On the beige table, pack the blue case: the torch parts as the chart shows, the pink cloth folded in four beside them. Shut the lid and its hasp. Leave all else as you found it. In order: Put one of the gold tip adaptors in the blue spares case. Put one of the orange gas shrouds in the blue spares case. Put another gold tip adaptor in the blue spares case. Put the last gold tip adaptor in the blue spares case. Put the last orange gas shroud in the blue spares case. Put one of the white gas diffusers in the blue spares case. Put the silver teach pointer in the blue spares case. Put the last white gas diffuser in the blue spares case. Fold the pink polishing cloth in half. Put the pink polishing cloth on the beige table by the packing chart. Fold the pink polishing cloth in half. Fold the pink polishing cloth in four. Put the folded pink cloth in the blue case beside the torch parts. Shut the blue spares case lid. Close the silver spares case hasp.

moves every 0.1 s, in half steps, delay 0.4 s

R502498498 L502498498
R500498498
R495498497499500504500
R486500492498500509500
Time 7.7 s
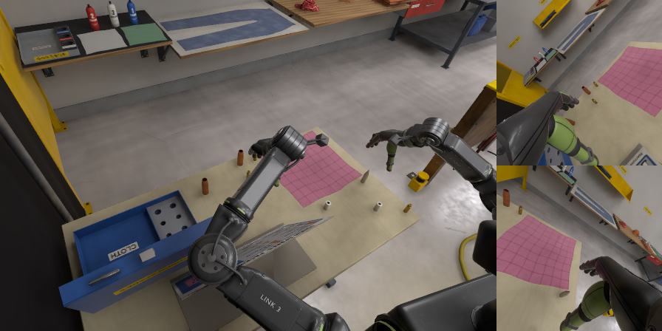C547 R625674431500600500471500596096t515488623i521606624m504606625r487607622l472604602e695658378 L524658399500600500530500404096t515512623i521394624m504394625r487393622l472396602e491635314

R479502488495500515500e502496500
R470502483492502520500e506492499
R466500480489502527500e509496496
R459500475486504533500e507498497
R452498471481506538500e509496496
R447496465474506544500e509496496
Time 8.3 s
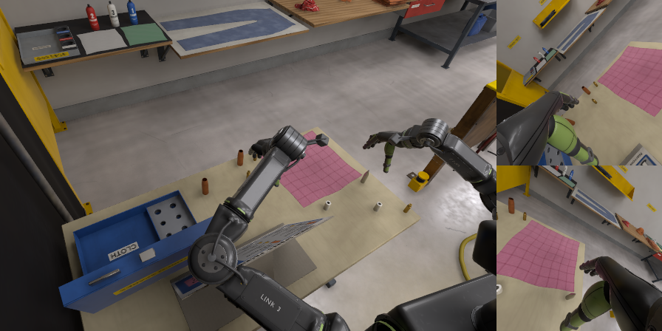C547 R620674429490599496471501596096t515488623i521606624m504606625r487607622l472604602e696658378 L524658399500600500530500404096t515512623i521394624m504394625r487393622l472396602e492635314

R443488460469508549500e513500493
R445480456461512552500e513496493 L500496498
R444474454452516556500e515494493
R449466457444520560500e519496490
R456456462437524563500e522498488
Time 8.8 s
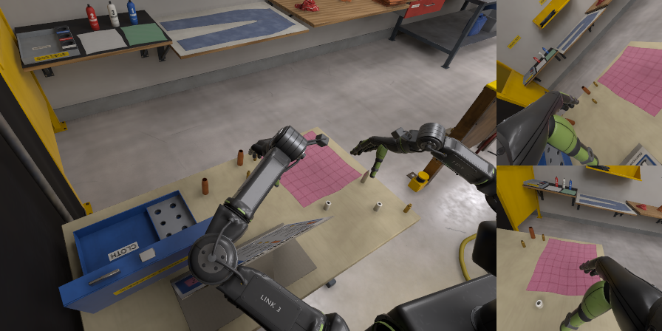C547 R607674422458589480474510596096t515488623i521606624m504606625r487607622l472604602e698657377 L524658399500600500530500404096t515512623i521394624m504394625r487393622l472396602e492635314

R464446470427528565500e522494488
R475442484419532564500e522494488
R488438500411534566500e520494488
R502440520405536565500e524498485
R520446541399540566500e520500486
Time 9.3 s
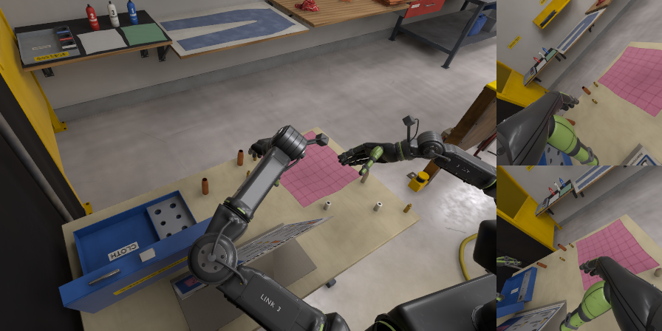C547 R590661409413528459476549584096t515488623i521606624m504606625r487607622l472604602e704656374 L524658399500600500530500404096t515512623i521394624m504394625r487393622l472396602e492635314

R536462558393544567500e525496483
R555482573389546570500e523496483
R569496583390546572500
R568498581392544574500
R556492567400538572500
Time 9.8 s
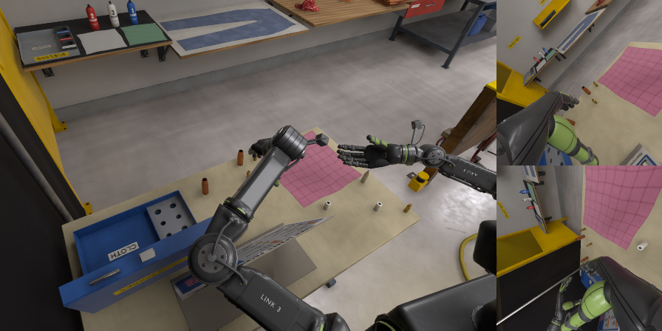C547 R591645417411455499458583536096t515488623i521606624m504606625r487607622l472604602e709655371 L524658399500600500530500404096t515512623i521394624m504394625r487393622l472396602e492635314

R538484552408530573500
R528490539412526572500
R524502530413526569500e490482510
R522514520415526565500e490478510
R522528510416528563500e489482508 Le500502502
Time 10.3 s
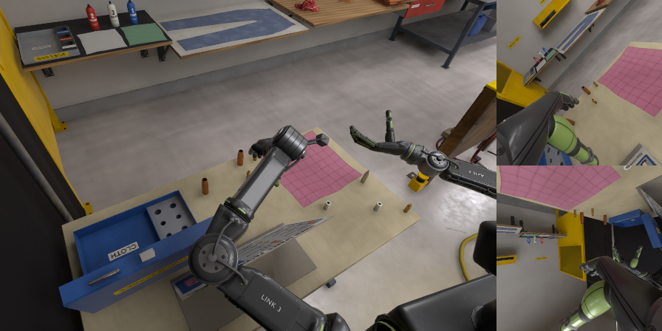C547 R609643441464453580413548489096t515488623i521606624m504606625r487607622l472604602e713653367 L524658399500600500530500404096t515512623i521394624m504394625r487393622l472396602e492635314

R523542502418530559500e491486506 Le500504502
R523550494419534556500e491488506
R526556485420538552500e493486505 Le500500500
R524554477427540544500e496486503
R522554467432540539500e494488503
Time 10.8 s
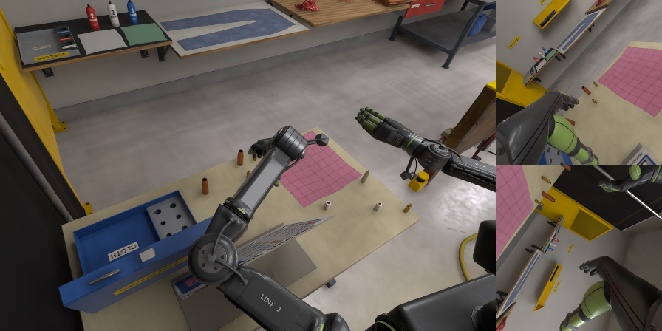C547 R618651448501526597403476507096t515488623i521606624m504606625r487607622l472604602e710648370 L524658399500600500530500404096t515512623i521394624m504394625r487393622l472396602e492635314

R519548460437540534500e494486503
R516542456440538528500e494484503
R514536455447536522500e494486503
R514532455453534519500e494494503
R512524455460530514500e494494503
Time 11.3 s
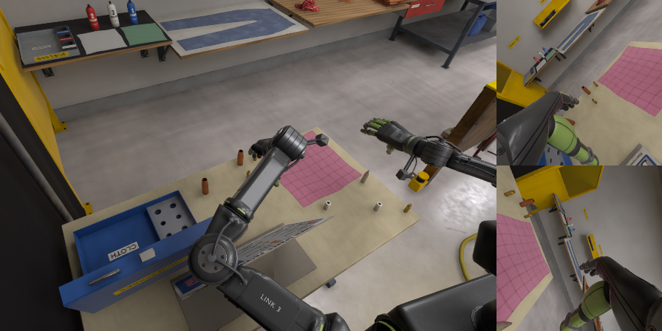C547 R624669440507583556431463563096t515488623i521606624m504606625r487607622l472604602e709645370 L524658399500600500530500404096t515512623i521394624m504394625r487393622l472396602e492635314

R511520459465526511500e493492503
R507514464471522508500e494494503
R507510470476518505500e494494503
R506506477482514503500
R503502483488510502500
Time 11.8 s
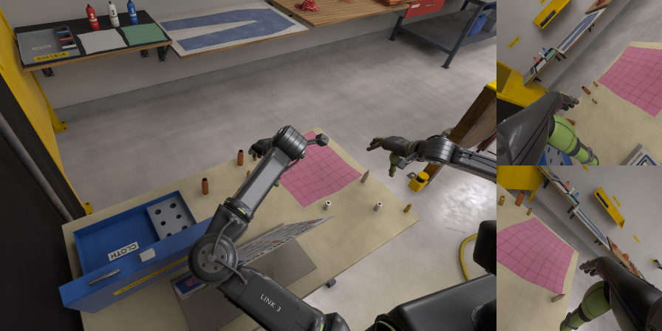C547 R627678428503598518457485589096t515488623i521606624m504606625r487607622l472604602e709643371 L524658399500600500530500404096t515512623i521394624m504394625r487393622l472396602e492635314

R502500489494506501500
hold
hold
hold
hold
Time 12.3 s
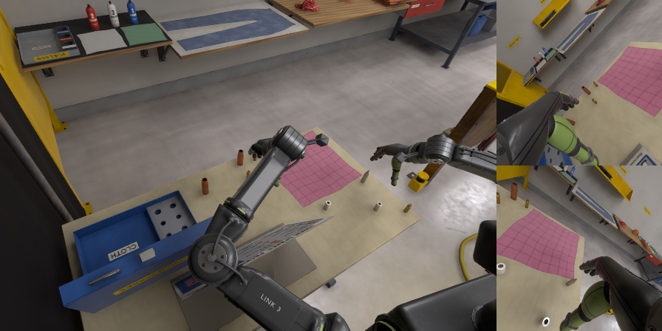C547 R628680421500600500471500596096t515488623i521606624m504606625r487607622l472604602e708641371 L524658399500600500530500404096t515512623i521394624m504394625r487393622l472396602e492635314

hold
R501496496
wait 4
Ri501500500r500489501l500498501
Ri502500500m501500500r500458494l502476507
Ri502500500m502500500r502437467l506446496
Rm502500500r503450448l507439468
Rl505462455
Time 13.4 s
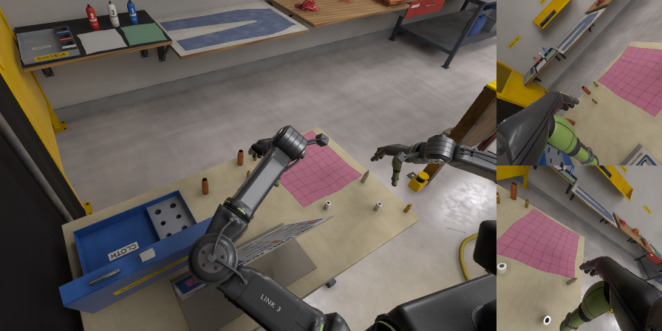C547 R629680421500600500471500596096t515488623i521606624m504606625r488604622l472604603e708641371 L524658399500600500530500404096t515512623i521394624m504394625r487393622l472396602e492635314

Rl501489465
Rl500500486
Rt500501500i501499500m500499500r500501495l500501494
R513498493t500512501i500485501m500488500 L499488494
R532498488i500485501 L496472489
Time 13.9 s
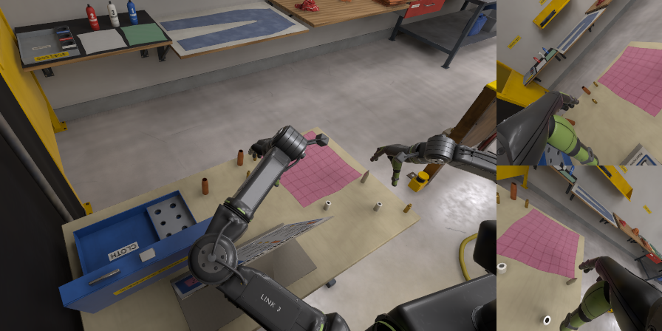C547 R629680421500600500471500596096t515488623i523606624m506606625r490539571l479538566e708641371 L524658399500600500530500404096t515512623i521394624m504394625r487393622l472396602e492635314

R555498479t500514501i500487500m500488500 L490468481
R574498474t500511500i500488500m500488500 L487478474
R586500469t500512500i500488500m500488500 L487490476
R592504468t500513500i500488500m500488500
R590518469t500512500i500488500m500488500
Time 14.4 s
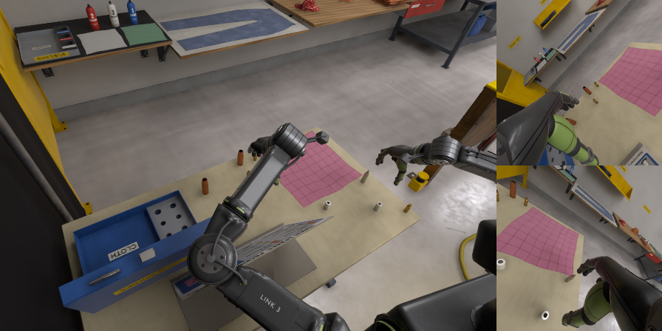C547 R635680419500600500471500596077t515501624i523590625m506594625r490540566l478539560e714642367 L523654397500600500530500405096t515512623i521394624m504394625r487393622l472396602e491633313

R586536471t500510500i500495500m500488500
R567554477t500509500i500495500m500495500
R542564484t500502500i500497500m500495500
R519560490t500503500
R505548495t500503499i500498499m500496499r500500499
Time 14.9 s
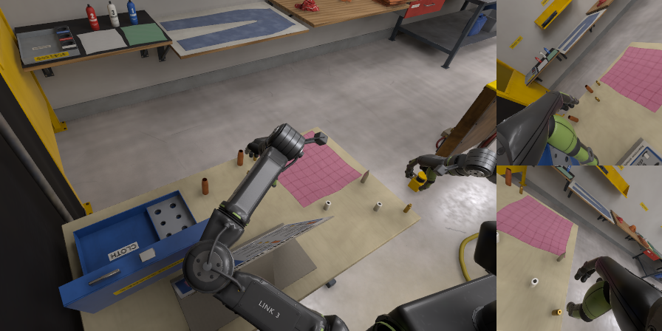C547 R657683412500600501471499596042t515517625i523573625m506577625r490540566l478539560e728646351 L522653394500600500530500404096t515512623i521394624m504394625r487393622l472396602e490633311

R500528498t501511498i500495499m500494498r500500497l501501498
Rt500501500i501500500m501500500r500499500l500501500
R500500498i500502501m500502501r500500501
Rl500500501
Ri500501500
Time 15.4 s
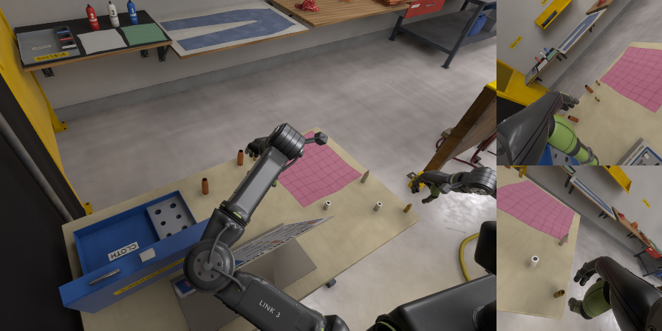C547 R665699409500600500471500596026t515526624i523568625m506568624r490540565l479539559e735649340 L522653394500600500530500404096t515512623i521394624m504394625r487393622l472396602e490633311

Rt500499500
hold
R498496498 L499496496
L499496494
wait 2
R497500496
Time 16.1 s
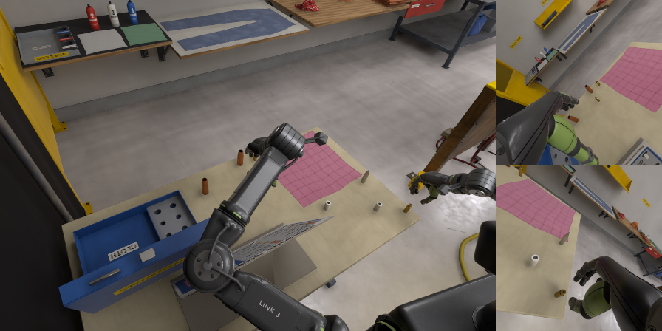C547 R665699409500600500471500596030t515525624i524569625m506570625r490540566l479539560e735650341 L522653394500600500530500404096t515512623i521394624m504394625r487393622l472396602e490633311

R493518497
R489536496
R489544498
R491546498500500498500
R496542499
R498536498500500500500
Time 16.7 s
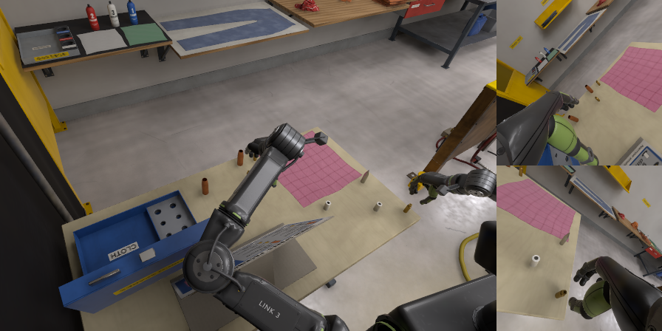C547 R664702409500600500471500596030t515525624i524569625m506570625r490540566l479539560e734650342 L522653394500600500530500404096t515512623i521394624m504394625r487393622l472396602e490633311

R500520498
hold
R500498498
hold
Rt500505500i500496500m500495500
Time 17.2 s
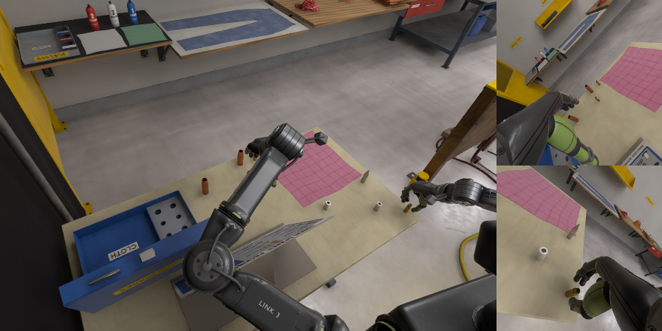C547 R662713409500600499471501596030t515525624i524569625m506570625r490540566l479539560e733652344 L522653394500600500530500404096t515512623i521394624m504394625r487393622l472396602e490633311

hold
Ri500495500m500495500
Rt500504500i500495500m500495500
Ri500495500m500495500
Rt500503500i500495500m500495500
Rt500504500i500495500m500495500
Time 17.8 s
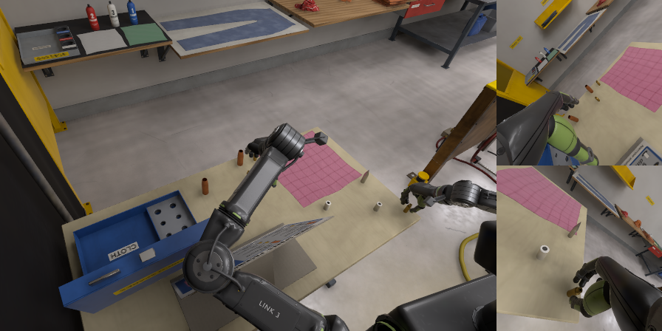C547 R662714409500600499471501596021t515529624i524565625m506565625r490540566l479539560e733652344 L522653394500600500530500404096t515512623i521394624m504394625r487393622l472396602e490633311

Rt500504500i500495500m500495500
Rt500502500i500495500m500494500
Rt500499500i500495500m500500499
Ri500494500
Rt500507498i499499499m500496498
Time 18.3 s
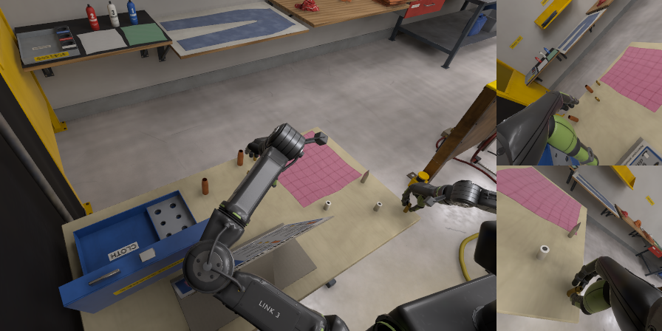C547 R662714409500600500471501596010t515533625i524557625m506558626r490540566l479539560e733652344 L522653394500600500530500404096t515512623i521394624m504394625r487393622l472396602e490633311

Rt501515496i498497498m500492498r500500497l500500498
Rt501514496m500493498l501500497
Rt501513496i499495498r500500497
Rt501513496m499492497r500500497l501501497
Rr500500497
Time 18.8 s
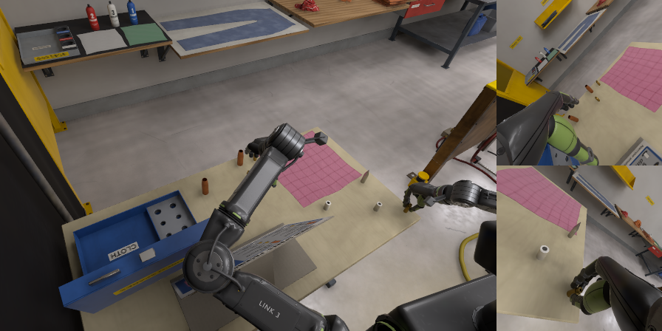C547 R662714409500600500471501596008t515532625i524554626m506556625r490540566l479539560e733652344 L522653394500600500530500404096t515512623i521394624m504394625r487393622l472396602e490633311

Rr500500497l500500498
Rt500513496r500500497l500500498
R500494498 L502498500
R500476498m500492496r500501497l500501498 L519498504
R502450498 L538498509
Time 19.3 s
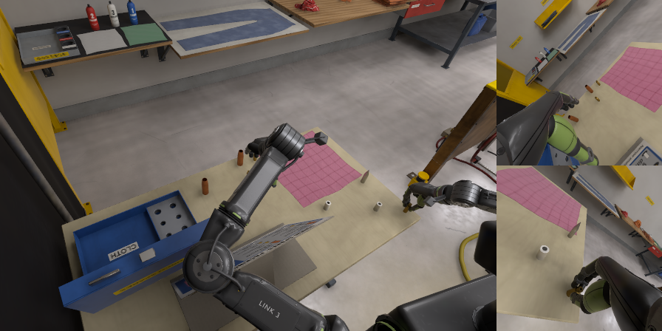C547 R662714409500600500471501596006t516534624i524554625m506556626r490540561l479540555e733652344 L522653394500600500530500404096t515512623i521394624m504394625r487393622l472396602e490633311

R504426497 L556498514
R510408498r499501499l500501498 L564498516
R527404501 L556498514
R547410503t500514496i498495498m500491496r499501499 L541498511
R570428505t499512496m500492496r500502499 L521498504500502500500
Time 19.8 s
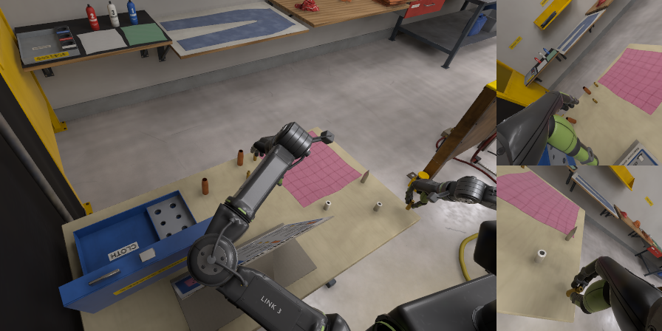C547 R663705409500600500471500596006t516534624i524554625m506556626r491541557l479541552e734651343 L529653396500600500530500404096t515512623i521394624m504394625r487393622l472396602e493632316

R589450507 L506498499
R599474508 L499498496500500500500
R604488511i499496498e517510450 Le500502502
R606496510t499514496m499491495
R606496510t500515495i499495498
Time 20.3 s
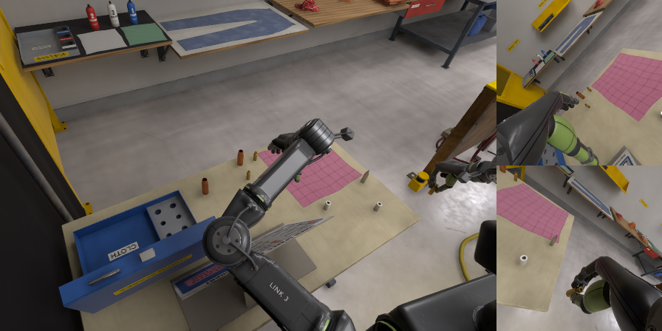C547 R678684411500600500471500596006t516534624i523554625m506556626r490543556l478542551e738648333 L539653399500600500529500404096t515512623i521394624m504394625r487393622l472396602e498631322

R605500508t500517495i499494498m499490495
R603498509t500517494i499493498m500489495
R603496509t499517494
R605496508m500489494
R605498508
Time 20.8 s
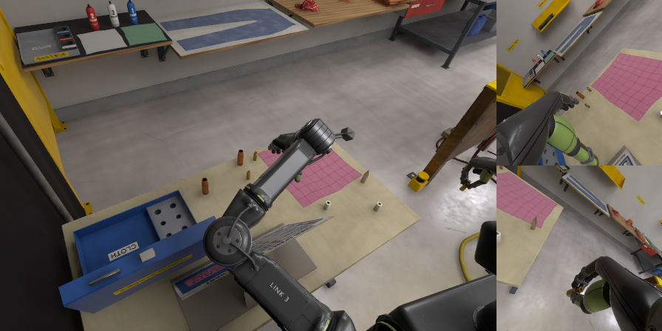C547 R704683414500600500471500596006t516534624i523554625m505555626r490543556l478542551e741650323 L539653399500600500529500404096t515512623i521394624m504394625r487393622l472396602e498631322

R603498509
R603498509
R603496509
R595496508
R585496506
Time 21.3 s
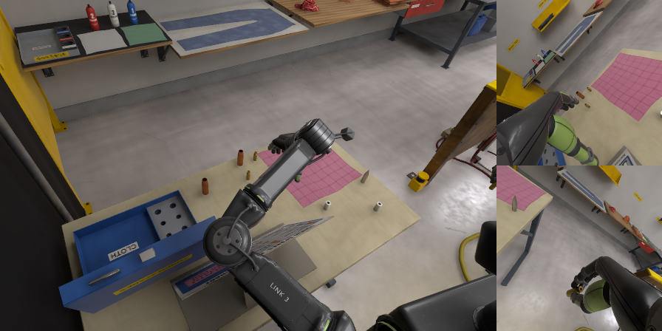C547 R736683417500600500471500596005t516535624i524554625m506556626r490543556l478542551e741650321 L539653399500600500529500404096t515512623i521394624m504394625r487393622l472396602e498631322

R566496504500500500500
R545498502
R522496500
Rt498511496i499497498m499491495
hold
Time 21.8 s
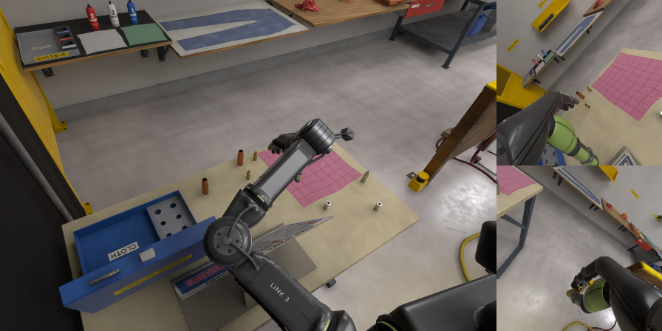C547 R761683420499600500471500596005t516535624i524554625m506556626r490543556l478542551e738648331 L539653399500600500529500404096t515512623i521394624m504394625r487393622l472396602e497631322

hold
Ri499497499
R500498498 B500499501
B499496504
B498492507
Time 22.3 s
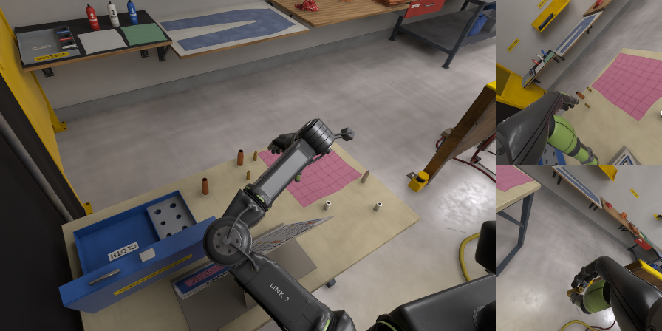C547 R764683420500600500471500596006t515534624i524554625m505555625r490543556l478542551e738648334 L538653399500600500529500404096t515512623i521394624m504394625r487393622l472396602e497631321

Rt498513496i499496499m500490495 B497489509
B497487511
B497484514
Rt498514496 B496481517
B495478519
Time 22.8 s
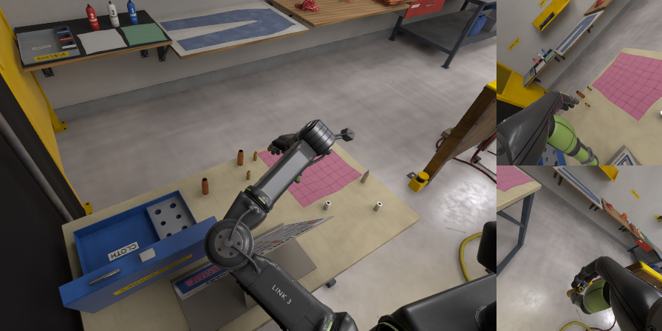C547 R764683422500600500469500595006t515534624i524554625m505555625r490543556l478542551e739648336 L539653398500600500531500405096t515512623i521394624m504394625r487393622l472396602e499631320

Rt499515495i499496498 B495475522
R499496496m500489494 B494472524
B493469527
L500498498 B493467529
Rt498516494i499495498 B493464531
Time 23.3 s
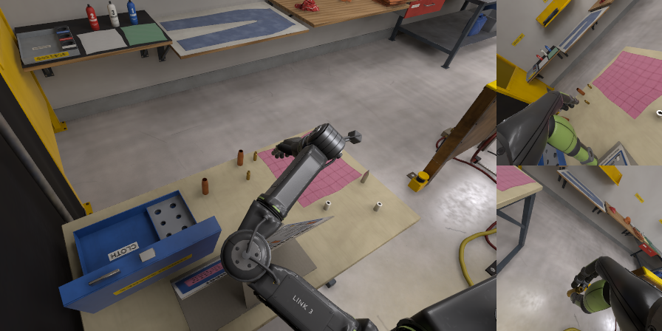C547 R765683432500600500464500593006t515534625i524554625m505555625r490543556l478542551e745648343 L542653394500600500536500407096t515512623i521394624m504394625r487393622l472396602e506631315

B492462533
Rm500488494 B492459535
B492457538
B491455539
B490453541
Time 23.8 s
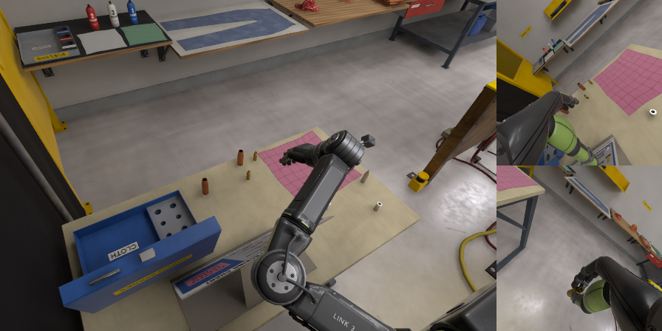C547 R766683452500600500453500588005t515535624i524554625m505555625r490543556l478542551e757648362 L549653387500600500547500412096t515512623i521394624m504394625r487393622l472396602e524631304

B490450543
B490448545
B490446547
B490445548
B489444549
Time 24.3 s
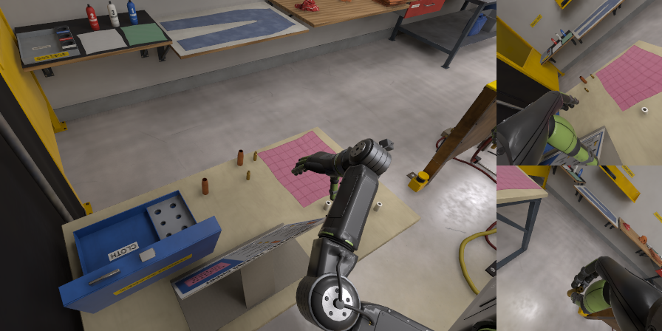C547 R764683476500600500440500580005t515535624i524554625m504555625r490543556l478542551e768648387 L559653380500600500560500420096t515512623i521394624m504394625r487393622l472396602e547631293

B489442550
B489440551
B489439553
Rm501487493 B488438554
B488438554
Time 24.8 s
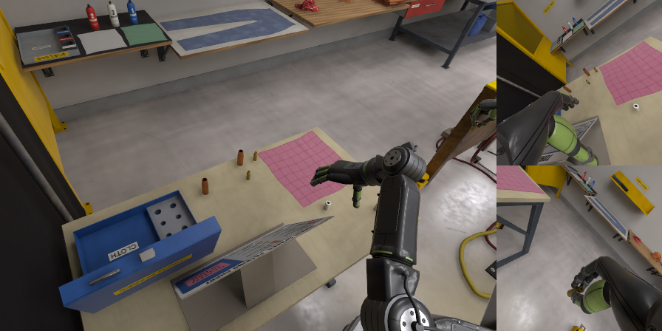C547 R757683502500600499428500569005t515535624i524554625m504555625r490543556l478542551e775648411 L571653374500600500572500431096t515512623i521394624m504394625r487393622l472396602e570631287

B489437555
B489436556
B488435556
B488435556
B488434557
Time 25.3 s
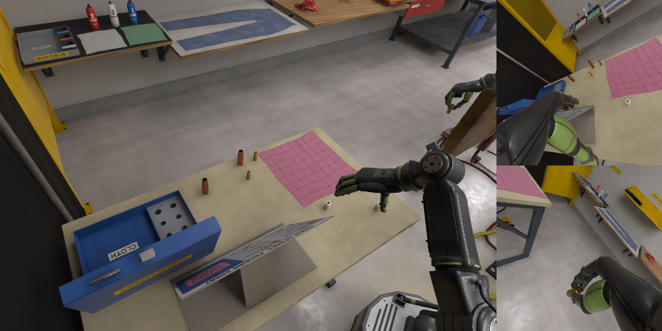C547 R741683535500600500414500551005t515534624i524553624m506555625r490543556l478542551e779648454 L588653368500600500586500449096t515512623i521394624m504394625r487393622l472396602e610631284

B488435557
B488435556
B488435556
B488435556
B488436556
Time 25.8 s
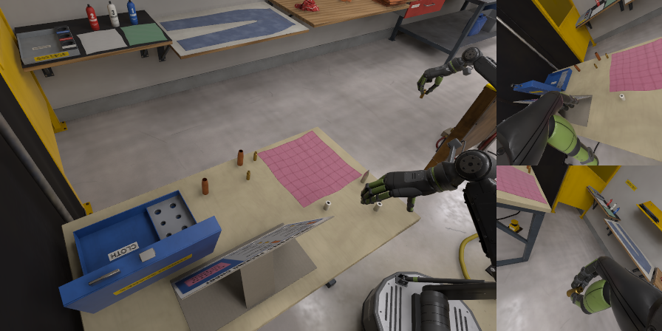C547 R719683563500600499405500532005t515534624i524553624m506555625r490543556l478542551e774648492 L606653367500600500595500468096t515512623i521394624m504394625r487393622l472396602e645631289

B489436555
B489437554
B489439553
B489439553
B489440552
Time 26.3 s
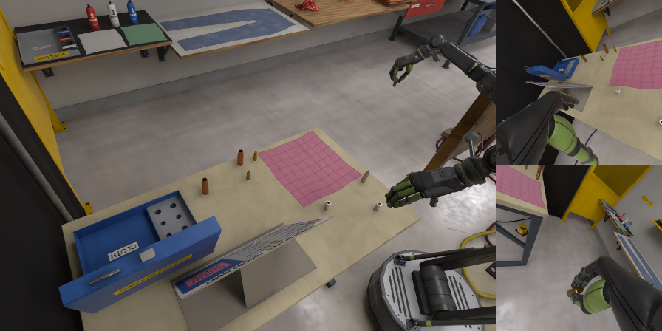C547 R692683585500600500401500511005t515534624i524553624m506555625r490543556l478542551e761648527 L623653370500600500599500489096t515512623i521394624m504394625r487393622l472396602e678631301

B489441551
Rt500516495i499497499 B489443550
B489445548
B489446547
B490448545
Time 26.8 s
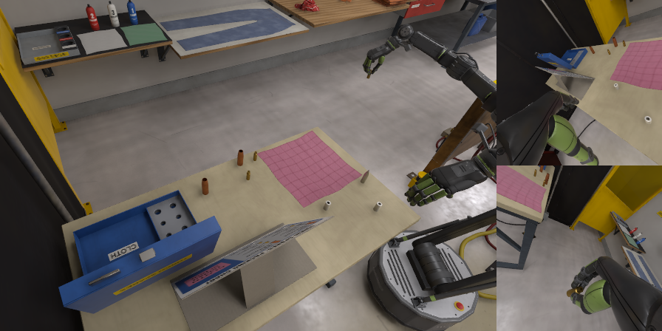C547 R663683600500600500400500491005t515534624i524553624m506555625r490543556l478542551e742648557 L638653375500600500600500509096t515512623i521394624m504394625r487393622l472396602e705631319

B490450544
B491452541
B491454540
B492456539
B492459536
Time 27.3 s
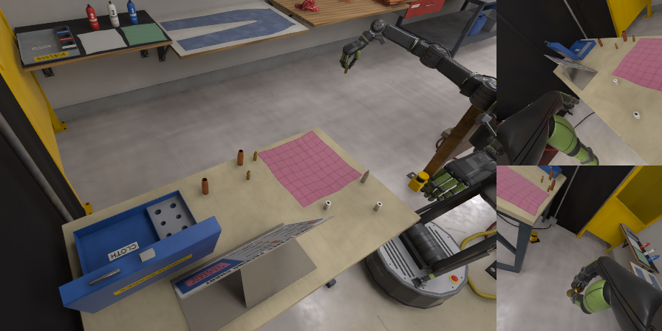C547 R638683607500600500403500475005t515534624i524554625m506555625r490543556l478542551e725648575 L649653382500600500597500525096t515512623i521394624m504394625r487393622l472396602e723631335

B492461533
B492463532
B493466530
B493469527
B494472524
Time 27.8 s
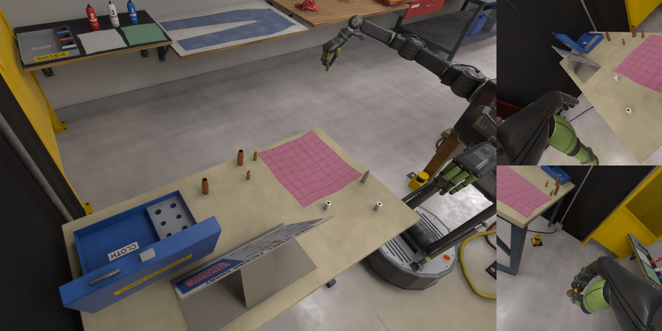C547 R615684611501600500408500461005t515534624i524554625m506555625r490543556l478542551e705648592 L658653389500600500592500538096t515512623i521394624m504394625r487393622l472396602e738631354

B495475522
B495477520
B495480518
B496483516
B497486513
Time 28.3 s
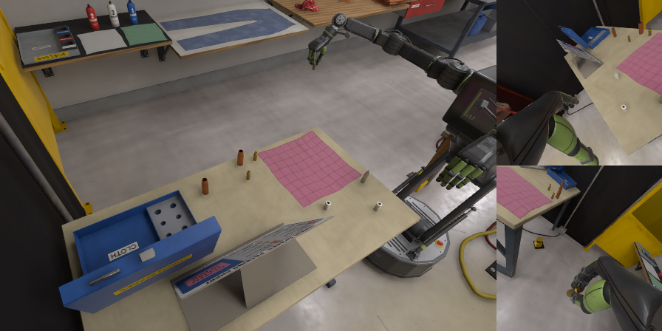C547 R596683611500600500413500451005t515534624i524554625m506555625r490543556l478542551e686648604 L664653396500600500587500549096t515512623i521394624m504394625r487393622l472396602e749631372

B498488509
B498492507
B499495505
hold
B500498501
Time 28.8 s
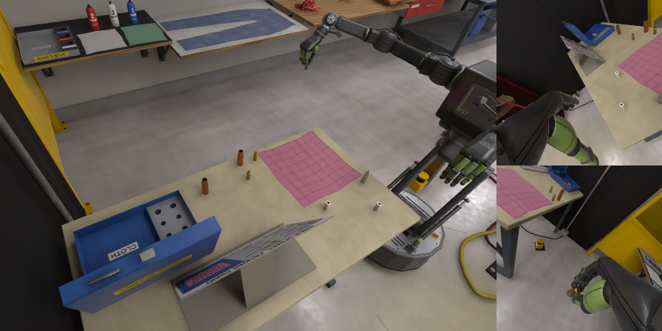C547 R588683611500600500415500447005t515534624i524554625m506555625r490543556l478542551e679648608 L667653399500600500585500553096t515512623i521394624m504394625r487393622l472396602e753631379

B499496503
B499493506
B498490509
B498487511
B498484514
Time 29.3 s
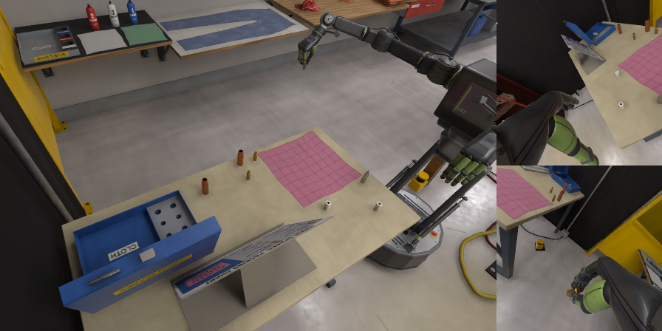C547 R586683610500600500416500446005t515534624i524554625m506555625r490543556l478542551e676648609 L668653399500600500584500554096t515512623i521394624m504394625r487393622l472396602e753631381

B497481517
B497478519
B496475521
B496472524
B496470527
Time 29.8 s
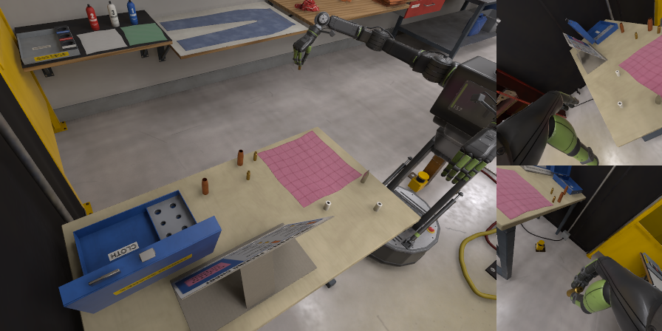C547 R577683609500600500419500442005t515534624i524554625m506555625r490543556l478542551e667648612 L669653402500600500581500558096t515512623i521394624m504394625r487393622l472396602e756631388

B496467529
B495464531
B495462533
B495460535
B495457538
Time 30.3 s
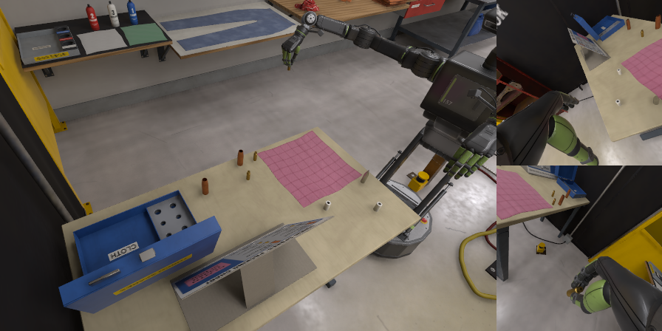C547 R562683605500600500425500434005t515534624i524554625m506555625r490543556l478542551e651648616 L672653408500600500576500566096t515512623i521394624m504394625r487393622l472396602e760631402

B494454540
B494452541
B494451543
B494449544
B494447546
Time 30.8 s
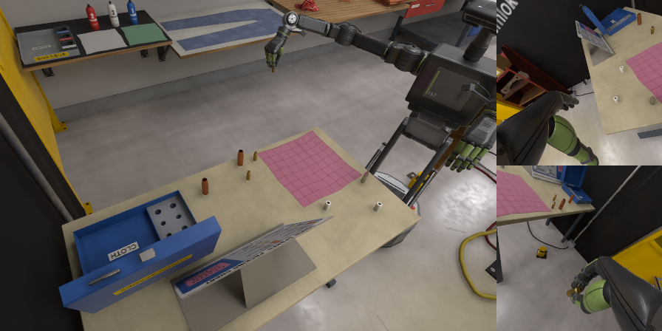C547 R542683598500600500433500426005t515534624i524554625m506555625r490543556l478542551e631648620 L676653416500600500567500574096t515512623i521394624m504394625r487393622l472396602e763631419

B494445548
B494444549
B493442551
B493441552
B493439553
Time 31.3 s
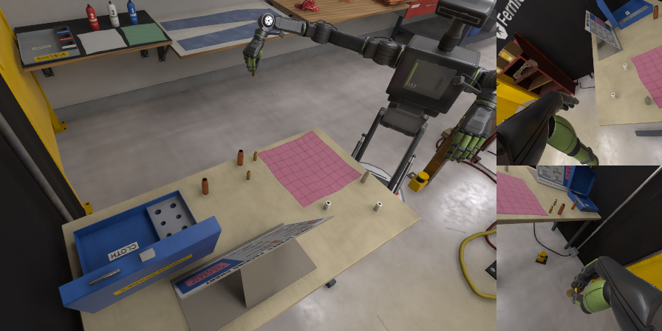C547 R513683583500600500448500415005t515534624i524554625m506555625r490543556l478542551e594648620 L679653429500600500552500585096t515512623i521394624m504394625r487393622l472396602e763631450

B493439553
B493437554
B493437555
B493436556
B493436556
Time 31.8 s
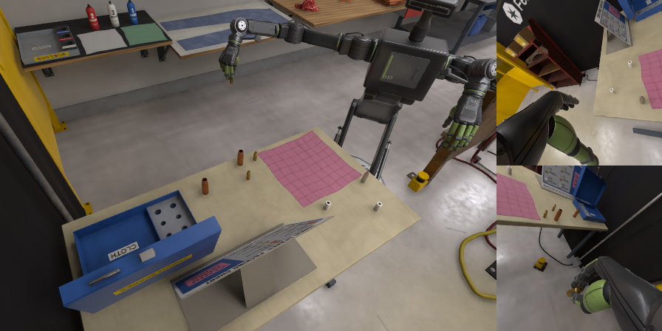C547 R486683561500600500466500406005t515534624i524554625m506555625r490543556l478542551e559648614 L679653443500600500534500594096t515512623i521394624m504394625r487393622l472396602e758631480

B493435556
B493435557
B494435556
B493435557
B493435556
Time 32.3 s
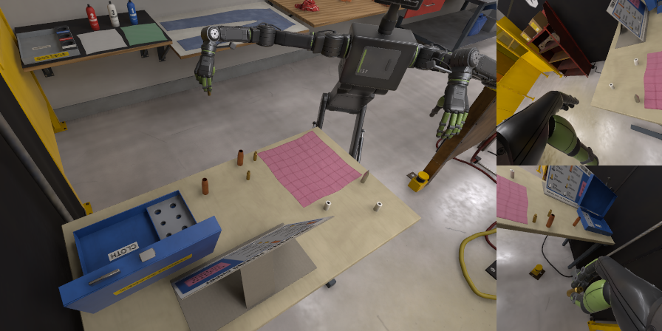C547 R463683532500600500486500401005t515534624i524554625m506555625r490543556l478542551e523648599 L677653457500600500514500599096t515512623i521394624m504394625r487393622l472396602e746631510

B493435556
B493436555
B493438555
B493438554
B493439553
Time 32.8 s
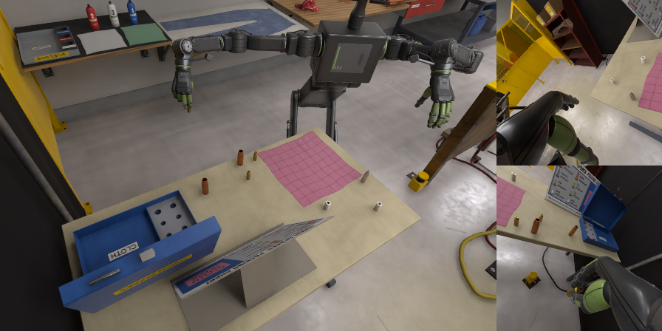C547 R448683502500600500506500400005t515534624i524554625m506555625r490543556l478542551e497648582 L671653469500600500494500600096t515512623i521394624m504394625r487393622l472396602e732631532

B494440553
B494441552
B493442550
B493444548
B494446547
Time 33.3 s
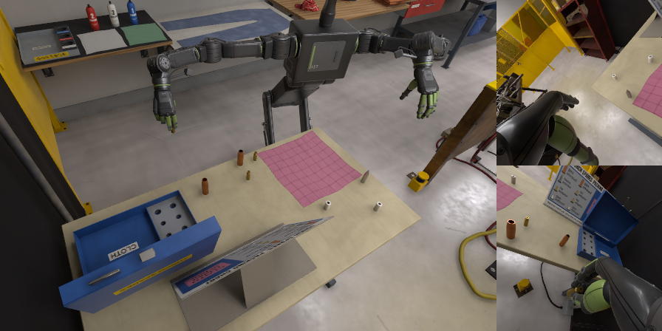C547 R437683464500600500528500404005t515534624i524554625m506555625r490543556l478542551e465648550 L663653483500600500472500596096t515512623i521394624m504394625r487393622l472396602e705631559

B494448546
B494449545
B494451542
B494453541
B495455539
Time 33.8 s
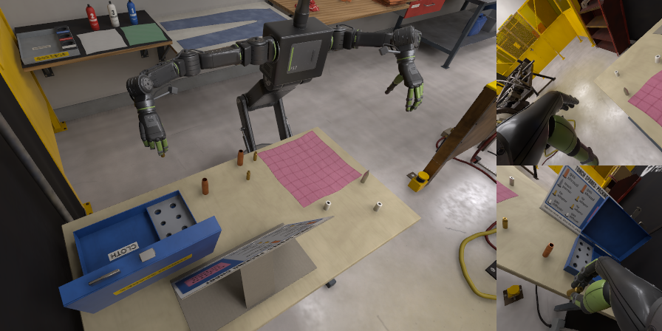C547 R435683432500600500545500411005t515534624i524554625m506555625r490543556l478542551e446648522 L654653492500600500455500589096t515512623i521394624m504394625r487393622l472396602e681631575

B495458537
B495460535
B495463533
B495465530
B496467528
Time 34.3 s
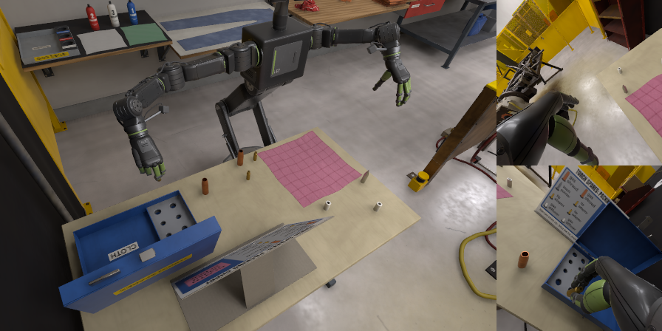C547 R438683408500600500557500418005t515534624i524554625m506555625r490543556l478542551e437648500 L646653497500600500443500582096t515512623i521394624m504394625r487393622l472396602e663631583

B496470526
B496473524
B496476521
B497479518
B498482516
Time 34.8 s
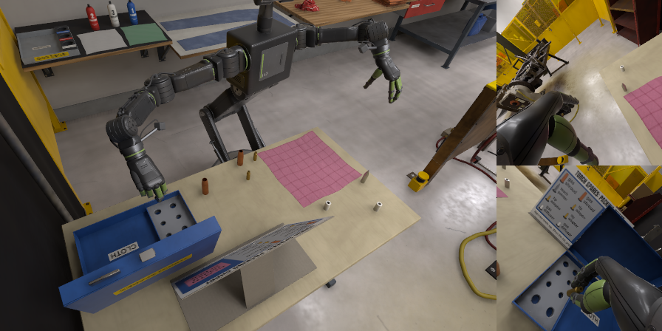C547 R443683386500600500567500426005t515534624i524554625m506555625r490543556l478542551e430648475 L638653501500600500433500574096t515512623i521394624m504394625r487393622l472396602e642631589

B498485514
B498487511
B498490508
B499494506
B500497503
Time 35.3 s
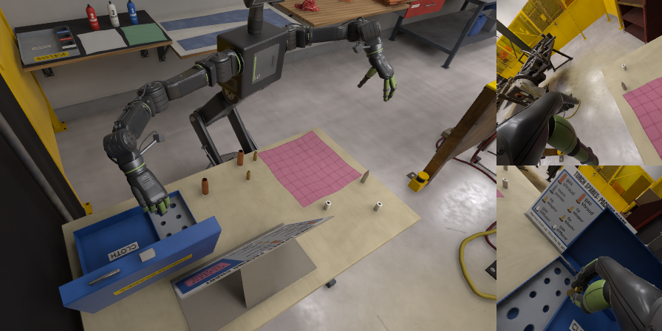C547 R447683376500600500572500430005t515534624i524554625m506555625r490543556l478542551e428648465 L634653503500600500428500570096t515512623i521394624m504394625r487393622l472396602e633631590

hold
hold
hold
hold
R501502504497500505500
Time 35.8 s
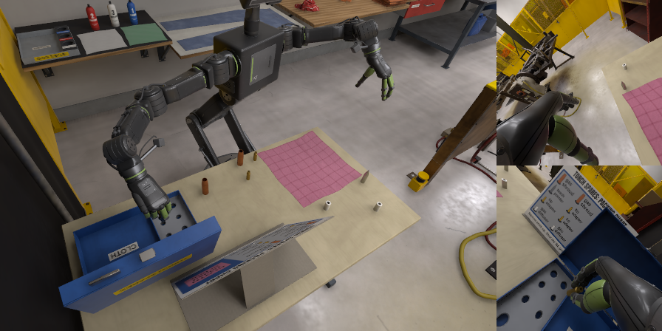C547 R448683372500600500573500432005t515534624i524554625m506555625r490543556l478542551e427648460 L632653503500600500427500568096t515512623i521394624m504394625r487393622l472396602e629631591

R505510507495500507500
R505532507
R503554507
R503560506
R501556504
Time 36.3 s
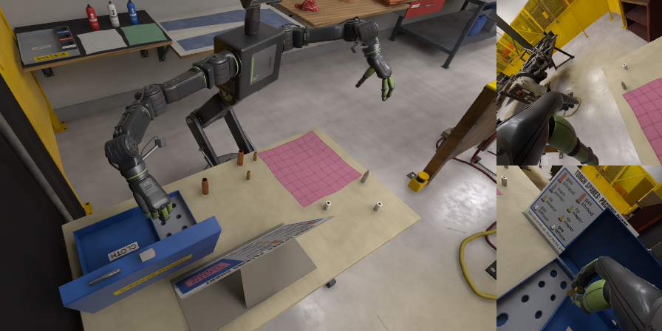C547 R449685372497600499573501432005t515534624i524554625m506555625r490543556l478542551e426648461 L632653503500600500427500568096t515512623i521394624m504394625r487393622l472396602e629631591

R498542502
R498528502
R501514504
R501502504
hold
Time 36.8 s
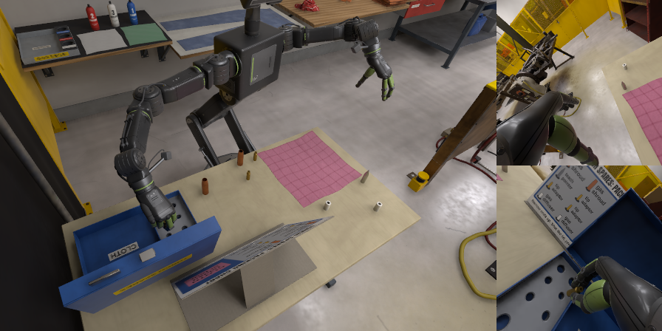C547 R449699373497600499573502432005t515534624i524554625m506555625r490543556l478542551e424649463 L632653503500600500427500568096t515512623i521394624m504394625r487393622l472396602e629631591

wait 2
R499500504498500498500
R499504506495500497500
R500508508
R501508506
R498508502
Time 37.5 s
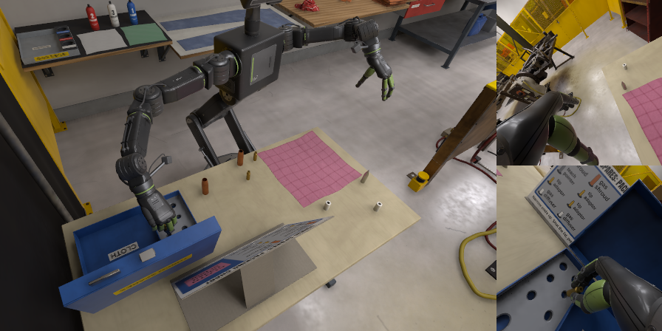C547 R449702373497600498573501432005t515534624i524554625m506555625r490543556l478542551e424649463 L632653503500600500427500568096t515512623i521394624m504394625r487393622l472396602e629631591

R500506502
R500508502
R501508504
R499508504
R499506504
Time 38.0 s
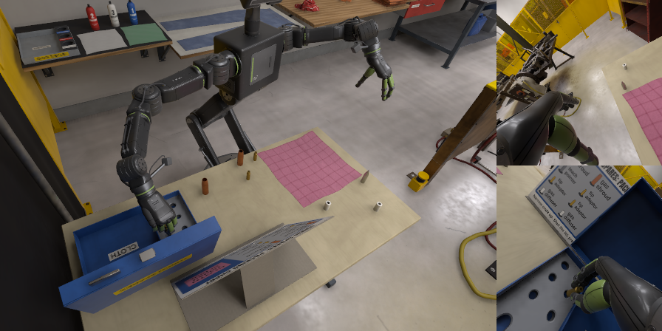C547 R449705373498600497573499432005t515534624i524554625m506555625r490543556l478542551e423649464 L632653503500600500427500568096t515512623i521394624m504394625r487393622l472396602e629631591

R500506502
R502508502
R501508504
R501508504
R501508504
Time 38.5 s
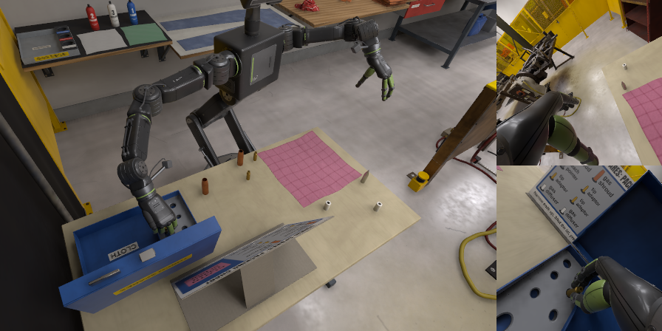C547 R449708373498600497573499432005t515534624i524554625m506555625r490543556l478542551e423650463 L632653503500600500427500568096t515512623i521394624m504394625r487393622l472396602e629631591

R501508504
R499508504
R499506504
hold
hold
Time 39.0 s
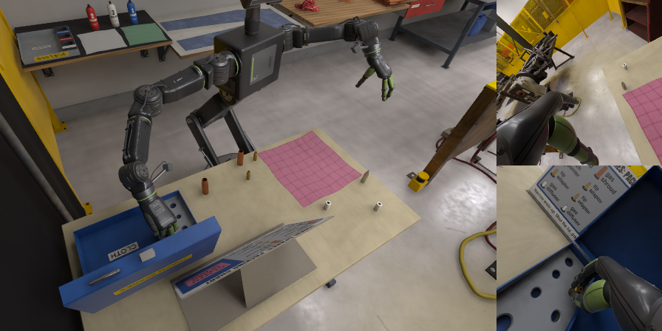C547 R449711373498600497573499432005t515534624i524554625m506555625r490543556l478542551e424650463 L632653503500600500427500568096t515512623i521394624m504394625r487393622l472396602e629631591

hold
R500496502500500500500
hold
hold
hold
Rt500512496i499498500m500490495
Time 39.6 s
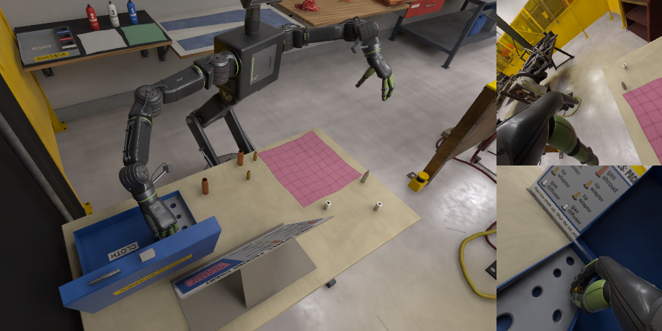C547 R449712373499600496573499432005t515534624i524554625m506556625r490543556l478542551e424650463 L633653503500600500427500568096t515512623i521394624m504394625r487393622l472396602e629631591

Rt500503499i500499500m500497499
Rt500499500i500501500m500501500
Rt500497500i500504500m499503500
Rt500496500i500505500m500505500
hold
Rt500499500i500504500m500504500r500499502l500499501
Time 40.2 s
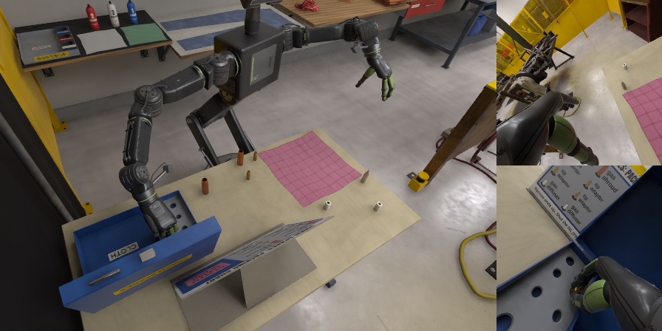C547 R449712373499600497573499432007t516533625i524554625m506556625r490543556l478542551e424650463 L632653503500600500427500568096t515512623i521394624m504394625r487393622l472396602e629631591

Ri500504500r500498504l500498504
Rt500501500r500497505l501498506
Rr500499506l500500504
R499492504l500500502
R499474504r500501503l500500502
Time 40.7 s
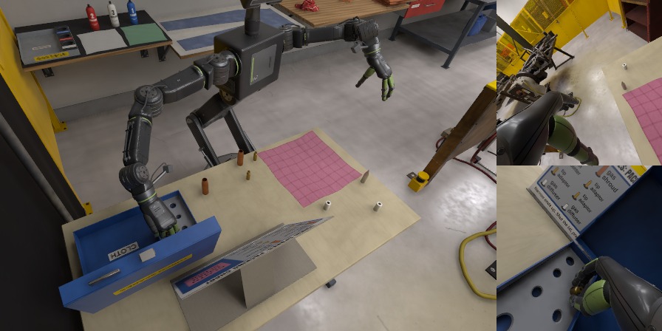C547 R449712373499600497573499432017t515529625i524560625m506562625r490543557l478541551e424650463 L632653503500600500427500568096t515512623i521394624m504394625r487393622l472396602e629631591

R503452507r500500502
R512430522r500500502
R518420541500504500500l500500501
R531432567502510500500r500499501
R541454586502516500500l501500501
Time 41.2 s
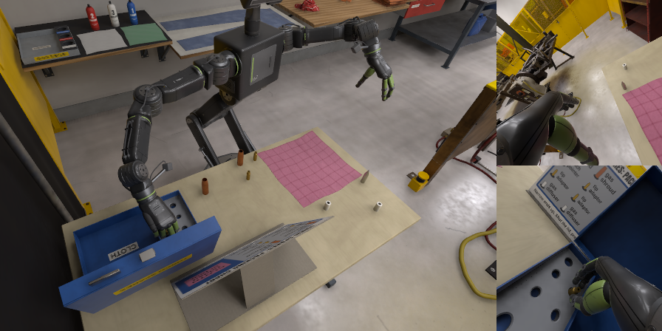C547 R449709373499600497573499432017t515530625i524562625m506563625r490541564l478540557e424650463 L632653503500600500427500568096t515512623i521394624m504394625r487393622l472396602e629631591

R547474595502516500500
R549488598502514498500e461488562
R550496600504514497500l500499501e467492559
R549498598504516497500e473492552
R546498593504514497500
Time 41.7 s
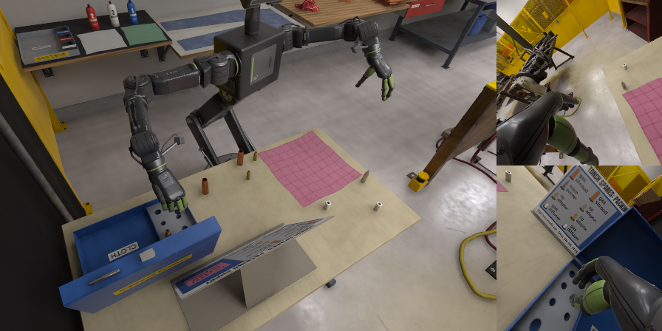C547 R458693391498600497566499425017t515530625i524562625m506563625r490540566l479540559e411646479 L632653503500600500427500568096t515512623i521394624m504394625r487393622l472396602e629631591

R540498584504512497500
R531498565504510499500
R523498545502506500500
R512498522
hold
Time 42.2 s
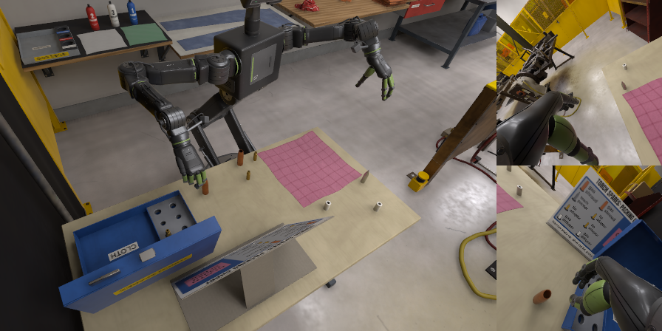C547 R470693417499600499555499417017t515530625i524562625m506563625r490540566l479539560e404643492 L632653503500600500427500568096t515512623i521394624m504394625r487393622l472396602e629631591

hold
R500502502t500499500i499502500m500501500
R503516507t500489500i499512500m500512500
R507530513
R507540513i500508500
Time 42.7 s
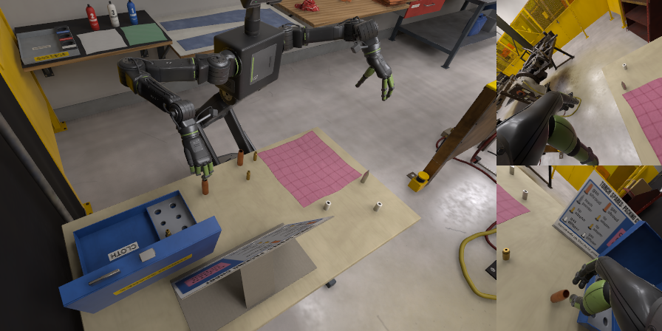C547 R473693422500600500553500415017t515530625i524562625m506563625r490540566l479539560e404642494 L632653503500600500427500568096t515512623i521394624m504394625r487393622l472396602e629631590

R504542509500500498500
R503542506
R501540504e503508493
R500538502e501510494
R500532502
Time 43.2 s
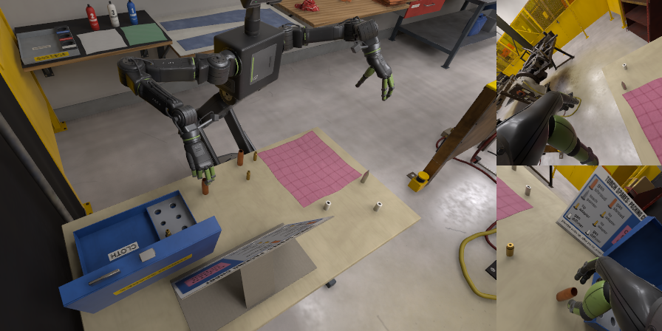C547 R474702424500600500553500415040t515520625i523574625m506575625r490540566l479539560e404642494 L632653503500600500427500568096t515512623i521394624m504394625r487393622l472396602e629631591

R500518502
hold
hold
hold
Rt500513500i500489500m500488500
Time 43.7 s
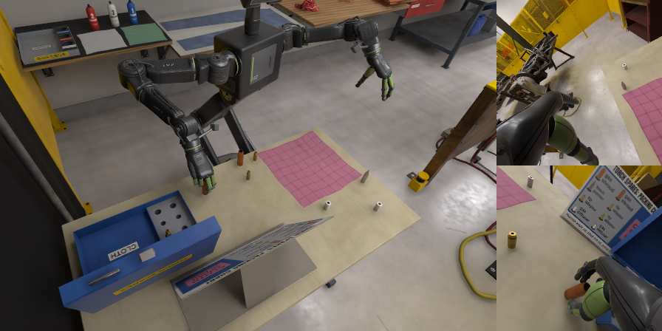C547 R474711424500600500553500415040t515519625i523574625m506575625r490540566l479539560e404643492 L632653503500600500427500568096t515512623i521394624m504394625r487393622l472396602e629631591

hold
Rt500512500i500488500m500487500
Rt500503499i500499500m500498499
Rt500508497i500499499m500496497r500501498l500501498
Rt501515495i499497498m500493496r500500497l501500497
Rt501515495i499495498m500492496r500500497l501501497
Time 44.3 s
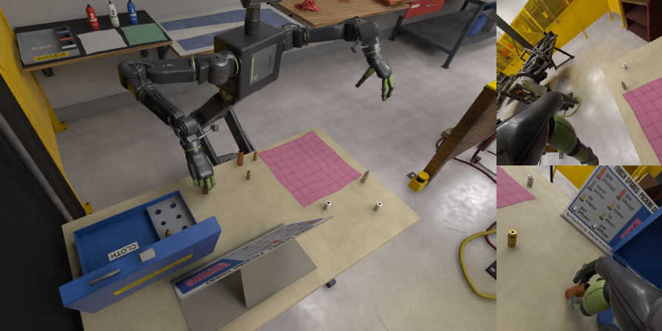C547 R474711424500600500553500415019t515530625i524563625m506565626r490540566l479539560e404643492 L632653503500600500427500568096t515512623i521394624m504394625r487393622l472396602e629631591

Ri499495498m500490496r500500497l501501497
Rt500513496i499495499m500489496r500500497
Rt499508498i500498500m500492497r500500497l500500498
Rr500500497l500500498
R500484502l500500498
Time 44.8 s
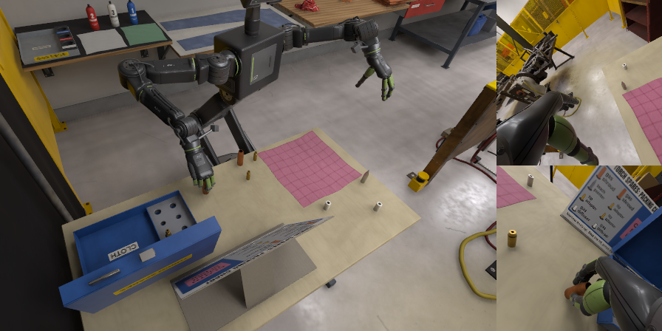C547 R474711424500600500553500415016t516533624i523562624m506566625r490540563l479540557e404643492 L632653503500600500427500568096t515512623i521394624m504394625r487393622l472396602e629631591

R500462502r500501497l500501498
R496440491
R490426471t499510497l500501498
R484430446t499512497i499497499m499491497r499501499e510506478
R479450421t500513496i499496499m499490497e515516461
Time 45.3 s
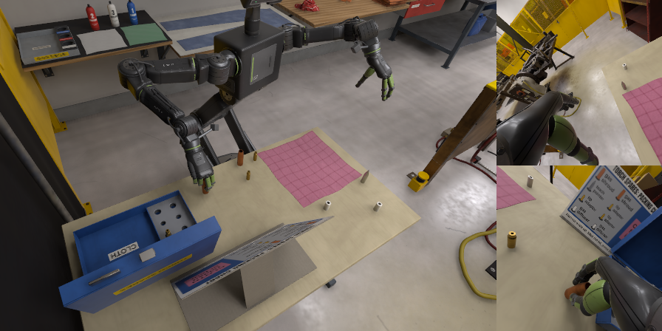C547 R474709424501600500553500415017t516532624i523561625m507566625r490540559l479540553e404643492 L632653503500600500427500568096t515512623i521394624m504394625r487393622l472396602e629631591

R474470405498500500500t500514495m499490496r499502499
R471484400t500515496i499495499m500488496
R469494400
R469496400496502501500
R469498400
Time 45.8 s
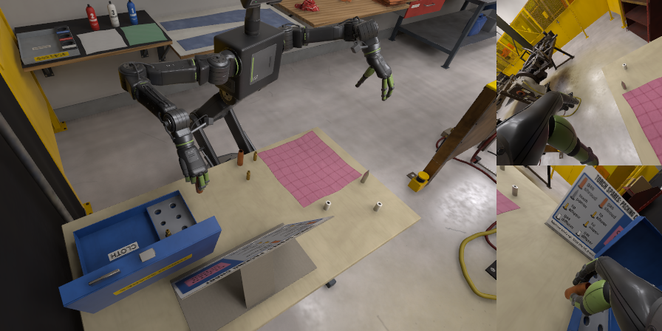C547 R469693407501600500553499415016t516532624i523561625m506565626r490542556l478541551e407644486 L632652503500600500427500568096t515512623i521394624m504394625r487393622l472396602e629630591

R469500400496500503500
R472504406496500503500
R473510412
R477520433496500501500
R487526462
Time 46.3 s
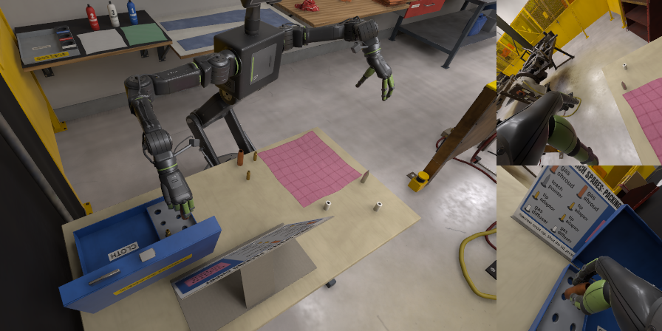C547 R461693379500600499553499415015t516532624i523560625m506565626r490543556l478542551e418647469 L632653503500600500427500568096t515512623i521394624m504394625r487393622l472396602e629631591

R491522485496502503500
R495508497
R498500502
hold
hold
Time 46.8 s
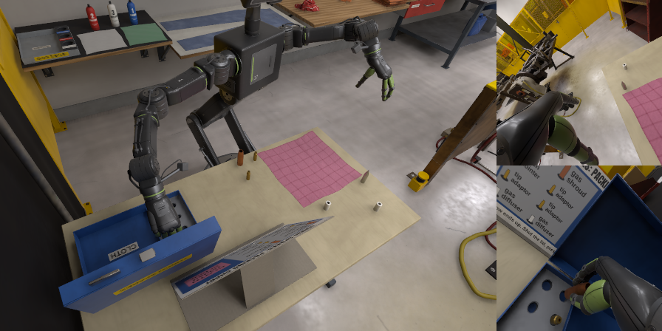C547 R456699363500600497553498415015t516532624i523560625m506565626r490543556l478542551e429649458 L633653503500600500427500568096t515512623i521394624m504394625r487393622l472396602e629631591

R502498502t499515495i500496498
R502502502505500503500
R502506502507500503500
R500508502
R499508504
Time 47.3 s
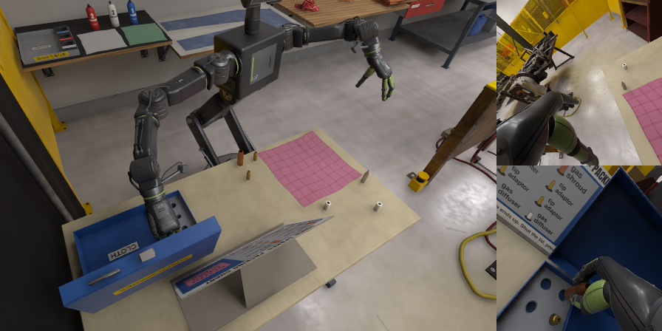C547 R456699363499600496553497415015t516532624i523560625m506565626r490543556l478542551e430649458 L632653503500600500427500568096t515512623i521394624m504394625r487393622l472396602e629630591

R499508504
R498506502
R500508502 L501498504
R501508504
R501508504
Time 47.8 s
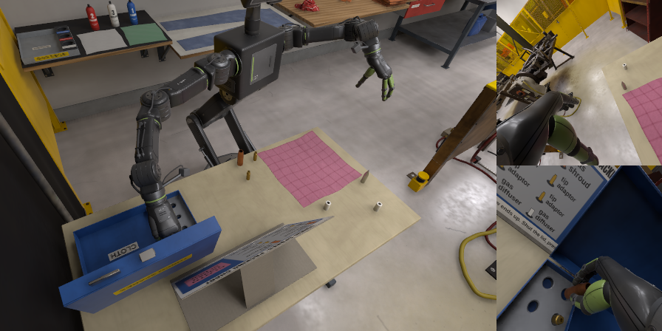C547 R456703363498600500553501415015t515532624i524560624m506565626r490543556l478542551e431650457 L632653503500600500427500568096t515512623i521394624m504394625r487393622l472396602e629631591

R498506502
R500506502
R501508504
R501508504
R499508504
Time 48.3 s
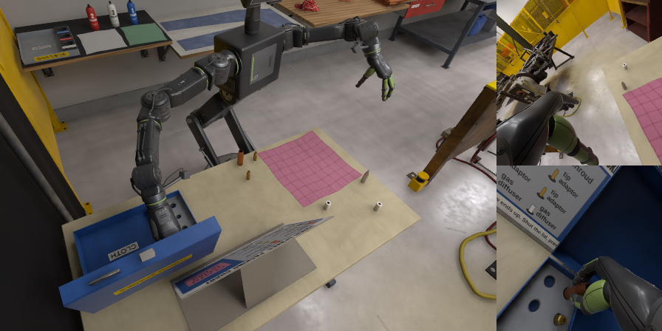C547 R456705363498600500553501415015t515532624i524560624m506565626r490543556l478542551e432650457 L633653503500600500427500568096t515512623i521394624m504394625r487393622l472396602e629631591

R501506504
R501506504
R500506502
R500506502
hold
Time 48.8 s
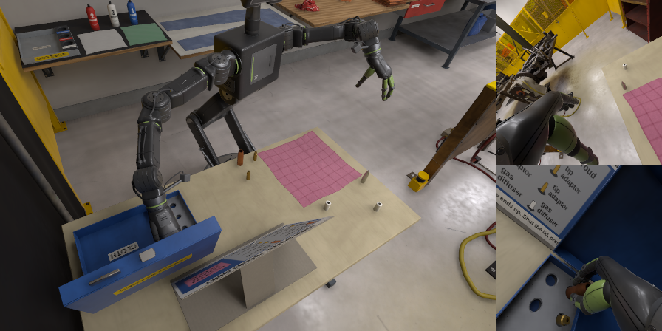C547 R456709363498600500553501415015t515532624i524560624m506565626r490543556l478542551e432651456 L633653503500600500427500568096t515512623i521394624m504394625r487393622l472396602e629631591

hold
hold
R500498502500500500500
hold
hold
R498498502
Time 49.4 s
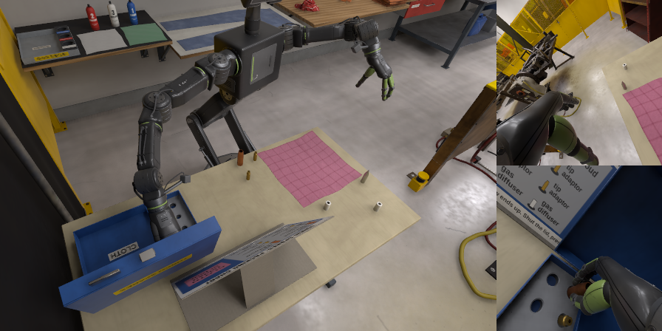C547 R456710363498600499553500415015t515532624i524560624m506565626r490543556l478542551e432651456 L633653503500600500427500568096t515512623i521394624m504394625r487393622l472396602e629630591

Rt499509497i500499500m500493497
Rt500502500m500499500
Rt500498500i500502500m500502500
Rt500496500i500504500m500504500
Ri500505500m500504500
Ri500503500
Rt500499500i500499500m500503500
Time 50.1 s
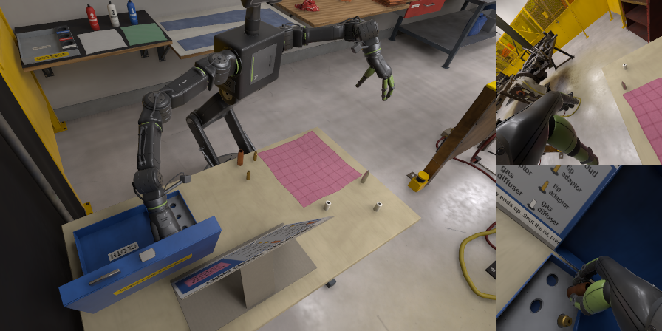C547 R456710363498600499553500415018t516530625i524560624m506566626r490543556l478542551e432651456 L633653503500600500427500568096t515512623i521394624m504394625r487393622l472396602e629631591

Rt500499500i500499500m500504500
hold
Rm500504501
R500490502
R500472502m500505502
R506452509500498502500
R515436524502492502500t500499500i500502501m500498500r500499504l500500502
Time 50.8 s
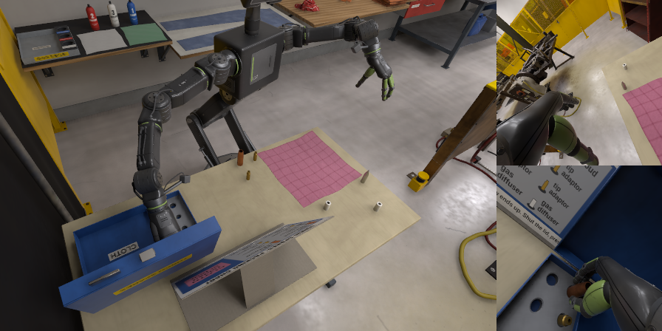C547 R456710363498600499553500415024t515527624i524564624m506568625r490543556l478542551e432651456 L633653503500600500427500568096t515512623i521394624m504394625r487393622l472396602e629631591

R529440543502486500500i500503501m500496499l500499503
R547464566500480500500i500503501m500496499r500498507l501498506
R560486582500474498500t500499500i500502500l501498505
R563496586502470498500r500501503l500500503
R564500588502470500500i500501500r500500502l500500502
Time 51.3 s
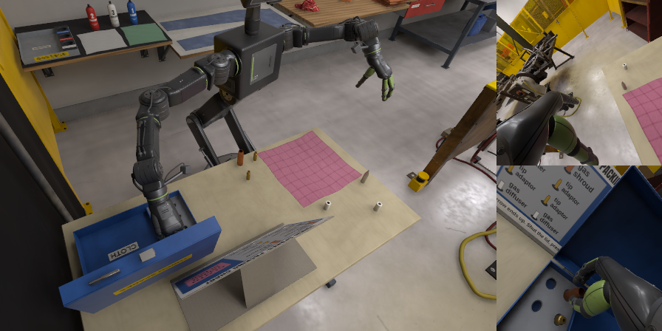C547 R458699365498600500556501417026t515527624i524565625m506571626r490542558l478541552e430650458 L633653503500600500427500568096t515512623i521394624m504394625r487393622l472396602e629631591

R566500587502470500500r500500502l500500502
R566498587502470498500r500499502
R565498585502470498500
R566498587502472500500e491504508
R566498587502472500500
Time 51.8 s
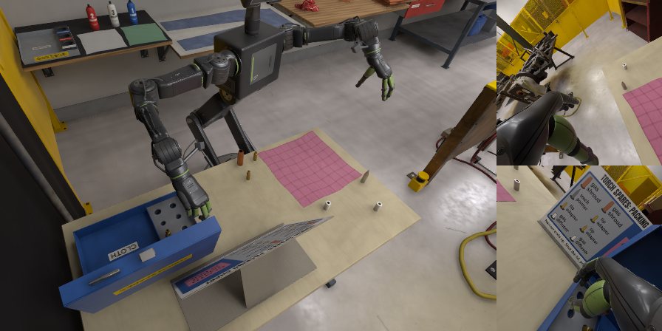C547 R474697387498600499575501434027t515526624i524567625m506569626r490541564l478540558e420646467 L633653503500600500427500568096t515512623i521394624m504394625r487393622l472396602e629631591

R563498586502470498500
R563498586504470497500
R566496587502470500500
R565498585502472500500
R563500584502472500500
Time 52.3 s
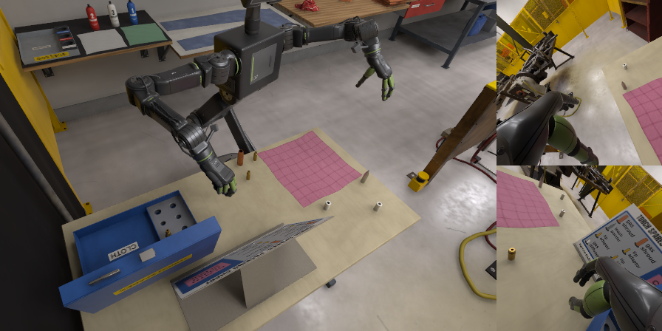C547 R494697412499600499591501459027t515526624i524568625m506569626r490541566l478539559e416646471 L633653503500600500427500568096t515512623i521394624m504394625r487393622l472396602e629630591

R557500577502474498500
R545504565502480498500
R528516541502486500500
R514520522
R506512509500498500500
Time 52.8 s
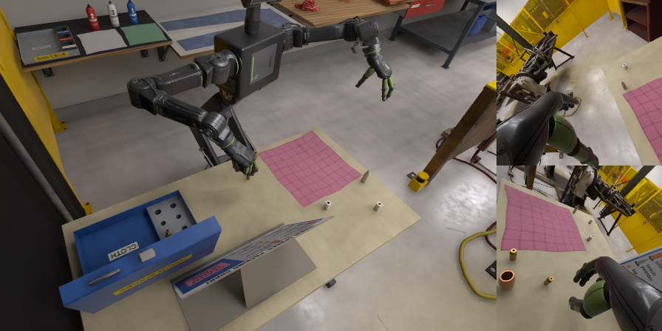C547 R509697432499600500598501482027t515526624i524568625m506569626r490541566l478539559e418646469 L633653503500600500427500568096t515512623i521394624m504394625r487393622l472396602e629630591

hold
hold
R498514513500500498500t500499500i500502500m500501500
R496532519
R496542519498500498500t500499500
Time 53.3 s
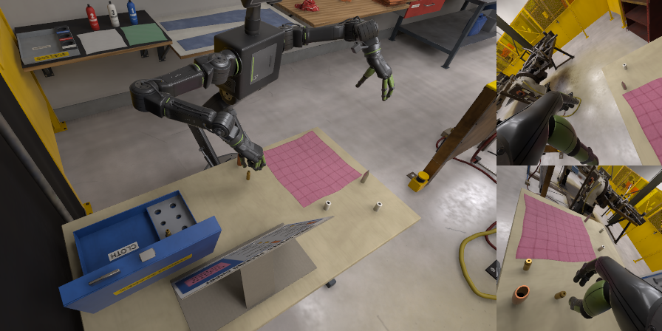C547 R515701440499600501600501491027t515526624i524568625m506569626r490541566l478539559e421647466 L633653503500600500427500568096t515512623i521394624m504394625r487393622l472396602e629630591

R496544513
R498542509
R499534504
R500520502
hold
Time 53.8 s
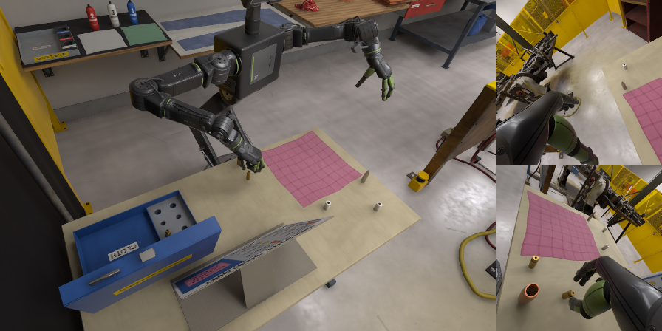C547 R514708443500600500600500491030t515525624i524569625m506570626r490541566l478539559e420646467 L633653503500600500427500568096t515512623i521394624m504394625r487393622l472396602e629630591

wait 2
Rt500505500i500496500m500494500
hold
Rt500505500i500496500m500494499
Rt500504500i500496500m500494499
Rt500504500i500496500m500495500
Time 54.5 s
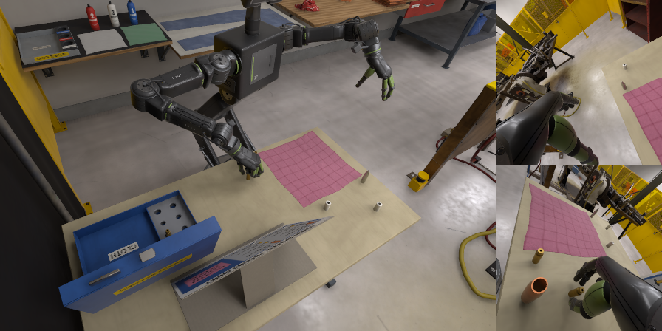C547 R514714443500600500600500491030t515525624i524569625m506569626r490541566l478539559e421647466 L633653503500600500427500568096t515512623i521394624m504394625r487393622l472396602e629630591

Rt500504500i500495500m500496500
Rt500504500i500495500m500495500
Rt500499500i500495500m500495500
Rt500499500i500495500m500500499
Ri500495500m500501499
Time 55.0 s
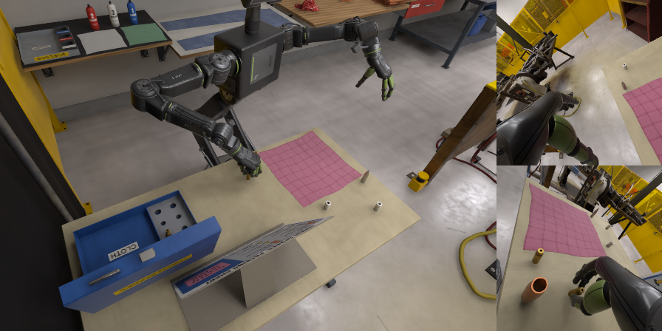C547 R514714443500600500600500491015t515532624i524563625m506560625r490541566l478539559e421647466 L633653503500600500427500568096t515512623i521394624m504394625r487393622l472396602e629630591

Ri500495500
Ri500495500
Rt500508498i499498499m500497499
Rt501515496i498496498m500493498r500500497l501500498
Rt501517495i498496497m500492497
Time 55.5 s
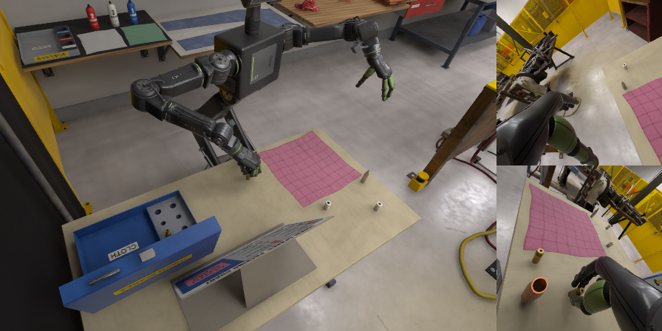C547 R514714443500600500600500491011t515531625i524555625m506558625r490541566l478539559e421646466 L633653503500600500427500568096t515512623i521394624m504394625r487393622l472396602e629630591

Rt501514496i499495498r500500497l501501497
Rm499491496r500500497
Rt500514495i499495498m499490496l501500498
Rr500500497l500500498
Rt500515495i499495498m500489495l500500498
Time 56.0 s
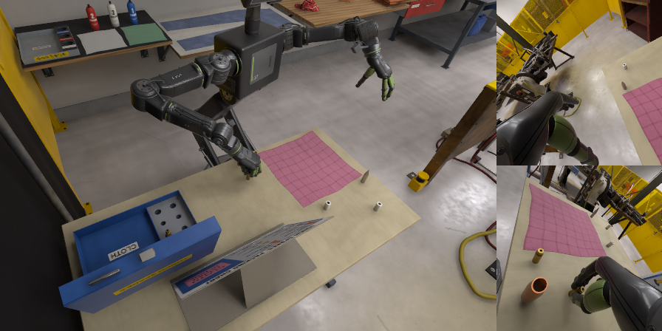C547 R514714443500600500600500490005t516535624i523551624m507559625r490541563l479539557e421646466 L633653503500600500427500568096t515512623i521394624m504394625r487393622l472396602e629630591

Rr500501497l500500498
R498486502r500501497l500501498
R498466502t500516495l500501498
R493444495
R479428486i499497499m498488495r500501499l500501499e483500518
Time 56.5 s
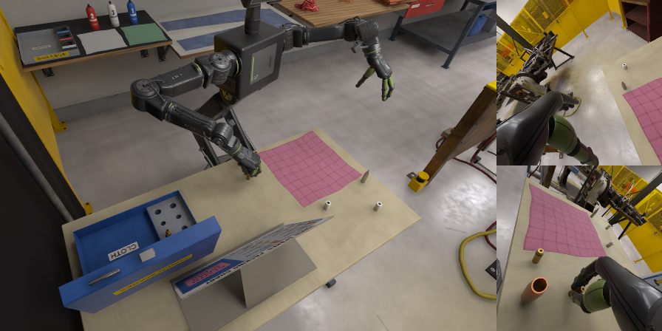C547 R514714443500600500600500491003t516536624i523550624m506559626r490540560l479540554e421646466 L633653503500600500427500568096t515512623i521394624m504394625r487393622l472396602e629630591

R458430469500502500500
R438446455500504500500
R426466445502504500500m500487494r500501499
R421484440500504500500
R421492438500504500500
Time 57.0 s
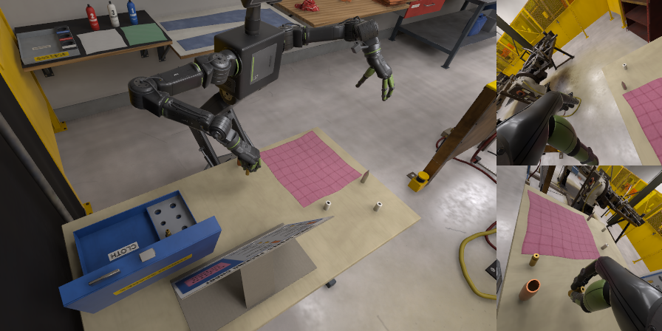C547 R511702440501600500600499490003t516536624i523550624m506559626r490542557l478542551e417646471 L633653503500600500427500568096t515512623i521394624m504394625r487393622l472396602e629630591

R419496438500504500500
R421496438500504500500
R419498438500504500500
R419498438500504500500t500514494i499499499e503512493
R419498438498504500500
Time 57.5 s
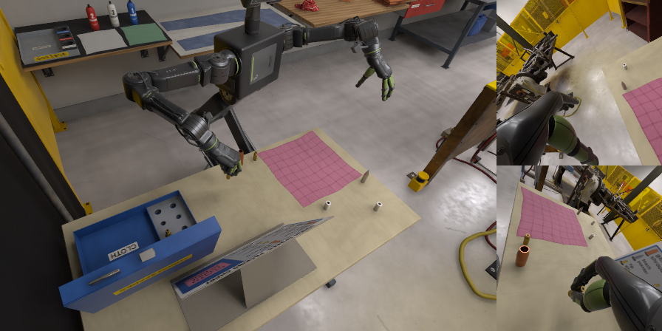C547 R493696426501600500599499487002t516537624i523549624m507559626r490543556l478542551e412644476 L632653503500600500427500568096t515512623i521394624m504394625r487393622l472396602e629630591

R421498438498504500500
R421498440500504500500
R421498440500504500500
R421500440498504500500
R424504441498504502500m498487493
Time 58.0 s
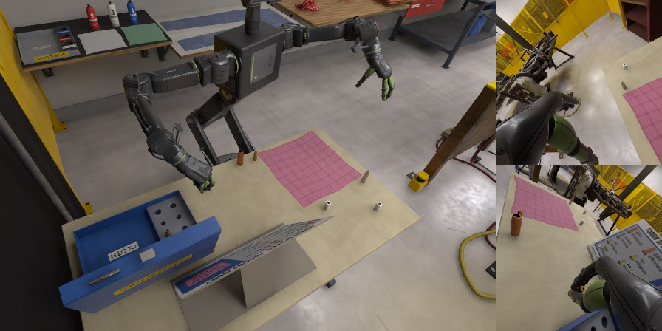C547 R468696406502600500598498483003t516537624i523549624m507559626r490543556l478542551e413646475 L632653503500600500427500568096t515512623i521394624m504394625r487393622l472396602e629630591

R431512446500504502500i500500501
R448518461500504500500t499514495m499485492
R472526479
R486522492498502502500i500498499
Ri500499499m499487493
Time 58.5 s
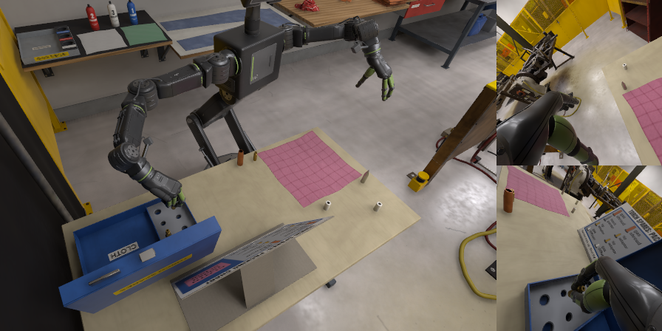C547 R449697391503600500598497480003t516537624i523549624m506559626r490543556l478542551e420647467 L633653503500600500427500568096t515512623i521394624m504394625r487393622l472396602e629630591

hold
hold
Rm500486493
R499500504497500496500
R498504509494500491500
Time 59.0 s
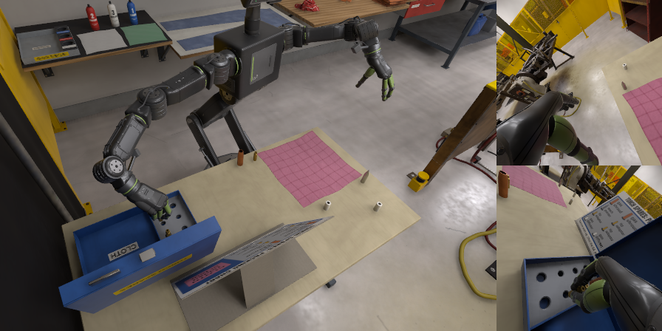C547 R441703385502600500597498478002t516537624i523549624m505558625r490543556l478542551e428649459 L633653503500600500427500568096t515512623i521394624m504394625r487393622l472396602e629630591

R496506509494500489500t498513496i500501500
R498506509t497509498m501489495
R501506504498500498500t497509497
R501508504
R501508504
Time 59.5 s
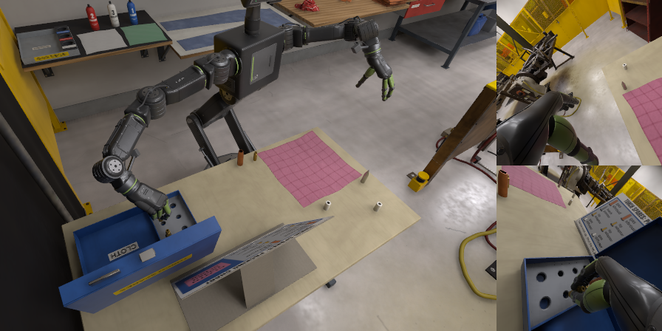C547 R441703385505600498597494478002t516537624i523550624m505558625r490543556l478542551e427649461 L633653503500600500427500568096t515512623i521394624m504394625r487393622l472396602e629630591

R500508502
R500508502
R501508504
R501508504
R501508504
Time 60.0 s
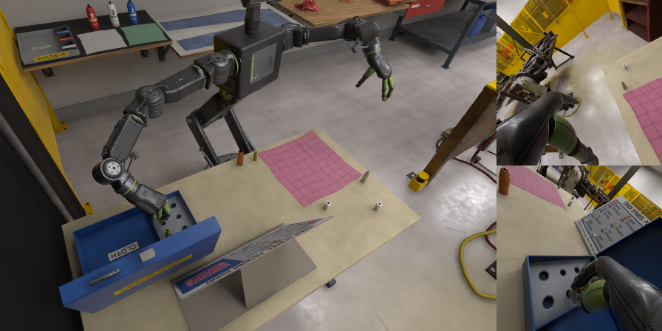C547 R441707385508600496597491478005t515535624i523551624m507558625r490543556l478542551e426649461 L633653503500600500427500568096t515512623i521394624m504394625r487393622l472396602e629630591

R499508504
R498508502
R498508502
R499508504
R499508504t498511496
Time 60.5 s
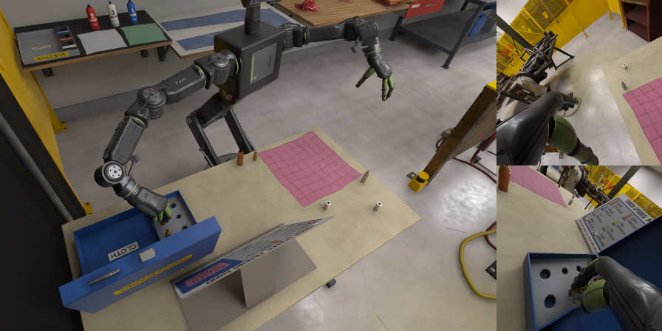C547 R441710385508600496597491478005t515535624i523551624m507558625r490543556l478542551e427650460 L633653503500600500427500568096t515512623i521394624m504394625r487393622l472396602e629630591

R499508504t498514495i500499500m499488494
R498506502t499515495i499498500
Rt499515495m499487493
hold
Ri500497499m499487494
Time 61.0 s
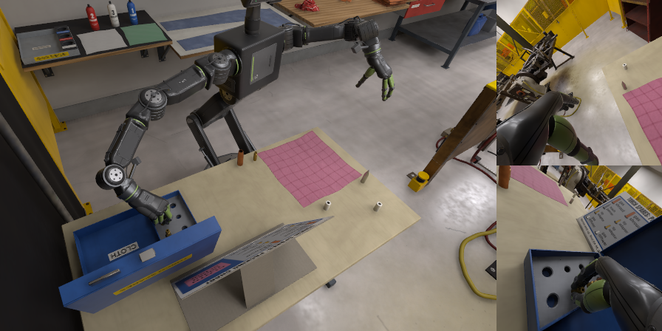C547 R441713385508600496597491478004t515535624i523551624m507558625r490543556l478542551e428651460 L633653503500600500427500568096t515512623i521394624m504394625r487393622l472396602e629630591

R500498502500500500500
hold
hold
Ri499499499m498486493
R501496504
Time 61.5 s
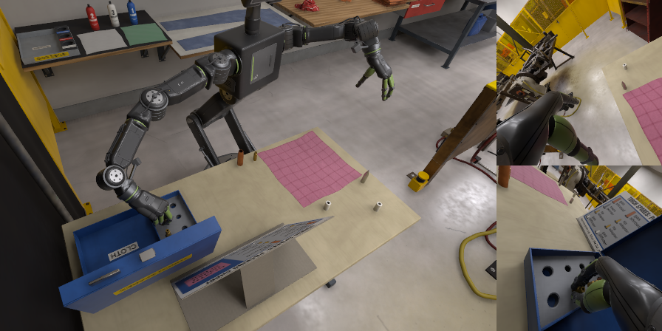C547 R441713385509600496597491478004t515536624i524550625m507558625r490543556l478542551e428651459 L633653503500600500427500568096t515512623i521394624m504394625r487393622l472396602e629630591

hold
hold
hold
R500496502
Rt499508498m501492497
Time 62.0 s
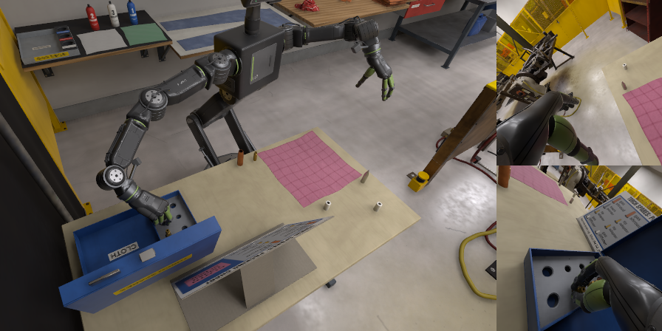C547 R441713385508600496597491478002t516537624i523550624m504558625r490543556l478542551e428651460 L633653503500600500427500568096t515512623i521394624m504394625r487393622l472396602e629630591

Rt500501500i500499500m500499500
Rt500498500i500502500m500502500
Rt500496500i500504500m499504500
Rt499496500i500505500m499504500
Rm500503500
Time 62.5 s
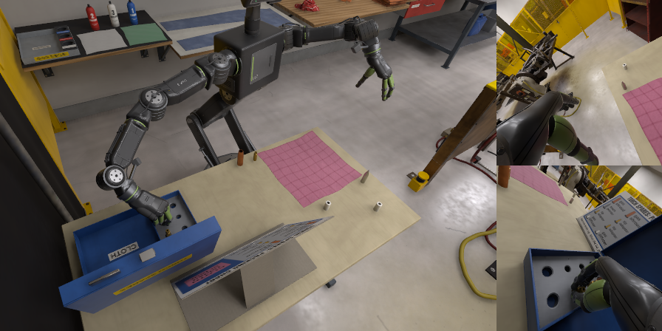C547 R441713385509600496597491478003t516536624i523550624m504559625r490543556l478542551e428651460 L633653503500600500427500568096t515512623i521394624m504394625r487393622l472396602e629630591

Rm500499499
hold
hold
hold
hold
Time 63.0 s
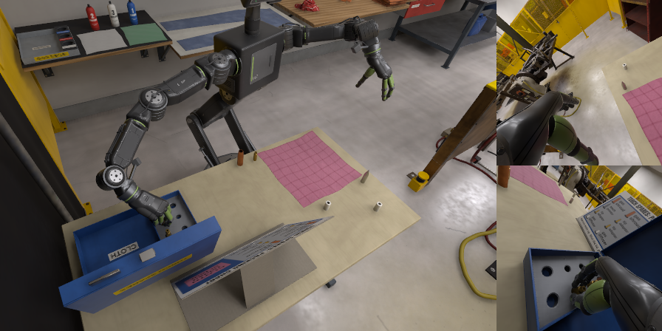C547 R441713385509600496597491478012t515532624i523555624m504563625r490543556l478542551e428651460 L633653503500600500427500568096t515512623i521394624m504394625r487393622l472396602e629630591

hold
R499488504
R499470506
R507452513500498500500
R521436525500494500500i500503500r500500501l500500501
R538436540500486502500i500506501m501501501r500498504l501498502
R554450557500476502500t500499500m502501501r500499504l500499502
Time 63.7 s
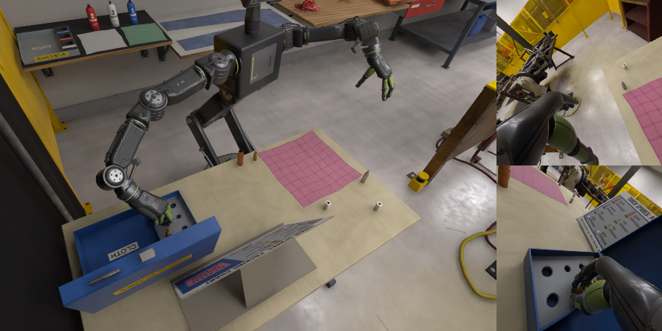C547 R441711385509600496597491478012t515532624i523555624m503562625r490543556l478542551e427650460 L633653503500600500427500568096t515512623i521394624m504394625r487393622l472396602e629630591

R566468569500470502500i500504501r500498506l501498505
R571484574500470502500m502501500r500499505l500499503
R573494576500470502500i500502500r500499505
R576496577500470502500r500500502l500500502
R576496577500470500500r500500502
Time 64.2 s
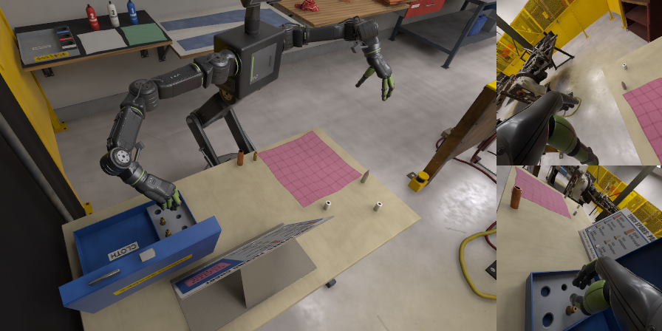C547 R451698395508600497599492491016t515531624i523561625m505563625r490541560l478541553e418646470 L633653503500600500427500568096t515512623i521394624m504394625r487393622l472396602e629630591

R576498577500468500500
R575498575500468502500l500500502
R573498576500470502500e505506493
R575498575502470502500e508508488
R575498575502470502500l501500501e513510481
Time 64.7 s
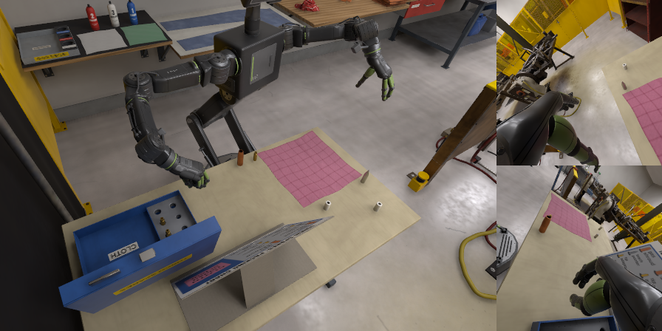C547 R469696413506600498598495517017t515531624i523563625m506563625r490540565l478539557e414644475 L633653503500600500427500568096t515512623i521394624m504394625r487393622l472396602e629630591

R575496575500470502500
R573498576500470502500
R574498578500470502500
R574496578500470500500
R573498576500472500500
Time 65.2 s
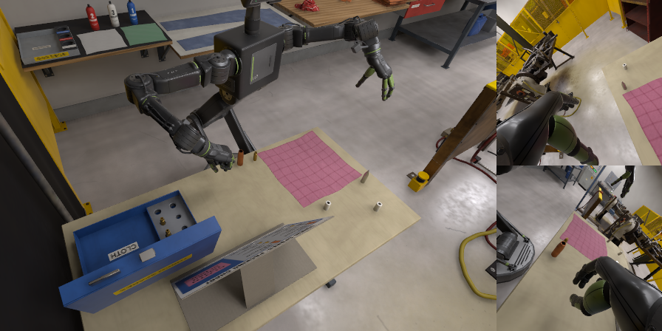C547 R489697433504600500590497544017t515531624i523563625m506563625r490540566l478539559e415645472 L633653503500600500427500568096t515512623i521394624m504394625r487393622l472396602e629630591

R575500575500476502500
R571502572500478502500
R561506564500476500500
R546510550500478500500
R526514530500484500500
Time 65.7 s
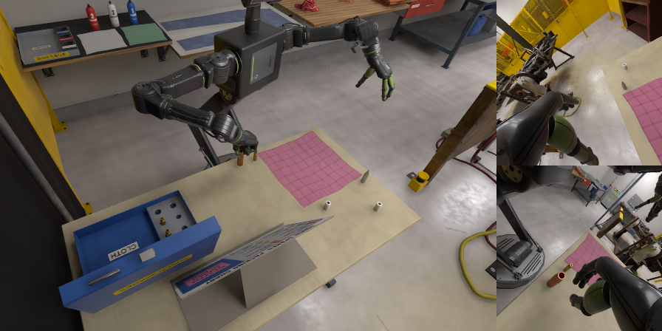C547 R511697455501600500572499569017t515531624i523563625m506563625r490540566l479539560e427648460 L633653503500600500427500568096t515512623i521394624m504394625r487393622l472396602e629630591

R511512514500490500500
hold
hold
R498498502
hold
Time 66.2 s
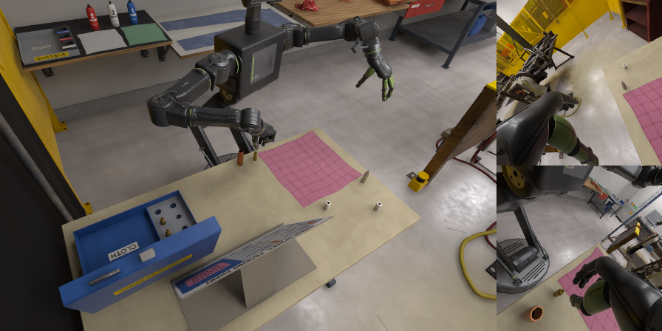C547 R524699467500600500559500581018t515531624i523563625m506563625r490540566l479539560e438651453 L633653503500600500427500568096t515512623i521394624m504394625r487393622l472396602e629630591

R497506505t500493500i500506500m500506500
R489524508
R484538511t500495500
R486544511
R491544508
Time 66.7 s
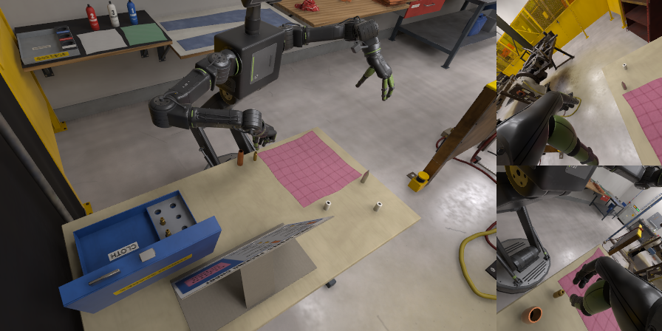C547 R524700468500600500558500582018t515531624i523563625m506564625r490540566l479539560e438652452 L633653503500600500427500568096t515512623i521394624m504394625r487393622l472396602e629630591

R497542505
R498532502
hold
R500500502
hold
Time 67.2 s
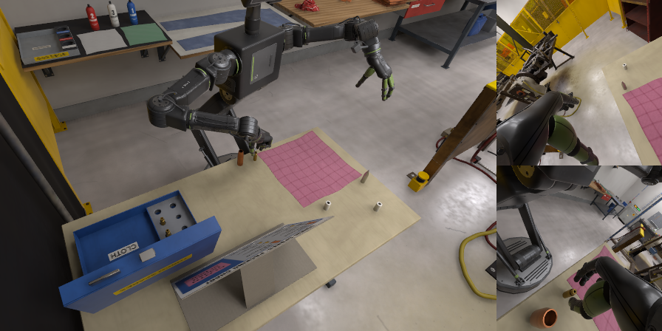C547 R521711470500600500558500582030t515524624i523569625m506569625r490540566l479539560e437653454 L633653503500600500427500568096t515512623i521394624m504394625r487393622l472396602e629630591

hold
Rt500505500i500495500m500495500
hold
Rt500505500i500495500m500495500
Rt500504500i500495500m500495500
Rt500504500i500495500m500495500
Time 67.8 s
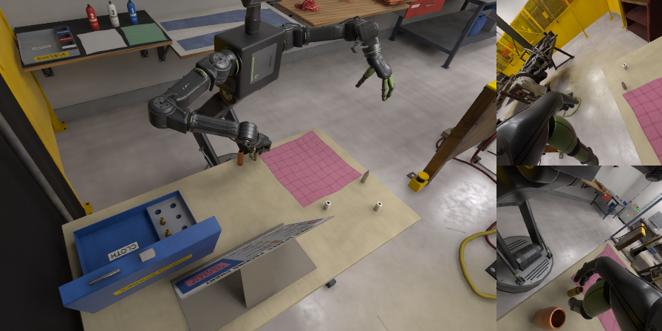C547 R521715470500600500558500582028t515525624i523568625m506568625r490540566l479539560e437654454 L633653503500600500427500568096t515512623i521394624m504394625r487393622l472396602e629630591

Rt500504500i500495500m500495500
Rt500504500i500495500m500494500
Rt500504500i500495500m500494500
Rt499500500i500495500m500499500
Rt500502499i500497500m500498499
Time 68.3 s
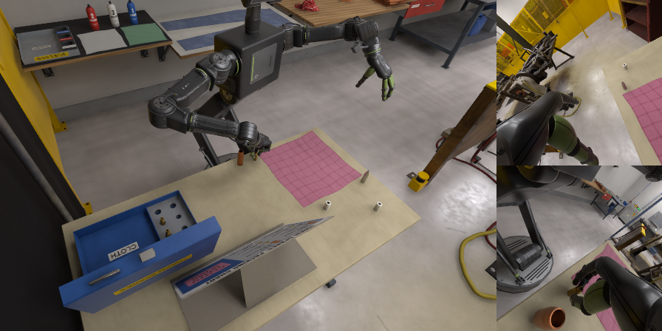C547 R521715470500600500558500582012t515532624i523560625m506560626r490540566l479539560e437654454 L633653503500600500427500568096t515512623i521394624m504394625r487393622l472396602e629630591

Rt501509498i500498499m500496498r500500499l500500499
Rt502516495i499496497m499493496r500500497l500500497
Rt502517494i498494497m499492496
Ri498493497m499491496r500500497l501500497
Rt501515495i498492497r500500497
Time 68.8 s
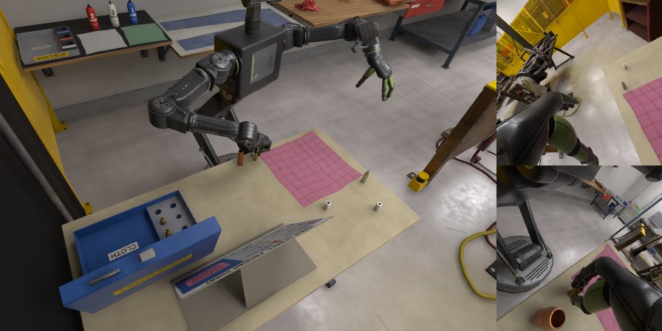C547 R521714470500600500558500582009t515532625i524555626m507557626r490540566l479539560e437654454 L633653503500600500427500568096t515512623i521394624m504394625r487393622l472396602e629630591

Rl501500498
Ri498491497r500500497l500500498
Rt501516495l500500498
Rr500500497l500500498
R500488502t501517494m500491496r499501498l500501498
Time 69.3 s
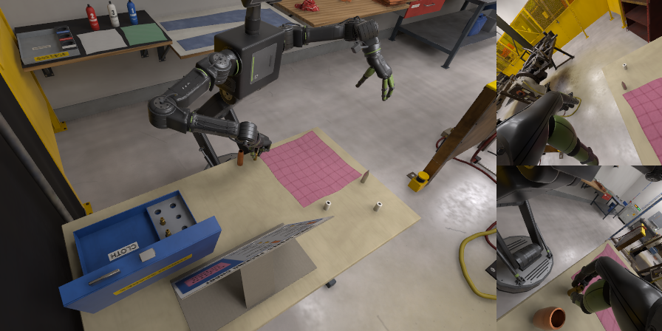C547 R521715470500600500558500582006t516535624i523556625m506556625r491540561l479540555e437654454 L633653503500600500427500568096t515512623i521394624m504394625r487393622l472396602e629630591

R500468502
R495446497500502500500
R488430482500504500500r500501499l500501499
R481432465500512500500
R476448448500524500500
R469466433500532500500r500501499
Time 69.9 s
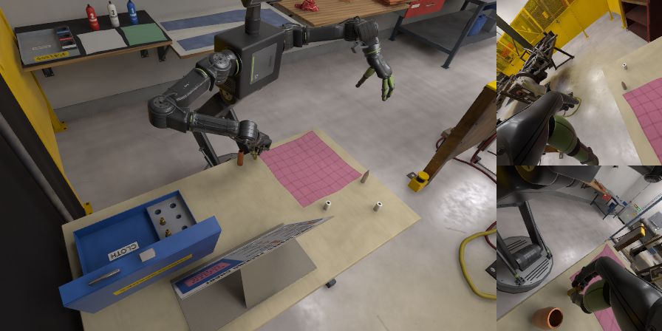C547 R521710470500600500558500581006t515535624i523556625m506556626r490540558l479541552e436652454 L633653503500600500427500568096t515512623i521394624m504394625r487393622l472396602e629630591

R460480420500534500500
R457488415500534500500
R455494413498534500500
R453496413498534500500
R450496418498536498500
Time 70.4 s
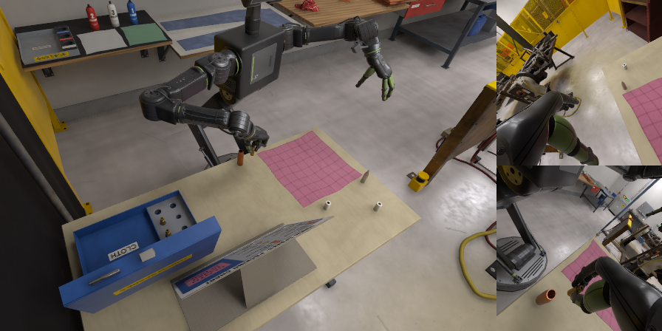C547 R516697458501600500570499571006t515535624i523556625m506556626r490541557l478541552e429649458 L633653503500600500427500568096t515512623i521394624m504394625r487393622l472396602e629630591

R446496421498536498500e483498516
R441498426500534500500e484500513
R438496430500534500500e486498513
R432496432498536500500e485496515
R429498436498536500500e485498517
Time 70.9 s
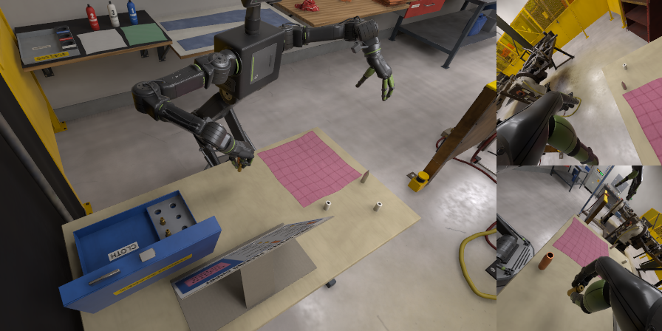C547 R503696434502600500590499544006t515535624i523556625m506556626r490542556l478541551e423646464 L633653503500600500427500568096t515512623i521394624m504394625r487393622l472396602e629630591

R426496441498536500500
R422496444498534500500
R416496445498532498500
R415498447500530498500
R413502449500530500500
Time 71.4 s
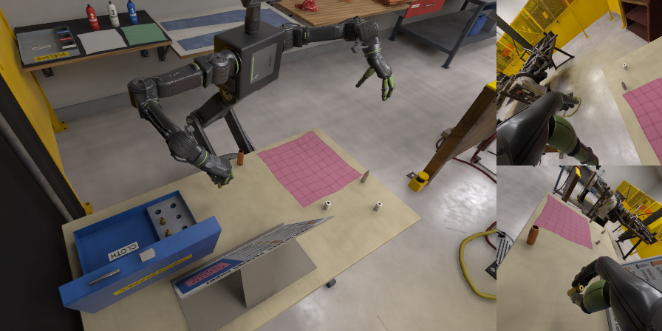C547 R484696412502600500600498509006t515535624i523556625m506556626r490542556l478541551e418646470 L633653503500600500427500568096t515512623i521394624m504394625r487393622l472396602e629631591

R422508454500530500500
R440512465498530500500
R459514477498524500500
R478520490498514502500
R491520496
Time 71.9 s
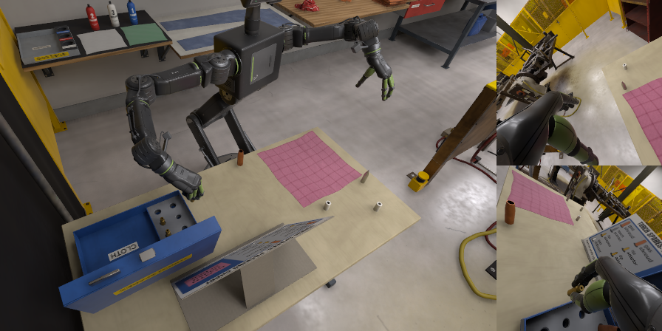C547 R461697397503600499598497479006t515535624i523556625m506556626r490542556l478541551e417645471 L633653503500600500427500568096t515512623i521394624m504394625r487393622l472396602e629630591

hold
Rt500517494r499501499l500500499
R499496504
R499496504
hold
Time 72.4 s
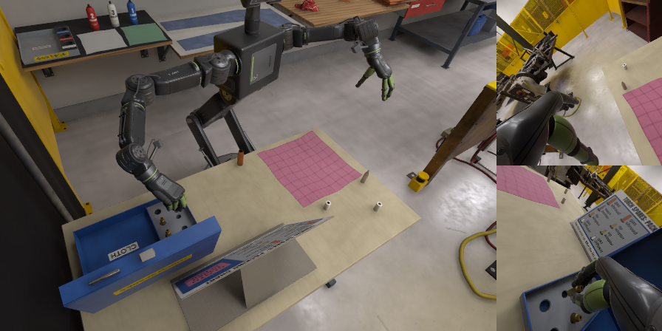C547 R453702392502600498594498465006t515535624i523556625m506556626r490542556l478541551e417645471 L633653503500600500427500568096t515512623i521394624m504394625r487393622l472396602e629631591

hold
R502500502500500498500
R503506504501500496500
R503508504
R500508502500500498500
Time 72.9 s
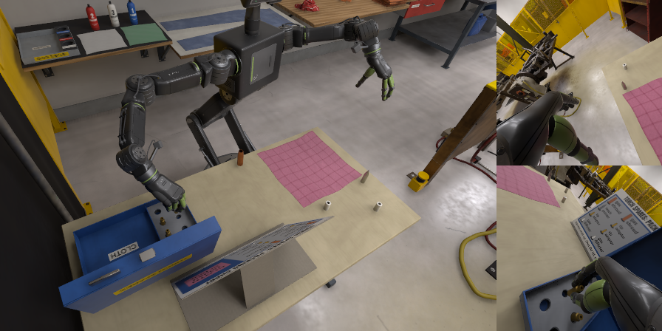C547 R453702392502600498594498465006t515535624i523556625m506556626r489543555l478542551e416645471 L633653503500600500427500568096t515512623i521394624m504394625r487393622l472396602e629631591

R500508502
R501508504
R501508504
R498508502
R500508502
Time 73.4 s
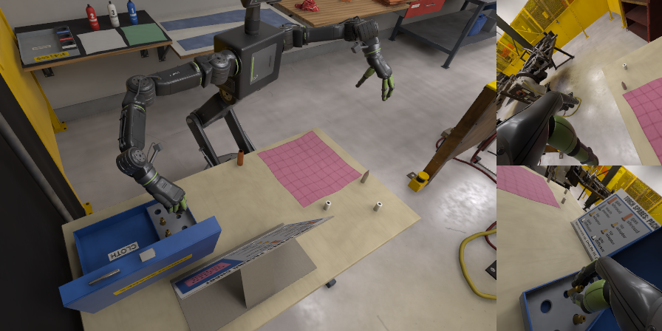C547 R453705392504600498594495465006t515535624i523556625m506556626r489543555l478542551e417645471 L633653503500600500427500568096t515512623i521394624m504394625r487393622l472396602e629630591

R501508504
R501508504
R500508502
R500508502
R501508504
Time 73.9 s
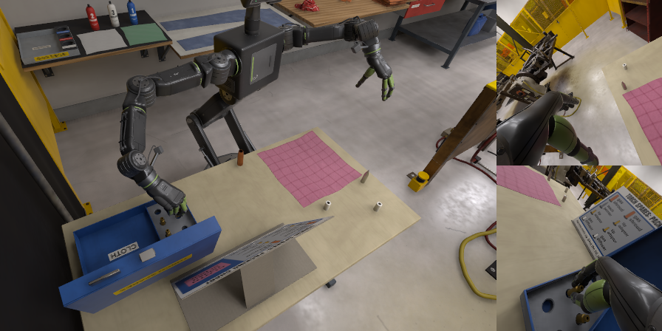C547 R453708392504600498594495465006t515535624i523556625m506556626r489543555l478542551e417646470 L633653503500600500427500568096t515512623i521394624m504394625r487393622l472396602e629630591

R501508504
R501508504
R498508502
R498508502
hold
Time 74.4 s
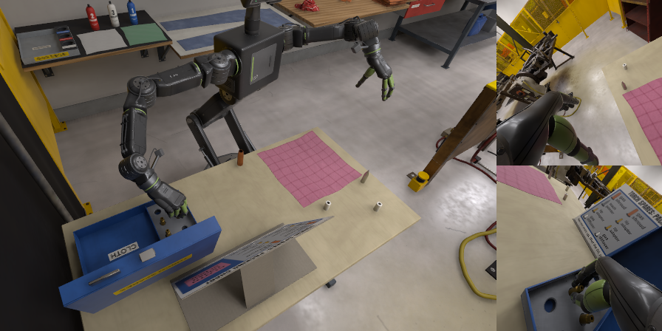C547 R454711392504600498594495465006t515535624i523556625m506556626r489543555l478542551e418646470 L633653503500600500427500568096t515512623i521394624m504394625r487393622l472396602e629631591

R501500504
hold
hold
R500498502
hold
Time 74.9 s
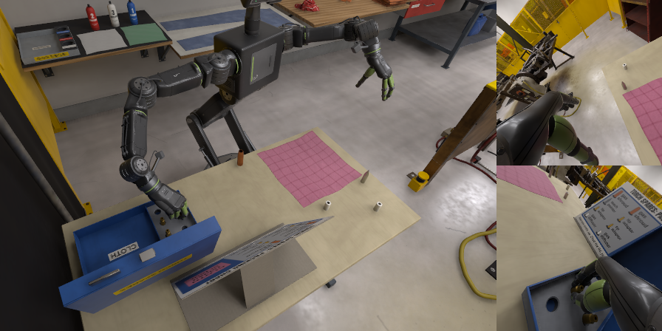C547 R454713392504600498594495465006t515535624i523556625m506556626r489543555l478542551e418646469 L633653503500600500427500568096t515512623i521394624m504394625r487393622l472396602e629630591

hold
hold
R500496502
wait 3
Rt501515495m500492496
Rt500507498i499496498m500496498
Rt500499500i500501500m500501500
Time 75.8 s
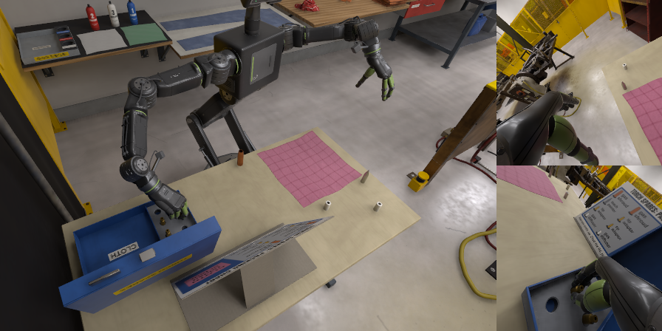C547 R454713391504600498594496465006t515535624i523556625m506556626r489543555l478542551e418646469 L633653503500600500427500568096t515512623i521394624m504394625r487393622l472396602e629630591

Rt500498500i500503500m500502500
Rt500496500i500505500m500504500
Rt500496500i500506500m500507500r500499502l500499501
Rr500498506l501498505
Rt501500500m500503500r500499505l501499504
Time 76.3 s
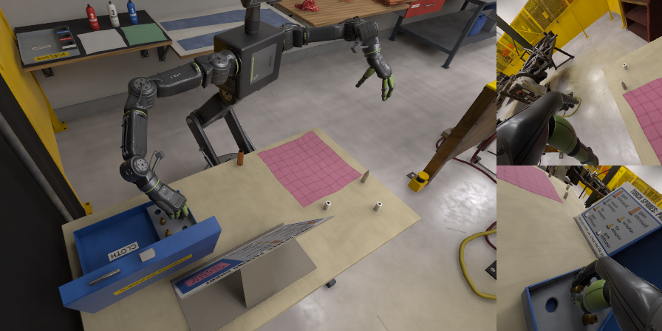C547 R454713391504600498594495465008t515534624i523556625m506557626r489543555l478542551e418646469 L633653503500600500427500568096t515512623i521394624m504394625r487393622l472396602e629630591

Rr500499507l500500504
Rt500501500m500499500l501499504
Rr500499504l501499504
R499482504
R499460504
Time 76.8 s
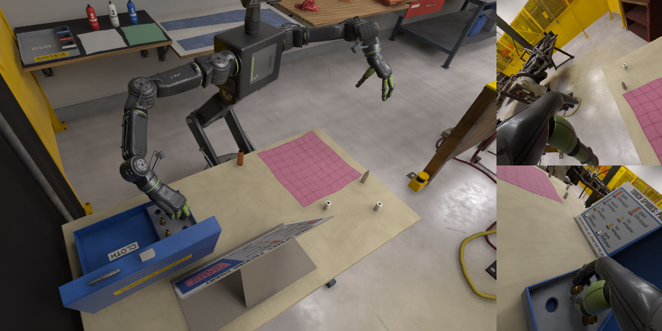C547 R454713391504600498594495465019t515529624i523563625m506564626r490541560l478540554e418646469 L633653503500600500427500568096t515512623i521394624m504394625r487393622l472396602e629630591

R507434513r500500501l500500501
R519418527500498500500
R531424543500486500500
R543446555500472502500
R556466567500464502500
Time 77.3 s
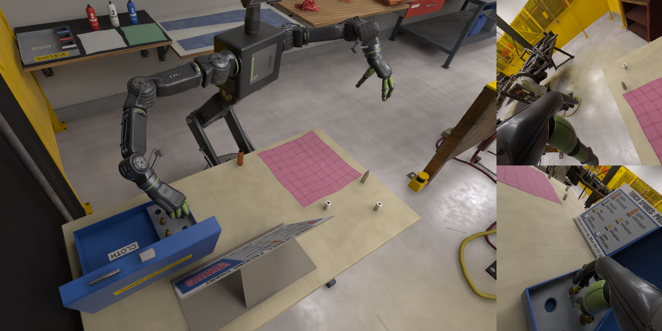C547 R454708392504600498594495465018t515530624i523563625m506563626r490540566l479539559e416645471 L633653503500600500427500568096t515512623i521394624m504394625r487393622l472396602e629631591

R562482578500464502500
R567490585500462500500
R568494589500462500500
R570496588500462500500
R570498590502462502500
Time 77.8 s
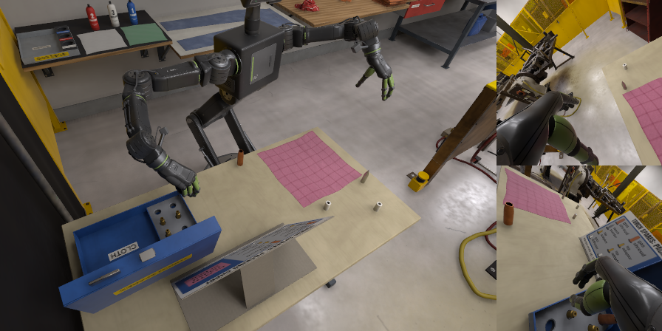C547 R465693406503600499599497485018t515530624i523563625m506563626r490540566l478539560e412643477 L633653503500600500427500568096t515512623i521394624m504394625r487393622l472396602e629630591

R570498588502462502500
R570498588500462502500
R570498588500462500500
R570498588502462500500
R567498585502464500500
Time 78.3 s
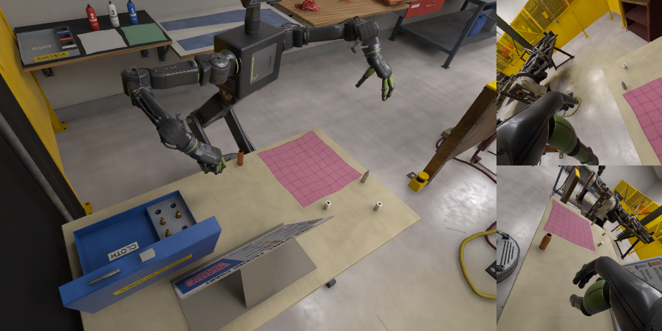C547 R481692427502600499598498517018t515530624i523563625m506563626r490540566l478539560e412642478 L633653503500600500427500568096t515512623i521394624m504394625r487393622l472396602e629630591

R562498578500468502500
R548498562500474500500
R535496546500480500500
R520498529500488500500
R507498513
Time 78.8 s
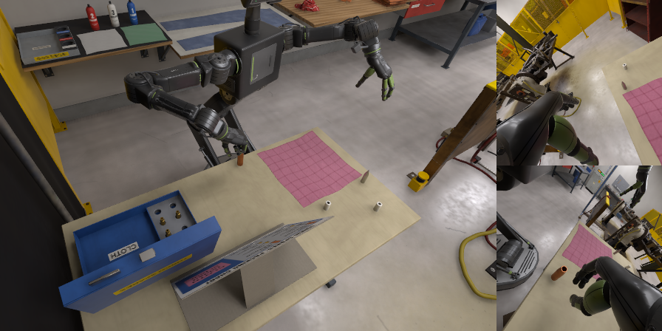C547 R500692450501600500586499551018t515530624i523563625m506563626r490540566l478539560e416643472 L633653503500600500427500568096t515512623i521394624m504394625r487393622l472396602e629630591

hold
hold
R494514509t500498500i500502500m500502500
R489532516t500489500i500511500m500511500
R487540517
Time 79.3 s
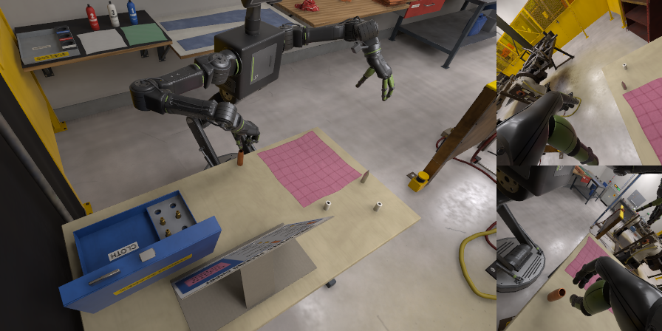C547 R508692460500600500577500564018t515530624i523563625m506563626r490540566l478539560e421646466 L633653503500600500427500568096t515512623i521394624m504394625r487393622l472396602e629630591

R488542514
R494544509
R499542504
R500538502
R500534502
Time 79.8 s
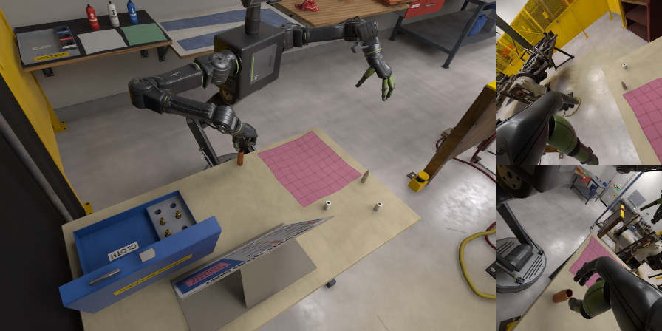C547 R506700463500600500577500563037t515521625i523573625m506573626r490540566l478539560e419644468 L633653503500600500427500568096t515512623i521394624m504394625r487393622l472396602e629630591

R500518502
hold
R499498504
hold
Rt500507500i500494500m500493500
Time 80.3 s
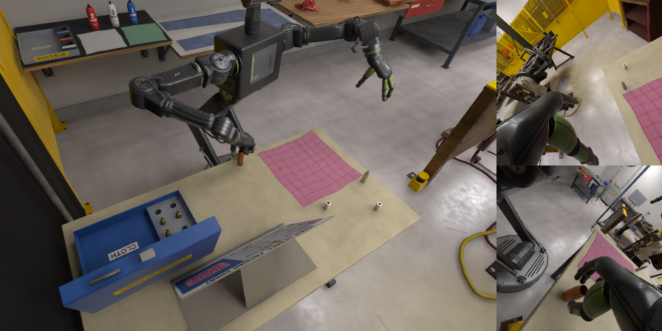C547 R506710463500600500577500563040t515519624i523574625m506574626r490540566l478539560e420645467 L633653503500600500427500568096t515512623i521394624m504394625r487393622l472396602e629630591

Rt500513500i500488500m500487500
Rt500513500i500488500m500487500
Rt500503500i500498500m500498499
Rt501508498i500498499m500496498r500501498l501500499
Rt501514495i499496498m499493496r500500497l501500497
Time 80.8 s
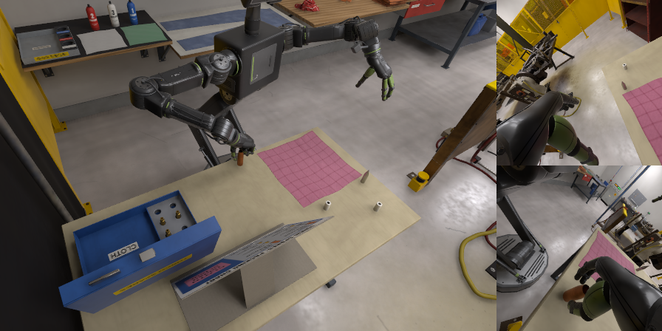C547 R506711463500600500577500563033t515523625i523571626m507570626r490540566l478539560e420645467 L633653503500600500427500568096t515512623i521394624m504394625r487393622l472396602e629630591

Rt501516495i499493498m499491496
Rm499490496r500500497l501500497
Rt500515495i499493498m500489496r500500497
Rl501501498
Rr500500497l500500498
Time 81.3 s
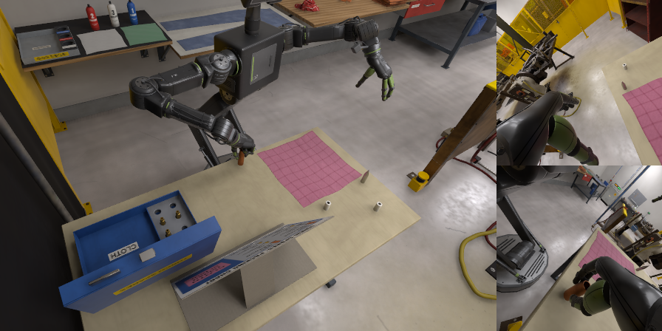C547 R506711463500600500577500563018t516531624i523563625m506565626r490540564l479539558e420645467 L633653503500600500427500568096t515512623i521394624m504394625r487393622l472396602e629630591

R500494502
R500476502r500501497l500500498
R498454498
R493436485500502500500e489506508
R486428470500506500500r500501498l500501499e490504512
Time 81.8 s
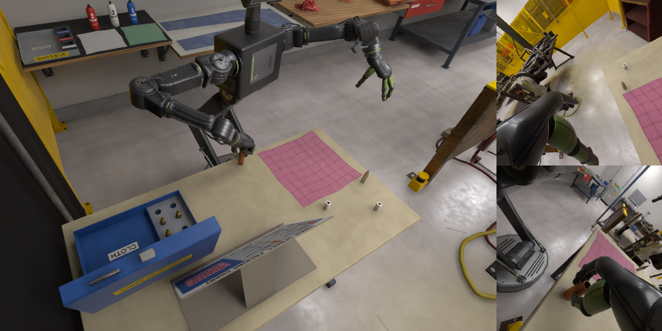C547 R506711463500600500577500563017t516531624i523562625m506564625r490540561l479540555e420645467 L633653503500600500427500568096t515512623i521394624m504394625r487393622l472396602e629630591

R478438447500518498500
R468458429500528498500
R463474415500532498500t499515495r500501499l500501499
R460486410500530500500
R460494408498530500500
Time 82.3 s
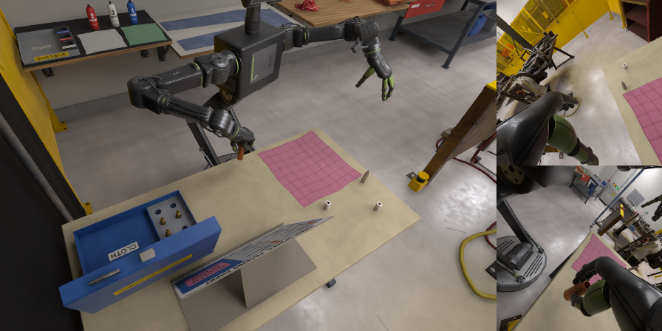C547 R504697458500600500580500560017t516531624i523562625m506564625r490541557l478540552e417644470 L633653503500600500427500568096t515512623i521394624m504394625r487393622l472396602e629631591

R462498407498530500500
R460498408498530498500
R460498410498530498500
R460498410498530500500
R462496407498530500500
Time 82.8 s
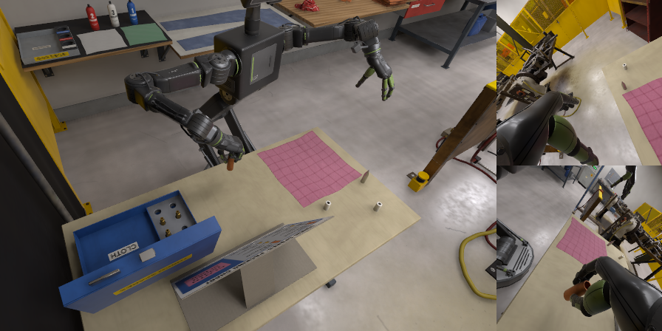C547 R494692436502600500593499538017t515531624i523562625m506564625r490542556l478541551e416644472 L632653503500600500427500568096t515512623i521394624m504394625r487393622l472396602e629631591

R462496407496530499500
R462496407496530499500
R460498408498530500500
R462498407498528500500
R462500407496526501500
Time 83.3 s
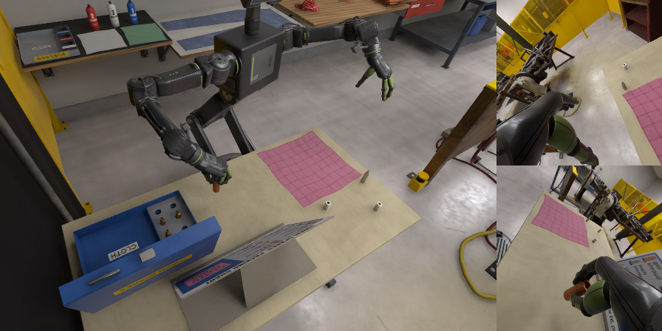C547 R483693408503600499600497507017t515531624i523562625m506564625r490542556l478541551e420645467 L633653503500600500427500568096t515512623i521394624m504394625r487393622l472396602e629631591

R463502411496526499500
R469508422498526498500
R476514439498526500500e549506468
R485520464496518501500e529504482
R493520483496508501500e517504491
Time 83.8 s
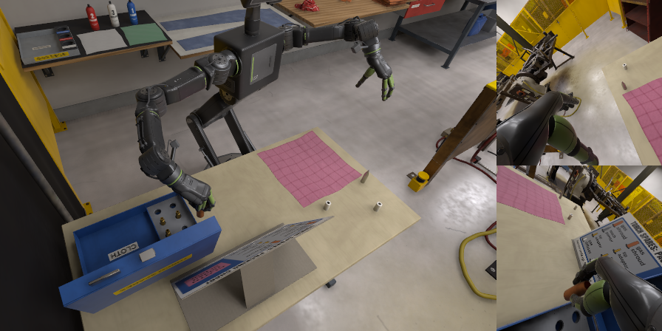C547 R472693382503600497598496481017t515531624i523562625m506564625r490542556l478541551e432650456 L633653503500600500427500568096t515512623i521394624m504394625r487393622l472396602e629631591

R497514496
hold
hold
hold
hold
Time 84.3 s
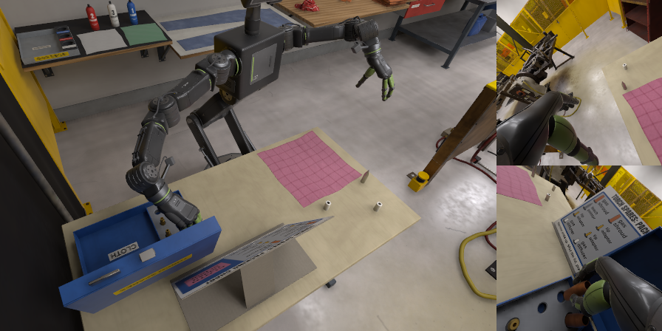C547 R467699370503600495594495466017t514531624i523562625m506564626r490542556l478541551e440652452 L633653503500600500427500568096t515512623i521394624m504394625r487393622l472396602e629630591

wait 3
R501498506502500498500
R502502508505500495500
R502504508505500493500
R499506506
R499508504
R498508502
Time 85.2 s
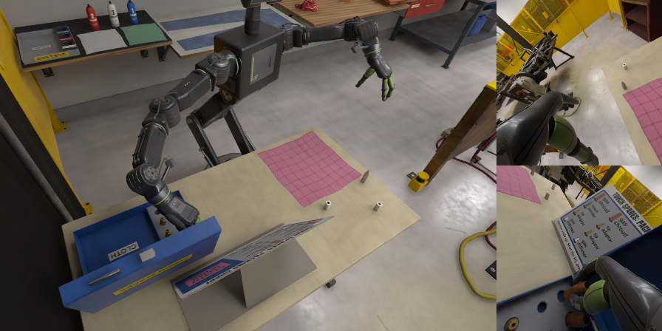C547 R467699370504600496594495466017t514531624i523562625m506564625r490542556l478541551e441652451 L633653503500600500427500568096t515512623i521394624m504394625r487393622l472396602e629630591

R501508504
R501508504
R501508504
R501508504
R499508504
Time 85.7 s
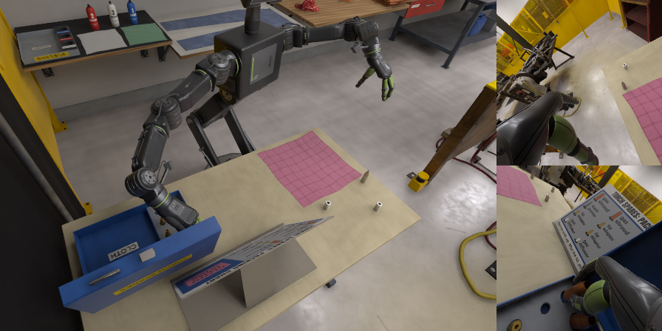C547 R467702370507600497594493466017t514531624i523562625m506564626r490542556l478541551e441653451 L633653503500600500427500568096t515512623i521394624m504394625r487393622l472396602e629630591

R499506504
R501506504
R501508504
R501508504
R501508504
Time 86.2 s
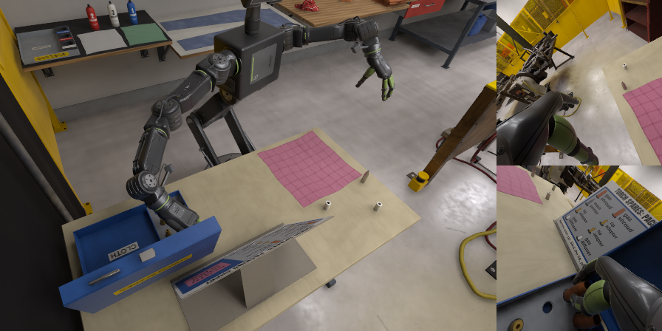C547 R467705370506600498594493466017t514531624i523562625m506564625r490542556l478541551e441654451 L633653503500600500427500568096t515512623i521394624m504394625r487393622l472396602e629630591

R501506504
R499506504
R499504504
hold
hold
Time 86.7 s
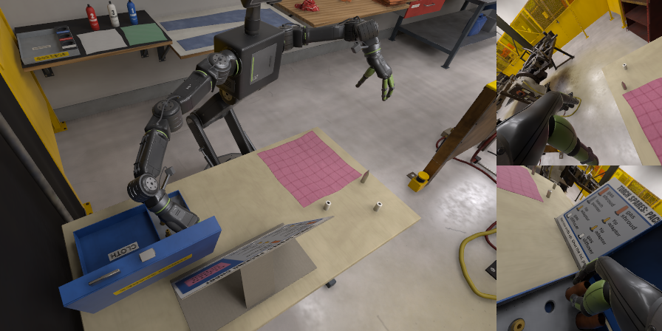C547 R467708370507600498594493465017t514531624i523562625m506564625r490542556l478541551e442655451 L633653503500600500427500568096t515512623i521394624m504394625r487393622l472396602e629630591

R501500504t500510497i500496499m500492497r500501500
Rt500503499i500499499m500498499r500501500
Rt500499500i500501500m500501500r500499500
Rt500497500i500504500m500504500r500499500
Rm500503500
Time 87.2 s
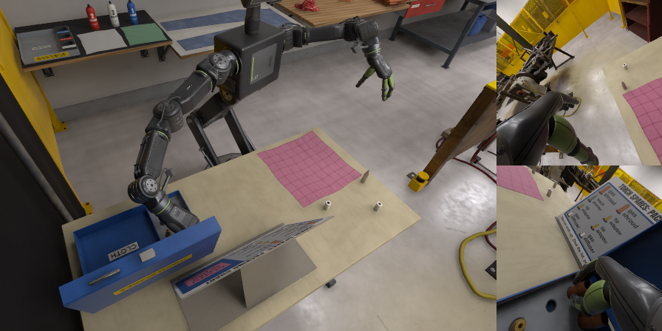C547 R467709370507600497594493466017t514531624i523561625m506564625r490542556l478541551e442656451 L633653503500600500427500568096t515512623i521394624m504394625r487393622l472396602e629630591

hold
Ri500501500r500499502l500499501
Rt501499501i500502501r500497503l501497503
R501490504i500502501r500499506l501498505
R500470502t501499501
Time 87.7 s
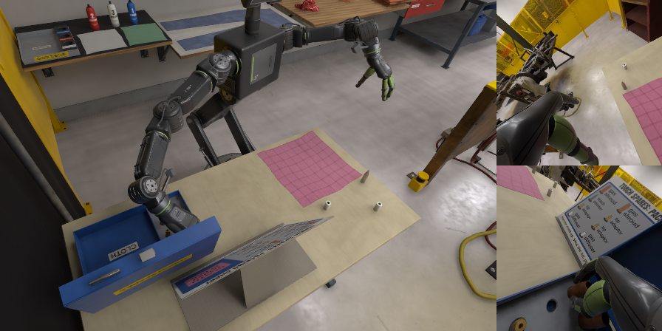C547 R467710370507600498594493466024t514527624i524565624m506568626r490542556l478541551e442656451 L633653503500600500427500568096t515512623i521394624m504394625r487393622l472396602e629630591

R503448504t500499500i500501500r500500503
R514432508502500500500r500500502l500500502
R531428512r500500502
R561450523500498502500r500500502l500500502
R587478530r500500502
R602494533500496502500l500500502
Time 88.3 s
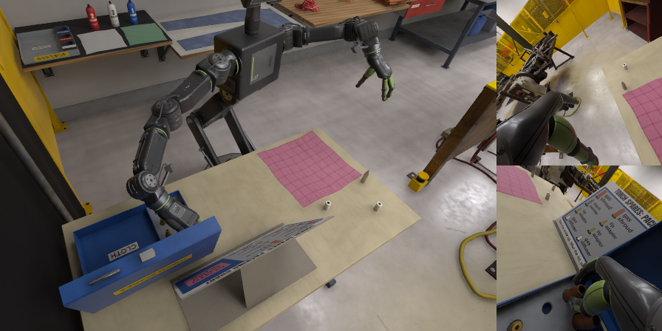C547 R468701370507600498594493465027t515526625i524568625m506568626r491540563l479539556e441653451 L633653503500600500427500568096t515512623i521394624m504394625r487393622l472396602e629630591

R604498531
R604498531500496500500
R602496531e518498488
R602496533500498500500
R600496534500496502500
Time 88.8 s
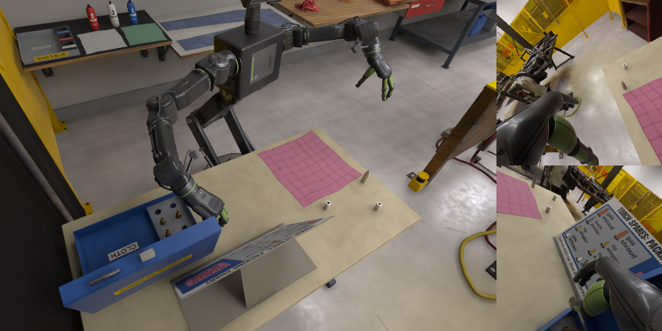C547 R491695377505600499594495468027t515526625i524568625m506568626r491540565l478539559e438652453 L633653503500600500427500568096t515512623i521394624m504394625r487393622l472396602e629630591

R600498532
R600496532500498500500
R600496534500496500500
R602496531
R602496531500498502500
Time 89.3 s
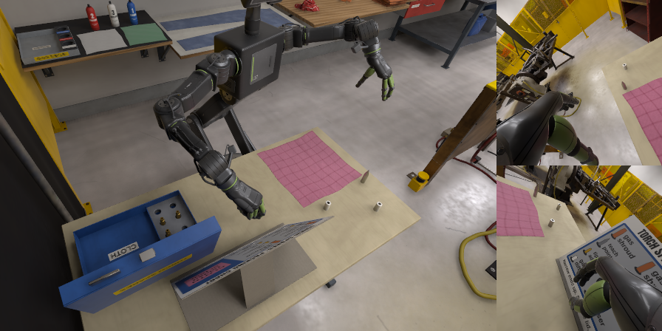C547 R516695384503600499595497470027t515526625i524568625m506568626r491540566l478539560e444652450 L633653503500600500427500568096t515512623i521394624m504394625r487393622l472396602e629630591

R600496534500496502500e568496483
R600498534e572494484
R600498532498498502500
R600498532498498502500
R602496533500496500500
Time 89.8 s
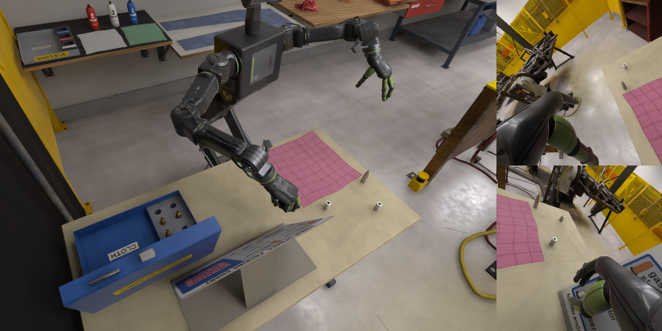C547 R543694392502600500596498473027t515526625i524568625m506568626r491540566l478539560e458653444 L633653503500600500427500568096t515512623i521394624m504394625r487393622l472396602e629630591

R600496532500496500500
R598498532
R587510528498498502500
R568522524e572502513
R538532515500498500500e541508511
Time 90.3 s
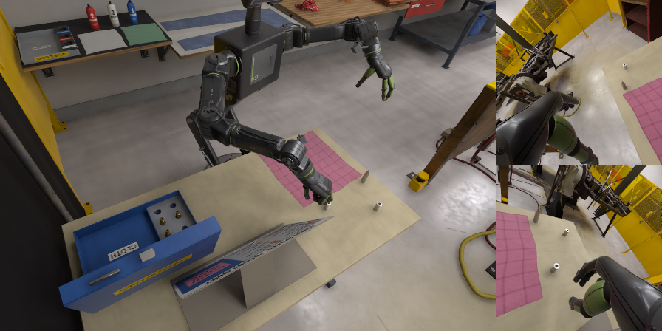C547 R574694401501600501597499476027t515526625i524568625m506568626r491540566l478539560e484653442 L633653503500600500427500568096t515512623i521394624m504394625r487393622l472396602e629630591

R511530506
R500518502
hold
hold
hold
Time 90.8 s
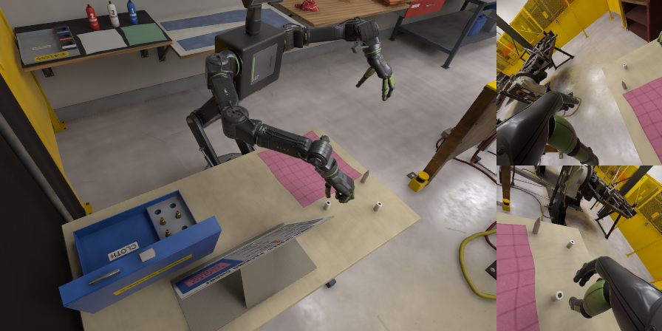C547 R589700406499600501597501478027t515526625i524568625m506568626r491540566l478539560e498653445 L633653503500600500427500568096t515512623i521394624m504394625r487393622l472396602e629630591

hold
hold
R496498501
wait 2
R499500504t500499500i500501500
R496514511t500496500i500504500m500504500
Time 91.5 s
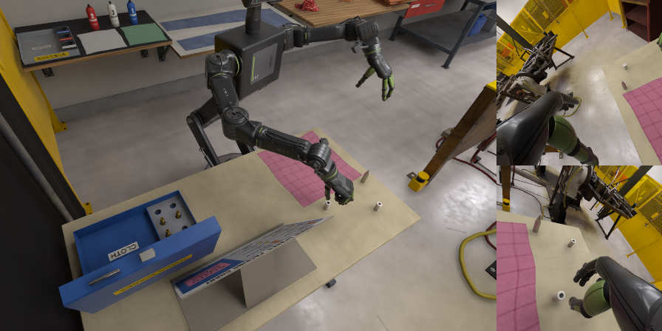C547 R589702406500600501597500478027t515526625i524568625m506568626r491540566l478539560e498655445 L633653503500600500427500568096t515512623i521394624m504394625r487393622l472396602e629630591

R491528516498500500500
R489536518
R491538516498500498500
R496536511
R497532505
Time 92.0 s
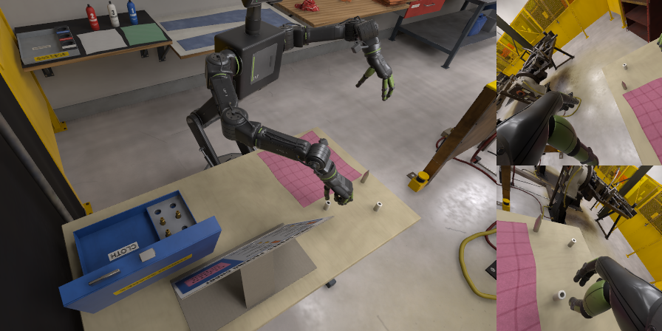C547 R588704407500600501597500478032t515523625i524570625m506570626r491540566l478539560e496656444 L633653503500600500427500568096t515512623i521394624m504394625r487393622l472396602e629630591

R498518502
hold
hold
hold
Rt500514500i500488500m500488500
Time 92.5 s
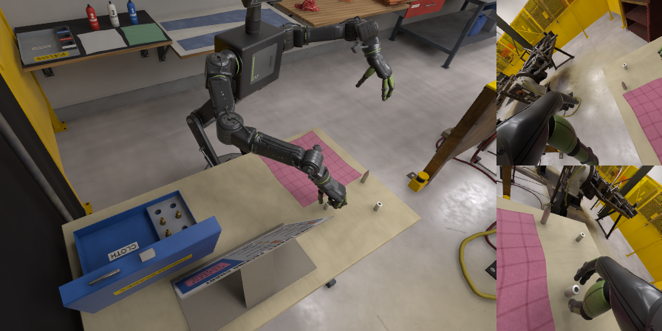C547 R587713409500600499597500478035t515522625i524572625m506572626r491540566l478539560e494660444 L633653503500600500427500568096t515512623i521394624m504394625r487393622l472396602e629630591

hold
Rt500512500i500488500m500487500
Rt501505498i499498499m500497498
Rt502510496i499496498m500497497r499501498l501501498
Rt502517493i498493497m500495496r500500497
Rr500500497l501500497
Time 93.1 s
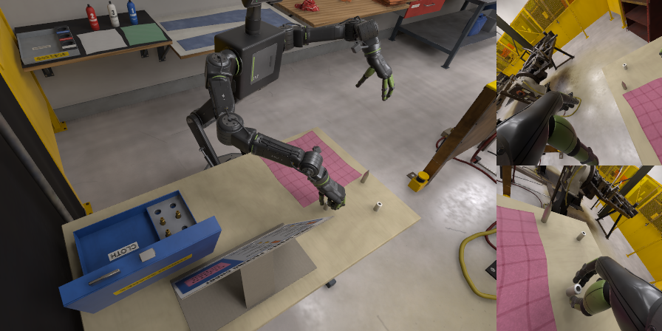C547 R587714409500600499597500478015t514532625i524562626m506562626r491540566l478539560e494661444 L633653503500600500427500568096t515512623i521394624m504394625r487393622l472396602e629630591

Rt501515495i499491497r500500497l501500498
Rm499494498r500500497l500500498
Rr500500497l500500498
Ri498491497r500500497l500500498
R498484502
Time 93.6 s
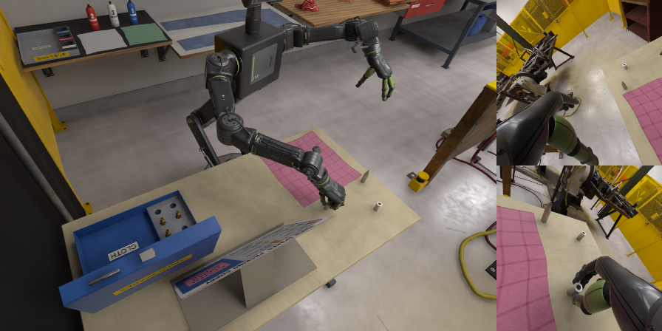C547 R587714409500600499597500478012t515535623i524563625m507561624r490540563l479540557e494661444 L633653503500600500427500568096t515512623i521394624m504394625r487393622l472396602e629630591

R498460502r500501497l500501498
R486436501
R461424499e467464488
R432430497r499501499l500501498e440466487
R407450493502500500500e419478491
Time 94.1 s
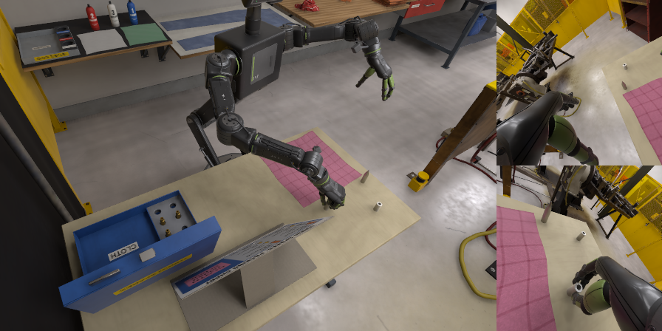C547 R587714409500600500597500478012t514535624i524562625m506560625r490540559l479540554e494660444 L633653503500600500427500568096t515512623i521394624m504394625r487393622l472396602e629630591

R392470490
R388490491r500502499
R387498493502500500500
R387498493
R388496491
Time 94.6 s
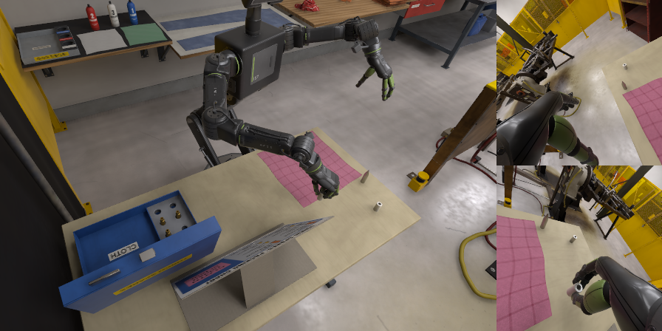C547 R574697408501600499597499478012t514535624i524562625m506560625r490542556l478541551e480653442 L633653503500600500427500568096t515512623i521394624m504394625r487393622l472396602e629630591

R388496491
R389498493502500500500
R389498493
R389498493
R388496491
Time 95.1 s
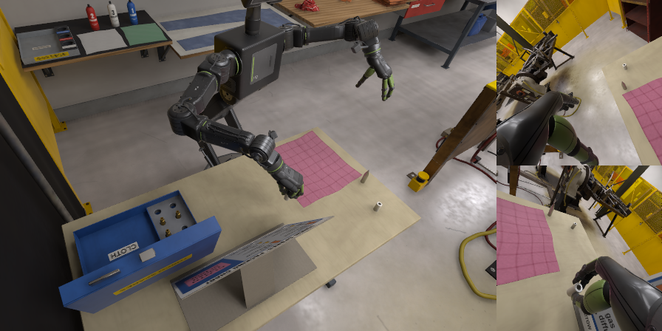C547 R540696405501600500597499477012t514535624i524562625m506560625r490543556l478541551e449652448 L632653503500600500427500568096t515512623i521394624m504394625r487393622l472396602e629630591

R387498493
R389498493502500500500
R388496491
R388496491
R389498493
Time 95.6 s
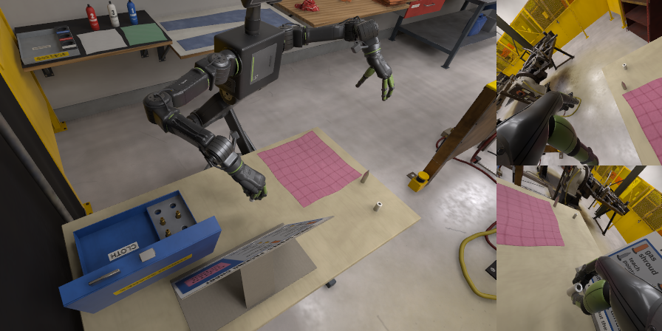C547 R510696402502600501597498477012t514535624i524562625m506560625r490543556l478541551e429649458 L632653503500600500427500568096t515512623i521394624m504394625r487393622l472396602e629630591

R389498493502500500500e471498528
R389498493
R389496493
R387498493
R389500493502500500500
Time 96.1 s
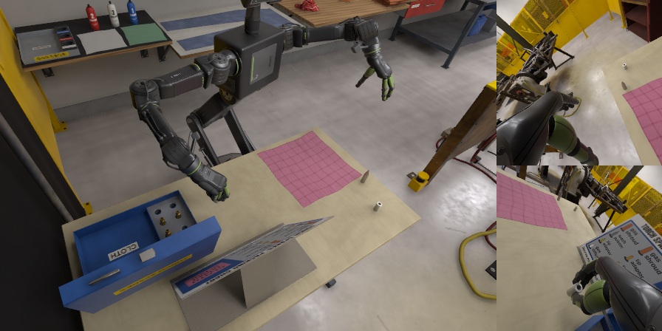C547 R479696399502600502597498477012t514535624i524562625m506560625r490543556l478541551e419646468 L633653503500600500427500568096t515512623i521394624m504394625r487393622l472396602e629631591

R395504492
R403510494t502514496i498490497m500495498
R424518496
R453526499
R480524500
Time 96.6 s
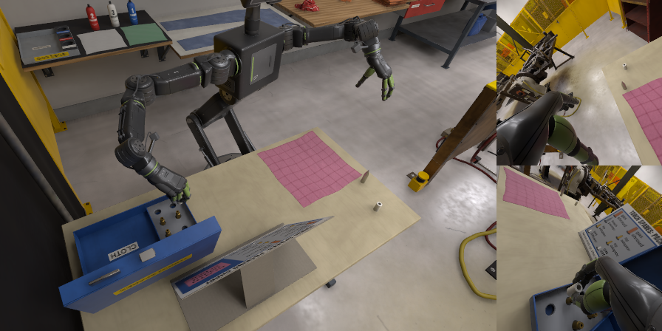C547 R452696397504600502597497477012t514535624i524562625m506560625r490543556l478541551e416645472 L632653503500600500427500568096t515512623i521394624m504394625r487393622l472396602e629631591

hold
hold
hold
hold
hold
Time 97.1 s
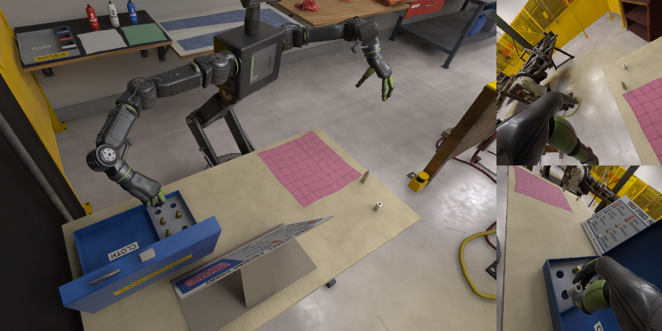C547 R434702395504600503597497477012t514534624i523562625m506560625r490543556l478541551e418647469 L632653503500600500427500568096t515512623i521394624m504394625r487393622l472396602e629631591

hold
R501498504
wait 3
R500500502500500498500
R500504502502500498500
R500506502502500498500
R500508502
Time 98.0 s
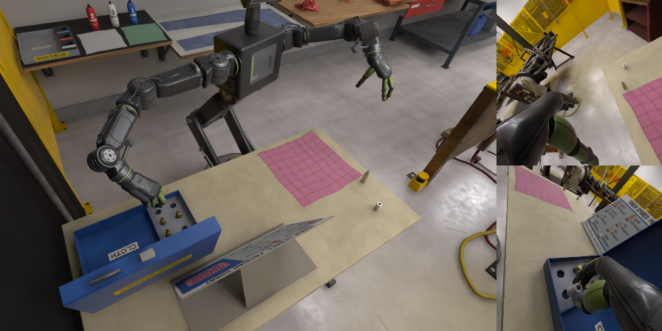C547 R435702395503600503597498477012t514534624i523562625m506560625r490543556l478541551e418647469 L633653503500600500427500568096t515512623i521394624m504394625r487393622l472396602e629631591

R500508502
R500508502
R501508504
R499508504
R499508504
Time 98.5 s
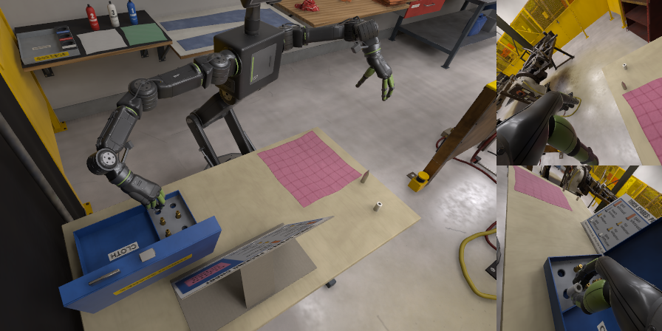C547 R435705395505600504597496477012t514534624i523562625m506560625r490543556l478541551e419647468 L633653503500600500427500568096t515512623i521394624m504394625r487393622l472396602e629631591

R500508502
R500508502
R501508504
R501508504
R500508502
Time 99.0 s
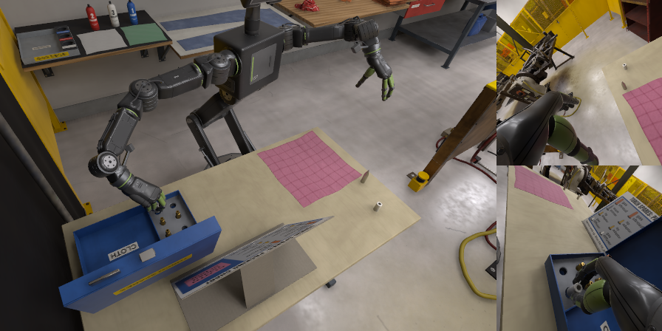C547 R434708395505600504597496477012t514534624i523562625m506560625r490543556l478541551e420648467 L633653503500600500427500568096t515512623i521394624m504394625r487393622l472396602e629631591

R500508502
R501508504t501514495i499489496m500496499
R501508504
R500508502
R500504502
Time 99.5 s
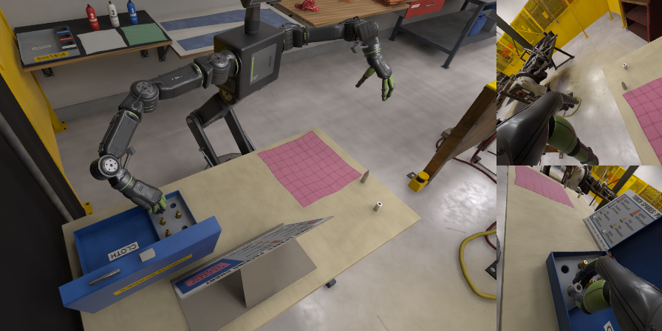C547 R434711395505600504597496477012t514534624i523562625m506560625r490543556l478541551e420648467 L633653503500600500427500568096t515512623i521394624m504394625r487393622l472396602e629631591

hold
hold
Rt503512496i498492497
Rt501505499i499496499m500498499
Rt500499500i500501500m500501500
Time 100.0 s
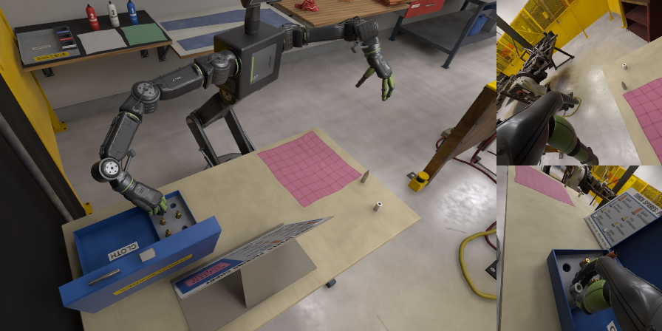C547 R435713395505600504597496477011t513535624i524561625m506561625r490543556l478541551e421648466 L633653503500600500427500568096t515512623i521394624m504394625r487393622l472396602e629631591

Rt500497500i500503500m500503500
Rt500497500i500503500m500504500
hold
Ri500501500
Rt500497500i500499500
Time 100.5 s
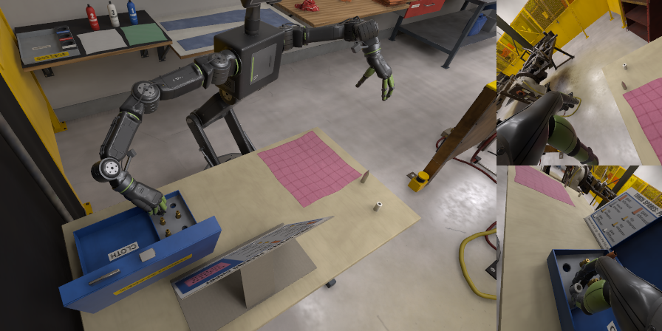C547 R435713395505600504597496477015t513533624i525563625m506562625r490543556l478541551e421648466 L633653503500600500427500568096t515512623i521394624m504394625r487393622l472396602e629631591

Ri500499500
R501478504
R501454504
R516430507t501499500i500501500r500498504l500500502
R535416512t501499501l500499503
R563424519t502499501i499501500r500498507l501498506
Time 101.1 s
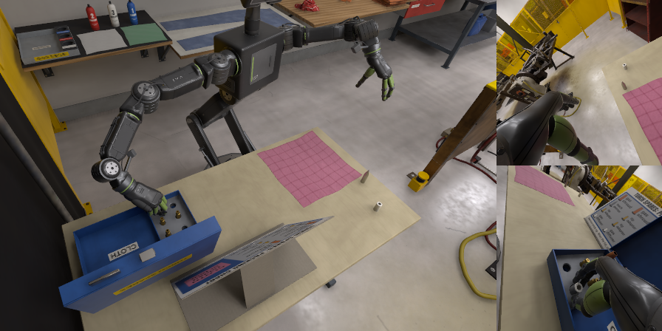C547 R435712395505600504597496477020t513530623i524564625m506565625r490543556l478541551e420648466 L633653503500600500427500568096t515512623i521394624m504394625r487393622l472396602e629631591

R588446524500502500500r500500504l500499504
R603468525r500500504l500500502
R607486526500502500500l500500502
R609494528r500500502
R612496530498502500500r500500502
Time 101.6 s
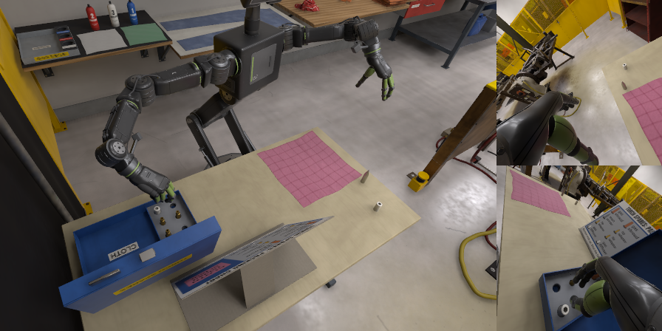C547 R447694398504600503597497477022t514528624i524565625m506565625r490541562l478540556e415645473 L633653503500600500427500568096t515512623i521394624m504394625r487393622l472396602e629631591

R609496528l501500501
R609498528500502498500r500499501l501500501
R609498528500502498500
R609498528500502500500l500500501
R609496528498502500500
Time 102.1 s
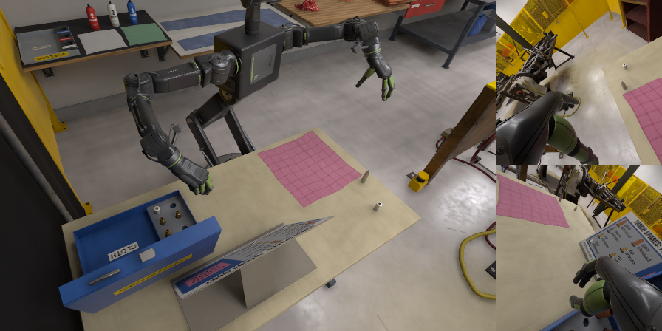C547 R474693404503600503597498475022t515528624i523565625m506565625r490541565l478540558e415644473 L633653503500600500427500568096t515512623i521394624m504394625r487393622l472396602e629631591

R609496528498502500500
R608496530
R610496530500502500500
R609498528500504500500
R609496528e569514454
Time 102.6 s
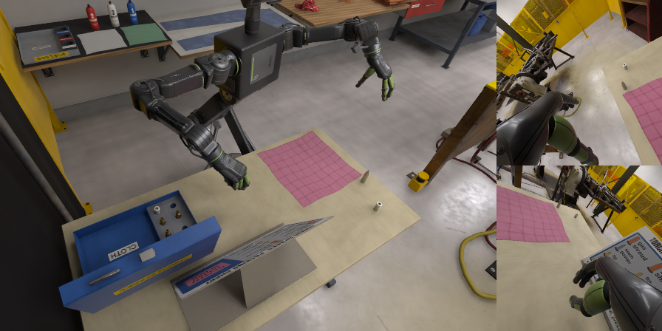C547 R504693411503600502596498473022t515528624i523565625m506565625r490540566l479539559e422646465 L633653503500600500427500568096t515512623i521394624m504394625r487393622l472396602e629631591

R607496528498502500500e573510457
R609496528e582510460
R607498528498502500500e591510462
R610496530
R610498530498502500500
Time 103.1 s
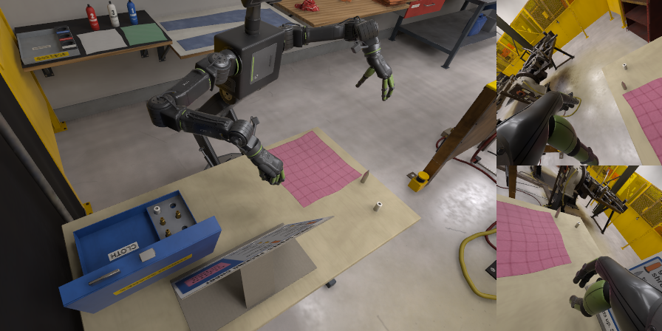C547 R534693418502600503596498472022t515528624i523565625m506565625r490540566l479539559e438651453 L633653503500600500427500568096t515512623i521394624m504394625r487393622l472396602e629630591

R607496528498504500500
R607498528
R609498528
R607498528498502500500
R608496530
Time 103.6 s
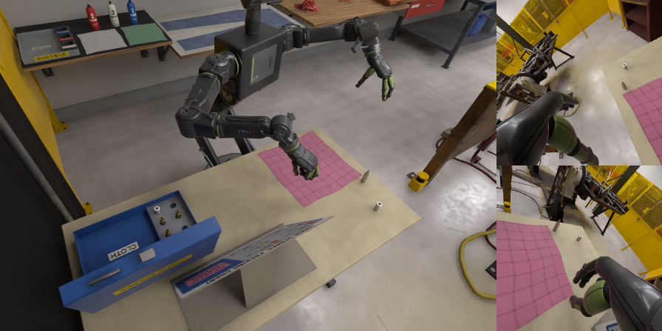C547 R566693426501600502595499469022t515528624i523565625m506565625r490540566l479539559e468654443 L633653503500600500427500568096t515512623i521394624m504394625r487393622l472396602e629631591

R610496530498502498500
R607496528e609490528
R607498526498502500500
R607496526
R603500527500502500500
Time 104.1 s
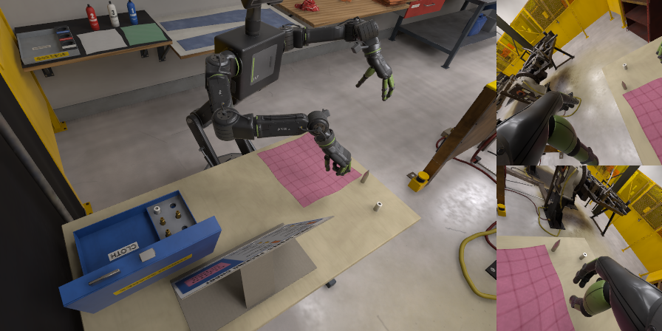C547 R593693433500600501595500468022t515528624i523565625m506565625r490540566l479539559e491654443 L633653503500600500427500568096t515512623i521394624m504394625r487393622l472396602e629631591

R594498523498502498500
R573498519498502498500
R551496513
R525496505
R507498503
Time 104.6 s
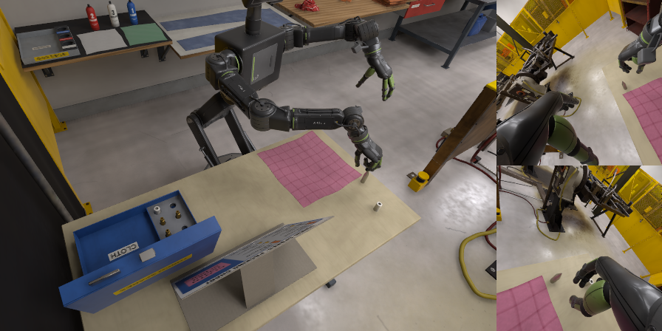C547 R622693439499600501594501466022t515528624i523565625m506565625r490540566l479539559e521652455 L633653503500600500427500568096t515512623i521394624m504394625r487393622l472396602e629630591

hold
hold
hold
hold
R494498501
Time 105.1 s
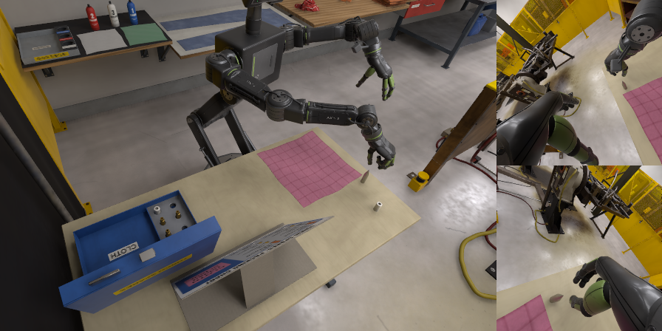C547 R633692442500600500594500466022t515528624i523565625m506565625r490540566l479539559e535650467 L633653504500600500427500568096t515512623i521394624m504394625r487393622l472396602e629630591

R492498500
hold
hold
hold
R493516507t500494500i500506500m500506500
R490534514
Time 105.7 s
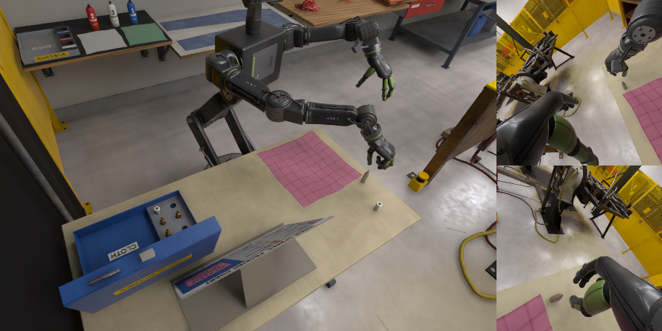C547 R632693442500600500594500466022t515528624i523565625m506565625r490540566l479539559e535650466 L633653504500600500427500568096t515512623i521394624m504394625r487393622l472396602e629630591

R490546514
R492546510
R493546505
R494544503e503520504
R496542501e507516507
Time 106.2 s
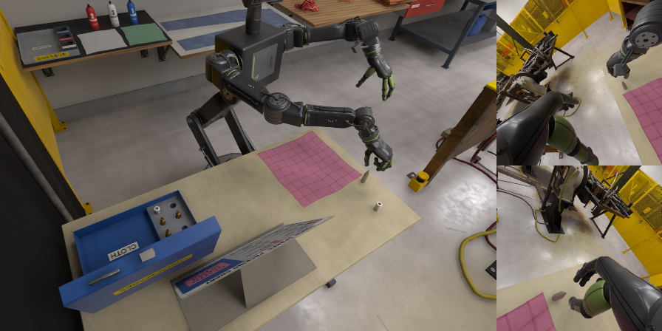C547 R631698443500600500594500466032t515523625i524570625m506570625r490540566l479539559e533654464 L633653504500600500427500568096t515512623i521394624m504394625r487393622l472396602e629630591

R498534500
R498520502
hold
hold
hold
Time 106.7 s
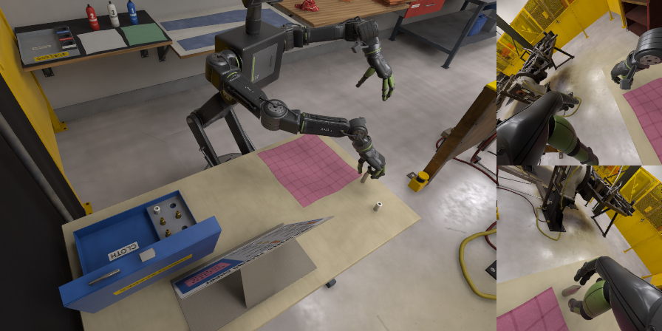C547 R631710444500600500594500466033t515523624i524571625m506571625r490540566l479539559e532660465 L633653503500600500427500568096t515512623i521394624m504394625r487393622l472396602e629630591

hold
Rt500506500i500496500m500496500
hold
Ri500496500m500496500
Rt500505500i500496500m500496500
Rt500504500i500496500m500496500
Rt500504500i500496500m500496500
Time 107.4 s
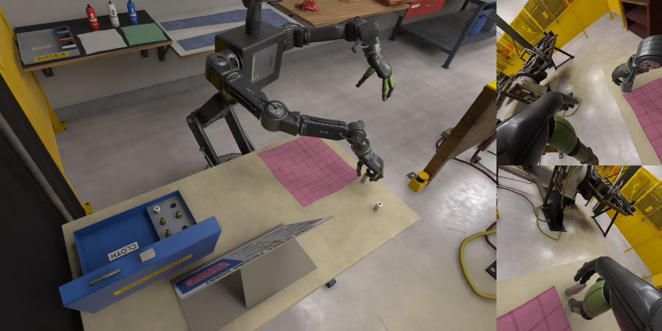C547 R631712444500600500594500466032t515524624i524570625m506570625r490540566l479539559e532660465 L633653503500600500427500568096t515512623i521394624m504394625r487393622l472396602e629630591

Rt500504500i500496500m500496500
Rt500504500i500496500m500496500
Rt500505500i500495500m500496500
Rt500500499i500501500m500495500
R496498501t501505498i499498499m500499499
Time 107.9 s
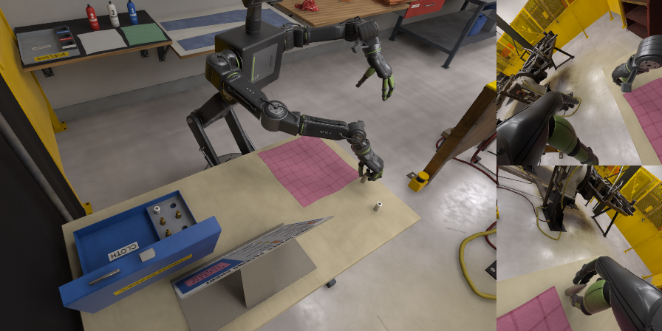C547 R631712444500600500594500466017t515532624i524563625m506563625r490540566l479539559e532660465 L633653504500600500427500568096t515512623i521394624m504394625r487393622l472396602e629630591

Rt501512496i499494498m500497498r500500498l500500498
Rt501514496i499493498r500500497
Rt501512497r500500497l501500497
Ri499493498r500500497
Rr500500497l501501498
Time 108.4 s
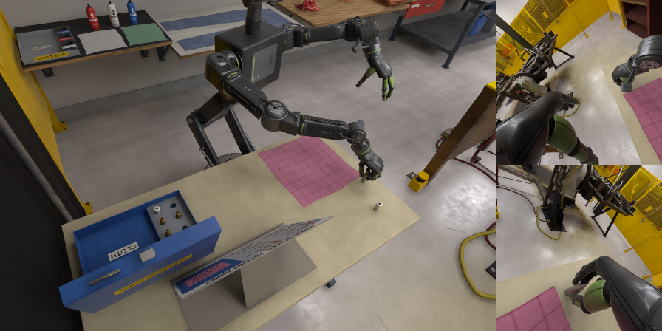C547 R631712444500600500594500466012t515533624i524562626m506558625r490540566l479539559e532660465 L633653504500600500427500568096t515512623i521394624m504394625r487393622l472396602e629630591

Rr500500497l501501498
R496494501
R496474501i498492497m500496498r500500497l500500498
R492450500
R475430495t502511496r500501497l500500498
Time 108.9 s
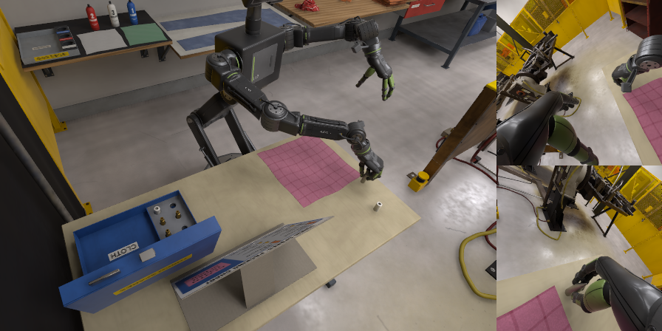C547 R631712444500600500594500466009t515536624i524562626m506559625r490540561l479540555e532660465 L633653504500600500427500568096t515512623i521394624m504394625r487393622l472396602e629630591

R454422484l500501498
R428436473t502513495i498491497
R408458467t502514495i498490497m500495498r499501499e416484443
R395480463t502515495e406492445
R395490463502500500500r499502499e400500454
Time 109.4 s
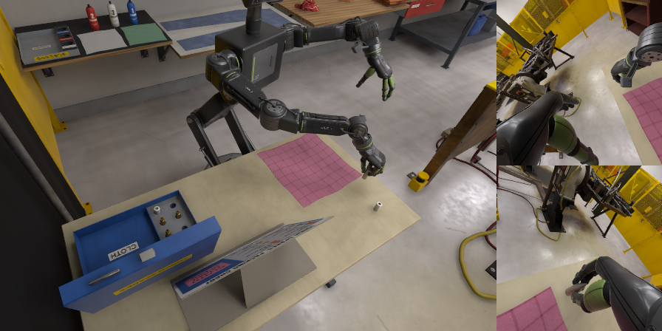C547 R628701443500600500594500466009t515536624i524562625m506558624r490541557l479540552e527655459 L633653504500600500427500568096t515512623i521394624m504394625r487393622l472396602e629630591

R393498463
R395496463
R395498461
R395498463
R395498463502500500500
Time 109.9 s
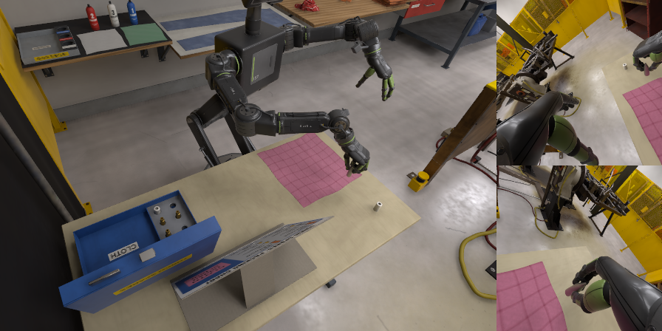C547 R606694435501600500594499465009t515536624i524562626m506558624r490542556l478541551e506653447 L633653503500600500427499568096t515512623i521394624m504394625r487393622l472396602e629631591

R398498465e406498500
R395498463e407494505
R398496465e412494511
R398496465e416498516
R398496465e422492519
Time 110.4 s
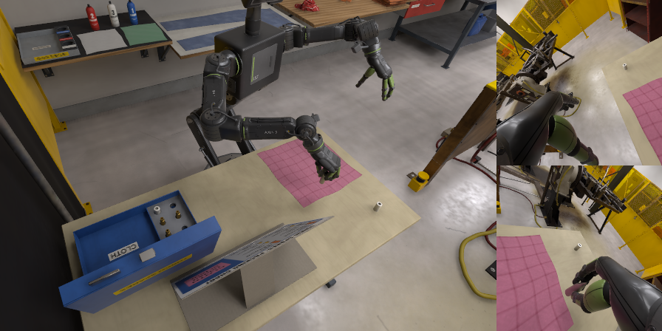C547 R575694423502600501594499465009t515536624i524562626m506558624r490543556l478541551e473655442 L633653503500600500427500568096t515512623i521394624m504394625r487393622l472396602e629630591

R400496464500500500500
R398498465
R398498465502500500500
R398496465
R400496464i498489496
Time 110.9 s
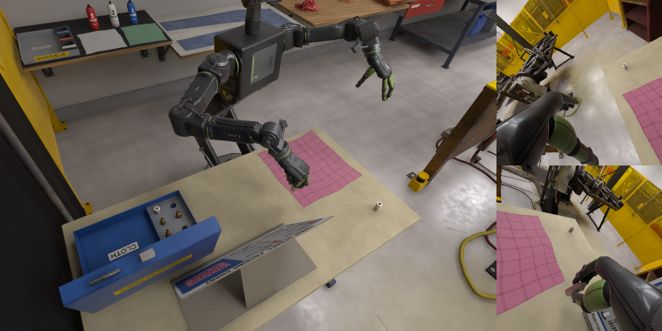C547 R547694413502600501594499465009t515536624i524562626m506558624r490543556l478541551e450653447 L633653503500600500427500568096t515512623i521394624m504394625r487393622l472396602e629630591

R398496465
R398496467
R398496465500502500500
R398496465
R398496467502500500500
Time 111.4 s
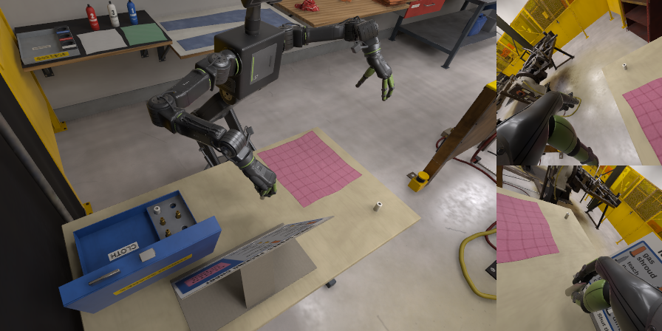C547 R519694403502600502594498465009t515536624i523562625m506558624r490543556l478541551e434650455 L632653503500600500427500568096t515512623i521394624m504394625r487393622l472396602e629630591

R400496466
R400496464500500500500
R400496464
R398500467500500500500
R405508469
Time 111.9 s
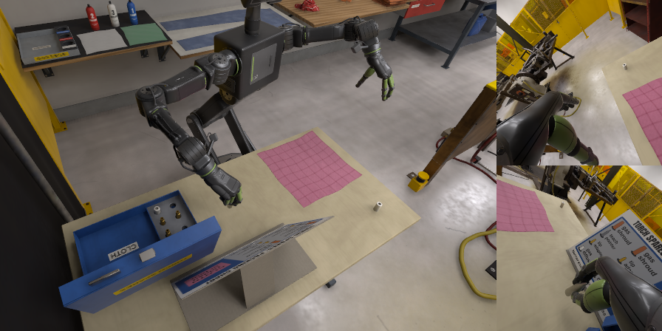C547 R494694394503600502594498465009t515536624i523562625m506558624r490543556l478541551e427648461 L632653503500600500427500568096t515512623i521394624m504394625r487393622l472396602e629630591

R420514475
R448522483
R472526493
R489516498
hold
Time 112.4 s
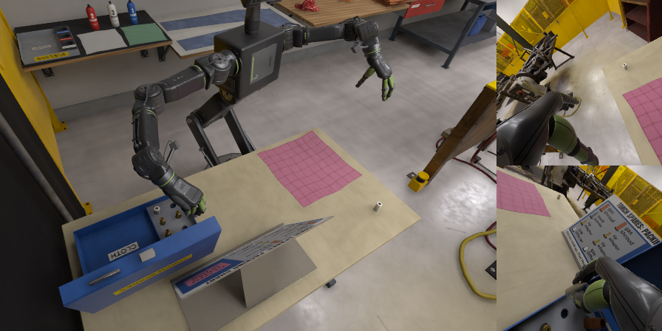C547 R466694383504600502593497465009t515536624i523562625m506558624r490543556l478541551e426648461 L633653503500600500427500568096t515512623i521394624m504394625r487393622l472396602e629630591

hold
hold
hold
R501496504
R503496506
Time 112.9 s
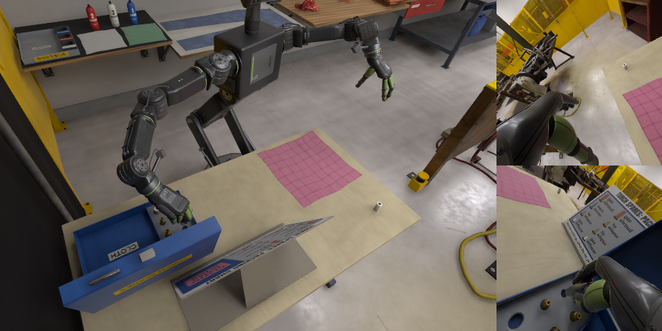C547 R459700380503600503594498465009t515536624i523562625m506558624r490543556l478541551e429649459 L633653503500600500427500568096t515512623i521394624m504394625r487393622l472396602e629630591

R503496506t501514495i499489496m500496498
hold
hold
R503498504
R505502503498500498500
R504504501496500499500
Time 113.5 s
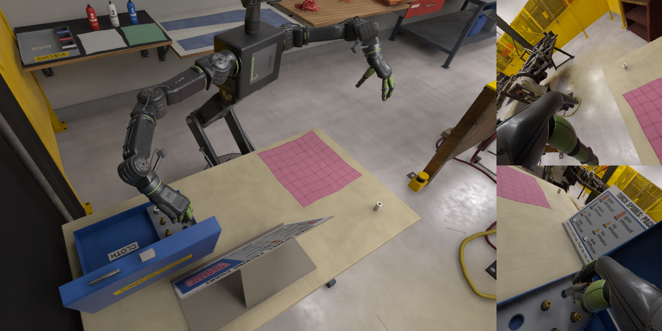C547 R459700381503600503593498465008t515536624i524561625m506558624r490543556l478541551e428649459 L633653503500600500427500568096t515512623i521394624m504394625r487393622l472396602e629630591

R502506502
R501508504
R501508504
R500506502
R500506502
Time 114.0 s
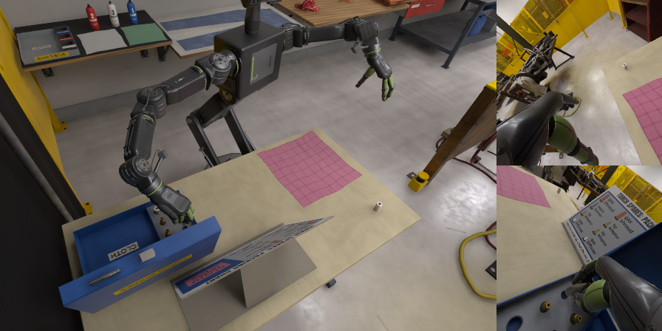C547 R460701380504600501593497465008t514536624i525561625m506558624r490543556l478541551e428649460 L633653503500600500427500568096t515512623i521394624m504394625r487393622l472396602e629630591

R499508504
R499508504
R501508504t503514495i497489496
R500508502
R500508502
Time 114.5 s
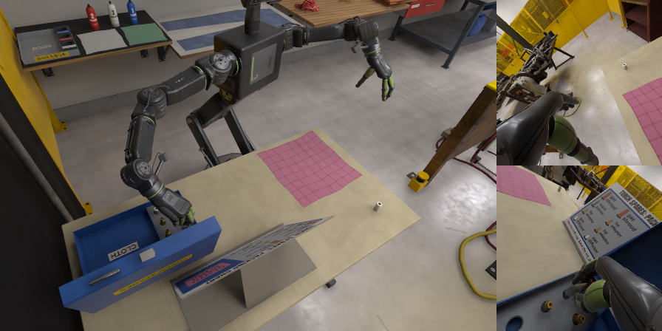C547 R460704380504600501593497465008t514536624i525561625m506558624r490543556l478541551e428649460 L633653503500600500427500568096t515512623i521394624m504394625r487393622l472396602e629630591

R500506502
R501508504
R501508504
R501508504
R501508504
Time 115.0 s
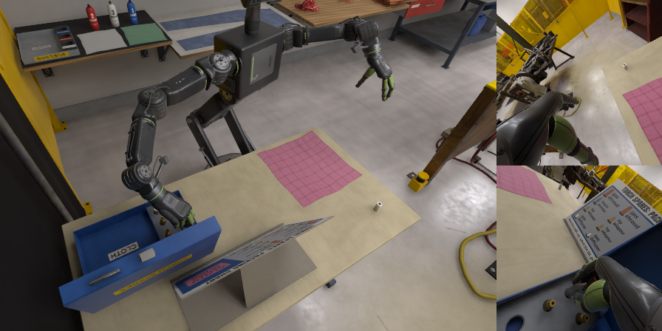C547 R460707380504600501593497464009t515536624i524561625m506558624r490543556l478541551e428650459 L633653503500600500427500568096t515512623i521394624m504394625r487393622l472396602e629630591

R501508504
R501504504
hold
hold
hold
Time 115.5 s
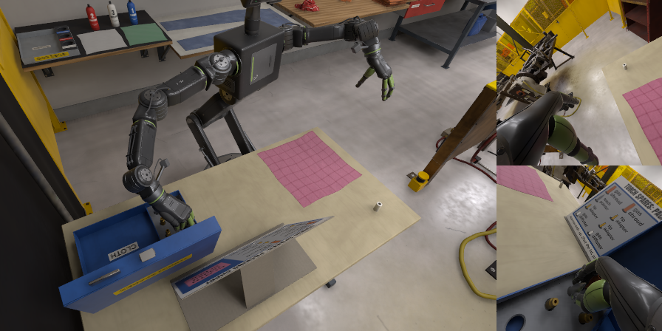C547 R460711380504600501593497464009t515536624i524561625m506558624r490543556l478541551e429650459 L633653503500600500427500568096t515512623i521394624m504394625r487393622l472396602e629630591

L498498502498500502500
L494500501497500505500
L490502500495498507500
L485502497492498512500e500500502
L481502496489498518500e500496508
L477500494488496523500e500496510
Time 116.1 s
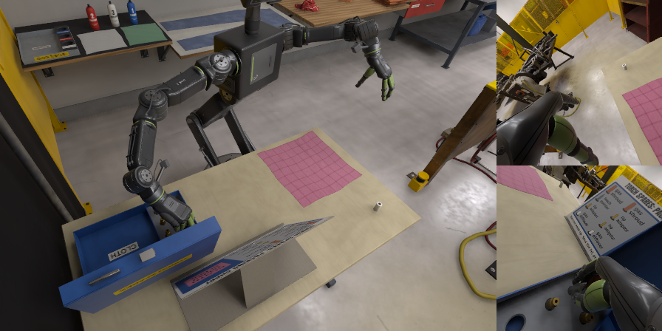C547 R460711380504600501593497464009t515536624i524561625m506558624r490543556l478541551e429651459 L632653503498600499427499568096t515512623i521394624m504394625r487393622l472396602e629631591

L470502493487494527500e502502508
L464498493484492532500e502502512
L460496493481490538500e501500518
L456492492480488545500e501502518
L453488491481486550500e501502518
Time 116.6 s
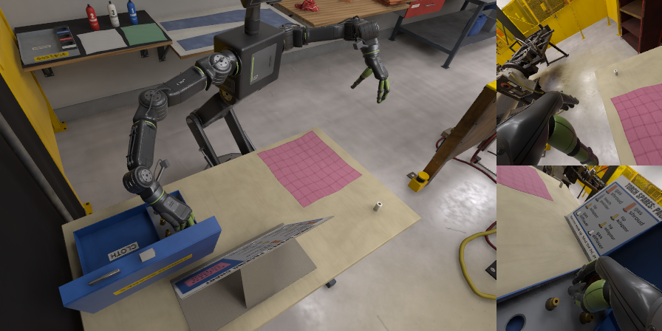C547 R460711380504600501593497465009t515536624i524561625m506558624r490543556l478541551e429651459 L625654500481598489425492566096t515512623i521394624m504394625r487393622l472396602e630631593

L451480491480484555500e502502520
L452472493481482561500e502506522
L452464495483478568500e501502524
Rt504515495m500497499 L456456496484476574500e501504526
L463446497485472580500e501508526
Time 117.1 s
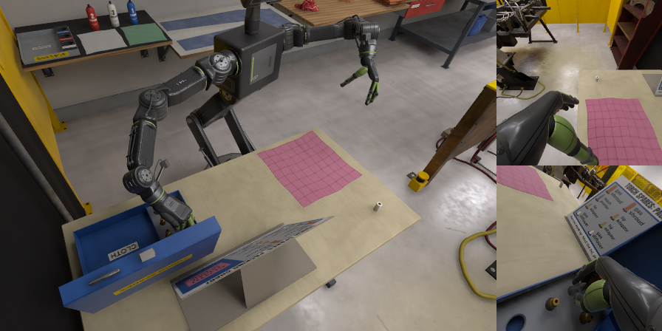C547 R460711380504600501593497465009t515536624i524561625m506558624r490543556l478541551e429651459 L613652496449581471425474561096t515512623i521394624m504394625r487393622l472396602e630631597

L473438499486470586500e500506531
L486432501489470592500e498502533
L500426502492468599500e498504531
L515426505495468603500e498508531
L532430510498470604500e498512531
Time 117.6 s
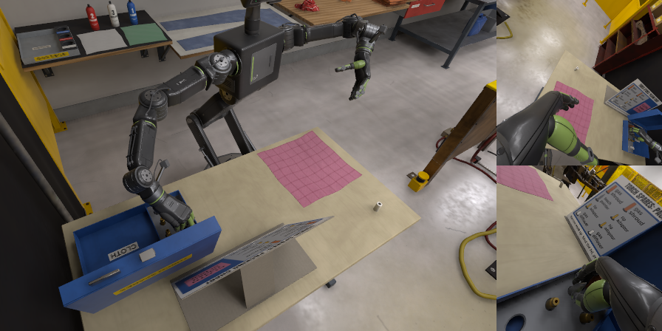C547 R460711380504600501593497465009t515536624i524561625m506558624r490543556l478541551e429651459 L600638493420527446443436552096t515512623i521394624m504394625r487393622l472396602e630632605

L543436512497472602500e497512529
L552446515496476598500e497512527
L556456516495480593500e497510525
L558466517493484583500e497512519
L560474517494484574500e498514521
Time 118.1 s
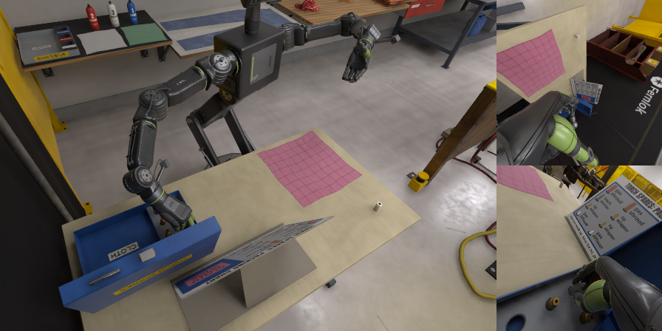C547 R460711380504600501593497465009t515536624i524561625m506558624r490543556l478541551e429651459 L605616493450456425505412548096t515512623i521394624m504394625r487393622l472396602e630634614

L563484519495484572500e497514519
L565498518499484569500e497514519
L567512520501482569500e497514517
L567522520503482571500
L563536521507484570500
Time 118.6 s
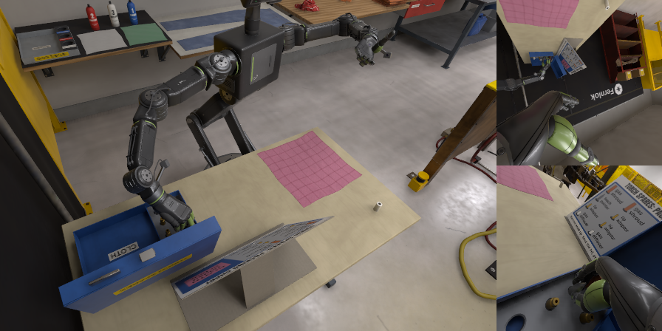C547 R460711380504600501593497465009t515536624i524561625m506558624r490543556l478541551e429651459 L626606497516436425560446558096t515512623i521394624m504394625r487393622l472396602e629638621

L559548521511484569500
L549560521515486568500e495508517
L537566523515488568500e495512517
L525576526519490568500e495514517
L515580528521492567500e495512515
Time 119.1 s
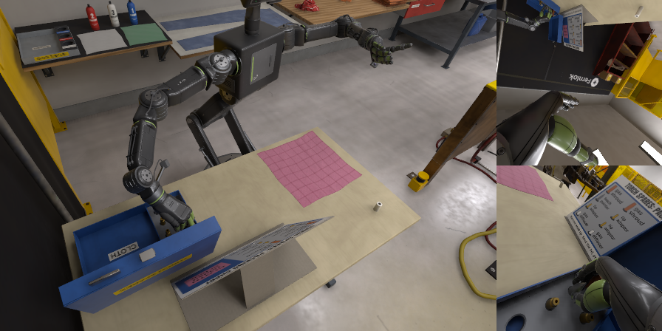C547 R460711380504600501593497465009t515536624i524561625m506558624r490543556l478541551e429651459 L645615502561467428572488568096t515512623i521394624m504394625r487393622l472396602e628641626

L501582526523494569500e495512517
L485588527527494576500
L470586526533490587500
L465572519535482585500
L472548512530476572500
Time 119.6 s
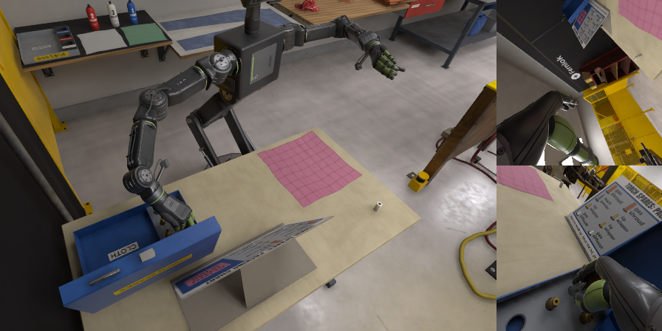C547 R460711380504600501593497465009t515536624i524561625m506558624r490543556l478541551e429651459 L651639508571524434563519575096t515512623i521394624m504394625r487393622l472396602e626644631

L483528507525470556500
L489518508523468546500
L494512509520466539500
L494508509517464535500e505476473
L496504509516462532500
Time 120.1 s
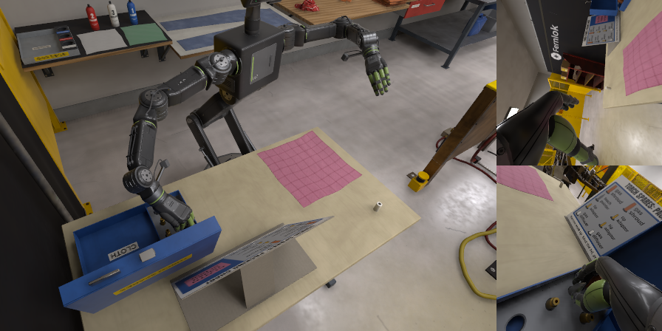C547 R460711380504600501593497465009t515536624i524561625m506558624r490543556l478541551e429651459 L643658513542581459529531591096t515512623i521394624m504394625r487393622l472396602e628643627

L498500511513460528500
L498498511511460524500
L500496510510462522500
L502496510508462519500
L502494510507464515500
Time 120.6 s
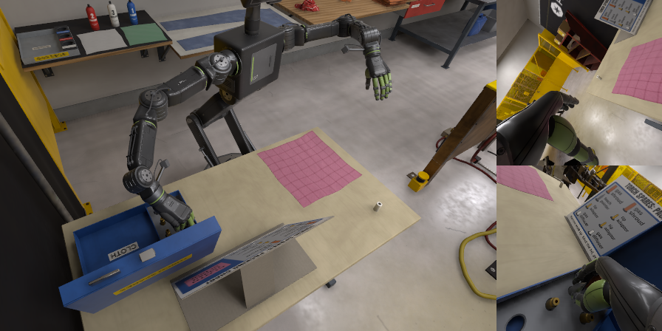C547 R460711380504600501593497465009t515536624i524561625m506558624r490543556l478541551e429651459 L641661515524595482491520598096t515512623i521394624m504394625r487393622l472396602e629638621

L502492510507466513500
L502492510504468511500
L502492510502472510500
L502492508502474508500
L502492508501476506500
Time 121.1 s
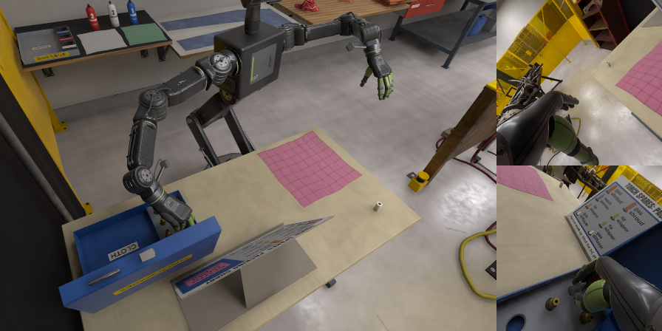C547 R460711380504600501593497465009t515536624i524561625m506558624r490543556l478541551e429651459 L640661518509599496455508589096t515512623i521394624m504394625r487393622l472396602e629634616

L502492508503480504500
Ri498488496m500498500 L501492506500484502500
L501494504500488502500
L501496506500492502500
L501498506500494502500
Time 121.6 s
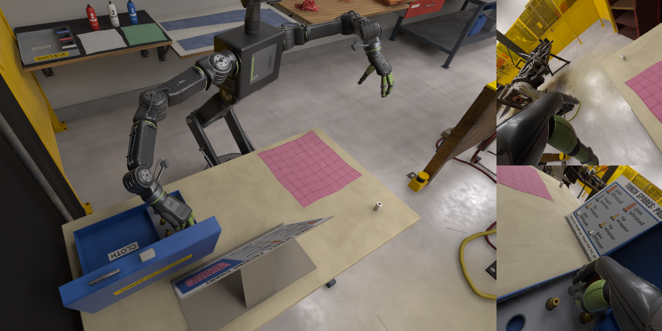C547 R460711380504600501593497465009t515536624i524561625m506558624r490543556l478541551e429651459 L640659520501600500432501573096t515512623i521394624m504394625r487393622l472396602e629631612

L501498504
hold
hold
Rt503513496i498489496
Rt501506499i499495499m500499500
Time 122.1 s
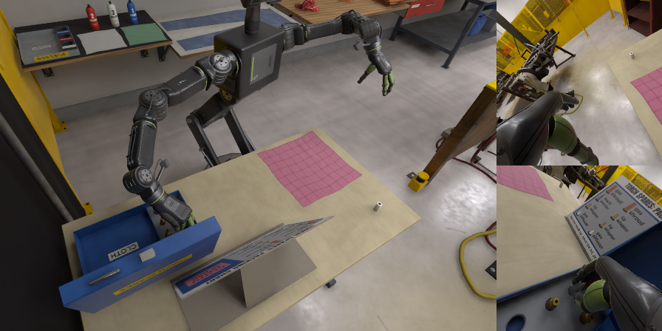C547 R460711380504600501593497465009t515536624i524561625m506558625r490543556l478541551e429651459 L641658520500600500427500568096t515512623i521394624m504394625r487393622l472396602e629630611

Rt500499500i500501500m500501500
Rt500498500i500503500m500503500
Rt500496500i500504500m500505500
hold
Ri500501500m500502500
Rt501498500i500499500m500501500r500499502l500499502
Rr500498506l500499503
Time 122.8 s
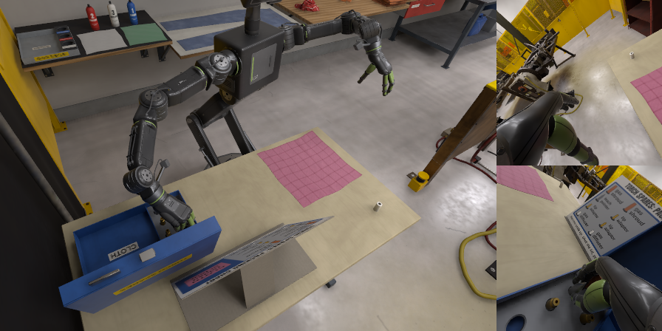C547 R460711380504600501593497465015t514533624i524564625m506561625r490543556l478541551e429651459 L641658520500600500427500568096t515512623i521394624m504394625r487393622l472396602e629630611

Rr500500505
Rt500499500m501501501r500499503l501499505
R500480502r500500502
R501456504r500500502l501499504
R506428509r500500502l500500502
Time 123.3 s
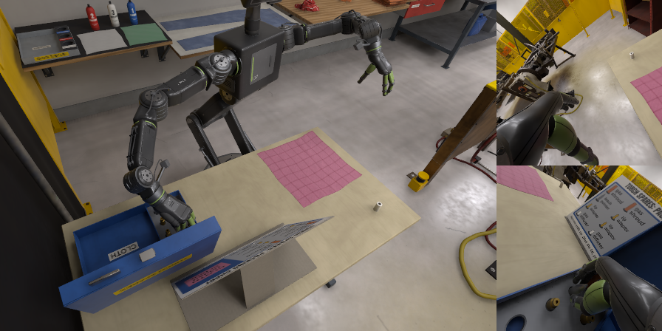C547 R460711380504600501593497465019t515530624i524564626m506564625r490541561l478540554e429651459 L641658520500600500427500568096t515512623i521394624m504394625r487393622l472396602e629630611

R509408517r500500502
R524404532r500500502l500500501
R540414551500498500500r500500502
R554438569500496502500e462488536
R562464582500494502500r500499501e464494537 Le498492500
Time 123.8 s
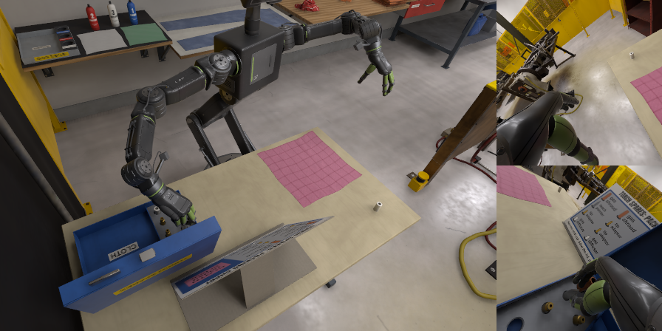C547 R461700381504600501593497465020t515529624i524564626m507565626r490541564l478539559e427649460 L641658520500600500427500568096t515512623i521394624m504394625r487393622l472396602e629630611

R569482587500494500500
R572494590500494500500
R572498590500494502500
R572498590
R570498588500496500500
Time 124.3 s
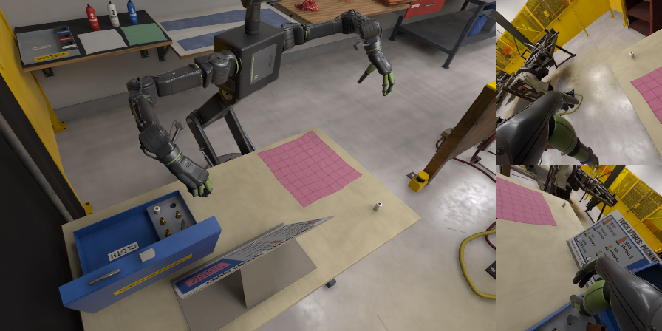C547 R476684400502600500595498468020t515529624i524564626m507565626r490540566l478539560e417644471 L641658520500600500427500568096t515512623i521394624m504394625r487393622l472396602e629629611

R570498588500494500500
R567498587500494500500
R564498579500494500500
R553496565
R538498548502498500500
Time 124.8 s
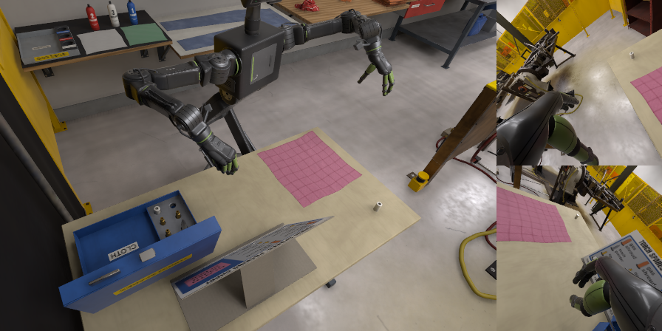C547 R495684424501600500596499472020t515529624i524564626m507565626r490540566l478539560e413642476 L641658520500600500427500568096t515512623i521394624m504394625r487393622l472396602e629629611

R520498529
R507498513500498500500
R500498502
hold
hold
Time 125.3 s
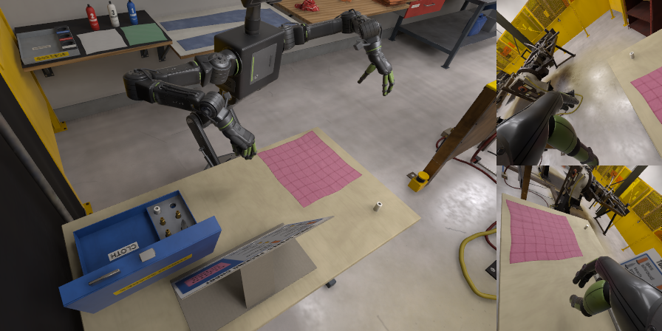C547 R507684439500600500597500475020t515529624i524564626m507565626r490540566l478539560e415642474 L641658520500600500427500568096t515512623i521394624m504394625r487393622l472396602e629629611

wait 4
B500500499
B500498493
B501495482
R498500500 B501492471
B502490461
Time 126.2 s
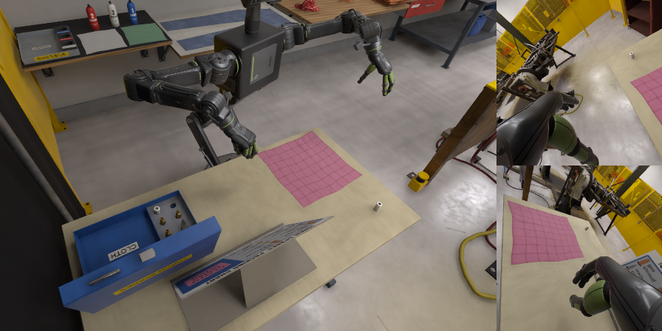C547 R507684439500600500597500476020t515529624i524564626m507565626r490540566l478539560e415642473 L641658520500600500427500568096t515512623i521394624m504394625r487393622l472396602e629629611

B502487451
B502485442
B502483435
B502481429
B502480425
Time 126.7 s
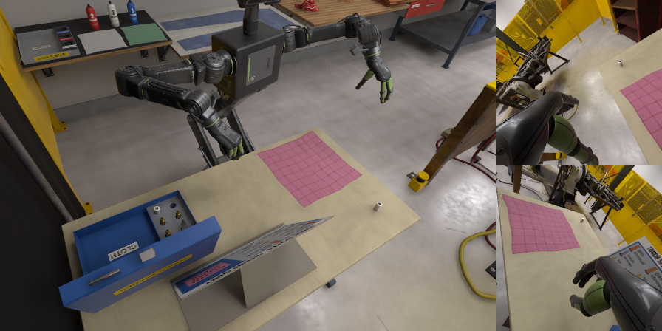C547 R489684436500600500593500464020t515529624i524564626m507565626r490540566l478539560e402642481 L631658501500600500436500576096t515512623i521394624m504394625r487393622l472396602e631629592

B502479422
B502479420
B502479421
B503480424
B503481428
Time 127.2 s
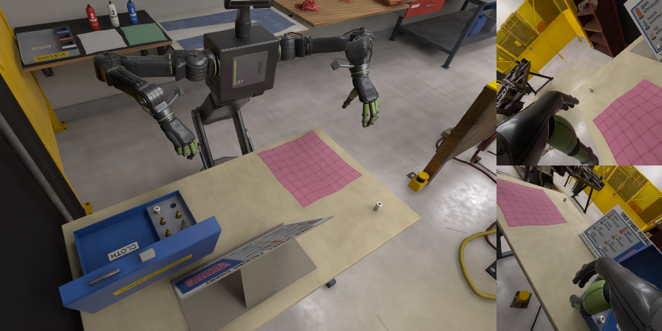C547 R448684438500600500580500440020t515529624i524564626m507565626r490540566l478539560e375642505 L602658462500600500458500591096t515512623i521394624m504394625r487393622l472396602e626629551

B502483432
B502484439
B502486447
B501489457
B501491466
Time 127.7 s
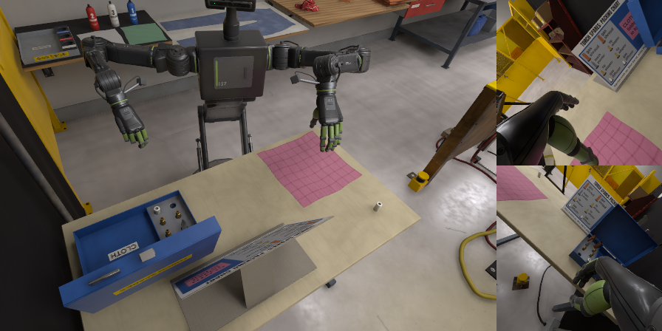C547 R410684450500600500563500422020t515529624i524564626m507565626r490540566l478539560e359642531 L565658434500600500483500599096t515512623i521394624m504394625r487393622l472396602e613629517

B501494477
B501497489
hold
hold
hold
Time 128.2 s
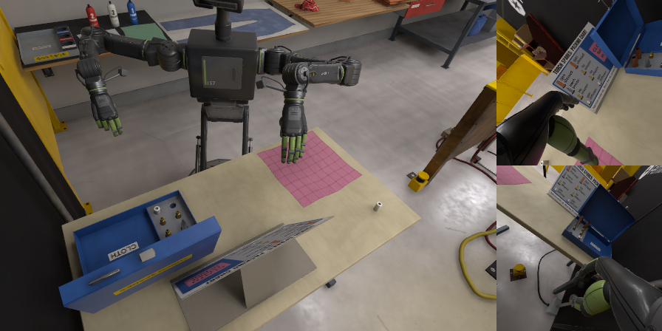C547 R387684464500600500548500412020t515529624i524564626m507565626r490540566l478539560e350642555 L537658421500600500501500600096t515512623i521394624m504394625r487393622l472396602e596629491

hold
R500498502 L500498502
hold
Li501500500r500511501l500502501
Li502500500m501500500r500542494l502524507
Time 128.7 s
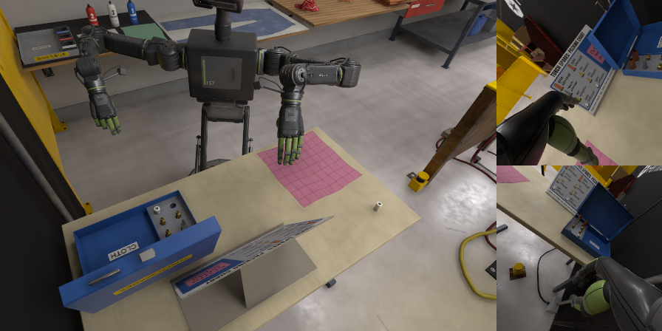C547 R386684464500600500547500412020t515529624i524564626m507565626r490540566l478539560e350642556 L536658421500600500501500600096t515512623i521394624m504394625r487393622l472396602e596629490

Li502500500m502500500r502563467l506554496
Lm502500500r503550448l507561468
Ll505538455
Ll501511465
Ll500500486
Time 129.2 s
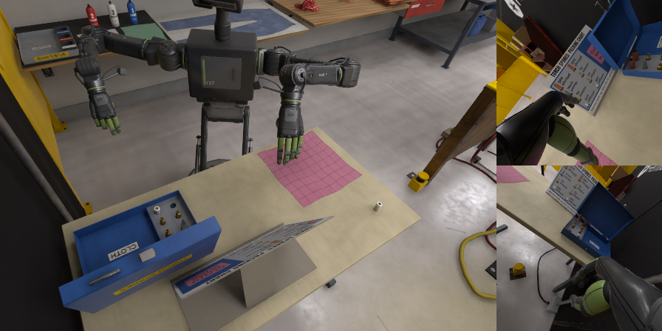C547 R386684464500600500547500412020t515529624i524564626m507565626r490540566l478539560e350642556 L536658421500600500501500600096t515512623i522395624m505394625r487424620l473412608e596629490

Lt500499500i501501500m500501500r500499495l500499494
L516498501t500488501i500515501m500512500
L538498499i500515501
L566498495t500486501i500513500m500512500r500500499
L588498491t500488500i500511500m500512500
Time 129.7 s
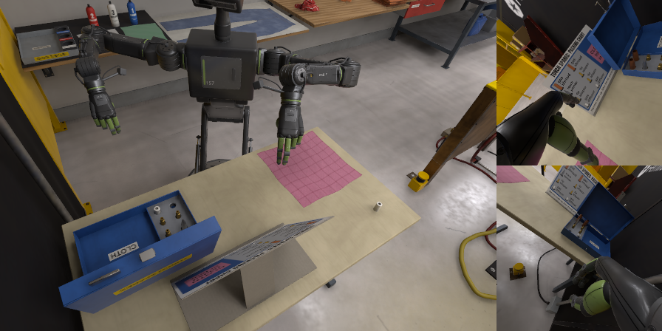C547 R386684464500600500547500412020t515529624i524564626m507565626r490540566l478539560e350642556 L536658421500600500501500600096t515512623i523395624m506394625r490460569l478462562e596629490

L602498491t500487500i500512500m500512500
L608498490t500488500i500512500m500512500
L610498489t500488500i500511500m500512500e526512540
L610498489t500491500i500505500m500510500e521508535
L610498489t500498500i500503500m500505500e515508526
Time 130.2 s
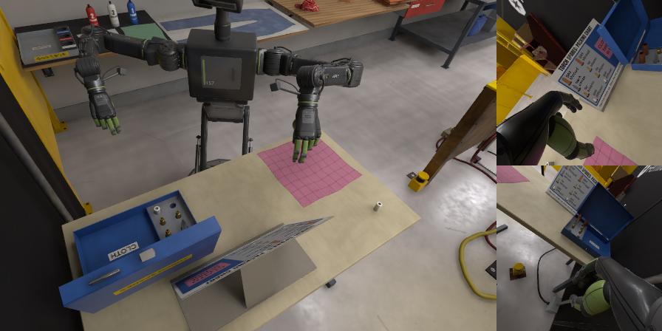C547 R386684464500600500547500412020t515529624i524564626m507565626r490540566l478539560e350642556 L552658419500600500501500600065t515493624i523415625m506412625r490460566l478461560e601632496

L610498489t500498500m500503500
L608498490t500498500i500503500
L608498488t501489498i500507499m500506498r500500498l501499498
L610498487t500496499i500502499m500502499r500500499l500499500
L608498490t500501500i500498500m500499500r500500501
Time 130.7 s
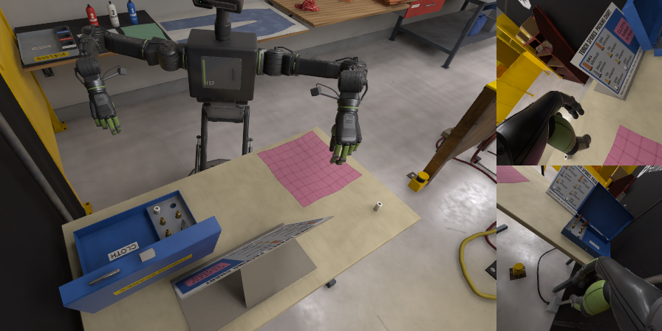C547 R386684464500600500547500412020t515529624i524564626m507565626r490540566l478539560e350642556 L585658416499600500501500600038t515481625i523427625m506427625r490460566l478461560e608637506

L608500490r500500501l500500501e491492485
L606502488e485486474
L604512488
L596532490
L582556491
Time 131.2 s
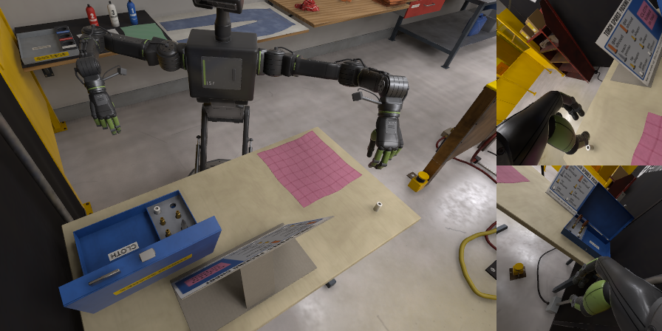C547 R387684464500600500547500412020t515529624i524564626m507565626r490540566l478539560e350642556 L614659412499600501501499600033t515477624i523429625m506429625r490460566l478461560e607637505

L560578495
L538596497
L518604499
L506604501
L500594502
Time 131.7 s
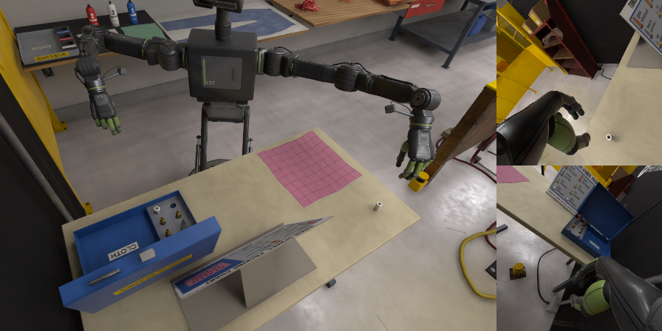C547 R387684464500600500547500412020t515529624i524564626m507565626r490540566l478539560e350642556 L637671410499600500501500600034t515478624i523429625m506428625r490460566l479461560e601638494

L498578502
L498558502
L498534502
L498512502
hold
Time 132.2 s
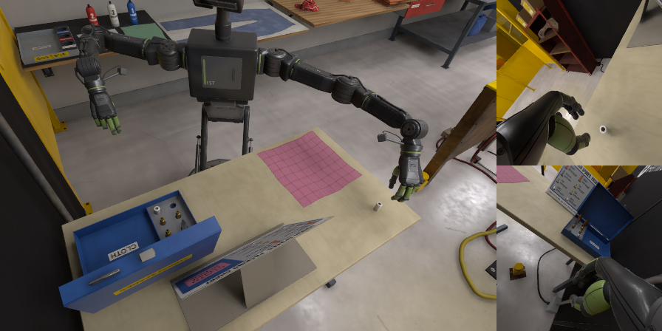C547 R387684464500600500547500412020t515529624i524564626m507565626r490540566l478539560e350642556 L640697409500600500501500600034t515478624i523429625m506428625r490460566l479461560e603651496

hold
hold
hold
L498496500
L496496501
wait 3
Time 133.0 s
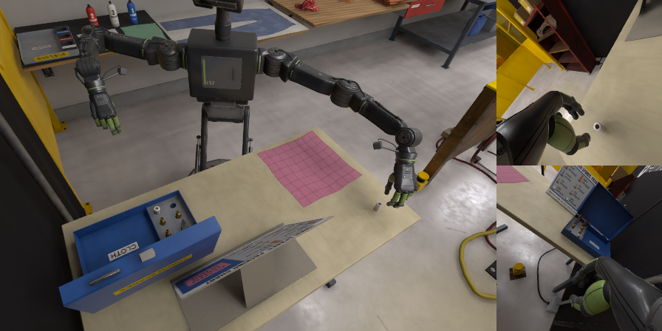C547 R387684464500600500547500412020t515529624i524564626m507565626r490540566l478539560e350642556 L640702409500600500501500600034t515478624i523429625m506428625r490460566l479461560e603653496

L490514502e506500511
L482530503
L480538504
L480540502
L488538502
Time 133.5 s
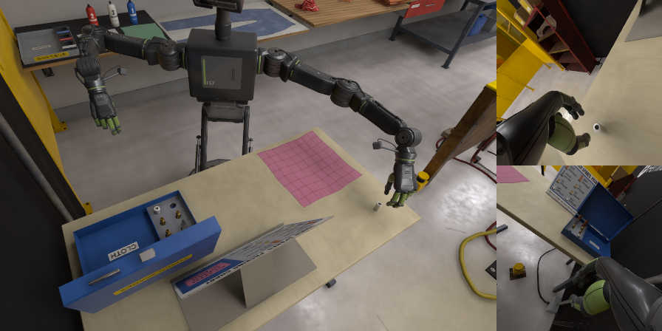C547 R387684464500600500547500412020t515529624i524564626m507565626r490540566l478539560e350642556 L639702409500600500501500600034t515478624i523429625m506428625r490460566l479461560e603653496

L496532503
L498518502
hold
hold
L500498502
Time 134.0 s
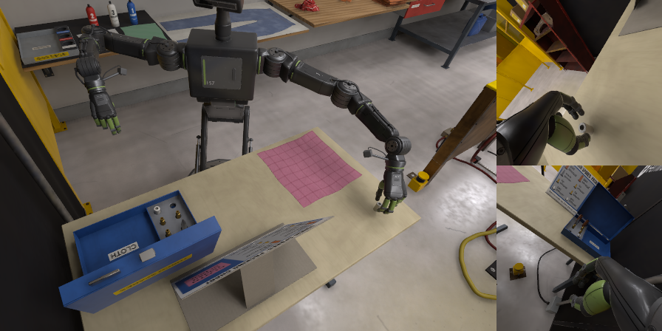C547 R387684464500600500547500412020t515529624i524564626m507565626r490540566l478539560e350642556 L635713410500600500501500600034t515478624i523429625m506428625r490460566l479461560e605656500

hold
Lt500494500i500505500m500505500
Lt500488500i500511500m500511500
Li500511500m500511500
Lt500497500i500503500m500502500
Lt500496498i500502499m500501499r500500499l500500499
Lt501489496i499503498m500505497r500500497l500500497
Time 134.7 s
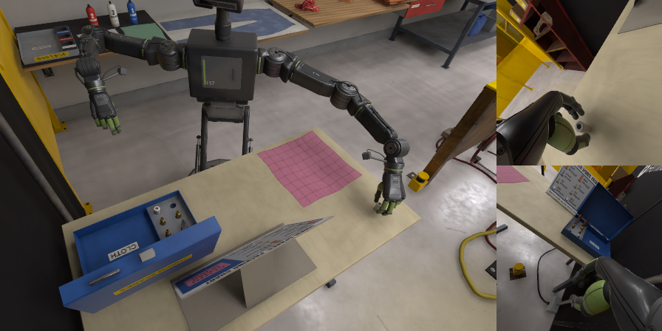C547 R387684464500600500547500412020t515529624i524564626m507565626r490540566l478539560e350642556 L635714410500600500501500600029t515475624i524431625m506431625r490460566l479461560e605658500

Lt501485495i499507498m500508497l501500497
Lr500500497
Lt500491498i500504499m500507498r500500497l501499498
Lt500493498i500502499m500506498l500500498
Lr500500497l500500498
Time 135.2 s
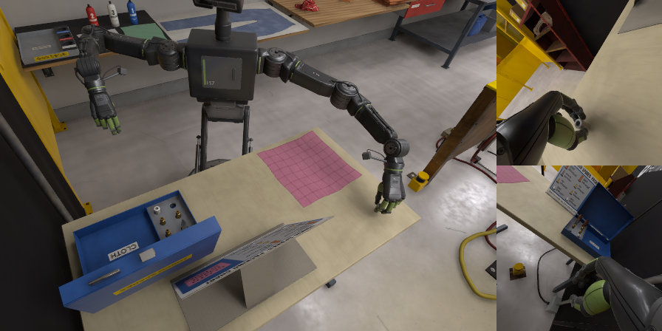C547 R387684464500600500547500412020t515529624i524564626m507565626r490540566l478539560e350642556 L635714410500600500501500600012t516466623i523440624m506437625r490460564l478461558e605658500

L498492502r500500497l500500498
L498472502t500492498i499503500l500499498
L496450501r500499497l500499498
L476430501
L449424500498502500500
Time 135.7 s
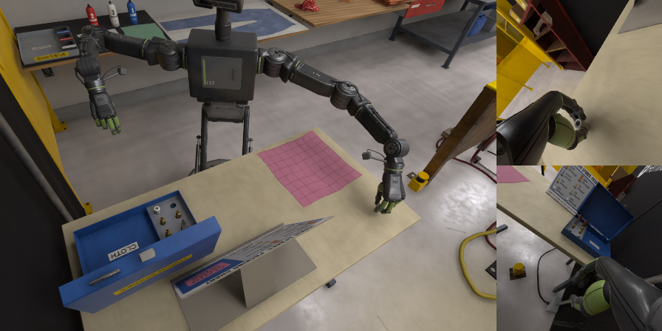C547 R387684464500600500547500412020t515529624i524564626m507565626r490540566l478539560e350642556 L635714410500600500501500600012t516466623i524440624m506437625r490460560l479460555e605657500

L423438501498504500500t500490497i500504498m499507497r499499499l500499499
L400460501500508500500t500488496m499508497e515478526
L390480499500508500500t500487496i499505498m500509497r499499499l500499499
L387492497500506500500t500486496m500509497r500498499
L390496499498506500500
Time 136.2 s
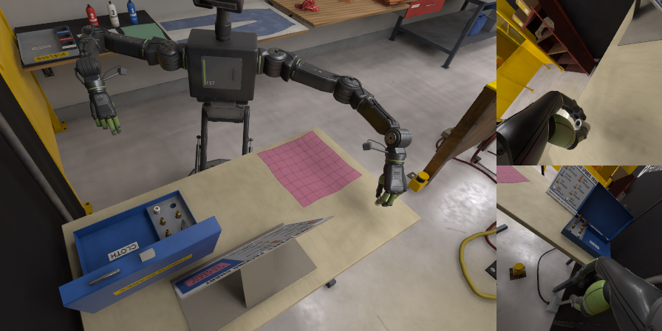C547 R387684464500600500547500412020t515529624i524564626m507565626r490540566l478539560e350642556 L628700409500600499502501600012t516466624i523441625m506437625r491459557l479459552e608652506

L388496499498508500500
L388498499500508500500
L387498497500506502500
L389498497498506502500e488492472
L390498499498508500500e483490467
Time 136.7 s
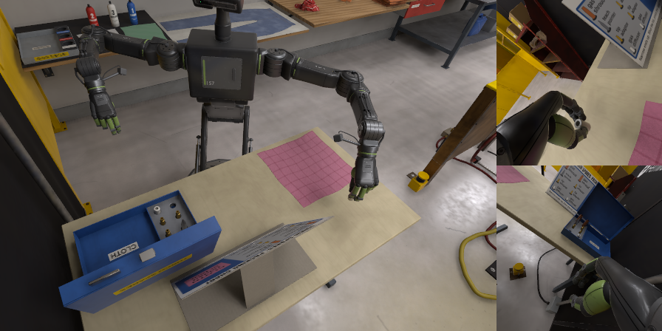C547 R387684464500600500547500412020t515529624i524564626m507565626r490540566l478539560e350642556 L602696408501600499508501600011t516465624i523441624m506437625r490457556l478458551e609650508

L390496499500508500500t499489496i499504499e480496461
L388498499500508500500t499492497i500502499m500507497
L388498499498506500500
L390498499498506500500
L390498499500508500500
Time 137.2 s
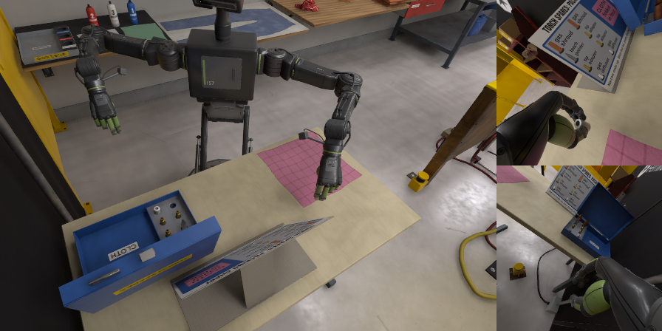C547 R387684464500600500547500412020t515529624i524564626m507565626r490540566l478539560e350642556 L568696407501600498515502599011t516465624i523441624m506437625r490457556l478458551e605649499

L390498499500508500500e453496446
L392498498498506500500e449494447
L390496501498506500500e441496446
L390498501498508500500e437500447
L392498498498508500500e429500448
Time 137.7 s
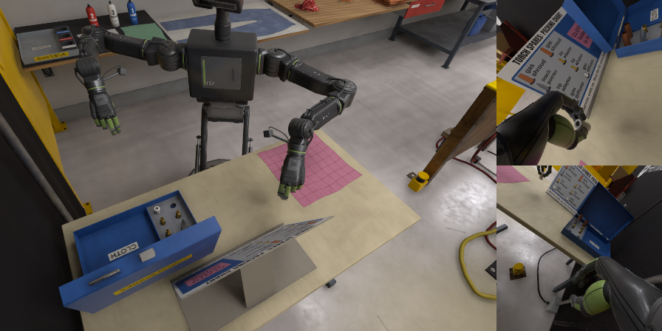C547 R386684464500600500547500412020t515529624i524564626m507565626r490540566l478539560e350642556 L541696406501600497520503598012t516466624i524441624m506437625r490457556l478458551e597649488

L392498498498506500500e426500451
L392498498498506500500e420498456
L392498500498506500500
L392496500498506500500
L392496498498506500500
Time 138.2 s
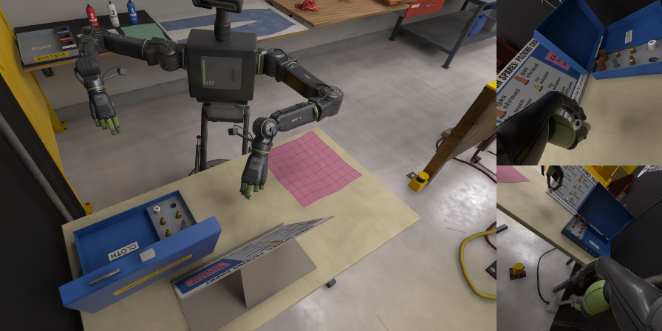C547 R386684464500600500547500412020t515529624i524564626m507565626r490540566l478539560e350642556 L507696405501600496527504596012t516466624i524441624m506437625r490457556l478458551e576648471

L392498498498508500500
L390498499498506500500t499490497i499502500m500508497e399498481
L394500500498506500500t500488496i499503499m500509496e396496487
L400504501498506500500t500487496i499504499e399500495
L414514500498506500500t500486496m499510496
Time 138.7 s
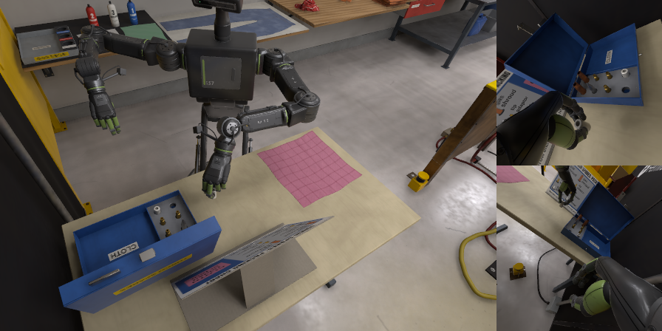C547 R386684464500600500547500412020t515529624i524564626m507565626r490540566l478539560e350642556 L477696404501600495533504594012t516466624i524441624m506437625r490457556l478458551e552649462

L443522501498504500500
L472528501498502500500
L492518500t499489496i499503499m500509496
L500504500t499492498i500502500m500508497
hold
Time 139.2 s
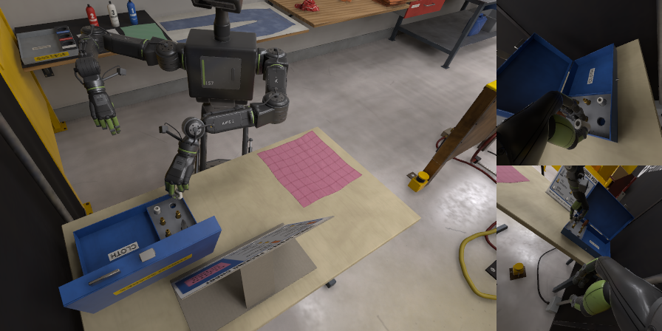C547 R386684464500600500547500412020t515529624i524564626m507565626r490540566l478539560e350642556 L450698403501600495538505592011t516466624i523441624m506438625r490457556l478458551e528650462

Lt499491497
Lm500507497
hold
L503498504
L505498503
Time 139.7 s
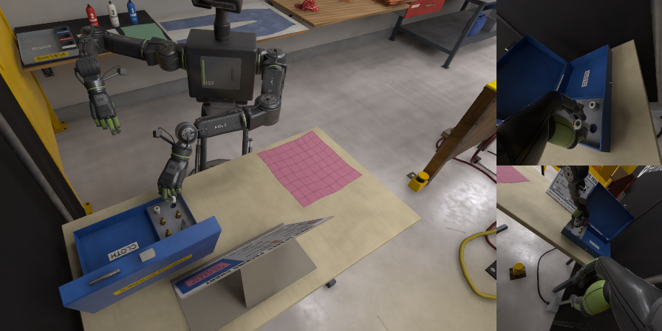C547 R386684464500600500547500412020t515529624i524564626m507565626r490540566l478539560e350642556 L448702403501600494539505592012t515466624i524441625m506438625r490457556l478458551e527652462

hold
hold
hold
L502500500502500502500
L502502498505500505500
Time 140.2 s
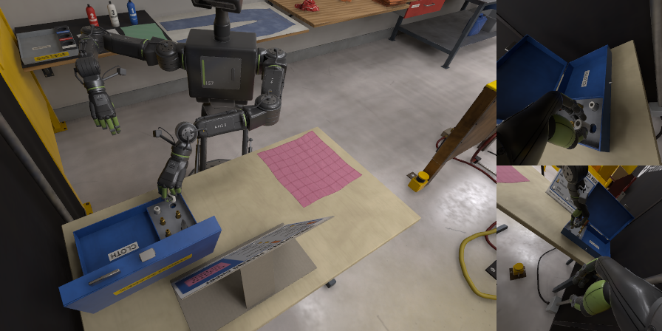C547 R386684464500600500547500412020t515529624i524564626m507565626r490540566l478539560e350642556 L448702403501600494539505592011t515466624i524441625m506438625r490457556l478458551e527652462

L499504496508500509500
L499506496507500507500
L500508498
L500508502
L503508504
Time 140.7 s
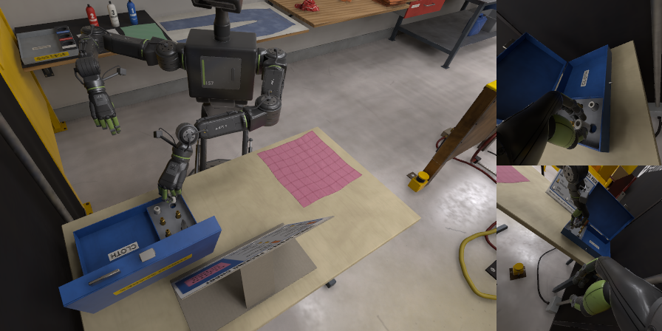C547 R386684464500600500547500412020t515529624i524564626m507565626r490540566l478539560e350642556 L448703402499600496539504592011t515466624i524441625m506438625r490457556l478458551e527653462

L503508504
L502508502
L502510502
L502510502
L502510502
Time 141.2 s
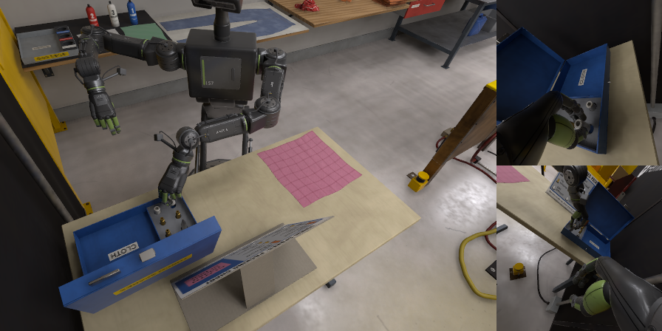C547 R386684464500600500547500412020t515529624i524564626m507565626r490540566l478539560e350642556 L447706402497600499539502592011t515466624i524441625m506438625r490457556l478458551e526655462

L502508502
L503508504
L503508504
L502510502
L502510502
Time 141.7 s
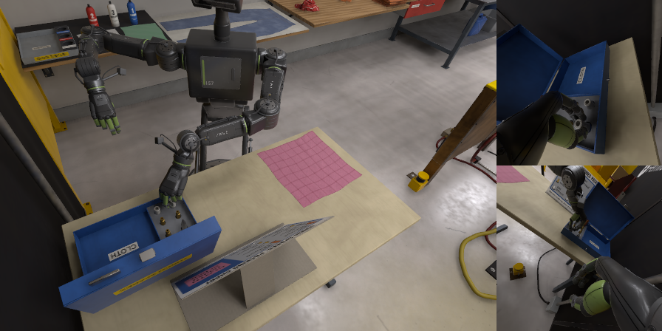C547 R386684464500600500547500412020t515529624i524564626m507565626r490540566l478539560e350642556 L447709402497600499539502592011t515466624i524441625m506438625r490457556l478458551e526657462

L502508502
L502508502
L502506502
L502502502
Lt500489497i499503499m500508497
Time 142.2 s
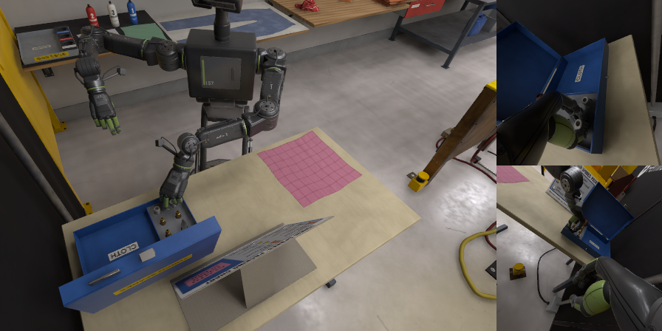C547 R386684464500600500547500412020t515529624i524564626m507565626r490540566l478539560e350642556 L447712402497600499539502592011t515466624i524441625m506438625r490457556l478458551e526659463

Lt500488496i499504498m500509496
Lt500486495m500510496
Rt500489500i500510500m500510500 Lt500492498i499502499m500505498
Rt500478500i500522500m500521500 Lt500499500i500500501m500501500
Rt500476500i500524500m500522500 Lt500502500i500498500m500498500
Rm500516500 Lt500504500i500496500m500496500
Rm500507499
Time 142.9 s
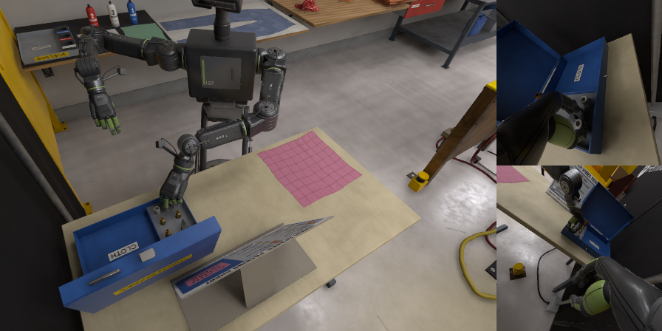C547 R386684464500600500547500412021t515529624i524564626m507565626r490540566l478539560e350642556 L447713402497600499539502592011t516466624i523442624m506438625r490457556l478458551e526659463

hold
Lm500501500
Lt499503500
hold
hold
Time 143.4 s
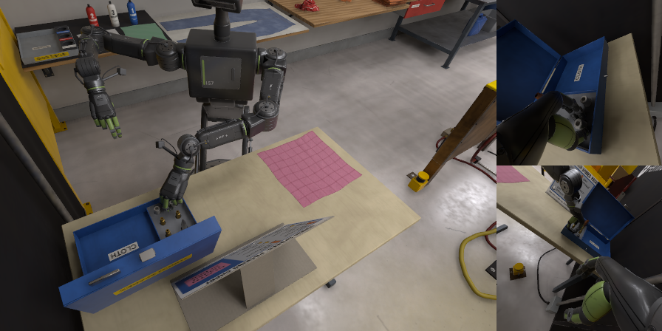C547 R386684464500600500547500412071t515504625i524590626m507590626r490540566l478539560e350642556 L447713402497600499539502592017t516468624i523438625m506434625r490457556l478458551e526659463

L503488504t499503501
L503466504e502478498
L504438501t500501500i500498500r500501502l500501501e506462497
L509416502t500499500r500504504l501502505e505454495
L522404506r500501505l500501503e522452496
L543406512m500499500r500501503l501502504e540454494
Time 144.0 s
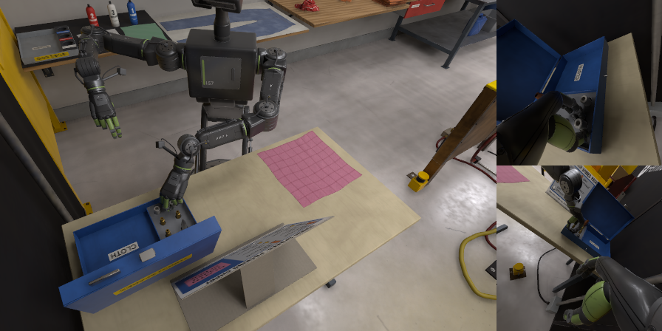C547 R386684464500600500547500412072t515503624i524590626m507590625r490540566l478539560e350642556 L448713402497600499539502592020t515471624i523437625m506435625r490457556l478458551e526659463

L566420516500502500500i500499500r500499504l501502503e569460499
L587444520500504498500t500501500
L602468523502504498500r500499503l500500502
L606482524502504498500r500500502
L609496526502504498500l500500501
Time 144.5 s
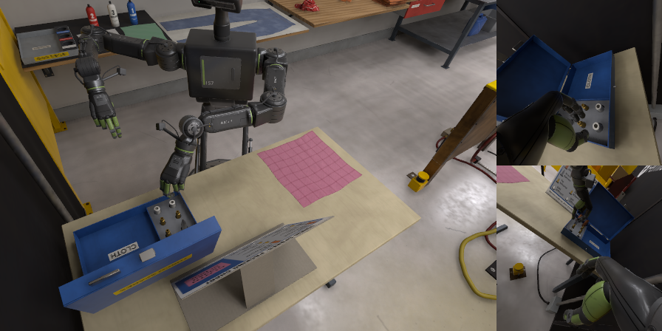C547 R386684464500600500547500412072t515503624i524590626m507590625r490540566l478539560e350641556 L452692403496600499539502592021t515471624i523435625m506435625r490459560l478460555e532647461

L609502526502506500500r500501501l500500501e601504530
L609500526502506500500r500501501e594500535
L609500526502504498500e589500542
Re500500500 L609500526502504498500
L609496526r500500501
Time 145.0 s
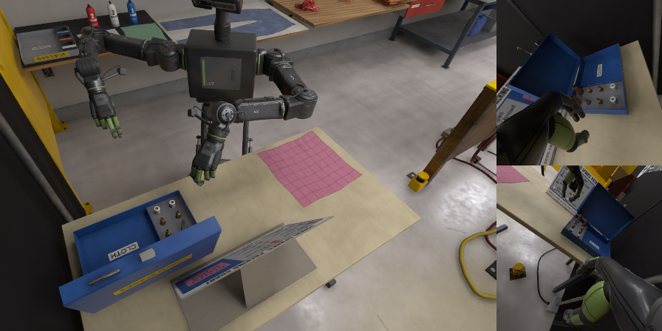C547 R386684464500600500547500412072t515503624i524590626m507590625r490540566l478539560e350642556 L478683409498600498542502591023t515472624i523435625m506434625r490459565l479461558e559645464

L608498524502504500500
L608502524502504498500
L604498523502504498500
L596498524
L581498521502502500500
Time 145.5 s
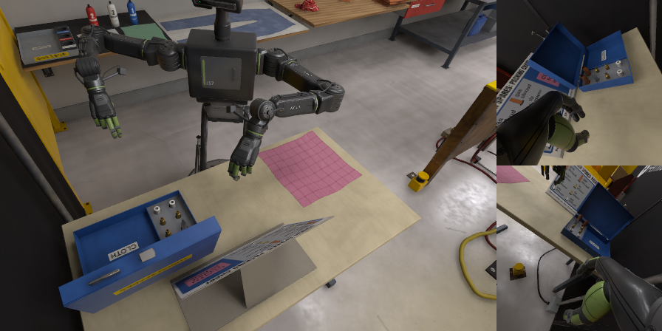C547 R386684464500600500547500412072t515503624i524590626m507590625r490540566l478539560e350642556 L510683416499600499546502589023t515472624i523435625m506434625r490460566l478461559e589646480

L562498515500502498500
L540498509500502498500
L517500505
hold
hold
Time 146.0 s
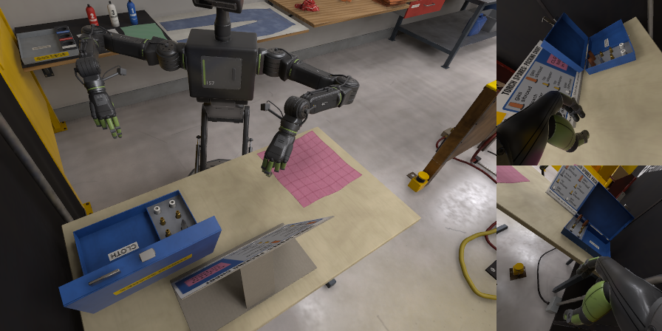C547 R386684464500600500547500412072t515503624i524590626m507590625r490540566l478539560e350642556 L535683422500600500548500588023t515472624i523435625m506434625r490460566l478461559e602647495

hold
hold
hold
B496503508
B488509522
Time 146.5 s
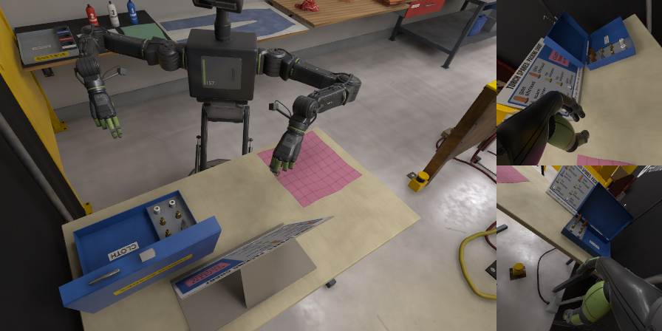C547 R386684464500600500547500412072t515503624i524590626m507590625r490540566l478539560e350642556 L539684423501600500549500587023t515472624i523435625m506434625r490460566l478461559e603648497

L505496505 B478515538
B469520552
B463524562
B460526568
B460526568
B462525565
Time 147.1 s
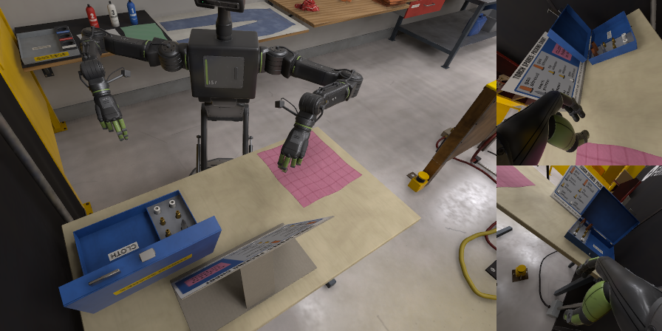C547 R398684462500600500554500416072t515503624i524590626m507590625r490540566l478539560e355641551 L553684433501600500542499591023t515472624i523435625m506434625r490460566l478461559e614648519

B467521557
B474517545
B483511530
B493505513
hold
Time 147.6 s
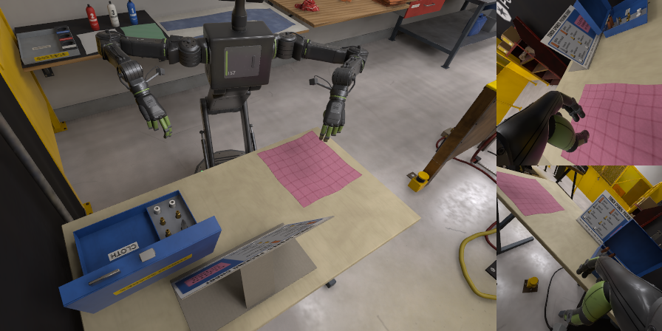C547 R435684467500600500573500432072t515503624i524590626m507590625r490540566l478539560e372642541 L593683477500600500518500598023t515472624i523435625m506434625r490460566l478461559e630648572

hold
hold
hold
hold
hold
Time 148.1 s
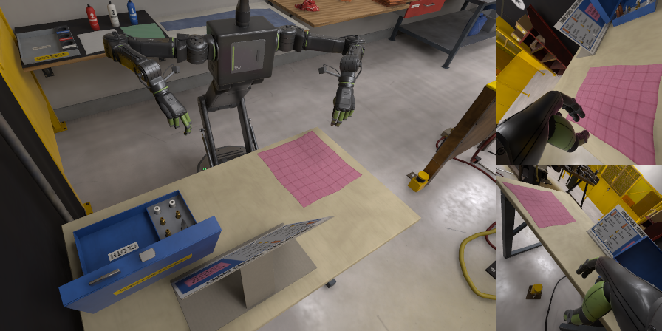C547 R445684470500600500578500437072t515503624i524590626m507590625r490540566l478539560e375642539 L601683491501600500511500599023t515472624i523435625m506434625r490460566l478461559e632648584

hold
hold
R522502496500502500500 L502504498500496500500t500506500i500494500m500494500
R546506493500504500500 L504508497500492500500t500518500i500482500m500482500
R569510489500506500500 L503510495500488500500t500523500i500476500m500477500
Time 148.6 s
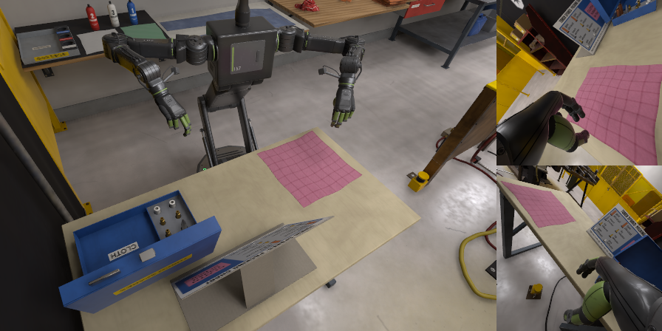C547 R445684470500600500578500437072t515503624i524590626m507590625r490540566l478539560e375642539 L602683491501600500511500599023t515472624i523435625m506434625r490460566l478461559e632648584

R584514484500508500500 L505510493500488500500i500482500
R596516482500508500500 L505514493500486500500
R602516480500510500500 L504516491500482500500
R602516480500510500500 L504518491500482500500
R600514481498510500500 L506520491500480500500
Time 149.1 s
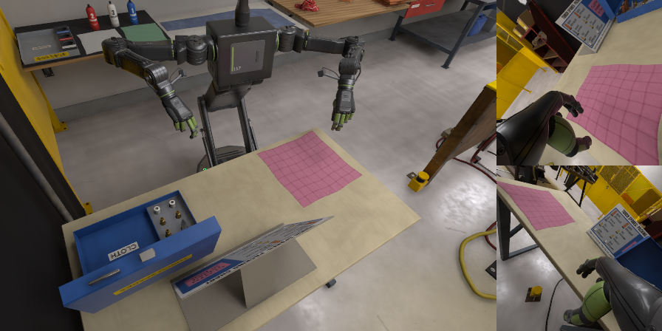C547 R456686467500600500576500435072t515503624i524590626m507590625r490540566l478539560e379646526 L602685490501600500504500600062t515491624i523414625m507414625r490460566l478461559e632648583

R601514483498510500500e583530413 L506520491500480500500
R603516482500508500500 L506520491500480500500
R600516481500508500500 L506522491500480500500
R601516483500510500500 L506526489500480500500
R600516481498510500500 L506530487500480500500
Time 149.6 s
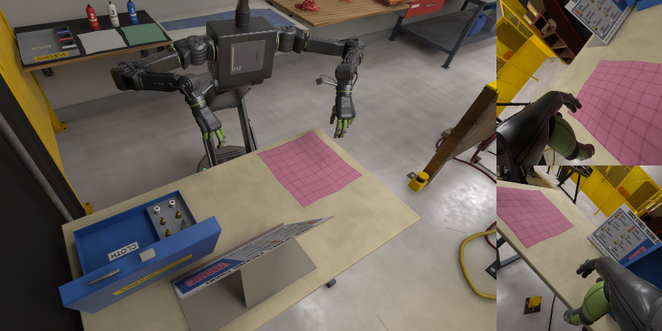C547 R483691461500600501570501428072t515503624i524590626m507590625r490540566l478539560e397657500 L604691487500600501487499599072t515497624i524410625m507410625r490460566l478461559e631650580

R600516481498508500500 L506530489500480500500
R600516481498508500500 L506528491500480500500
R599516483500510500500 L502528491500480500500
R599516483500510500500 L503528493500480500500
R598516481498508498500e603502486 L503528493500482500500e493506483
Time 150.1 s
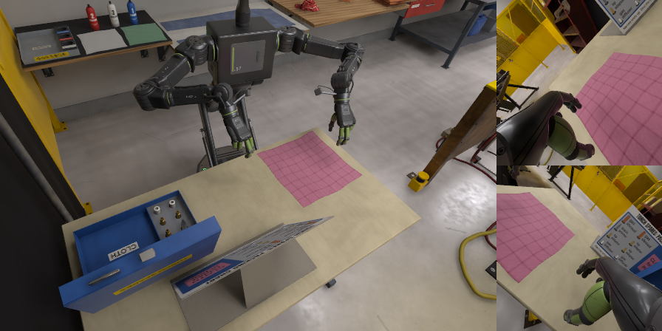C547 R508695456499600501564502423072t515503624i524590626m507590625r490540566l478539560e418663486 L605697483500600501471499596072t515497624i524410625m507410625r490460566l478461559e630652576

R598520481498508498500e600498493 L501526496500486500500
R594526480500510500500e598502502 L499524496500488500500
R574540484500508500500e581516509 L500526498500492500500
R551552490 L500522498500496500500
R524554495498502498500 L496522501
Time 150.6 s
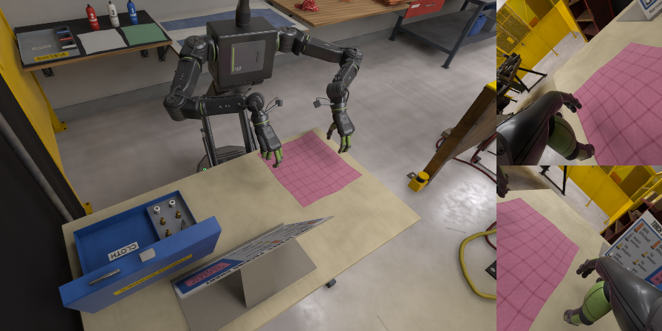C547 R539701450499600502557502418072t515503624i524590626m507590625r490540566l478539560e452665479 L607707480499600501452498588072t515497624i524410625m507410625r490460566l478461559e628656571

R504542497 L496518501
R496522501 L496510503
R496506501
hold
L498498500
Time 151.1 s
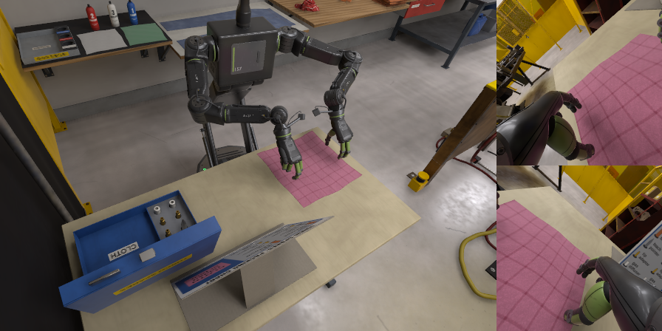C547 R554713447498600502552502415072t515503624i524590626m507590625r490540566l478539560e465670481 L607714480499600502448498585072t515497624i524410625m507410625r490460566l478461559e627659570

R498498500
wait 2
L496496499
hold
L496498501
hold
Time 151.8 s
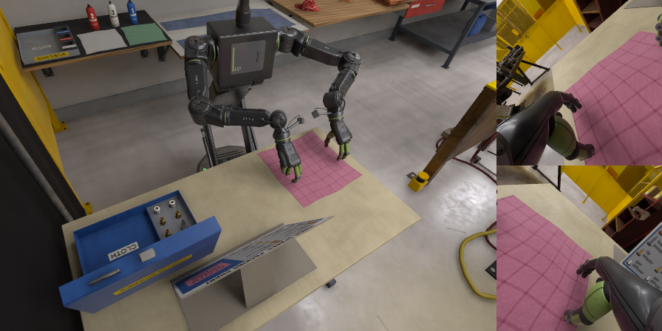C547 R554715447499600501552502415072t515503624i524590626m507590625r490540566l478539560e465671482 L607715480499600502448498585072t515497624i524410625m507410625r490460566l478461559e627659570

hold
R496506503 L498504502
R496520503502500500500 L498520502500498500500
R494526503 L496524503
R496516503 L496516503
R498506502 L498506502
R498506502 L498506502
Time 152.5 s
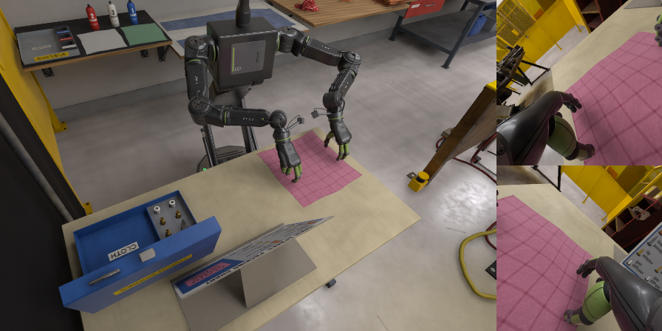C547 R554716447499600501552502415072t515503624i524590626m507590625r490540566l478539560e465672482 L607716480499600502448498585072t515497624i524410625m507410625r490460566l478461559e627660570

Rm499501501 L498506502
L498506502502500500500
Lm500499501
R496506501
R496508501 L496506503
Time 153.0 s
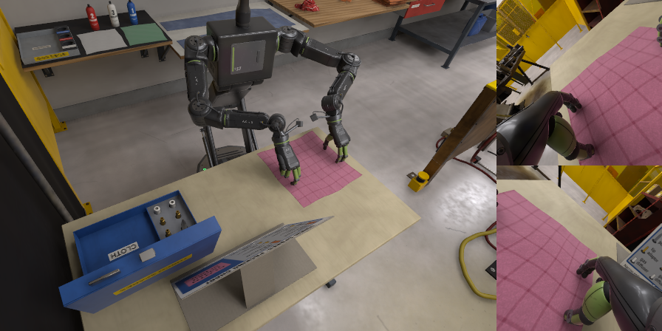C547 R554719447499600501552502415072t515503624i524590626m507590625r490540566l478539560e465674482 L607719480499600501447499585072t515497624i524410625m507410624r490460566l478461559e627661570

Lm499499501
Lm499499502
Rm500502501
Ri500501499 Lm500499502
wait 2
Rt500505500i500493500m500495500 Lt500494500i500507500m500505500
R496506501
Rt500505500i500493501m500495500 Lt500494500i500506500
Rt500504500i500494501m500495501 Lt500495500i500506500m500505500
Rt500504500m500495501 L497506507t500495500i500505500
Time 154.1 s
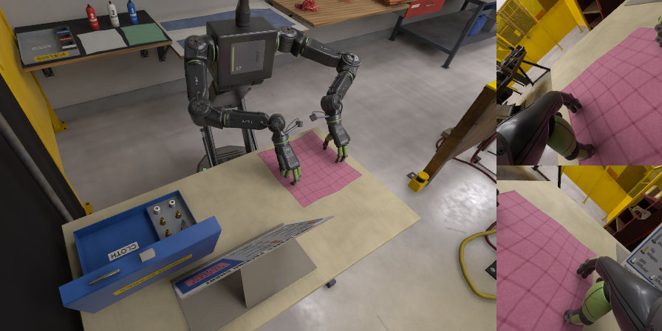C547 R554719447500600501553501415072t515503624i524591625m506590625r490540566l478539560e465674482 L607719480500600500447500585071t515496624i523410625m506410626r490460566l478461559e627661569

Rt500504500i500495500m500495500 Lt500496500i500505500m500505500
Rt500504500i500495500m500495500 Lt500496500i500505500m500505500
Rt500504500i500495500m500495500 Lt500496500
Rt500504500i500495500m500495500 Lt500496500i500505500m500504500
Rt500504500i500495500m500495500 Lt500496500m500504501
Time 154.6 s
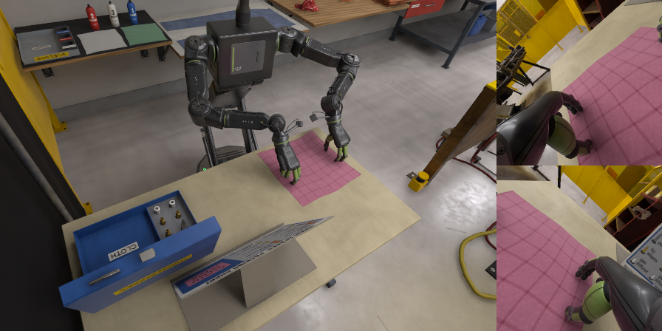C547 R554719447500600501553501415056t515511624i524581626m506583625r490540566l478539560e465674482 L607719480500600501447499585055t515487624i524420625m506415625r490460566l478461559e627661569

Rt500504500i500494500m500495500 Lt500496500i500504500m500504501
Rt500504500i500494500m500495500 Li500504500m500504500
R496508503t500504500i500494500m500495500 Lt500496500i500504500m500504500
Rt500504500i500494500m500495500 Li500504500m500504500
Rt500504500i500495500m500495500 L498508502t500496500m500504500
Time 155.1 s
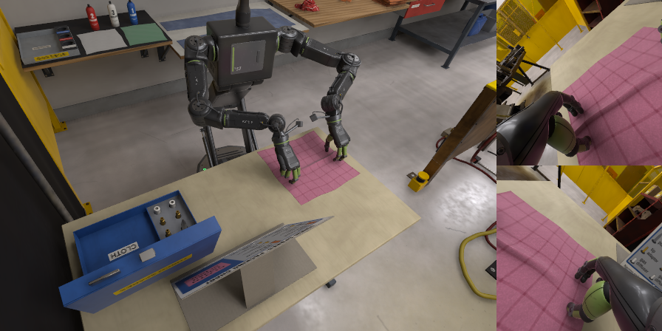C547 R554719447500600501552501415046t515516624i524576626m506577625r490540566l478539560e465674482 L607719480499600501447499585045t515483624i524424625m506421625r490460566l478461559e627661569

Rt500504500i500495500m500495500 Lt500496500i500504501m500504501
Rt500505500i500495500m500495500 L497506505t500496500m500504501
Rt500505500i500495500m500495500 Lt500496500i500504500m500504500
Rt500505500i500495500m500495500 Lt500496500i500506500m500505500
Rt500505500i500495500m500495500 Lt500496500i500506500m500505500
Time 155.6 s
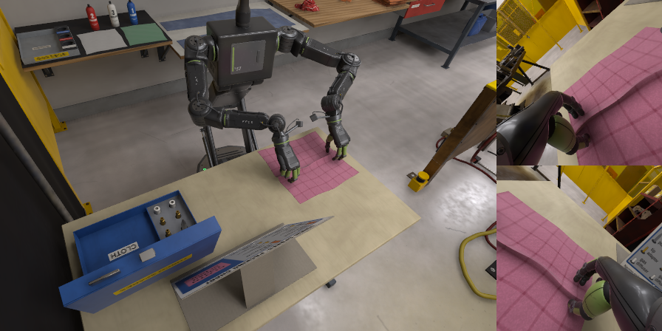C547 R554719447500600501552501415032t515522624i524568625m506569625r490540566l478539560e465674482 L607719480499600501447499585035t515478624i524430625m506427625r490460566l478461559e627661569

R494506503t500505500i500495500m500495500 Lt500496500i500505500m500504500
Rt500505500i500495500m500495500 Lt500496500i500506500m500505500
R496506503t500506500i500495500m500495500 Lt500496500i500505500m500505500
Rt500506500i500496500m500495500 Lt500496500i500505500m500504500
Rt500506500i500495500m500495500 Lt500496500i500505500m500505500
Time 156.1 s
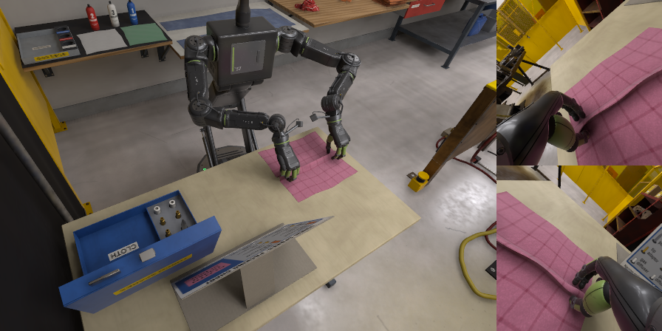C547 R554719447500600501552501415018t515528625i524560625m506561625r490540566l478539560e465674482 L607719480499600501447499585022t515472624i524436626m506434625r490460566l478461559e627661569

Ri500495500m500495500 Lt499495500i500505500m500504500
Rt500502499i500495500m500494500 Lt499495500i500505500m500504500
Rt500502499i500494499m500494500 Lt500495500i500505500m500504500
Rt500506498i499497499m500498499 Lt500494499i500505499m500504500
Rt502520494i497492497m499495496r500500498l501500499 Lt500493499m500504500
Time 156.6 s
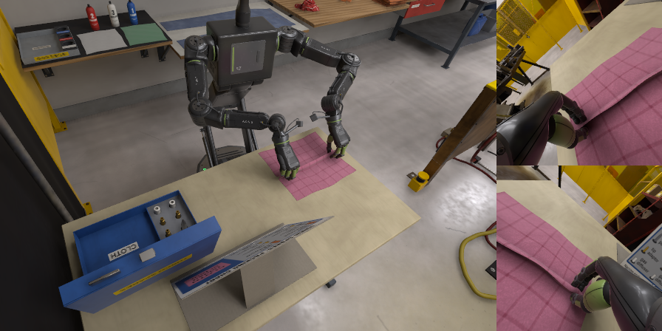C547 R554719447499600502553502415005t515533625i524553626m506554626r490540566l478539560e465674482 L607719480499600501447499585007t516466625i523446625m506442625r490460566l478461559e627661569

Rt504533487i495486494m498489493r500500497l501500497 Lt500497499i500502499m500505500
Rt506539481i494481491m498485490r500500497 L499506504m500505500
Rr500500497l501500497 Lm500506500
Rt505538481m496484491r500500497 Lt500490497i498504498m500503498
Ri494481491m497484491r500500497l501500498 Lt502476491i496510496m499508495r500500497l501499498
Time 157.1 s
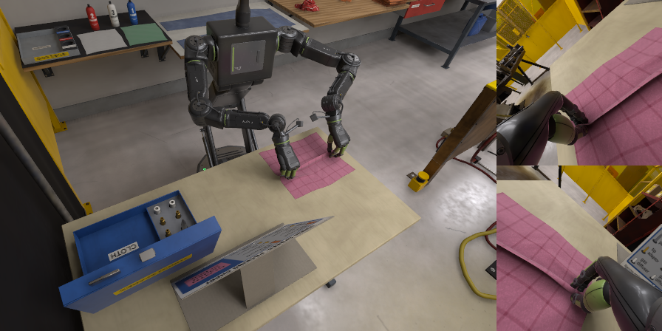C547 R554719447499600502553502415000t514536624i525551626m506549625r490540565l479539559e465674482 L607719480499600501447498585001t515463625i525449626m506447625r490460566l478461559e627661569

Rr500500497l500500498 Lt504464483i494517493m498513491
Rm498484490l500500498 Lt504461480i494519491m498516490r500500497l501499497
Rr500501497l500500498 L500506502r500500497
Rl500501498 Lt504461480r500500497l500500498
Lr500500497l500500498
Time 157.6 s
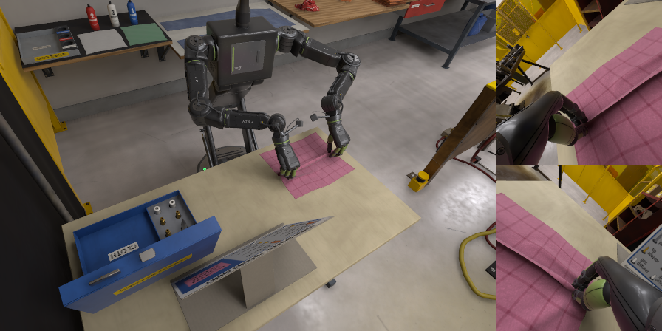C547 R554719447499600502553502415000t515539624i524550626m507549625r490540561l479539555e465674482 L607719480499600501447498585000t515463625i524449626m507450625r490460565l479461558e627661569

Rr500501499l500501499 Lr500500497l500500498
Rl500501499 Ll500499498
Rr500501499 Lr500499497l500499498
R496496501r499501499l500501499 L498496502l500499498
R500476502r499501499 L498476500
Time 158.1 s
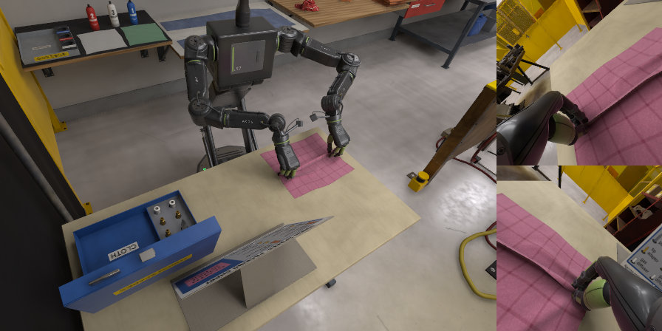C547 R554719447499600502553502415000t515539624i524550626m506549625r490541557l479540552e465674482 L607719480499600501447498585000t516463625i525449626m506450625r490460561l479460555e627661569

R505454503496500499500r500502499 L497456496498500498500r499499499l500499499
R505436503491500496500 L495442497493500495500
R500430502491500494500r500501500 L494436499493500493500r499499499
R500430498491500494500 L495434497491500494500r500499499
R500434490489500494500 L498438490491500494500e502476498
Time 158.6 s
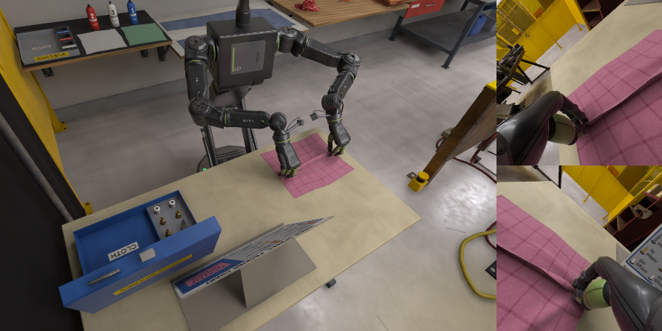C547 R555715447499600501553501415000t515539624i524550626m506549625r490543556l478542551e466672482 L607715479499600501447498585000t516462625i525449626m506449625r490459557l478459551e627660569

R500440480488500492500 L497442484490500492500e498476490
R498446468486498490500 L493446475488500492500
R494454458486496488500 L490452467486498490500
R490462449486494488500e482482493 L487460462486494490500
R489472443486494490500e481486496 L483464454486494488500
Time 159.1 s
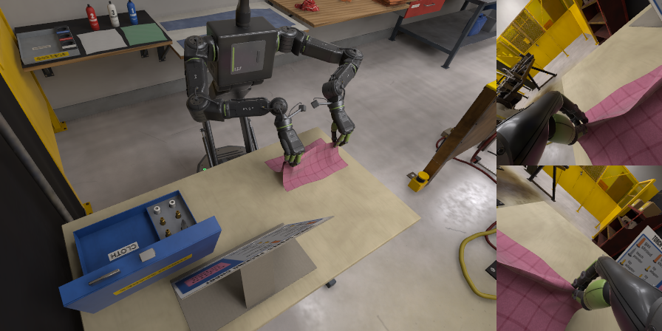C547 R556697445505599491552490415000t515539624i524550626m506549625r490543556l478542551e465665480 L606699477505600493447509584000t516462625i525449626m506449625r490457556l478458551e627654569

R489478441488494490500e487498498 L482470450486494488500
R489482441488494490500e490504500 L482478448486494490500
R489484441486494490500e492502500 L482482448486494490500
R489482441486494490500e494500499 L482482446484494491500
R491482441486494490500e498500500 L482482446484494489500
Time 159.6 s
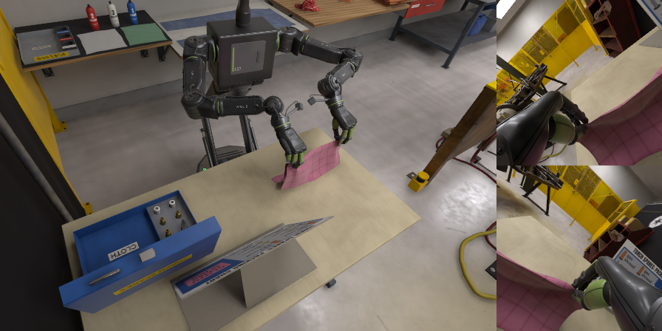C547 R555688430515597479555474420000t515539624i524550626m506549625r490543556l478542551e460662479 L604688465515597480445525580000t516462625i525449626m506449625r490457556l478458551e623652560

R491482441486494490500e504498499 L482482448486494488500
R492484447488496490500 L483482454488494490500
R492488457488496492500 L487488462489496494500
R495490472 L491490475491498496500
R496494491495500497500
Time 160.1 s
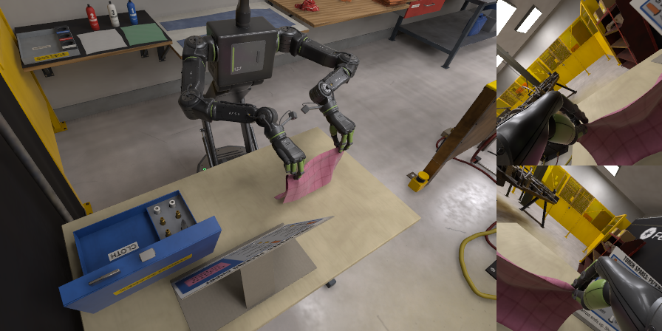C547 R553684414523592470556462427000t515539624i524549625m506549625r490543556l478542551e458662479 L600684451524592470444538573000t516462625i525450626m506450625r490457556l478458551e617652550

hold
hold
hold
hold
hold
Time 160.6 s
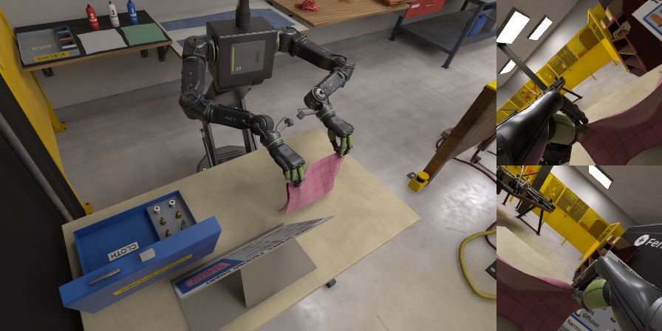C547 R552682406529589464556454431000t515539624i524549625m506549625r490543556l478542551e459662479 L598682443529589465444546569000t516462625i525450626m506450625r490457556l478458551e611652543

L500500502
hold
L501498504
hold
hold
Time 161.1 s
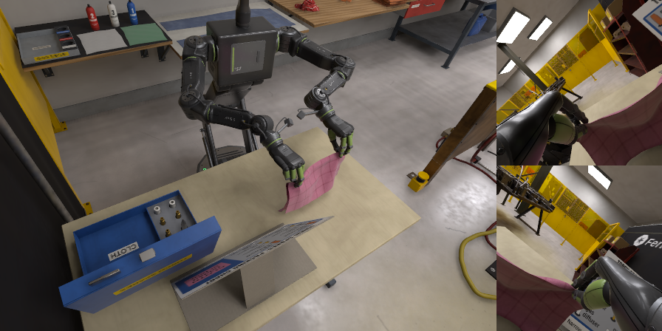C547 R552682406529589464556454431000t515539624i524549625m506549625r490543556l478542551e459662479 L598682443529589465444546569000t516462625i525450626m506450625r490457556l478458551e611652543

hold
R498500502 L496500503
R494516509498498498500 L492516510498500498500
R487534519497498496500 L485534517495500497500
R482544524497500494500 L480542524493498495500e500520502
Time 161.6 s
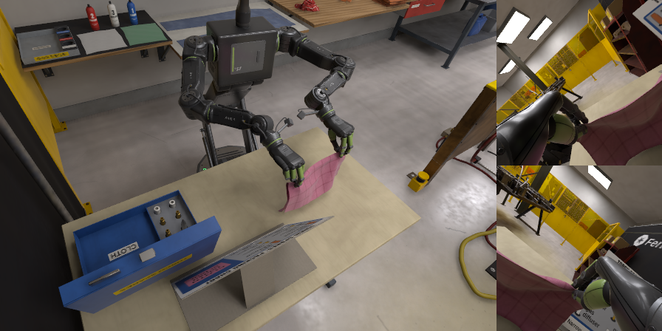C547 R552682406529589464556454431000t515539624i524549625m506549625r490543556l478542551e459662479 L599682443529589465444546569000t516462625i525450626m506450625r490457556l478458551e611652544

R479544526495500497500 L477544527e501522504
R477544531500500500500 L477542529500500500500e501526506
R475538531505500503500 L477538531505500503500e501522506
R473536532507500505500 L476536533507500505500e501516504
R472534534507500507500 L472534536507500507500e501514504
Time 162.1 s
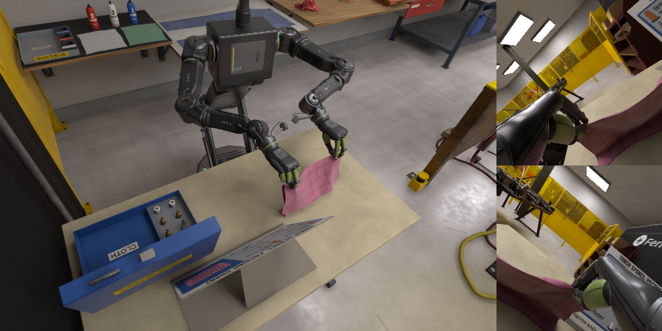C547 R549691410531587462555451433000t515539624i524549625m506549625r490543556l478542551e452670480 L595691447532587462445550567000t516462625i525450626m506450625r490457556l478458551e611657545

R472532536507500507500 L470532536507500507500
R473528538507500505500 L470528536507500507500
R471530538507500505500 L471530538507500505500
R468528537505500505500 L471526538507500505500
R469526539505500505500e467504508 L471528538505500505500
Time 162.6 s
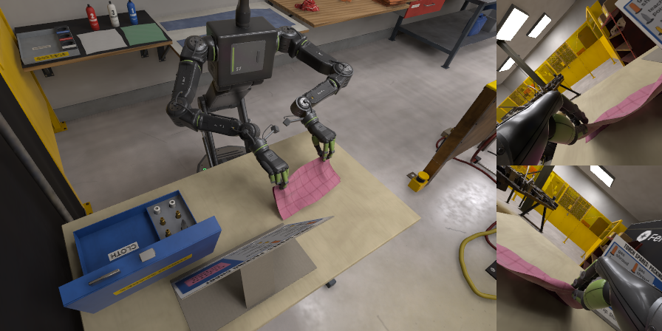C547 R542701419527590466557457430000t515539624i524549625m506549625r490543556l478542551e444674482 L587701456528590466443544570000t516462625i525450626m506450625r490457556l478458551e612662546

R471524540505498505500 L469526539505500505500
R471526538505500505500 L469526539505500503500e496512499
R471526538507500505500 L469524539505500503500
R472522536 L472522536505500503500
R475518529505500503500 L477518529505500503500
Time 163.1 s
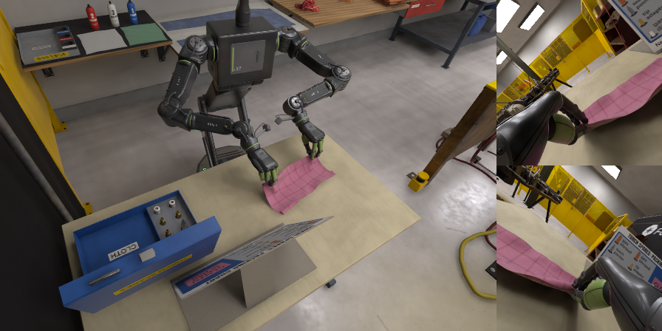C547 R533709429524593471559463428000t515539624i524549625m506549625r490543556l478542551e434677485 L579710466523593471441537572000t516462625i525450626m506450625r490457556l478458551e612667548

R487510519 L487510519
R498502509 L497502507502500502500
hold
hold
hold
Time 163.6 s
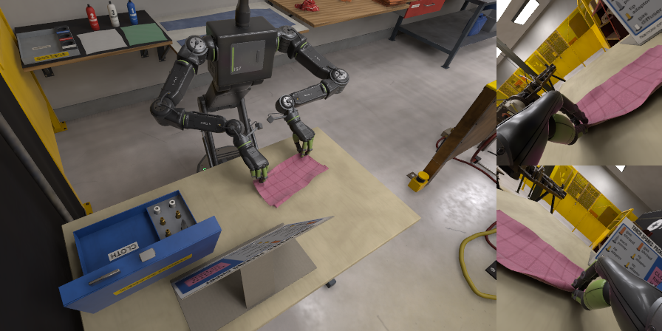C547 R527715437521595475560467427000t515539624i524549625m506549625r490543556l478542551e428679488 L573715474521594474440533573000t516462625i525450626m506450625r490457556l478458551e611670548

hold
hold
L500496502
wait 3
Rt504530485i496486494m499489493r500499501l500500501 Lt504468484i495513494m499511492r500500501
Rt501505497i501510502m500510500r500498503l500500503 Lt501493496i500493500m500491499r500501502l500500502
Rt500474501i503533502m501532502r500499505l501498506 Lt499524501i502469502m500469502r500502505l501503505
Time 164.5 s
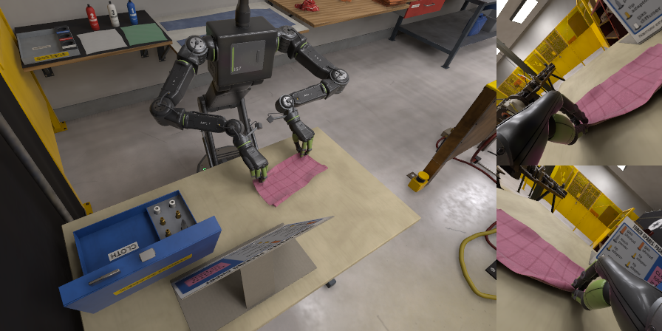C547 R527716437521595475560468427000t515539624i524549625m506549625r490543556l478542551e428679488 L573715474521595475440532573000t516462625i525450626m506450625r490457556l478458551e611670548

Rt500463501i502536501m500535502r500499505l501498507 Lt500536500i501467500m500464501r500502508l501504506
Rt500464500i500531497m500527500 Lt499536500m499472500r500501507l501502506
Rt500483499i498515497m500515499r500500502l501499503 Lt500518499i499486498m499487499
Rm500507499r500500502l500500501 Lt500505500r500500502
Rr500500502l500500501
Rr500500502
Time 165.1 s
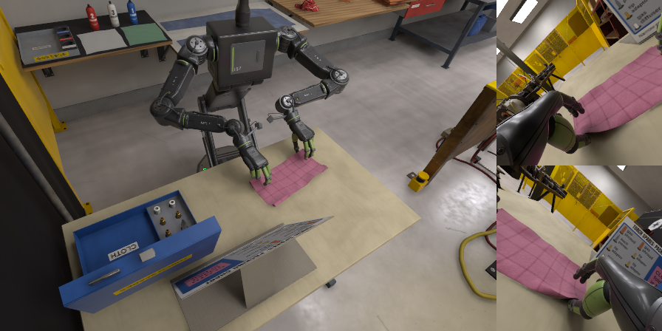C547 R527716437521595475560468427061t515508625i525585627m506583626r490541562l478540558e428679488 L573715474521595475440532573061t515492625i524417626m507414626r490460564l479462558e611670548

hold
R497490505r500499501 L497490507
R492476512r500499501 L492476512
R491464518 L493464516
R494462522 L497460517e506478499
R505462524502504500500 L509460513500504502500
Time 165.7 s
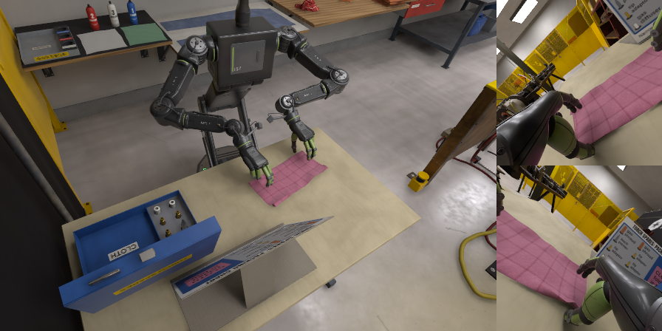C547 R527715437521595475560468427073t515503625i524591625m506590625r490541565l478539560e427679488 L572715475520595475440532573072t515497625i524410626m506410626r490460566l479461559e611670548

R515458526507510497500 L524460508501512506500
R535456534511516496500e539490482 L544458504504520509500
R553452543515522495500e567490477 L565456500505526513500
R567450552517524495500e587494477 L577454496505530515500
R572454558517526493500e596496482 L577458498505530515500
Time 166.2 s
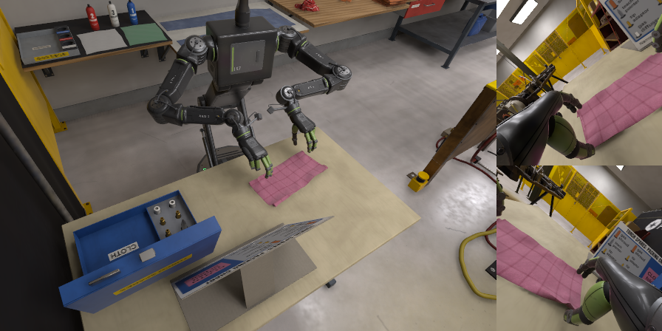C547 R526705442521595477557469424073t515503625i524591625m506590625r490540566l478539560e427676487 L573705477518595475442531576072t515497625i524410626m506410626r490460566l479461559e615665550

R572460559519528490500e604496488 L569462501505530515500
R570466560517528491500e603498497 L562466502507530515500
R571474562516526489500e603500505 L554472504509530515500
R570480560516528489500e600500511 L548478505509530513500
R570482560516528487500e601498519 L544482506509530513500
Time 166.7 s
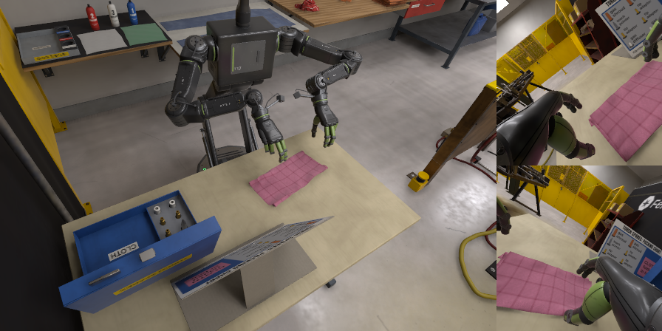C547 R542695455523596486538478410073t515503625i524591625m506590625r490540566l478539560e444675482 L590695477501597477459521589072t515497625i524410626m506410626r490460566l479461559e626657568

R575482561514526487500e596484520 L542480508509532513500
R574484557512522488500e585464516 L539482511510530510500
R569484550510520488500e572454515 L533484512510526508500
R554488539508516490500e558468517 L524486510508522509500
R538490529505512493500e546472516 L518488507505518507500
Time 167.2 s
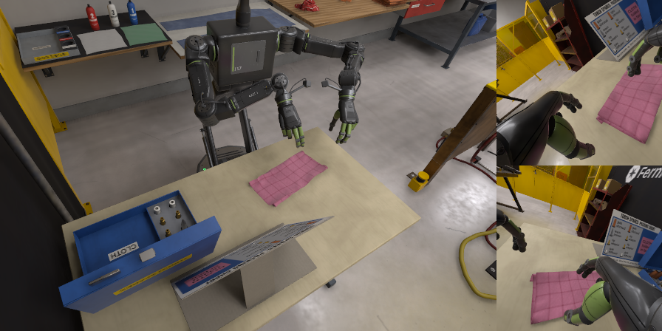C547 R565688473532595494509491401073t515503625i524591625m506590625r490540566l478539560e477673485 L605689479481598489487508599072t515497625i524410626m506410626r490460566l479461559e631651581

R522492520503508495500e526478509 L509492504505512503500
R508494509e511488504
hold
hold
hold
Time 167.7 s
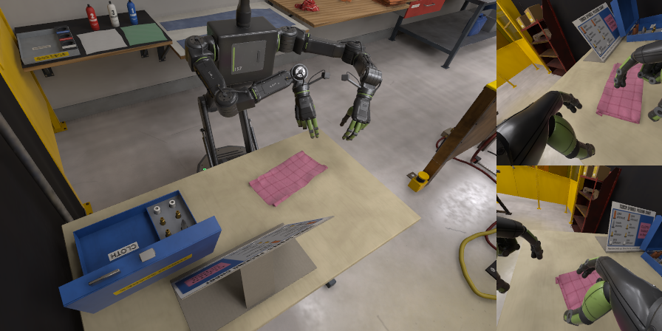C547 R579686483538592495495497400073t515503625i524591625m506590625r490540566l478539560e491664489 L612686481473596500505502600072t515497625i524410626m506410626r490460566l479461559e631651579

hold
hold
R496498501 L496498501
L494498501
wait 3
B500502498
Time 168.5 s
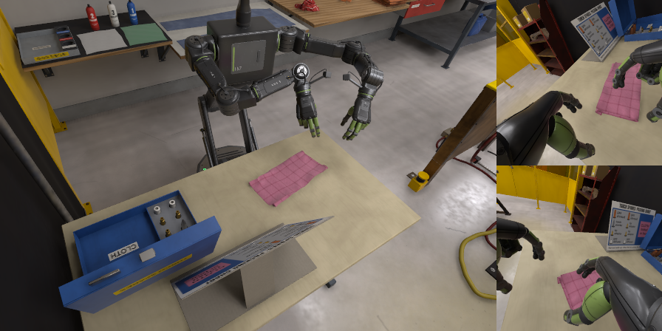C547 R579686483538592496495497400073t515503625i524591625m506590625r490540566l478539560e491664489 L611686481473596500505501600072t515497625i524410626m506410626r490460566l479461559e631651579

B499507490
B497515479
B496523468
B495530458
B495536449
B494543440
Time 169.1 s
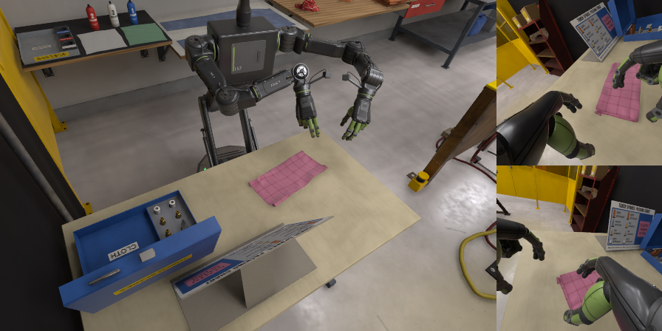C547 R578686482538592495493498400073t515503625i524591625m506590625r490540566l478539560e491664491 L610686480473596501508501600072t515497625i524410626m506410626r490460566l479461559e633651577

R498498500 B494548434
B494551428
L500498502 B494553425
B493556421
B493557420
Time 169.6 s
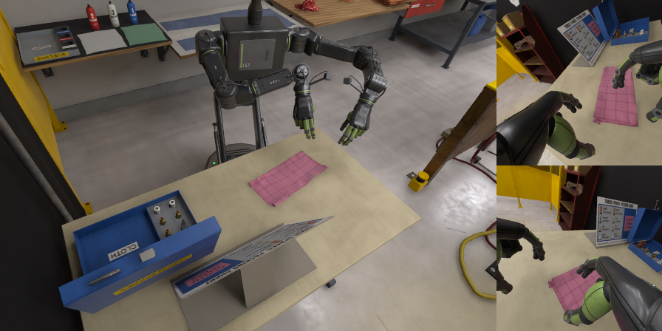C547 R574686478537592488474498403073t515503625i524591625m506590625r490540566l478539560e490664504 L606686470474596506526501597072t515497625i524410626m506410626r490460566l479461559e647651560

B493556421
B494554425
B494552428
B494548433
B494543439
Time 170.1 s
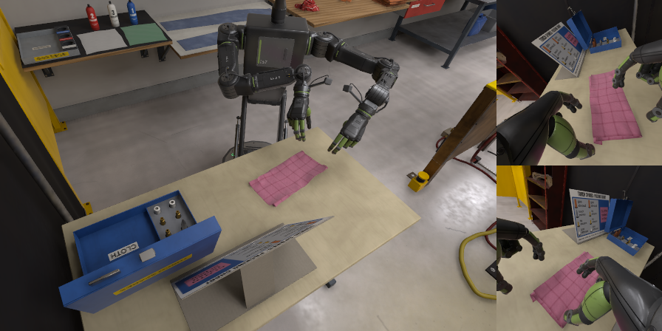C547 R567686474531592478448497415073t515503625i524591625m506590625r490540566l478539560e493664523 L595686457477596513553501585072t515497625i524410626m506410626r490460566l479461559e660651531

B495537448
B495531457
B496524467
B497516477
B499508489
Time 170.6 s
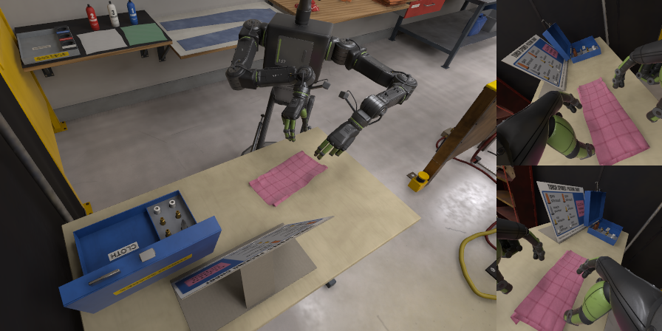C547 R561686472525592471429497429073t515503625i524591625m506590625r490540566l478539560e499664536 L584686449480596518571501571072t515497625i524410626m506410626r490460566l479461559e664651509

hold
hold
hold
hold
hold
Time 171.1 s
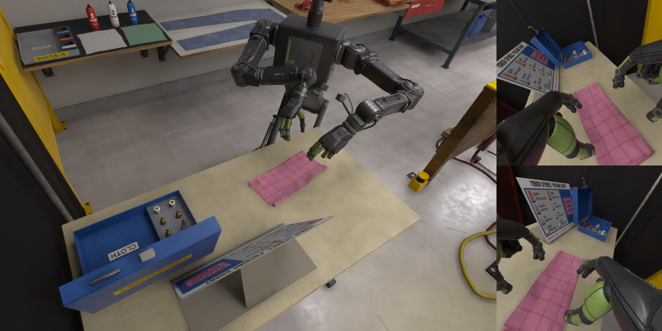C547 R558686471522592469422497438073t515503625i524591625m506590625r490540566l478539560e503664542 L578686446482596520578501562072t515497625i524410626m506410626r490460566l479461559e664651497

hold
hold
hold
R490510492500498500500e492494502 L489510496500498500500
R481526477500496500500e486490503 L479526486500496500500
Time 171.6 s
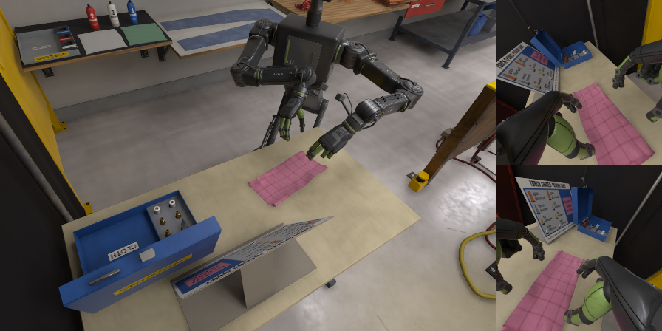C547 R558686472522592469422497437073t515503625i524591625m506590625r490540566l478539560e504664541 L578686446482596520578501562072t515497625i524410626m506410626r490460566l479461559e665651497

R471540463500496498500e481500508 L467540476500494500500
R463548456498494498500 L458550469500494500500
R461560455498492500500 L456560470498492500500
R463568456500492500500 L460568473498492498500
R474570468500494500500 L470568481498494500500
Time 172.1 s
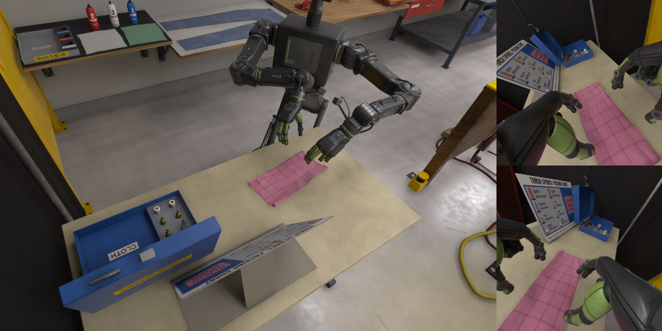C547 R554691467523592469423498436073t515503625i524591625m506590625r490540566l478539560e501663542 L574691443482596520576501564072t515497625i524410626m506410626r490460566l479461559e660653495

R484566481 L482562489
R493552493e505522505 L493550497
R498538500 L498534500
R498518502498500498500 L498516502
hold
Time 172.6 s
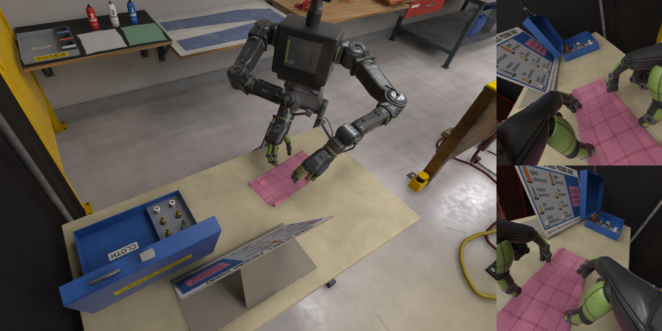C547 R547707456525592471427498432073t515503625i524591625m506590625r490540566l478539560e500669544 L565708436481596519573501568072t515497625i524410626m506410626r490460566l479461559e651659492

L499498504
hold
R498500502 L500500502
R499508504 L500506502
R499516504 L500516502502498500500
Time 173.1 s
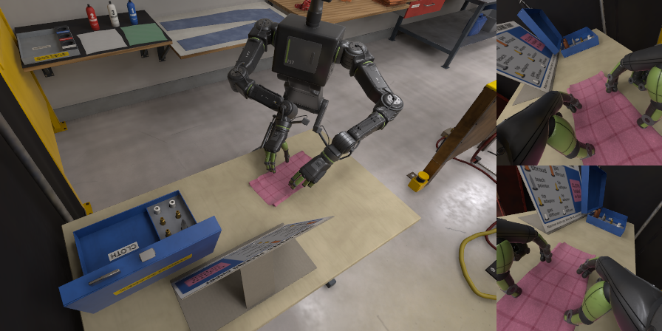C547 R546715456525592470427498431073t515503625i524591625m506590625r490540566l478539560e500673545 L565715436481596518573501568072t515497625i524410626m506410626r490460566l479461559e649663492

R499520504500500502500 L502520502
R499520504 L500520502
R501512504 L500514502
R500508502t500503500i500499500m500498500 L501512504t500498500i500502500m500501500
Rt500507500i500496500m500495500r500500498l501500498 L501510504t500493500i499504500m500504500r500500498l500500498
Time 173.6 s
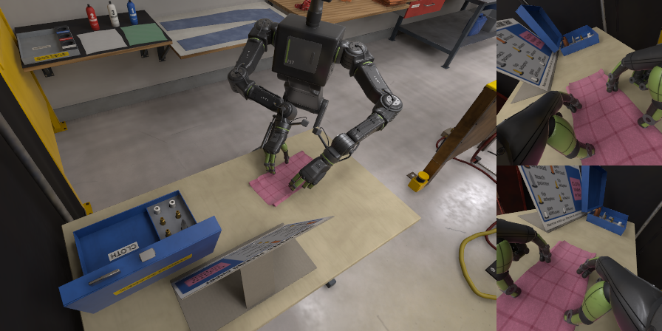C547 R546718456525592470427497431073t515503625i524591625m506590625r490540566l478539560e501675546 L565718435481596519572501569072t515497625i524410626m506410625r490460566l479461559e648665493

R498506502t500512500i500494500m499493500r500500497 Lt500489500i499506500m500506500r500500497
Rt500510500l501500497 Lt500491500r500500497l501500497
Ri500496500m499494500r500500497 L501508504t499495500i500503500m499505501r500500497
Ri500497500m499494501r500500497l500500498 Li500503500m499505501r500500497l501499498
Rt499501500l500500498 Ll500499498
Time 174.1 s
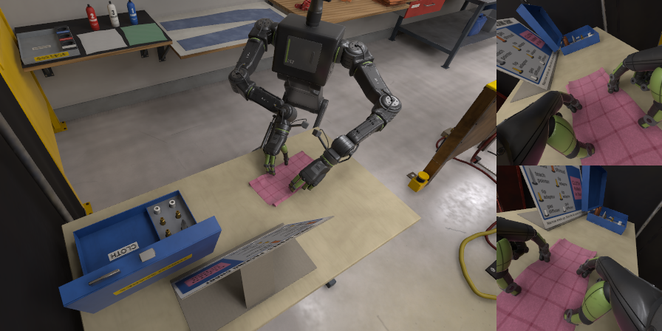C547 R546719456524592470427497431069t516505625i524588625m507590625r490540564l479539559e501676546 L565719435480596518572502569067t516494625i523413626m507411624r490460565l479461558e648666493

Ri500498500r500501499l500501498 L501508506t499500500r500499498
Rr500501500l500501500 Lr500499500
Rt499500500r500501501l500500501 Lr500499501l500500501
Rm500497500r500500502l500499502 Lr500500502l500500502
Rr500500502 Lr500500502l500500503
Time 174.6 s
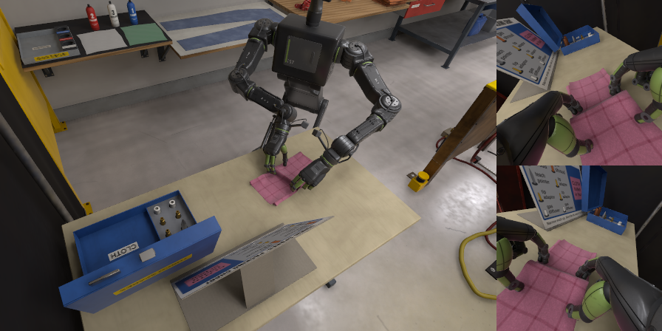C547 R546719456524592469427496431055t516513625i524582625m507584625r490540560l479540555e501676546 L565719435480596518572502569056t516489625i523418626m507417625r490460560l479460554e648666493

Rr500500502l500500502 Lr500500502
Rr500500502 Lr500500502
Rt499499500 Lt499501500l500501501
Rt500509499i500495500m499493500 Lt500491499i500505500m500506500
Rt501522496i499488499m499487498r500500498l501500499 Lt501478496i500511498m499512498r500500498l500500499
Rt502535491i499482497m499481496r500500497l501501498 Lt502465491i499518497m499519496r500500497l501499497
Rt502532489i499481496m499481495 Lt502467489i499519496m499520495
Rt502522491i499484496m499484496r500500497l500500498 Lt502477492i499516497m499517497r500500497l501499498
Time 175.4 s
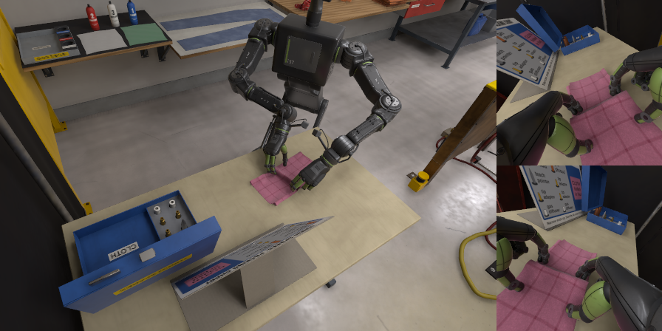C547 R546719456524592470427497431052t516514625i524581625m507582625r490541564l478540558e501676546 L565719435480596518572502569054t516488625i523420626m507418625r490459564l479461558e648666493

Rt501512495i499488497m499488498l500500498 Lt501486495i499512497m500513498l500500498
Rt500511496i499489497m499489498r499500497l500500498 Lt500488496i499511497m500512498r499500497l500500498
R498502502t501513495i499487496m499488497l500501498 Lt500486494i499513496m500512496l500500498
Rt501515494i498486496m499488496r500501498l500501498 Lt501485494i499514496m499513496r500499498l500499498
Rt501516493i498485496m500487496r500501498l500501498 Lt501483492i498516495m499514495r500499498
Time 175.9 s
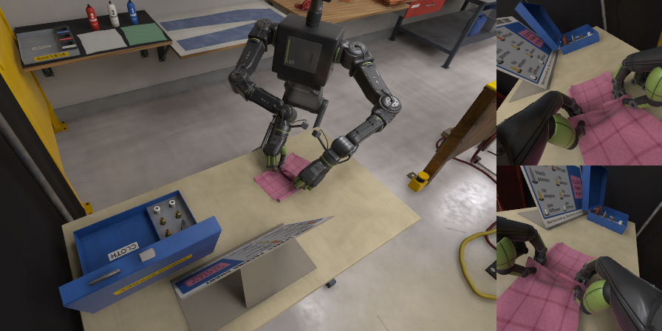C547 R546720456524592470427497431000t518547617i523562623m506562621r490541560l479540555e501676546 L565719435480596519572502569001t518455617i522439623m506438621r490459560l479460555e648666493

Rt501517492i498485495m500486495 Lm499515495l500499499
Rt501519491i498483494m499485494r500501499l500500499 Lt501481491i498517494m499515494r500499499l500499499
R500504502t501520490 Li498518493m498515493
R500496502m499485493r500501499e502492500 L501496504t501479490m497515493r500499499e496490499
R499480504i497483493m500485493e502476502 L501480506i497518493e496474499
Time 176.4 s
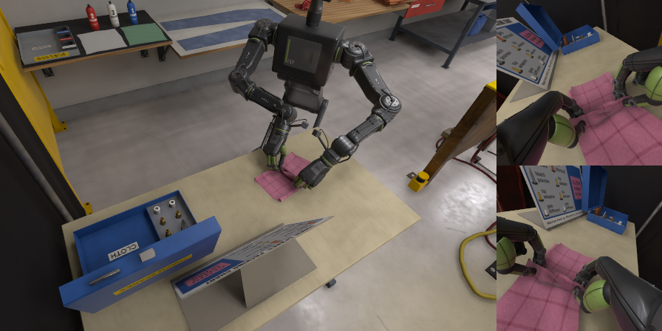C547 R546719456524592470427497431000t518546619i523560625m506559623r490542557l478542552e501676546 L565719435480596518572502569000t519455619i523440625m507441623r490459557l478459552e648666493

R498458502t502521489m500484493e500460502 L501460504m499515493e496460501
R499446504t502522489i497482493e500452500 L499446504t501478489m501514493e498454498
R499446504e500454498 L499444504500500498500t500477488i497519492e498454498
R499452504m502485492e502460498 L499452504m502513493e496462499
R498464502t502523488i498481492e504464499 L499464504i496520492m502512494e494468499
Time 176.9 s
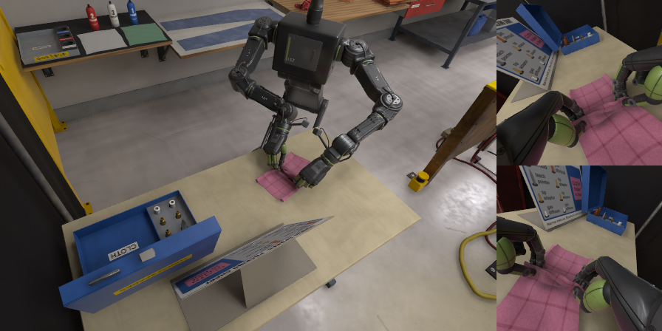C547 R546716456525592470427497431000t517545620i523560625m504557624r490543556l478542551e501673546 L565716435481596519572501569000t519456620i523441625m503445623r490458556l478458551e648663493

R498482502e504476501 L498482502t499476488e494478501
Rt501524488m499484492
Lt500476487m502510494
Lt501476487i499522491
Rt503519489i494482492m502496498 L501494504
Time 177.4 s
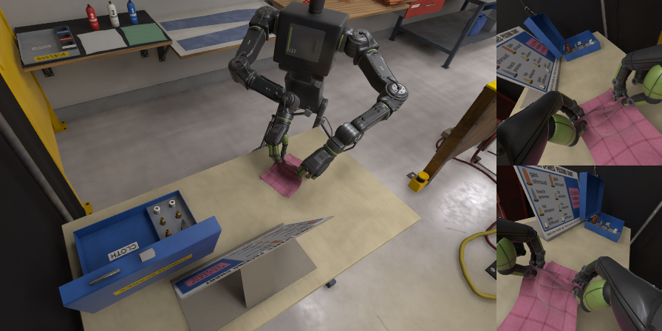C547 R546704456525592470427497431000t519545620i526559625m506556625r490543556l478542551e501660546 L565704435482596519572500569000t519455621i522441626m503450622r490457556l478458551e648650493

Rt504512493i494484493m500500501 Lm502506497
Rt504509495m500499501 Lt501480489i490519493
Rt503510494i495485494 Li489517493m501504499
Li490518492m500505498
R501484504i496484493 L501484504t503483490i493523490
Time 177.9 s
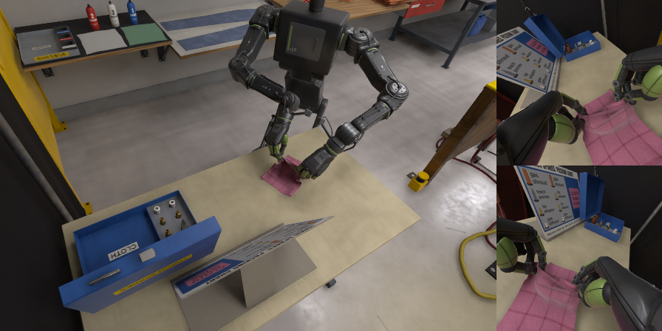C547 R546705456525592470427497431000t516559615i525553624m505540616r490543556l478542551e501661546 L565705436482596519573500569000t518448619i531444625m504457618r490457556l478458551e648650493

R502462502t505511494i496484493m500499500 L499462504i494524490
R502440500 L495440507t501482490m499507497
R502428500500500498500m500500501 L493426507498502500500t501481489i496527489
R502420500498500500500t505511493i497483492m500499500e500460488 L493420505496502503500
R500420500495502505500e502456487 L493418503493502507500t500480488m499506496
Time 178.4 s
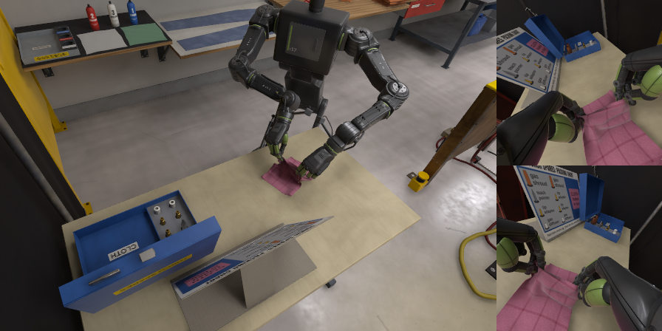C547 R546701455525592470427497432000t513560615i522554625m505539617r490543556l478542551e501659546 L565701436482596519572500569000t519448619i523438627m506456620r490457556l478458551e649649492

R496418499490504510500m500498499e504456487 L491420504490504512500
R494420501487506515500i496490495 L490422500487506515500
R492426502483506519500 L489426498485508517500
R492432500481506520500i497489495e504452491 L485432497483508519500e509490502
R492446500483508518500e506444491 L485446497485506519500
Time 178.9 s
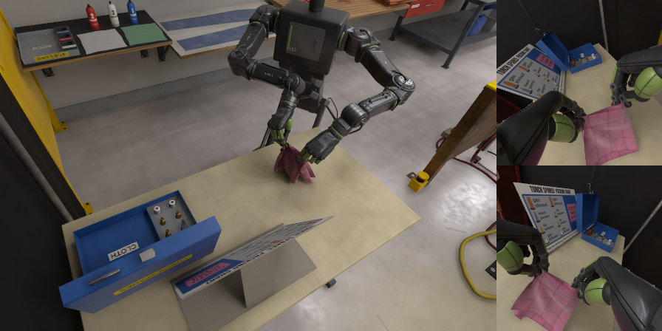C547 R546681454521592466426492433000t516562615i523547622m505541618r490543556l478542551e501649543 L563681436477596515574508567000t519448619i525439627m505458620r490457556l478458551e651642492

R492462502488506514500e505458495 L489462498488504514500
R494476501492502510500e504478497 L494478499492504510500
Re504488497 L496490503
hold
hold
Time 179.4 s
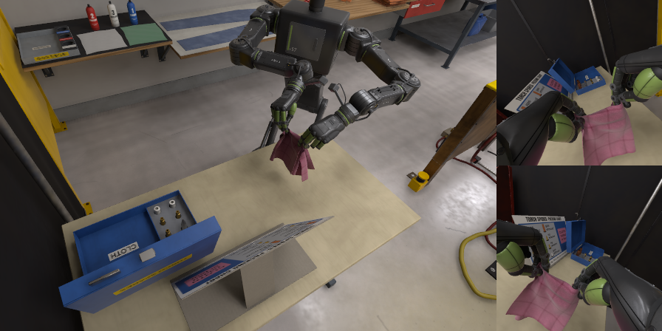C547 R544665453503588452426470440000t514561615i522547623m505540618r490543556l478542551e501637541 L560665434462593503575528561000t519448619i525439627m505458620r490457556l478458551e654640493

hold
L498496502
R499498504
hold
R497498505
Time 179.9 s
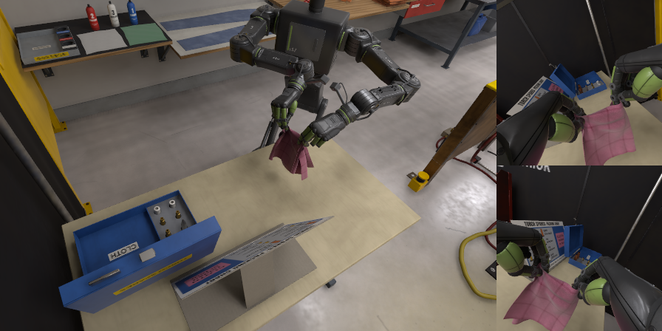C547 R543664453502587451426468441000t514561615i522547623m505540618r490543556l478542551e501635541 L559664434461592502575530559000t519448619i525439627m505458620r490457556l478458551e654640493

hold
hold
hold
hold
hold
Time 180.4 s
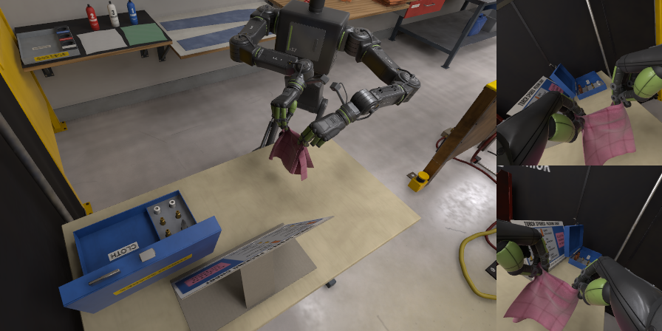C547 R543664453502587451426468441000t514561615i522547623m505540618r490543556l478542551e501635541 L559664434461592502575530559000t519448619i525439627m505458620r490457556l478458551e654640493

B502497502
B505491506
B510483511
B514477515
B517471519
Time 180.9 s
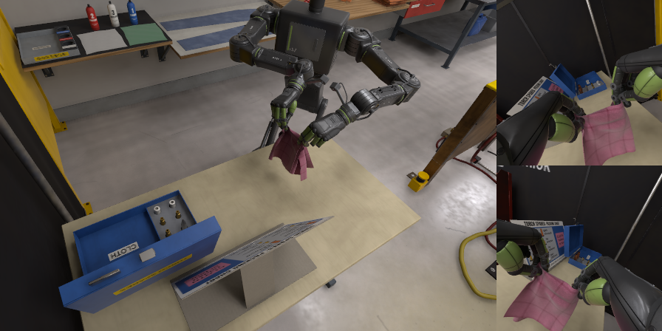C547 R543664453502587451426468440000t514561615i522547623m505540618r490543556l478542551e500635541 L559664434461592502574530559000t519448619i525439627m505458620r490457556l478458551e654640493

B521465522
B524460526
B527455529
B530451532
B533447534
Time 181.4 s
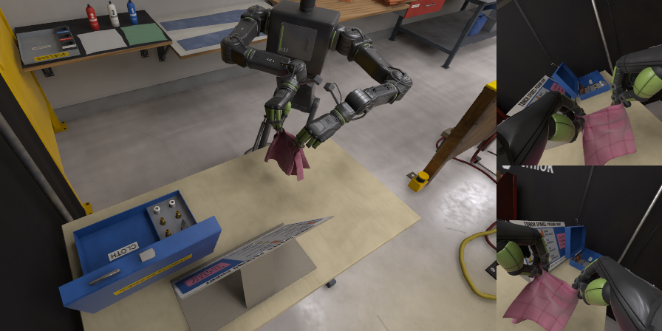C547 R536664449505587451430468436000t514561615i522547623m505540618r490543556l478542551e488636535 L554664431461592500571530564000t519448619i525439627m505458620r490457556l478458551e644640496

B535444537
B536442538
B537441539
B538439540
B538439540
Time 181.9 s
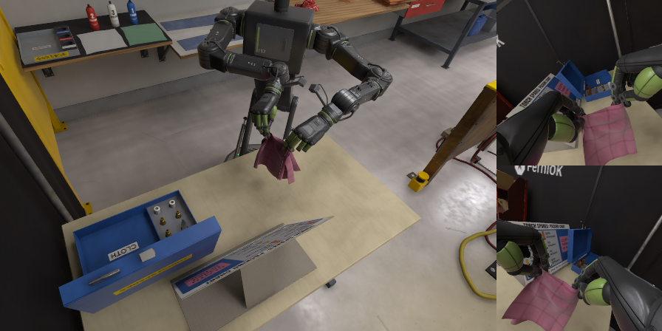C547 R524664441511587452438468428000t514561615i522547623m505540618r490543556l478542551e466636519 L543664424461592495562530572000t519448619i525439627m505458620r490457556l478458551e625640500

B537440539
B536442539
B535443538
B534445536
B532449533
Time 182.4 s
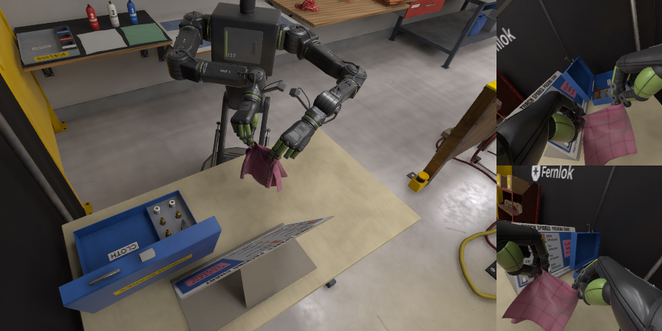C547 R510664428518587454450468420000t515561615i522547623m505540618r490543556l478542551e441635497 L532664415462592489551530581000t519448619i525439627m505458620r490457556l478458551e602640502

B529454530
B526458527
B522463524
B519468521
B515474517
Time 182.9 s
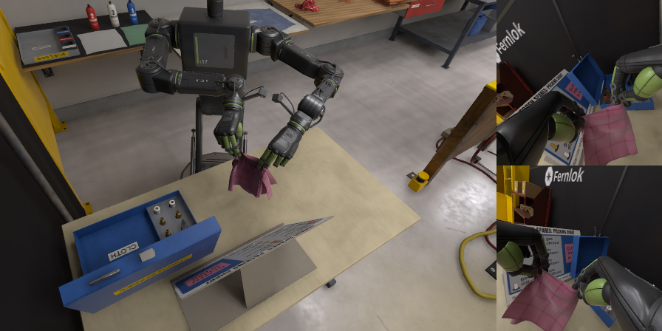C547 R500664416524587457460468414000t515561615i522547623m505540618r490543556l478542551e426635479 L524664406464592485541530586000t519448619i525439627m505458619r490457556l478458551e585640501

B511480513
B508487508
B504494504
B504497496
B510493482
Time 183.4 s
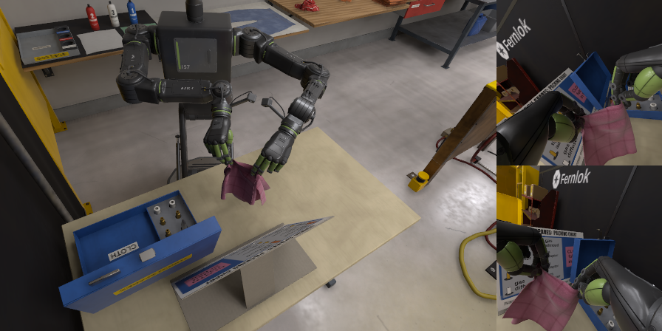C547 R495664408527587459467468411000t515561615i522547623m505540618r490543556l478542551e415635463 L519664399465592482534530589000t519448619i525439627m505458619r490457556l478458551e571640500

B518486466
B526479452
B533473440
B537470433
R498498502500500500500 B537469430
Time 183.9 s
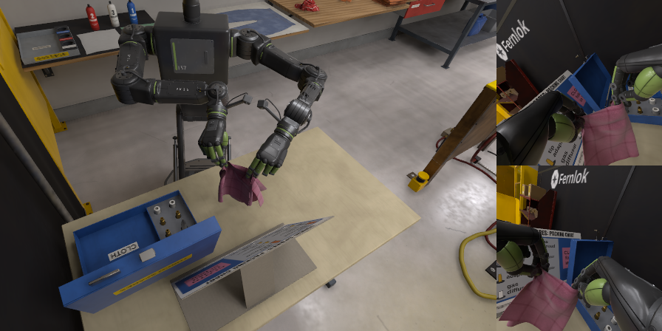C547 R486664402525587457464467413000t515561615i522547623m505540618r490543556l478542551e405635458 L510664393464592483537531588000t519448619i525439627m505458619r490457556l478458551e563640488

B536470432
B533472438
B528477447
B521483460
B513490476
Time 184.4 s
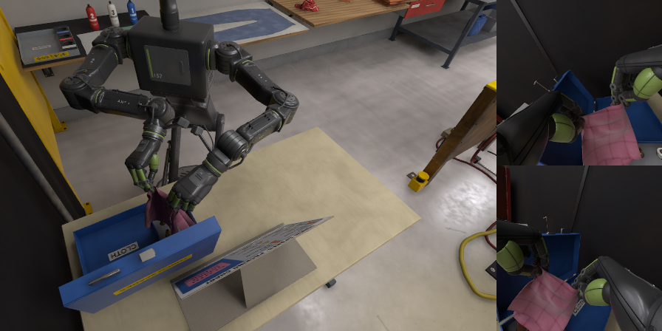C547 R436665378515587454445469423000t515561615i522547623m505540618r490543556l478542551e376636453 L457665364462592492556530577000t519448619i525439627m505458619r490457556l478458551e537640452

R505496505
hold
hold
hold
L491502498500500500500
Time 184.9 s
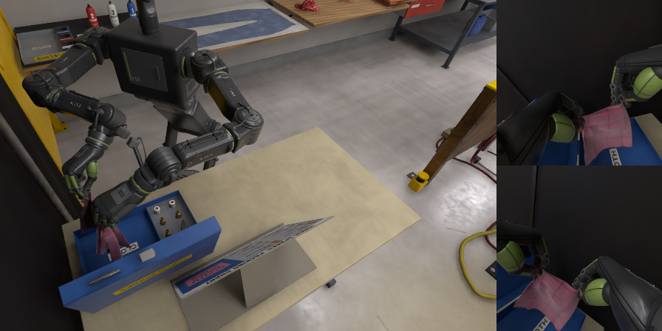C547 R401665371508587452434469432000t515561615i522547623m505540618r490543556l478542551e350635453 L419664354461592498567530568000t519448619i525439627m505458619r490457556l478458551e509640425

L490500500
L494498503
hold
hold
hold
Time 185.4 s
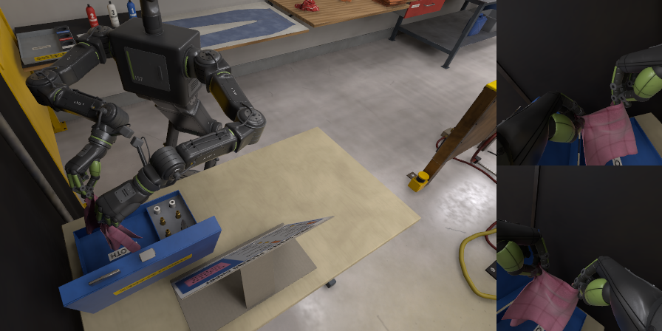C547 R403665371508587452434468432000t515561615i522547623m505540618r490543556l478542551e350635453 L421664354461592497566530568000t519448619i525439627m505458619r490457556l478458551e508640425

hold
hold
hold
hold
hold
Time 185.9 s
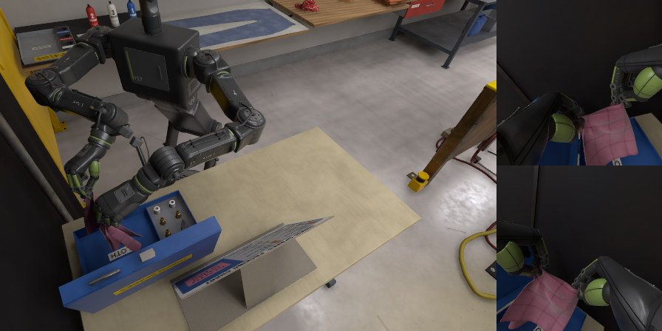C547 R403664372508587452434468432000t515561615i522547623m505540618r490543556l478542551e350635453 L422664354460592497566531568000t519448619i525439627m505458619r490457556l478458551e508640425

hold
hold
hold
hold
hold
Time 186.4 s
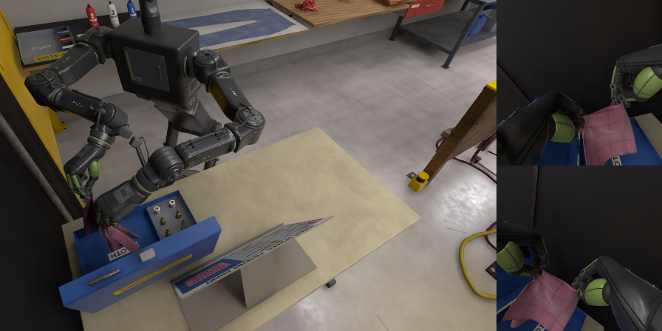C547 R403664371508587452434468432000t515561615i522547623m505540618r490543556l478542551e350635453 L421664354460592497566531568000t519448619i525439627m505458619r490457556l478458551e508640425

hold
hold
hold
R488510490496500503500 L488508490496500503500
R477522476493500507500 L477520476493500507500
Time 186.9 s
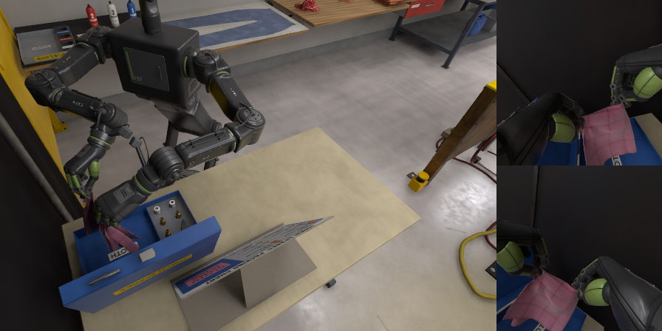C547 R403664371508587452434468432000t515561615i522547623m505540618r490543556l478542551e350635453 L421664354461592497566531568000t519448619i525439627m505458619r490457556l478458551e508640425

R470528469492502510500 L472528469492500510500
R471528467490502510500 L469528467490502510500
R474528468490500510500 L470528469490502510500
R474528468489500508500 L472526469490500510500
R472528469489500508500 L472526469489500508500
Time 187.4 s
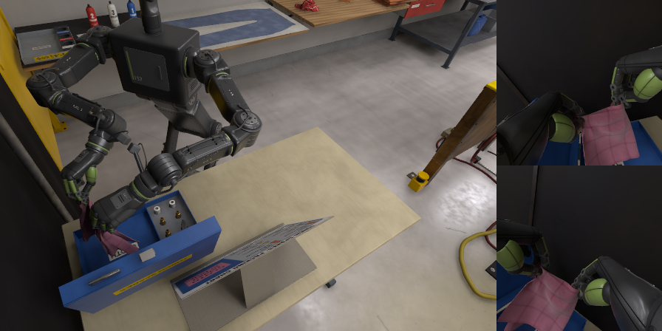C547 R400668368505586449435464433000t515561615i522547623m505540618r490543556l478542551e350637453 L418667350457590494565535567000t519448619i525439627m505458619r490457556l478458551e506642424

R472528469489502508500 L472528469489500508500
R472530469489502508500e518534501 L472530469489500508500
R474534472492500510500e517534503 L474532470491500508500
R479538477490500510500e521540504 L477536474490500510500
R487540484490502510500e529544505 L484542483490500510500
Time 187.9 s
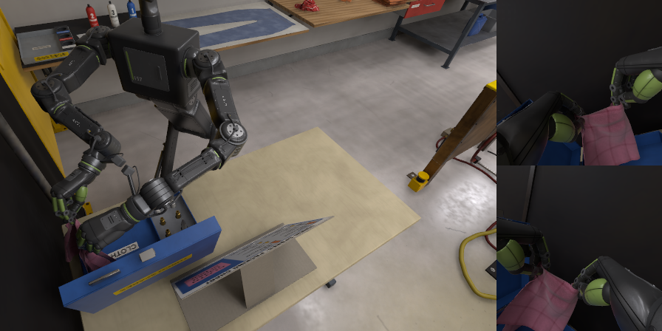C547 R392676357497581441438452437000t515561615i522547623m505540618r490543556l478542551e351642453 L410675340450585487563546563000t519448619i525439627m505458619r490457556l478458551e495651422

R500544502493502505500 L500544500493500507500
R516542517 L513542516
R524538528503500495500 L523538526501498496500
R526534532507500493500 L527534534507500493500
R526530532509500492500 L529530535509500492500
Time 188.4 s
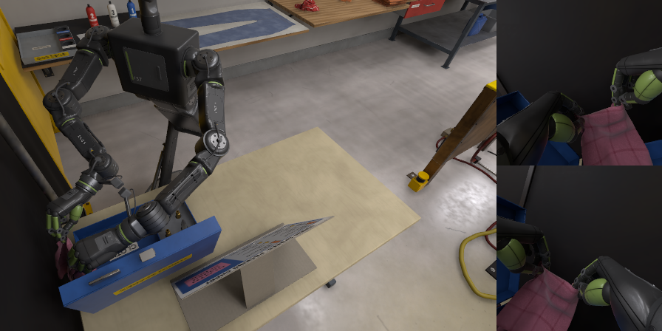C547 R387688350490575435442442442000t515561615i522547623m505540618r490543556l478542551e357654455 L405688333442579481558557558000t519448619i525439627m505458619r490457556l478458551e481662422

R529530533509500492500 L529528535508500490500e540498509
R529526535508500490500 L529526535508500490500e540492509
R531526537510500490500 L531524535510500490500
R531524535510500490500 L531524537510502490500
R533524534508500490500 L532524539511502492500
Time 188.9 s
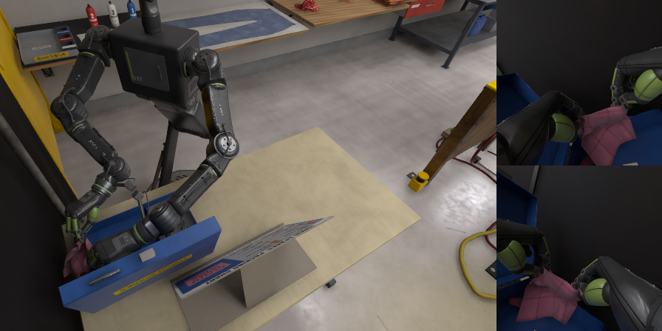C547 R395698358494579439439449440000t515561615i522547623m505540618r490543556l478542551e358659456 L412698340447583484561550561000t519448619i525439627m505458619r490457556l478458551e492665426

R533524536509500492500 L534522538509500492500
R533522536509500492500e513508502 L533522536508500490500
R531522537508500490500 L531522537508500490500
R531520535509500492500 L531522537509500492500
R529520533509500492500 L529518533507502493500
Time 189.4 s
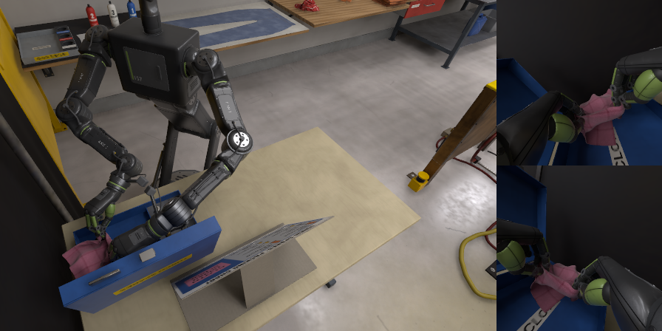C547 R403705366500584445435458436000t515561615i522547623m505540618r490543556l478542551e360663457 L421705349454588492565540565000t519448619i525439627m505458619r490457556l478458551e501664428

R524516528507500493500 L524514528507502493500
R513508516 L514508518
R503500507
hold
hold
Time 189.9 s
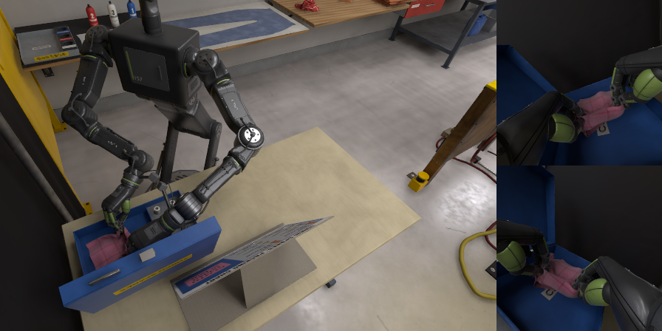C547 R412711375507587452433469433000t515561615i522547623m505540618r490543556l478542551e362667459 L430711358461592498568531567000t519448619i525439627m505458619r490457556l478458551e510663432

hold
hold
hold
L496496503
hold
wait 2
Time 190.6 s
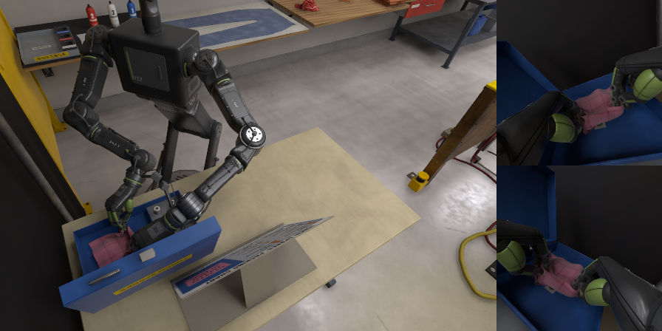C547 R414712377508588453432470433000t515561615i522547623m505540618r490543556l478542551e363668459 L431712359462592499568529567000t519448619i525439627m505458619r490457556l478458551e512662433

Rt504505497i499493497m500501501r500500501 Lt500484491i495523491m500501499r500500501
Rt502486505i501507501m500514505r500500503l501499503 Lt498504500i498507496m501486504r500500503l500500502
Rt500465509i502521503m501526507r500498508l501498507 Lt497529505i500486499m501472506r500502508l501503505
Rt500457510i503526503m500531507r500498505l500498505 Lt497537506i500485499m501467507r500502505l501503507
Rt500450511i502526504r500499503 Lt495540505i500482499m500468505r500501503
Rt501445511i502531505r500500502l500500502 Lt498519501i500487498m500482501r500500502l500500504
Rt502437510i502536505m500525510 Lt499505500i500495499m500493500l500500502
Rt502434510i501541504m501525510r500500502 Lt500498500i500501500m500500499r500500502
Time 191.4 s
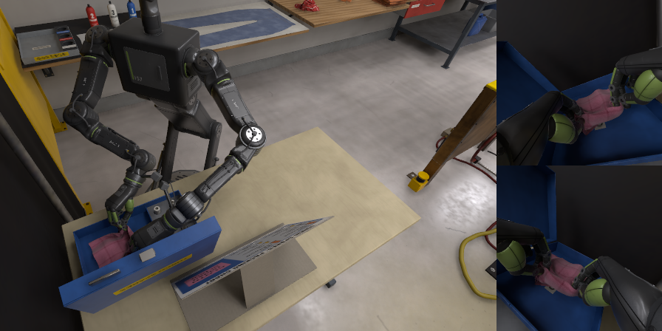C547 R414712377508588453432470433000t516561613i523549622m505542616r490542559l479540554e363668459 L431712359462592499568529567000t520452619i524436626m506451620r490458559l478459553e512662433

Rt503430510i501545504m501524510r500500502l501500501 Lm500502500r500500502
Rt508434511i500548504
Rt506428510m501522510
Rt507427509i499548503
Rt508426508i498548503
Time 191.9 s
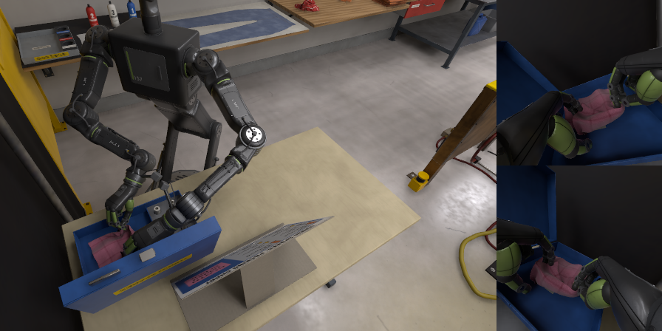C547 R414712377508588453432470433000t515559611i522549619m505547614r490541564l478539559e363668459 L431712359462592499568529567052t515487625i524419625m506420625r490459564l479461560e512662433

Rt505426508i497549503m501521509
Rt506426508i496549503
Rt502426508i495550503
Rt501427508i494550502m501520509
Rt502426508i493550502
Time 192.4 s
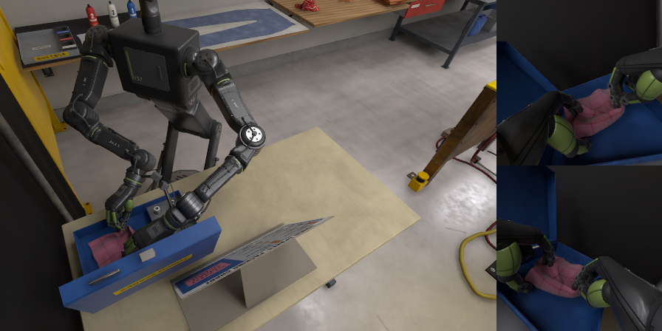C547 R414712377508588453432470433000t514561613i521551621m505549613r490541566l479539559e363668459 L431712359462592499568529567051t515486625i524420625m506420626r490459566l479461560e512662433

Rt499427508i493551502m501522511
Rt498427508i493551502m501526511
Rt500427508i493552502
Rt498427508
hold
Rt500427508
Rt498427507i493553501
hold
Rt500427508
Rt498427507
hold
Ri494553501
Rt498427508
Rt500430509
Rt498426507
Rt500428509
Rt500424507
Rt498425507
Ri495552501
Rt499425507
Rt498425507
Rt499425507
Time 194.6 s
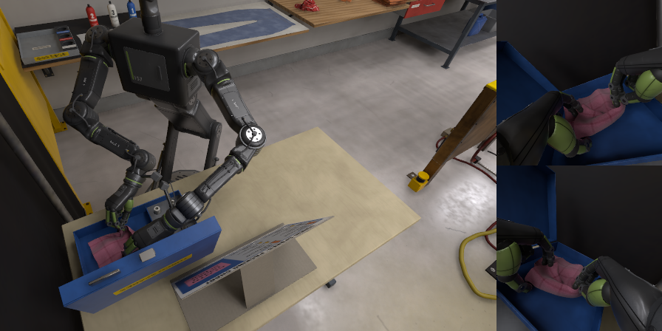C547 R414712377508588453432470433000t514561614i521552622m504550614r490541566l479539559e363668459 L431712359462592499568529567051t515486625i524420625m506420626r490459566l479461560e512662433

Rt498425507
Rt499425507
Rt498425507
Rt499425507i496552501
Rt498425507
Rt499425507
Rt498425507
Rt499425507
Rt498425507
Rt499425507
Rt498425507
Rt499425507
R498488502t498425507i497552501 L501486504
R501470504t499425507 L501470506
R501456506t498425507 L501456506e511474496
R501452506t499425507 L501454506
R501448504t498425507e498472488 L501448504
R501438504t499425507 L501440504
R496432513504500501500t498425507 L500424502
R492432530513500502500t499425507e485452485 L499408504
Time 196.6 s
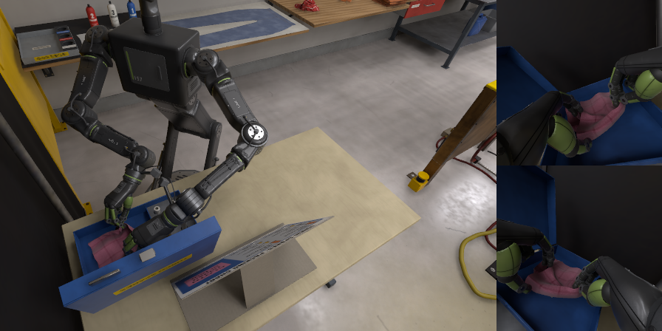C547 R414707377508588453432470433000t514561614i521552622m504550614r490541566l479539559e362666458 L431707359462592499568529567051t515486625i524420625m506420626r490459566l479461560e514659433

R486442556521500502500t498425507e475442484 L499394504
R483460581529500505500t499425507e468442490 L499390504
R480478596534500506500t498426507e466436492 L498388502
R479490604534500506500t499425507e470428493 L498388502
R477496602534500506500t498426507e475430497 L500388502
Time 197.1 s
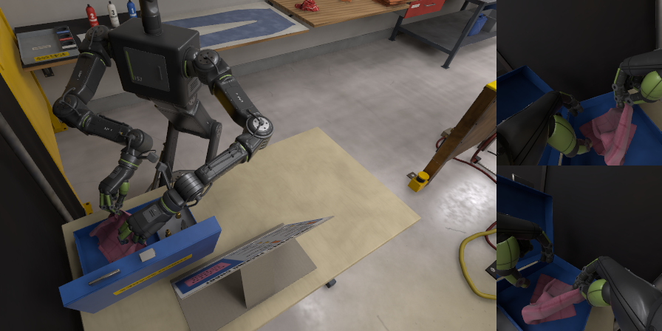C547 R413689381507591458433473431000t514561614i521552622m504550614r490541566l479539559e357654455 L432686360461592499568529568050t515486625i524420625m506420626r490459566l479461560e517649432

R478496596534500506500t500425507e478434500 L502390502500500498500
R483498581529500505500t498426507e486440501 L515394501500498498500e491474494
R485498562523500504500t500425507e494452501 L533400502500496500500e502462498
R491500540515500503500t498426507e498472500 L551422500500488498500e515460513
Rt500425507e502484500 L563440500499476496500
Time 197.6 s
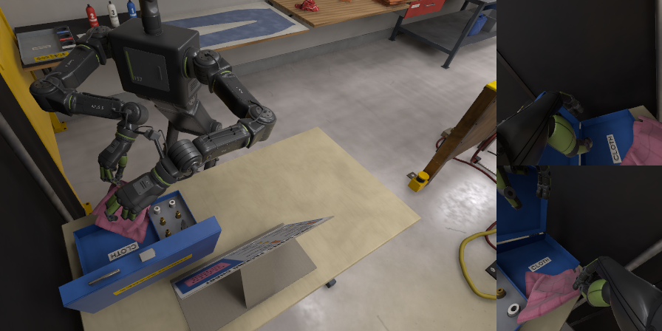C547 R408686408503599486434491426000t514561614i521552622m504550614r490541566l479539559e348636454 L432656359461592499568529568050t515486625i524420625m506420626r490459566l479461560e516638429

Rt498426507 L576464502499466496500
R498496502502500500500t500425507 L586476500499462496500
Rt498426507 L594490500499464496500
Rt500426507 L600494499499464496500
Rt498426507 L604496501499462496500
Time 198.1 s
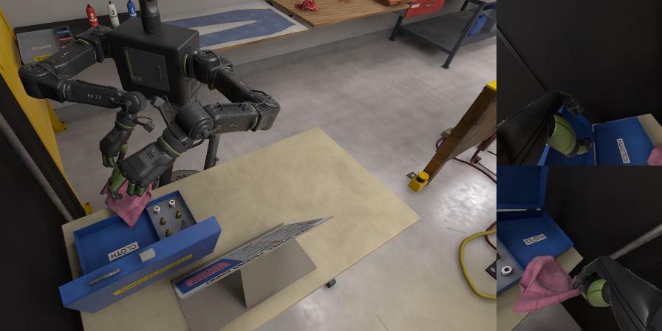C547 R405686420500600500434500425000t514561614i521552622m504550614r490541566l479539559e347629454 L442637359463593495561528574050t515486625i524420625m506420626r490459566l479461560e519630431

R498498502t500426507 L602496501499464496500
Rt498426507 L602496499499464494500
Rt500426507 L602498499499464494500
Rt498426507 L602498499499464496500
Rt500426507 L604498499499462496500
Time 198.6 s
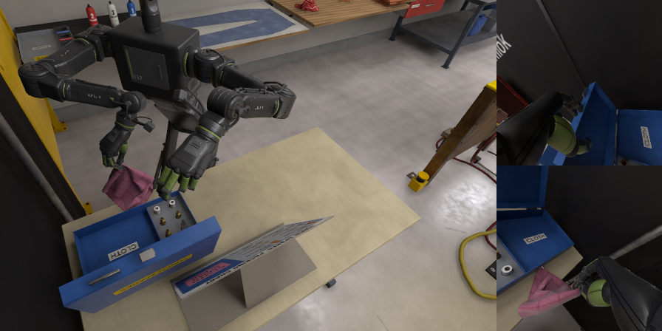C547 R405686420500600501434501425000t514561614i521552622m504550614r490541566l479539559e347629454 L469634358470594483533527591050t515486625i524420625m506420626r490459566l479461560e532629443

Rt498426507 L602496499499462494500
Rt500426507 L602496499499464494500
Rt498426507 L601496497499464496500
Rt500426507 L601496497497464496500
Rt498426507 L602496499499462494500
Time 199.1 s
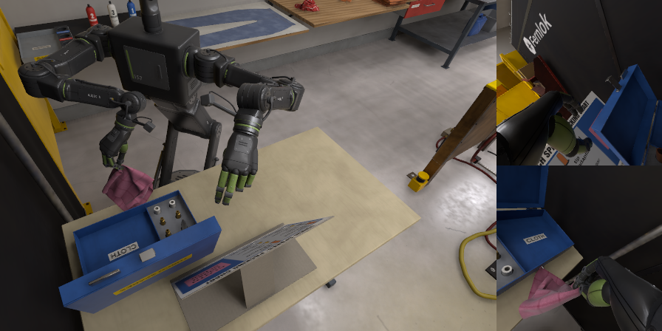C547 R405686420500600501434501425000t514561614i521552622m504550614r490541566l479539559e347629454 L498634357481595474501527596050t515486625i524420625m506420626r490459566l479461560e539629453

Rt500426507 L602498499499462494500
Rt498426507 L601496497499464494500
Rt500426507 L603496497499464494500
Rt498426507 L601496497497462496500
Rt500426507 L599496497497462496500
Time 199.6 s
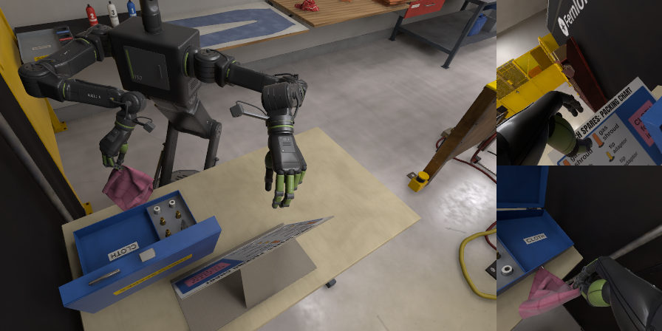C547 R405686420500600501434501425000t514561614i521552622m504550614r490541566l479539559e347629454 L530634355496595469466528590050t515486625i524420625m506420626r490459566l479461560e542629458

Rt498426507 L601496497499462494500
Rt500426507 L601496497499464494500
Rt498426507e504500501 L597496496499464494500e478488468
Rt500426507 L591494497499466494500
Rt498427507 L575492498497472494500
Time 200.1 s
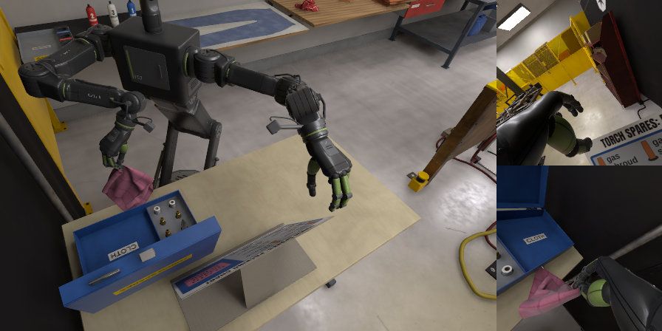C547 R405686420500600501434501425000t514561614i521552622m504550614r490541566l479539559e347629454 L559634354511594469438531572050t515486625i524420625m506420626r490459566l479461560e541629455

Rt500426507 L555494498497480496500
Rt498427507 L533494500499488496500
L511496502500494498500
Rt500426507
Rt496429508
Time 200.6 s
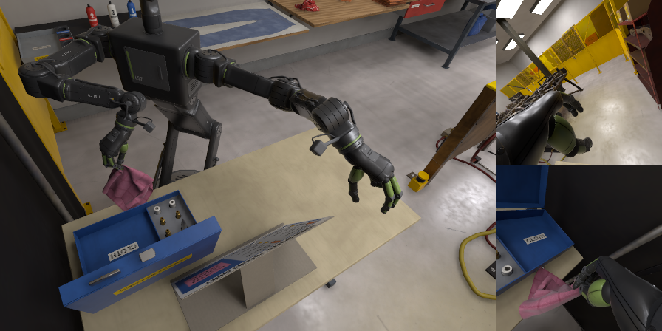C547 R405686420500600501434501425000t514561614i521551622m504550614r490541566l479539559e347629454 L584634353522594474421533551050t515486625i524420625m506420626r490459566l479461560e534626446

Rt498426507
Rt498427507
hold
Rt500427507 L496496503
Rt498427507
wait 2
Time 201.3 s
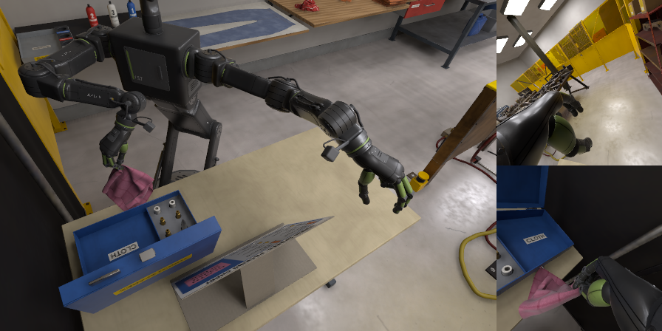C547 R405686420500600501434501425000t514561614i521551622m504550614r490541566l479539559e347629454 L587634352524594474419534548050t515486625i524420625m506420626r490459566l479461560e533625445

Rt499427507
hold
B499499495
Ri496552501 B496498485
B493497472
B490496461
B487494451
B485493442
B483493434
B482493428
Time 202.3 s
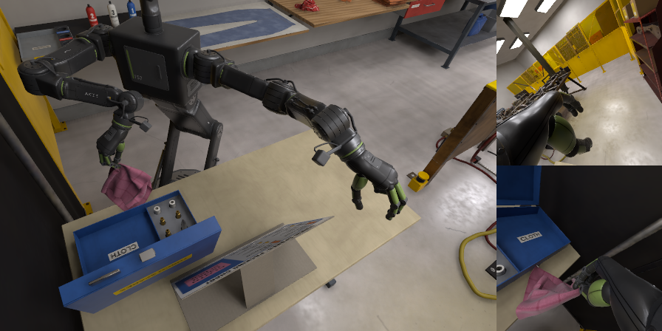C547 R399686423500600501430501429000t514561614i521551622m504550614r490541566l479539559e341629463 L576634345522594473422534553050t515486625i524420625m506420626r490459566l479461560e527625440

L499498504 B481492425
B480492423
B480492423
B481492425
Rt498428507 B482492428
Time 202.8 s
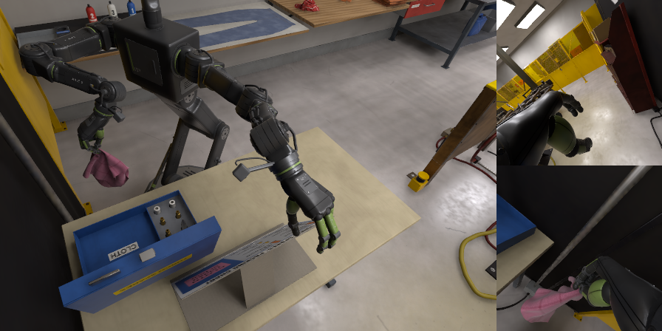C547 R378686439500600500416501445000t514561614i521551622m504550614r490541566l479539559e331629488 L535634326516594469435534568050t515486625i524420625m506420626r490459566l479461560e509625429

B483493434
B484493440
Rt496431508 B487494449
B490496459
B493497470
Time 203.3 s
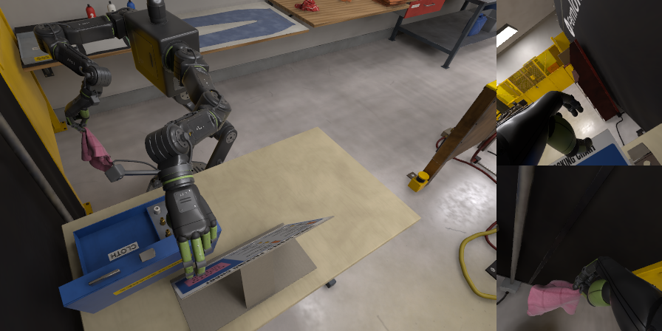C547 R355686469501600500404501473000t514561614i521551621m504550614r490541566l479539559e325629533 L470634314506594465459534585050t515486625i524420625m506420626r490459566l479461560e473625420

B495498481
hold
hold
hold
hold
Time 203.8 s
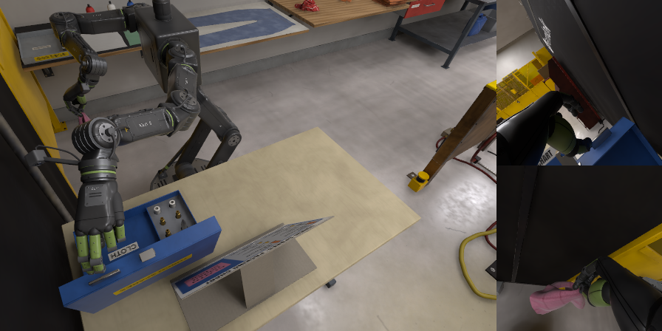C547 R347686487501600500401501489000t514561614i521551621m504550614r490541566l479539559e328629553 L435634315501594465473534590050t515486625i524420625m506420626r490459566l479461560e458625419

Ri497553502
Rt496432508
hold
hold
hold
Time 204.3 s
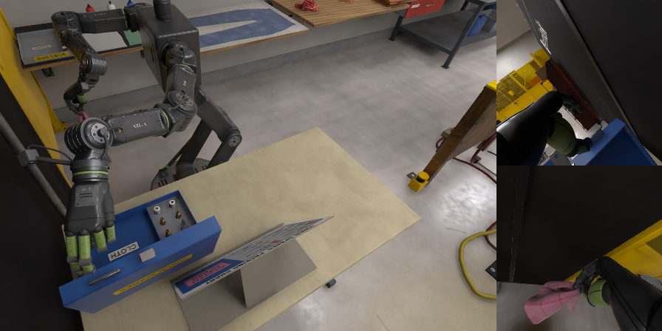C547 R347686488501600500401501490000t514561614i521551621m504550614r490541566l479539559e328629553 L434634315500594465473534590050t515486625i524420625m506420626r490459566l479461560e458625419

hold
hold
hold
hold
Rt496433508
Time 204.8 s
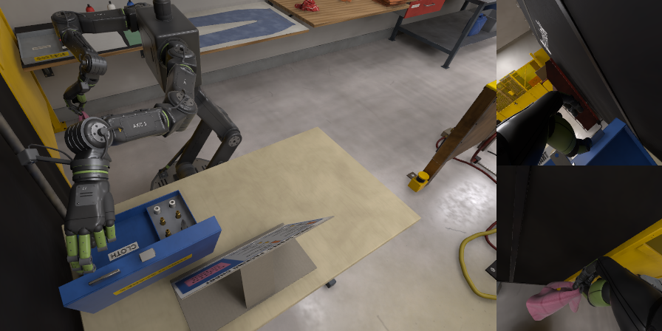C547 R347686488501600500401501490000t514561614i521551622m504550614r490541566l479539559e328629553 L434634315500594465473534590050t515486625i524420625m506420626r490459566l479461560e458625419

hold
Ri497552501
hold
Rt497433508
hold
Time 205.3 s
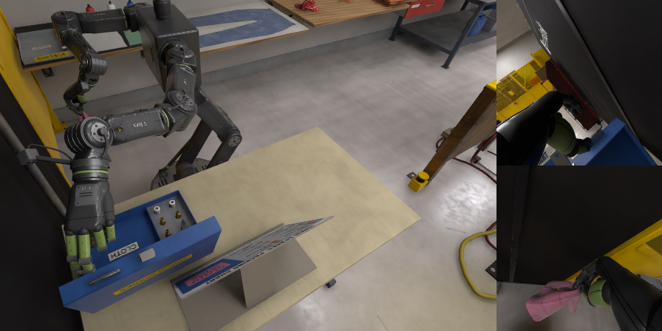C547 R347686488501600500401501490000t514561614i521551622m504550614r490541566l479539559e328629553 L434634315500594465473534590050t515486625i524420625m506420626r490459566l479461560e458625419

hold
Rt497434508i497553502
hold
hold
Ri498554502
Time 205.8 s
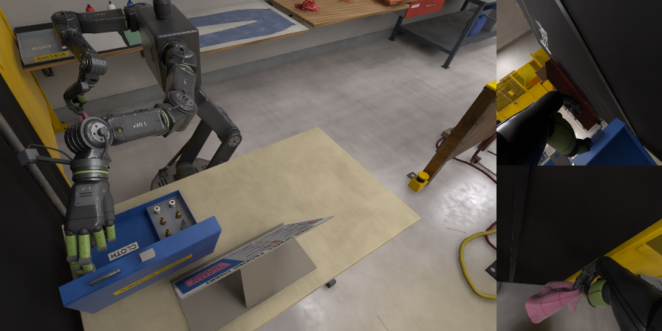C547 R347686488501600500401501490000t514560613i521550621m504550613r490541566l479539559e328629553 L434634315500594465473534590050t515486625i524420625m506420626r490459566l479461560e458625419

Rt497434508
hold
Rt497433509
Rt497434509
Rt496433509
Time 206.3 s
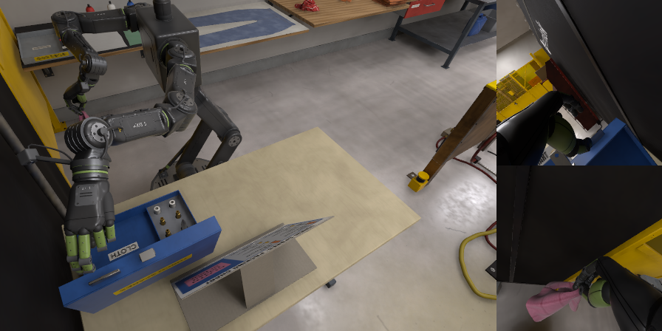C547 R347686488501600500401501490000t514560613i521550621m504550613r490541566l479539559e328629553 L434634315500594465473534590050t515486625i524420625m506420626r490459566l479461560e458625419

Rt496432509
Rt496431508
Rt496430508
hold
Rt496429508i497552501
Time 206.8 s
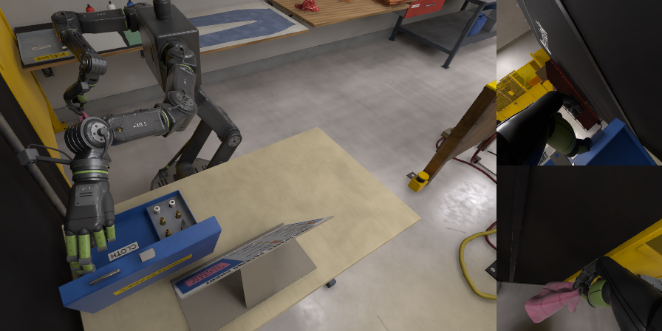C547 R347686488501600500401501490000t514560613i521551622m504550613r490541566l479539559e328629553 L434634315500594465473534590050t515486625i524420625m506420626r490459566l479461560e458625419

hold
hold
Rt496430508
hold
hold
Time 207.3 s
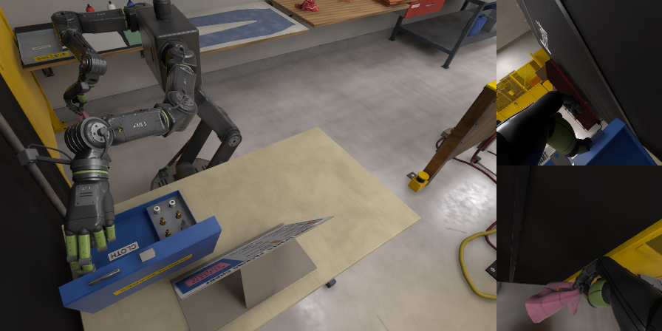C547 R347686488501600500401501490000t514560613i521551622m504550613r490541566l479539559e328629553 L434634315500594465473534590050t515486625i524420625m506420626r490459566l479461560e458625419

hold
hold
hold
hold
hold
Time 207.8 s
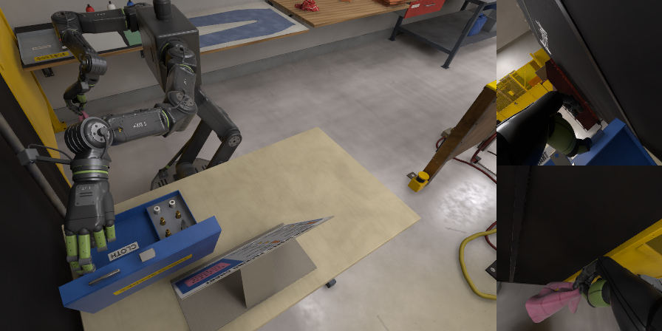C547 R347686488501600500401501490000t514560613i521551622m504550613r490541566l479539559e328629553 L434634315500594465473534590050t515486625i524420625m506420626r490459566l479461560e458625419

hold
hold
Ri497551501
hold
hold
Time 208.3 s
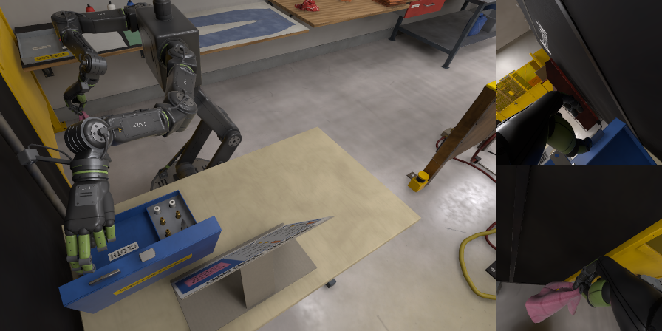C547 R347686488501600500401501490000t514560613i521551622m504550613r490541566l479539559e328629553 L434634315500594465473534590050t515486625i524420625m506420626r490459566l479461560e458625419

hold
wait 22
R498490509498498500500 L495496525502506500500
R494482513494496501500e493474516 L485496548502512500500
R493476516492496500500e492468520 L479496571504518499500
R495476517494496499500i497550501e492474520 L474496586506524499500
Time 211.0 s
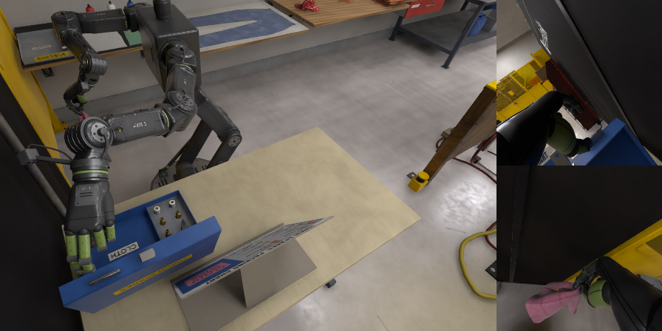C547 R347686488501600500401501490000t514560613i521551622m504550613r490541566l479539559e328629553 L434634315500594465473534590050t515486625i524420625m506420626r490459566l479461560e458625419

R495478515494496499500e492482520 L467496594508528498500
R492478514494496499500e492488520 L463498597510530498500
R492478514494496499500t496431508e492488522 L460500599510532498500
R491478516494496501500 L460502599510530500500
R493478516494496501500 L462502599510530500500
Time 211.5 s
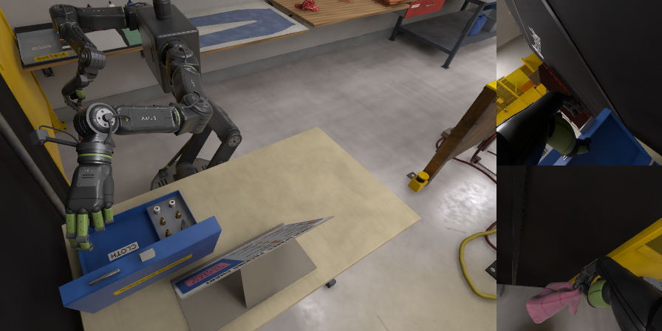C547 R346681491501600495401500486000t514560613i521551622m504550613r490541566l479539559e325622559 L428633331496594467488532594050t515486625i524420625m506420626r490459566l479461560e474629423

R493476516492496500500i497551502 L460500599510530498500
R493478516492496500500t496430508 L460504597510530498500
R492480514494496499500 L458506598510532498500
R492478514494496501500 L458506598508532500500
R493478516494496501500t496431508 L455508596508532500500
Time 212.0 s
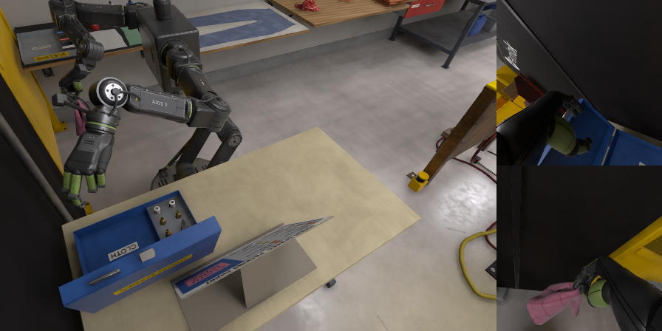C547 R343676494501599490402499483000t514560613i521551621m504550613r490541566l479539559e322620566 L417634357490597477515525596050t515486625i524420625m506420626r490459566l479461560e483631427

R493478516494496499500 L455510594510530498500
R493478516494496499500 L455510594510530498500
R493478516494496499500 L453510595508532498500
R493478516492496500500 L453512595508532498500
R493478516492496502500 L454514592510530498500
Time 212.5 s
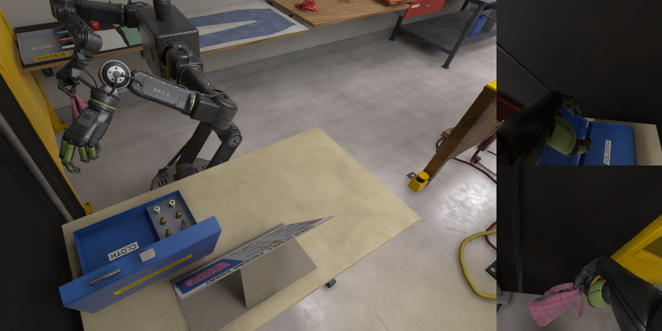C547 R341671497501599484402498479000t514560613i521551622m504550613r490541566l479539559e320618574 L405637382486598487542518589050t515486625i524420625m506420626r490459566l479461560e486631428

R493478516494496501500 L454514592510530498500
R492478514494496499500 L453514593508530498500
R492478514494494499500 L452516591508530500500
R493480516494494499500i497550501 L455514584508528500500e469496488
R495480515494496501500 L461512575506526499500e469494490
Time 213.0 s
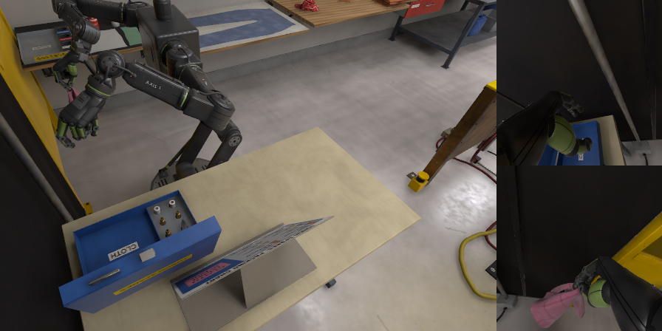C547 R339666500502598478403497476000t514560613i521551622m504550613r490541566l479539559e319617580 L394640405485599497563512577050t515486625i524420625m506420626r490459566l479461560e484631427

R494482513494498501500 L470508559504520499500e474496491
R496484513494498499500 L479506541504514499500e478496494
R498488509496498499500 L490502522
hold
L503498504
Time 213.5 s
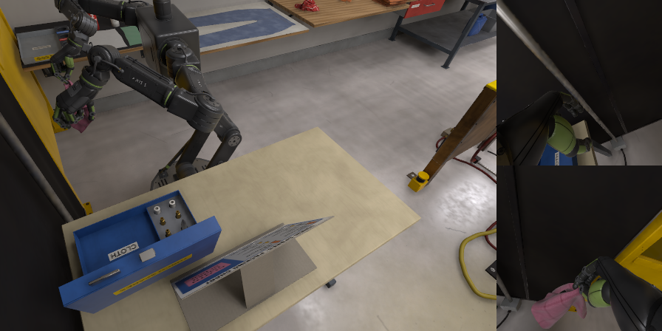C547 R337660503503596472404495471000t514560613i521551622m504550613r490541566l479539559e318616589 L380645429487599508583506556050t515486625i524420625m506420626r490459566l479461560e474630423

hold
hold
hold
L501498504500502500500
hold
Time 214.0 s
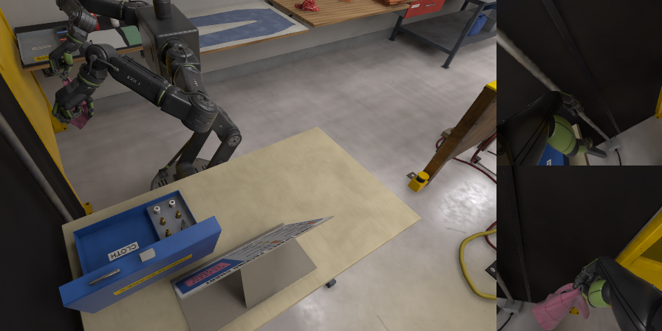C547 R336658504504595470405495470000t514560613i521551622m504550613r490541566l479539559e318616591 L378646433488599510585505553050t515486625i524420625m506420626r490459566l479461560e473629423

L500498502500500500500 B499501505
B498502513
Ri496550501 B496502522
B494503532
B492505541
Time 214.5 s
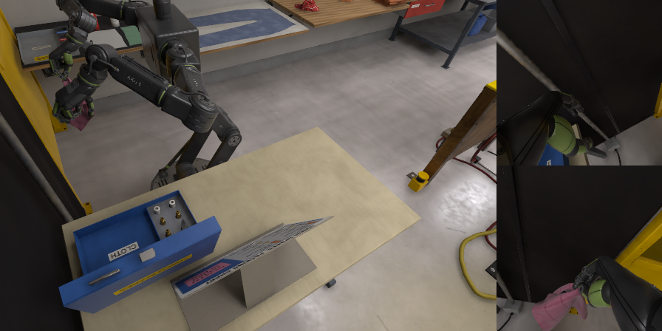C547 R336658504504595470405495470000t514560613i521551622m504550613r490541566l479539559e318616591 L378646433488599510585505552050t515486625i524420625m506420626r490459566l479461560e473629423

B491506548
Rt496432508 B489506555
B488506562
B487507568
B487508573
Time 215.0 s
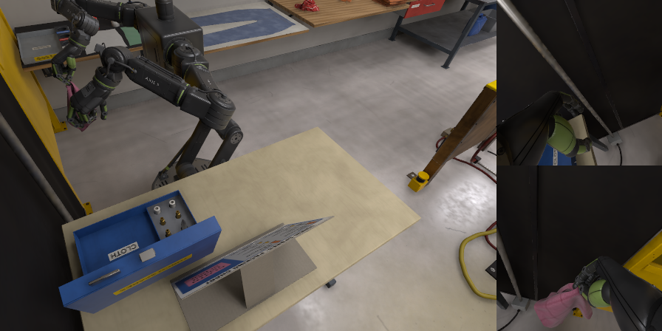C547 R346658493508595471409495460000t514560613i521552622m504550613r490541566l479539559e318616576 L395646428487599509579505561050t515486625i524420625m506420626r490459566l479461560e494629429

Ri496550501 B486508577
B485508579
B484508580
B484509581
B484509581
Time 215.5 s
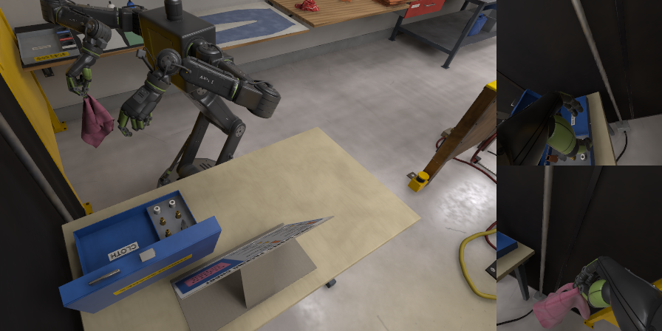C547 R371658474515595474421495438000t514560613i521552622m504550613r490541566l479539559e323616546 L435646423485599505561505579050t515486625i524420625m506420626r490459566l479461560e531629450

B485508579
B486507577
B486507573
Rt497433508 B487507568
B488507562
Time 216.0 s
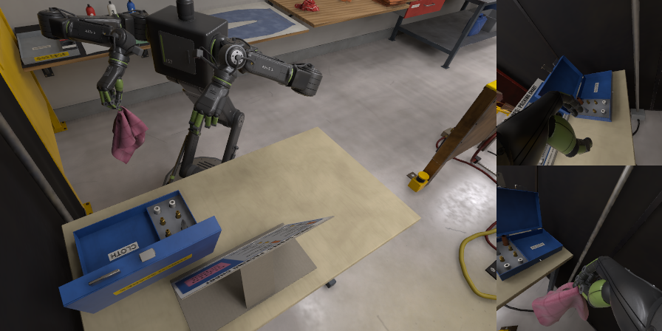C547 R406658461522595479444495418000t514560613i521553622m504550613r490541566l479539559e339616515 L483646431484599501534505594050t515486625i524420625m506420626r490459566l479461560e566629486

Ri495548500 B490506556
Rt496433509i495549499 B491505548
Rt501477500i502505499m502513504 B493505540
Rt503511501i503481502 B494504531
Rt502518502i503477502 B496502522
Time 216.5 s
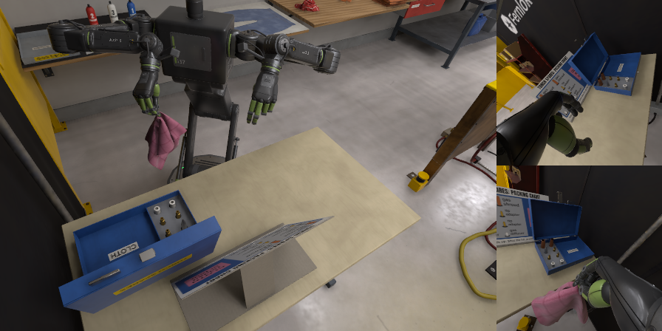C547 R438658458526595486467495406000t515554615i522567625m505552615r490541566l479539559e358616494 L520646449485599496509505599050t515486625i524420625m506420626r490459566l479461560e586629522

Rt504513501i503485501 B497501513
Rt501507500
Ri502498500
hold
hold
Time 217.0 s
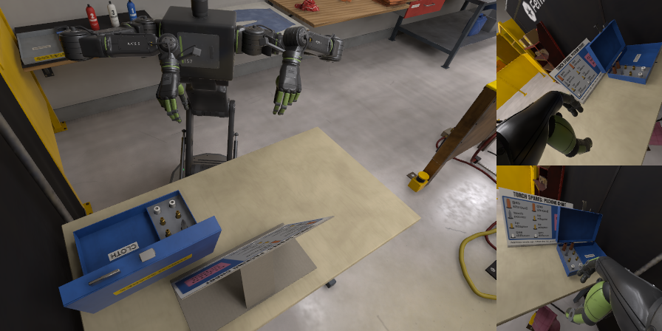C547 R453658459528595489479495402052t514512624i521581625m507577625r490541566l479539559e368616486 L536646461485599494497505600050t515486625i524420625m506420626r490459566l479461560e591629539

hold
L499496504
hold
hold
hold
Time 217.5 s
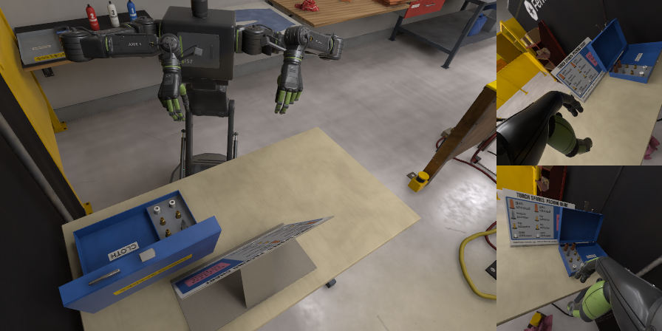C547 R454658459528595489479495402045t515517624i524577626m507577625r490541566l479539559e368616486 L536646461485599495496505600050t515486625i524420625m506420626r490459566l479461560e591629539

R512500490498498498500 L504506497498502500500
R528500478496496499500 L509516492498502502500
R538502472496494499500 L512522490498504502500
R539500470493494497500 L512522490496504503500
R537500471493494497500 L514528487497504505500
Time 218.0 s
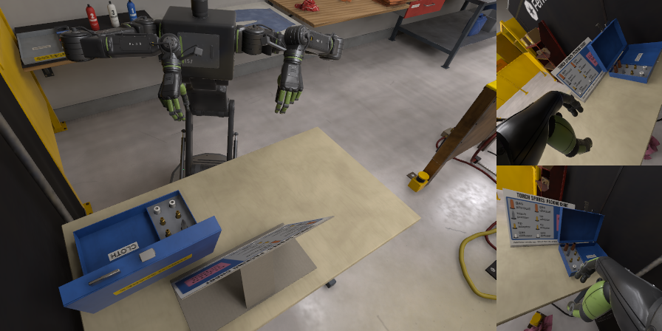C547 R455658459529595489480494402045t515517624i524577626m507577625r490541566l479539559e369617486 L536646461485599494497505600050t515486625i524420625m506420626r490459566l479461560e591629540

R537500471493494497500 L515532485497506505500
R537500471493492495500 L517536484497506505500
R537502471493494495500 L519538482495506505500
R537502471493494497500e531502490 L521540480495506505500
R538500472493494497500 L523538479495506505500
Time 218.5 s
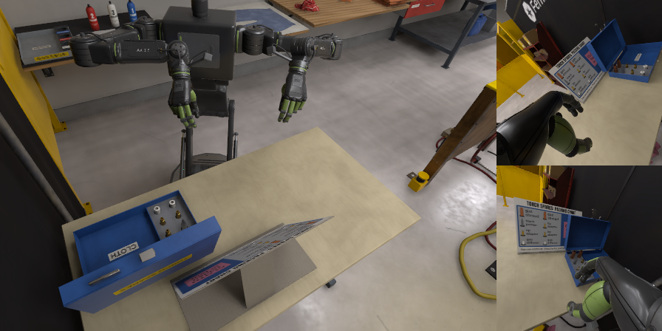C547 R466659450531594486485490402045t515517624i524577626m507577625r490541566l479539559e377619482 L541654457482598493501507600050t515486625i524420625m506420626r490459566l479461560e592631544

R538498472493494497500 L521538482495506505500
R537500471493494497500 L519536484497506505500
R537502471493494497500 L517532484496506503500
R537500471493494497500 L515530485496504503500
R537500471493494497500 L512526488496504503500
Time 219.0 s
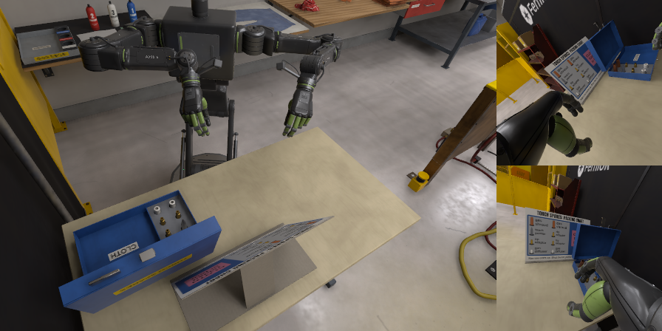C547 R477660441534592483491485402045t515517624i524577626m507577625r490541566l479539559e385620479 L547665451476597491506511599050t515486625i524420625m506420626r490459566l479461560e592632548

R537500471493494497500 L508520490496504503500
R534502475495494497500e532502496 L509516492498502502500
R526500479495494497500 L507512495498502502500
R514496489 L502506498
hold
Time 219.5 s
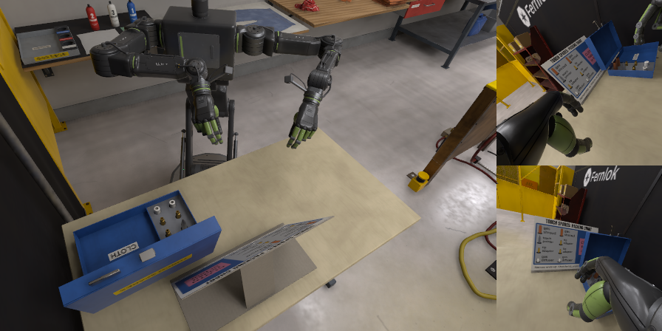C547 R487661433536591480496480402045t515517624i524577626m507577625r490541566l479539559e392623477 L551673447473596489510514598050t515486625i524420625m506420626r490459566l479461560e592633547

hold
hold
R476498511502502500500 L491494508500498498500
R451500522504504501500 L486490511501496496500
R424498531507506503500 L480488514503496495500
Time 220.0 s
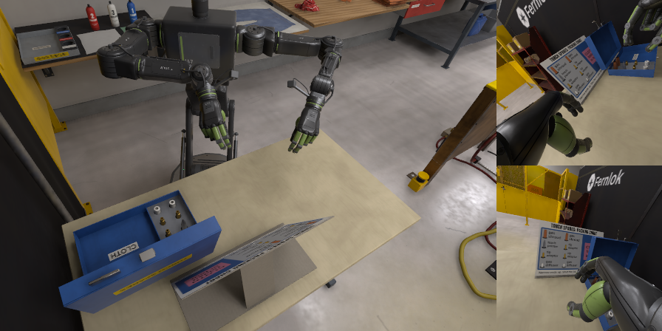C547 R492661429538590479499478402045t515517624i524577626m507577625r490541566l479539559e397623477 L552676446472595489511515598050t515486625i524420625m506420626r490459566l479461560e592633547

R407498538511506506500e428488516 L480490514503496495500
R400500543511506506500e421484523 L482490514503496495500
R398502544511506506500 L482490514503496495500
R396502544513508506500 L479488516503496493500
R396500544513506506500 L475486517502494491500
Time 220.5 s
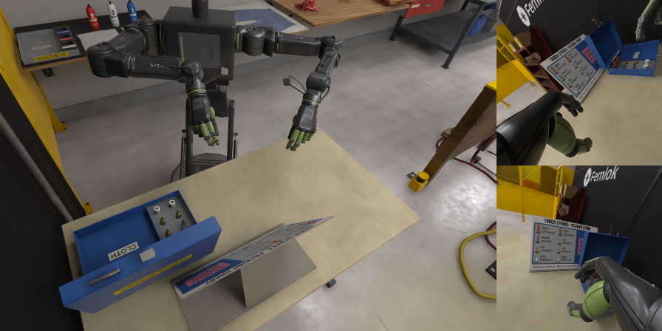C547 R478661435536592482495483402045t515517624i524577626m507577625r490541566l479539559e384622479 L549674448475596490509513599050t515486625i524420625m506420626r490459566l479461560e592633547

R394502543511506506500e419496546 L471486520504494491500
R392504541511506506500e421496554 L470486522504494491500
R392506541514506508500e422500560 L469486520504494491500
R394508541514506508500e425506565 L471486520504494491500
R393506539511508506500e428506573 L473484519505494493500
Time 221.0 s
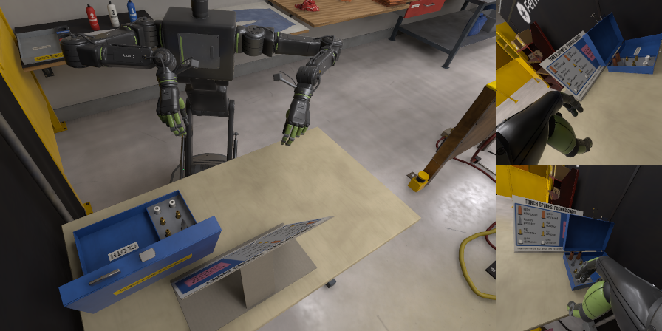C547 R453662446531594489490492401045t515517624i524577626m507577625r490541566l479539559e366622487 L545672451481598491505510599050t515486625i524420625m506420626r490459566l479461560e592633546

R393510539513508506500e430508581 L474486521505494493500
R393514537516508507500e440510581 L473488519504494491500
R394514532516510509500 L473488519504494491500
R394516530518512509500 L473486519503494493500
R394518530520512510500 L475488517503494493500
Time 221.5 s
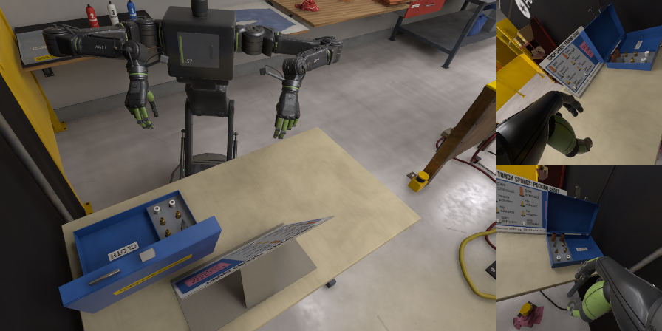C547 R421665457525597499483503402045t515517624i524577626m507577625r490541566l479539559e340623509 L537669457489599495499505600050t515486625i524420625m506420626r490459566l479461560e592633541

R396520530522512510500 L480490514503496493500
R397522528522512510500 L484492511503498495500
R403522523520512510500 L488494510503498495500
R410522521518512511500 L490494510503496495500
R430516517514508508500 L490492510
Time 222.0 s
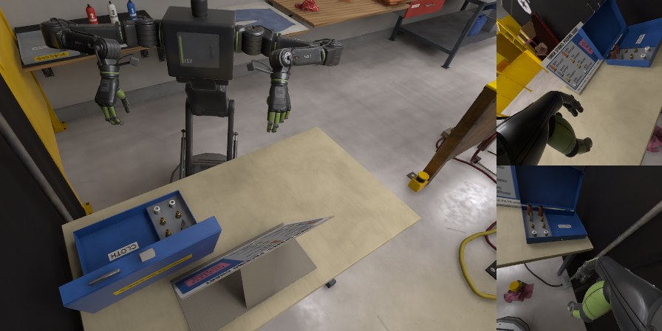C547 R395669465518598512473516405045t515517624i524577626m507577625r490541566l479539559e330626526 L531666461496600497494503600050t515486625i524420625m506420626r490459566l479461560e591632536

R451510511509506504500 L490492510502498498500
R477504506 L493496507
hold
R500498502
hold
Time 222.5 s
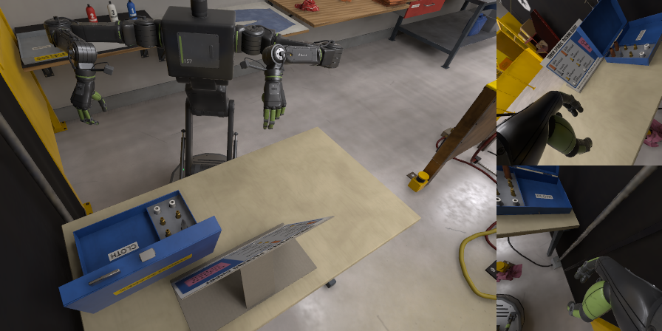C547 R371675471513596526462530412045t515517624i524577626m507577625r490541566l479539559e326630540 L527664464500600500491500600050t515486625i524420625m506420626r490459566l479461560e589632529

hold
hold
R502498502 L503498504
R504498501
L503498504
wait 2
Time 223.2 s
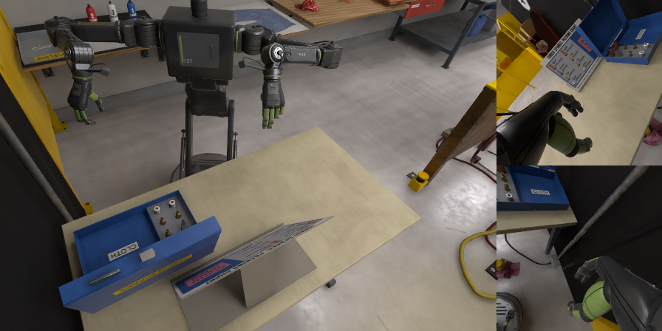C547 R370675471513595527461530413045t515517624i524577626m507577625r490541566l479539559e326630541 L527665464500600500491500600050t515486625i524420625m506420626r490459566l479461560e589632529

hold
R505520503496502503500t500497500i500502500m500502500
R508546500493504505500
R510572500491506506500
R512588500489508506500
R513600504487508507500e500514488
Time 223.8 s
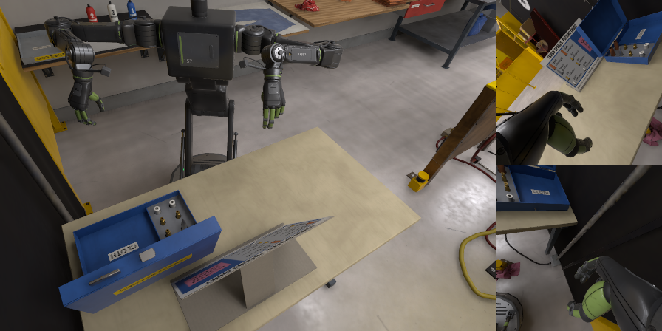C547 R370676471513596526461529413045t515517624i524577626m507577625r490541566l479539559e326630540 L527665464500600500491500600050t515486625i524420625m506420626r490459566l479461560e589632529

R513604506485508507500e504514481
R510604510485508507500 Le500494502
R507606515485510509500
R504606520485510509500
R503606524487508507500
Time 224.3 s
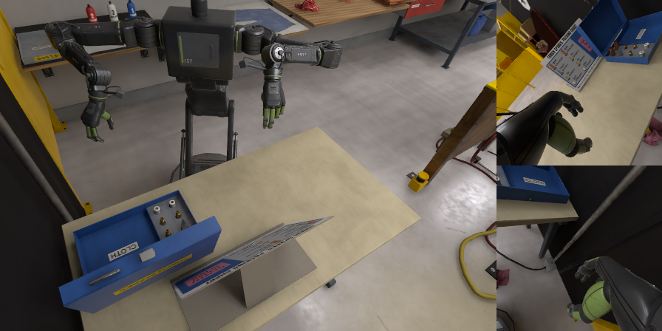C547 R373702471508599515453517413050t515514624i524579626m507579625r490541566l479539559e326634538 L527665464500600500491500600050t515486625i524420625m506420626r490459566l479461560e589632529

R497604527493508503500
R492602532496508503500
R487598539496508501500
R486596543498508500500e515540485
R483594548498508500500e515538485
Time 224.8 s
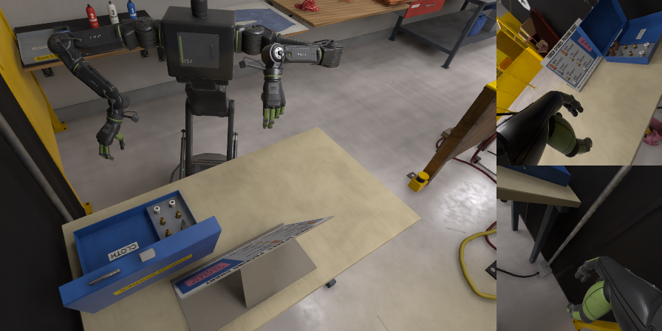C547 R374731475503600505446505416050t515514624i524579626m507579625r490541566l479539559e329644530 L527665464500600500491500600050t515486625i524420625m506420626r490459566l479461560e589631529

R480592553498508502500
R481588559498508500500
R479586561498508500500 L500498502
R479584563500508500500
R482582567500508500500
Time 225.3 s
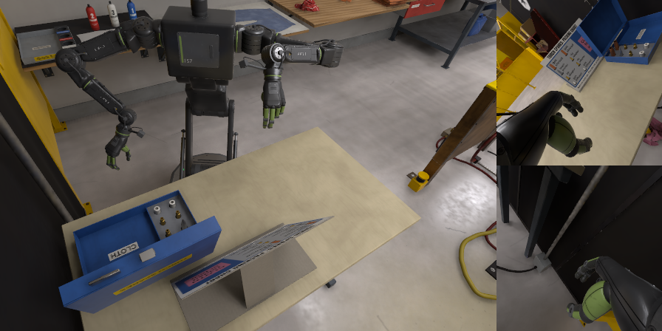C547 R370758487502600503439503420050t515514624i524579626m507579625r490541566l479539559e333656526 L527665464500600500491500600050t515486625i524420625m506420626r490459566l479461560e589631530

R481578571498508502500
R481576573498508502500
R482574577500508500500e520556541
R482572579500508500500e522556549
R482564577500508502500e523550555
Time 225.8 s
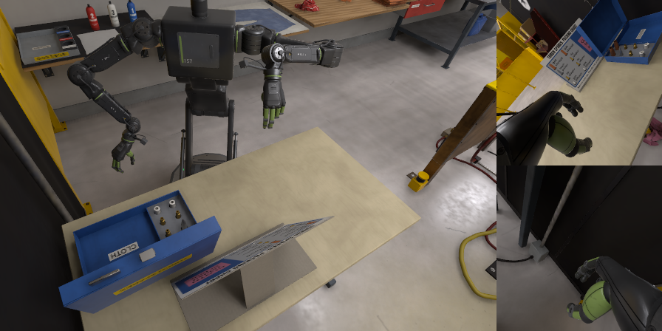C547 R364782505502600502434503425050t515514624i524579626m507579625r490541566l479539559e339670530 L527665464500600500491500600050t515486625i524420625m506420626r490459566l479461560e589631530

R486554568498506502500e523544559
R489542557498506500500e518534552
R493530540500504500500e513524538
R496514519
hold
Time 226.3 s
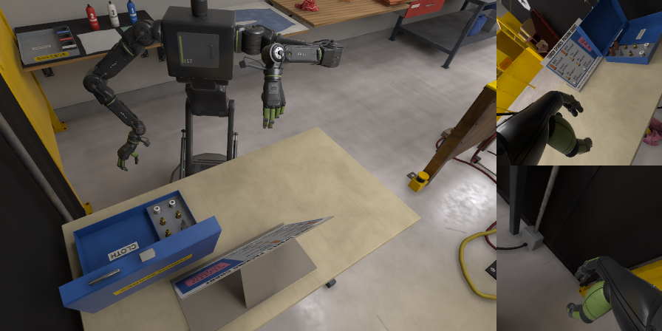C547 R360800524501600502428502430050t515514624i524579626m507579625r490541566l479539559e345684543 L527664464500600500491500600050t515486625i524420625m506420626r490459566l479461560e589631530

hold
R500498500
hold
hold
hold
R500500498
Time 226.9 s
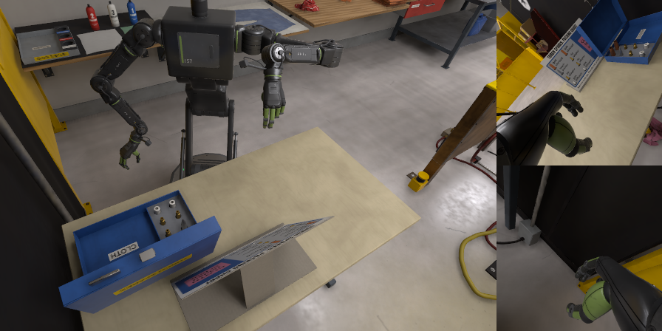C547 R359805530501600501427502431050t515514624i524579626m507579625r490541566l479539559e347687548 L527665464500600500491500600050t515486625i524420625m506420626r490459566l479461560e589631530

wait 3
B500500502
B498499508
B497497517
B495495527
B493493535
B492491543
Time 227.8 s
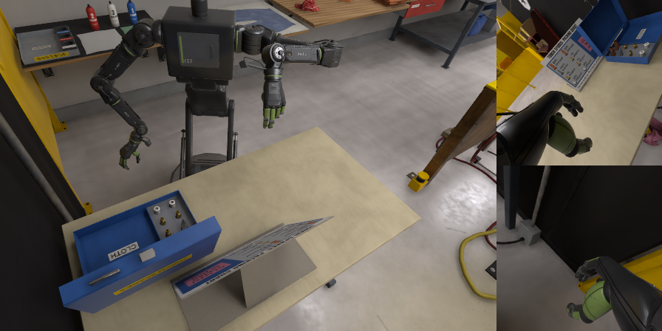C547 R359805529501600502428502431050t515514624i524579626m507579625r490541566l479539559e347687547 L528665465500600500491500600050t515486625i524420625m506420626r490459566l479461560e589631531

B491490550
B490489558
B489488564
B488487569
B486486574
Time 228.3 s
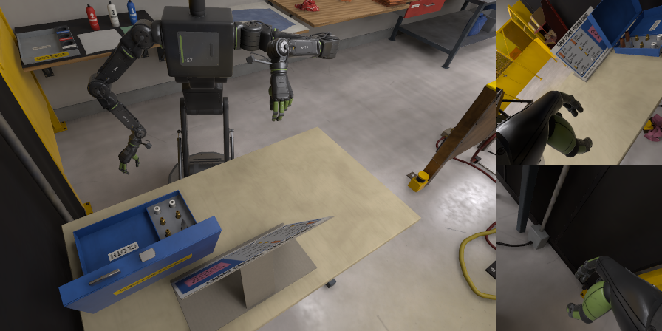C547 R361805519501600502438502421050t515514624i524579626m507579625r490541566l479539559e346687535 L538665480500600500477500597050t515486625i524420625m506420626r490459566l479461560e588631553

B486485577
B486484580
B486484581
B485484583
B486484581
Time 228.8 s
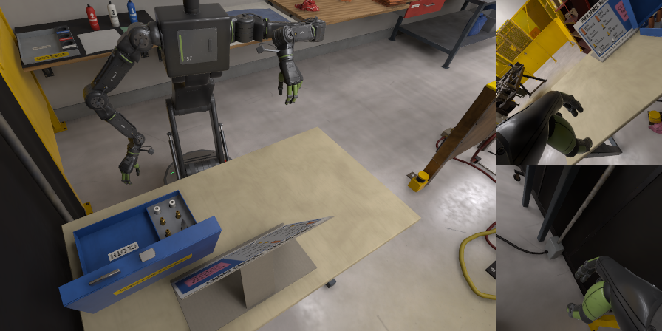C547 R369805501500600502461502408050t515514624i524579626m507579625r490541566l479539559e351687513 L550665510500600500452500588050t515486625i524420625m506420626r490459566l479461560e579631595

B486484580
B486485577
B487486574
B488487569
B489488563
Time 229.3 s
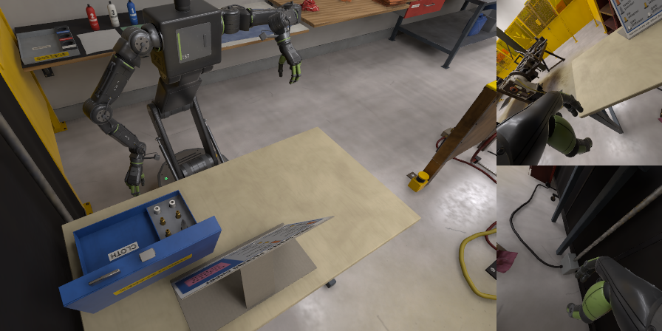C547 R383805484500600502491502400050t515514624i524579626m507579625r490541566l479539559e362687489 L553665547500600500427500569050t515486625i524420625m506420626r490459566l479461560e555631637

B489489557
B491490550
B492492543
B494494534
B495495526
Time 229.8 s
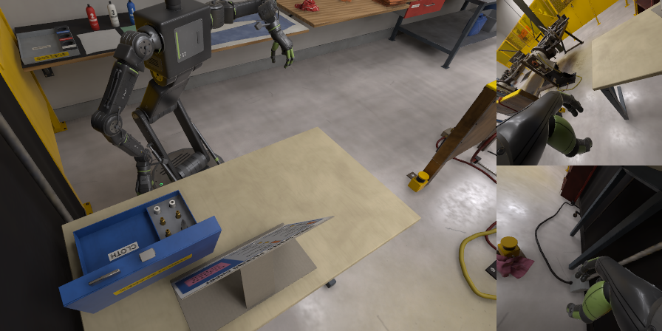C547 R399805474499600502516502401050t515514624i524579626m507579625r490541566l479539559e377687474 L547665577500600500413500548050t515486625i524420625m506420626r490459566l479461560e527631665

B497497517
B498499508
B498499506
B493497514
B487494527
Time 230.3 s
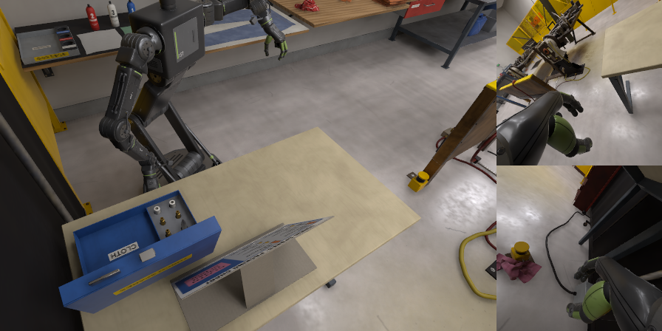C547 R407805470499600502528502404050t515514624i524579626m507579625r490541566l479539559e385687468 L541664591500600500407500538050t515486625i524420625m506420626r490459566l479461560e511631675

B482491539
B477489550
B472487559
B469485566
B467484572
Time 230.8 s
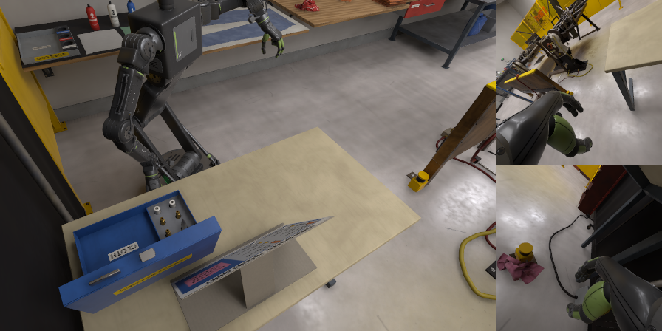C547 R410805470499600502535502407050t515514624i524579626m507579625r490541566l479539559e388687466 L535665601500600500405500530050t515486625i524420625m506420626r490459566l479461560e497631682

B466483576
B465483577
B466483576
B467483573
B469484569
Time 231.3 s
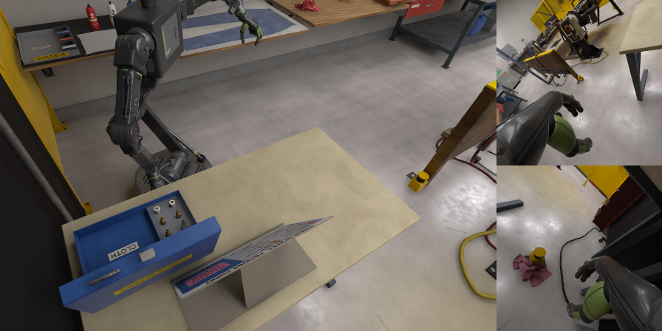C547 R417805470499600501555502417050t515514624i524579626m507579625r490541566l479539559e396687461 L509665625500600500400500508050t515486625i524420625m506420626r490459566l479461560e461631695

B472486562
B475489553
B480491542
B486493531
B491496520
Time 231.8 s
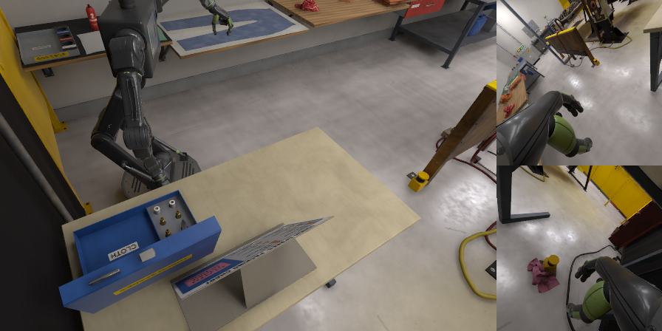C547 R426805472498600501577502437050t515514624i524579626m507579625r490541566l479539559e410687457 L469664647500600500402500479050t515486625i524420625m506420626r490459566l479461560e396631700

hold
hold
B500500500
R500500500 L500502502
R498506500e500508500 L498504498e500508500
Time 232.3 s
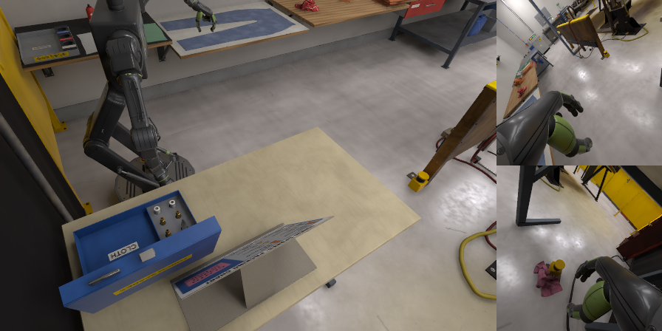C547 R429805473498600501584502445050t515514624i524579626m507579625r490541566l479539559e415687457 L453664652501600500405501469050t515486625i524420625m506420626r490459566l479461560e377631697

R498514500e500516500 L498512498e500516500
R500522500e500522500 L498520498e500524500
R500526500e500528498 L500528500e500530500
R500534500e500536498 L500534500e500536500
R500542500e500542500 L500540500e500540500
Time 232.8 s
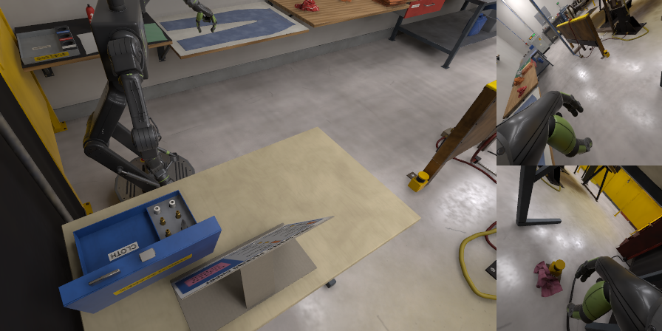C547 R429806473498600501584502445050t515514624i524579626m507579625r490541566l479539559e415688457 L454666652500600500405500469050t515486625i524420625m506420626r490459566l479461560e376632697

R500546498e499546504 L500546500e498544500
R498550500e497548507 L500550500e498544500
R500548500e499546504 L500546500e498542500
R500542502e500542500 L500542500e498542500
R500538500e502540498 L500538500e500542500
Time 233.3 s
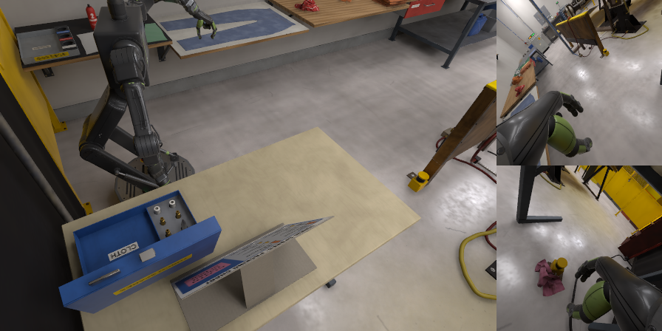C547 R429816473498600501584502445050t515514624i524579626m507579625r490541566l479539559e415697458 L454675652500600500405500469050t515486625i524420625m506420626r490459566l479461560e376640697

R500542498e500542500 L500542500e498544500
R500540500e500542500 L500540500e500544500
R500540500e500540500 L500540500e498542500
R500538500e500538498 L500538500e500540500
R500540500e500540500 L500540500e498540500
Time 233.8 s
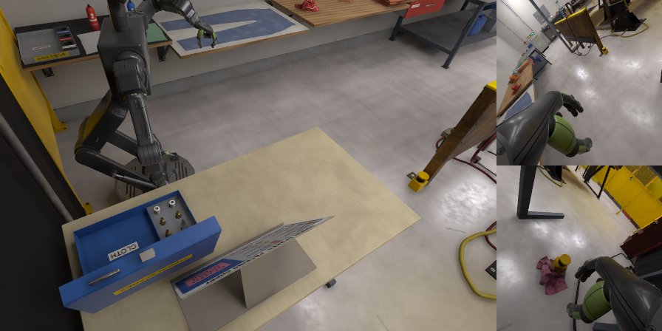C547 R429829473498600501584502445050t515514624i524579626m507579625r490541566l479539559e414712458 L454689652500600500405500469050t515486625i524420625m506420626r490459566l479461560e376655697

R500538500e500540500 L500540500e500540500
R500538500e500540500 L500538500e500540500
R500536500e502538498 L500538500e500540500
R500540500e500542500 L500542500e500542500
R500540500e500542500 L502540500e500542500
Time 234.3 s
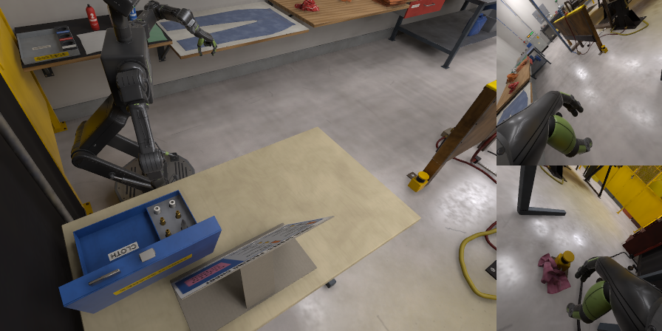C547 R429840473498600501584502445050t515514624i524579626m507579625r490541566l479539559e414723458 L454700652500600500405500469050t515486625i524420625m506420626r490459566l479461560e376666697

R500540500e500540500 L502538500e500540500
R502538500e500540500 L500538500e500540500
R502540502e500542502 L500542500e498540500
R500540500e500540500 L500540502e498540500
R500538500e500540498 L502538502e500540500
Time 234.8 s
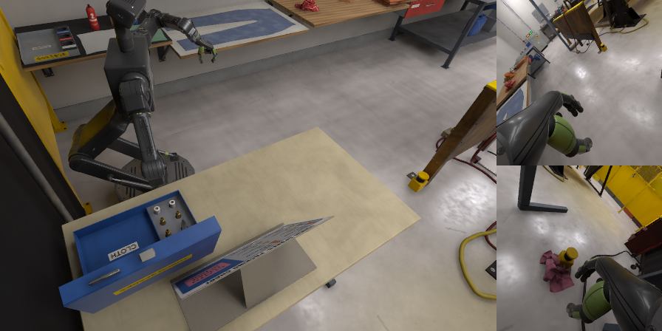C547 R429850473498600501584502445050t515514624i524579626m507579625r490541566l479539559e414732458 L454710652500600500405500469050t515486625i524420625m506420626r490459566l479461560e376675697

R500538500e500540498 L502540500e500542500
R500542500e500542500 L502542500e500542500
R500542500e500542500 L500542500e500542500
R500540500e500542500 L500540500e500542500
R500540500e500540500 L500538500e500542500
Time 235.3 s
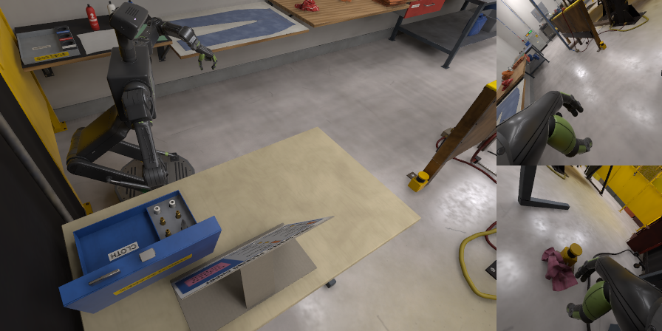C547 R429862473498600501584502445050t515514624i524579626m507579625r490541566l479539559e414745458 L454722652500600500405500469050t515486625i524420625m506420626r490459566l479461560e376688697

R500540500e500542502 L502540500e500540500
R500538500e500540500 L502540500e500540500
R500538500e500540500 L502540500e500540500
R500538500e500538498 L502538500e500540500
R500540500e500542500 L502540500e500540500
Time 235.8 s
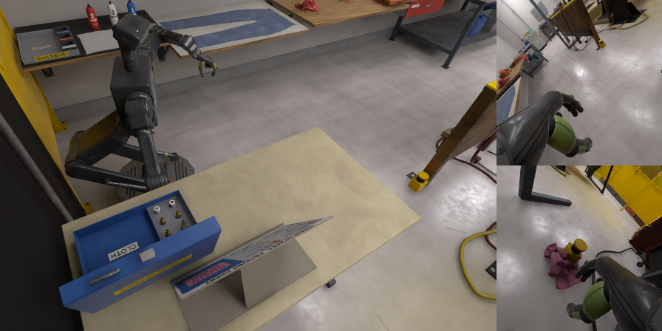C547 R429873473498600501584502445050t515514624i524579626m507579625r490541566l479539559e414754458 L453732652500600500405500469050t515486625i524420625m506420626r490459566l479461560e376697697

R500540500e500542500 L500542502e498542500
R502538500e502540500 L500538502e498542500
R500532502e501536496 L502532500e500538500
R500526500e502530491 L502526500e502534500
R500518500e501522496 L502518500e502524500
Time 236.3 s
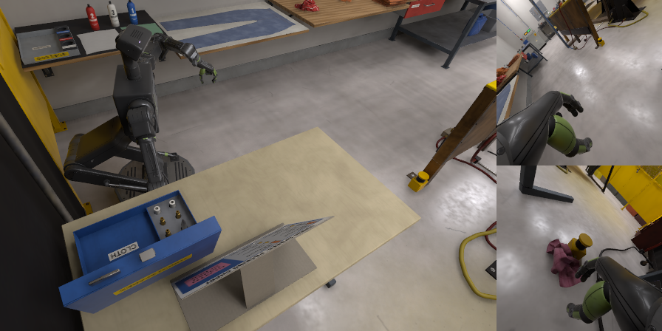C547 R429884473498600501584502445050t515514624i524579626m507579625r490541566l479539559e414765458 L454744652500600500405500469050t515486625i524420625m506420626r490459566l479461560e376708697

R502510500e502512500 L502510500e500514500
hold
R502502498 L500504500
R500504500 L500504500
R500506500 L502506500
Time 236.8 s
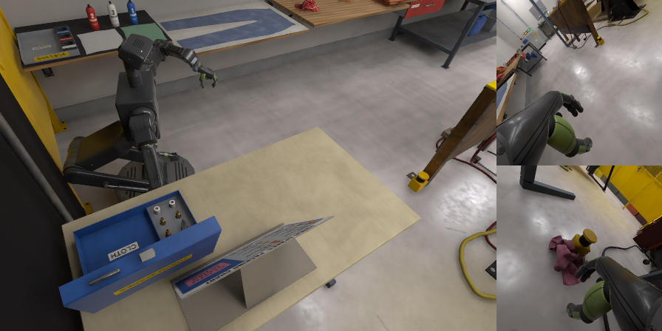C547 R429891473498600501584502445050t515514624i524579626m507579625r490541566l479539559e415774457 L454751652500600500405500469050t515486625i524420625m506420626r490459566l479461560e376718697

R500506500e500508498 L502506502e500508500
R500506500e499508496 L502508502e500510500
R500508502e500510498 L500508500e500510500
R500508500e500508500 L502508500e500508500
R500510500e500510502 L502510500e500510500
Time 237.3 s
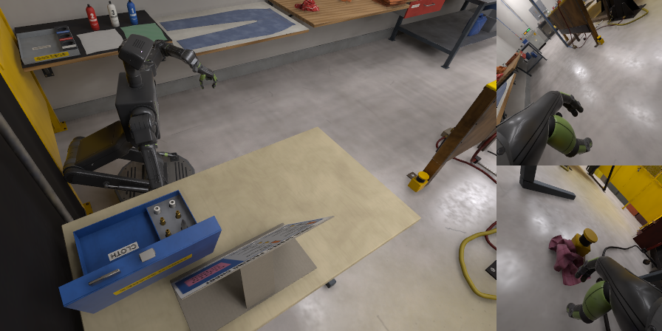C547 R429892473498600501584502445050t515514624i524579626m507579625r490541566l479539559e415775457 L454752652500600500405500469050t515486625i524420625m506420626r490459566l479461560e376719697

R500508500e500510500 L502510500e500510500
R500508500e500510500 L500510500e500510500
R500508500e500508500 L500508500e500510500
R502508500e500508500 L502508502
R502506500 L502506502
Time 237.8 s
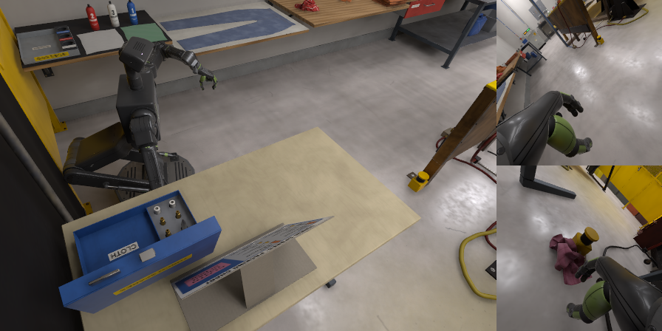C547 R429895473498600501584502445050t515514624i524579626m507579625r490541566l479539559e415777457 L454754652500600500405500469050t515486625i524420625m506420626r490459566l479461560e376721697

R500504500 L502504500
R500504500
L502504500
hold
hold
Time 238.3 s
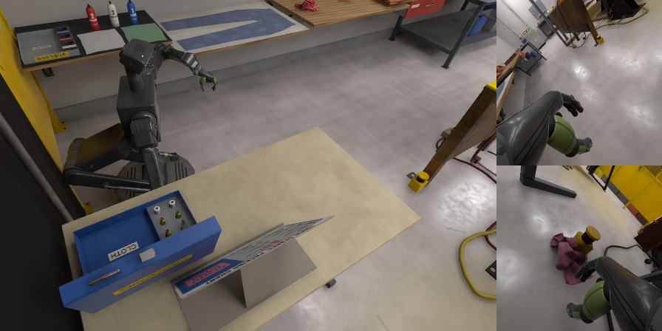C547 R429896473498600501584502445050t515514624i524579626m507579625r490541566l479539559e415779457 L454756652500600500405500469050t515486625i524420625m506420626r490459566l479461560e376723697

hold
R507510503500506500500e494510503
R517520503500514500500e490518510
R521528504500520500500
R525530503500522500500
R523526506500520500500
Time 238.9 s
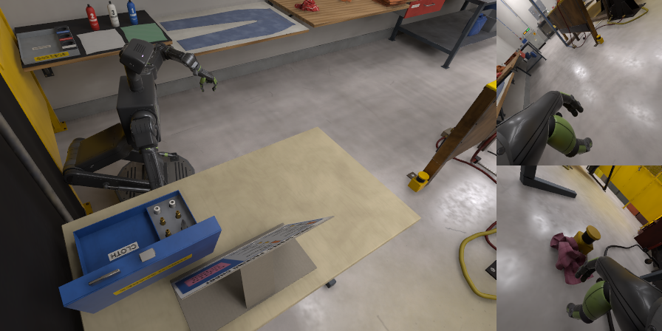C547 R429897473498600501584502445050t515514624i524579626m507579625r490541566l479539559e414779458 L454757652500600500405500469050t515486625i524420625m506420626r490459566l479461560e376723697

R517518505500514500500
R509510502500508500500
hold
hold
hold
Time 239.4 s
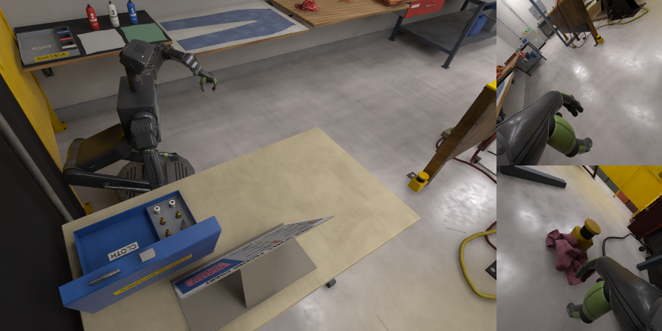C547 R435904474499600501573502432050t515514624i524579626m507579625r490541566l479539559e413786463 L454757652500600500405500469050t515486625i524420625m506420626r490459566l479461560e376724697

B503498497
B510491489
B521482478
B531473468
L506500497 B539466460
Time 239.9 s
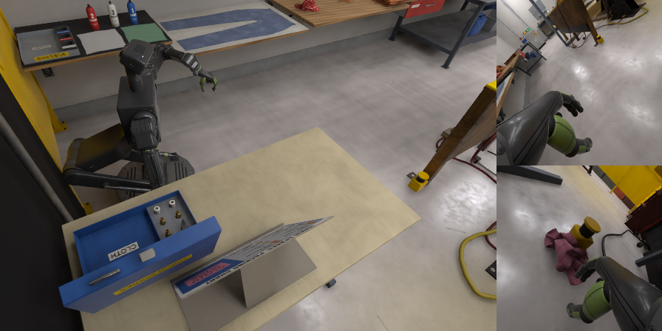C547 R436905474499600501571502429050t515514624i524579626m507579625r490541566l479539559e414787465 L454757652501600500405501469050t515486625i524420625m506420626r490459566l479461560e377724697

B543462455
B545460453
B544461454
B539465458
B532472466
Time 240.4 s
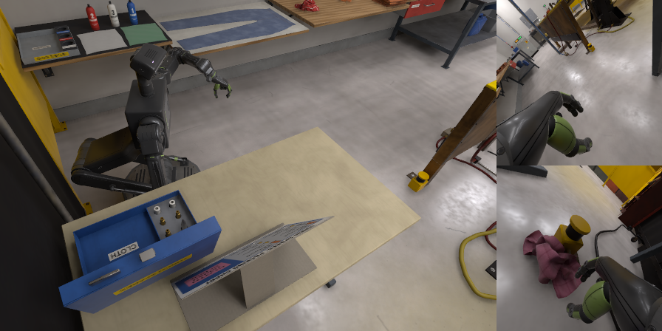C547 R443905458499600501563502422050t515514624i524579626m507579625r490541566l479539559e419787454 L480757633500600500402500479050t515486625i524420625m506420626r490459566l479461560e404724688

R498496500500500500500 B524480475
B513489486
R500496500
hold
hold
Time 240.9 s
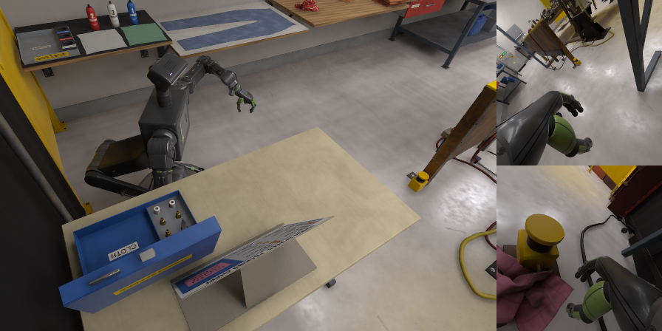C547 R451906433499600502550502413050t515514624i524579626m507579625r490541566l479539559e427787430 L516757600500600500400500495050t515486625i524420625m506420626r490459566l479461560e452724664

hold
hold
hold
hold
R500500500
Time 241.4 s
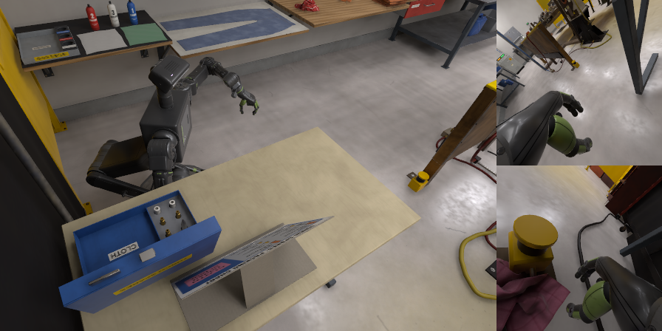C547 R451905432499600502549502413050t515514624i524579626m507579625r490541566l479539559e427787429 L516757598500600500400500496050t515486625i524420625m506420626r490459566l479461560e454724662

R500510500e500510500 L502510500e500510500
R500526500e500526500 L502526500e500526500
R500540500e500540502 L500540500e500540500
R500548500e499548506 L500548500e498544500
R500550500e500548508 L502550500e498544500
R500542500e500542502 L502544500e500542500
R500536500e499538496 L502538500e500540500
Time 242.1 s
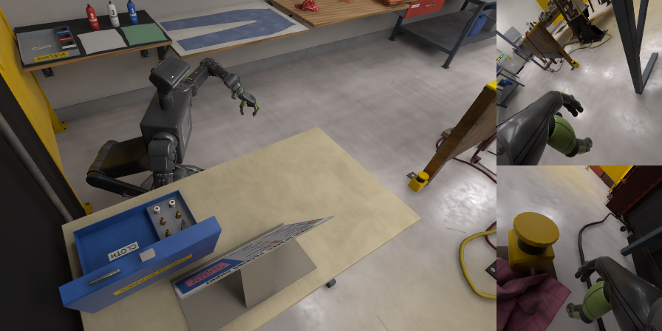C547 R451909432499600502549502413050t515514624i524579626m507579625r490541566l479539559e427792429 L517761598500600500400500496050t515486625i524420625m506420626r490459566l479461560e454729662

R500526500e500530488 L500526500e502536500
hold
L502500500
hold
hold
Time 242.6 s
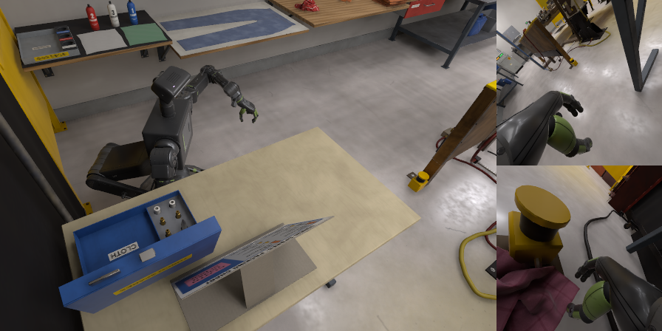C547 R451921432499600502549502413050t515514624i524579626m507579625r490541566l479539559e427803429 L516773598500600500400500496050t515486625i524420625m506420626r490459566l479461560e454740662

hold
R500504500
R500514500
R500526498
R500532498
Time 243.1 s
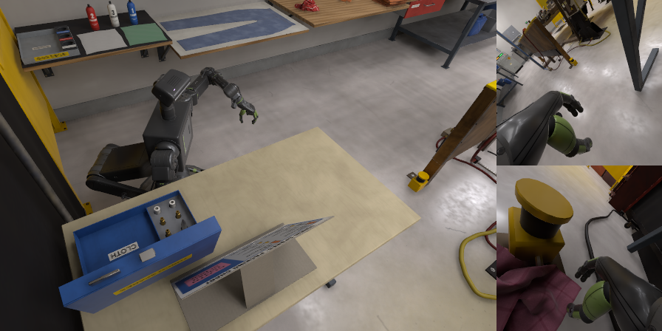C547 R451922432499600502549502413050t515514624i524579626m507579625r490541566l479539559e427803429 L516773598500600500400500496050t515486625i524420625m506420626r490459566l479461560e454740662

R500532498
R500530500
R498526500
R498516500
R500508500
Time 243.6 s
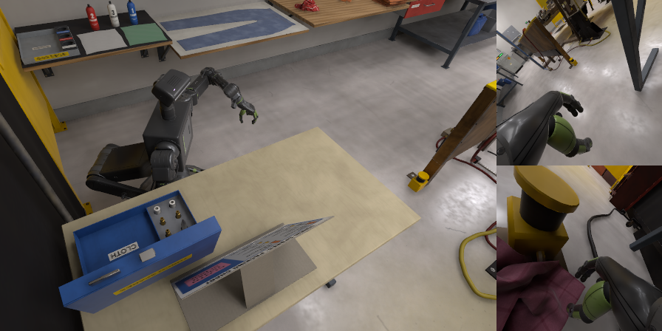C547 R451928432499600502549502413050t515514624i524579626m507579625r490541566l479539559e427808435 L516773598500600500400500496050t515486625i524420625m506420626r490459566l479461560e454740662

R500506500
Rm500502500
R498504502i500502500
R498502502i500503500
Rm499502501
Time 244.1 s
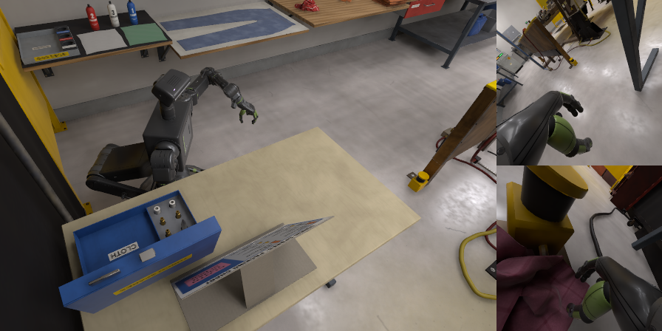C547 R451932431500600501549501413048t515514624i524578625m507578625r490541566l479539559e427811440 L516773598500600500400500496050t515486625i524420625m506420626r490459566l479461560e454740662

hold
R500504500
hold
Rm500502501
Ri500503501
R498504500502502502500m500503501
hold
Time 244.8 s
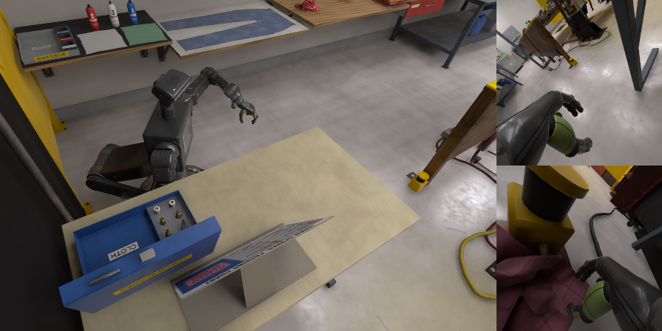C547 R451932432499600501549501413050t515514624i524579625m506579625r490541566l479539559e427811440 L516773598500600500400500496050t515486625i524420625m506420626r490459566l479461560e454740662

hold
Rt500505500i500496500m500496500
R498502498i500495500
Rt500505500i500495500m500495500
R498504502t500504500i500494500m500495500
Rt500504500i500494500m500495500
Rt500504500i500494500m500495500
Rt500504500i500493500m500495500
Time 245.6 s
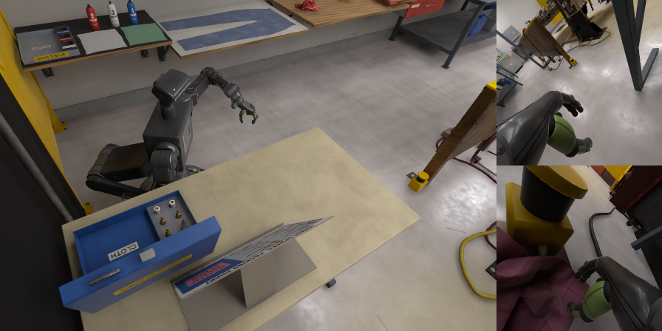C547 R451932431500600501548501412043t515518624i524576626m506576625r490541566l479539559e427811440 L516773598500600500400500496050t515486625i524420625m506420626r490459566l479461560e454740662

Rt500504500i499498499m500495500
Rt500504500m500495500
Rt500504500m500495500
Rt500504500i500499500m500495500
Rt500505500i500501500m500495500
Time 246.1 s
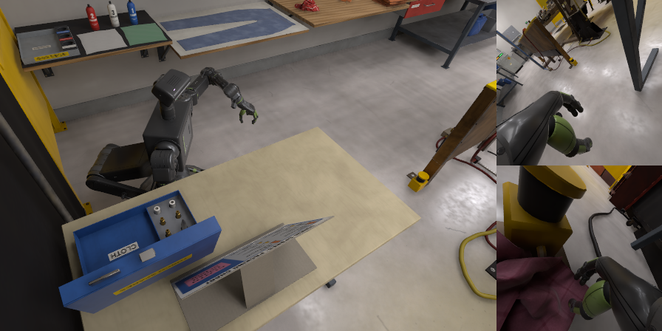C547 R451932431500600501548501412032t515524624i525573626m506569625r490541566l479539559e427811440 L516773598500600500400500496050t515486625i524420625m506420626r490459566l479461560e454740662

Rt500505500m500495500
Rt500505500m500495500
Rt500505500m500499500
Rt500506500
Rt500506499
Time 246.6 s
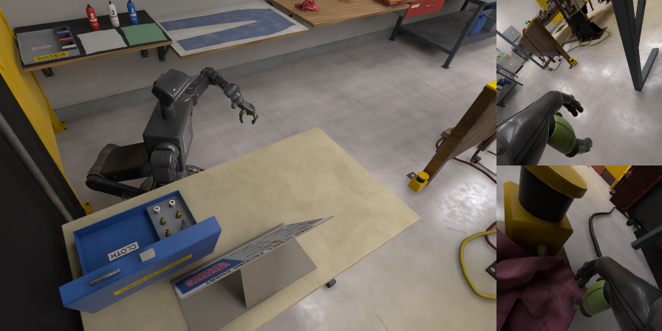C547 R451932431499600501548501412024t515529625i524573625m506563625r490541566l479539559e427811440 L516773598500600500400500496050t515486625i524420625m506420626r490459566l479461560e454740662

Rt500507499
Rt501509497i500497500m500496498
Rt502521492i499490499m499490496r500500498l500500498
Rt504530485i498484497m499484493r500500497
R499502504t504527485i498484495m499486493l501500497
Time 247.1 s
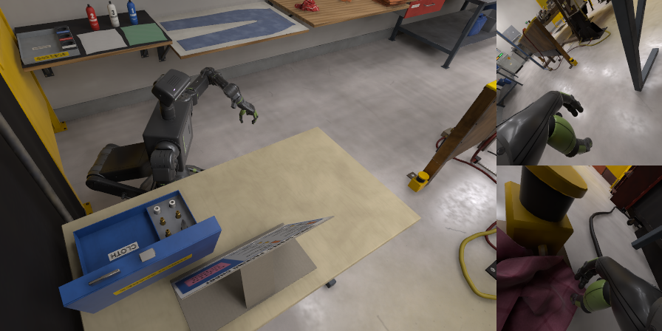C547 R451932431499600502548502412020t515533625i524574625m506562626r490541566l479539559e427811440 L516773598500600500400500496050t515486625i524420625m506420626r490459566l479461560e454740662

Rt502521488i499489496r500500497
R500502502t501519490m499487494r500500497l501501498
R500502500l500500498
R500502500t501519489i499490497m500486493r500500497l500500498
R500504500i499489497m500485493l500500498
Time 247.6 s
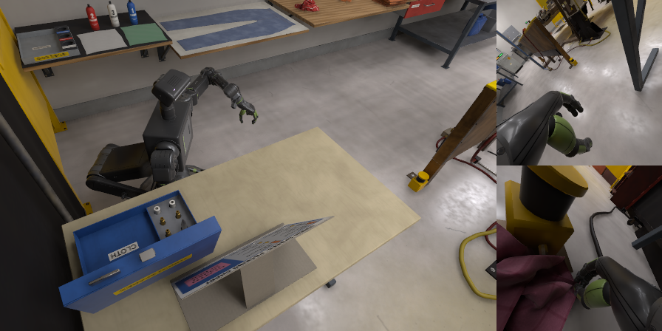C547 R451932432499600502548502412000t518551619i522564623m506556623r490541563l479539557e427811440 L516773598500600500400500496050t515486625i524420625m506420626r490459566l479461560e454740662

Rt501519489r500501497l500501498
Rl500501498
R500502500i499488497m503491495r499501498
Rt501519489r499501499l500501499
Ri499487496m501498499l500501499
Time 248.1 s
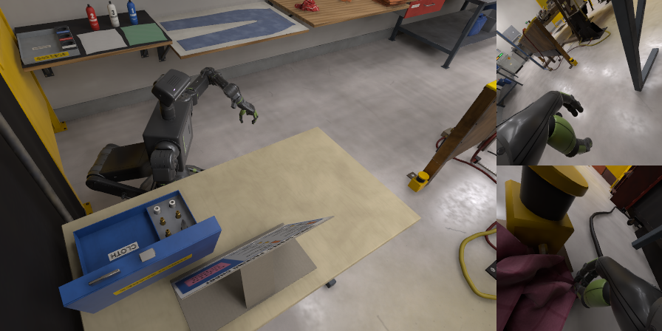C547 R450932432499600502548502412000t518553619i523565624m502553623r491540559l479540553e427811441 L516773598500600500400500496050t515486625i524420625m506420626r490459566l479461560e454740662

Rr500501499
Ri498486496r500501499
Rt502517489m500499500
hold
R500498500
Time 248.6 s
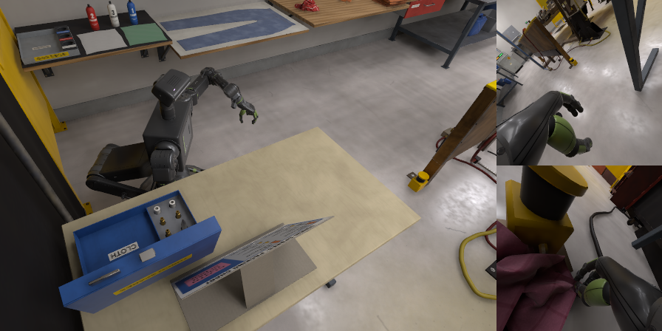C547 R450932432499600502548502412000t518556618i524565624m505542618r490542556l478542551e426811440 L516773598500600500400500496050t515486625i524420625m506420626r490459566l479461560e454740662

R500490500
R502482500
R502474498t502516490e487484472
R498472500e482482469
R494468501
R493464503i498485495m500498499
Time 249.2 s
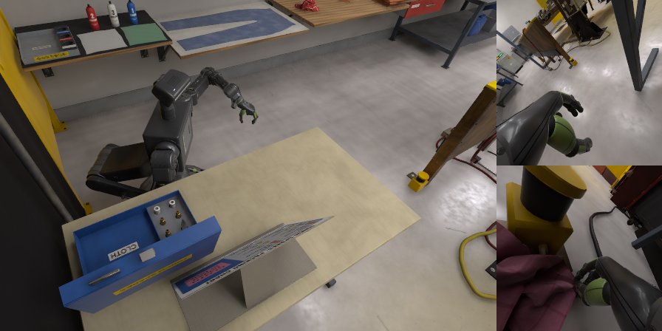C547 R450931432499600502548502412000t517557617i523566624m505542618r490543556l478542551e426810439 L516773598500600500400500496050t515486625i524420625m506420626r490459566l479461560e454740662

R491460504
R489460506
R487460507
R485460507
R487462507
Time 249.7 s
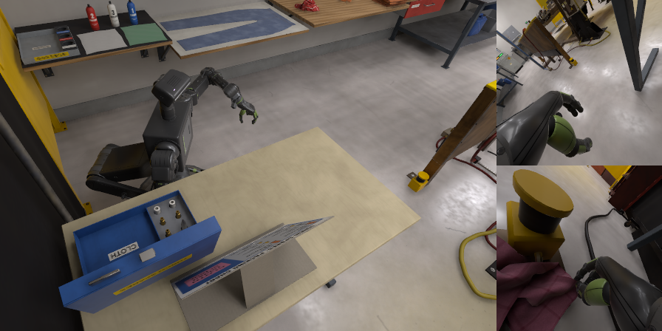C547 R449922432499600502548502412000t516558617i523566625m505541618r490543556l478542551e423805430 L516773598500600500400500496050t515486625i524420625m506420626r490459566l479461560e454740662

R489468506
R493482503
hold
hold
hold
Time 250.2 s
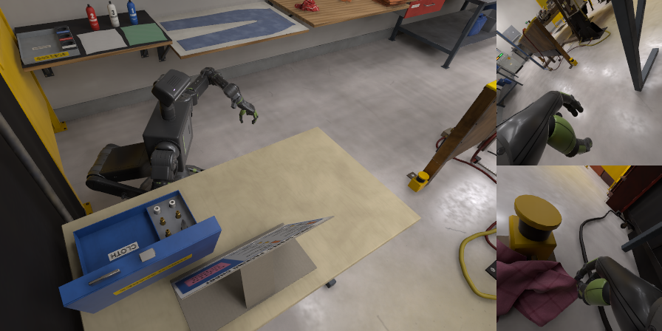C547 R446912434499600502548502412000t516559617i523566625m505541618r490543556l478542551e420798422 L516773598500600500400500496050t515486625i524420625m506420626r490459566l479461560e454740662

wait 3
B500501500
B500508498
B500520494
B500534490
B499546487
B499555484
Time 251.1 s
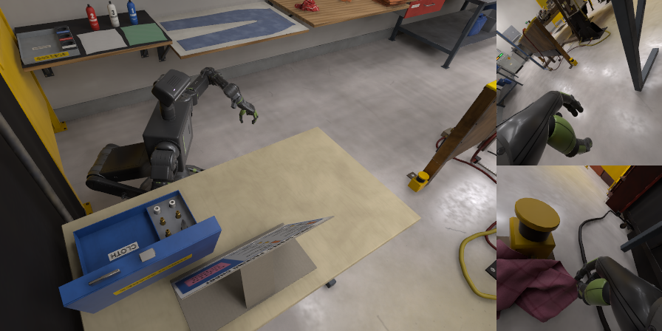C547 R445910435499600502548503412000t516559617i523566625m505541618r490543556l478542551e419796421 L516773598500600500400500496050t515486625i524420625m506420626r490459566l479461560e454740662

B500560483
B500562482
B500560482
B500556483
B500549486
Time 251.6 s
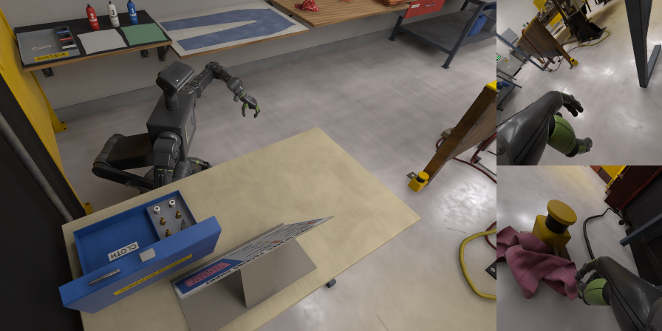C547 R441910459499600502544502410000t516559617i523566625m505541618r490543556l478542551e415796447 L521773619500600500400500501050t515486625i524420625m506420626r490459566l479461560e462740686

B499539489
B499526492
B500513496
hold
hold
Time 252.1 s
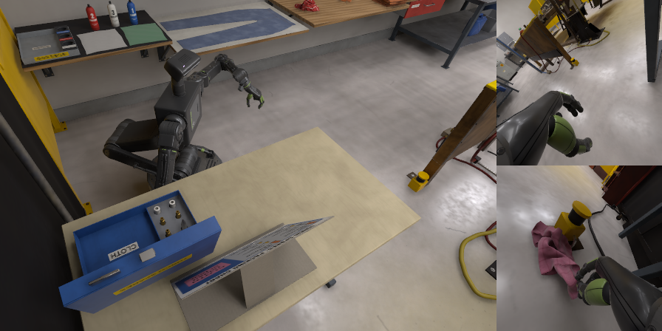C547 R439910484499600502539502408000t516559617i523566625m505541618r490543556l478542551e412796471 L528774640500600500400500506050t515486625i524420625m506420626r490459566l479461560e472740708

hold
hold
hold
hold
hold
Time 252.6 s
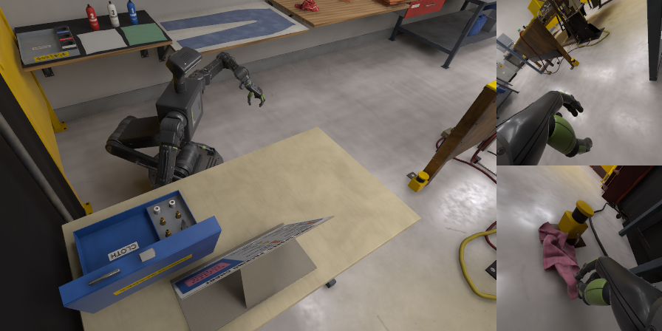C547 R438910489499600502538502407000t516559617i523566625m505541618r490543556l478542551e412796479 L529773643500600500400500508050t515486625i524420625m506420626r490459566l479461560e474740714

R500494500 L502496500
R500488500e500490500 L502488500e500490500
R500482500e500482502 L502482500e500480500
R500478500e500476502 L502476500e500474500
R500472500e500472502 L500472500e500470500
R500464500e500464500 L500464500e500464500
R500456500e500458498 L502458500e500460500
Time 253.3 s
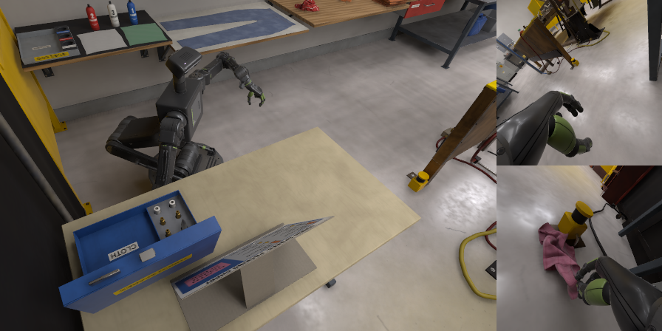C547 R438908489499600502538502407000t516559617i523566625m505541618r490543556l478542551e411794478 L529771643500600500400500507050t515486625i524420625m506420626r490459566l479461560e474738714

R502452500e499454496 L502452500e502458500
R502450500e499454496 L502450500e502456500
R500454500e500456498 L502454500e502458500
R500454500e500456498 L502456500e500458500
R500458500e500458500 L502460500e500458500
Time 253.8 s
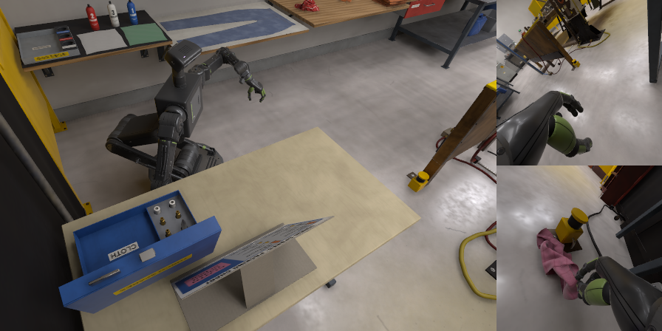C547 R438899489499600502538502407000t516559617i523566625m505541618r490543556l478542551e411784478 L529762643500600500400500507050t515486625i524420625m506420626r490459566l479461560e475728714

R500456500e500456500 L502456500e500458500
R500456500e500456500 L502456500e500456500
R500456500e500458500 L502458500e500456500
R500460500e500460500 L502460500e500458500
R500458500e500460500 L500458500e500460500
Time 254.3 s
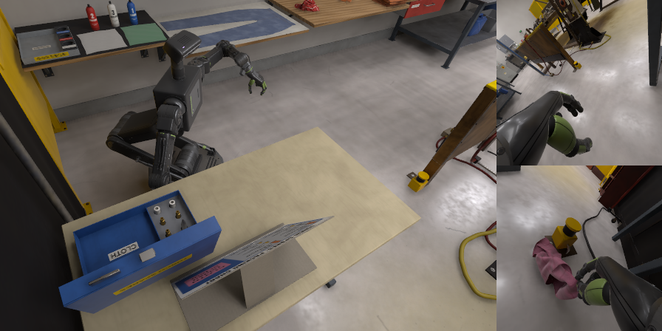C547 R438886489499600502538502407000t516559617i523566625m505541618r490543556l478542551e411772478 L529750643500600500400500507050t515486625i524420625m506420626r490459566l479461560e475717714

R502458500e500460500 L500460500e500460500
R502460498e500460500 L502462500e500460500
R500462500e500462502 L502462500e500460500
R500458500e500458500 L502456500e500460500
R500456500e500458500 L500456500e500458500
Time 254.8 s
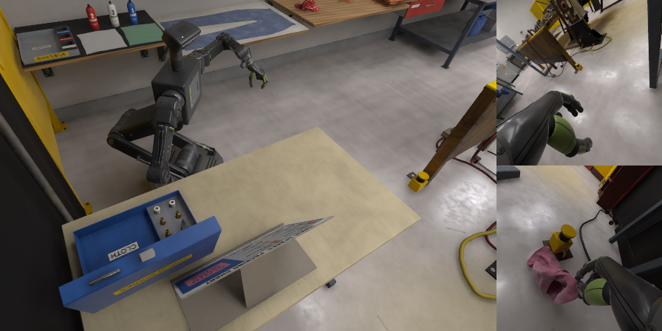C547 R438875489499600502538502407000t516559617i523566625m505541618r490543556l478542551e411760477 L529738643500600500400500507050t515486625i524420625m506420626r490459566l479461560e475705714

R500458500e500460500 L500460500e500458500
R500460500e500460500 L502460500e500460500
R500460500e500462502 L502460500e500462500
R500456500e500458500 L502458500e500458500
R500458500e500458500 L502458500e500458500
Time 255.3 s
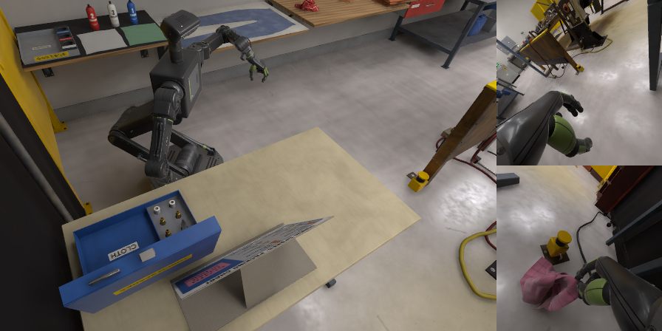C547 R438864489499600502538502407000t516559617i523566625m505541618r490543556l478542551e411749477 L529727643500600500400500507050t515486625i524420625m506420626r490459566l479461560e475694714

R500460500e500460500 L502458500e500458500
R502462500e500462500 L500462500e500462500
R502460500e500462500 L500462500e500462500
R500460500e500460500 L502462500e500462500
R500458500e500460500 L502458500e500460500
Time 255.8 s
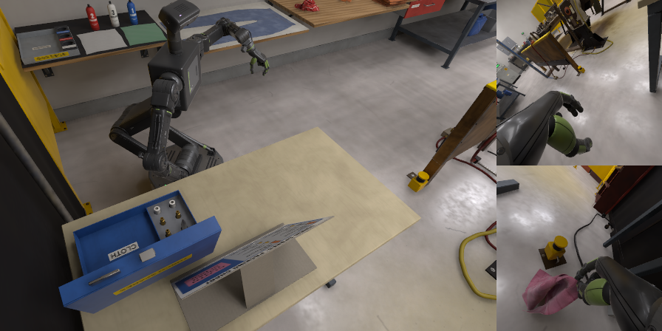C547 R438854489499600502538502407000t516559617i523566625m505541618r490543556l478542551e411740477 L529717643500600500400500508050t515486625i524420625m506420626r490459566l479461560e475685714

R500460500e500460500 L502458500e500460500
R500458500e500460500 L500458500e500460500
R500458500e498458500 L500458500e500458500
R502458500e500458500 L500458500e500458500
R500460500e500460500 L502460500e500460500
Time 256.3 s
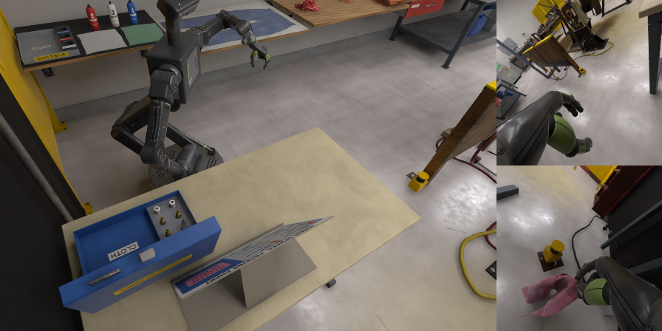C547 R438843489499600502538502407000t516559617i523566625m505541618r490543556l478542551e411730477 L529706643500600500400500508050t515486625i524420625m506420626r490459566l479461560e475675714

R500460500e500460500 L502460500e500460500
R500458500e500460500 L500460500e500460500
R502458500e500458500 L500458500e500460500
R500456500e500458500 L500458500e500458500
R500458500e500458500 L502458500e500458500
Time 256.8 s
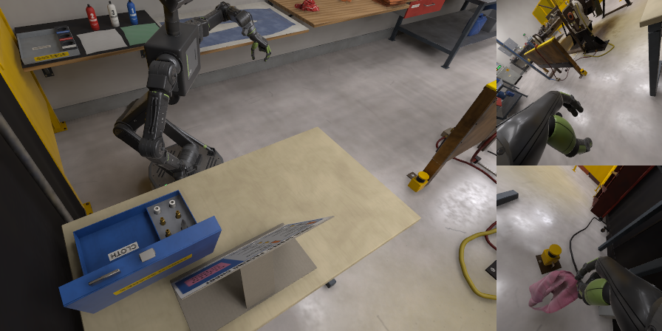C547 R438832489499600502538502407000t516559617i523566625m505541618r490543556l478542551e411719478 L529695643500600500400500507050t515486625i524420625m506420626r490459566l479461560e475663714

R500458500e500460500 L500458500e500458500
R500460500e500460500 L500460500e500460500
R500462500e500462502 L500462500e500460500
R500468500e501466506 L500468500e498462500
R500474500e502472508 L500474500e498468500
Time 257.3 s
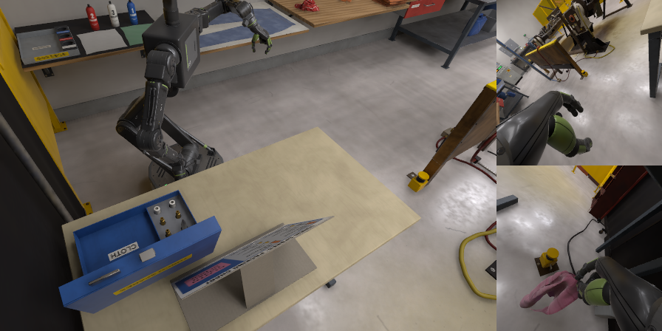C547 R438820489499600502538502407000t516559617i523566625m505541618r490543556l478542551e411705478 L529683643500600500400500507050t515486625i524420625m506420626r490459566l479461560e475650714

R500480500e501480504 L500480500e500478500
R500488500e500488500 L500486500e500488500
hold
R500496500
hold
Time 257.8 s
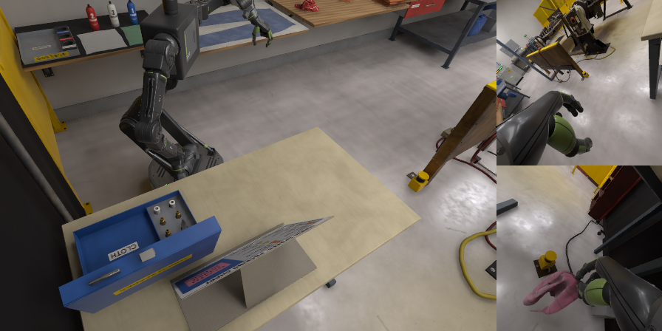C547 R438811489499600502538502407000t516559617i523566625m505541618r490543556l478542551e411697479 L529674643500600500400500508050t515486625i524420625m506420626r490459566l479461560e474641714

hold
hold
hold
hold
hold
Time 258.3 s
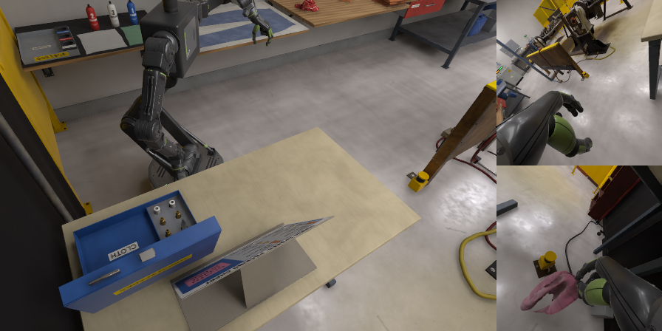C547 R438810489499600502538503407000t516559617i523566625m505541618r490543556l478542551e411696479 L529673643500600500400500507050t515486625i524420625m506420626r490459566l479461560e474641714

hold
hold
hold
hold
hold
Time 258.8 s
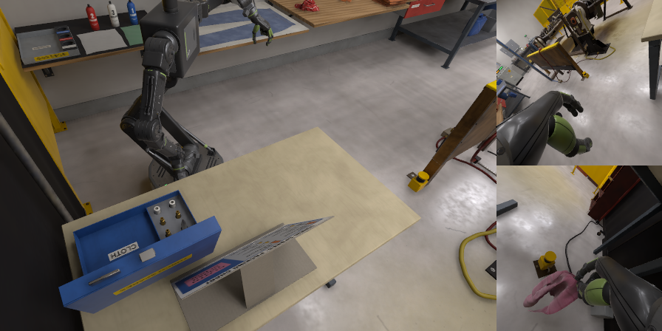C547 R438810489499600502538503407000t516559617i523566625m505541618r490543556l478542551e411696479 L529673643500600500400500507050t515486625i524420625m506420626r490459566l479461560e474641714

hold
hold
hold
hold
hold
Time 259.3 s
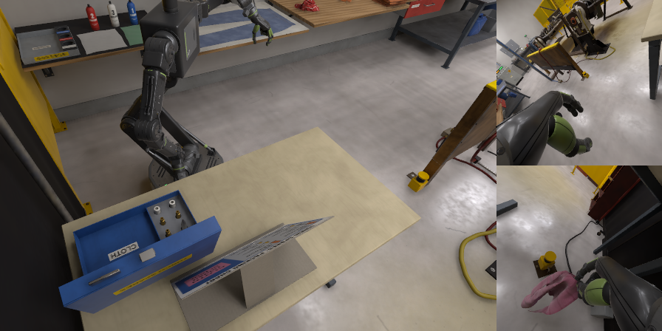C547 R438810489499600502538503407000t516559617i523566625m505541618r490543556l478542551e411696479 L529673643500600500400500507050t515486625i524420625m506420626r490459566l479461560e474641714

hold
hold
hold
hold
hold
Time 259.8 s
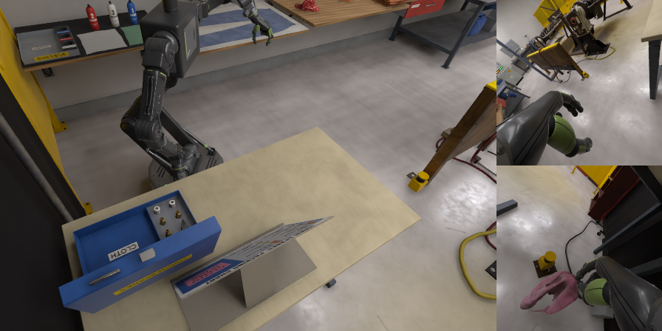C547 R438810489499600502538503407000t516559617i523566625m505541618r490543556l478542551e411696479 L529673643500600500400500507050t515486625i524420625m506420626r490459566l479461560e474641714

hold
hold
hold
hold
hold
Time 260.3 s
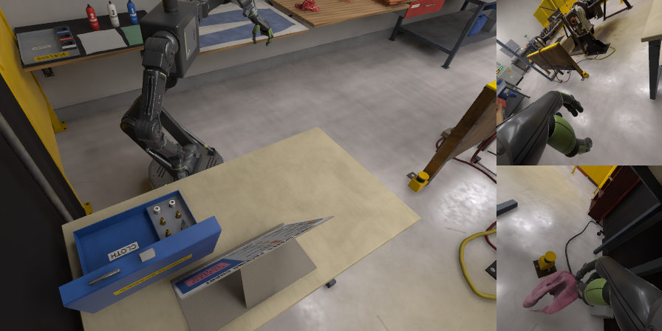C547 R438810489499600502538502407000t516559617i523566625m505541618r490543556l478542551e411696479 L529673643500600500400500507050t515486625i524420625m506420626r490459566l479461560e474641714

hold
hold
hold
hold
hold
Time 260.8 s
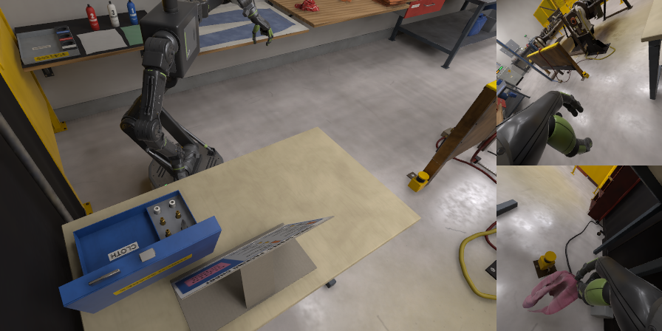C547 R438810489499600502538502407000t516559617i523566625m505541618r490543556l478542551e411696479 L529673643500600500400500507050t515486625i524420625m506420626r490459566l479461560e474641714

hold
hold
hold
hold
hold
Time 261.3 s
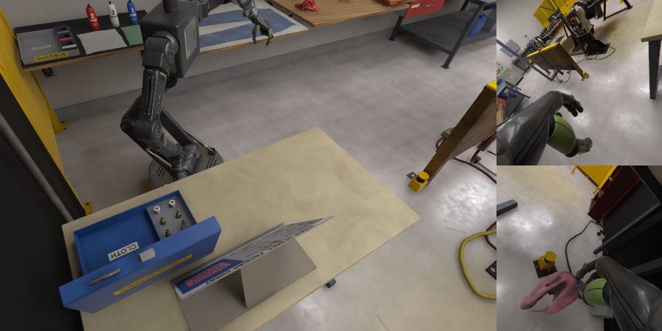C547 R438810489499600502538503407000t516559617i523566625m505541618r490543556l478542551e411696479 L529673643500600500400500507050t515486625i524420625m506420626r490459566l479461560e474641714

hold
hold
hold
hold
hold
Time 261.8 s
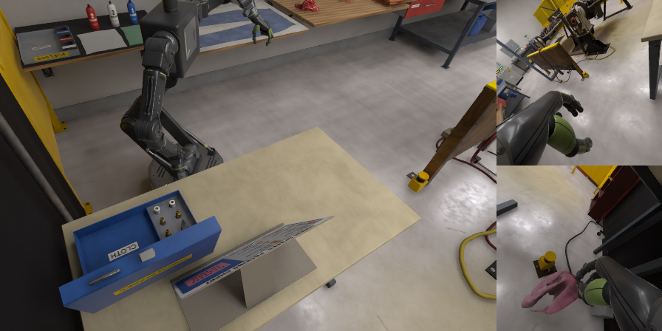C547 R438810489499600502538503407000t516559617i523566625m505541618r490543556l478542551e411696479 L529673643500600500400500507050t515486625i524420625m506420626r490459566l479461560e474641714

R502496500
R518484501500496500500
R537470501500492500500
R549458503500490500500
R556452504500490500500
R560450505500490500500
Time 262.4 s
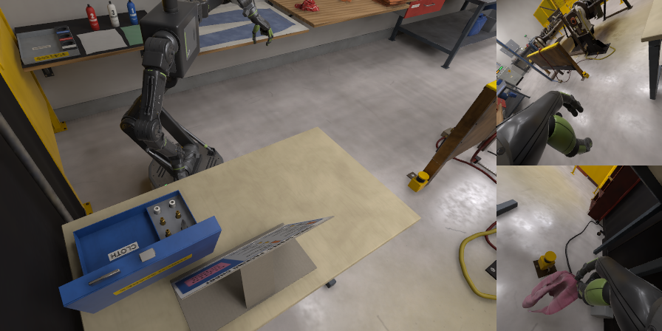C547 R439810489499600502538503408000t516559617i523566625m505541618r490543556l478542551e412696478 L529673643500600500400500507050t515486625i524420625m506420626r490459566l479461560e474641714

R560450505500488500500
R558448505500488500500e520472478
R556446506502488500500e521472480
R554446506502488500500e517472482
R552446508500488500500e515476485
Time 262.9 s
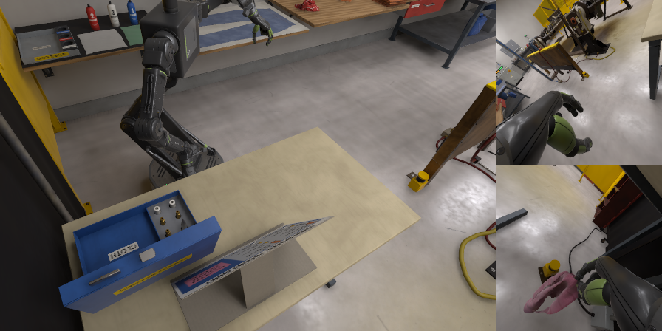C547 R453798490499600502547503412000t516559617i523566625m505541618r490543556l478542551e415689472 L529673643500600500400500507050t515486625i524420625m506420626r490459566l479461560e474641714

R553444510500488500500e515476485
R551442509500490500500
R551442511500490500500
R549442511500488500500
R547440511500488500500
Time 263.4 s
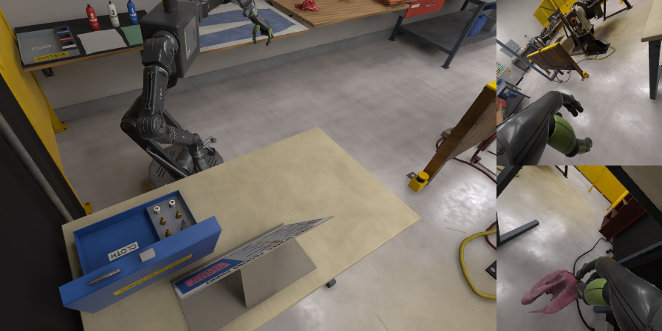C547 R467785492498600502556503417000t515559617i523566625m505541618r490543556l478542551e420683468 L529673643500600500400500508050t515486625i524420625m506420626r490459566l479461560e474640714

R547438513502490500500
R545438512500490500500
R543436514500490500500
R542436516500490500500
R540436517500488500500e519480492
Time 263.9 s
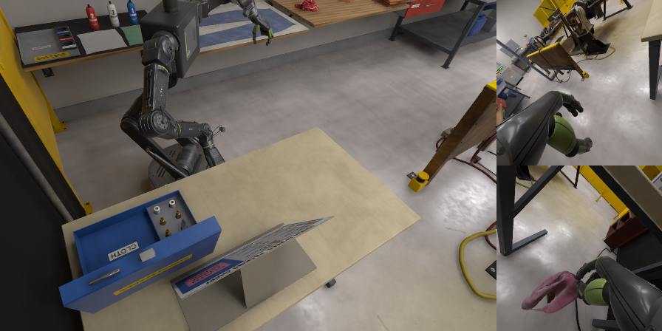C547 R481769494498600502564503423000t515559617i523566625m505541618r490543556l478542551e423678465 L529673643500600500400500507050t515486625i524420625m506420626r490459566l479461560e474640714

R538434517500488498500e519478492
R536434520500488498500
R535436522500488500500
R535436526502488500500
R534434526502490500500
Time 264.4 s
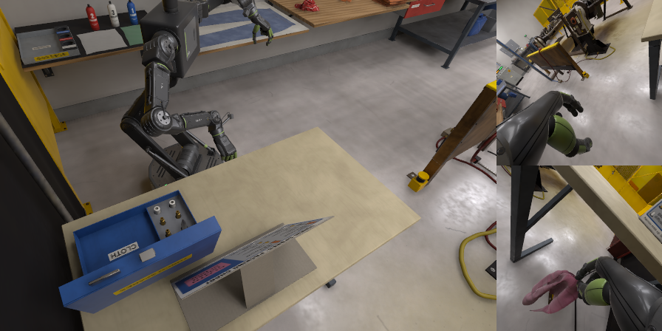C547 R494751499498600502572503431000t515559617i523566625m505541618r490543556l478542551e428672463 L529673643500600500400500507050t515486625i524420625m506420626r490459566l479461560e474641714

R532434529500490500500
R532434530500488500500
R530436531500488500500
R529436533500488500500
R529436535500486500500e542488508
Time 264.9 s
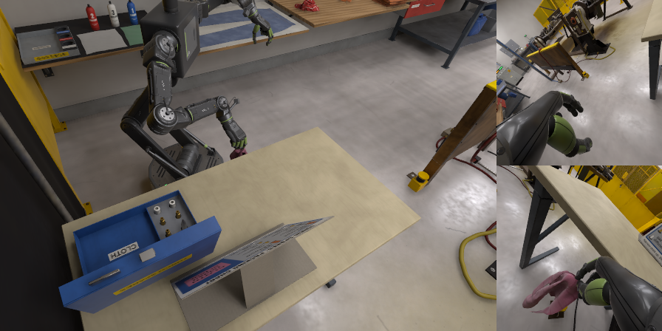C547 R502735504498600502579503438000t515559616i523566625m505541618r490543556l478542551e433669463 L529673643500600500400500507050t515486625i524420625m506420626r490459566l479461560e474640714

R529436535500486500500
R527436536500486500500
R526436538500488500500
R526438538500488498500
R526438540500488498500
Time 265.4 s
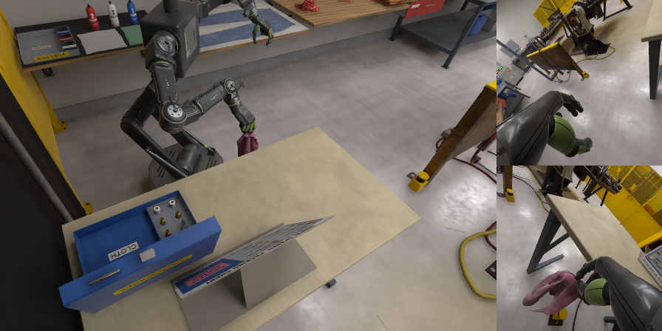C547 R512716514498600501586503449000t515559616i523566625m505541618r490543556l478542551e445667465 L529673643500600500400500507050t515486625i524420625m506420626r490459566l479461560e474640714

R524438540500488500500
R524438540502488500500
R524438542502488500500e550476525
R522440543500488500500e550472525
R520444541500488500500
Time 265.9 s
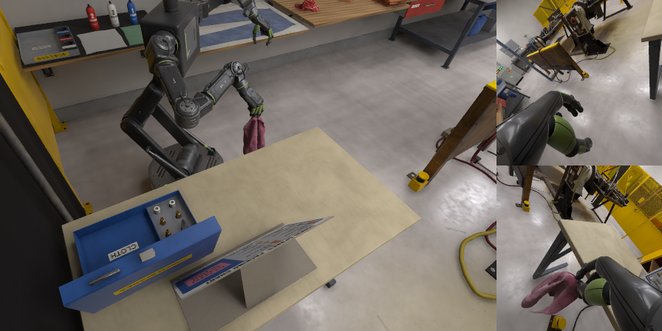C547 R519701523498600501591502459000t515560616i523566625m505541618r490543556l478542551e455665469 L529673643500600500400500508050t515486625i524420625m506420626r490459566l479461560e474640714

R517452535500488498500
R513462526500492498500t504513492
R507478513500496500500
Ri498484495
hold
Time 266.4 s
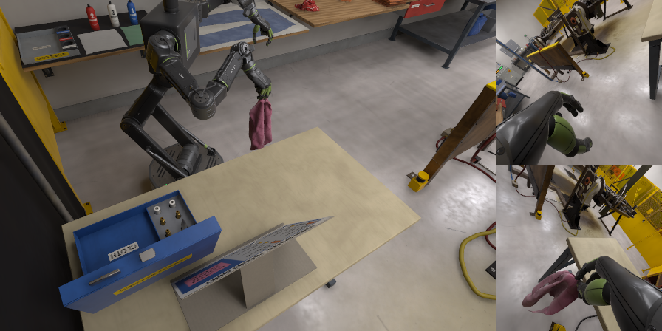C547 R526684536498600501595502470000t515560616i523566625m505541618r490543556l478542551e471658478 L529674644500600500400500507050t515486625i524420625m506420626r490459566l479461560e474641714

Rt504513491
L498498498
hold
R495498497
Rt504513492
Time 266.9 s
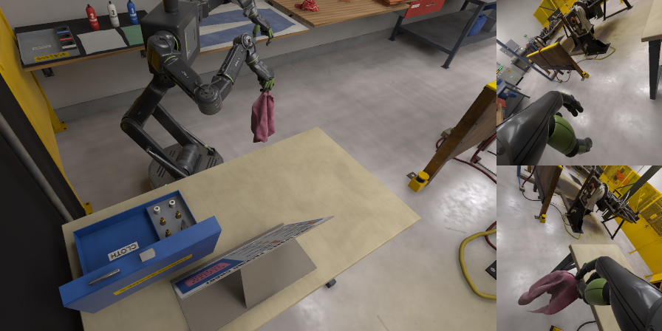C547 R528680538498600500596502473000t515560617i524566625m505541618r490543556l478542551e473657479 L529673643500600500400500508050t515486625i524420625m506420626r490459566l479461560e474641714

hold
hold
hold
hold
B501501495
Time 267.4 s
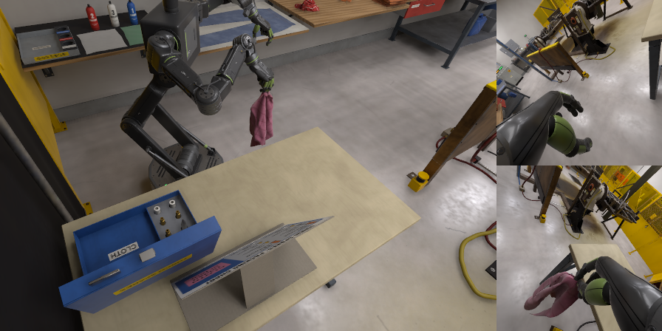C547 R527681538498600500596502473000t515561616i524566625m505541618r490543556l478542551e472657479 L529674643500600500400500507050t515486625i524420625m506420626r490459566l479461560e474641714

B502504486
B504508476
B507512466
B509515456
R500498502 B510518448
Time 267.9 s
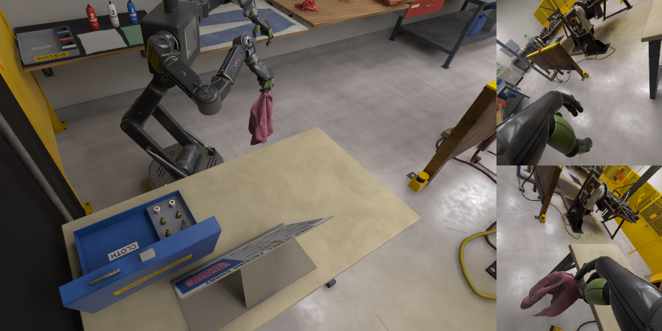C547 R527680537498600500596502473000t515561616i524566625m505541618r490543556l478542551e472657479 L529673643500600500400500508050t515486625i524420625m506420626r490459566l479461560e475641714

B511520440
B513522433
B514524428
B515525425
B516526422
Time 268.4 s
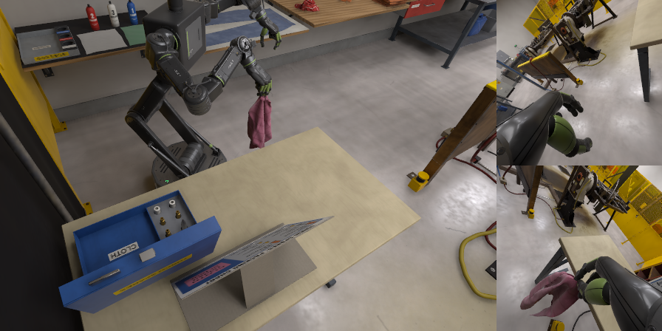C547 R523681527498600501590502457000t515561616i524566625m505541618r490543556l478542551e457657478 L543674631500600500403500524050t515486625i524420625m506420626r490459566l479461560e504641709

B516526420
B516526421
B515525422
B515524425
B514523430
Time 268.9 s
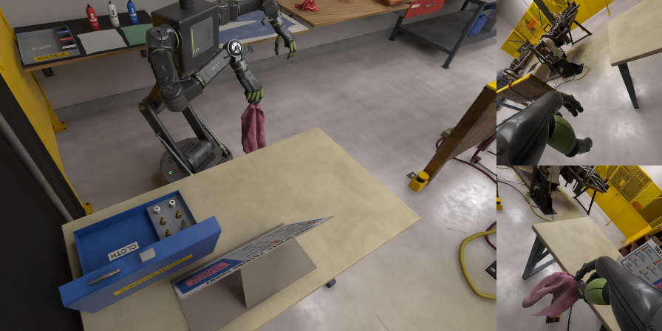C547 R513680513498600501577502436000t515561616i524566625m505541618r490543556l478542551e439657482 L558673609500600500412500548050t515486625i524420625m506420626r490459566l479461560e537641696

B513522436
B511519443
B509516451
B507513460
B506511469
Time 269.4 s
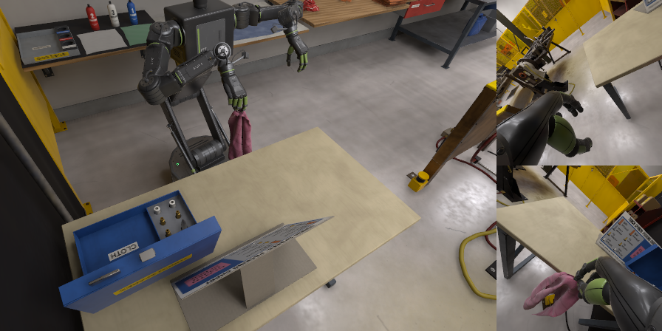C547 R499680501499600502556502417000t515561616i524566625m505541618r490543556l478542551e418657492 L569674580500600500429500571050t515486625i524420625m506420626r490459566l479461560e573641669

B504507479
B502503490
hold
hold
hold
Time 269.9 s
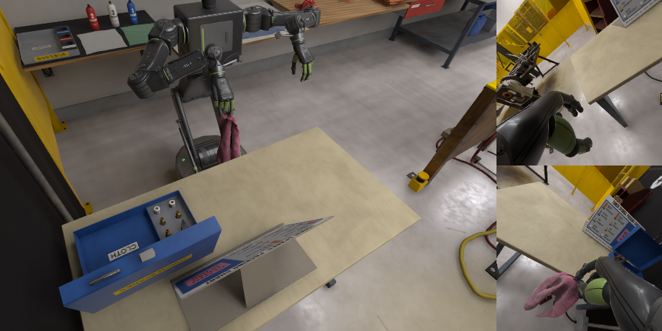C547 R488680495499600502540502408000t515561616i524565625m505541618r490543556l478542551e407657501 L571673560500600500443500582050t515486625i524420625m506420626r490459566l479461560e592640647

hold
hold
hold
hold
hold
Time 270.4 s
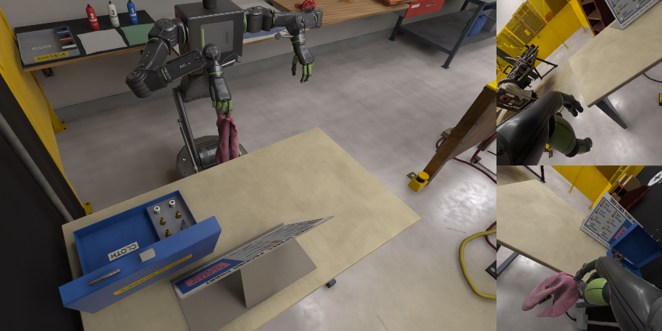C547 R487680495499600502539502408000t515561616i524565625m505541618r490543556l478542551e407657501 L571673559500600500444500583050t515486625i524420625m506420626r490459566l479461560e592641646

hold
hold
hold
hold
hold
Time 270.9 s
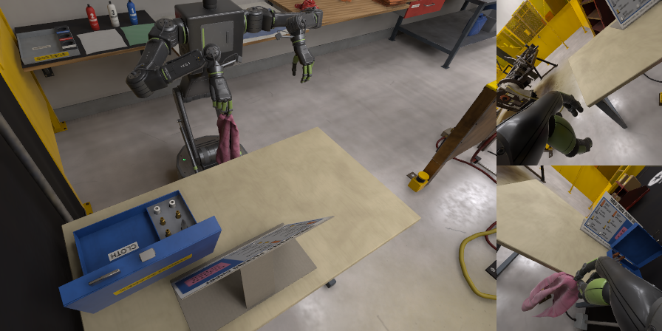C547 R487680495499600502539502408000t515561616i524565625m505541618r490543556l478542551e407657501 L571674559500600500444500583050t515486625i524420625m506420626r490459566l479461560e592641646

hold
hold
hold
hold
hold
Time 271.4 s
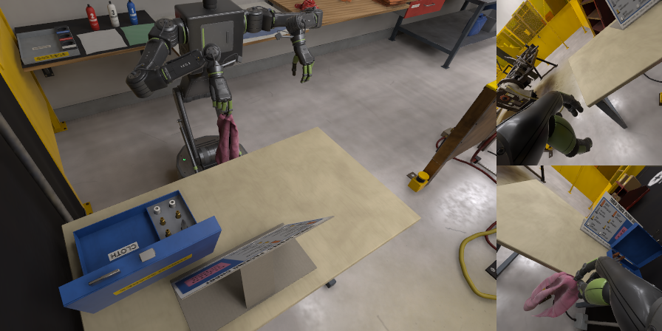C547 R487680495499600502539502408000t515561616i524565625m505541618r490543556l478542551e407657501 L571674559500600500444500583050t515486625i524420625m506420626r490459566l479461560e592641646

hold
R515498515500496500500 L505498505
R532498530500492500500e533486494 L510498510498502502500
R542498541500490500500e541476492 L515498513498504502500
R547496544500488500500e548488495 L515496513498504502500
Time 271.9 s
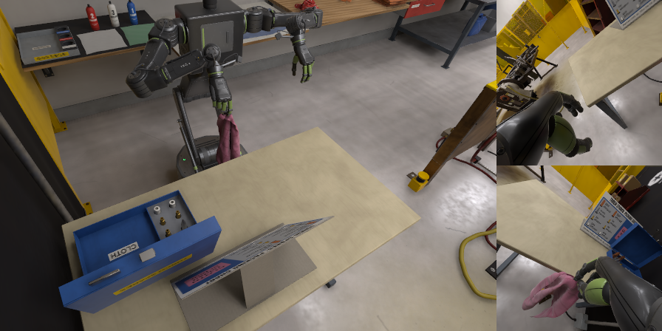C547 R487680495499600502539502408000t515561616i524565625m505541618r490543556l478542551e407657501 L571674559500600500444500583050t515486625i524420625m506420626r490459566l479461560e592641646

R547498544500486498500e551494498 L515496513498502502500
R547500542500486498500e551496500 L515498513496502503500
R547498542500488500500e555492502 L517498515497504505500
R547496544500488500500e551478500 L519496517497504505500
R547498544500488498500e545478502 L519496517498504502500
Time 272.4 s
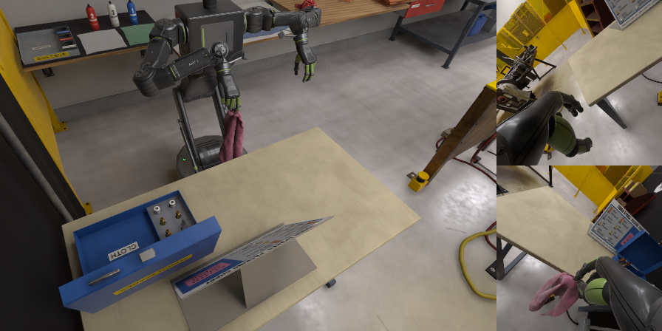C547 R497680504499600502547502412000t515561616i524565625m505541618r490543556l478542551e418654500 L574673562498600499446500584050t515486625i524420625m506420626r490459566l479461560e591641653

R545498544500488498500 L519496517498504502500
R545498542500488500500 L517496515498504502500
R545498542502488500500 L512498512498504502500
R547498542502488498500 L510498510498504502500
R545498542500488498500 L510498508498502502500
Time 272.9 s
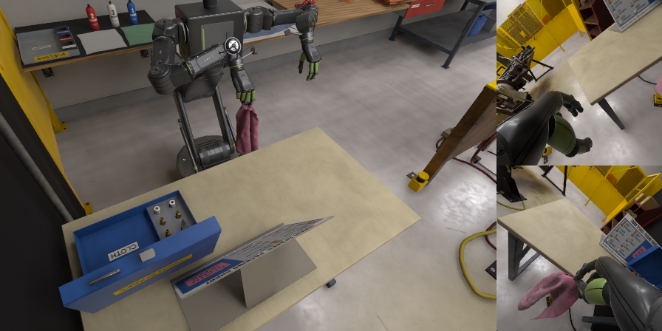C547 R511681515499600501557502418000t515561616i524565625m505541618r490543556l478542551e432650501 L580673566495600497449500586050t515486625i524420625m506420626r490459566l479461560e587640662

R538498538500488498500e539478511 L508498509498502502500
R530496529500490500500e528468507 L508496509
R515496515e515478503 L503496506
R503498506 L498498502
R496498501500500498500
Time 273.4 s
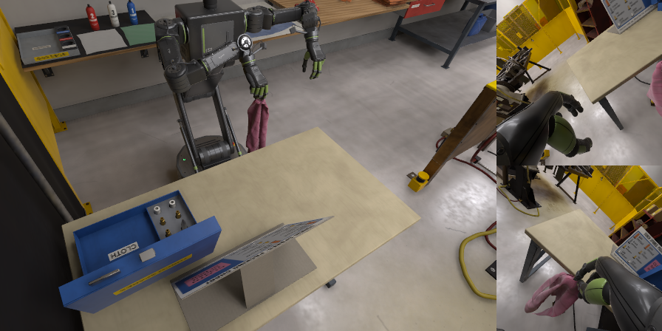C547 R523681525499600502565502424000t515561616i524565625m505541618r490543556l478542551e443651503 L584673568492600496451500587050t515486625i524420625m506420626r490459566l479461560e585640666

hold
hold
hold
hold
hold
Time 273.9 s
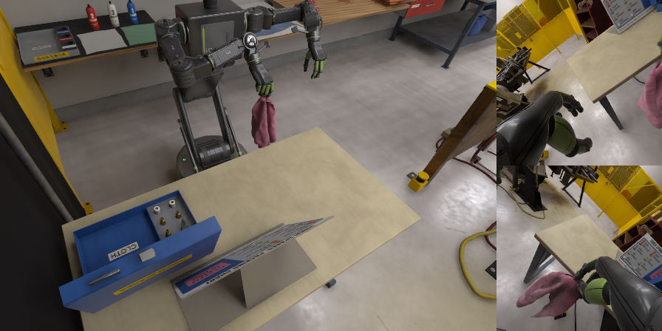C547 R527681529499600501568502427000t515561616i524565625m505541618r490543556l478542551e447646504 L585673569492600495452500588050t515486625i524420625m506420626r490459566l479461560e585640667

hold
hold
hold
B500499501
B503496507
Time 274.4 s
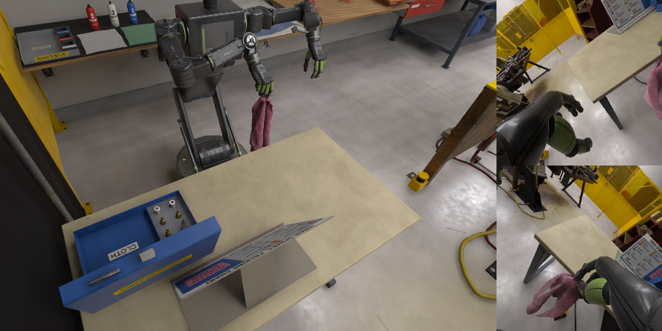C547 R527681529499600501568502427000t515561616i524565625m505541618r490543556l478542551e447646504 L585673569492600495452500588050t515486625i524420625m506420626r490459566l479461560e585640668

L496496499 B509489518
B517481532
B523474545
L495498493 B529467556
Rt504512492 B533462564
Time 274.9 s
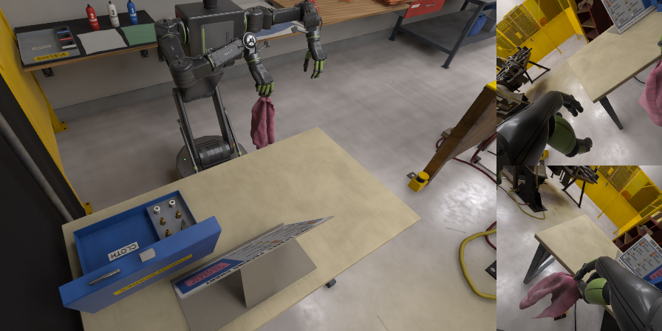C547 R528680529499600501569502428000t515561616i524565625m505541618r490543556l478542551e448646502 L585673570492600495451500587050t515486625i524420625m506420626r490459566l479461560e582640668

B537460570
B539458574
B539457575
R500500500 B538458573
L498498500 B537461569
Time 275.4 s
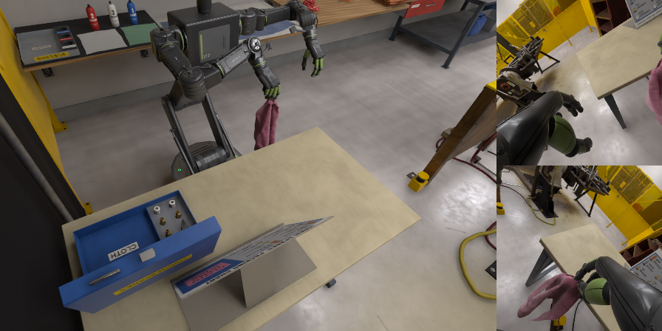C547 R536680522499600501582502443000t515562616i524565625m505541618r490543556l478542551e465646478 L584673574493600494435500576050t515486625i524420625m506420626r490459566l479461560e561640669

B533464563
B528469554
B522474544
B516481532
B509489518
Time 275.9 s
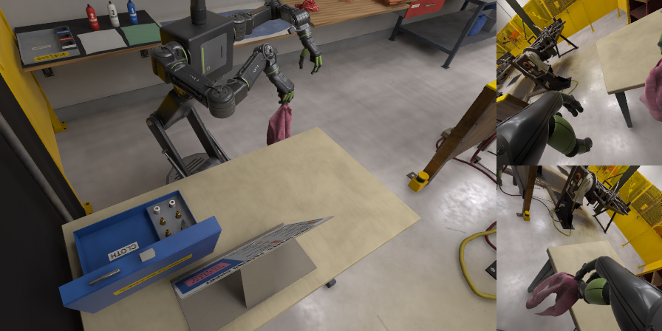C547 R550681516498600501594502467000t515562616i524565625m505541618r490543556l478542551e494646456 L583673579495600492417500555050t515486625i524420625m506420626r490459566l479461560e535640665

hold
hold
hold
hold
hold
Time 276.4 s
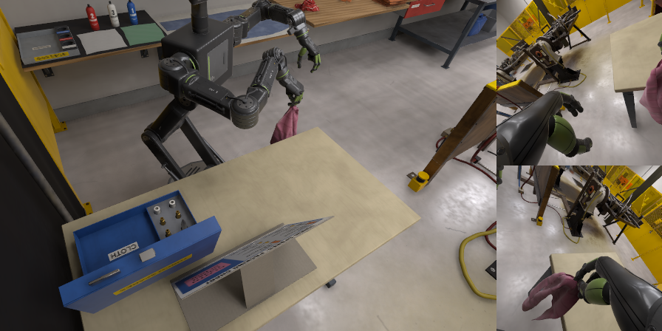C547 R557681515498600501598502479000t515562616i524564625m505541618r490543556l478542551e506646449 L582673581496600492410500544050t515486625i524420625m506420626r490459566l479461560e525640662

R497498494
hold
hold
hold
R496508478
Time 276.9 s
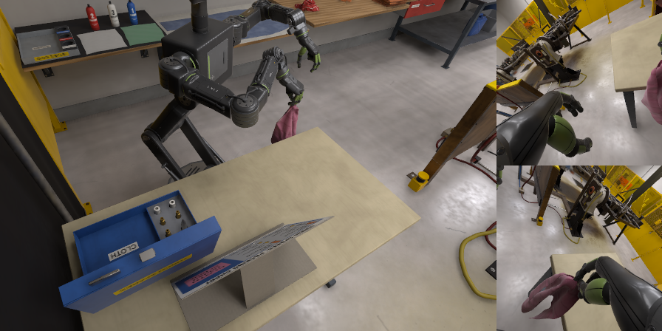C547 R557681515498600501598502479000t515562616i524564625m505541618r490543556l478542551e505646449 L582673581496600491410500544050t515486625i524420625m506420626r490459566l479461560e526640662

R494516456500502500500
R493522440
R492524436500502500500
R490524437500504500500
R490524439
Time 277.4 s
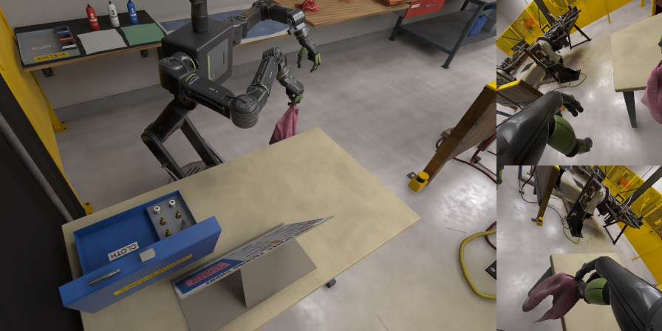C547 R557681514498600500598502479000t515562616i524564625m505541618r490543556l478542551e505647448 L582673582496600491410500544050t515486625i524420625m506420626r490459566l479461560e525640662

R492524438500502500500
R492524436e454506460
R492524436500502500500
R492524436500504500500
R492524438
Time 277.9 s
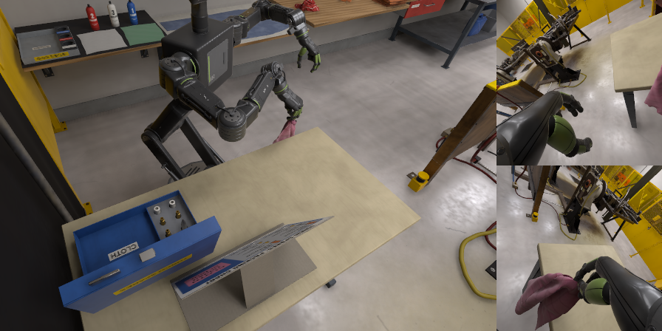C547 R555689496498600501597502476000t515562616i524564625m505541618r490543556l478542551e492652434 L582673581496600491410500544050t515486625i524420625m506420626r490459566l479461560e525640662

R492524436500504498500
R494524436500506498500
R494524436500506500500 L495498497
R492522436500504500500 L492502479
R492522436500504500500 L485506456500502500500
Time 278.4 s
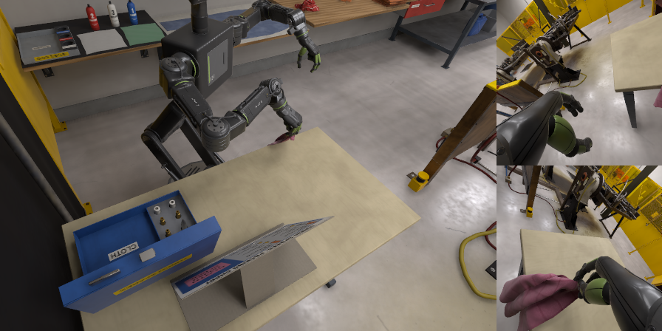C547 R554695481498600501597502474000t515562616i524564625m505541618r490543556l478542551e482654427 L582673581496600491410500544050t515486625i524420625m506420626r490459566l479461560e525640662

R494524436500506500500 L482508438500504500500
R494522436500506498500e465498486 L480508428500504500500
R494520434500506498500 L478510425500504500500
R492518434500506500500 L478510427500504500500
R492518436 L478510427500504500500
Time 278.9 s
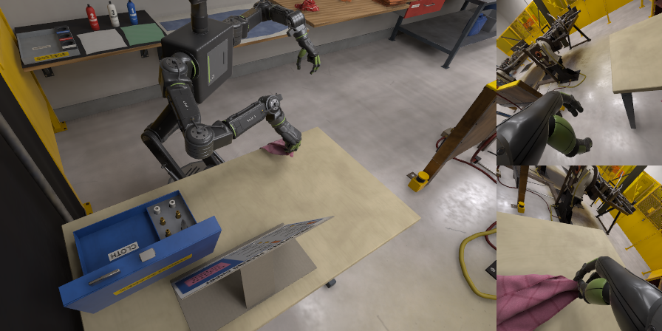C547 R552703462498600501595502469000t515562616i524565625m505541618r490543556l478542551e468657421 L580674575496600491411500545050t515486625i524420625m506420626r490459566l479461560e532641658

R492516438500504500500 L478510427500504500500
R493514440500506498500 L478512427500504500500
R493512444500506498500 L478512427500504500500e552502433
R494510446500504500500 L480510426500504498500
R493510444500504500500 L480508428500504498500
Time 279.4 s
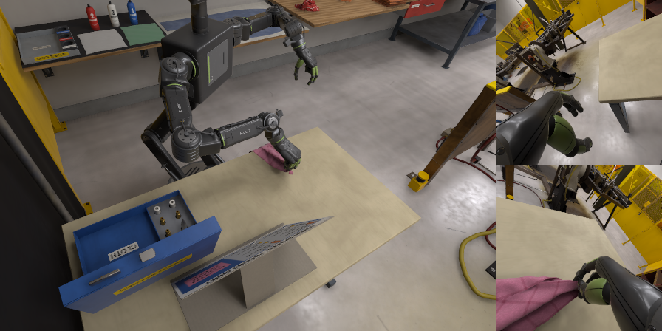C547 R551708446498600501594502465000t515562616i524564625m505541618r490543556l478542551e460657418 L576677557495600492412500548050t515486625i524420625m506420626r490459566l479461560e545643648

R492510447500504500500 L478512429500504500500
R492508447500504498500 L479510433498504500500
R492506447498506498500 L483508442498504500500
R492506447498506500500 L488506458
R494506446500504500500 L492502479
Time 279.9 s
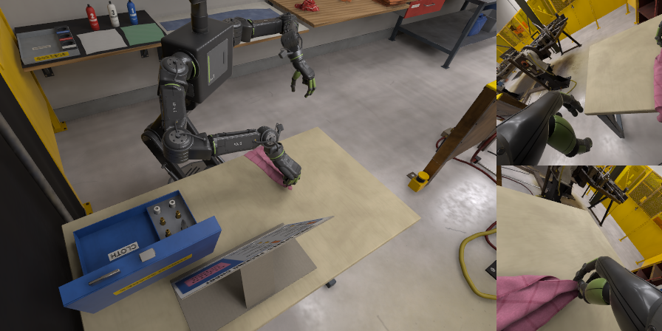C547 R550712430498600501592502461000t515562616i524564625m505541618r490543556l478542551e454657417 L571681537495600492414500552050t515486625i524420625m506420626r490459566l479461560e558644629

R494506446500504500500
R495504454500504500500e498494498 L498498502
R495502462500504500500
R495500476
hold
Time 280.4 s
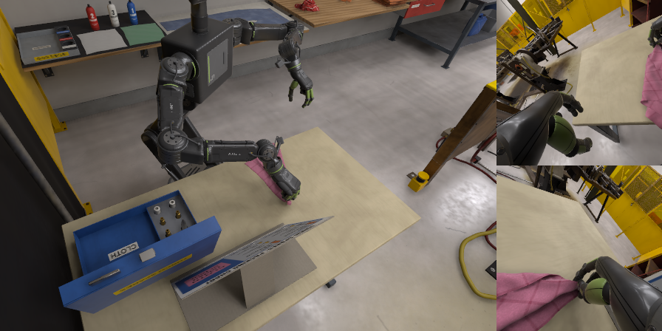C547 R548715415498600501590502457000t515562616i524564625m505541618r490543556l478542551e451657416 L567683523494600492416500554050t515486625i524420625m506420626r490459566l479461560e564647615

hold
hold
hold
hold
R501496506 L501498504e499492506
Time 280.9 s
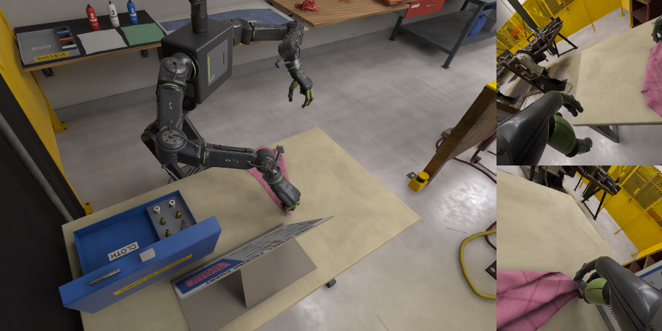C547 R547716407498600502589502455000t515562616i524564625m505541618r490543556l478542551e450656416 L567683523495600492416500554050t515486625i524420625m506420626r490459566l479461560e564647615

L501498506
R501496504
hold
hold
L484502483500504500500t500498500i500502500m500502500
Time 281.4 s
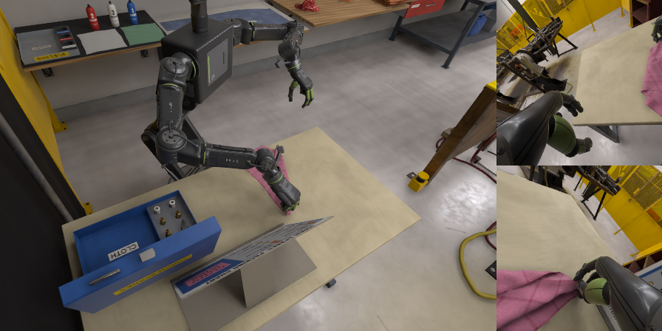C547 R548716407498600501589502455000t515562616i524564625m505541618r490543556l478542551e450655416 L567683523494600492416500554050t515486625i524420625m506420626r490459566l479461560e564645615

L470506459500508500500t500494499i500503500m500503499
L457512437500510500500t500498500i500502500m500502500
L447516423500514500500t500493499i500504499m500504499r500500499l500500499
L439518414500516500500t500502500i501500500m500500501r500500501l501500500e512510404
L438518410498516500500t500502500i500499500m500499500r500500501e502510396
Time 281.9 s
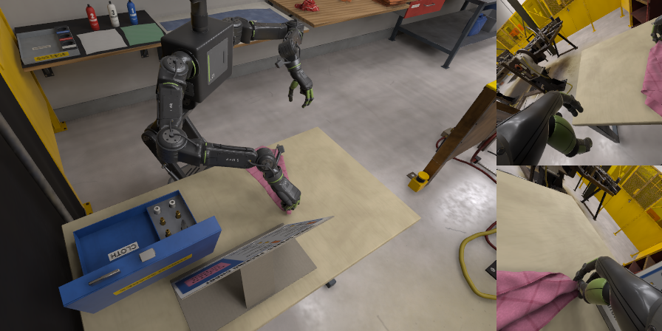C547 R548716407498600501589502455000t515562616i524564625m505541618r490543556l478542551e450655416 L566684522494599492416500555050t515486625i524421625m506421626r490459566l479461560e565646614

L438518410498516500500e497510401
L438518412498516500500
L438520412498514500500
L436518410498514500500
L438518412498516500500
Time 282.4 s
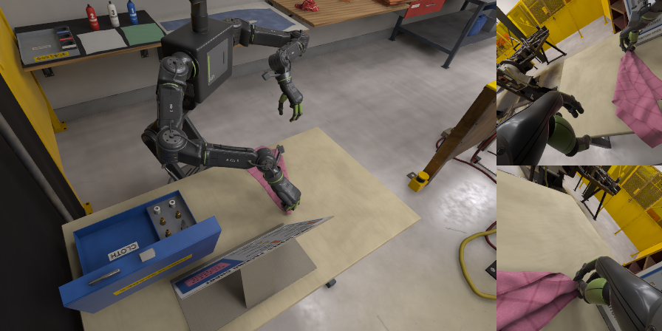C547 R548716407498600502589502455000t515562616i524564625m505541618r490543556l478542551e450656416 L552688500493599493424499565044t515482624i524423625m506423625r490460566l479461560e568649590

L438520412498516500500e465510413
L443526413498514500500e460512418
L445536417498514500500e455518423
L456550429498512500500e455526437
L466558441e458530451
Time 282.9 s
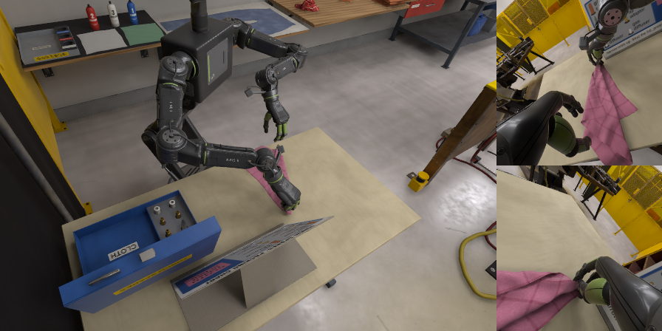C547 R548716407498600501589502455000t515562616i524564625m505541618r490543556l478542551e450655416 L534695473491599494435499576046t515483624i524423625m506423625r490460566l479461560e560653559

L480552461498502500500
L492542481
L499522494
hold
hold
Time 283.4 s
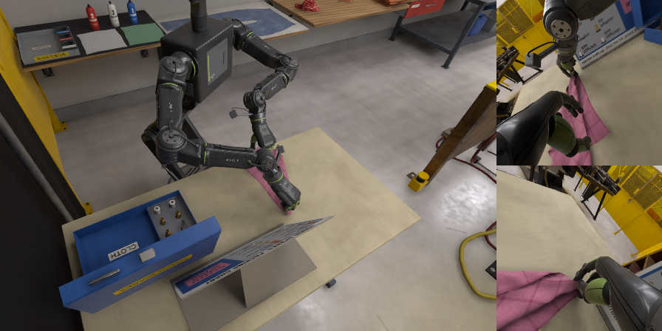C547 R548716407498600501589502455000t515562616i524564625m505541618r490543556l478542551e451655416 L522708452490599495443498582046t515483624i524423625m506423625r490460566l479461560e549659543

hold
L500508502
L502522502498500500500
L502530500
L504532499
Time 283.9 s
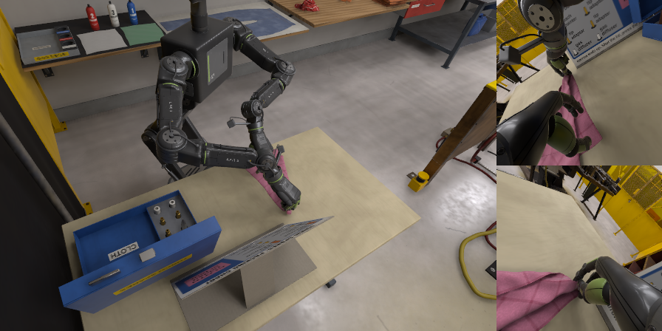C547 R548716407498600501589502455000t515562616i524564625m505541618r490543556l478542551e451655416 L521712451490599494443499582046t515483624i524423625m506423625r490460566l479461560e548661542

L502526500
L500514502
L499506504
Lm500499501
L499506504500500500500
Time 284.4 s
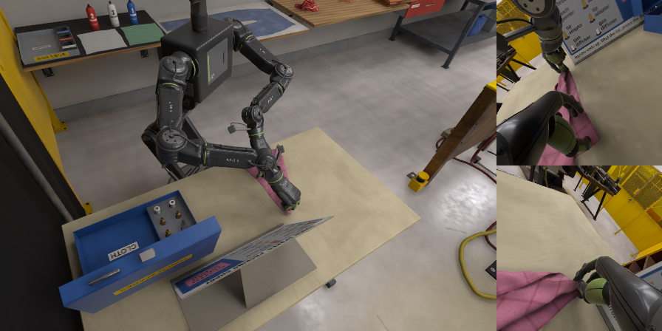C547 R548716407498600501589502455000t515562616i524564625m505541618r490543556l478542551e451655416 L522719450490599494443499582045t515483624i524423625m506423625r490460566l479461560e546665543

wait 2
L499504504m500498501
Lm500498502
hold
Lm500497502
hold
Lt500500501
hold
Lm500496502
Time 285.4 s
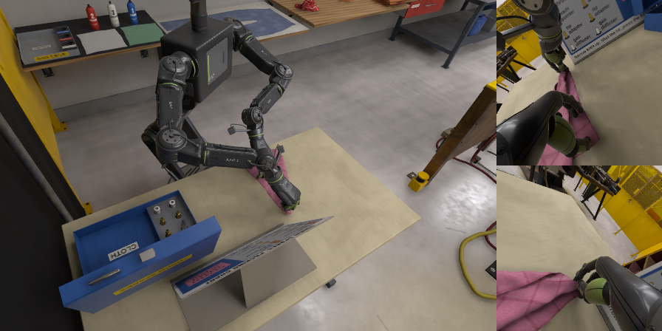C547 R548716407498600501589502455000t515562616i524564625m505541618r490543556l478542551e451655416 L522719450491599493443501582046t515484624i524423625m506424625r490460566l479461560e546666543

Lt500494500i500505501m500504501
Li500505500m500505500
L499504504t500494499i500505500m500505500
Lt500494500i500506500m500505500
Lt500495500m500505500
L497504505t500496500i500506500m500505500
Lt500494499i500506499m500505500
Li500506499m500505500
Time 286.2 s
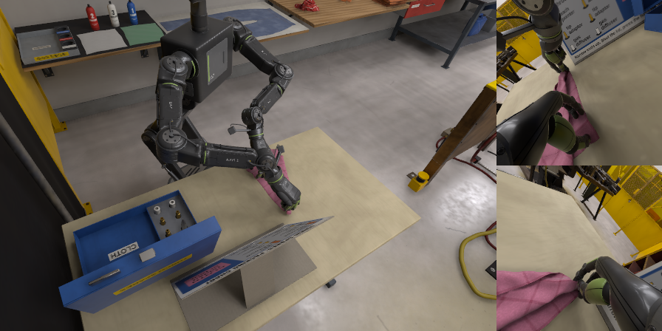C547 R548716407498600502589502455000t515562616i524564625m505541618r490543556l478542551e451655416 L522719450490599493443500582036t515479625i524427625m506427625r490460566l479461560e546666543

Lt500495500i500505500m500504500
L499504504i500504500m500504500
Lt500497500i500504500m500504500
Lt500496500i500505500m500504501
L499506504t500495500i500504500m500504500
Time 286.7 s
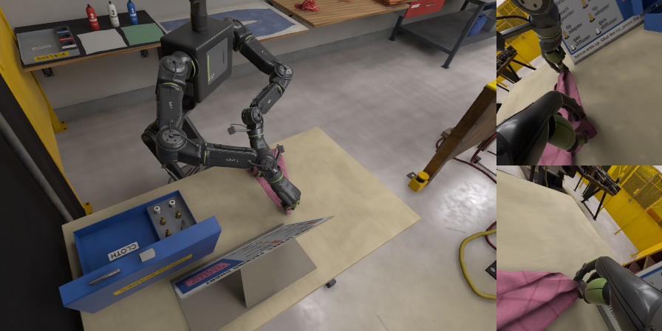C547 R548716407498600502589502455000t515562616i524564625m505541618r490543556l478542551e451655416 L522720450490599493443500582020t515471624i524437625m507435625r490460566l479461560e546666543

Lt500495500i500505500m500504500
Rt504509494 Lt500495500i500505500m500504500
L499504504t500495500i500505500m500504501
Ri498489496 L499504504t500495500i500506500m500504501
Lt499494500i500506499m500505500
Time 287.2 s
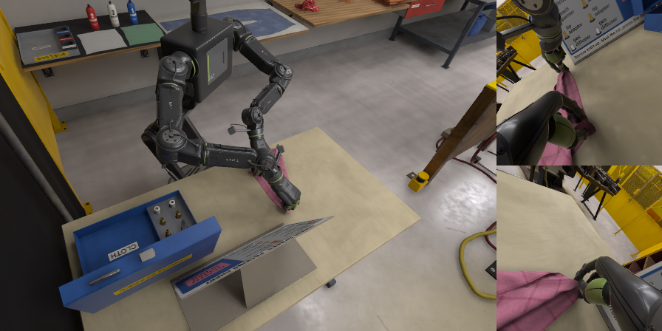C547 R548716407498600501589502455000t514564614i524562624m505541618r490543556l478542551e451655416 L522719450490599493443500582010t515467624i524443625m507439625r490460566l479461560e546666543

Lt499493500i499506499m500505500
Rm501497499 Lt500495499m500506500
Lt500489496i498505498m499504498r500500499
Lt502475489i496511495m498511494r500500497l500500498
L497504507t504463481i494517492m498516490l500500497
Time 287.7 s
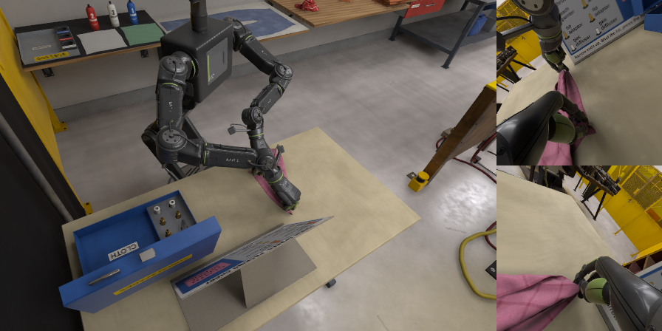C547 R548716407498600501589502455000t514566613i523557622m504542618r490543556l478542551e451655416 L522719449490599493443500582001t515463626i525449626m507444625r490460566l479461560e546666543

L499504506t506460479i493519491m498518490r500500497
Lr500500497l500500497
Lm499518490
Lr500500497l501499498
Lt506464480r499500497l501499498
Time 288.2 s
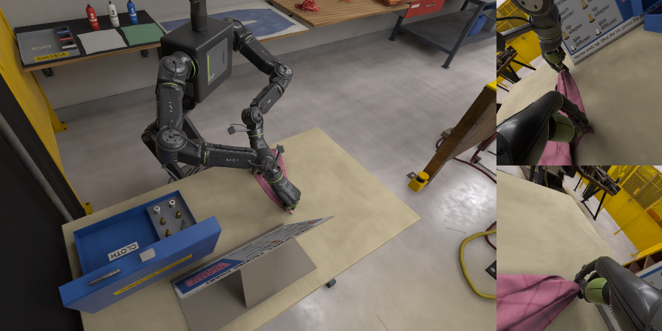C547 R548716407498600501589502455000t514566613i523556622m505541618r490543556l478542551e451655416 L522719450490599493443500582000t513459624i524451625m505445625r490460564l479461558e546666543

Ll500499498
Lr500499497l500500498
Lr500499498l500499498
R500488502 L497494505504502497500r500499498
R500472502 L497476505509502492500r500499499l500499499
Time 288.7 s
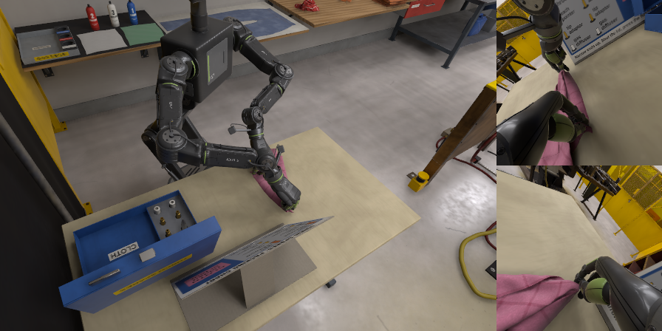C547 R548716407498600501589502455000t514566613i523556622m505541618r490543556l478542551e451655416 L523719450490599493443500582000t513458624i525451625m506445626r490460560l479460554e546666543

R503458504498502498500 L502454508512502488500
R503450506498504498500 L509440513512502488500t506470486i494515493m499515492r500499499l500499499
R506448509498506498500 L518438517508504490500t504478491i496511495m500511494
R506448511498508498500 L526440521503504493500t504482493i496509496m501509495r499499499
R509448513499508496500 L534444526499504496500r499499499e526466521
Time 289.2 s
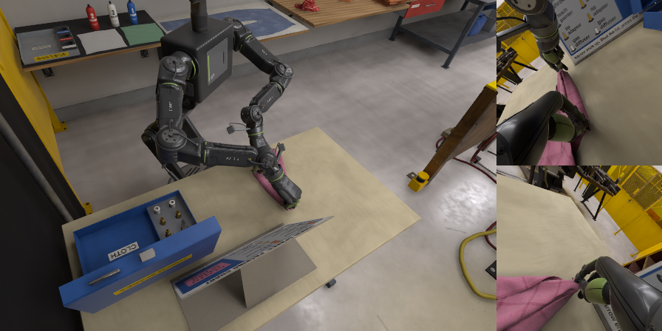C547 R548712407499600501589502454000t514566613i523556622m505541618r490543556l478542551e450654416 L523715450495600498444499583000t513458624i525451625m506445626r490458557l478459551e546662541

R509450513499508496500t501479511i501504503m502509507r500498510l501497509 L535450526499506496500e528468527
R503468507 L523468516e515482515
R501488504500502500500t500479510i501502503 Le502494502
Ri499498501
Ri499496501
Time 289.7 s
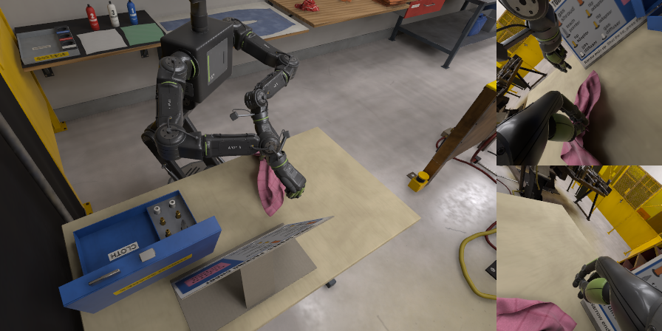C547 R550699409501600500586499449000t514565614i523556622m505541619r490542556l478541551e451651415 L529701455501600501447500585000t512456624i524452625m505444626r490457555l478458551e551654543

Rt497480507i499495501m500508503 L499498504
Rt497481506i500494500
Rt497485504i499497499m500507502r500500499l500501498
Ri499498499m500508503r500500497l500500498
Rl500500497
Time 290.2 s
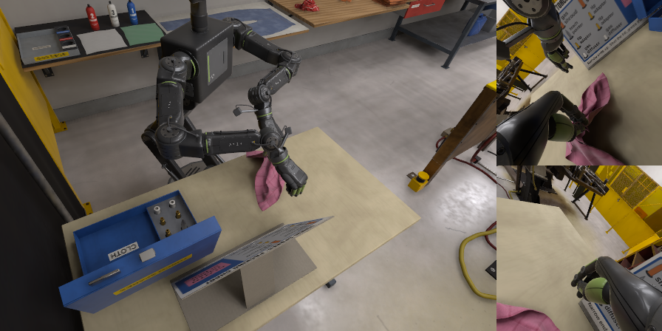C547 R550697409502600500585499447000t517561617i525557626m505543622r490541566l479539560e452650415 L531698456502600501448500585000t512456624i524452625m505444626r490457555l478458551e553651545

R496498503500498500500t497488504i500501501m499510504
R491500504500490500500t497479505i502508502m499518505r500500501l501500500
R485502507500482500500t496466505i501518502m498530506r500500502l500500502
R479502508500474500500t497466504i502519502m499532505l500500502
R473504507500470502500t498475501i500516501m501521501r500500502
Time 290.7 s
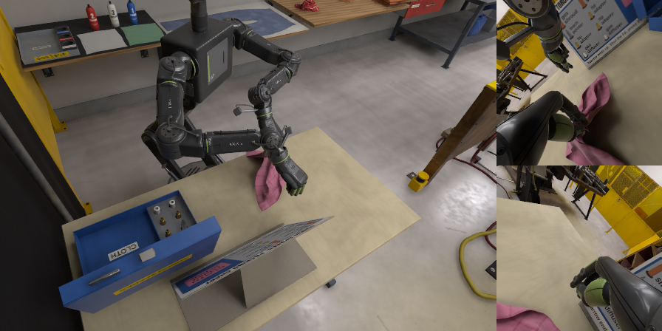C547 R550697409501600500585499448000t516557617i526554627m505542619r490541563l479539557e452650415 L531698456502600501448500585000t512456624i524452625m505444626r490457555l478458551e553651546

R471506508500466502500t500488501i499512499l500500501
R469508510498464502500i498503498m501503501
R463508511498464502500t501499501i499505497
R459512512500462502500m501499500
R461514511500462502500t501501501m501499500
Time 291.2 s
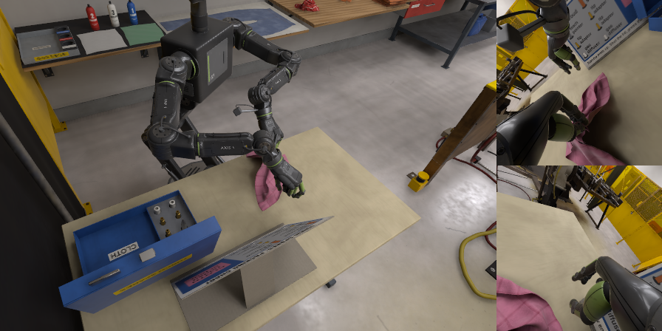C547 R545698410500600500594500467040t513519622i527571629m504576624r490540565l479539559e446650415 L531698456502600501448500585000t512456624i524452625m505444626r490457555l478458551e553651546

R463516511500464502500i499501499
R469518510500464502500t501501502
R475518509500464500500t501500501
R483518507500466502500
R489518504500472502500
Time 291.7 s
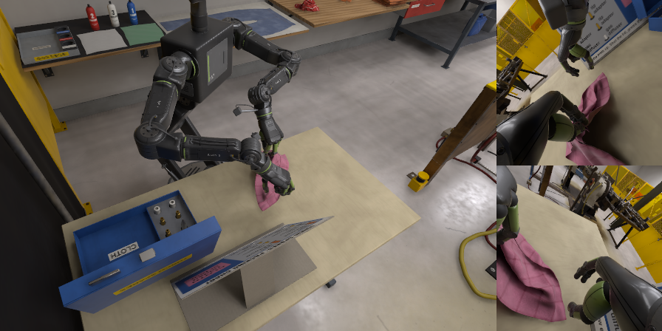C547 R535703413499600499600501505045t514517623i525577626m506577625r490540566l478539560e436650414 L531698456502600501448500585000t512456624i524452625m505444626r490457555l478458551e553651546

R493522505500482502500
R494522503500492500500
R496512503
R499502504
hold
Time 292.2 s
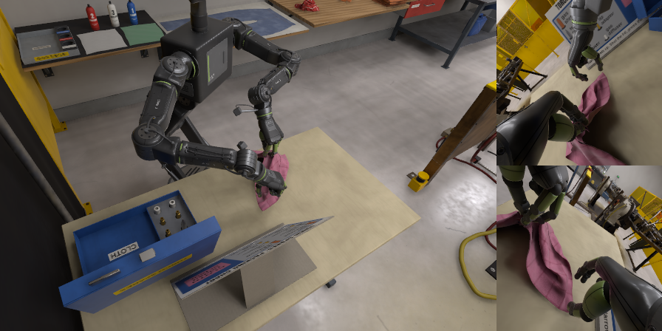C547 R531709414498600499595502531045t515517625i524576626m506577625r490540566l478539560e435652415 L531698456502600501448500585000t512456624i524452625m505444626r490457555l478458551e553651546

hold
R500500502
R501512504
R499522504500498500500
R499526504
R499526504
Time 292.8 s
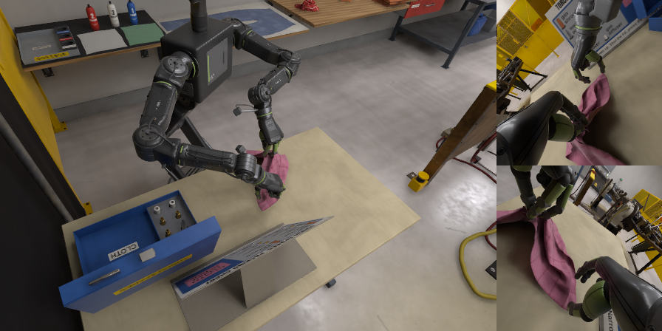C547 R530711414498600499595502532045t515517625i524576626m506577625r490540566l478539560e435653415 L531698456502600501448500585000t512456624i524452625m505444626r490457555l478458551e553651546

R501524506
R499522506
R499514504
hold
R496506503498500502500i500501500
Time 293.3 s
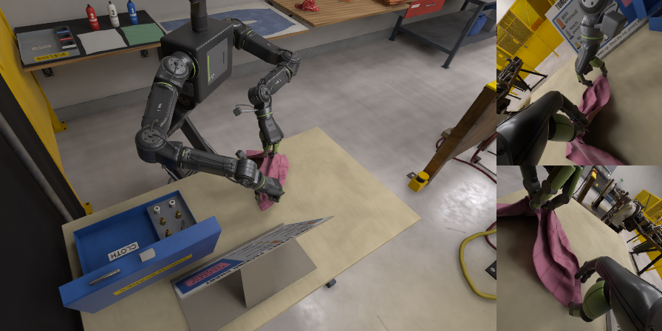C547 R531718415498600500594502533045t515517625i524576626m506577625r490540566l478539560e437655415 L531698456502600501448500585000t512456624i524452625m505444626r490457555l478458551e553651546

hold
R498504502
hold
Rm501500501
hold
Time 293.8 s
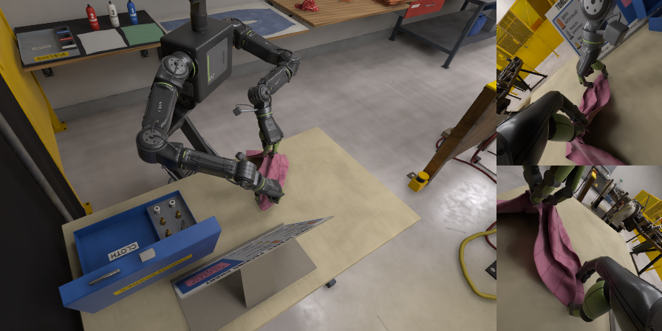C547 R531719415499600499594501533044t515517625i524576625m506577625r490540566l478539560e437656415 L531698456502600501448500585000t512456624i524452625m505444626r490457555l478458551e553651546

R496502501i500502500
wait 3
Rt500503500i500499500m500497500
Rt500505500i500496500m500495500
Rt500505500i500495500
Rt500505500m500495500
R496504503t500504500i500495500m500495500
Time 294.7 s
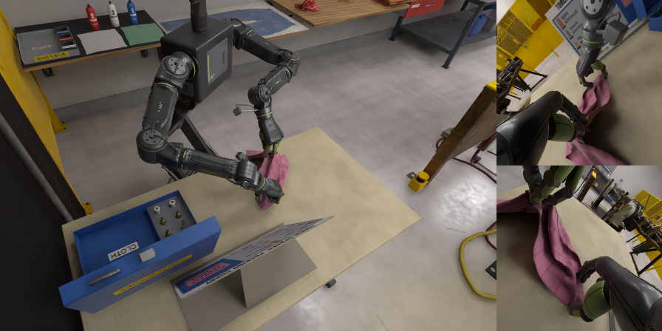C547 R531719415499600499594501533045t515517625i524577625m507576625r490540566l478539560e437656415 L531698456502600501448500585000t512456624i524452625m505444626r490457555l478458551e553651546

Rt500505500m500495500
Rt500505500i500496500m500495500
R496502503t500505500i500496500m500495500
Rt500505500i500496500m500495500
Rt500505500i500496500m500495500
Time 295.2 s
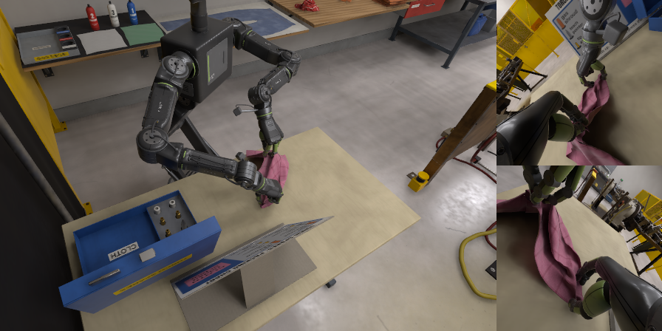C547 R531719415499600499594501533032t515523625i524572625m507570625r490540566l478539560e437656415 L531698456502600501448500585000t512456624i524452625m505444626r490457555l478458551e553651546

R496504503t500505499i500496500m500495500
Rt500506499i500496500m500495500
Rt500505500i500496500m500495500
R496502503i500496500m500495500
Rt500503500i500496500m500495500
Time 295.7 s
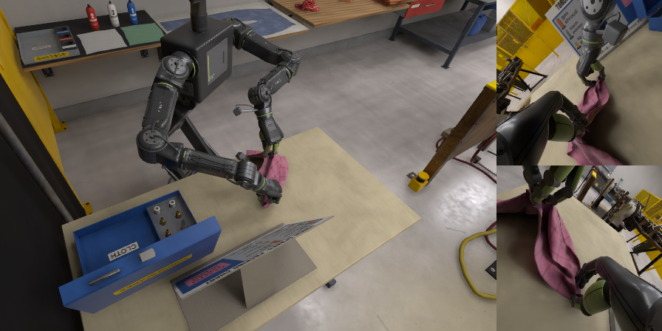C547 R531719415498600499594502533017t515531625i524565625m507561625r490540566l478539560e437656415 L531698456502600501448500585000t512456624i524452625m505444626r490457555l478458551e553651546

Rt500505500i500496500m500495500
R498504502i500496500m500495500
Rt500505500i500496500m499495500
Rt500502499i500496500m499494499
R496504503i500496500m500498499
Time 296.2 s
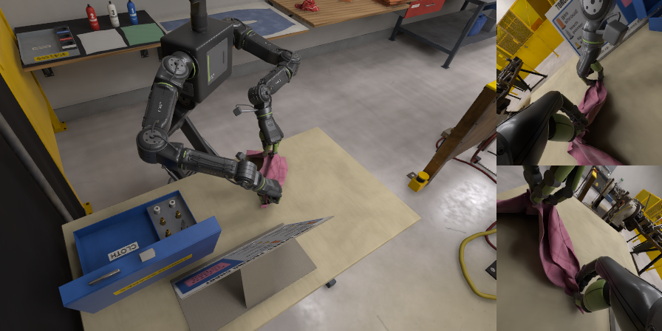C547 R531719415498600499594502533006t515536625i524559625m507554625r490540566l478539560e437656415 L531698456502600501448500585000t512456624i524452625m505444626r490457555l478458551e553651546

Ri500495500m500499499
R496502503i500495500
R496502503i499494499
Rt501506499i499498499m500498499
Rt502515496i498495498m499493497r500500498l501501498
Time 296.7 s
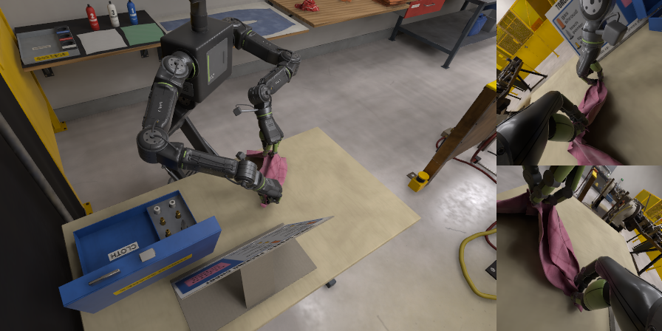C547 R531719415498600499594502533001t514535625i524553625m507550626r490540566l478539560e437656415 L531698456502600501448500585000t512456624i524452625m505444626r490457555l478458551e553651546

Rt503523492i497492496m499489495r500500497
Rt504527489i497490495m498487493l501500497
R496504503t504528489r500500497l500500498
R496504503i497490496r500500497l500500498
Rr500500497l501500498
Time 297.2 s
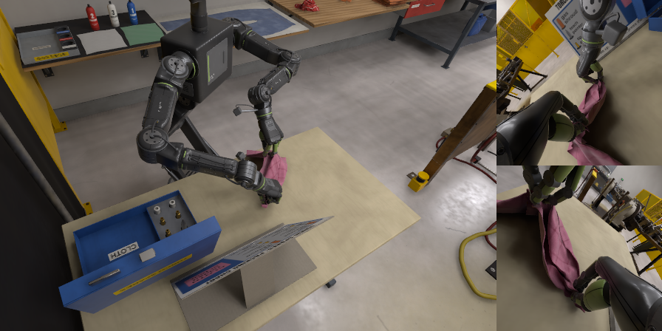C547 R531719415498600499594502533000t514535625i524549625m507551626r490541565l479539559e437656415 L531698456502600501448500585000t512456624i524452625m505444626r490457555l478458551e553651546

Rr500500497l501501498
Rm496487493l500501498
Rr500501497l500500498
Rl500500498
R496488501500502502500l500501498 L508488511500500502500
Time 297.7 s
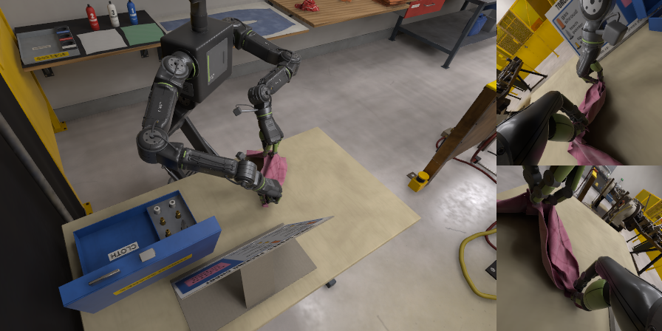C547 R531719415498600499594502533000t515536625i523548625m509550626r490540560l479540555e437656415 L531698456502600501448500585000t512456624i524452625m505444626r490457555l478458551e553651546

R493466497500504502500r499501499 L521476523501502504500
R495444495500506500500 L530466529500504502500
R495434495500508500500r500501499l500501499 L532458530498506498500
R497432496500508500500r500501499 L534456530497506496500
R502434498500508500500 L535458526499504496500
R510434498500512498500 L537458523499504496500
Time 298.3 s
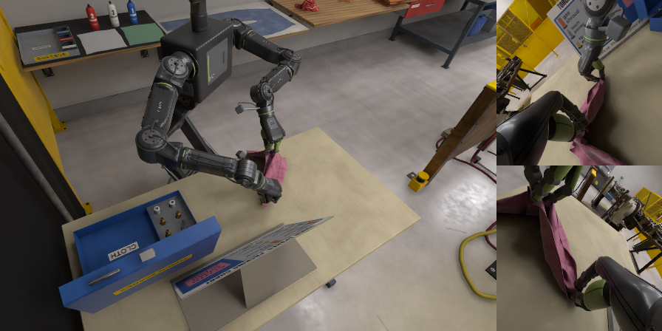C547 R530717414497600499595503532000t514535625i523548625m509550626r490541557l478541552e436655415 L533696458500600502448499586000t512456624i524452625m505444626r490457555l478458551e555651548

R516436501500514498500r500501500 L539458525499506496500m500512495
R521440504500516498500 L538456527499506496500t506479491i496511495m500514493
R528442507497520496500 L538456527499506496500t506476489i496513494m500516492
R532446508497522496500 L540456527499506496500t507473487i495515494m499518491e514474530
R536450509497520494500e516494499 L540456527499506496500t507470484i493516492m498520489e512472530
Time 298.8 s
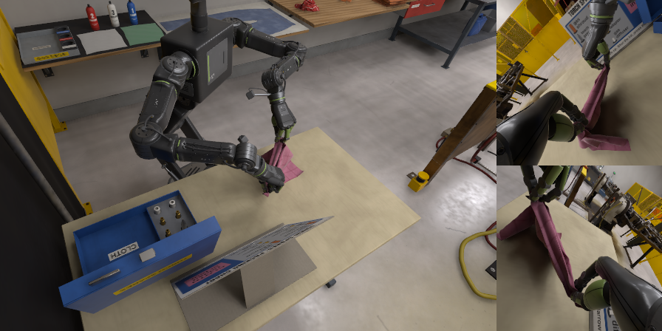C547 R531698413498600500598502522000t515536625i523550625m509550626r490543556l478542551e435649414 L544684465503600500453502588000t511456624i524452625m505443626r490457555l478458551e561645559

R538452509497520494500e536486499 L539456525499506496500t507467481i492516492m498522488
R540454509497520496500e541484500 L539456525499506496500
R539450511497520496500 L541454525499504494500i493517491
R535452512497520496500 L541456525501502494500
R531448512497520494500 L539456523501502494500
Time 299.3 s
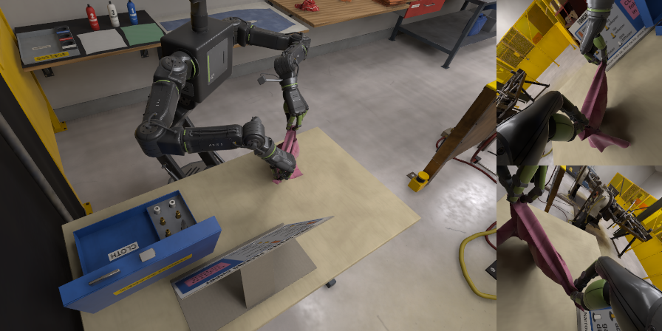C547 R541683416502600499600498505000t516536625i523550626m509550626r490543556l478542551e442646414 L554673471506600498459505591000t512455623i525452625m505443627r490457555l478458551e564638567

R529446515497520494500 L539454523499504494500
R523444516497518493500 L539452523499504494500
R519442517497518493500 L539454521499502494500
R516440519497518493500 L539454521499502494500
R514440520497516493500 L539454521499504494500
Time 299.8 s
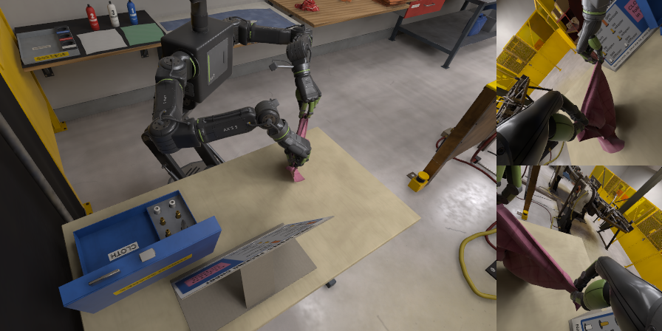C547 R550671419506600498599494488000t516536625i523550626m509550626r490543556l478542551e450643415 L563662475510599496463508593000t512454623i524452625m507442627r490457555l478458551e566634572

R512440520498516492500 L541454521499504494500
R510440522498516492500 L540452519498502492500
R508438523497516493500e522470508 L538454519498502492500
R508438523497516493500 L538454519499502494500
R508444521498514492500 L536458520499502494500
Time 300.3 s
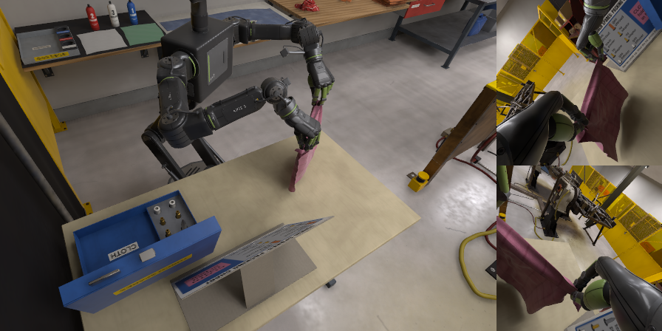C547 R557654425513599494595486471000t515536625i523550626m509550626r490543556l478542551e459637416 L574649479515599493468512594000t512454623i524452625m507443627r490457555l478458551e566629577

R505452517499512494500 L532464516499502494500
R502468510499508496500 L521478512
L510490508
R498496498
R498498498498502500500
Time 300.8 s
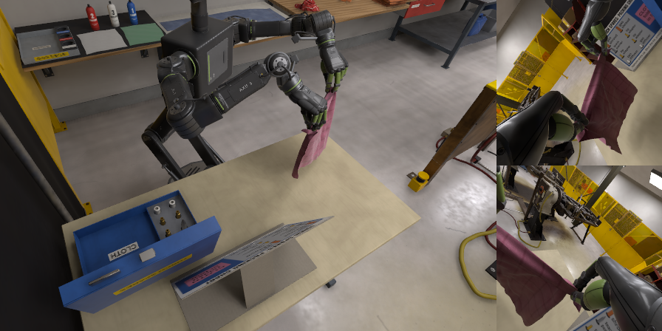C547 R560640430518598491589480460000t515536625i523550626m509550626r490543556l478542551e464631418 L583638483520598491471515595000t512454623i524452625m507442627r490457555l478458551e566625579

hold
hold
hold
hold
hold
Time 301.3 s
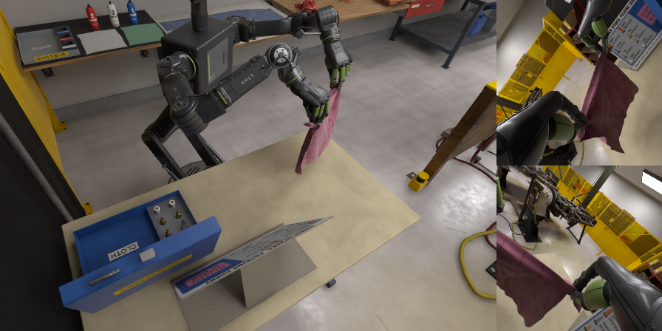C547 R560636432520597490587478456000t515536625i523550626m509550626r490543556l478542551e466629419 L586635483521597490472516595000t512454623i524452625m507442627r490457555l478458551e566624579

hold
hold
hold
hold
hold
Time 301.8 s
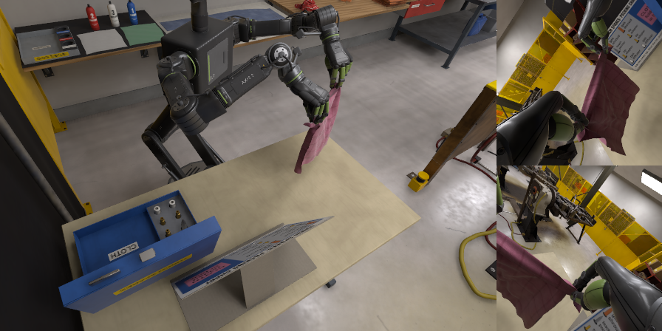C547 R560636432520597490587478456000t515536625i523550626m509550626r490543556l478542551e466629419 L586635483521597490472516595000t512454623i524452625m507442627r490457555l478458551e566624579

hold
hold
hold
hold
hold
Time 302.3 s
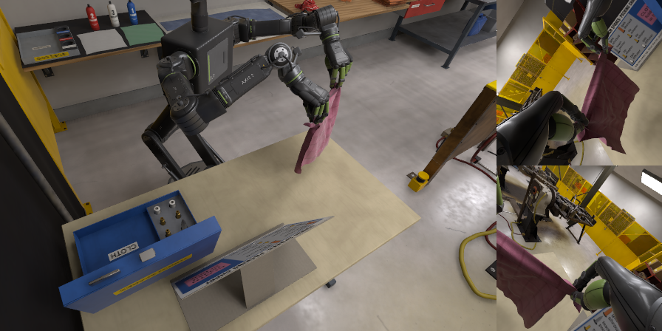C547 R560636432520597490587478456000t515536625i523550626m509550626r490543556l478542551e466629419 L586635483521597490472516595000t512454623i524452625m507442627r490457555l478458551e566624579

hold
hold
R502502500502506498500 L510506508
R504504501502514498500 L514510510500500498500
R509506504503522495500 L516512511499498496500
R513508506505528493500 L516512511
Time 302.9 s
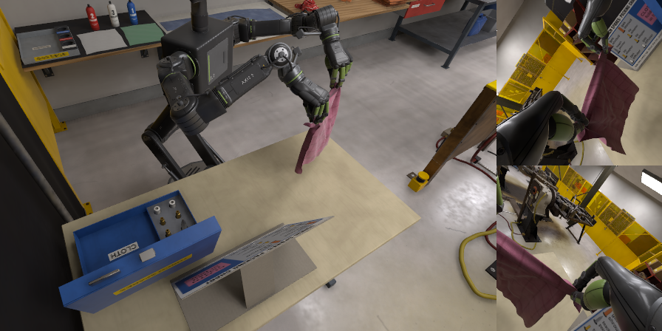C547 R560636432520597490587478456000t515536625i523550626m509550626r490543556l478542551e466629419 L586635483521597490472516595000t512454623i524452625m507442627r490457555l478458551e566624579

R514512508505530493500 L516512511501498496500
R513512506505532495500 L516512509
R513510506505530495500 L514512508500500498500
R511508506505526495500e525494514 L514510508500500498500
R509506504503522495500 L512508508499498496500
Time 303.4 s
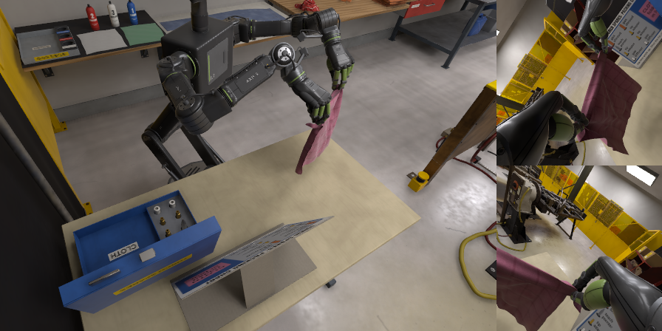C547 R564638433523597490575476439000t515536625i523549625m509550626r490543556l478542551e471629421 L589638484524597490472517595000t512454623i524452625m507443627r490457555l478458551e566626581

R505502503501516496500 L510508508
R500502502 L507506507
hold
R498500500
hold
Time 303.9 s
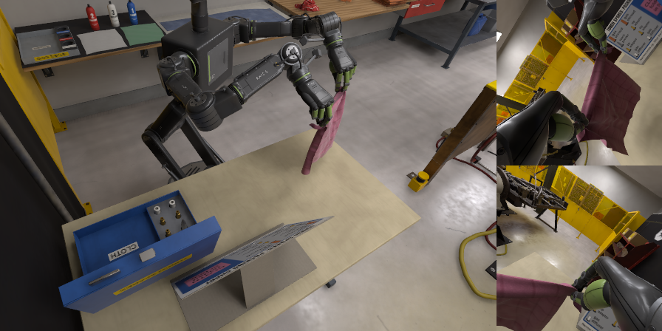C547 R567640434525596489560475424000t515536625i523549625m509550626r490543556l478542551e476628424 L592640485526596489472518594000t512454623i524452625m507443627r490457555l478458551e567628582

hold
hold
B501502497
B503507488
B506514474
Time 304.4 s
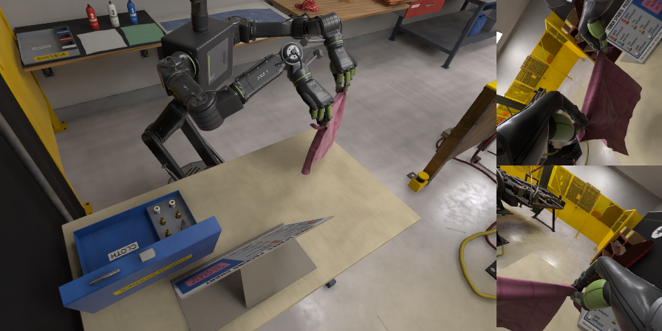C547 R567641434525596488558475423000t515536625i523549625m509550626r490543556l478542551e477628424 L593641486526596489472518594000t512454623i524452625m507443627r490457555l478458551e567629583

B510522460
B513529449
L505502507 B516534440
B518538432
B520541427
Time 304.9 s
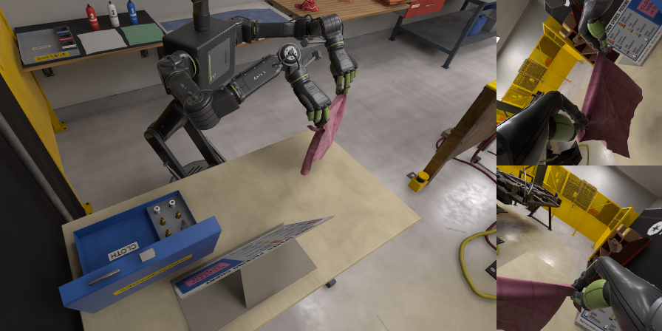C547 R564641431525596487554475419000t515536625i523549625m509550626r490543556l478542551e475628426 L592641481525596488477518596000t512454623i524452625m507443627r490457555l478458551e571629581

B521542425
B521541425
B519538429
B518536435
B515532443
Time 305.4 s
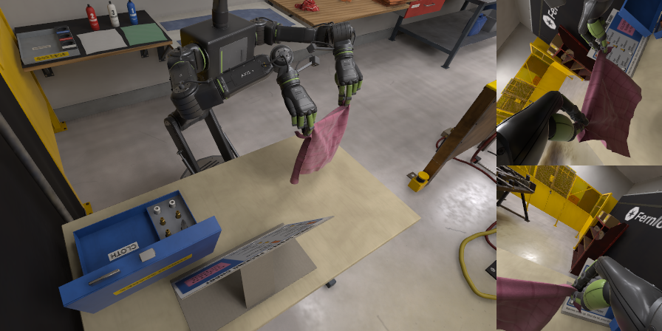C547 R551641421521596481533475409000t515536625i523549625m509550626r490543556l478542551e464628436 L591641462521596482501518598000t512454623i524453625m507442627r490457555l478458551e592629565

B512526453
B509519465
B506512478
hold
hold
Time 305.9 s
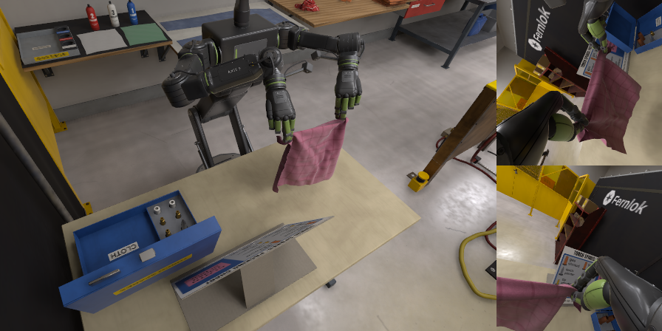C547 R535641413515596476508475404000t515536625i523549625m509550626r490543556l478542551e453628452 L584641443516596477526518595000t512454623i524453625m507442627r490457555l478458551e613629539

hold
hold
hold
hold
hold
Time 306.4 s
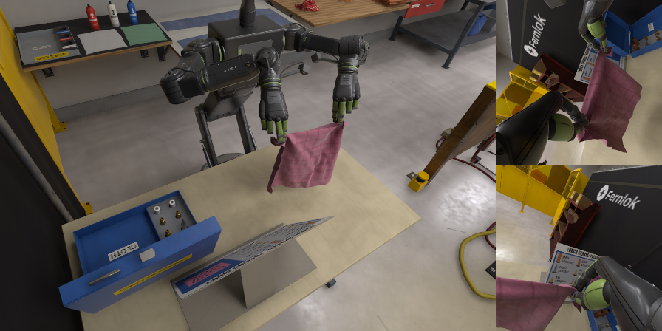C547 R532641412514596476504475403000t515536625i523549625m509550626r490543556l478542551e452628454 L582641440515596476530518594000t512454623i524453625m507442627r490457555l478458551e615629535

hold
hold
R498498502 L499498504500500500500
hold
hold
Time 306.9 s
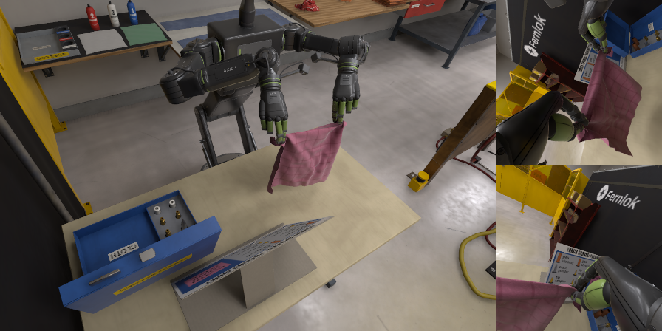C547 R532641412514596476504475403000t515536625i523549625m509550626r490543556l478542551e452628454 L582641440515596476530518594000t512454623i524453625m507442627r490457555l478458551e615629535

L502500502
hold
hold
hold
hold
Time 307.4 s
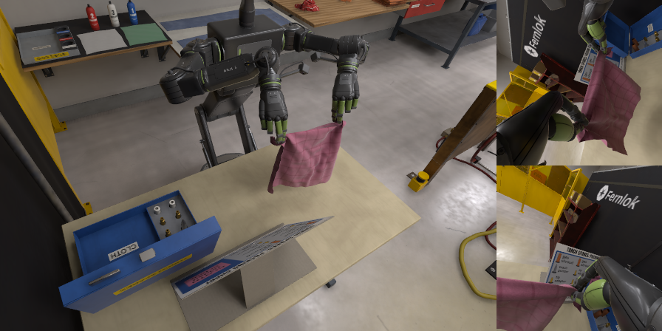C547 R532640412514596476504475403000t515536625i523549625m509550626r490543556l478542551e452628454 L582640440515596476530519593000t512454623i524453625m507442627r490457555l478458551e615629535

hold
hold
R517502491498500498500 L520504490498498498500
R536506477495498497500 L538506476495496497500
R549510468494498499500 L551510468493494497500
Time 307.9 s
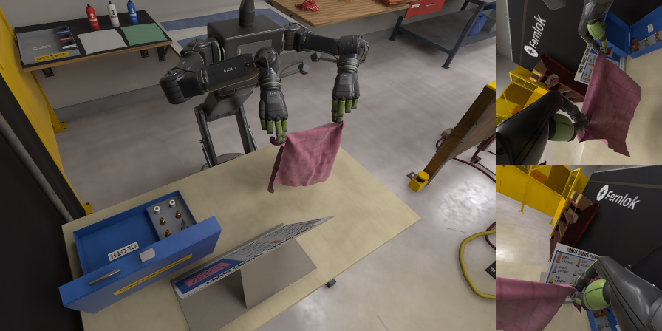C547 R532640412514596476504475403000t515536625i523549625m509550626r490543556l478542551e452628454 L582640440515596476530519593000t512454623i524453625m507442627r490457555l478458551e615629535

R554510463492498500500 L554510463491494498500
R554508463491498498500 L556510463491494498500
R552510466491496496500 L554510465491494498500
R551510466491496496500 L552510466491494498500
R551510466491498498500e550504505 L552510466489494498500
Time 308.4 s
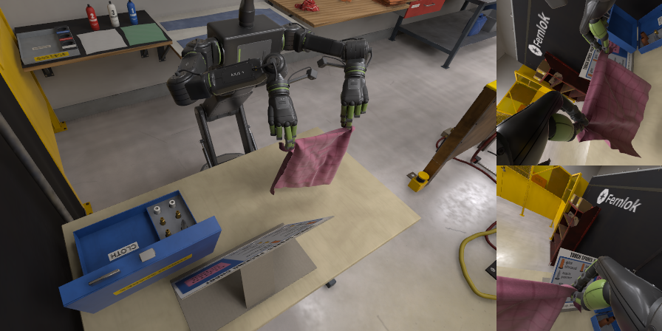C547 R540642406516595473505472404000t515536625i523549625m509550626r490543556l478542551e457629454 L590642434517595473528522594000t512454623i524453625m507442627r490457555l478458551e615630534

R551516468491498498500e548504507 L551516468489494496500
R546524475491498496500 L546526475491494496500
R529534490496498499500 L529536490496496499500
R511540506 L512538508500500502500e510516508
R497542519502500502500 L500540522504500501500t507471484i494515493m498520489
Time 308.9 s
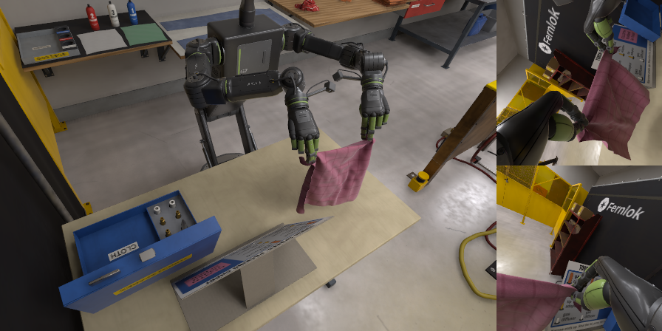C547 R554645396519592467506465407000t515536625i523549625m509550626r490543556l478542551e470631454 L604644424520592466524529593000t511454623i524453625m507442627r490457555l478458551e613633532

R491540526505500503500 L491540528504502501500t507476488i495512494m498518491
R488540531505498503500 L490540532504504501500t507472486i495514494m498519490
R488540533505496503500t503528489 L490540534506506501500t508469483i494513493m499521488
R487540537505496503500 L489540539506506501500t509467482i494513493
R487538539505498503500 L487540539506506501500t509468482
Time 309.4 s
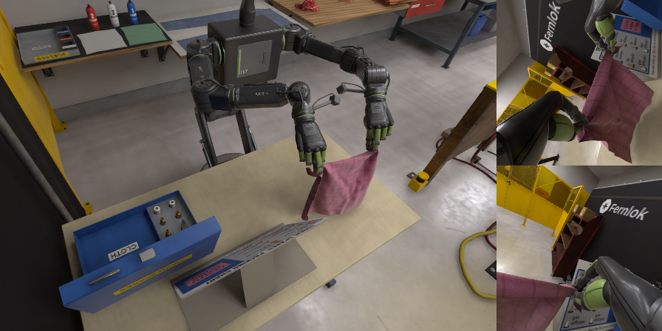C547 R559656397519592467507465407000t515536625i523549625m509550626r490543556l478542551e474636454 L609656424520592466523529593000t511454623i524455624m505443627r490457555l478458551e616639535

R487536539505498503500 L487536539506506501500m496523488
R487536539505496505500e485512499 L487536541506506501500
R485538539505496505500e485510499 L486536541506506501500
R487536539505496503500 L487536539508506500500t509471485i495511495m497521489
R485536539505496503500 L487536539508506500500t510468482i495512493m497523487
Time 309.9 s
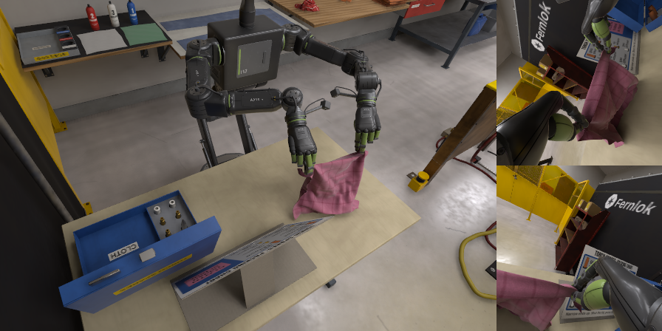C547 R557666406518594470511468406000t515536625i523549625m509550626r490543556l478542551e469641453 L606666433518594470527525593000t510454623i523456623m508441627r490457555l478458551e621644540

R485534538505498505500 L487534539506508501500t509471484i495511494m497521488
R485536539505498505500 L485536539507508503500t507478490i497507497m496518491
R485536539505496505500 L485536539507506503500t508479491
R485534539505496505500 L485534539506506501500t508476488i496507496m498519490
R485532539505496503500 L485532539506506501500t507477489i496507497m494518491
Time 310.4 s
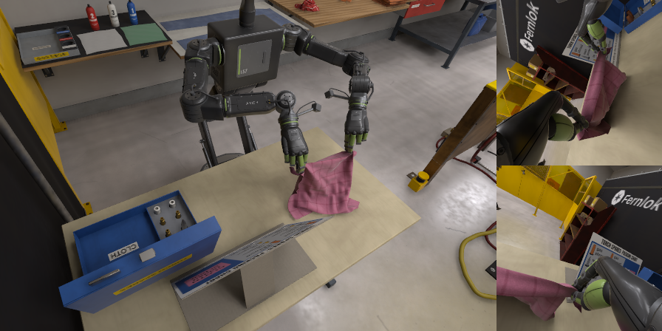C547 R553677417515596475515473405000t515536625i523549625m509550626r490543556l478542551e464646453 L603677445516596475533519592000t510453623i523457623m508441627r490457555l478458551e626650549

R483534540507496503500e486510501 L483532540508506500500t505485494i497503498m495515493
R481532540507494505500 L481532540508508500500t506486495i497503499
R481530540505494505500 L482532542507508503500m498515493e509504525
R481532540505494505500 L482532542507506503500t507484494i498505498m497516493
R479530541505494505500 L481528540507506503500
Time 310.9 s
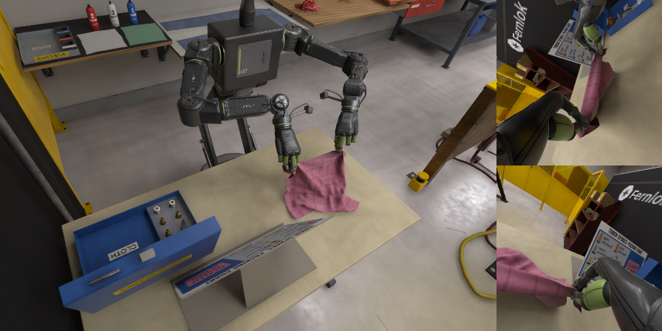C547 R549687427512597479519477405000t515536625i523549625m509550626r490543556l478542551e462650453 L599686454513597479538514591000t510453623i524457623m508441628r490457555l478458551e628654555

R477528541505494503500 L480530543507506503500t508485495m499515493
R477530541507494503500 L480528543507506503500t509482493i498506497m500517492
R477530541507494505500 L480528543506506501500t509478490i497508496m500518491
R477528541505494505500 L479528541506506501500t509475488i496509496m498520490
R477526541503494504500e488506502 L479528541507506503500t508477489
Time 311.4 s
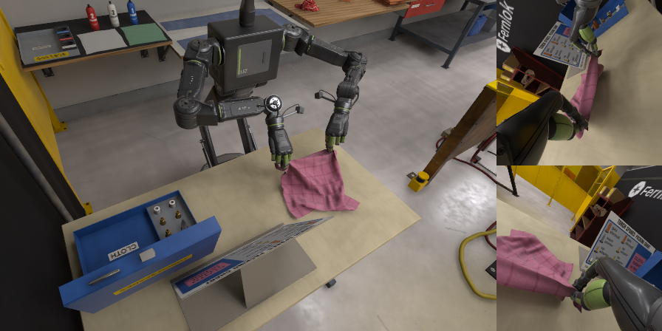C547 R544695438509598485525483405000t515536625i523549625m509550626r490543556l478542551e458653454 L594695465510598485544510589000t508454623i522456623m505441628r490457555l478458551e630656562

R478528543505494503500 L478528543507506503500t508476488i496508496
R478528543507494503500 L478526543506506501500t509479491i497504498m500519491
R477526541507492505500 L477524541507506503500t510476489i497506497m501520490
R478520537507490507500 L479522539509506504500t511472486i497510495m501522489
R480518534509490506500 L480520536509506504500t511469483i496511494m501523487
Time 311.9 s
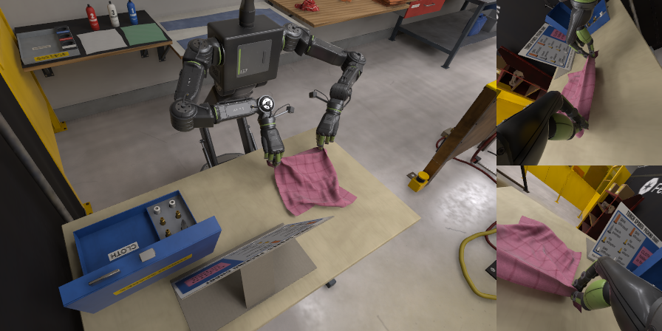C547 R539704449506599489531488406000t515536625i523549625m509550626r490543556l478542551e454657455 L588704476507599490549505587000t508453623i523459622m504441628r490457555l478458551e631658568

R482516532509488506500 L482518534511506504500t512468482i496512493m500524486
R483520528509488506500 L485518529511506504500t511468482i496510494
R487524519507488505500 L488524523509506504500
R495526507505488503500 L496528509
R502524498502490502500 L501524496
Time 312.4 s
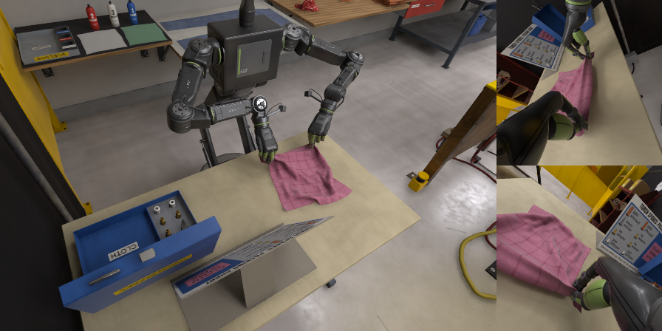C547 R533711460502600498541497409000t515536625i523549625m509550626r490543556l478542551e450660456 L582711488503600498554500584000t508453623i522459622m505441628r490457555l478458551e631661574

R501516496 L503514493
hold
L498498502t510471485i497509495m498523488
R498496500 Lt509479490i498505497m499519490
Lt508487495i499502499m499515493
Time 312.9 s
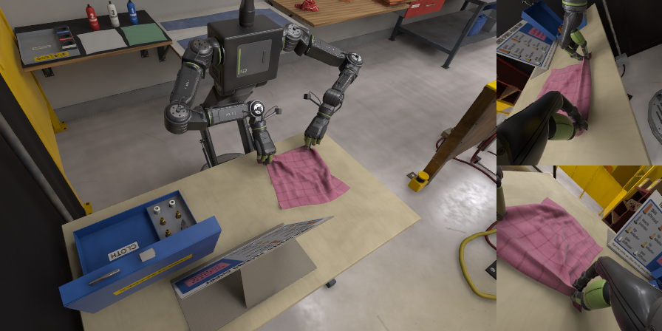C547 R532717462499600502548502412000t515536625i523549625m508550626r490543556l478542551e448662457 L581717490501600502556498583000t509452623i522459622m506441628r490457555l478458551e631663574

Lt507485494i499503499m497516493
Lt508482492i499505498m496518492
Lt508487495i500503499m497516493
hold
hold
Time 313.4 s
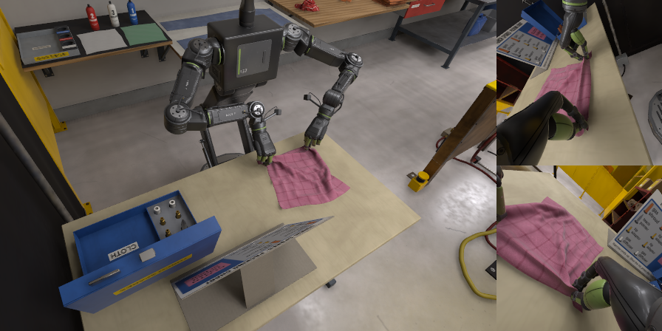C547 R532717462499600502548502412000t515536625i523549625m508550626r490543556l478542551e447662457 L581717490501600502556498583000t508452623i521458623m508440628r490457555l478458551e631663574

R494498509e498494498 L496498503
R489498518 L497498505
R488498523 L495498505
R486500525 L495498505
R486500525 L495498505
R488498523 L497498505
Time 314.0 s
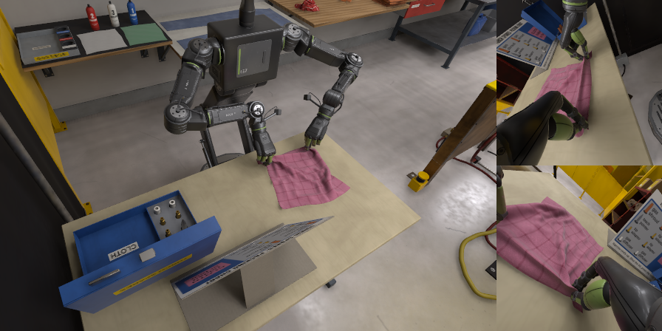C547 R531717463499600502548502412000t515536625i523549625m508550626r490543556l478542551e447662457 L581717490501600502556498583000t508453623i522459622m507440628r490457555l478458551e631663574

R492498514
hold
hold
hold
hold
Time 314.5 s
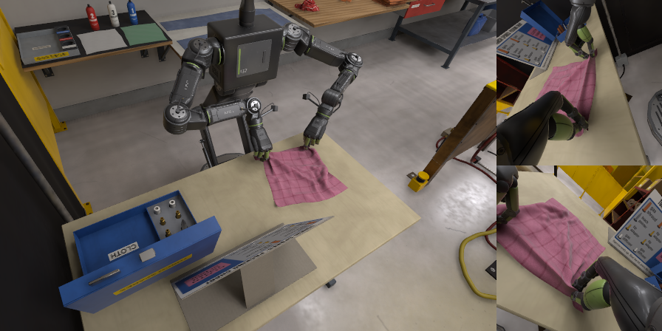C547 R528717469499600502548502412000t515536625i523549625m508550626r490543556l478542551e447663457 L580717491501600502556498583000t508453623i522459622m507440628r490457555l478458551e631663574

hold
R496498501 L496498501
hold
L498498500
R498498500
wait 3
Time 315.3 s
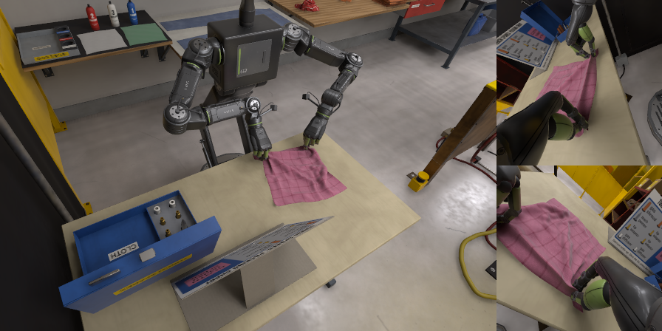C547 R528717469499600502548502412000t515536625i523549625m508550626r490543556l478542551e446663457 L580717490501600502556498583000t508453623i522459622m507440628r490457555l478458551e631663574

Rt502518493i500497498m498495496r500499501l500499501 Lt508496499i501495502m499509495r500501502l500501501
Rt501497498i502515501m499512499r500498505l501499503 Lt507516502i503480504m500494497r500502506l501501503
Rt500480499i502525501m500522500r500499506l501497506 Lt505529502i502467504m500484498l501503506
Rt500476500i500528499m499522500r500499505l500498505 Lt507531501i501470501m500481498r500501508l501502505
Ri499518499m498519500l500499503 Lt502521500i499480499
Rt500493500i499508499r500500502l500500502 Lt501509500i499491499l500500502
Rr500500502 Lm500499500l500500502
Rr500500502l501500502 Lr500500501
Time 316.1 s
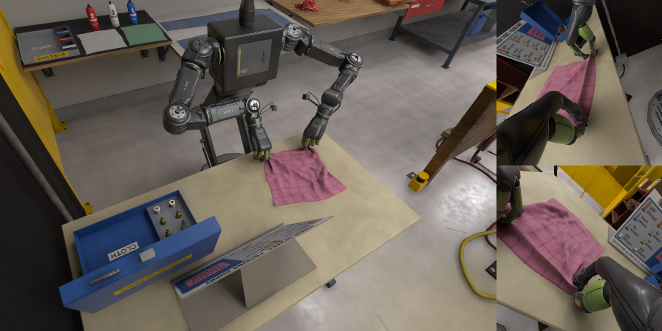C547 R528717469499600502548502412013t516533624i524561627m508561625r490541560l479540554e446663457 L580717490501600502556498583013t513466624i525441626m507434626r490459560l479460554e631663574

Ll500500502
Rr500499501
Rr500499501l500500501
Rr500499501
hold
hold
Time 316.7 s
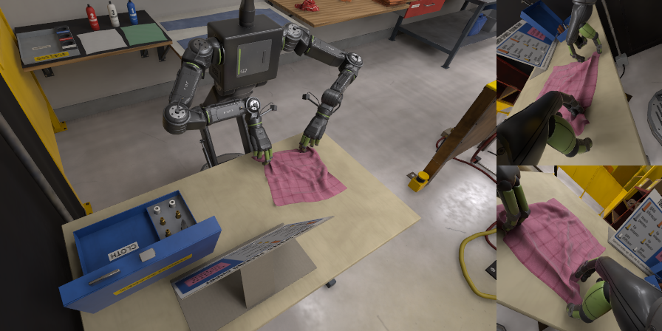C547 R528717469499600502548502412050t515514625i524579625m506580625r490540566l479539560e446663457 L580717490501600502556498583050t515486625i524421625m507421625r490460566l478461560e631663574

R498488502t500489500i500511500m500510500 L498480502t500510500i500489500m500489500
R498476502m500511500 L498462500t500511500
R498470500 L500454500500496500500
R498472500 L504458497500492500500
R500472500 L507458493500482500500e505478495
R500472498e501480494 L510456488500472500500
R501470496 L515458483500466500500
R503468493500502500500 L520460478500464500500
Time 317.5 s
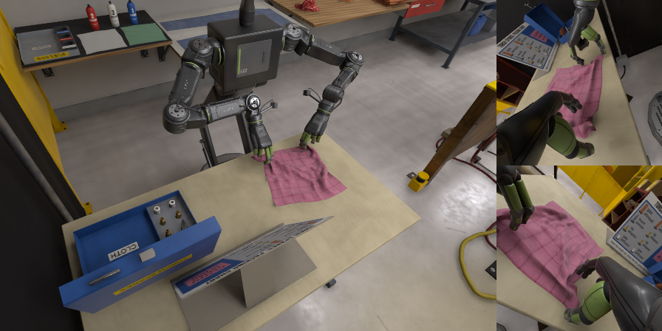C547 R528713469499600502548502412071t515504625i524590625m506590625r490540566l479539560e446661457 L580710490501600502554498584071t515496625i524410625m507410625r490460566l478461560e631660574

R506464489500506500500 L520462476500462500500
R507462484500508500500 L518466478500462500500
R508456480500510498500 L518468478500462500500
R508452478500512498500 L519468480500462500500
R510452476500512500500 L517468481500462498500
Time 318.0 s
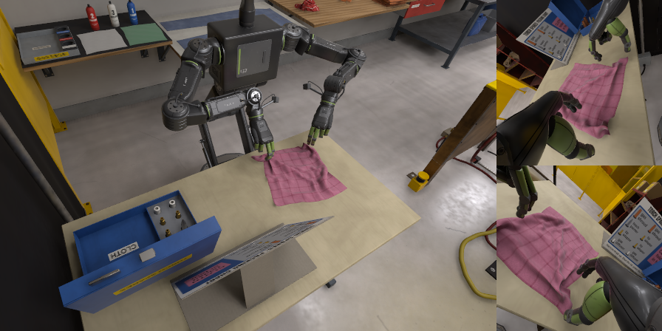C547 R528706468499600502548502412072t515503624i524590625m506590625r490540566l479539560e447657456 L584700486501600502532498595072t515497625i524410625m507410625r490460566l478461560e632656572

R512456477500512500500 L516468479500464498500
R510460480500512500500e517474495 L517470481500466500500
R506464480500510500500 L515472483500468500500
R505470485500506500500 L512478488500474500500
R506476489498506500500 L506484491500482500500
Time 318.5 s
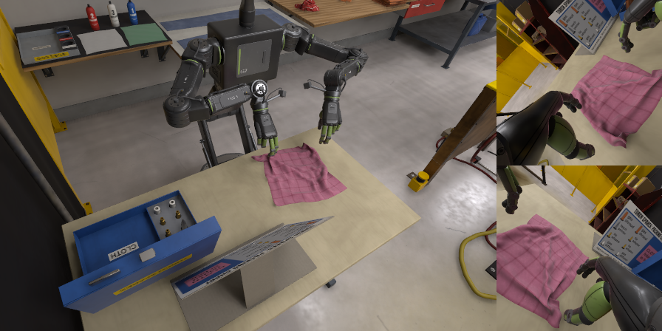C547 R531694461500600502538502408072t515503624i524590625m506590625r490540566l479539560e451651454 L590691480500600502493498600072t515497625i524410625m507410625r490460566l478461560e631653565

R503486495
L500496500500498498500
hold
hold
hold
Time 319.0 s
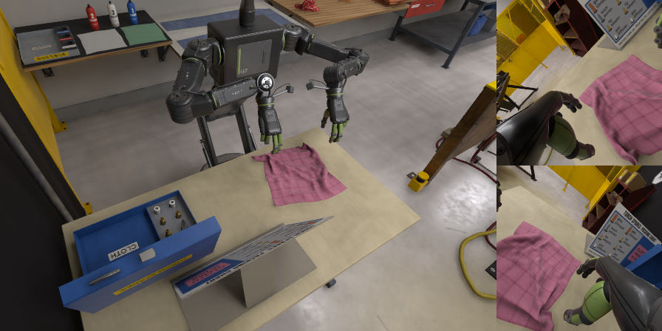C547 R534686457499600502531502405072t515503624i524590625m506590625r490540566l479539560e454647453 L593686475499600502470498595072t515497625i524410625m507410625r490460566l478461560e630651560

hold
B499498503
B498492513
L496498503 B496484527
B494476540
B493468551
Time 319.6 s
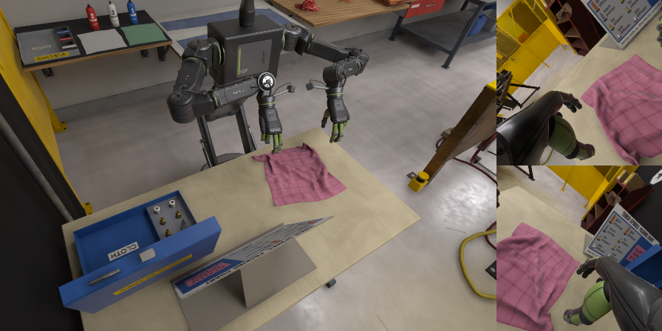C547 R534686457499600501531501405072t515503624i524590625m506590625r490540566l479539560e454647453 L593686475499600502469498595072t515497625i524410625m507410625r490460566l478461560e629651560

B492462561
R496498499 B491458568
B491456572
B491456574
B491456573
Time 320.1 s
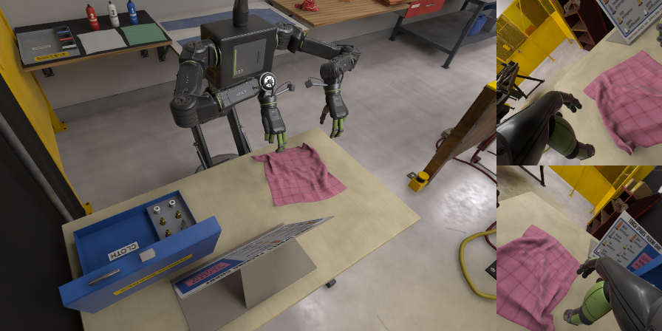C547 R537686459499600501544501410072t515503624i524590625m506590625r490540566l479539560e459647442 L593686485499600501457498590072t515497625i524410625m507410625r490460566l478461560e615651575

B491458568
B492463561
B493469552
B494476540
B496483527
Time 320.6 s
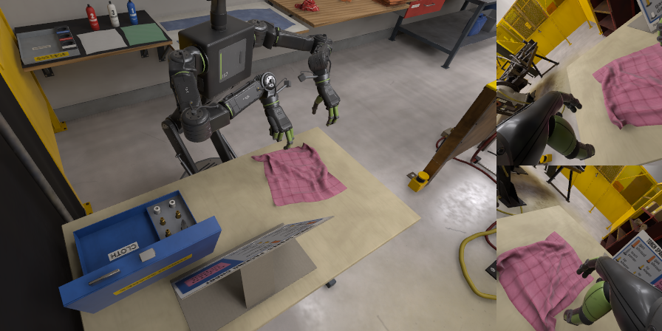C547 R542686463499600501566502425072t515503624i524590625m506590625r490540566l479539560e472647426 L590686504499600501434498575072t515497625i524410625m507410625r490460566l478461560e587651597

R501498506500500500500 B498492514
hold
hold
hold
hold
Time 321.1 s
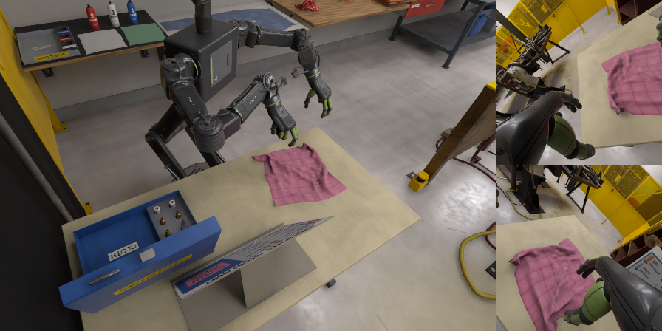C547 R545686465499600501577502436072t515503624i524590625m506590625r490540566l479539560e480647420 L585686513499600501423498564072t515497625i524410625m507410625r490460566l478461560e571652604

hold
hold
hold
hold
R504500487500492500500 L489500494500492500500
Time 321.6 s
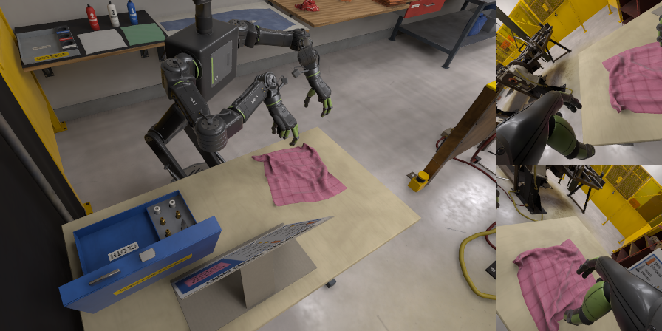C547 R545686466499600501577502436072t515503624i524590625m506590625r490540566l479539560e480647420 L585686514499600501423498564072t515497625i524410625m507410625r490460566l478461560e571651604

R511502471500484500500 L479502486500484500500
R516504456500476500500 L469504475500476500500
R520506447500470500500 L461504469500470500500
R524506443500468500500 L456506462500468500500
R524508443500466498500 L454510460500466500500
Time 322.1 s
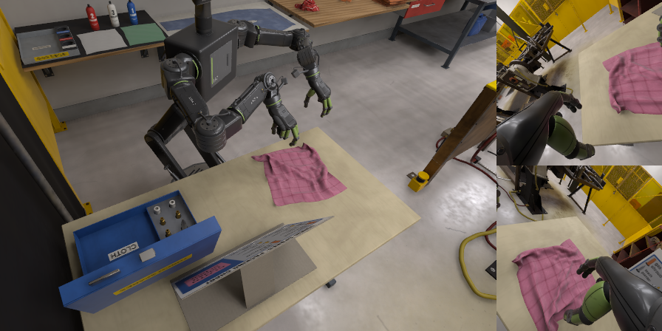C547 R546686465499600501579502438072t515503624i524590625m506590625r490540566l479539560e479647420 L585686514498600501421498562072t515497625i524410625m507410625r490460566l478461560e571652603

R524508445500464498500 L454512460500464500500
R524510446500464498500 L454512460500464500500e495494411
R525512448500466500500 L455514458502466500500e494476414
R525516450500466500500 L459516457502466500500e490466416
R527518452500464498500 L459518457500464500500e484468417
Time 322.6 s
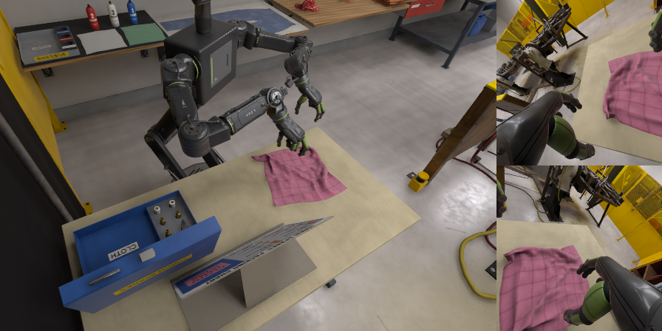C547 R552688451498600501592502462072t515503624i524590625m506590625r490540566l479539560e468648415 L574688505498600500408498538072t515497625i524410625m507410625r490460566l478461560e572654587

R528522454500464498500 L461518457500464500500e478468417
R528522456500464500500 L460520453500464500500e469470412
R529524460500464500500 L460522451500466500500e463472415
R526522465498468498500 L460522453500468500500e458478420
R521520470498472498500 L465520458498472500500e458492431
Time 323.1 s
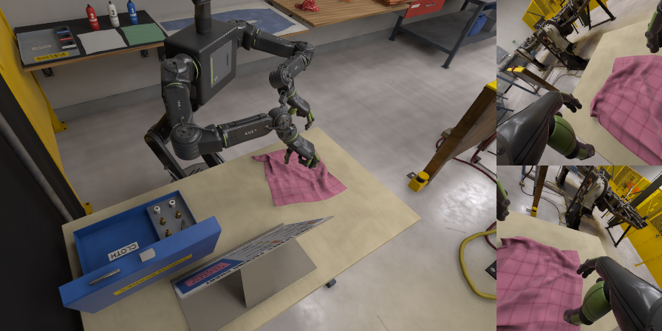C547 R560693435498600500600502498072t515503624i524590625m506590625r490540566l479539560e464650414 L562694491498600500400498502072t515497625i524410625m507410625r490460566l478461560e568647559

R516512477500476498500 L474512468498478500500e466504449
R512512488500482500500 L480510479500484500500e476508468
R507500495 L490504492
R500498502498498500500 L496500499500498500500
hold
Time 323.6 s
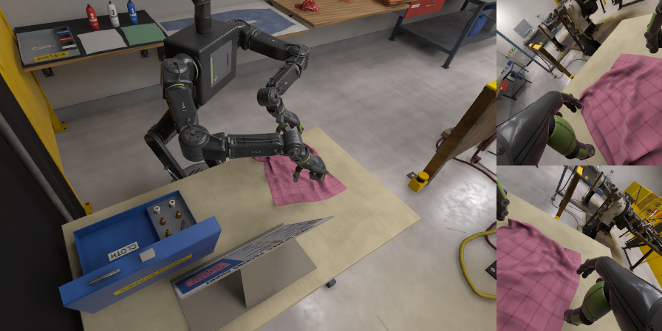C547 R567700424498600500596502527072t515503624i524590625m506590625r490540566l479539560e471653417 L552700478498600500404498473072t515497625i524410625m507410625r490460566l478461560e558643539

R498498502
hold
hold
R499496504 L501498504
hold
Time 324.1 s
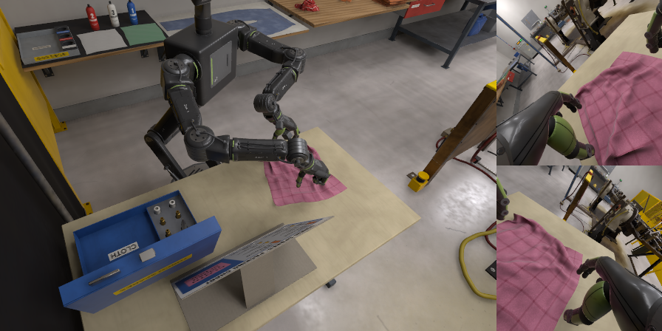C547 R568701423498600499594502533072t515503624i524590625m506590625r490540566l479539560e472653417 L550701475498600500405498467072t515497625i524410625m507410625r490460566l478461560e556644537

R499496504
hold
hold
R509514506 L510514508
R518532511500502500500 L519532515498500500500
R525546516 L528546519498502500500
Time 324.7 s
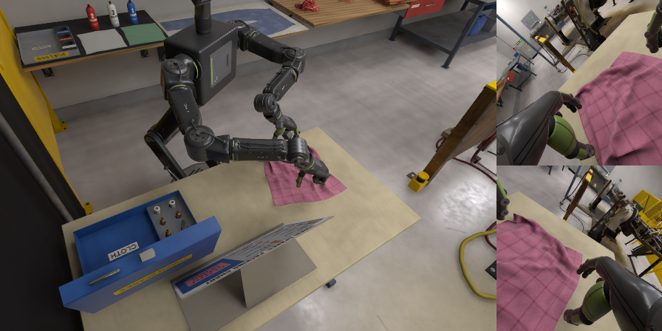C547 R569701423498600499595502533072t515503624i524590625m506590625r490540566l479539560e472653417 L550701476498600500405498468072t515497625i524410625m507410625r490460566l478461560e556644537

R528550517 L532552518
R523544516498502500500 L527544515e507534517
R516532511 L519532513e505528513
R507514507500502498500 L508516509e504510509
R501502504 L501504504500502500500e500502500
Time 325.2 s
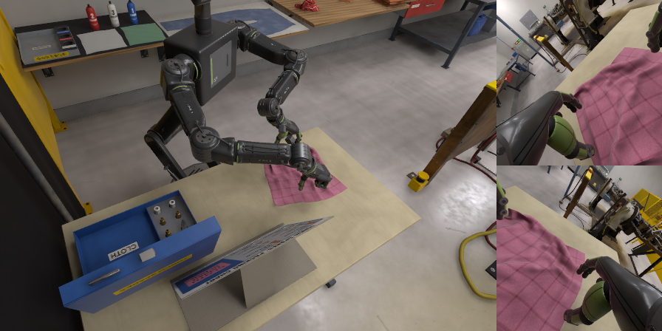C547 R574710425498600500595502532072t515503624i524590625m506590625r490540566l479539560e478658421 L556710479498600499405498469072t515497625i524410625m507410625r490460566l478461560e559649541

hold
L498496502
R498500502
R498508502 L500506502
R497516505 L500516502
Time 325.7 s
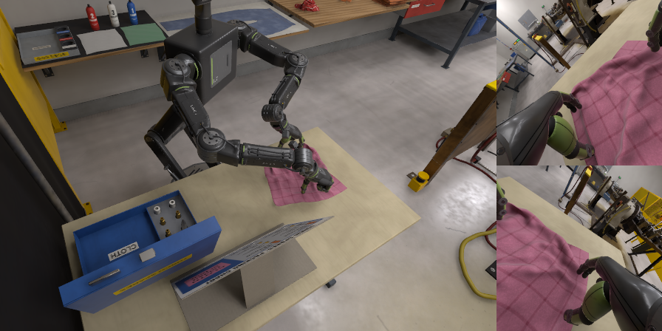C547 R576715426498600499595502530072t515503624i524590625m506590625r490540566l479539560e480660422 L559715480498600499405498469072t515497625i524410625m507410625r490460566l478461560e560652543

R496520503 L498520502
R498518502500498500500 L496520503
R498510502 L496514503
R499506504 L498508502
hold
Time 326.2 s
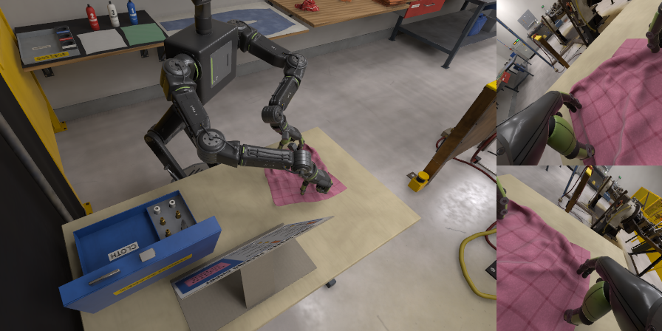C547 R576718426498600499595502531072t515503624i524590625m506590625r490540566l479539560e480662423 L559718480498600499405498469072t515497625i524410625m507410625r490460566l478461560e559654543

R498506502m501500501 Lt500498500i500502500m500502501
L501504504498500502500t500493500i500504500m500504500r500500498l501500498
Rm501501501 Lt501490500i500506500m500506500r500500497
R497506505 Lt500493500l501499497
Li500505500m500505501r500500497
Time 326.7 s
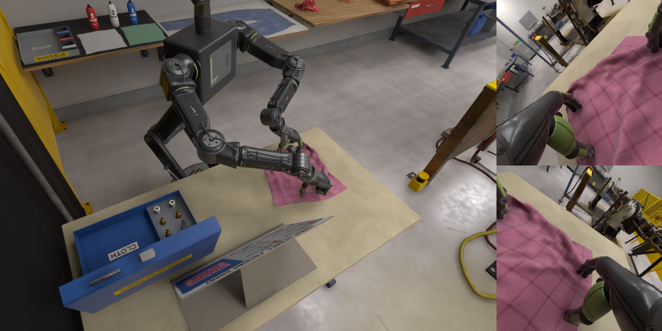C547 R576719426499600500595501531072t515503624i524590625m506590625r490540566l479539560e480663423 L559719480499600499405499469072t515497625i524410625m507410624r490460566l478461560e559655542

Rm500502501 L496506503i500505500m500504501r500500497l500500498
Lr500500497l500500498
Rm500502501 Lr500499499
Lm500502501l500500501
Rm500503501 Lt500501500r500500502
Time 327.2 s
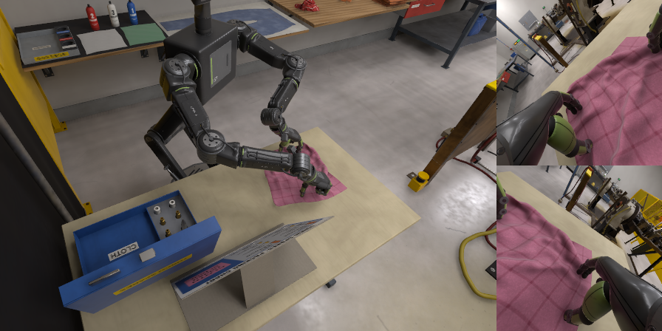C547 R576719426500600500595500531071t515503624i524590625m506589625r490540566l479539560e480663423 L559719480499600499405499469058t515488625i524415625m507416624r490460562l479460556e559655543

hold
Rt500505500i500495500m500496501 Lt500499499i500503500m500502500r500500502l501500502
Rm500495500 L496504503t501491499i499507500m499506500l501500501
Ri500495500 Lt501482498i499511500m499510499r500499498l500500499
Rt500504500i500495500m500495500 Lt501476496i499514499m499513498l500500498
Rt500504500i500495500m500495501 Lt501479496i499514498m500513498r500500497l500500498
Rt500504500i500495500 Lt501485496i499513498m500511498r500500497l501499498
Rt500504500i500495500m500495500 L498504502t501490497i500511498m500510498l501499498
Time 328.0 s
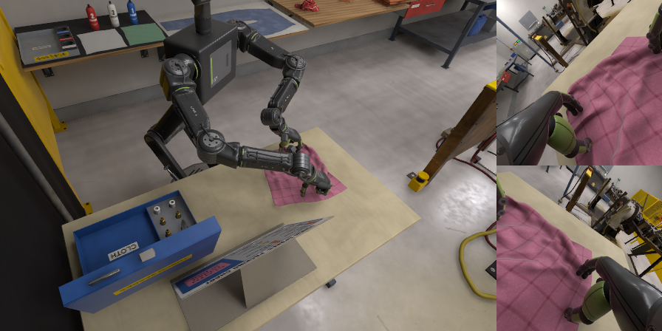C547 R576719426500600500595500531064t515507624i523586625m506587625r490540566l479539560e480663423 L559719480499600499405499469043t516480624i523422625m506423624r490459563l479460557e559655543

Rt500504500i500495500m500495500 Lt500493498i500509499m500508499r500499497l500499498
Rt500504500i500495500m500495500 L498502502t500494498i500506499m500506499l500500498
Rt500504500i500495500m500496500 L498504502t500495499i500505500m500505500r500499498l500500498
Rt500504500i500495500m500496500 Lt500493498i499506499m500505499r500499498l500499498
Rt500504500i500495500m500496500 Lt500492498i499507499m500506499
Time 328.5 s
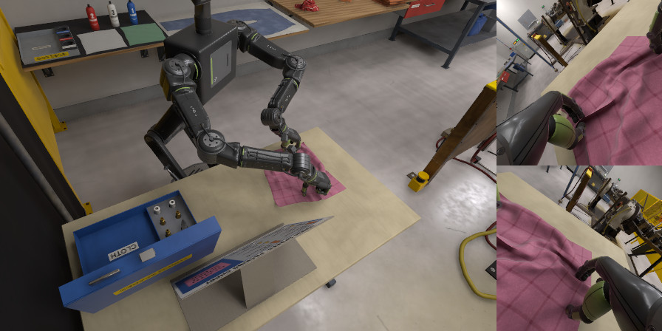C547 R576719426500600500595500531053t515512624i524580625m506581625r490540566l479539560e480663423 L559720480499600499405498469002t517457619i522440623m506440621r490459559l479459554e559655543

Rt500504500i500495500m500496500 Lt500491497i499508498m500506498
Rt500504500i500495500m500496501 Lt500490496i499509497m500506498
Rt500505500i500496500m500496500 Lt500489496i499510497m500506498
Rt500505500i500496500m500496500 L499504504
Rt500505500i500496500m500495500 Lm499506498
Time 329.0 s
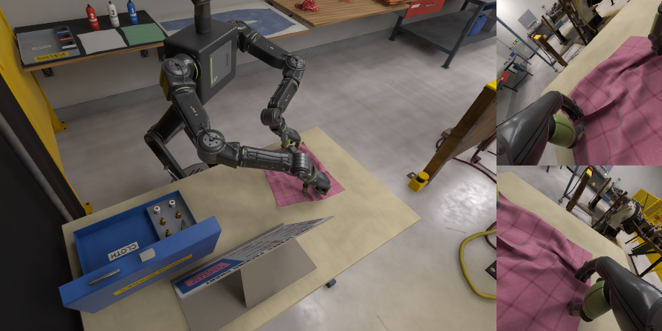C547 R576719426499600500595501531042t515517625i524574625m506575625r490540566l479539560e480663423 L559720480499600498405498469000t517456620i522442624m506444622r490457556l478458551e559655543

Rt500505500i500496500 Lt500488495i499511496m499507497
Rt500505499i500496500m500496500 Lt500487495
Rt500506499i500496500m500496500
Rt500505500i500496500m500496500
Ri500496500m500496500
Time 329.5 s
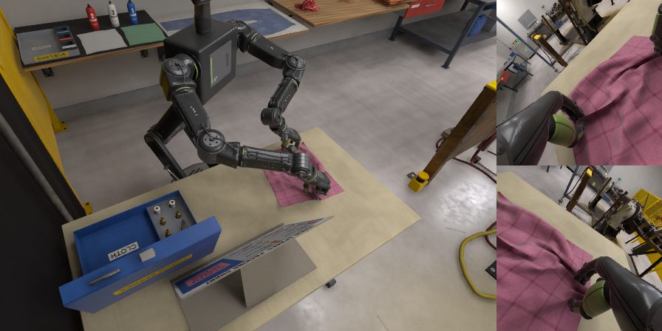C547 R576719426499600500595501531029t515524625i524567625m506567625r490540566l479539560e480662423 L559719480499600498405498469000t518457620i523442624m506447623r490457556l478458551e559655543

Rt500503500i500496500m500496500 Lt499487495
Rt500504500i500496500m500496500
Rt500505500i500496500m500496500 Lm500505498
Ri500496500m500496500
Rt500505500i500496500m500496500 Lt499487494i497512496
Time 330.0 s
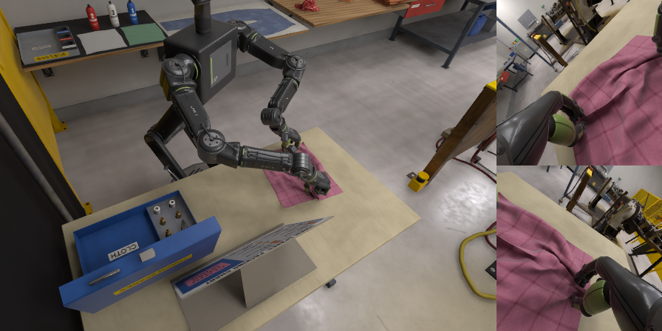C547 R576719426499600500595501531017t515529624i524561625m506561625r490540566l479539560e480662423 L559719480498600498405498469000t519456621i524442625m506448622r490457556l478458551e559655543

Rt500505500i500496500m500496500
Rt500506499i500496500m500495500
Rt500506499i500496500m500495500 Lt499486494i498512496m499505497
Rt500506500i500496500m500495500
Rt500501500i500495500m500495500 L499504504m499506497
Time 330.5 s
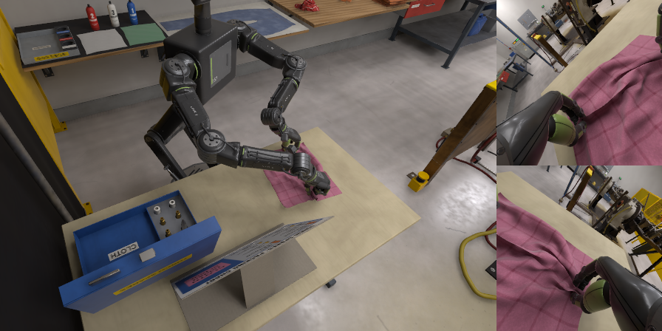C547 R576719426499600500595501531006t515535625i524555625m506556625r490540566l479539560e480662423 L559719480499600498405498469000t519456621i523442625m506448623r490457556l478458551e559655543

R496506503i500495499m500494499
R496506503t500509498i499497499m500497499 Li498513496
Rt501519494i498493497m500494496r500501498l500500498
Rt502528490i496490496m499491494r500500497 Lt499485494
Rt502530487i496487494m498488492l501500497
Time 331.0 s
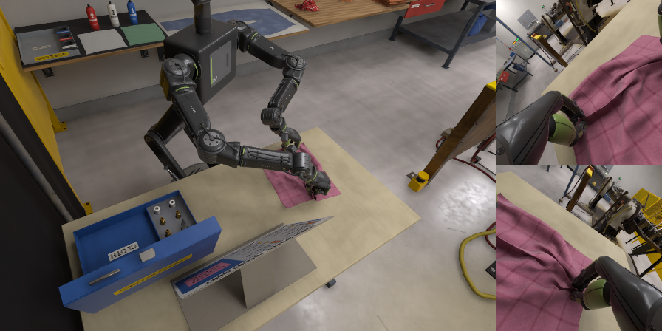C547 R576719426499600500595501531001t516534626i524551626m506550626r490540566l479539560e480662423 L559719480498600498405498469000t518457621i523443625m505449622r490457556l478458551e559655543

Rm498488493r500500497 Li498513495
R498504502t502529488r500500497l501501497 Lt500484493m500506497
Rr500500497
Rr500500497l500500498
Rr500500497l500500498
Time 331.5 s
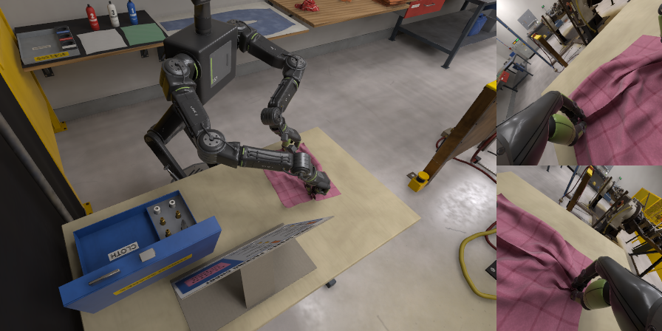C547 R576719426499600500595501531000t516537625i524552626m509551626r490540563l479539557e480662423 L559719480499600498405498469000t518456622i523443626m505449623r490457556l478458551e559655543

Rl500500498
R499502504r499501498l500501498 L498502502
R499484504 L500484502502500500500e497504496
R499464504500502500500l500501499 L501460504504500499500
R499446504501502496500r500501499l500501499 L503438504505500495500
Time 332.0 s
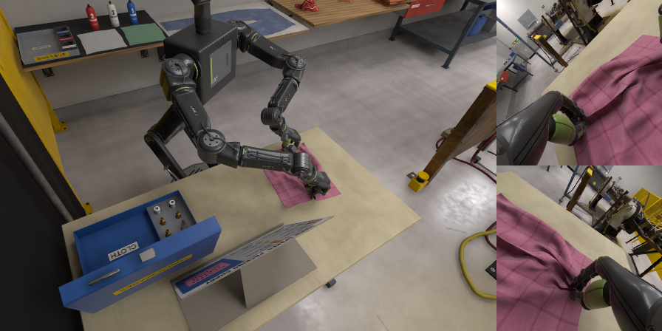C547 R576719426499600500595502531000t516537625i524552626m509551626r491540558l479540553e480662423 L559719480498600498405498469000t518456622i524443626m505450623r490457556l478458551e559655543

R499440506500500492500 L503428504504500489500
R501438504502500489500r500502499 L503428504504500487500
R503440504504500487500 L509430502504500487500
R506442501505504485500 L520436498503504485500e498452492
R506448499505508483500 L529444494503510483500e499454494
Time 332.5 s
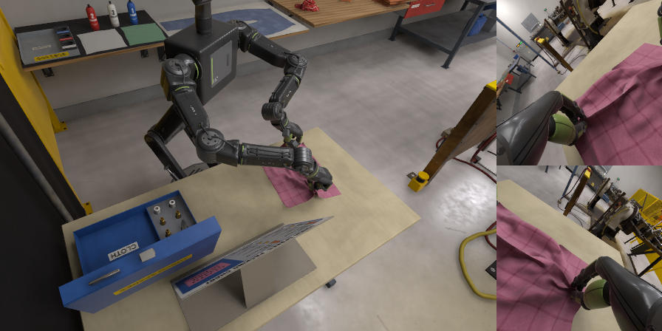C547 R576710427501600500595499531000t516537625i524552626m509551626r490541556l478541551e478659421 L560708480502600502405503469000t518456622i524443626m505450623r490457556l478458551e559650542

R507454493501516484500 L541452490501518485500e505472505
R507462493499522486500 L550462486501522485500
R510464488499526486500 L556470483499524486500
R513464485499528484500 L557478481497524486500
R515464481499528484500 L562482482499524486500
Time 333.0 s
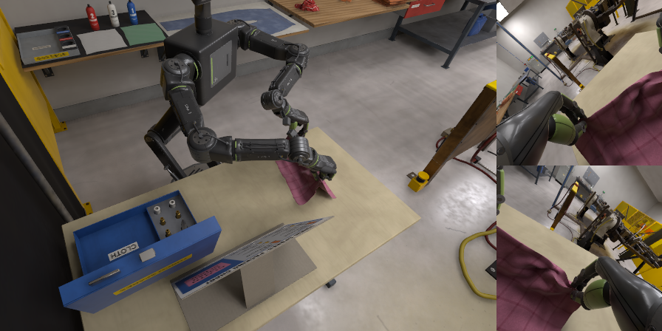C547 R578697426514599503596486526000t516537625i524552626m509551626r490543556l478542551e474656419 L565693479515599504405515474000t519456621i524443626m505450623r490457556l478458551e559641541

R516466479499526484500e495490497 L561482480499526486500
R516470475499526484500 L559482481499526486500
R516472475499528484500 L562482482497526486500
R514474477499528486500 L561482480497526486500e510492522
R513478481499526486500 L562482482497526486500e510492519
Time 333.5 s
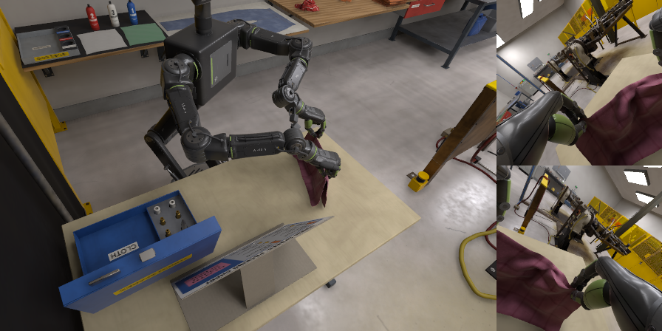C547 R582688421527596497596473502000t516537625i525552626m509551626r490543556l478542551e470654417 L582686473528596499404527496000t519456621i524443626m505450623r490457556l478458551e562636546

R511482484499524486500 L560482482497526486500e509496517
R512484486500520488500 L556486483500524488500e507500513
R508490490500516492500 L544490485498520490500e504502511
R505492493499514494500 L533490492498516492500
R502492498 L518492497
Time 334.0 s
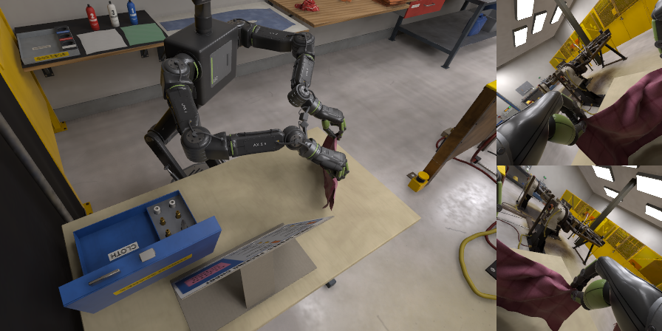C547 R587681413540591488588458477000t516537625i524552626m509552626r490543556l478542551e470654417 L601681466539591490411541521000t519455621i524443626m505450623r490457556l478458551e565633552

L504494501498502498500
R498498502500500498500
hold
L498498502
hold
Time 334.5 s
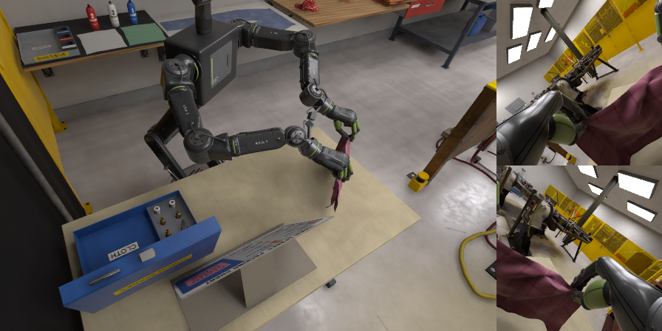C547 R589679411543589484583454469000t516537625i524552626m509552626r490543556l478542551e472656418 L609680463543589485416545531000t519455621i524443626m505450623r490457556l478458551e566633554

hold
hold
hold
hold
R498496502
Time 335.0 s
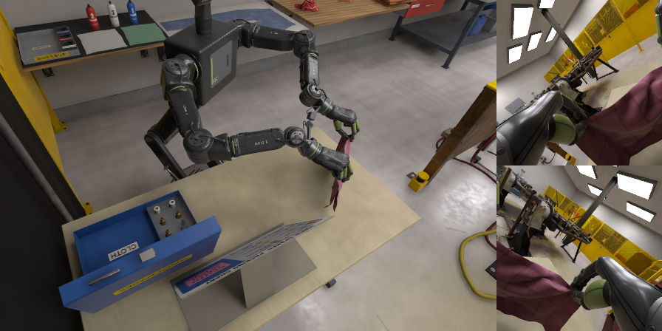C547 R589679411543589484583454469000t516537625i524552626m509552626r490543556l478542551e471657418 L609680463543589485416546531000t519455621i524443626m505450623r490457556l478458551e566633554

hold
hold
hold
hold
hold
R492516502 L496516509498502498500
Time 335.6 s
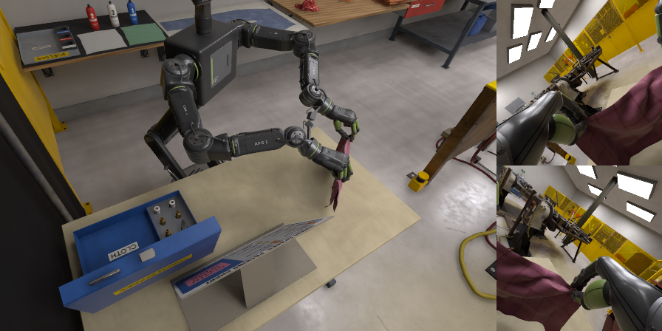C547 R589679411543589484583454469000t516537625i524552626m509552626r490543556l478542551e471657418 L609680463543589485416546531000t519455621i524443626m505450623r490457556l478458551e566633554

R485536499 L490536514497502496500
R480546502497500496500 L483546516497502494500
R477544506497500494500 L478546514497500494500
R472544512 L472544515e502524498
R468540512 L468540514500500500500e500514498
R466536515500500502500 L465536517501500504500
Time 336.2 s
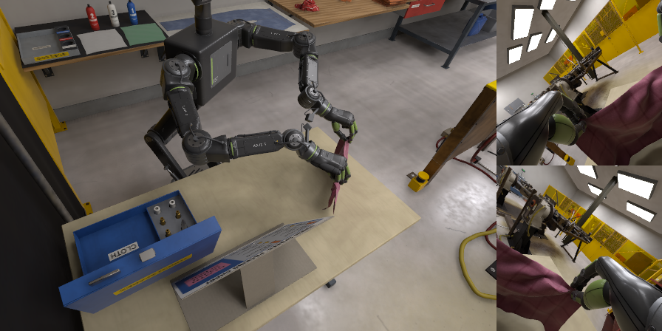C547 R587684410544588483583453469000t516537625i524552626m509552626r490543556l478542551e468660417 L607685464544588483418547531000t519455621i524443626m505450623r490457556l478458551e567637556

R462536515503500506500 L463534517503500507500
R463528517503500507500 L465530517503500507500
R461530518504500509500e477498494 L461532518503500507500
R461528518502500510500e477496494 L461528518503500507500
R458528516502500508500 L461526518503500507500
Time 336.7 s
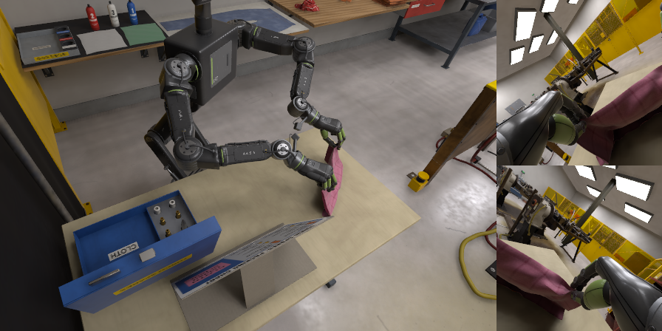C547 R579696412544588483582452469000t516537625i524552626m509552626r490543556l478542551e460666417 L599696468545588483418548531000t519455621i524443626m505450623r490457556l478458551e568642556

R457528518503500507500 L459528520502500508500
R459524518503500506500 L457526518502500508500
R459524518501500506500 L457524518503500506500e497512494
R457524518501500506500 L457524518503500506500e497510494
R456524516503500506500 L459524518501500506500e497512496
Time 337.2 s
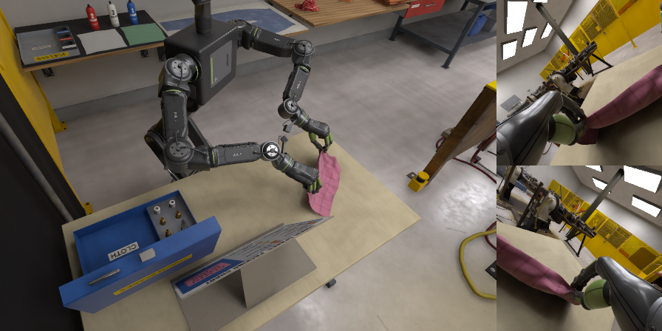C547 R568705417538591485586460468000t516537625i524552626m509552626r490543556l478542551e452667415 L589705472538591486415541532000t519455621i524443626m505450623r490457556l478458551e568646557

R457522518503500506500 L459522518501500506500
R461520518501500506500 L461520518503500506500
R468516514501500506500 L466518515503500506500
R481508510 L481508508
L495502505
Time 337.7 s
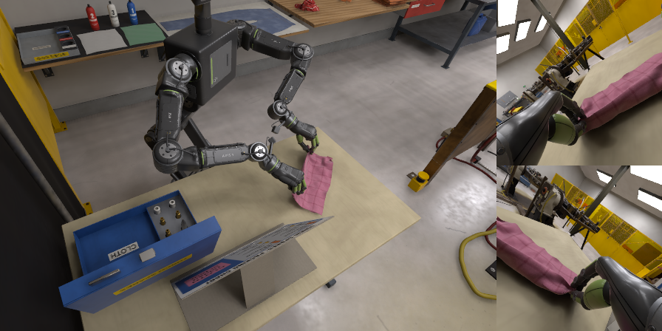C547 R556712421533594488588465467000t516537625i524552626m509552626r490543556l478542551e444667415 L577712476533593487412536533000t519455621i524443626m505450623r490457556l478458551e567649557

R498498502
hold
hold
hold
Rt502522491i497492497m497492495r500500501l500500501 Lt498491496i498509496m501501499r499500501l500500501
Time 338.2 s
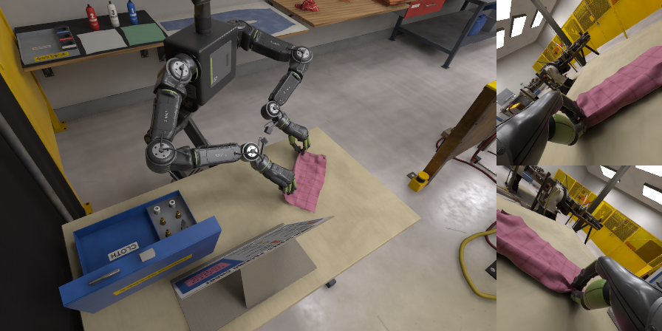C547 R550715423530595488589468467000t516537625i524552626m509552626r490543556l478542551e441667415 L571716478530595489412532534000t519455621i524443626m505450623r490457556l478458551e567652557

Rt500499499i500512501m499510500r500500503l501499503 Lt497512502i500491500m501483503r499500503l501501504
Rt500474500i500532501m499531500r500498507l501498507 Lt496534504i500478501m501471504r500502508l501502507
Rt500465500i500531500m500536500r500498508 Lt497541503i500473500m500467502r500502505l500502504
Rt500469499i499521499m498527499 Li500477500m500478500r500501503l500500502
Rt500485499i499512498r500499503l500500502 Li500486499m500487499r500500502l500500502
hold
Rt499499500m500501500 L498498502r500500502
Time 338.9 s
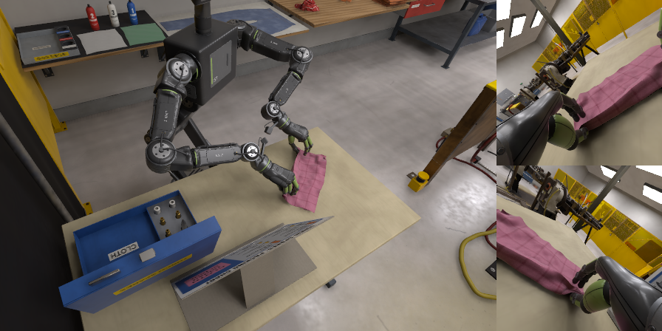C547 R550715423530595488589468467046t515518626i524579627m508579626r490541563l479540557e441667415 L571716478530595489412532534045t515483625i524423627m506423626r490459562l479460557e567652557

Lr500500502
Ll501501501
L498498502t500501500r500501501
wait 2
R491482506 L493484505
R484466511 L485470509
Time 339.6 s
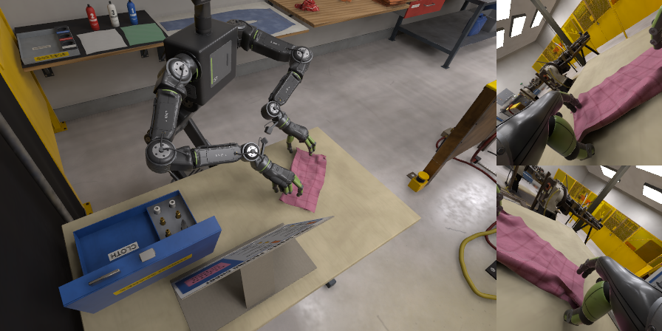C547 R550715423530595488589468467072t515503625i523590625m506590625r490540566l479539559e441667415 L571716478530595489412532534072t515496624i524409626m506410625r490460566l479461559e567652557

R485460515 L488464512e505474503
R490460522 L495464515
R501460536506506501500e520492498 L510464520499506504500
R514458552511514502500e543500500 L524462528499512506500
R528458572515520503500 L542460537498518509500
R538458584515522503500 L555460542498520511500
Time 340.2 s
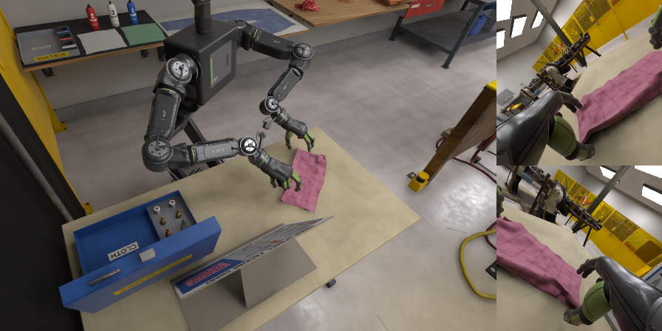C547 R548708426530595488589468467072t515503625i523591625m506590625r490540566l479539559e439664414 L569709480530595488412533534072t515497624i524409626m506410625r490460566l479461559e568647558

R542458592517522503500 L564458549496522513500
R540462594517522503500 L567460550496526513500e505464611
R536468595516522501500e608514543 L565464551499526515500
R537472597516522499500e605508551 L563468551499526515500
R539474596516524499500e603508562 L558470550499528515500
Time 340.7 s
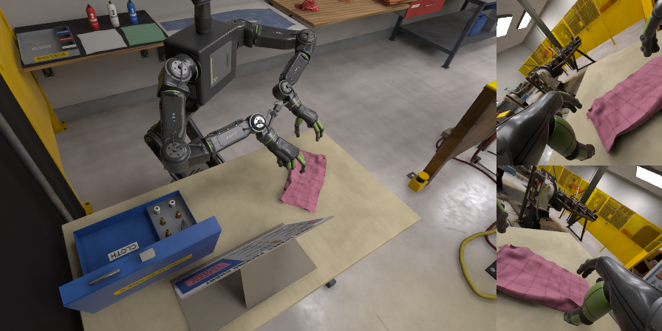C547 R555697445527596496582475448072t515503625i523591625m506590625r490540566l479539559e458668417 L581699490520597483416526547072t515497624i524409626m506410625r490460566l479461559e573639580

R537484599516524499500e599514571 L553480551501528516500
R539482596516522497500e590510576 L550478548501528516500e487484549
R539484596516520497500e583506582 L545480546501528514500e489494537
R540484594516520497500e576490579 L544480547501528514500
R542486594515520495500e572464570 L540482547503528514500
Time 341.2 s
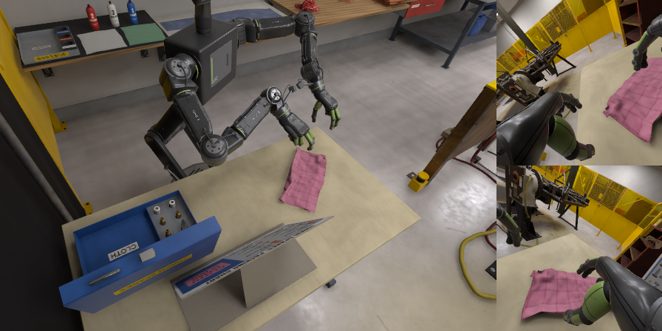C547 R565691469527596505570484430072t515503625i523591625m506590625r490540566l479539559e481671428 L595692502503598480426516566072t515497624i524409626m506410625r490460566l479461559e572631600

R541488586513518493500e564444559 L535484544504526511500
R535488575511516496500e553440551 L528488539504524511500
R525488558509514496500e539450543 L520488529502518508500
R518492539507510497500e527466536 L512492520501512506500
R508494519e511482514 L504494511503508504500
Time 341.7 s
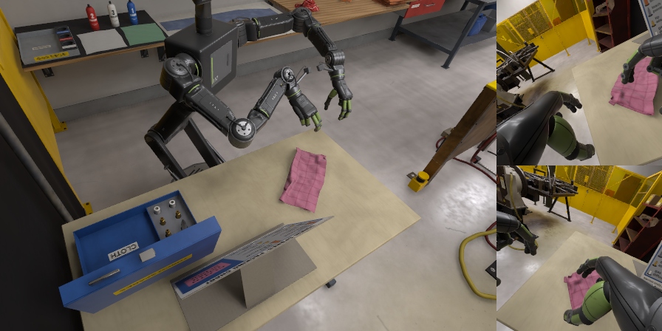C547 R577688495532594513554493416072t515503625i523591625m506590625r490540566l479539559e504669449 L608688515485597483443506582072t515497624i524409626m506410625r490460566l479461559e569630610

hold
L495498497500500500500
hold
hold
hold
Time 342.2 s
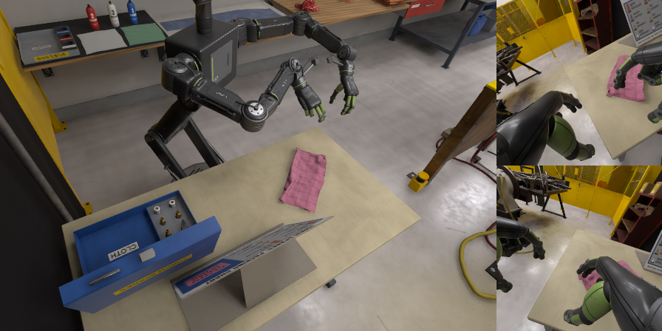C547 R583686507535592516546497411072t515503625i523591625m506590625r490540566l479539559e513658459 L612686522477596487454501589072t515497624i524409626m506410625r490460566l479461559e569634610

hold
L496496499
R495498497 L495496497
hold
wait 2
B500501497
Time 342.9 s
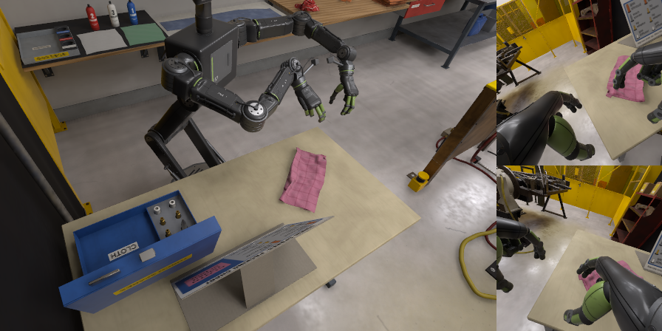C547 R583686507535592516546497411072t515503625i523591625m506590625r490540566l479539559e513658458 L612686521477596486454501589072t515497624i524409626m506410625r490460566l479461559e569634610

B500506490
B499512479
B498518468
B498523457
L496498503 B499529448
B499533440
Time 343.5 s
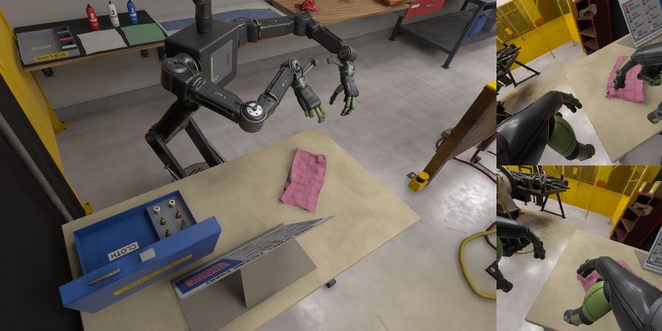C547 R583686504536592515544497410072t515503625i523591625m506590625r490540566l479539559e512658459 L612686518476596487457501590072t515497624i524409626m506410625r490460566l479461559e572634609

B498537433
B498540427
B499542424
B499543422
B499543422
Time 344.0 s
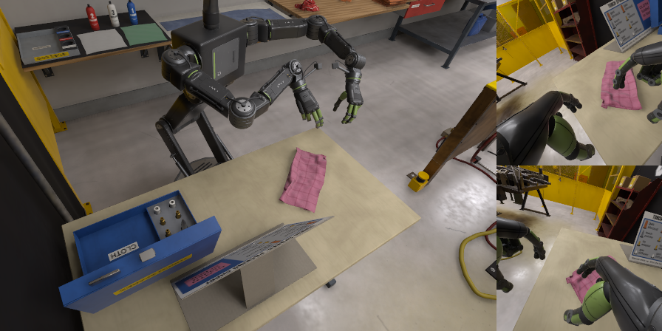C547 R581686496538592508527497404072t515503625i523591625m506590625r490540566l479539559e504658463 L612686505474596492473501596072t515497624i524409626m506410625r490460566l479461559e587634602

B499543422
B499541425
B498538430
B498535436
B499531443
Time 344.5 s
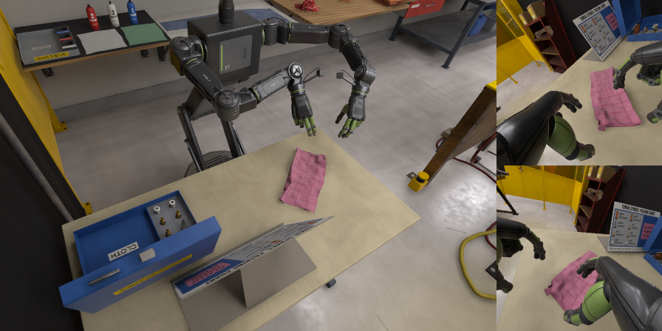C547 R573686482538592496495497400072t515503625i523591625m506590625r490540566l479539559e488658475 L605686480473596500505501600072t515497624i524409626m506410625r490460566l479461559e614634578

R496498501 B499527451
B498522461
B499515472
B499509483
hold
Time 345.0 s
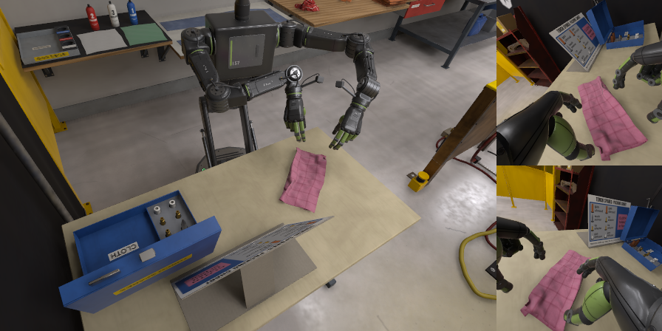C547 R565686473536592487472497404072t515503625i523591625m506590625r490540566l479539559e481658486 L596686464474596506528501596072t515497624i524409626m506410625r490460566l479461559e627634557

hold
hold
hold
hold
R497510486 L494510489
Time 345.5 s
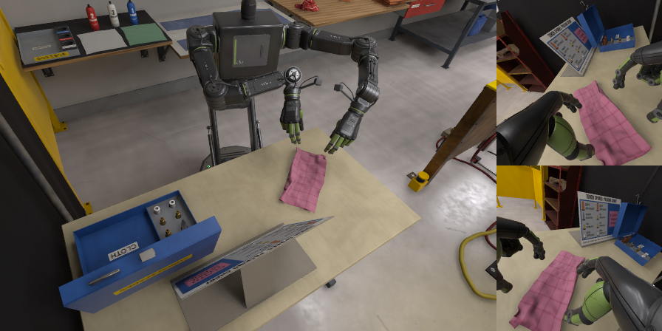C547 R562686471535592485467497406072t515503625i523591625m506590625r490540566l479539559e479658490 L593686460474596508534501594072t515497624i524409626m506410625r490460566l479461559e629634552

R494524467 L487524472500498500500
R490540447500498500500 L479540453
R488550437500496498500 L477548443500496498500
R489558433 L477560441500496498500
R490564439500498498500e486520503 L477566445498496500500
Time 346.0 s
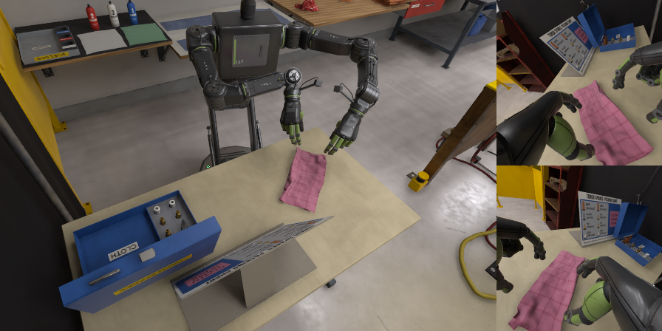C547 R562689468535592485467497406072t515503625i523591625m506590625r490540566l479539559e478659490 L592689458474596508533501594072t515497624i524409626m506410625r490460566l479461559e627635549

R493568454500498500500 L484568460
R494566471 L489564476498498498500
R498554488 L494554491
R497538496 L496538499
R498518502 L498516500
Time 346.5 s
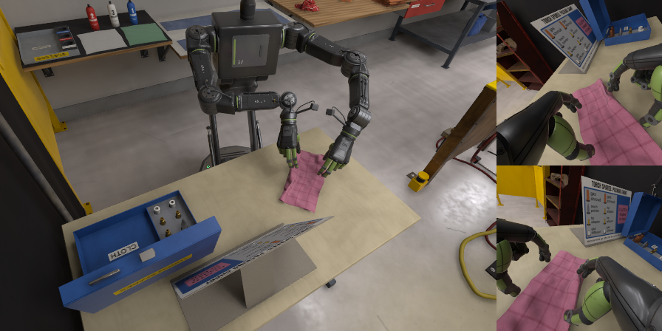C547 R560705451536592486469498405072t515503625i523591625m506590625r490540566l479539559e473665490 L587706443474596508531501595072t515497624i524409626m506410625r490460566l479461559e616646535

R496506503 L496502503
L496498503e495496493
hold
L498496500500500500500
hold
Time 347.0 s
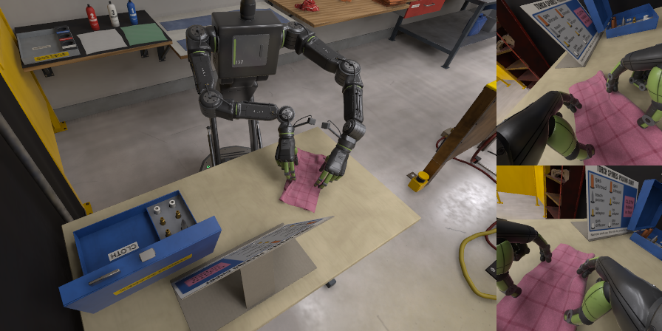C547 R560715450536592486469498405072t515503625i523591625m506590625r490540566l479539559e474669492 L586715441474596507530501595072t515497624i524409626m506410625r490460566l479461559e613651533

hold
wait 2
R496502501 L496502503
R494510501500498498500 L496510503
R492518502 L496518503
R494518503 L496520503
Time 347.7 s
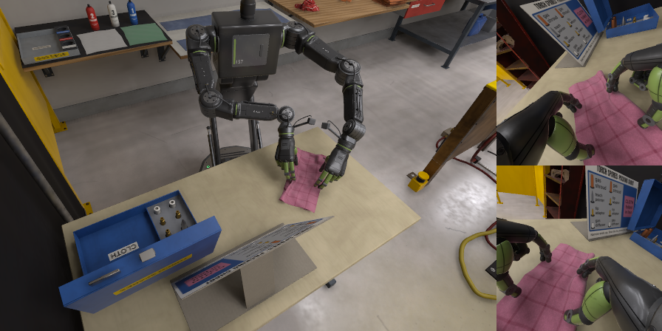C547 R560715449536592486469498405072t515503625i523591625m506590625r490540566l479539559e474669492 L586715441474596507530501595072t515497624i524409626m506410625r490460566l479461559e613650533

R494512503 L496516503
L496510503
hold
R498502500
R500502500 Lt500499501
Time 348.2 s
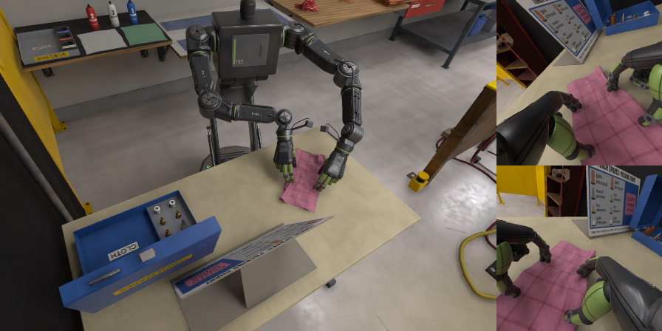C547 R559719450537592486470498405073t515503625i523591625m507591625r490540566l479539559e472672492 L586719441474596506530502595072t515497624i524409626m507411625r490460566l479461559e612653533

R500504500 Lm499498501
hold
L499506504i500499500m500500501
Lt500495500i500502500m500503500r500500499l500500499
Rm499500501 Lt500489500i499505500m500506500r500500497l500500498
L497508505t500482499i499508500m499509499l501500497
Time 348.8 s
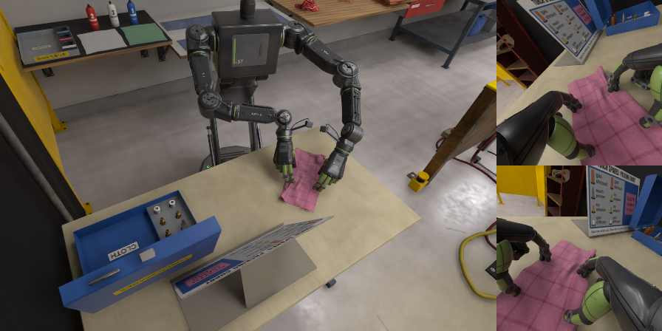C547 R559719450537592486470497405072t515503625i523591625m507590625r490540566l479539559e473672493 L586719441474596506530502595072t515497625i524409626m506411625r490460566l479461559e612653532

Lt500486499r500500497
Li500505500m500507500r500500497l501499497
Li500505499m500506500r500500497
Lt499499500m500506501r500500497l500500498
Li500503500r500499498l500499498
Rt500504500i500495500m499495500 Lt499497499i500503500m500505500l500499499
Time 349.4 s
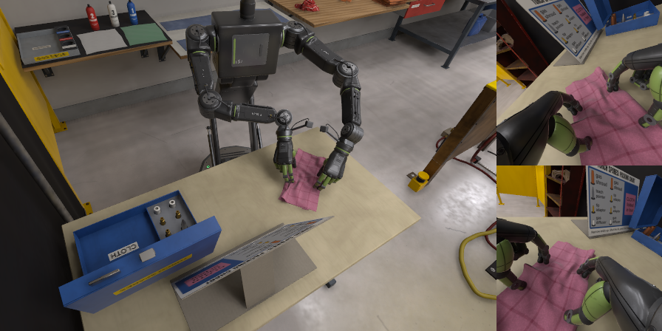C547 R559719450537592485470497405072t515503624i523591625m506590625r490540566l479539559e473672493 L586719441474596507530502595050t517483624i523417626m506418624r490460562l479461556e612653532

Rm500495500 Lt500488498i500507500m500509499r500498500l500499500
Rt500504500i500494500m500495500 Lt501479495i500512498m500513497r500499499
R498504502t500504500i500495500m500495500 Lt501479495i499512498m499512497r500499498l500499499
Rt500504500i500495500m499495500 Lt500484496i499510498m499510498l500499498
Rt500504500i500495500m499495501 L499504504t500491498i500507499m500507500r499499498
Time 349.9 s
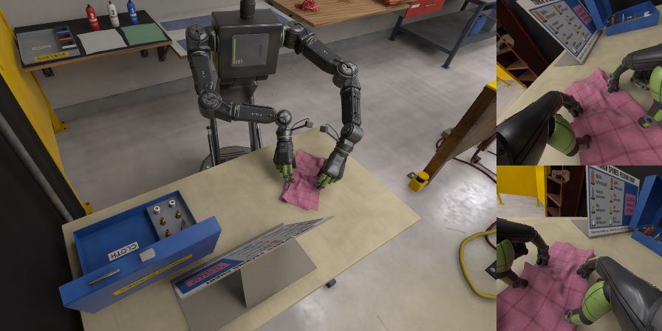C547 R559719449537592485470497405067t515506624i523587625m506588625r490540566l479539559e473672493 L586719441474596506530502595038t516478623i523424625m507426624r490459559l479459553e612654532

Rt500504500i500495500m499495501 Lt500494499i500506499m500506500
R498504502t500504500i500495500 L499504504t500495499i500506500m500505501r500499499l500500499
Rt500504500i500495500m499495500 Lt500493498i499506499m500506500r500499499
Rt500504500i500495500m500495500 L499506504t500492498i499507499m500506500
Rt500504500i500495500 L499508504t501490497i499507498m500507499
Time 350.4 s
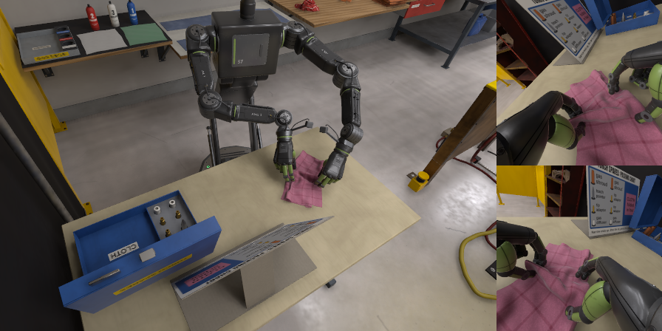C547 R559719449537592485470497405056t515511624i523579625m507584625r490540566l479539559e473672493 L586720441474596506530502595001t517457619i523439623m506442621r490458557l478458552e612654532

Rt500504500i500495500m500495500 Lt501489496i500508498
Rt500504500i500495500 Lt501488496i500508498m499508498
R501506504t500504500i500495500m499496501 L497508507t500487495i499509498
Rt500504500i500495500m499501501
Rt500505500i500495500 Lt501486494i498510497m500509497
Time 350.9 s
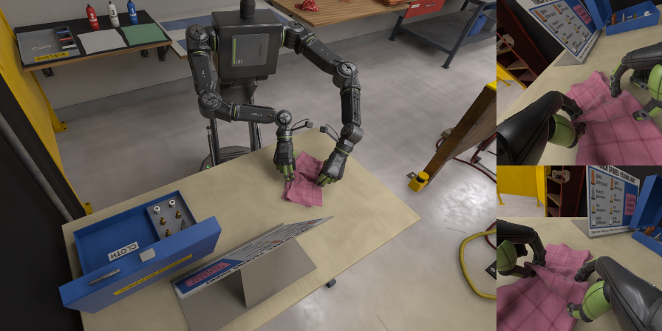C547 R559719449537592485470497405044t515516625i523571625m507580625r490540566l479539559e473672493 L586719441474596506530502595000t517457621i523441624m507444623r490457556l478458551e612654532

R498506502t500505500i500495500
Rt500505500i500495500 L499508506t501485494
Rt500505500i500495500 Li499510496
Rt500505500i500495500 Lm499509496
R496504503t500505500i500494500 Lt500484493
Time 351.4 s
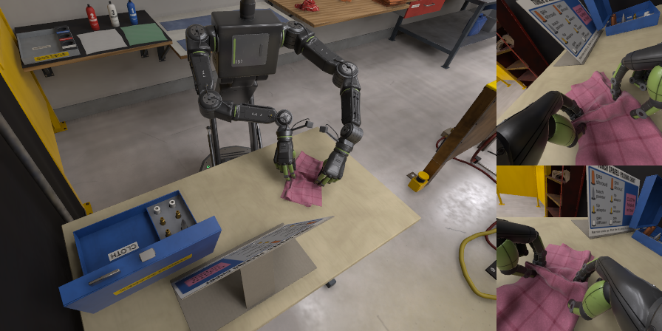C547 R559719449537592485470497405034t515523625i523564625m507579625r490540566l479539559e473672493 L586719441474596506530502595000t517458622i523442625m507446623r490457556l478458551e612654532

Rt499505500i500494500
R498506500t499505500i500494500
Rt500505500i500493500
Rt500505500i500493499
R496504503t500505499i500493498 L499506504
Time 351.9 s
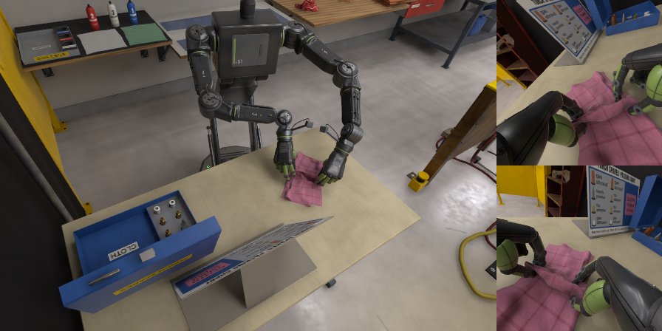C547 R559719450537592485470497405024t516529625i524557626m507579625r490540566l479539559e473672493 L586719441474596506530502595000t517458622i523442625m507446623r490457556l478458551e612654532

Rt500506500
R498506502i499497499 L499508504
Rt500506499
Rt500508499
Rt500510497i498495498m499498500
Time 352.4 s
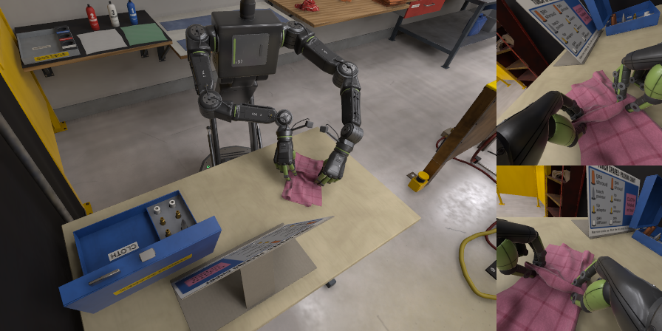C547 R559719449537592486470497405014t515535625i525549625m507579625r490540566l479539559e473672493 L586719441474596506530502595000t517458622i523442625m507446623r490457556l478458551e612654532

R496506501t501518493i497491496m499493499r500501498l500500498
Rt503526489i495486494m499489498r500500497
Rt503526489m499489498r500500497l501500497
Rr500500497
Rm500495499r500500497l501501498 Li498510496
Rt504521491r500500497l500500498 L499506506
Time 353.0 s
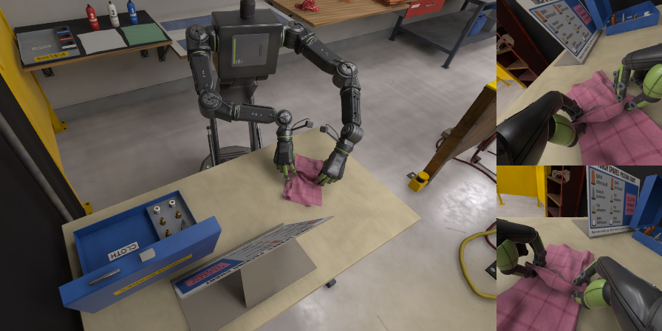C547 R559719449537592485470497405008t515540624i525550626m507576624r490540565l479540558e473672493 L586719441474596506530502595000t517458622i523442625m507446623r490457556l478458551e612654532

Rr500500497l500500498
Rl500500498
Rm499495499r500501497l500501498
Rl500501498
hold
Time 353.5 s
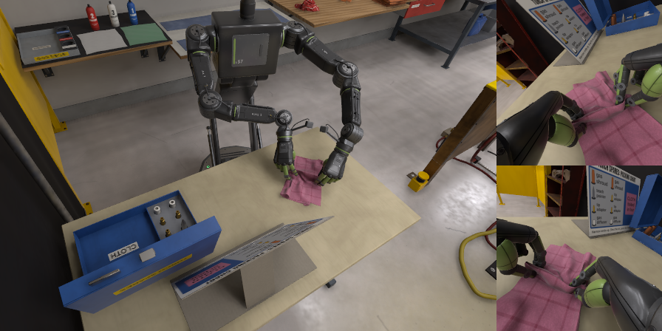C547 R559719449537592486470497405000t513546623i527549625m507571623r490540560l479540554e473672493 L586719441474596506530502595000t517458622i523442625m507446623r490457556l478458551e612654532

Rr499501499l500501499
R496500503 L499502504
R496486503r500502499e500486500 L499488504e497488496
R496472501e500470500 L499472504e495472497
R498464500e500464502 L500462502t500487495i499509497m498508497e495466497
R496474503m500495499e502476502 L498472502t499494498i500505498m499505498e495478497
Rt506517492 Lt499496499i500504499m499503499
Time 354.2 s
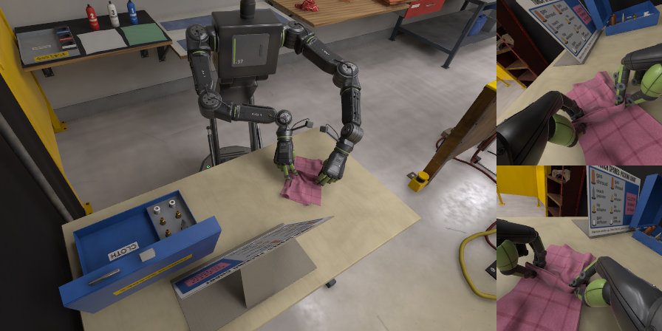C547 R559719450537592486470498405000t512547623i527549625m506570624r490542556l478542551e473671493 L586719441474596507530502595000t517458622i523442625m507446624r490457556l478458551e612653532

Lm500503499
hold
hold
Li499504499
hold
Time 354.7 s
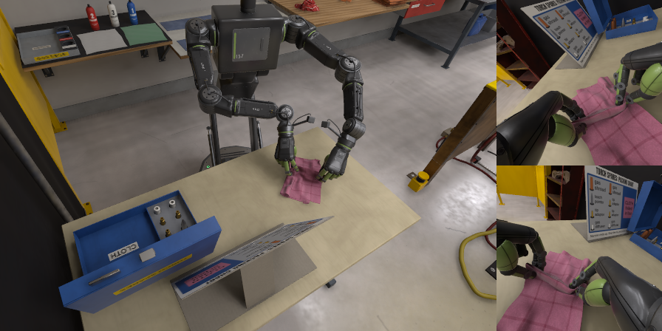C547 R559713450537592486470498405000t512550622i527548625m506569624r490543556l478542551e473666493 L586714441474596507530501595000t517459622i524443625m506446624r490457556l478458551e612647533

Lt499492497i499505498m500505498
Lt499491497
Li499505498
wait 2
R498476500 L496476503t499491497
R500454500 L497452505
R500436502 L497436505t499489496i499507498m499506497
R500432502t506517492 L494432503t499491497i499506498m499505497
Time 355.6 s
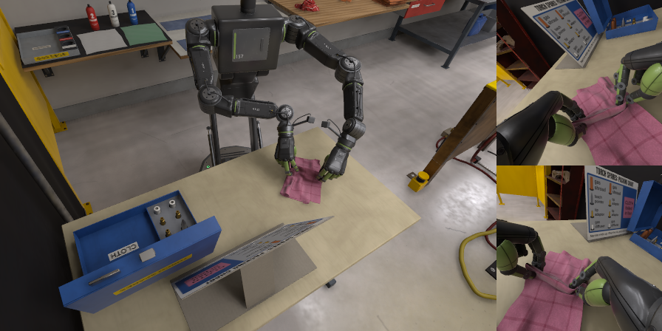C547 R559713449537592486470498405000t512550622i527548625m506569624r490543556l478542551e473666493 L586713441474596507530501595000t517459623i523443625m507447625r490457556l478458551e612647533

R502430500e508464488 L496428503
R504432501e510462490 L497428505
R507432503498500500500e513466493 L501430506m500505498
R509430504496498501500e515462493 L505430507498498500500
R513430504491494504500e517462495 L510432510490496502500
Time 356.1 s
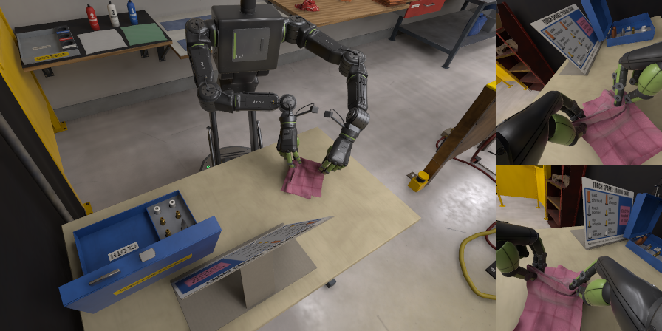C547 R560698449537592486470498405000t511551621i527548625m506569624r490543556l478542551e473659490 L585698441474596507530501595000t517459623i523443625m506447624r490457556l478458551e615639534

R517434505485492505500 L515434513485494505500t499490497
R522436508481492506500 L521434514483492505500e529480537
R524438510480492504500 L525436514481492506500i499507498m500506497e528478538
R526442507478492504500e521460502 L527442515479490506500t499490496
R528448509478490504500e521450502 L530450517478490504500
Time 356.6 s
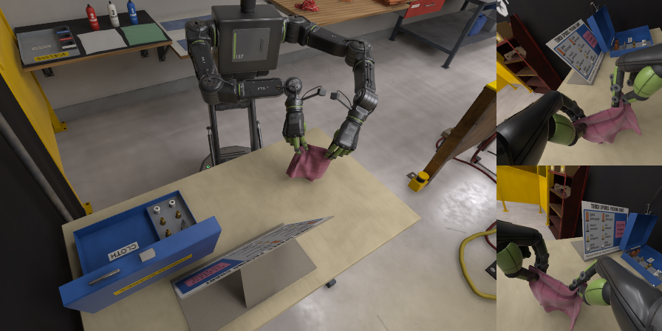C547 R564680449535592481474490404000t511552621i526547625m506569624r490543556l478542551e477649489 L588680443473596500527508596000t517459623i523443625m506447625r490457556l478458551e621631540

R524460508480492504500e517452503 L525460516480492504500m499507497
R518474507486494503500e513466504 L517474513486494503500
R507484503e507484503 L507484507492498502500
hold
hold
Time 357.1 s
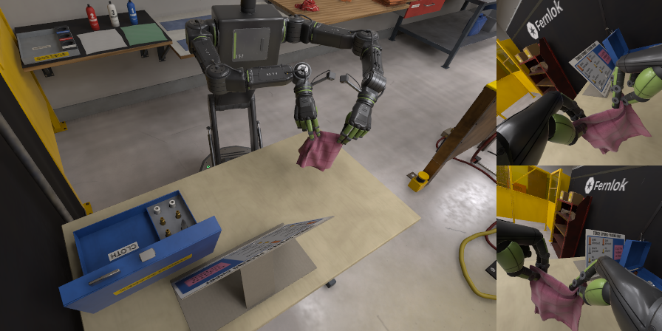C547 R571666451533588467482471406000t511552621i526547625m506569624r490543556l478542551e483638489 L596666446469593479518527595000t518459623i524443626m507447625r490457556l478458551e629626553

R496500501498500500500
hold
hold
R498496502
hold
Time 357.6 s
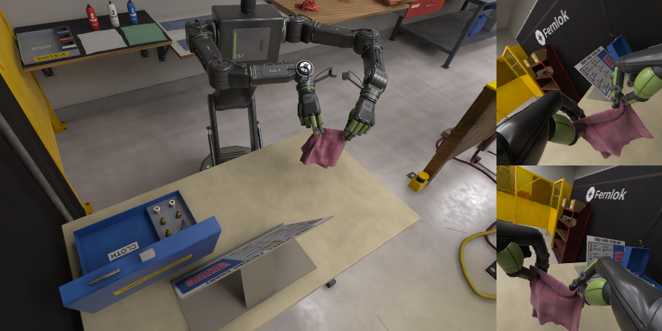C547 R573665451533587465483469407000t511552621i526547625m506569624r490543556l478542551e483636489 L597664446469592476517530594000t518459623i524443625m506447625r490457556l478458551e630627554

hold
hold
hold
hold
hold
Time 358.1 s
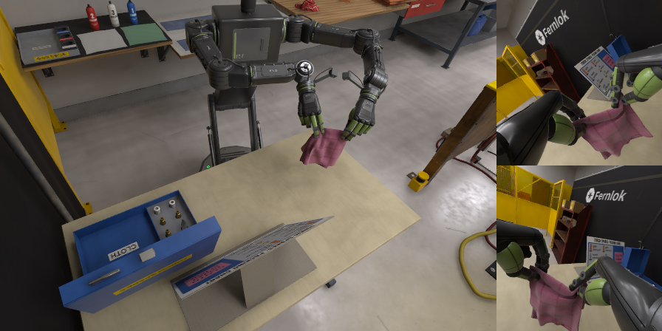C547 R573664451533587464484468407000t511552621i526547625m506569624r490543556l478542551e483636489 L597664446469592476517530594000t518459623i524443625m506447625r490457556l478458551e630627555

hold
hold
hold
hold
hold
hold
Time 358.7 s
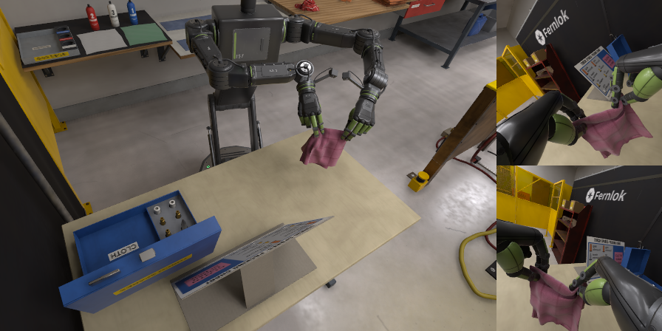C547 R573664451533587464483468407000t511552621i526547625m506569624r490543556l478542551e483636489 L597664446469592476517530594000t518459623i524443625m506447625r490457556l478458551e630627554

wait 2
B501497499
B504489495
B509477490
B514464485
R484500493502500498500 B517454481
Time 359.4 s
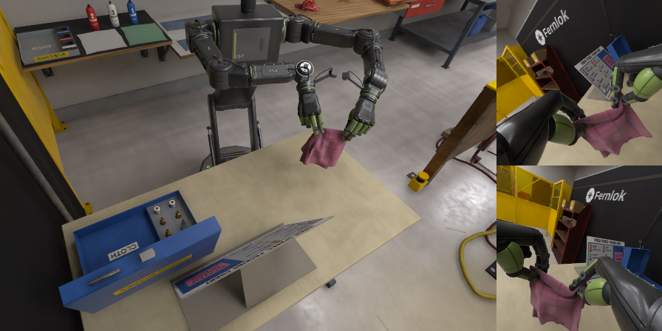C547 R573664451533587464483468407000t511552621i526547625m506569624r490543556l478542551e483636489 L597664446469592476517530594000t518459623i524443625m506447625r490457556l478458551e630627554

B520447477
B521443476
B522441476
B521442476
B519447477
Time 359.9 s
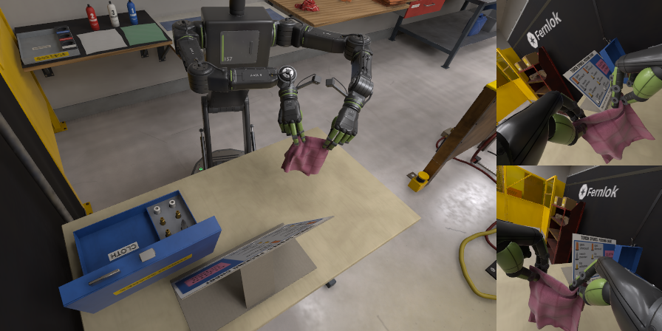C547 R550665436531587463478468408000t511552621i526547625m506569624r490543556l478542551e466636481 L575665431467592478522530593000t518459623i524443625m506447625r490457556l478458551e616626539

B517454480
B514464485
B510474490
B505487495
B504494494
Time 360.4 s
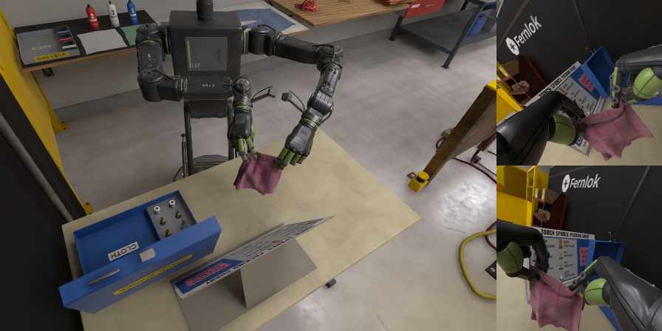C547 R506665414528587460470468410000t511552621i526547625m506569624r490543556l478542551e424636465 L530664406466592481531530590000t518459623i524443625m506447625r490457556l478458551e579627508

B510491483
B520482468
B529472453
B537464441
B541459433
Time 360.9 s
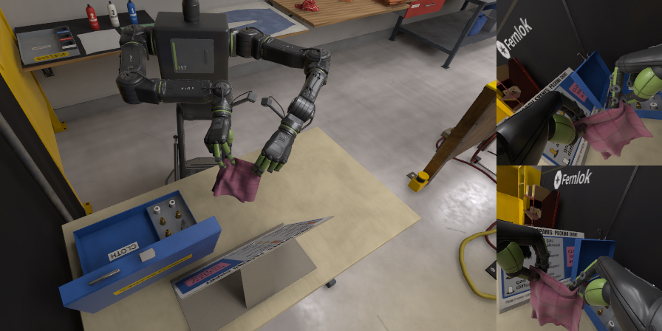C547 R495664409526587459467468411000t511552621i526547625m506569624r490543556l478542551e415636462 L519664400465592482533531589000t518459623i524443625m506447625r490457556l478458551e571627502

B543457430
Lt499489496 B541458432
B538462438
B532468446
B525475458
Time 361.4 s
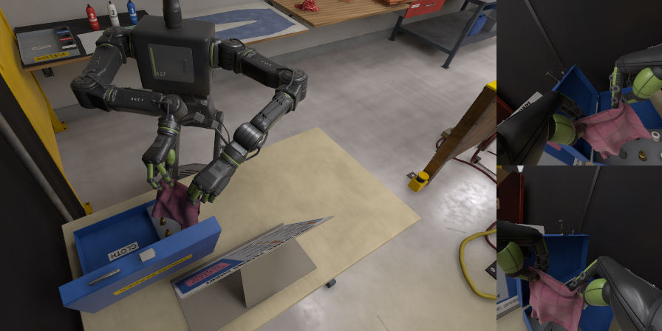C547 R439665380516587454447469421000t510552621i526547625m506569624r490543556l478542551e373636452 L460665366462592491553530579000t518459623i524443625m506448625r490457556l478458551e534626453

B516485474
B507494490
hold
hold
hold
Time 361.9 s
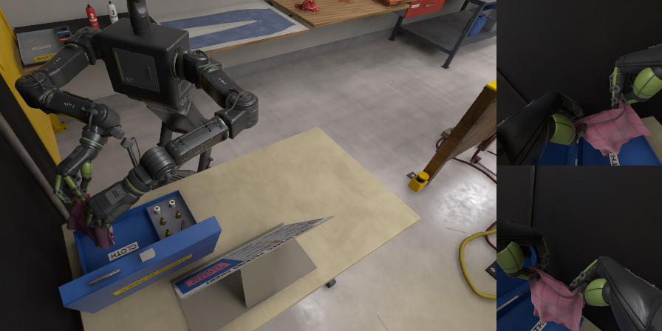C547 R396665370508587452435468431000t510552621i526547625m506569624r490543556l478542551e345636451 L414665353461592497566530569000t518459623i524443625m506448625r490457556l478458551e504626427

hold
hold
hold
hold
hold
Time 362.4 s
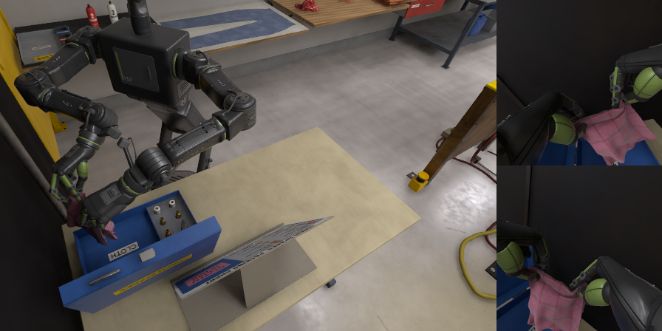C547 R396664370507587452434468432000t510552621i526547625m506569624r490543556l478542551e342636451 L414664353460592497566531568000t518459623i524443625m506448625r490457556l478458551e501627424

R501496504 L501496504
hold
hold
hold
hold
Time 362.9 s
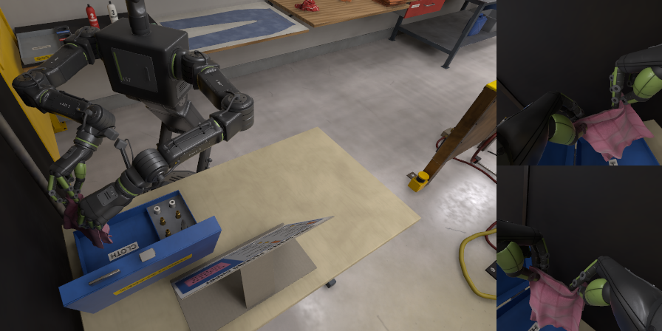C547 R395665370508587452434468432000t510552621i526547625m506569624r490543556l478542551e342636451 L413664352461592497566530568000t518459623i524443625m506448625r490457556l478458551e500627424

hold
hold
R494512489495500505500 L494510491495500505500
R487526474491500508500 L487526476491500508500
R483534467490500510500 L483534467490500510500t499488495i499508497
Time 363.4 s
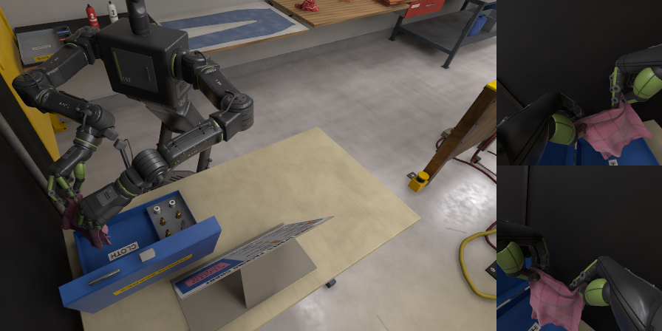C547 R394665369508587452434468432000t510552621i526547625m506569624r490543556l478542551e342636451 L412665352461592498567530568000t518459623i524443625m506448625r490457556l478458551e500627424

R485532464488500510500 L483532463488500512500t499489496
R485534466488500510500 L485534464488500512500
R485534466488500510500 L483534467488500510500i498507497
R486536468488500510500 L484534468490500510500
R486536470488500510500e527542503 L486536470490498512500
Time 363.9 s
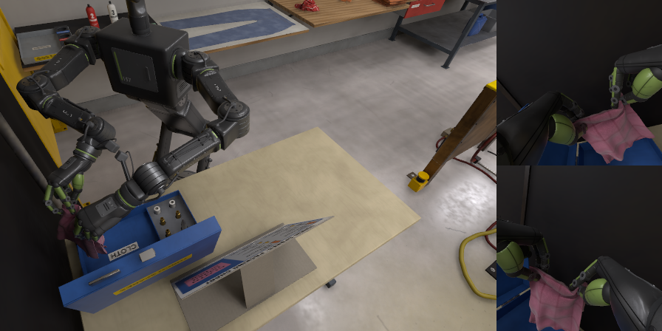C547 R392671363502585447436460434000t510552621i526547625m506569624r490543556l478542551e343639451 L410670346455589492565539566000t518459623i524444625m506448625r490457556l478458551e497632422

R491542473488500510500e534552506 L491542473486498513500t499488495i498508497m499507496
R495546483488500510500e536552505 L496544480486498513500t498489496m499506497
R506546499491500508500 L506546499491500508500t499486495i499509497m500507496
R515544515 L515544515t499488496i499508497m500506497
R524538528502500498500e518538511 L523538526502500498500t499490496
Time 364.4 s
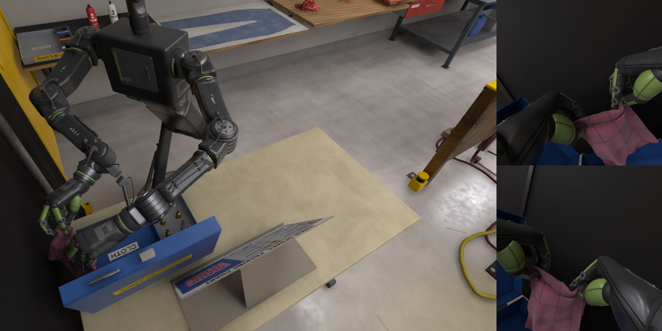C547 R388682352493577437442446440000t510552621i526547625m506569624r490543556l478542551e351649452 L406682335445582482559553561000t518459623i523443625m506448625r490457556l478458551e488651420

R524534532507500493500e512534510 L526534532507500493500i498508497
R527532534508500490500e512526508 L527530536508500490500
R529528535508500490500 L527528536509500492500t499488495i498509497
R529526535509502492500 L529526535511500492500
R531526535511500492500 L531526537510500490500t498489496i499508497e532480510
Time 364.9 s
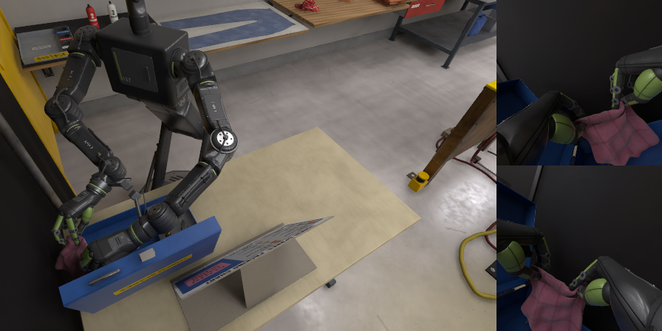C547 R393694355492577436442444440000t510552621i526547625m506569624r490543556l478542551e355659454 L411694338444581481559554560000t518459623i524443625m506448625r490457556l478458551e491659424

R531524537510500490500 L533522536510500490500t499488496
R532524539510500490500 L531522537510500490500t499489496
R531524537508500490500 L531522537508500490500
R531524537509500492500 L531522537508500490500
R531522537509500492500e515510505 L531522537509502492500
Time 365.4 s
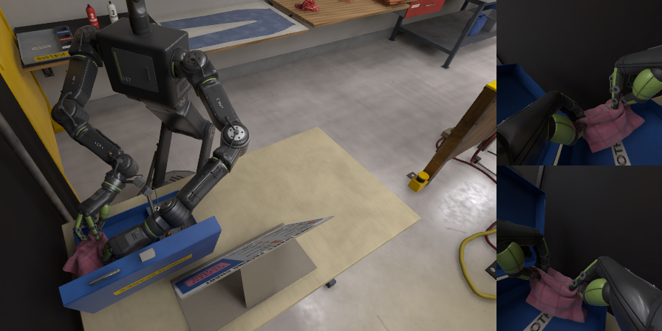C547 R401702364499582443438455436000t510552621i526547625m506569624r490543556l478542551e357665456 L419702347451587488562544565000t518459623i524444625m506448625r490457556l478458551e500655427

R531522537509500492500e515508505 L531522537509502492500
R529520533509500492500 L529520535509500492500
R524516528507500493500 L524514528507500493500
R514508518 L514506518
L504500509502500498500
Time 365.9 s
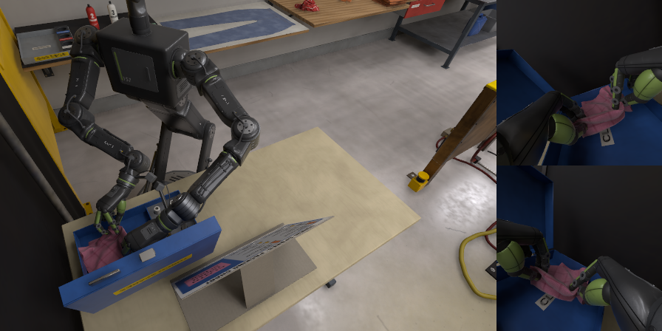C547 R410709373505586449435465433000t510552621i526547625m506569624r490543556l478542551e360668457 L428709356458590495565534567000t518459623i524444625m506448625r490457556l478458551e507653430

hold
hold
hold
hold
hold
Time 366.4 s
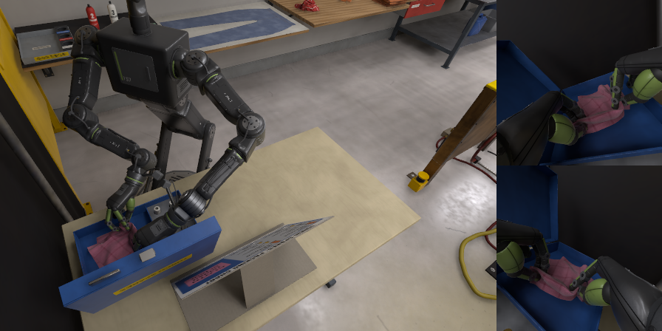C547 R414712378508588453433470432000t510552621i526547625m506569624r490543556l478542551e362670459 L432712361462592499567529569000t518459623i524444625m506448625r490457556l478458551e511651433

L496496503
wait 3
Rt507510495i495493497m500497499r499500501 Lt498492497i499505498m500503498
Rt505492501i498504500m500501500r500498503l501498502 Lt497506500i500494500m501491500r500500503l501502502
Rt505472504i500523502m500506501r500498505l500499504 Lt497521501i500483500m500482500r500504506l500501505
Rt506469504i500528501m500508501r500498508l500498505 Lt497527501i500479500m500478500r500502505l500502505
Rt504468502i499525499 Li500483500m500481501
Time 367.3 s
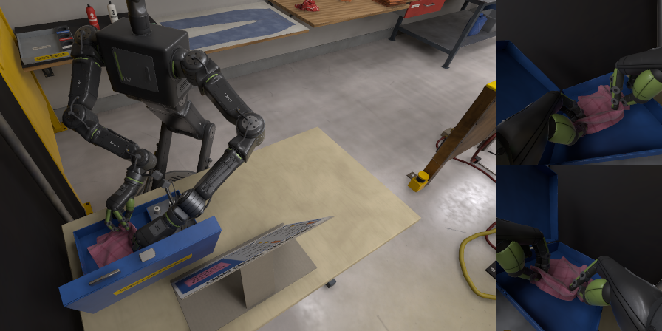C547 R414712377508588453433470432000t510552621i526547625m506569624r490543556l478542551e362670459 L432712360462592499567529569000t518459623i524444625m506448625r490457556l478458551e511650433

Rt501485500i498512499r500500504l500500502 Lr500500502l501500502
Rt500494500i499504500r500500502l501500502 Lt500503500r500500502l501500502
Lr500500502
Rt500501500l500500502 Lr500500502l500500502
Rl500500502 Lr500500502
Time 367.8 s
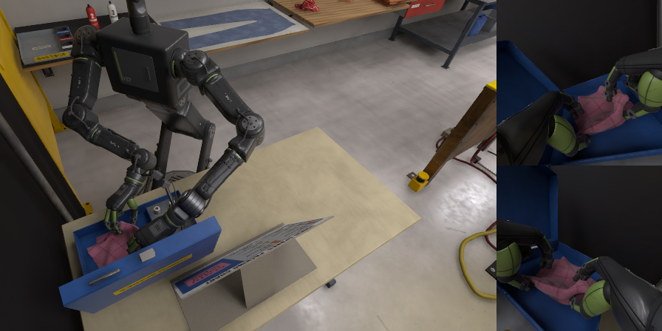C547 R414712377508588453433470432043t515518624i524575625m506577625r490540564l478539556e362670459 L432712360462592499567529569046t515484624i524422625m506424625r490459562l478461556e511650433

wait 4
R504492509 L503490507
R509484513 L509484513
R509478515 L509478515
R507474513 L509474513
R503468507 L503466507
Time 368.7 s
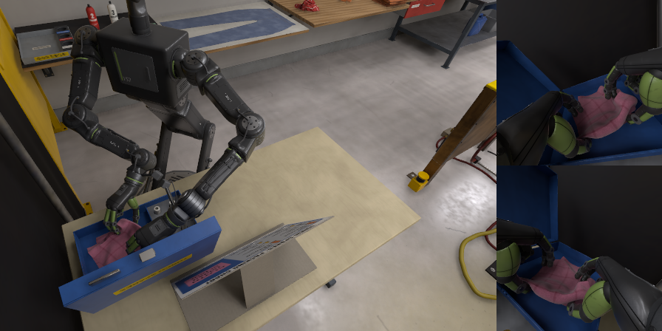C547 R414712377508588453433470432046t516516624i524577626m506577625r490540566l478539560e362670459 L432712360462592499567529569050t515486624i524421625m506421626r490459565l478461559e511650433

R501460504 L501458506
R501452504e498476488 L499452504
R501452504 L501452504
R501456504 L501456504e504478499
R499464504e498476490 L499462504
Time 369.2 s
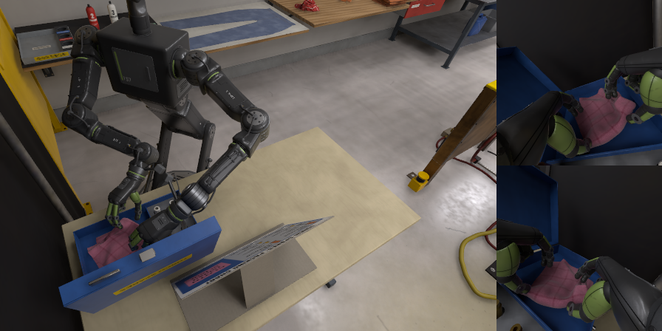C547 R416705380508588453433470432046t516516624i524577626m506577625r490540566l478539560e361668458 L434705363462592499566529569050t515486624i524421625m506421626r490459565l478461559e515646435

R499478504e498480492 L498476502
R498490502
hold
hold
R496478509502500500500 L499474504
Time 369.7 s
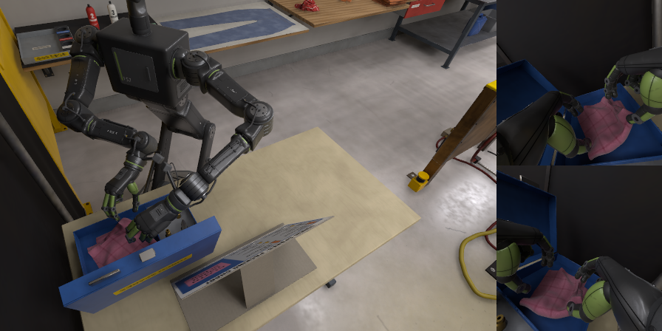C547 R417695380508588453434470432046t516516624i524577626m506577625r490540566l478539560e360662455 L435694363461592499566529569050t515486624i524421625m506421626r490459565l478461559e516641436

R492460520506500501500e488470490 L497448505
R480456545516500501500e472448483 L496422503
R471466571525502503500e460436483 L498406502
R462478589527502505500e455434486 L499394504
R460488597527500505500e454444493 L499392504
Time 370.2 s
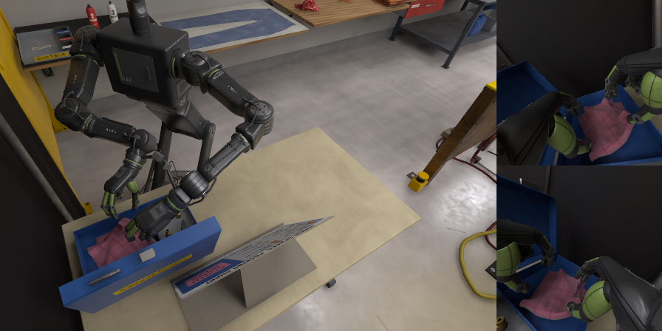C547 R417692381508588454434471431046t516516624i524577626m506577625r490540566l478539560e359659454 L435691363461592499566529569050t515486624i524421625m506421626r490459565l478461559e517639436

R458494602529500505500e459452498 L498390502
R458496602532502506500e461444499 L498390502
R461498595532502506500e467436500 L498388502
R466498586529502505500e476442501 L502392502
R472496568523502504500e482460503 L511392496e489482494
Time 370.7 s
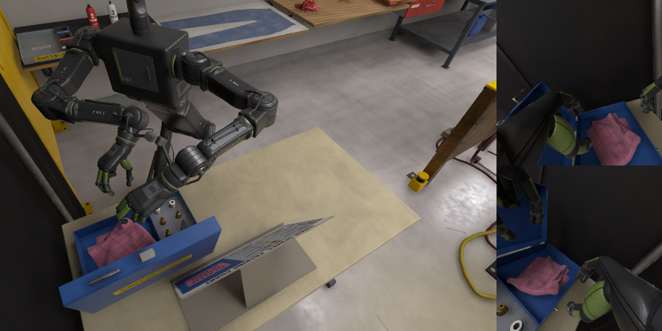C547 R409686400505596472434482427045t516517624i524577626m506577625r490540566l478539560e348647451 L435668363461592499566529569050t515486624i524421625m506421626r490459565l478461559e518632437

R479498549517500503500e488476502 L525400491500498498500e484468491
R489500527511500502500e496486501 L536422487499486496500e494464501
L546440483497474496500
L557462481497466496500
R501498504 L565472477497464496500
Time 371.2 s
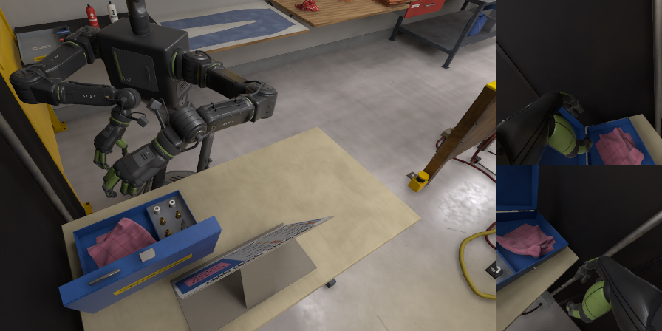C547 R399686425501600497433498426045t516517624i524577626m506577625r490540566l478539560e339632452 L437636362461592499566529569050t515486624i524421625m506421626r490459565l478461559e515622435

L570484474499464494500
L576490471499462494500
L576496471497462494500
L576496471497464494500e511496514
L578496471497464494500e509494513
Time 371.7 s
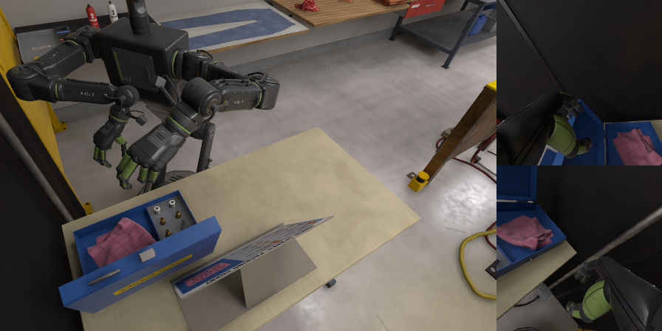C547 R398686427500600500433500426045t516517624i524577626m506577625r490540566l478539560e339631452 L450625357465593489549528582050t515486624i524421625m506421626r490459565l478461559e517618438

L576496473497464496500
L574496474497464496500
L576498471497464494500
L576496469499464494500
L576496469499464494500
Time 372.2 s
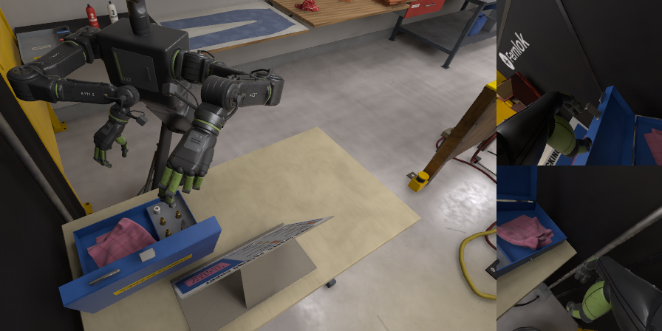C547 R398686427500600501433500426045t516517624i524577626m506577625r490540566l478539560e339631452 L474624347476594476516528595050t515486624i524421625m506421626r490459565l478461559e521618442

L574496470497462494500
L576498471497462494500e488488490
L576498471497464494500
L576494469497464494500
L576496469497464494500
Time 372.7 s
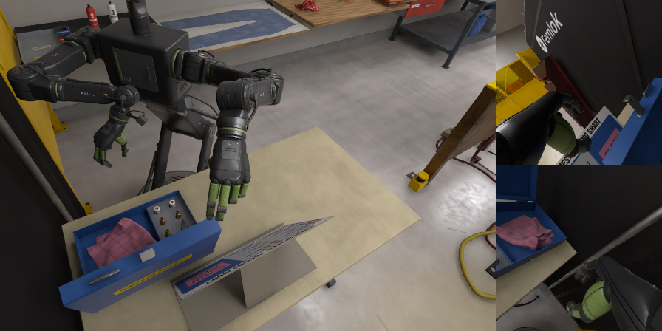C547 R398686427500600501433500426045t516517624i524577626m506577625r490540566l478539560e339631452 L494624339488595470488529595050t515486624i524421625m506421626r490459565l478461559e520617442

L574496470497464494500
L568498473497466494500
L560496474497470494500
L547496481499476496500
L532496488499482496500
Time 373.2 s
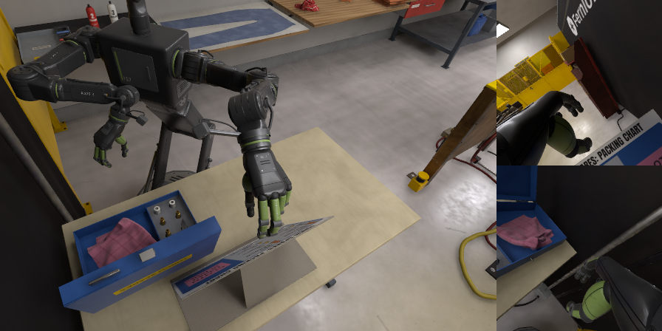C547 R398686427500600501433500426045t516517624i524577626m506577625r490540566l478539560e339631452 L518624329504594467455532584050t515486624i524421625m506421626r490459565l478461559e513614436

L514496497
hold
L499496504
hold
hold
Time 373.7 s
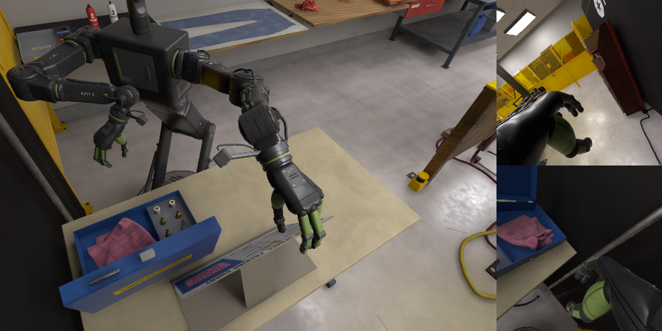C547 R398686427500600501433500426045t516517624i524577626m506577625r490540566l478539560e339631452 L532624323515594468438534571050t515486624i524421625m506421626r490459565l478461559e503611429

hold
L497498505
B499499496
B496495485
B491491469
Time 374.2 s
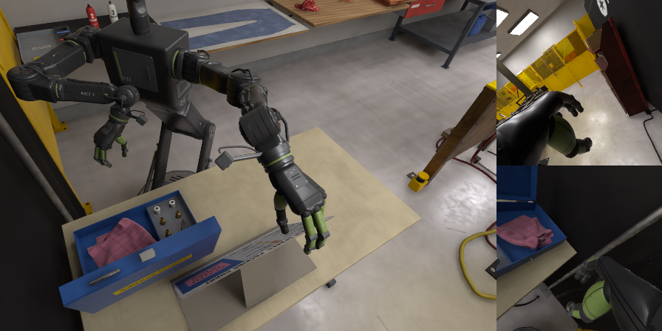C547 R398686427500600501433500426045t516517624i524577626m506577625r490540566l478539560e339631452 L532624323515594468438534571050t515486624i524421625m506421626r490459565l478461559e503611429

B486487454
B483483441
B481481434
B479480431
B479480432
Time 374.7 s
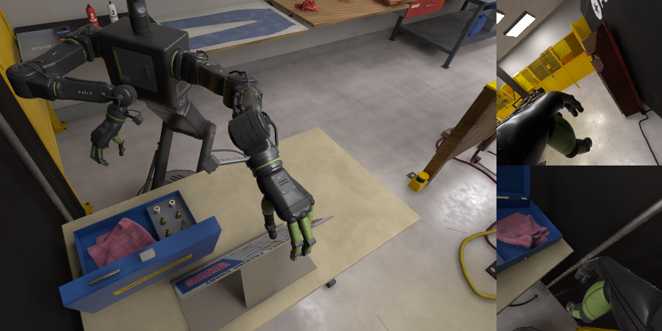C547 R393686430500600501430500429045t516517624i524577626m506577625r490540566l478539560e334631458 L523625319513594468442534574050t515486624i524421625m506421626r490459565l478461559e498611427

B481482438
B485485448
B489489460
B493493475
hold
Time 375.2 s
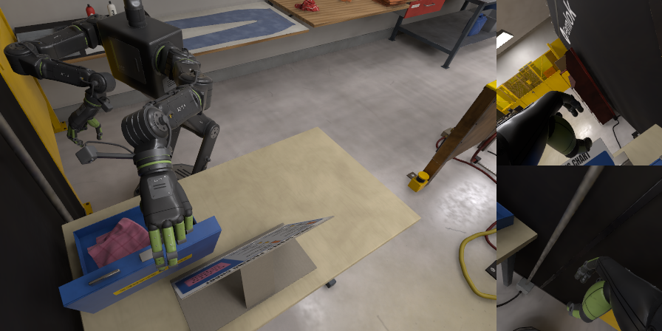C547 R366686452500600500415500448045t516517624i524577626m506577625r490540566l478539560e317631492 L465624313505594465461534586050t515486624i524421625m506421626r490459565l478461559e468611423

hold
hold
hold
hold
hold
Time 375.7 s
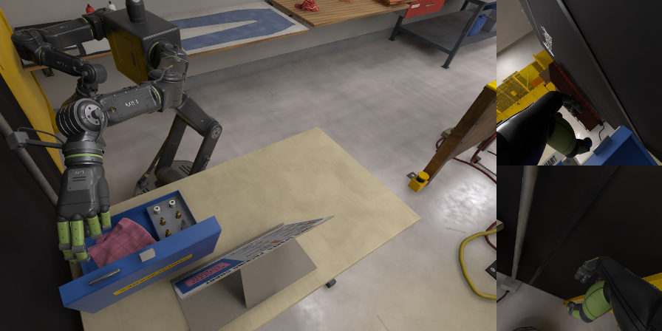C547 R355686465500600500409500459045t516517624i524577626m506577625r490540566l478539560e311631511 L435624315501594465472534590050t515486624i524421625m506421626r490459565l478461559e451611424

hold
hold
hold
hold
L501520506
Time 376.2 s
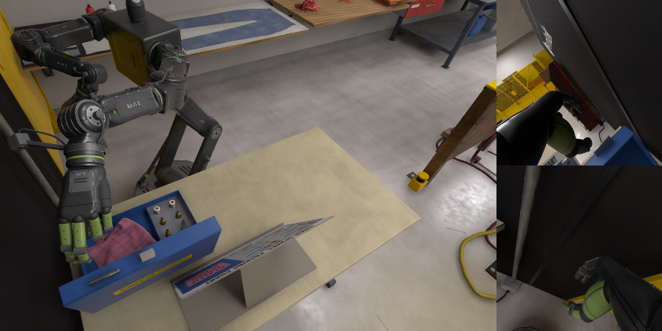C547 R355686465500600500409500459045t516517624i524577626m506577625r490540566l478539560e311631511 L435624315501593464472534590050t515486624i524421625m506421626r490459565l478461559e452611424

L502546508
L505570505
L505580503
L505576503500498502500
L501564506
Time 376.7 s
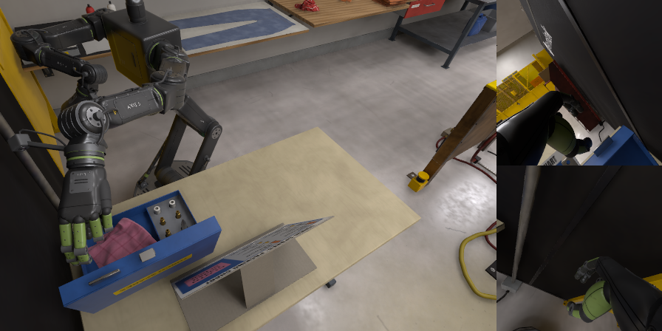C547 R355686465500600501409500459045t516517624i524577626m506577625r490540566l478539560e311631511 L436626315501594465472534590050t515486624i524421625m506421626r490459565l478461559e453612424

L499556506
L500550508
L492528520502500502500e511506502
L484506532504500501500e513494506
L476486543509500502500
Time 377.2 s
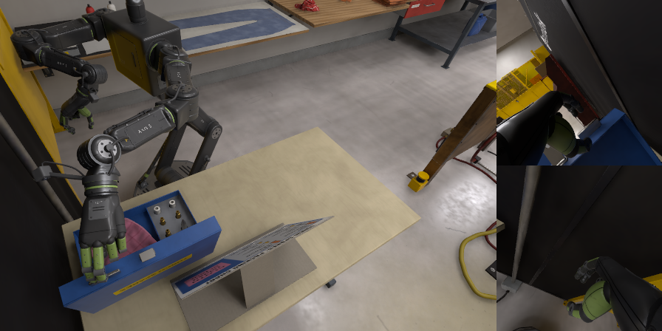C547 R355686465500600501409500459045t516517624i524577626m506577625r490540566l478539560e311631511 L437646315501593464471534589050t515486624i524421625m506421626r490459565l478461559e461622424

L471476550513502504500i499503500
L467474553515502505500i499504500
L467478553515500505500i499505500
L473484548515500503500
L478486543513500502500i500504500
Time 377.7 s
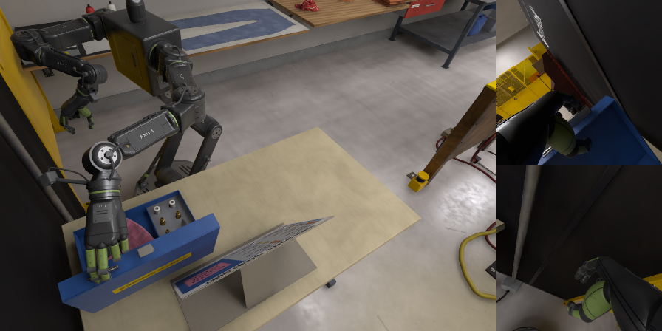C547 R355686465500600501409500459045t516517624i524577626m506577625r490540566l478539560e311631511 L433651322499595469471530591051t515486624i524417625m506421626r490459565l478461559e466623425

L480490536511500502500i500504500
L483492530509500502500
L486492525507500503500
L488494523
L493496516502500502500i500501500
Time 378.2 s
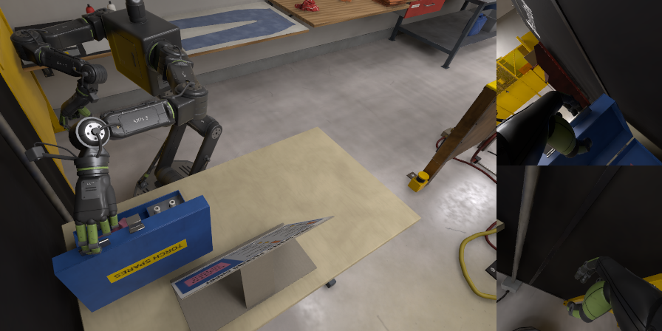C547 R355686465500600501409500459045t516517624i524577626m506577625r490540566l478539560e311631511 L425647334496598481470517594050t515486624i523421626m506421626r490459565l478461559e467621426

hold
hold
Li501500500
L500494502t500495500i500501500m500505500
L500490498
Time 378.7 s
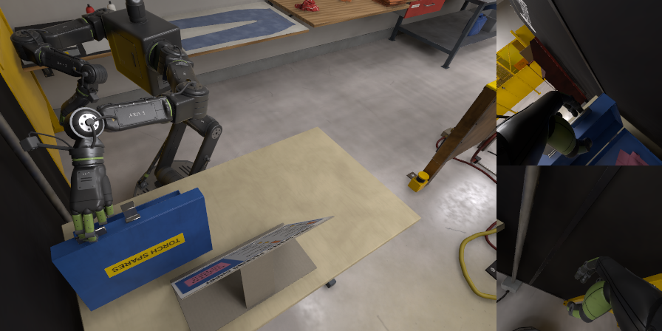C547 R355686465500600501409500459045t516517624i524577626m506577625r490540566l478539560e311631511 L422647339494599485470512594049t515486624i523422626m506421626r490459565l478461559e467620426

L500486492500502500500t500495500m500505500
L503488481t500496500m500505500
L502492477t500496500m500505500
L502496487t500496500m500506500
Lt500496500m500506500
L501498504t500496500m500506500
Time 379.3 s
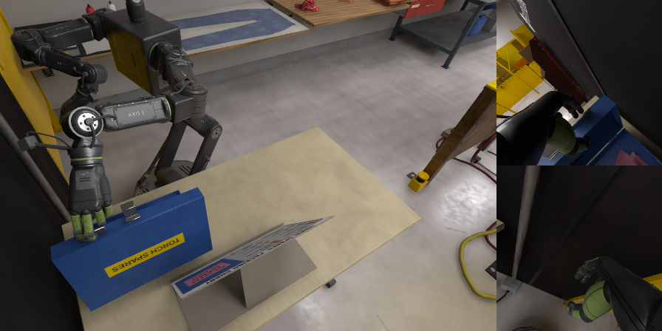C547 R355686465500600501409500459045t516517624i524577626m506577625r490540566l478539560e311631511 L422645337494599486471512595041t515481624i524423626m506426626r490459565l478461559e465620425

L501498504t500496500m500506500
L501500504t500496500m500506500
Lt500496500m500506500
L499500504t500496500m500506500
L499500504t500496500m500506500
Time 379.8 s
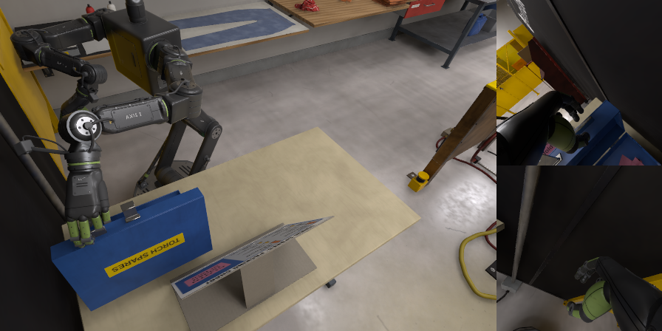C547 R355686465500600501409500459045t516517624i524577626m506577625r490540566l478539560e311631511 L423645334494599486471512595030t515475624i523423626m506436626r490459565l478461559e463619425

L501500504t500496500m500506500
L501500504t500496500m500505500
Lt500496500m500501499
Lt500496500
Lt500496500
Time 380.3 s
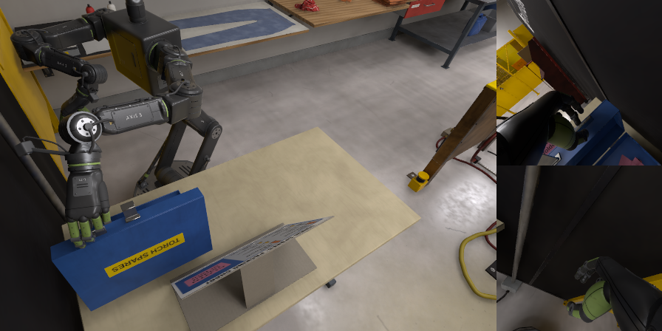C547 R355686465500600501409500459045t516517624i524577626m506577625r490540566l478539560e311631511 L422646334494599486470512595021t515470624i523423626m506444626r490459565l478461559e463620424

Lt500498499i500502499m500502499
L497496507498500498500t500494497i500504499m500505498r500500499l501500499
L494498513493500497500t501490496i500506499m499507497r500500497l501500497
L488498523489500496500t501489497i500505500m499507497
L484500532485500497500t501491497m499507497r500500497
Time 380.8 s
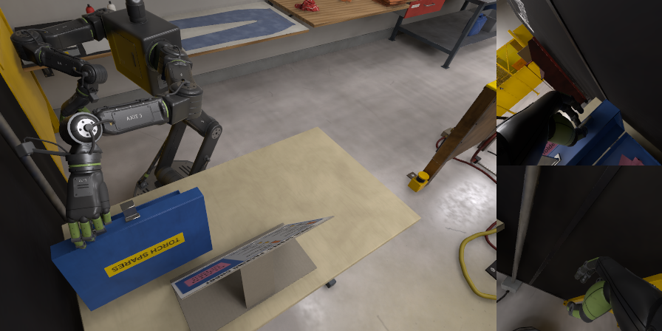C547 R355686465500600501409500459045t516517624i524577626m506577625r490540566l478539560e311631511 L423646334494599486470512595014t515464625i523423626m506446625r490459565l478461559e463620424

L479502541480500494500i500502500m499508496r500500497l501500498e529504511
L476506545476500492500t501491497i500502500m499510496l501499498
L473510550472500491500r500500497l500500498
L472514554470500492500l500500498
L470520557468500490500t500490497r500499497l500500498
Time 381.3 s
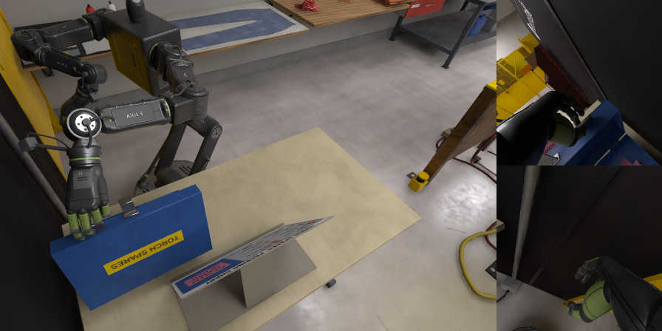C547 R355686465500600501409500459045t516517624i524577626m506577625r490540566l478539560e311631511 L419647339498597474471524593008t516461623i523430625m506446625r490459561l479461556e469621426

L470524555468500490500
L471526552468500490500
L474528548470500492500i500501500r500499498l500499499
L476528543474500491500
L480526536478500492500e478508490
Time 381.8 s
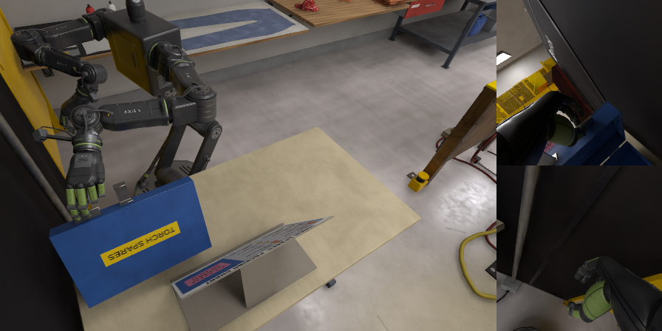C547 R355686465500600501409500459045t516517624i524577626m506577625r490540566l478539560e311631511 L412651352506584447475553581007t515462624i523432625m506447626r490459558l479460553e473625427

L490514522485498497500e484504493
L497504507e489500496
L502500500
hold
Lt499500500i499495501m500497500l501500500
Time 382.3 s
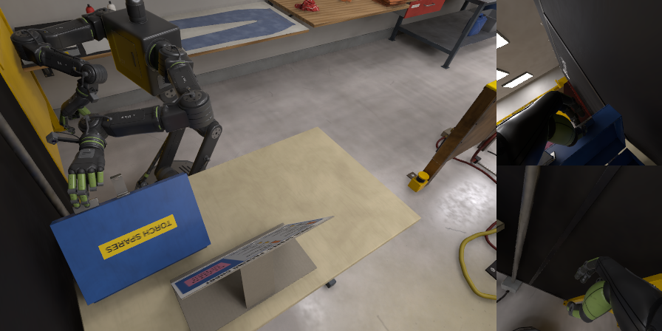C547 R355686465500600501409500459045t516517624i524577626m506577625r490540566l478539560e311631511 L406657361511570429479571567007t515462624i523433625m506447626r490458556l478459551e470628426

Lt499500500i499494501m501497500
Li499494501
Lt500499500i498494501m501494503
Li499494500m501494502
Li499494500m501494502
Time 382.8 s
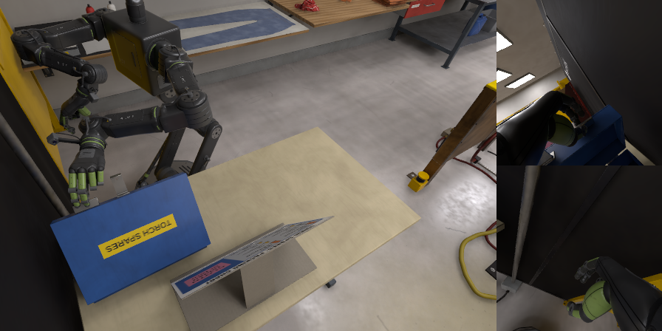C547 R355686465500600501409500459045t516517624i524577626m506577625r490540566l478539560e311631511 L406657361512569429479572566010t515463624i523430625m506446626r490458556l479459551e469628425

Li500494500m501494502
Li500494500m501494502
Li500494500m500494502
Li500494500m500494502
Li500494499m501494501
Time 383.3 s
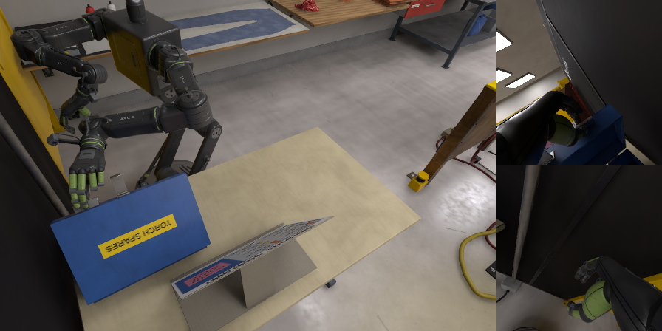C547 R355686465500600501409500459045t516517624i524577626m506577625r490540566l478539560e311631511 L406657361512569429479572566019t515464625i521421626m507438628r490458556l479459551e469628425

Li500494499m501494501
Li500494499m501494501
L499496504i500494499m501494501
L495500507500502500500i500494499m501494501
L490504512500504500500i500494499m501493501
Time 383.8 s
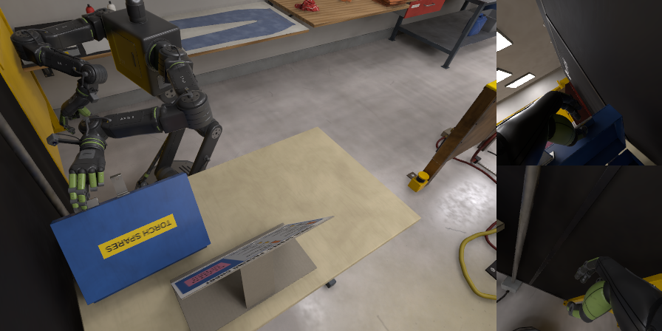C547 R355686465500600501409500459045t516517624i524577626m506577625r490540566l478539560e311631511 L406657361512569429479572566030t515464625i522410625m508427631r490458556l479459551e469628425

L487510519500506500500i500494499m500493501
L484516525500508500500i500494498m500493500
L484524532500510502500i500494498m500493500
L482532536498510502500i500494498m501493500
L481540538498512502500i500494498m501493500
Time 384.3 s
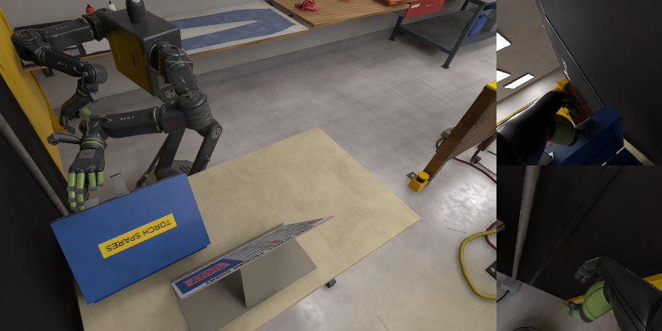C547 R355686465500600501409500459045t516517624i524577626m506577625r490540566l478539560e311631511 L405658362511569429480572567039t515464625i522401624m509418633r490458556l479459551e469628425

L479548539500514502500i500494498m501493499
L481554538500516502500i501494498m501493499e494514499
L480556536499516504500i501494498m501493499e493514497
L484558534499516504500i500494497m501493499e491518498
L487558529500516502500i500494497m500493499
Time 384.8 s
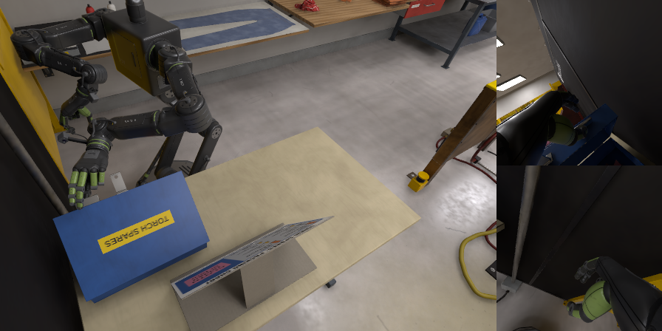C547 R355686465500600501409500459045t516517624i524577626m506577625r490540566l478539560e311631511 L399669371501569428486572568051t515464625i523391621m510406633r490458556l479459551e468632425

L490554524500514502500i500494497m500493499
L492552520501512504500i500494497m500493498
L493548516500510502500i500495497m501493498
L494540513500510502500i500496497m501494498
L496534511500510502500i500497498m501494498e494508499
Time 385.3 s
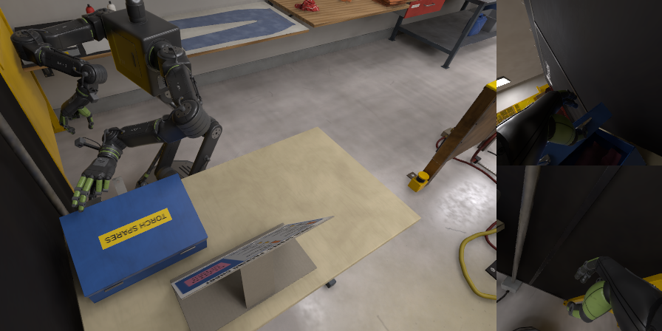C547 R355686465500600501409500459045t516517624i524577626m506577625r490540566l478539560e311631511 L394685379489569428495572569062t516465625i523381617m511395631r490458556l479459551e466637424

L498530509500508502500i500499500m501494498
L499524506m500494498
L499518506500502500500i500499500m500495498
L501514504i500498499m500496498
L501510504i500497498m501497498
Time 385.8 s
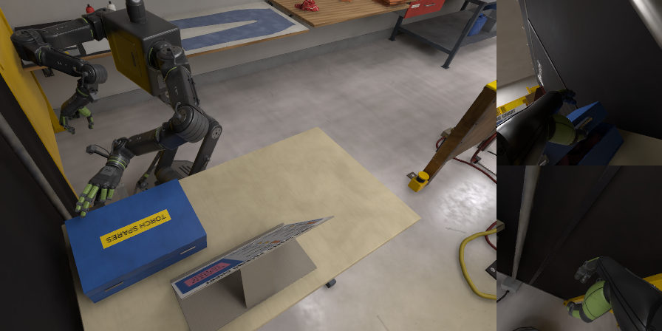C547 R355686465500600501409500459045t516517624i524577626m506577625r490540566l478539560e311631511 L392696382482568429499572570070t516465625i524375613m512386629r490458556l479459551e465641424

L501508504i500497498m501496498
L500506502m501496498
L500504502m501496498
L500504502m501496498
L500504502m501496498
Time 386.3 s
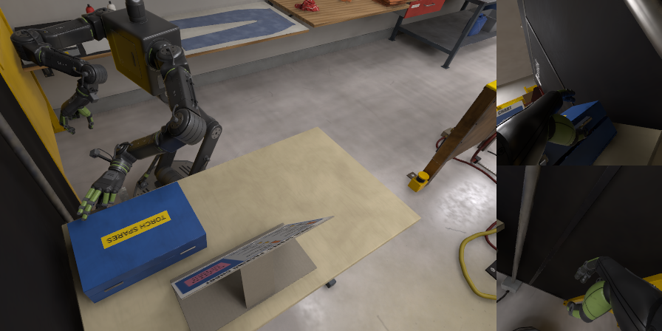C547 R355686465500600501409500459045t516517624i524577626m506577625r490540566l478539560e311631511 L392701382481568430500572570075t516466625i524372612m512379626r490458556l479459551e463643424

L500502502m501497498
L499504504m501498498e502510502
L499504504m501497498e505514503
L501504504m501496497
L501504504i499500500m497497498
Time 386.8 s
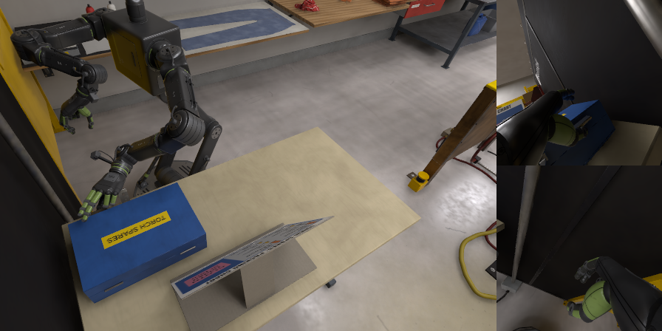C547 R355686465500600501409500459045t516517624i524577626m506577625r490540566l478539560e311631511 L392703382481568430500572570078t516465625i525370610m512373623r490458556l479459551e462644424

Lm496498498
Lm496497498
L498496502m496496498
Lm496496497
L499496504t500517501i500526513m499526508r500502507l500502506
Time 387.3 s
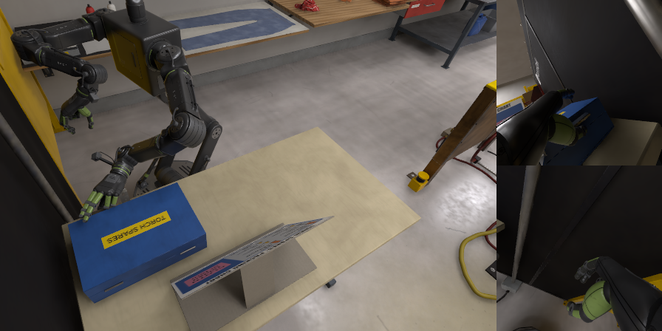C547 R355686465500600501409500459045t516517624i524577626m506577625r490540566l478539560e311631511 L392705383481568430500572570078t515462624i525370610m510370620r490458556l479459551e462647424

L494490513t500542500i500527514m500536507
L492482522t500546499i500514508m501522505
L496466519i500506503l500500502
L506450511t500515497i500501501r500500502l500500502
L514442508
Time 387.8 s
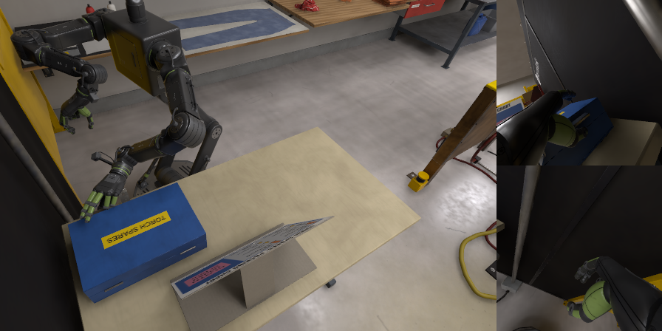C547 R355686465500600501409500459045t516517624i524577626m506577625r490540566l478539560e311631511 L392705383481568430500572570074t515471625i524384619m506381624r491460560l479461554e462647424

L517438505r500500502l500500502
L525442505r500500502e539470513
L534452510e546474518
L546470518
L553488522
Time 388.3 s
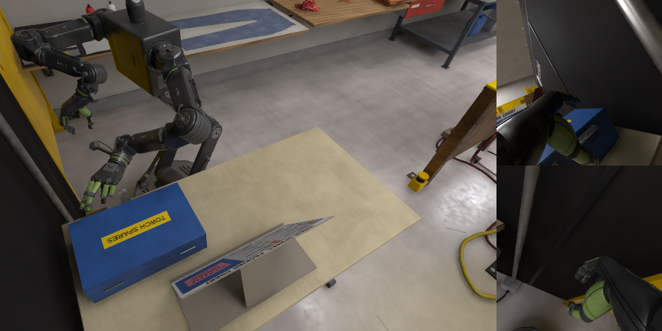C547 R355686465500600501409500459045t516517624i524577626m506577625r490540566l478539560e311631511 L393692386481569430500571570096t515512623i524394624m506394625r490460565l478461559e469642426

L548502519498498502500
L537512513
L522522506500500500500
L508526500
L504530499
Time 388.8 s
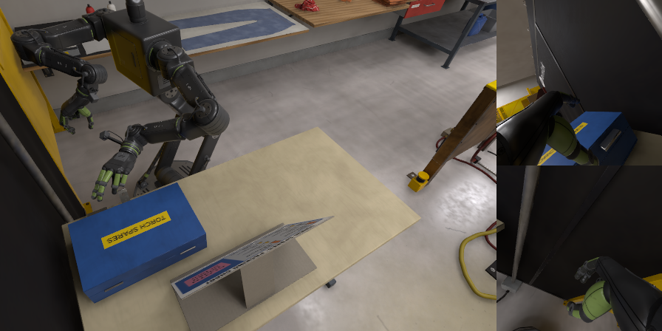C547 R355686465500600501409500459045t516517624i524577626m506577625r490540566l478539560e311631511 L405686390481568429499572570096t515513623i524394624m506394625r490460566l478461560e482639432

L502530500
L502530500
L504528497
L507526493
L510522488
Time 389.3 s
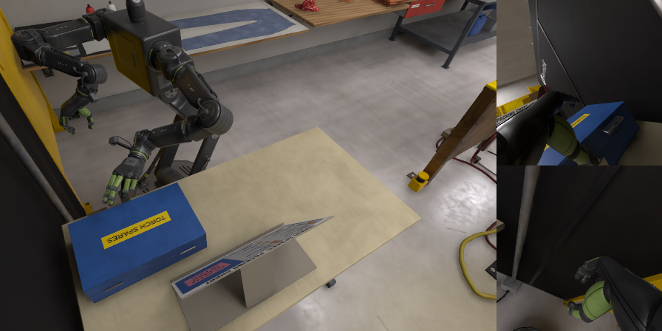C547 R355686465500600501409500459045t516517624i524577626m506577625r490540566l478539560e311631511 L409694390481568430499572570096t515512623i524394624m506394625r490460566l478461560e482641432

L512516486
L512510486t500499500
L507506493
hold
hold
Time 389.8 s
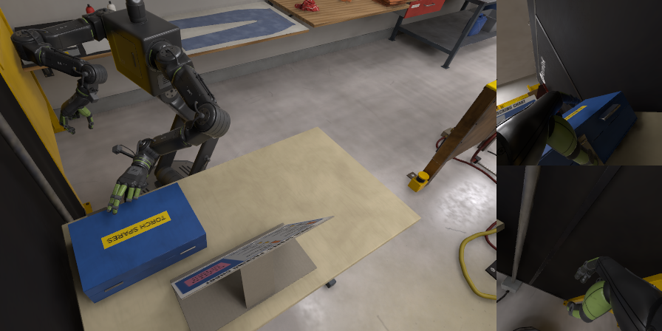C547 R355686465500600501409500459045t516517624i524577626m506577625r490540566l478539560e311631511 L410701387481568430500572570096t515512623i524394624m506394625r490460566l478461560e481642431

Lt500501500
hold
L500496502
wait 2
L489486518
L480470532
L474448535
L475428531
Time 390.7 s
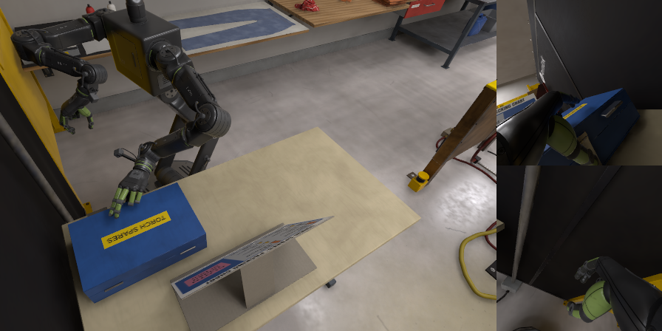C547 R355686465500600501409500459045t516517624i524577626m506577625r490540566l478539560e311631511 L412702385481568430500572570096t515513623i524394624m506394625r490460566l478461560e481642432

L480410524
L485404515
L486406511
L488416510
L489436508e506482501
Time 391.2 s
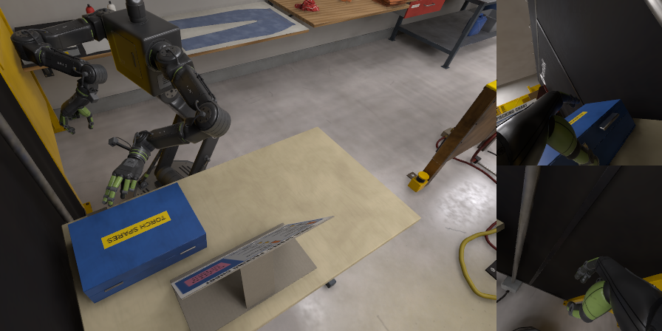C547 R355686465500600501409500459045t516517624i524577626m506577625r490540566l478539560e311631511 L407692392481568430499572570096t515512623i524394624m506394625r490460566l478461560e481641432

L493454505e504486501
L497474505e502494502
Le504498501
hold
hold
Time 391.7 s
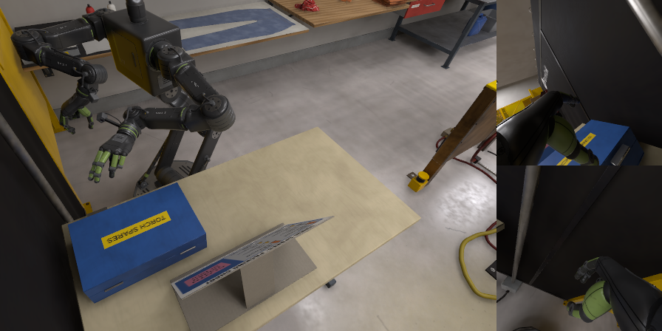C547 R355686465500600501409500459045t516517624i524577626m506577625r490540566l478539560e311631511 L403669394481569430499571570096t515512623i524394624m506394625r490460566l478461560e485635434

L498498502
hold
hold
hold
hold
hold
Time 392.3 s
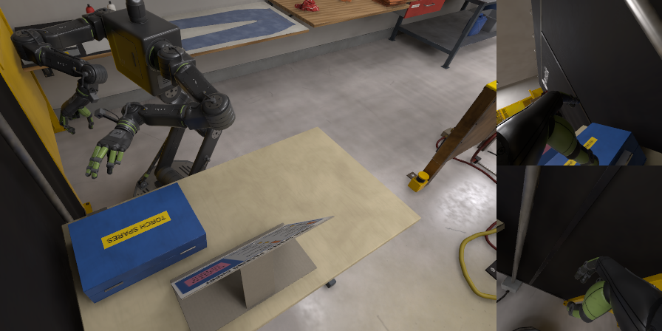C547 R355686465500600501409500459045t516517624i524577626m506577625r490540566l478539560e311631511 L403667394481568430499572570096t515512623i524394624m506394625r490460566l478461560e485635434

hold
hold
hold
hold
hold
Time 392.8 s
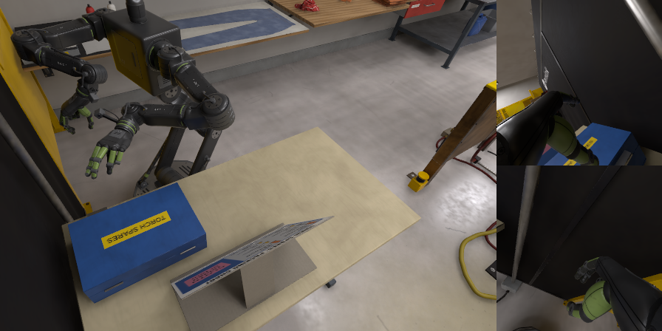C547 R355686465500600501409500459045t516517624i524577626m506577625r490540566l478539560e311631511 L403667394481568430499572570096t515512623i524394624m506394625r490460566l478461560e485635434

hold
hold
hold
hold
hold
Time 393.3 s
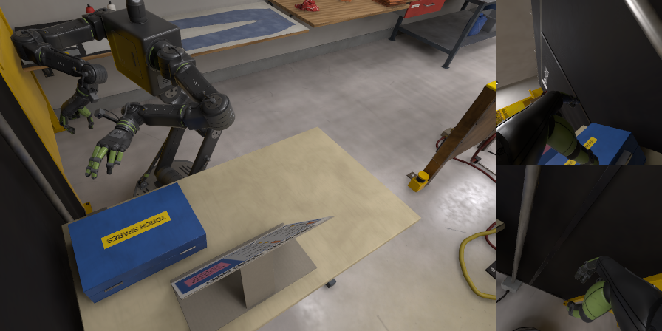C547 R355686465500600501409500459045t516517624i524577626m506577625r490540566l478539560e311631511 L403667394481568430499572570096t515512623i524394624m506394625r490460566l478461560e485635434

done
